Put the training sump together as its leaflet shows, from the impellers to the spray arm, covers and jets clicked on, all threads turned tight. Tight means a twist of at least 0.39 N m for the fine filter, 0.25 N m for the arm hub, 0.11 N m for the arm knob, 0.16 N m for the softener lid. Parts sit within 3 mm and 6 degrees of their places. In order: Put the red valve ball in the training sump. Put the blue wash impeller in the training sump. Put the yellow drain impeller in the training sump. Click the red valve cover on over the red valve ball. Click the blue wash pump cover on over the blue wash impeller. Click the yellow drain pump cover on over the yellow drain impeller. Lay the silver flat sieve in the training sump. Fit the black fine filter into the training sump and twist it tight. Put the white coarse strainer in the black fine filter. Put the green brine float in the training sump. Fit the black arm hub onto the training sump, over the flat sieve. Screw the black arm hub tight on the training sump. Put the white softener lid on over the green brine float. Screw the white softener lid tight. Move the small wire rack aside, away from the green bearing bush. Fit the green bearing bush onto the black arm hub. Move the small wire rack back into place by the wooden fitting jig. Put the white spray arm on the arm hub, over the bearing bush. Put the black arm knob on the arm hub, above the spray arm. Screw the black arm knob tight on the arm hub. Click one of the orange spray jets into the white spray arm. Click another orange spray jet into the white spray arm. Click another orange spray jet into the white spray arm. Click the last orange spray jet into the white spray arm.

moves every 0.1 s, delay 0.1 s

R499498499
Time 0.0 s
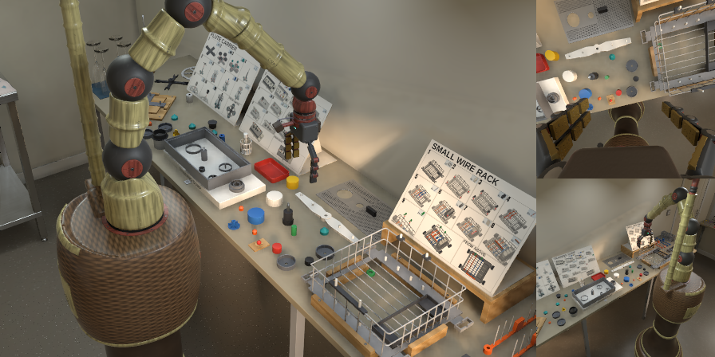C535 R522776662499600499540500408132e449638632

B501504500
B504514502
R499499500 B507528503
B511540504
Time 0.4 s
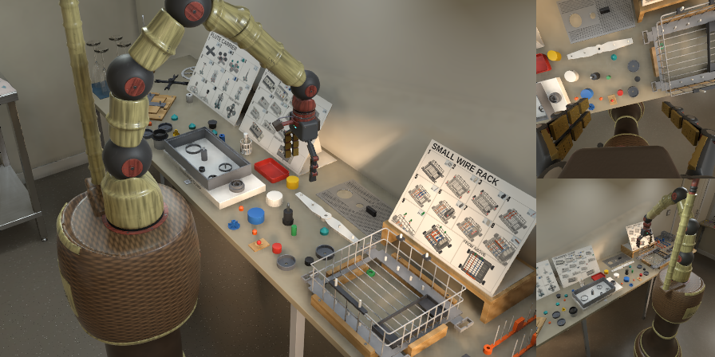C535 R522776667499600500540500408132e448638639

B514549505
B515556506
B515558506
B515556506
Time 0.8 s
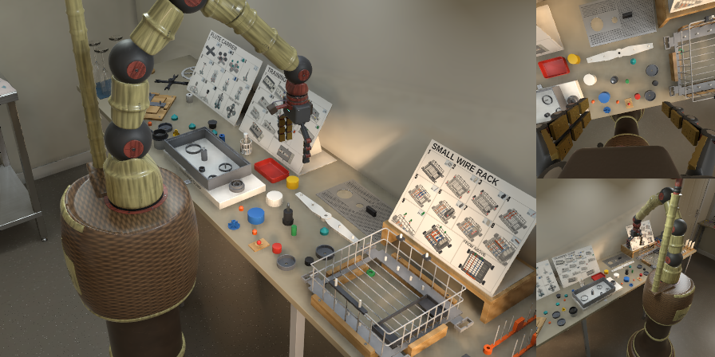C535 R517776695499600499542499409132e444638664

B513550506
B510541505
B508529503
B504515502
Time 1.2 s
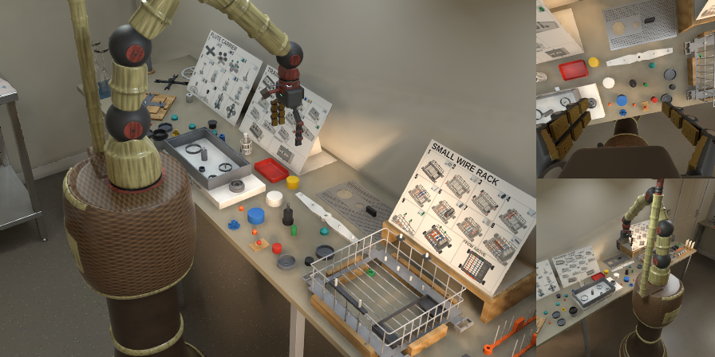C535 R512776715499600499543499410132e440638682

hold
hold
hold
hold
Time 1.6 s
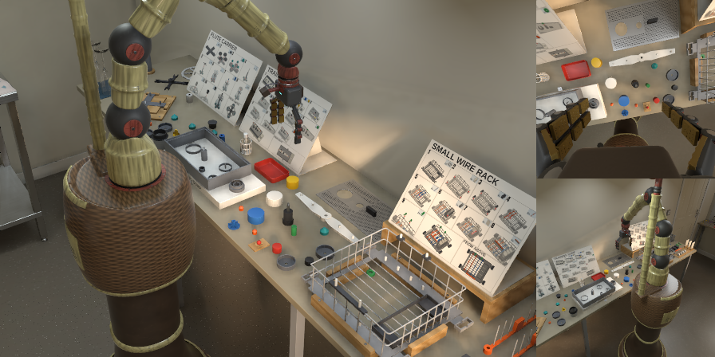C535 R513776715499600499543500410132e440638683

hold
R499499502
hold
hold
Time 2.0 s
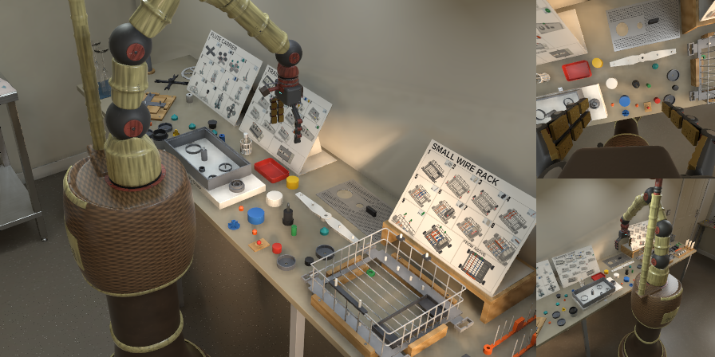C535 R512776716499600499543499410132e440638684

R499499496500500500484
R496501492
R493506487500500500460
R489517478500500500460
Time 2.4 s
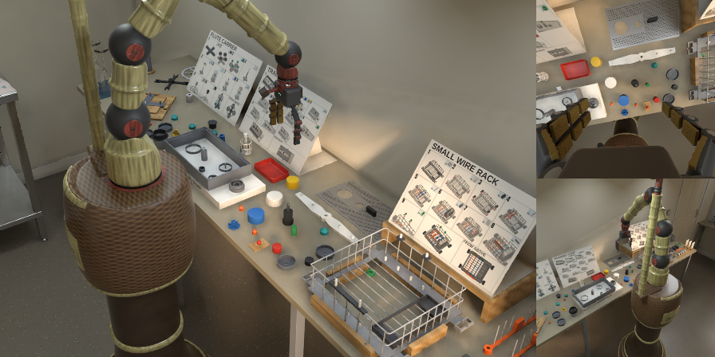C535 R511778713499600499543499410129e440638683

R485529471500500500460
R484536468500500500460
R485537468500500499460
R485538469500500499460
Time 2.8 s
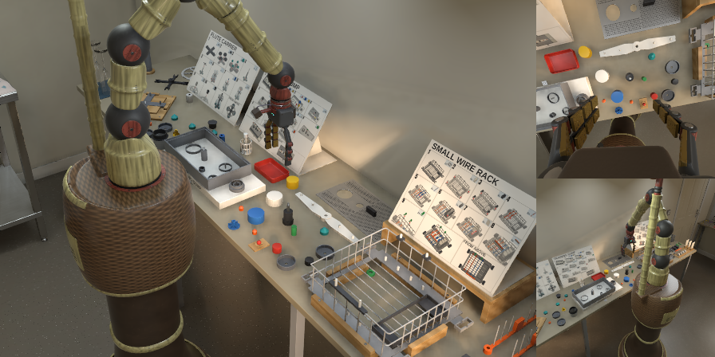C535 R505793701499600499543500410097e444641680

R484538469500500499460
R484539470500501499460
R484540471500501499460
R484541471500500500461
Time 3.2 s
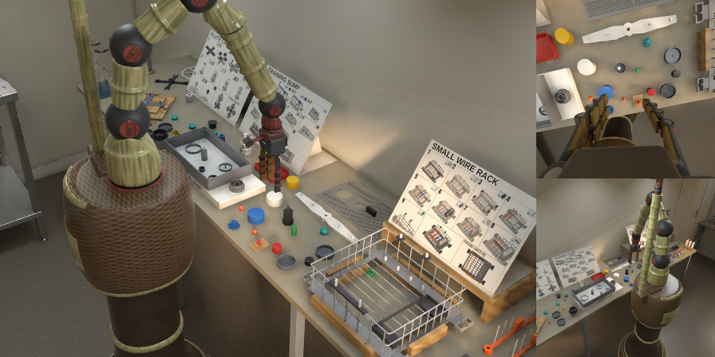C535 R499808690500600500543500410064e449646678

R486540471
R487540472
R486540473
R487537477
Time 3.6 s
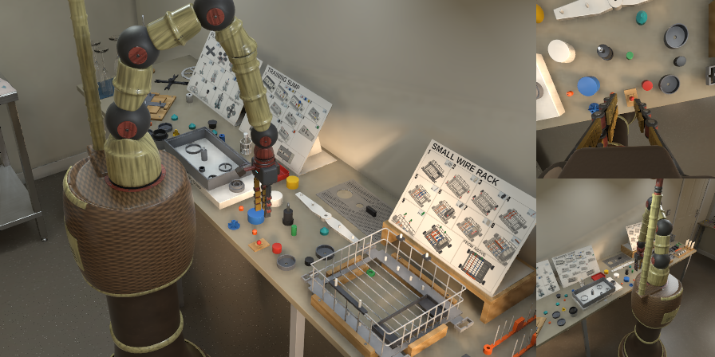C535 R492829676499600500543501410030e464659672

R490531482
R494522489
R496514494
R497506498
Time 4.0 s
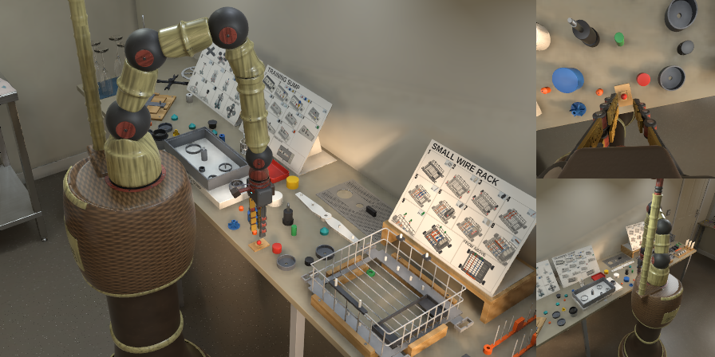C535 R490840670499600500543501410030e470668669

R498501499500500499500
hold
R499498500
R499500501
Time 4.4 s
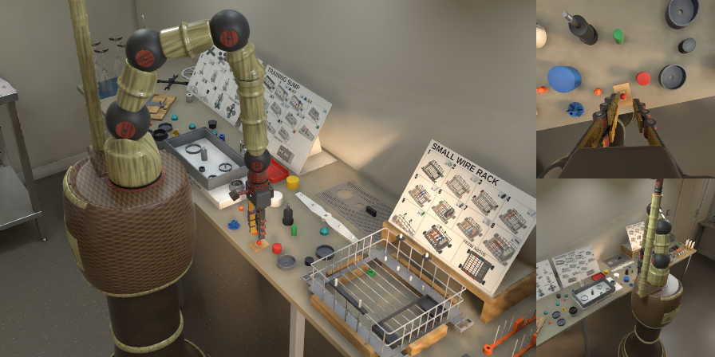C535 R489841670500600500543500410030e470668669

R500506502
R500513503
R499518503
R498520503500501500489
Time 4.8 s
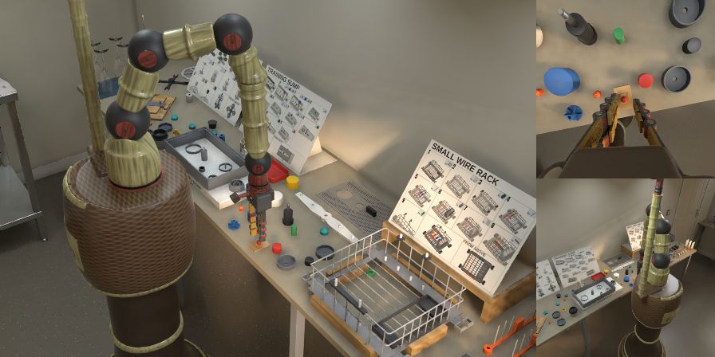C535 R489846671499600500543500410030e474674670

R499515502
R498509500
R498504499
hold
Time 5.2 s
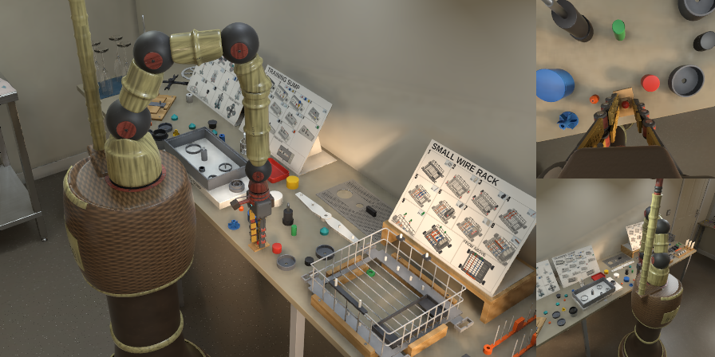C535 R489851672500600500542500409021e476678671

R499500500500500499479
Re494503501
Re494503500
Re495503500
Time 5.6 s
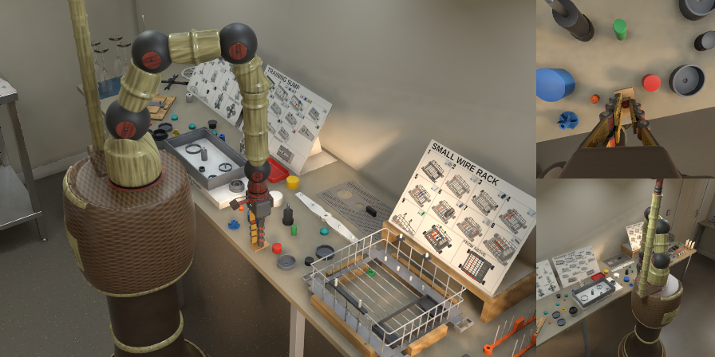C535 R489852672500600500542500409014e475678671

Re495503500
Re495503500
R499499499
Re495503500
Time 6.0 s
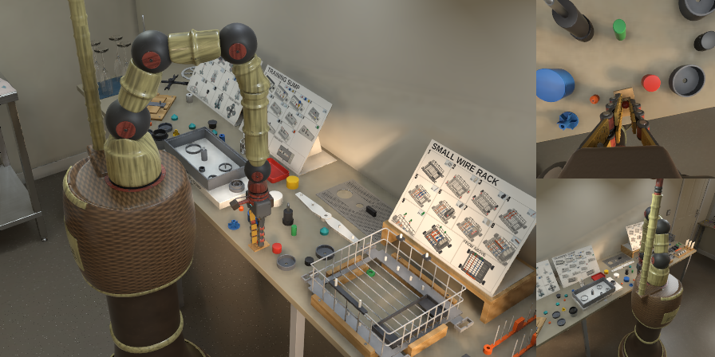C535 R489852672500600500542500409013e476678671

Re494502500
Re497503500
Re498502500
Re498502500
Re497502500
R497498499
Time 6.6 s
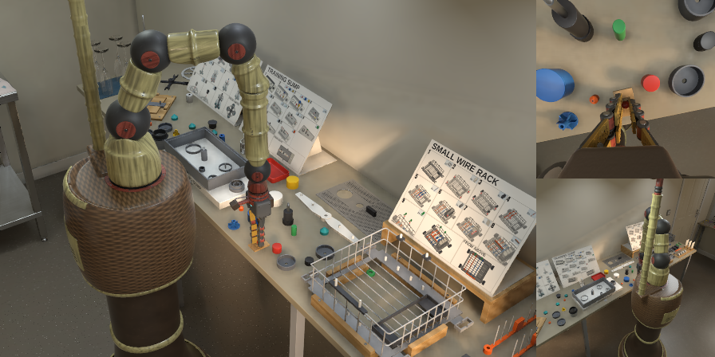C535 R489852672500600500542500409013e475678671

Re497502500
hold
hold
hold
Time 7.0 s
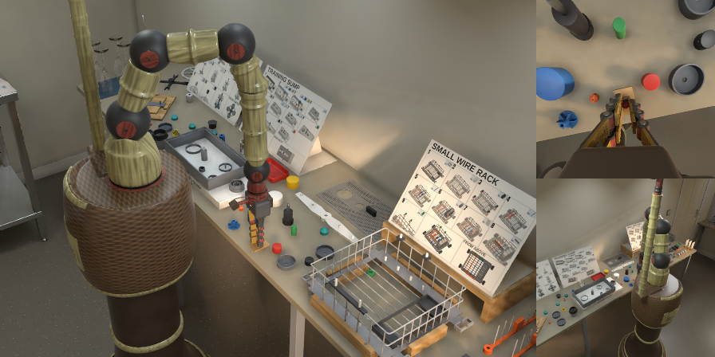C535 R489851672500600500542500409013e474678670

R499489502
R496478506e488483505
R489470517e478477514
R481468530
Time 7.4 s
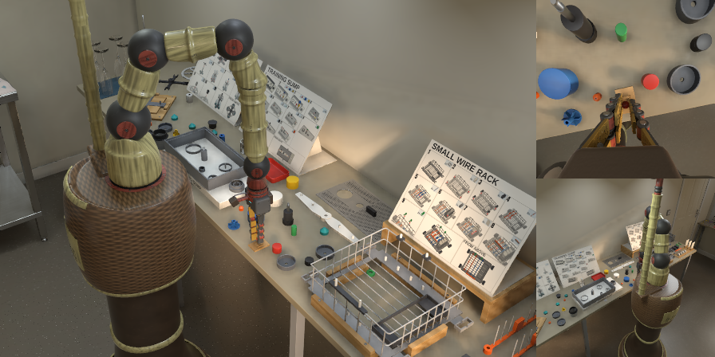C535 R488846674501600500542500409012e468671673

R477472540500499501500
R475478545
R475483547
R473487547501499501500
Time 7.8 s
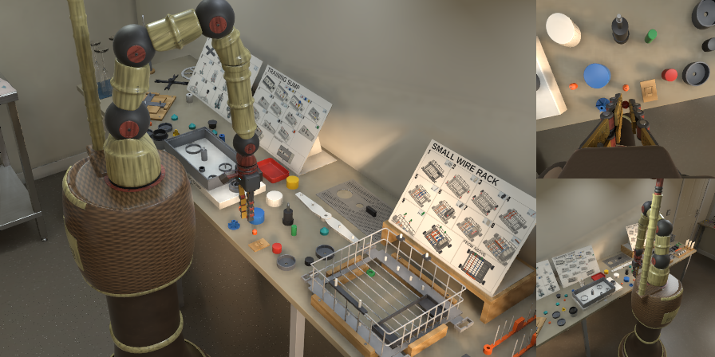C535 R478834691501600499543499410012e456662687

R472489547
R472491547
R473493547
R472494548502499501500
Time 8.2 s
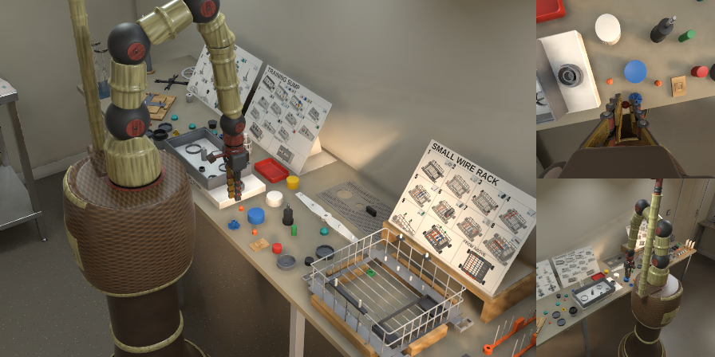C535 R467830711501600499544498410012e445659701

R472495548
R472497547
R473498547501499501500
R473499548
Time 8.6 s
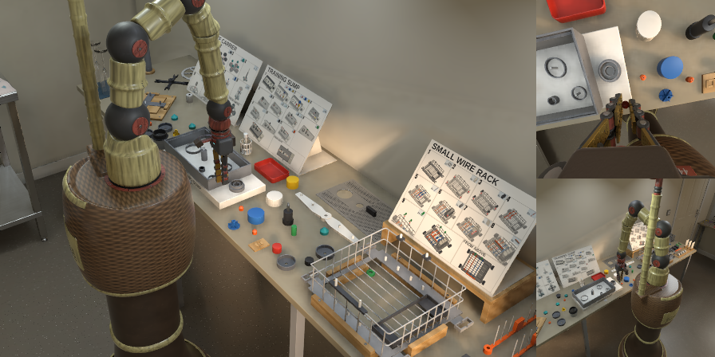C535 R455829732501600499544499410012e435659713

R472501548
R472503547
R473505547501499501500
R474507546
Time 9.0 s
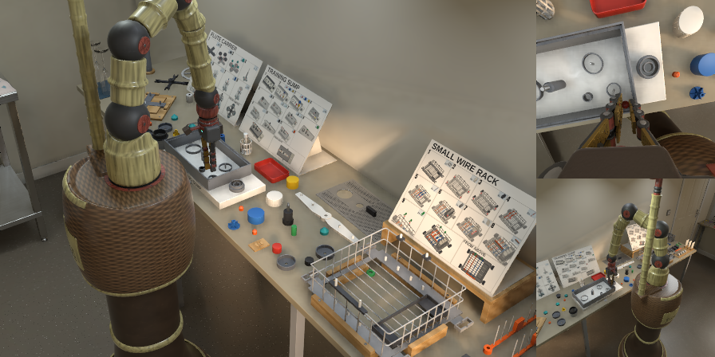C535 R445830751501600499545498411012e428661722

R476510541
R480513532502500501500
R488514519
R495512509
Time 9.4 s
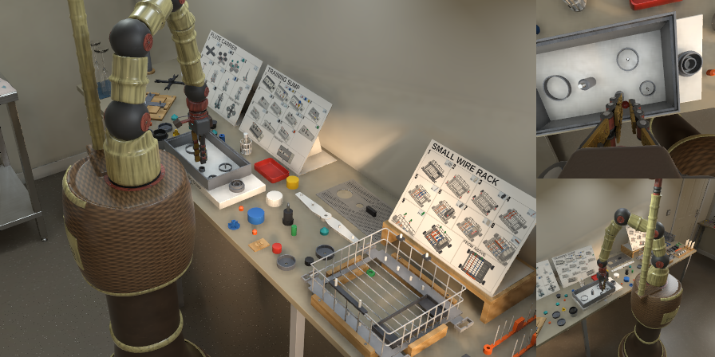C535 R434836769501600499546499411012e421669735

R498507502
hold
hold
hold
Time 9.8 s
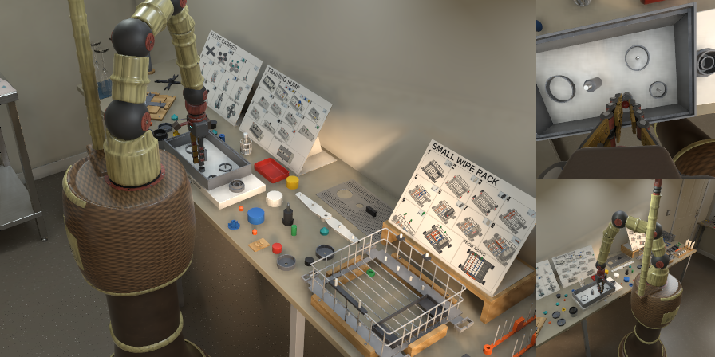C535 R434839771500600500546500411012e421670736

hold
hold
R501498498
hold
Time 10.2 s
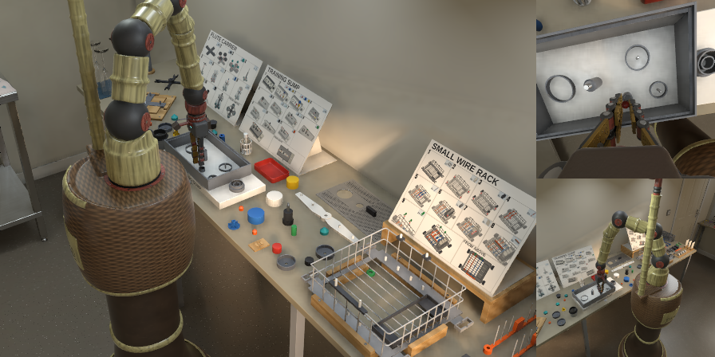C535 R434839771500600500546500411012e422671736

hold
hold
hold
R501503498
R502506497
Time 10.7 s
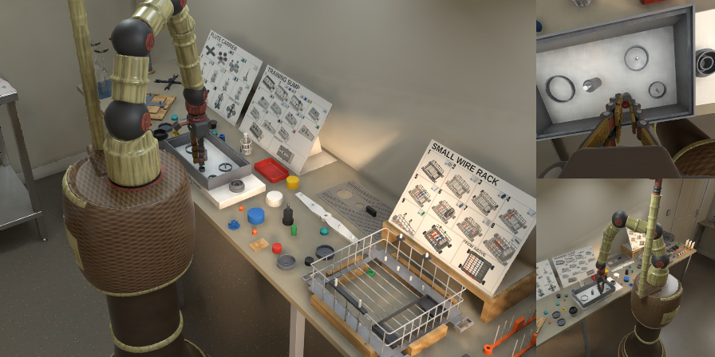C535 R434839771500600500546500411012e422671736

R501506497
R500503499
R499502499
R499501499
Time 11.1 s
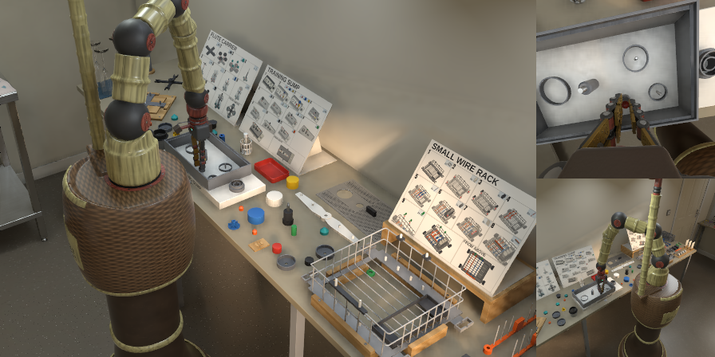C535 R435842770500600500546500411012e423673738

hold
R500499498
hold
hold
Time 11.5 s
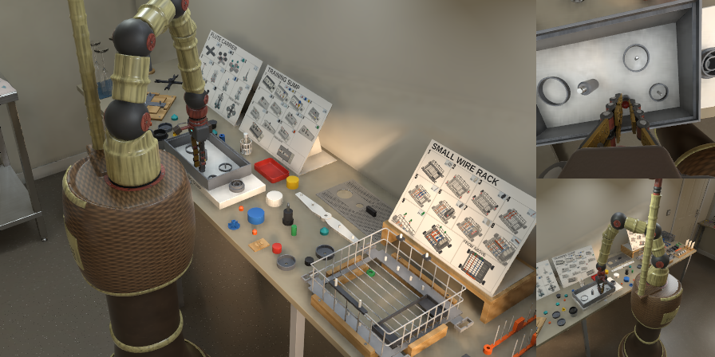C535 R434842770500600500546500411012e423673738

R500498499500500500513
hold
hold
hold
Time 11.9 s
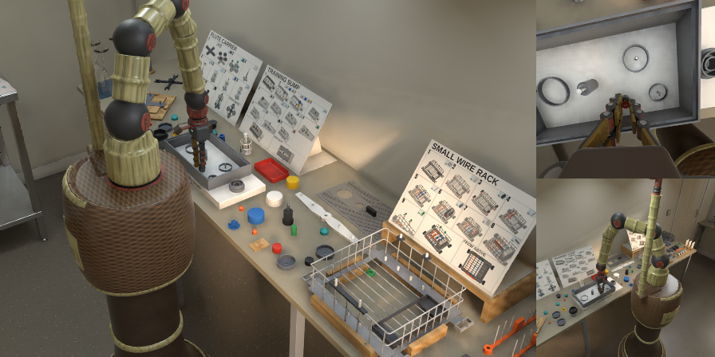C535 R435842770500600500546500411017e423673738

hold
hold
R499497499
R499490499
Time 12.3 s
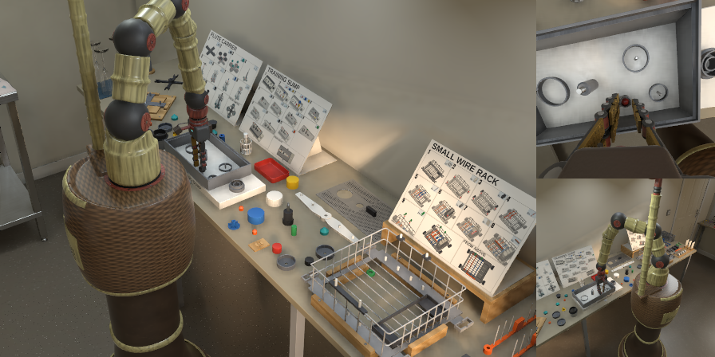C535 R435842770500600500546500411026e423673738

R500481496
R505475485
R511475473
R517480462
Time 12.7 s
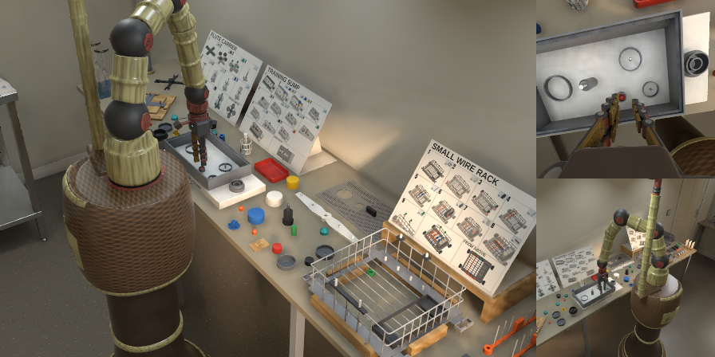C535 R437833765500600500546500411026e423665730

R520486455
R521491453
R521494453499499500503
R521497452
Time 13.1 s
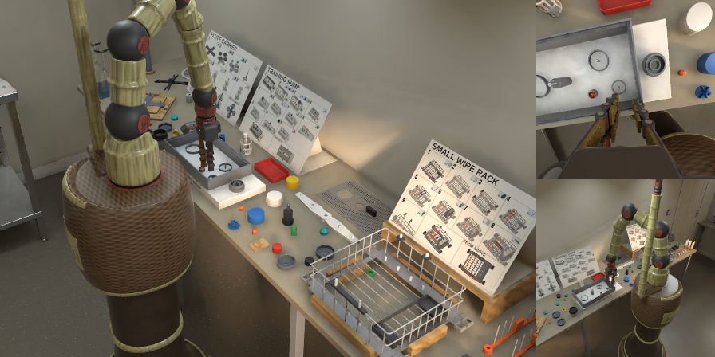C535 R446829745499600501546501411026e430659718

R521499451
R521501451499500499500
R521503451
R521505452
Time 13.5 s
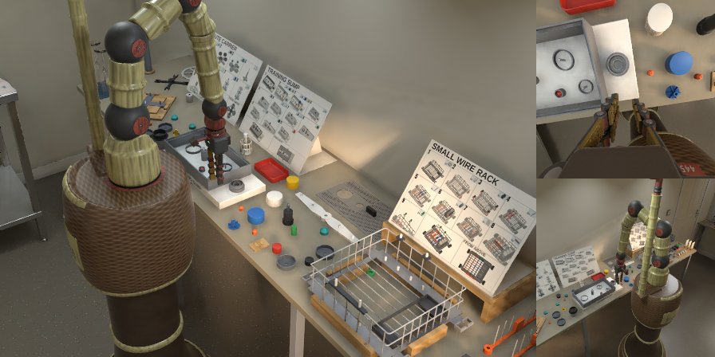C535 R455830724499600501547501412029e439658707

R521507452
R521511452499499499500
R519514453
R517517461
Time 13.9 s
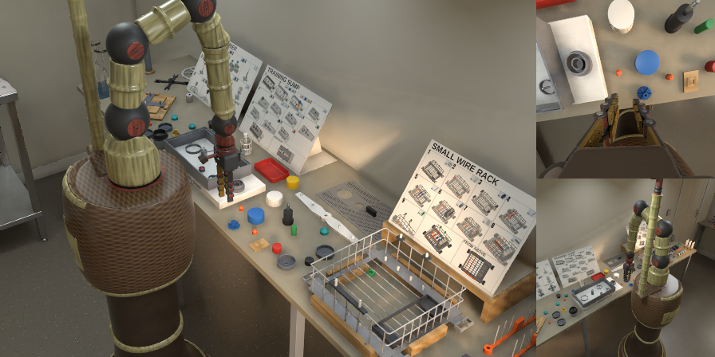C535 R464834704500600500547500412029e451662696

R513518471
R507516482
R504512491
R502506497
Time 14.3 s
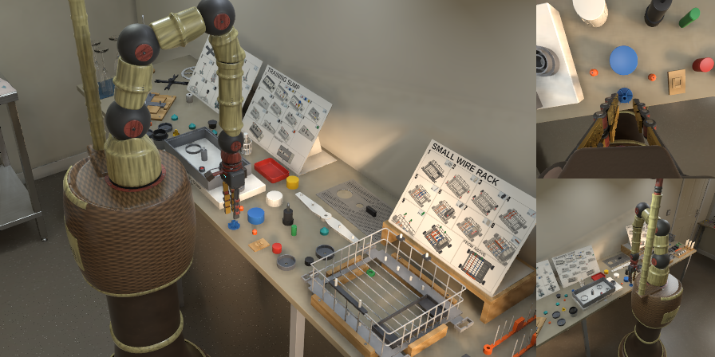C535 R468842696499600500547500412029e460668692

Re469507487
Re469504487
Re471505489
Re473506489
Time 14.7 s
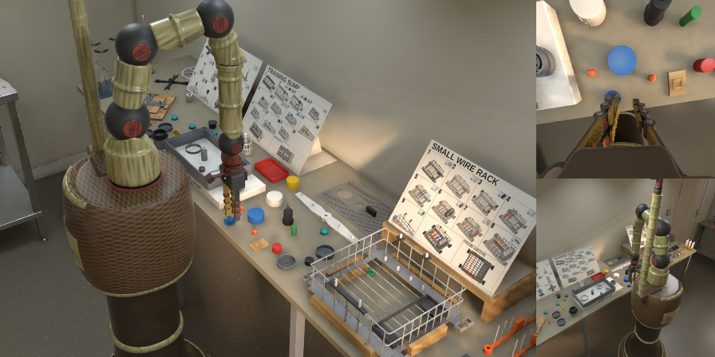C535 R468842696500600500547500412029e459669692

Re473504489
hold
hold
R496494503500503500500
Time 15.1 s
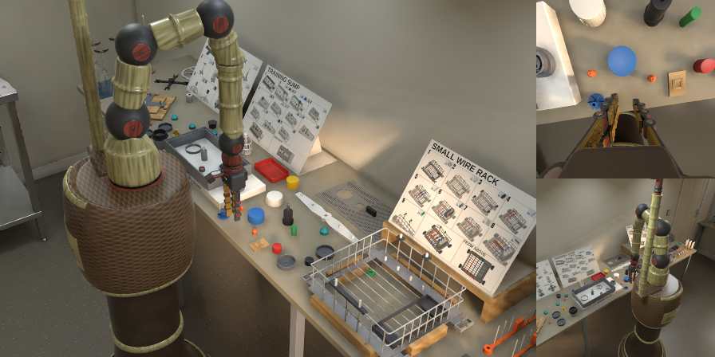C535 R468842696500600500547500412029e459669692

R492490509500506500500
R486490519500511500500
R480494526500515500500
R480500527500515500500
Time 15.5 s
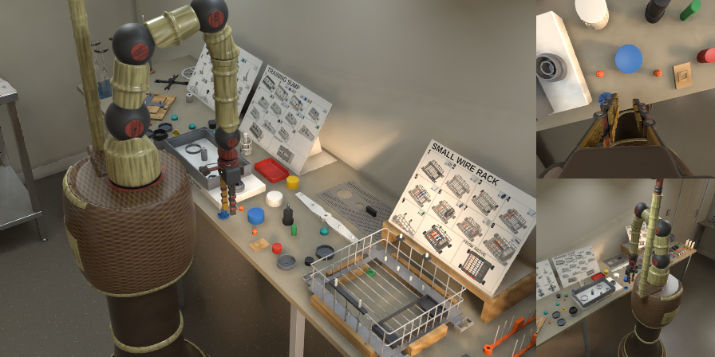C535 R463839704500600500533500406029e454666699

R483504522500513500500
R489505515501509501500
R494505508501505501500
R497502501501502500500
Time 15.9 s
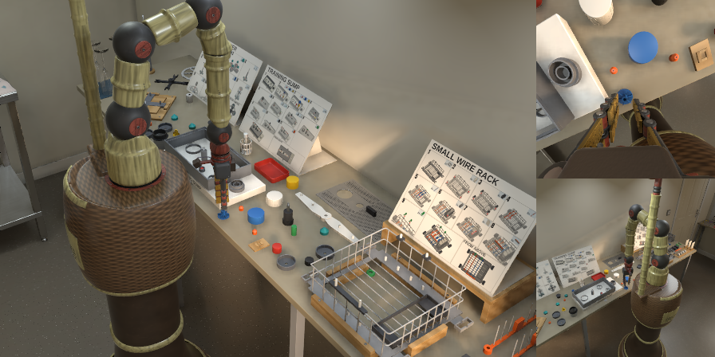C535 R458842711500600499520499402029e450668705

hold
hold
hold
R499504499
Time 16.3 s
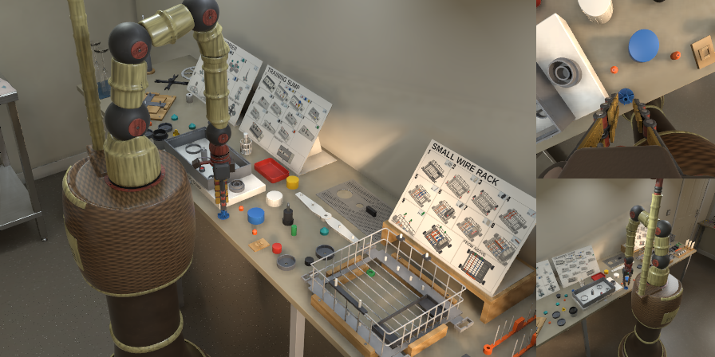C535 R457843711500600500519500402029e448669704

R500510498
R500513498
R500513498500500500488
R500510498
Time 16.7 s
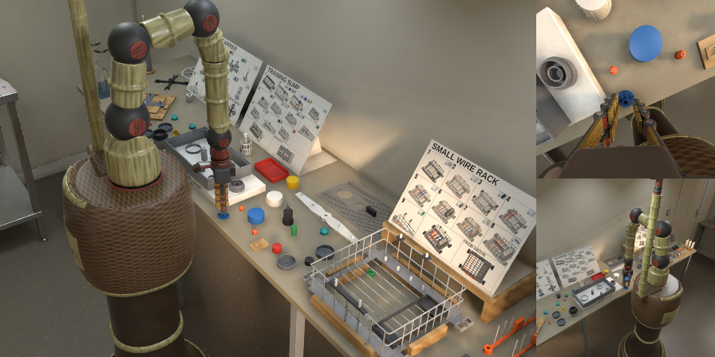C535 R458848711500600500519500402029e449675704

R500506499
R500502499
hold
hold
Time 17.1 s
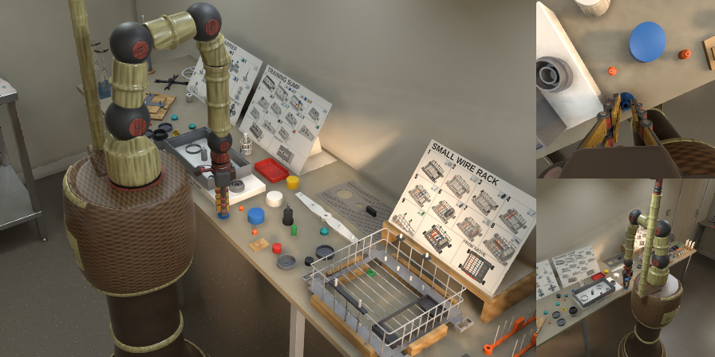C535 R458850711500600499519500402017e450677705

R499499499501500500483
hold
hold
hold
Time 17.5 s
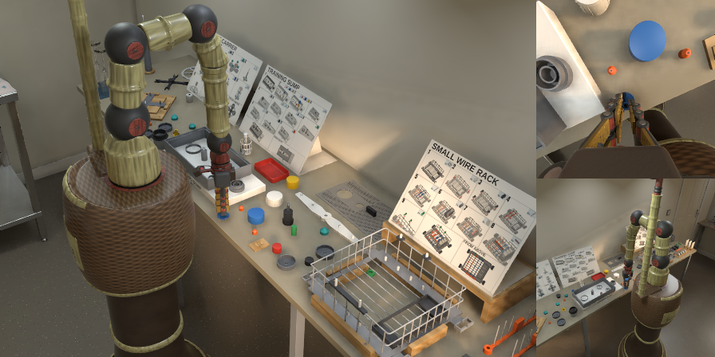C535 R457850711500600500519500402011e447677702

hold
hold
R499497498
R499489498
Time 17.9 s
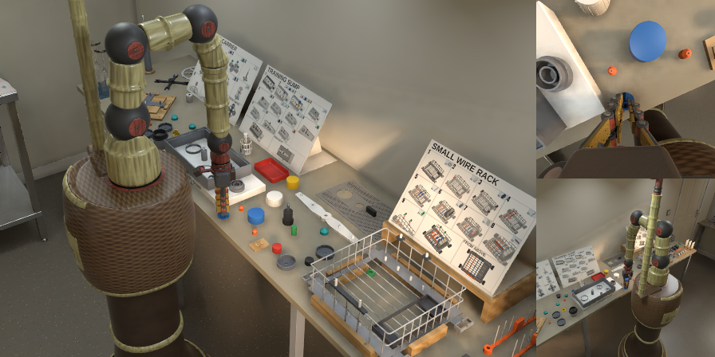C535 R458850711500600500519500402010e447677702

R499480499
R500467501500496500500
R499457503499491500500
R499452507499489501500
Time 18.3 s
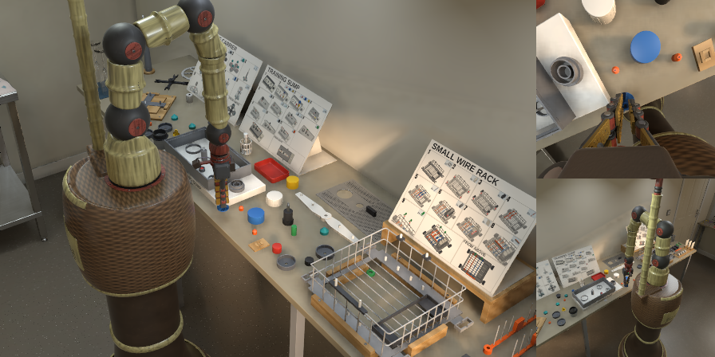C535 R458837712501600501525500403010e444664701

R499452510499488501500
R499454517500488500500
R498458524500488500500
R499466534500488501500
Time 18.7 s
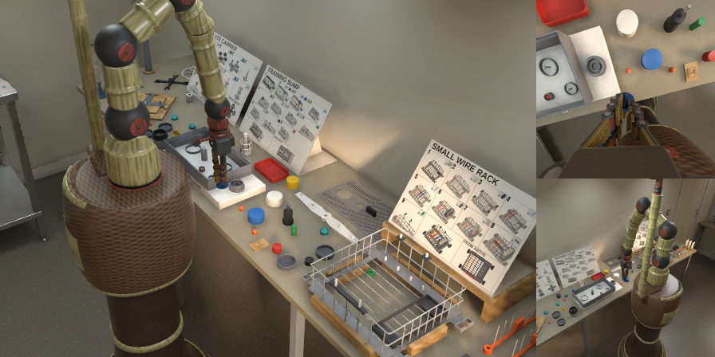C535 R457820718501600500540500408010e434652697

R499475542500488501500
R499487547500488501500
R499498549500488501500
R499507548501487501500
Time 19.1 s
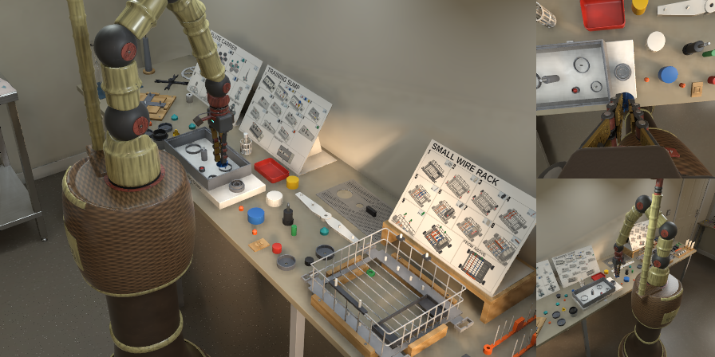C535 R457812739500600499557499418010e428648703

R498513546501487501500
R498518544502488500500
R499522543502488500500
R499526541501488500500
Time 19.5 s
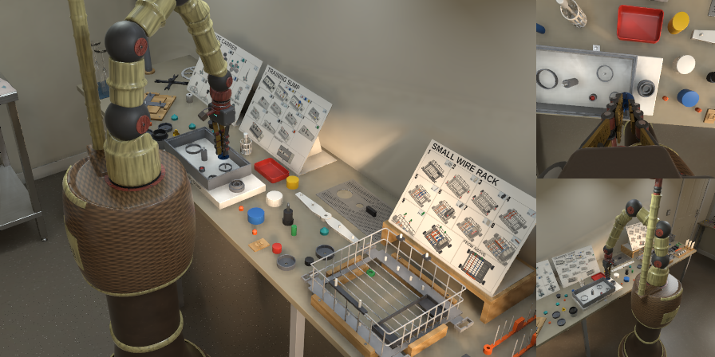C535 R457820759500600499572499430010e431657718

R499528538501489500500
R499528530502491500500
R499525522502493500500
R499519512
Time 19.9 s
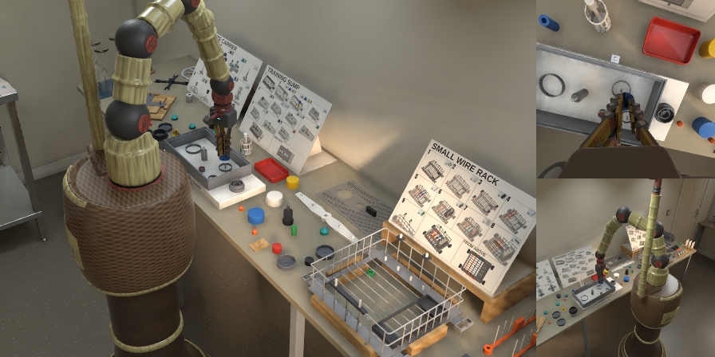C535 R457832773500600499581500441010e433669731

R499513504
R499506500
hold
hold
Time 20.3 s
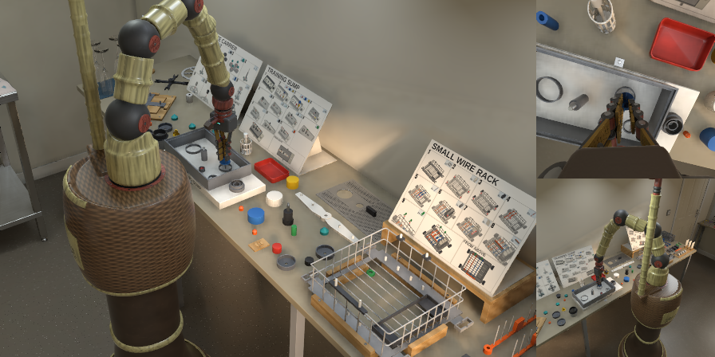C535 R457836775500600500581500441010e434672733

R499501500
R500503500
R500503500
R500502500
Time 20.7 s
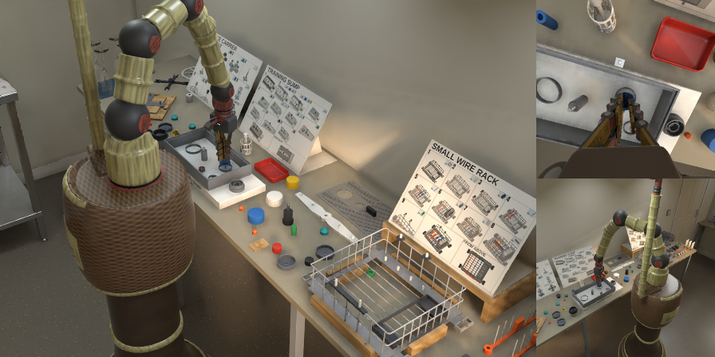C535 R457838775500600500581500441010e435674734

R499501499
R499501498
R499502498
R500503498
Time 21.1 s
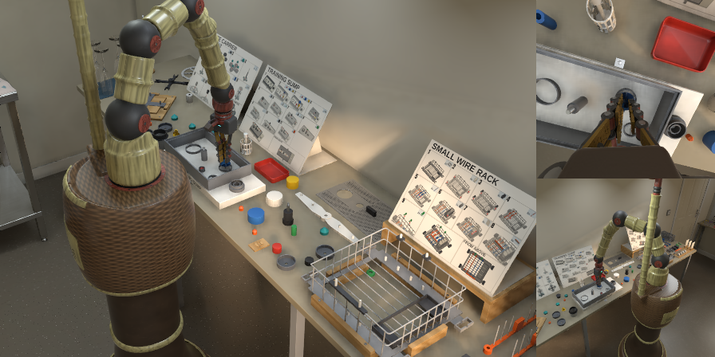C535 R457839775500600500581500441010e435675734

R500504498
R500505498
R499504499
R499502499
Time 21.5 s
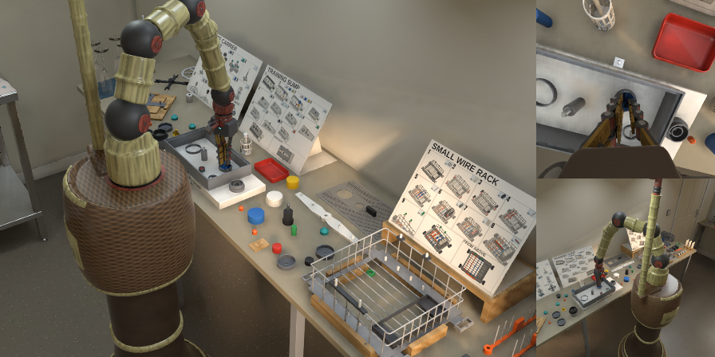C535 R457842775500600500581500441010e435677735

R499501499
R500501499
R500502499
R500502498
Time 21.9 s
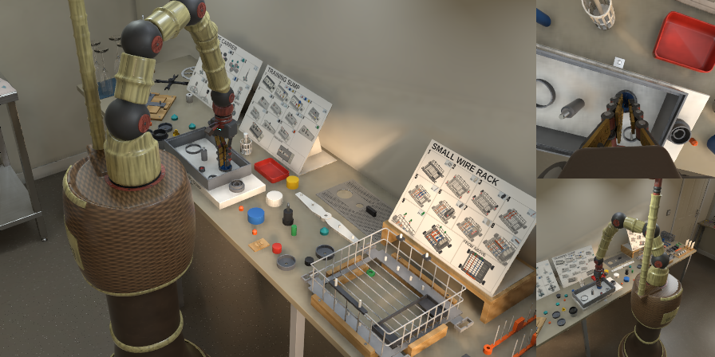C535 R457843775500600500581500441010e436678736

hold
hold
R499499499500500500513
hold
hold
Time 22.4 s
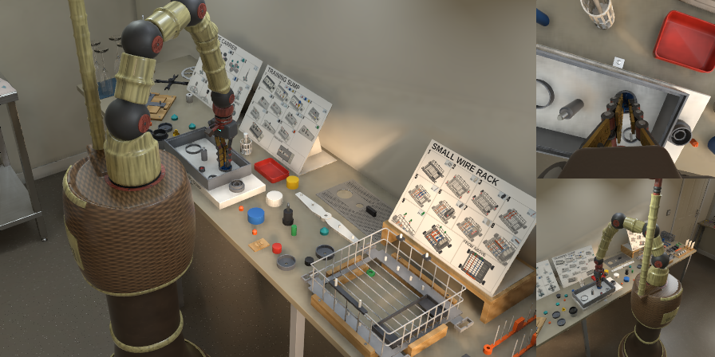C535 R457843775500600500581500441012e436678736

hold
hold
hold
R500497498
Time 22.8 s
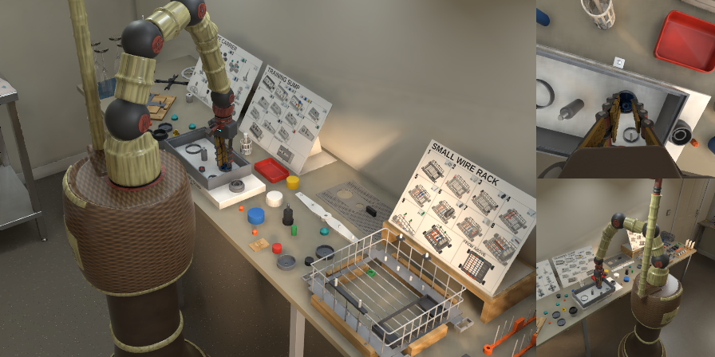C535 R457843775500600500581500441023e436678736

R500489498
R498480500
R492472508
R485470517
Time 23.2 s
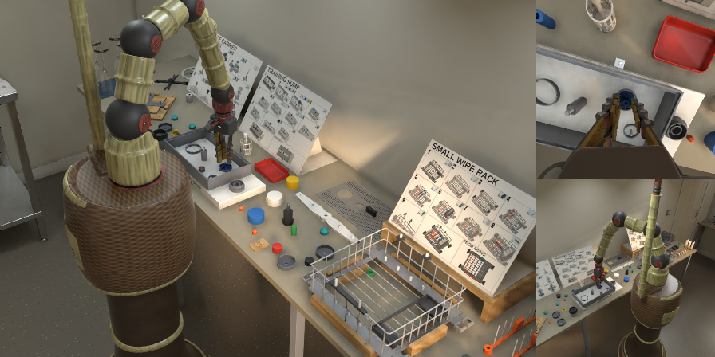C535 R456836776500600500581500441023e433673734

R477473529
R471480536500501500503
R468486540500501500503
R468490540
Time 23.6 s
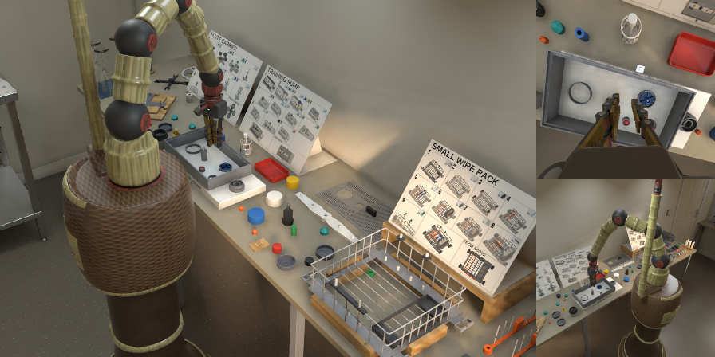C535 R444828792501600500580499440023e424670738

R468492541500501501500
R468494541501501501504
R467496541
R467498540501501501500
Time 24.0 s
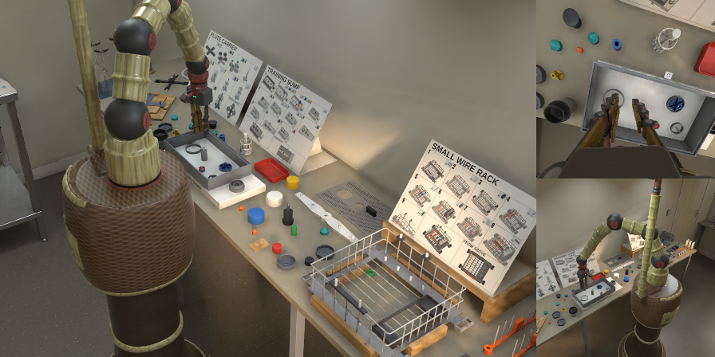C535 R430826810501600499580499440026e415674746

R467500540
R468502541
R468505541501501500500
R468508540
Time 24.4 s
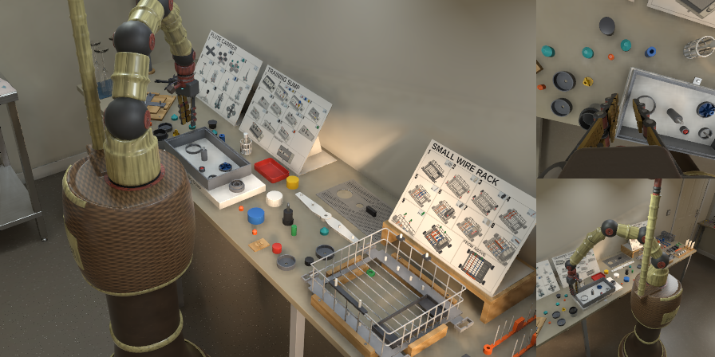C535 R416828829501600499579499439028e407683755

R468512538501501501500
R470516536
R476521529
R483523521
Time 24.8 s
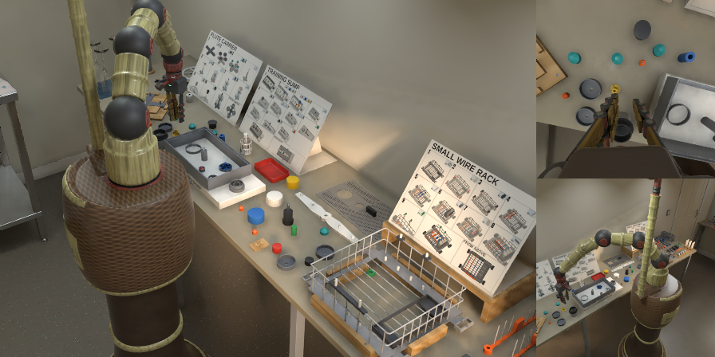C535 R403836845500600499578499438028e400697765

R491520511
R496514504
R499506499
R500500498
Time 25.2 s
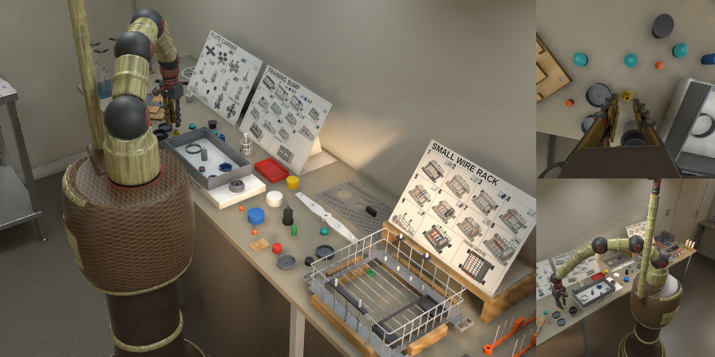C535 R400843849500600499578500438028e399705767

hold
hold
R501504499
R502509499
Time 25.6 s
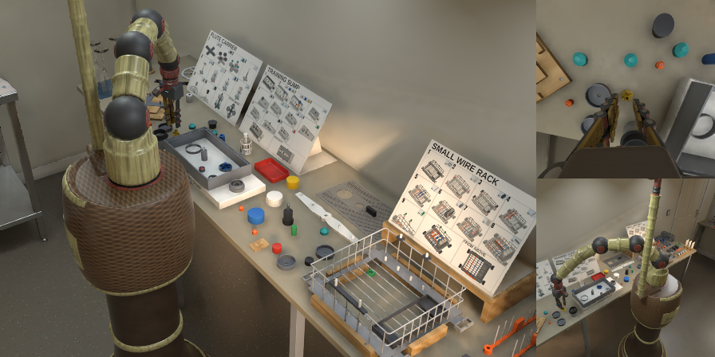C535 R401844849500600500578500438028e399705768

R502513498
R501512498500500500489
R500509497
R499505498
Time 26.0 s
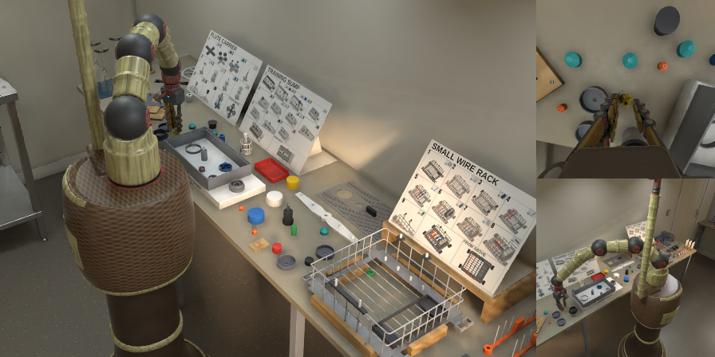C535 R401850848500600499578500438028e399710769

hold
hold
R500498498501500500482
Re499505507
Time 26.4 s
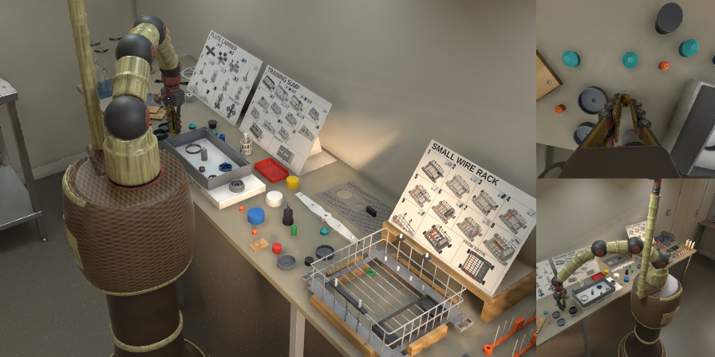C535 R401850848500600500578500438014e399710769

R500498499
hold
hold
hold
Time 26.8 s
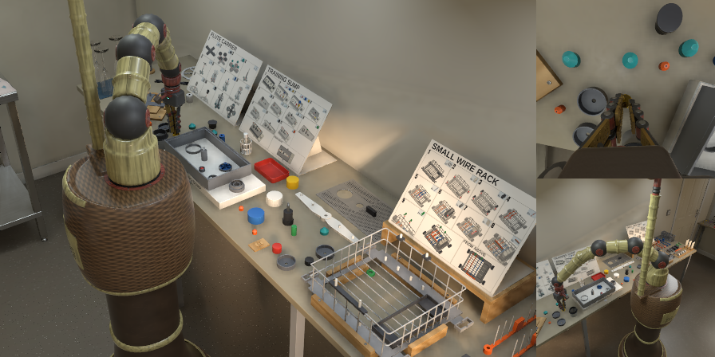C535 R401850849500600500578500438011e399710769

R499496498
R500488497
R501478496
R504465490
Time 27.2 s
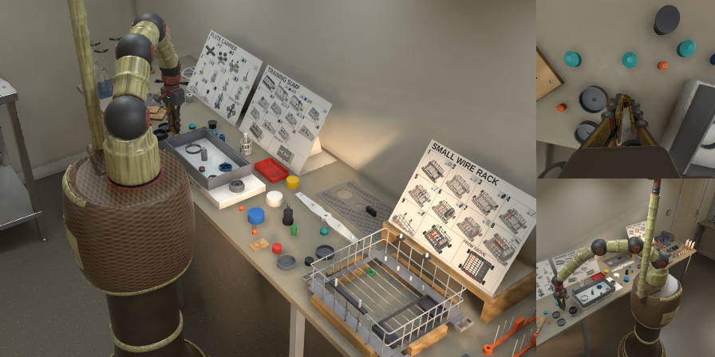C535 R402846848500600501578501438010e400706768

R508457481499501500500
R513457471499502500500
R517465462499502500500
R520473458499502500500
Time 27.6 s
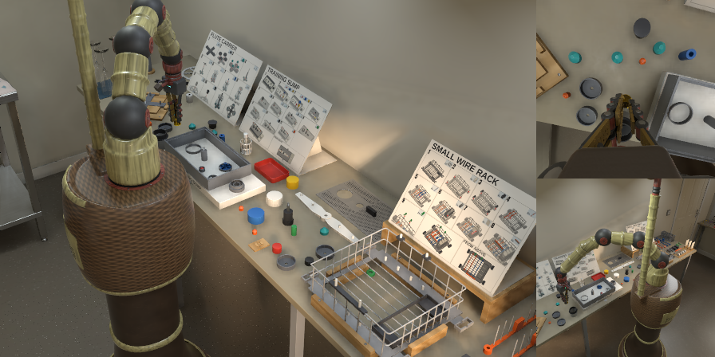C535 R407830837500600501577501436010e402687759

R521479455499502500500
R522485453499502499500
R522489452499502499500
R523492451498502500500
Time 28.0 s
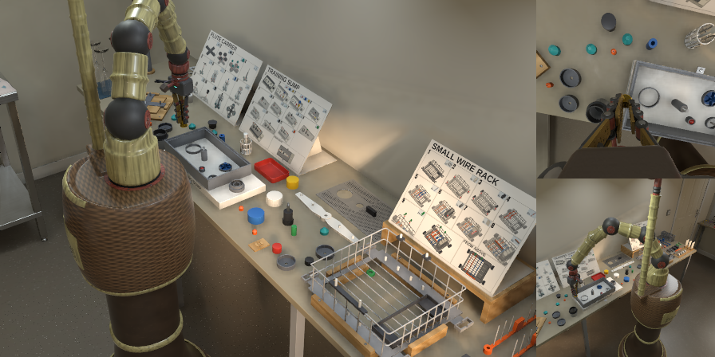C535 R415823820500600501575501434010e406676751

R523495451498502500500
R523498451499502499500
R523500451500503499500
R523501451
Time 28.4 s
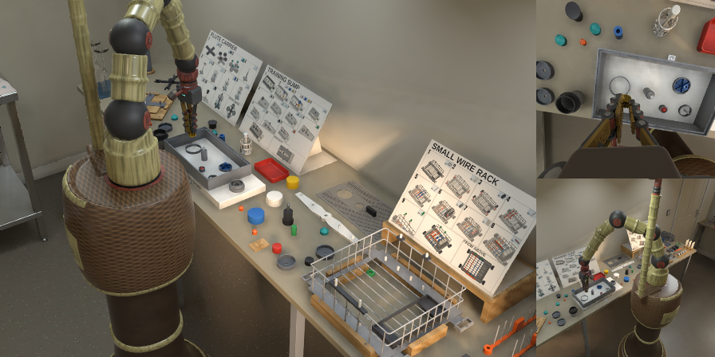C535 R427822796500600501573501431010e414665738

R523503451499502500500
R522506452499502500500
R522509452499502499500
R522510453499502499500
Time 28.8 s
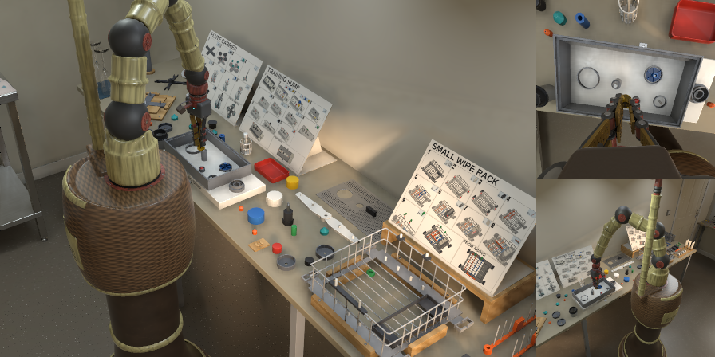C535 R437825775500600500571501429010e421662730

R521513454499502499500
R518516460
R514517468
R509515480
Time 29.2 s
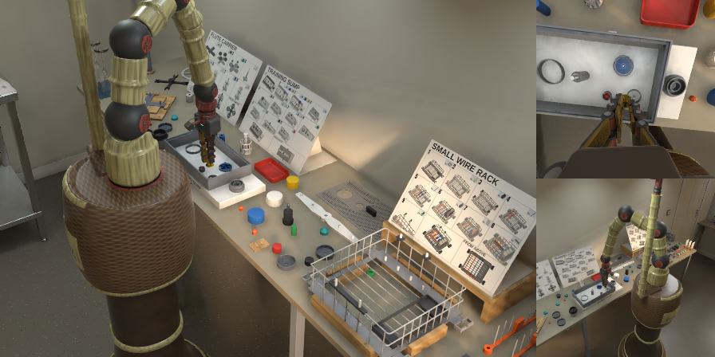C535 R445832758500600500569500428010e428664726

R504512491
R500506497
R499501498
hold
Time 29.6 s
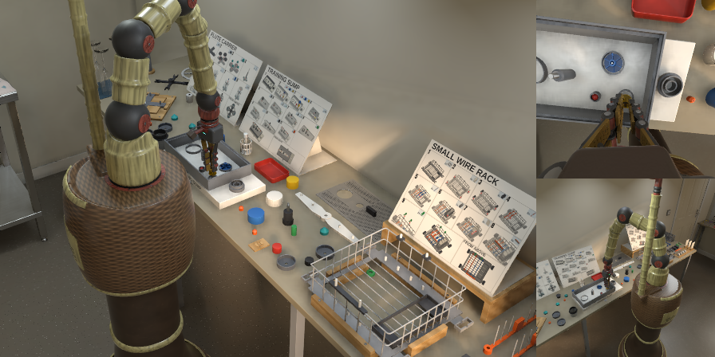C535 R446836756500600499569499428010e430667727

hold
R500498499
hold
Re505501506
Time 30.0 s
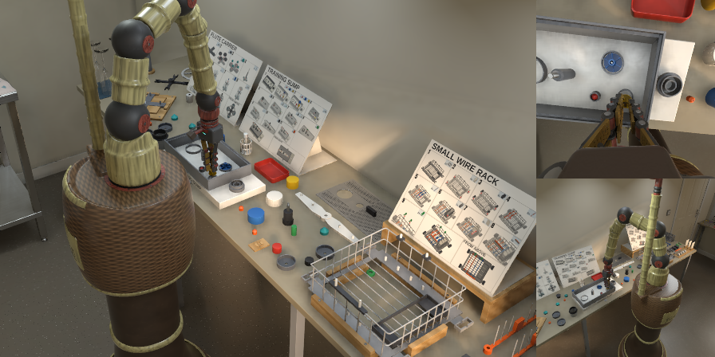C535 R446836756500600500569500428010e430667727

R500500499
R500501499
R500502499
R500502499
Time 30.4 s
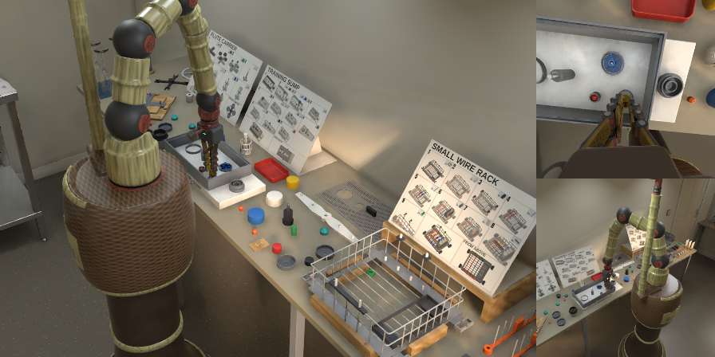C535 R446837756500600499569499428010e431668728

R500502498
R500501499
R499501499
R499503499
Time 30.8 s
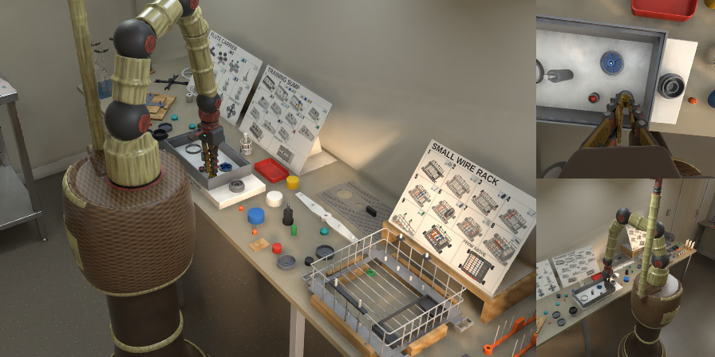C535 R446838756500600499569500428010e431669729

R500505499
R500505499
R500503499
R500502499
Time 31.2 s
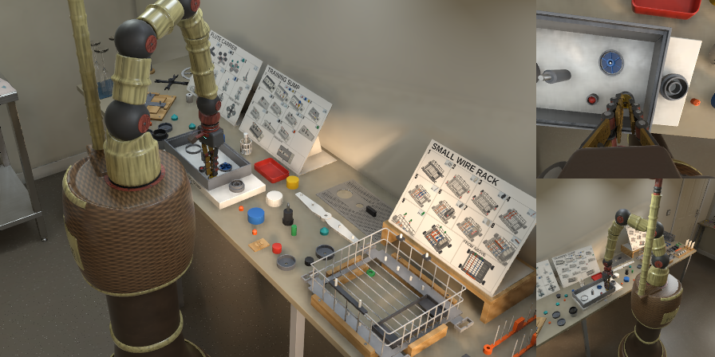C535 R446841756500600499570499428010e432670730

R500502499
R500502499
R500501499
R499501499
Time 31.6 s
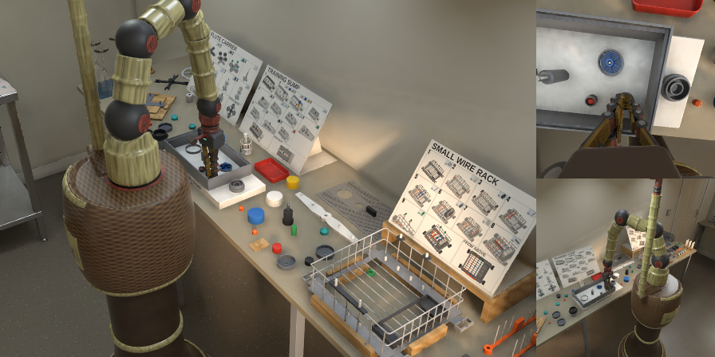C535 R446842756500600499570500428010e433672731

hold
hold
R500499499501500500513
hold
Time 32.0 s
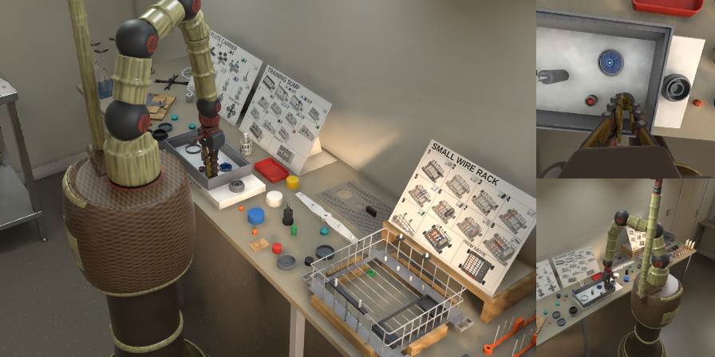C535 R446842756500600500570500428010e433672731

hold
hold
R499499498
hold
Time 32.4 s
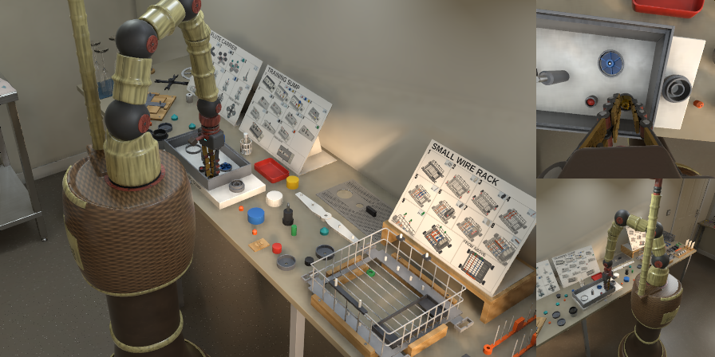C535 R447843757500600500569500428023e433672731

hold
hold
hold
R500488499
R501477497
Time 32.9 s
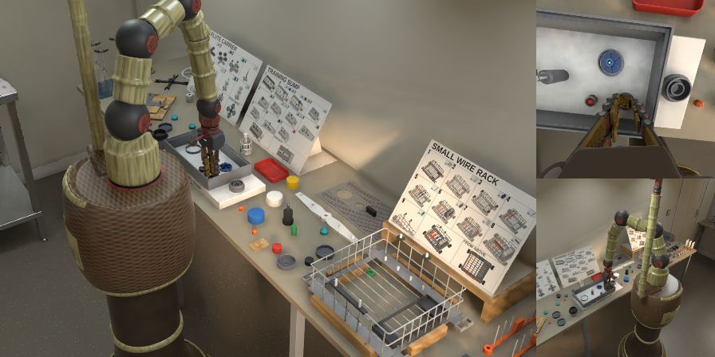C535 R446842756500600500570500428023e432671730

R505469489500499500500
R511467478499497500503
R520471467500495500500
R526480459500494500508
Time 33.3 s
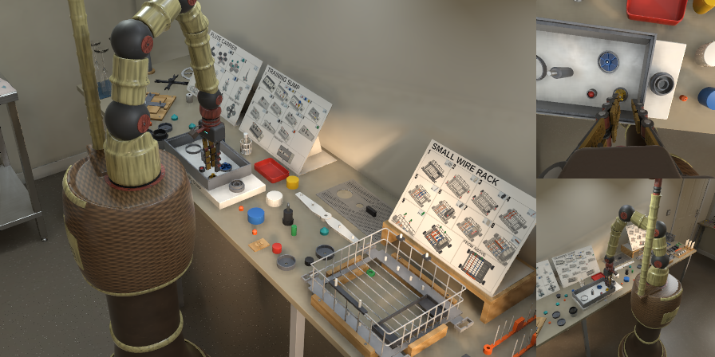C535 R450829750500600500572500430023e432660719

R529488454499494500500
R529492453499493500510
R528496452499493499500
R528499451499493499510
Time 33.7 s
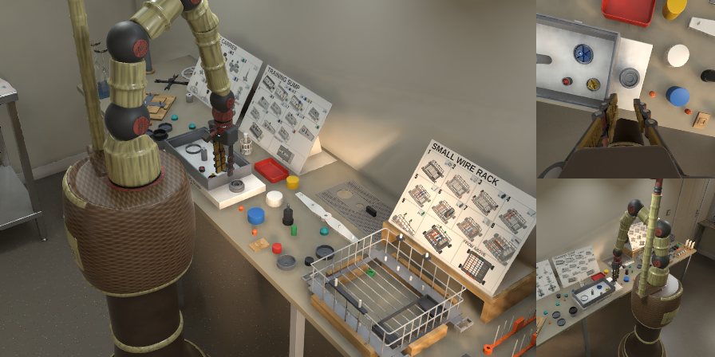C535 R463825731499600501578501438037e440656705

R529501451499493499500
R530502452499493499500
R530503452498493499500e525504476
R529505451498493499500e525507476
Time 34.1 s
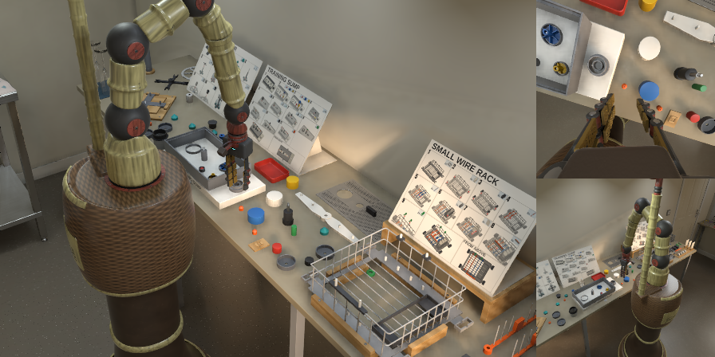C535 R475826711499600501585501447044e450656693

R529507452499493499500e525509474
R528508452499494499500e523511473
R529508452499494499500e523512473
R528511452498493499500e525514473
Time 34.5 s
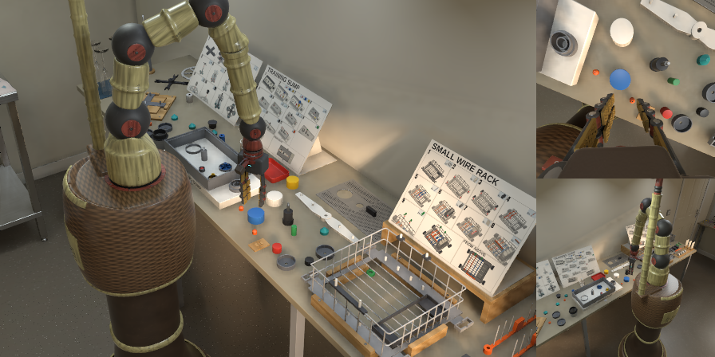C535 R488829691499600501590501456044e460660680

R528513453498493499500
R527515455499493499500
R524517460499494499500
R519518467499496499500
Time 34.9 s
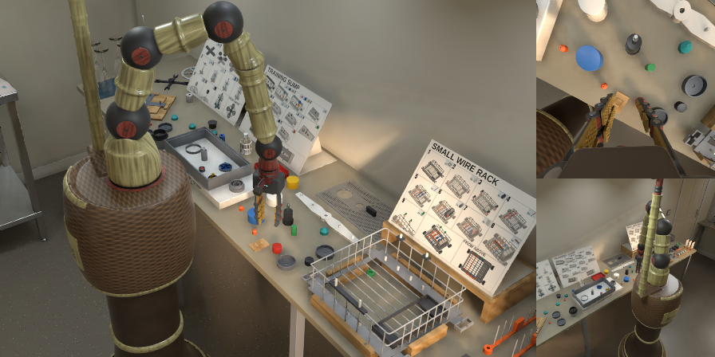C535 R500835672499600501594501465044e469667668

R511516479
R505512490
R501507497
hold
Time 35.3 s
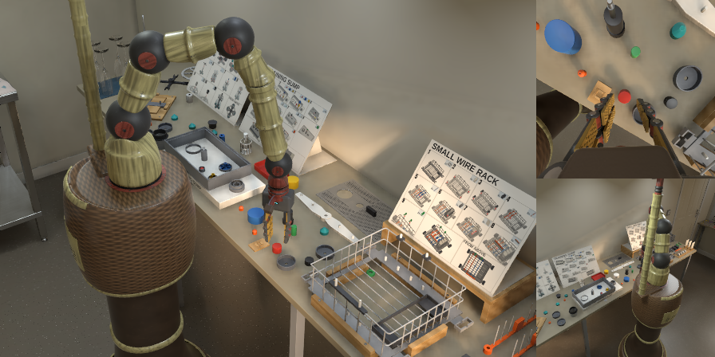C535 R505842664499600501595501468044e474672664

hold
hold
hold
hold
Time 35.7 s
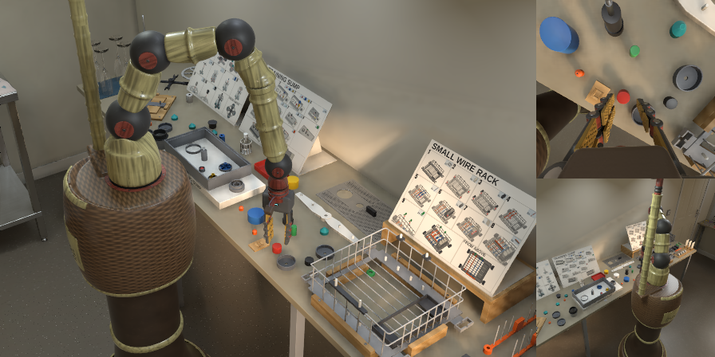C535 R505842664500600500595500468044e474673664

hold
R498498501
hold
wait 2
R498505502
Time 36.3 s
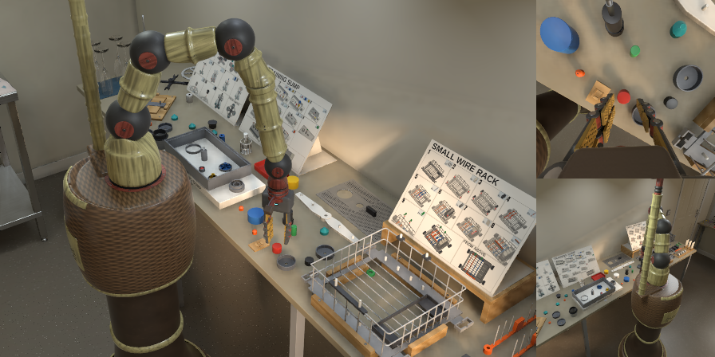C535 R505842664500600500595500468044e474672664

R497512504
R497516504
R499516502499500500490
R498513501
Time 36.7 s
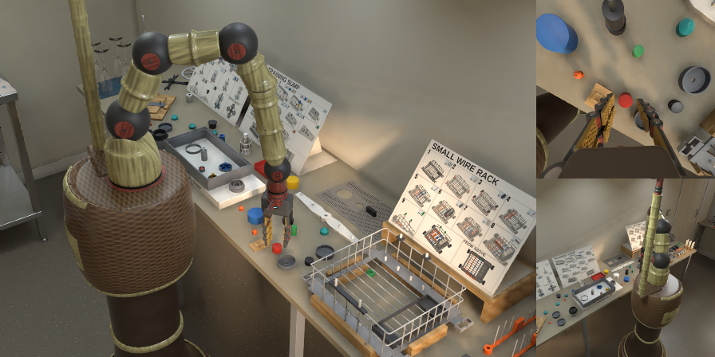C535 R504847665500600500595501468044e476677665

R499508501
R499503500
hold
hold
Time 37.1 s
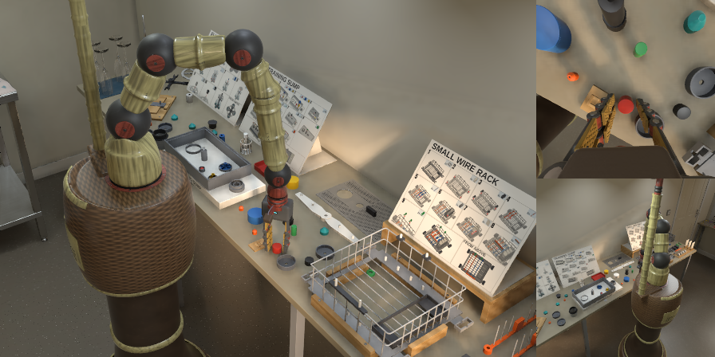C535 R504852665499600500595501468037e479681665

R499498500500500499483
hold
hold
hold
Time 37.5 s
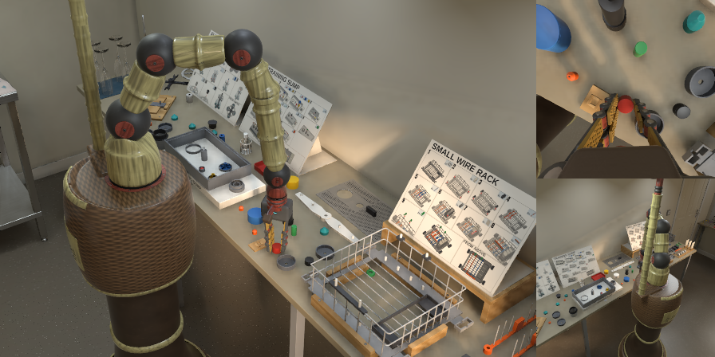C535 R504852665500600500595500467030e479680665

hold
hold
R499497501
R498489502
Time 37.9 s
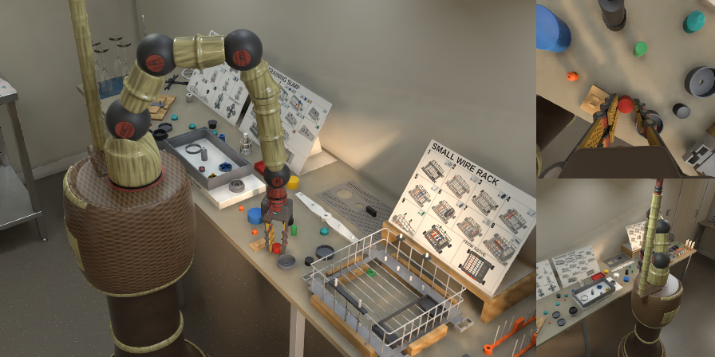C535 R504852665500600500595500467029e479680665

R497480504
R491470512501502500500
R484465522501505501500
R478467531500507501500
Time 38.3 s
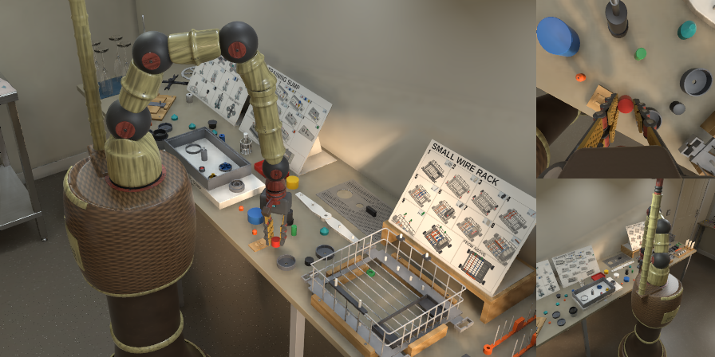C535 R502842669500600500594500465029e471670669

R474474537500508501500
R473480541501508500500
R472484542501508501500
R471488542501508501500
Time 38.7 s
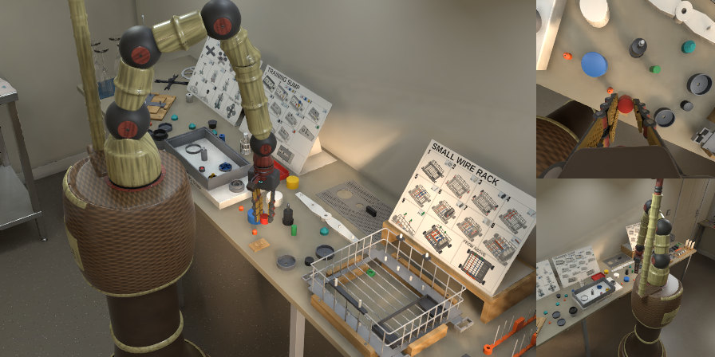C535 R491832685501600499589499454029e461661681

R471490543501508501500
R470492543501508501500
R470493543501508501500
R470495543502508501500
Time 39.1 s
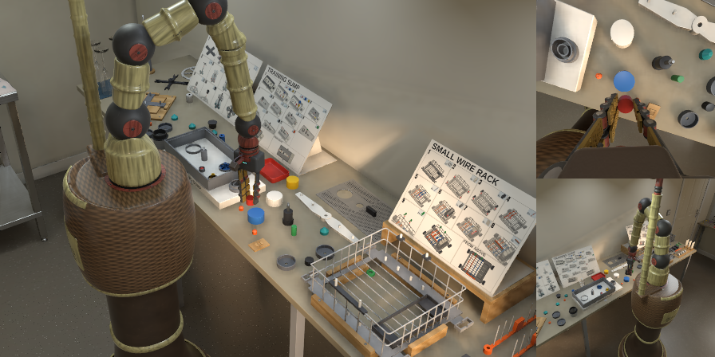C535 R480828702500600499584499445029e454658690

R470496543502508501500
R470498543501508501500
R470498543501508501500
R470499543501508501500
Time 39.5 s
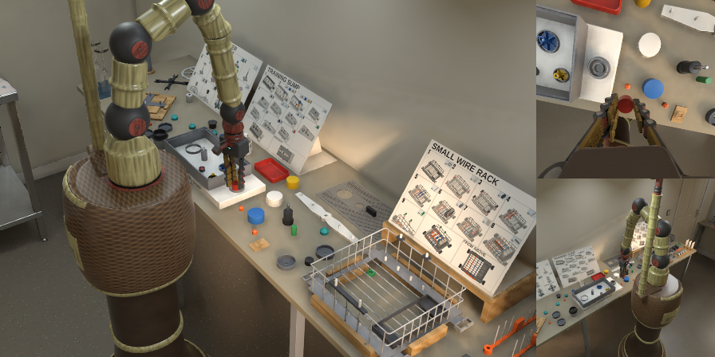C535 R466827723501600499575499434029e442657706

R470501542502508501500
R471502542502508501500
R471503542501508501500
R470504542501508501500
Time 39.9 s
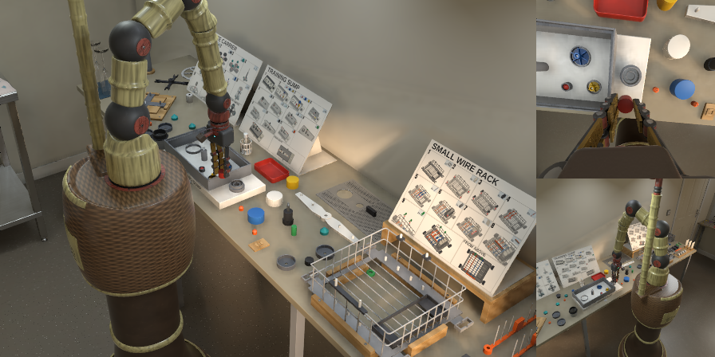C535 R454827742501600499567499426029e433658718

R470506543501509501500
R471508542501509501500
R472510540501508501500
R476513534502505501500
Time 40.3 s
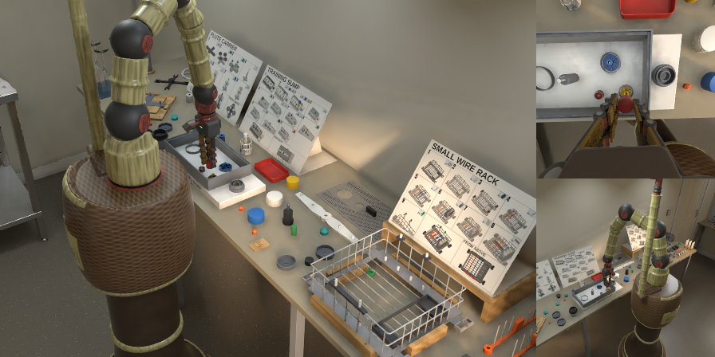C535 R441831760501600499557498418029e425664730

R481514527502503501500
R488514515
R494511506
R498506501
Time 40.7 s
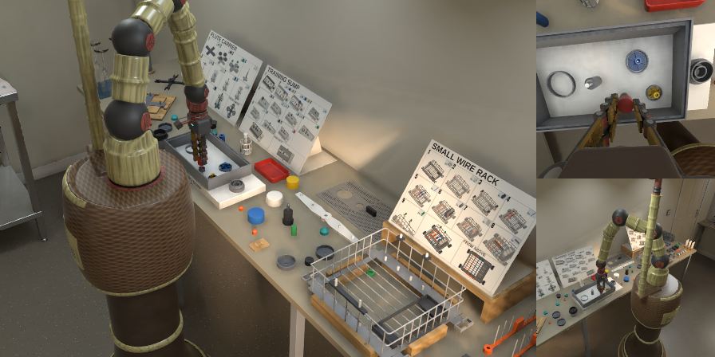C535 R435837770500600500553499415029e422670737

R500501500
hold
R499499498
hold
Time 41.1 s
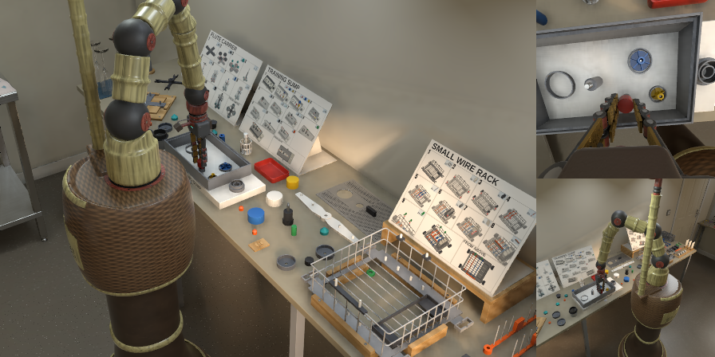C535 R435839771500600500553500415029e423670737

R499499499
hold
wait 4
R500498497
hold
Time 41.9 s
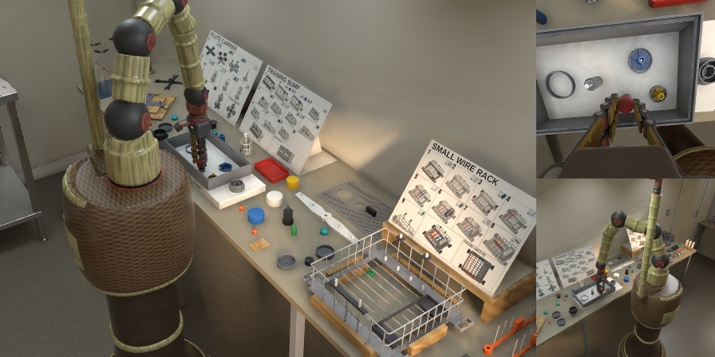C535 R434839771500600500553500415029e423670737

hold
hold
R500500498
R501502498
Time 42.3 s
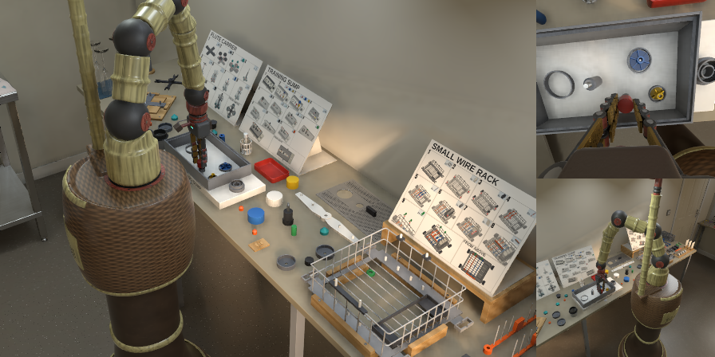C535 R435839771500600500553500415029e423670737

R500502498
R500502498
R500501499
R500501499
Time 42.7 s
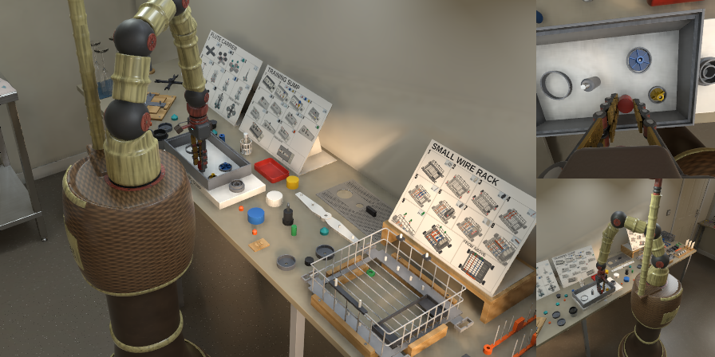C535 R435841770500600500553500415029e423672738

hold
R500499499
R500499500
R499498500
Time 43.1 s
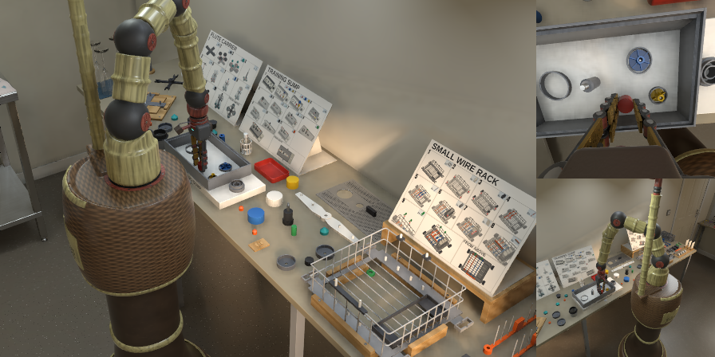C535 R435841770500600500553500415029e423672738

R498498499500500500500
R498498498
R499499497
hold
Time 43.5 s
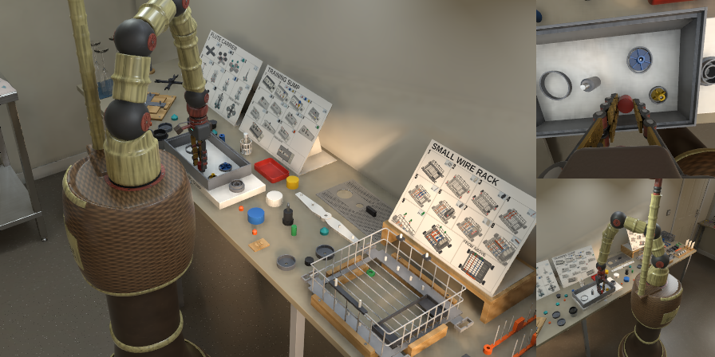C535 R435841770500600500553500415029e423672738

R500499497
R501498498
hold
R501499499
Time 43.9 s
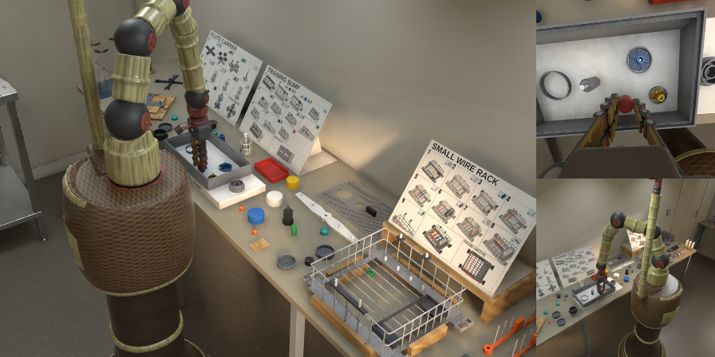C535 R435841770500600500553500415029e424672738

R500500499
R499501499
R499502499
R499502499
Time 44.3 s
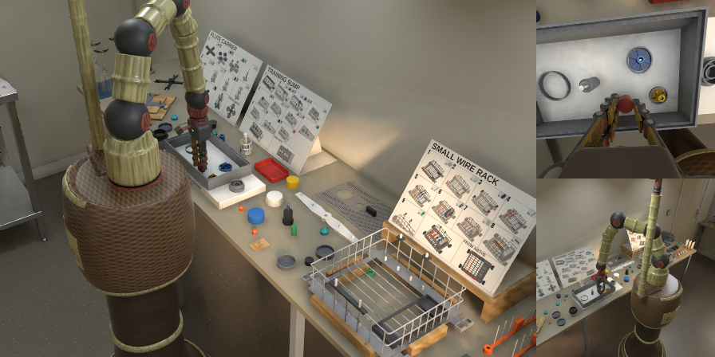C535 R435842770500600500553500415029e424673739

R499502499
R500502498
R500502498
R499502499
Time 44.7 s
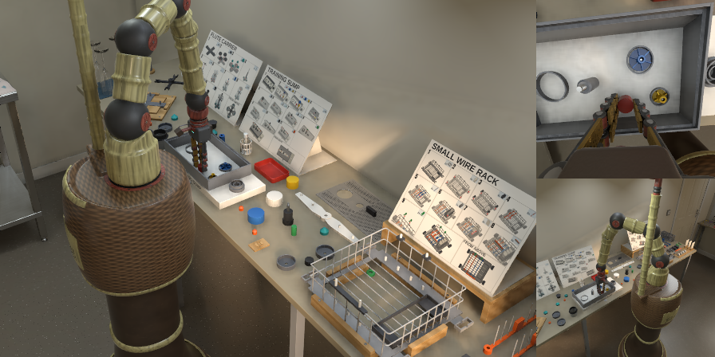C535 R435844770500600500553500415029e424674740

R499503498
R500504498
R500507498
R500508498
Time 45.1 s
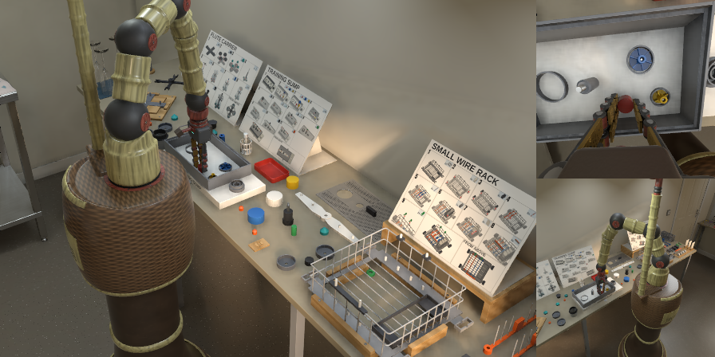C535 R435844770500600500553500415029e424675740

R500508498
hold
R500505498
R500502498
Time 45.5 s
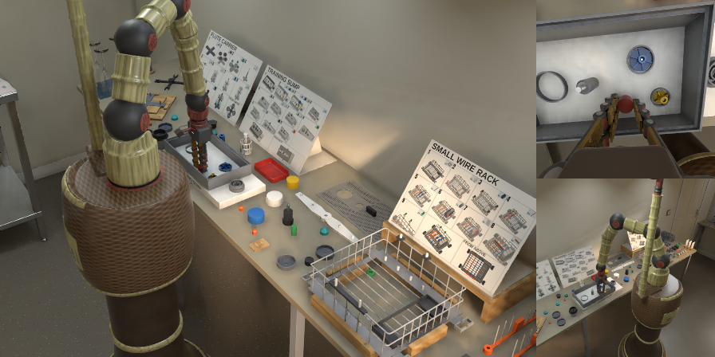C535 R435844770500600500553500415029e424675740

R500499498
R500496498
R500494498
hold
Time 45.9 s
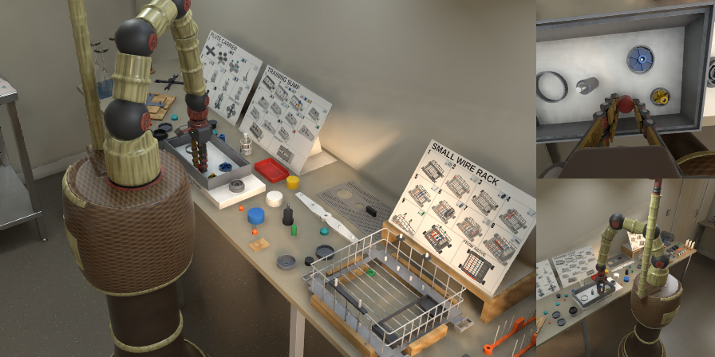C535 R435844770500600499553500415029e424675740

R500493498
hold
hold
R500493498501500500510
R500493498501500500509
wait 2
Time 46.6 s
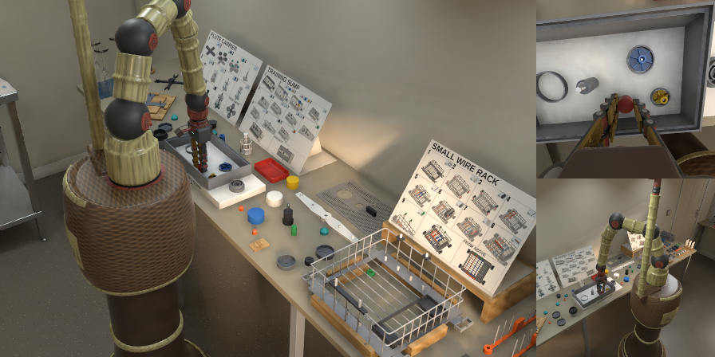C535 R435844770500600500553500415029e424674740

hold
hold
hold
hold
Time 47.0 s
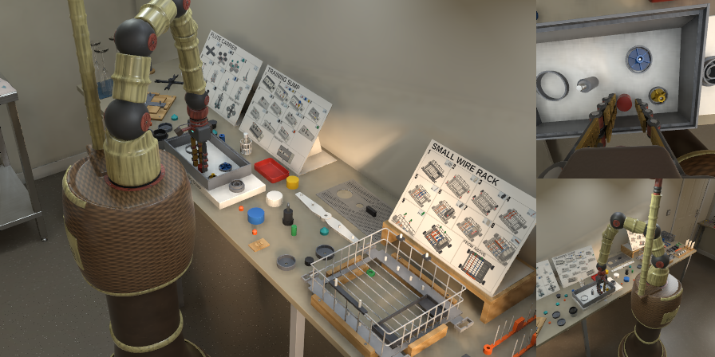C535 R435843770500600500553500415038e424674739

R499494500
R499485498
R502478494
R508476487
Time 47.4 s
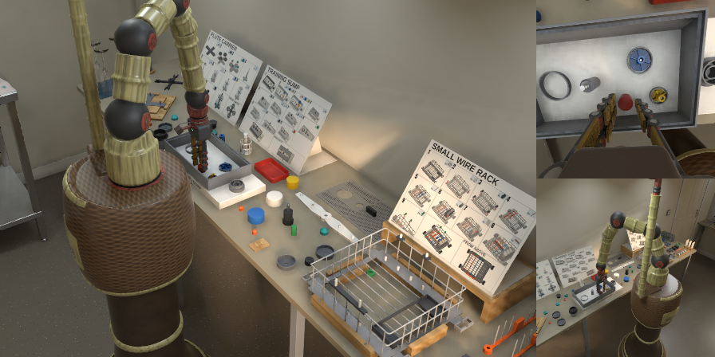C535 R435840770500600500553500415038e423671738

R517479477500500500505
R527484467
R532488460499500500519
R533492457
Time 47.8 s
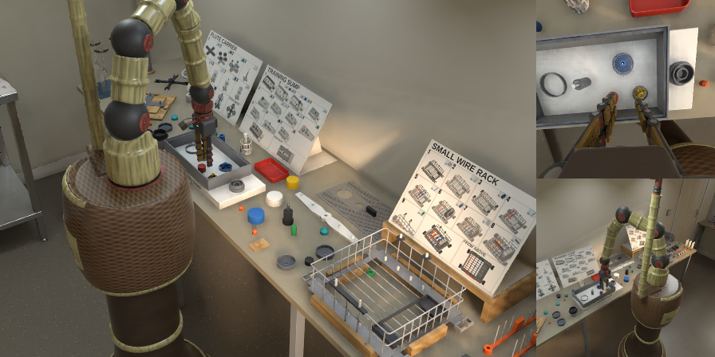C535 R444831759500600501553501416038e430662726

R533495457499499500532
R533497456
R533498457499499499524
R533500456
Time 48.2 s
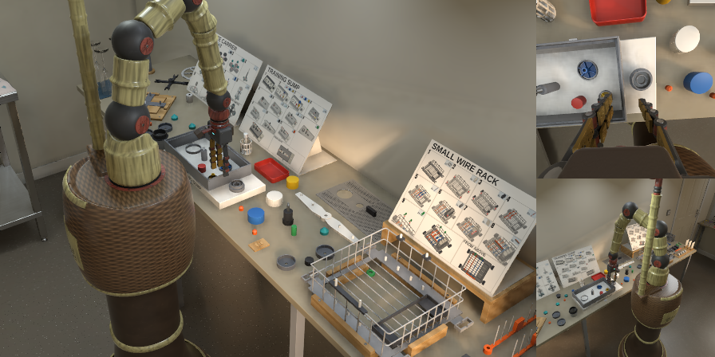C535 R459830741499600501554501416062e440660714

R534502457
R534503457
R533506457499499499500
R533510457
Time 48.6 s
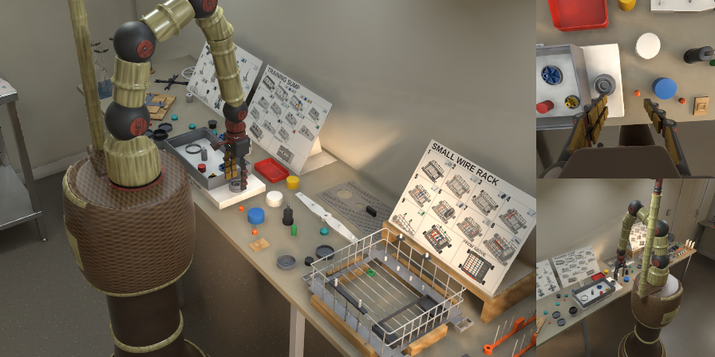C535 R473831723499600501555501417073e452662703

R530514460
R525517467
R517517477
R509515487
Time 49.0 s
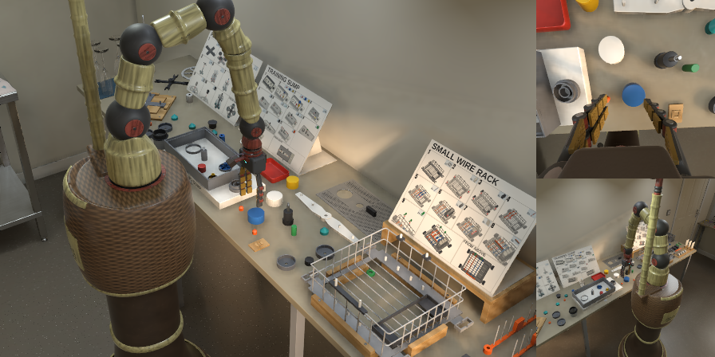C535 R485837709498600501556502417073e461666696

R502510494
R500504498
hold
hold
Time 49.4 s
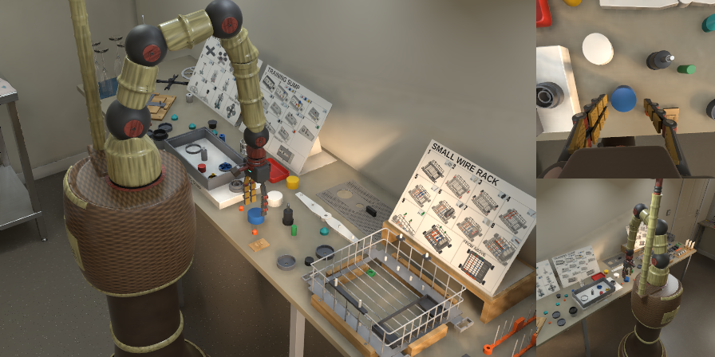C535 R487842706499600500556501417073e465671695

hold
R498504500
R497510501
R497514501
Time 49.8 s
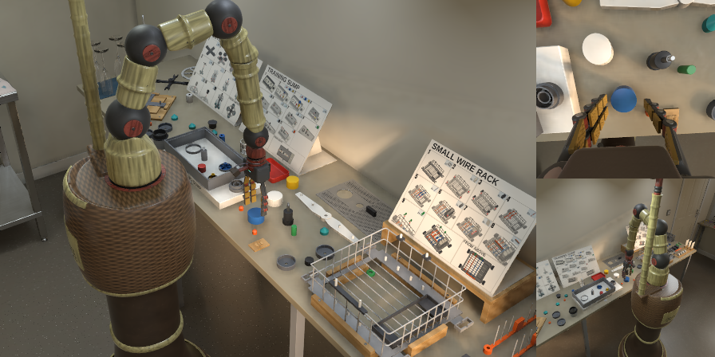C535 R487843706499600500556500417073e466673696

R499515500500499499489
R500512499
R499507499500500500500
hold
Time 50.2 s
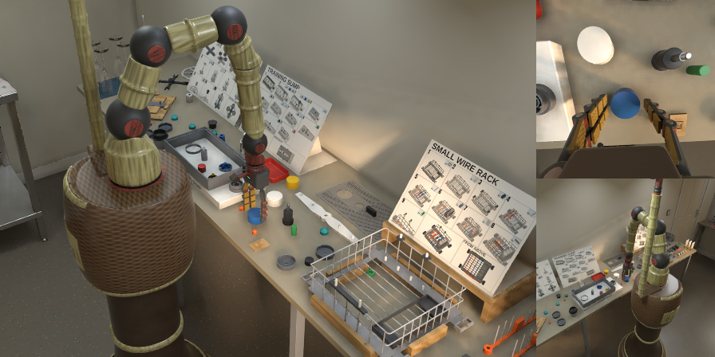C535 R486850706500600500556500417073e468678698

R499499498
R499499498500500500479
hold
hold
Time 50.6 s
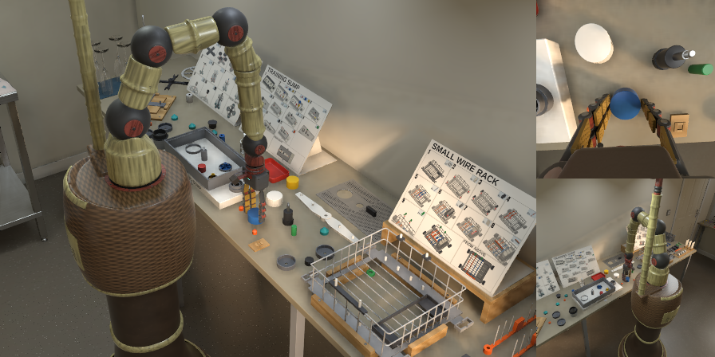C535 R486850706500600500556500417059e468678698

hold
hold
hold
R500497500
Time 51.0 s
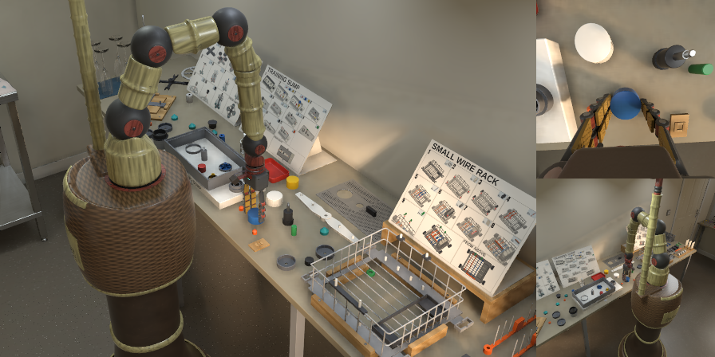C535 R486850706499600499556500417057e468678698

R499490501
R498480503
R493470513500497500500
R488465524500493500500
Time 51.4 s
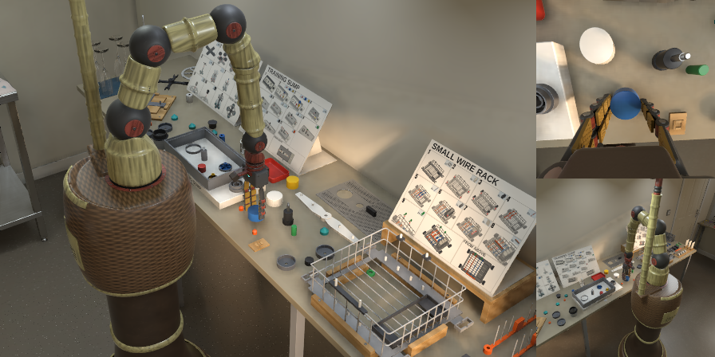C535 R486846707500600499556500417057e466674698

R484466533500492500500
R482472539501492501500
R481477543501492501500
R480481544500492501500
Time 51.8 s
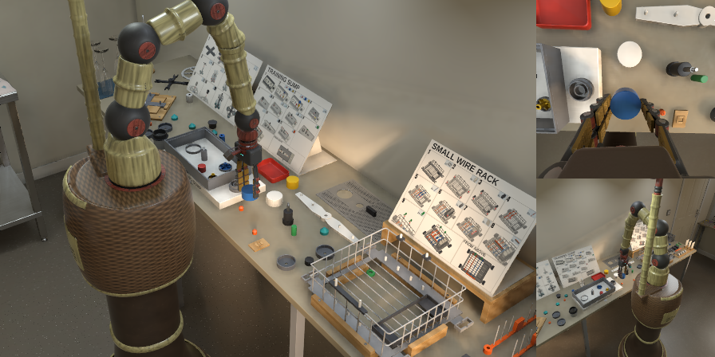C535 R479831723501600499566499425057e451662706

R480483545501492501500
R479486546501492501500
R479489546501492501500
R479492547501492501500
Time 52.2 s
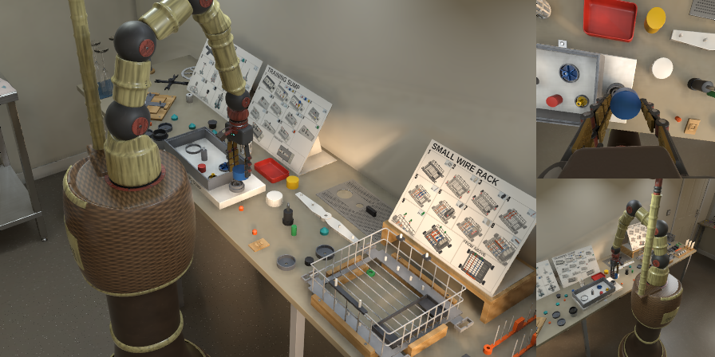C535 R470825743501600499574499433057e441659715

R479496547501492501500
R479500547501491501500
R480508544501492501500
R481516540501493501500
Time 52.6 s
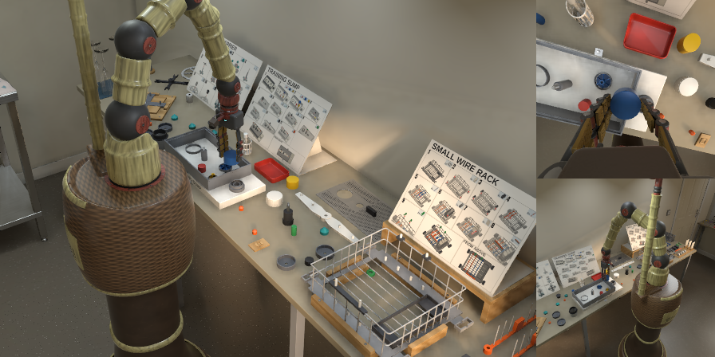C535 R463824761500600498581499442057e436661723

R487523528502495500500
R493527515502497500500
R497523504
R499515499
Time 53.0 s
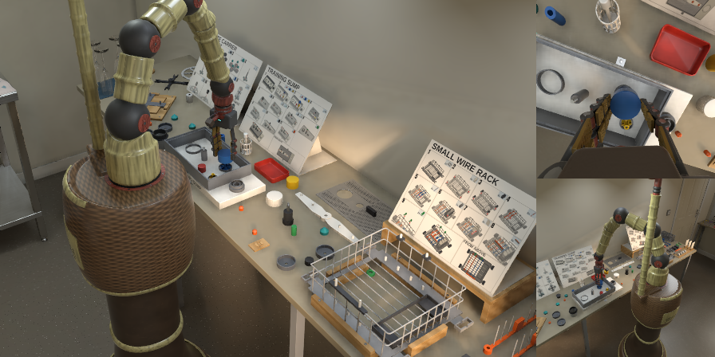C535 R457834774500600499586499448057e435670734

R499507498
hold
hold
hold
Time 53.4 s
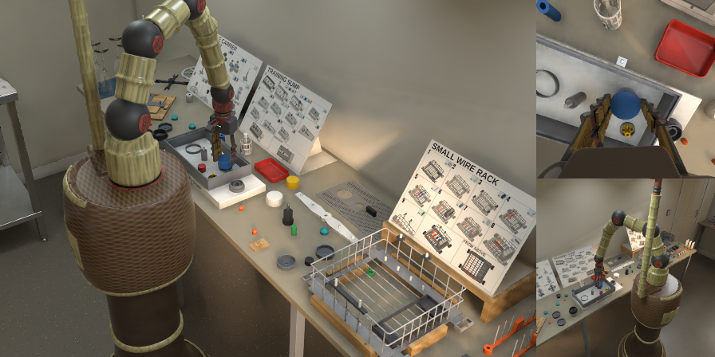C535 R457839774500600500586500448057e436674736

R500499499
hold
hold
hold
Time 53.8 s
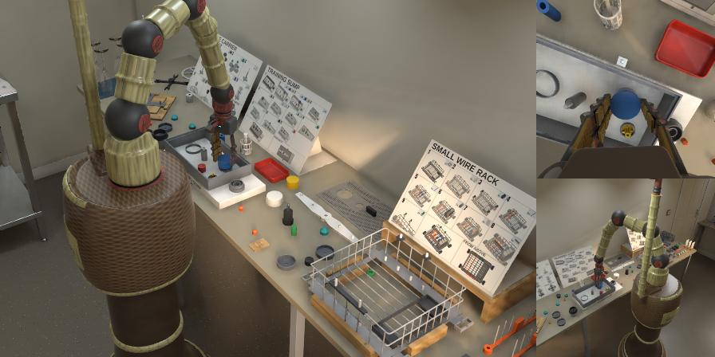C535 R457839775500600500586500449057e436674736

R499500499
R498502499
R499502499
R500501499
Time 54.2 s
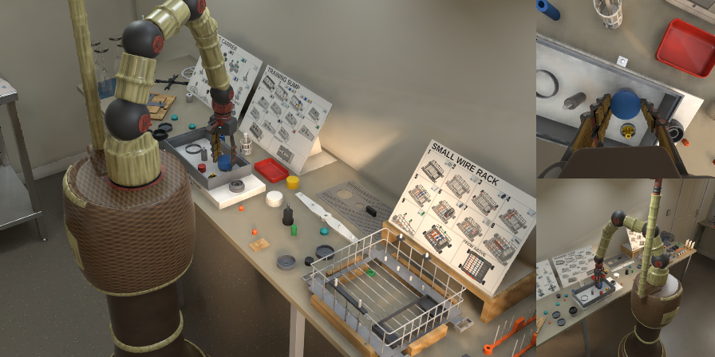C535 R457840775500600500586500449057e436675736

R500501499
R499501498
R500500499
hold
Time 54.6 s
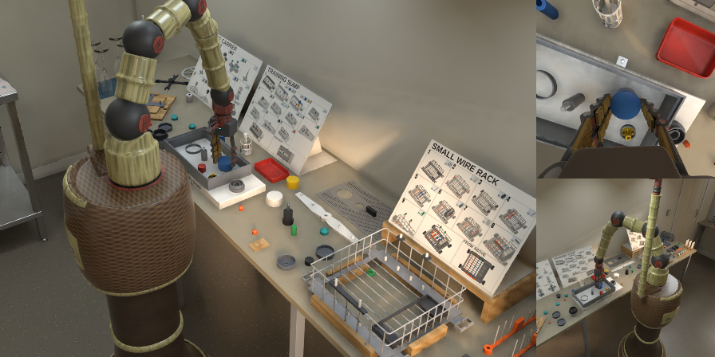C535 R457841775500600500586500448057e436676737

hold
R499498500
R498498499
R498499498
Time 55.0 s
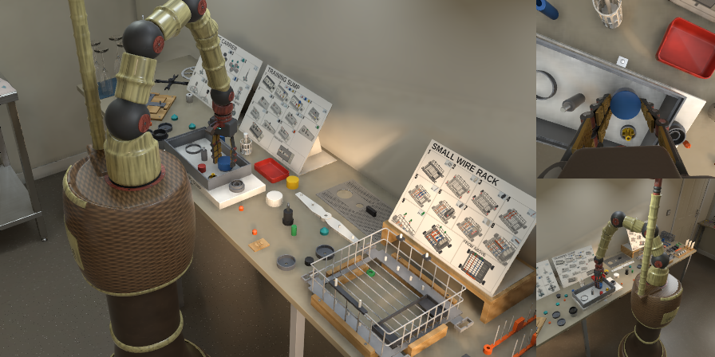C535 R456841775500600500586500449057e436676737

hold
R500498497
R501498497
R501498498
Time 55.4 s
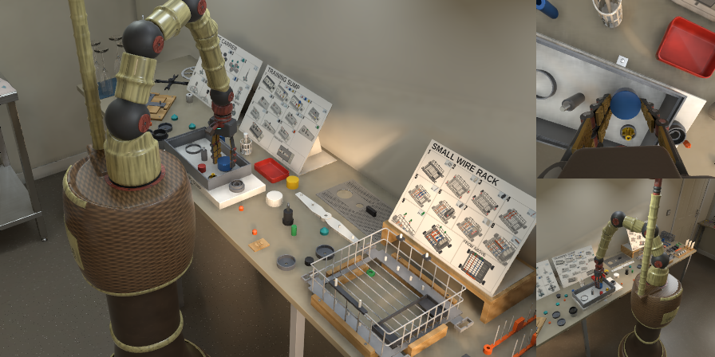C535 R457841774500600500586500449057e436676737

R501499499
R500499500
R500500500
R499501499
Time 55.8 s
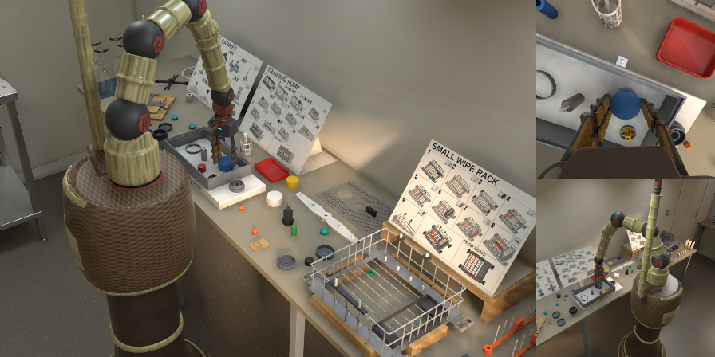C535 R457842775500600500586500449057e436676737

R499501498
R499502499
R499503499
R499505499
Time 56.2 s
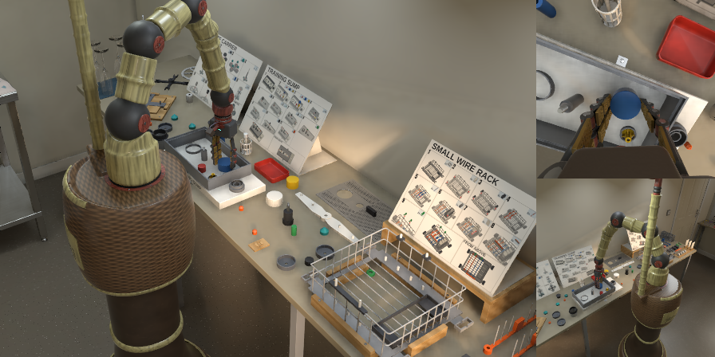C535 R457843775500600499586500449057e436677738

R499507499
R499509499
hold
hold
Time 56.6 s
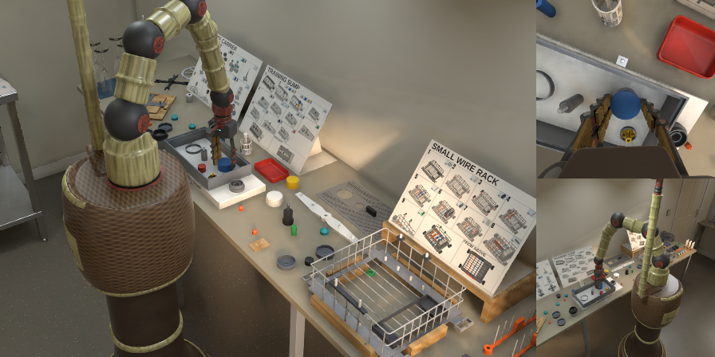C535 R457843775500600500586500449057e437677738

R500505498
R500502498
R500499498
R500496498
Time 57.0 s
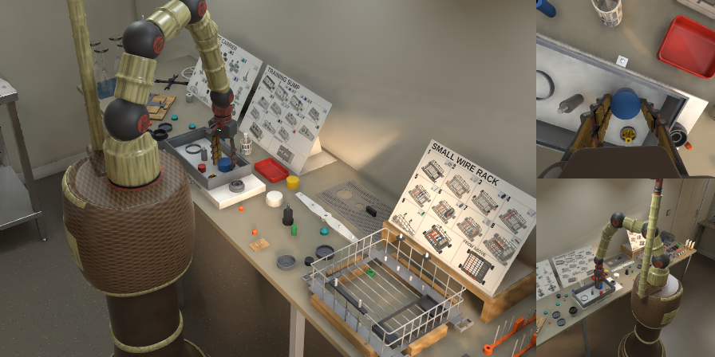C535 R457843775500600499586500449057e437677738

R500495499
R500494499
hold
hold
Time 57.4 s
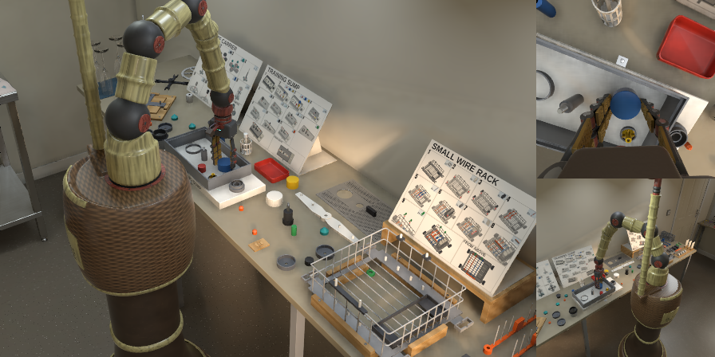C535 R457843775500600499586500449057e436677737

R500494499500500500510
R500494499500500500509
hold
hold
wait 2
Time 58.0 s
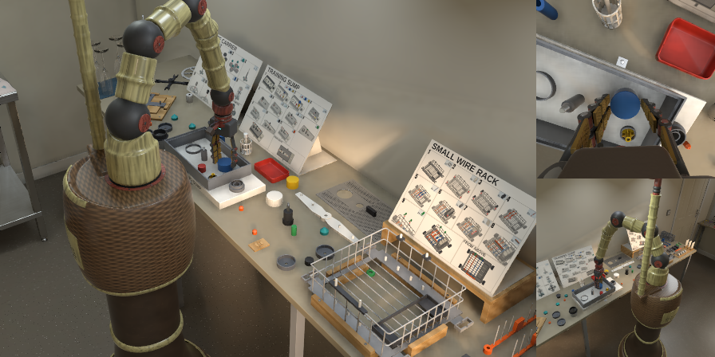C535 R457841775500600500586500449066e436676737

R499495499
R499486499
R502480497500501500500
R506478495500503500500
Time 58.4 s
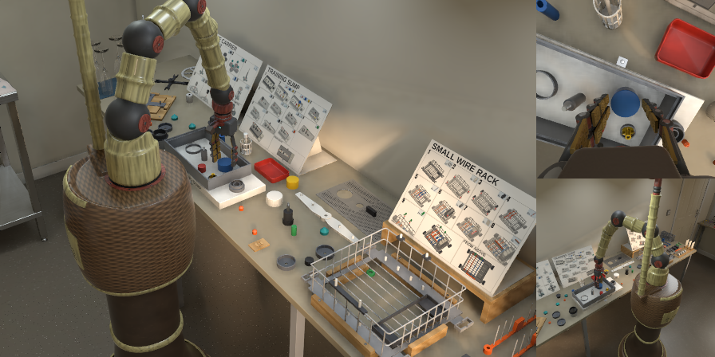C535 R457838775500600499586500448066e435672735

R512482494500507500500
R519487494500512500500
R522492492500516501500
R523494493500518500500
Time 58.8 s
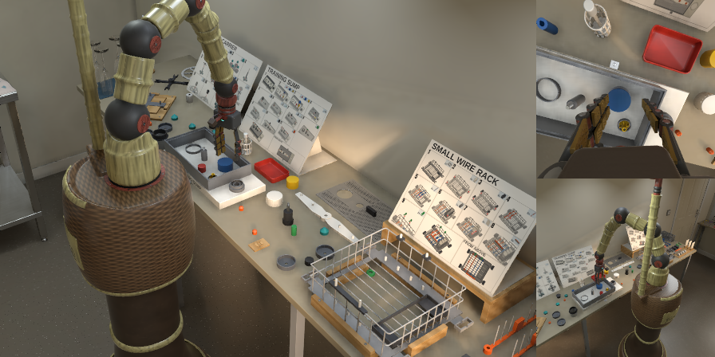C535 R463832773500600500578500437066e438669731

R523495492500518500497
R523495491500518500500
R523496491500518500500
R523497492500517499500
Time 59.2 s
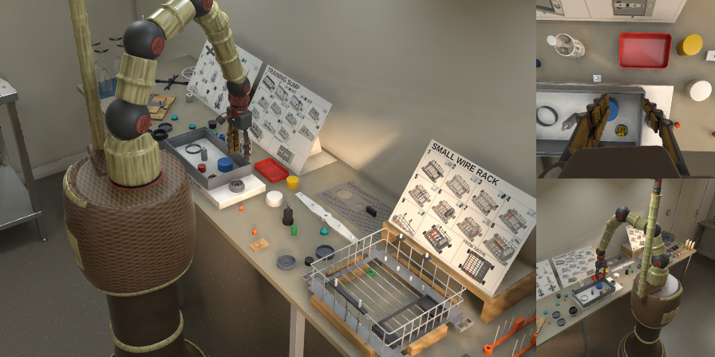C535 R474830770499600500557500418066e444669728

R524498492500517499500
R524498492500518500500
R524498491500518500500
R523499492500518499500
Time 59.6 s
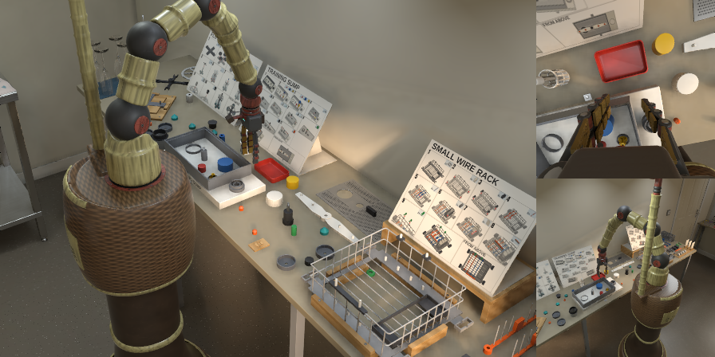C535 R483830767499600500536500407063e448670726

R523499492500518499497
R523500491500517500500
R523500492500517500500
R523501492500518500500
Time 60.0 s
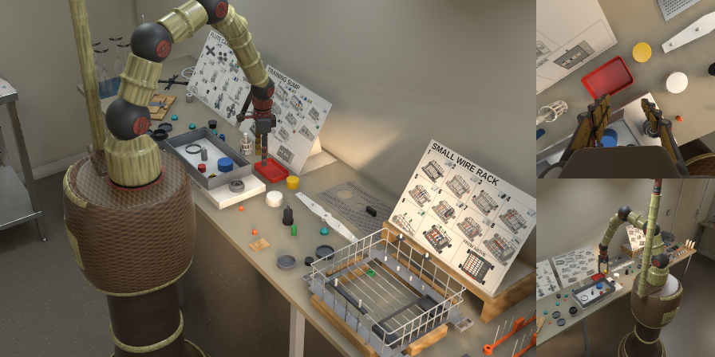C535 R495831764499600500506500400063e456673723

R524501492500518499500
R523503492500518499500
R523503492500518499500
R522504492500517500500
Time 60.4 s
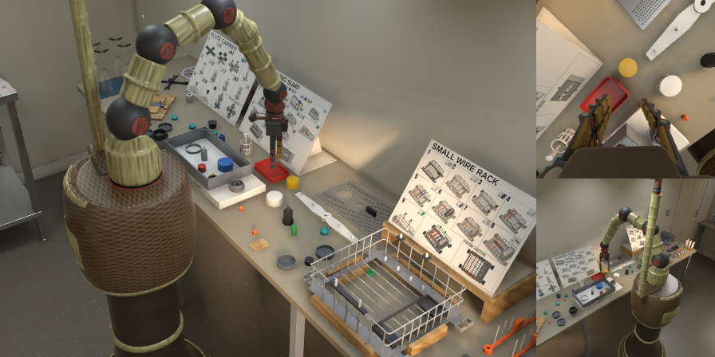C535 R506832761500600500479500402060e461676721

R522505492501517500500
R522507492501518499500
R520508493500516499500
R516509494500514500500
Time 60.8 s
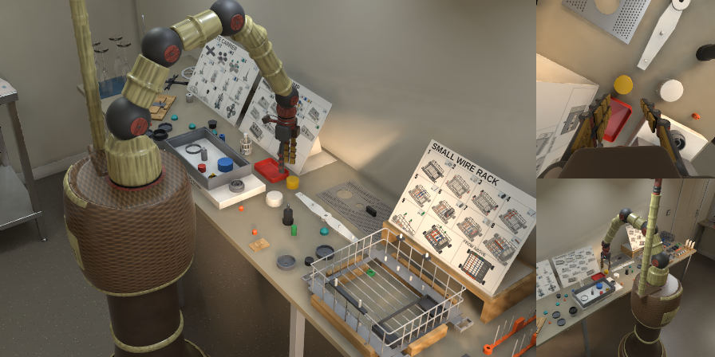C535 R515836758500600500453500412060e468681720

R511510496500510500500
R506511496
R503508497
R500503498
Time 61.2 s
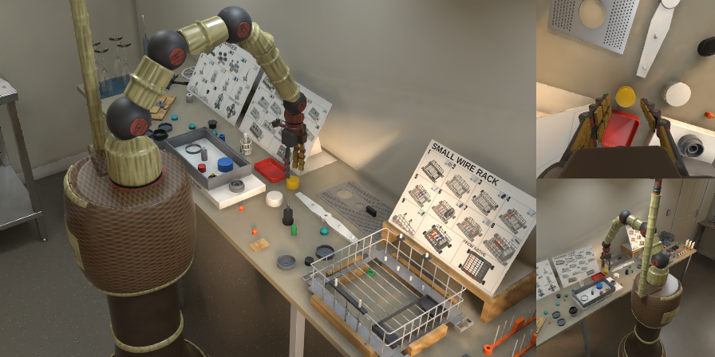C535 R520841757499600500443499418060e471686720

hold
hold
hold
R499504499
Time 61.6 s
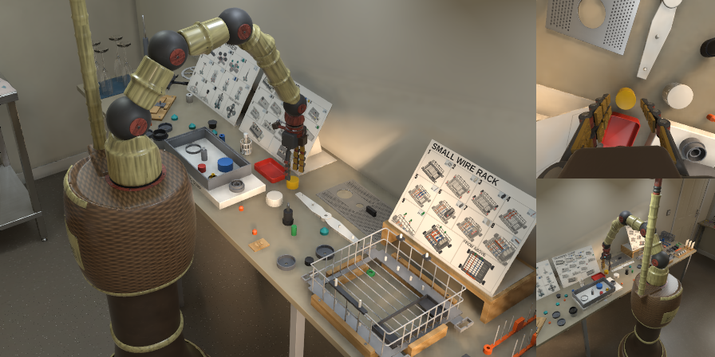C535 R520842757499600500444499417060e471686720

R498510499
R498514499
R499514499500500499490
R499510498
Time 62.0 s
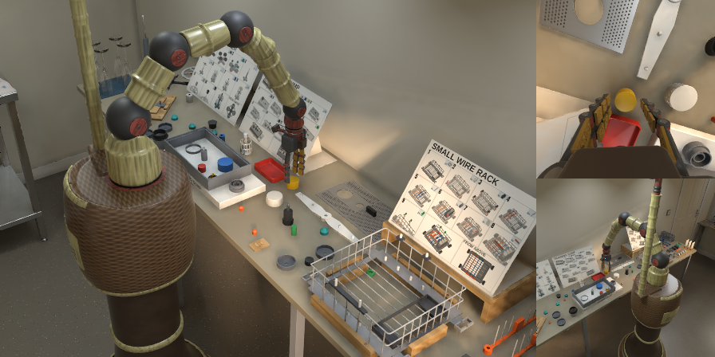C535 R520847757499600500444499417060e472691721

R499506498
R499502499501500500500
R499499499
hold
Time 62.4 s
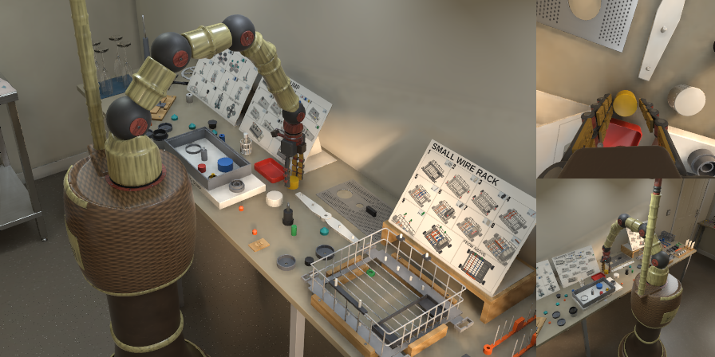C535 R519850757500600500444500417050e473692722

R500498499500500500483
hold
hold
hold
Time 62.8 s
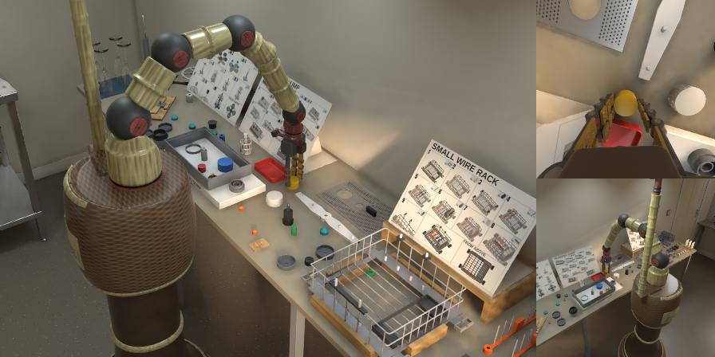C535 R520850757500600500444500417046e473692722

hold
hold
R499497498
R498489498
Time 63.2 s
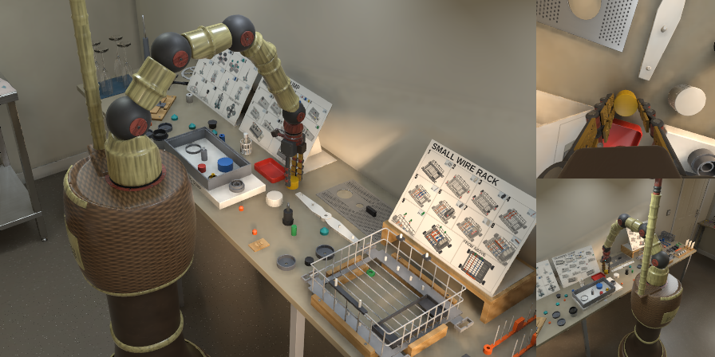C535 R519850757500600500444500417045e473692722

R495480499500499500500
R484470499500496500500
R472464499500493500500
R463466499500492500500
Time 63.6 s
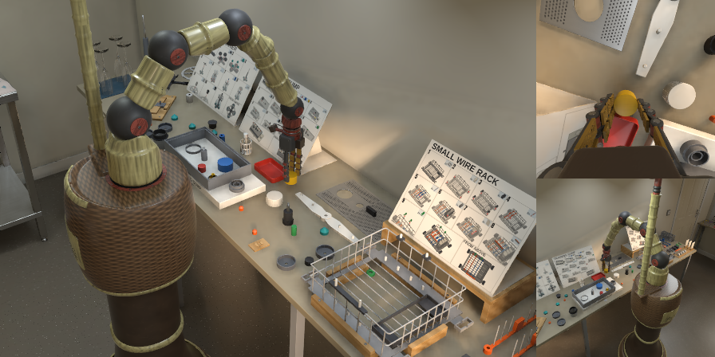C535 R517843757500600500446500416045e469685720

R456472498499491501500
R453477498499491501500
R453480499500491501500
R451485498500491501500
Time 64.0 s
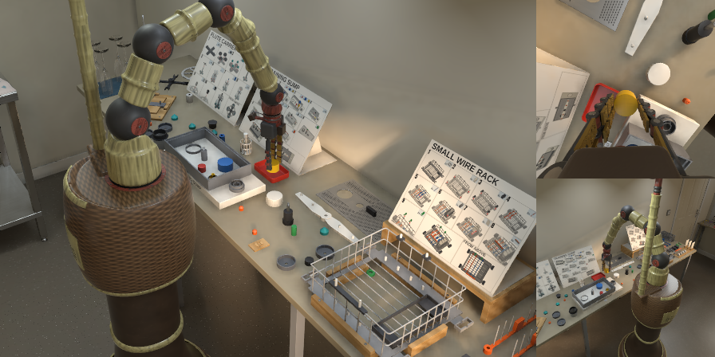C535 R496829757501600500459501409045e453668719

R450487499500491501500
R448490498500491501500
R448492499500491501500
R448496499500491501500
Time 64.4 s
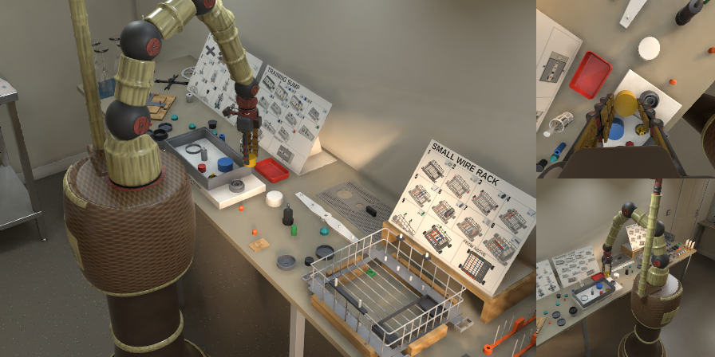C535 R474824756501600500472501404045e440660719

R449501499500491502500
R451509498500491502500
R456516498500492501500
R469524499500495501500
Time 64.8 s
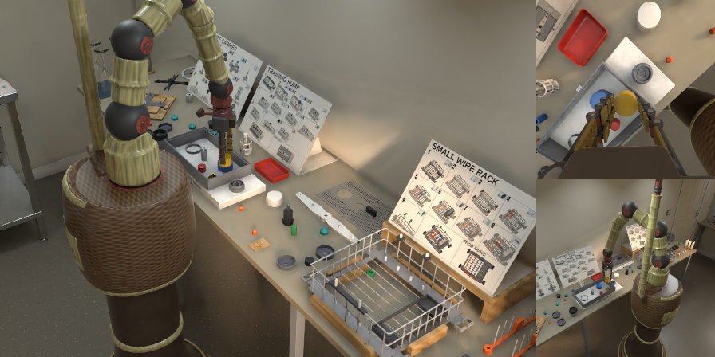C535 R453826756500600500485500401045e431660723

R483527499500497501500
R493523498
R498515499
R499507498
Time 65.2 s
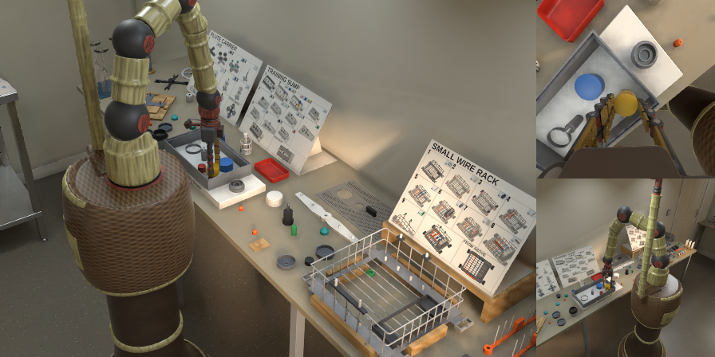C535 R446837756500600499489499401045e432668729

R499501498
hold
R499499499
hold
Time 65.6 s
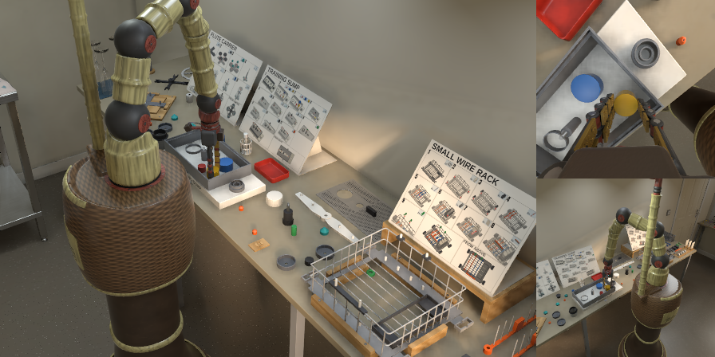C535 R446838756500600500489500401045e432668729

hold
hold
hold
R499499498
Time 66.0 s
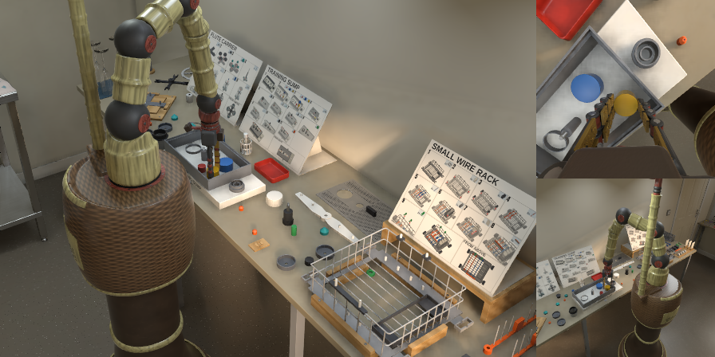C535 R446838756500600500489500401045e432668729

R499501499
R499502499
R500502499
R500501499
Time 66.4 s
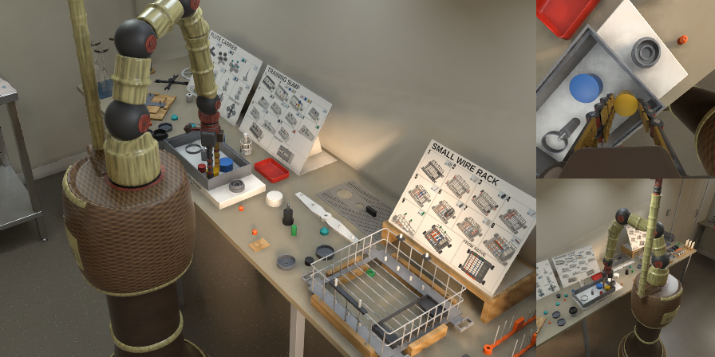C535 R446840756500600500489500401045e432670730

R500500499
R500499499
R501499499
R500499500
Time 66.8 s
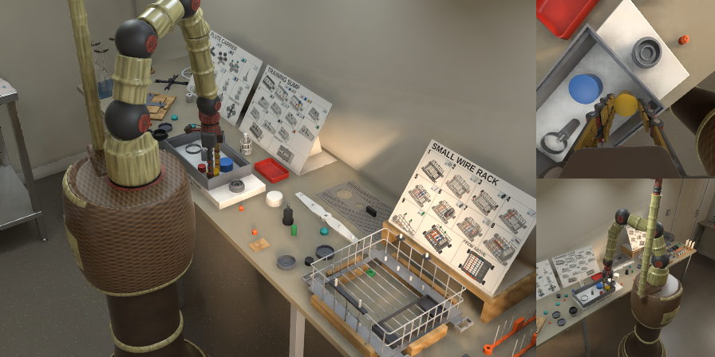C535 R446840756499600500489500401045e432670730

R499499500
R498498499
R498498498
R499498497
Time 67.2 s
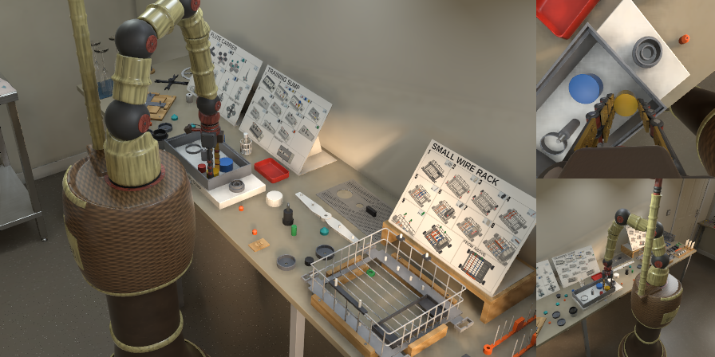C535 R446840756500600500489500401045e432670730

hold
R500499498
R501499498
R501499499
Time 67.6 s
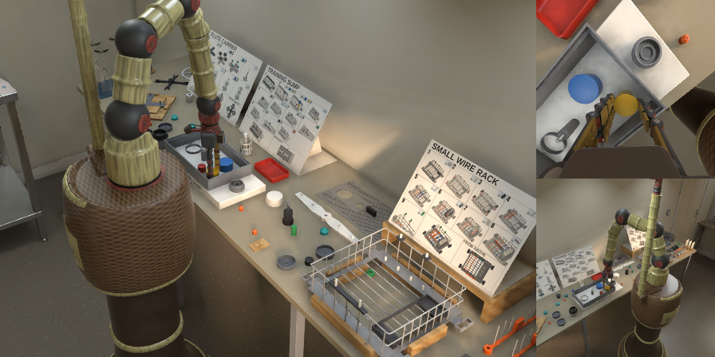C535 R446841756500600500489500401045e432670730

hold
R500500499
R499501499
R499502499
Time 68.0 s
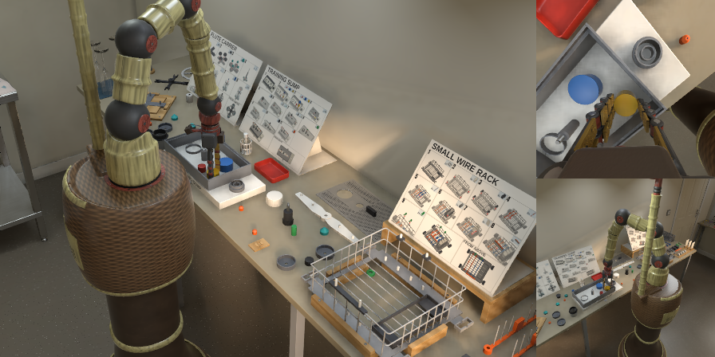C535 R446841756500600500489500401045e433671731

R499502498
R499503498
R499505498
R499507498
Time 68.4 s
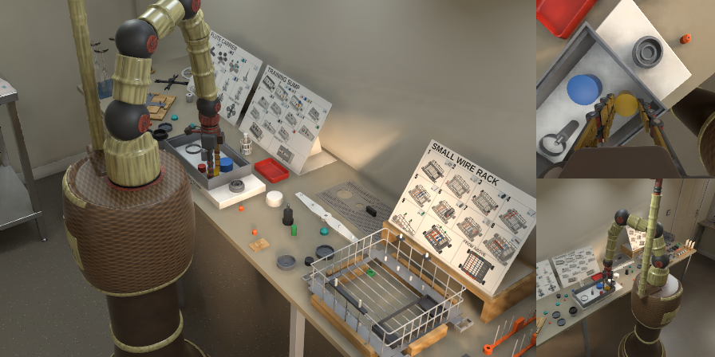C535 R446842756500600500489500401045e433671731

R499509498
hold
hold
R500505498
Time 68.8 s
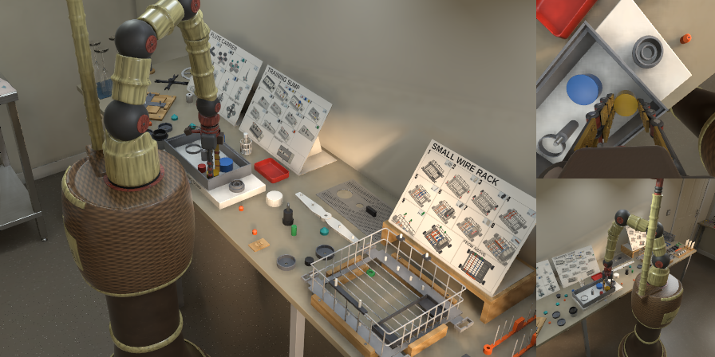C535 R446842756500600500489500401045e433672732

R500502498
R500499498
R500496498
R500495498
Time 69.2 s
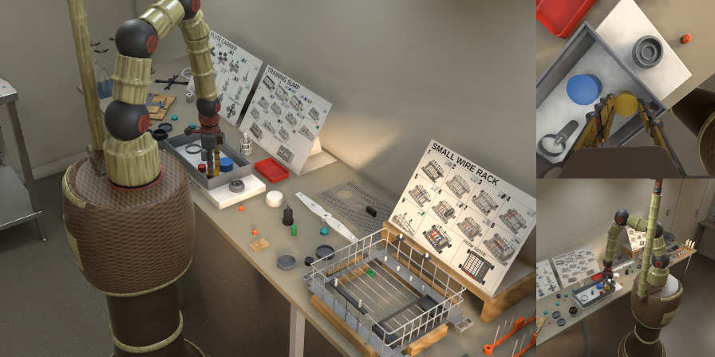C535 R446842756500600500489500401045e433671731

R500494498
hold
hold
R500494498500500500510
R500494498500500500508
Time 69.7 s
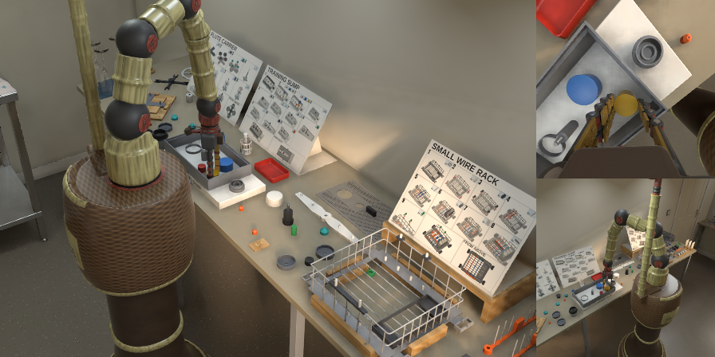C535 R446842756500600500489500401045e433671731

hold
hold
hold
hold
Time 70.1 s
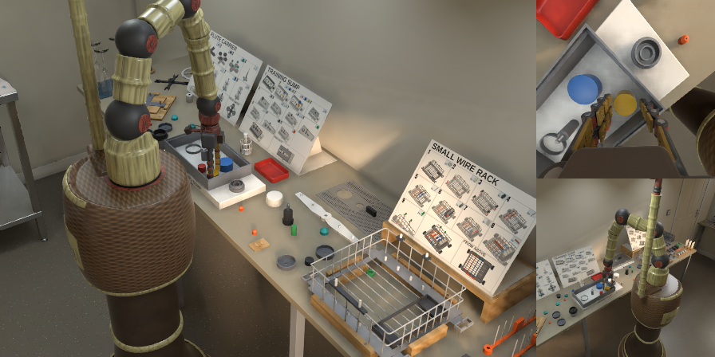C535 R446841756500600500489500401055e432670730

hold
hold
R499498499
hold
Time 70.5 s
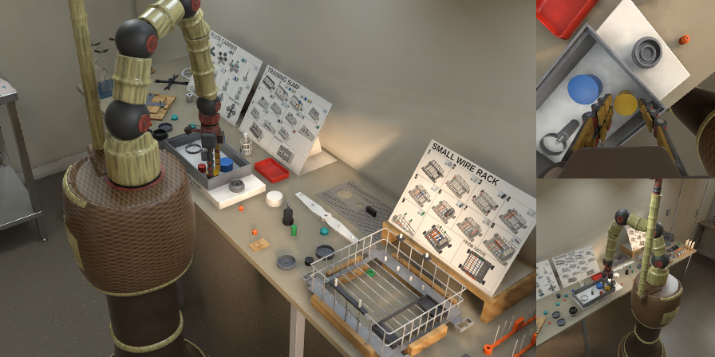C535 R446841756500600500489500401053e432670731

hold
hold
hold
R500489498
R501479498
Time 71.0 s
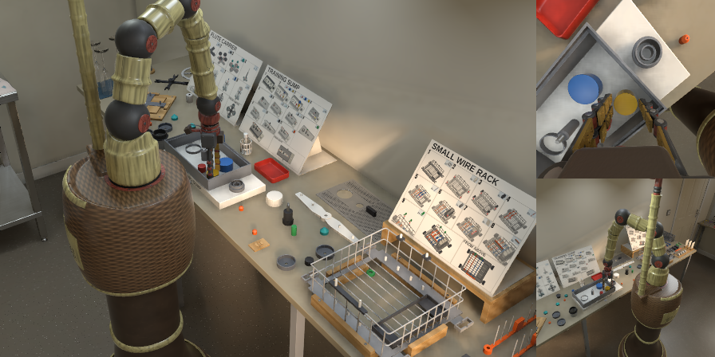C535 R446839756500600500489500401053e432669730

R508471496500501500500
R518470492500502500500
R532474489500505500500
R543480485500508500496
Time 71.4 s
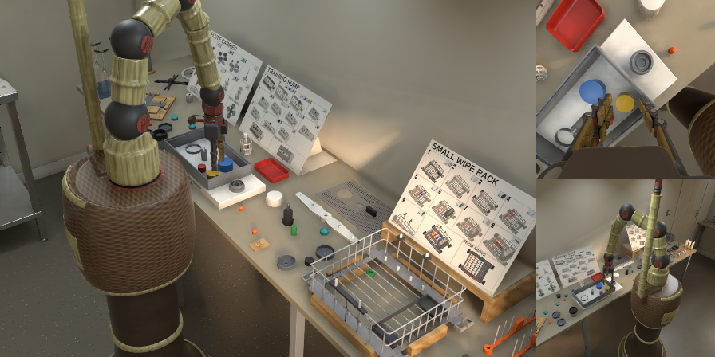C535 R454828754500600500485501401053e433661721

R548486484499509500500
R549491484499509500491
R549494484500509499500
R548495483500509499487
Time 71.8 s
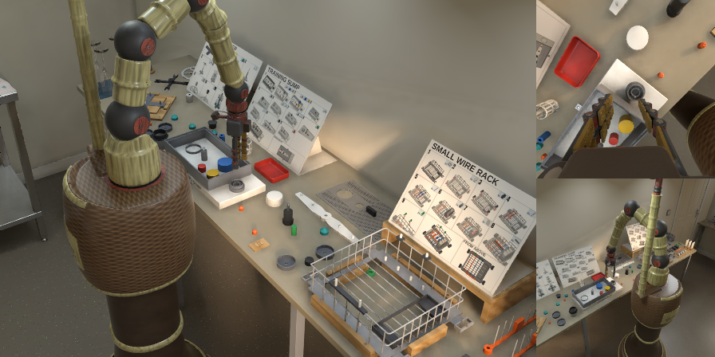C535 R476824748499600501472500404045e444660714

R548497483499509499500
R549498483499509499495
R550500483499509499500
R550500483500509499492
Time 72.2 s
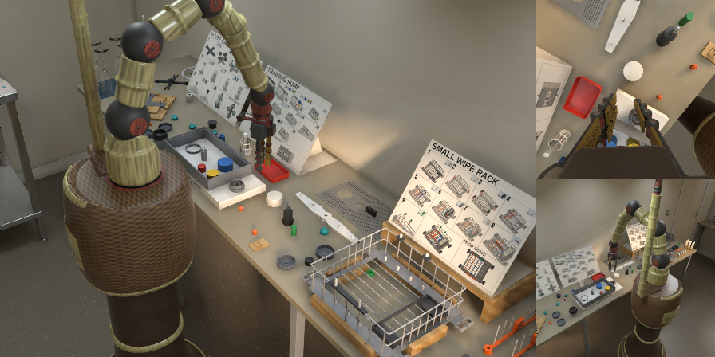C535 R497823741499600500459500409033e455663708

R549502483500509499500
R549502483500509499500
R549503483499509499500
R549504483499509499500
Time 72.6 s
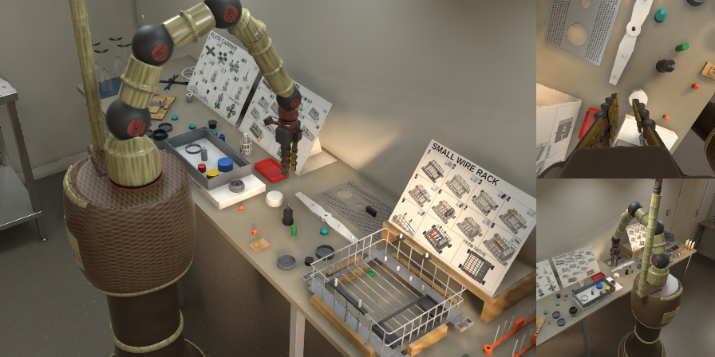C535 R519825734499600500447500415027e466669704

R549504484500509499500
R548505483500509499500
R548505483500509499500
R548506484500509499500
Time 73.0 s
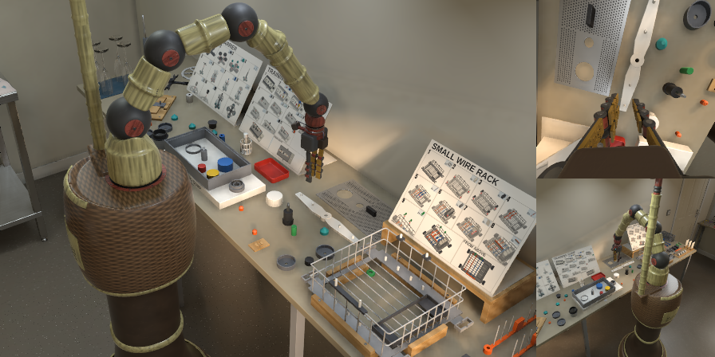C535 R541827727499600500436499424027e478678700

R548506484500509499500
R548508484500509499500
R548509484500509498500
R547510484500509498500
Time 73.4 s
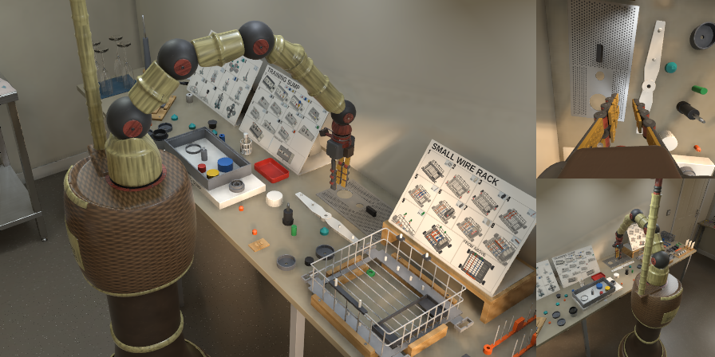C535 R560831722499600500427499432027e486687697

R546511484500509499500
R544512485500508499500
R539514487500506499500
R531514490500504498500
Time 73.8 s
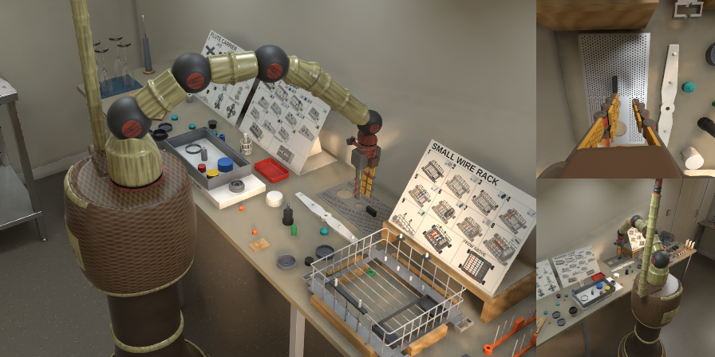C535 R580837715499600500419499442027e496703693

R519513494
R508509497
R501504499
hold
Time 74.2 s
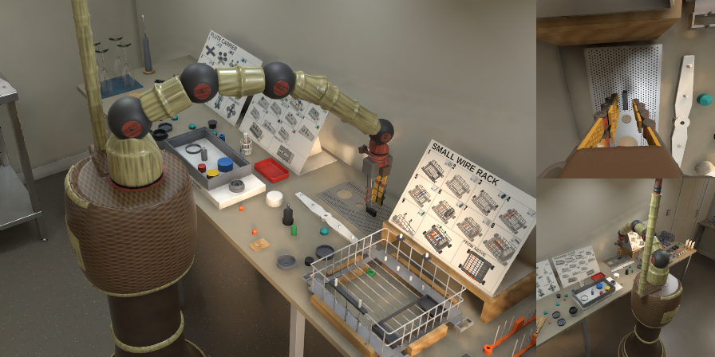C535 R588843713500600500417500444027e501716691

hold
R498499501500500500500
hold
hold
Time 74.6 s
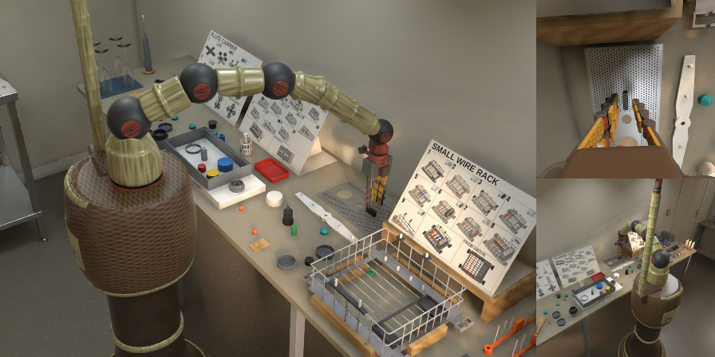C535 R588843713500600500417500444027e501716691

hold
hold
R498497500
R498497501
hold
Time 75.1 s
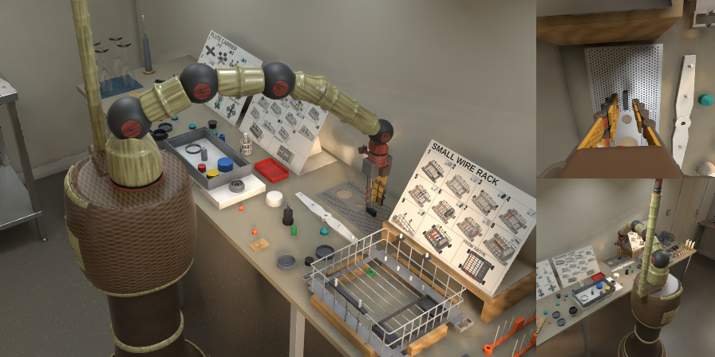C535 R588843713500600500417500444027e501716691

hold
hold
R497505501
R496513502
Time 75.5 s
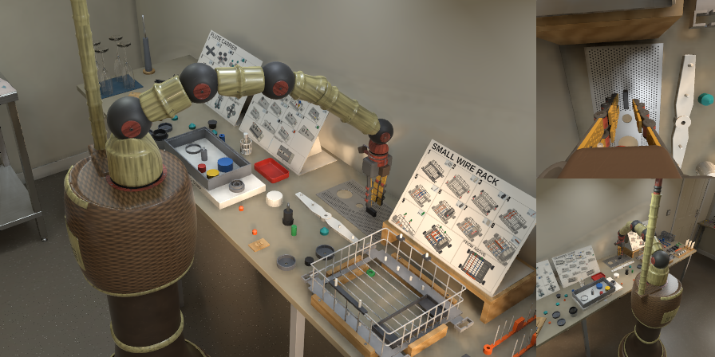C535 R588843713500600500417500444027e501716691

R496518501
R498518501500500500489
R498514500
R498508500
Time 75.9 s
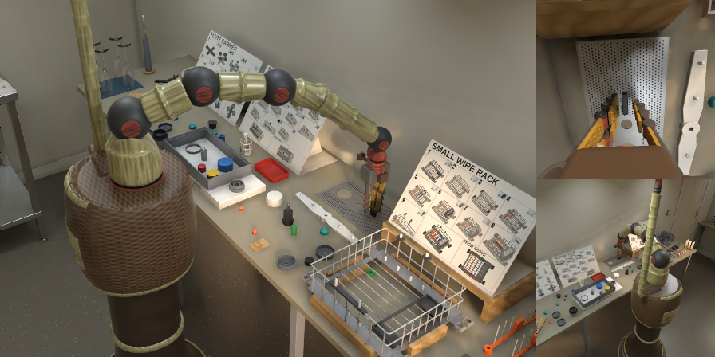C535 R587852714499600500417499444027e502723692

R498502499
hold
hold
R499498500500500499482
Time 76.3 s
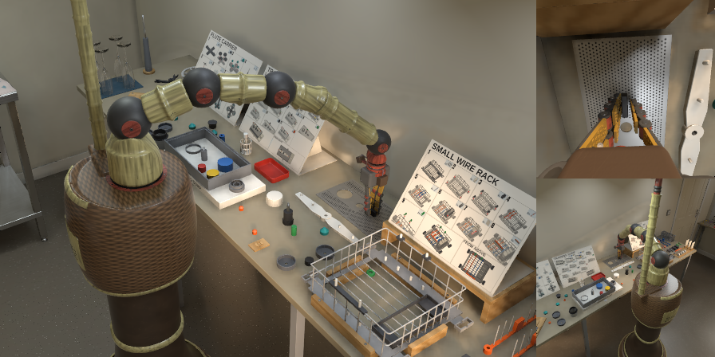C535 R587853714500600500417500444016e502724692

hold
R498498500500500500500
hold
hold
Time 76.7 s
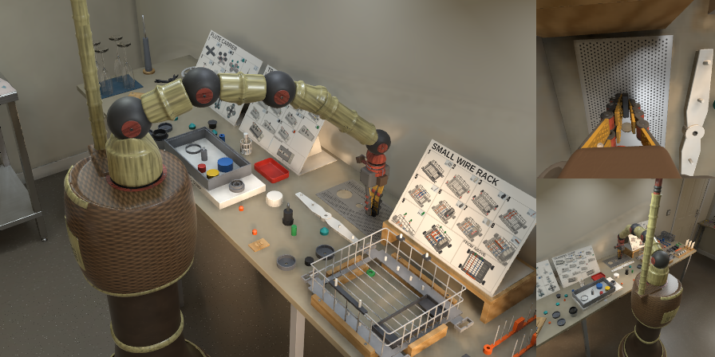C535 R587853714500600500417500444012e502723692

hold
R498497500
R497488500
R493478499
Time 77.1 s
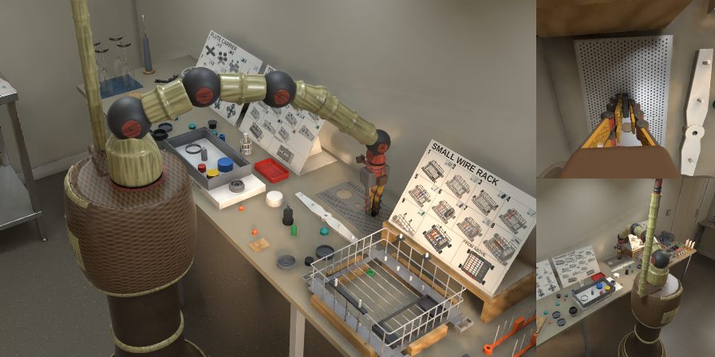C535 R587852714500600500417500444011e502722692

R481467498
R466463496
R457464496
R451470496
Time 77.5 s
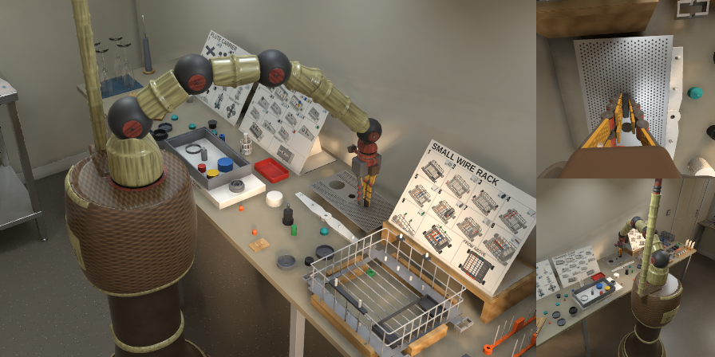C535 R575838712502600500417502444011e495700691

R449477498
R449480500
R448483501
R447484503
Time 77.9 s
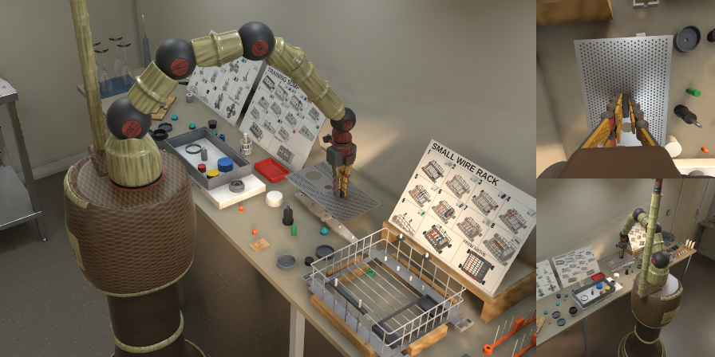C535 R555830712502600500417501444011e486685691

R446485505
R446486507
R446488510
R447489512
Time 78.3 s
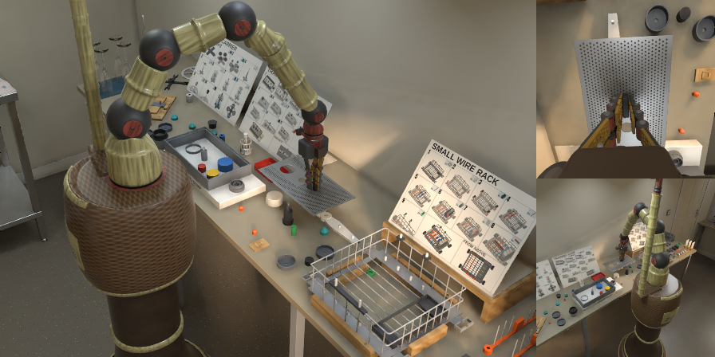C535 R529824715501600500417501444011e471669693

R448490514
R449491516
R449492519501499501500
R449492522
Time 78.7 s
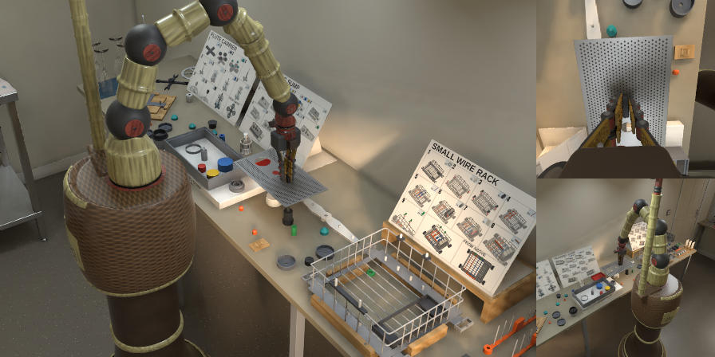C535 R506821723501600500418501443011e458660697

R451493524
R453494526
R454495528
R455496530
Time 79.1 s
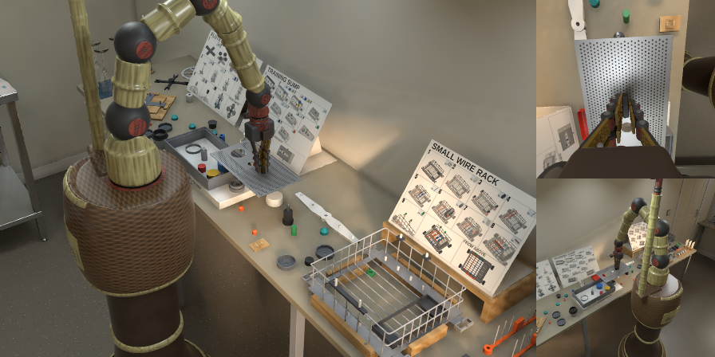C535 R486819734502600500418501443011e446656704

R456497533
R458498535501499502500
R459499536
R461500538
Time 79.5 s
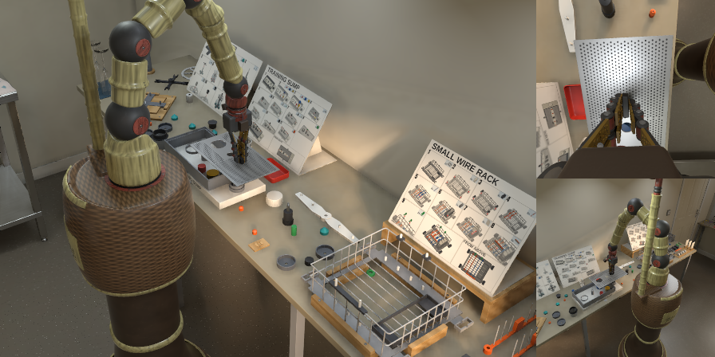C535 R467818749501600499418500443011e436655713

R462502539
R464504541
R466506541
R469509540
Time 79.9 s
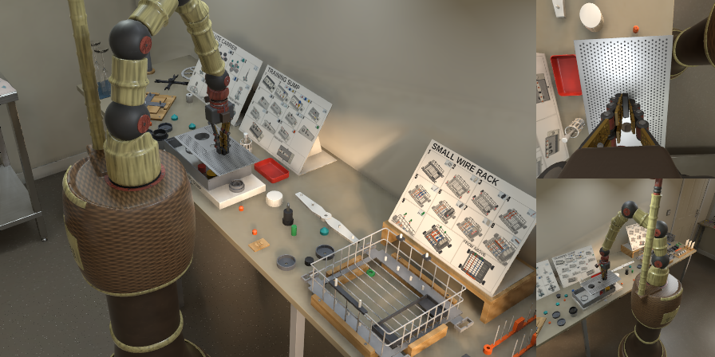C535 R452821767501600499418500443011e428658724

R475514533
R483518524
R491517513
R497513504
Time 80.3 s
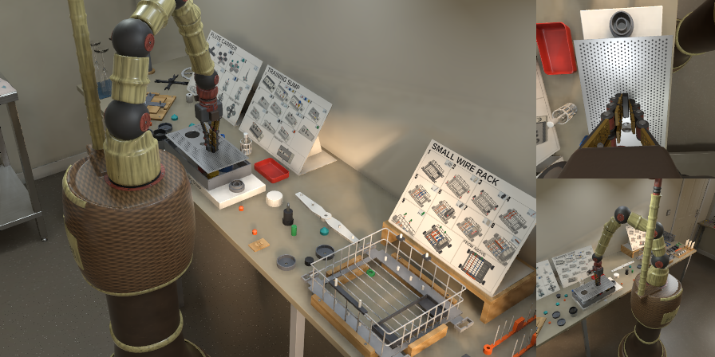C535 R443829778501600499418500442011e425666733

R500506499
R501501498
R500499499
hold
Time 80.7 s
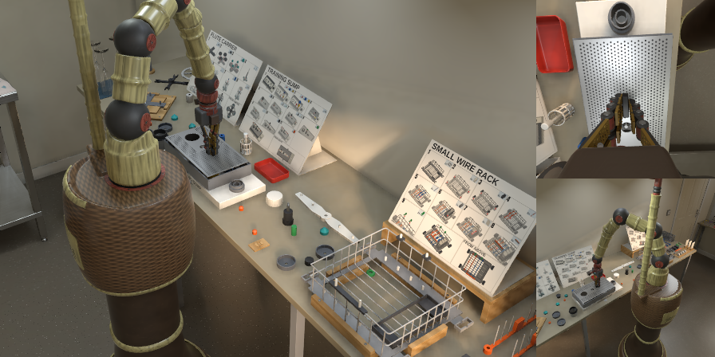C535 R444831778500600500418500443011e425667734

hold
hold
hold
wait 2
R500498498
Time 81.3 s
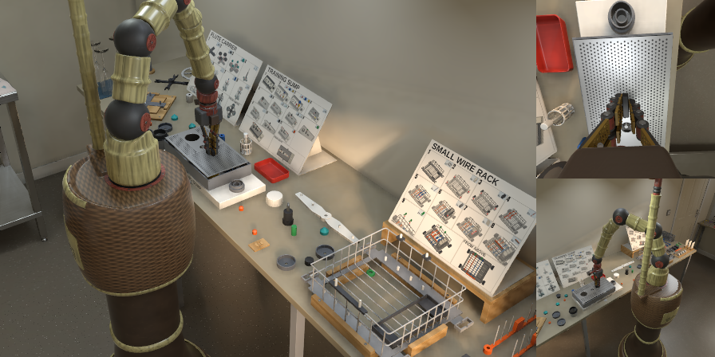C535 R444831778500600500418500443011e425667734

R501498497
hold
hold
R499498499
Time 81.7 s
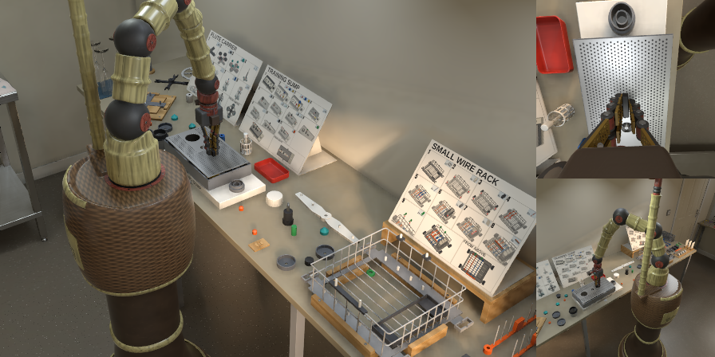C535 R444831777500600500418500443011e426667734

hold
hold
R500499499500500500500
R500500499499500499500
R499501499
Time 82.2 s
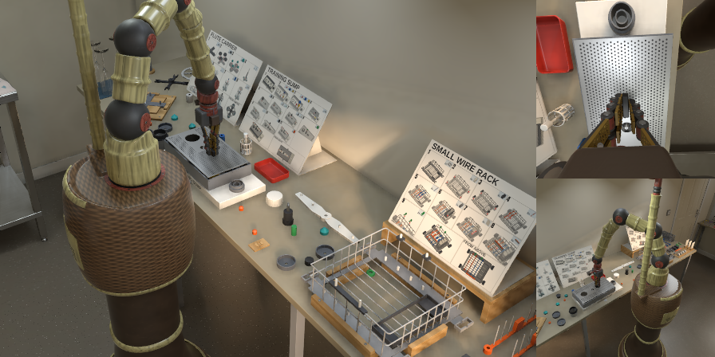C535 R444832778501600499418500443011e426668735

R499501500
R499501499
R500499498
R501498498
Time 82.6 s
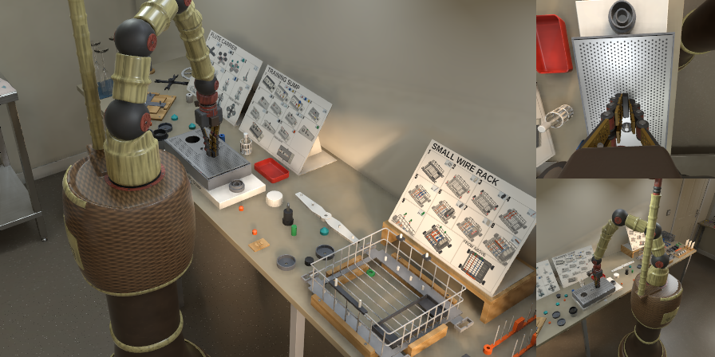C535 R444833778501600499418500442011e426669736

R500498499
R499498500
R498498499
R498498498
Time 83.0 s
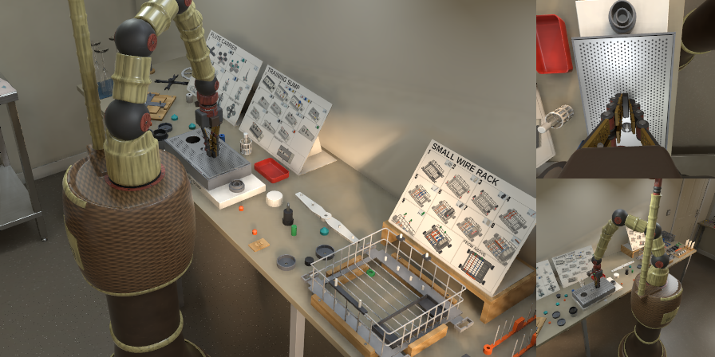C535 R444833778501600499418500442011e426669736

R498498498
R499498497
hold
R501498497
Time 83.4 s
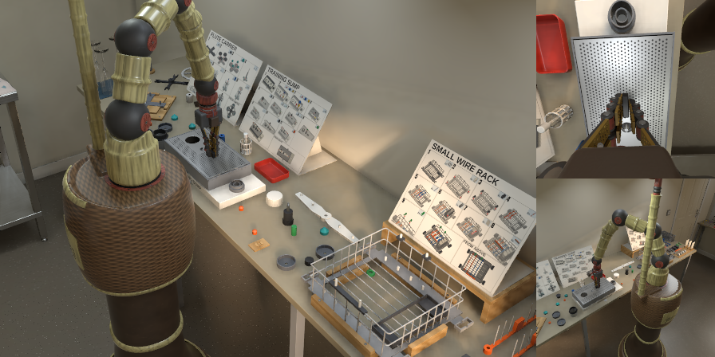C535 R444833778502600499418501442011e425669736

R501498498
R501498500
R500499500
R499500499
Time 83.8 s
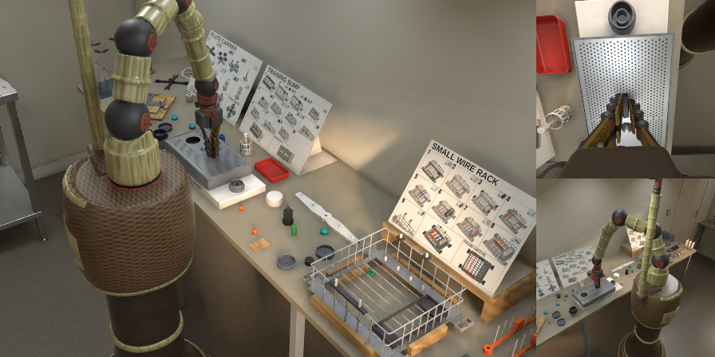C535 R444834778501600499418500442011e426670736

R498500499
hold
R499499498
hold
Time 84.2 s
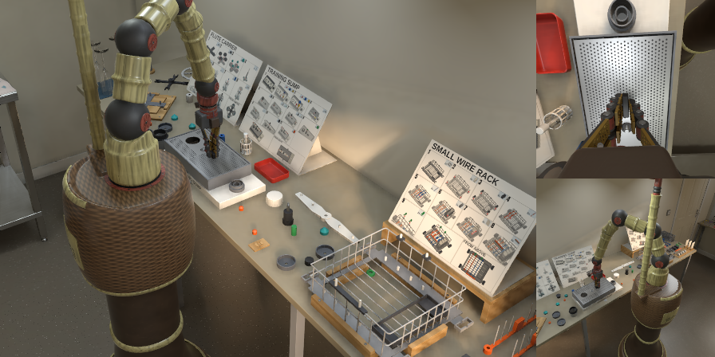C535 R444834778501600499418500443011e426670736

hold
R500499499500500500511
hold
hold
hold
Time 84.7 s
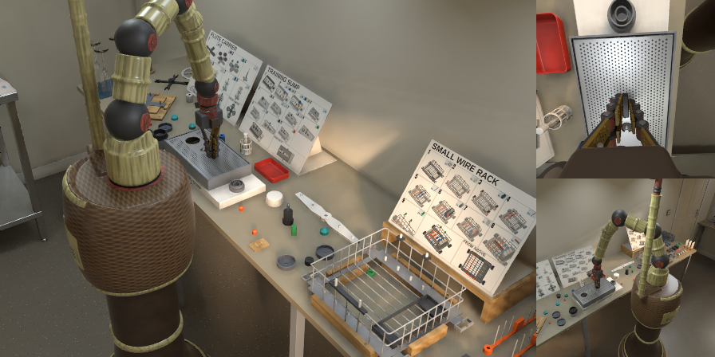C535 R444835778501600499418500443014e426670736

hold
hold
R499493498
R499484498
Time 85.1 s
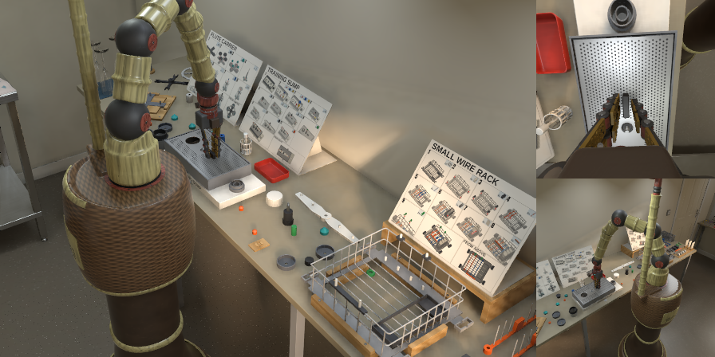C535 R444834778501600499418500443022e426670736

R498477499
R496475501
R490478507500496500500
R481484515499490500500
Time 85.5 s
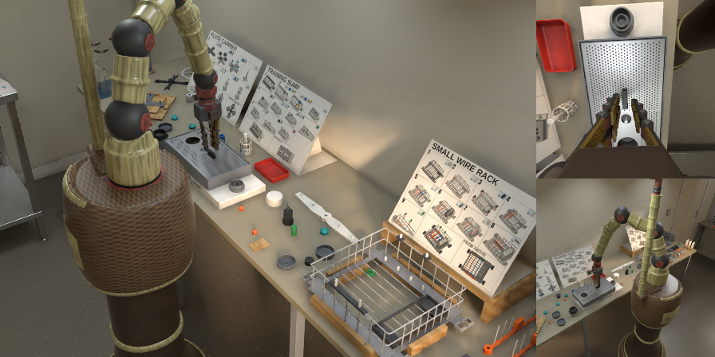C535 R442825779501600500420501441022e423663732

R474490521499486500512
R471493523500484501500
R471495524500483501527
R471497523500482501500
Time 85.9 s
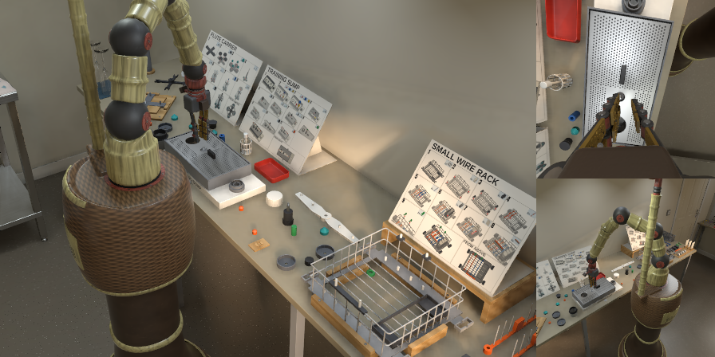C535 R430822790501600499436500424025e415663736

R471498523501482501539
R471499523501483501500
R471500524501483500531
R470501523501483500500
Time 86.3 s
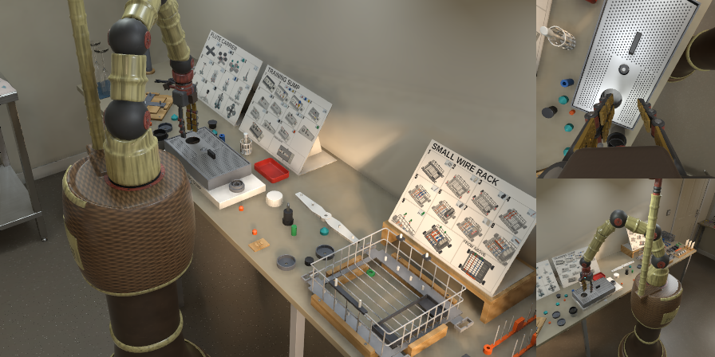C535 R418822800501600499458500409057e408666741

R470502523501482501500
R471502523500482501500
R472503523500483501500
R471504524501483501500
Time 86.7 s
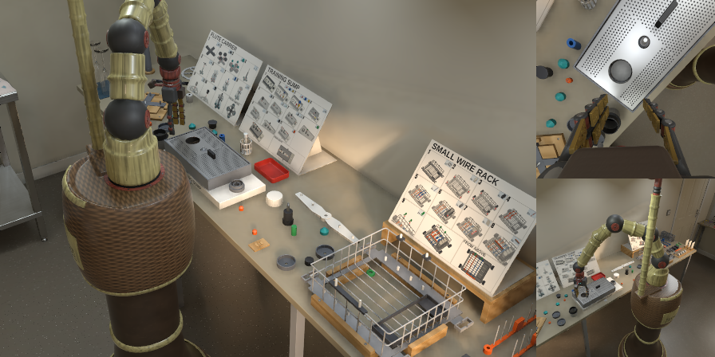C535 R405824812501600499484499401070e401671747

R471506522501483501500
R472507522501483500500
R474508521501484500500
R477510518501487501500
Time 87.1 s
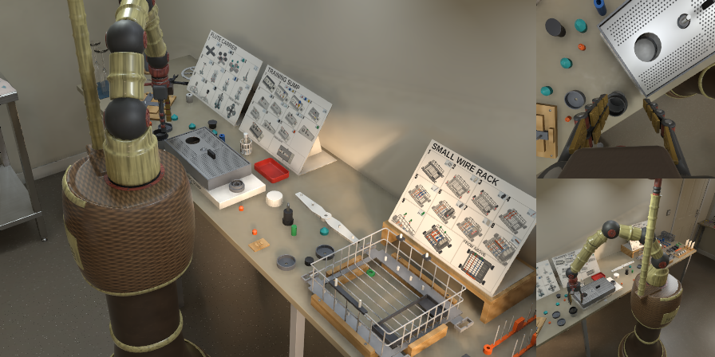C535 R393828822501600499510499401070e394678753

R483510513501491501500
R490509507
R495506502
R498502499
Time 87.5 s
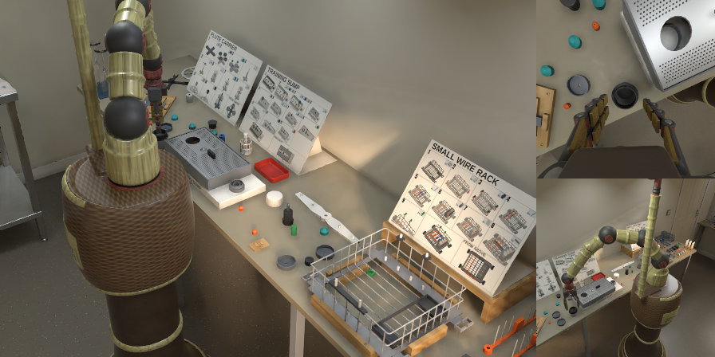C535 R388833826500600499518499402070e392683756

hold
hold
R501504499
R502510499
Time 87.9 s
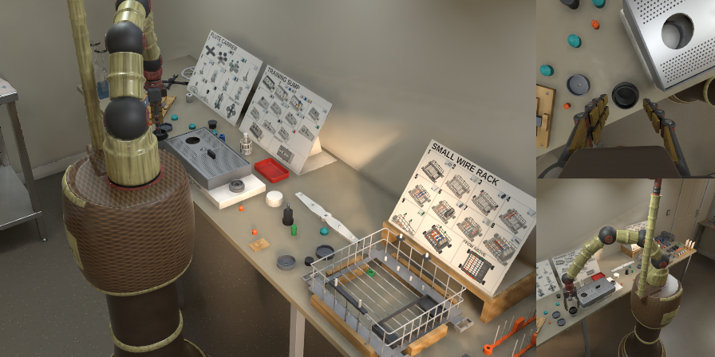C535 R388834826500600500518500402070e392684757

R502513499
R501513499501500500489
R500511498
R500506498
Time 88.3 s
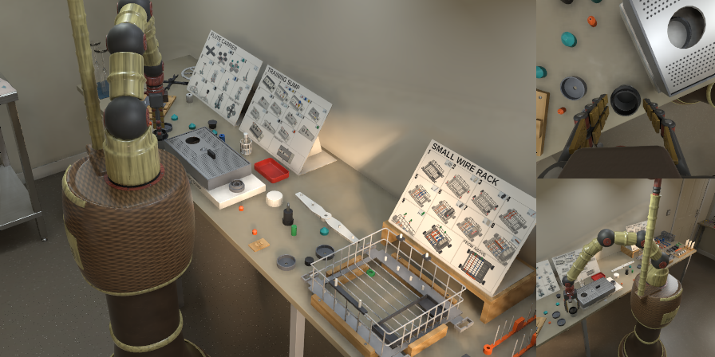C535 R388840826500600500518500402070e392689759

R500501499
hold
hold
R499498498500500500483
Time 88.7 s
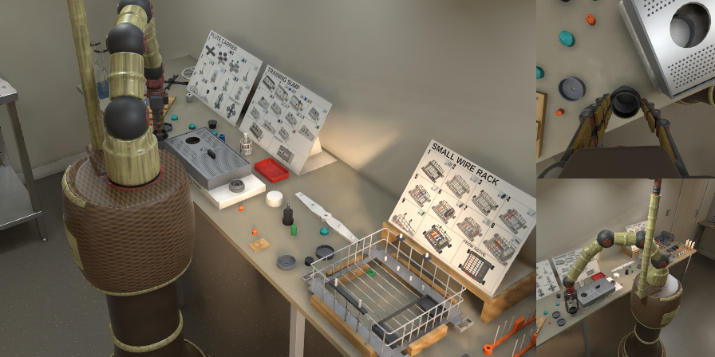C535 R388841826500600500518500402059e392689759

hold
hold
R500498499
hold
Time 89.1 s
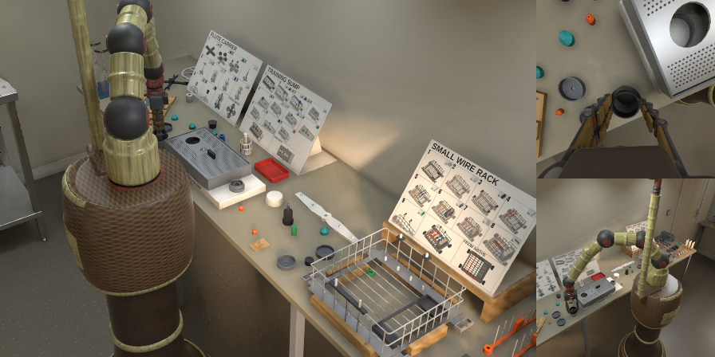C535 R388841826500600500518500402054e392689759

hold
R500493498
R500485498500499500500
R502472497500495500500
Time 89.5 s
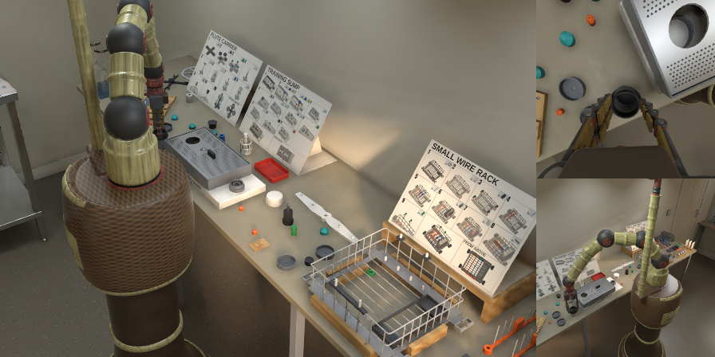C535 R388839826500600500519500402054e392687758

R506459495500488500500
R514454491500484500500
R522456486500483499500
R530465482499482499500
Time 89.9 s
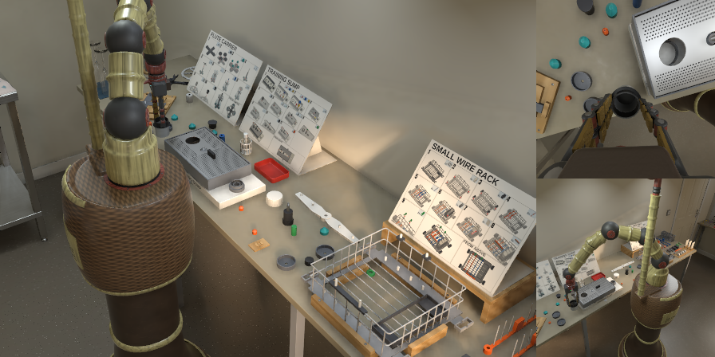C535 R394821823500600501539501408054e396673750

R537474479499482499500
R542485476499483500500
R543495475499483500500
R540503476499484499500
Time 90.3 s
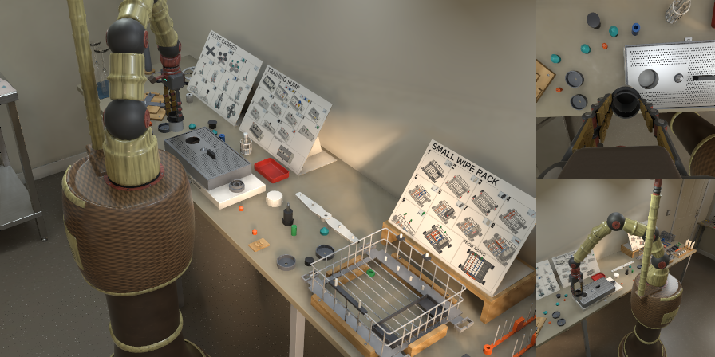C535 R412814813499600500562501422054e405666743

R533509480500486499500
R523512485500491499500
R512511491500496499500
R504508496
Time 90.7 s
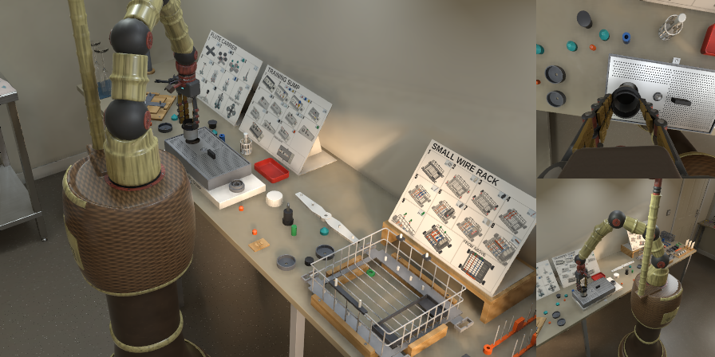C535 R423819807499600500573501432054e411667742

hold
hold
R499498498
hold
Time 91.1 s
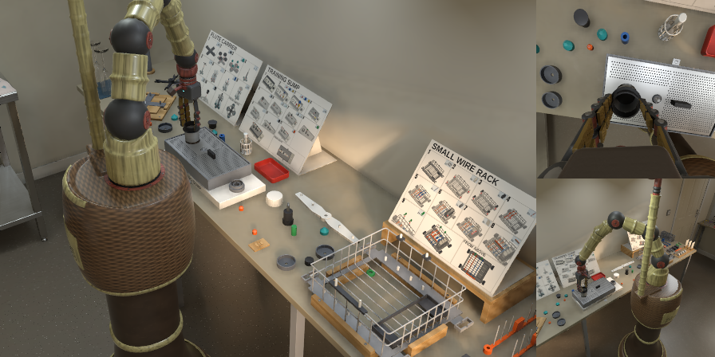C535 R423821807500600500573500432054e411668743

hold
hold
hold
R501500499
R501501499
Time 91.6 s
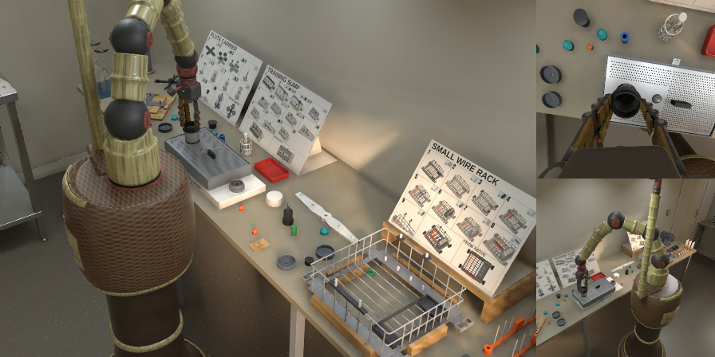C535 R423821807499600500573500432054e411668743

R501501499
R500501499
R499501499
R499501499
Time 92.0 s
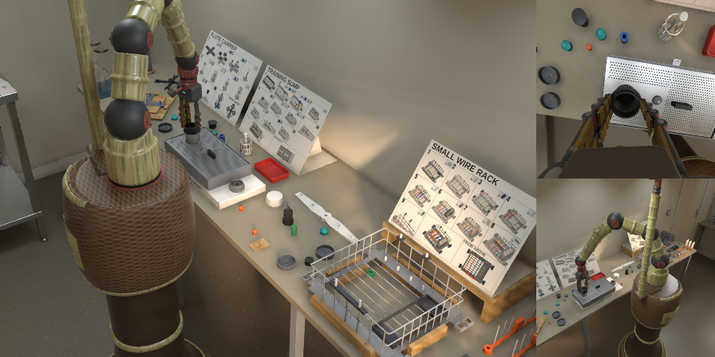C535 R423823807499600500573500432054e412669744

R500501499
R500502498
hold
hold
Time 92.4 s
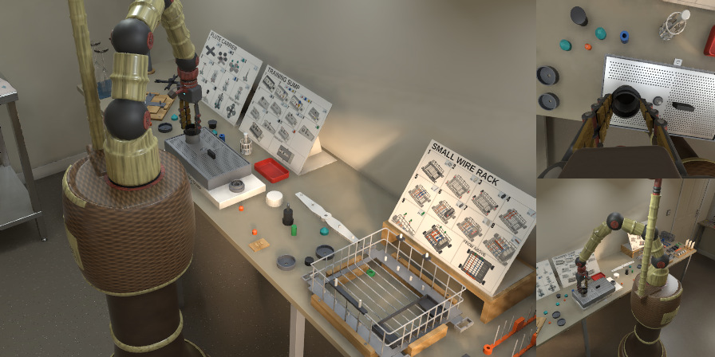C535 R424824807499600500573500432054e412670744

hold
R499506499
R499514499
R499513498
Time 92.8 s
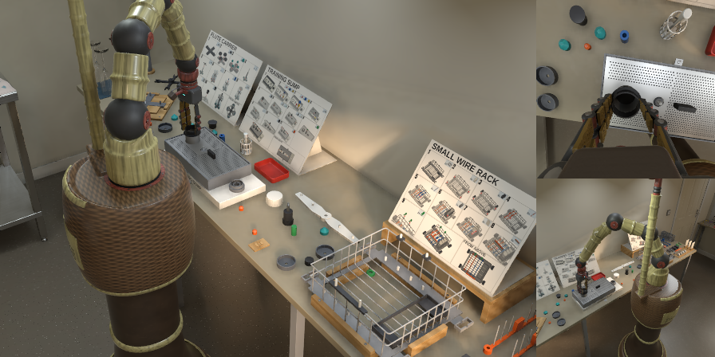C535 R423827807499600500573500432054e412673746

R500507499
R500503499
R500502498
R499501498
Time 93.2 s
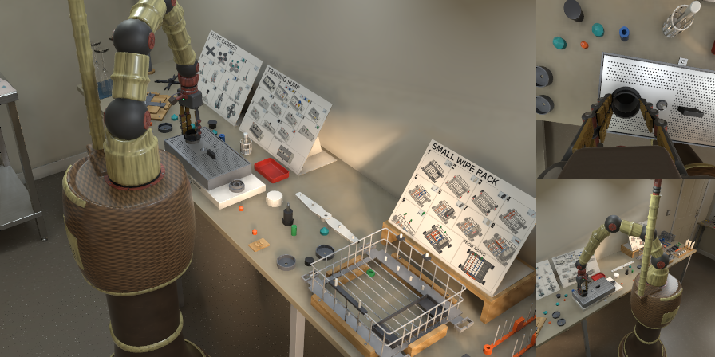C535 R424830807499600500573500432054e412674747

R499501498
R499500499
R500500499
hold
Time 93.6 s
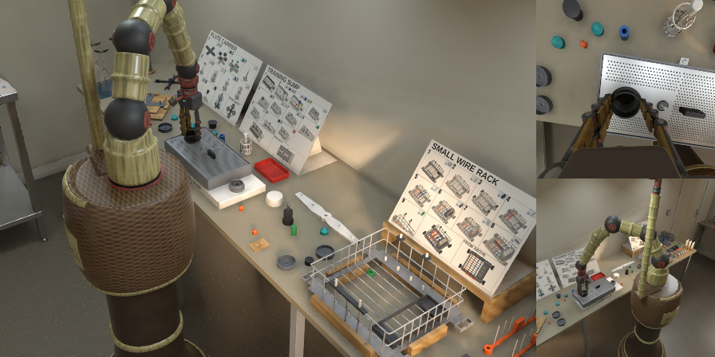C535 R423831807499600500573500432054e412675748

R501498499
R500498499
R499498499
R498498499
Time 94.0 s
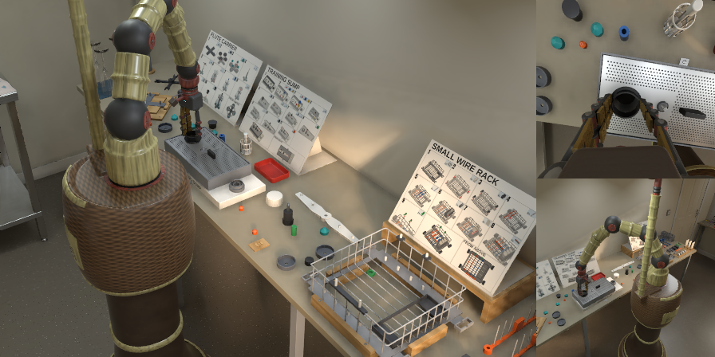C535 R424832807499600500573500432054e413675748

R498498498
hold
R499498497
R501498497
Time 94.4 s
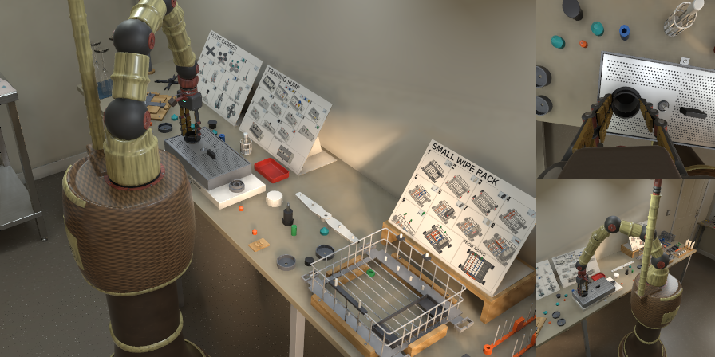C535 R423832807499600500573500432054e412675748

hold
R501499499
R500499500
R499500500
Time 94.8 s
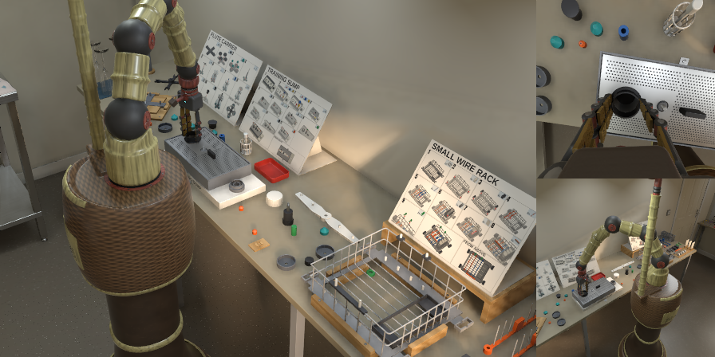C535 R424832807499600500573500432054e413675748

R499500499
R499501498
R499501498
R499501498
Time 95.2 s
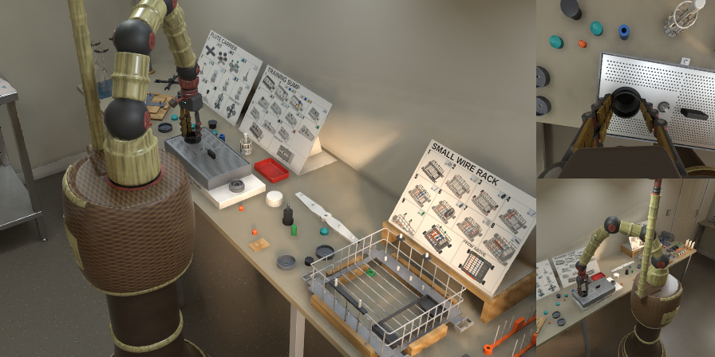C535 R424833807499600500573500432054e413676748

R499501499
hold
hold
R499501499500521500500
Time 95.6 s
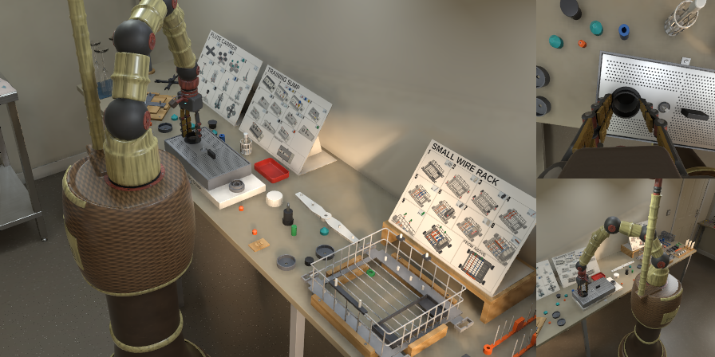C535 R424833807499600500573500432054e413677749

R499501499500543500500
R499501499500550500500
R499501499500551500500
R499501498500551501500
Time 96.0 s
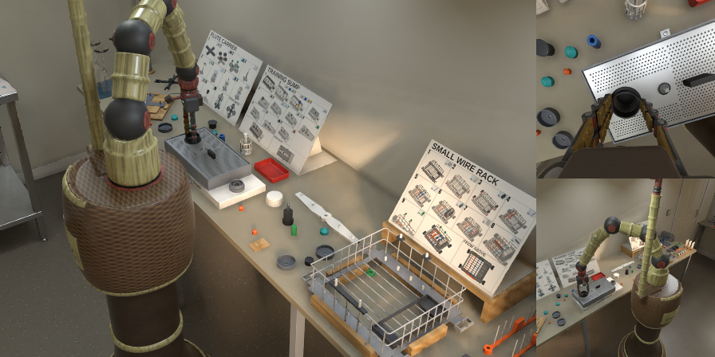C535 R424833807500600500512500401054e412677749

R500501498500551501500
R499501498500551501500
R499501498500551501500
R499501498501551501500
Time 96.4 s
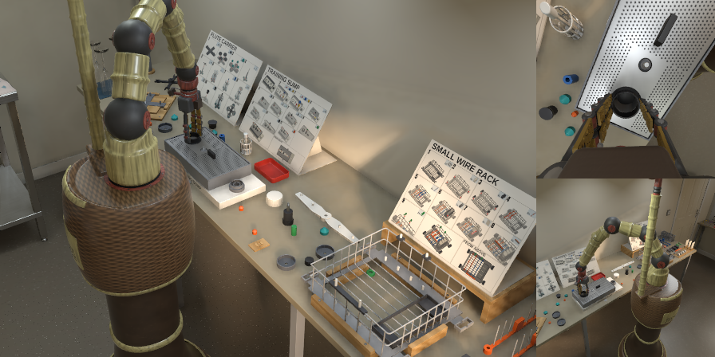C535 R424833807501600500440500420054e412677749

R499501498501552501500
R500501498500554501500
R499501499501551500500
R500501497501534500500
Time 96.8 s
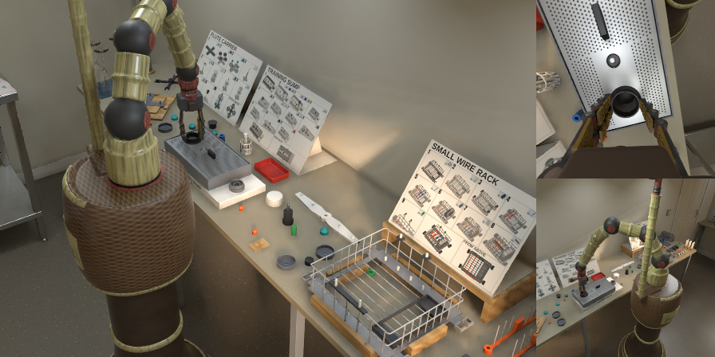C535 R424834808500600498402499479055e413677749

hold
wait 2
R500500497500503500511
hold
hold
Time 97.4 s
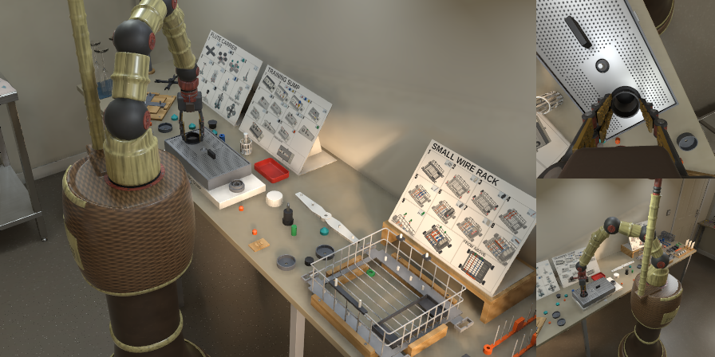C535 R423834808500600501401500489053e413677749

hold
hold
R499498498
hold
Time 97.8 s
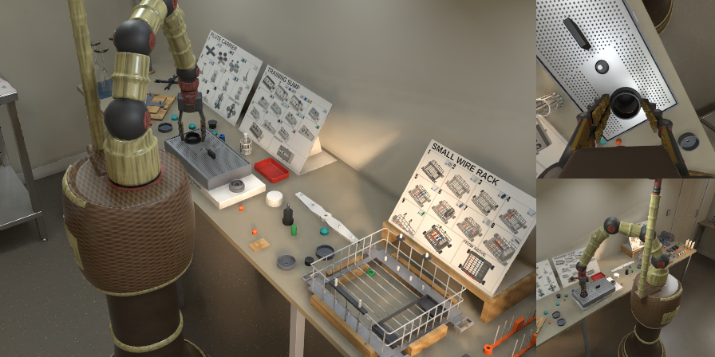C535 R424834807500600500400500491065e413677749

hold
hold
hold
R500489499
R500480499
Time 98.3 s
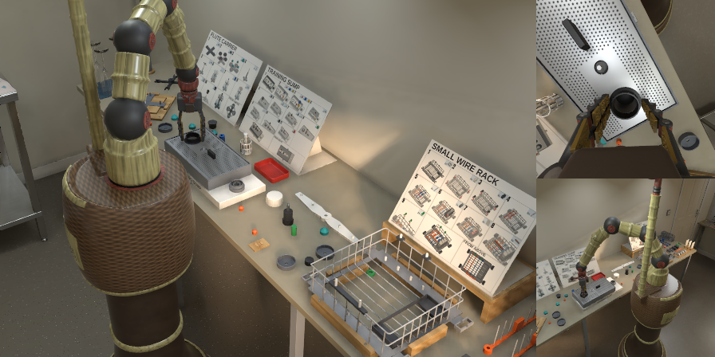C535 R423834807500600500400500492065e413677749

R504476499500499500500
R509478499500497500495
R520483502500492500500
R532487505500486499480
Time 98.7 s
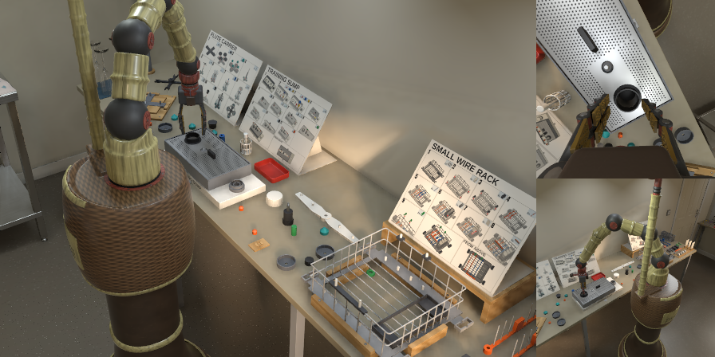C535 R426825808500600501401500488065e414671745

R538492505499483499500
R539494505499482500467
R538496505500482500500
R538497505501483499500
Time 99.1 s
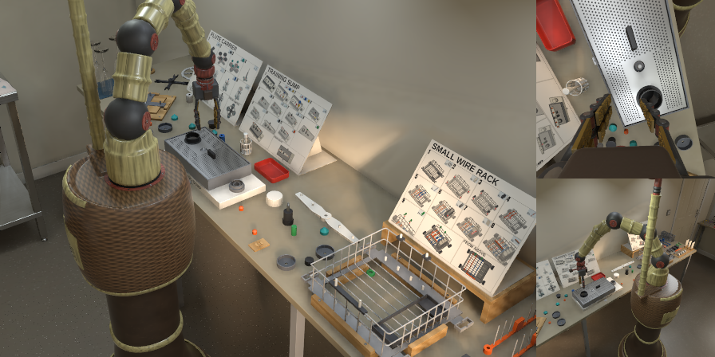C535 R443822811499600500407499463050e423673745

R538498504500483499500
R539499504500482499500
R539502505500482499500
R538504505500483499500
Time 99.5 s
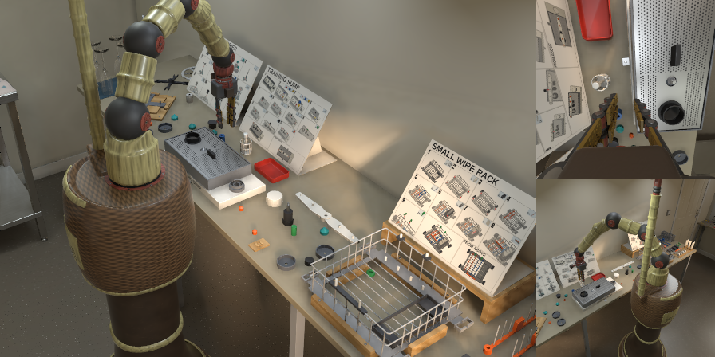C535 R460823813500600500421500439032e433678746

R533505504501485499500
R527506503501487499500
R517508501500492499500
R509507500
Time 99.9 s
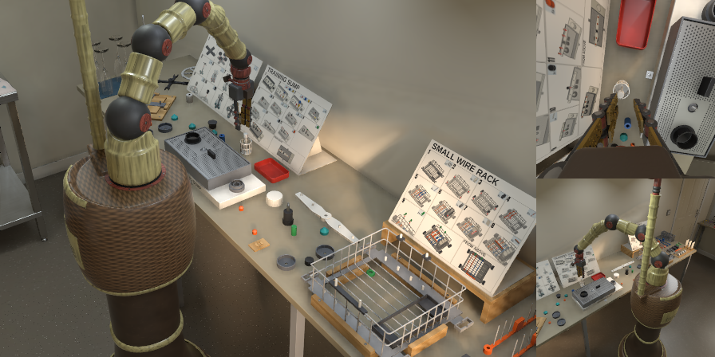C535 R474826816500600500435500424032e439684748

R503504499
hold
hold
hold
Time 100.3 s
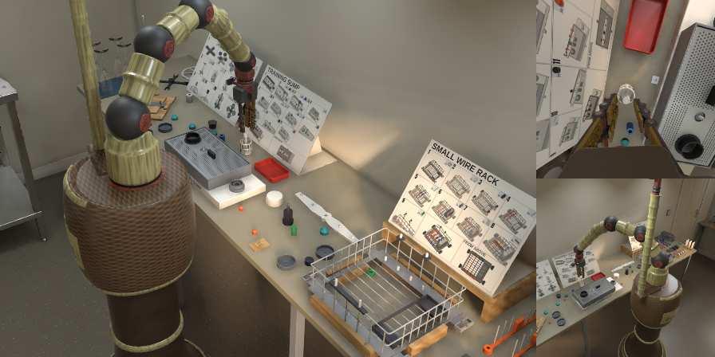C535 R476828816500600500436500423032e440685748

R499504499
R498509499
R497513499
R498513499501500500489
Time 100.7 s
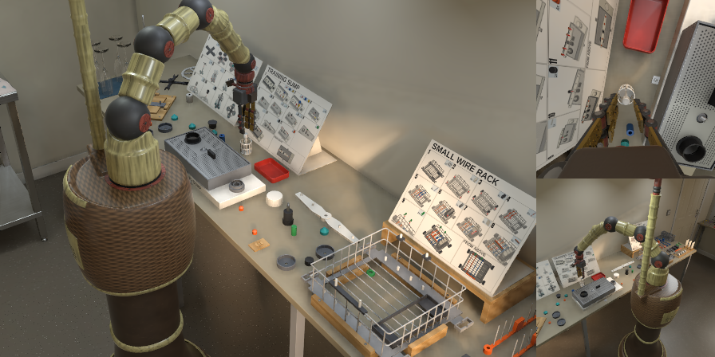C535 R475832816500600500436500423032e440688749

R499510498
R500505498
R500501499
hold
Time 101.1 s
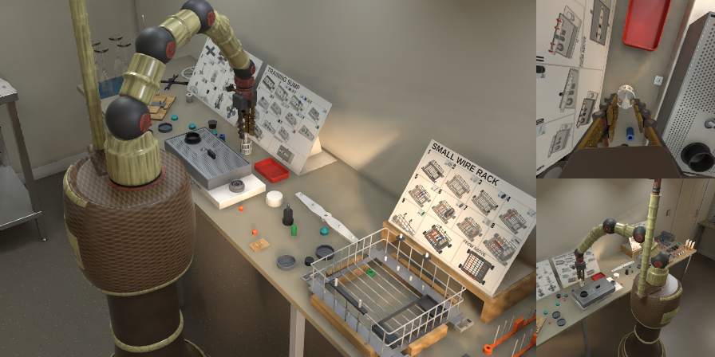C535 R475836816500600500436500423026e441690750

hold
R499498498500500500479
hold
hold
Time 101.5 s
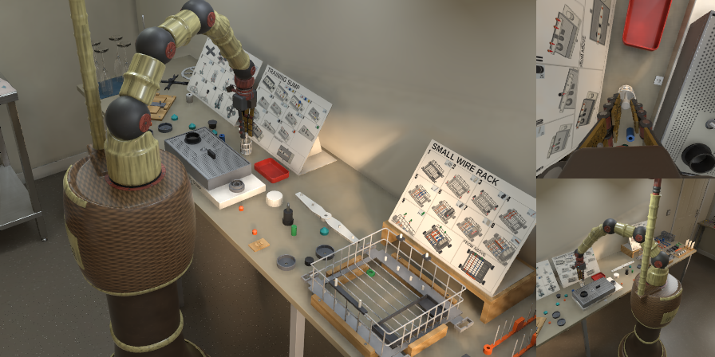C535 R475836816500600500436500423017e441690750

hold
hold
hold
R500496499
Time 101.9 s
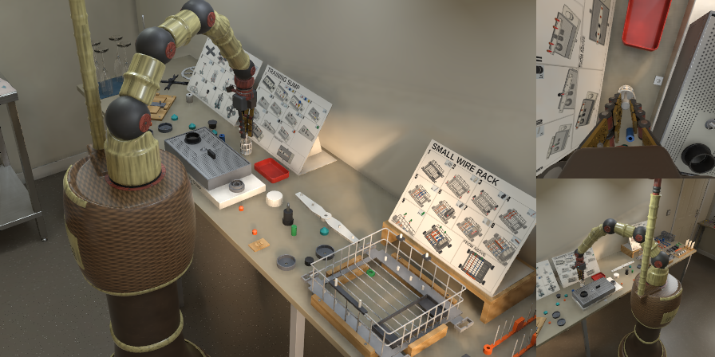C535 R475836816500600500436500423015e441690750

R499488499500499500500
R497478498500497500500
R490467497500491500500
R481460495500485500500
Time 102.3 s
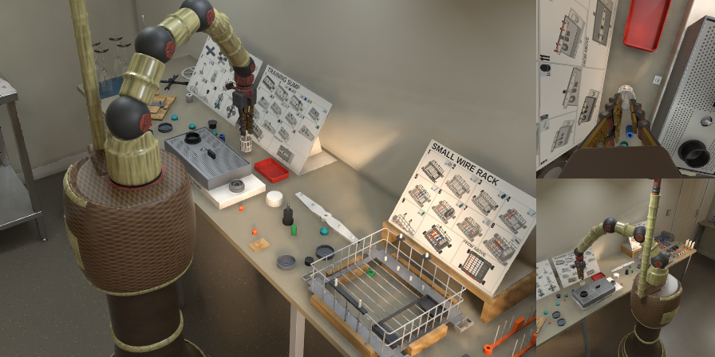C535 R474830816500600500439500421015e439684748

R472460494500482500500
R465466492499482500500
R460472492499482500500
R458477492499482500500
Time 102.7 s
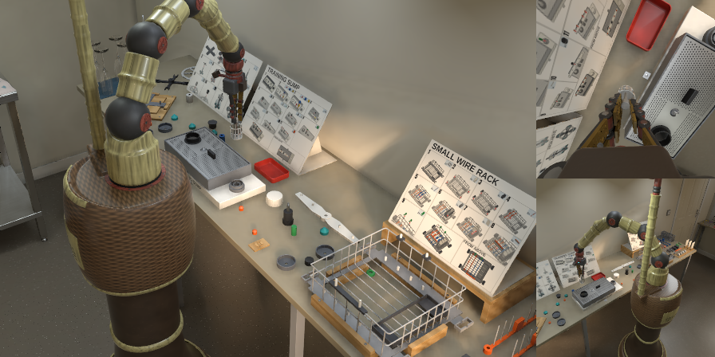C535 R461815814501600501462501408015e429670742

R456481491499481501500
R454484491499481501500
R453488491500482501500
R453493490500483500500
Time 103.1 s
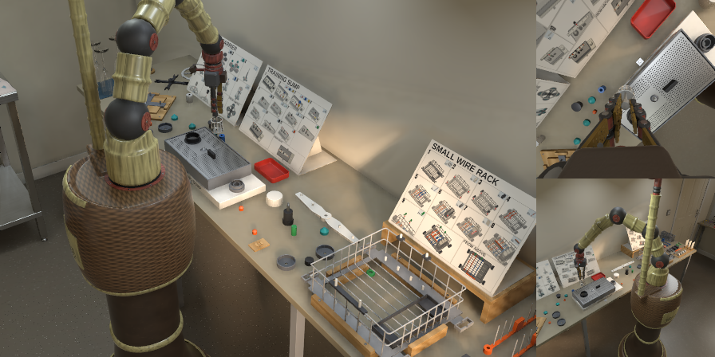C535 R442807810501600500489501401015e418662738

R458498491500485500500
R465502493500487501500
R478507495
R490508497500498501500
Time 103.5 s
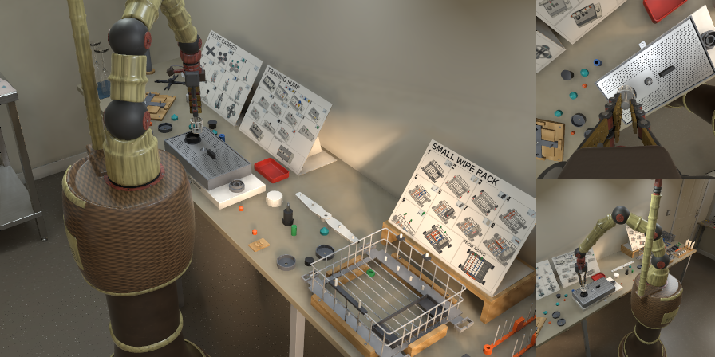C535 R427807807501600501509501400015e412660736

R497506498
R499501499500500500500
hold
R498498498
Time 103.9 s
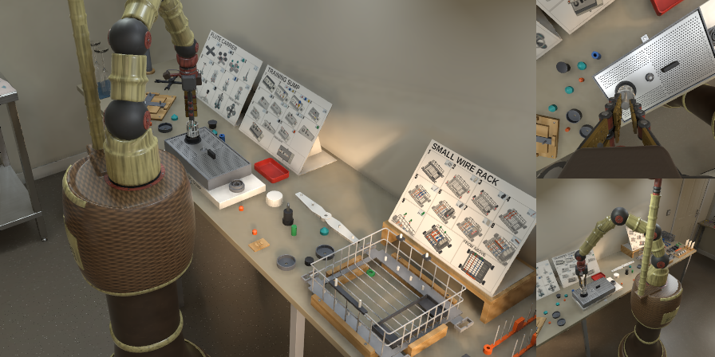C535 R424810807500600500511500401015e411661738

hold
hold
hold
R500499499
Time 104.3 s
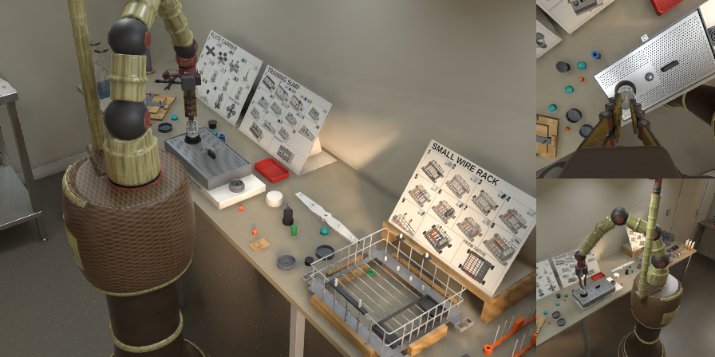C535 R424810807500600500511500401015e410661738

R499500499
R499501499
R499502499
R499502499
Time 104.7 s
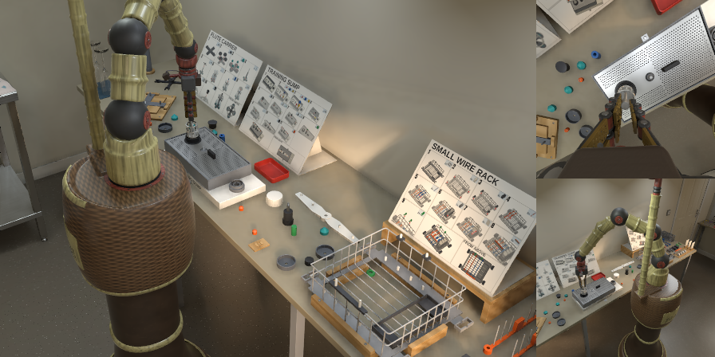C535 R424811807500600500511500401015e411662738

R500501499
R500501498
R499502498
hold
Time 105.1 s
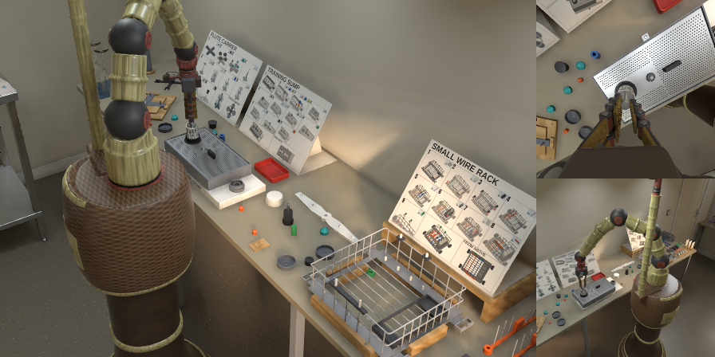C535 R424813807500600500511500401015e411663739

hold
hold
R500508498
R500519498
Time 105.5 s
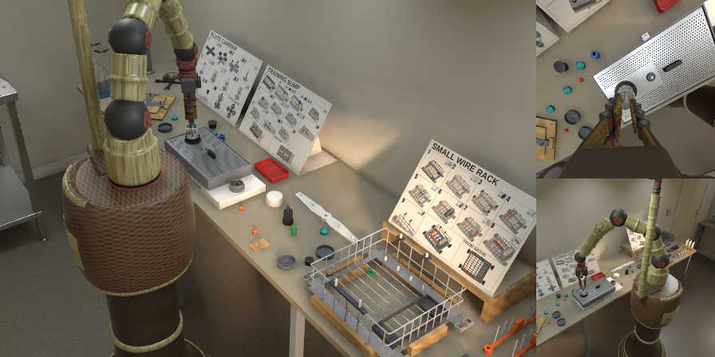C535 R424815807500600500511500401015e411664740

R500524499
R500521499
R499515498
R499508498
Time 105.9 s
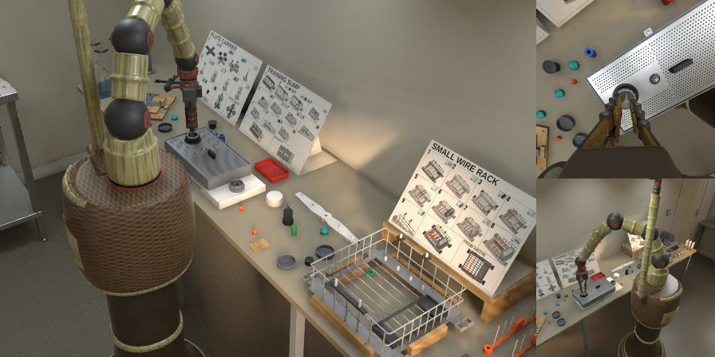C535 R424825807500600500511500401015e412671745

R499503498
R500502498
R500501499
R500501499
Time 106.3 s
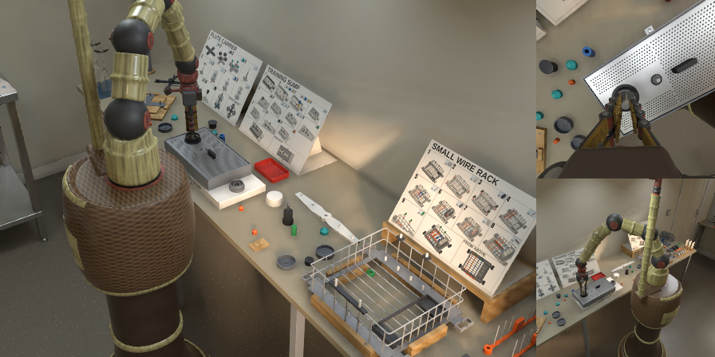C535 R424827807500600500511500401015e412672745

R499501499
R499501498
hold
hold
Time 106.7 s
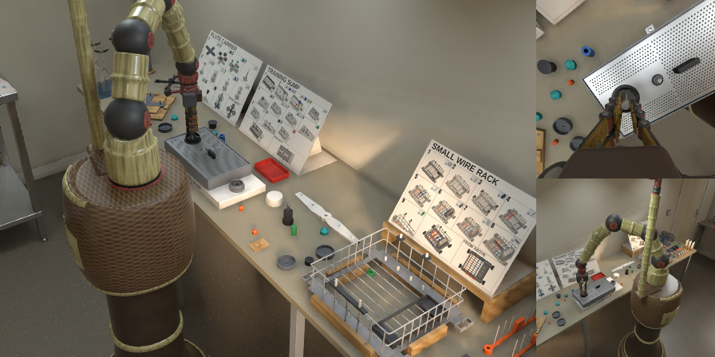C535 R424828807500600500511500401015e412672746

R500498499
hold
R499498499500500500512
hold
hold
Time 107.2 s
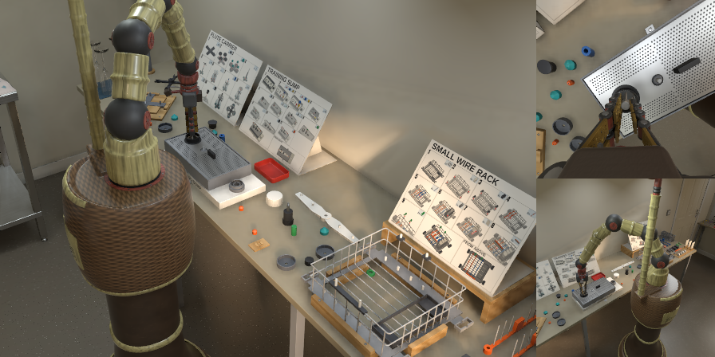C535 R424828807500600500511500401015e412673746

R500498498
hold
hold
R499497499
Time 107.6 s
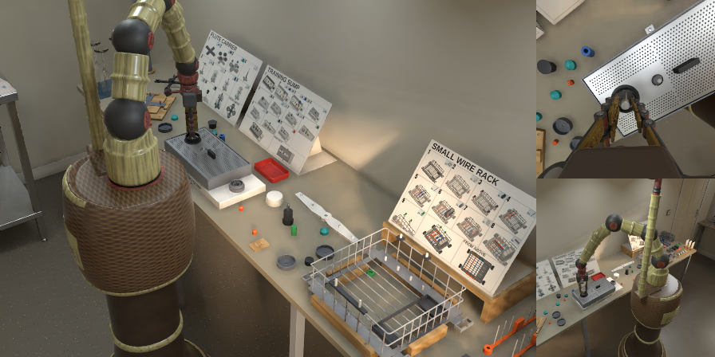C535 R424828807500600500511500401027e412673746

R499489499
R500481498
R504476493
R509477485
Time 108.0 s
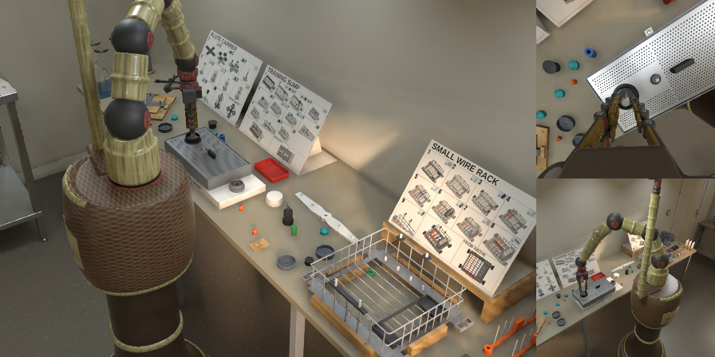C535 R424821806500600500511500401027e412668742

R519480474
R528484464
R531488459
R532492458
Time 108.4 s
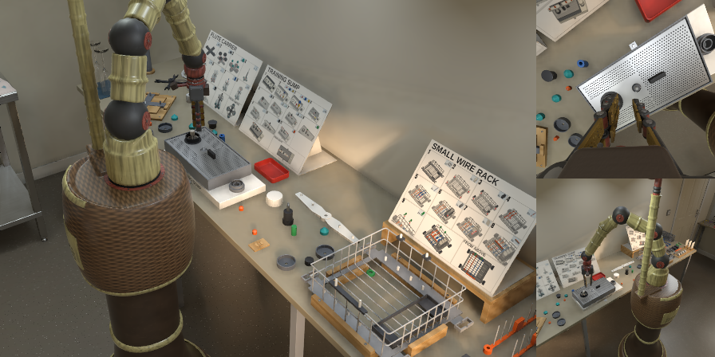C535 R435815793500600501511501401027e417660732

R532494458499499499500
R532495458499499499503
R531496457
R532497457499499499500
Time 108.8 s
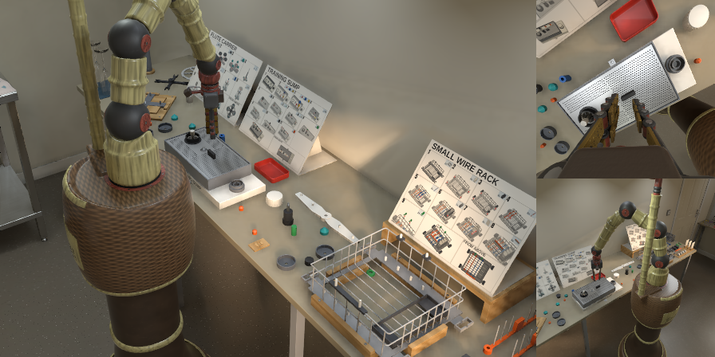C535 R449813775500600501512501401027e424655722

R532498457
R532499457499499499505
R532500457
R533501458
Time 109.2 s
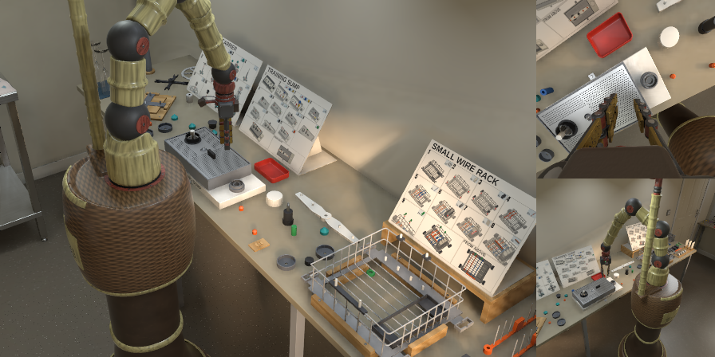C535 R464813757500600501513501401032e432653713

R532502457499499499500
R533501457
R533502457
R532504457499499499500
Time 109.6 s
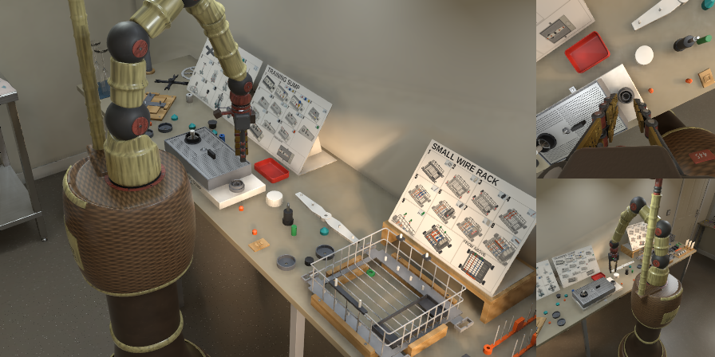C535 R478814738500600501514501401032e440652704

R532505457
R532505457
R532507457499499499500
R532508458
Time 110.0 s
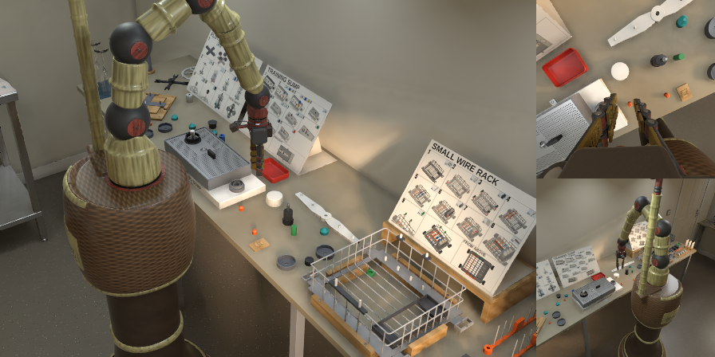C535 R492817720500600501516501401032e450655695

R532509458
R532511458499499499500
R531514458
R530516459
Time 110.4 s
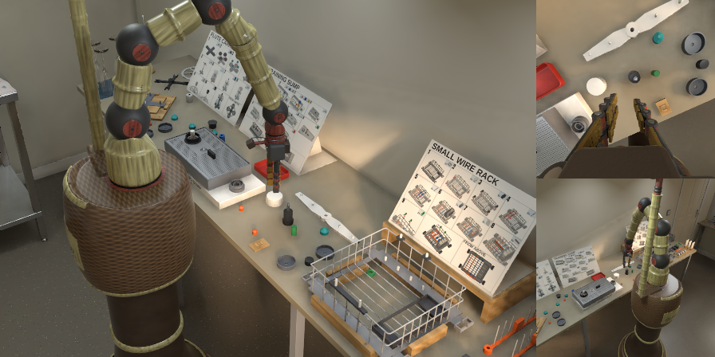C535 R506822703499600501517501401032e460660686

R529519461
R527523464499499499500
R522527471
R515528479
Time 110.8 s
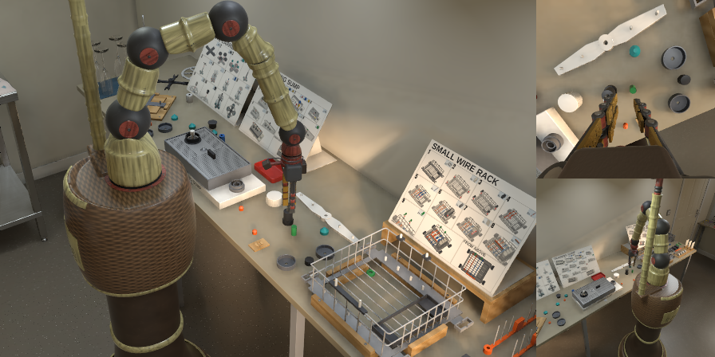C535 R518833688499600501517501402032e472669678

R508522489
R503514496499500499500
R500507500
hold
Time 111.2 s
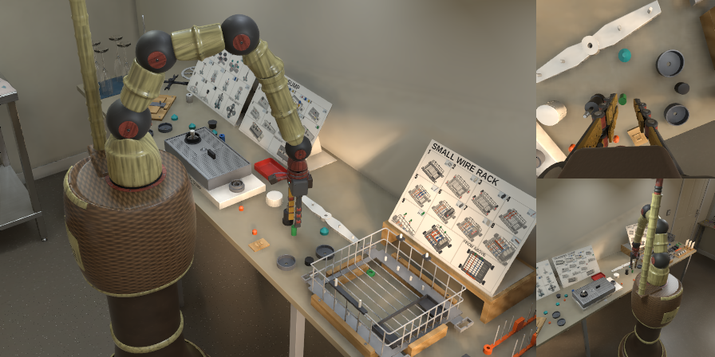C535 R520840685499600501517501402032e476675677

R499499500
hold
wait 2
R499499501
hold
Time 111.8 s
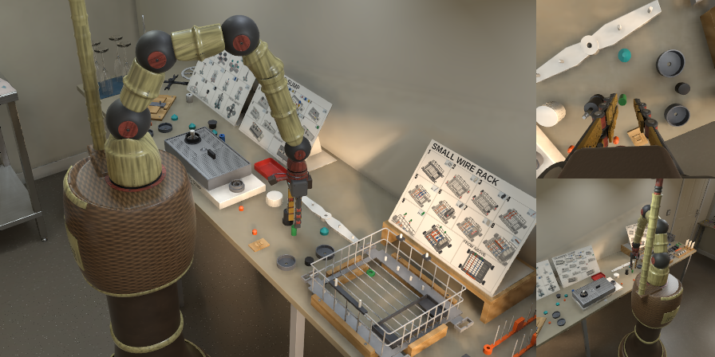C535 R520840685500600500517500402032e476675677

hold
hold
R497503502
R495508504
R495511504
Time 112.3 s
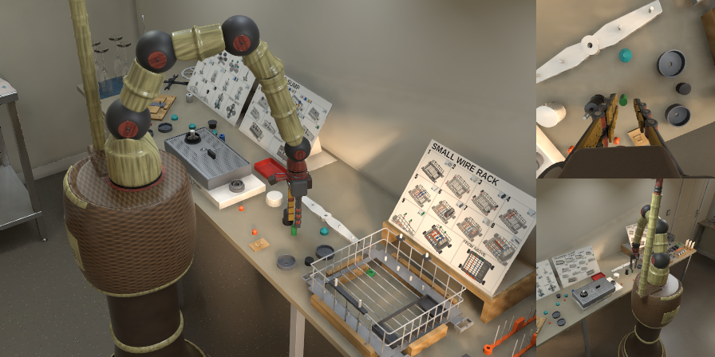C535 R519842686500600500517500402032e477677678

R497512502500500500490
R499510500
R499507499
hold
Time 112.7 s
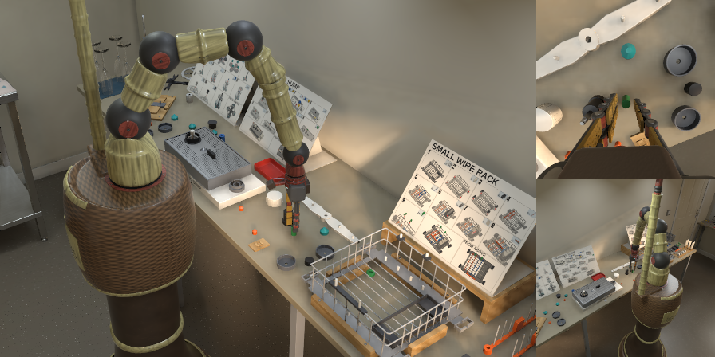C535 R519847686500600500517500402030e479681679

hold
hold
R499499500500500500478
R499499500
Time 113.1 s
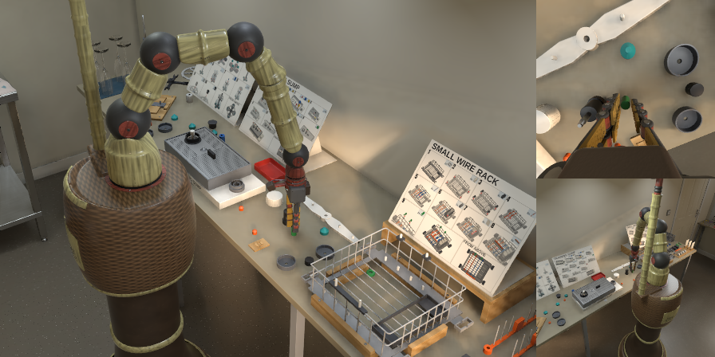C535 R519848686500600500517500402021e479681679

hold
hold
hold
R499498500
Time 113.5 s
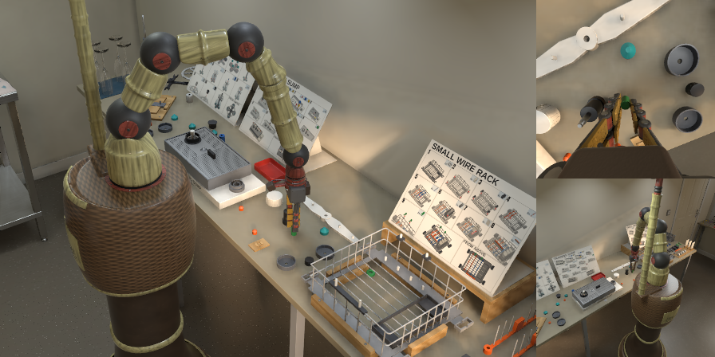C535 R519848686500600500517500402017e479681679

R499497500
R499489500
R497479501
R493466506500497500500
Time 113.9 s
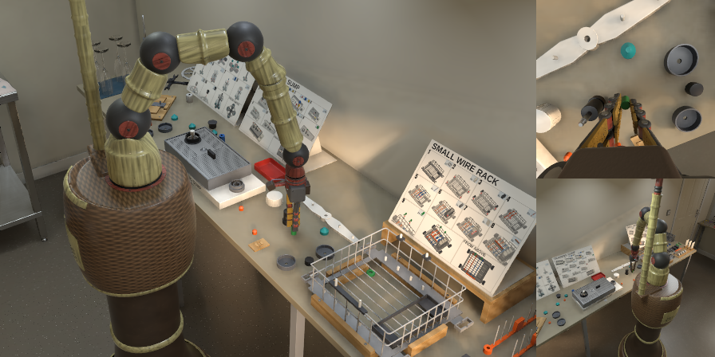C535 R519845687500600500517500402016e477677679

R488459512500494500500
R481459521500492500500
R475465528500492501500
R471473533500492501500
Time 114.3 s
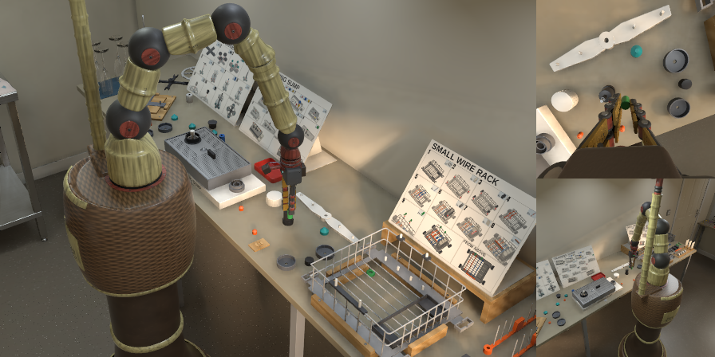C535 R512829693501600500526500403016e465664683

R469480537500492501500
R467487538500492501500
R465492538501492501500
R464497538501492501500
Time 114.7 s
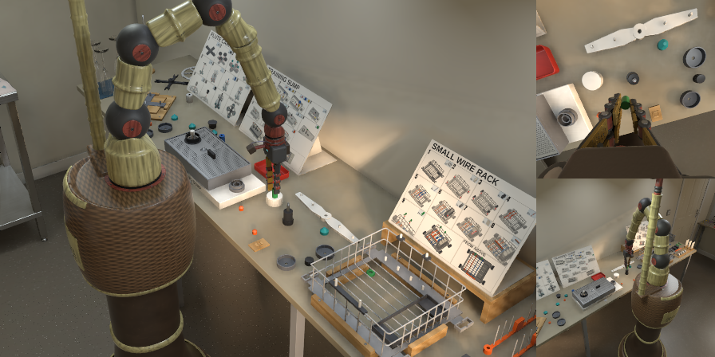C535 R501822707500600499536499407016e457658689

R465499539501492501500
R465503539501492501500
R465506538501492501500
R466510537501493501500
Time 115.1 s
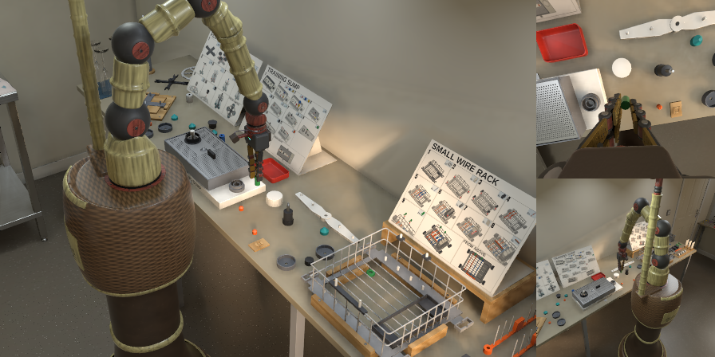C535 R484822726500600499548499412016e447657703

R467513535502493500500
R472517529502494500500
R479518522501496501500
R489516512
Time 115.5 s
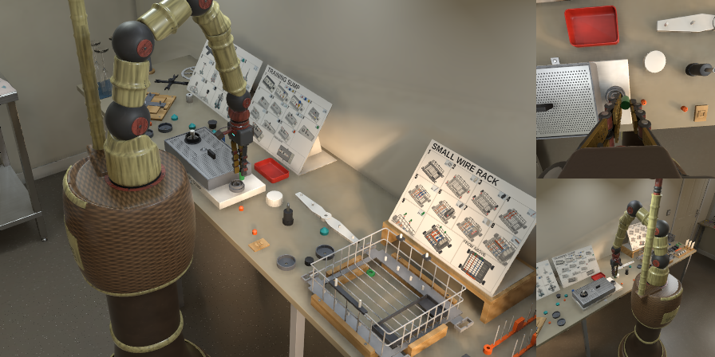C535 R471829740501600499556499417016e444662714

R496513503
R499507499
R499502498
hold
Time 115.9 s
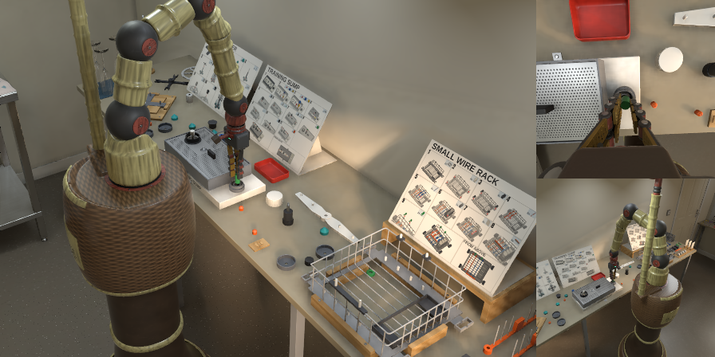C535 R470834742500600500557500418016e445666716

R499499500
R499499500
hold
hold
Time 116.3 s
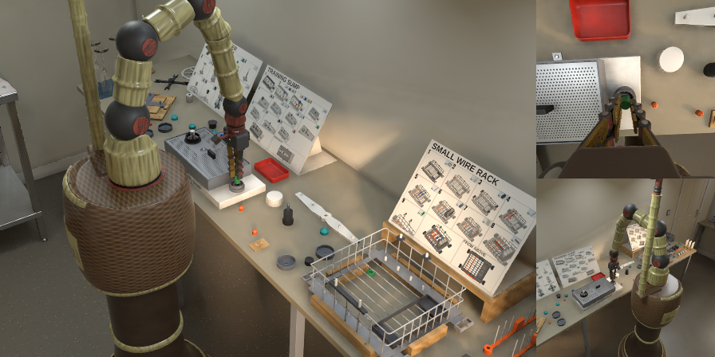C535 R469834742500600500557500418016e445666716

hold
hold
R500498498
R500498497
hold
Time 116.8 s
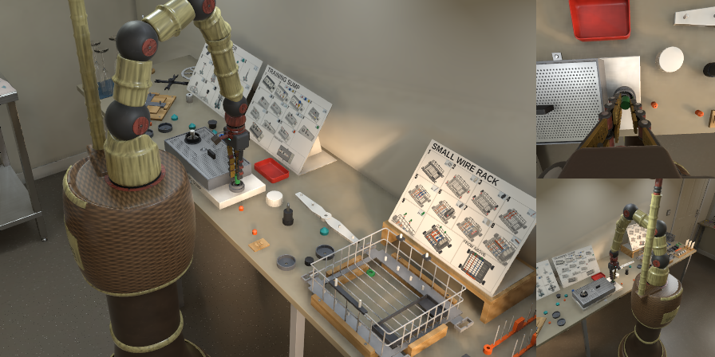C535 R470834742500600500557500418016e445666716

hold
hold
R498500500
R497502501
R497503501
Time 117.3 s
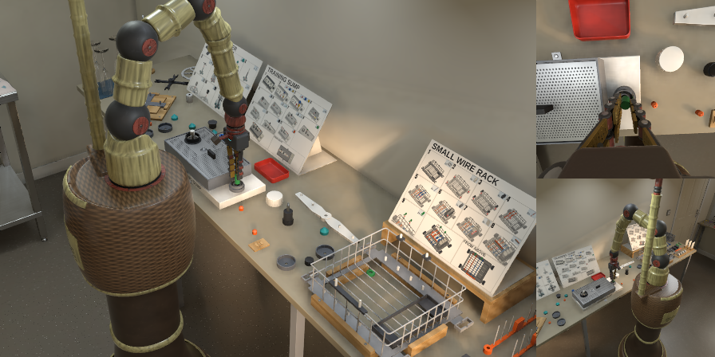C535 R469835742500600500557500418016e445666717

R498502500
R499502498
R500502498
R500502498
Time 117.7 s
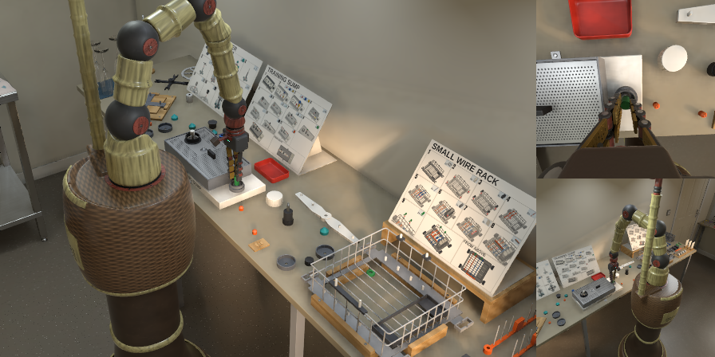C535 R469836743500600500557500418016e446668717

R499502499
R499503499
R499504499
R500503499
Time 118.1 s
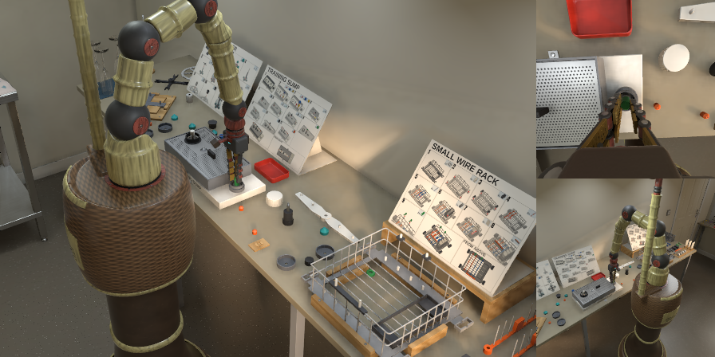C535 R469838743500600500557500418016e446669718

R500502499
R500501498
R499502498
R499501499
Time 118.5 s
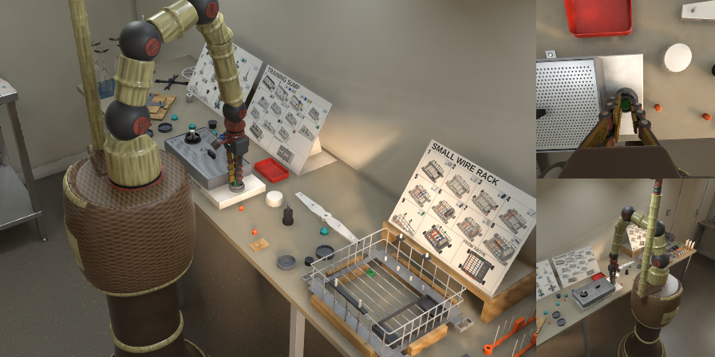C535 R469840742500600500557500418016e447670719

R499501499
hold
hold
R500500498500500500511
hold
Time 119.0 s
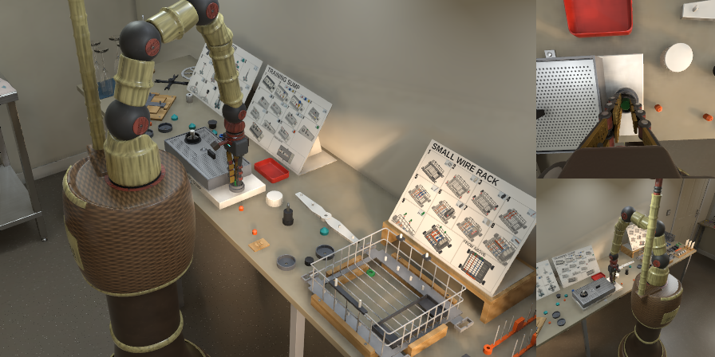C535 R469840743500600500557500418016e447671719

hold
hold
R499498499
hold
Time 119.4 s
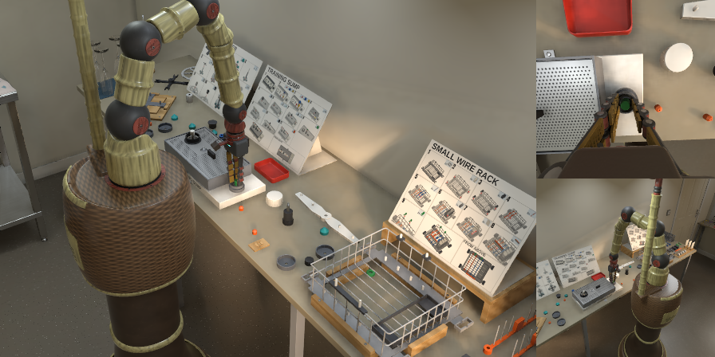C535 R469840743500600500557500418028e447671719

R499494499
R499485499
R503478496501499500500
R509476490501498500500
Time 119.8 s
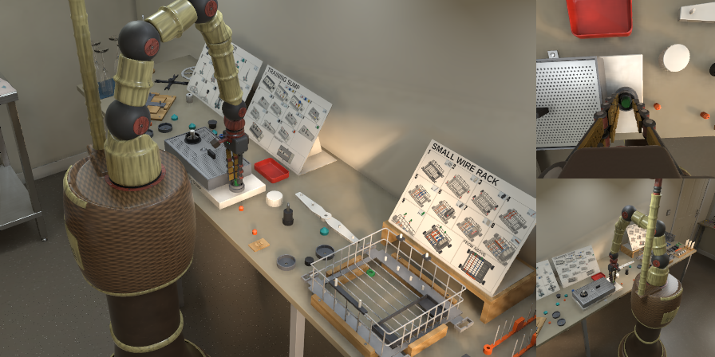C535 R469835742500600500557500418028e445667716

R518478480500495500507
R530480472500491500500
R537484466499488500516
R539488463499487500500
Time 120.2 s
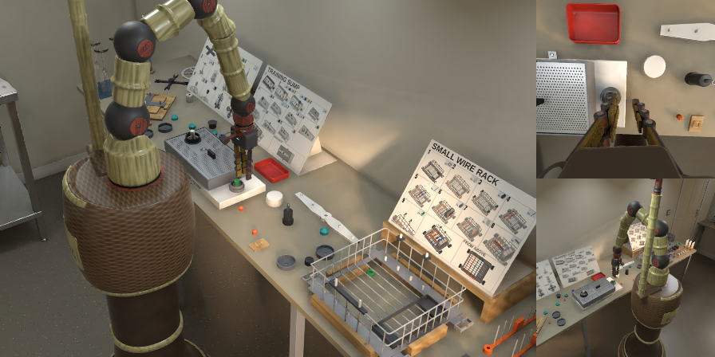C535 R479828734500600501565501424028e447662709

R539491462499487499518
R539492463499487499500
R539494463499487499500
R540497462499487499500
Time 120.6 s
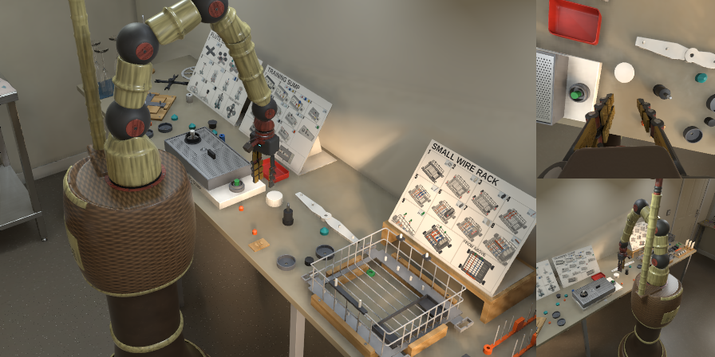C535 R498824716499600501580501440046e457660695

R537501464499488499500
R533504468499490499500
R524506476499493499500
R514508486499496499500
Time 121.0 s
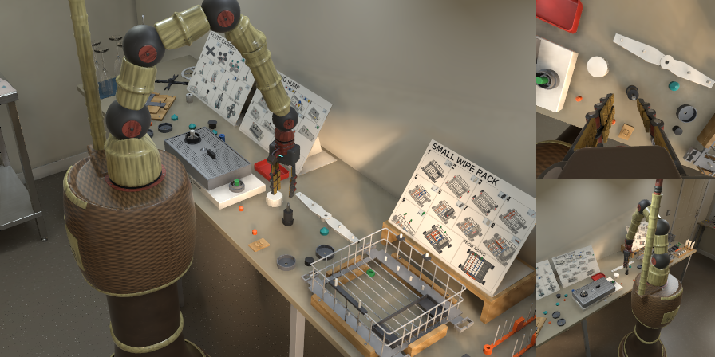C535 R512826704499600501588501452046e463663688

R506507493
hold
hold
hold
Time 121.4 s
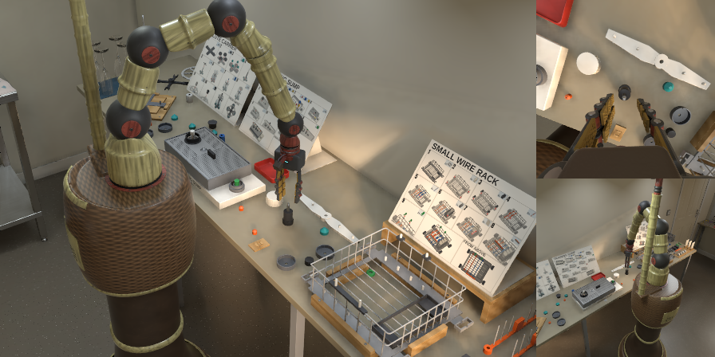C535 R514828701500600500589500454046e467666686

hold
hold
R500500500
hold
R499499500
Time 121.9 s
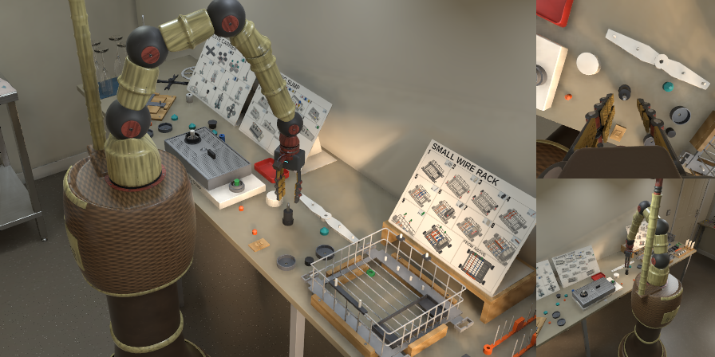C535 R514828702500600500589500454046e467666687

hold
hold
R498505500
R498513501
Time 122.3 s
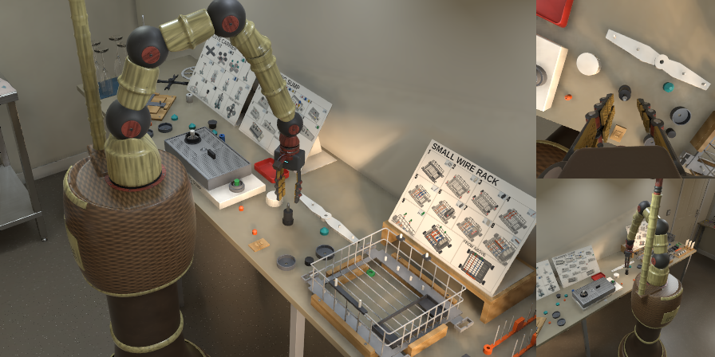C535 R514829702500600500589500454046e467667687

R498523501
R500527500
R500526500
R499521499500500499489
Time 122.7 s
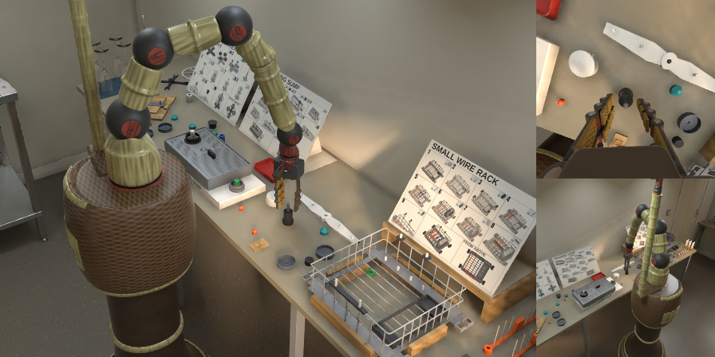C535 R514841703499600500589501454046e473675689

R498515499
R498509499
hold
hold
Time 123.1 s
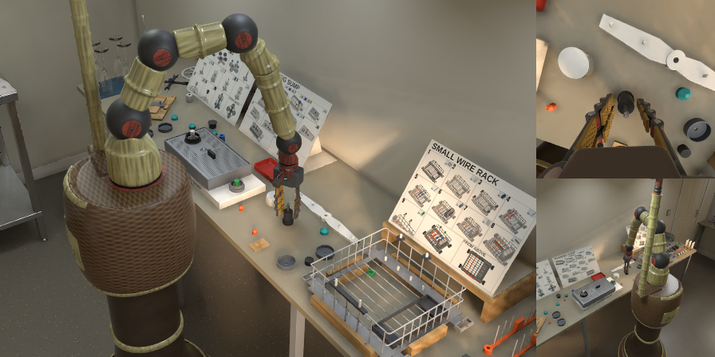C535 R514846702500600500589500454046e475679690

hold
R500499499500500500476
hold
hold
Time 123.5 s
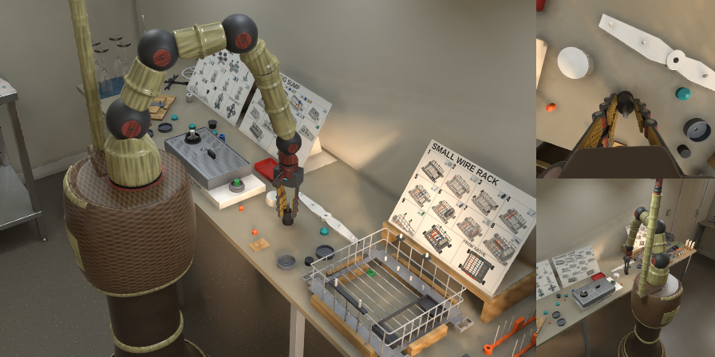C535 R514846702500600500589500454031e475679690

hold
hold
hold
R499497500
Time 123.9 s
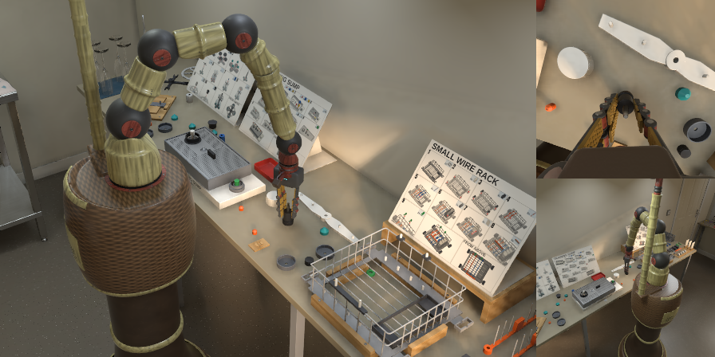C535 R514846702500600500589500454030e475679690

R498489501
R496480503500499500500
R489472510500494500500
R481469518500487501500
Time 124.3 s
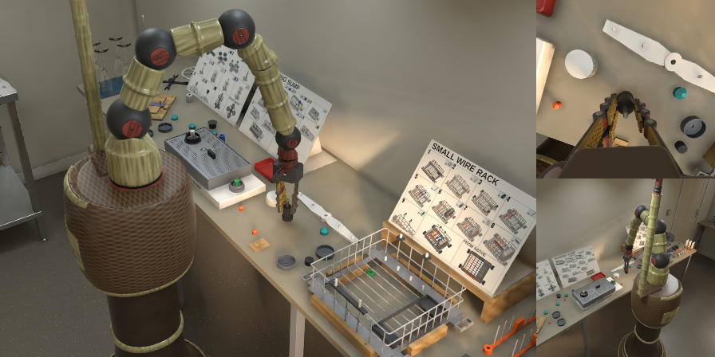C535 R512839704500600500591500458030e471673690

R477471525500483501500
R475477528500482501500
R473481529500482500500
R472483530501482500500
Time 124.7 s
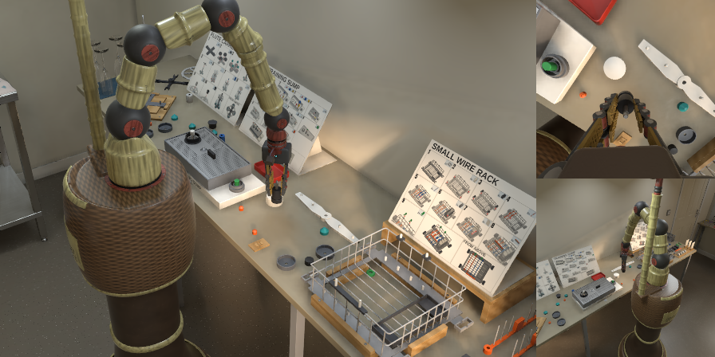C535 R501828716501600499599499483030e460664696

R472485530501482501500
R472486530500482501500
R471487530500482501500
R471488531501481501500
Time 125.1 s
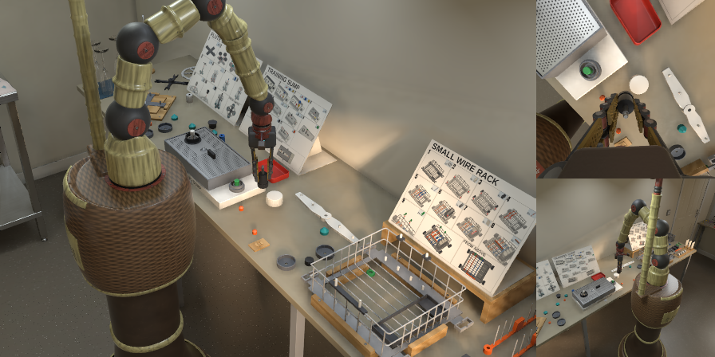C535 R489823730501600499599500510030e450659703

R471490531501481501500
R471490531501482501500
R471491531501482501500
R471492531501481501500
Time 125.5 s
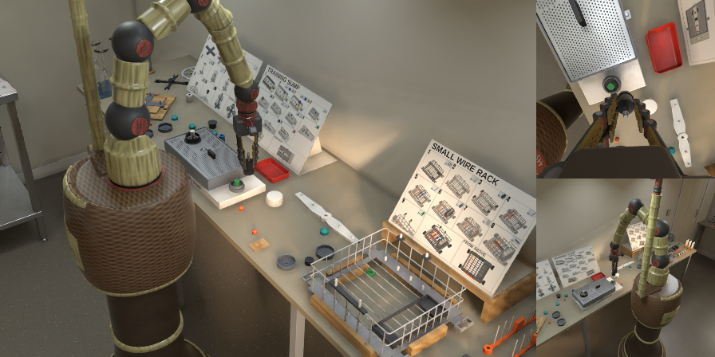C535 R477819744500600499593500537030e442657709

R471492531501481500500
R471492532501482500500
R470494532500482501500
R470495531500482501500
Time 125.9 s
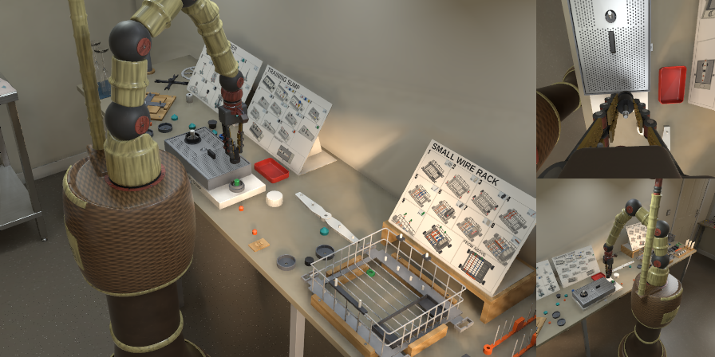C535 R464816758500600499579500562030e433656716

R471496531501482501500
R471496532501481501500
R471497532501481501500
R470498531501482500500
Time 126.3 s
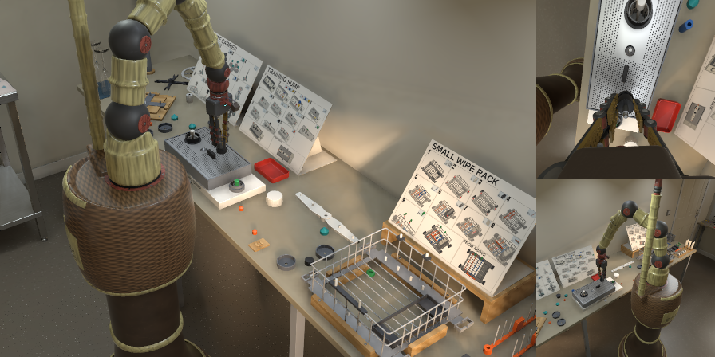C535 R451815772500600499558501581030e426657723

R470501531501482500500
R471503530501483501500
R474506528501487501500
R478509524501491501500
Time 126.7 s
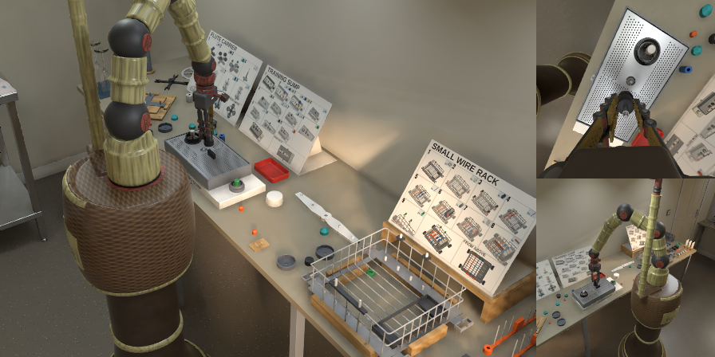C535 R440817784500600499539501592030e421659729

R486510515
R493509506501499500500
R498506500
hold
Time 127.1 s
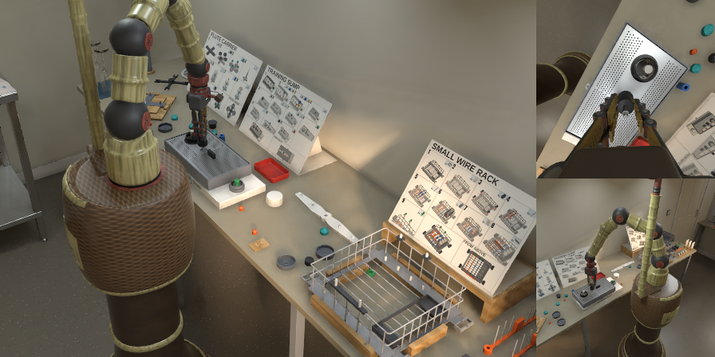C535 R435822790500600500533500594030e418664735

hold
hold
R499499499
hold
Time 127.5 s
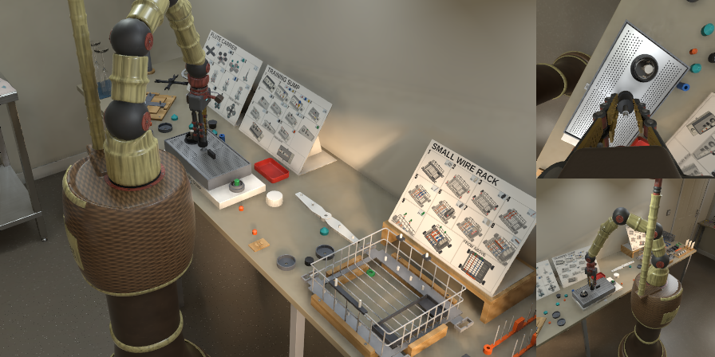C535 R435822790500600500534500594030e418664735

hold
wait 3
R500498498
hold
hold
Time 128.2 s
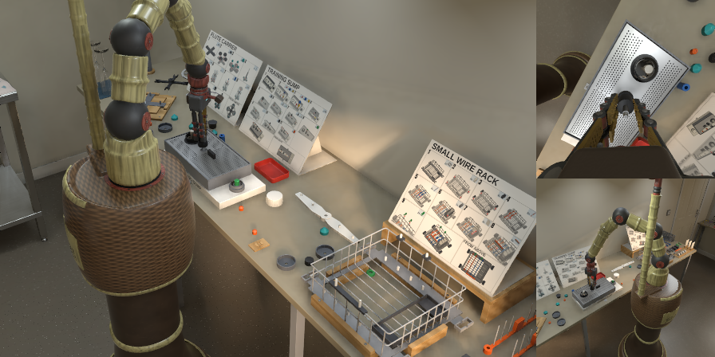C535 R435822790500600500534500594030e418664735

hold
R501499498
R502501498
R501502498
R500501499
R499501499
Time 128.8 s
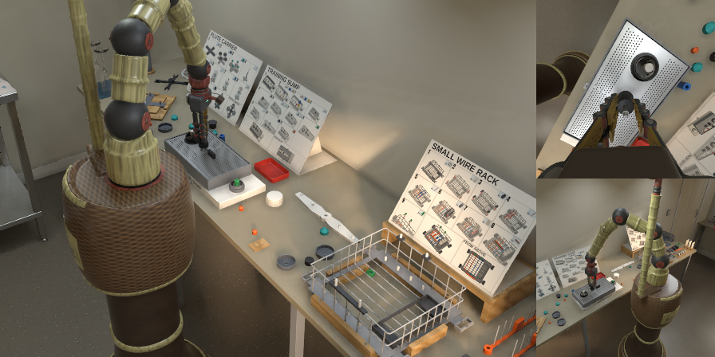C535 R436823790500600500534500594030e419665736

R499501499
R499502498
R500501498
R500501498
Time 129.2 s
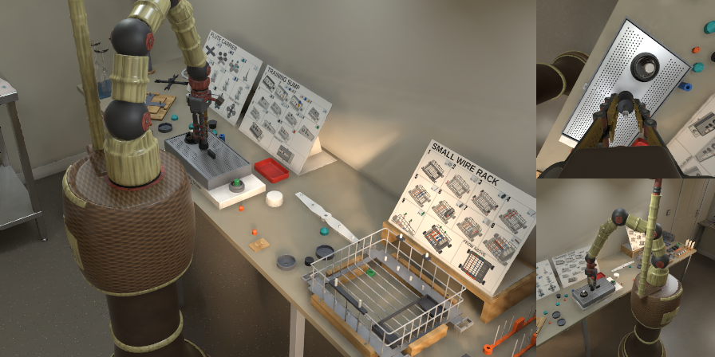C535 R436825790500600500534500594030e419666737

R499501499
R499502499
R499502498
hold
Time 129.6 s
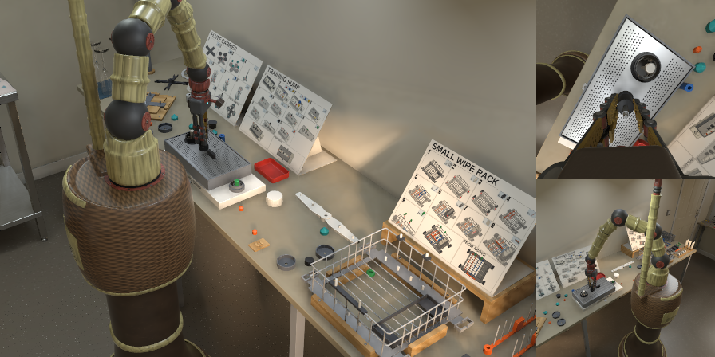C535 R436826790500600500534500594030e419667737

R500501499
hold
hold
R499501499500522500500
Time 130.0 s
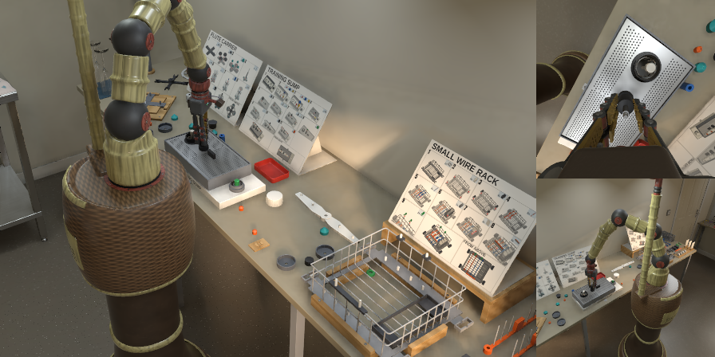C535 R436826790500600500534500594030e419667737

R499501499500544500500
R499501499500553501500
R499501499500554501500
R499501499501554501500
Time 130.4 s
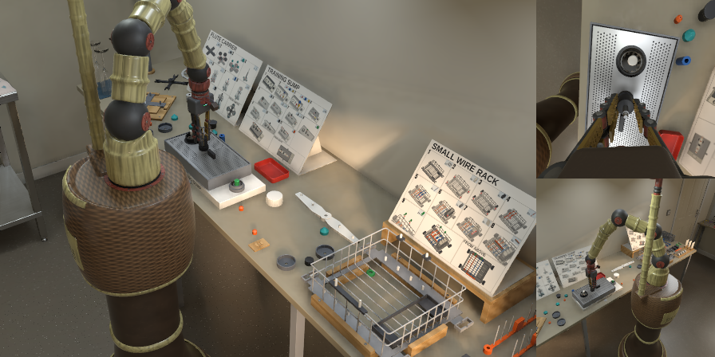C535 R436826790500600500582500557030e419667737

R499501499501553501500
R499501499501553501500
R499501499501554501500
R499501499501554501500
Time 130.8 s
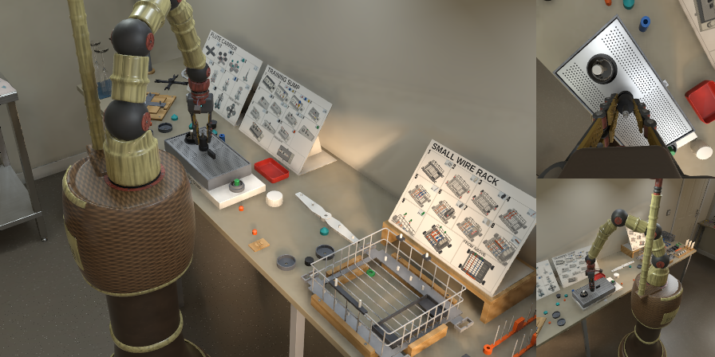C535 R436826790501600499598499480030e419667738

R499501499501554501500
R499501499502554501500
R499501499502553501500
R500501499502553501500
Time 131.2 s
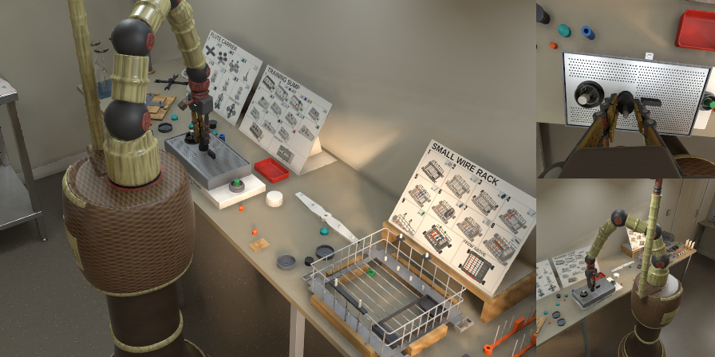C535 R436826790501600499553499415030e419667738

R500501499502554501500
R500501499502554501500
R500501499502554501500
R500501499502554500500
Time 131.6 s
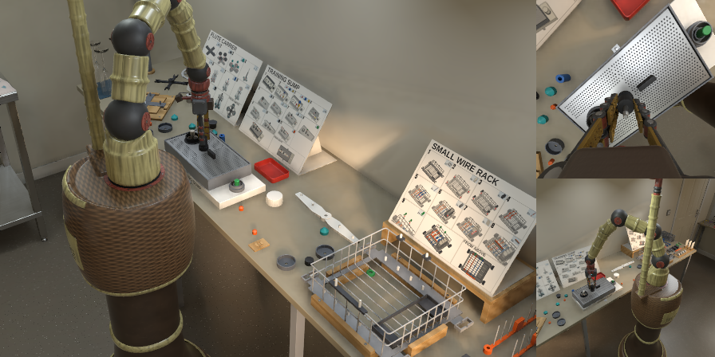C535 R436826790500600498476499403030e419667738

R499501499502554500500
R500501499502553500500
R500501499502553500500
R500501499501554499500
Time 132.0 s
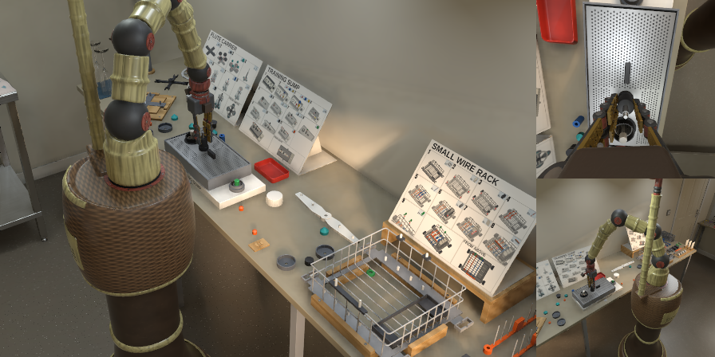C535 R436826790499600499413499450030e420667738

R500501499501550499500
R500501499501531499500
R500501499501512499500
hold
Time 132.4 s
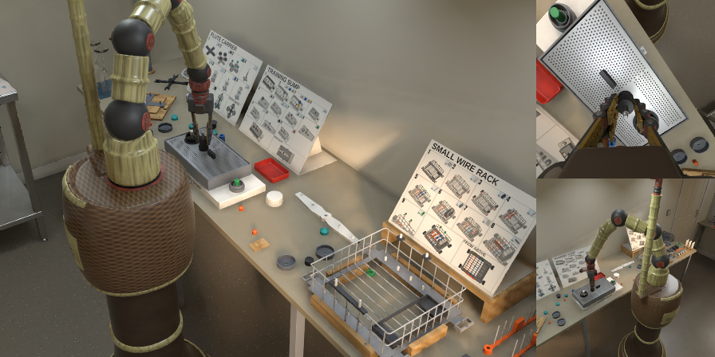C535 R436826790500600499400500504030e419667738

hold
R500501499501500499511
hold
hold
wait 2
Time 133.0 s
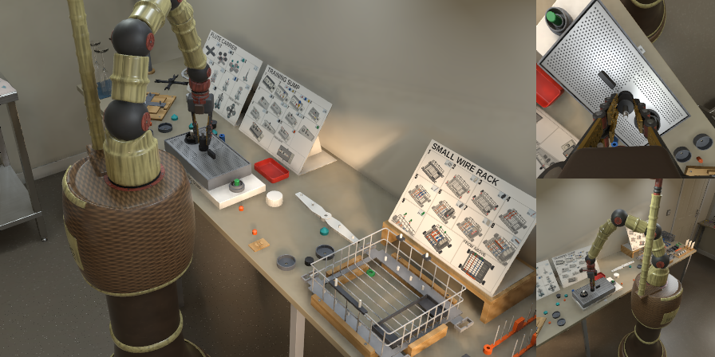C535 R436827790500600500400500507031e420667738

hold
R499498498500496500500
R499498497500478500500
R499498498500460499500
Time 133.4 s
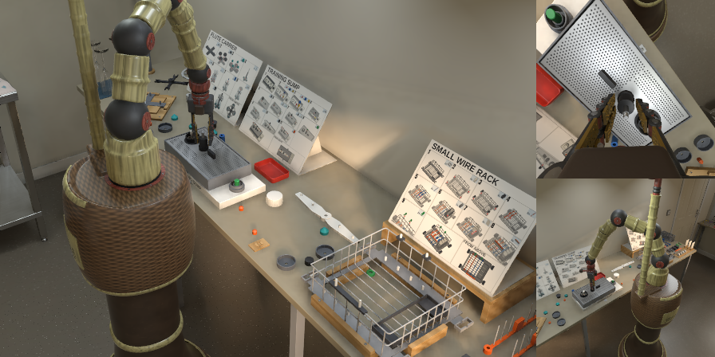C535 R436827790500600500400500500041e419667738

R499498499500451499500
R499498499500449500500
R500498498500449500500
R500498498500450500500
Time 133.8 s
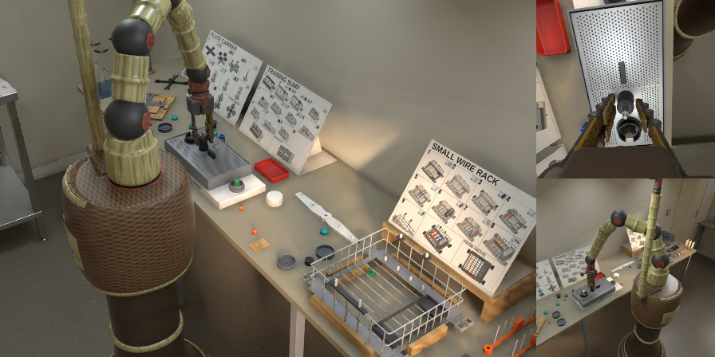C535 R436827790500600500426500432041e419667738

R500498498500450499500
R500498499500449499500
R499498499500449500500
R499498499500450500500
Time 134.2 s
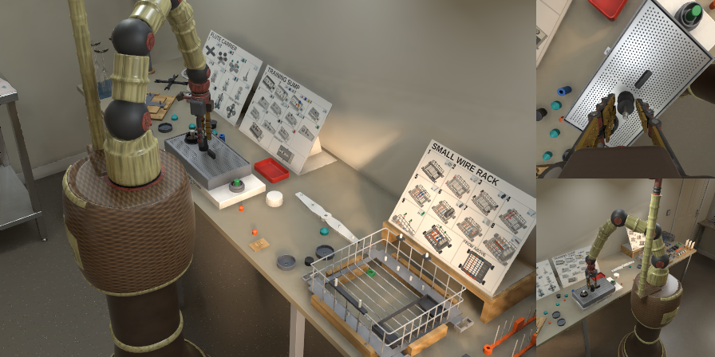C535 R436827790500600500495500400041e419667738

R500498498500450500500
R500498498500449499500
R500498499500449499500
R499499499500449500500
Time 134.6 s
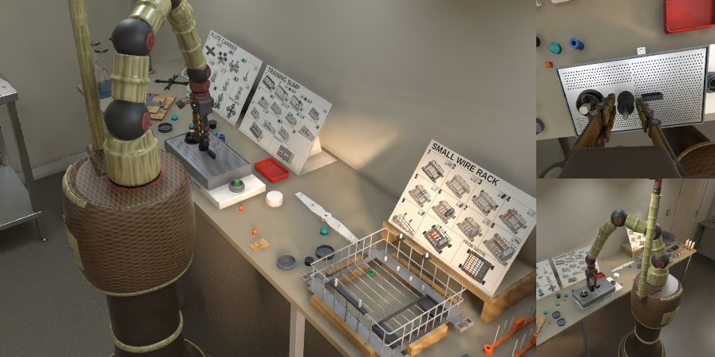C535 R436827790500600500566500425041e419667738

R499499499500450500500
R500498498500450499500
R500497498500449499500
R499498498500449500500
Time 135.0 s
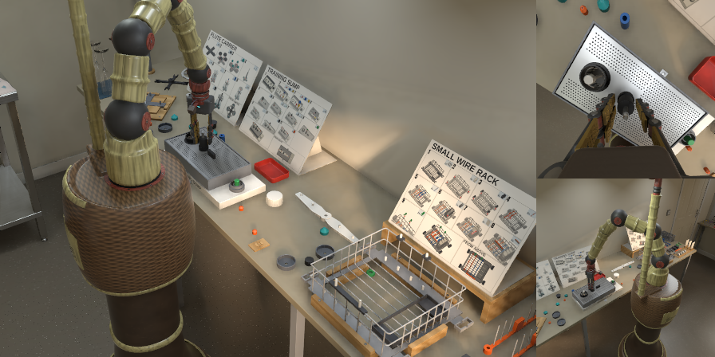C535 R436827790500600500600500492041e419667737

R499498499500449500500
R500498499500450499500
R500498499500450499500
R499499498500449500500
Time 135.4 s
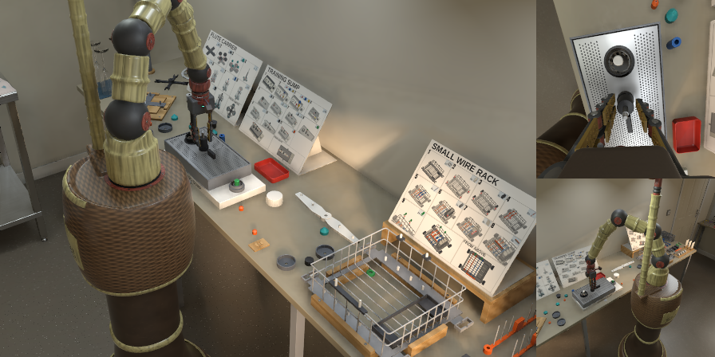C535 R436827790500600500577500564041e419667738

R499498498500449500500
R500498499501450500500
R500498499501450499500
R499498498500449499500
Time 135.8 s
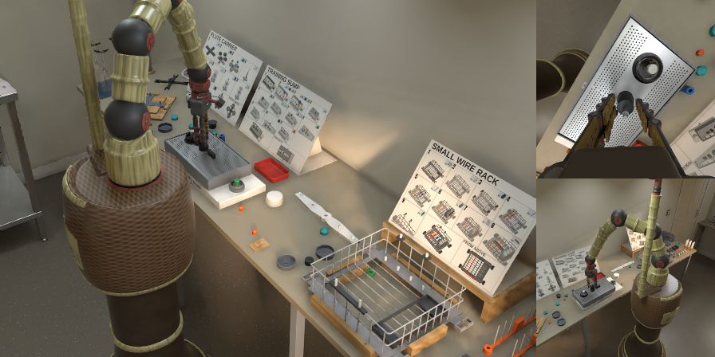C535 R436827790499600500511500599041e419667737

R499498498500449499500
R499498499500449500477
R499498499500449500500
R500498499500453499500
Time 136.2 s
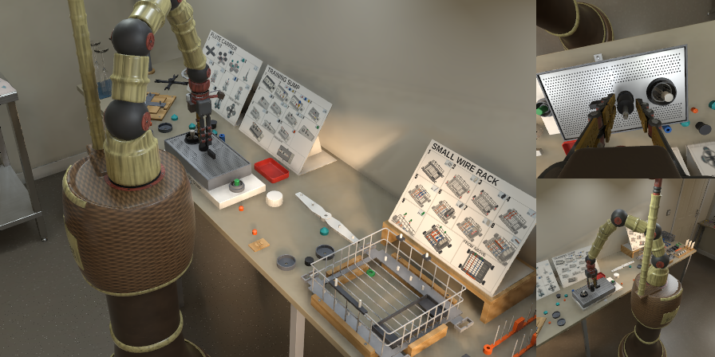C535 R436827790500600500438500578041e419667738

R500498498500471499500
R499498498500490500500
hold
R499498498500504500500
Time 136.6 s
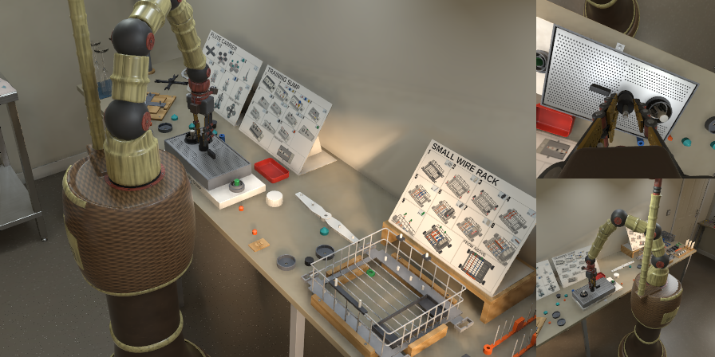C535 R436827790500600500414500551030e419667737

R499498498500522500500
R499498498500541501500
R499498498500549501500
R499498498501551501500
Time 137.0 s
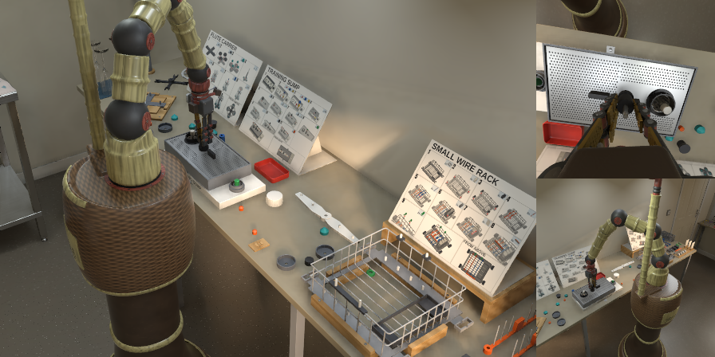C535 R436827790500600499443501582030e419667738

R499498498501551501500
R499498499501551501500
R499498499501551501500
R499498499501551501500
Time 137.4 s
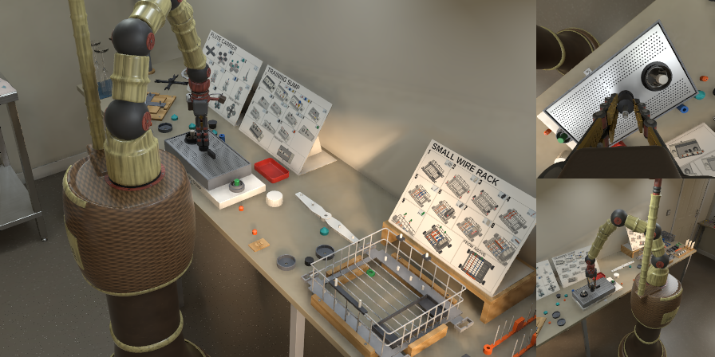C535 R436827790500600499516501599030e419667738

R499498499501551501500
R499498499501551501500
R499498499502551501500
R499498499502551501500
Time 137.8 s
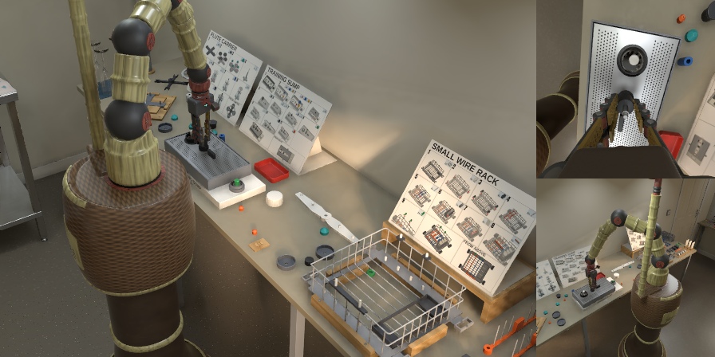C535 R436827790500600499580501559030e419667738

R499498500501551500500
R499498500500551500500
R499498500501551501500
R499498500501550500500
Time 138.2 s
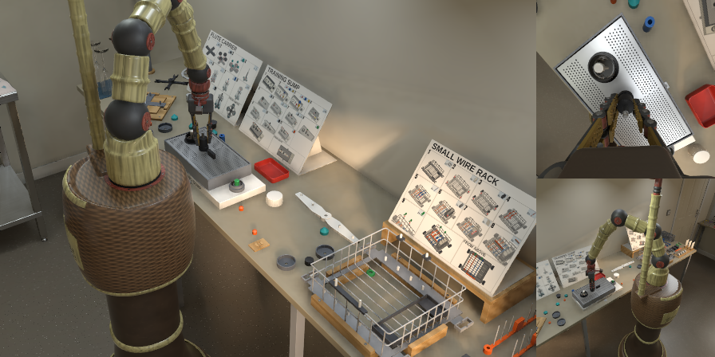C535 R436827790500600500599500486030e419667738

R500498500501550500500
R500498500501551501500
R500498500501551501500
R500498500501551501500
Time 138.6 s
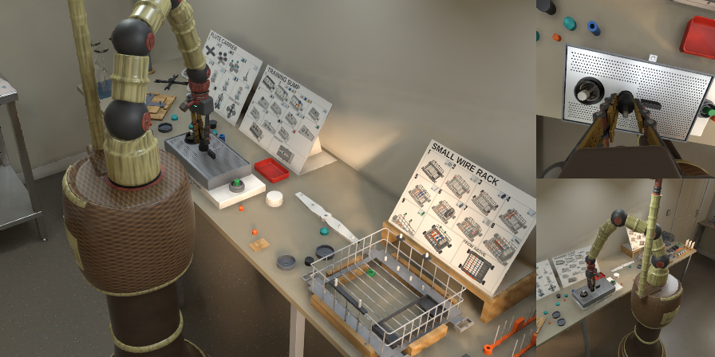C535 R436827790500600499561499421030e419667738

R500498500501551501500
R500498499501551500500
R500498499501551500500
R500498499501551500500
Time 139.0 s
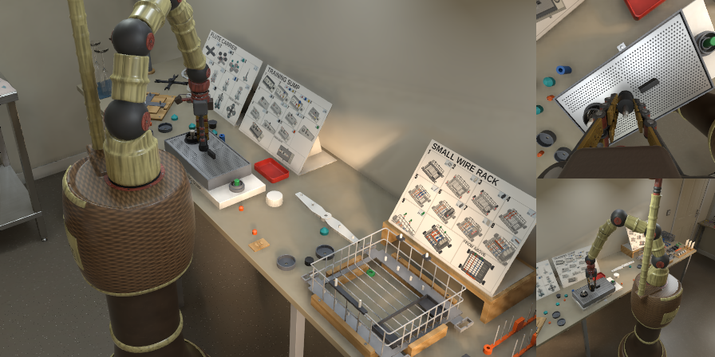C535 R435827790500600499489499401030e419667738

R500498499501551500500
R500498499501551500500
R500498499501550500500
R500498498501550500500
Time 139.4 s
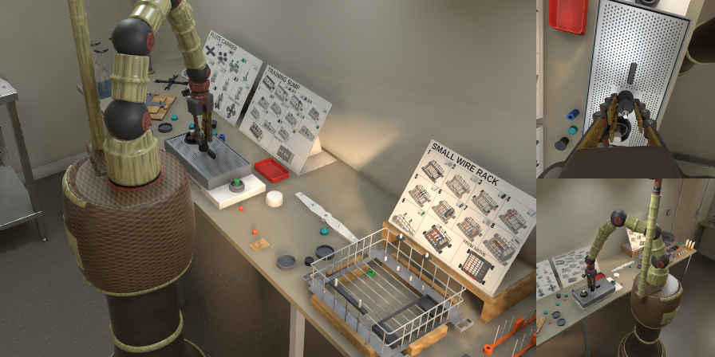C535 R436827790500600499422499437030e419667738

R500498498501551500500
R500498498501548500500
R500498498501529500500
R500498498501510500500
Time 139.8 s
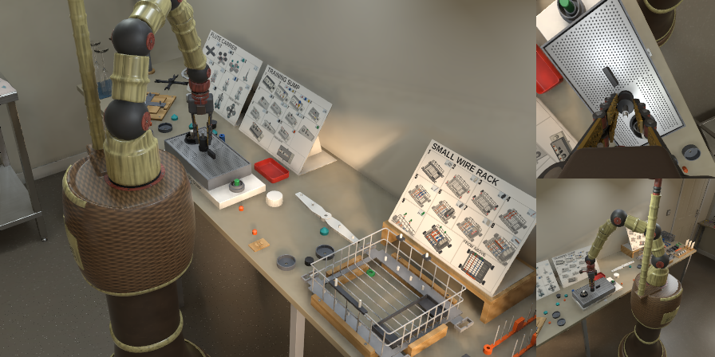C535 R436827790500600500400500503030e419667738

hold
hold
R500498498500499500511
hold
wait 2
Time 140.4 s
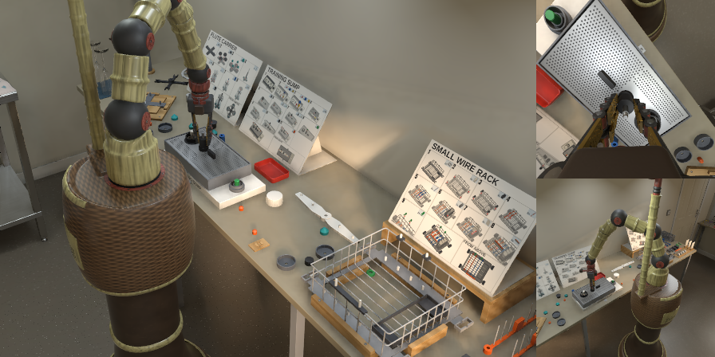C535 R436827790500600500400500507030e419667738

hold
hold
hold
hold
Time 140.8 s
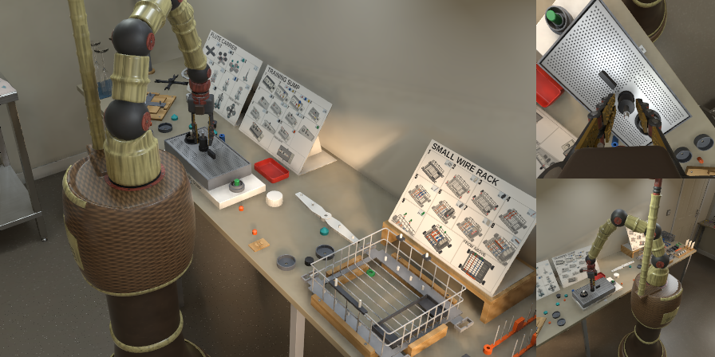C535 R436827790500600500400500506041e420667738

R499499499500497500500
R499499499500479500500
R499498498500459499500
R499498498500451499500
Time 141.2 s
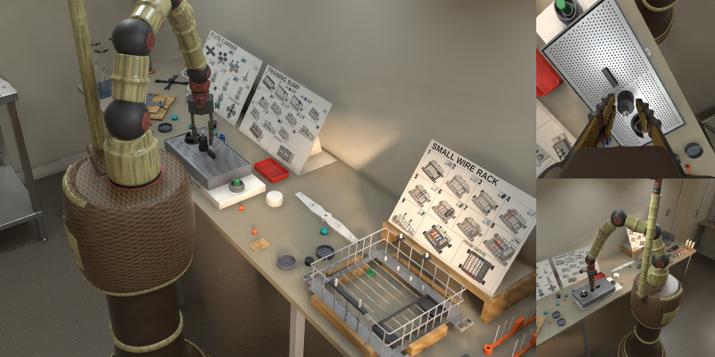C535 R436827790500600500403500474041e419667738

R499498498500450500500
R500498499500449500500
R500498499500449500500
R500498499500449499500
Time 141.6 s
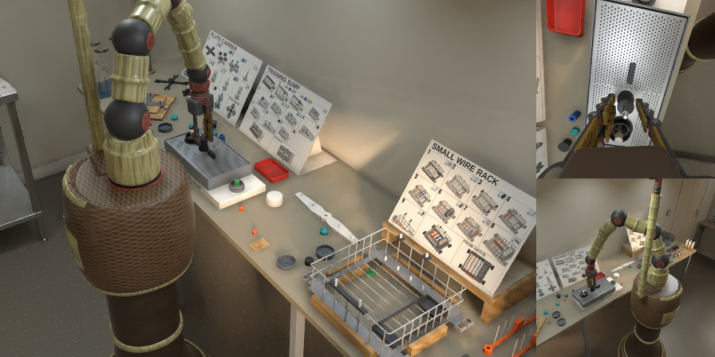C535 R436827790500600500449500414041e419667738

R500498498500450499500
R499498498500450500500
R499498498500449500500
R500498499500449500500
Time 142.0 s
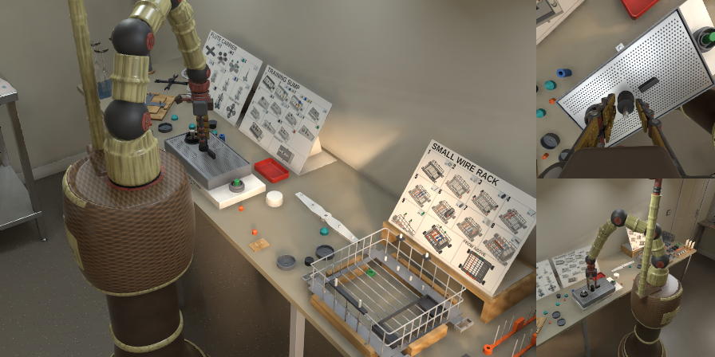C535 R436827790500600500523500403041e419667738

R500499499500449500500
R500499499500450499500
R500498498500450499500
R499498498500449500500
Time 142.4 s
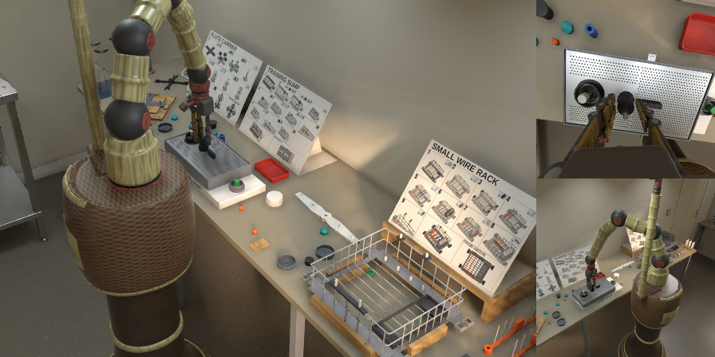C535 R436827790500600500584500446041e419667738

R499498499500449500500
R500498499500449499500
R500498499500449499500
R499498498500450500500
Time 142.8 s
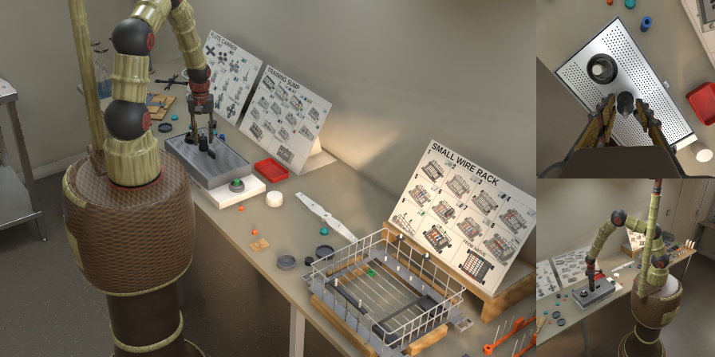C535 R436827790500600500598500521041e419667738

R499498498500450500500
R500498498500449500500
R500499499500449499500
R499499499501450499500
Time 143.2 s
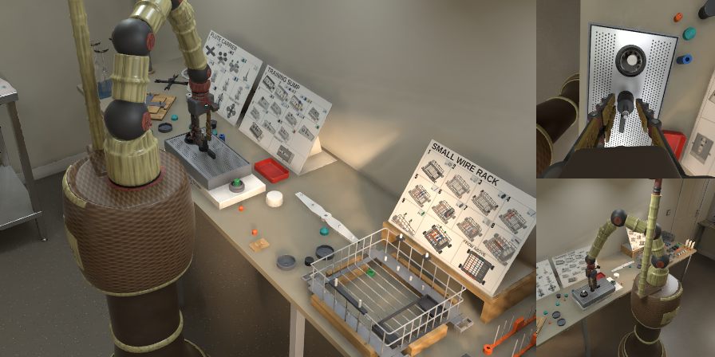C535 R436827790500600499555501583041e420667738

R499498499501450500500
R499498498500449500500
R500498498500449499500
R499498499500449499500
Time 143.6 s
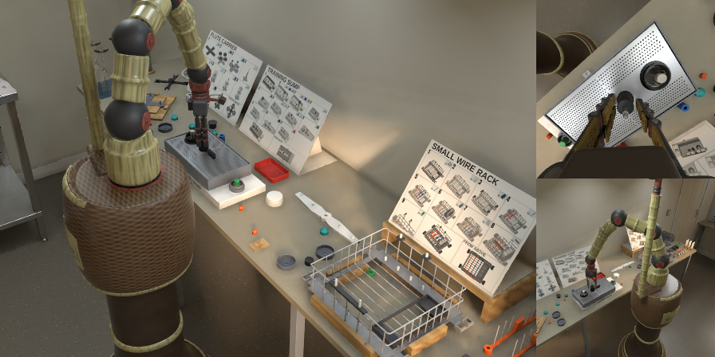C535 R436827790500600500482500598041e419667738

R499498499500450500477
R500499498500450500500
R500498498500453499500
R499498499500471499500
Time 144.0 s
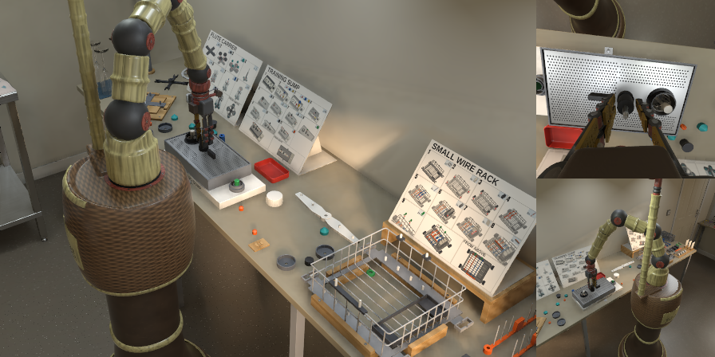C535 R436827790500600499420500559040e419667738

R499498499500490500500
hold
R500498499501504500500
R500498499501522500500
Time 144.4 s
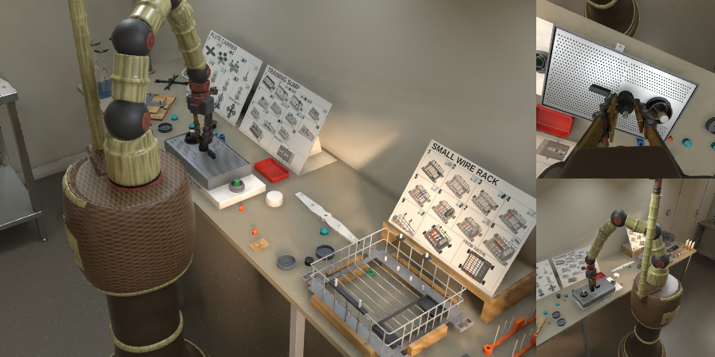C535 R436827790500600500416501554030e419667738

R500498499500540501500
R500498499500549501500
R499498499501551501500
R499498499501551501500
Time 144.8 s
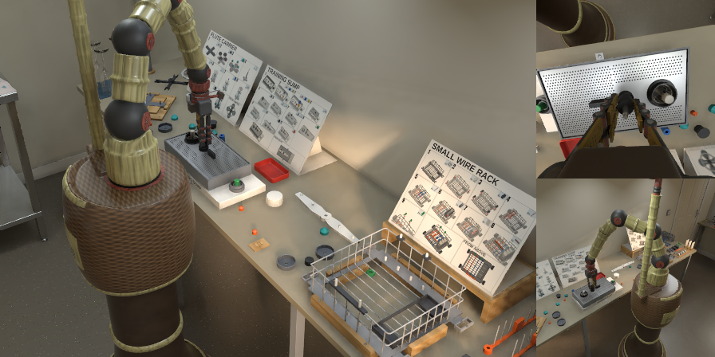C535 R436827790500600499469501595030e419668738

R499498499501551501500
R499498499501551501500
R499498499501551501500
R499498499501551501500
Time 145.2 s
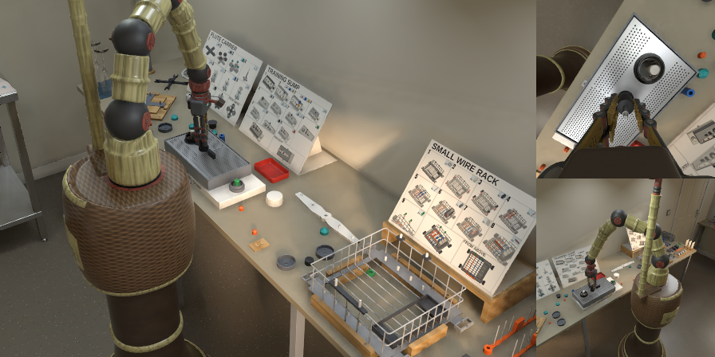C535 R436827790500600499544501590030e419668738

R499498499501550501500
R499498499501550501500
R499498499501551500500
R499498499501551500500
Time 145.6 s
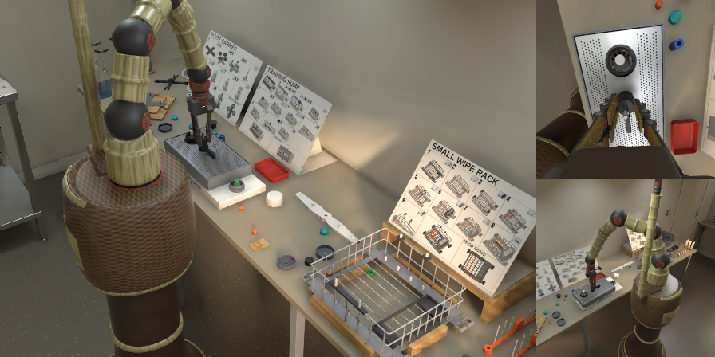C535 R436827790500600499594500534030e419668738

R499498499501551501500
R499498499501551500500
R499498499501551500500
R499498499501551500500
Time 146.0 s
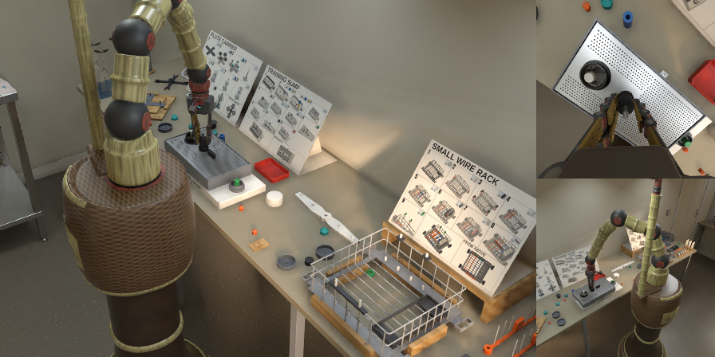C535 R436827790500600499591500458030e419668738

R500498499501551500500
R500498499501551500500
R500498499501551500500
R500498499501550500500
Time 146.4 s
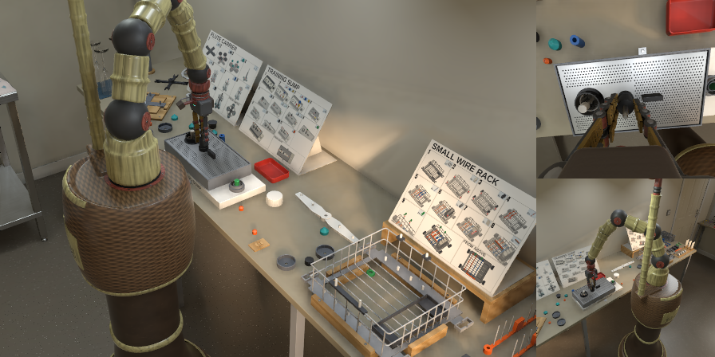C535 R436827790500600499536499407030e419668738

R500498499501550500500
R500498499501551500500
R500498499501551500500
R500498499501551500500
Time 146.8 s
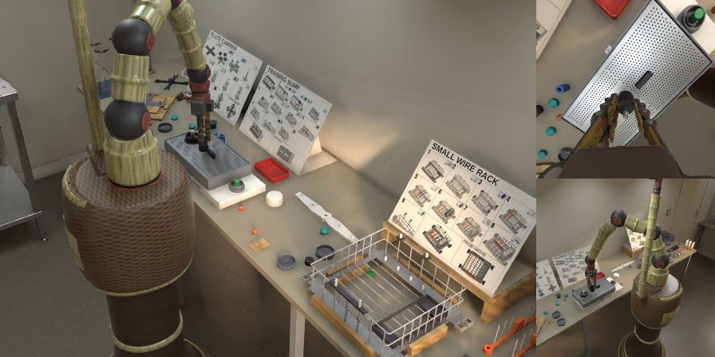C535 R436827790500600499461499408030e419668738

R500498499501551500500
R500498499501551500500
R500498499501551500500
R500498499501551500500
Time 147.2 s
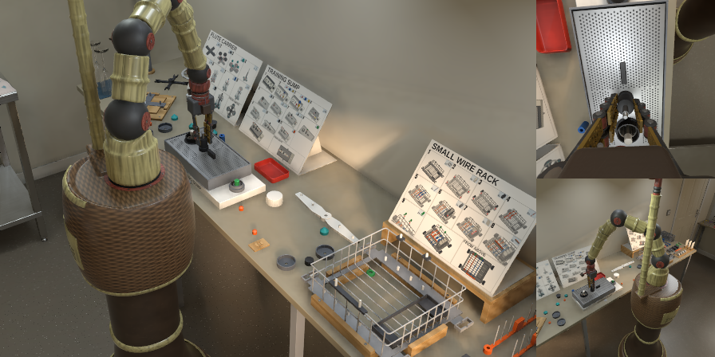C535 R436827790500600499412499453030e420668738

R500498499501547500500
R500498499501529500500
hold
hold
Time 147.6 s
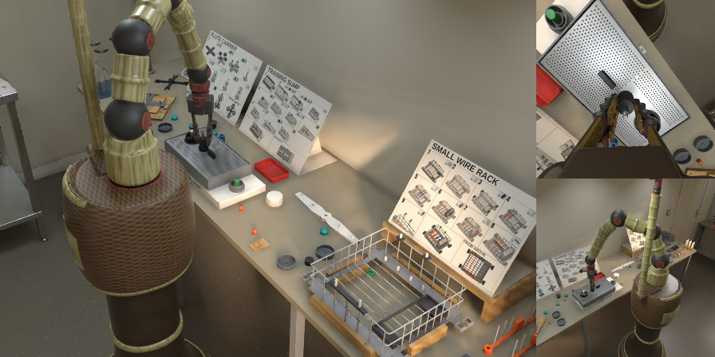C535 R436827790500600499400500506030e420668738

hold
R500498499501500500511
hold
hold
hold
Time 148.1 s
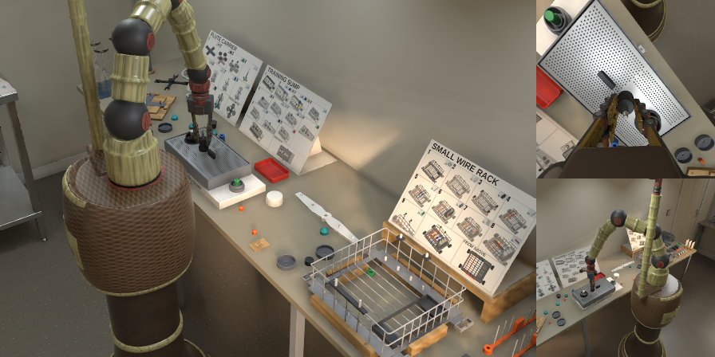C535 R436827790500600499400500507031e420668738

hold
hold
hold
hold
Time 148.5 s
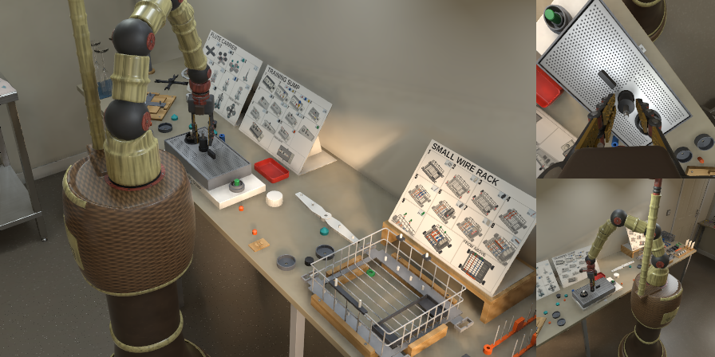C535 R436827790500600500400500507041e420668738

R499498498500488499500
R499498498500467499500
R499499498500453500500
R500499498500449500500
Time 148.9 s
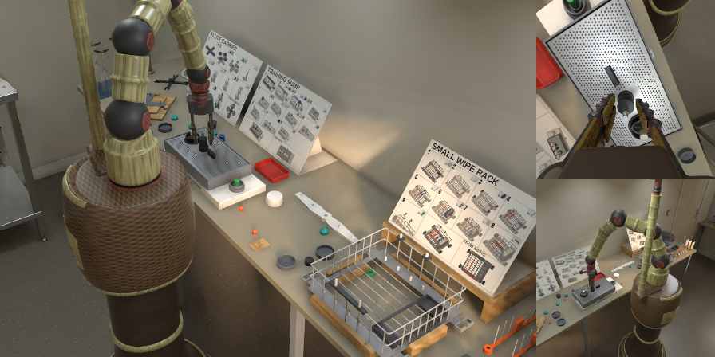C535 R436827790500600500406500465041e419668738

R500498499500449499500
R500498499500449499500
R499498498500448500500
R499498498500448500500
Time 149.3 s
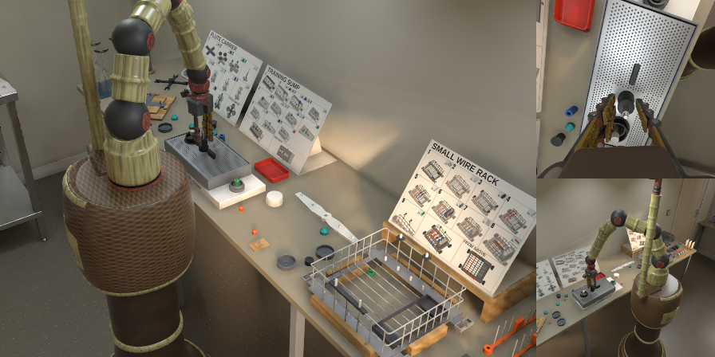C535 R436827790500600500459500409041e419667738

R500498499500449500500
R500499499500449499500
R500498499500449499500
R499498498500448500500
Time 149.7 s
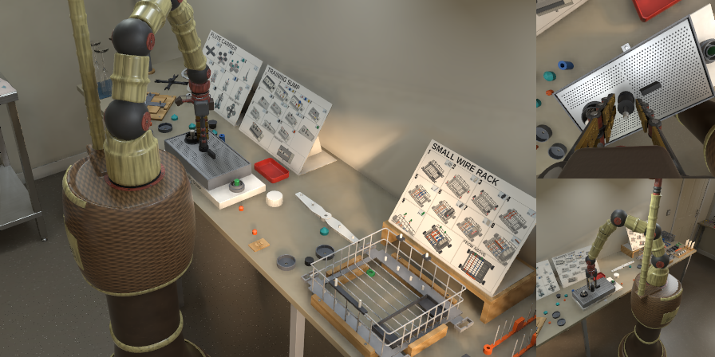C535 R436827790500600500535500406041e419668738

R499498498500448500500
R500499498500449499500
R500498499500449499500
R499498499500449500500
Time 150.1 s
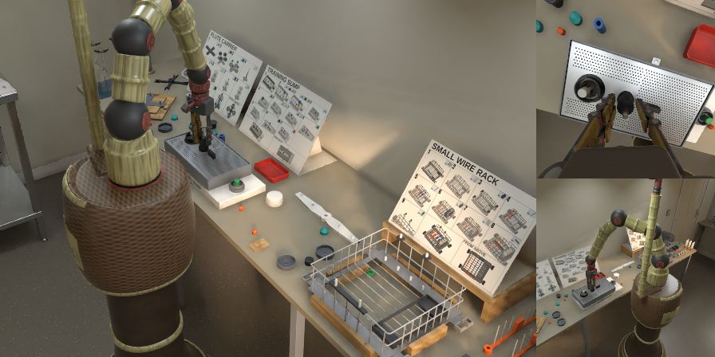C535 R436827790500600500591500459041e419668738

R499498499500449500500
R500498498500448499500
R500498498500448499500
R499498499500449500500
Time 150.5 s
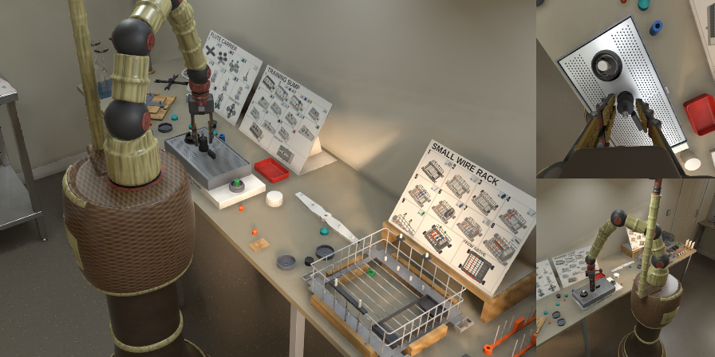C535 R436827790500600500594500535041e419668738

R499499499500449500500
R500499499500448499500
R500498498501448499477
R499498498501449500500
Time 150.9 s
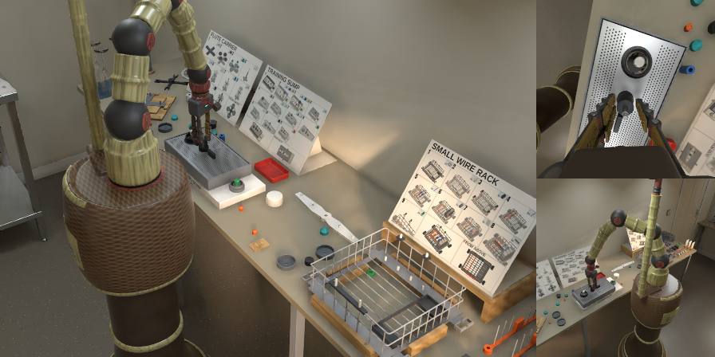C535 R436827790500600500541500591041e419668738

R499498498500461500500
R499498499500481499500
hold
R500498498500500500500
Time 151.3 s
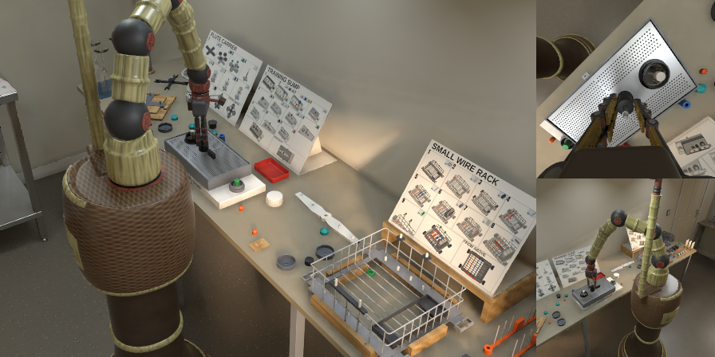C535 R436827790500600500506500600031e419668738

R500498499500511501500
R500499499500531501500
R500499499500544500500
R500498499500548500500
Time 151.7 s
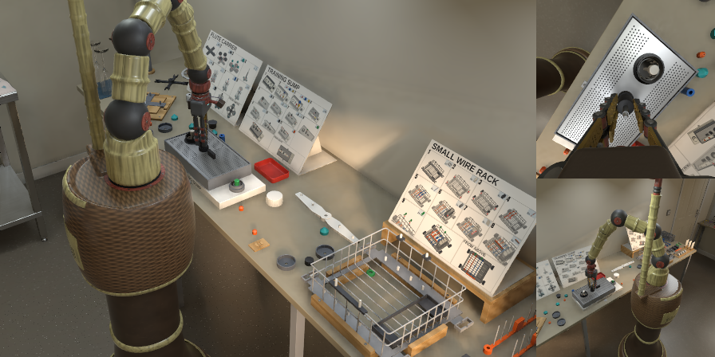C535 R436827790500600500544500590030e420668738

R500498499500548500500
R500498499500548500500
R500498499500549501500
R499498499500549501500
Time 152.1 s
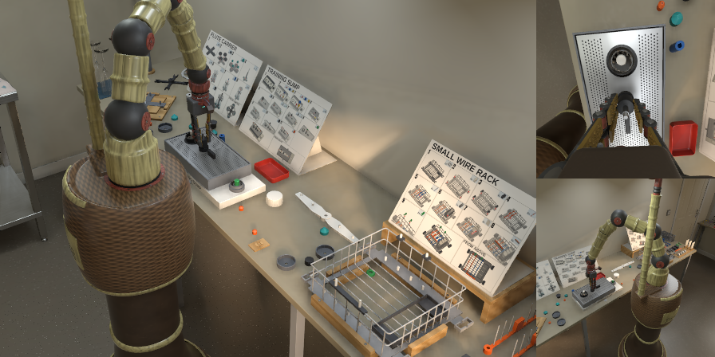C535 R436827790500600500593500537030e419668738

R499498499500548501500
R499498499501548501500
R499498499501548501500
R499498499501548501500
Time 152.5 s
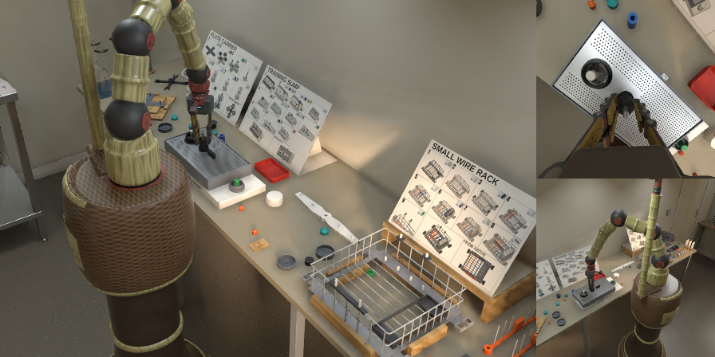C535 R436827790501600499594499465030e419668738

R499498499501549501500
R499498499501549501500
R499498499501548501500
R499498499502548501500
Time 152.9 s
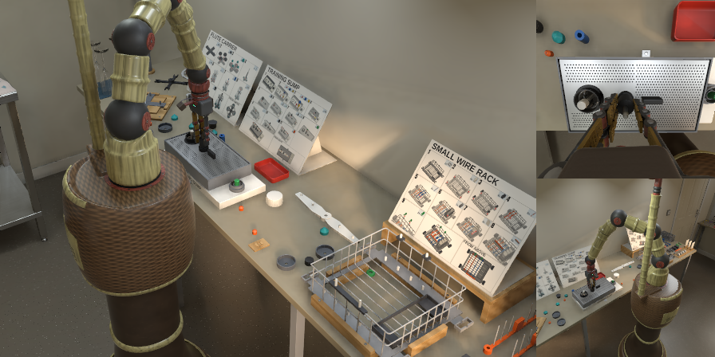C535 R436827790501600499554499416030e419668738

R499498499502549501500
R499498499502549501500
R499498499502537501500
R499498499502518500500
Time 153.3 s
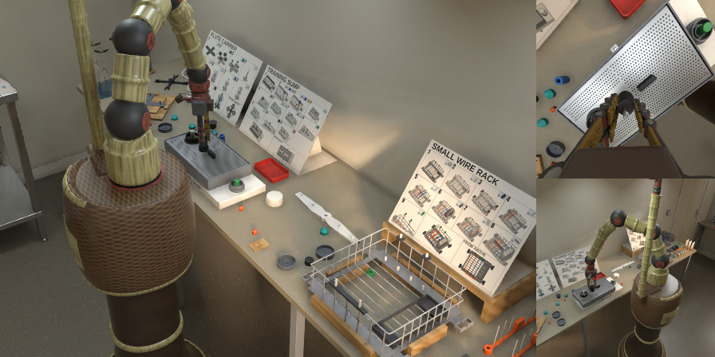C535 R436828790500600499483499401030e419668738

R500498499502507500500
hold
hold
R500498499501503500511
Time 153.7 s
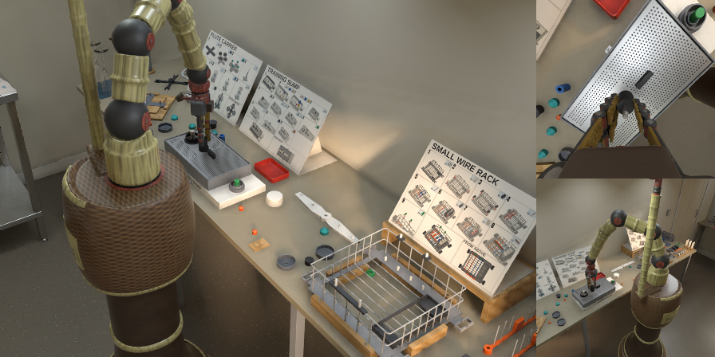C535 R435828790500600500479500402030e419668738

hold
hold
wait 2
R499499498500501500500
R499499498
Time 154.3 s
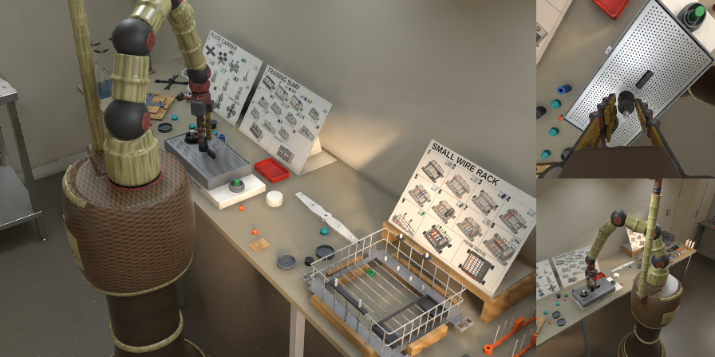C535 R436827790500600500477500403041e420668738

hold
hold
hold
R500489498
R500478498
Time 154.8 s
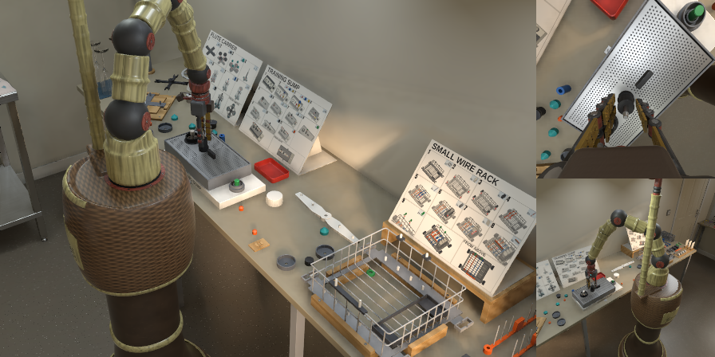C535 R436827790500600500477500403041e419667737

R499467499
R500462497
R507467491
R517477484500500500504
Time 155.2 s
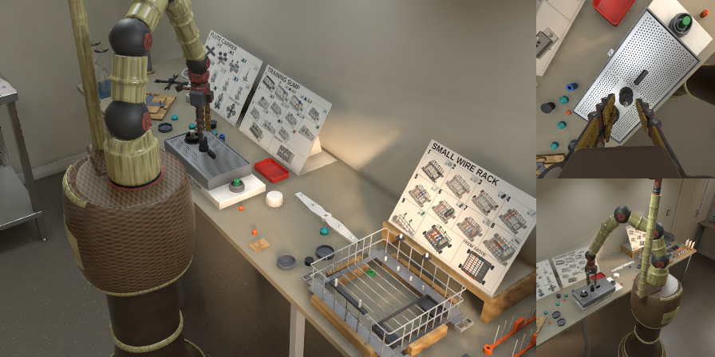C535 R436815790500600500477500403041e418659731

R528489475
R537498468499500500514
R539505464
R539508465500500499524
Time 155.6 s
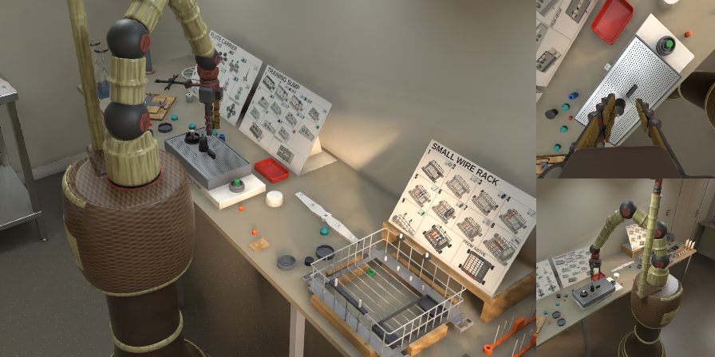C535 R450810778500600500477500403041e425655722

R537511464
R537512465499500499522
R537514466
R537516466
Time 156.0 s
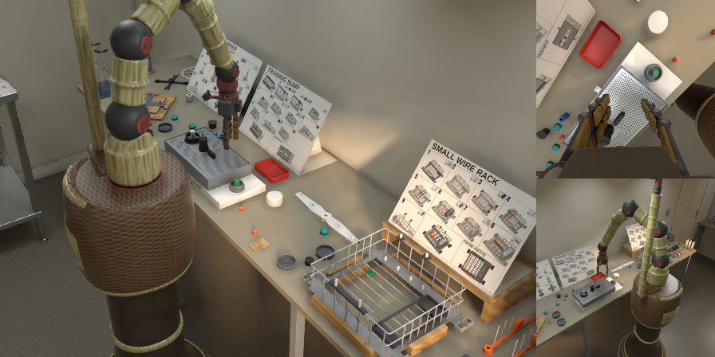C535 R466816764499600500477500403071e436657717

R537517465
R538517466
R536519466
R536520467
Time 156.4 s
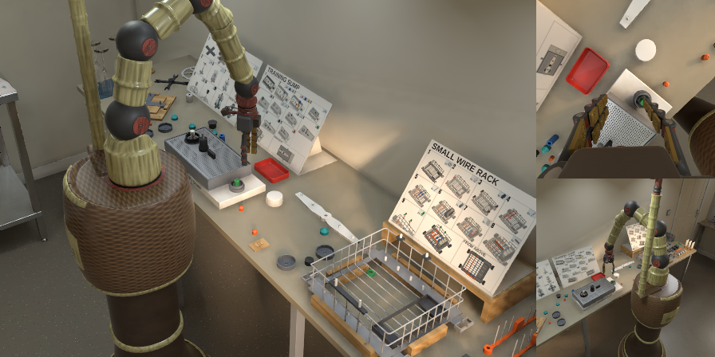C535 R483824749499600500477500403072e449663713

R535522468
R533523469
R529523472
R523522478
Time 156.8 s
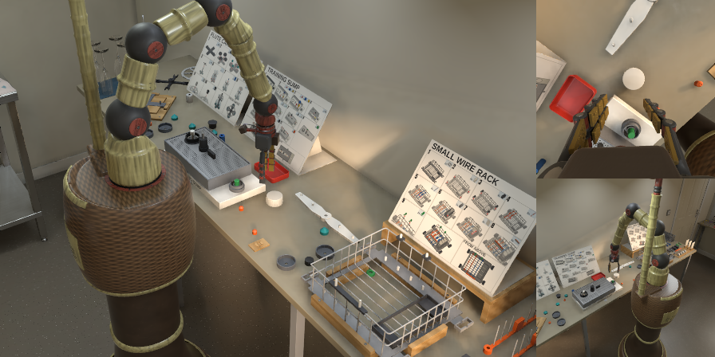C535 R498834736499600500477500403072e461671708

R514518486
R506513493
R502506497
R500501498500501499500
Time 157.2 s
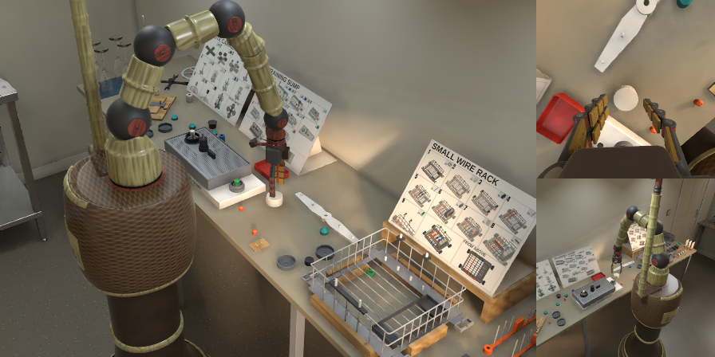C535 R503842731499600500477500403072e466677708

R500498499
hold
hold
hold
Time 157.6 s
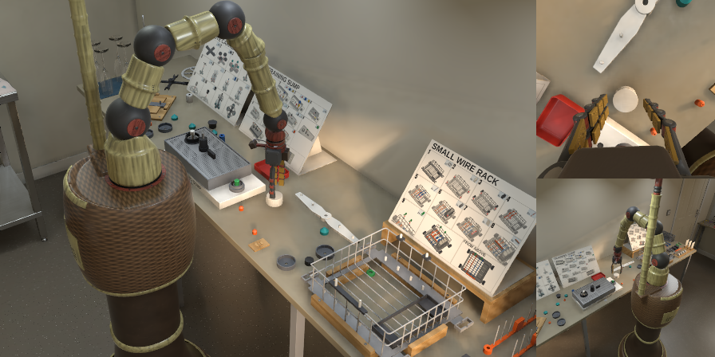C535 R503842731500600500476500403072e466676708

hold
R500498500
hold
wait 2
R498504498
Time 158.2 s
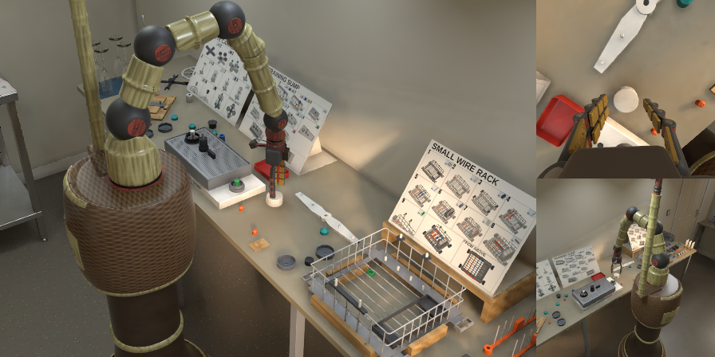C535 R503842731500600500476500403072e466676708

R497510499
R497513499
R498513499500500500489
R498511498
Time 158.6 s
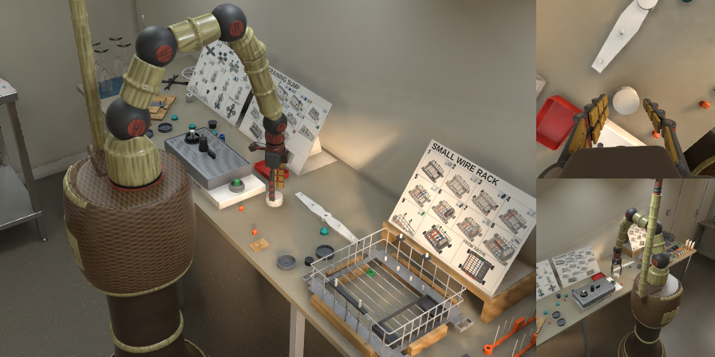C535 R503846731500600500476500403072e468681709

R499507499
hold
hold
hold
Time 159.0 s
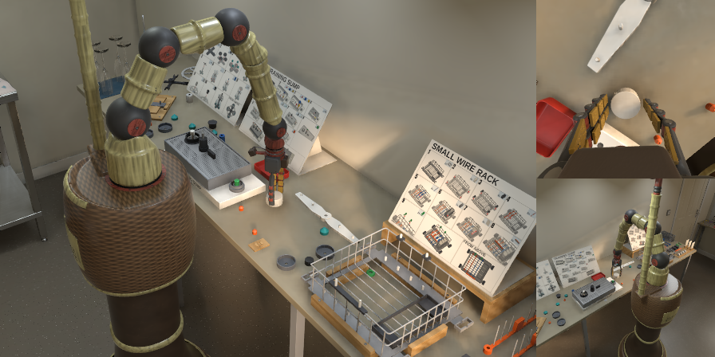C535 R503850732500600500476500403066e469683710

R500499498500500500482
hold
hold
hold
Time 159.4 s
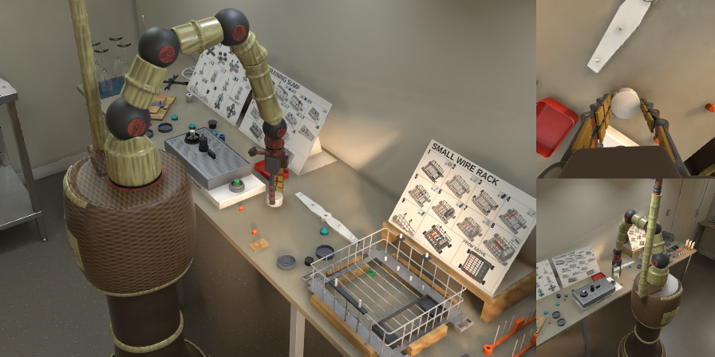C535 R503850731500600500476500403057e469683710

hold
hold
R499497499
R498490499
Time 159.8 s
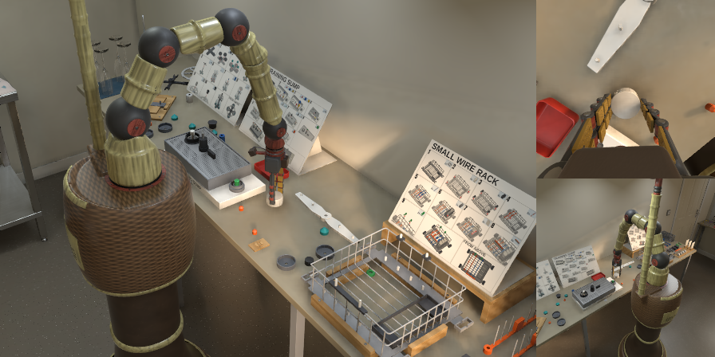C535 R503849731500600500476500403056e469683710

R496481500
R488471503501501500500
R478464506500503500500
R469465509500505500500
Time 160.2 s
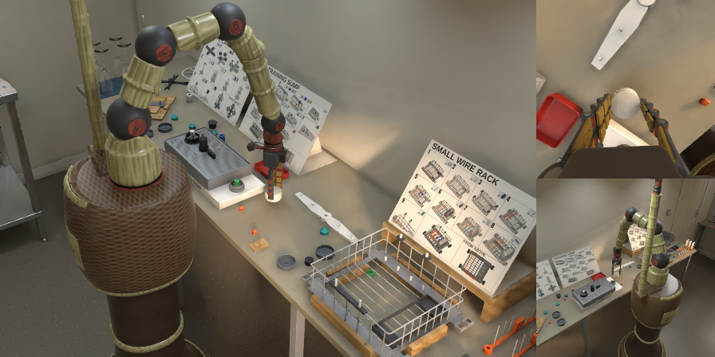C535 R499840733500600501474501403056e461673709

R462472511500506501500
R458479513500506501500
R457484514500505501500
R460491512500504501500
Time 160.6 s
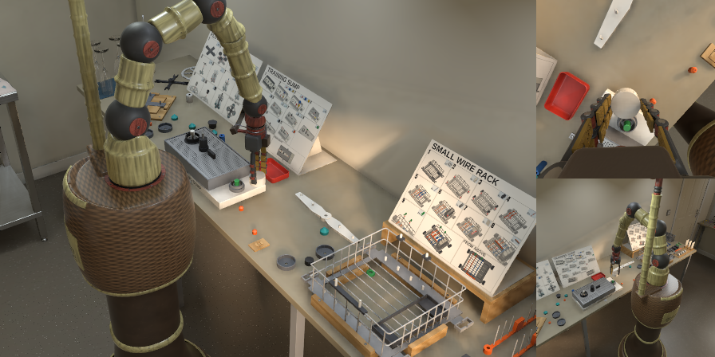C535 R483829738501600500466500406056e448663711

R466497510501503501500
R477505507501502501500
R487511503
R494514500
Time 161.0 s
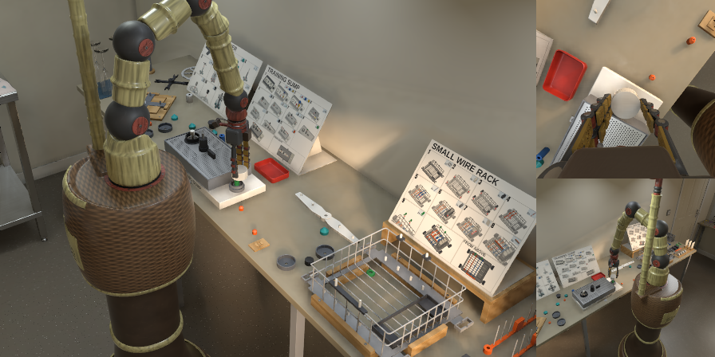C535 R471829742501600500463500407056e443662714

R498511499
R500506499
hold
hold
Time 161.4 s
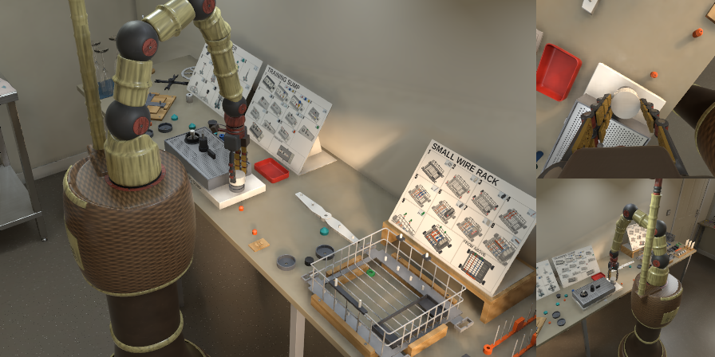C535 R469834742500600500463500407056e445666716

hold
R499499499
hold
hold
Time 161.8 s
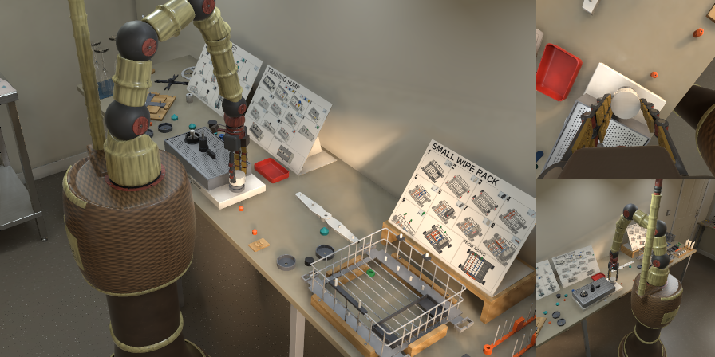C535 R469834742500600500463500407056e445666716

hold
hold
hold
R499500498
R498501498
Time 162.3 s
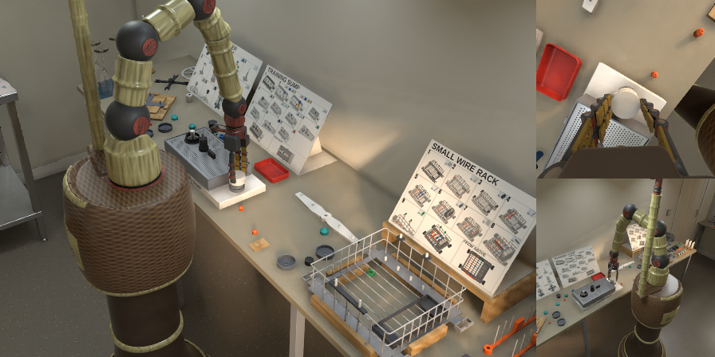C535 R469835742500600500463500407056e445666716

R498502499
R498502499
R499502498
R500501498
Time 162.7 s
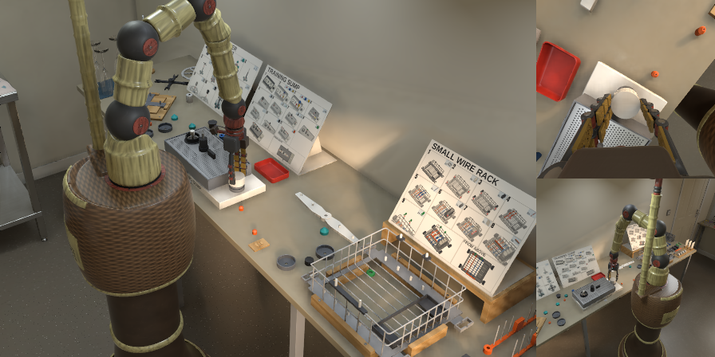C535 R469836742500600500463500407056e445667717

hold
R500499499
R500499500
R499498500
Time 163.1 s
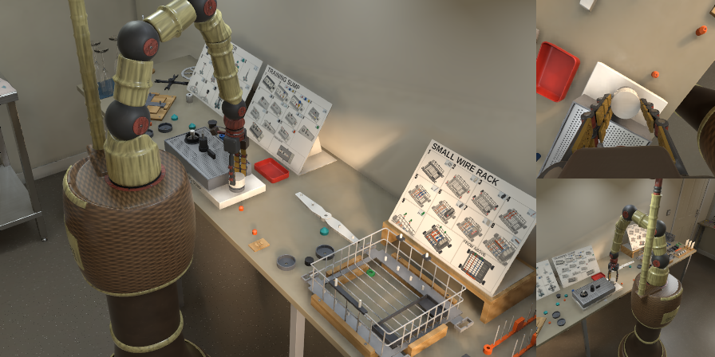C535 R469837742500600500463500407056e446668718

R498498499
hold
R498499497
R499499497
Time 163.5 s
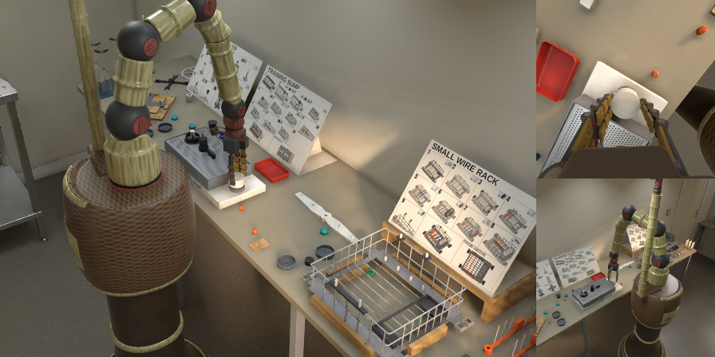C535 R468837742500600500463500407056e445668718

R500499497
R501498498
R501498499
R501499499
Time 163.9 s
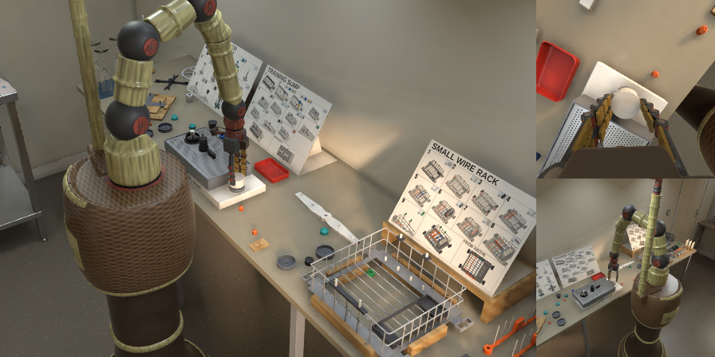C535 R469837742500600500463500407056e446668717

R500500499
R499501499
R500501498
hold
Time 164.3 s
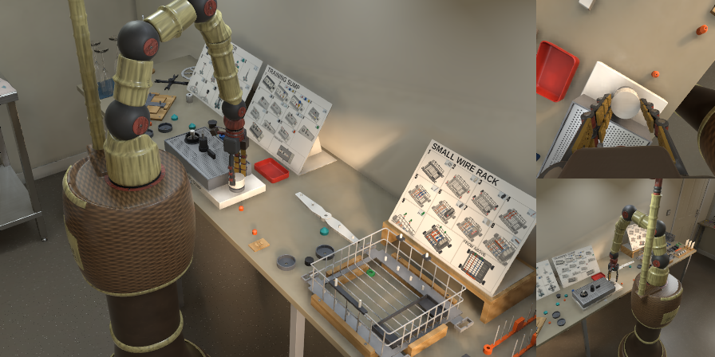C535 R469837742500600500463500407056e446668718

R500502498
hold
hold
R500502498500523500500
R500502498500545500500
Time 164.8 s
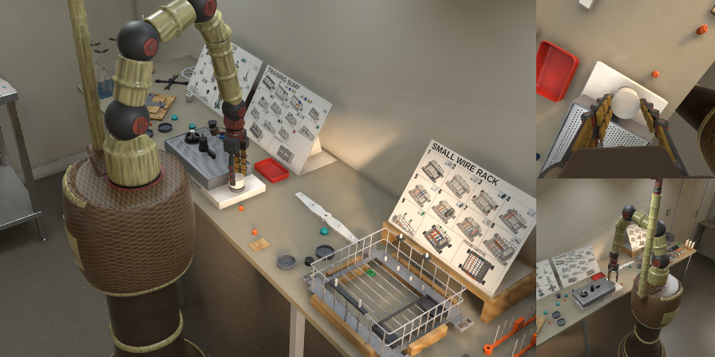C535 R469837742500600500459500409056e446668718

R500502498500553500500
R500502498501554500500
R500502498501555500500
R500502498501555500500
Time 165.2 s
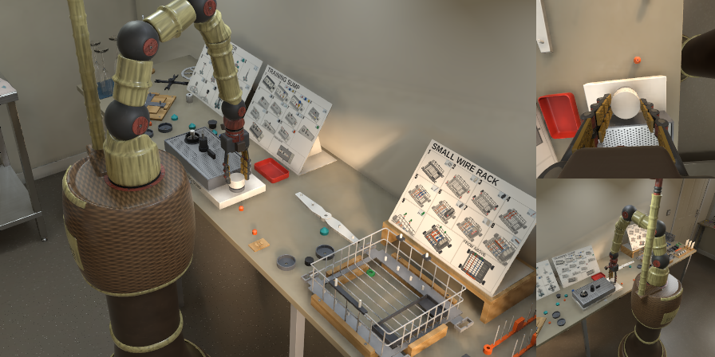C535 R469837742500600500406500466056e446668718

R500502498501554501500
R500502498501550501510
R500502498500532500507
hold
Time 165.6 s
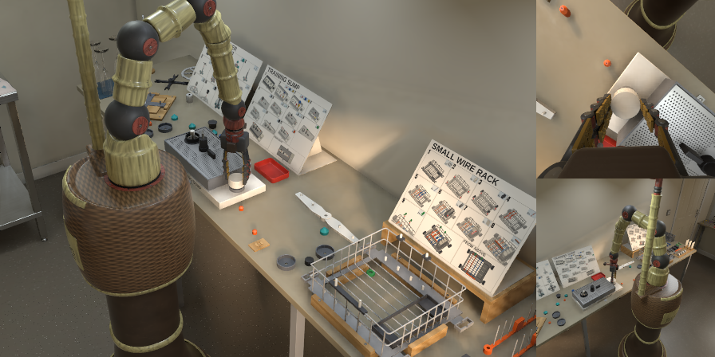C535 R469837742501600499408501540056e446668718

R500502498501502501500
hold
hold
R498497499500496499500
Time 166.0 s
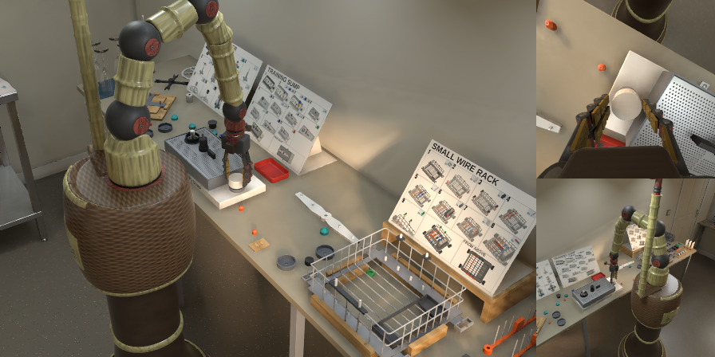C535 R469838742500600500410500544063e447669718

R499498499500477499500
R499498499500457500500
R500498499500448500500
R500498499500446500500
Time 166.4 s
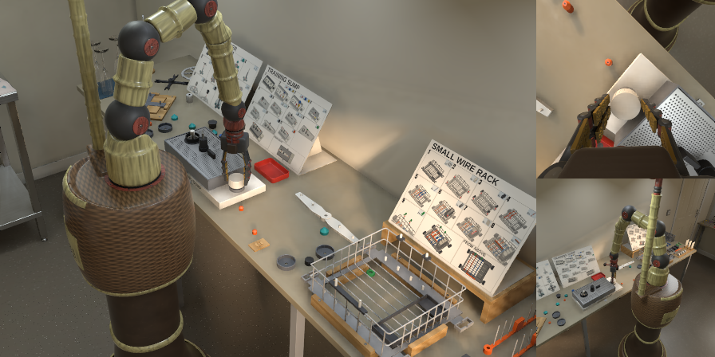C535 R468838742500600500400500501063e446669718

R500498498500446499500
R500497498500446499481
R499497499499447500500
R499498499499451500500
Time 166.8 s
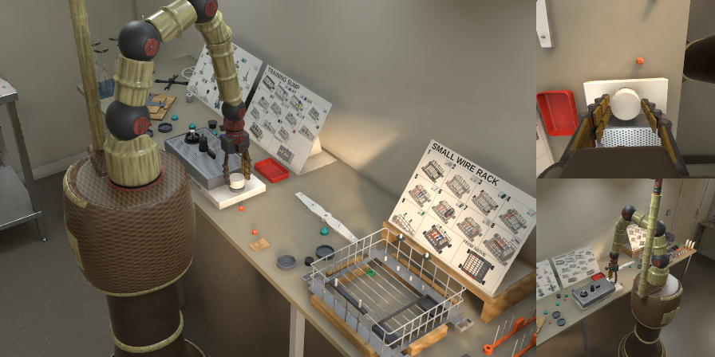C535 R469838742500600500431500427063e446669718

R500499499500469500500
hold
hold
R499498498500504500500
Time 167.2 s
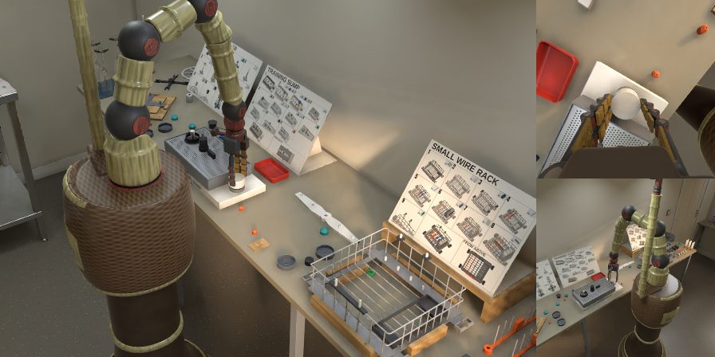C535 R469838742500600500463500407057e446669718

R499498498500522500500
R499499498501543500500
R499499498501552500500
R499499498501554500500
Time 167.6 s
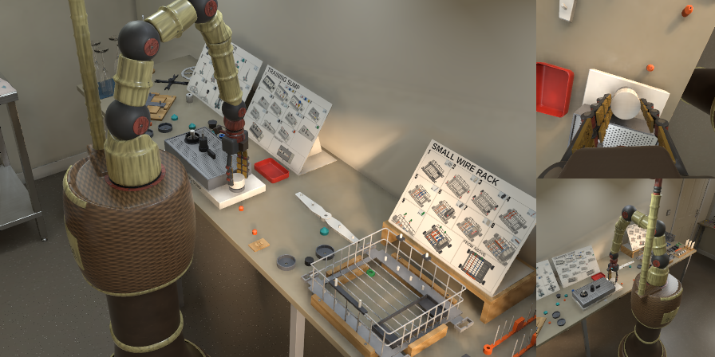C535 R469838742500600500427500432056e446669718

R499499499501554500500
R500499499501554500500
R500499499501554500500
R500499498501550500510
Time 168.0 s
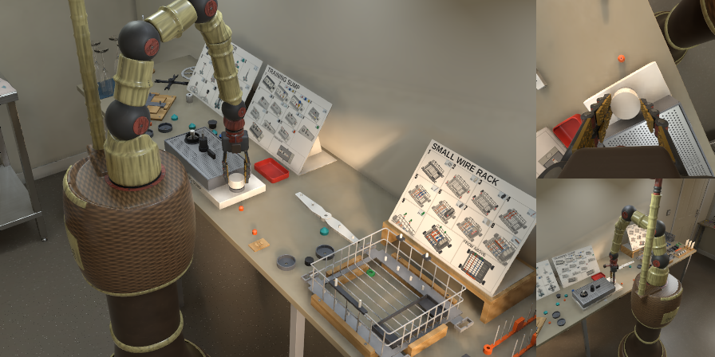C535 R469838742500600499400500507056e446669718

R500499498501531500507
hold
R500498498501501500500
hold
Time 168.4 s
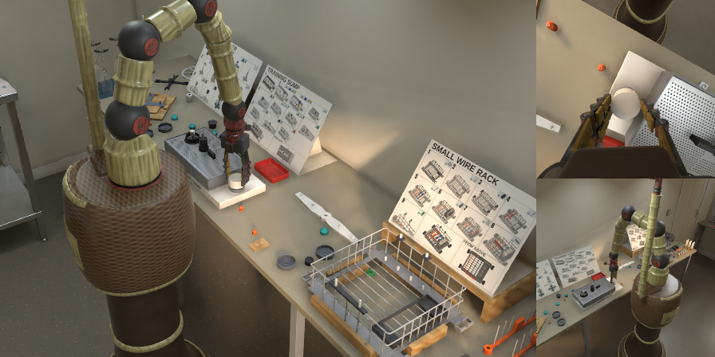C535 R469838742500600499410500544062e446669718

R499498500
R499499500500496500500
R499499499500477500500
R500498499500457499500
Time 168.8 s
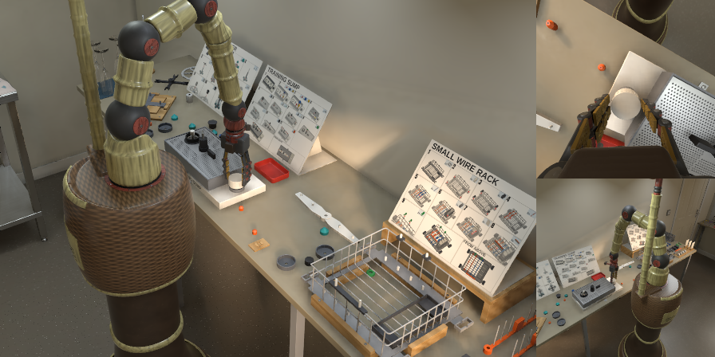C535 R469838742500600500407500537063e446669718

R500498499500448499500
R499498499500446500500
R499499498500446500500
R500499498500447500481
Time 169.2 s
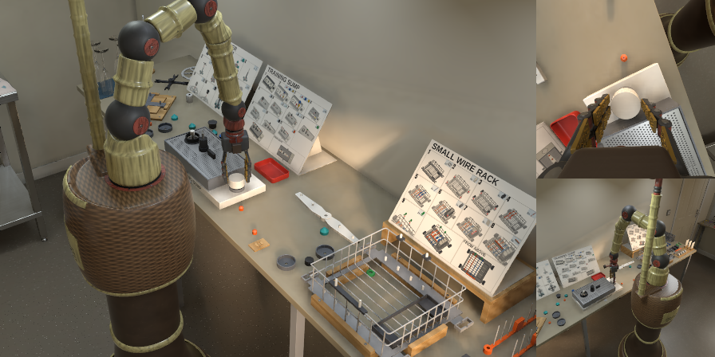C535 R469838743500600500408500461063e446669718

R500498498500447500500
R500498499500450499500
R499498499500469499500
R499498499500489500500
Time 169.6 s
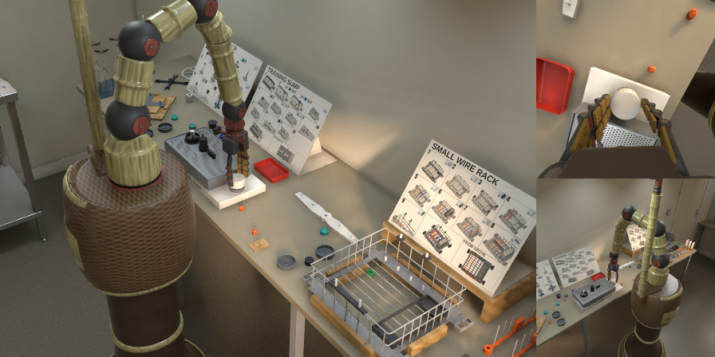C535 R469838742500600500459501409061e446669718

Re504502506
R500499498500504500500
R500499498500523500500
R500499498500543500500
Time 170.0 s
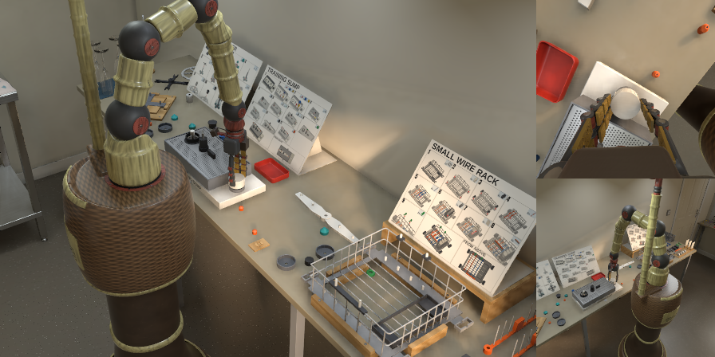C535 R469838742500600500457500410056e446669718

R500499499500552501500
R500499499500554501500
R500499498500554500500
R500499498500554500500
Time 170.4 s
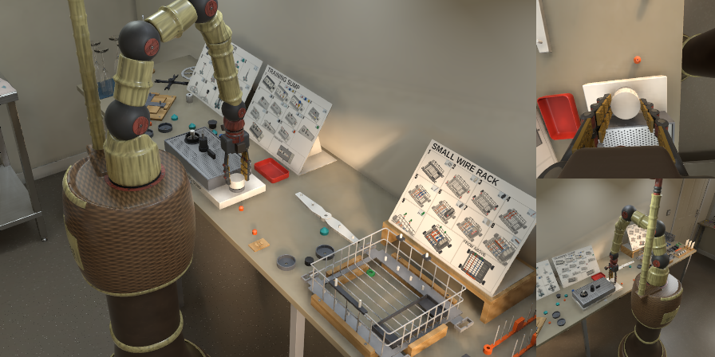C535 R469838742500600500406500467056e446669719

R500499498501554501500
R500499498501550501500
R500499498500531501500
hold
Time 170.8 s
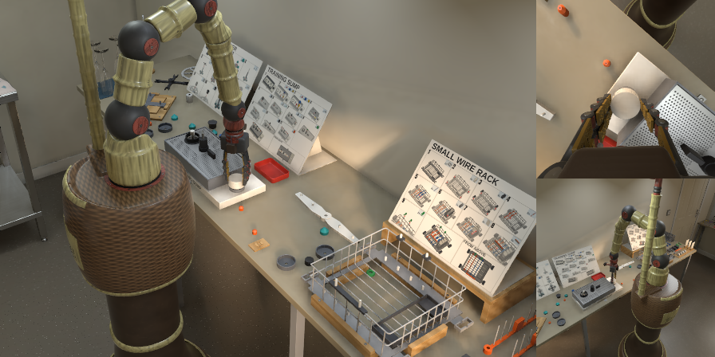C535 R469838742501600500408501540056e446669718

hold
R500499498500500501500
R500499498500500501510
R500499498500500501507
hold
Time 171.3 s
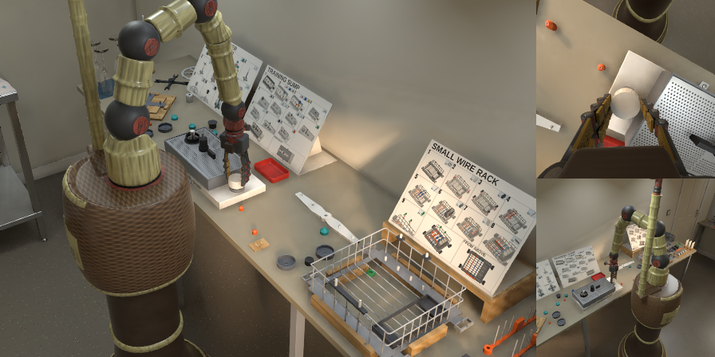C535 R469838742501600500410501544056e446669718

hold
hold
hold
R499498500500496500500
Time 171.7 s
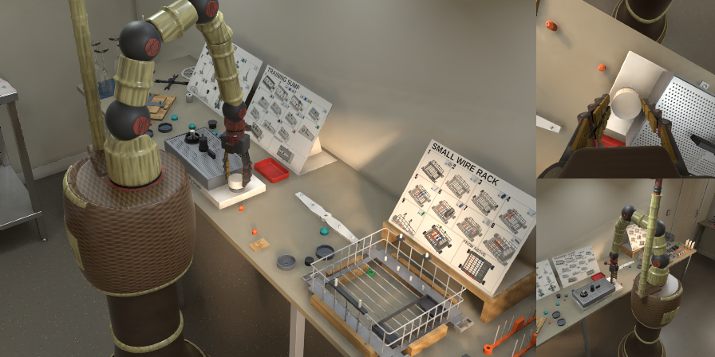C535 R469838742500600500410500544063e447669718

R499498499500477499500
R499498499500457499500
R499498498500448500500
R500499498500446500500
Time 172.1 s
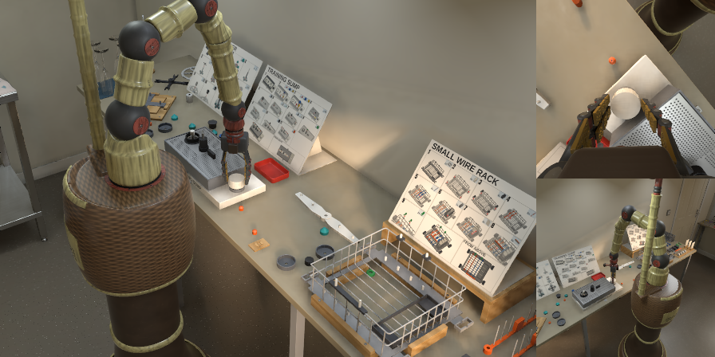C535 R469838742500600500400500491063e446669719

R500499498500446500500
R499498499500446500481
R499498499500446499500
R499498499500450499500
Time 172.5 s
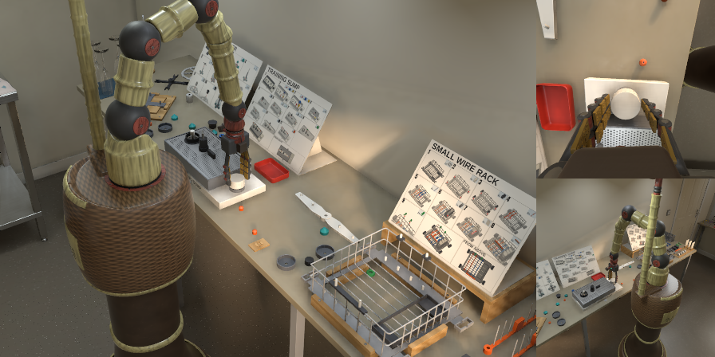C535 R469838742500600500439501421063e446669718

R499498498499469500500
hold
R500499499500499500500
R500499499501504500500
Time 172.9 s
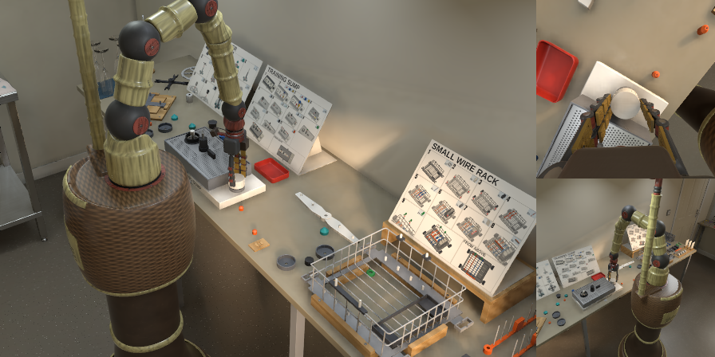C535 R469838742500600500463500407057e446669718

R500499498501523500500
R500499499501543500500
R500500499501553500500
R500500499501554500500
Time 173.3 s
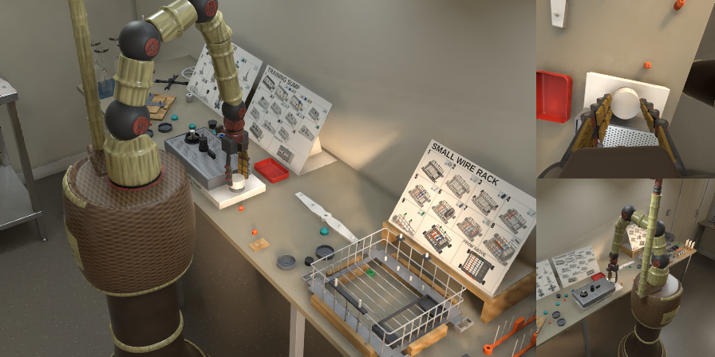C535 R469838742500600500427500432056e447669719

R500500498501554500500
R500500498501554500500
R500500498501554500500
R500500498501550500510
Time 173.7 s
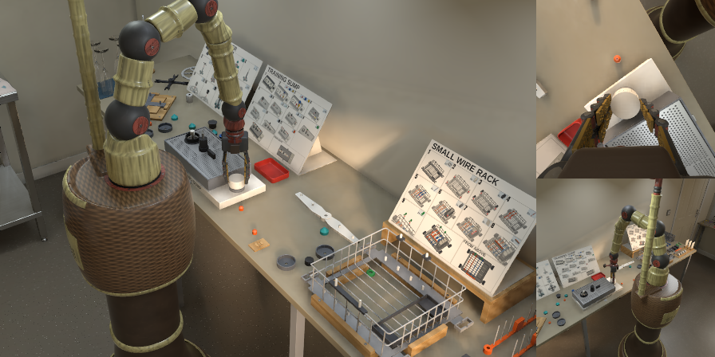C535 R469838742500600500402500517056e447669719

R500499498500531500507
R500499498500511500500
hold
hold
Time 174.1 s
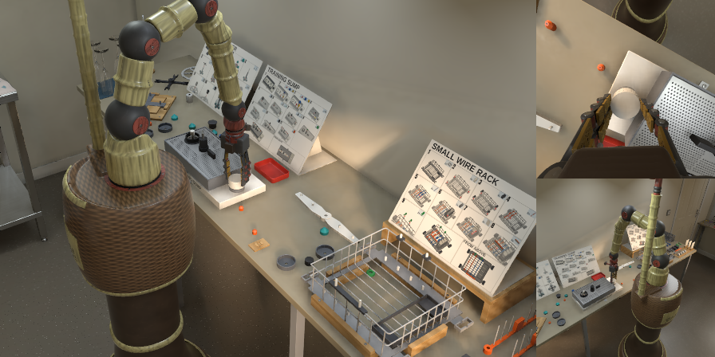C535 R469838742500600500410500544060e447669719

hold
R499499499500496500500
R499499499500477500500
R499498499500457500500
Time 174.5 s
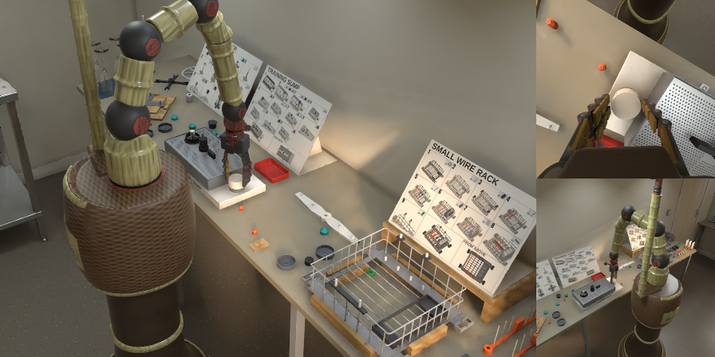C535 R469839742500600500405500530063e447669719

R500498499500448500500
R500498499500446499500
R499498499500446499500
R499498498500446500481
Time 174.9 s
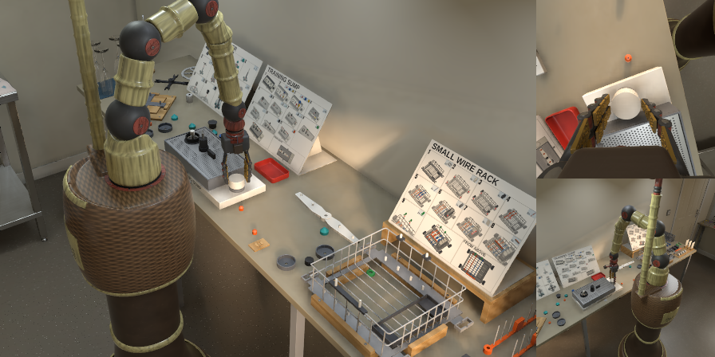C535 R469838742501600500412501452063e447669719

R500499498500447500500
R500499499500450500500
R499498499500469500500
R499498499500489500500
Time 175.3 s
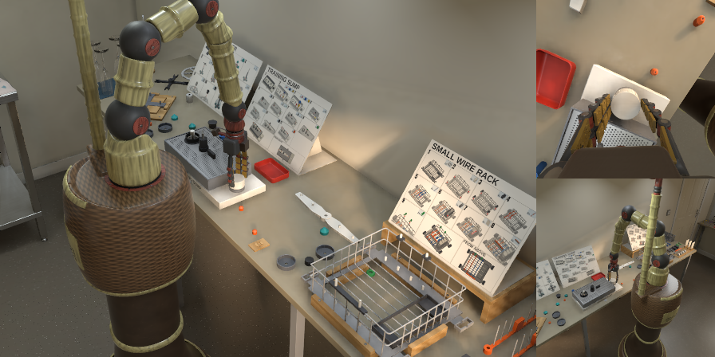C535 R469838742500600500462500408057e447669719

hold
R500498499500504500500
R500499499500524500500
R500499499500544500500
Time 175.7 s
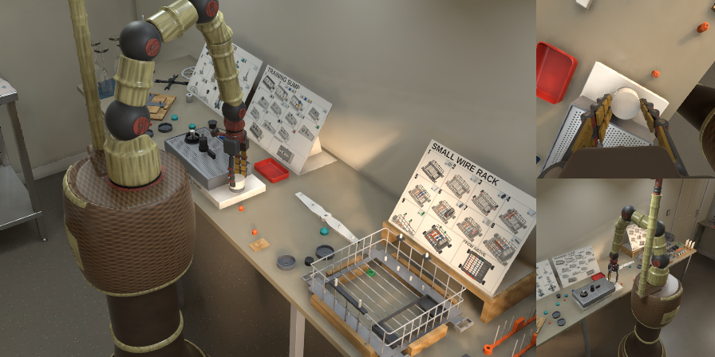C535 R469838742500600500449500414056e447669719

R500499499500552500500
R500499499501553500500
R500499499501553500500
R500499499501554500500
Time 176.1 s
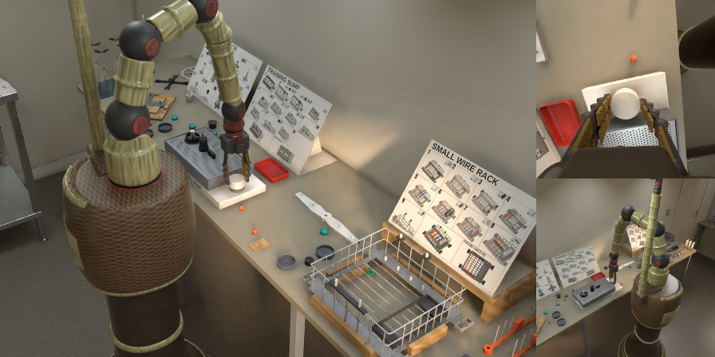C535 R469839742500600500403500476056e447669719

R500499499501554500500
R500499498501550500510
R500499498501531500508
R500499498501511500500
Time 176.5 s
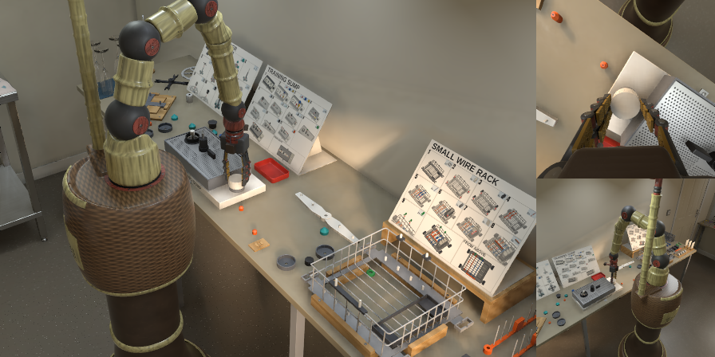C535 R468839742501600499409501542056e446669719

hold
hold
hold
R499498499500496500500
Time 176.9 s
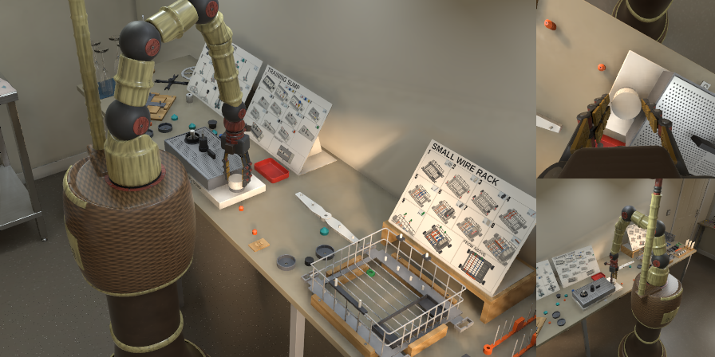C535 R469839742500600500410500544064e447669719

R499498499500479500500
R499498499500460500500
R499499499499451500500
R500499498499450500500
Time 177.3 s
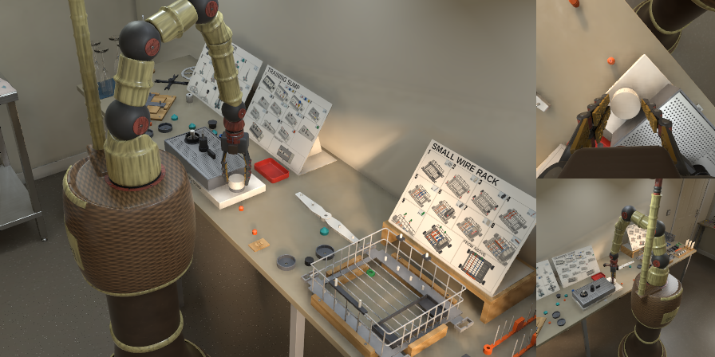C535 R469839742500600500400500495064e447669719

R500498499500451500500
R500498499500451500480
R500498498500450499500
R499498498500453499500
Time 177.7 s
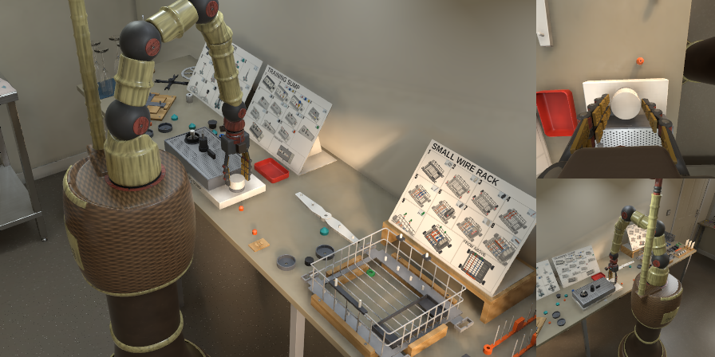C535 R469839742500600500431500427064e447669719

R499498499500471500500
hold
hold
R500499498500504500500
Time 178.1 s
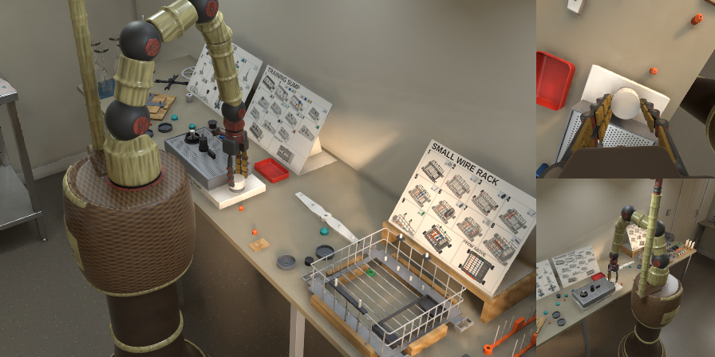C535 R469839742500600500452500412057e447669719

R500499498500521500500
R500499498501540500500
R500499498501549501500
R500499499501550501500
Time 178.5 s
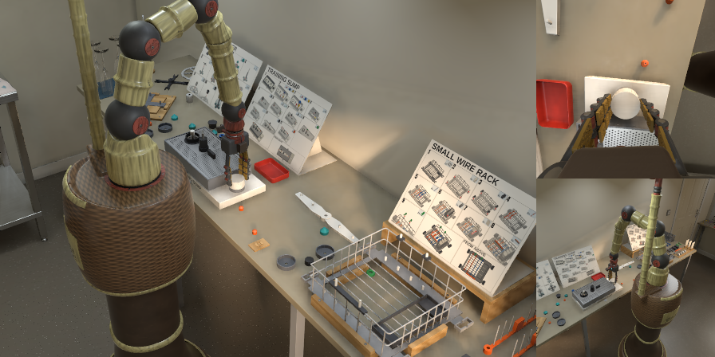C535 R469839742500600500416500446056e447669719

R500499499500550500500
R500499499500550500500
R500499498500550500500
R500499498500546500500
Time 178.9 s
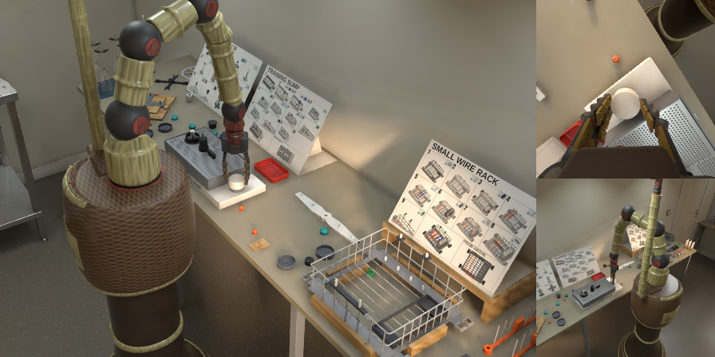C535 R469839742500600500402501519056e447669719

R500499498501529500500
R500499498501513500500
hold
R500499499
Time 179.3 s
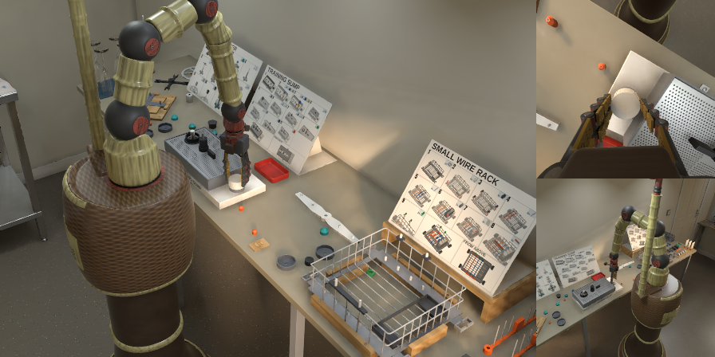C535 R468839742500600500409500541056e447669719

R500499499500503500510
R500499499500503500508
hold
hold
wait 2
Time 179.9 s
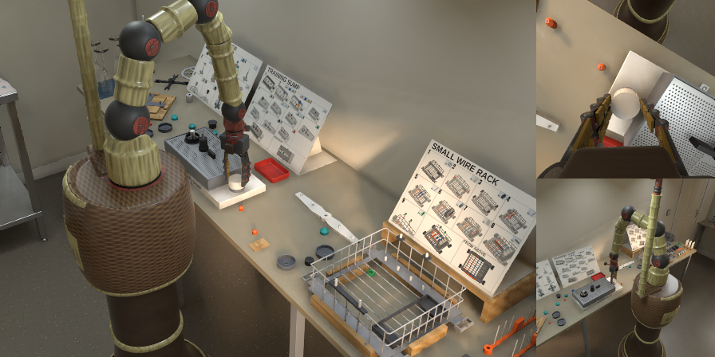C535 R469839742500600500409500542059e447669719

hold
hold
hold
hold
R499498498
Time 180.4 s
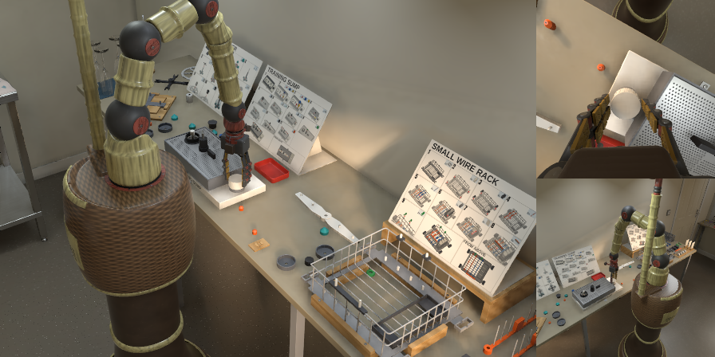C535 R468839742500600500410500544064e447669719

hold
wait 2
R499489499
R500478498
R505469492
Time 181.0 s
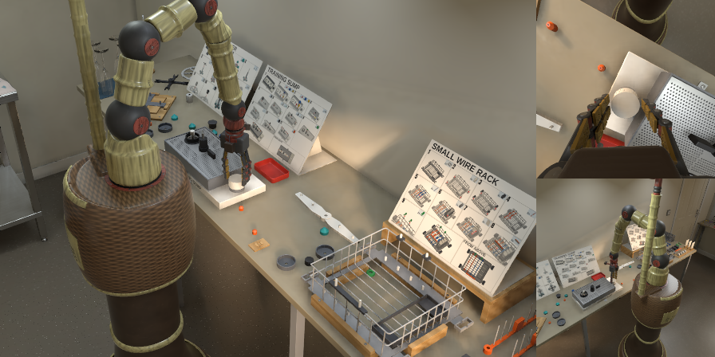C535 R469835742500600500410500544064e445666717

R511466484500499500500
R520470473500496500500
R528476464500493500500
R532481460499491500500
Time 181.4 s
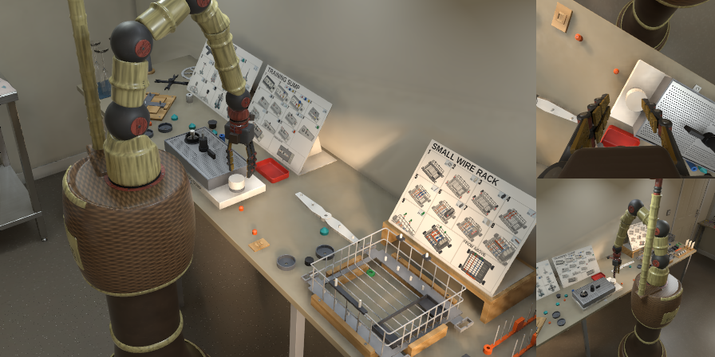C535 R477822732501600501408500538064e444656704

R533485458499491500503
R533488457499491500500
R532489457499491500505
R533491457499491499500
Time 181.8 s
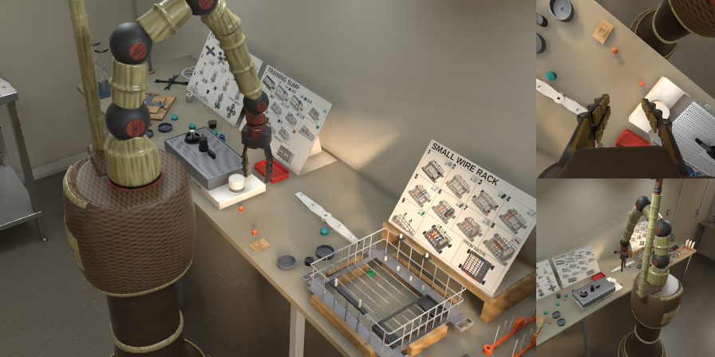C535 R491817714500600501403499525064e450653692

R533493456498491499507
R533494456498491499500
R534494457499490500509
R534495456499490500500
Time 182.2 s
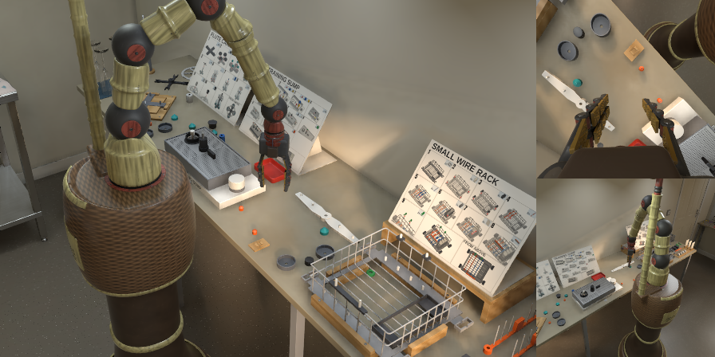C535 R504815698500600501401500513071e454653684

R534496456499491499500
R533497456499491499500
R533497457499491499504
R533499457499491499500
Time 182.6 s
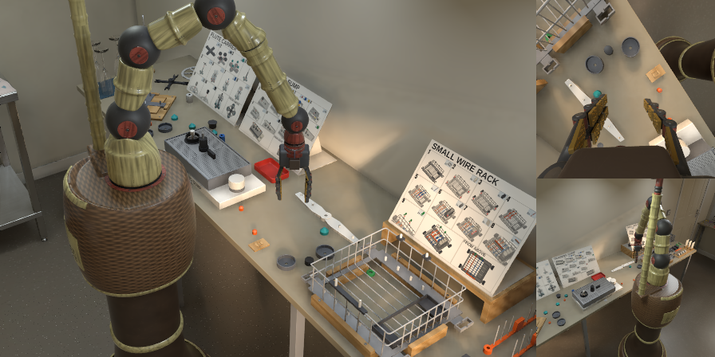C535 R521813678500600501400500497076e463656671

R533499457499491499500
R533500457499491499500
R533501457498491499500
R532501458498491500500
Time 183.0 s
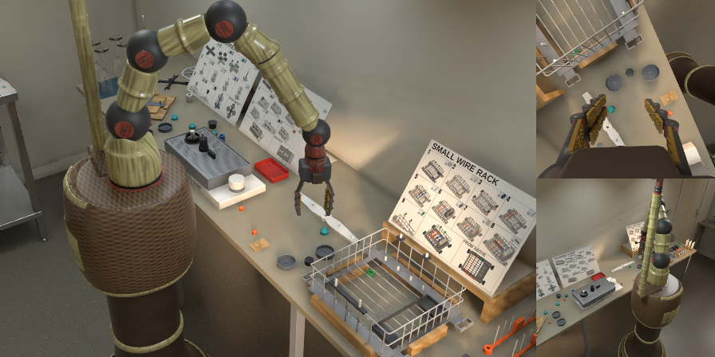C535 R536814659500600501401500483077e470662661

R532501458499491500500
R532503458499491499500
R532504459499491499500
R532504460499491499500
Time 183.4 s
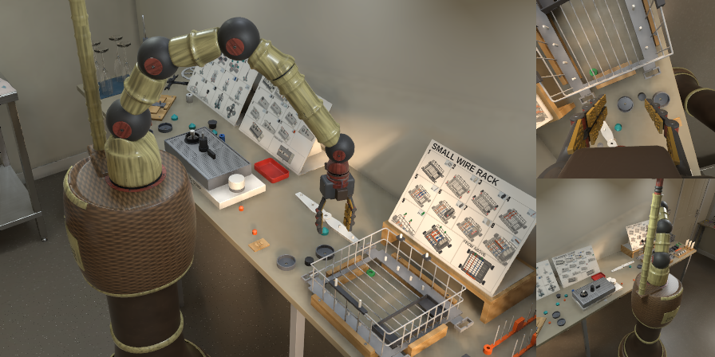C535 R551816640499600501405499470077e479670651

R531505460499491499500
R531506459499491499500
R531508459499491499500
R531510460499491499500
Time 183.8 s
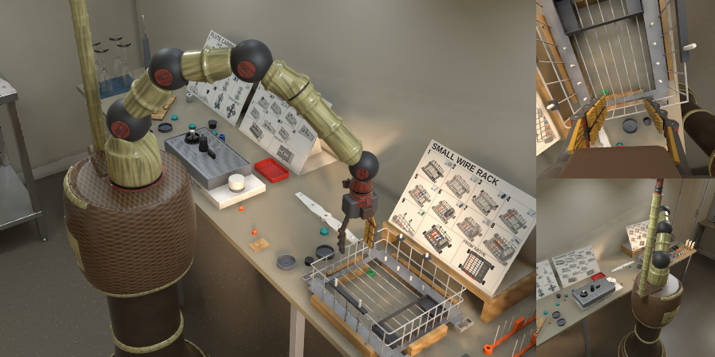C535 R565819622499600500410499457077e487682642

R530513461500491499500
R529517462500491498500
R527520465499491498500
R522523471499494499500
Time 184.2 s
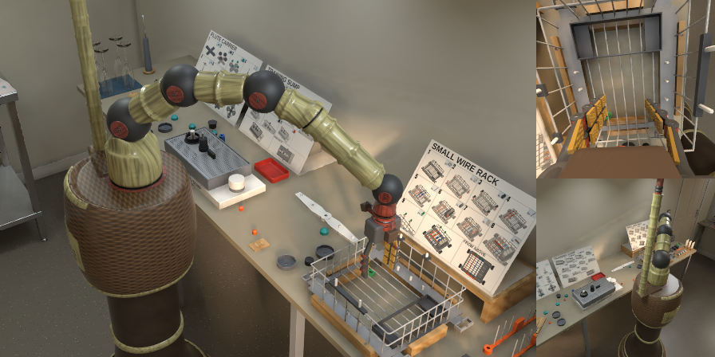C535 R579827605499600501417500445077e494700632

R516525480499497499500
R508521489
R503514496
R500505500
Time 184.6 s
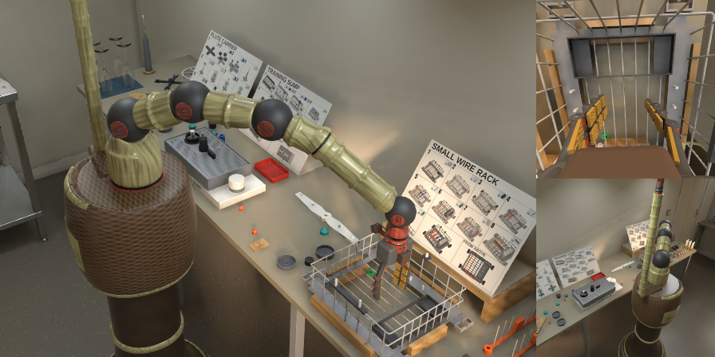C535 R584837599499600501418500442077e498714629

hold
hold
hold
hold
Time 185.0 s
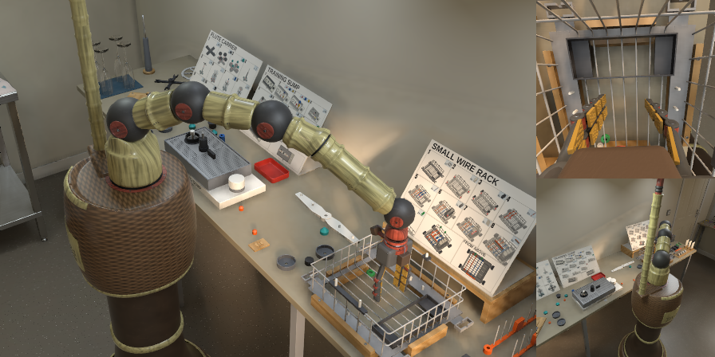C535 R584838599500600500418500442077e498714629

hold
R498498502
R497498503
hold
R499497501
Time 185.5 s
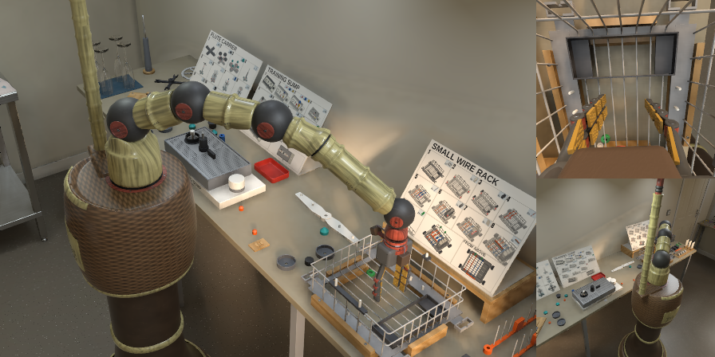C535 R584838600500600500418500442077e498713629

hold
hold
R497505503
R497512505
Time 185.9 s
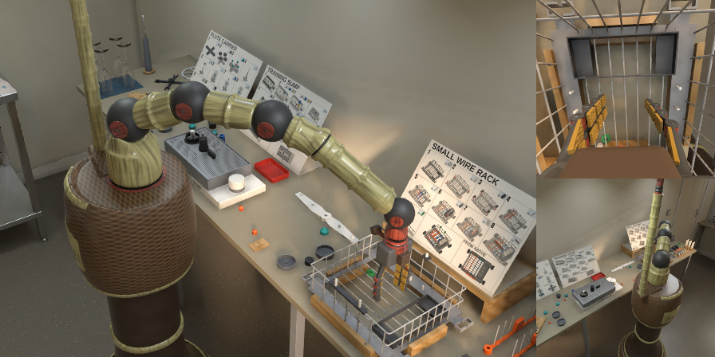C535 R584838600500600500418500442077e498714629

R497519504
R498522501500500499491
R498518500
R498511500
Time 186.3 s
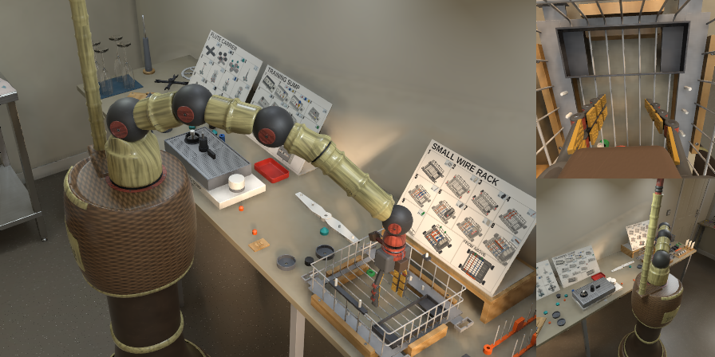C535 R583848601500600500418500442077e499721629

R499503501
hold
hold
R498498500500500500483
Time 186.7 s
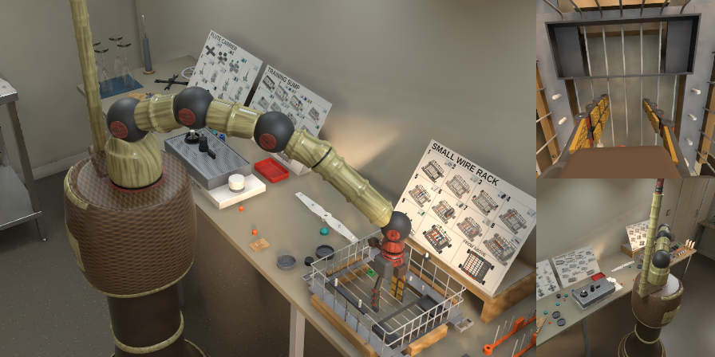C535 R584850601500600500418500442068e499722629

R498498500
hold
hold
hold
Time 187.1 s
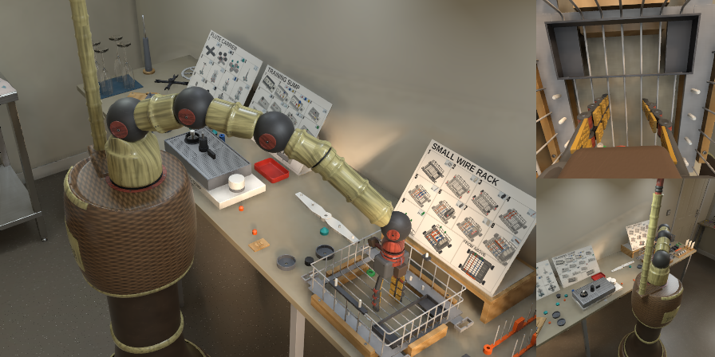C535 R584850601500600500418500442063e499722629

hold
hold
hold
R498492500
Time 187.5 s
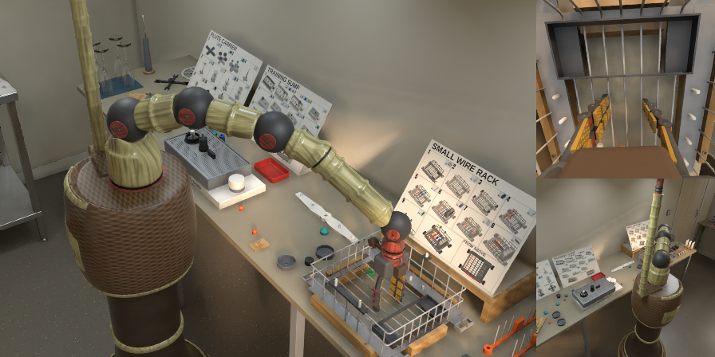C535 R584850601500600500418500442062e499722629

R498485501
R497475502500498500500
R493468503499496500500
R484469507499490500500
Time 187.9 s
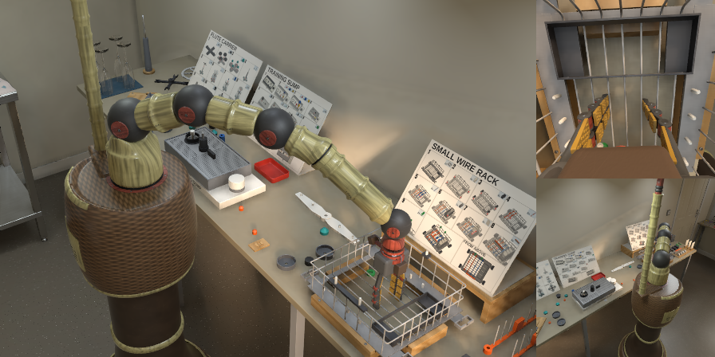C535 R583845601500600500419500441062e498714630

R477477510500485500500
R473484509500484501500
R472489505500485502500
R473491498500484501500
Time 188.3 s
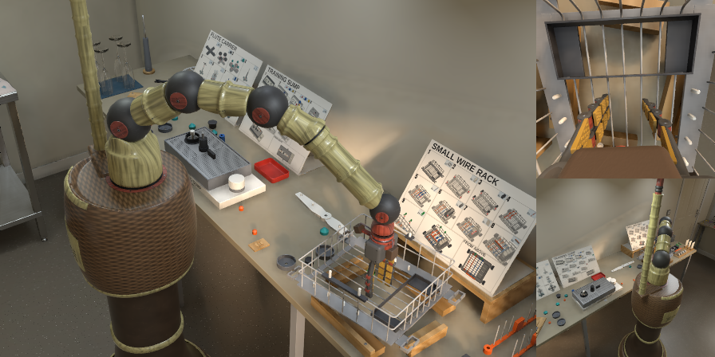C535 R573837605501600500435500424062e493700632

R474494491500484501500
R478497483500485501500
R483500477500485501500
R490502474499484500500
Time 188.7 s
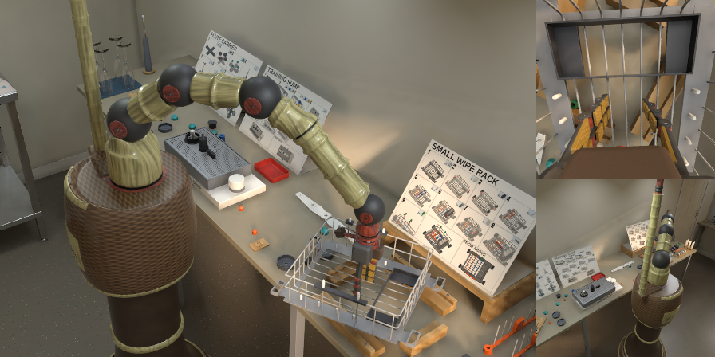C535 R563837600500600501458501409062e489697627

R494506475499486500500
R497510479499489500500
R498513484499492499500
R498513492499496499500
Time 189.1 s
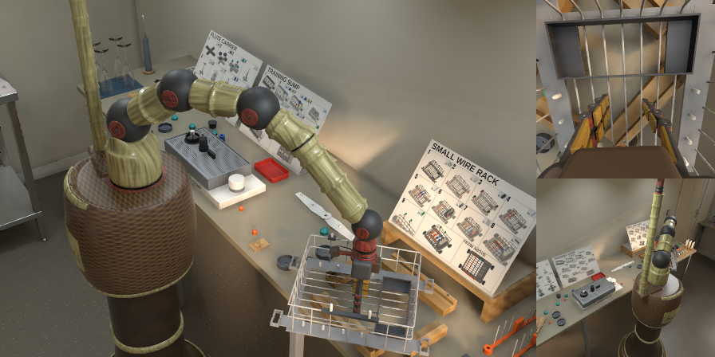C535 R562842589499600501479501402062e489703621

R498509498
R498502501
hold
hold
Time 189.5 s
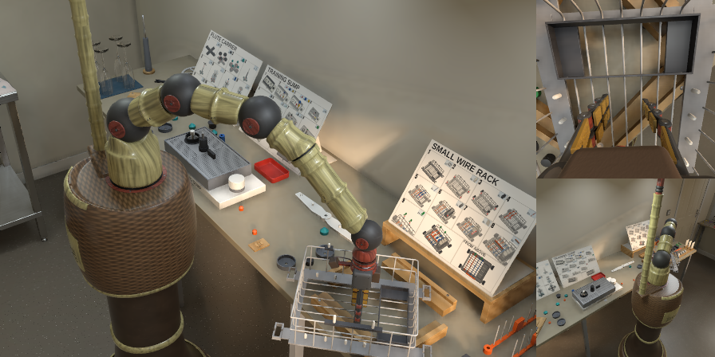C535 R561846588500600500481500402062e490706621

hold
R498501501500499500514
hold
hold
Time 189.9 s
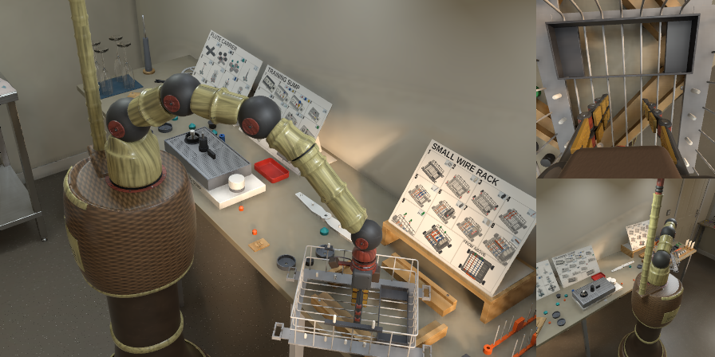C535 R561846588499600500482500402062e490706621

hold
hold
hold
hold
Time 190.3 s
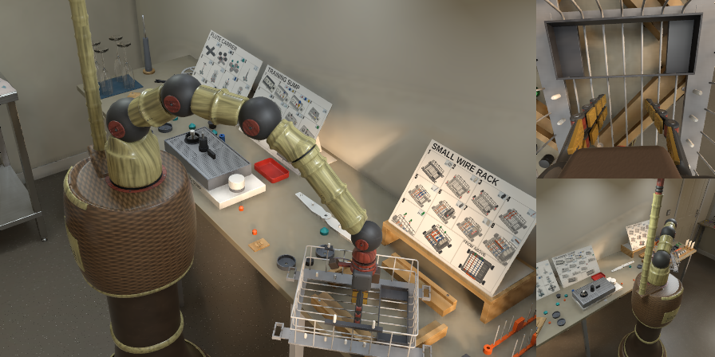C535 R561847588499600500482500402077e490707621

hold
hold
hold
R499488500
R499477501
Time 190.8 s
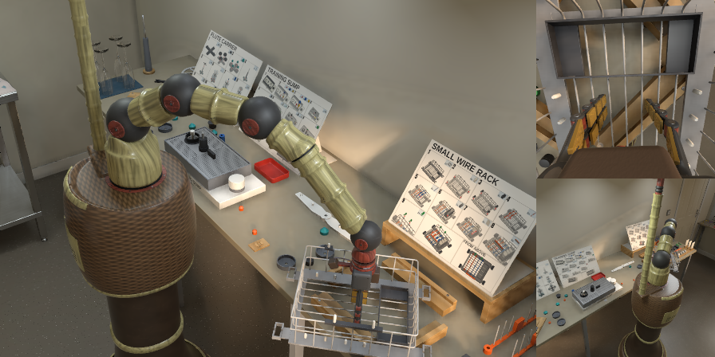C535 R561847588499600500482500402077e490705621

R499466502500499499500
R499464505500496500500
R500470506500490500500
R501481507500484500500
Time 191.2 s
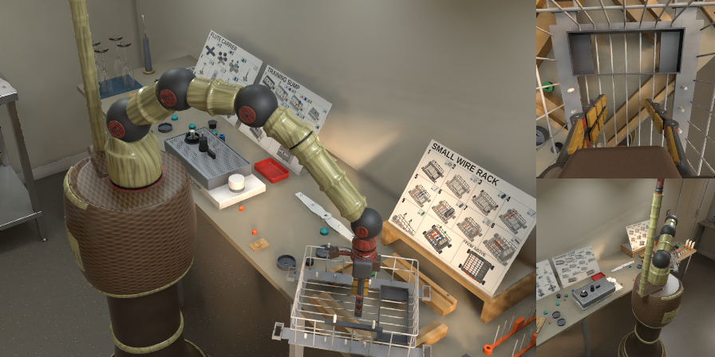C535 R562833589500600500487500401077e487695623

R501486508500482501500
R502485508500482501497
R501485509500482500500
R501486510500481500500
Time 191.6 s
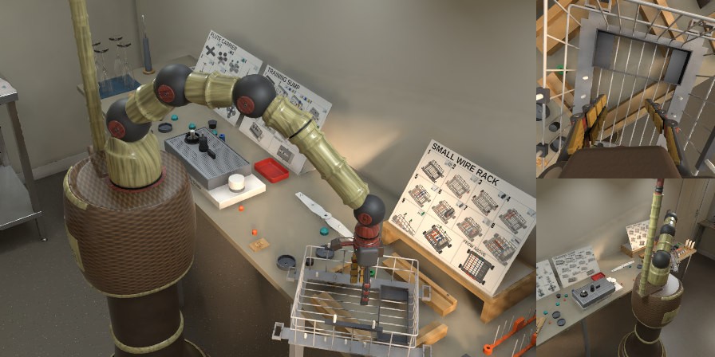C535 R563828592499600500514500401077e487691625

R501486510500481500493
R502487510500482500488
R502487510500482500500
R502487510500482500493
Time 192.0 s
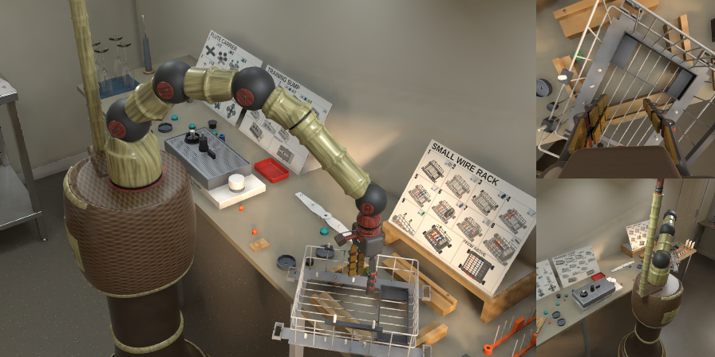C535 R564823596500600500542500409064e486688628

R502486511500482500500
R501487511500481500494
R502488512500481499500
R502488512500482499494
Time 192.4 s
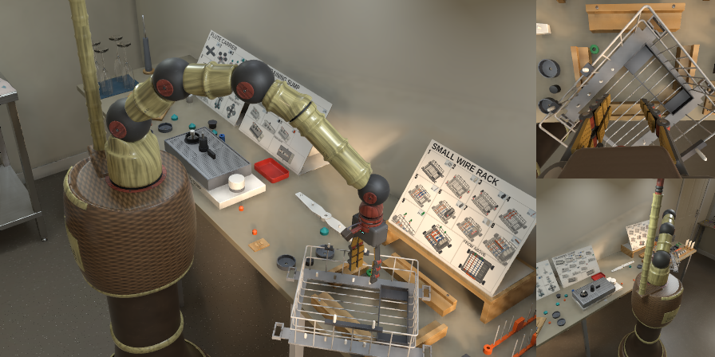C535 R565818601500600500566500425055e486685631

R502487511500482500500
R502488511500482500494
R502489512500482500500
R502489512500481500494
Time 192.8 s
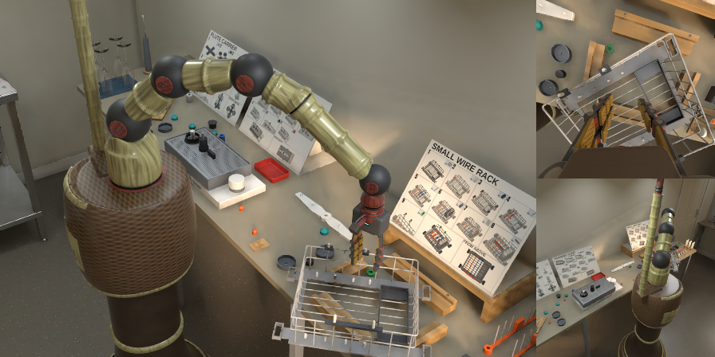C535 R567814605500600500582500443048e485683633

R502488512500481500500
R502488512500482500497
R502489513500482500500
R502490513500481500500
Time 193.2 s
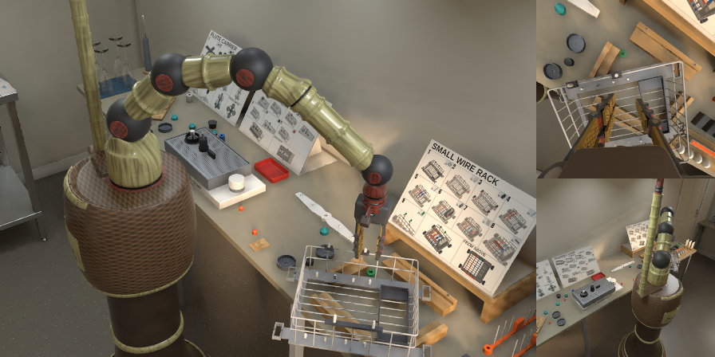C535 R569809611500600500596500472040e485680637

R503490513500481500500
R503490513500482500500
R502491514500482500500
R502492514500482499500
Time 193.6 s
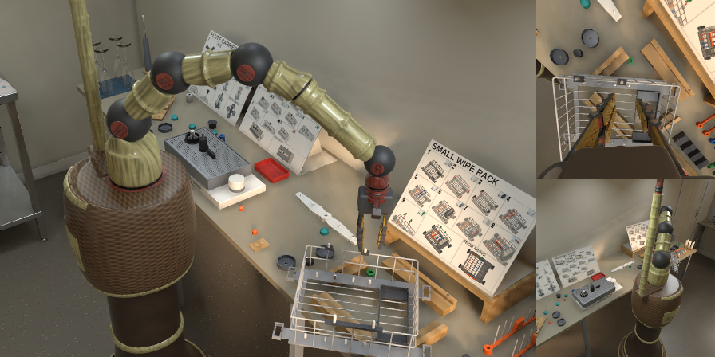C535 R570806617499600500600501500040e485678641

R502492514500482499500
R502492514500481500500
R503493514500481500500
R503494514500482500500
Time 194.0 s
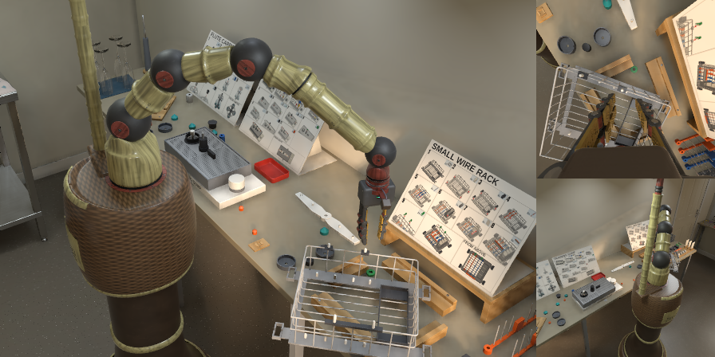C535 R572803623500600500596500529040e485677644

R503496515500482500500
R503497515500482500500
R503499515500482500500
R503500515500481500500
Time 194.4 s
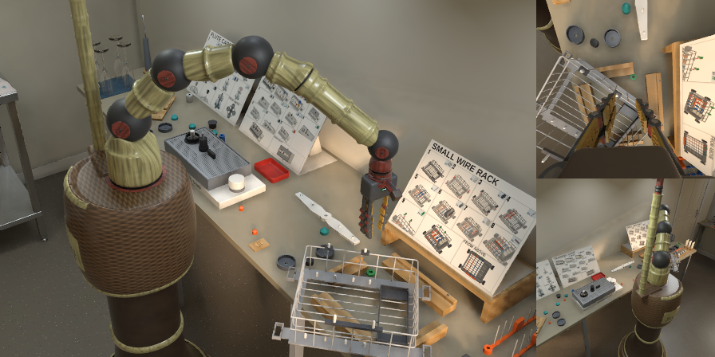C535 R574802629500600500584500554040e486677647

R502503514500481500500
R502505513500482499500
R502508511500482499500
R501509509500482500500
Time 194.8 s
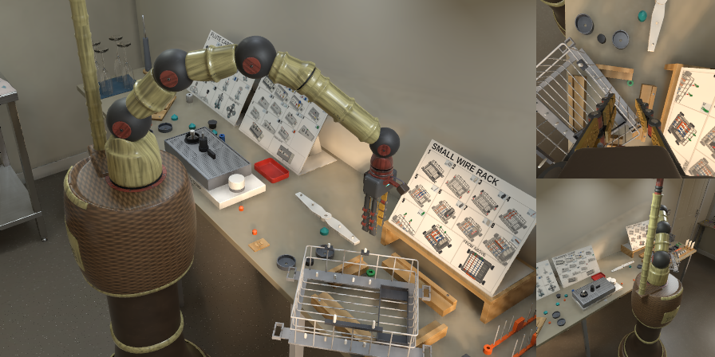C535 R576805635500600500565500576040e488679650

R500511506500482500500
R500514505500482499500
R499522504500485499500
R499531503500489500500
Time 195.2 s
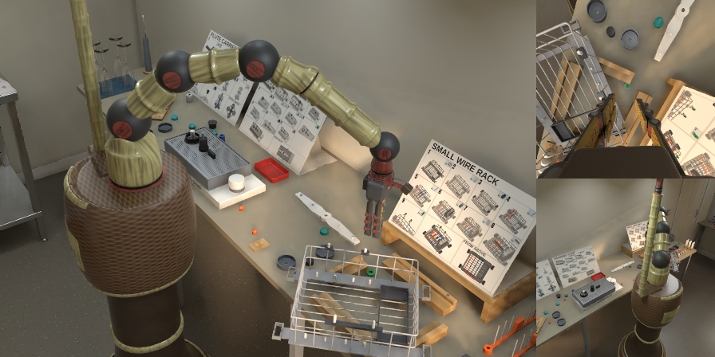C535 R577811637500600500542500591040e490683650

R499542502
R500547501
R498546501500500499500
R498538500
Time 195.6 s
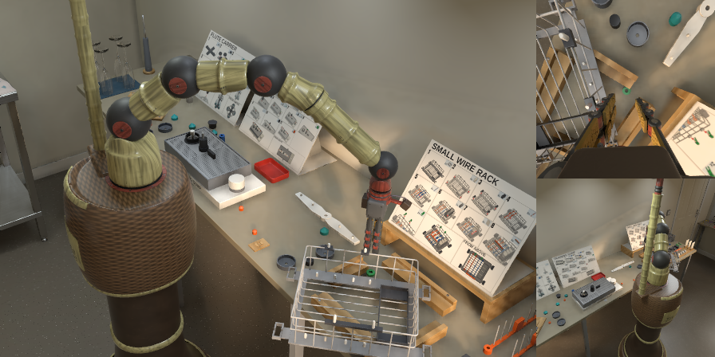C535 R577831638499600500536500593040e496697650

R498526500
R498515500
R498506501
R498501501
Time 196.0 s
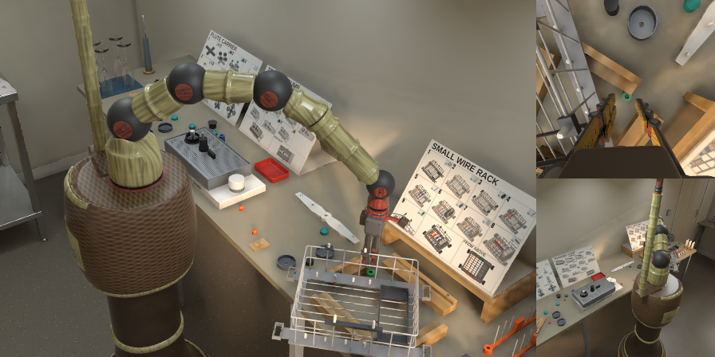C535 R577842638500600500536500593040e498703649

hold
hold
R501505501
R504512502
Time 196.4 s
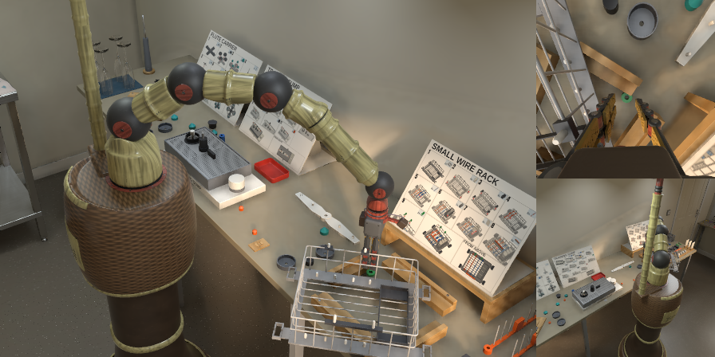C535 R577843638500600500536500593040e498704649

R502518502
R501519501500500500491
R499515501
R498509501
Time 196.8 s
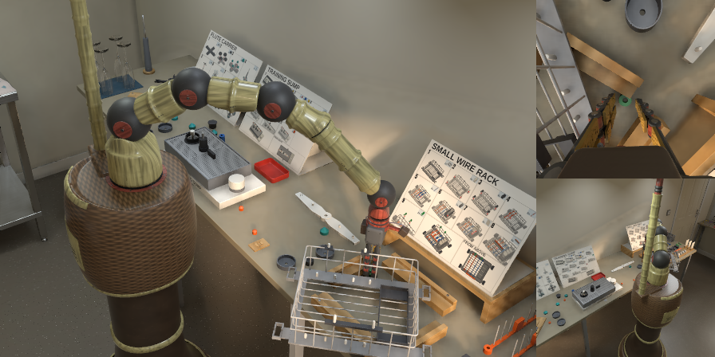C535 R578852638499600500536500593040e500712649

R498503500
hold
hold
R499498501499500499483
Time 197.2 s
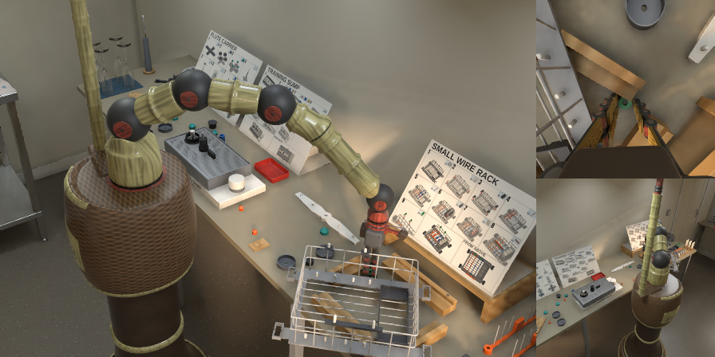C535 R578853638499600500536500593031e501713649

R499498501
R499497501500500500500
R498498500
hold
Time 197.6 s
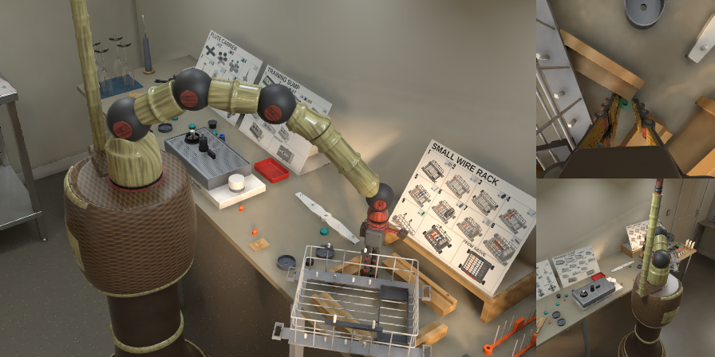C535 R578853638500600500536500593026e501713650

hold
hold
hold
R499496501
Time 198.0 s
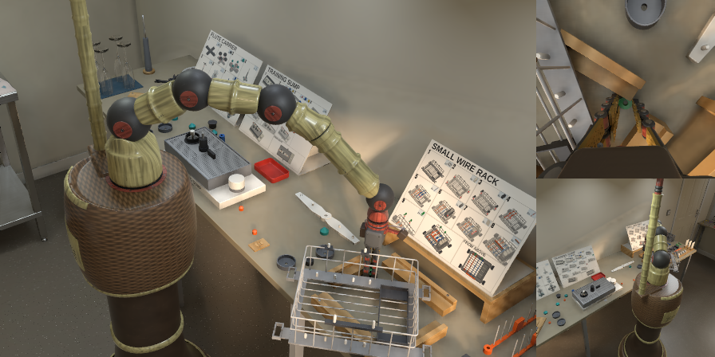C535 R578853638500600500536500593026e501713650

R500494500
R500490500
R499486500
R499481500
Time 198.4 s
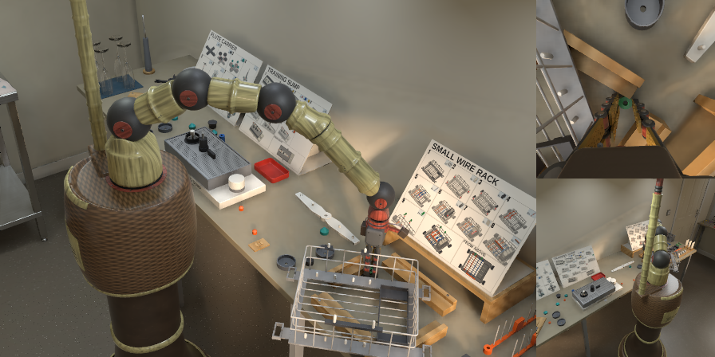C535 R579850638500600500536500593026e500710650

R498477501
R495474505
R490473510
R479476520500501500500
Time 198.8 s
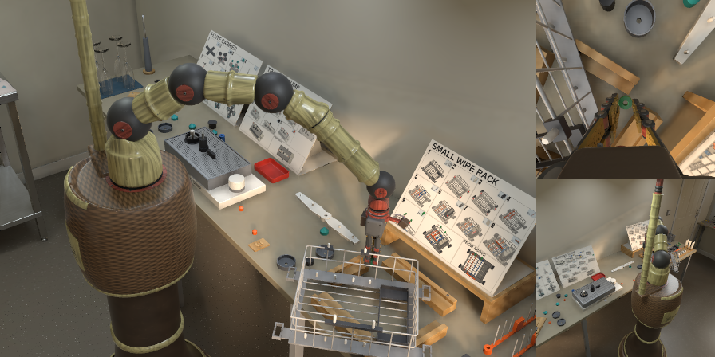C535 R577840640500600500536500593026e497701651

R470478531500502501500
R465480537500504501500
R464482538500505501500
R464485538501504501500
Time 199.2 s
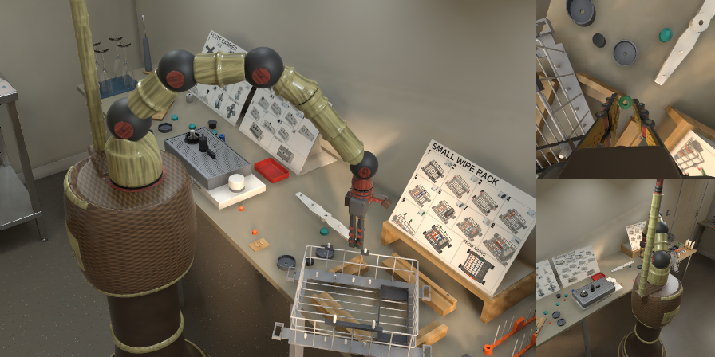C535 R565833653501600499540500592026e492689657

R464486538501504501500
R463487538501505501500
R463487538501505501500
R463487539500504501500
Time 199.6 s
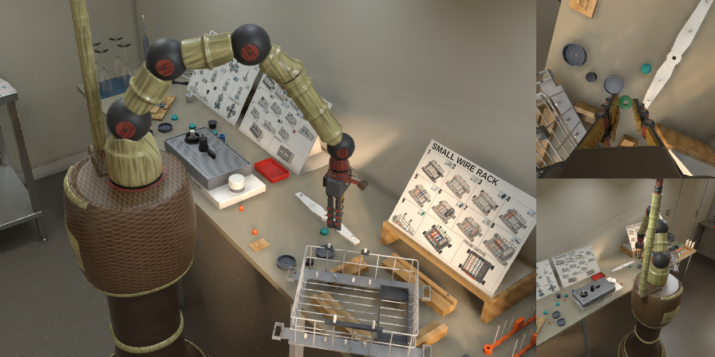C535 R549827669501600500546500589026e483677666

R463487539500504501500
R463489539501505501500
R463489539501505501500
R463489539501504501500
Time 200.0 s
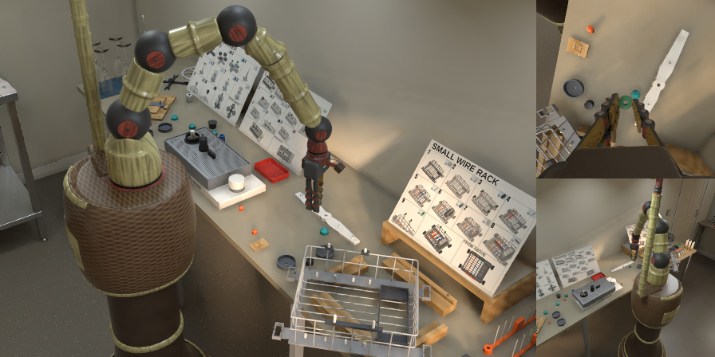C535 R531822688500600499553500585026e472666678

R463489538501504500500
R463490538501505500500
R463490539501505501500
R464490539501504501500
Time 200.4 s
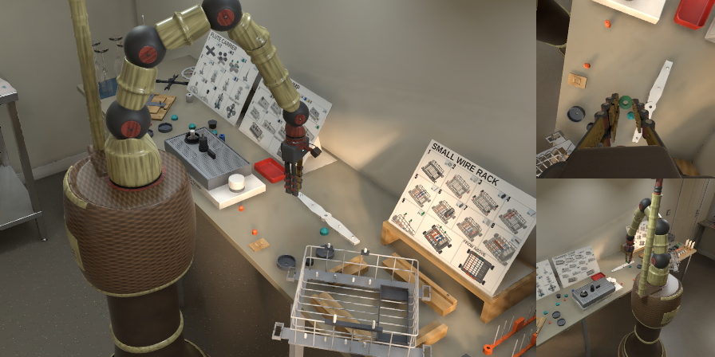C535 R515818705501600500559500581026e462659687

R464491539501504501500
R463491538501505501500
R463491538501505501500
R463491538501504501500
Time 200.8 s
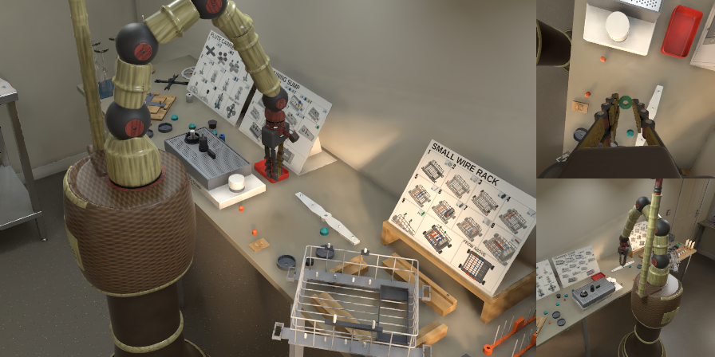C535 R499815722501600499564500576026e451655696

R464491538501504501500
R463492538501505501500
R464492538501505501500
R463493538501504501500
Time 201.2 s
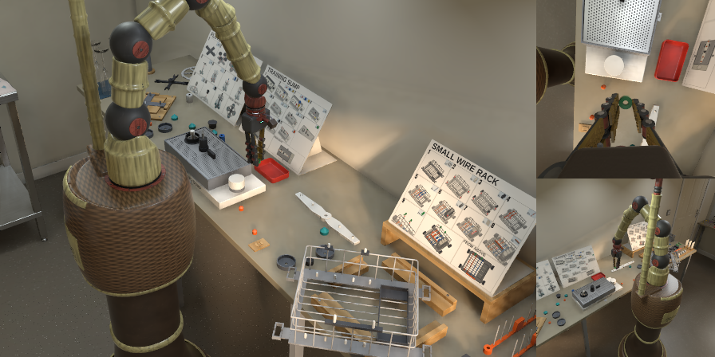C535 R483812739501600499570500572026e441652704

R463493538501504501500
R463493538501505501500
R463493539501505502500
R463493539501504502500
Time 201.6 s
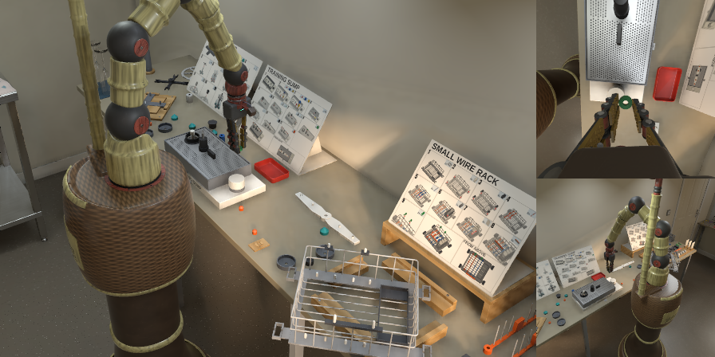C535 R467809756501600499575500567026e432651711

R464494539501504501500
R464495539501505501500
R463495539501505501500
R463497538501504501500
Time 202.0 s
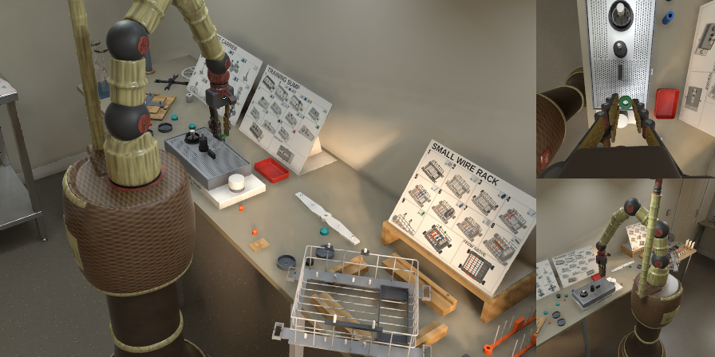C535 R453808771501600499579500562026e426652717

R464498538502504501500
R467501534
R473504528501501501500
R483507517
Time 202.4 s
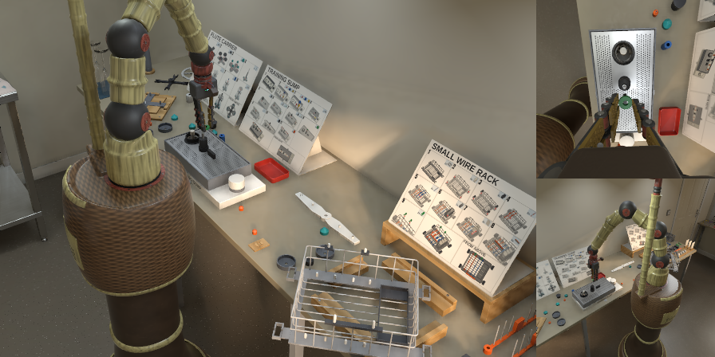C535 R437809788500600499581500558026e417655727

R492508509
R497505503
R499501499
R500499498
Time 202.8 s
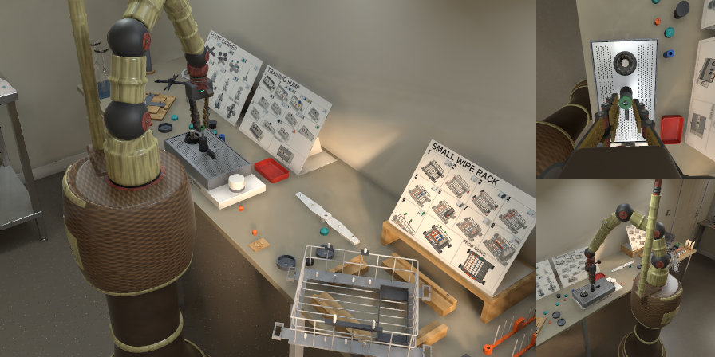C535 R435812790500600500581500558026e417657730

hold
hold
hold
hold
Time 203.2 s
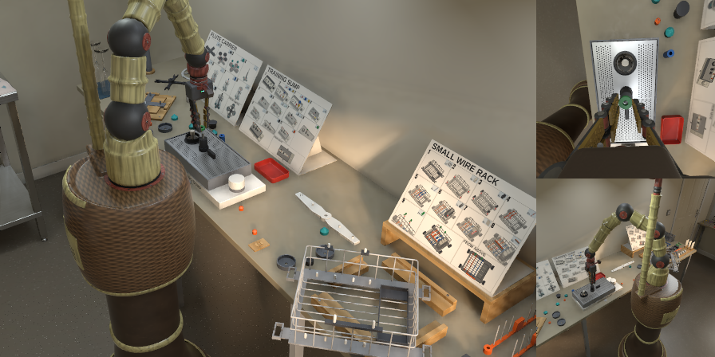C535 R435812790500600500581500558026e417657730

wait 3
R500499497
R500499496
hold
hold
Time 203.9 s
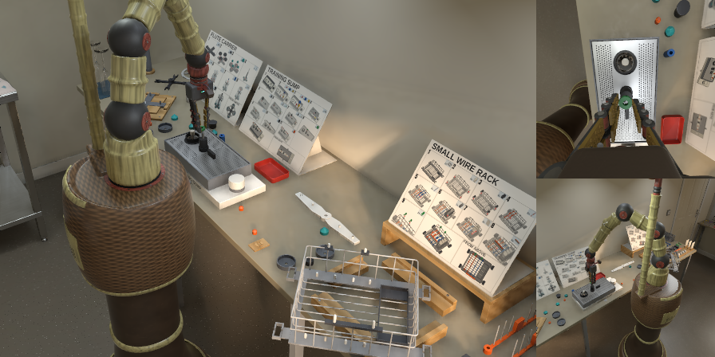C535 R435812790500600500581500558026e417657730

hold
R501499499
R503500498
R503501498
R501501498
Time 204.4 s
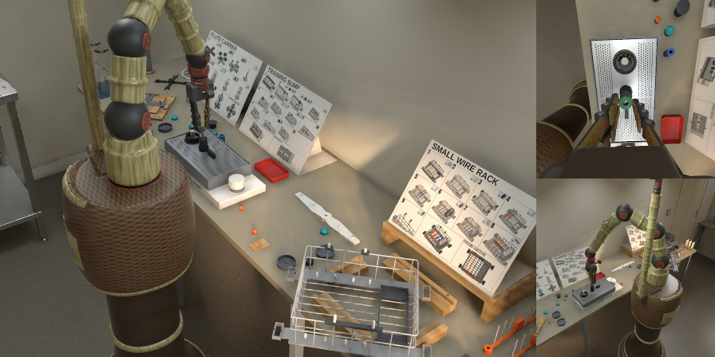C535 R436812789500600500581500558026e418658730

R499502499
R499502499
R499501499
R499501499
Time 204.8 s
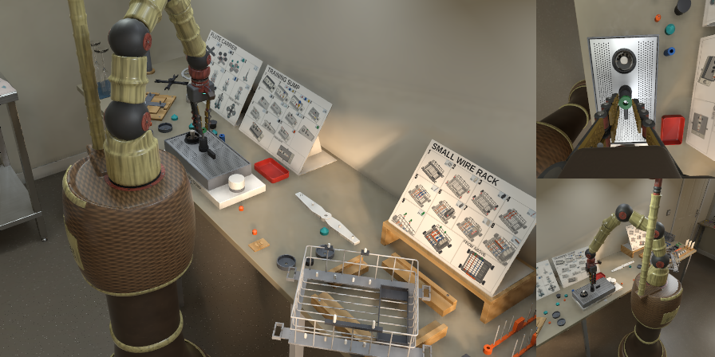C535 R436814789500600500581500558026e418659731

R499501498
R500502498
R500502499
R500501499
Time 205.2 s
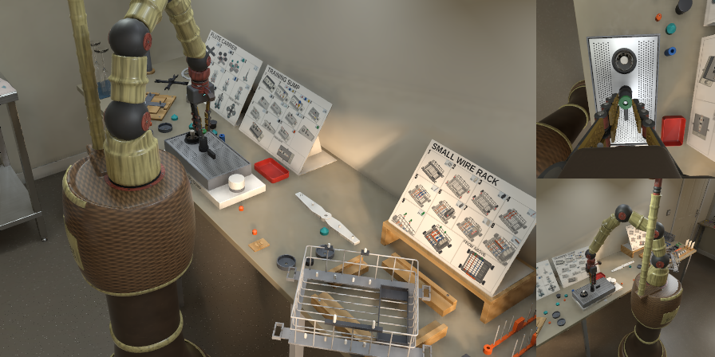C535 R436816789500600500581500558026e418660732

R500500499
hold
R500500499
R499500500
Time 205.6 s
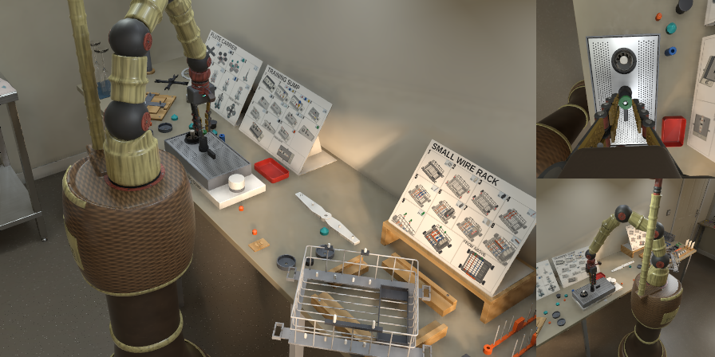C535 R436816790500600500581500558026e418660732

R498500499
hold
R498500497
R499500497
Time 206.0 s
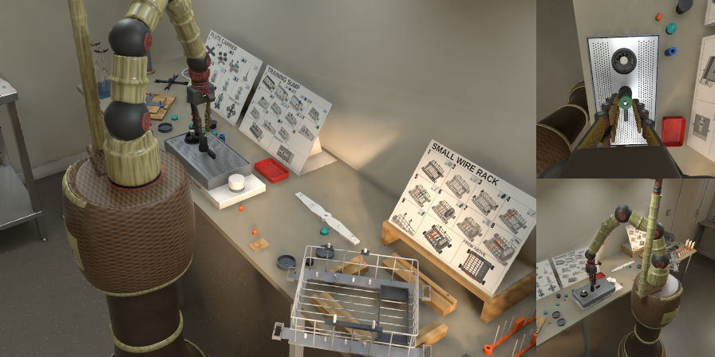C535 R436816790500600500581500558026e418660732

R501498497
R502498497
R501498498
R501498499
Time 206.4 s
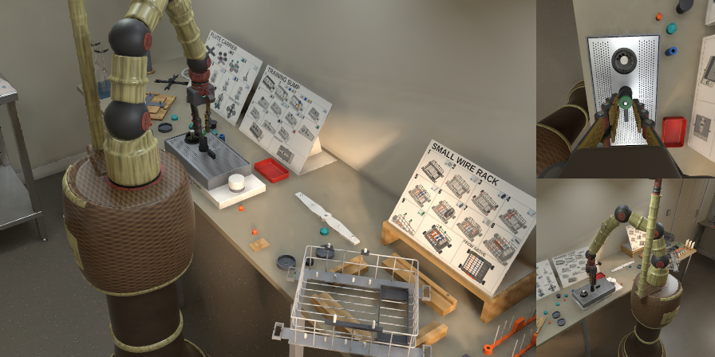C535 R436816789499600500581500558026e418660732

R500499499
R500501499
hold
hold
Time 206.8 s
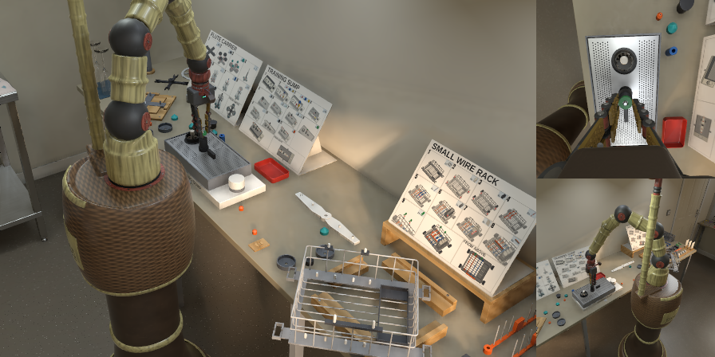C535 R436817790499600500581501558026e418661732

hold
R500503498
R500507498
R500506498
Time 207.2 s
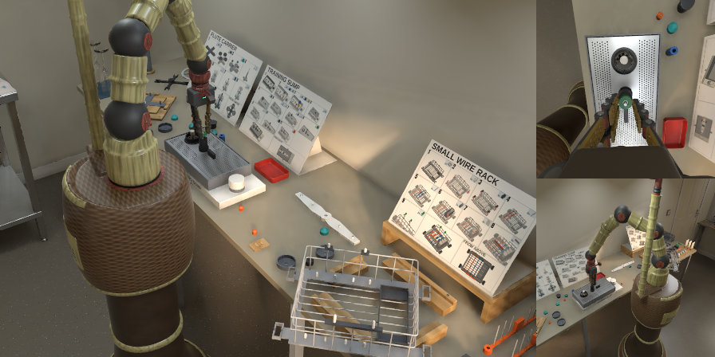C535 R436819790499600500581500558026e419662733

R500503498
R500502498
R500502498
R500502498
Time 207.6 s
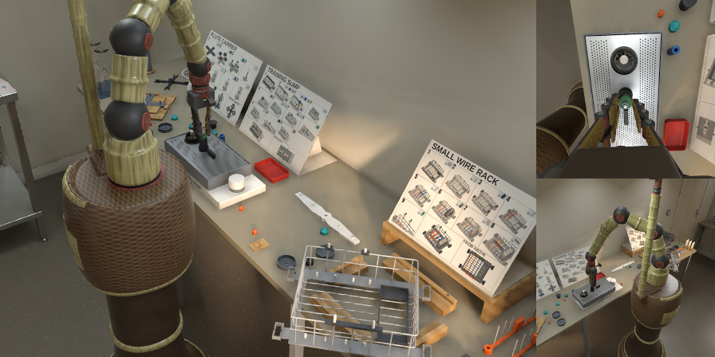C535 R436821790500600500581500558026e419663734

R500503498
hold
hold
hold
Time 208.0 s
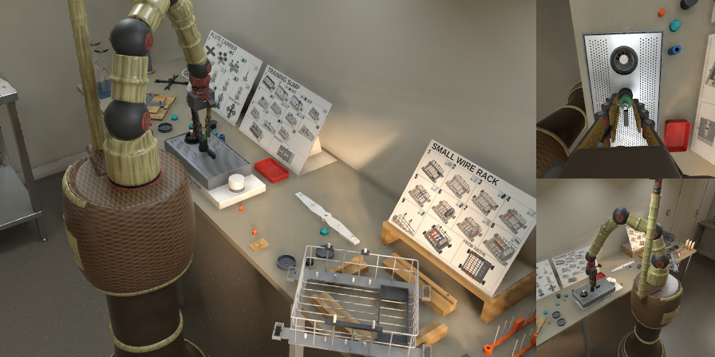C535 R436822790500600500581500558026e419663735

R500499498500500500511
hold
hold
hold
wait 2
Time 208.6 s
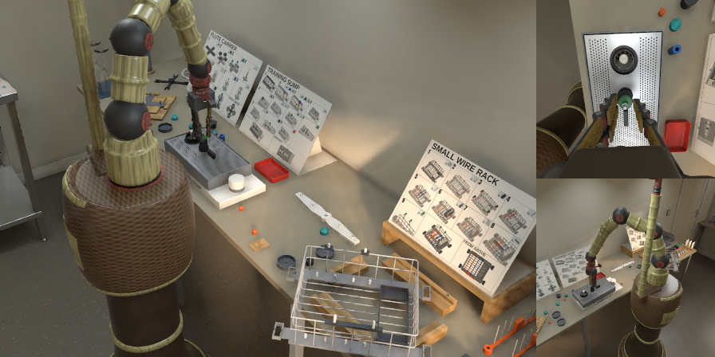C535 R437822789499600500581501558037e419664735

hold
hold
R499489499
R501478497
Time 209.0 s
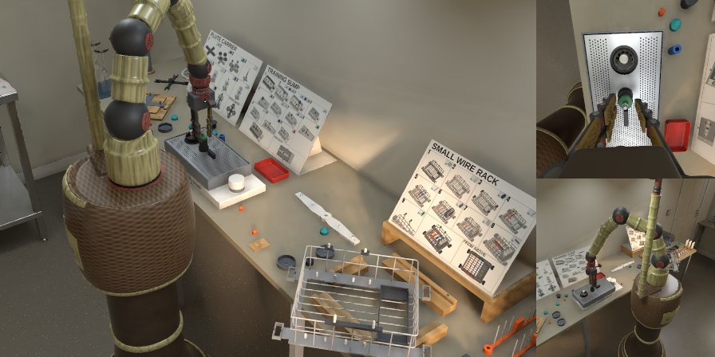C535 R436820789499600500581501558037e419663734

R507471487
R513470475500501500500
R520473465500507500500
R524478459500513500500
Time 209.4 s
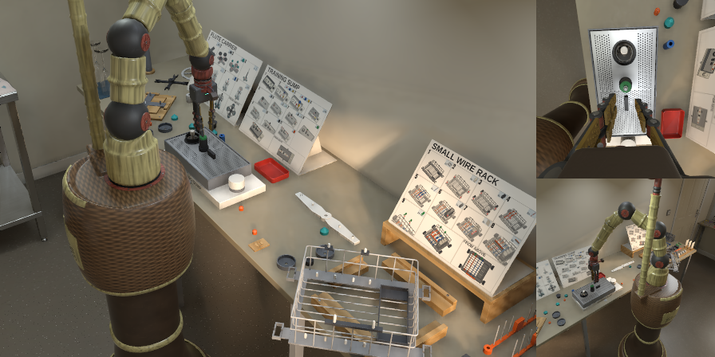C535 R442809780500600501584500554037e420653723

R526483456499515500500
R527485455499515500503
R527487455499516499500
R527489454499516499508
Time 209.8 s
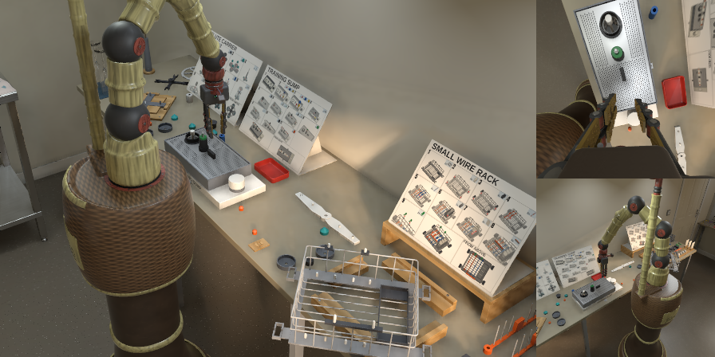C535 R454802761500600501594500534037e423646709

R527491453499516500500
R528491453499516500513
R528492453499516499500
R528493454499516499510
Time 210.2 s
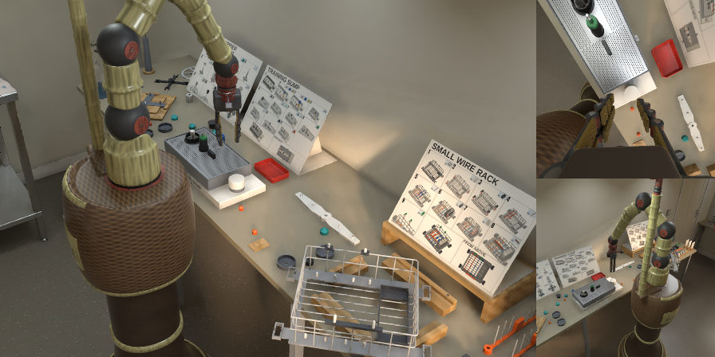C535 R466799741499600501599501511050e426642697

R528494454499516500500
R528494453498516500508
R529495453498516499500
R529496452499516499507
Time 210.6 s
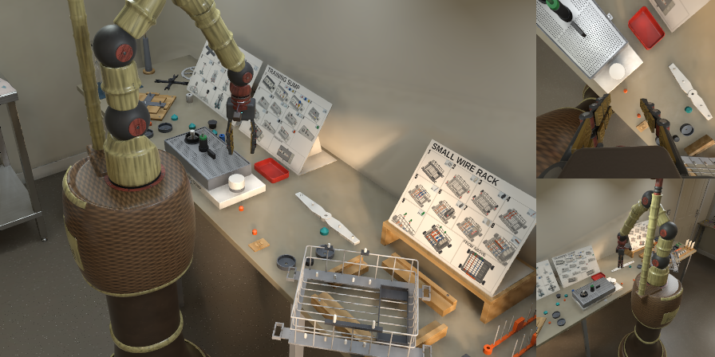C535 R478797722499600501599501487061e430640688

R528496452499516499500
R528497452498516499507
R528498452498516499500
R528498453499516500507
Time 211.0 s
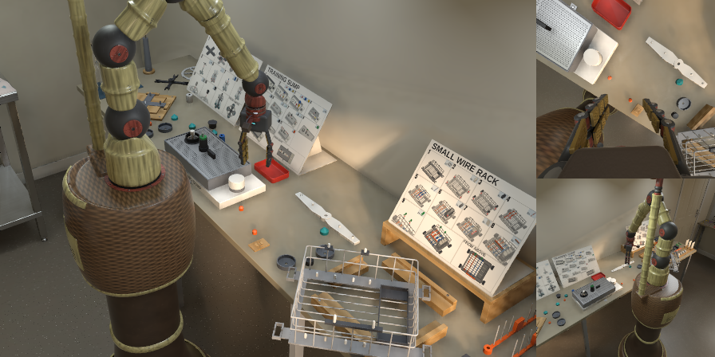C535 R490796702499600501593501464071e434640679

R529498453499515500500
R529499452499516499500
R528500452498516499500
R528500453498516499500
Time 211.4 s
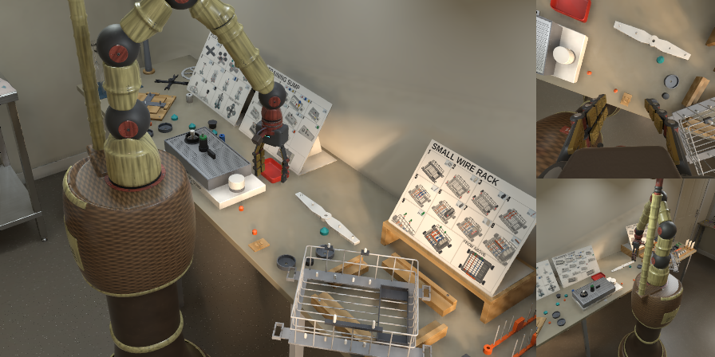C535 R503796682499600501582501443076e441642671

R528501453499516499500
R528502453499516499500
R528503453499516500500
R528503453499516500500
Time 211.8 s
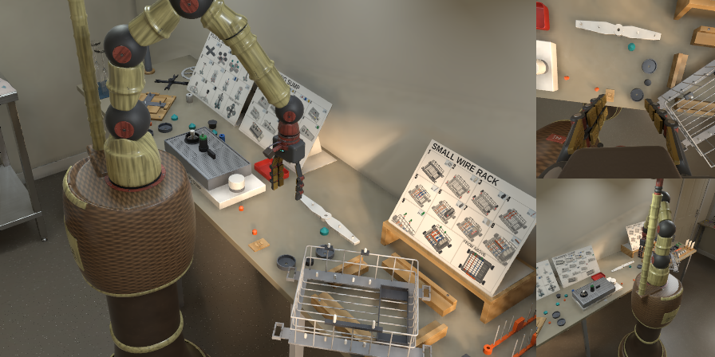C535 R515797662499600501566502425076e450646663

R528504453498516499500
R527505454498516499500
R527506455499515499500
R527507455499515499500
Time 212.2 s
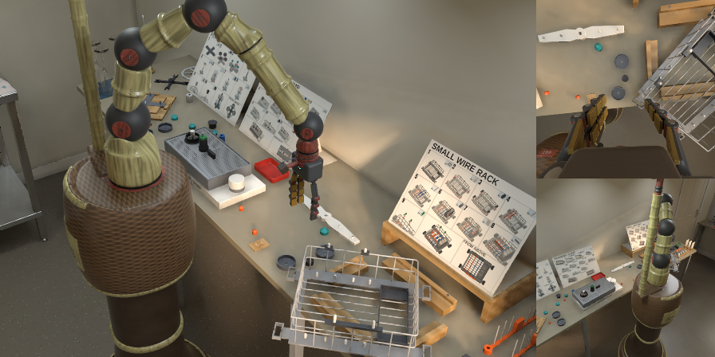C535 R528800642499600501547501412076e459652653

R527508455499516499500
R527509455499516499500
R526511455499516500500
R526512456499516500500
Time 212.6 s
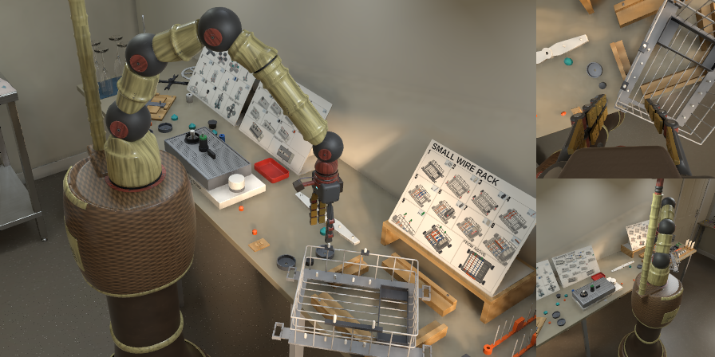C535 R540804622499600501524501403076e468661643

R526515457499516499500
R526517457499515499500
R524520458499515499500
R523523460499516499500
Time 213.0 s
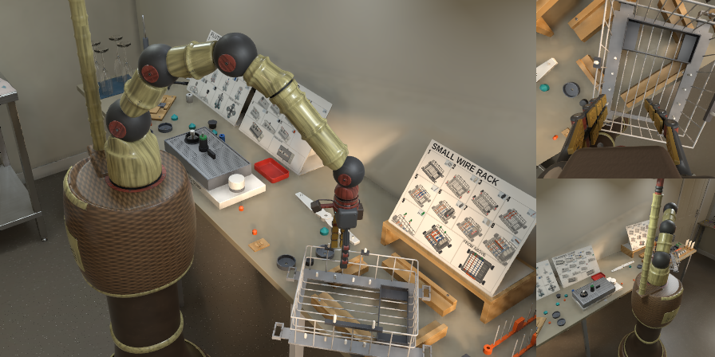C535 R550811605499600501504501400076e475670635

R522529464499515499500
R519534468499513499500
R513536477499508499500
R508533485
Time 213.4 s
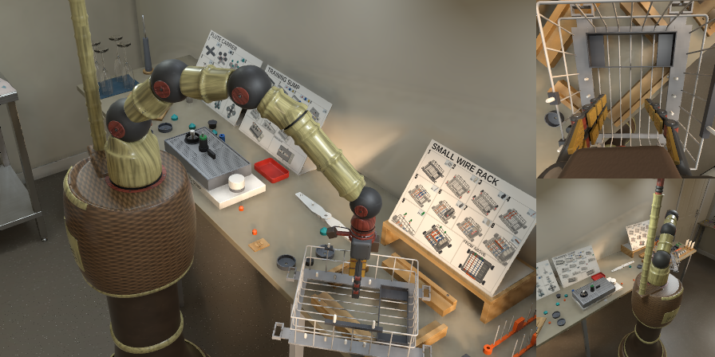C535 R560827589498600501483501402076e485691623

R504525494
R501516499
R499507500
hold
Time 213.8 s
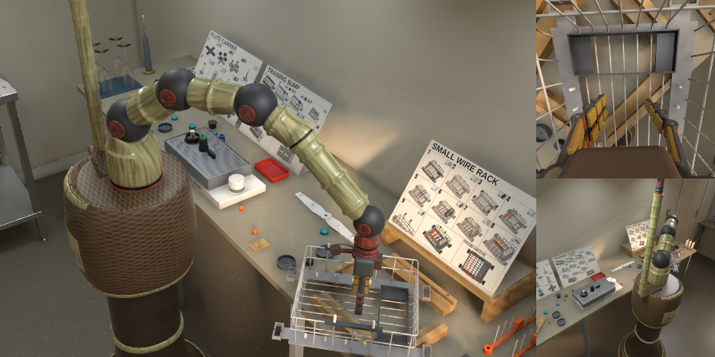C535 R561835587499600501483500402076e488698622

hold
hold
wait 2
R499498502
R498498504
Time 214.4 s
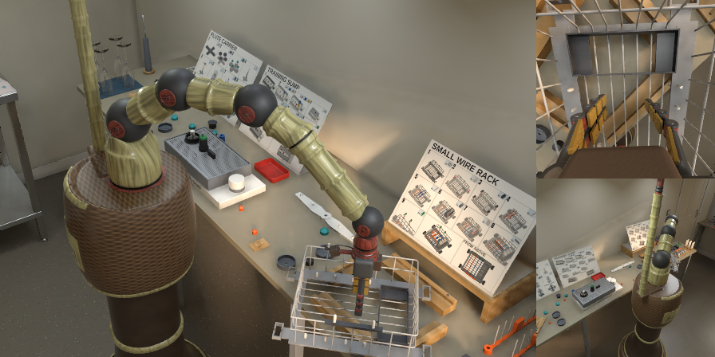C535 R561835587499600500483500402076e488698622

hold
hold
hold
R499507500
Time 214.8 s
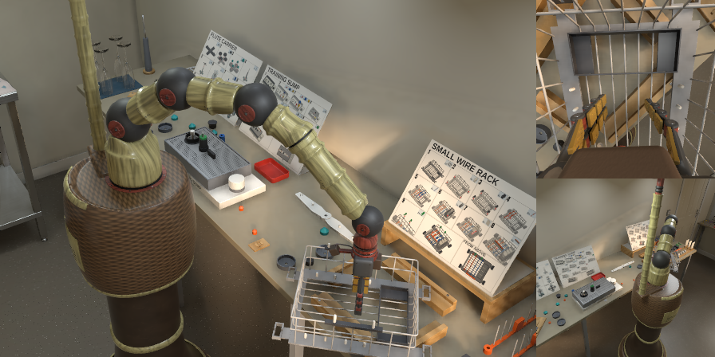C535 R561835588499600500483500402076e488698622

R499515500
R498521501
R499521501499501499492
R498516501
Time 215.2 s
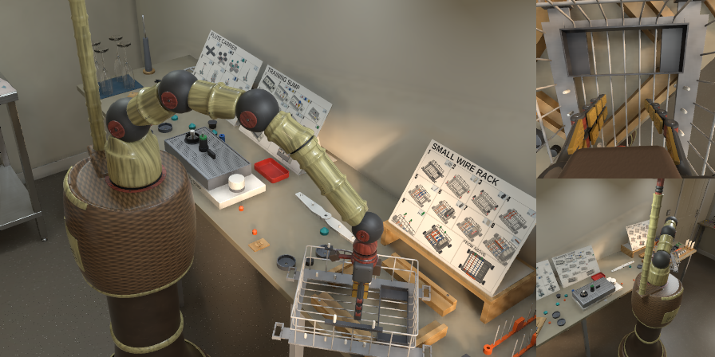C535 R561843588499600500482500402076e490704621

R498509501
R499502500
hold
hold
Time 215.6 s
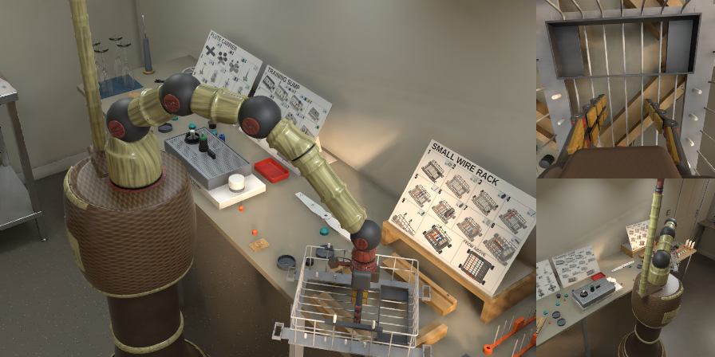C535 R561847588500600500482500402072e490706621

R499498500500500500482
hold
hold
R498498501
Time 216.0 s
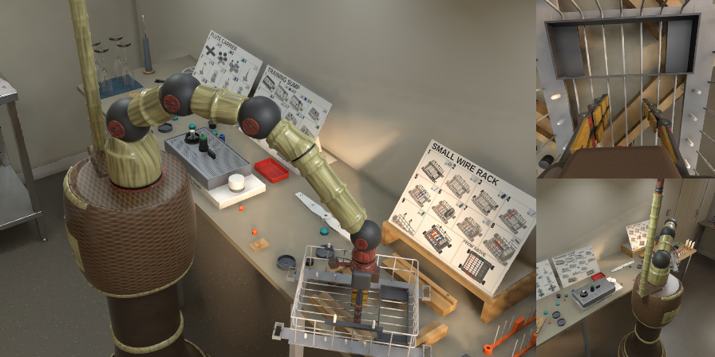C535 R561847588500600500482500402063e490706621

hold
hold
hold
hold
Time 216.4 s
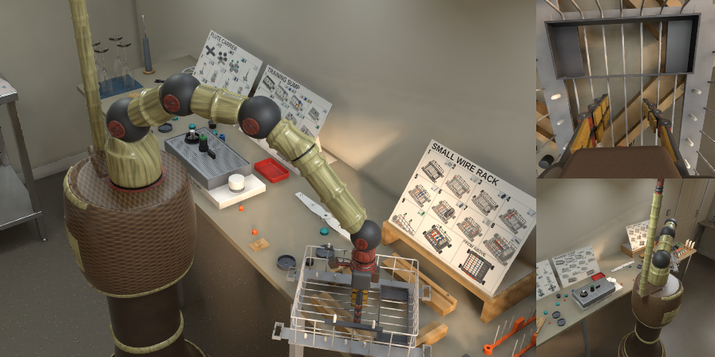C535 R561847588500600500482500402062e490706621

R498493501
R498487502
R500477507500504500500
R501470513500509499500
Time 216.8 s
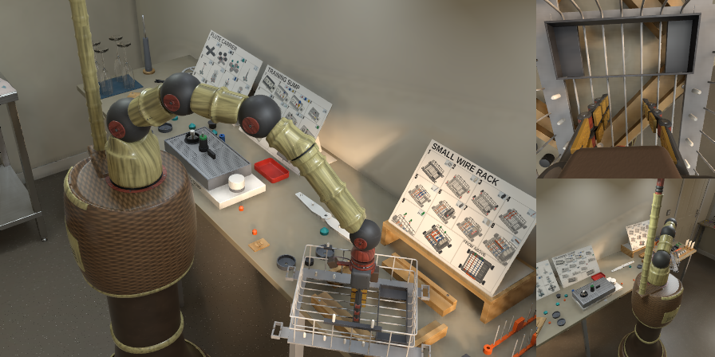C535 R561846588499600500482500402062e490705621

R501470520500512499500
R502474524500513500500
R506479525501514501500
R510483524501514500500
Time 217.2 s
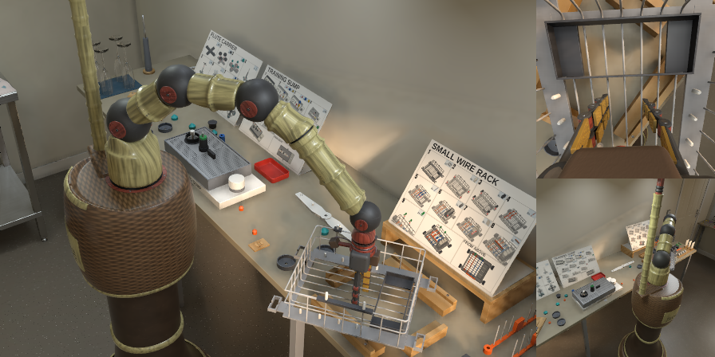C535 R562835598500600500461499408062e489695628

R517486519500513500500
R522488514500513500500
R525494506501514499500
R526500499500514498500
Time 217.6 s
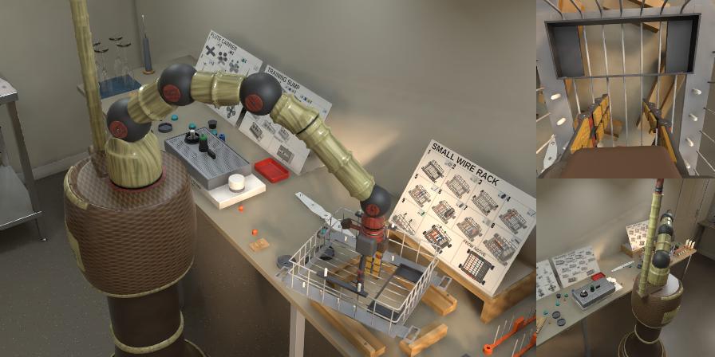C535 R571831605498600500440499420062e493698632

R524507494500514499500
R521512492500513499500
R515517493500513498500
R509518495499512498500
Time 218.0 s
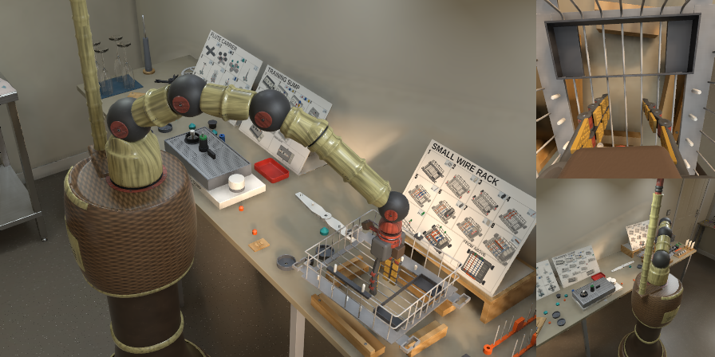C535 R581837602498600501423499436062e498712630

R503514497499506499500
R499509499
R498504500
R498501500
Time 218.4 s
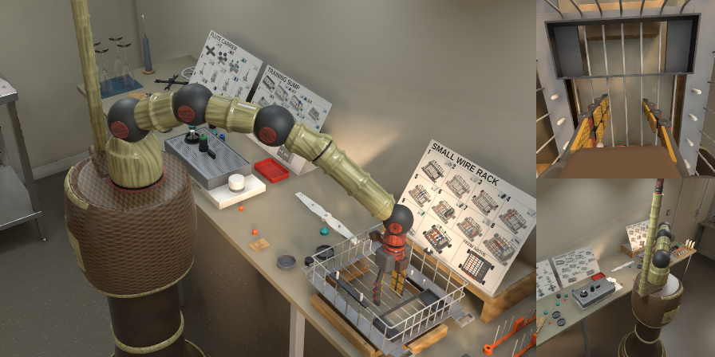C535 R583845601499600500418500442062e499718630

R499500500
R499500501
R500499502
R501497502
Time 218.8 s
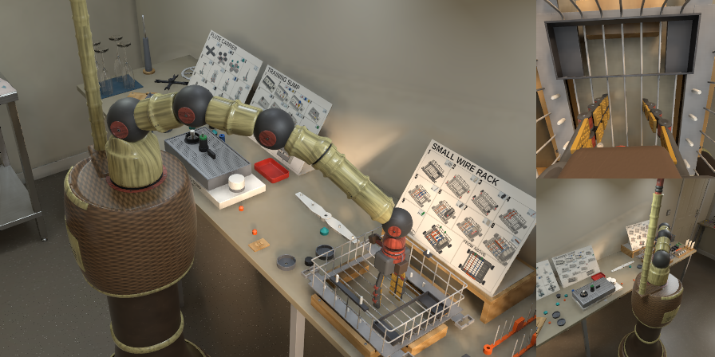C535 R584847601499600500418500442062e499720630

R499495502
R498495503
R496496502
R495496501
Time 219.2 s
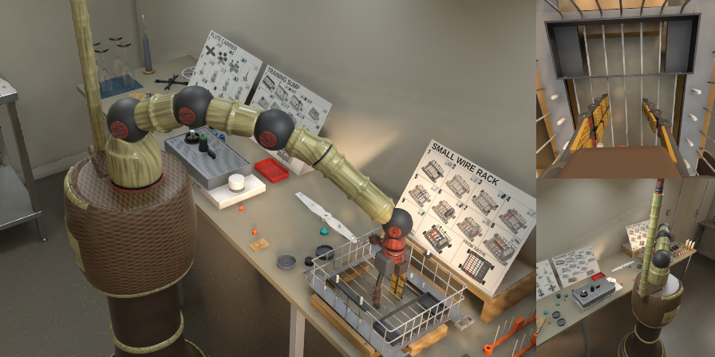C535 R584848601499600500418500442062e499720630

R496495498
R497495497
R499496497
R500496497
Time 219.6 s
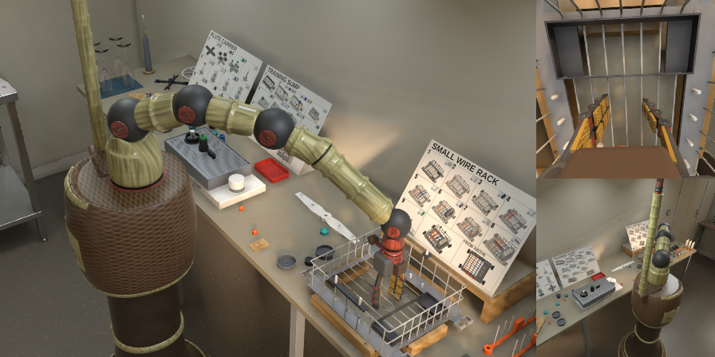C535 R583848601500600501418500442062e499720629

R500496498
R501495500
R501495502
R501495503
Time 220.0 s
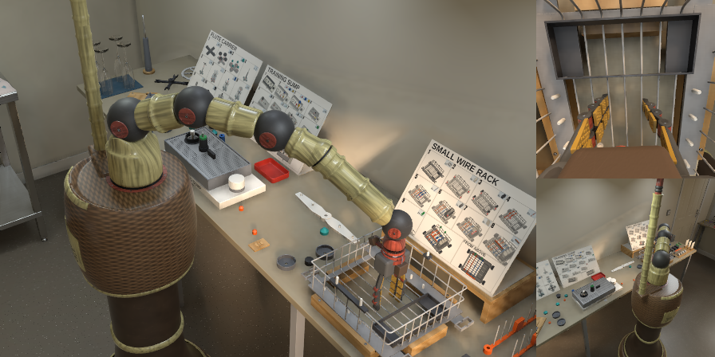C535 R584848601499600500418500442062e499721629

R499497502
R497498501
R497499500
R497499500
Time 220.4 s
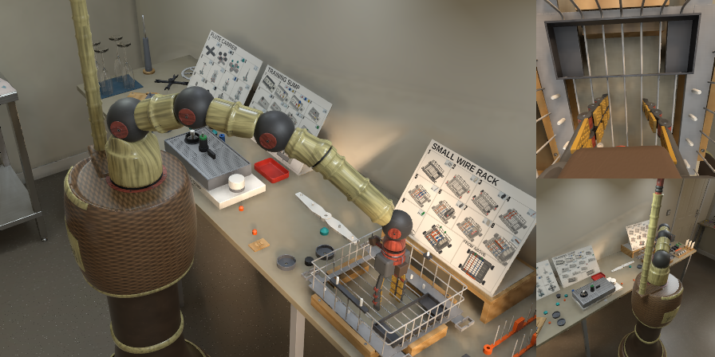C535 R584849601499600500418500442062e499722629

hold
hold
hold
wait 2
R498498501500501500514
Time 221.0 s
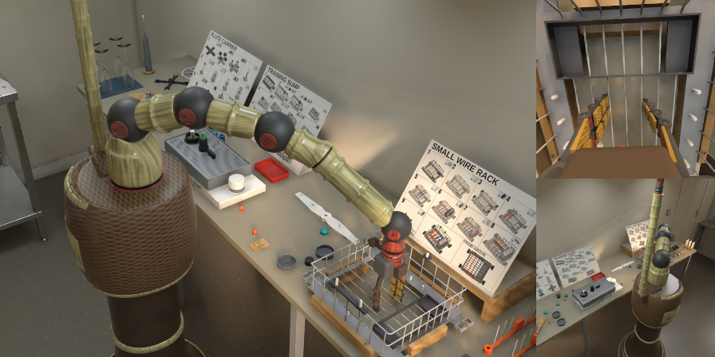C535 R584850601500600500418500442062e499722630

hold
hold
hold
hold
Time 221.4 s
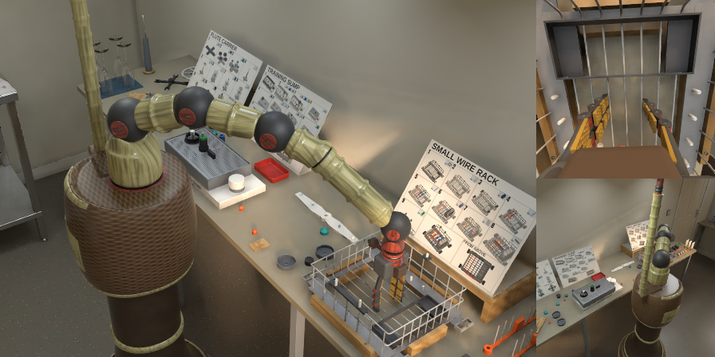C535 R584850601500600500418500443067e499722630

hold
hold
hold
hold
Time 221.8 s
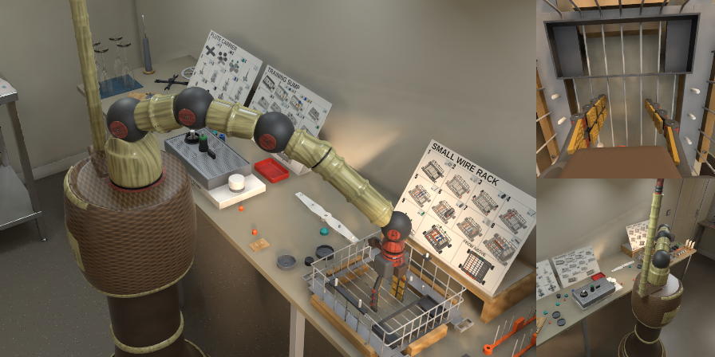C535 R584850601500600500418500443076e499722629

hold
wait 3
R498497500
hold
hold
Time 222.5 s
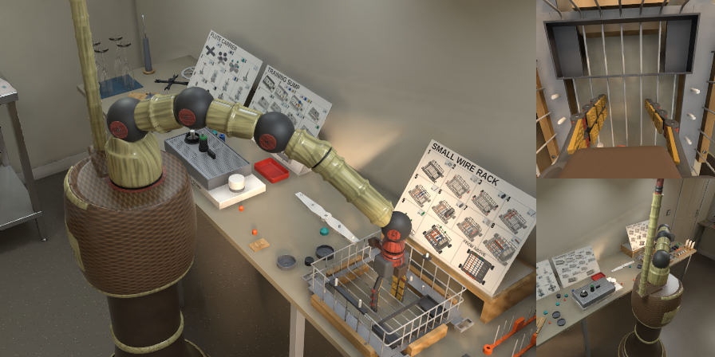C535 R583850601500600500418500443076e499722629

R498498501
R498496501
R498489501
R498478501
R497464502
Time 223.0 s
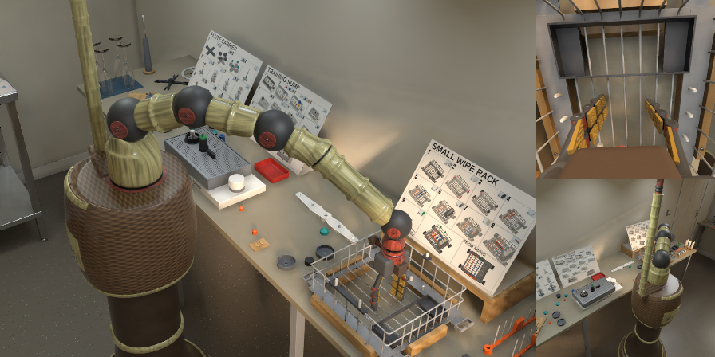C535 R583846601500600500418500443076e499718630

R497453505
R494451515
R490455525500500501496
R487464535
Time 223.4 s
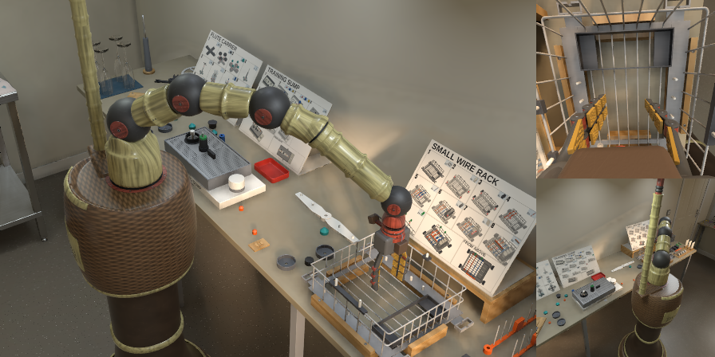C535 R581826607500600500418500443076e495700634

R485472543500500501490
R483481547
R483486548501500500488
R483492549
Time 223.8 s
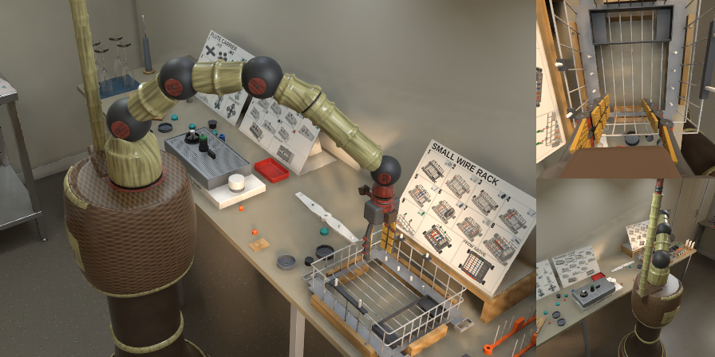C535 R575818626501600499418500443063e490686644

R482495550501500501491
R482498550
R483500550501500500496
R483503549
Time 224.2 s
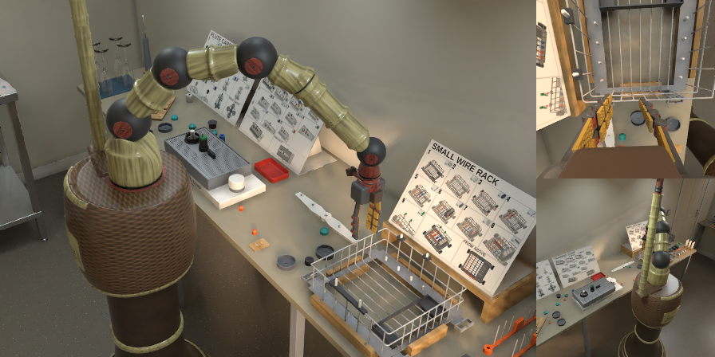C535 R568817648500600500418500443053e487679656

R482505549
R482507549500501501500
R483508549
R484510548
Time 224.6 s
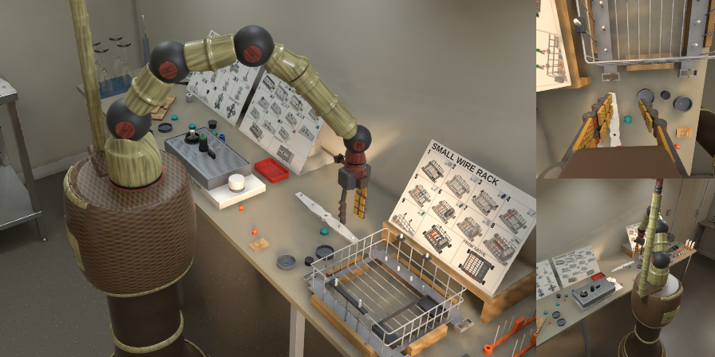C535 R561821669500600499417500444053e485677667

R482512547
R483513547
R484515546
R484519545501500500500
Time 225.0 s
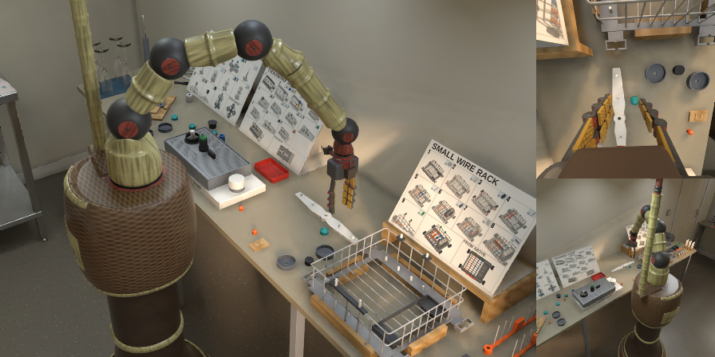C535 R554828690500600499417499444053e484679679

R484522543
R487523535
R490522526
R494518515
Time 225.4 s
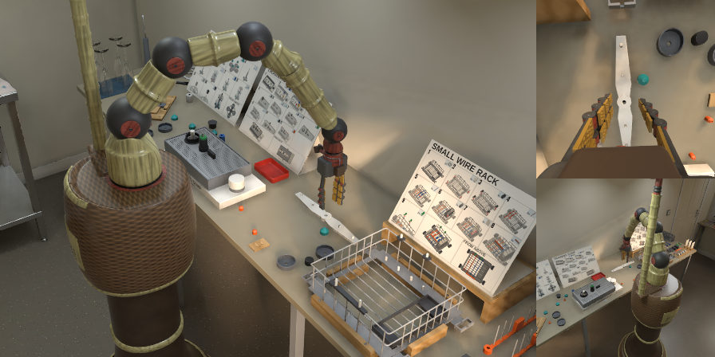C535 R549838706500600499417499444053e486686689

R496513506
R499505501
hold
R499498499
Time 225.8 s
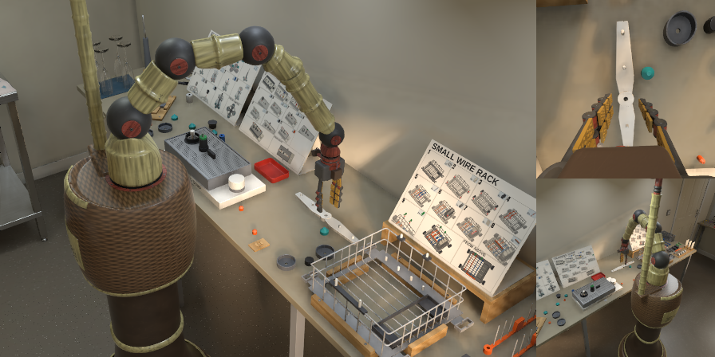C535 R548842708500600500417500444053e486688690

hold
hold
hold
R500499499
R501499498
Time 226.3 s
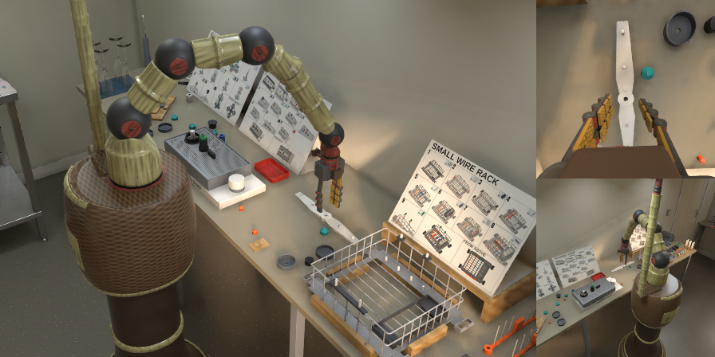C535 R548842707500600500417500444053e486688690

hold
hold
hold
R497506501
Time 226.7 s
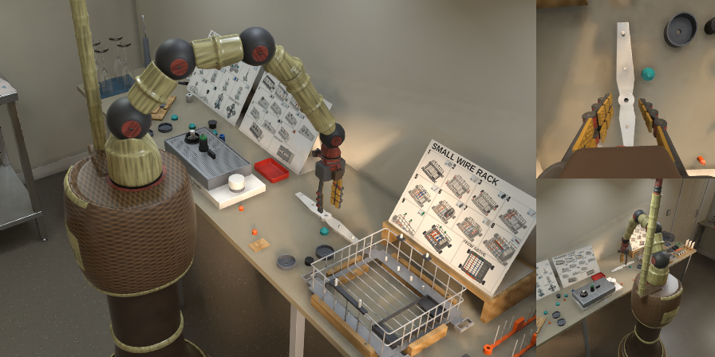C535 R548842707500600500417500444053e487689690

R495514503
R495519503
R498519502500500499489
R499515500
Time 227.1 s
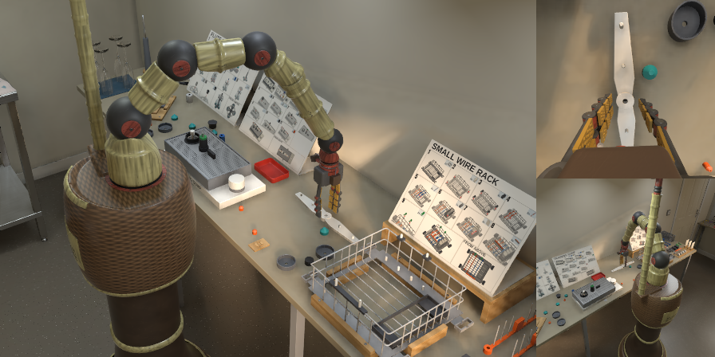C535 R547849708499600500417499444053e488693691

R499509499
R499503499
hold
hold
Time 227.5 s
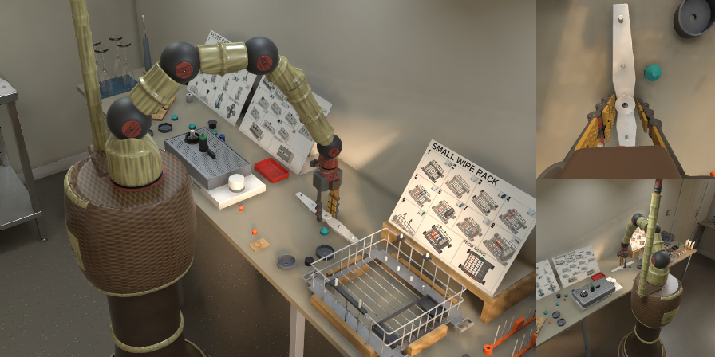C535 R547853708500600500417500444042e489696691

R499498500500500500483
hold
hold
hold
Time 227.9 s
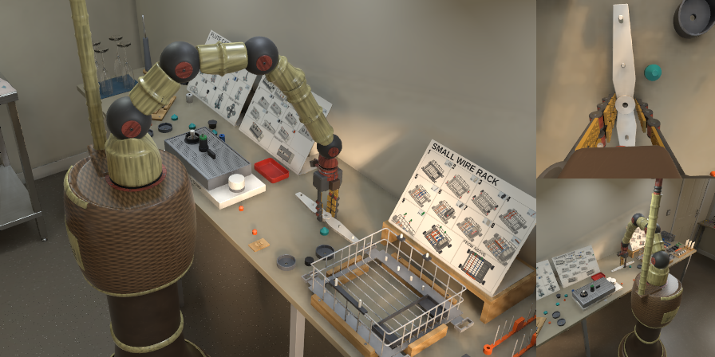C535 R547853708500600500417500444038e489696692

hold
hold
R499497500
R498489500
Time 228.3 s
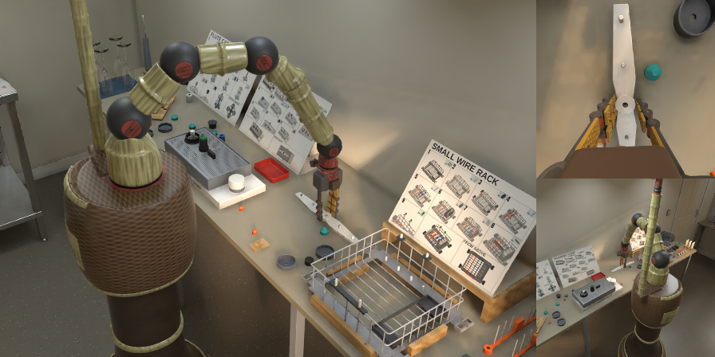C535 R547853708500600500417500444037e489696692

R495479502
R485470510
R474465518
R467466523
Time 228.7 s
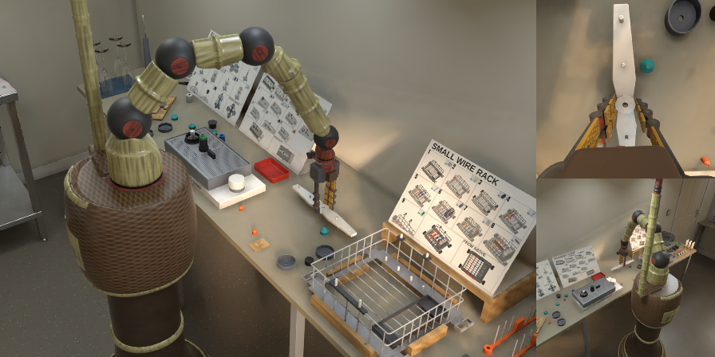C535 R541842712501600500417501444037e483685693

R464470526
R463474527
R462477528
R460479528
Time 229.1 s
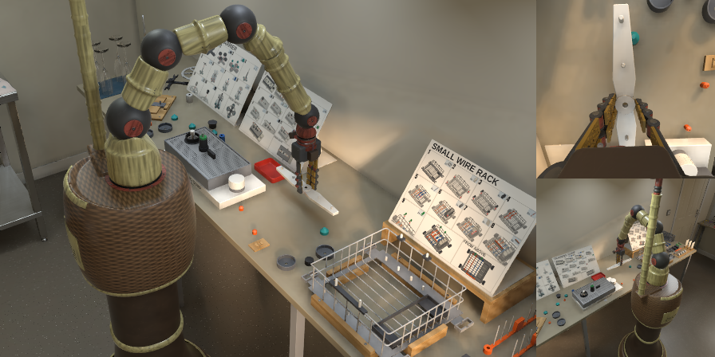C535 R527832723501600499417501444037e474676698

R460480528
R460480528501499501500
R459482528
R459483528
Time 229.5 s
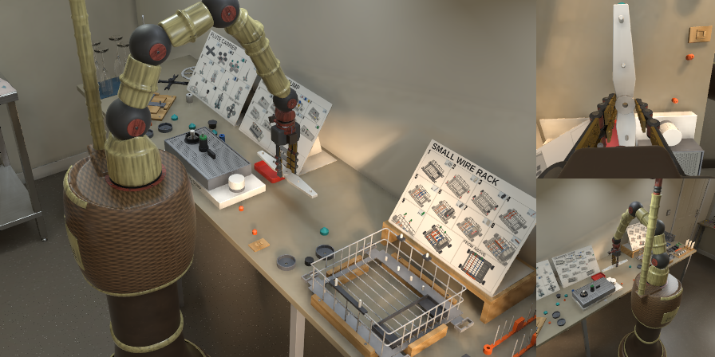C535 R508822737501600500418501443037e459664706

R459484529
R459484529
R459485529
R459486529501500502500
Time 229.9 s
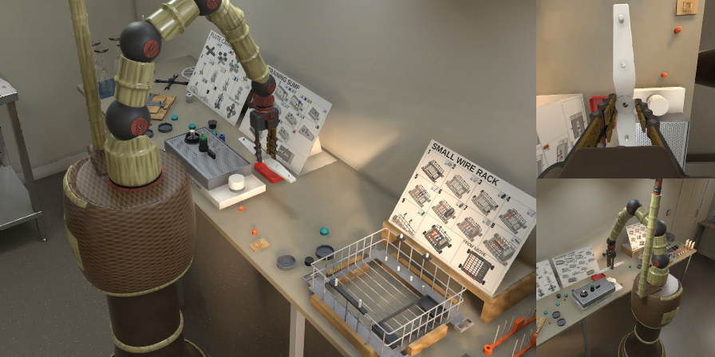C535 R490816750501600500418501443037e447658711

R458487529
R458487529
R458488529
R458489530
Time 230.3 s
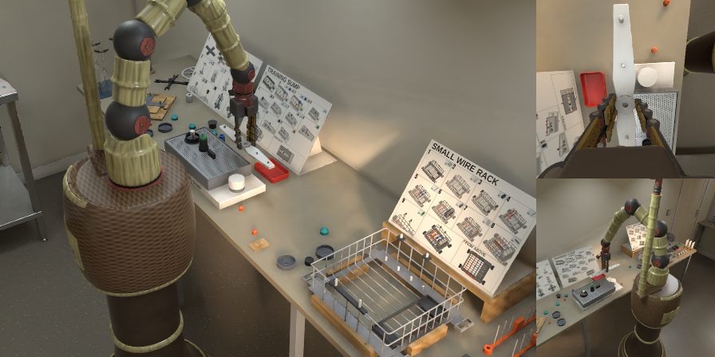C535 R472811763501600500418500443037e435655716

R458490530
R458490530
R458491530
R457493530
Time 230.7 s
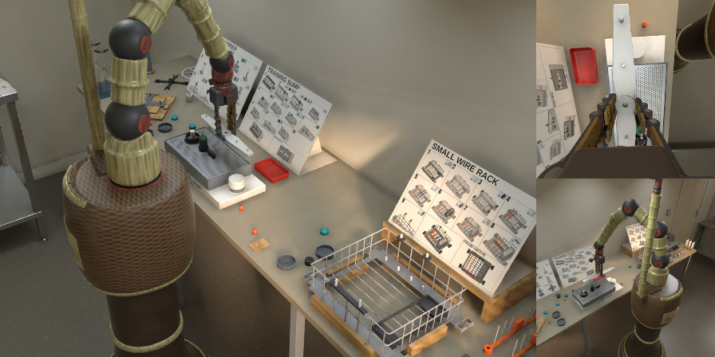C535 R456808775501600500418500443037e428653720

R458496529
R463500526
R470504521
R481508513
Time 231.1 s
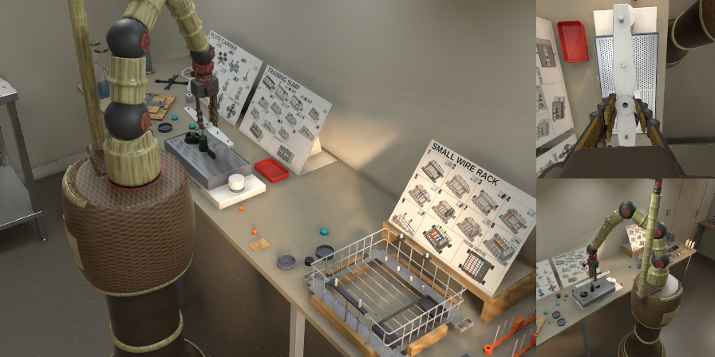C535 R438808788501600499418500443037e417655727

R491509506
R497506501
hold
hold
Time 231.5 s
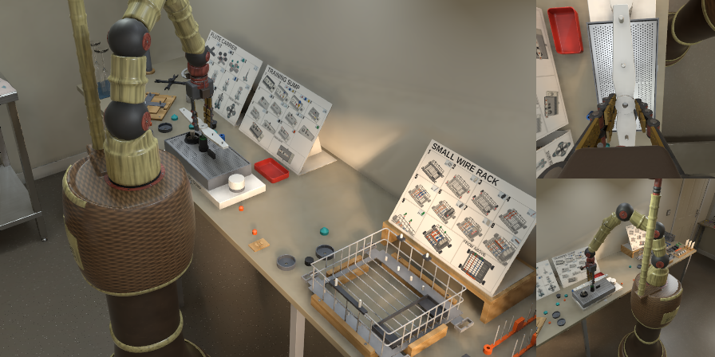C535 R436811790500600500418500443037e417657730

R499499498500499500500
hold
hold
R500498499
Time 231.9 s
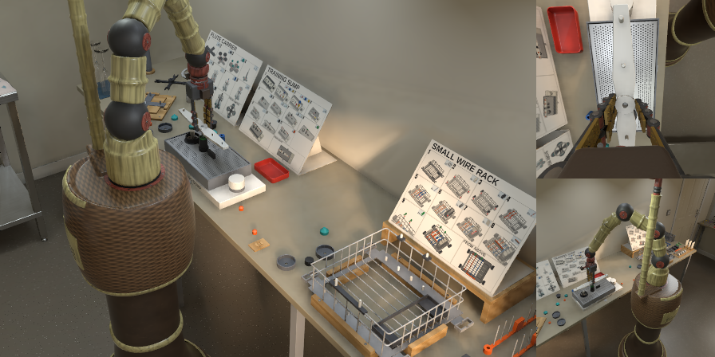C535 R436812790500600500418500442037e417657730

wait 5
R499498498
hold
hold
hold
R499499498
R499500498500500499500
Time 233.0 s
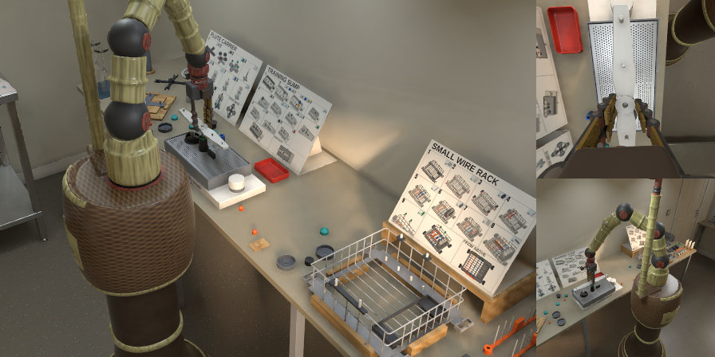C535 R436812790500600500418500442037e417657730

R499501498
R499501498
R500502498
R500502499
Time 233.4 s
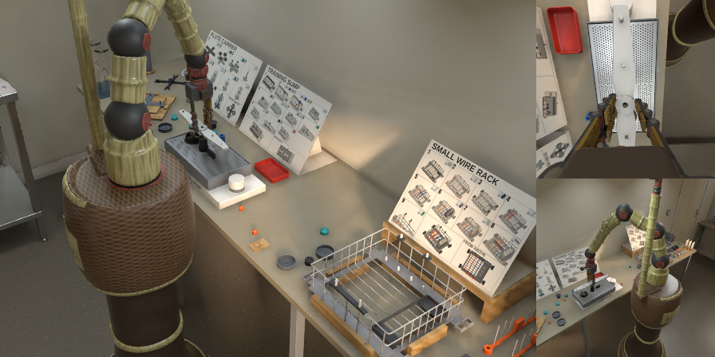C535 R435813790501600500418500442037e417658731

R500501499
R499501499
R499501498
R500501498
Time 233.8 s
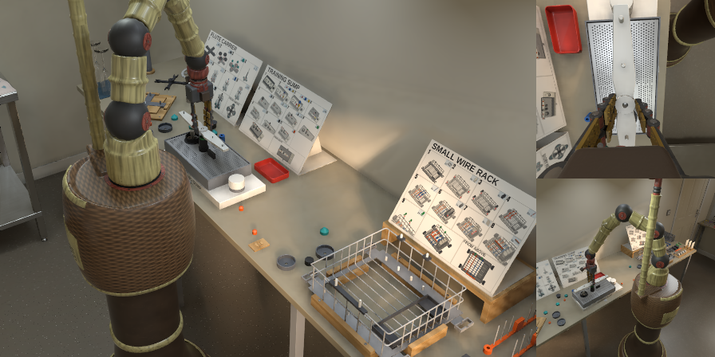C535 R435815790501600500418500442037e417659731

R500501499
R500501499
R500500499
hold
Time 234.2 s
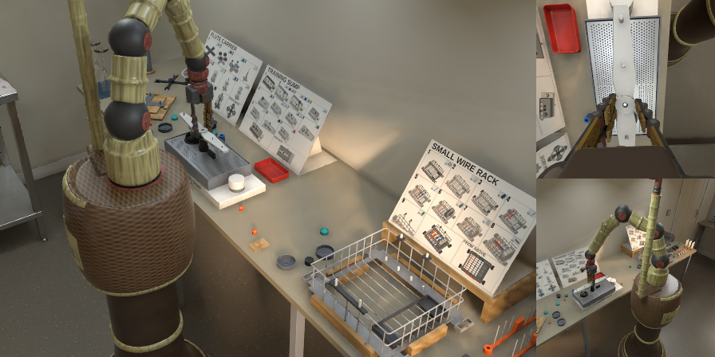C535 R436816790501600500418500442037e417660732

R500498499
R499498499
R498498499
R498498498
R499498497
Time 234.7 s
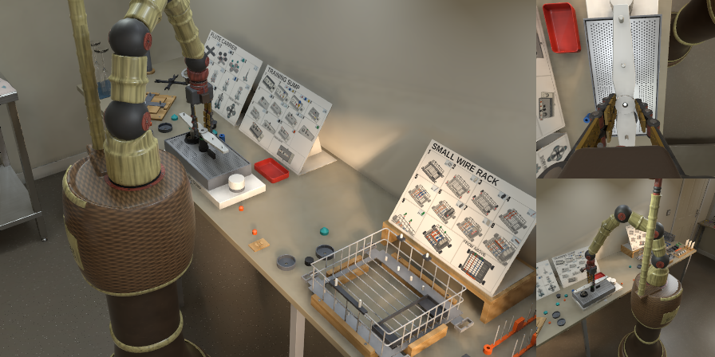C535 R435816790501600500418501442037e417660732

hold
R500498497
R501498497
R501499498
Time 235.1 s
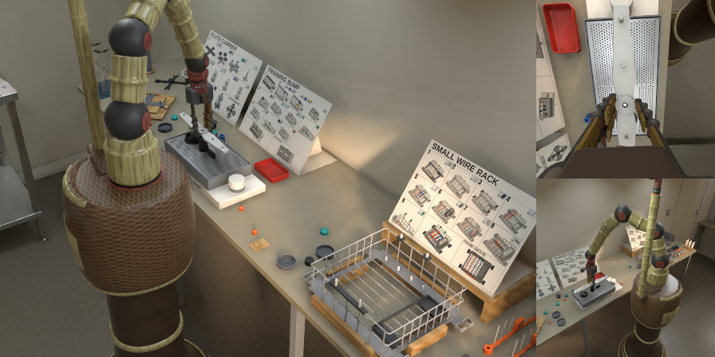C535 R436816790501600500418501442037e417660732

R501499499
R500500499
R499500499
R499500498
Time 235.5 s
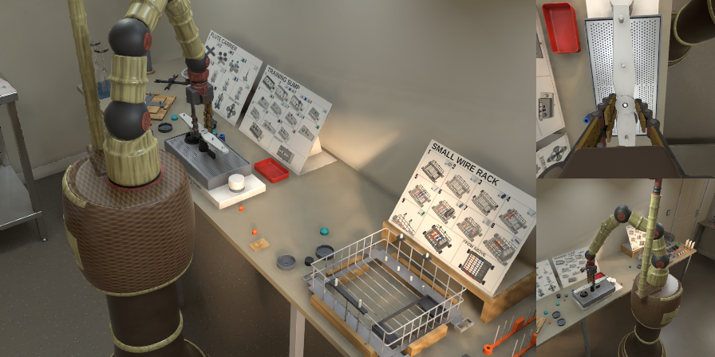C535 R436817790501600500418500442037e418660732

hold
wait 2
R499499498
R499501498
R499502499
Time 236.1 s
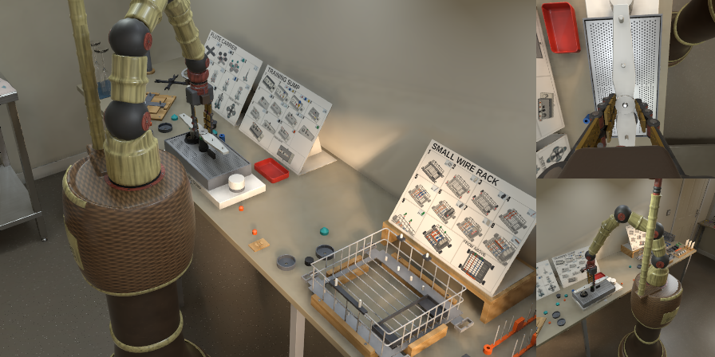C535 R435817790501600500418501442037e417661733

R500502499
R500502498
R500502498
hold
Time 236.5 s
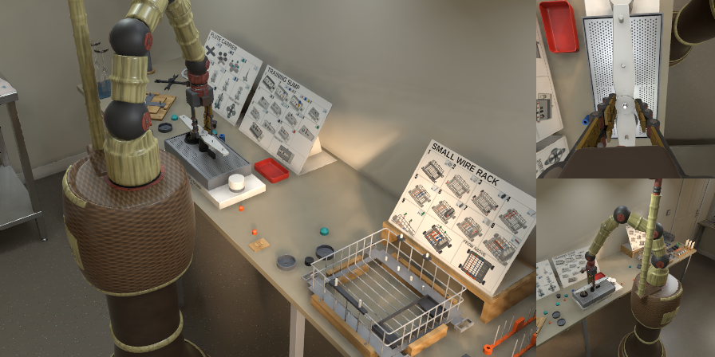C535 R436819790501600500418500442037e418662734

hold
hold
R499498498500500500511
hold
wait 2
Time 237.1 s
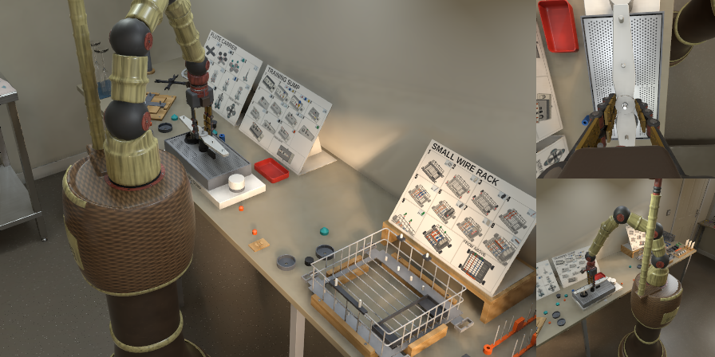C535 R435819790501600500418500442040e418662734

hold
hold
R500494499
R500486499
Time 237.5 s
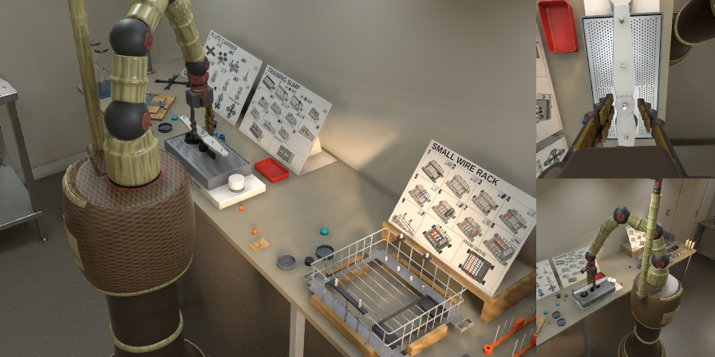C535 R435819790501600500418500442048e418661734

R502480495
R507480486
R515484475500497500500
R523490464500492500500
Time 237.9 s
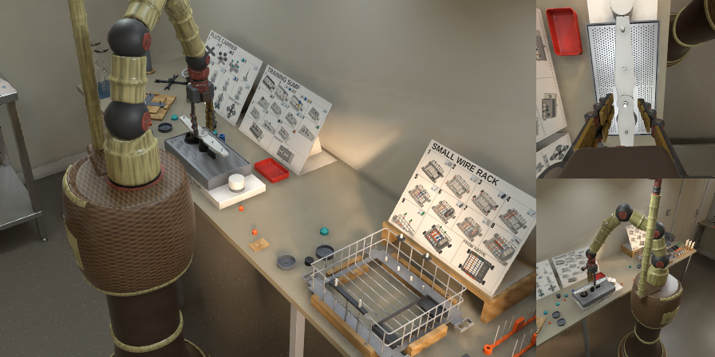C535 R438812786501600500419501442048e418656727

R528495457499488500500
R529498455499487500500
R528500456499487499500
R528501456499486499500
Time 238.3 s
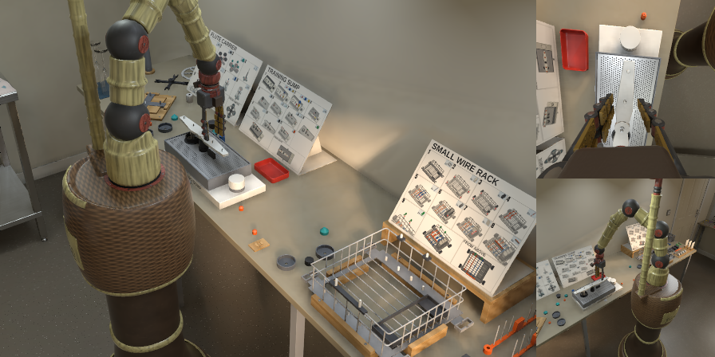C535 R449810770500600500428500430048e423652719

R528501456499486499497
R529502456500487499500
R529503455499487499500
R529504455499486499500
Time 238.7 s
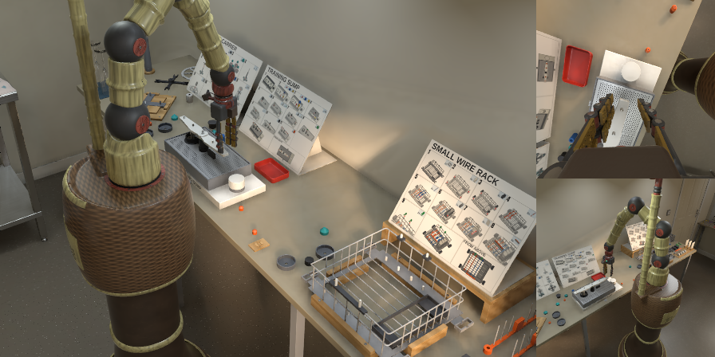C535 R463812749500600501446501416047e432650708

R529505455499486499500
R528505455499486499500
R528505456499486499500
R528506456499486499500
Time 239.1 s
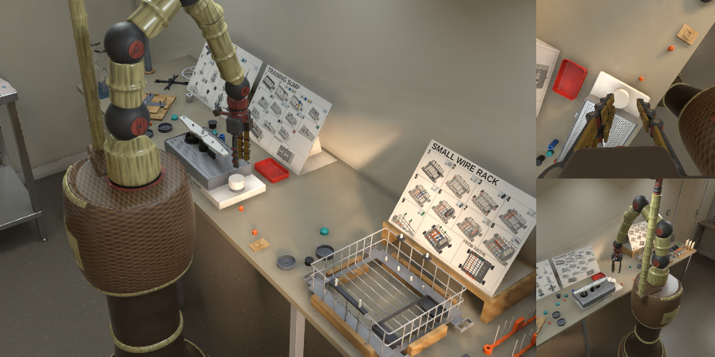C535 R475814730500600501465501406045e441651699

R529506455498487499497
R529506455498487499497
R529507456499486499497
R529508456499486499500
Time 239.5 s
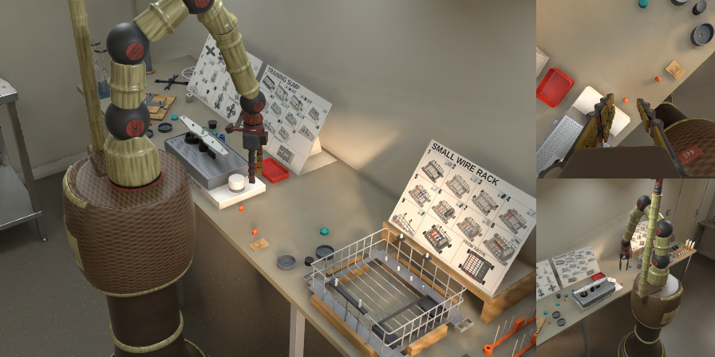C535 R488817712499600501485501401045e450653690

R529508456499486499500
R529508456499486499500
R528509456499487499500
R529510456499487499500
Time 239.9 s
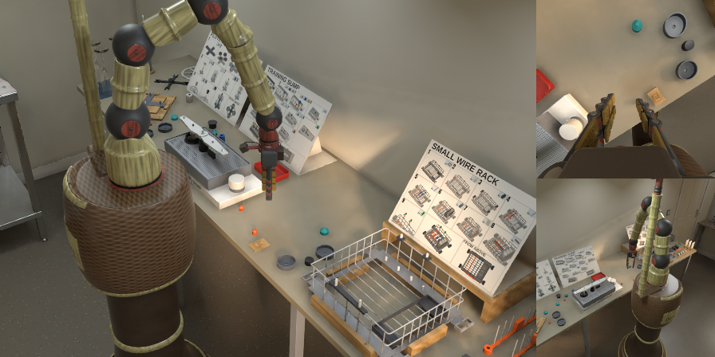C535 R501822693499600501506501400042e459658679

R529510456498486499500
R528511456498486499500
R528512457499486499500
R527513458499486499500
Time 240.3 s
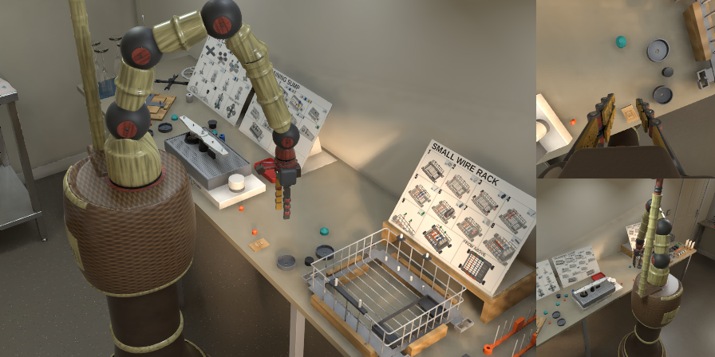C535 R513827674499600501527501404042e468664668

R527514458499487499500
R526516459499487499500
R524518463499489499500
R521519470498493499500
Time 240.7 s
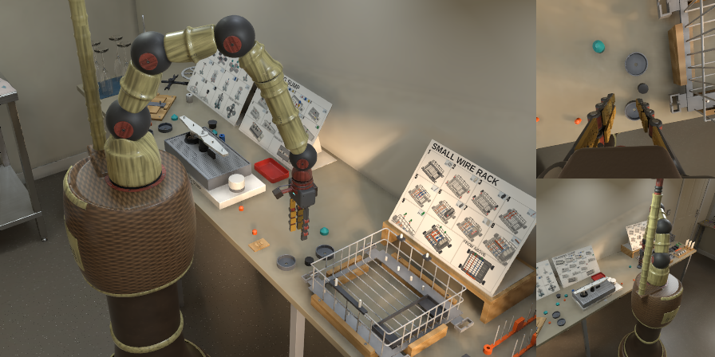C535 R525834656499600501546502411042e477673658

R514518479498497499500
R507514490499499499500
R502509497
hold
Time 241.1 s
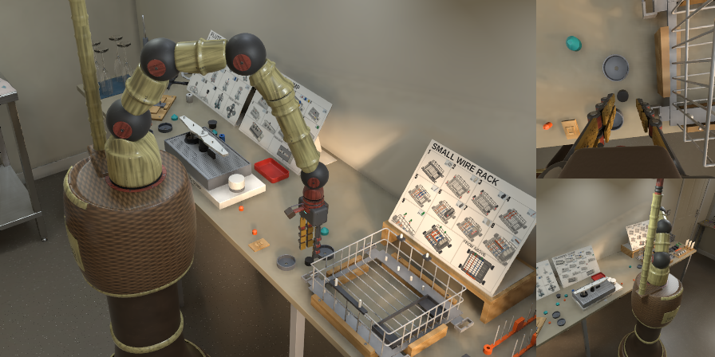C535 R531842648499600501550501413042e481680654

R499499500
hold
hold
hold
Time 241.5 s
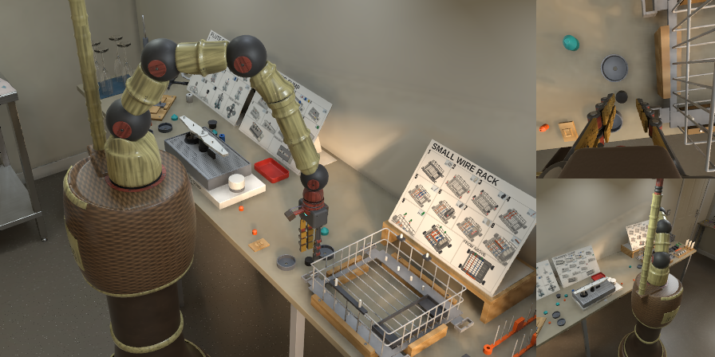C535 R531842648500600500550500413042e481680654

hold
R499499502
R499498503
hold
hold
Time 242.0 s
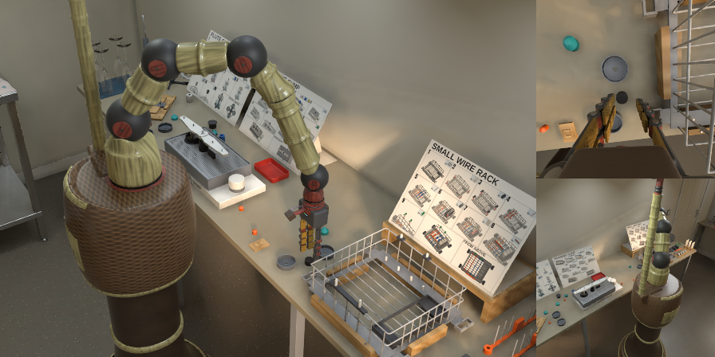C535 R531842649500600500550500413042e481680655

R498499500
hold
R498505502
R497511504
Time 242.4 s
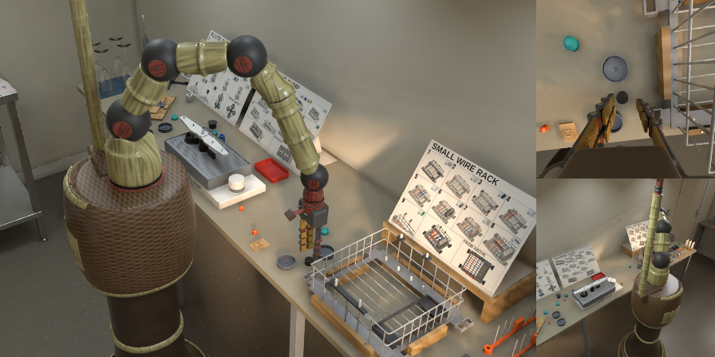C535 R531843649500600500550500413042e482681655

R496516505
R497517504500500500490
R497514502
R498509500
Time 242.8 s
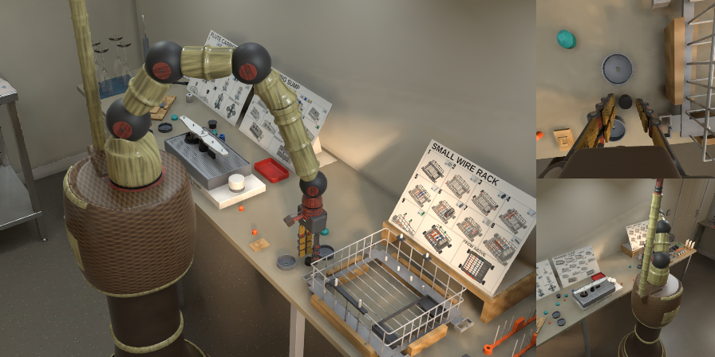C535 R530851651499600500550501413042e485687655

R499503500500500499500
hold
hold
R499498500500500500480
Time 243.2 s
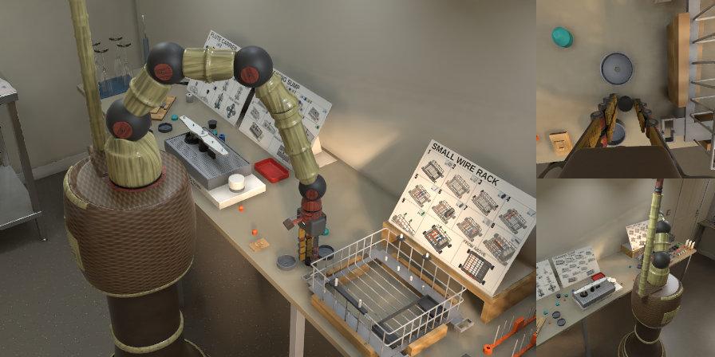C535 R530852650500600500550500413032e485688655

hold
hold
hold
hold
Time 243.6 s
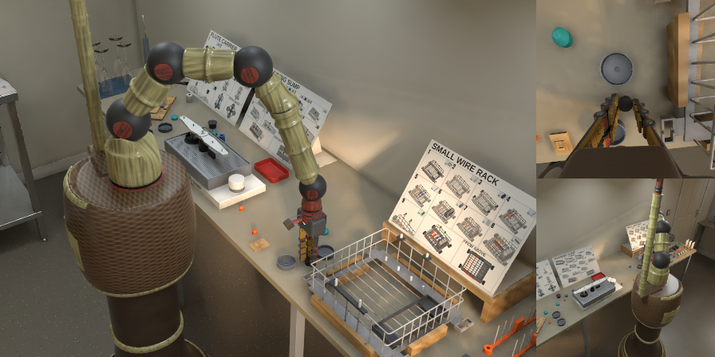C535 R530852650499600500550500413027e485688655

hold
R499497501
R498490502
R496480504
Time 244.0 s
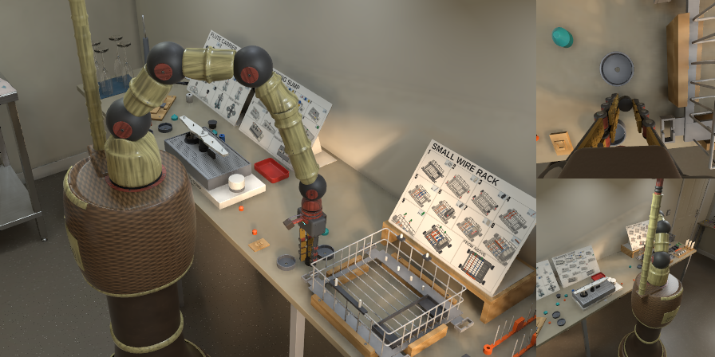C535 R530852651499600500550500413027e485688655

R491470511500495500500
R485465520500490500500
R481467528500485500500
R478472531500483501500
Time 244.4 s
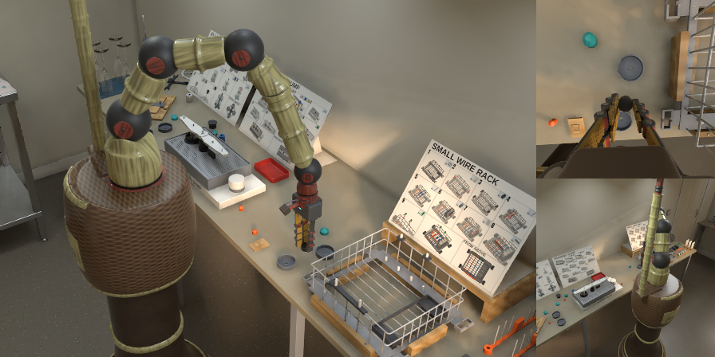C535 R525838658501600500561500421027e477674661

R477477533500482501500
R477479533500482501500
R476481534500481501500
R476482535501481501500
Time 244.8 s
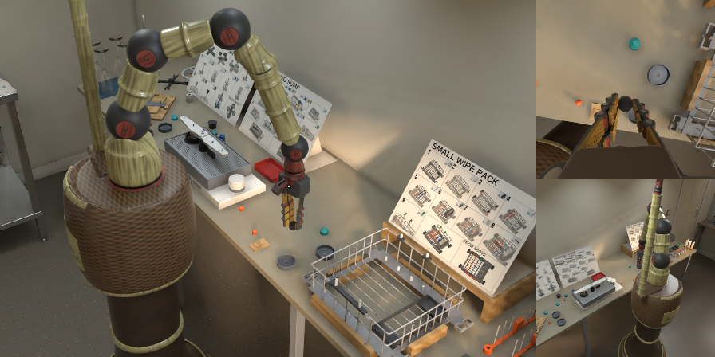C535 R516830671500600499578499438027e471667667

R475484536501482500500
R475484536501482500500
R475485536500481501500
R476486536500481501500
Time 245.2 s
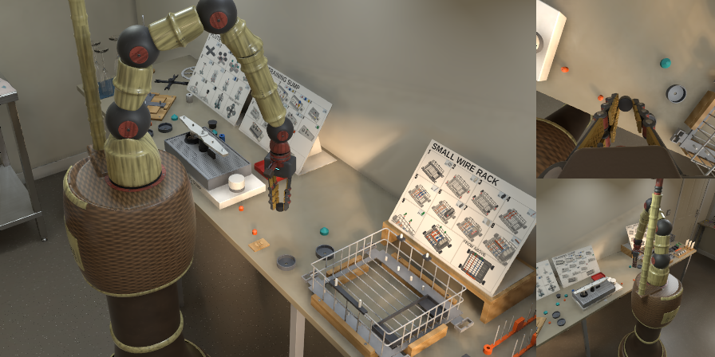C535 R504822688500600499594499465027e460658679

R476487536501481501500
R475488536501482501500
R475488536501482501500
R475489536501481500500
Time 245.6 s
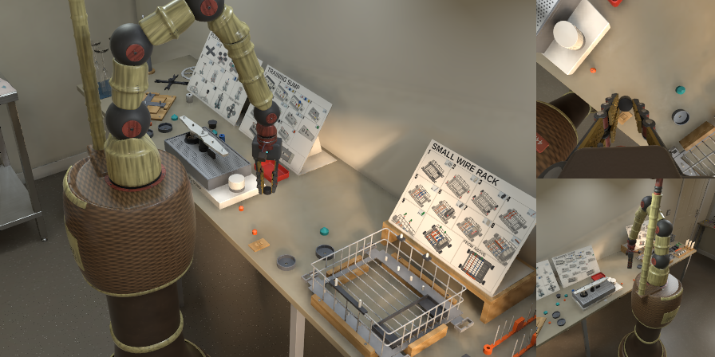C535 R494817704500600499600500492027e451653687

R474489536501481500500
R475489536501482501500
R475490536501482501500
R476491536501482501500
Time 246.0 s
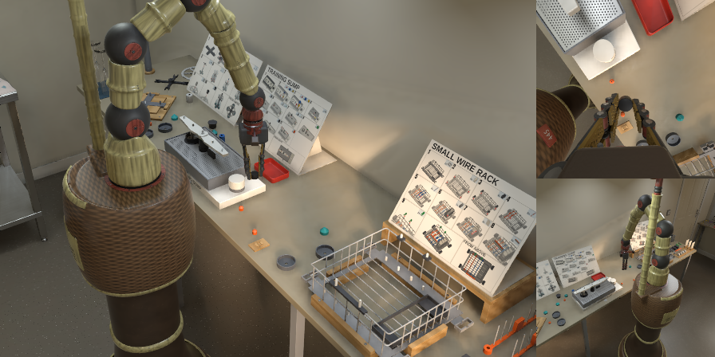C535 R483813720501600499598500520027e442650694

R475491536501481501500
R475491536501481501500
R474492536501482501500
R475492537501482501500
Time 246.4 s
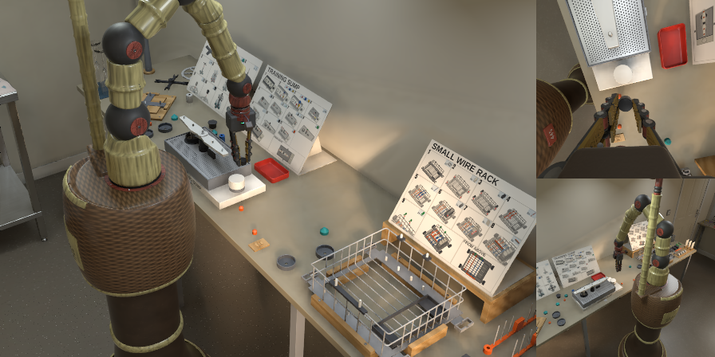C535 R473810734501600499590500544027e436649699

R475492537501481501500
R475493536501481501500
R475494536501482501500
R474494536501482501500
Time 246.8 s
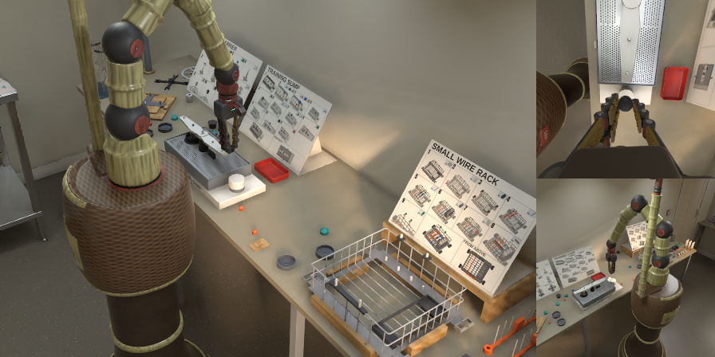C535 R461807752501600499572500569027e428648708

R474494537501481501500
R474495537501481501500
R475496537501482501500
R475497536501482501500
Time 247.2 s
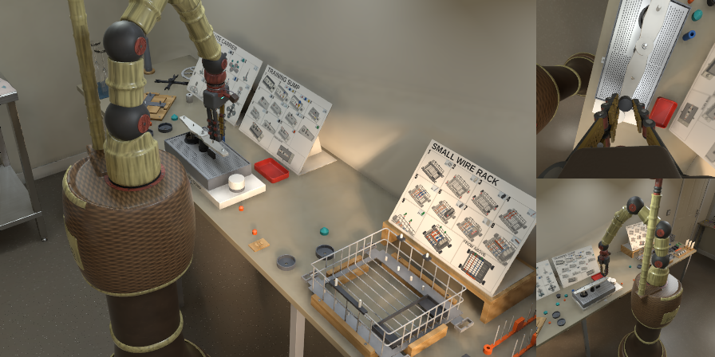C535 R450805768501600499550501587027e423649715

R475499536501481500500
R475500536501482500500
R476502534501488501500
R479505530501494501500
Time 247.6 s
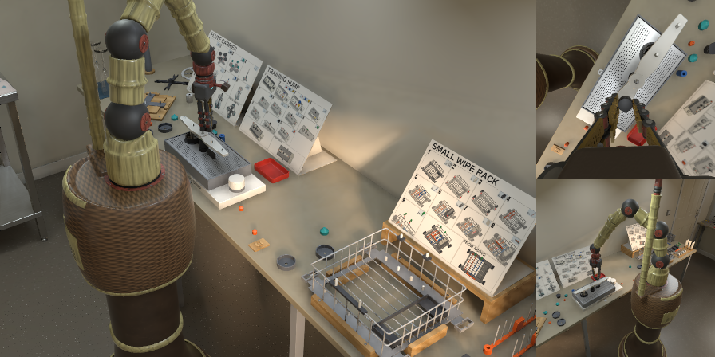C535 R439806784501600499528501596027e418653724

R486508519
R493510509
R497506502
R499501499
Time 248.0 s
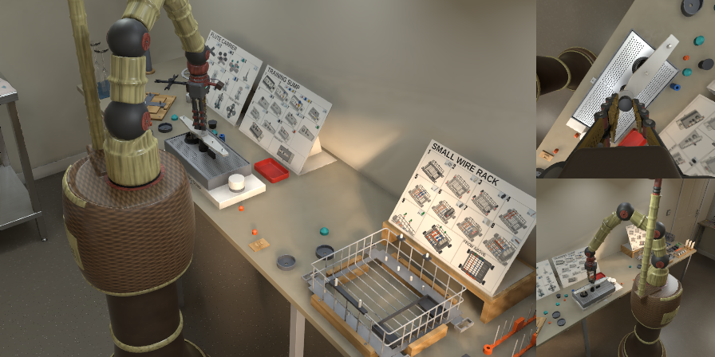C535 R436810790500600499526500597027e417656729

hold
R499499499
hold
R500499499
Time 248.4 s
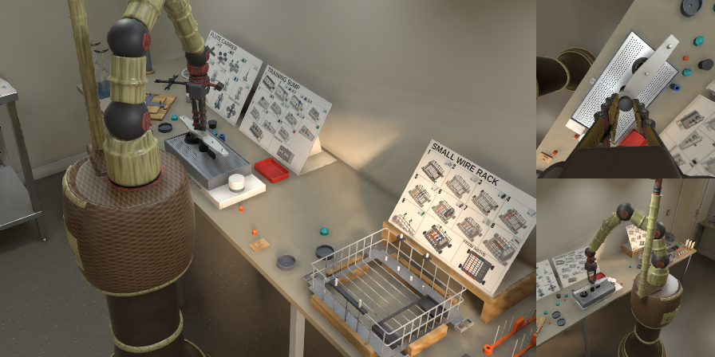C535 R435810790500600500526500597027e417657729

hold
hold
hold
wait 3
R499498498
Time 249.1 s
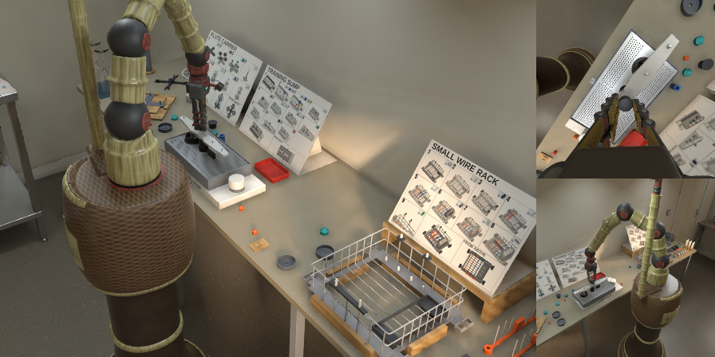C535 R436810790500600500526500597027e417657729

R499498497
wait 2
R500498498
hold
R500499499
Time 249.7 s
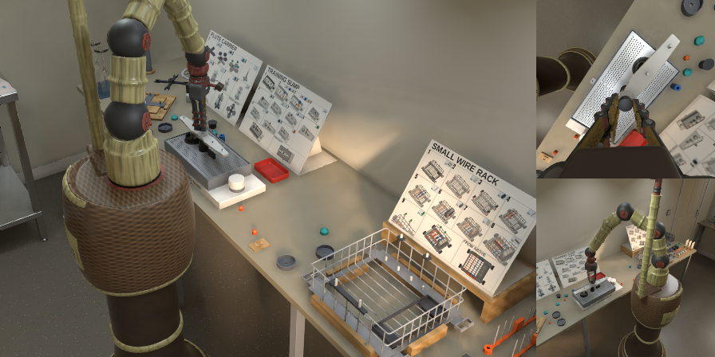C535 R436810789500600500526500597027e417656729

R500501501
R500502501
R500502500
R500502498
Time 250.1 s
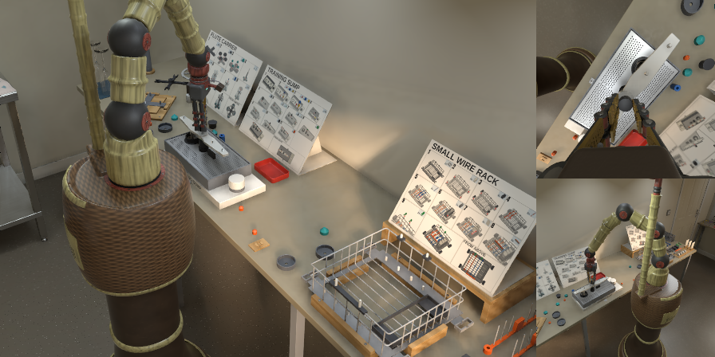C535 R436812790500600500526500597027e417658730

R500501498
R500500498
R500499499
hold
R499499500
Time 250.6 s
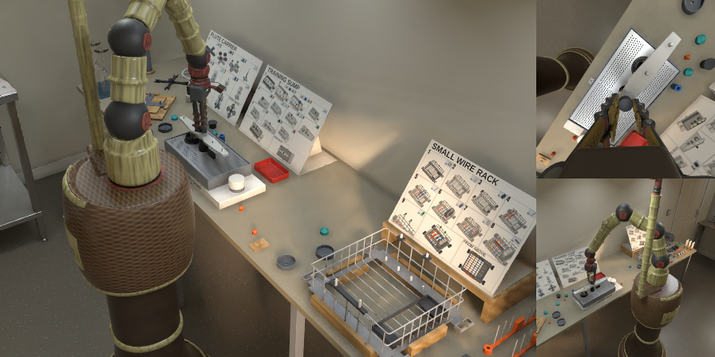C535 R436813790500600500526500597027e417658731

hold
R498499499
R498498498
R499498497
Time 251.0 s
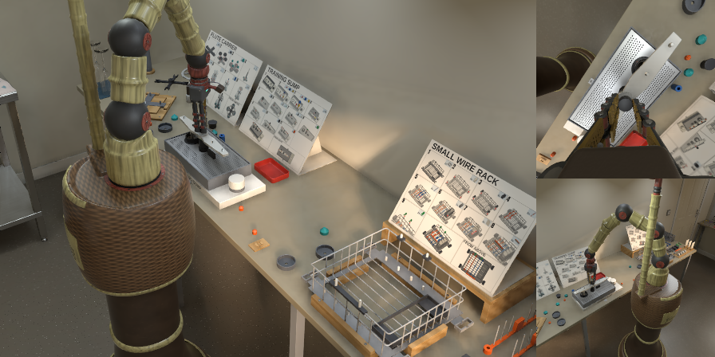C535 R436813790500600500526500597027e417658731

R500498497
R501498497
R501499499
R501499500
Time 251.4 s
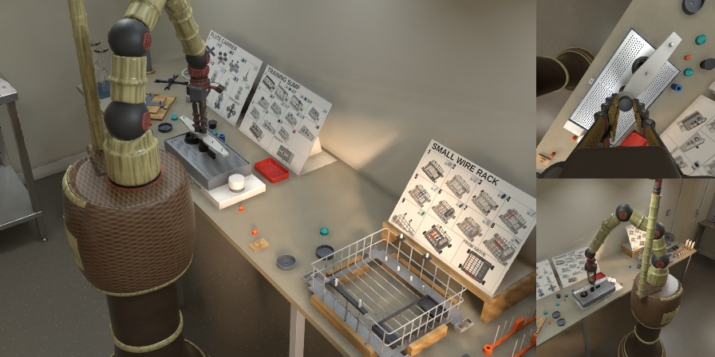C535 R436813790500600500526500597027e417658731

R500499500
R499500499
R499501499
R499502498
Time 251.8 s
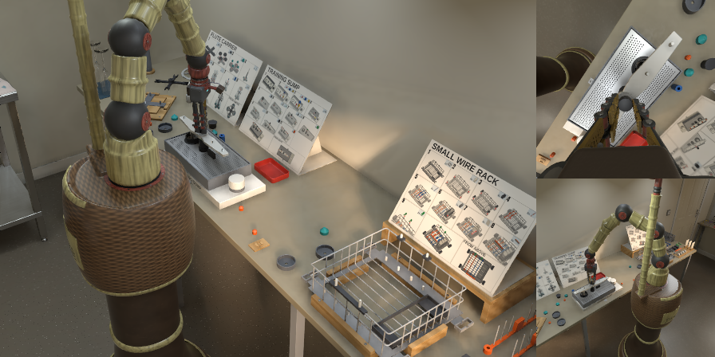C535 R436814790500600500526500597027e417659731

R500501499
R500501499
hold
hold
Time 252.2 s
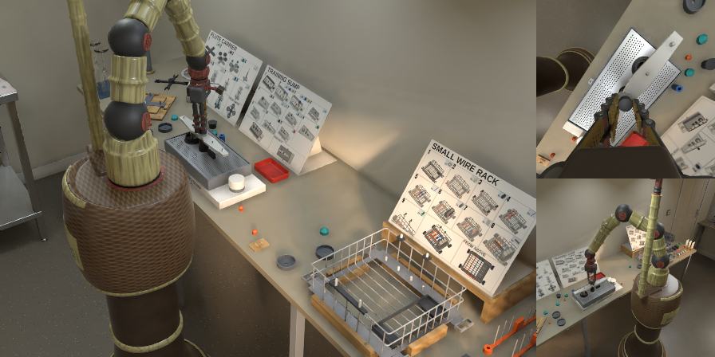C535 R436814790500600500526500597027e418659732

R500501499500522500500
R500501499500545500500
R500501499500553500500
R500501499500554500500
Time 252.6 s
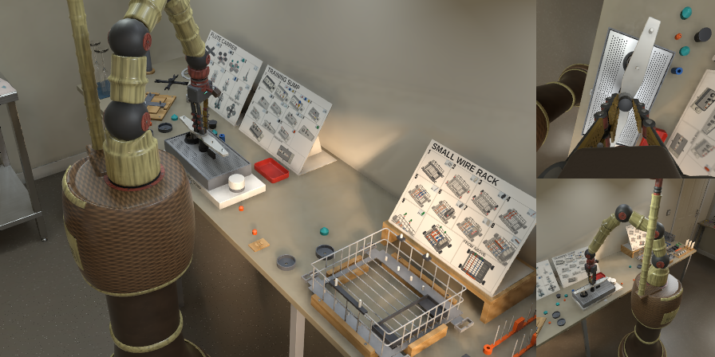C535 R436814790500600499571500570027e417659732

R500501499501555501500
R500501499501555501500
R500501499500555501500
R499501499500554501500
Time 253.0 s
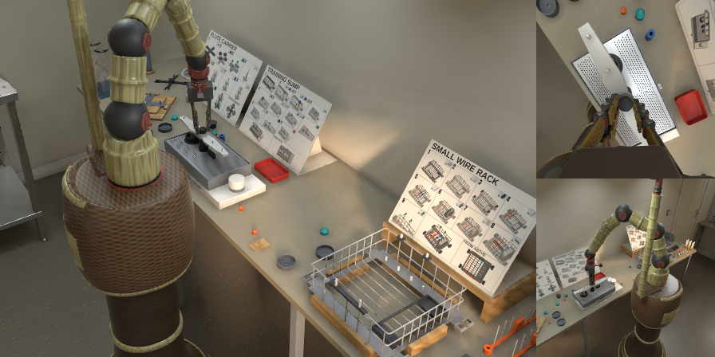C535 R436814790500600499600500495027e418659732

R499501499501554501500
R500501499501555501500
R500501499501555501500
R500501500501554501500
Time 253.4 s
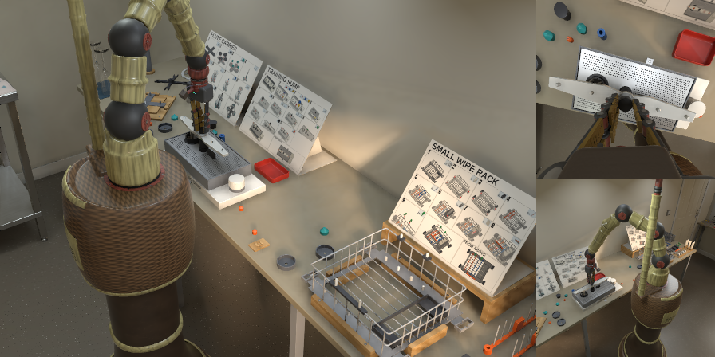C535 R436814790501600499565499424027e417659732

R500501500501554501500
R500501500502555501500
R500501500502555501500
R500501500502554501500
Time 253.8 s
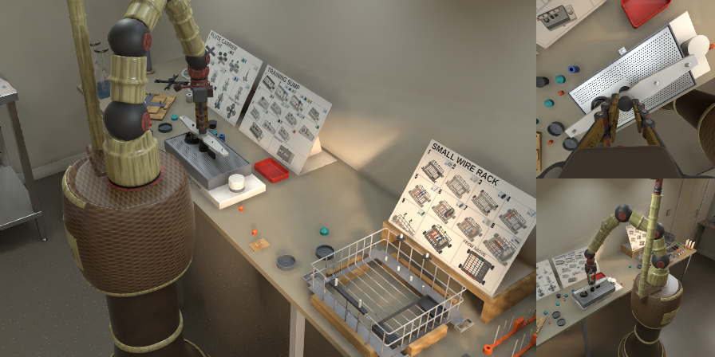C535 R436814790500600499488499401027e418659732

R500501500502554500500
R500501499502555500500
R500501499502555500500
R500501499501555499500
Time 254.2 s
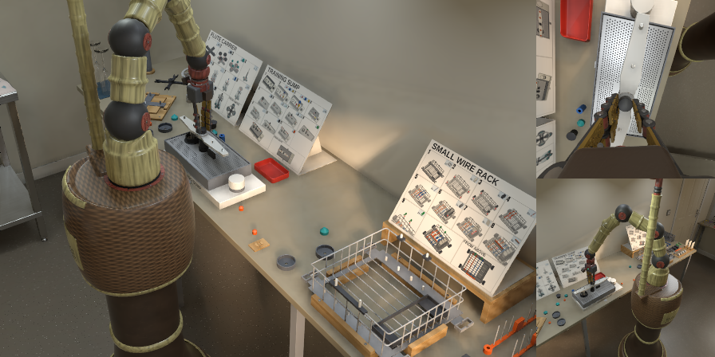C535 R436814790499600499419499441027e418659732

R500501499501554499500
R500501499501550499500
R500501499501532499500
hold
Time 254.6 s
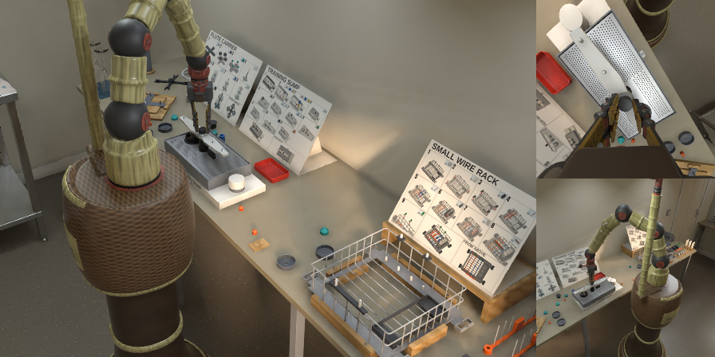C535 R436814790499600500400499504027e418659732

hold
hold
R500501499500501499511
hold
R500501499501500499500
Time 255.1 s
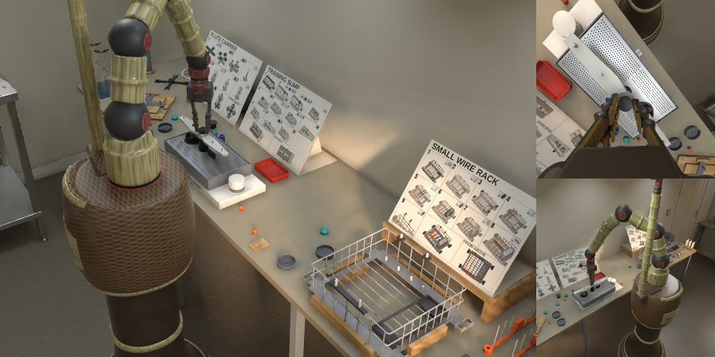C535 R436814790499600499400499506027e418659732

hold
hold
hold
R499497497500488499500
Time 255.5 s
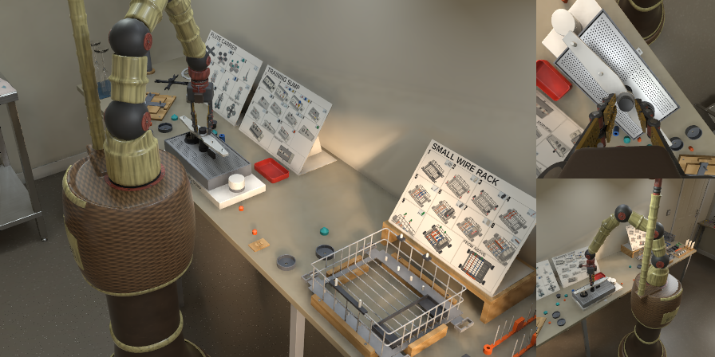C535 R436815790500600500400500506038e418659732

R499498498500468499500
R500498499500454500500
R500498499500450500500
R500498499500450500500
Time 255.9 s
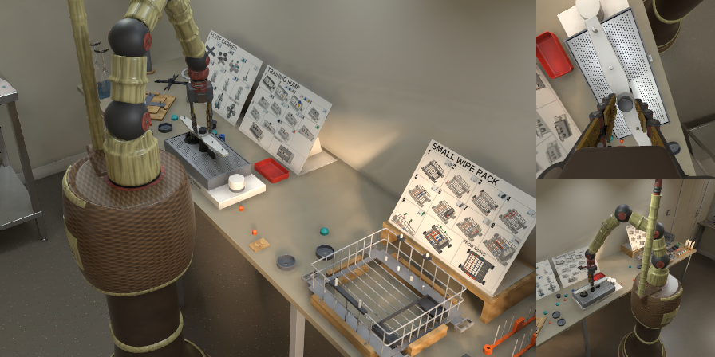C535 R436815790500600500410500456038e418659732

R499498498500449499500
R499498498500449499500
R499498498500449500500
R500498499500450500500
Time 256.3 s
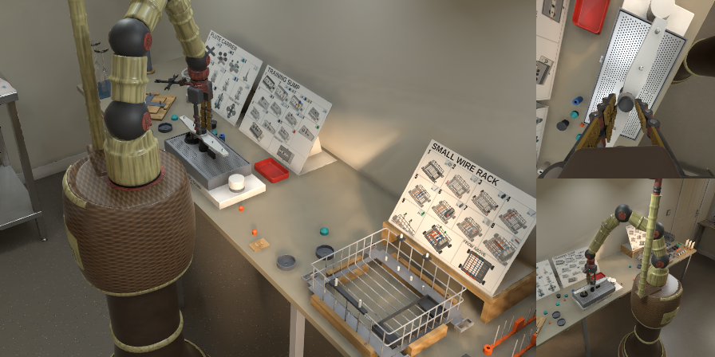C535 R436815790500600500466500406038e418659732

R500498499500450499500
R500498498500449499500
R500498498500449500500
R500498499500450500500
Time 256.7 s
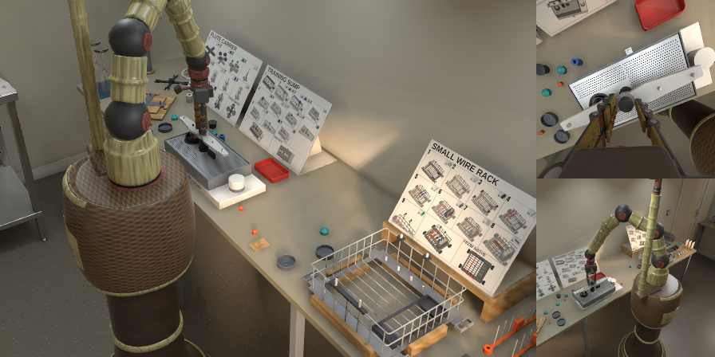C535 R436815790500600500542500409038e418659732

R499498499500450499500
R499498499500449499500
R499498499500449500500
R500498499500449500500
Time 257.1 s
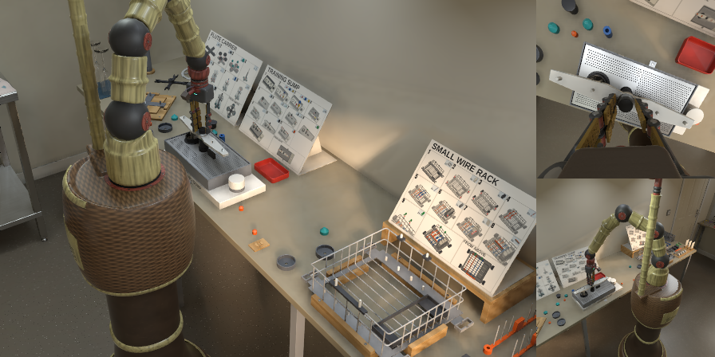C535 R436815790500600500593500464038e418659732

R500498498500449499500
R500498498500450499500
R499498499500450500500
R499498499500449500500
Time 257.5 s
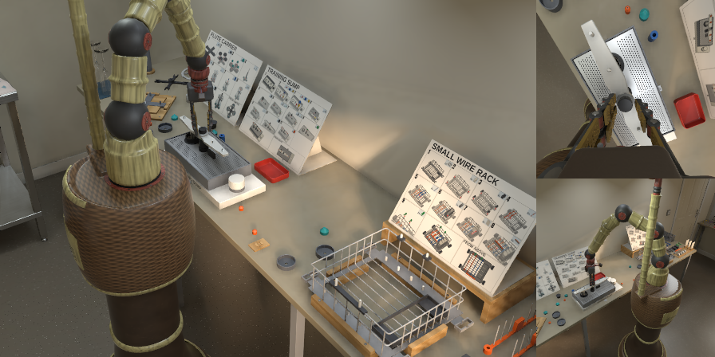C535 R436814790500600499592500539038e418659732

R500499499501449500500
R500499498501449499500
R500498498500450499500
R499497498500450499500
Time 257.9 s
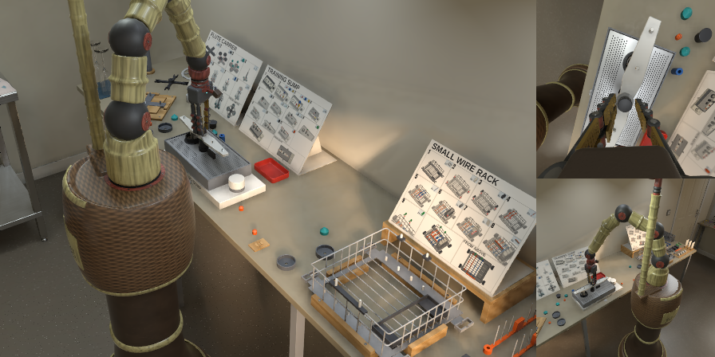C535 R436815790500600500538500592038e417659732

R499498499500449500500
R499498499500449500500
R500498499500450499500
R500498499501450499477
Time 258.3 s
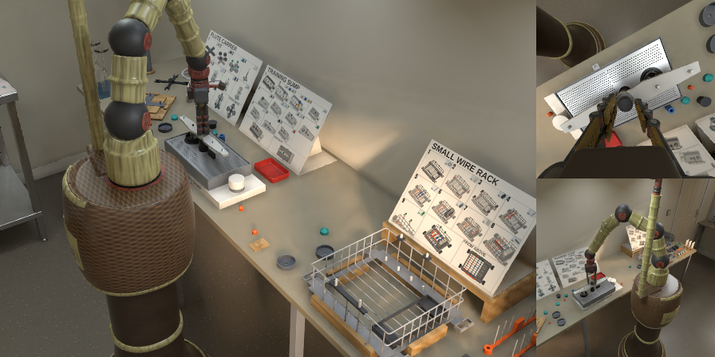C535 R436814790500600500463500593038e417659732

R499498498500449500500
R499498498500461500500
R500498499500481500500
hold
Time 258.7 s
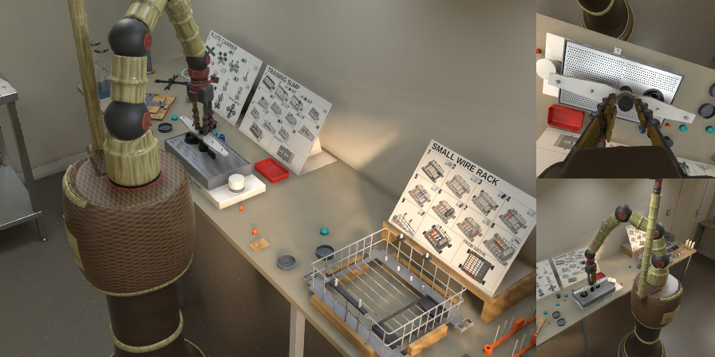C535 R436814790500600500415500553037e417659731

hold
R499498498500512500500
R499498498501533500500
R499498498501546500500
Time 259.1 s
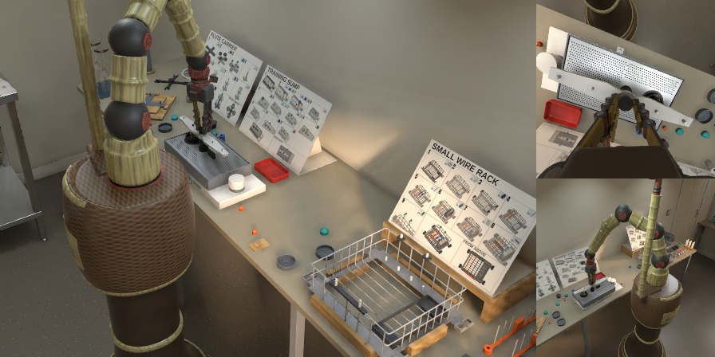C535 R436814790500600500422500563027e417659731

R499498498500550501500
R499498498500551501500
R499498499500551501500
R499498499501551501500
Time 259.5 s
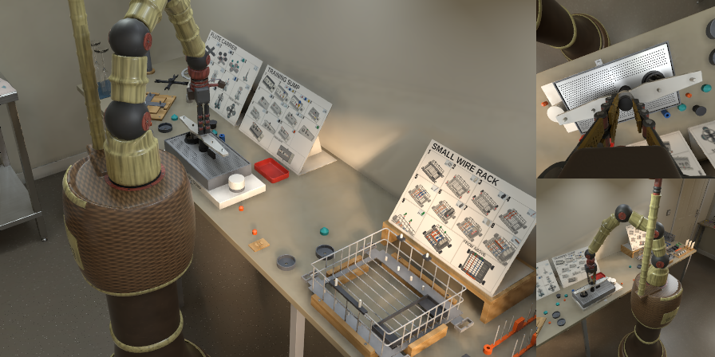C535 R436814790501600499487501599027e417659732

R499498499501551501500
R499498499501551501500
R499498500501551501500
R499498500501551501500
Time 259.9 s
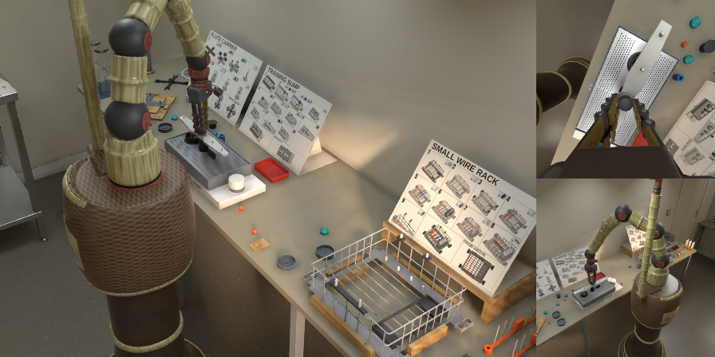C535 R436814790500600499560500580027e417659732

R499498500501550501500
R499498500501550501500
R499498500501551501500
R499498501501551501500
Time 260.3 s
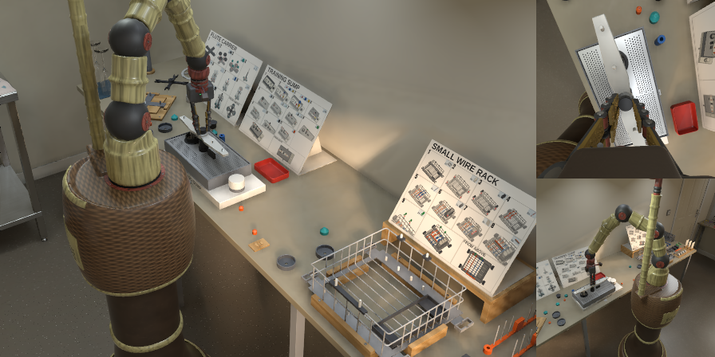C535 R436814790500600499599500516027e417659732

R500498501501551501500
R500498501501551501500
R500498501501551500500
R500498500501551500500
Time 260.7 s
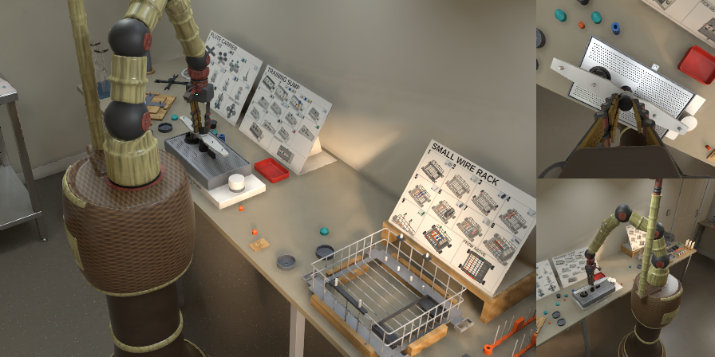C535 R436815790500600499582499442027e417659732

R501498500502551501500
R501498500501551500500
R501498500501551500500
R501498500501551500500
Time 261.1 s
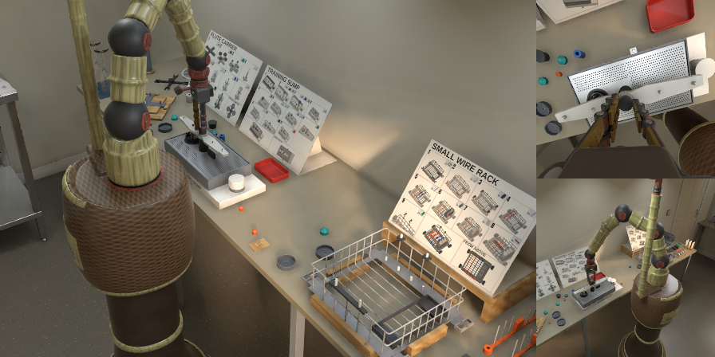C535 R435815790500600499518499402027e418659732

R501498499501551500500
R501498499501550500500
R501498499501550500500
R501498499501551500500
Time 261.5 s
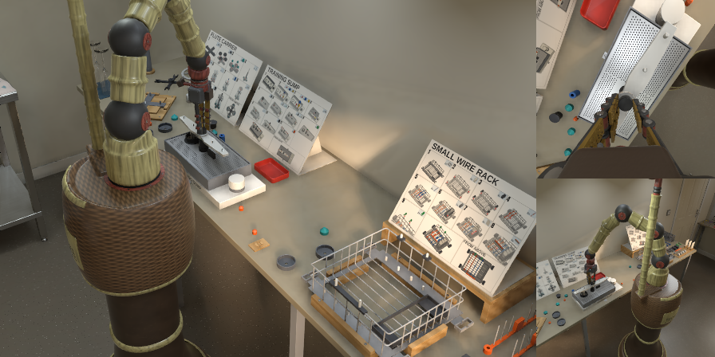C535 R435815790499600500444499417027e418659732

R501498498500551500500
R501498498500551500500
R501498498500551500500
R500498498500539500500
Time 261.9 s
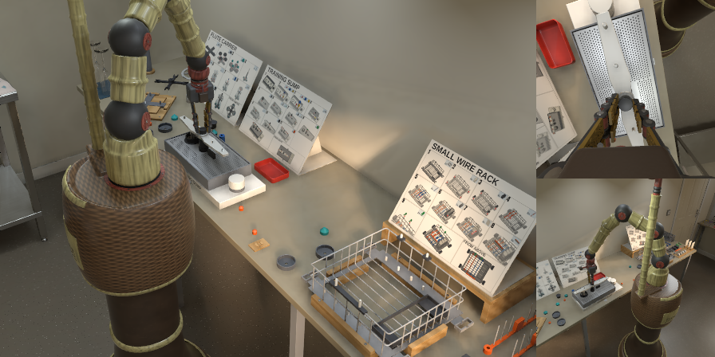C535 R436815790500600500402500480027e418659732

R500498498500518500500
R500498498500505500500
hold
hold
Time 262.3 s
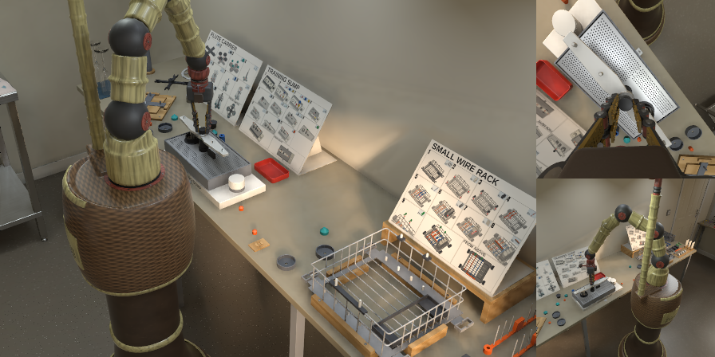C535 R436815790500600500400500507027e418659732

R500498498500499500511
hold
hold
hold
hold
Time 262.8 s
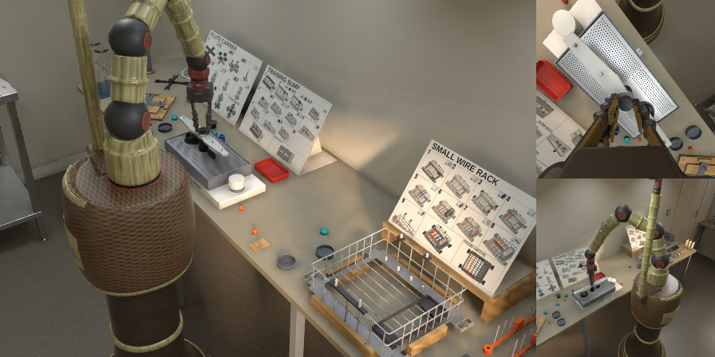C535 R436815790500600500400500506035e418659732

hold
R499499499500489500500
R499499498500468500500
R500498498500454499500
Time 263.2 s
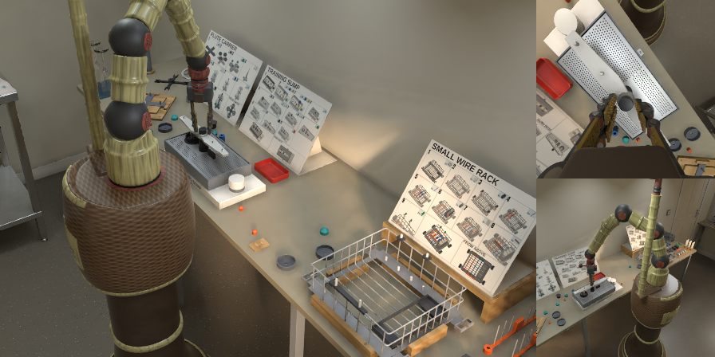C535 R436815790500600500400500492038e418659732

R500498498500450499500
R499498498500449500500
R499498499500449500500
R500498499500449500500
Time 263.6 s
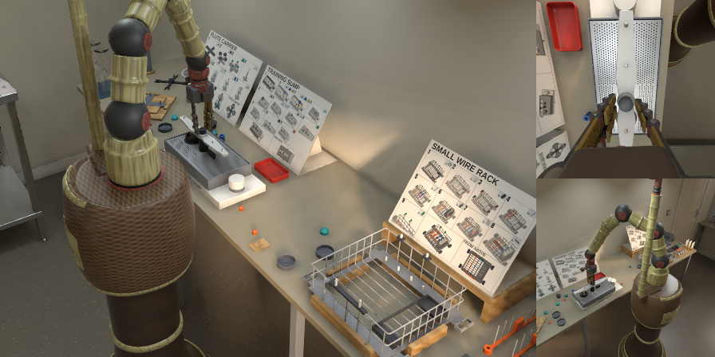C535 R436815790500600500433500425038e418659732

R500498499500450500500
R500498498500450500500
R499498498501449499500
R499499499501449499500
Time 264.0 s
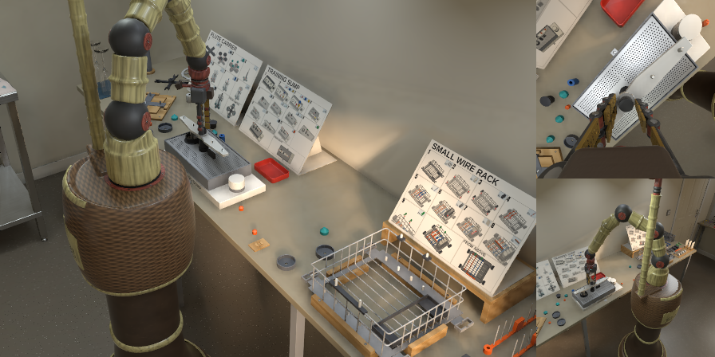C535 R436815790500600500504500400038e418659731

R499498499500449499500
R500498498500449500500
R500498499500450500500
R500498499500450499500
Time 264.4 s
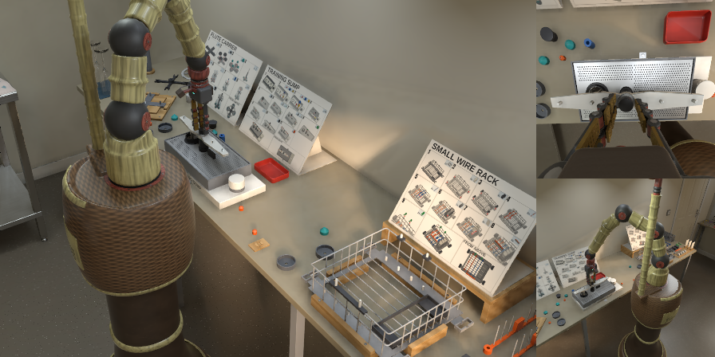C535 R436815790499600500573501432038e418659732

R499498499500449499500
R499498498500449499500
R500498498500450499500
R500498498500450500500
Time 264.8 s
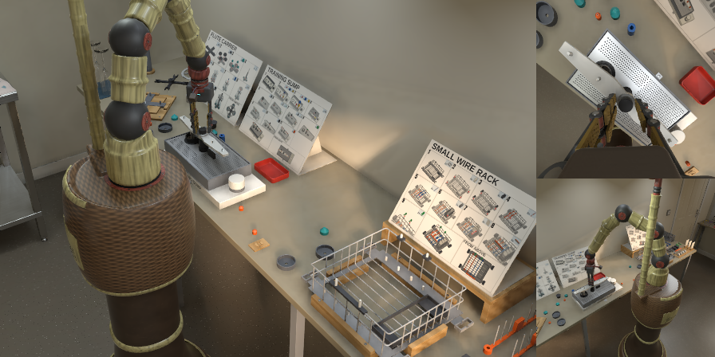C535 R436815790500600500600500502038e417659732

R500498499500449500500
R500499499500449499500
R499499499500449499500
R499498499500449500500
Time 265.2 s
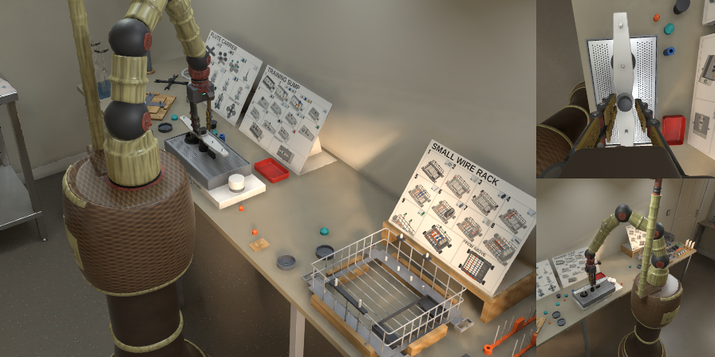C535 R436815790500600499570500571038e417659732

R499498499500450500500
R500498498501450499500
R500498498501449499500
R499498498500449500500
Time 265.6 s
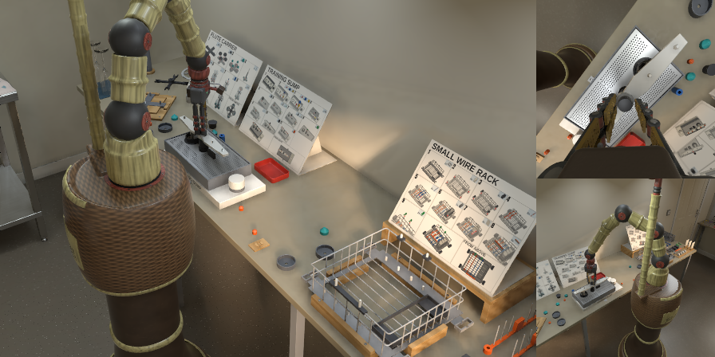C535 R436815790500600500501500600038e417659731

R499498499500450500500
R500498499500450499477
R500498499500449499500
R499498498500461500500
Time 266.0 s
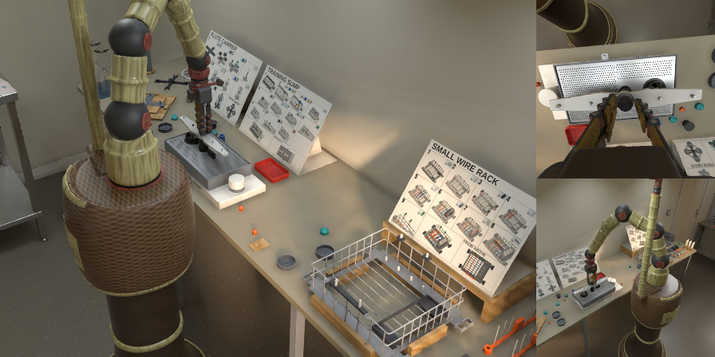C535 R436815790500600500431501572038e417659732

R499498498500482500500
hold
hold
R500498498501511500500
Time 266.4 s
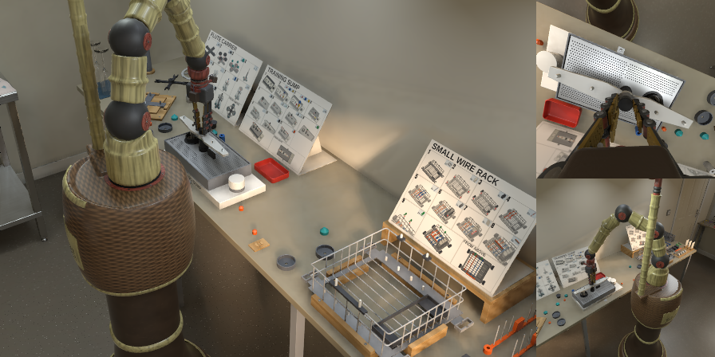C535 R436815790500600500414500552027e417659732

R500498498501532500500
R500498498500546501500
R500498499500550501500
R499498499500551501500
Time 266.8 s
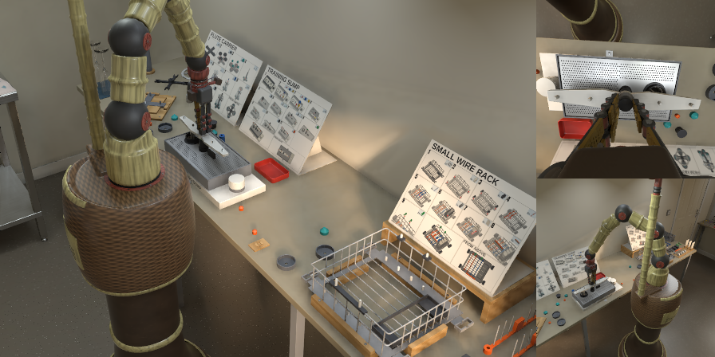C535 R436815790500600500450500587027e417659732

R499498499500551501500
R499498499500551501500
R499498499500551500500
R499498499501551500500
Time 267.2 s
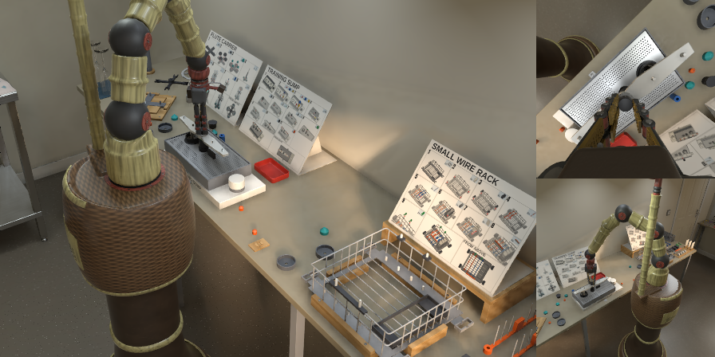C535 R436815790500600499525501597027e417659732

R499498499501551501500
R499498499501551501500
R499498499501550501500
R499498500501550501500
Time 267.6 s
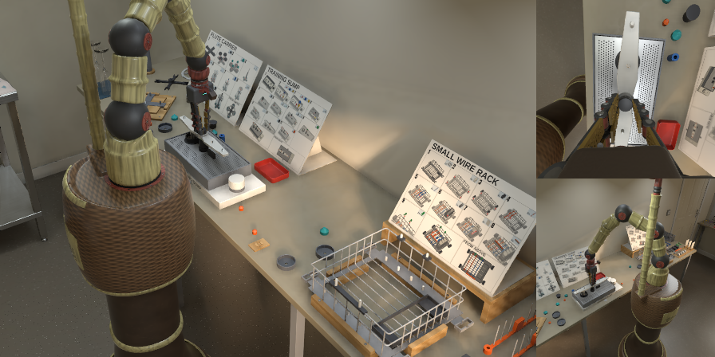C535 R436815790500600499586500551027e417659732

R499498500501551501500
R500498500501551501500
R500498500501551501500
R500498500501551501500
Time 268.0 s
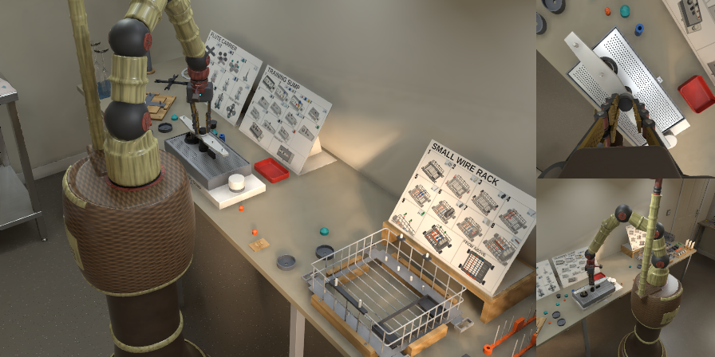C535 R436815790500600499597499477027e417659732

R500498500501551501500
R500498500501551501500
R500498500501551501500
R500498500502550501500
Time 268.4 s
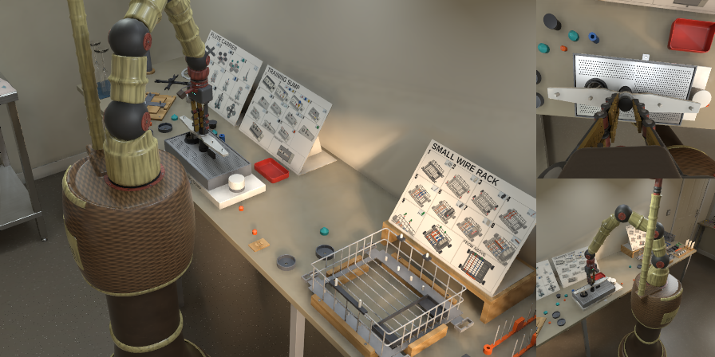C535 R436815790500600499553499415027e417660732

R500498500502550500500
R501498500501551500500
R501498500502551500500
R501498499502551500500
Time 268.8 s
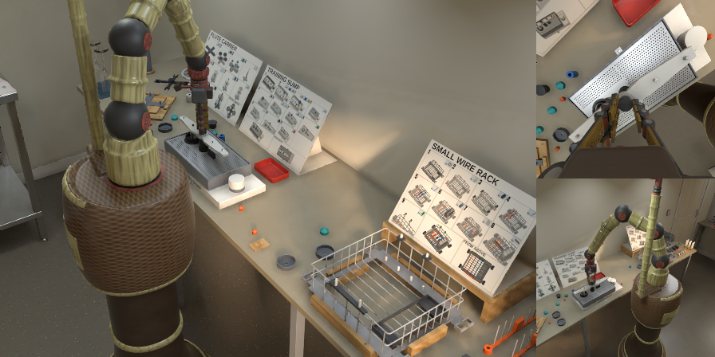C535 R436815790500600499479499402027e418660732

R501498499502551500500
R501498499501551500500
R501498499501551500500
R501498499501551499500
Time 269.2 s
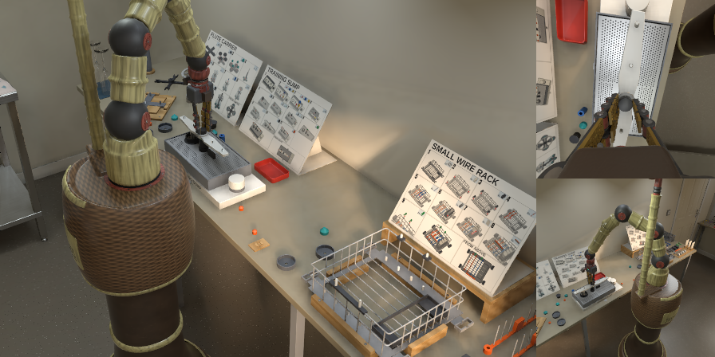C535 R436815790499600499417499445027e418659732

R500498499501550499500
R500498499501539499500
R500498499501519499500
hold
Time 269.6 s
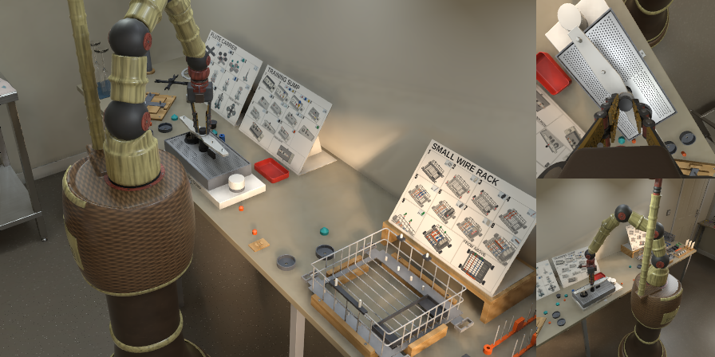C535 R436815790500600500400500505027e418659732

hold
R500498498500500500511
hold
R500498498501499499500
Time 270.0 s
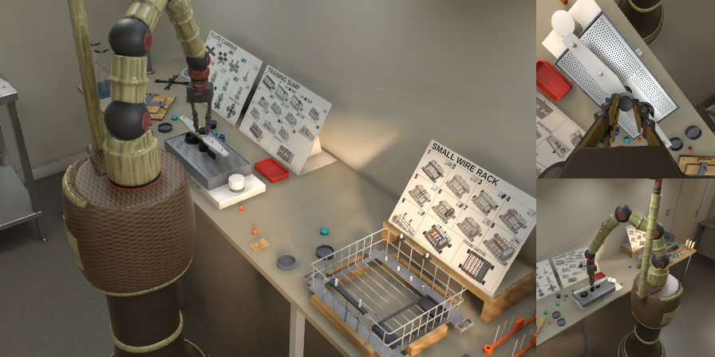C535 R436815790499600499400499507027e418659732

hold
hold
hold
R499499499500497500500
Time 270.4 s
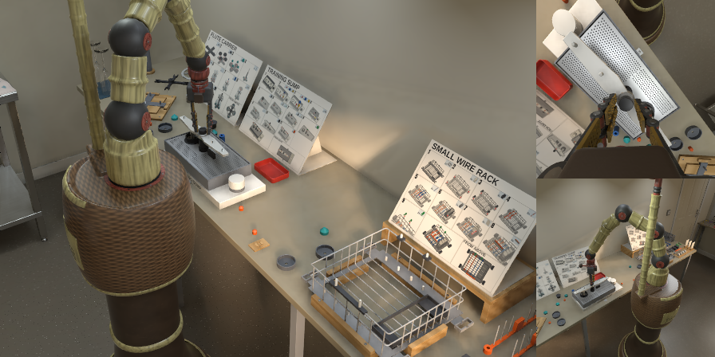C535 R436815790500600500400500506038e418659732

R499499499500478500500
R499498498500457499500
R500498498500448499500
R500498498500447500500
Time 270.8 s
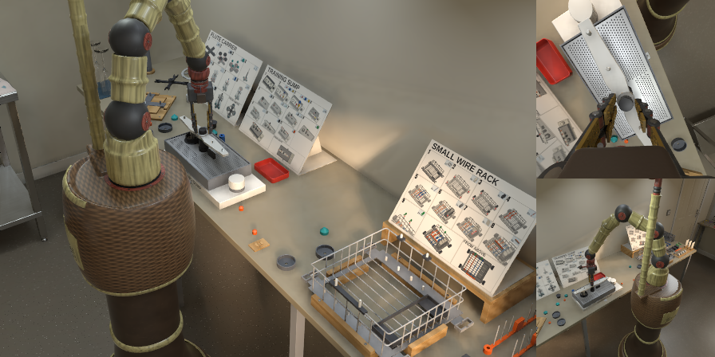C535 R436815790500600500407500463038e417659732

R500498499500447500500
R500498499500446499500
R499498498500446499500
R499498498500447500500
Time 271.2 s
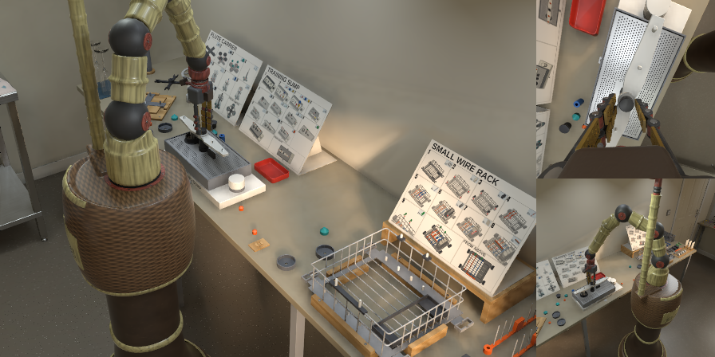C535 R436815790500600500463500407038e418659732

R499498498500447500500
R500498499500447499500
R500498499500447499500
R499499499500446500500
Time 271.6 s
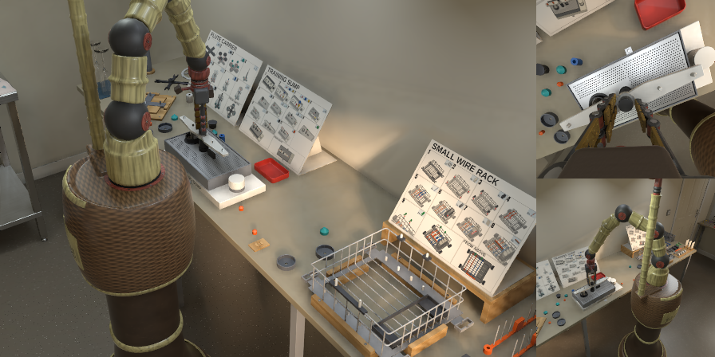C535 R436815790500600500542500409038e418659732

R499499499500446500500
R500498499500447499500
R500498498500447499500
R500498498500447500500
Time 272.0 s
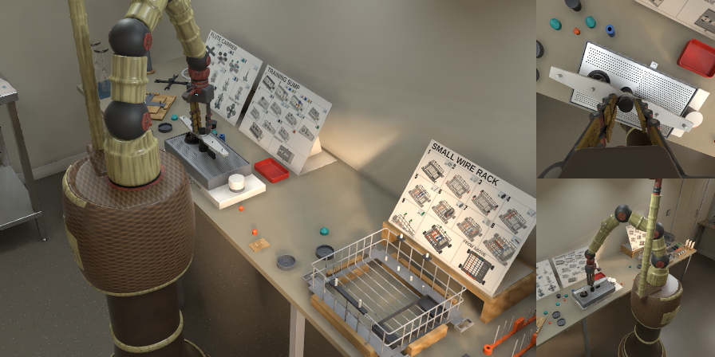C535 R436815790500600499595500468038e418660732

R500498498500447500500
R500498499501446499500
R499498499501446499500
R499498499500447499500
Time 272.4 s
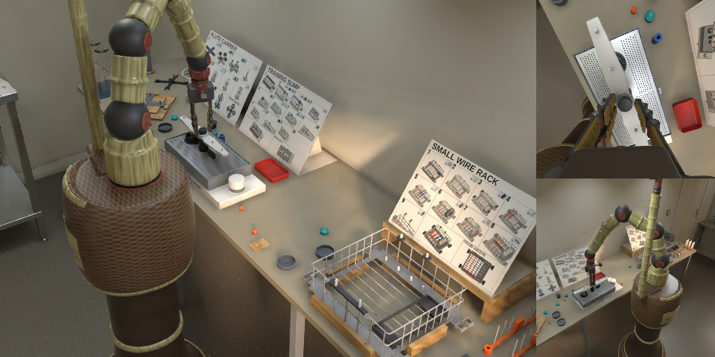C535 R436815790500600500588500548038e418659732

R499498499500447499500
R499498499500447500477
R500498498500447500500
R500498498500450499500
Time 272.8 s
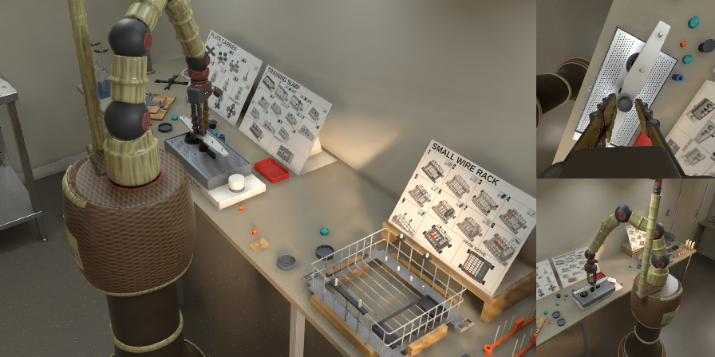C535 R436815790500600500536500593038e418659732

R499499498500469499500
R499498499500489500500
hold
R500498499501504500500
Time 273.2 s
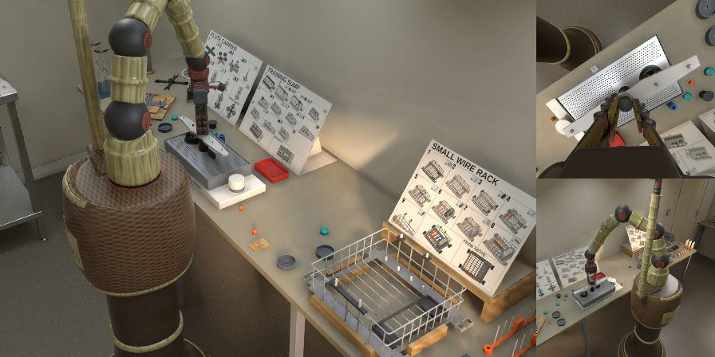C535 R436815790500600499488501599028e417660732

R500498499501522500500
R500498499500541500500
R500498499500550500500
R500498499500551501500
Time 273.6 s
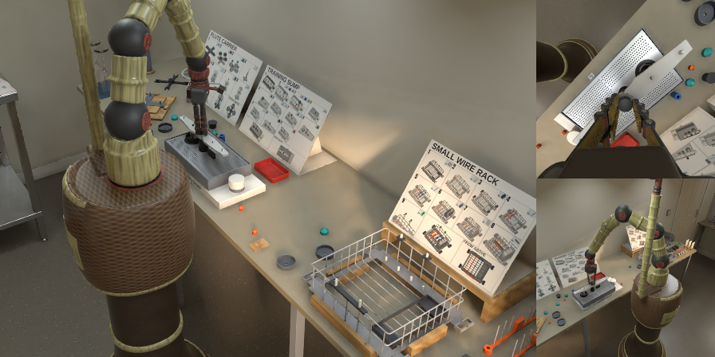C535 R436815790500600500530500596027e417660732

R500498499500551501500
R499498499500551501500
R499498499500550501500
R499498499501550501500
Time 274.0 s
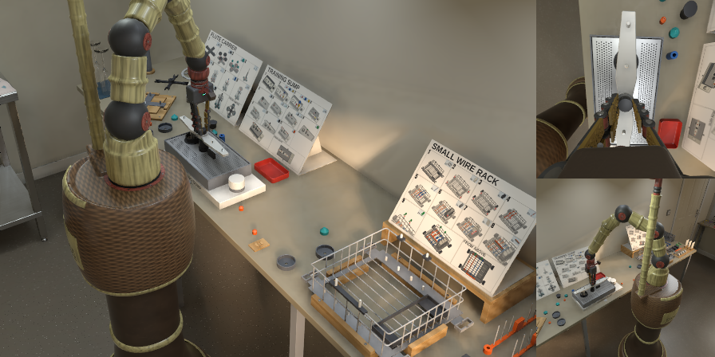C535 R436815790500600499588500547027e417660732

R499498499501551501500
R500498499501551501500
R500498499501551501500
R500498500501551501500
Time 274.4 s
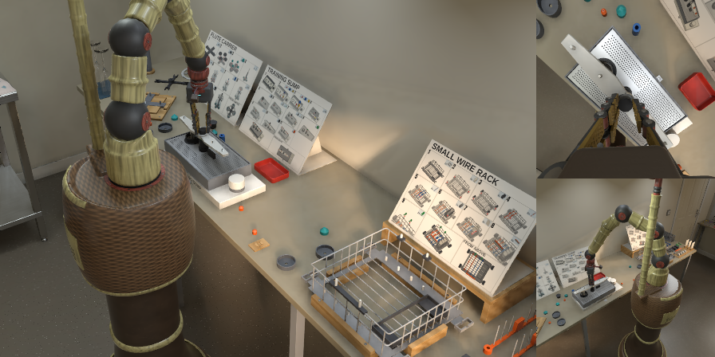C535 R436815790501600499596499473027e417660732

R500498500501551501500
R500498500501551501500
R500498500502551501500
R500498500502551501500
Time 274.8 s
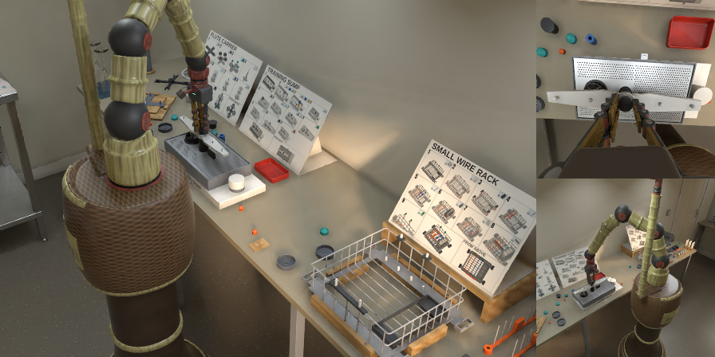C535 R436815790500600499550498413027e417660732

R500498500502552501500
R500498499501550501500
R501498499501533500500
hold
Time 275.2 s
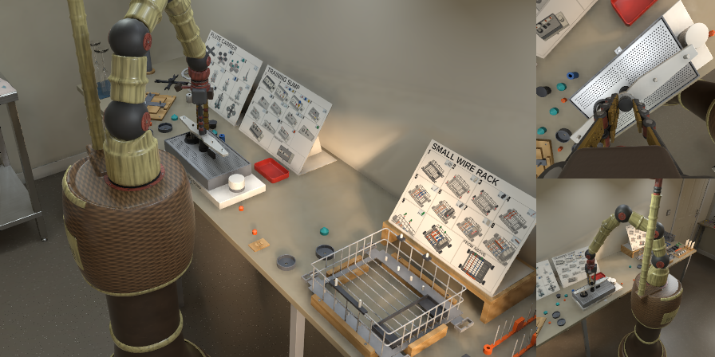C535 R436815790499600499482499402027e418660732

hold
hold
R500498500501502499511
hold
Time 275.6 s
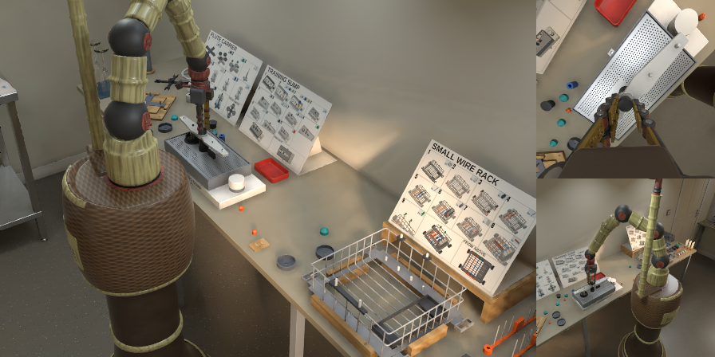C535 R436815790499600499478499402027e418660732

hold
hold
hold
hold
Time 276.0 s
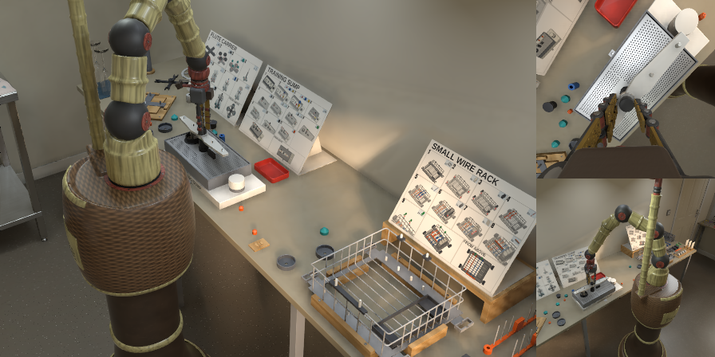C535 R436815791500600500477500403038e418660732

hold
hold
hold
hold
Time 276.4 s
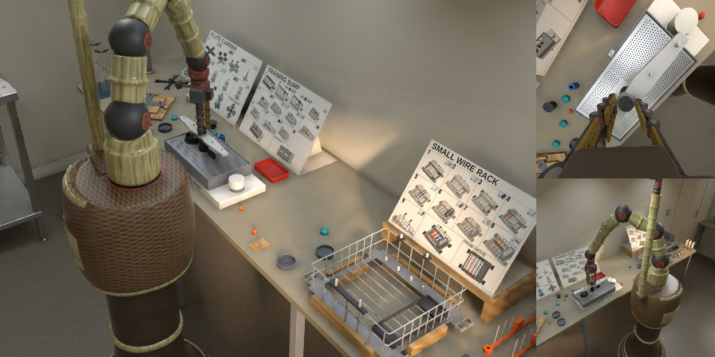C535 R436815790500600500477500403038e417659732

R500490498
R500481497
R502477493
R505480484
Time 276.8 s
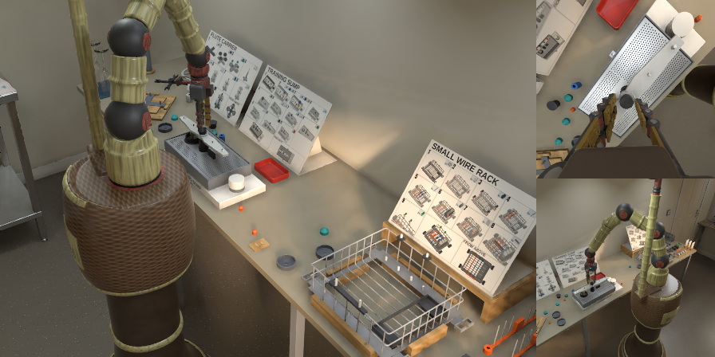C535 R436809789500600500477500403038e417655728

R512487472
R519494460
R522500454
R522502454500500500497
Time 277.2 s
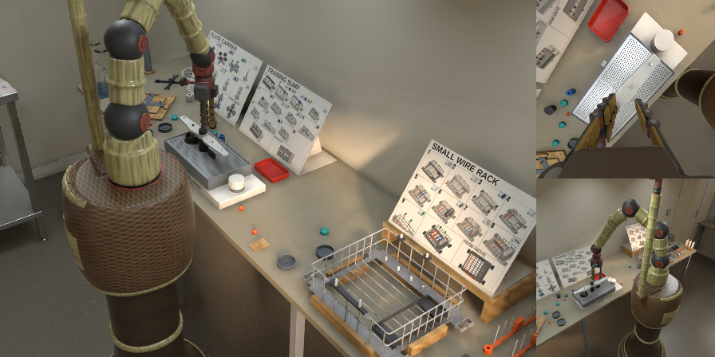C535 R444806774500600501477501403038e420650718

R521505454
R521507454499501499495
R521508454
R521509454
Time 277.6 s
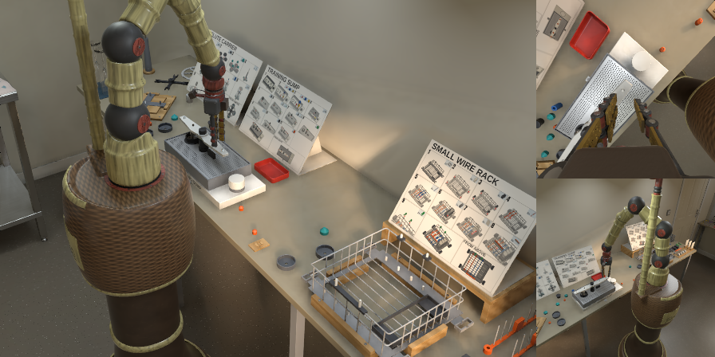C535 R453810754499600501476501403033e426649710

R522510454
R521511453499501500500
R521512454e522505490
R522513455499501499500e523505490
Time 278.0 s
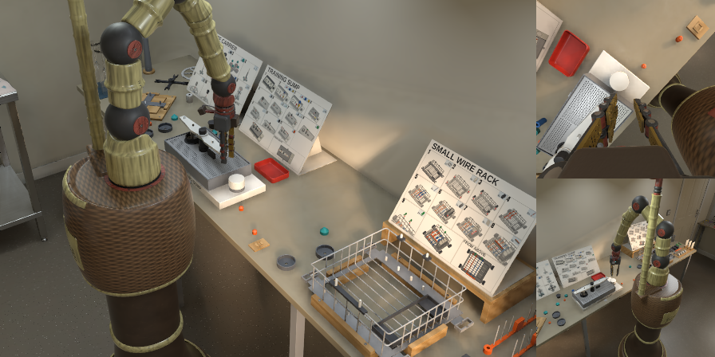C535 R463815735499600501475501403033e434650703

R521514455e523508488
R521515455e523510486
R521515455e525511485
R521516455499501499500e527512485
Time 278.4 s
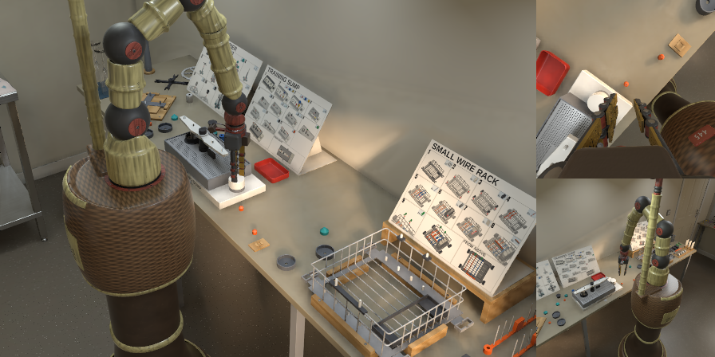C535 R471821718499600501474501403033e441652698

R521518455e529514484
R520520456
R520522458
R518523460499501499500
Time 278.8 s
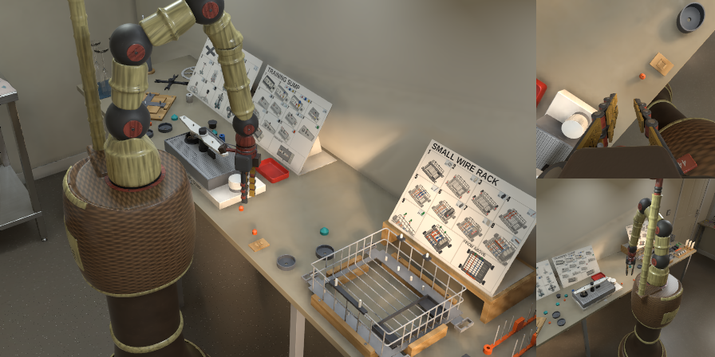C535 R481830698499600501474501404033e456660687

R515524466
R512523474
R507519484
R502513493
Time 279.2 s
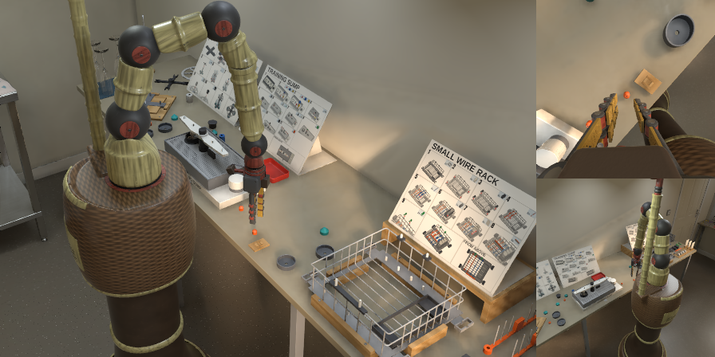C535 R486841687499600501473501404033e465669681

R500507498
hold
hold
hold
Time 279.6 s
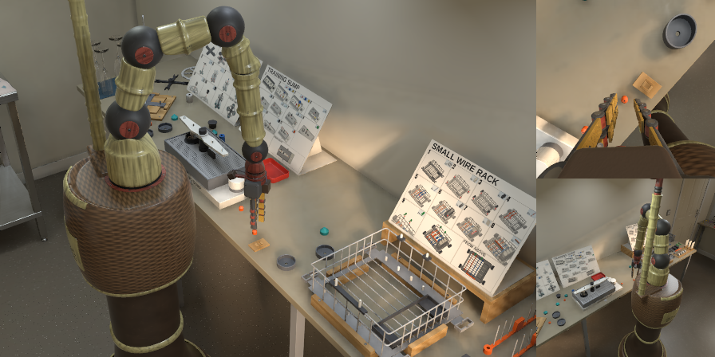C535 R486843686499600501473500404033e467671681

hold
hold
R499499500
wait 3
R498506501
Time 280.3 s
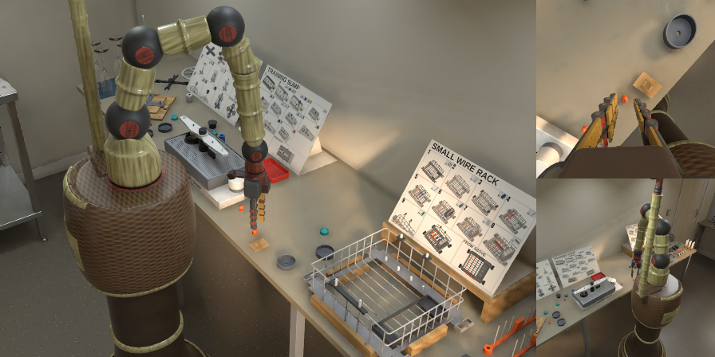C535 R486843686499600500473500404033e467671681

R497513502
R497518502
R498518501500500499487
R498515500
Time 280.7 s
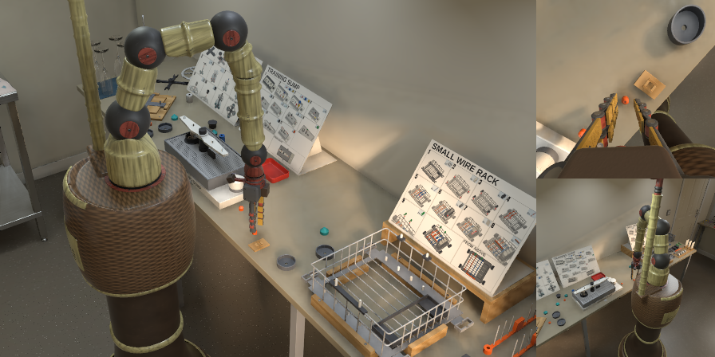C535 R486849687499600500473500404033e470677683

R499509499
R499503499
hold
hold
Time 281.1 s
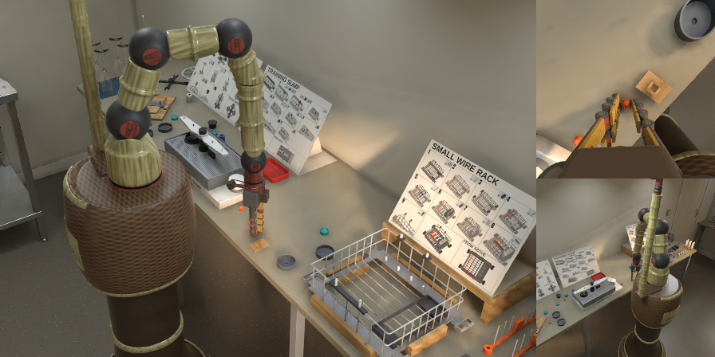C535 R485853687500600500473500404020e471680683

R499499499500500500480
hold
hold
hold
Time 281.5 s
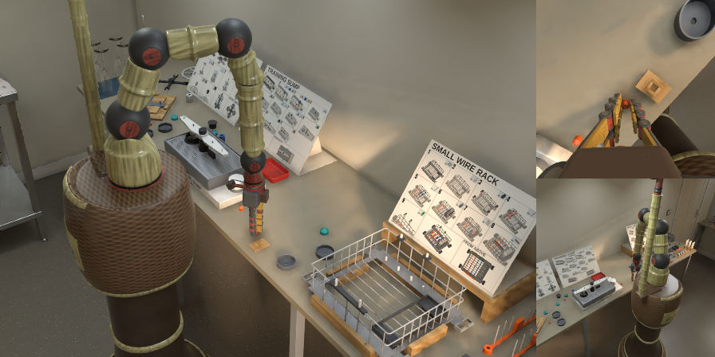C535 R485853687500600500473500404016e472680683

hold
hold
R499497500
R499490501
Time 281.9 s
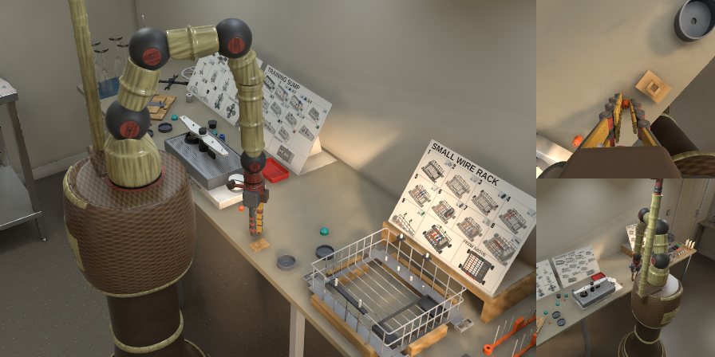C535 R485853687500600500473500404015e472680683

R498480504500501500500e492484502
R494469513500505500500e478475507
R488462523500509500500e470470512
R485462531500511501500
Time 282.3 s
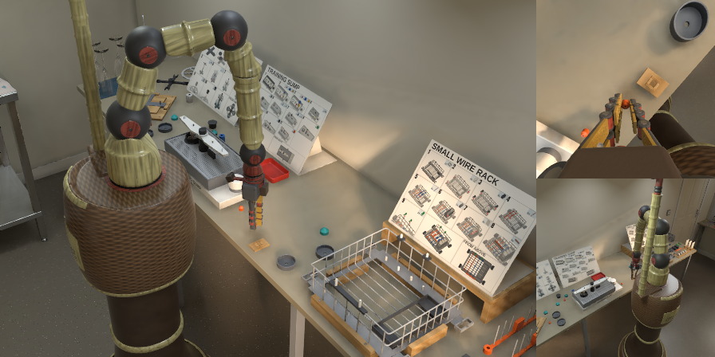C535 R484843691500600500468500405015e462669686

R484465537501511501500
R484469541501512501500
R484471542501512501500
R483473542501512501500
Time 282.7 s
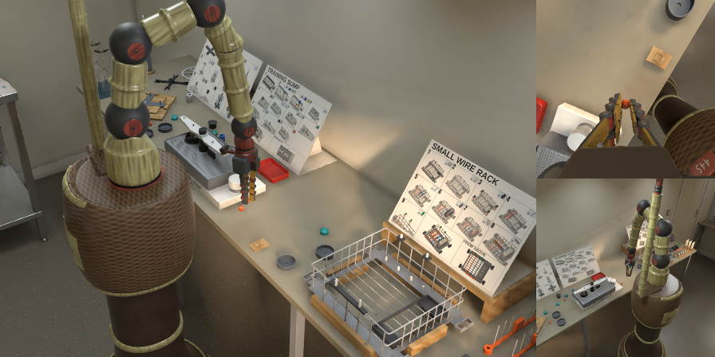C535 R478830705501600500454500411015e452660693

R481475543501512501500
R481476544501512501500
R481478544501512501500
R482479546502512501500
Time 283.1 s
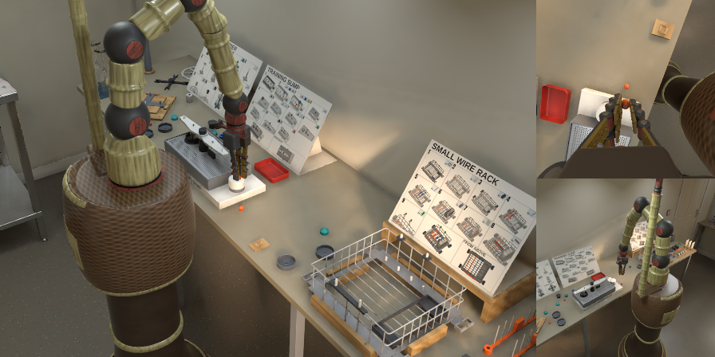C535 R469818727501600499437500423015e437651702

R481481546502512501500
R481483546501512501500
R480487545501512502500
R483491541501509502500
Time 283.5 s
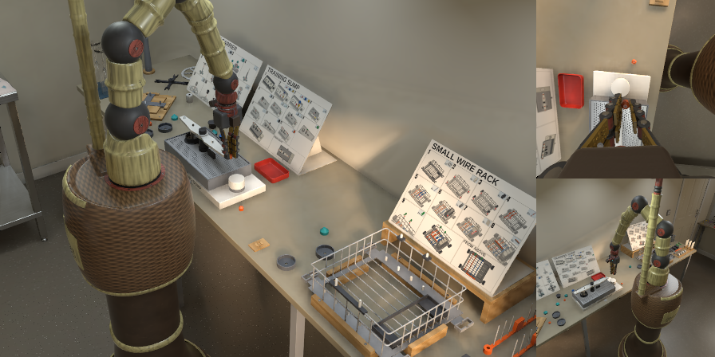C535 R462811747501600499424500435015e429649709

R486497534501506501500
R491503521502504501500
R495507510
R498506502501500500500
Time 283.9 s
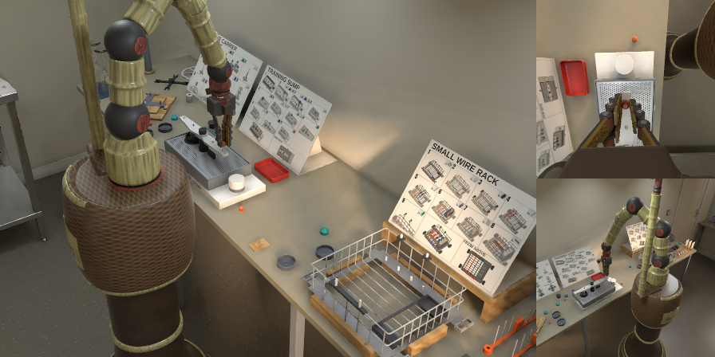C535 R456811760500600500419500442015e428652714

hold
hold
R499499499
hold
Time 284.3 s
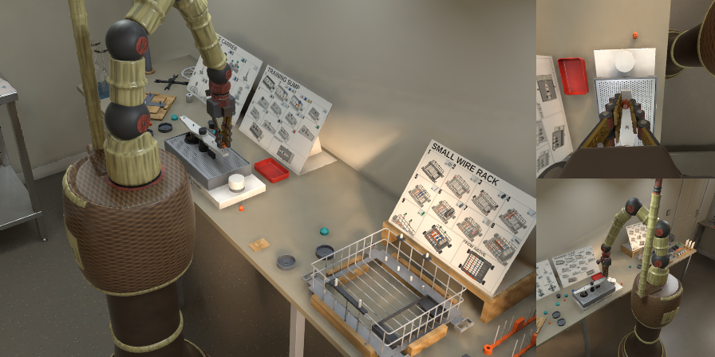C535 R456812760500600500419500442015e428652715

hold
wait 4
R499498498
hold
hold
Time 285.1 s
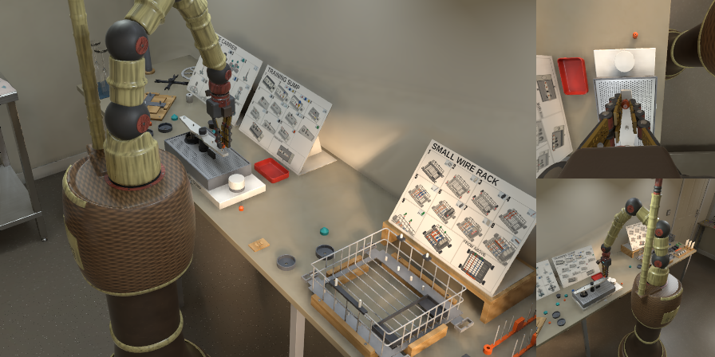C535 R456813760500600500419500442015e428652715

R500498498
hold
hold
R498501498
R498503498
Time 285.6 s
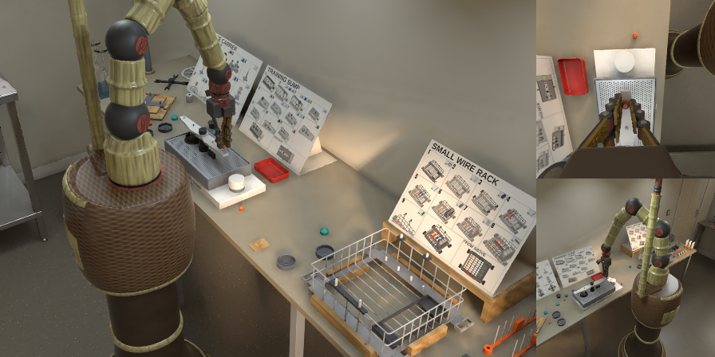C535 R456813760500600500419500442015e428652715

R498503498
R499502499
R500502499
R500502498
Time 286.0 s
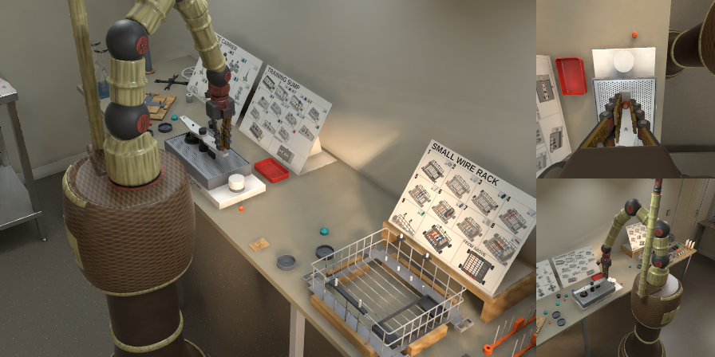C535 R456815760500600500419500442015e429653716

R499502498
R499502498
R499502499
R500502499
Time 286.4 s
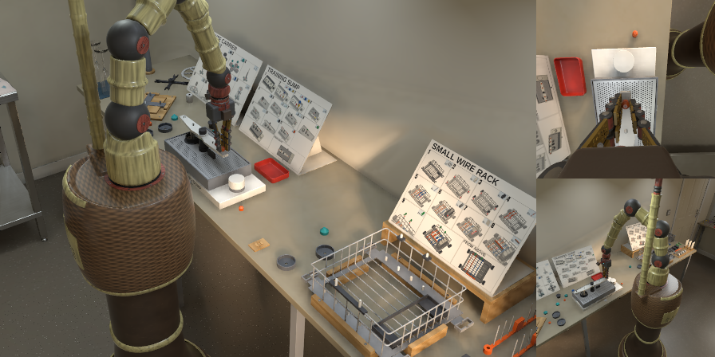C535 R456816760500600500419500442015e429654717

R500501498
R499501498
R499502498
R499504498
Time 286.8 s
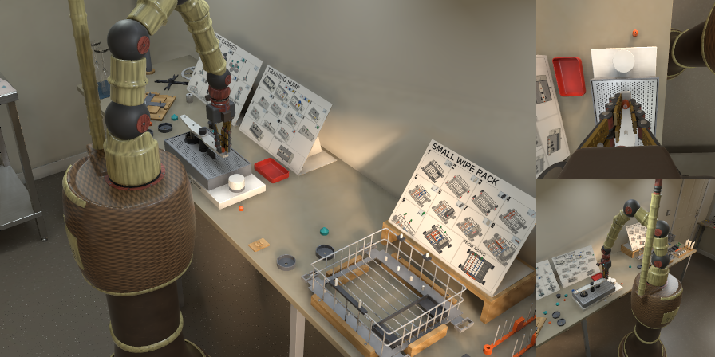C535 R456818760500600500419500442015e430655718

R500504498
R500505498
R500506498
R499508498
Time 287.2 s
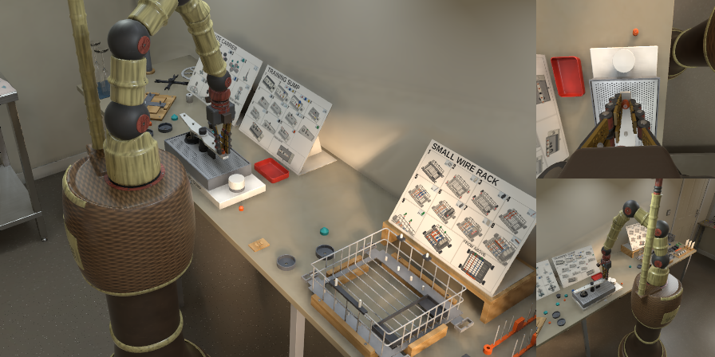C535 R456819760500600501419500442014e430656718

hold
hold
R499503498
R499499497
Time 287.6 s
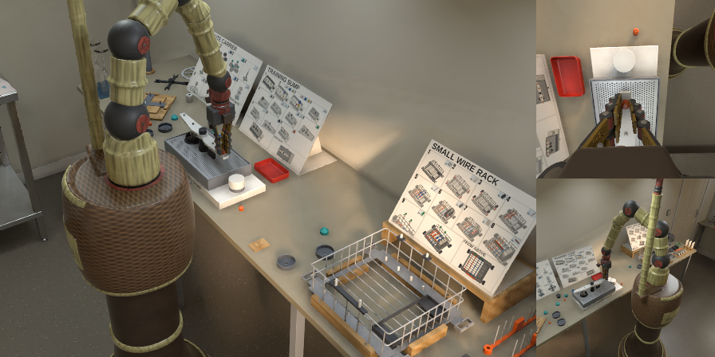C535 R456819760500600500419500442014e431657719

R499496497
R499493497
R499491498
R499490498
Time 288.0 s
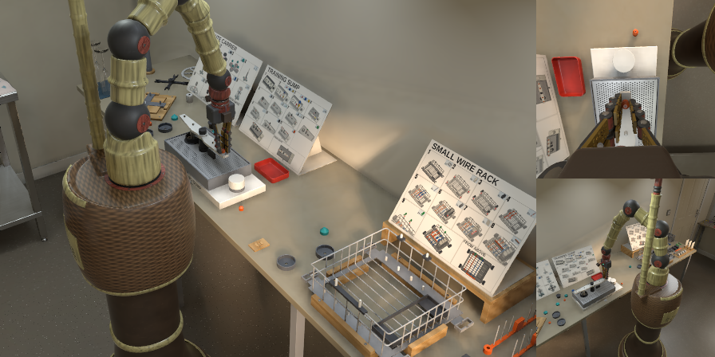C535 R456817760500600500419500442014e430655717

R500489498
R500490498
R500492498
hold
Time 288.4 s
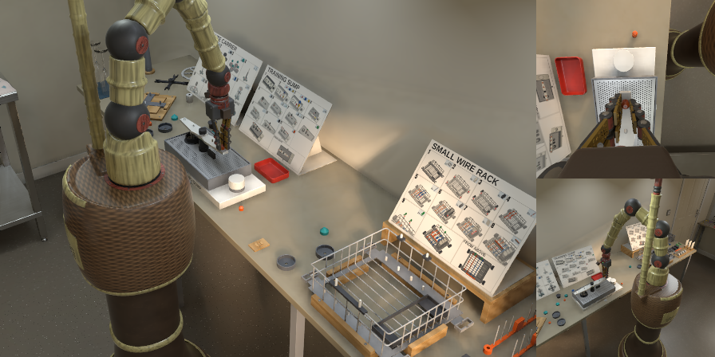C535 R455814760500600500419500442014e429653716

R501495497
hold
hold
R501500497
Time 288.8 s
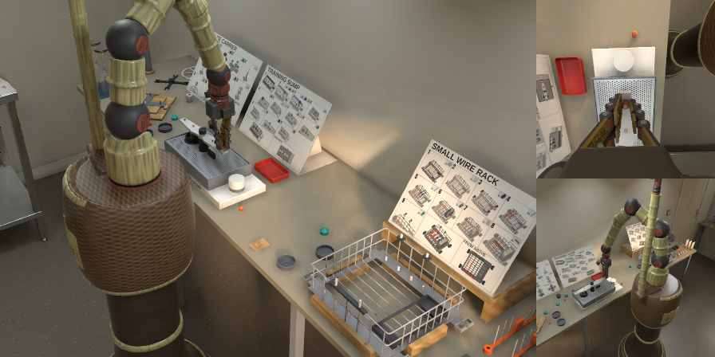C535 R455814760500600500419500442014e428653716

R501504497
R501505497
R501505498500500500511
R500503498
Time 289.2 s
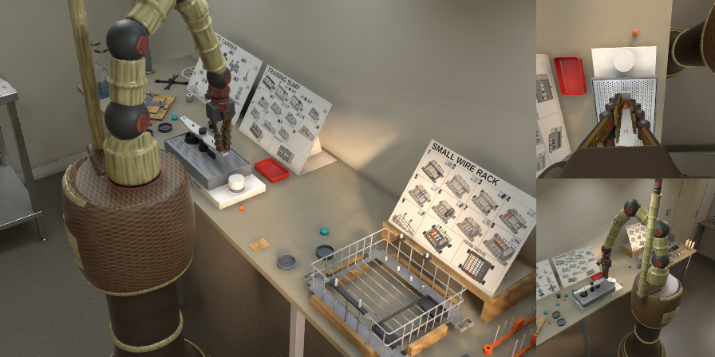C535 R456817760499600501419500441014e430654717

hold
hold
hold
hold
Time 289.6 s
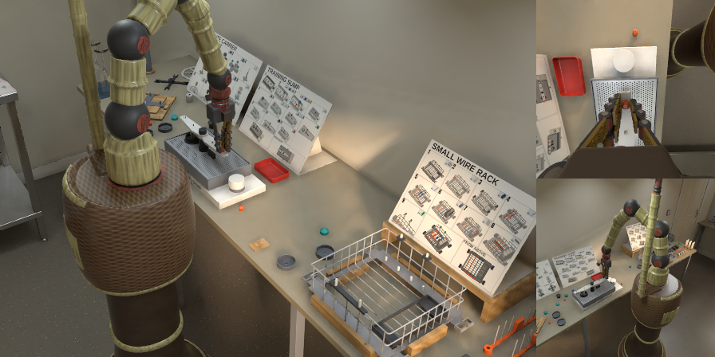C535 R456817759499600501419500442023e430655717

hold
hold
R500497499
R500489498
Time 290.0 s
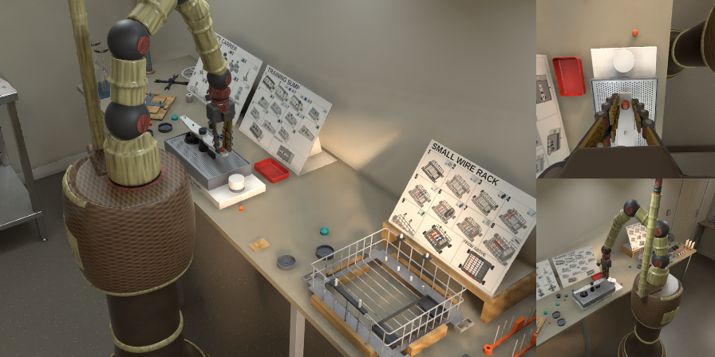C535 R456817760500600500419500441026e430655717

R500482497
R502480491
R506483483500500500503
R512494471
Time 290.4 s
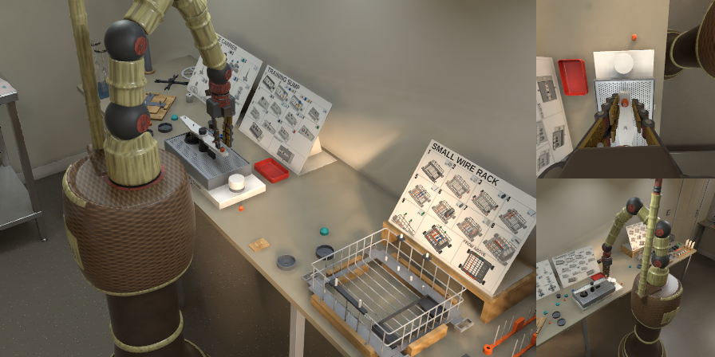C535 R457810756500600501419500441026e428650711

R517507462500499500505
R518518457499498500500
R518522457
R516527459499498499500
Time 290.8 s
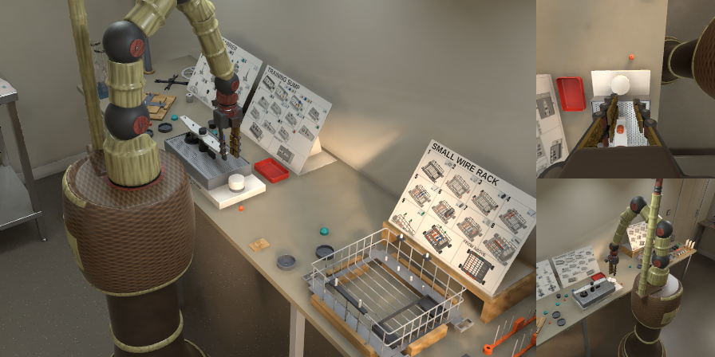C535 R465816739499600501420499440031e435652706

R515530461
R515533464500498499500
R513535467500498499500
R510534473
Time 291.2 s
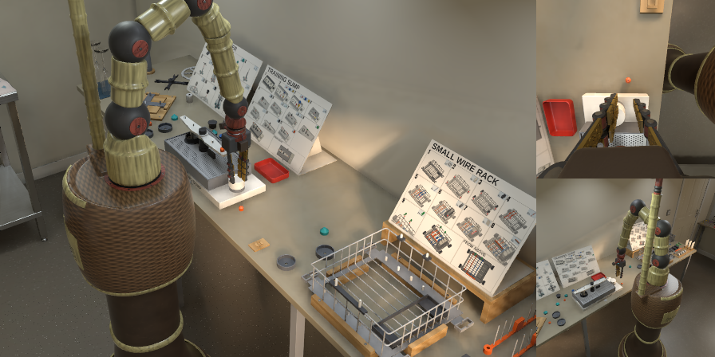C535 R471831724499600501422499438031e448661704

R507531482
R503524490
R501515495500499499500
R500506498
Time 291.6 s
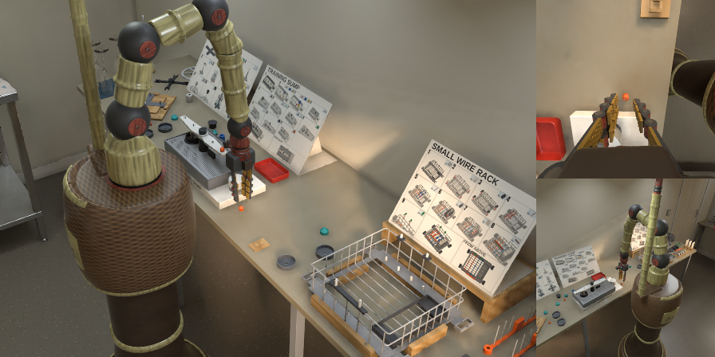C535 R473842719499600500422499437031e455670705

R499501498500500499500
hold
hold
hold
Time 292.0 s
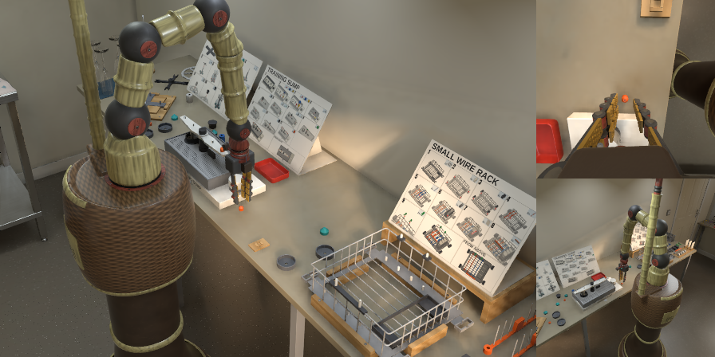C535 R473843719500600500422500437031e456671706

hold
R500498500
R500499500
hold
hold
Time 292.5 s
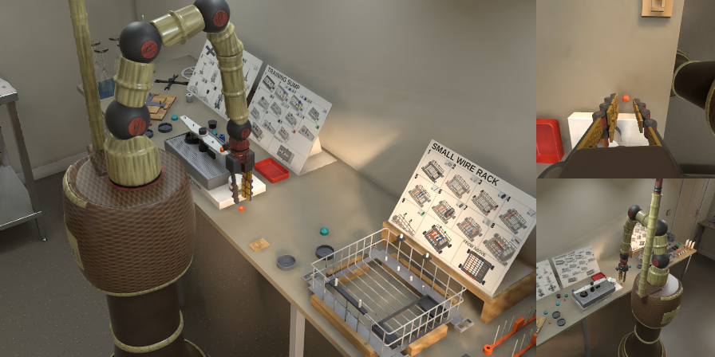C535 R474843719500600500422500437031e456671706

R500498499
hold
R499502499
R499509500
R499516500
R498519500
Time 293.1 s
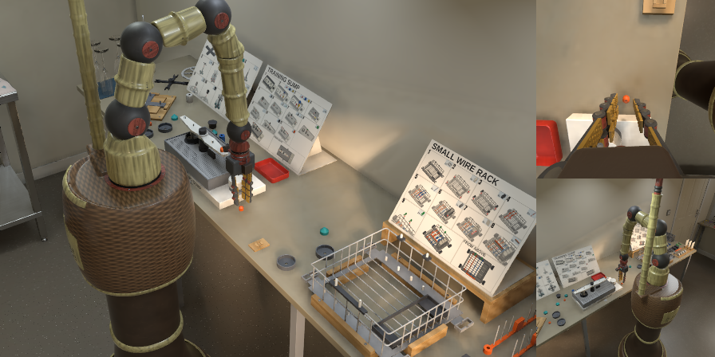C535 R473847720500600500422500437031e458675708

R499517499500500500489
R499511498
R499505499
R499501499
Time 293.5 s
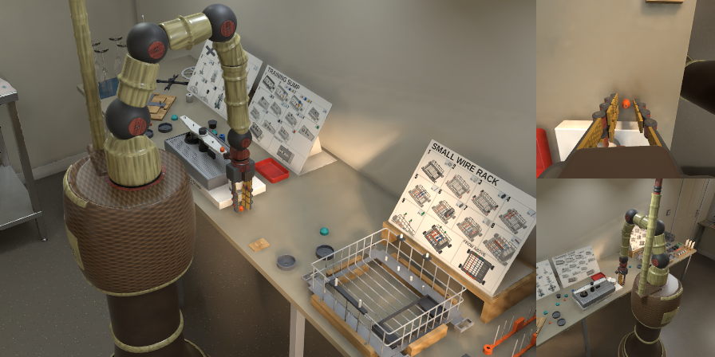C535 R473853720499600500422499437031e460680710

hold
hold
R500499499500500500479
hold
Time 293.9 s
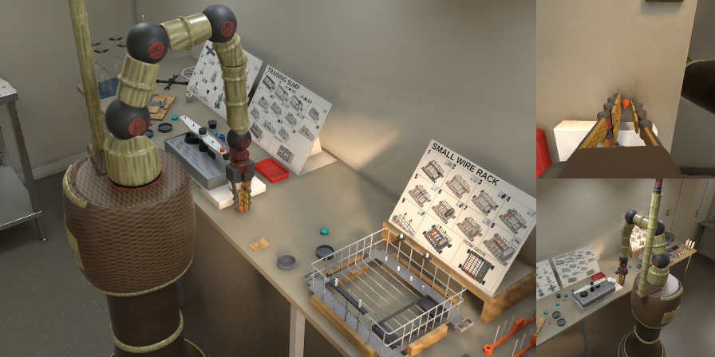C535 R473853720500600500422499437016e460680710

hold
hold
hold
hold
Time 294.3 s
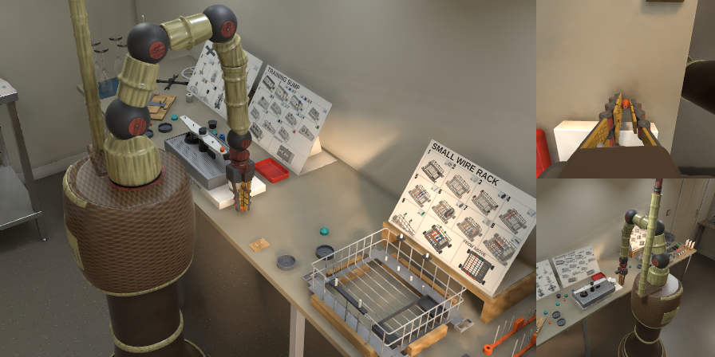C535 R473853720499600500422499437015e460680710

R499494498
R499485499
R499473501
R497461503
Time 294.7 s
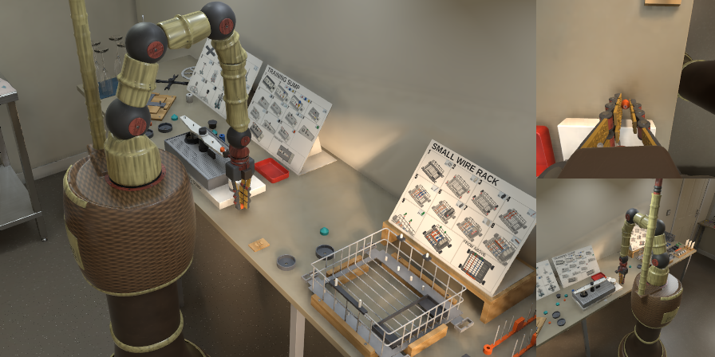C535 R473847720500600500422500437015e457675709

R494454506500500500500
R493452512
R491455518
R488458524
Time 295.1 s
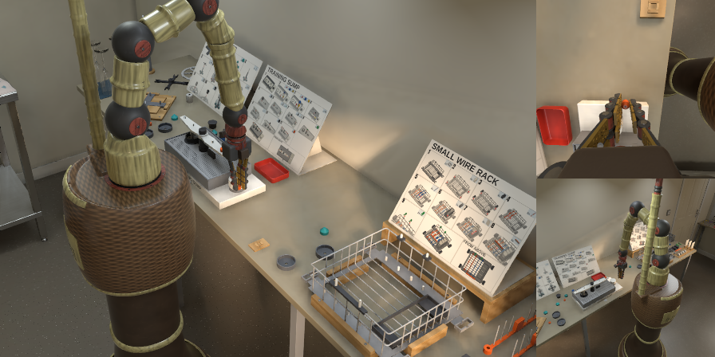C535 R470828725501600500422501437015e445658705

R485462528500501501500
R483466532
R481471536
R480476540
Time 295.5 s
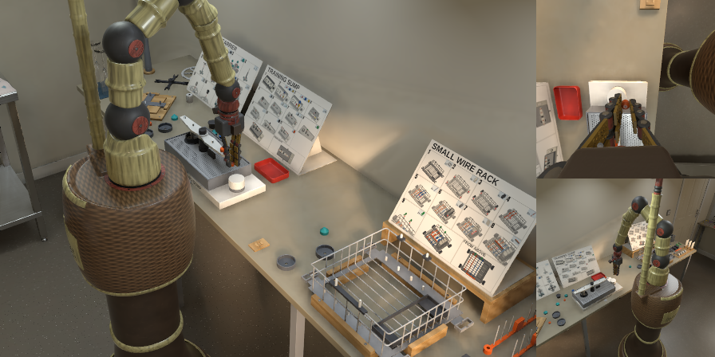C535 R463813739501600499422501438015e432649705

R479481541
R477486542501500502500
R477491544
R477496544501501501500
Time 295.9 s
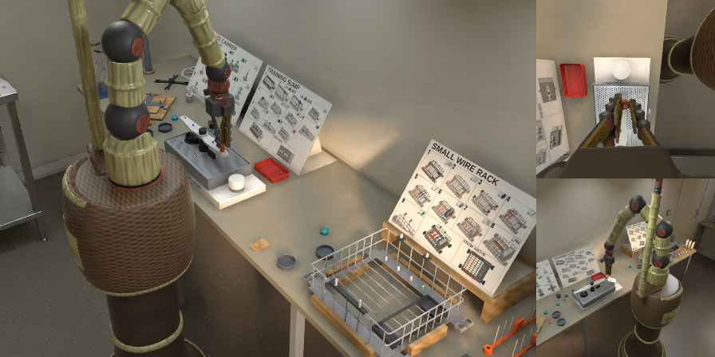C535 R454807758501600499422500438015e425648711

R479502540
R482507533
R487509522
R493510511
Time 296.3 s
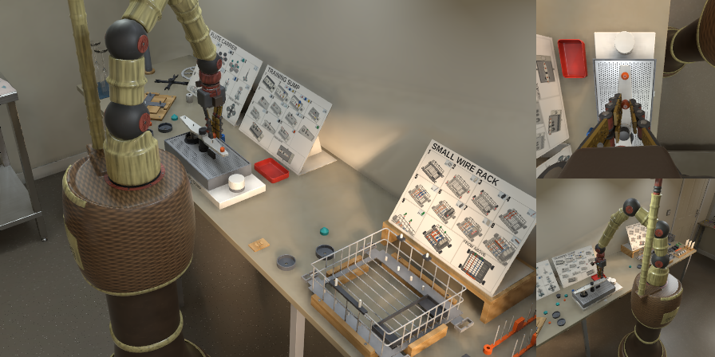C535 R447810773500600499421500439015e422652721

R497508503
R499504500
hold
hold
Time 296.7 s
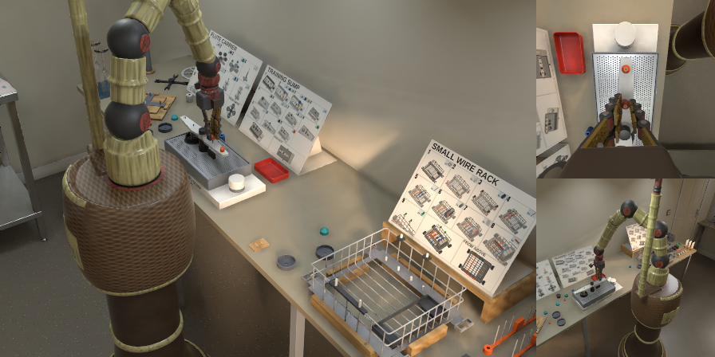C535 R446813774500600500421500439015e423654723

R499499499
hold
hold
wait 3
R499498498
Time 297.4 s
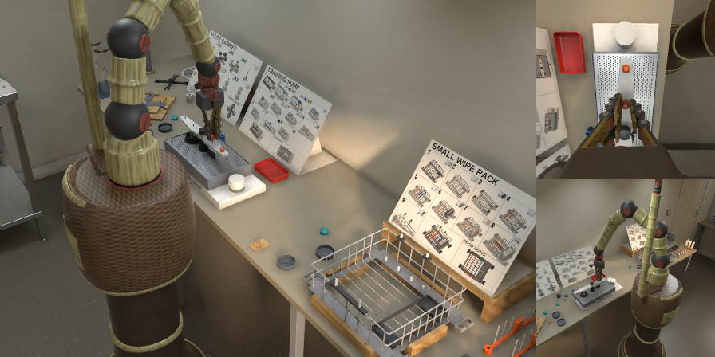C535 R446813774500600500421500439015e423654723

hold
hold
R500498498
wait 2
R500500499
R500502499
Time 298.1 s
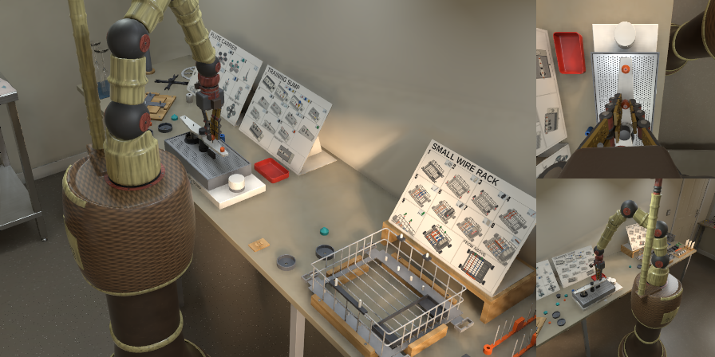C535 R446813774500600500421500439015e423654723

R500503499
R499502499
R499502498
R499502498
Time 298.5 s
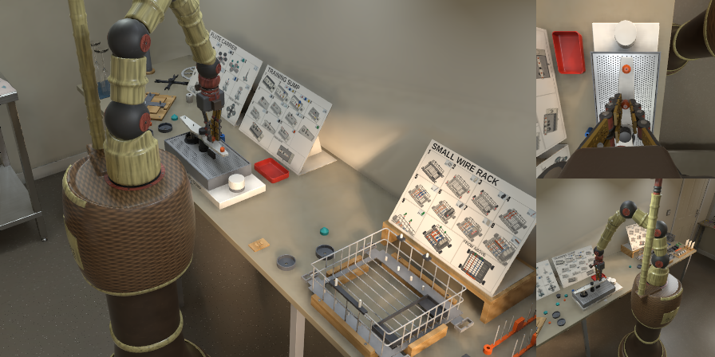C535 R446815774500600500421500439015e423655724

R499502498
R500501498
R500501499
R500502499
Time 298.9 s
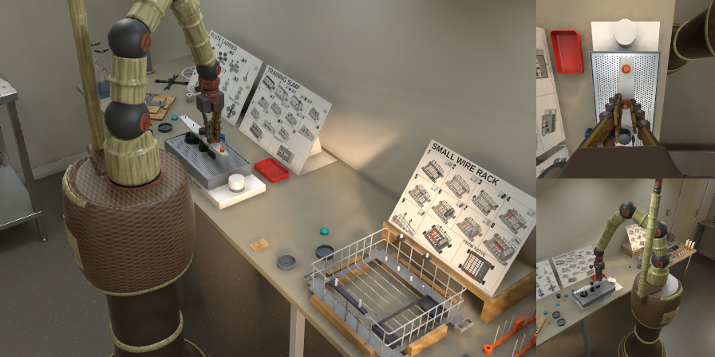C535 R446816774500600500421500439015e424656725

R499502498
R499501498
R499502498
R500504499
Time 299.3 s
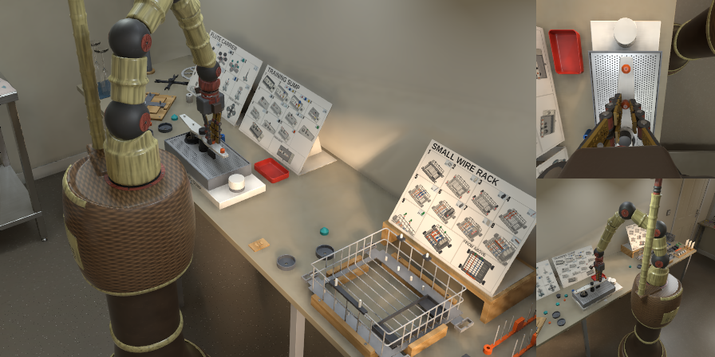C535 R446818774500600500421500439015e424657725

R500505499
R499507498
R499507498
hold
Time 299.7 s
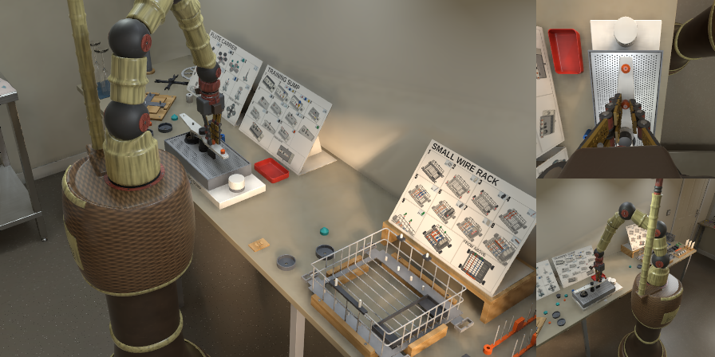C535 R446818774500600500421500439015e424658726

R499503498
R499500498
R499497498
R499495497
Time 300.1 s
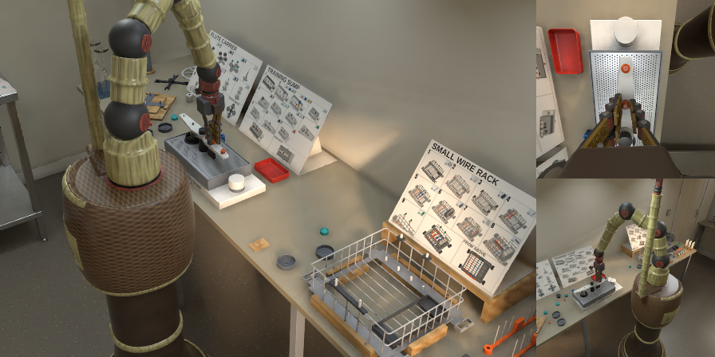C535 R446818774500600500421500439014e424658726

R499492497
R499491498
R500492498
R500494498
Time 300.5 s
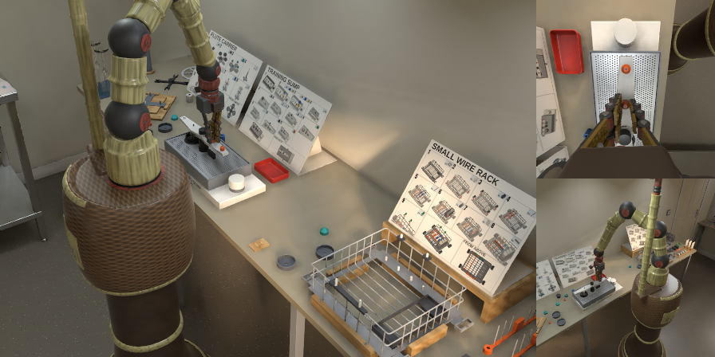C535 R446816774500600500421500439015e424656724

hold
hold
hold
R501498498
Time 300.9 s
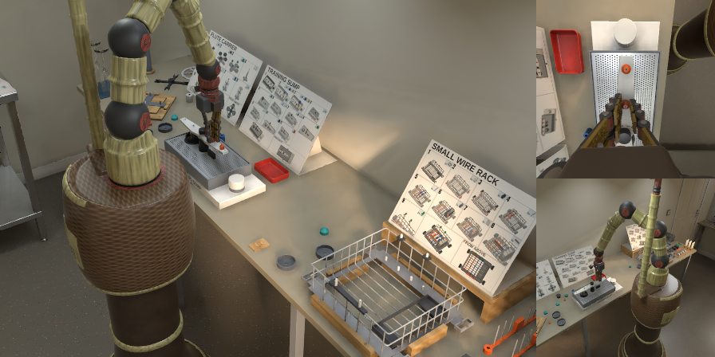C535 R446816774500600500421500439014e424656724

R501500498
R501501497
R500502497500500500511
hold
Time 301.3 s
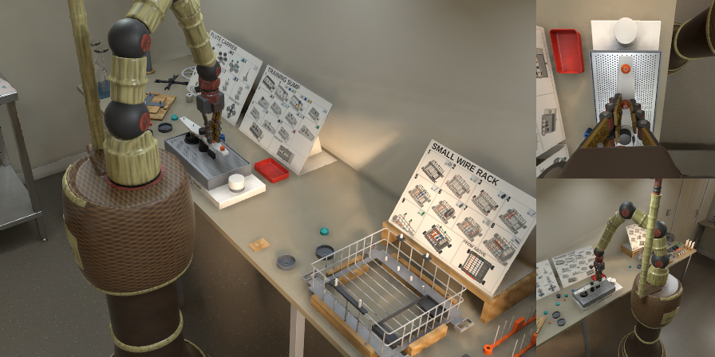C535 R446817774500600501421500439014e424657725

R500500498
hold
hold
hold
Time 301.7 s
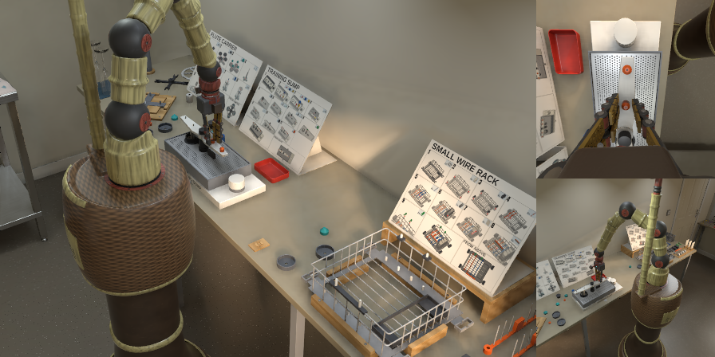C535 R446817774500600500421500439026e424657725

R499497499
R499489499
R499481500
R494478505500499500500
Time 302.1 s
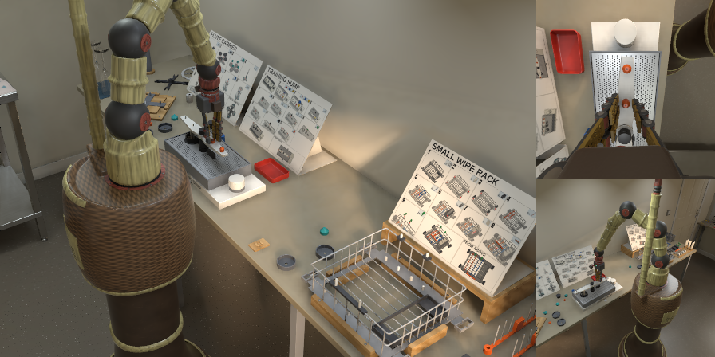C535 R446813774500600500421500439026e423655723

R487480512500496500500
R482485520500490500500
R480491524500485500500
R479494525500482500500
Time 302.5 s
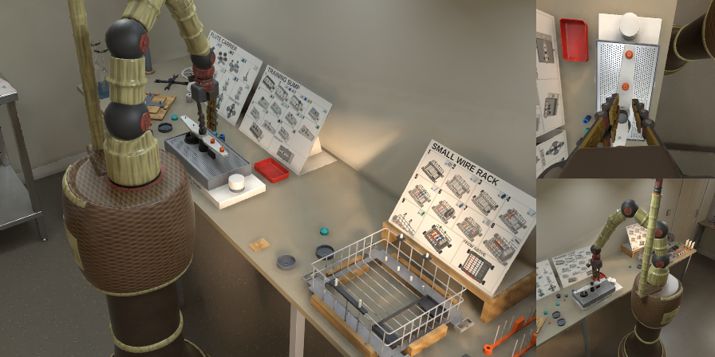C535 R439807782500600500430500428026e418653724

R479495526500482500500
R478497524500482501500
R478498524501482501503
R478499524501482500500
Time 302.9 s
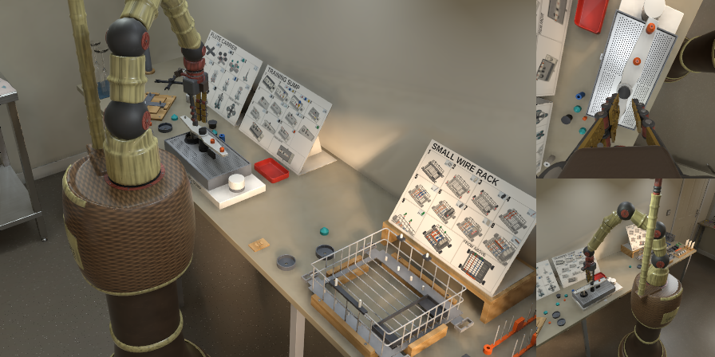C535 R431807793500600499450500413026e414654728

R479499524501482500500
R479500525501482500500
R478501525500482500500
R478501524500482501500
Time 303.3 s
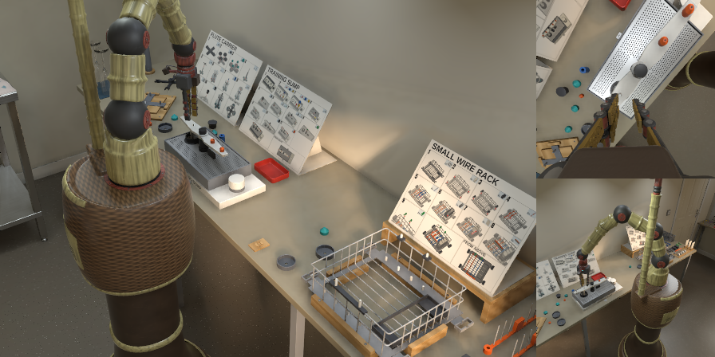C535 R421808806500600499479500402029e409659736

R479502524501482501500
R479502524501482500500
R479502524501482500500
R479503525501482500503
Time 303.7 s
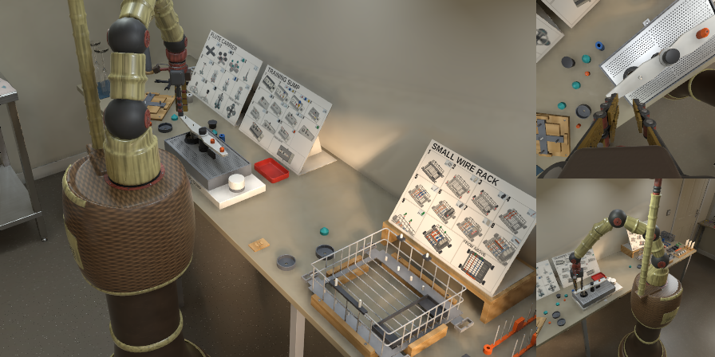C535 R411809817500600499507499400029e404664743

R479504524501482500500
R479504524501482500500
R479504524501482501500
R479505524500482501500
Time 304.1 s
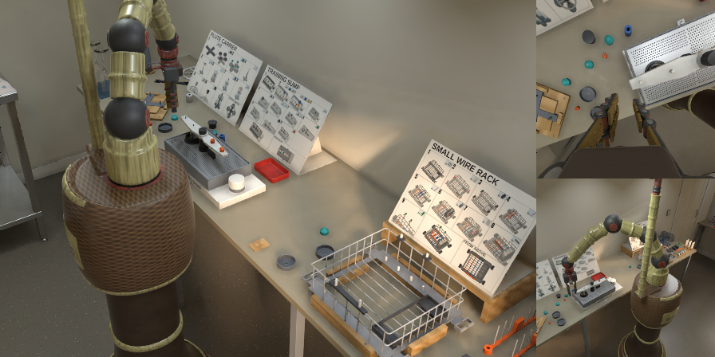C535 R403812827500600500531500405030e401669748

R479506524501482500500
R479506524501482500500
R479507523501482500500
R479507523501482500500
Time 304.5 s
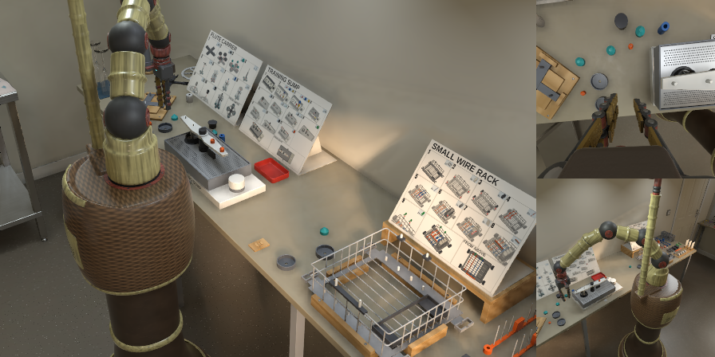C535 R393816840500600499559499419032e395680757

R480509523501482500500
R480509523501482500500
R480510522501482500500
R481511522501482500500
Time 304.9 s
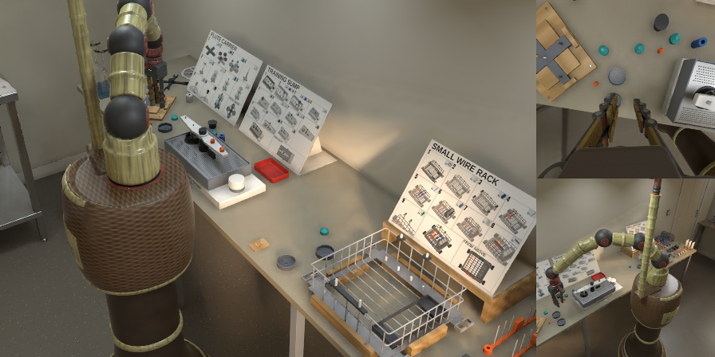C535 R384821851500600499579499438032e390691764

R481513522501482500500
R481514521501482500500
R482516520501482501500
R483518518501482501500
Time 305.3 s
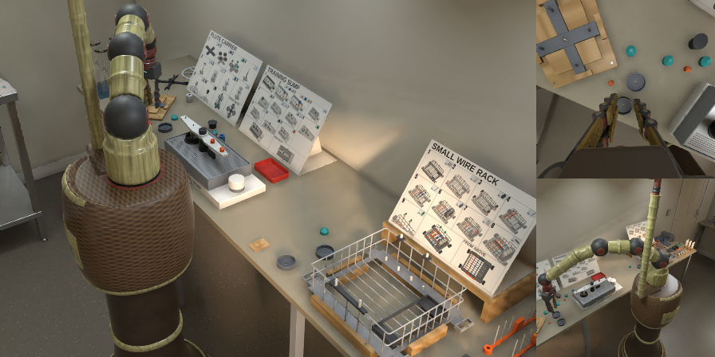C535 R376828861500600499593500462032e386705770

R485521516501483500500
R487523514501487500500
R490524510501491500500
R495519504
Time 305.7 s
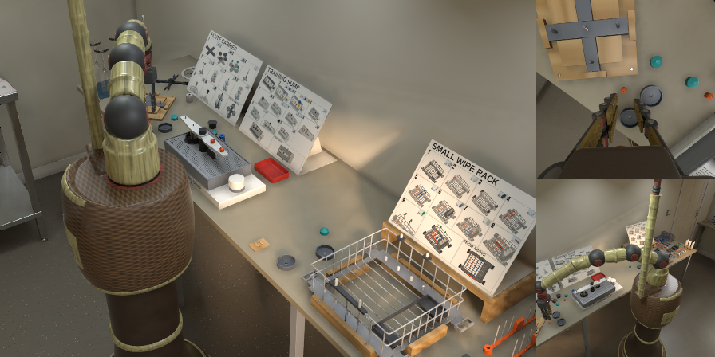C535 R371839868500600498598500482032e383722774

R498513500502499500500
R499505499
hold
hold
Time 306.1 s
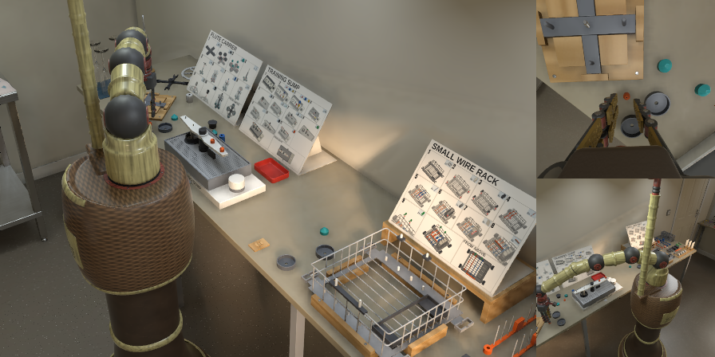C535 R370843869500600500599500483032e382725774

R501505498
R502513499
R502518498
R501517499500500500488
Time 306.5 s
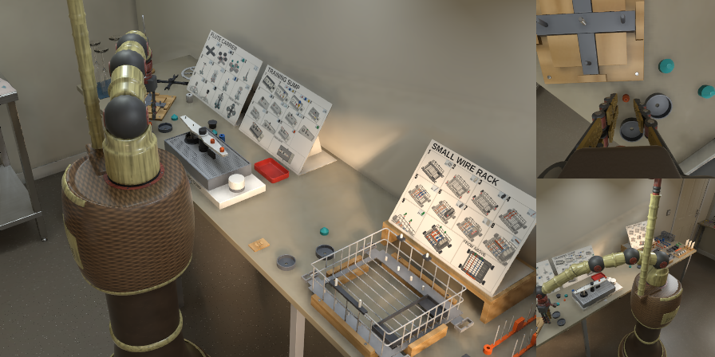C535 R371848869500600500599500483032e383731775

R501514498
R500509497
hold
hold
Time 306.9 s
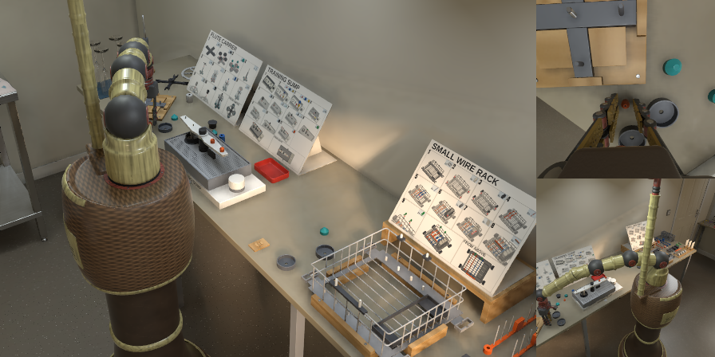C535 R371853869500600499599500483023e383736775

hold
R500498497500500500480
hold
hold
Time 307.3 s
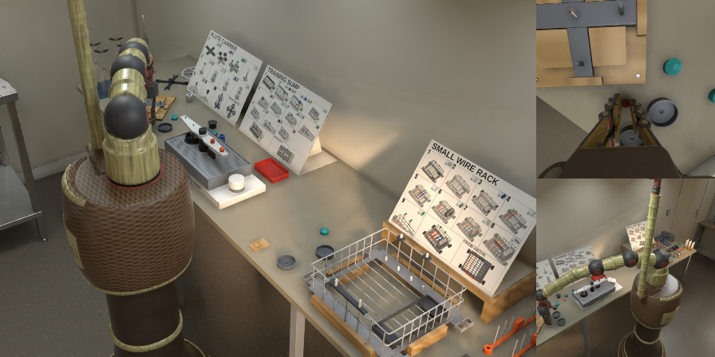C535 R371853869500600499599500483015e383736775

hold
hold
hold
R500496497
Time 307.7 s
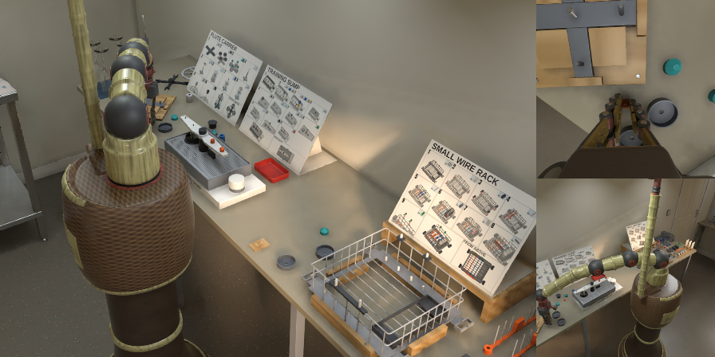C535 R371853869500600499599500483014e383736775

R501489496
R502479494501499500500
R508468487501495500500
R515461479500491500500
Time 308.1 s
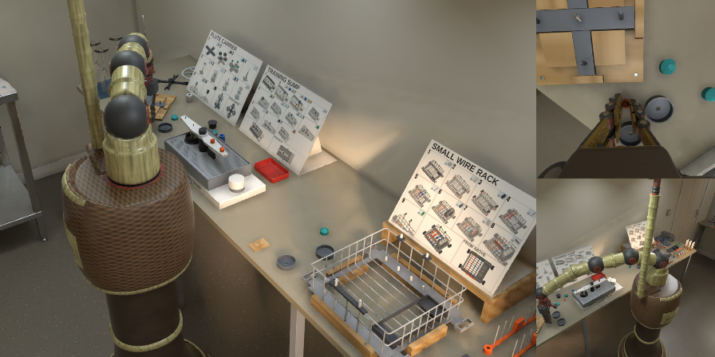C535 R373846867500600501599500486014e384724774

R521460474499489500500
R524464470499488500500
R525468468499487499500
R527470467498487499500
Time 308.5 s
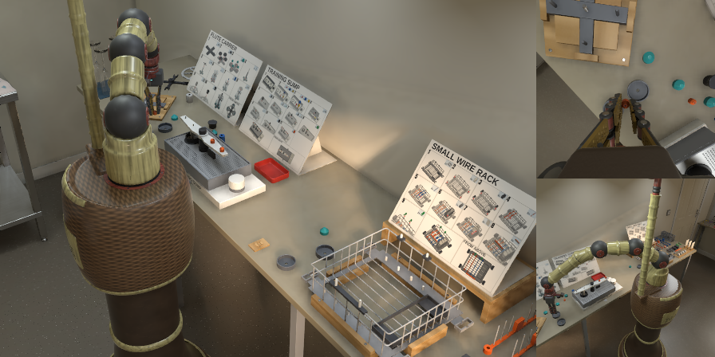C535 R383830855499600501600500505014e389700767

R528472465498488499500
R528474464499488500500
R529475464499487499500
R530477463499487499500
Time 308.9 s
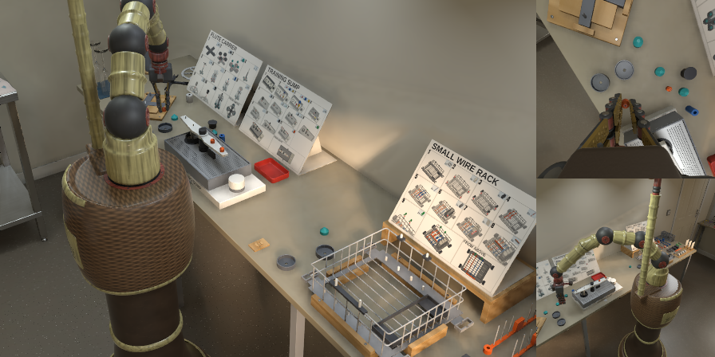C535 R395819840500600501597500523014e396682758

R530479463499487499500
R530480463499487499500
R530481462498488499500
R531484461498488500500
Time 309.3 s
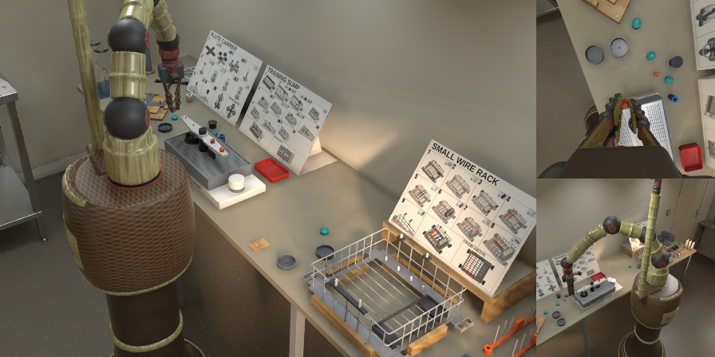C535 R408811825500600501591500542014e403669747

R532487461499487500500
R531491462499488499500
R527498467499491499500
R521505473499493499500
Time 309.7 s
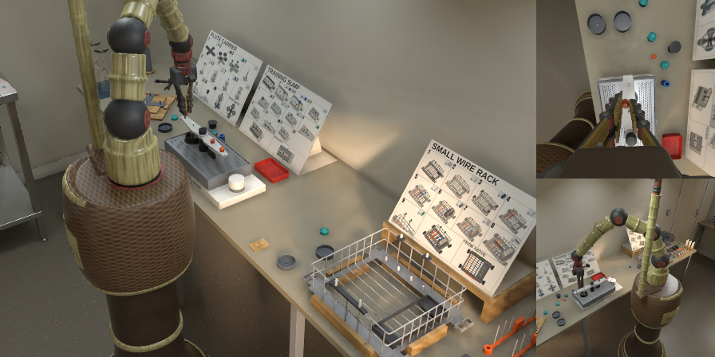C535 R422808809500600500583500556014e409661738

R513510484
R505510493
R500506497
R499501498
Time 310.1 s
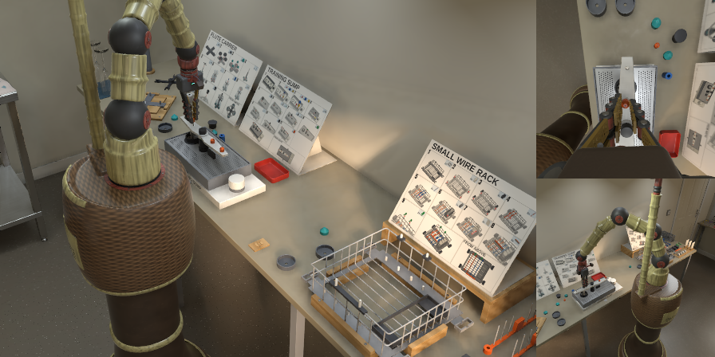C535 R425812805500600499581500559014e411662738

hold
R500498498
hold
hold
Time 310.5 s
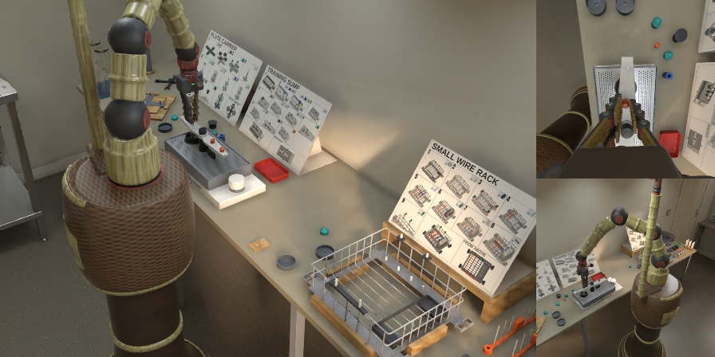C535 R425812805500600500581500559014e411662738

R501501500
R502502501
R502502500
R501501500
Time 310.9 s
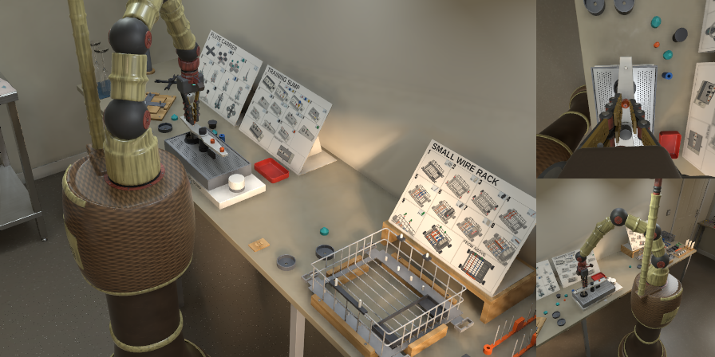C535 R426814806500600499581500559014e412663739

R500501499
R499501498
R499502498
R499502498
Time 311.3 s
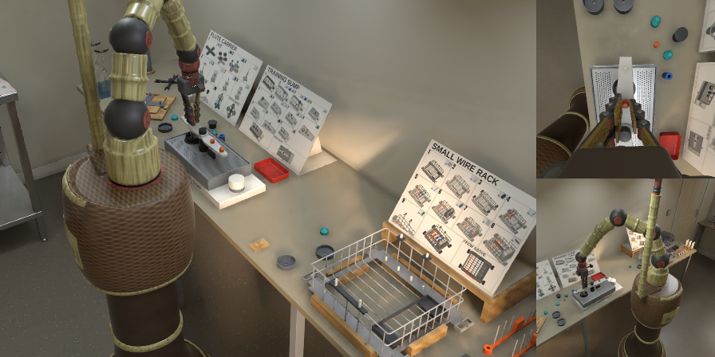C535 R426815806500600500581500559014e412664740

R500502499
R500501499
R500501498
R499501498
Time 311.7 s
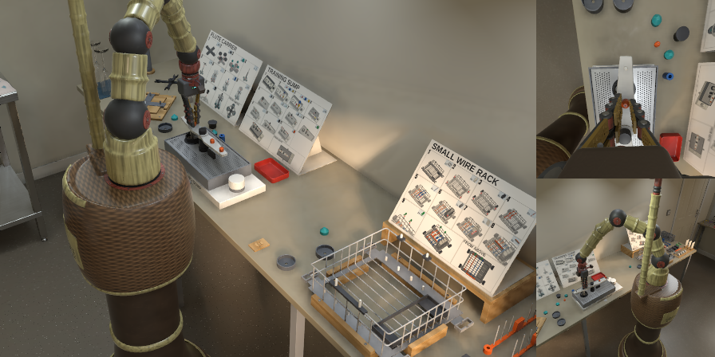C535 R426816806500600500581500559014e412665740

R499503498
R499504498
R500505498
R500507498
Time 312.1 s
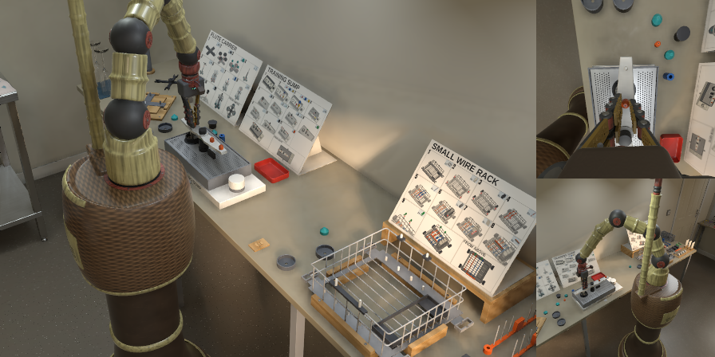C535 R426817806500600500581500559014e412666741

R500507498
hold
R500504498
R499501497
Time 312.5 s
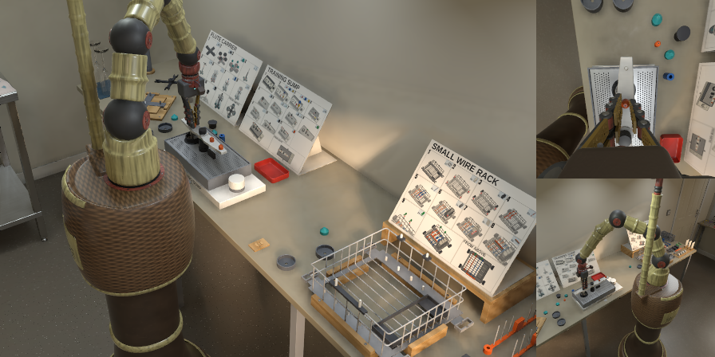C535 R426818806500600499581500559014e412666741

R499498497
R499495497
R499492497
R499491497
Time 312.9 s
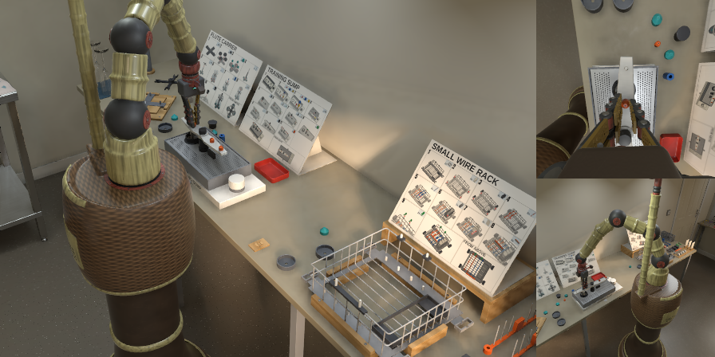C535 R426816806500600499581500559014e412665740

R500492498
R500494499
hold
R500496499
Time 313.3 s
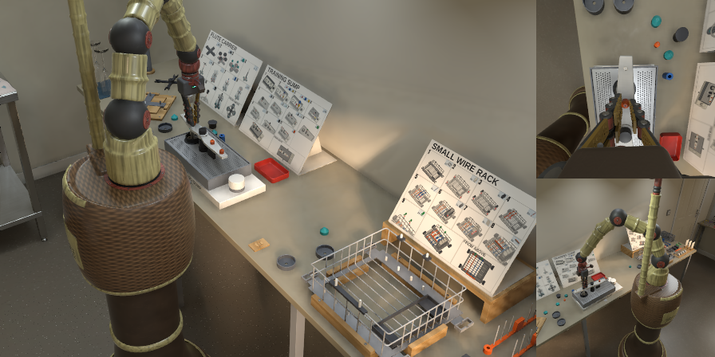C535 R426815806500600500581500559014e412664740

hold
hold
R500498499
R500501499
R499502499
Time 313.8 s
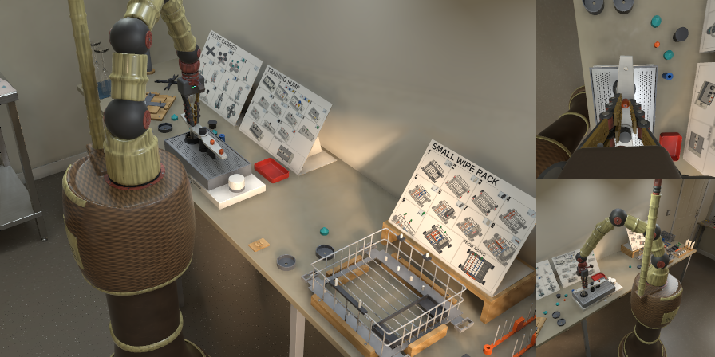C535 R426815806500600500581500559014e412664740

R499503498500500500512
hold
hold
hold
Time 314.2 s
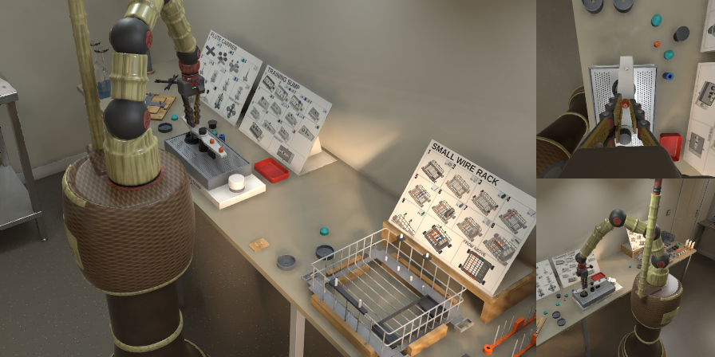C535 R426816806500600499581500559015e412665740

hold
hold
R499497499
R499490499
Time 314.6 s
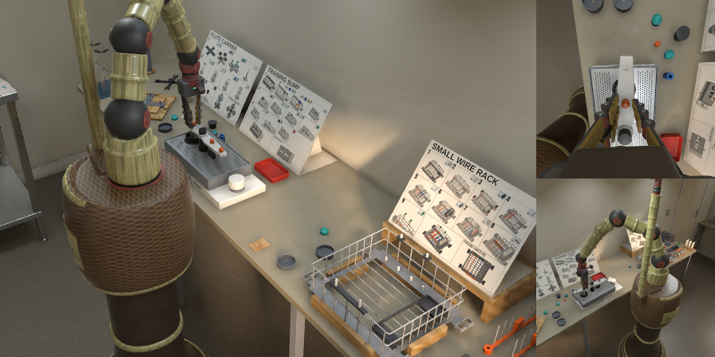C535 R426817806500600500581500559026e412665740

R499482500
R500479507
R500482518
R501491534500499500500
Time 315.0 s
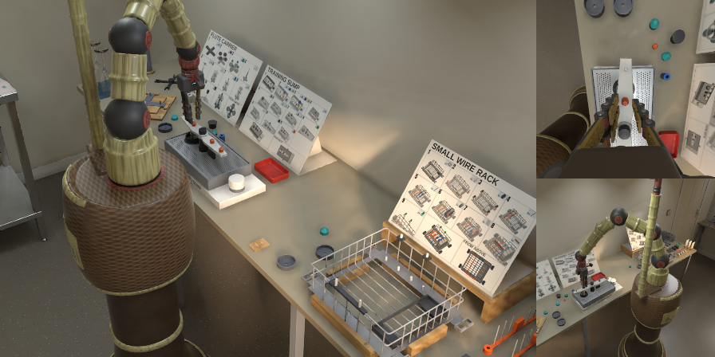C535 R426810808500600500581500559026e412663739

R501500546500499500504
R501509550500499500500
R501515549
R501522544501498500500
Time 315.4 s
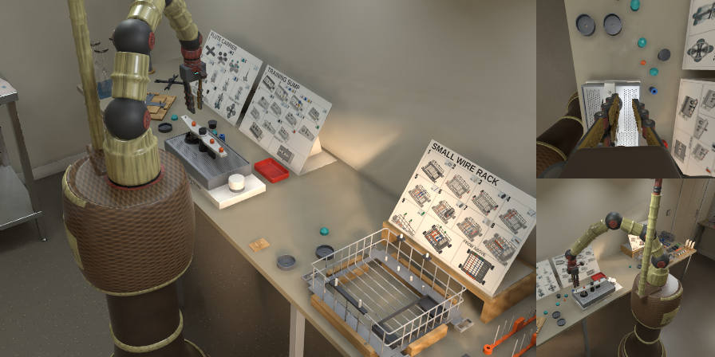C535 R427811826500600499580501560026e412671749

R500529539
R500536532502499500500
R500541526502499500500
R501541517
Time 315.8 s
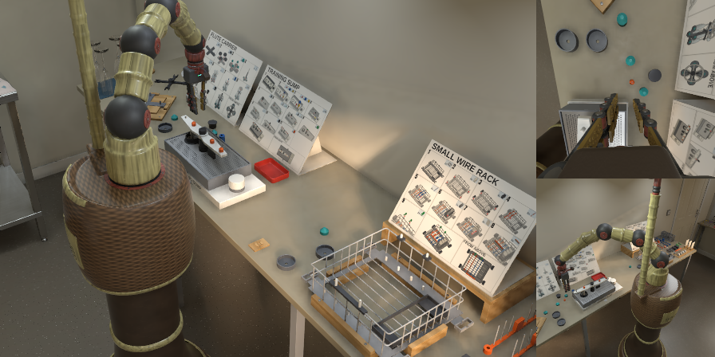C535 R427827846500600498579501562030e413696764

R500537509502499500500
R500526503
R500515499
R500506498
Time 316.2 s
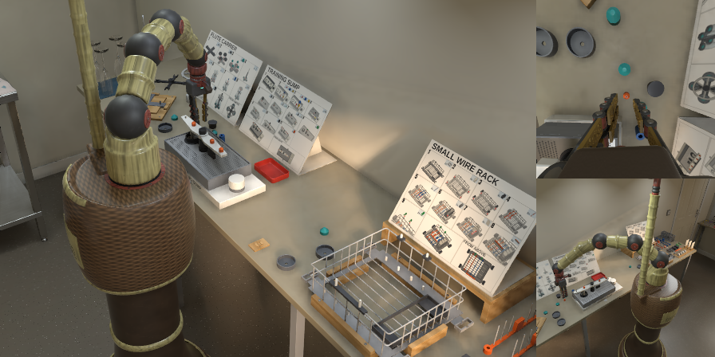C535 R427842850499600499578501562030e414707768

hold
hold
hold
R500505498
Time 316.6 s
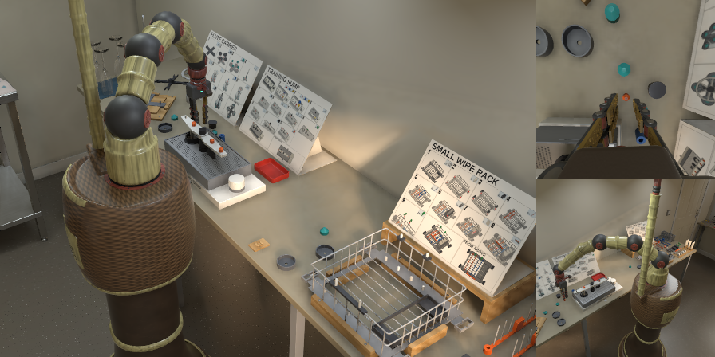C535 R427843850500600500578500563030e414707768

R500513498
R501518498
R501517499500500500490
R500513499
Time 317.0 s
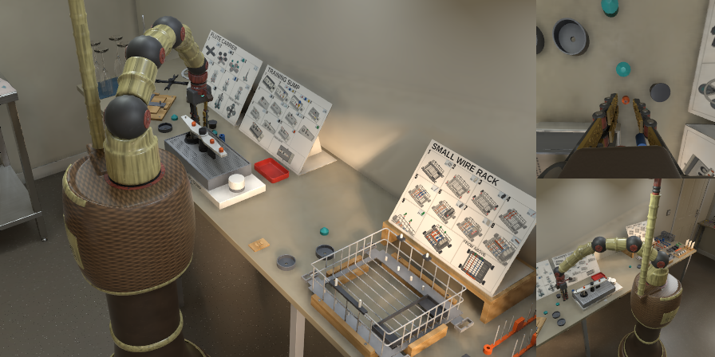C535 R428850850499600499578501563030e414713769

R499508498
R499503498
hold
hold
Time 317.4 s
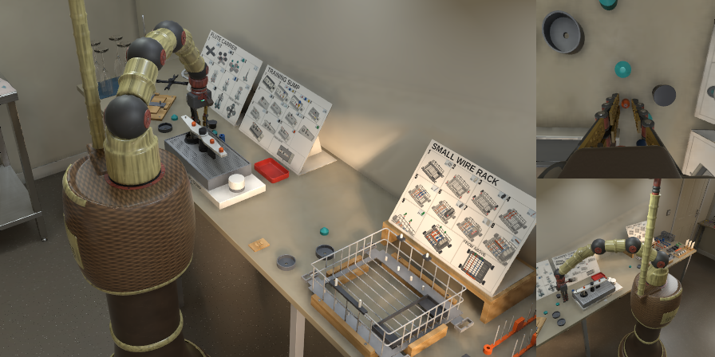C535 R428853850500600500578501563020e414716770

R500497499500500499480
hold
hold
R499498498
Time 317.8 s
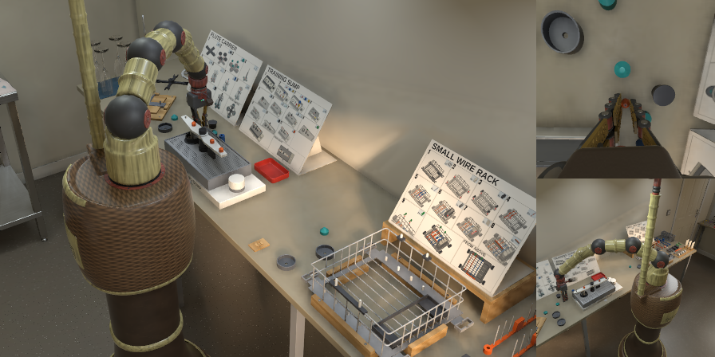C535 R428853850500600499578500563015e414716770

hold
hold
R500497498
R500490498
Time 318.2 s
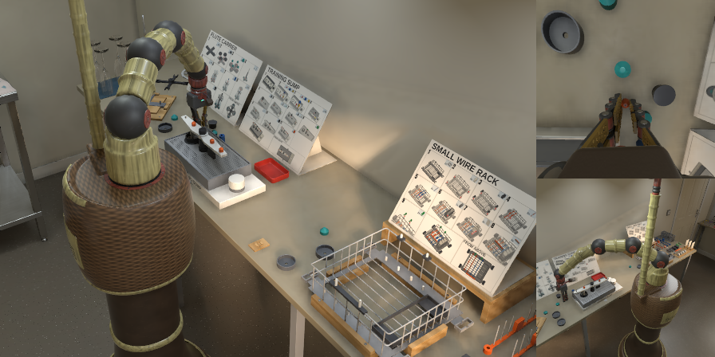C535 R428853850500600499578500563015e414715770

R499480498
R498467497500501500500
R498458494500502501500
R497452492500503501500
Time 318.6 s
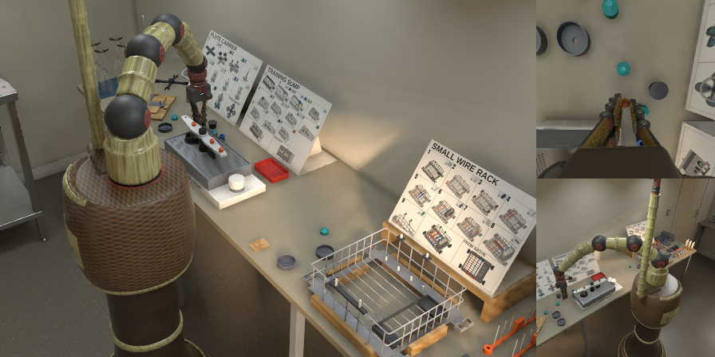C535 R427841849500600500579500561015e414705767

R496451489499504500500
R494453484499504500500
R492456480499504500500
R490459474499504500500
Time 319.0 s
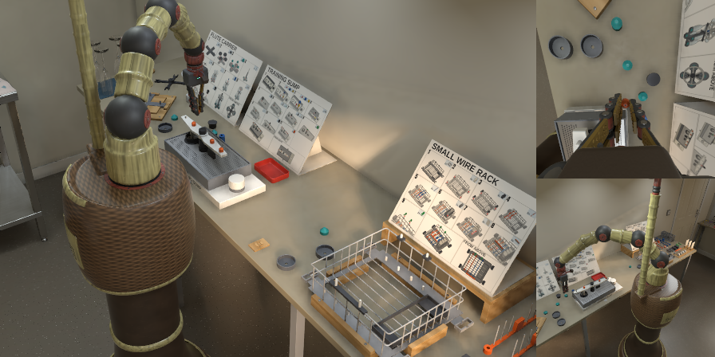C535 R425821843500600501582500557015e412686760

R488463469499504500500
R486472463499504500500
R484481460499504500500
R485493463
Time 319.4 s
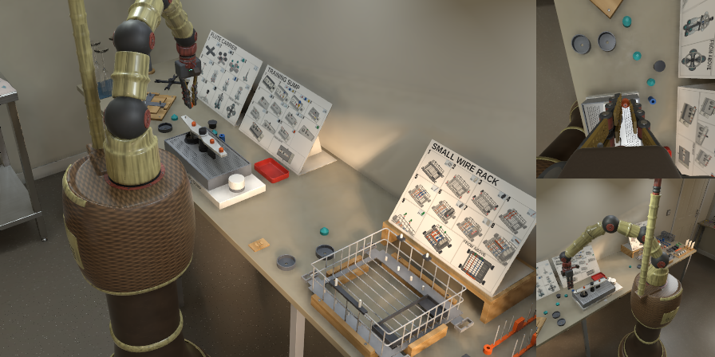C535 R419809829501600501586499552015e408670748

R489501470
R493507481
R496508491499501501500
R498505496
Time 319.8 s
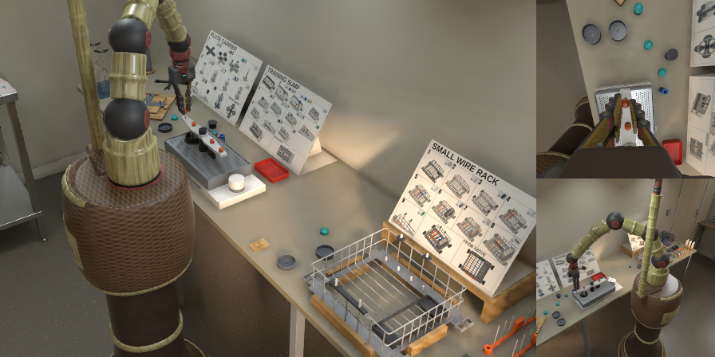C535 R416812820500600500586500551015e407668745

R500501498500500500500
hold
hold
hold
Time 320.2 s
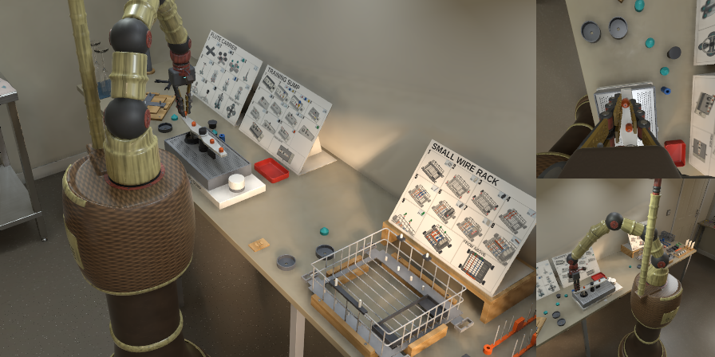C535 R416813820500600500586500551015e407668745

hold
hold
hold
R501500500
R502502501
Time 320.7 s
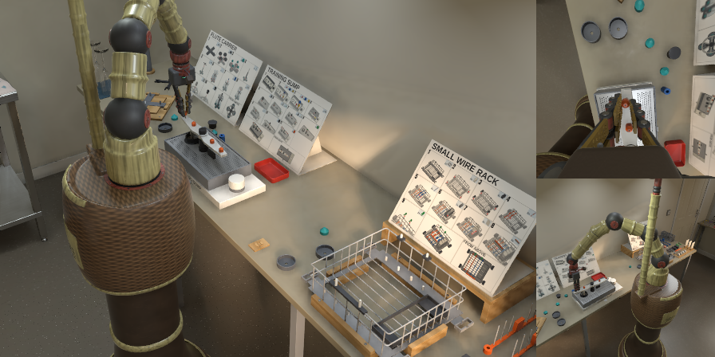C535 R417813820500600500586500551015e407668746

R501503500
R500502499
R500502498
R500501498
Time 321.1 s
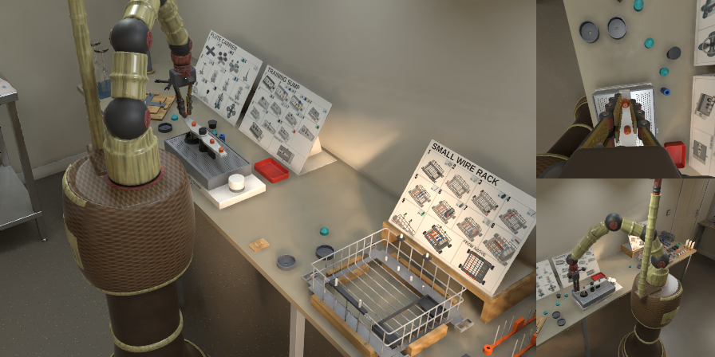C535 R417815821500600500586500551015e407670747

R499501498
R499501499
R499502499
R500502498
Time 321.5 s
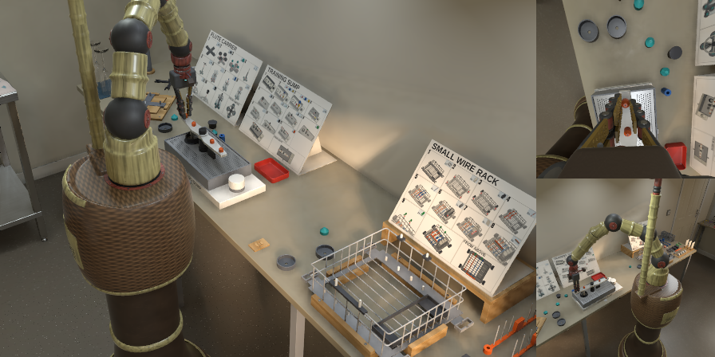C535 R417816821500600500586500551015e407671748

R500501498
R500500498
R499502499
R499504499
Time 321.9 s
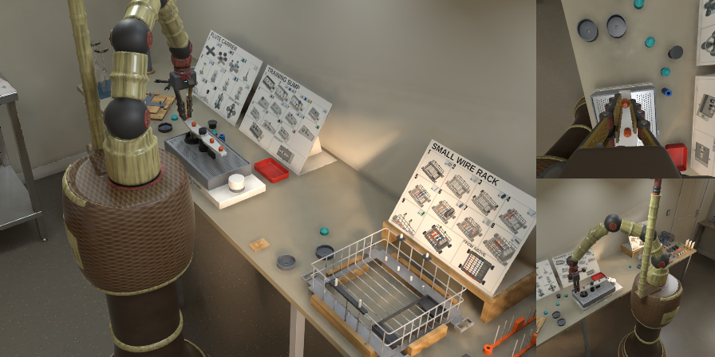C535 R417818821500600500586500551015e408671748

R499504498
R500504498
R500506498
R500508498
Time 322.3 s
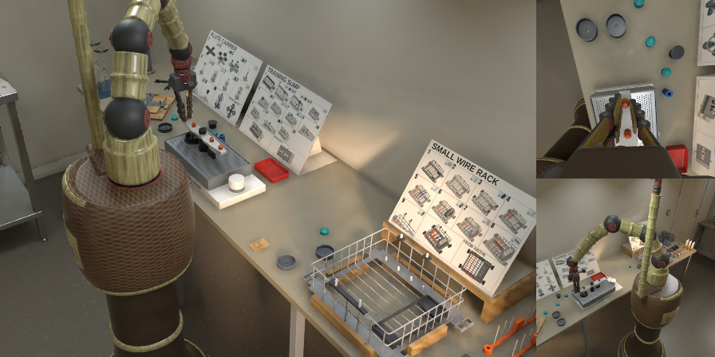C535 R417819821500600500586500551015e408672749

hold
R499506498
R499503498
R499499497
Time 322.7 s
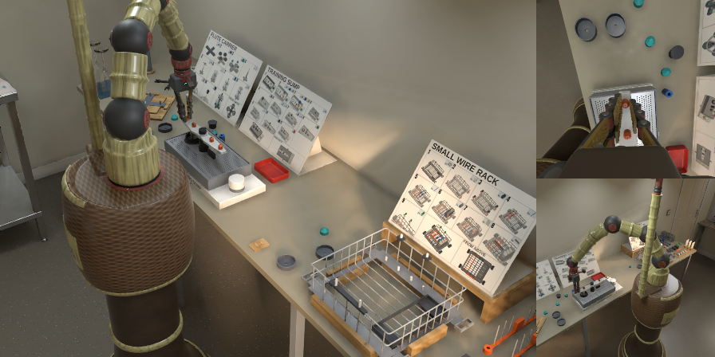C535 R417819821500600500586500551015e408673749

R499496497
R499493497
R499490497
R499489497
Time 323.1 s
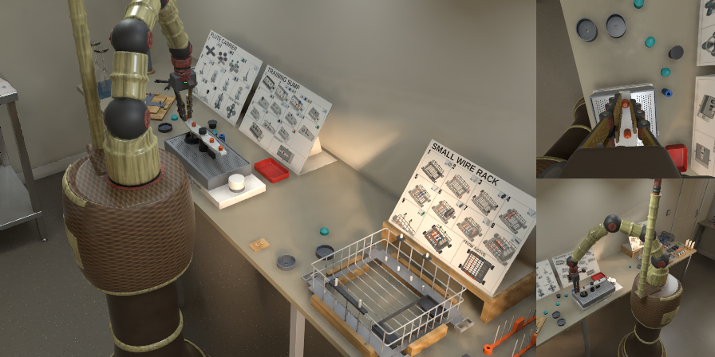C535 R417817821500600500586500551015e407671748

R499489498
R499489498
R500492499
R500495499
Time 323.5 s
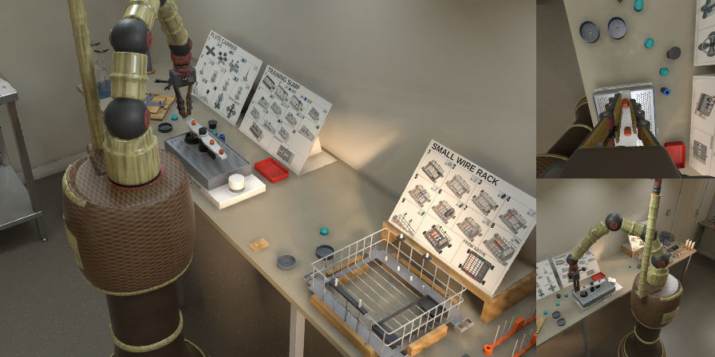C535 R417814820500600500586500551014e407669746

hold
hold
R499499499
R499504499
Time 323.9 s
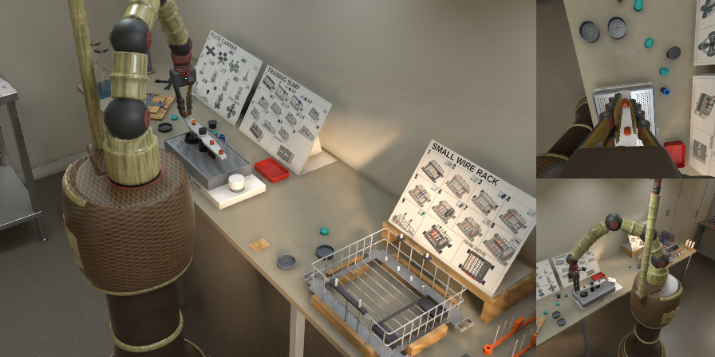C535 R417814820500600500586500551014e407669747

R499506499
R499506498
R497502496501497500500
R494499494500495500511
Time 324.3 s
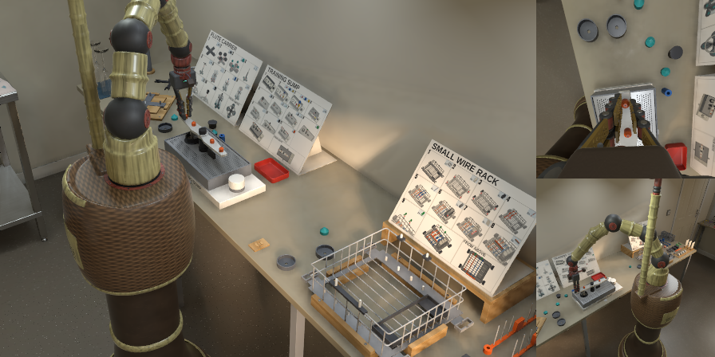C535 R417817820500600500585500552014e407671747

R495498495500496500500
hold
hold
hold
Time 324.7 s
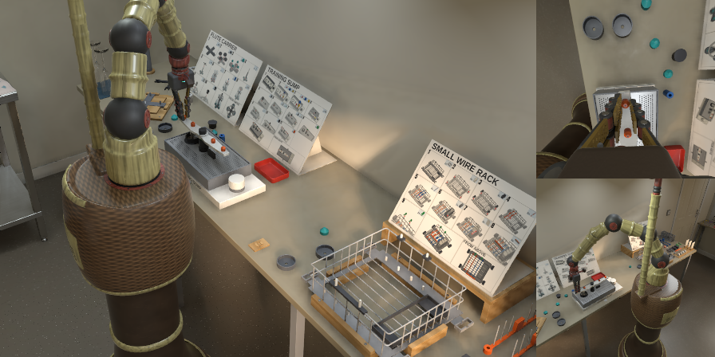C535 R415817819500600500583500555019e407670747

hold
hold
hold
R499489498
R499477498
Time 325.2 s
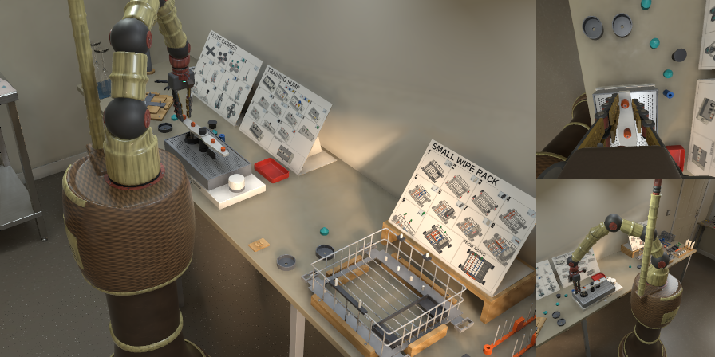C535 R415817820500600500583500555026e407670747

R499463497
R499454494
R497452485
R496457475
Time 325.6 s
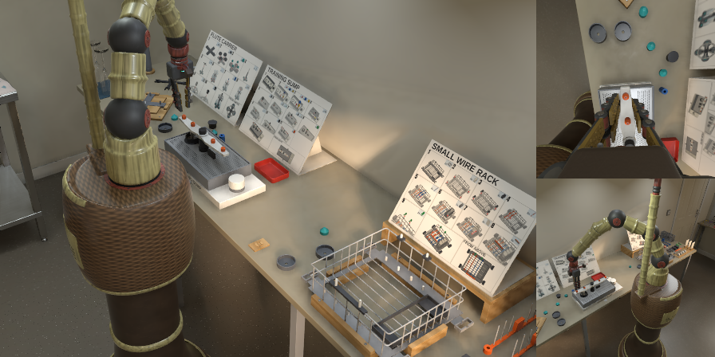C535 R415801818500600500583500555026e405658737

R494470468
R494483467
R495493474
R497497483
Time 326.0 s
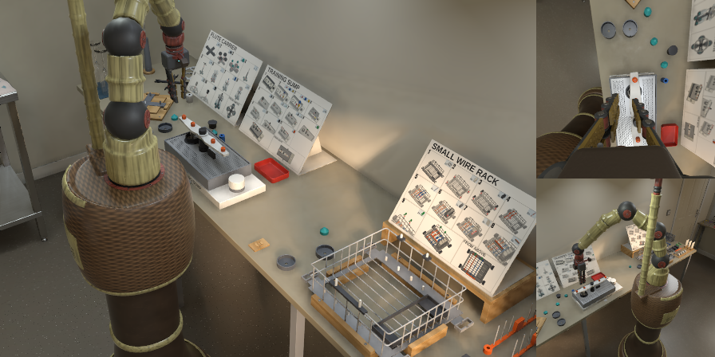C535 R413790805500600501583499555026e404649726

R499499491
hold
hold
hold
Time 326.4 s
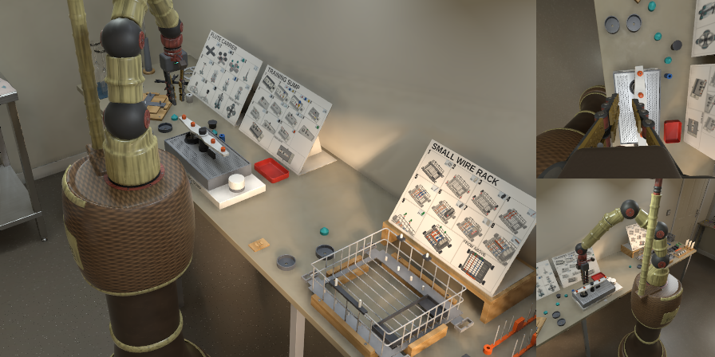C535 R413790802500600500583500555026e404649725

hold
hold
hold
hold
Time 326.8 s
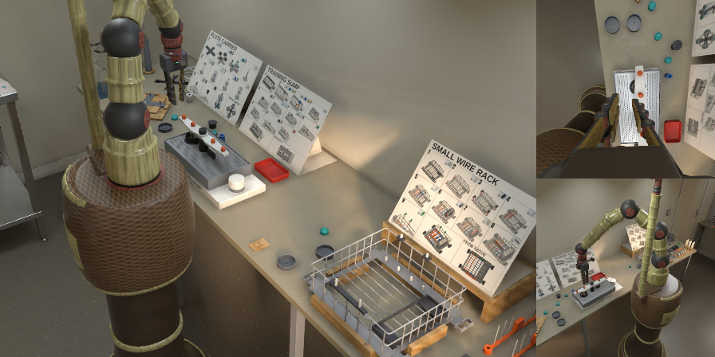C535 R413790802500600500583500555026e404649725

hold
hold
hold
hold
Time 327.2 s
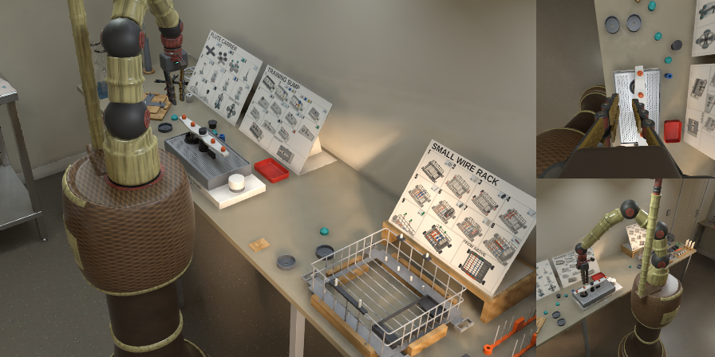C535 R413790802500600500583500555026e404649725

done
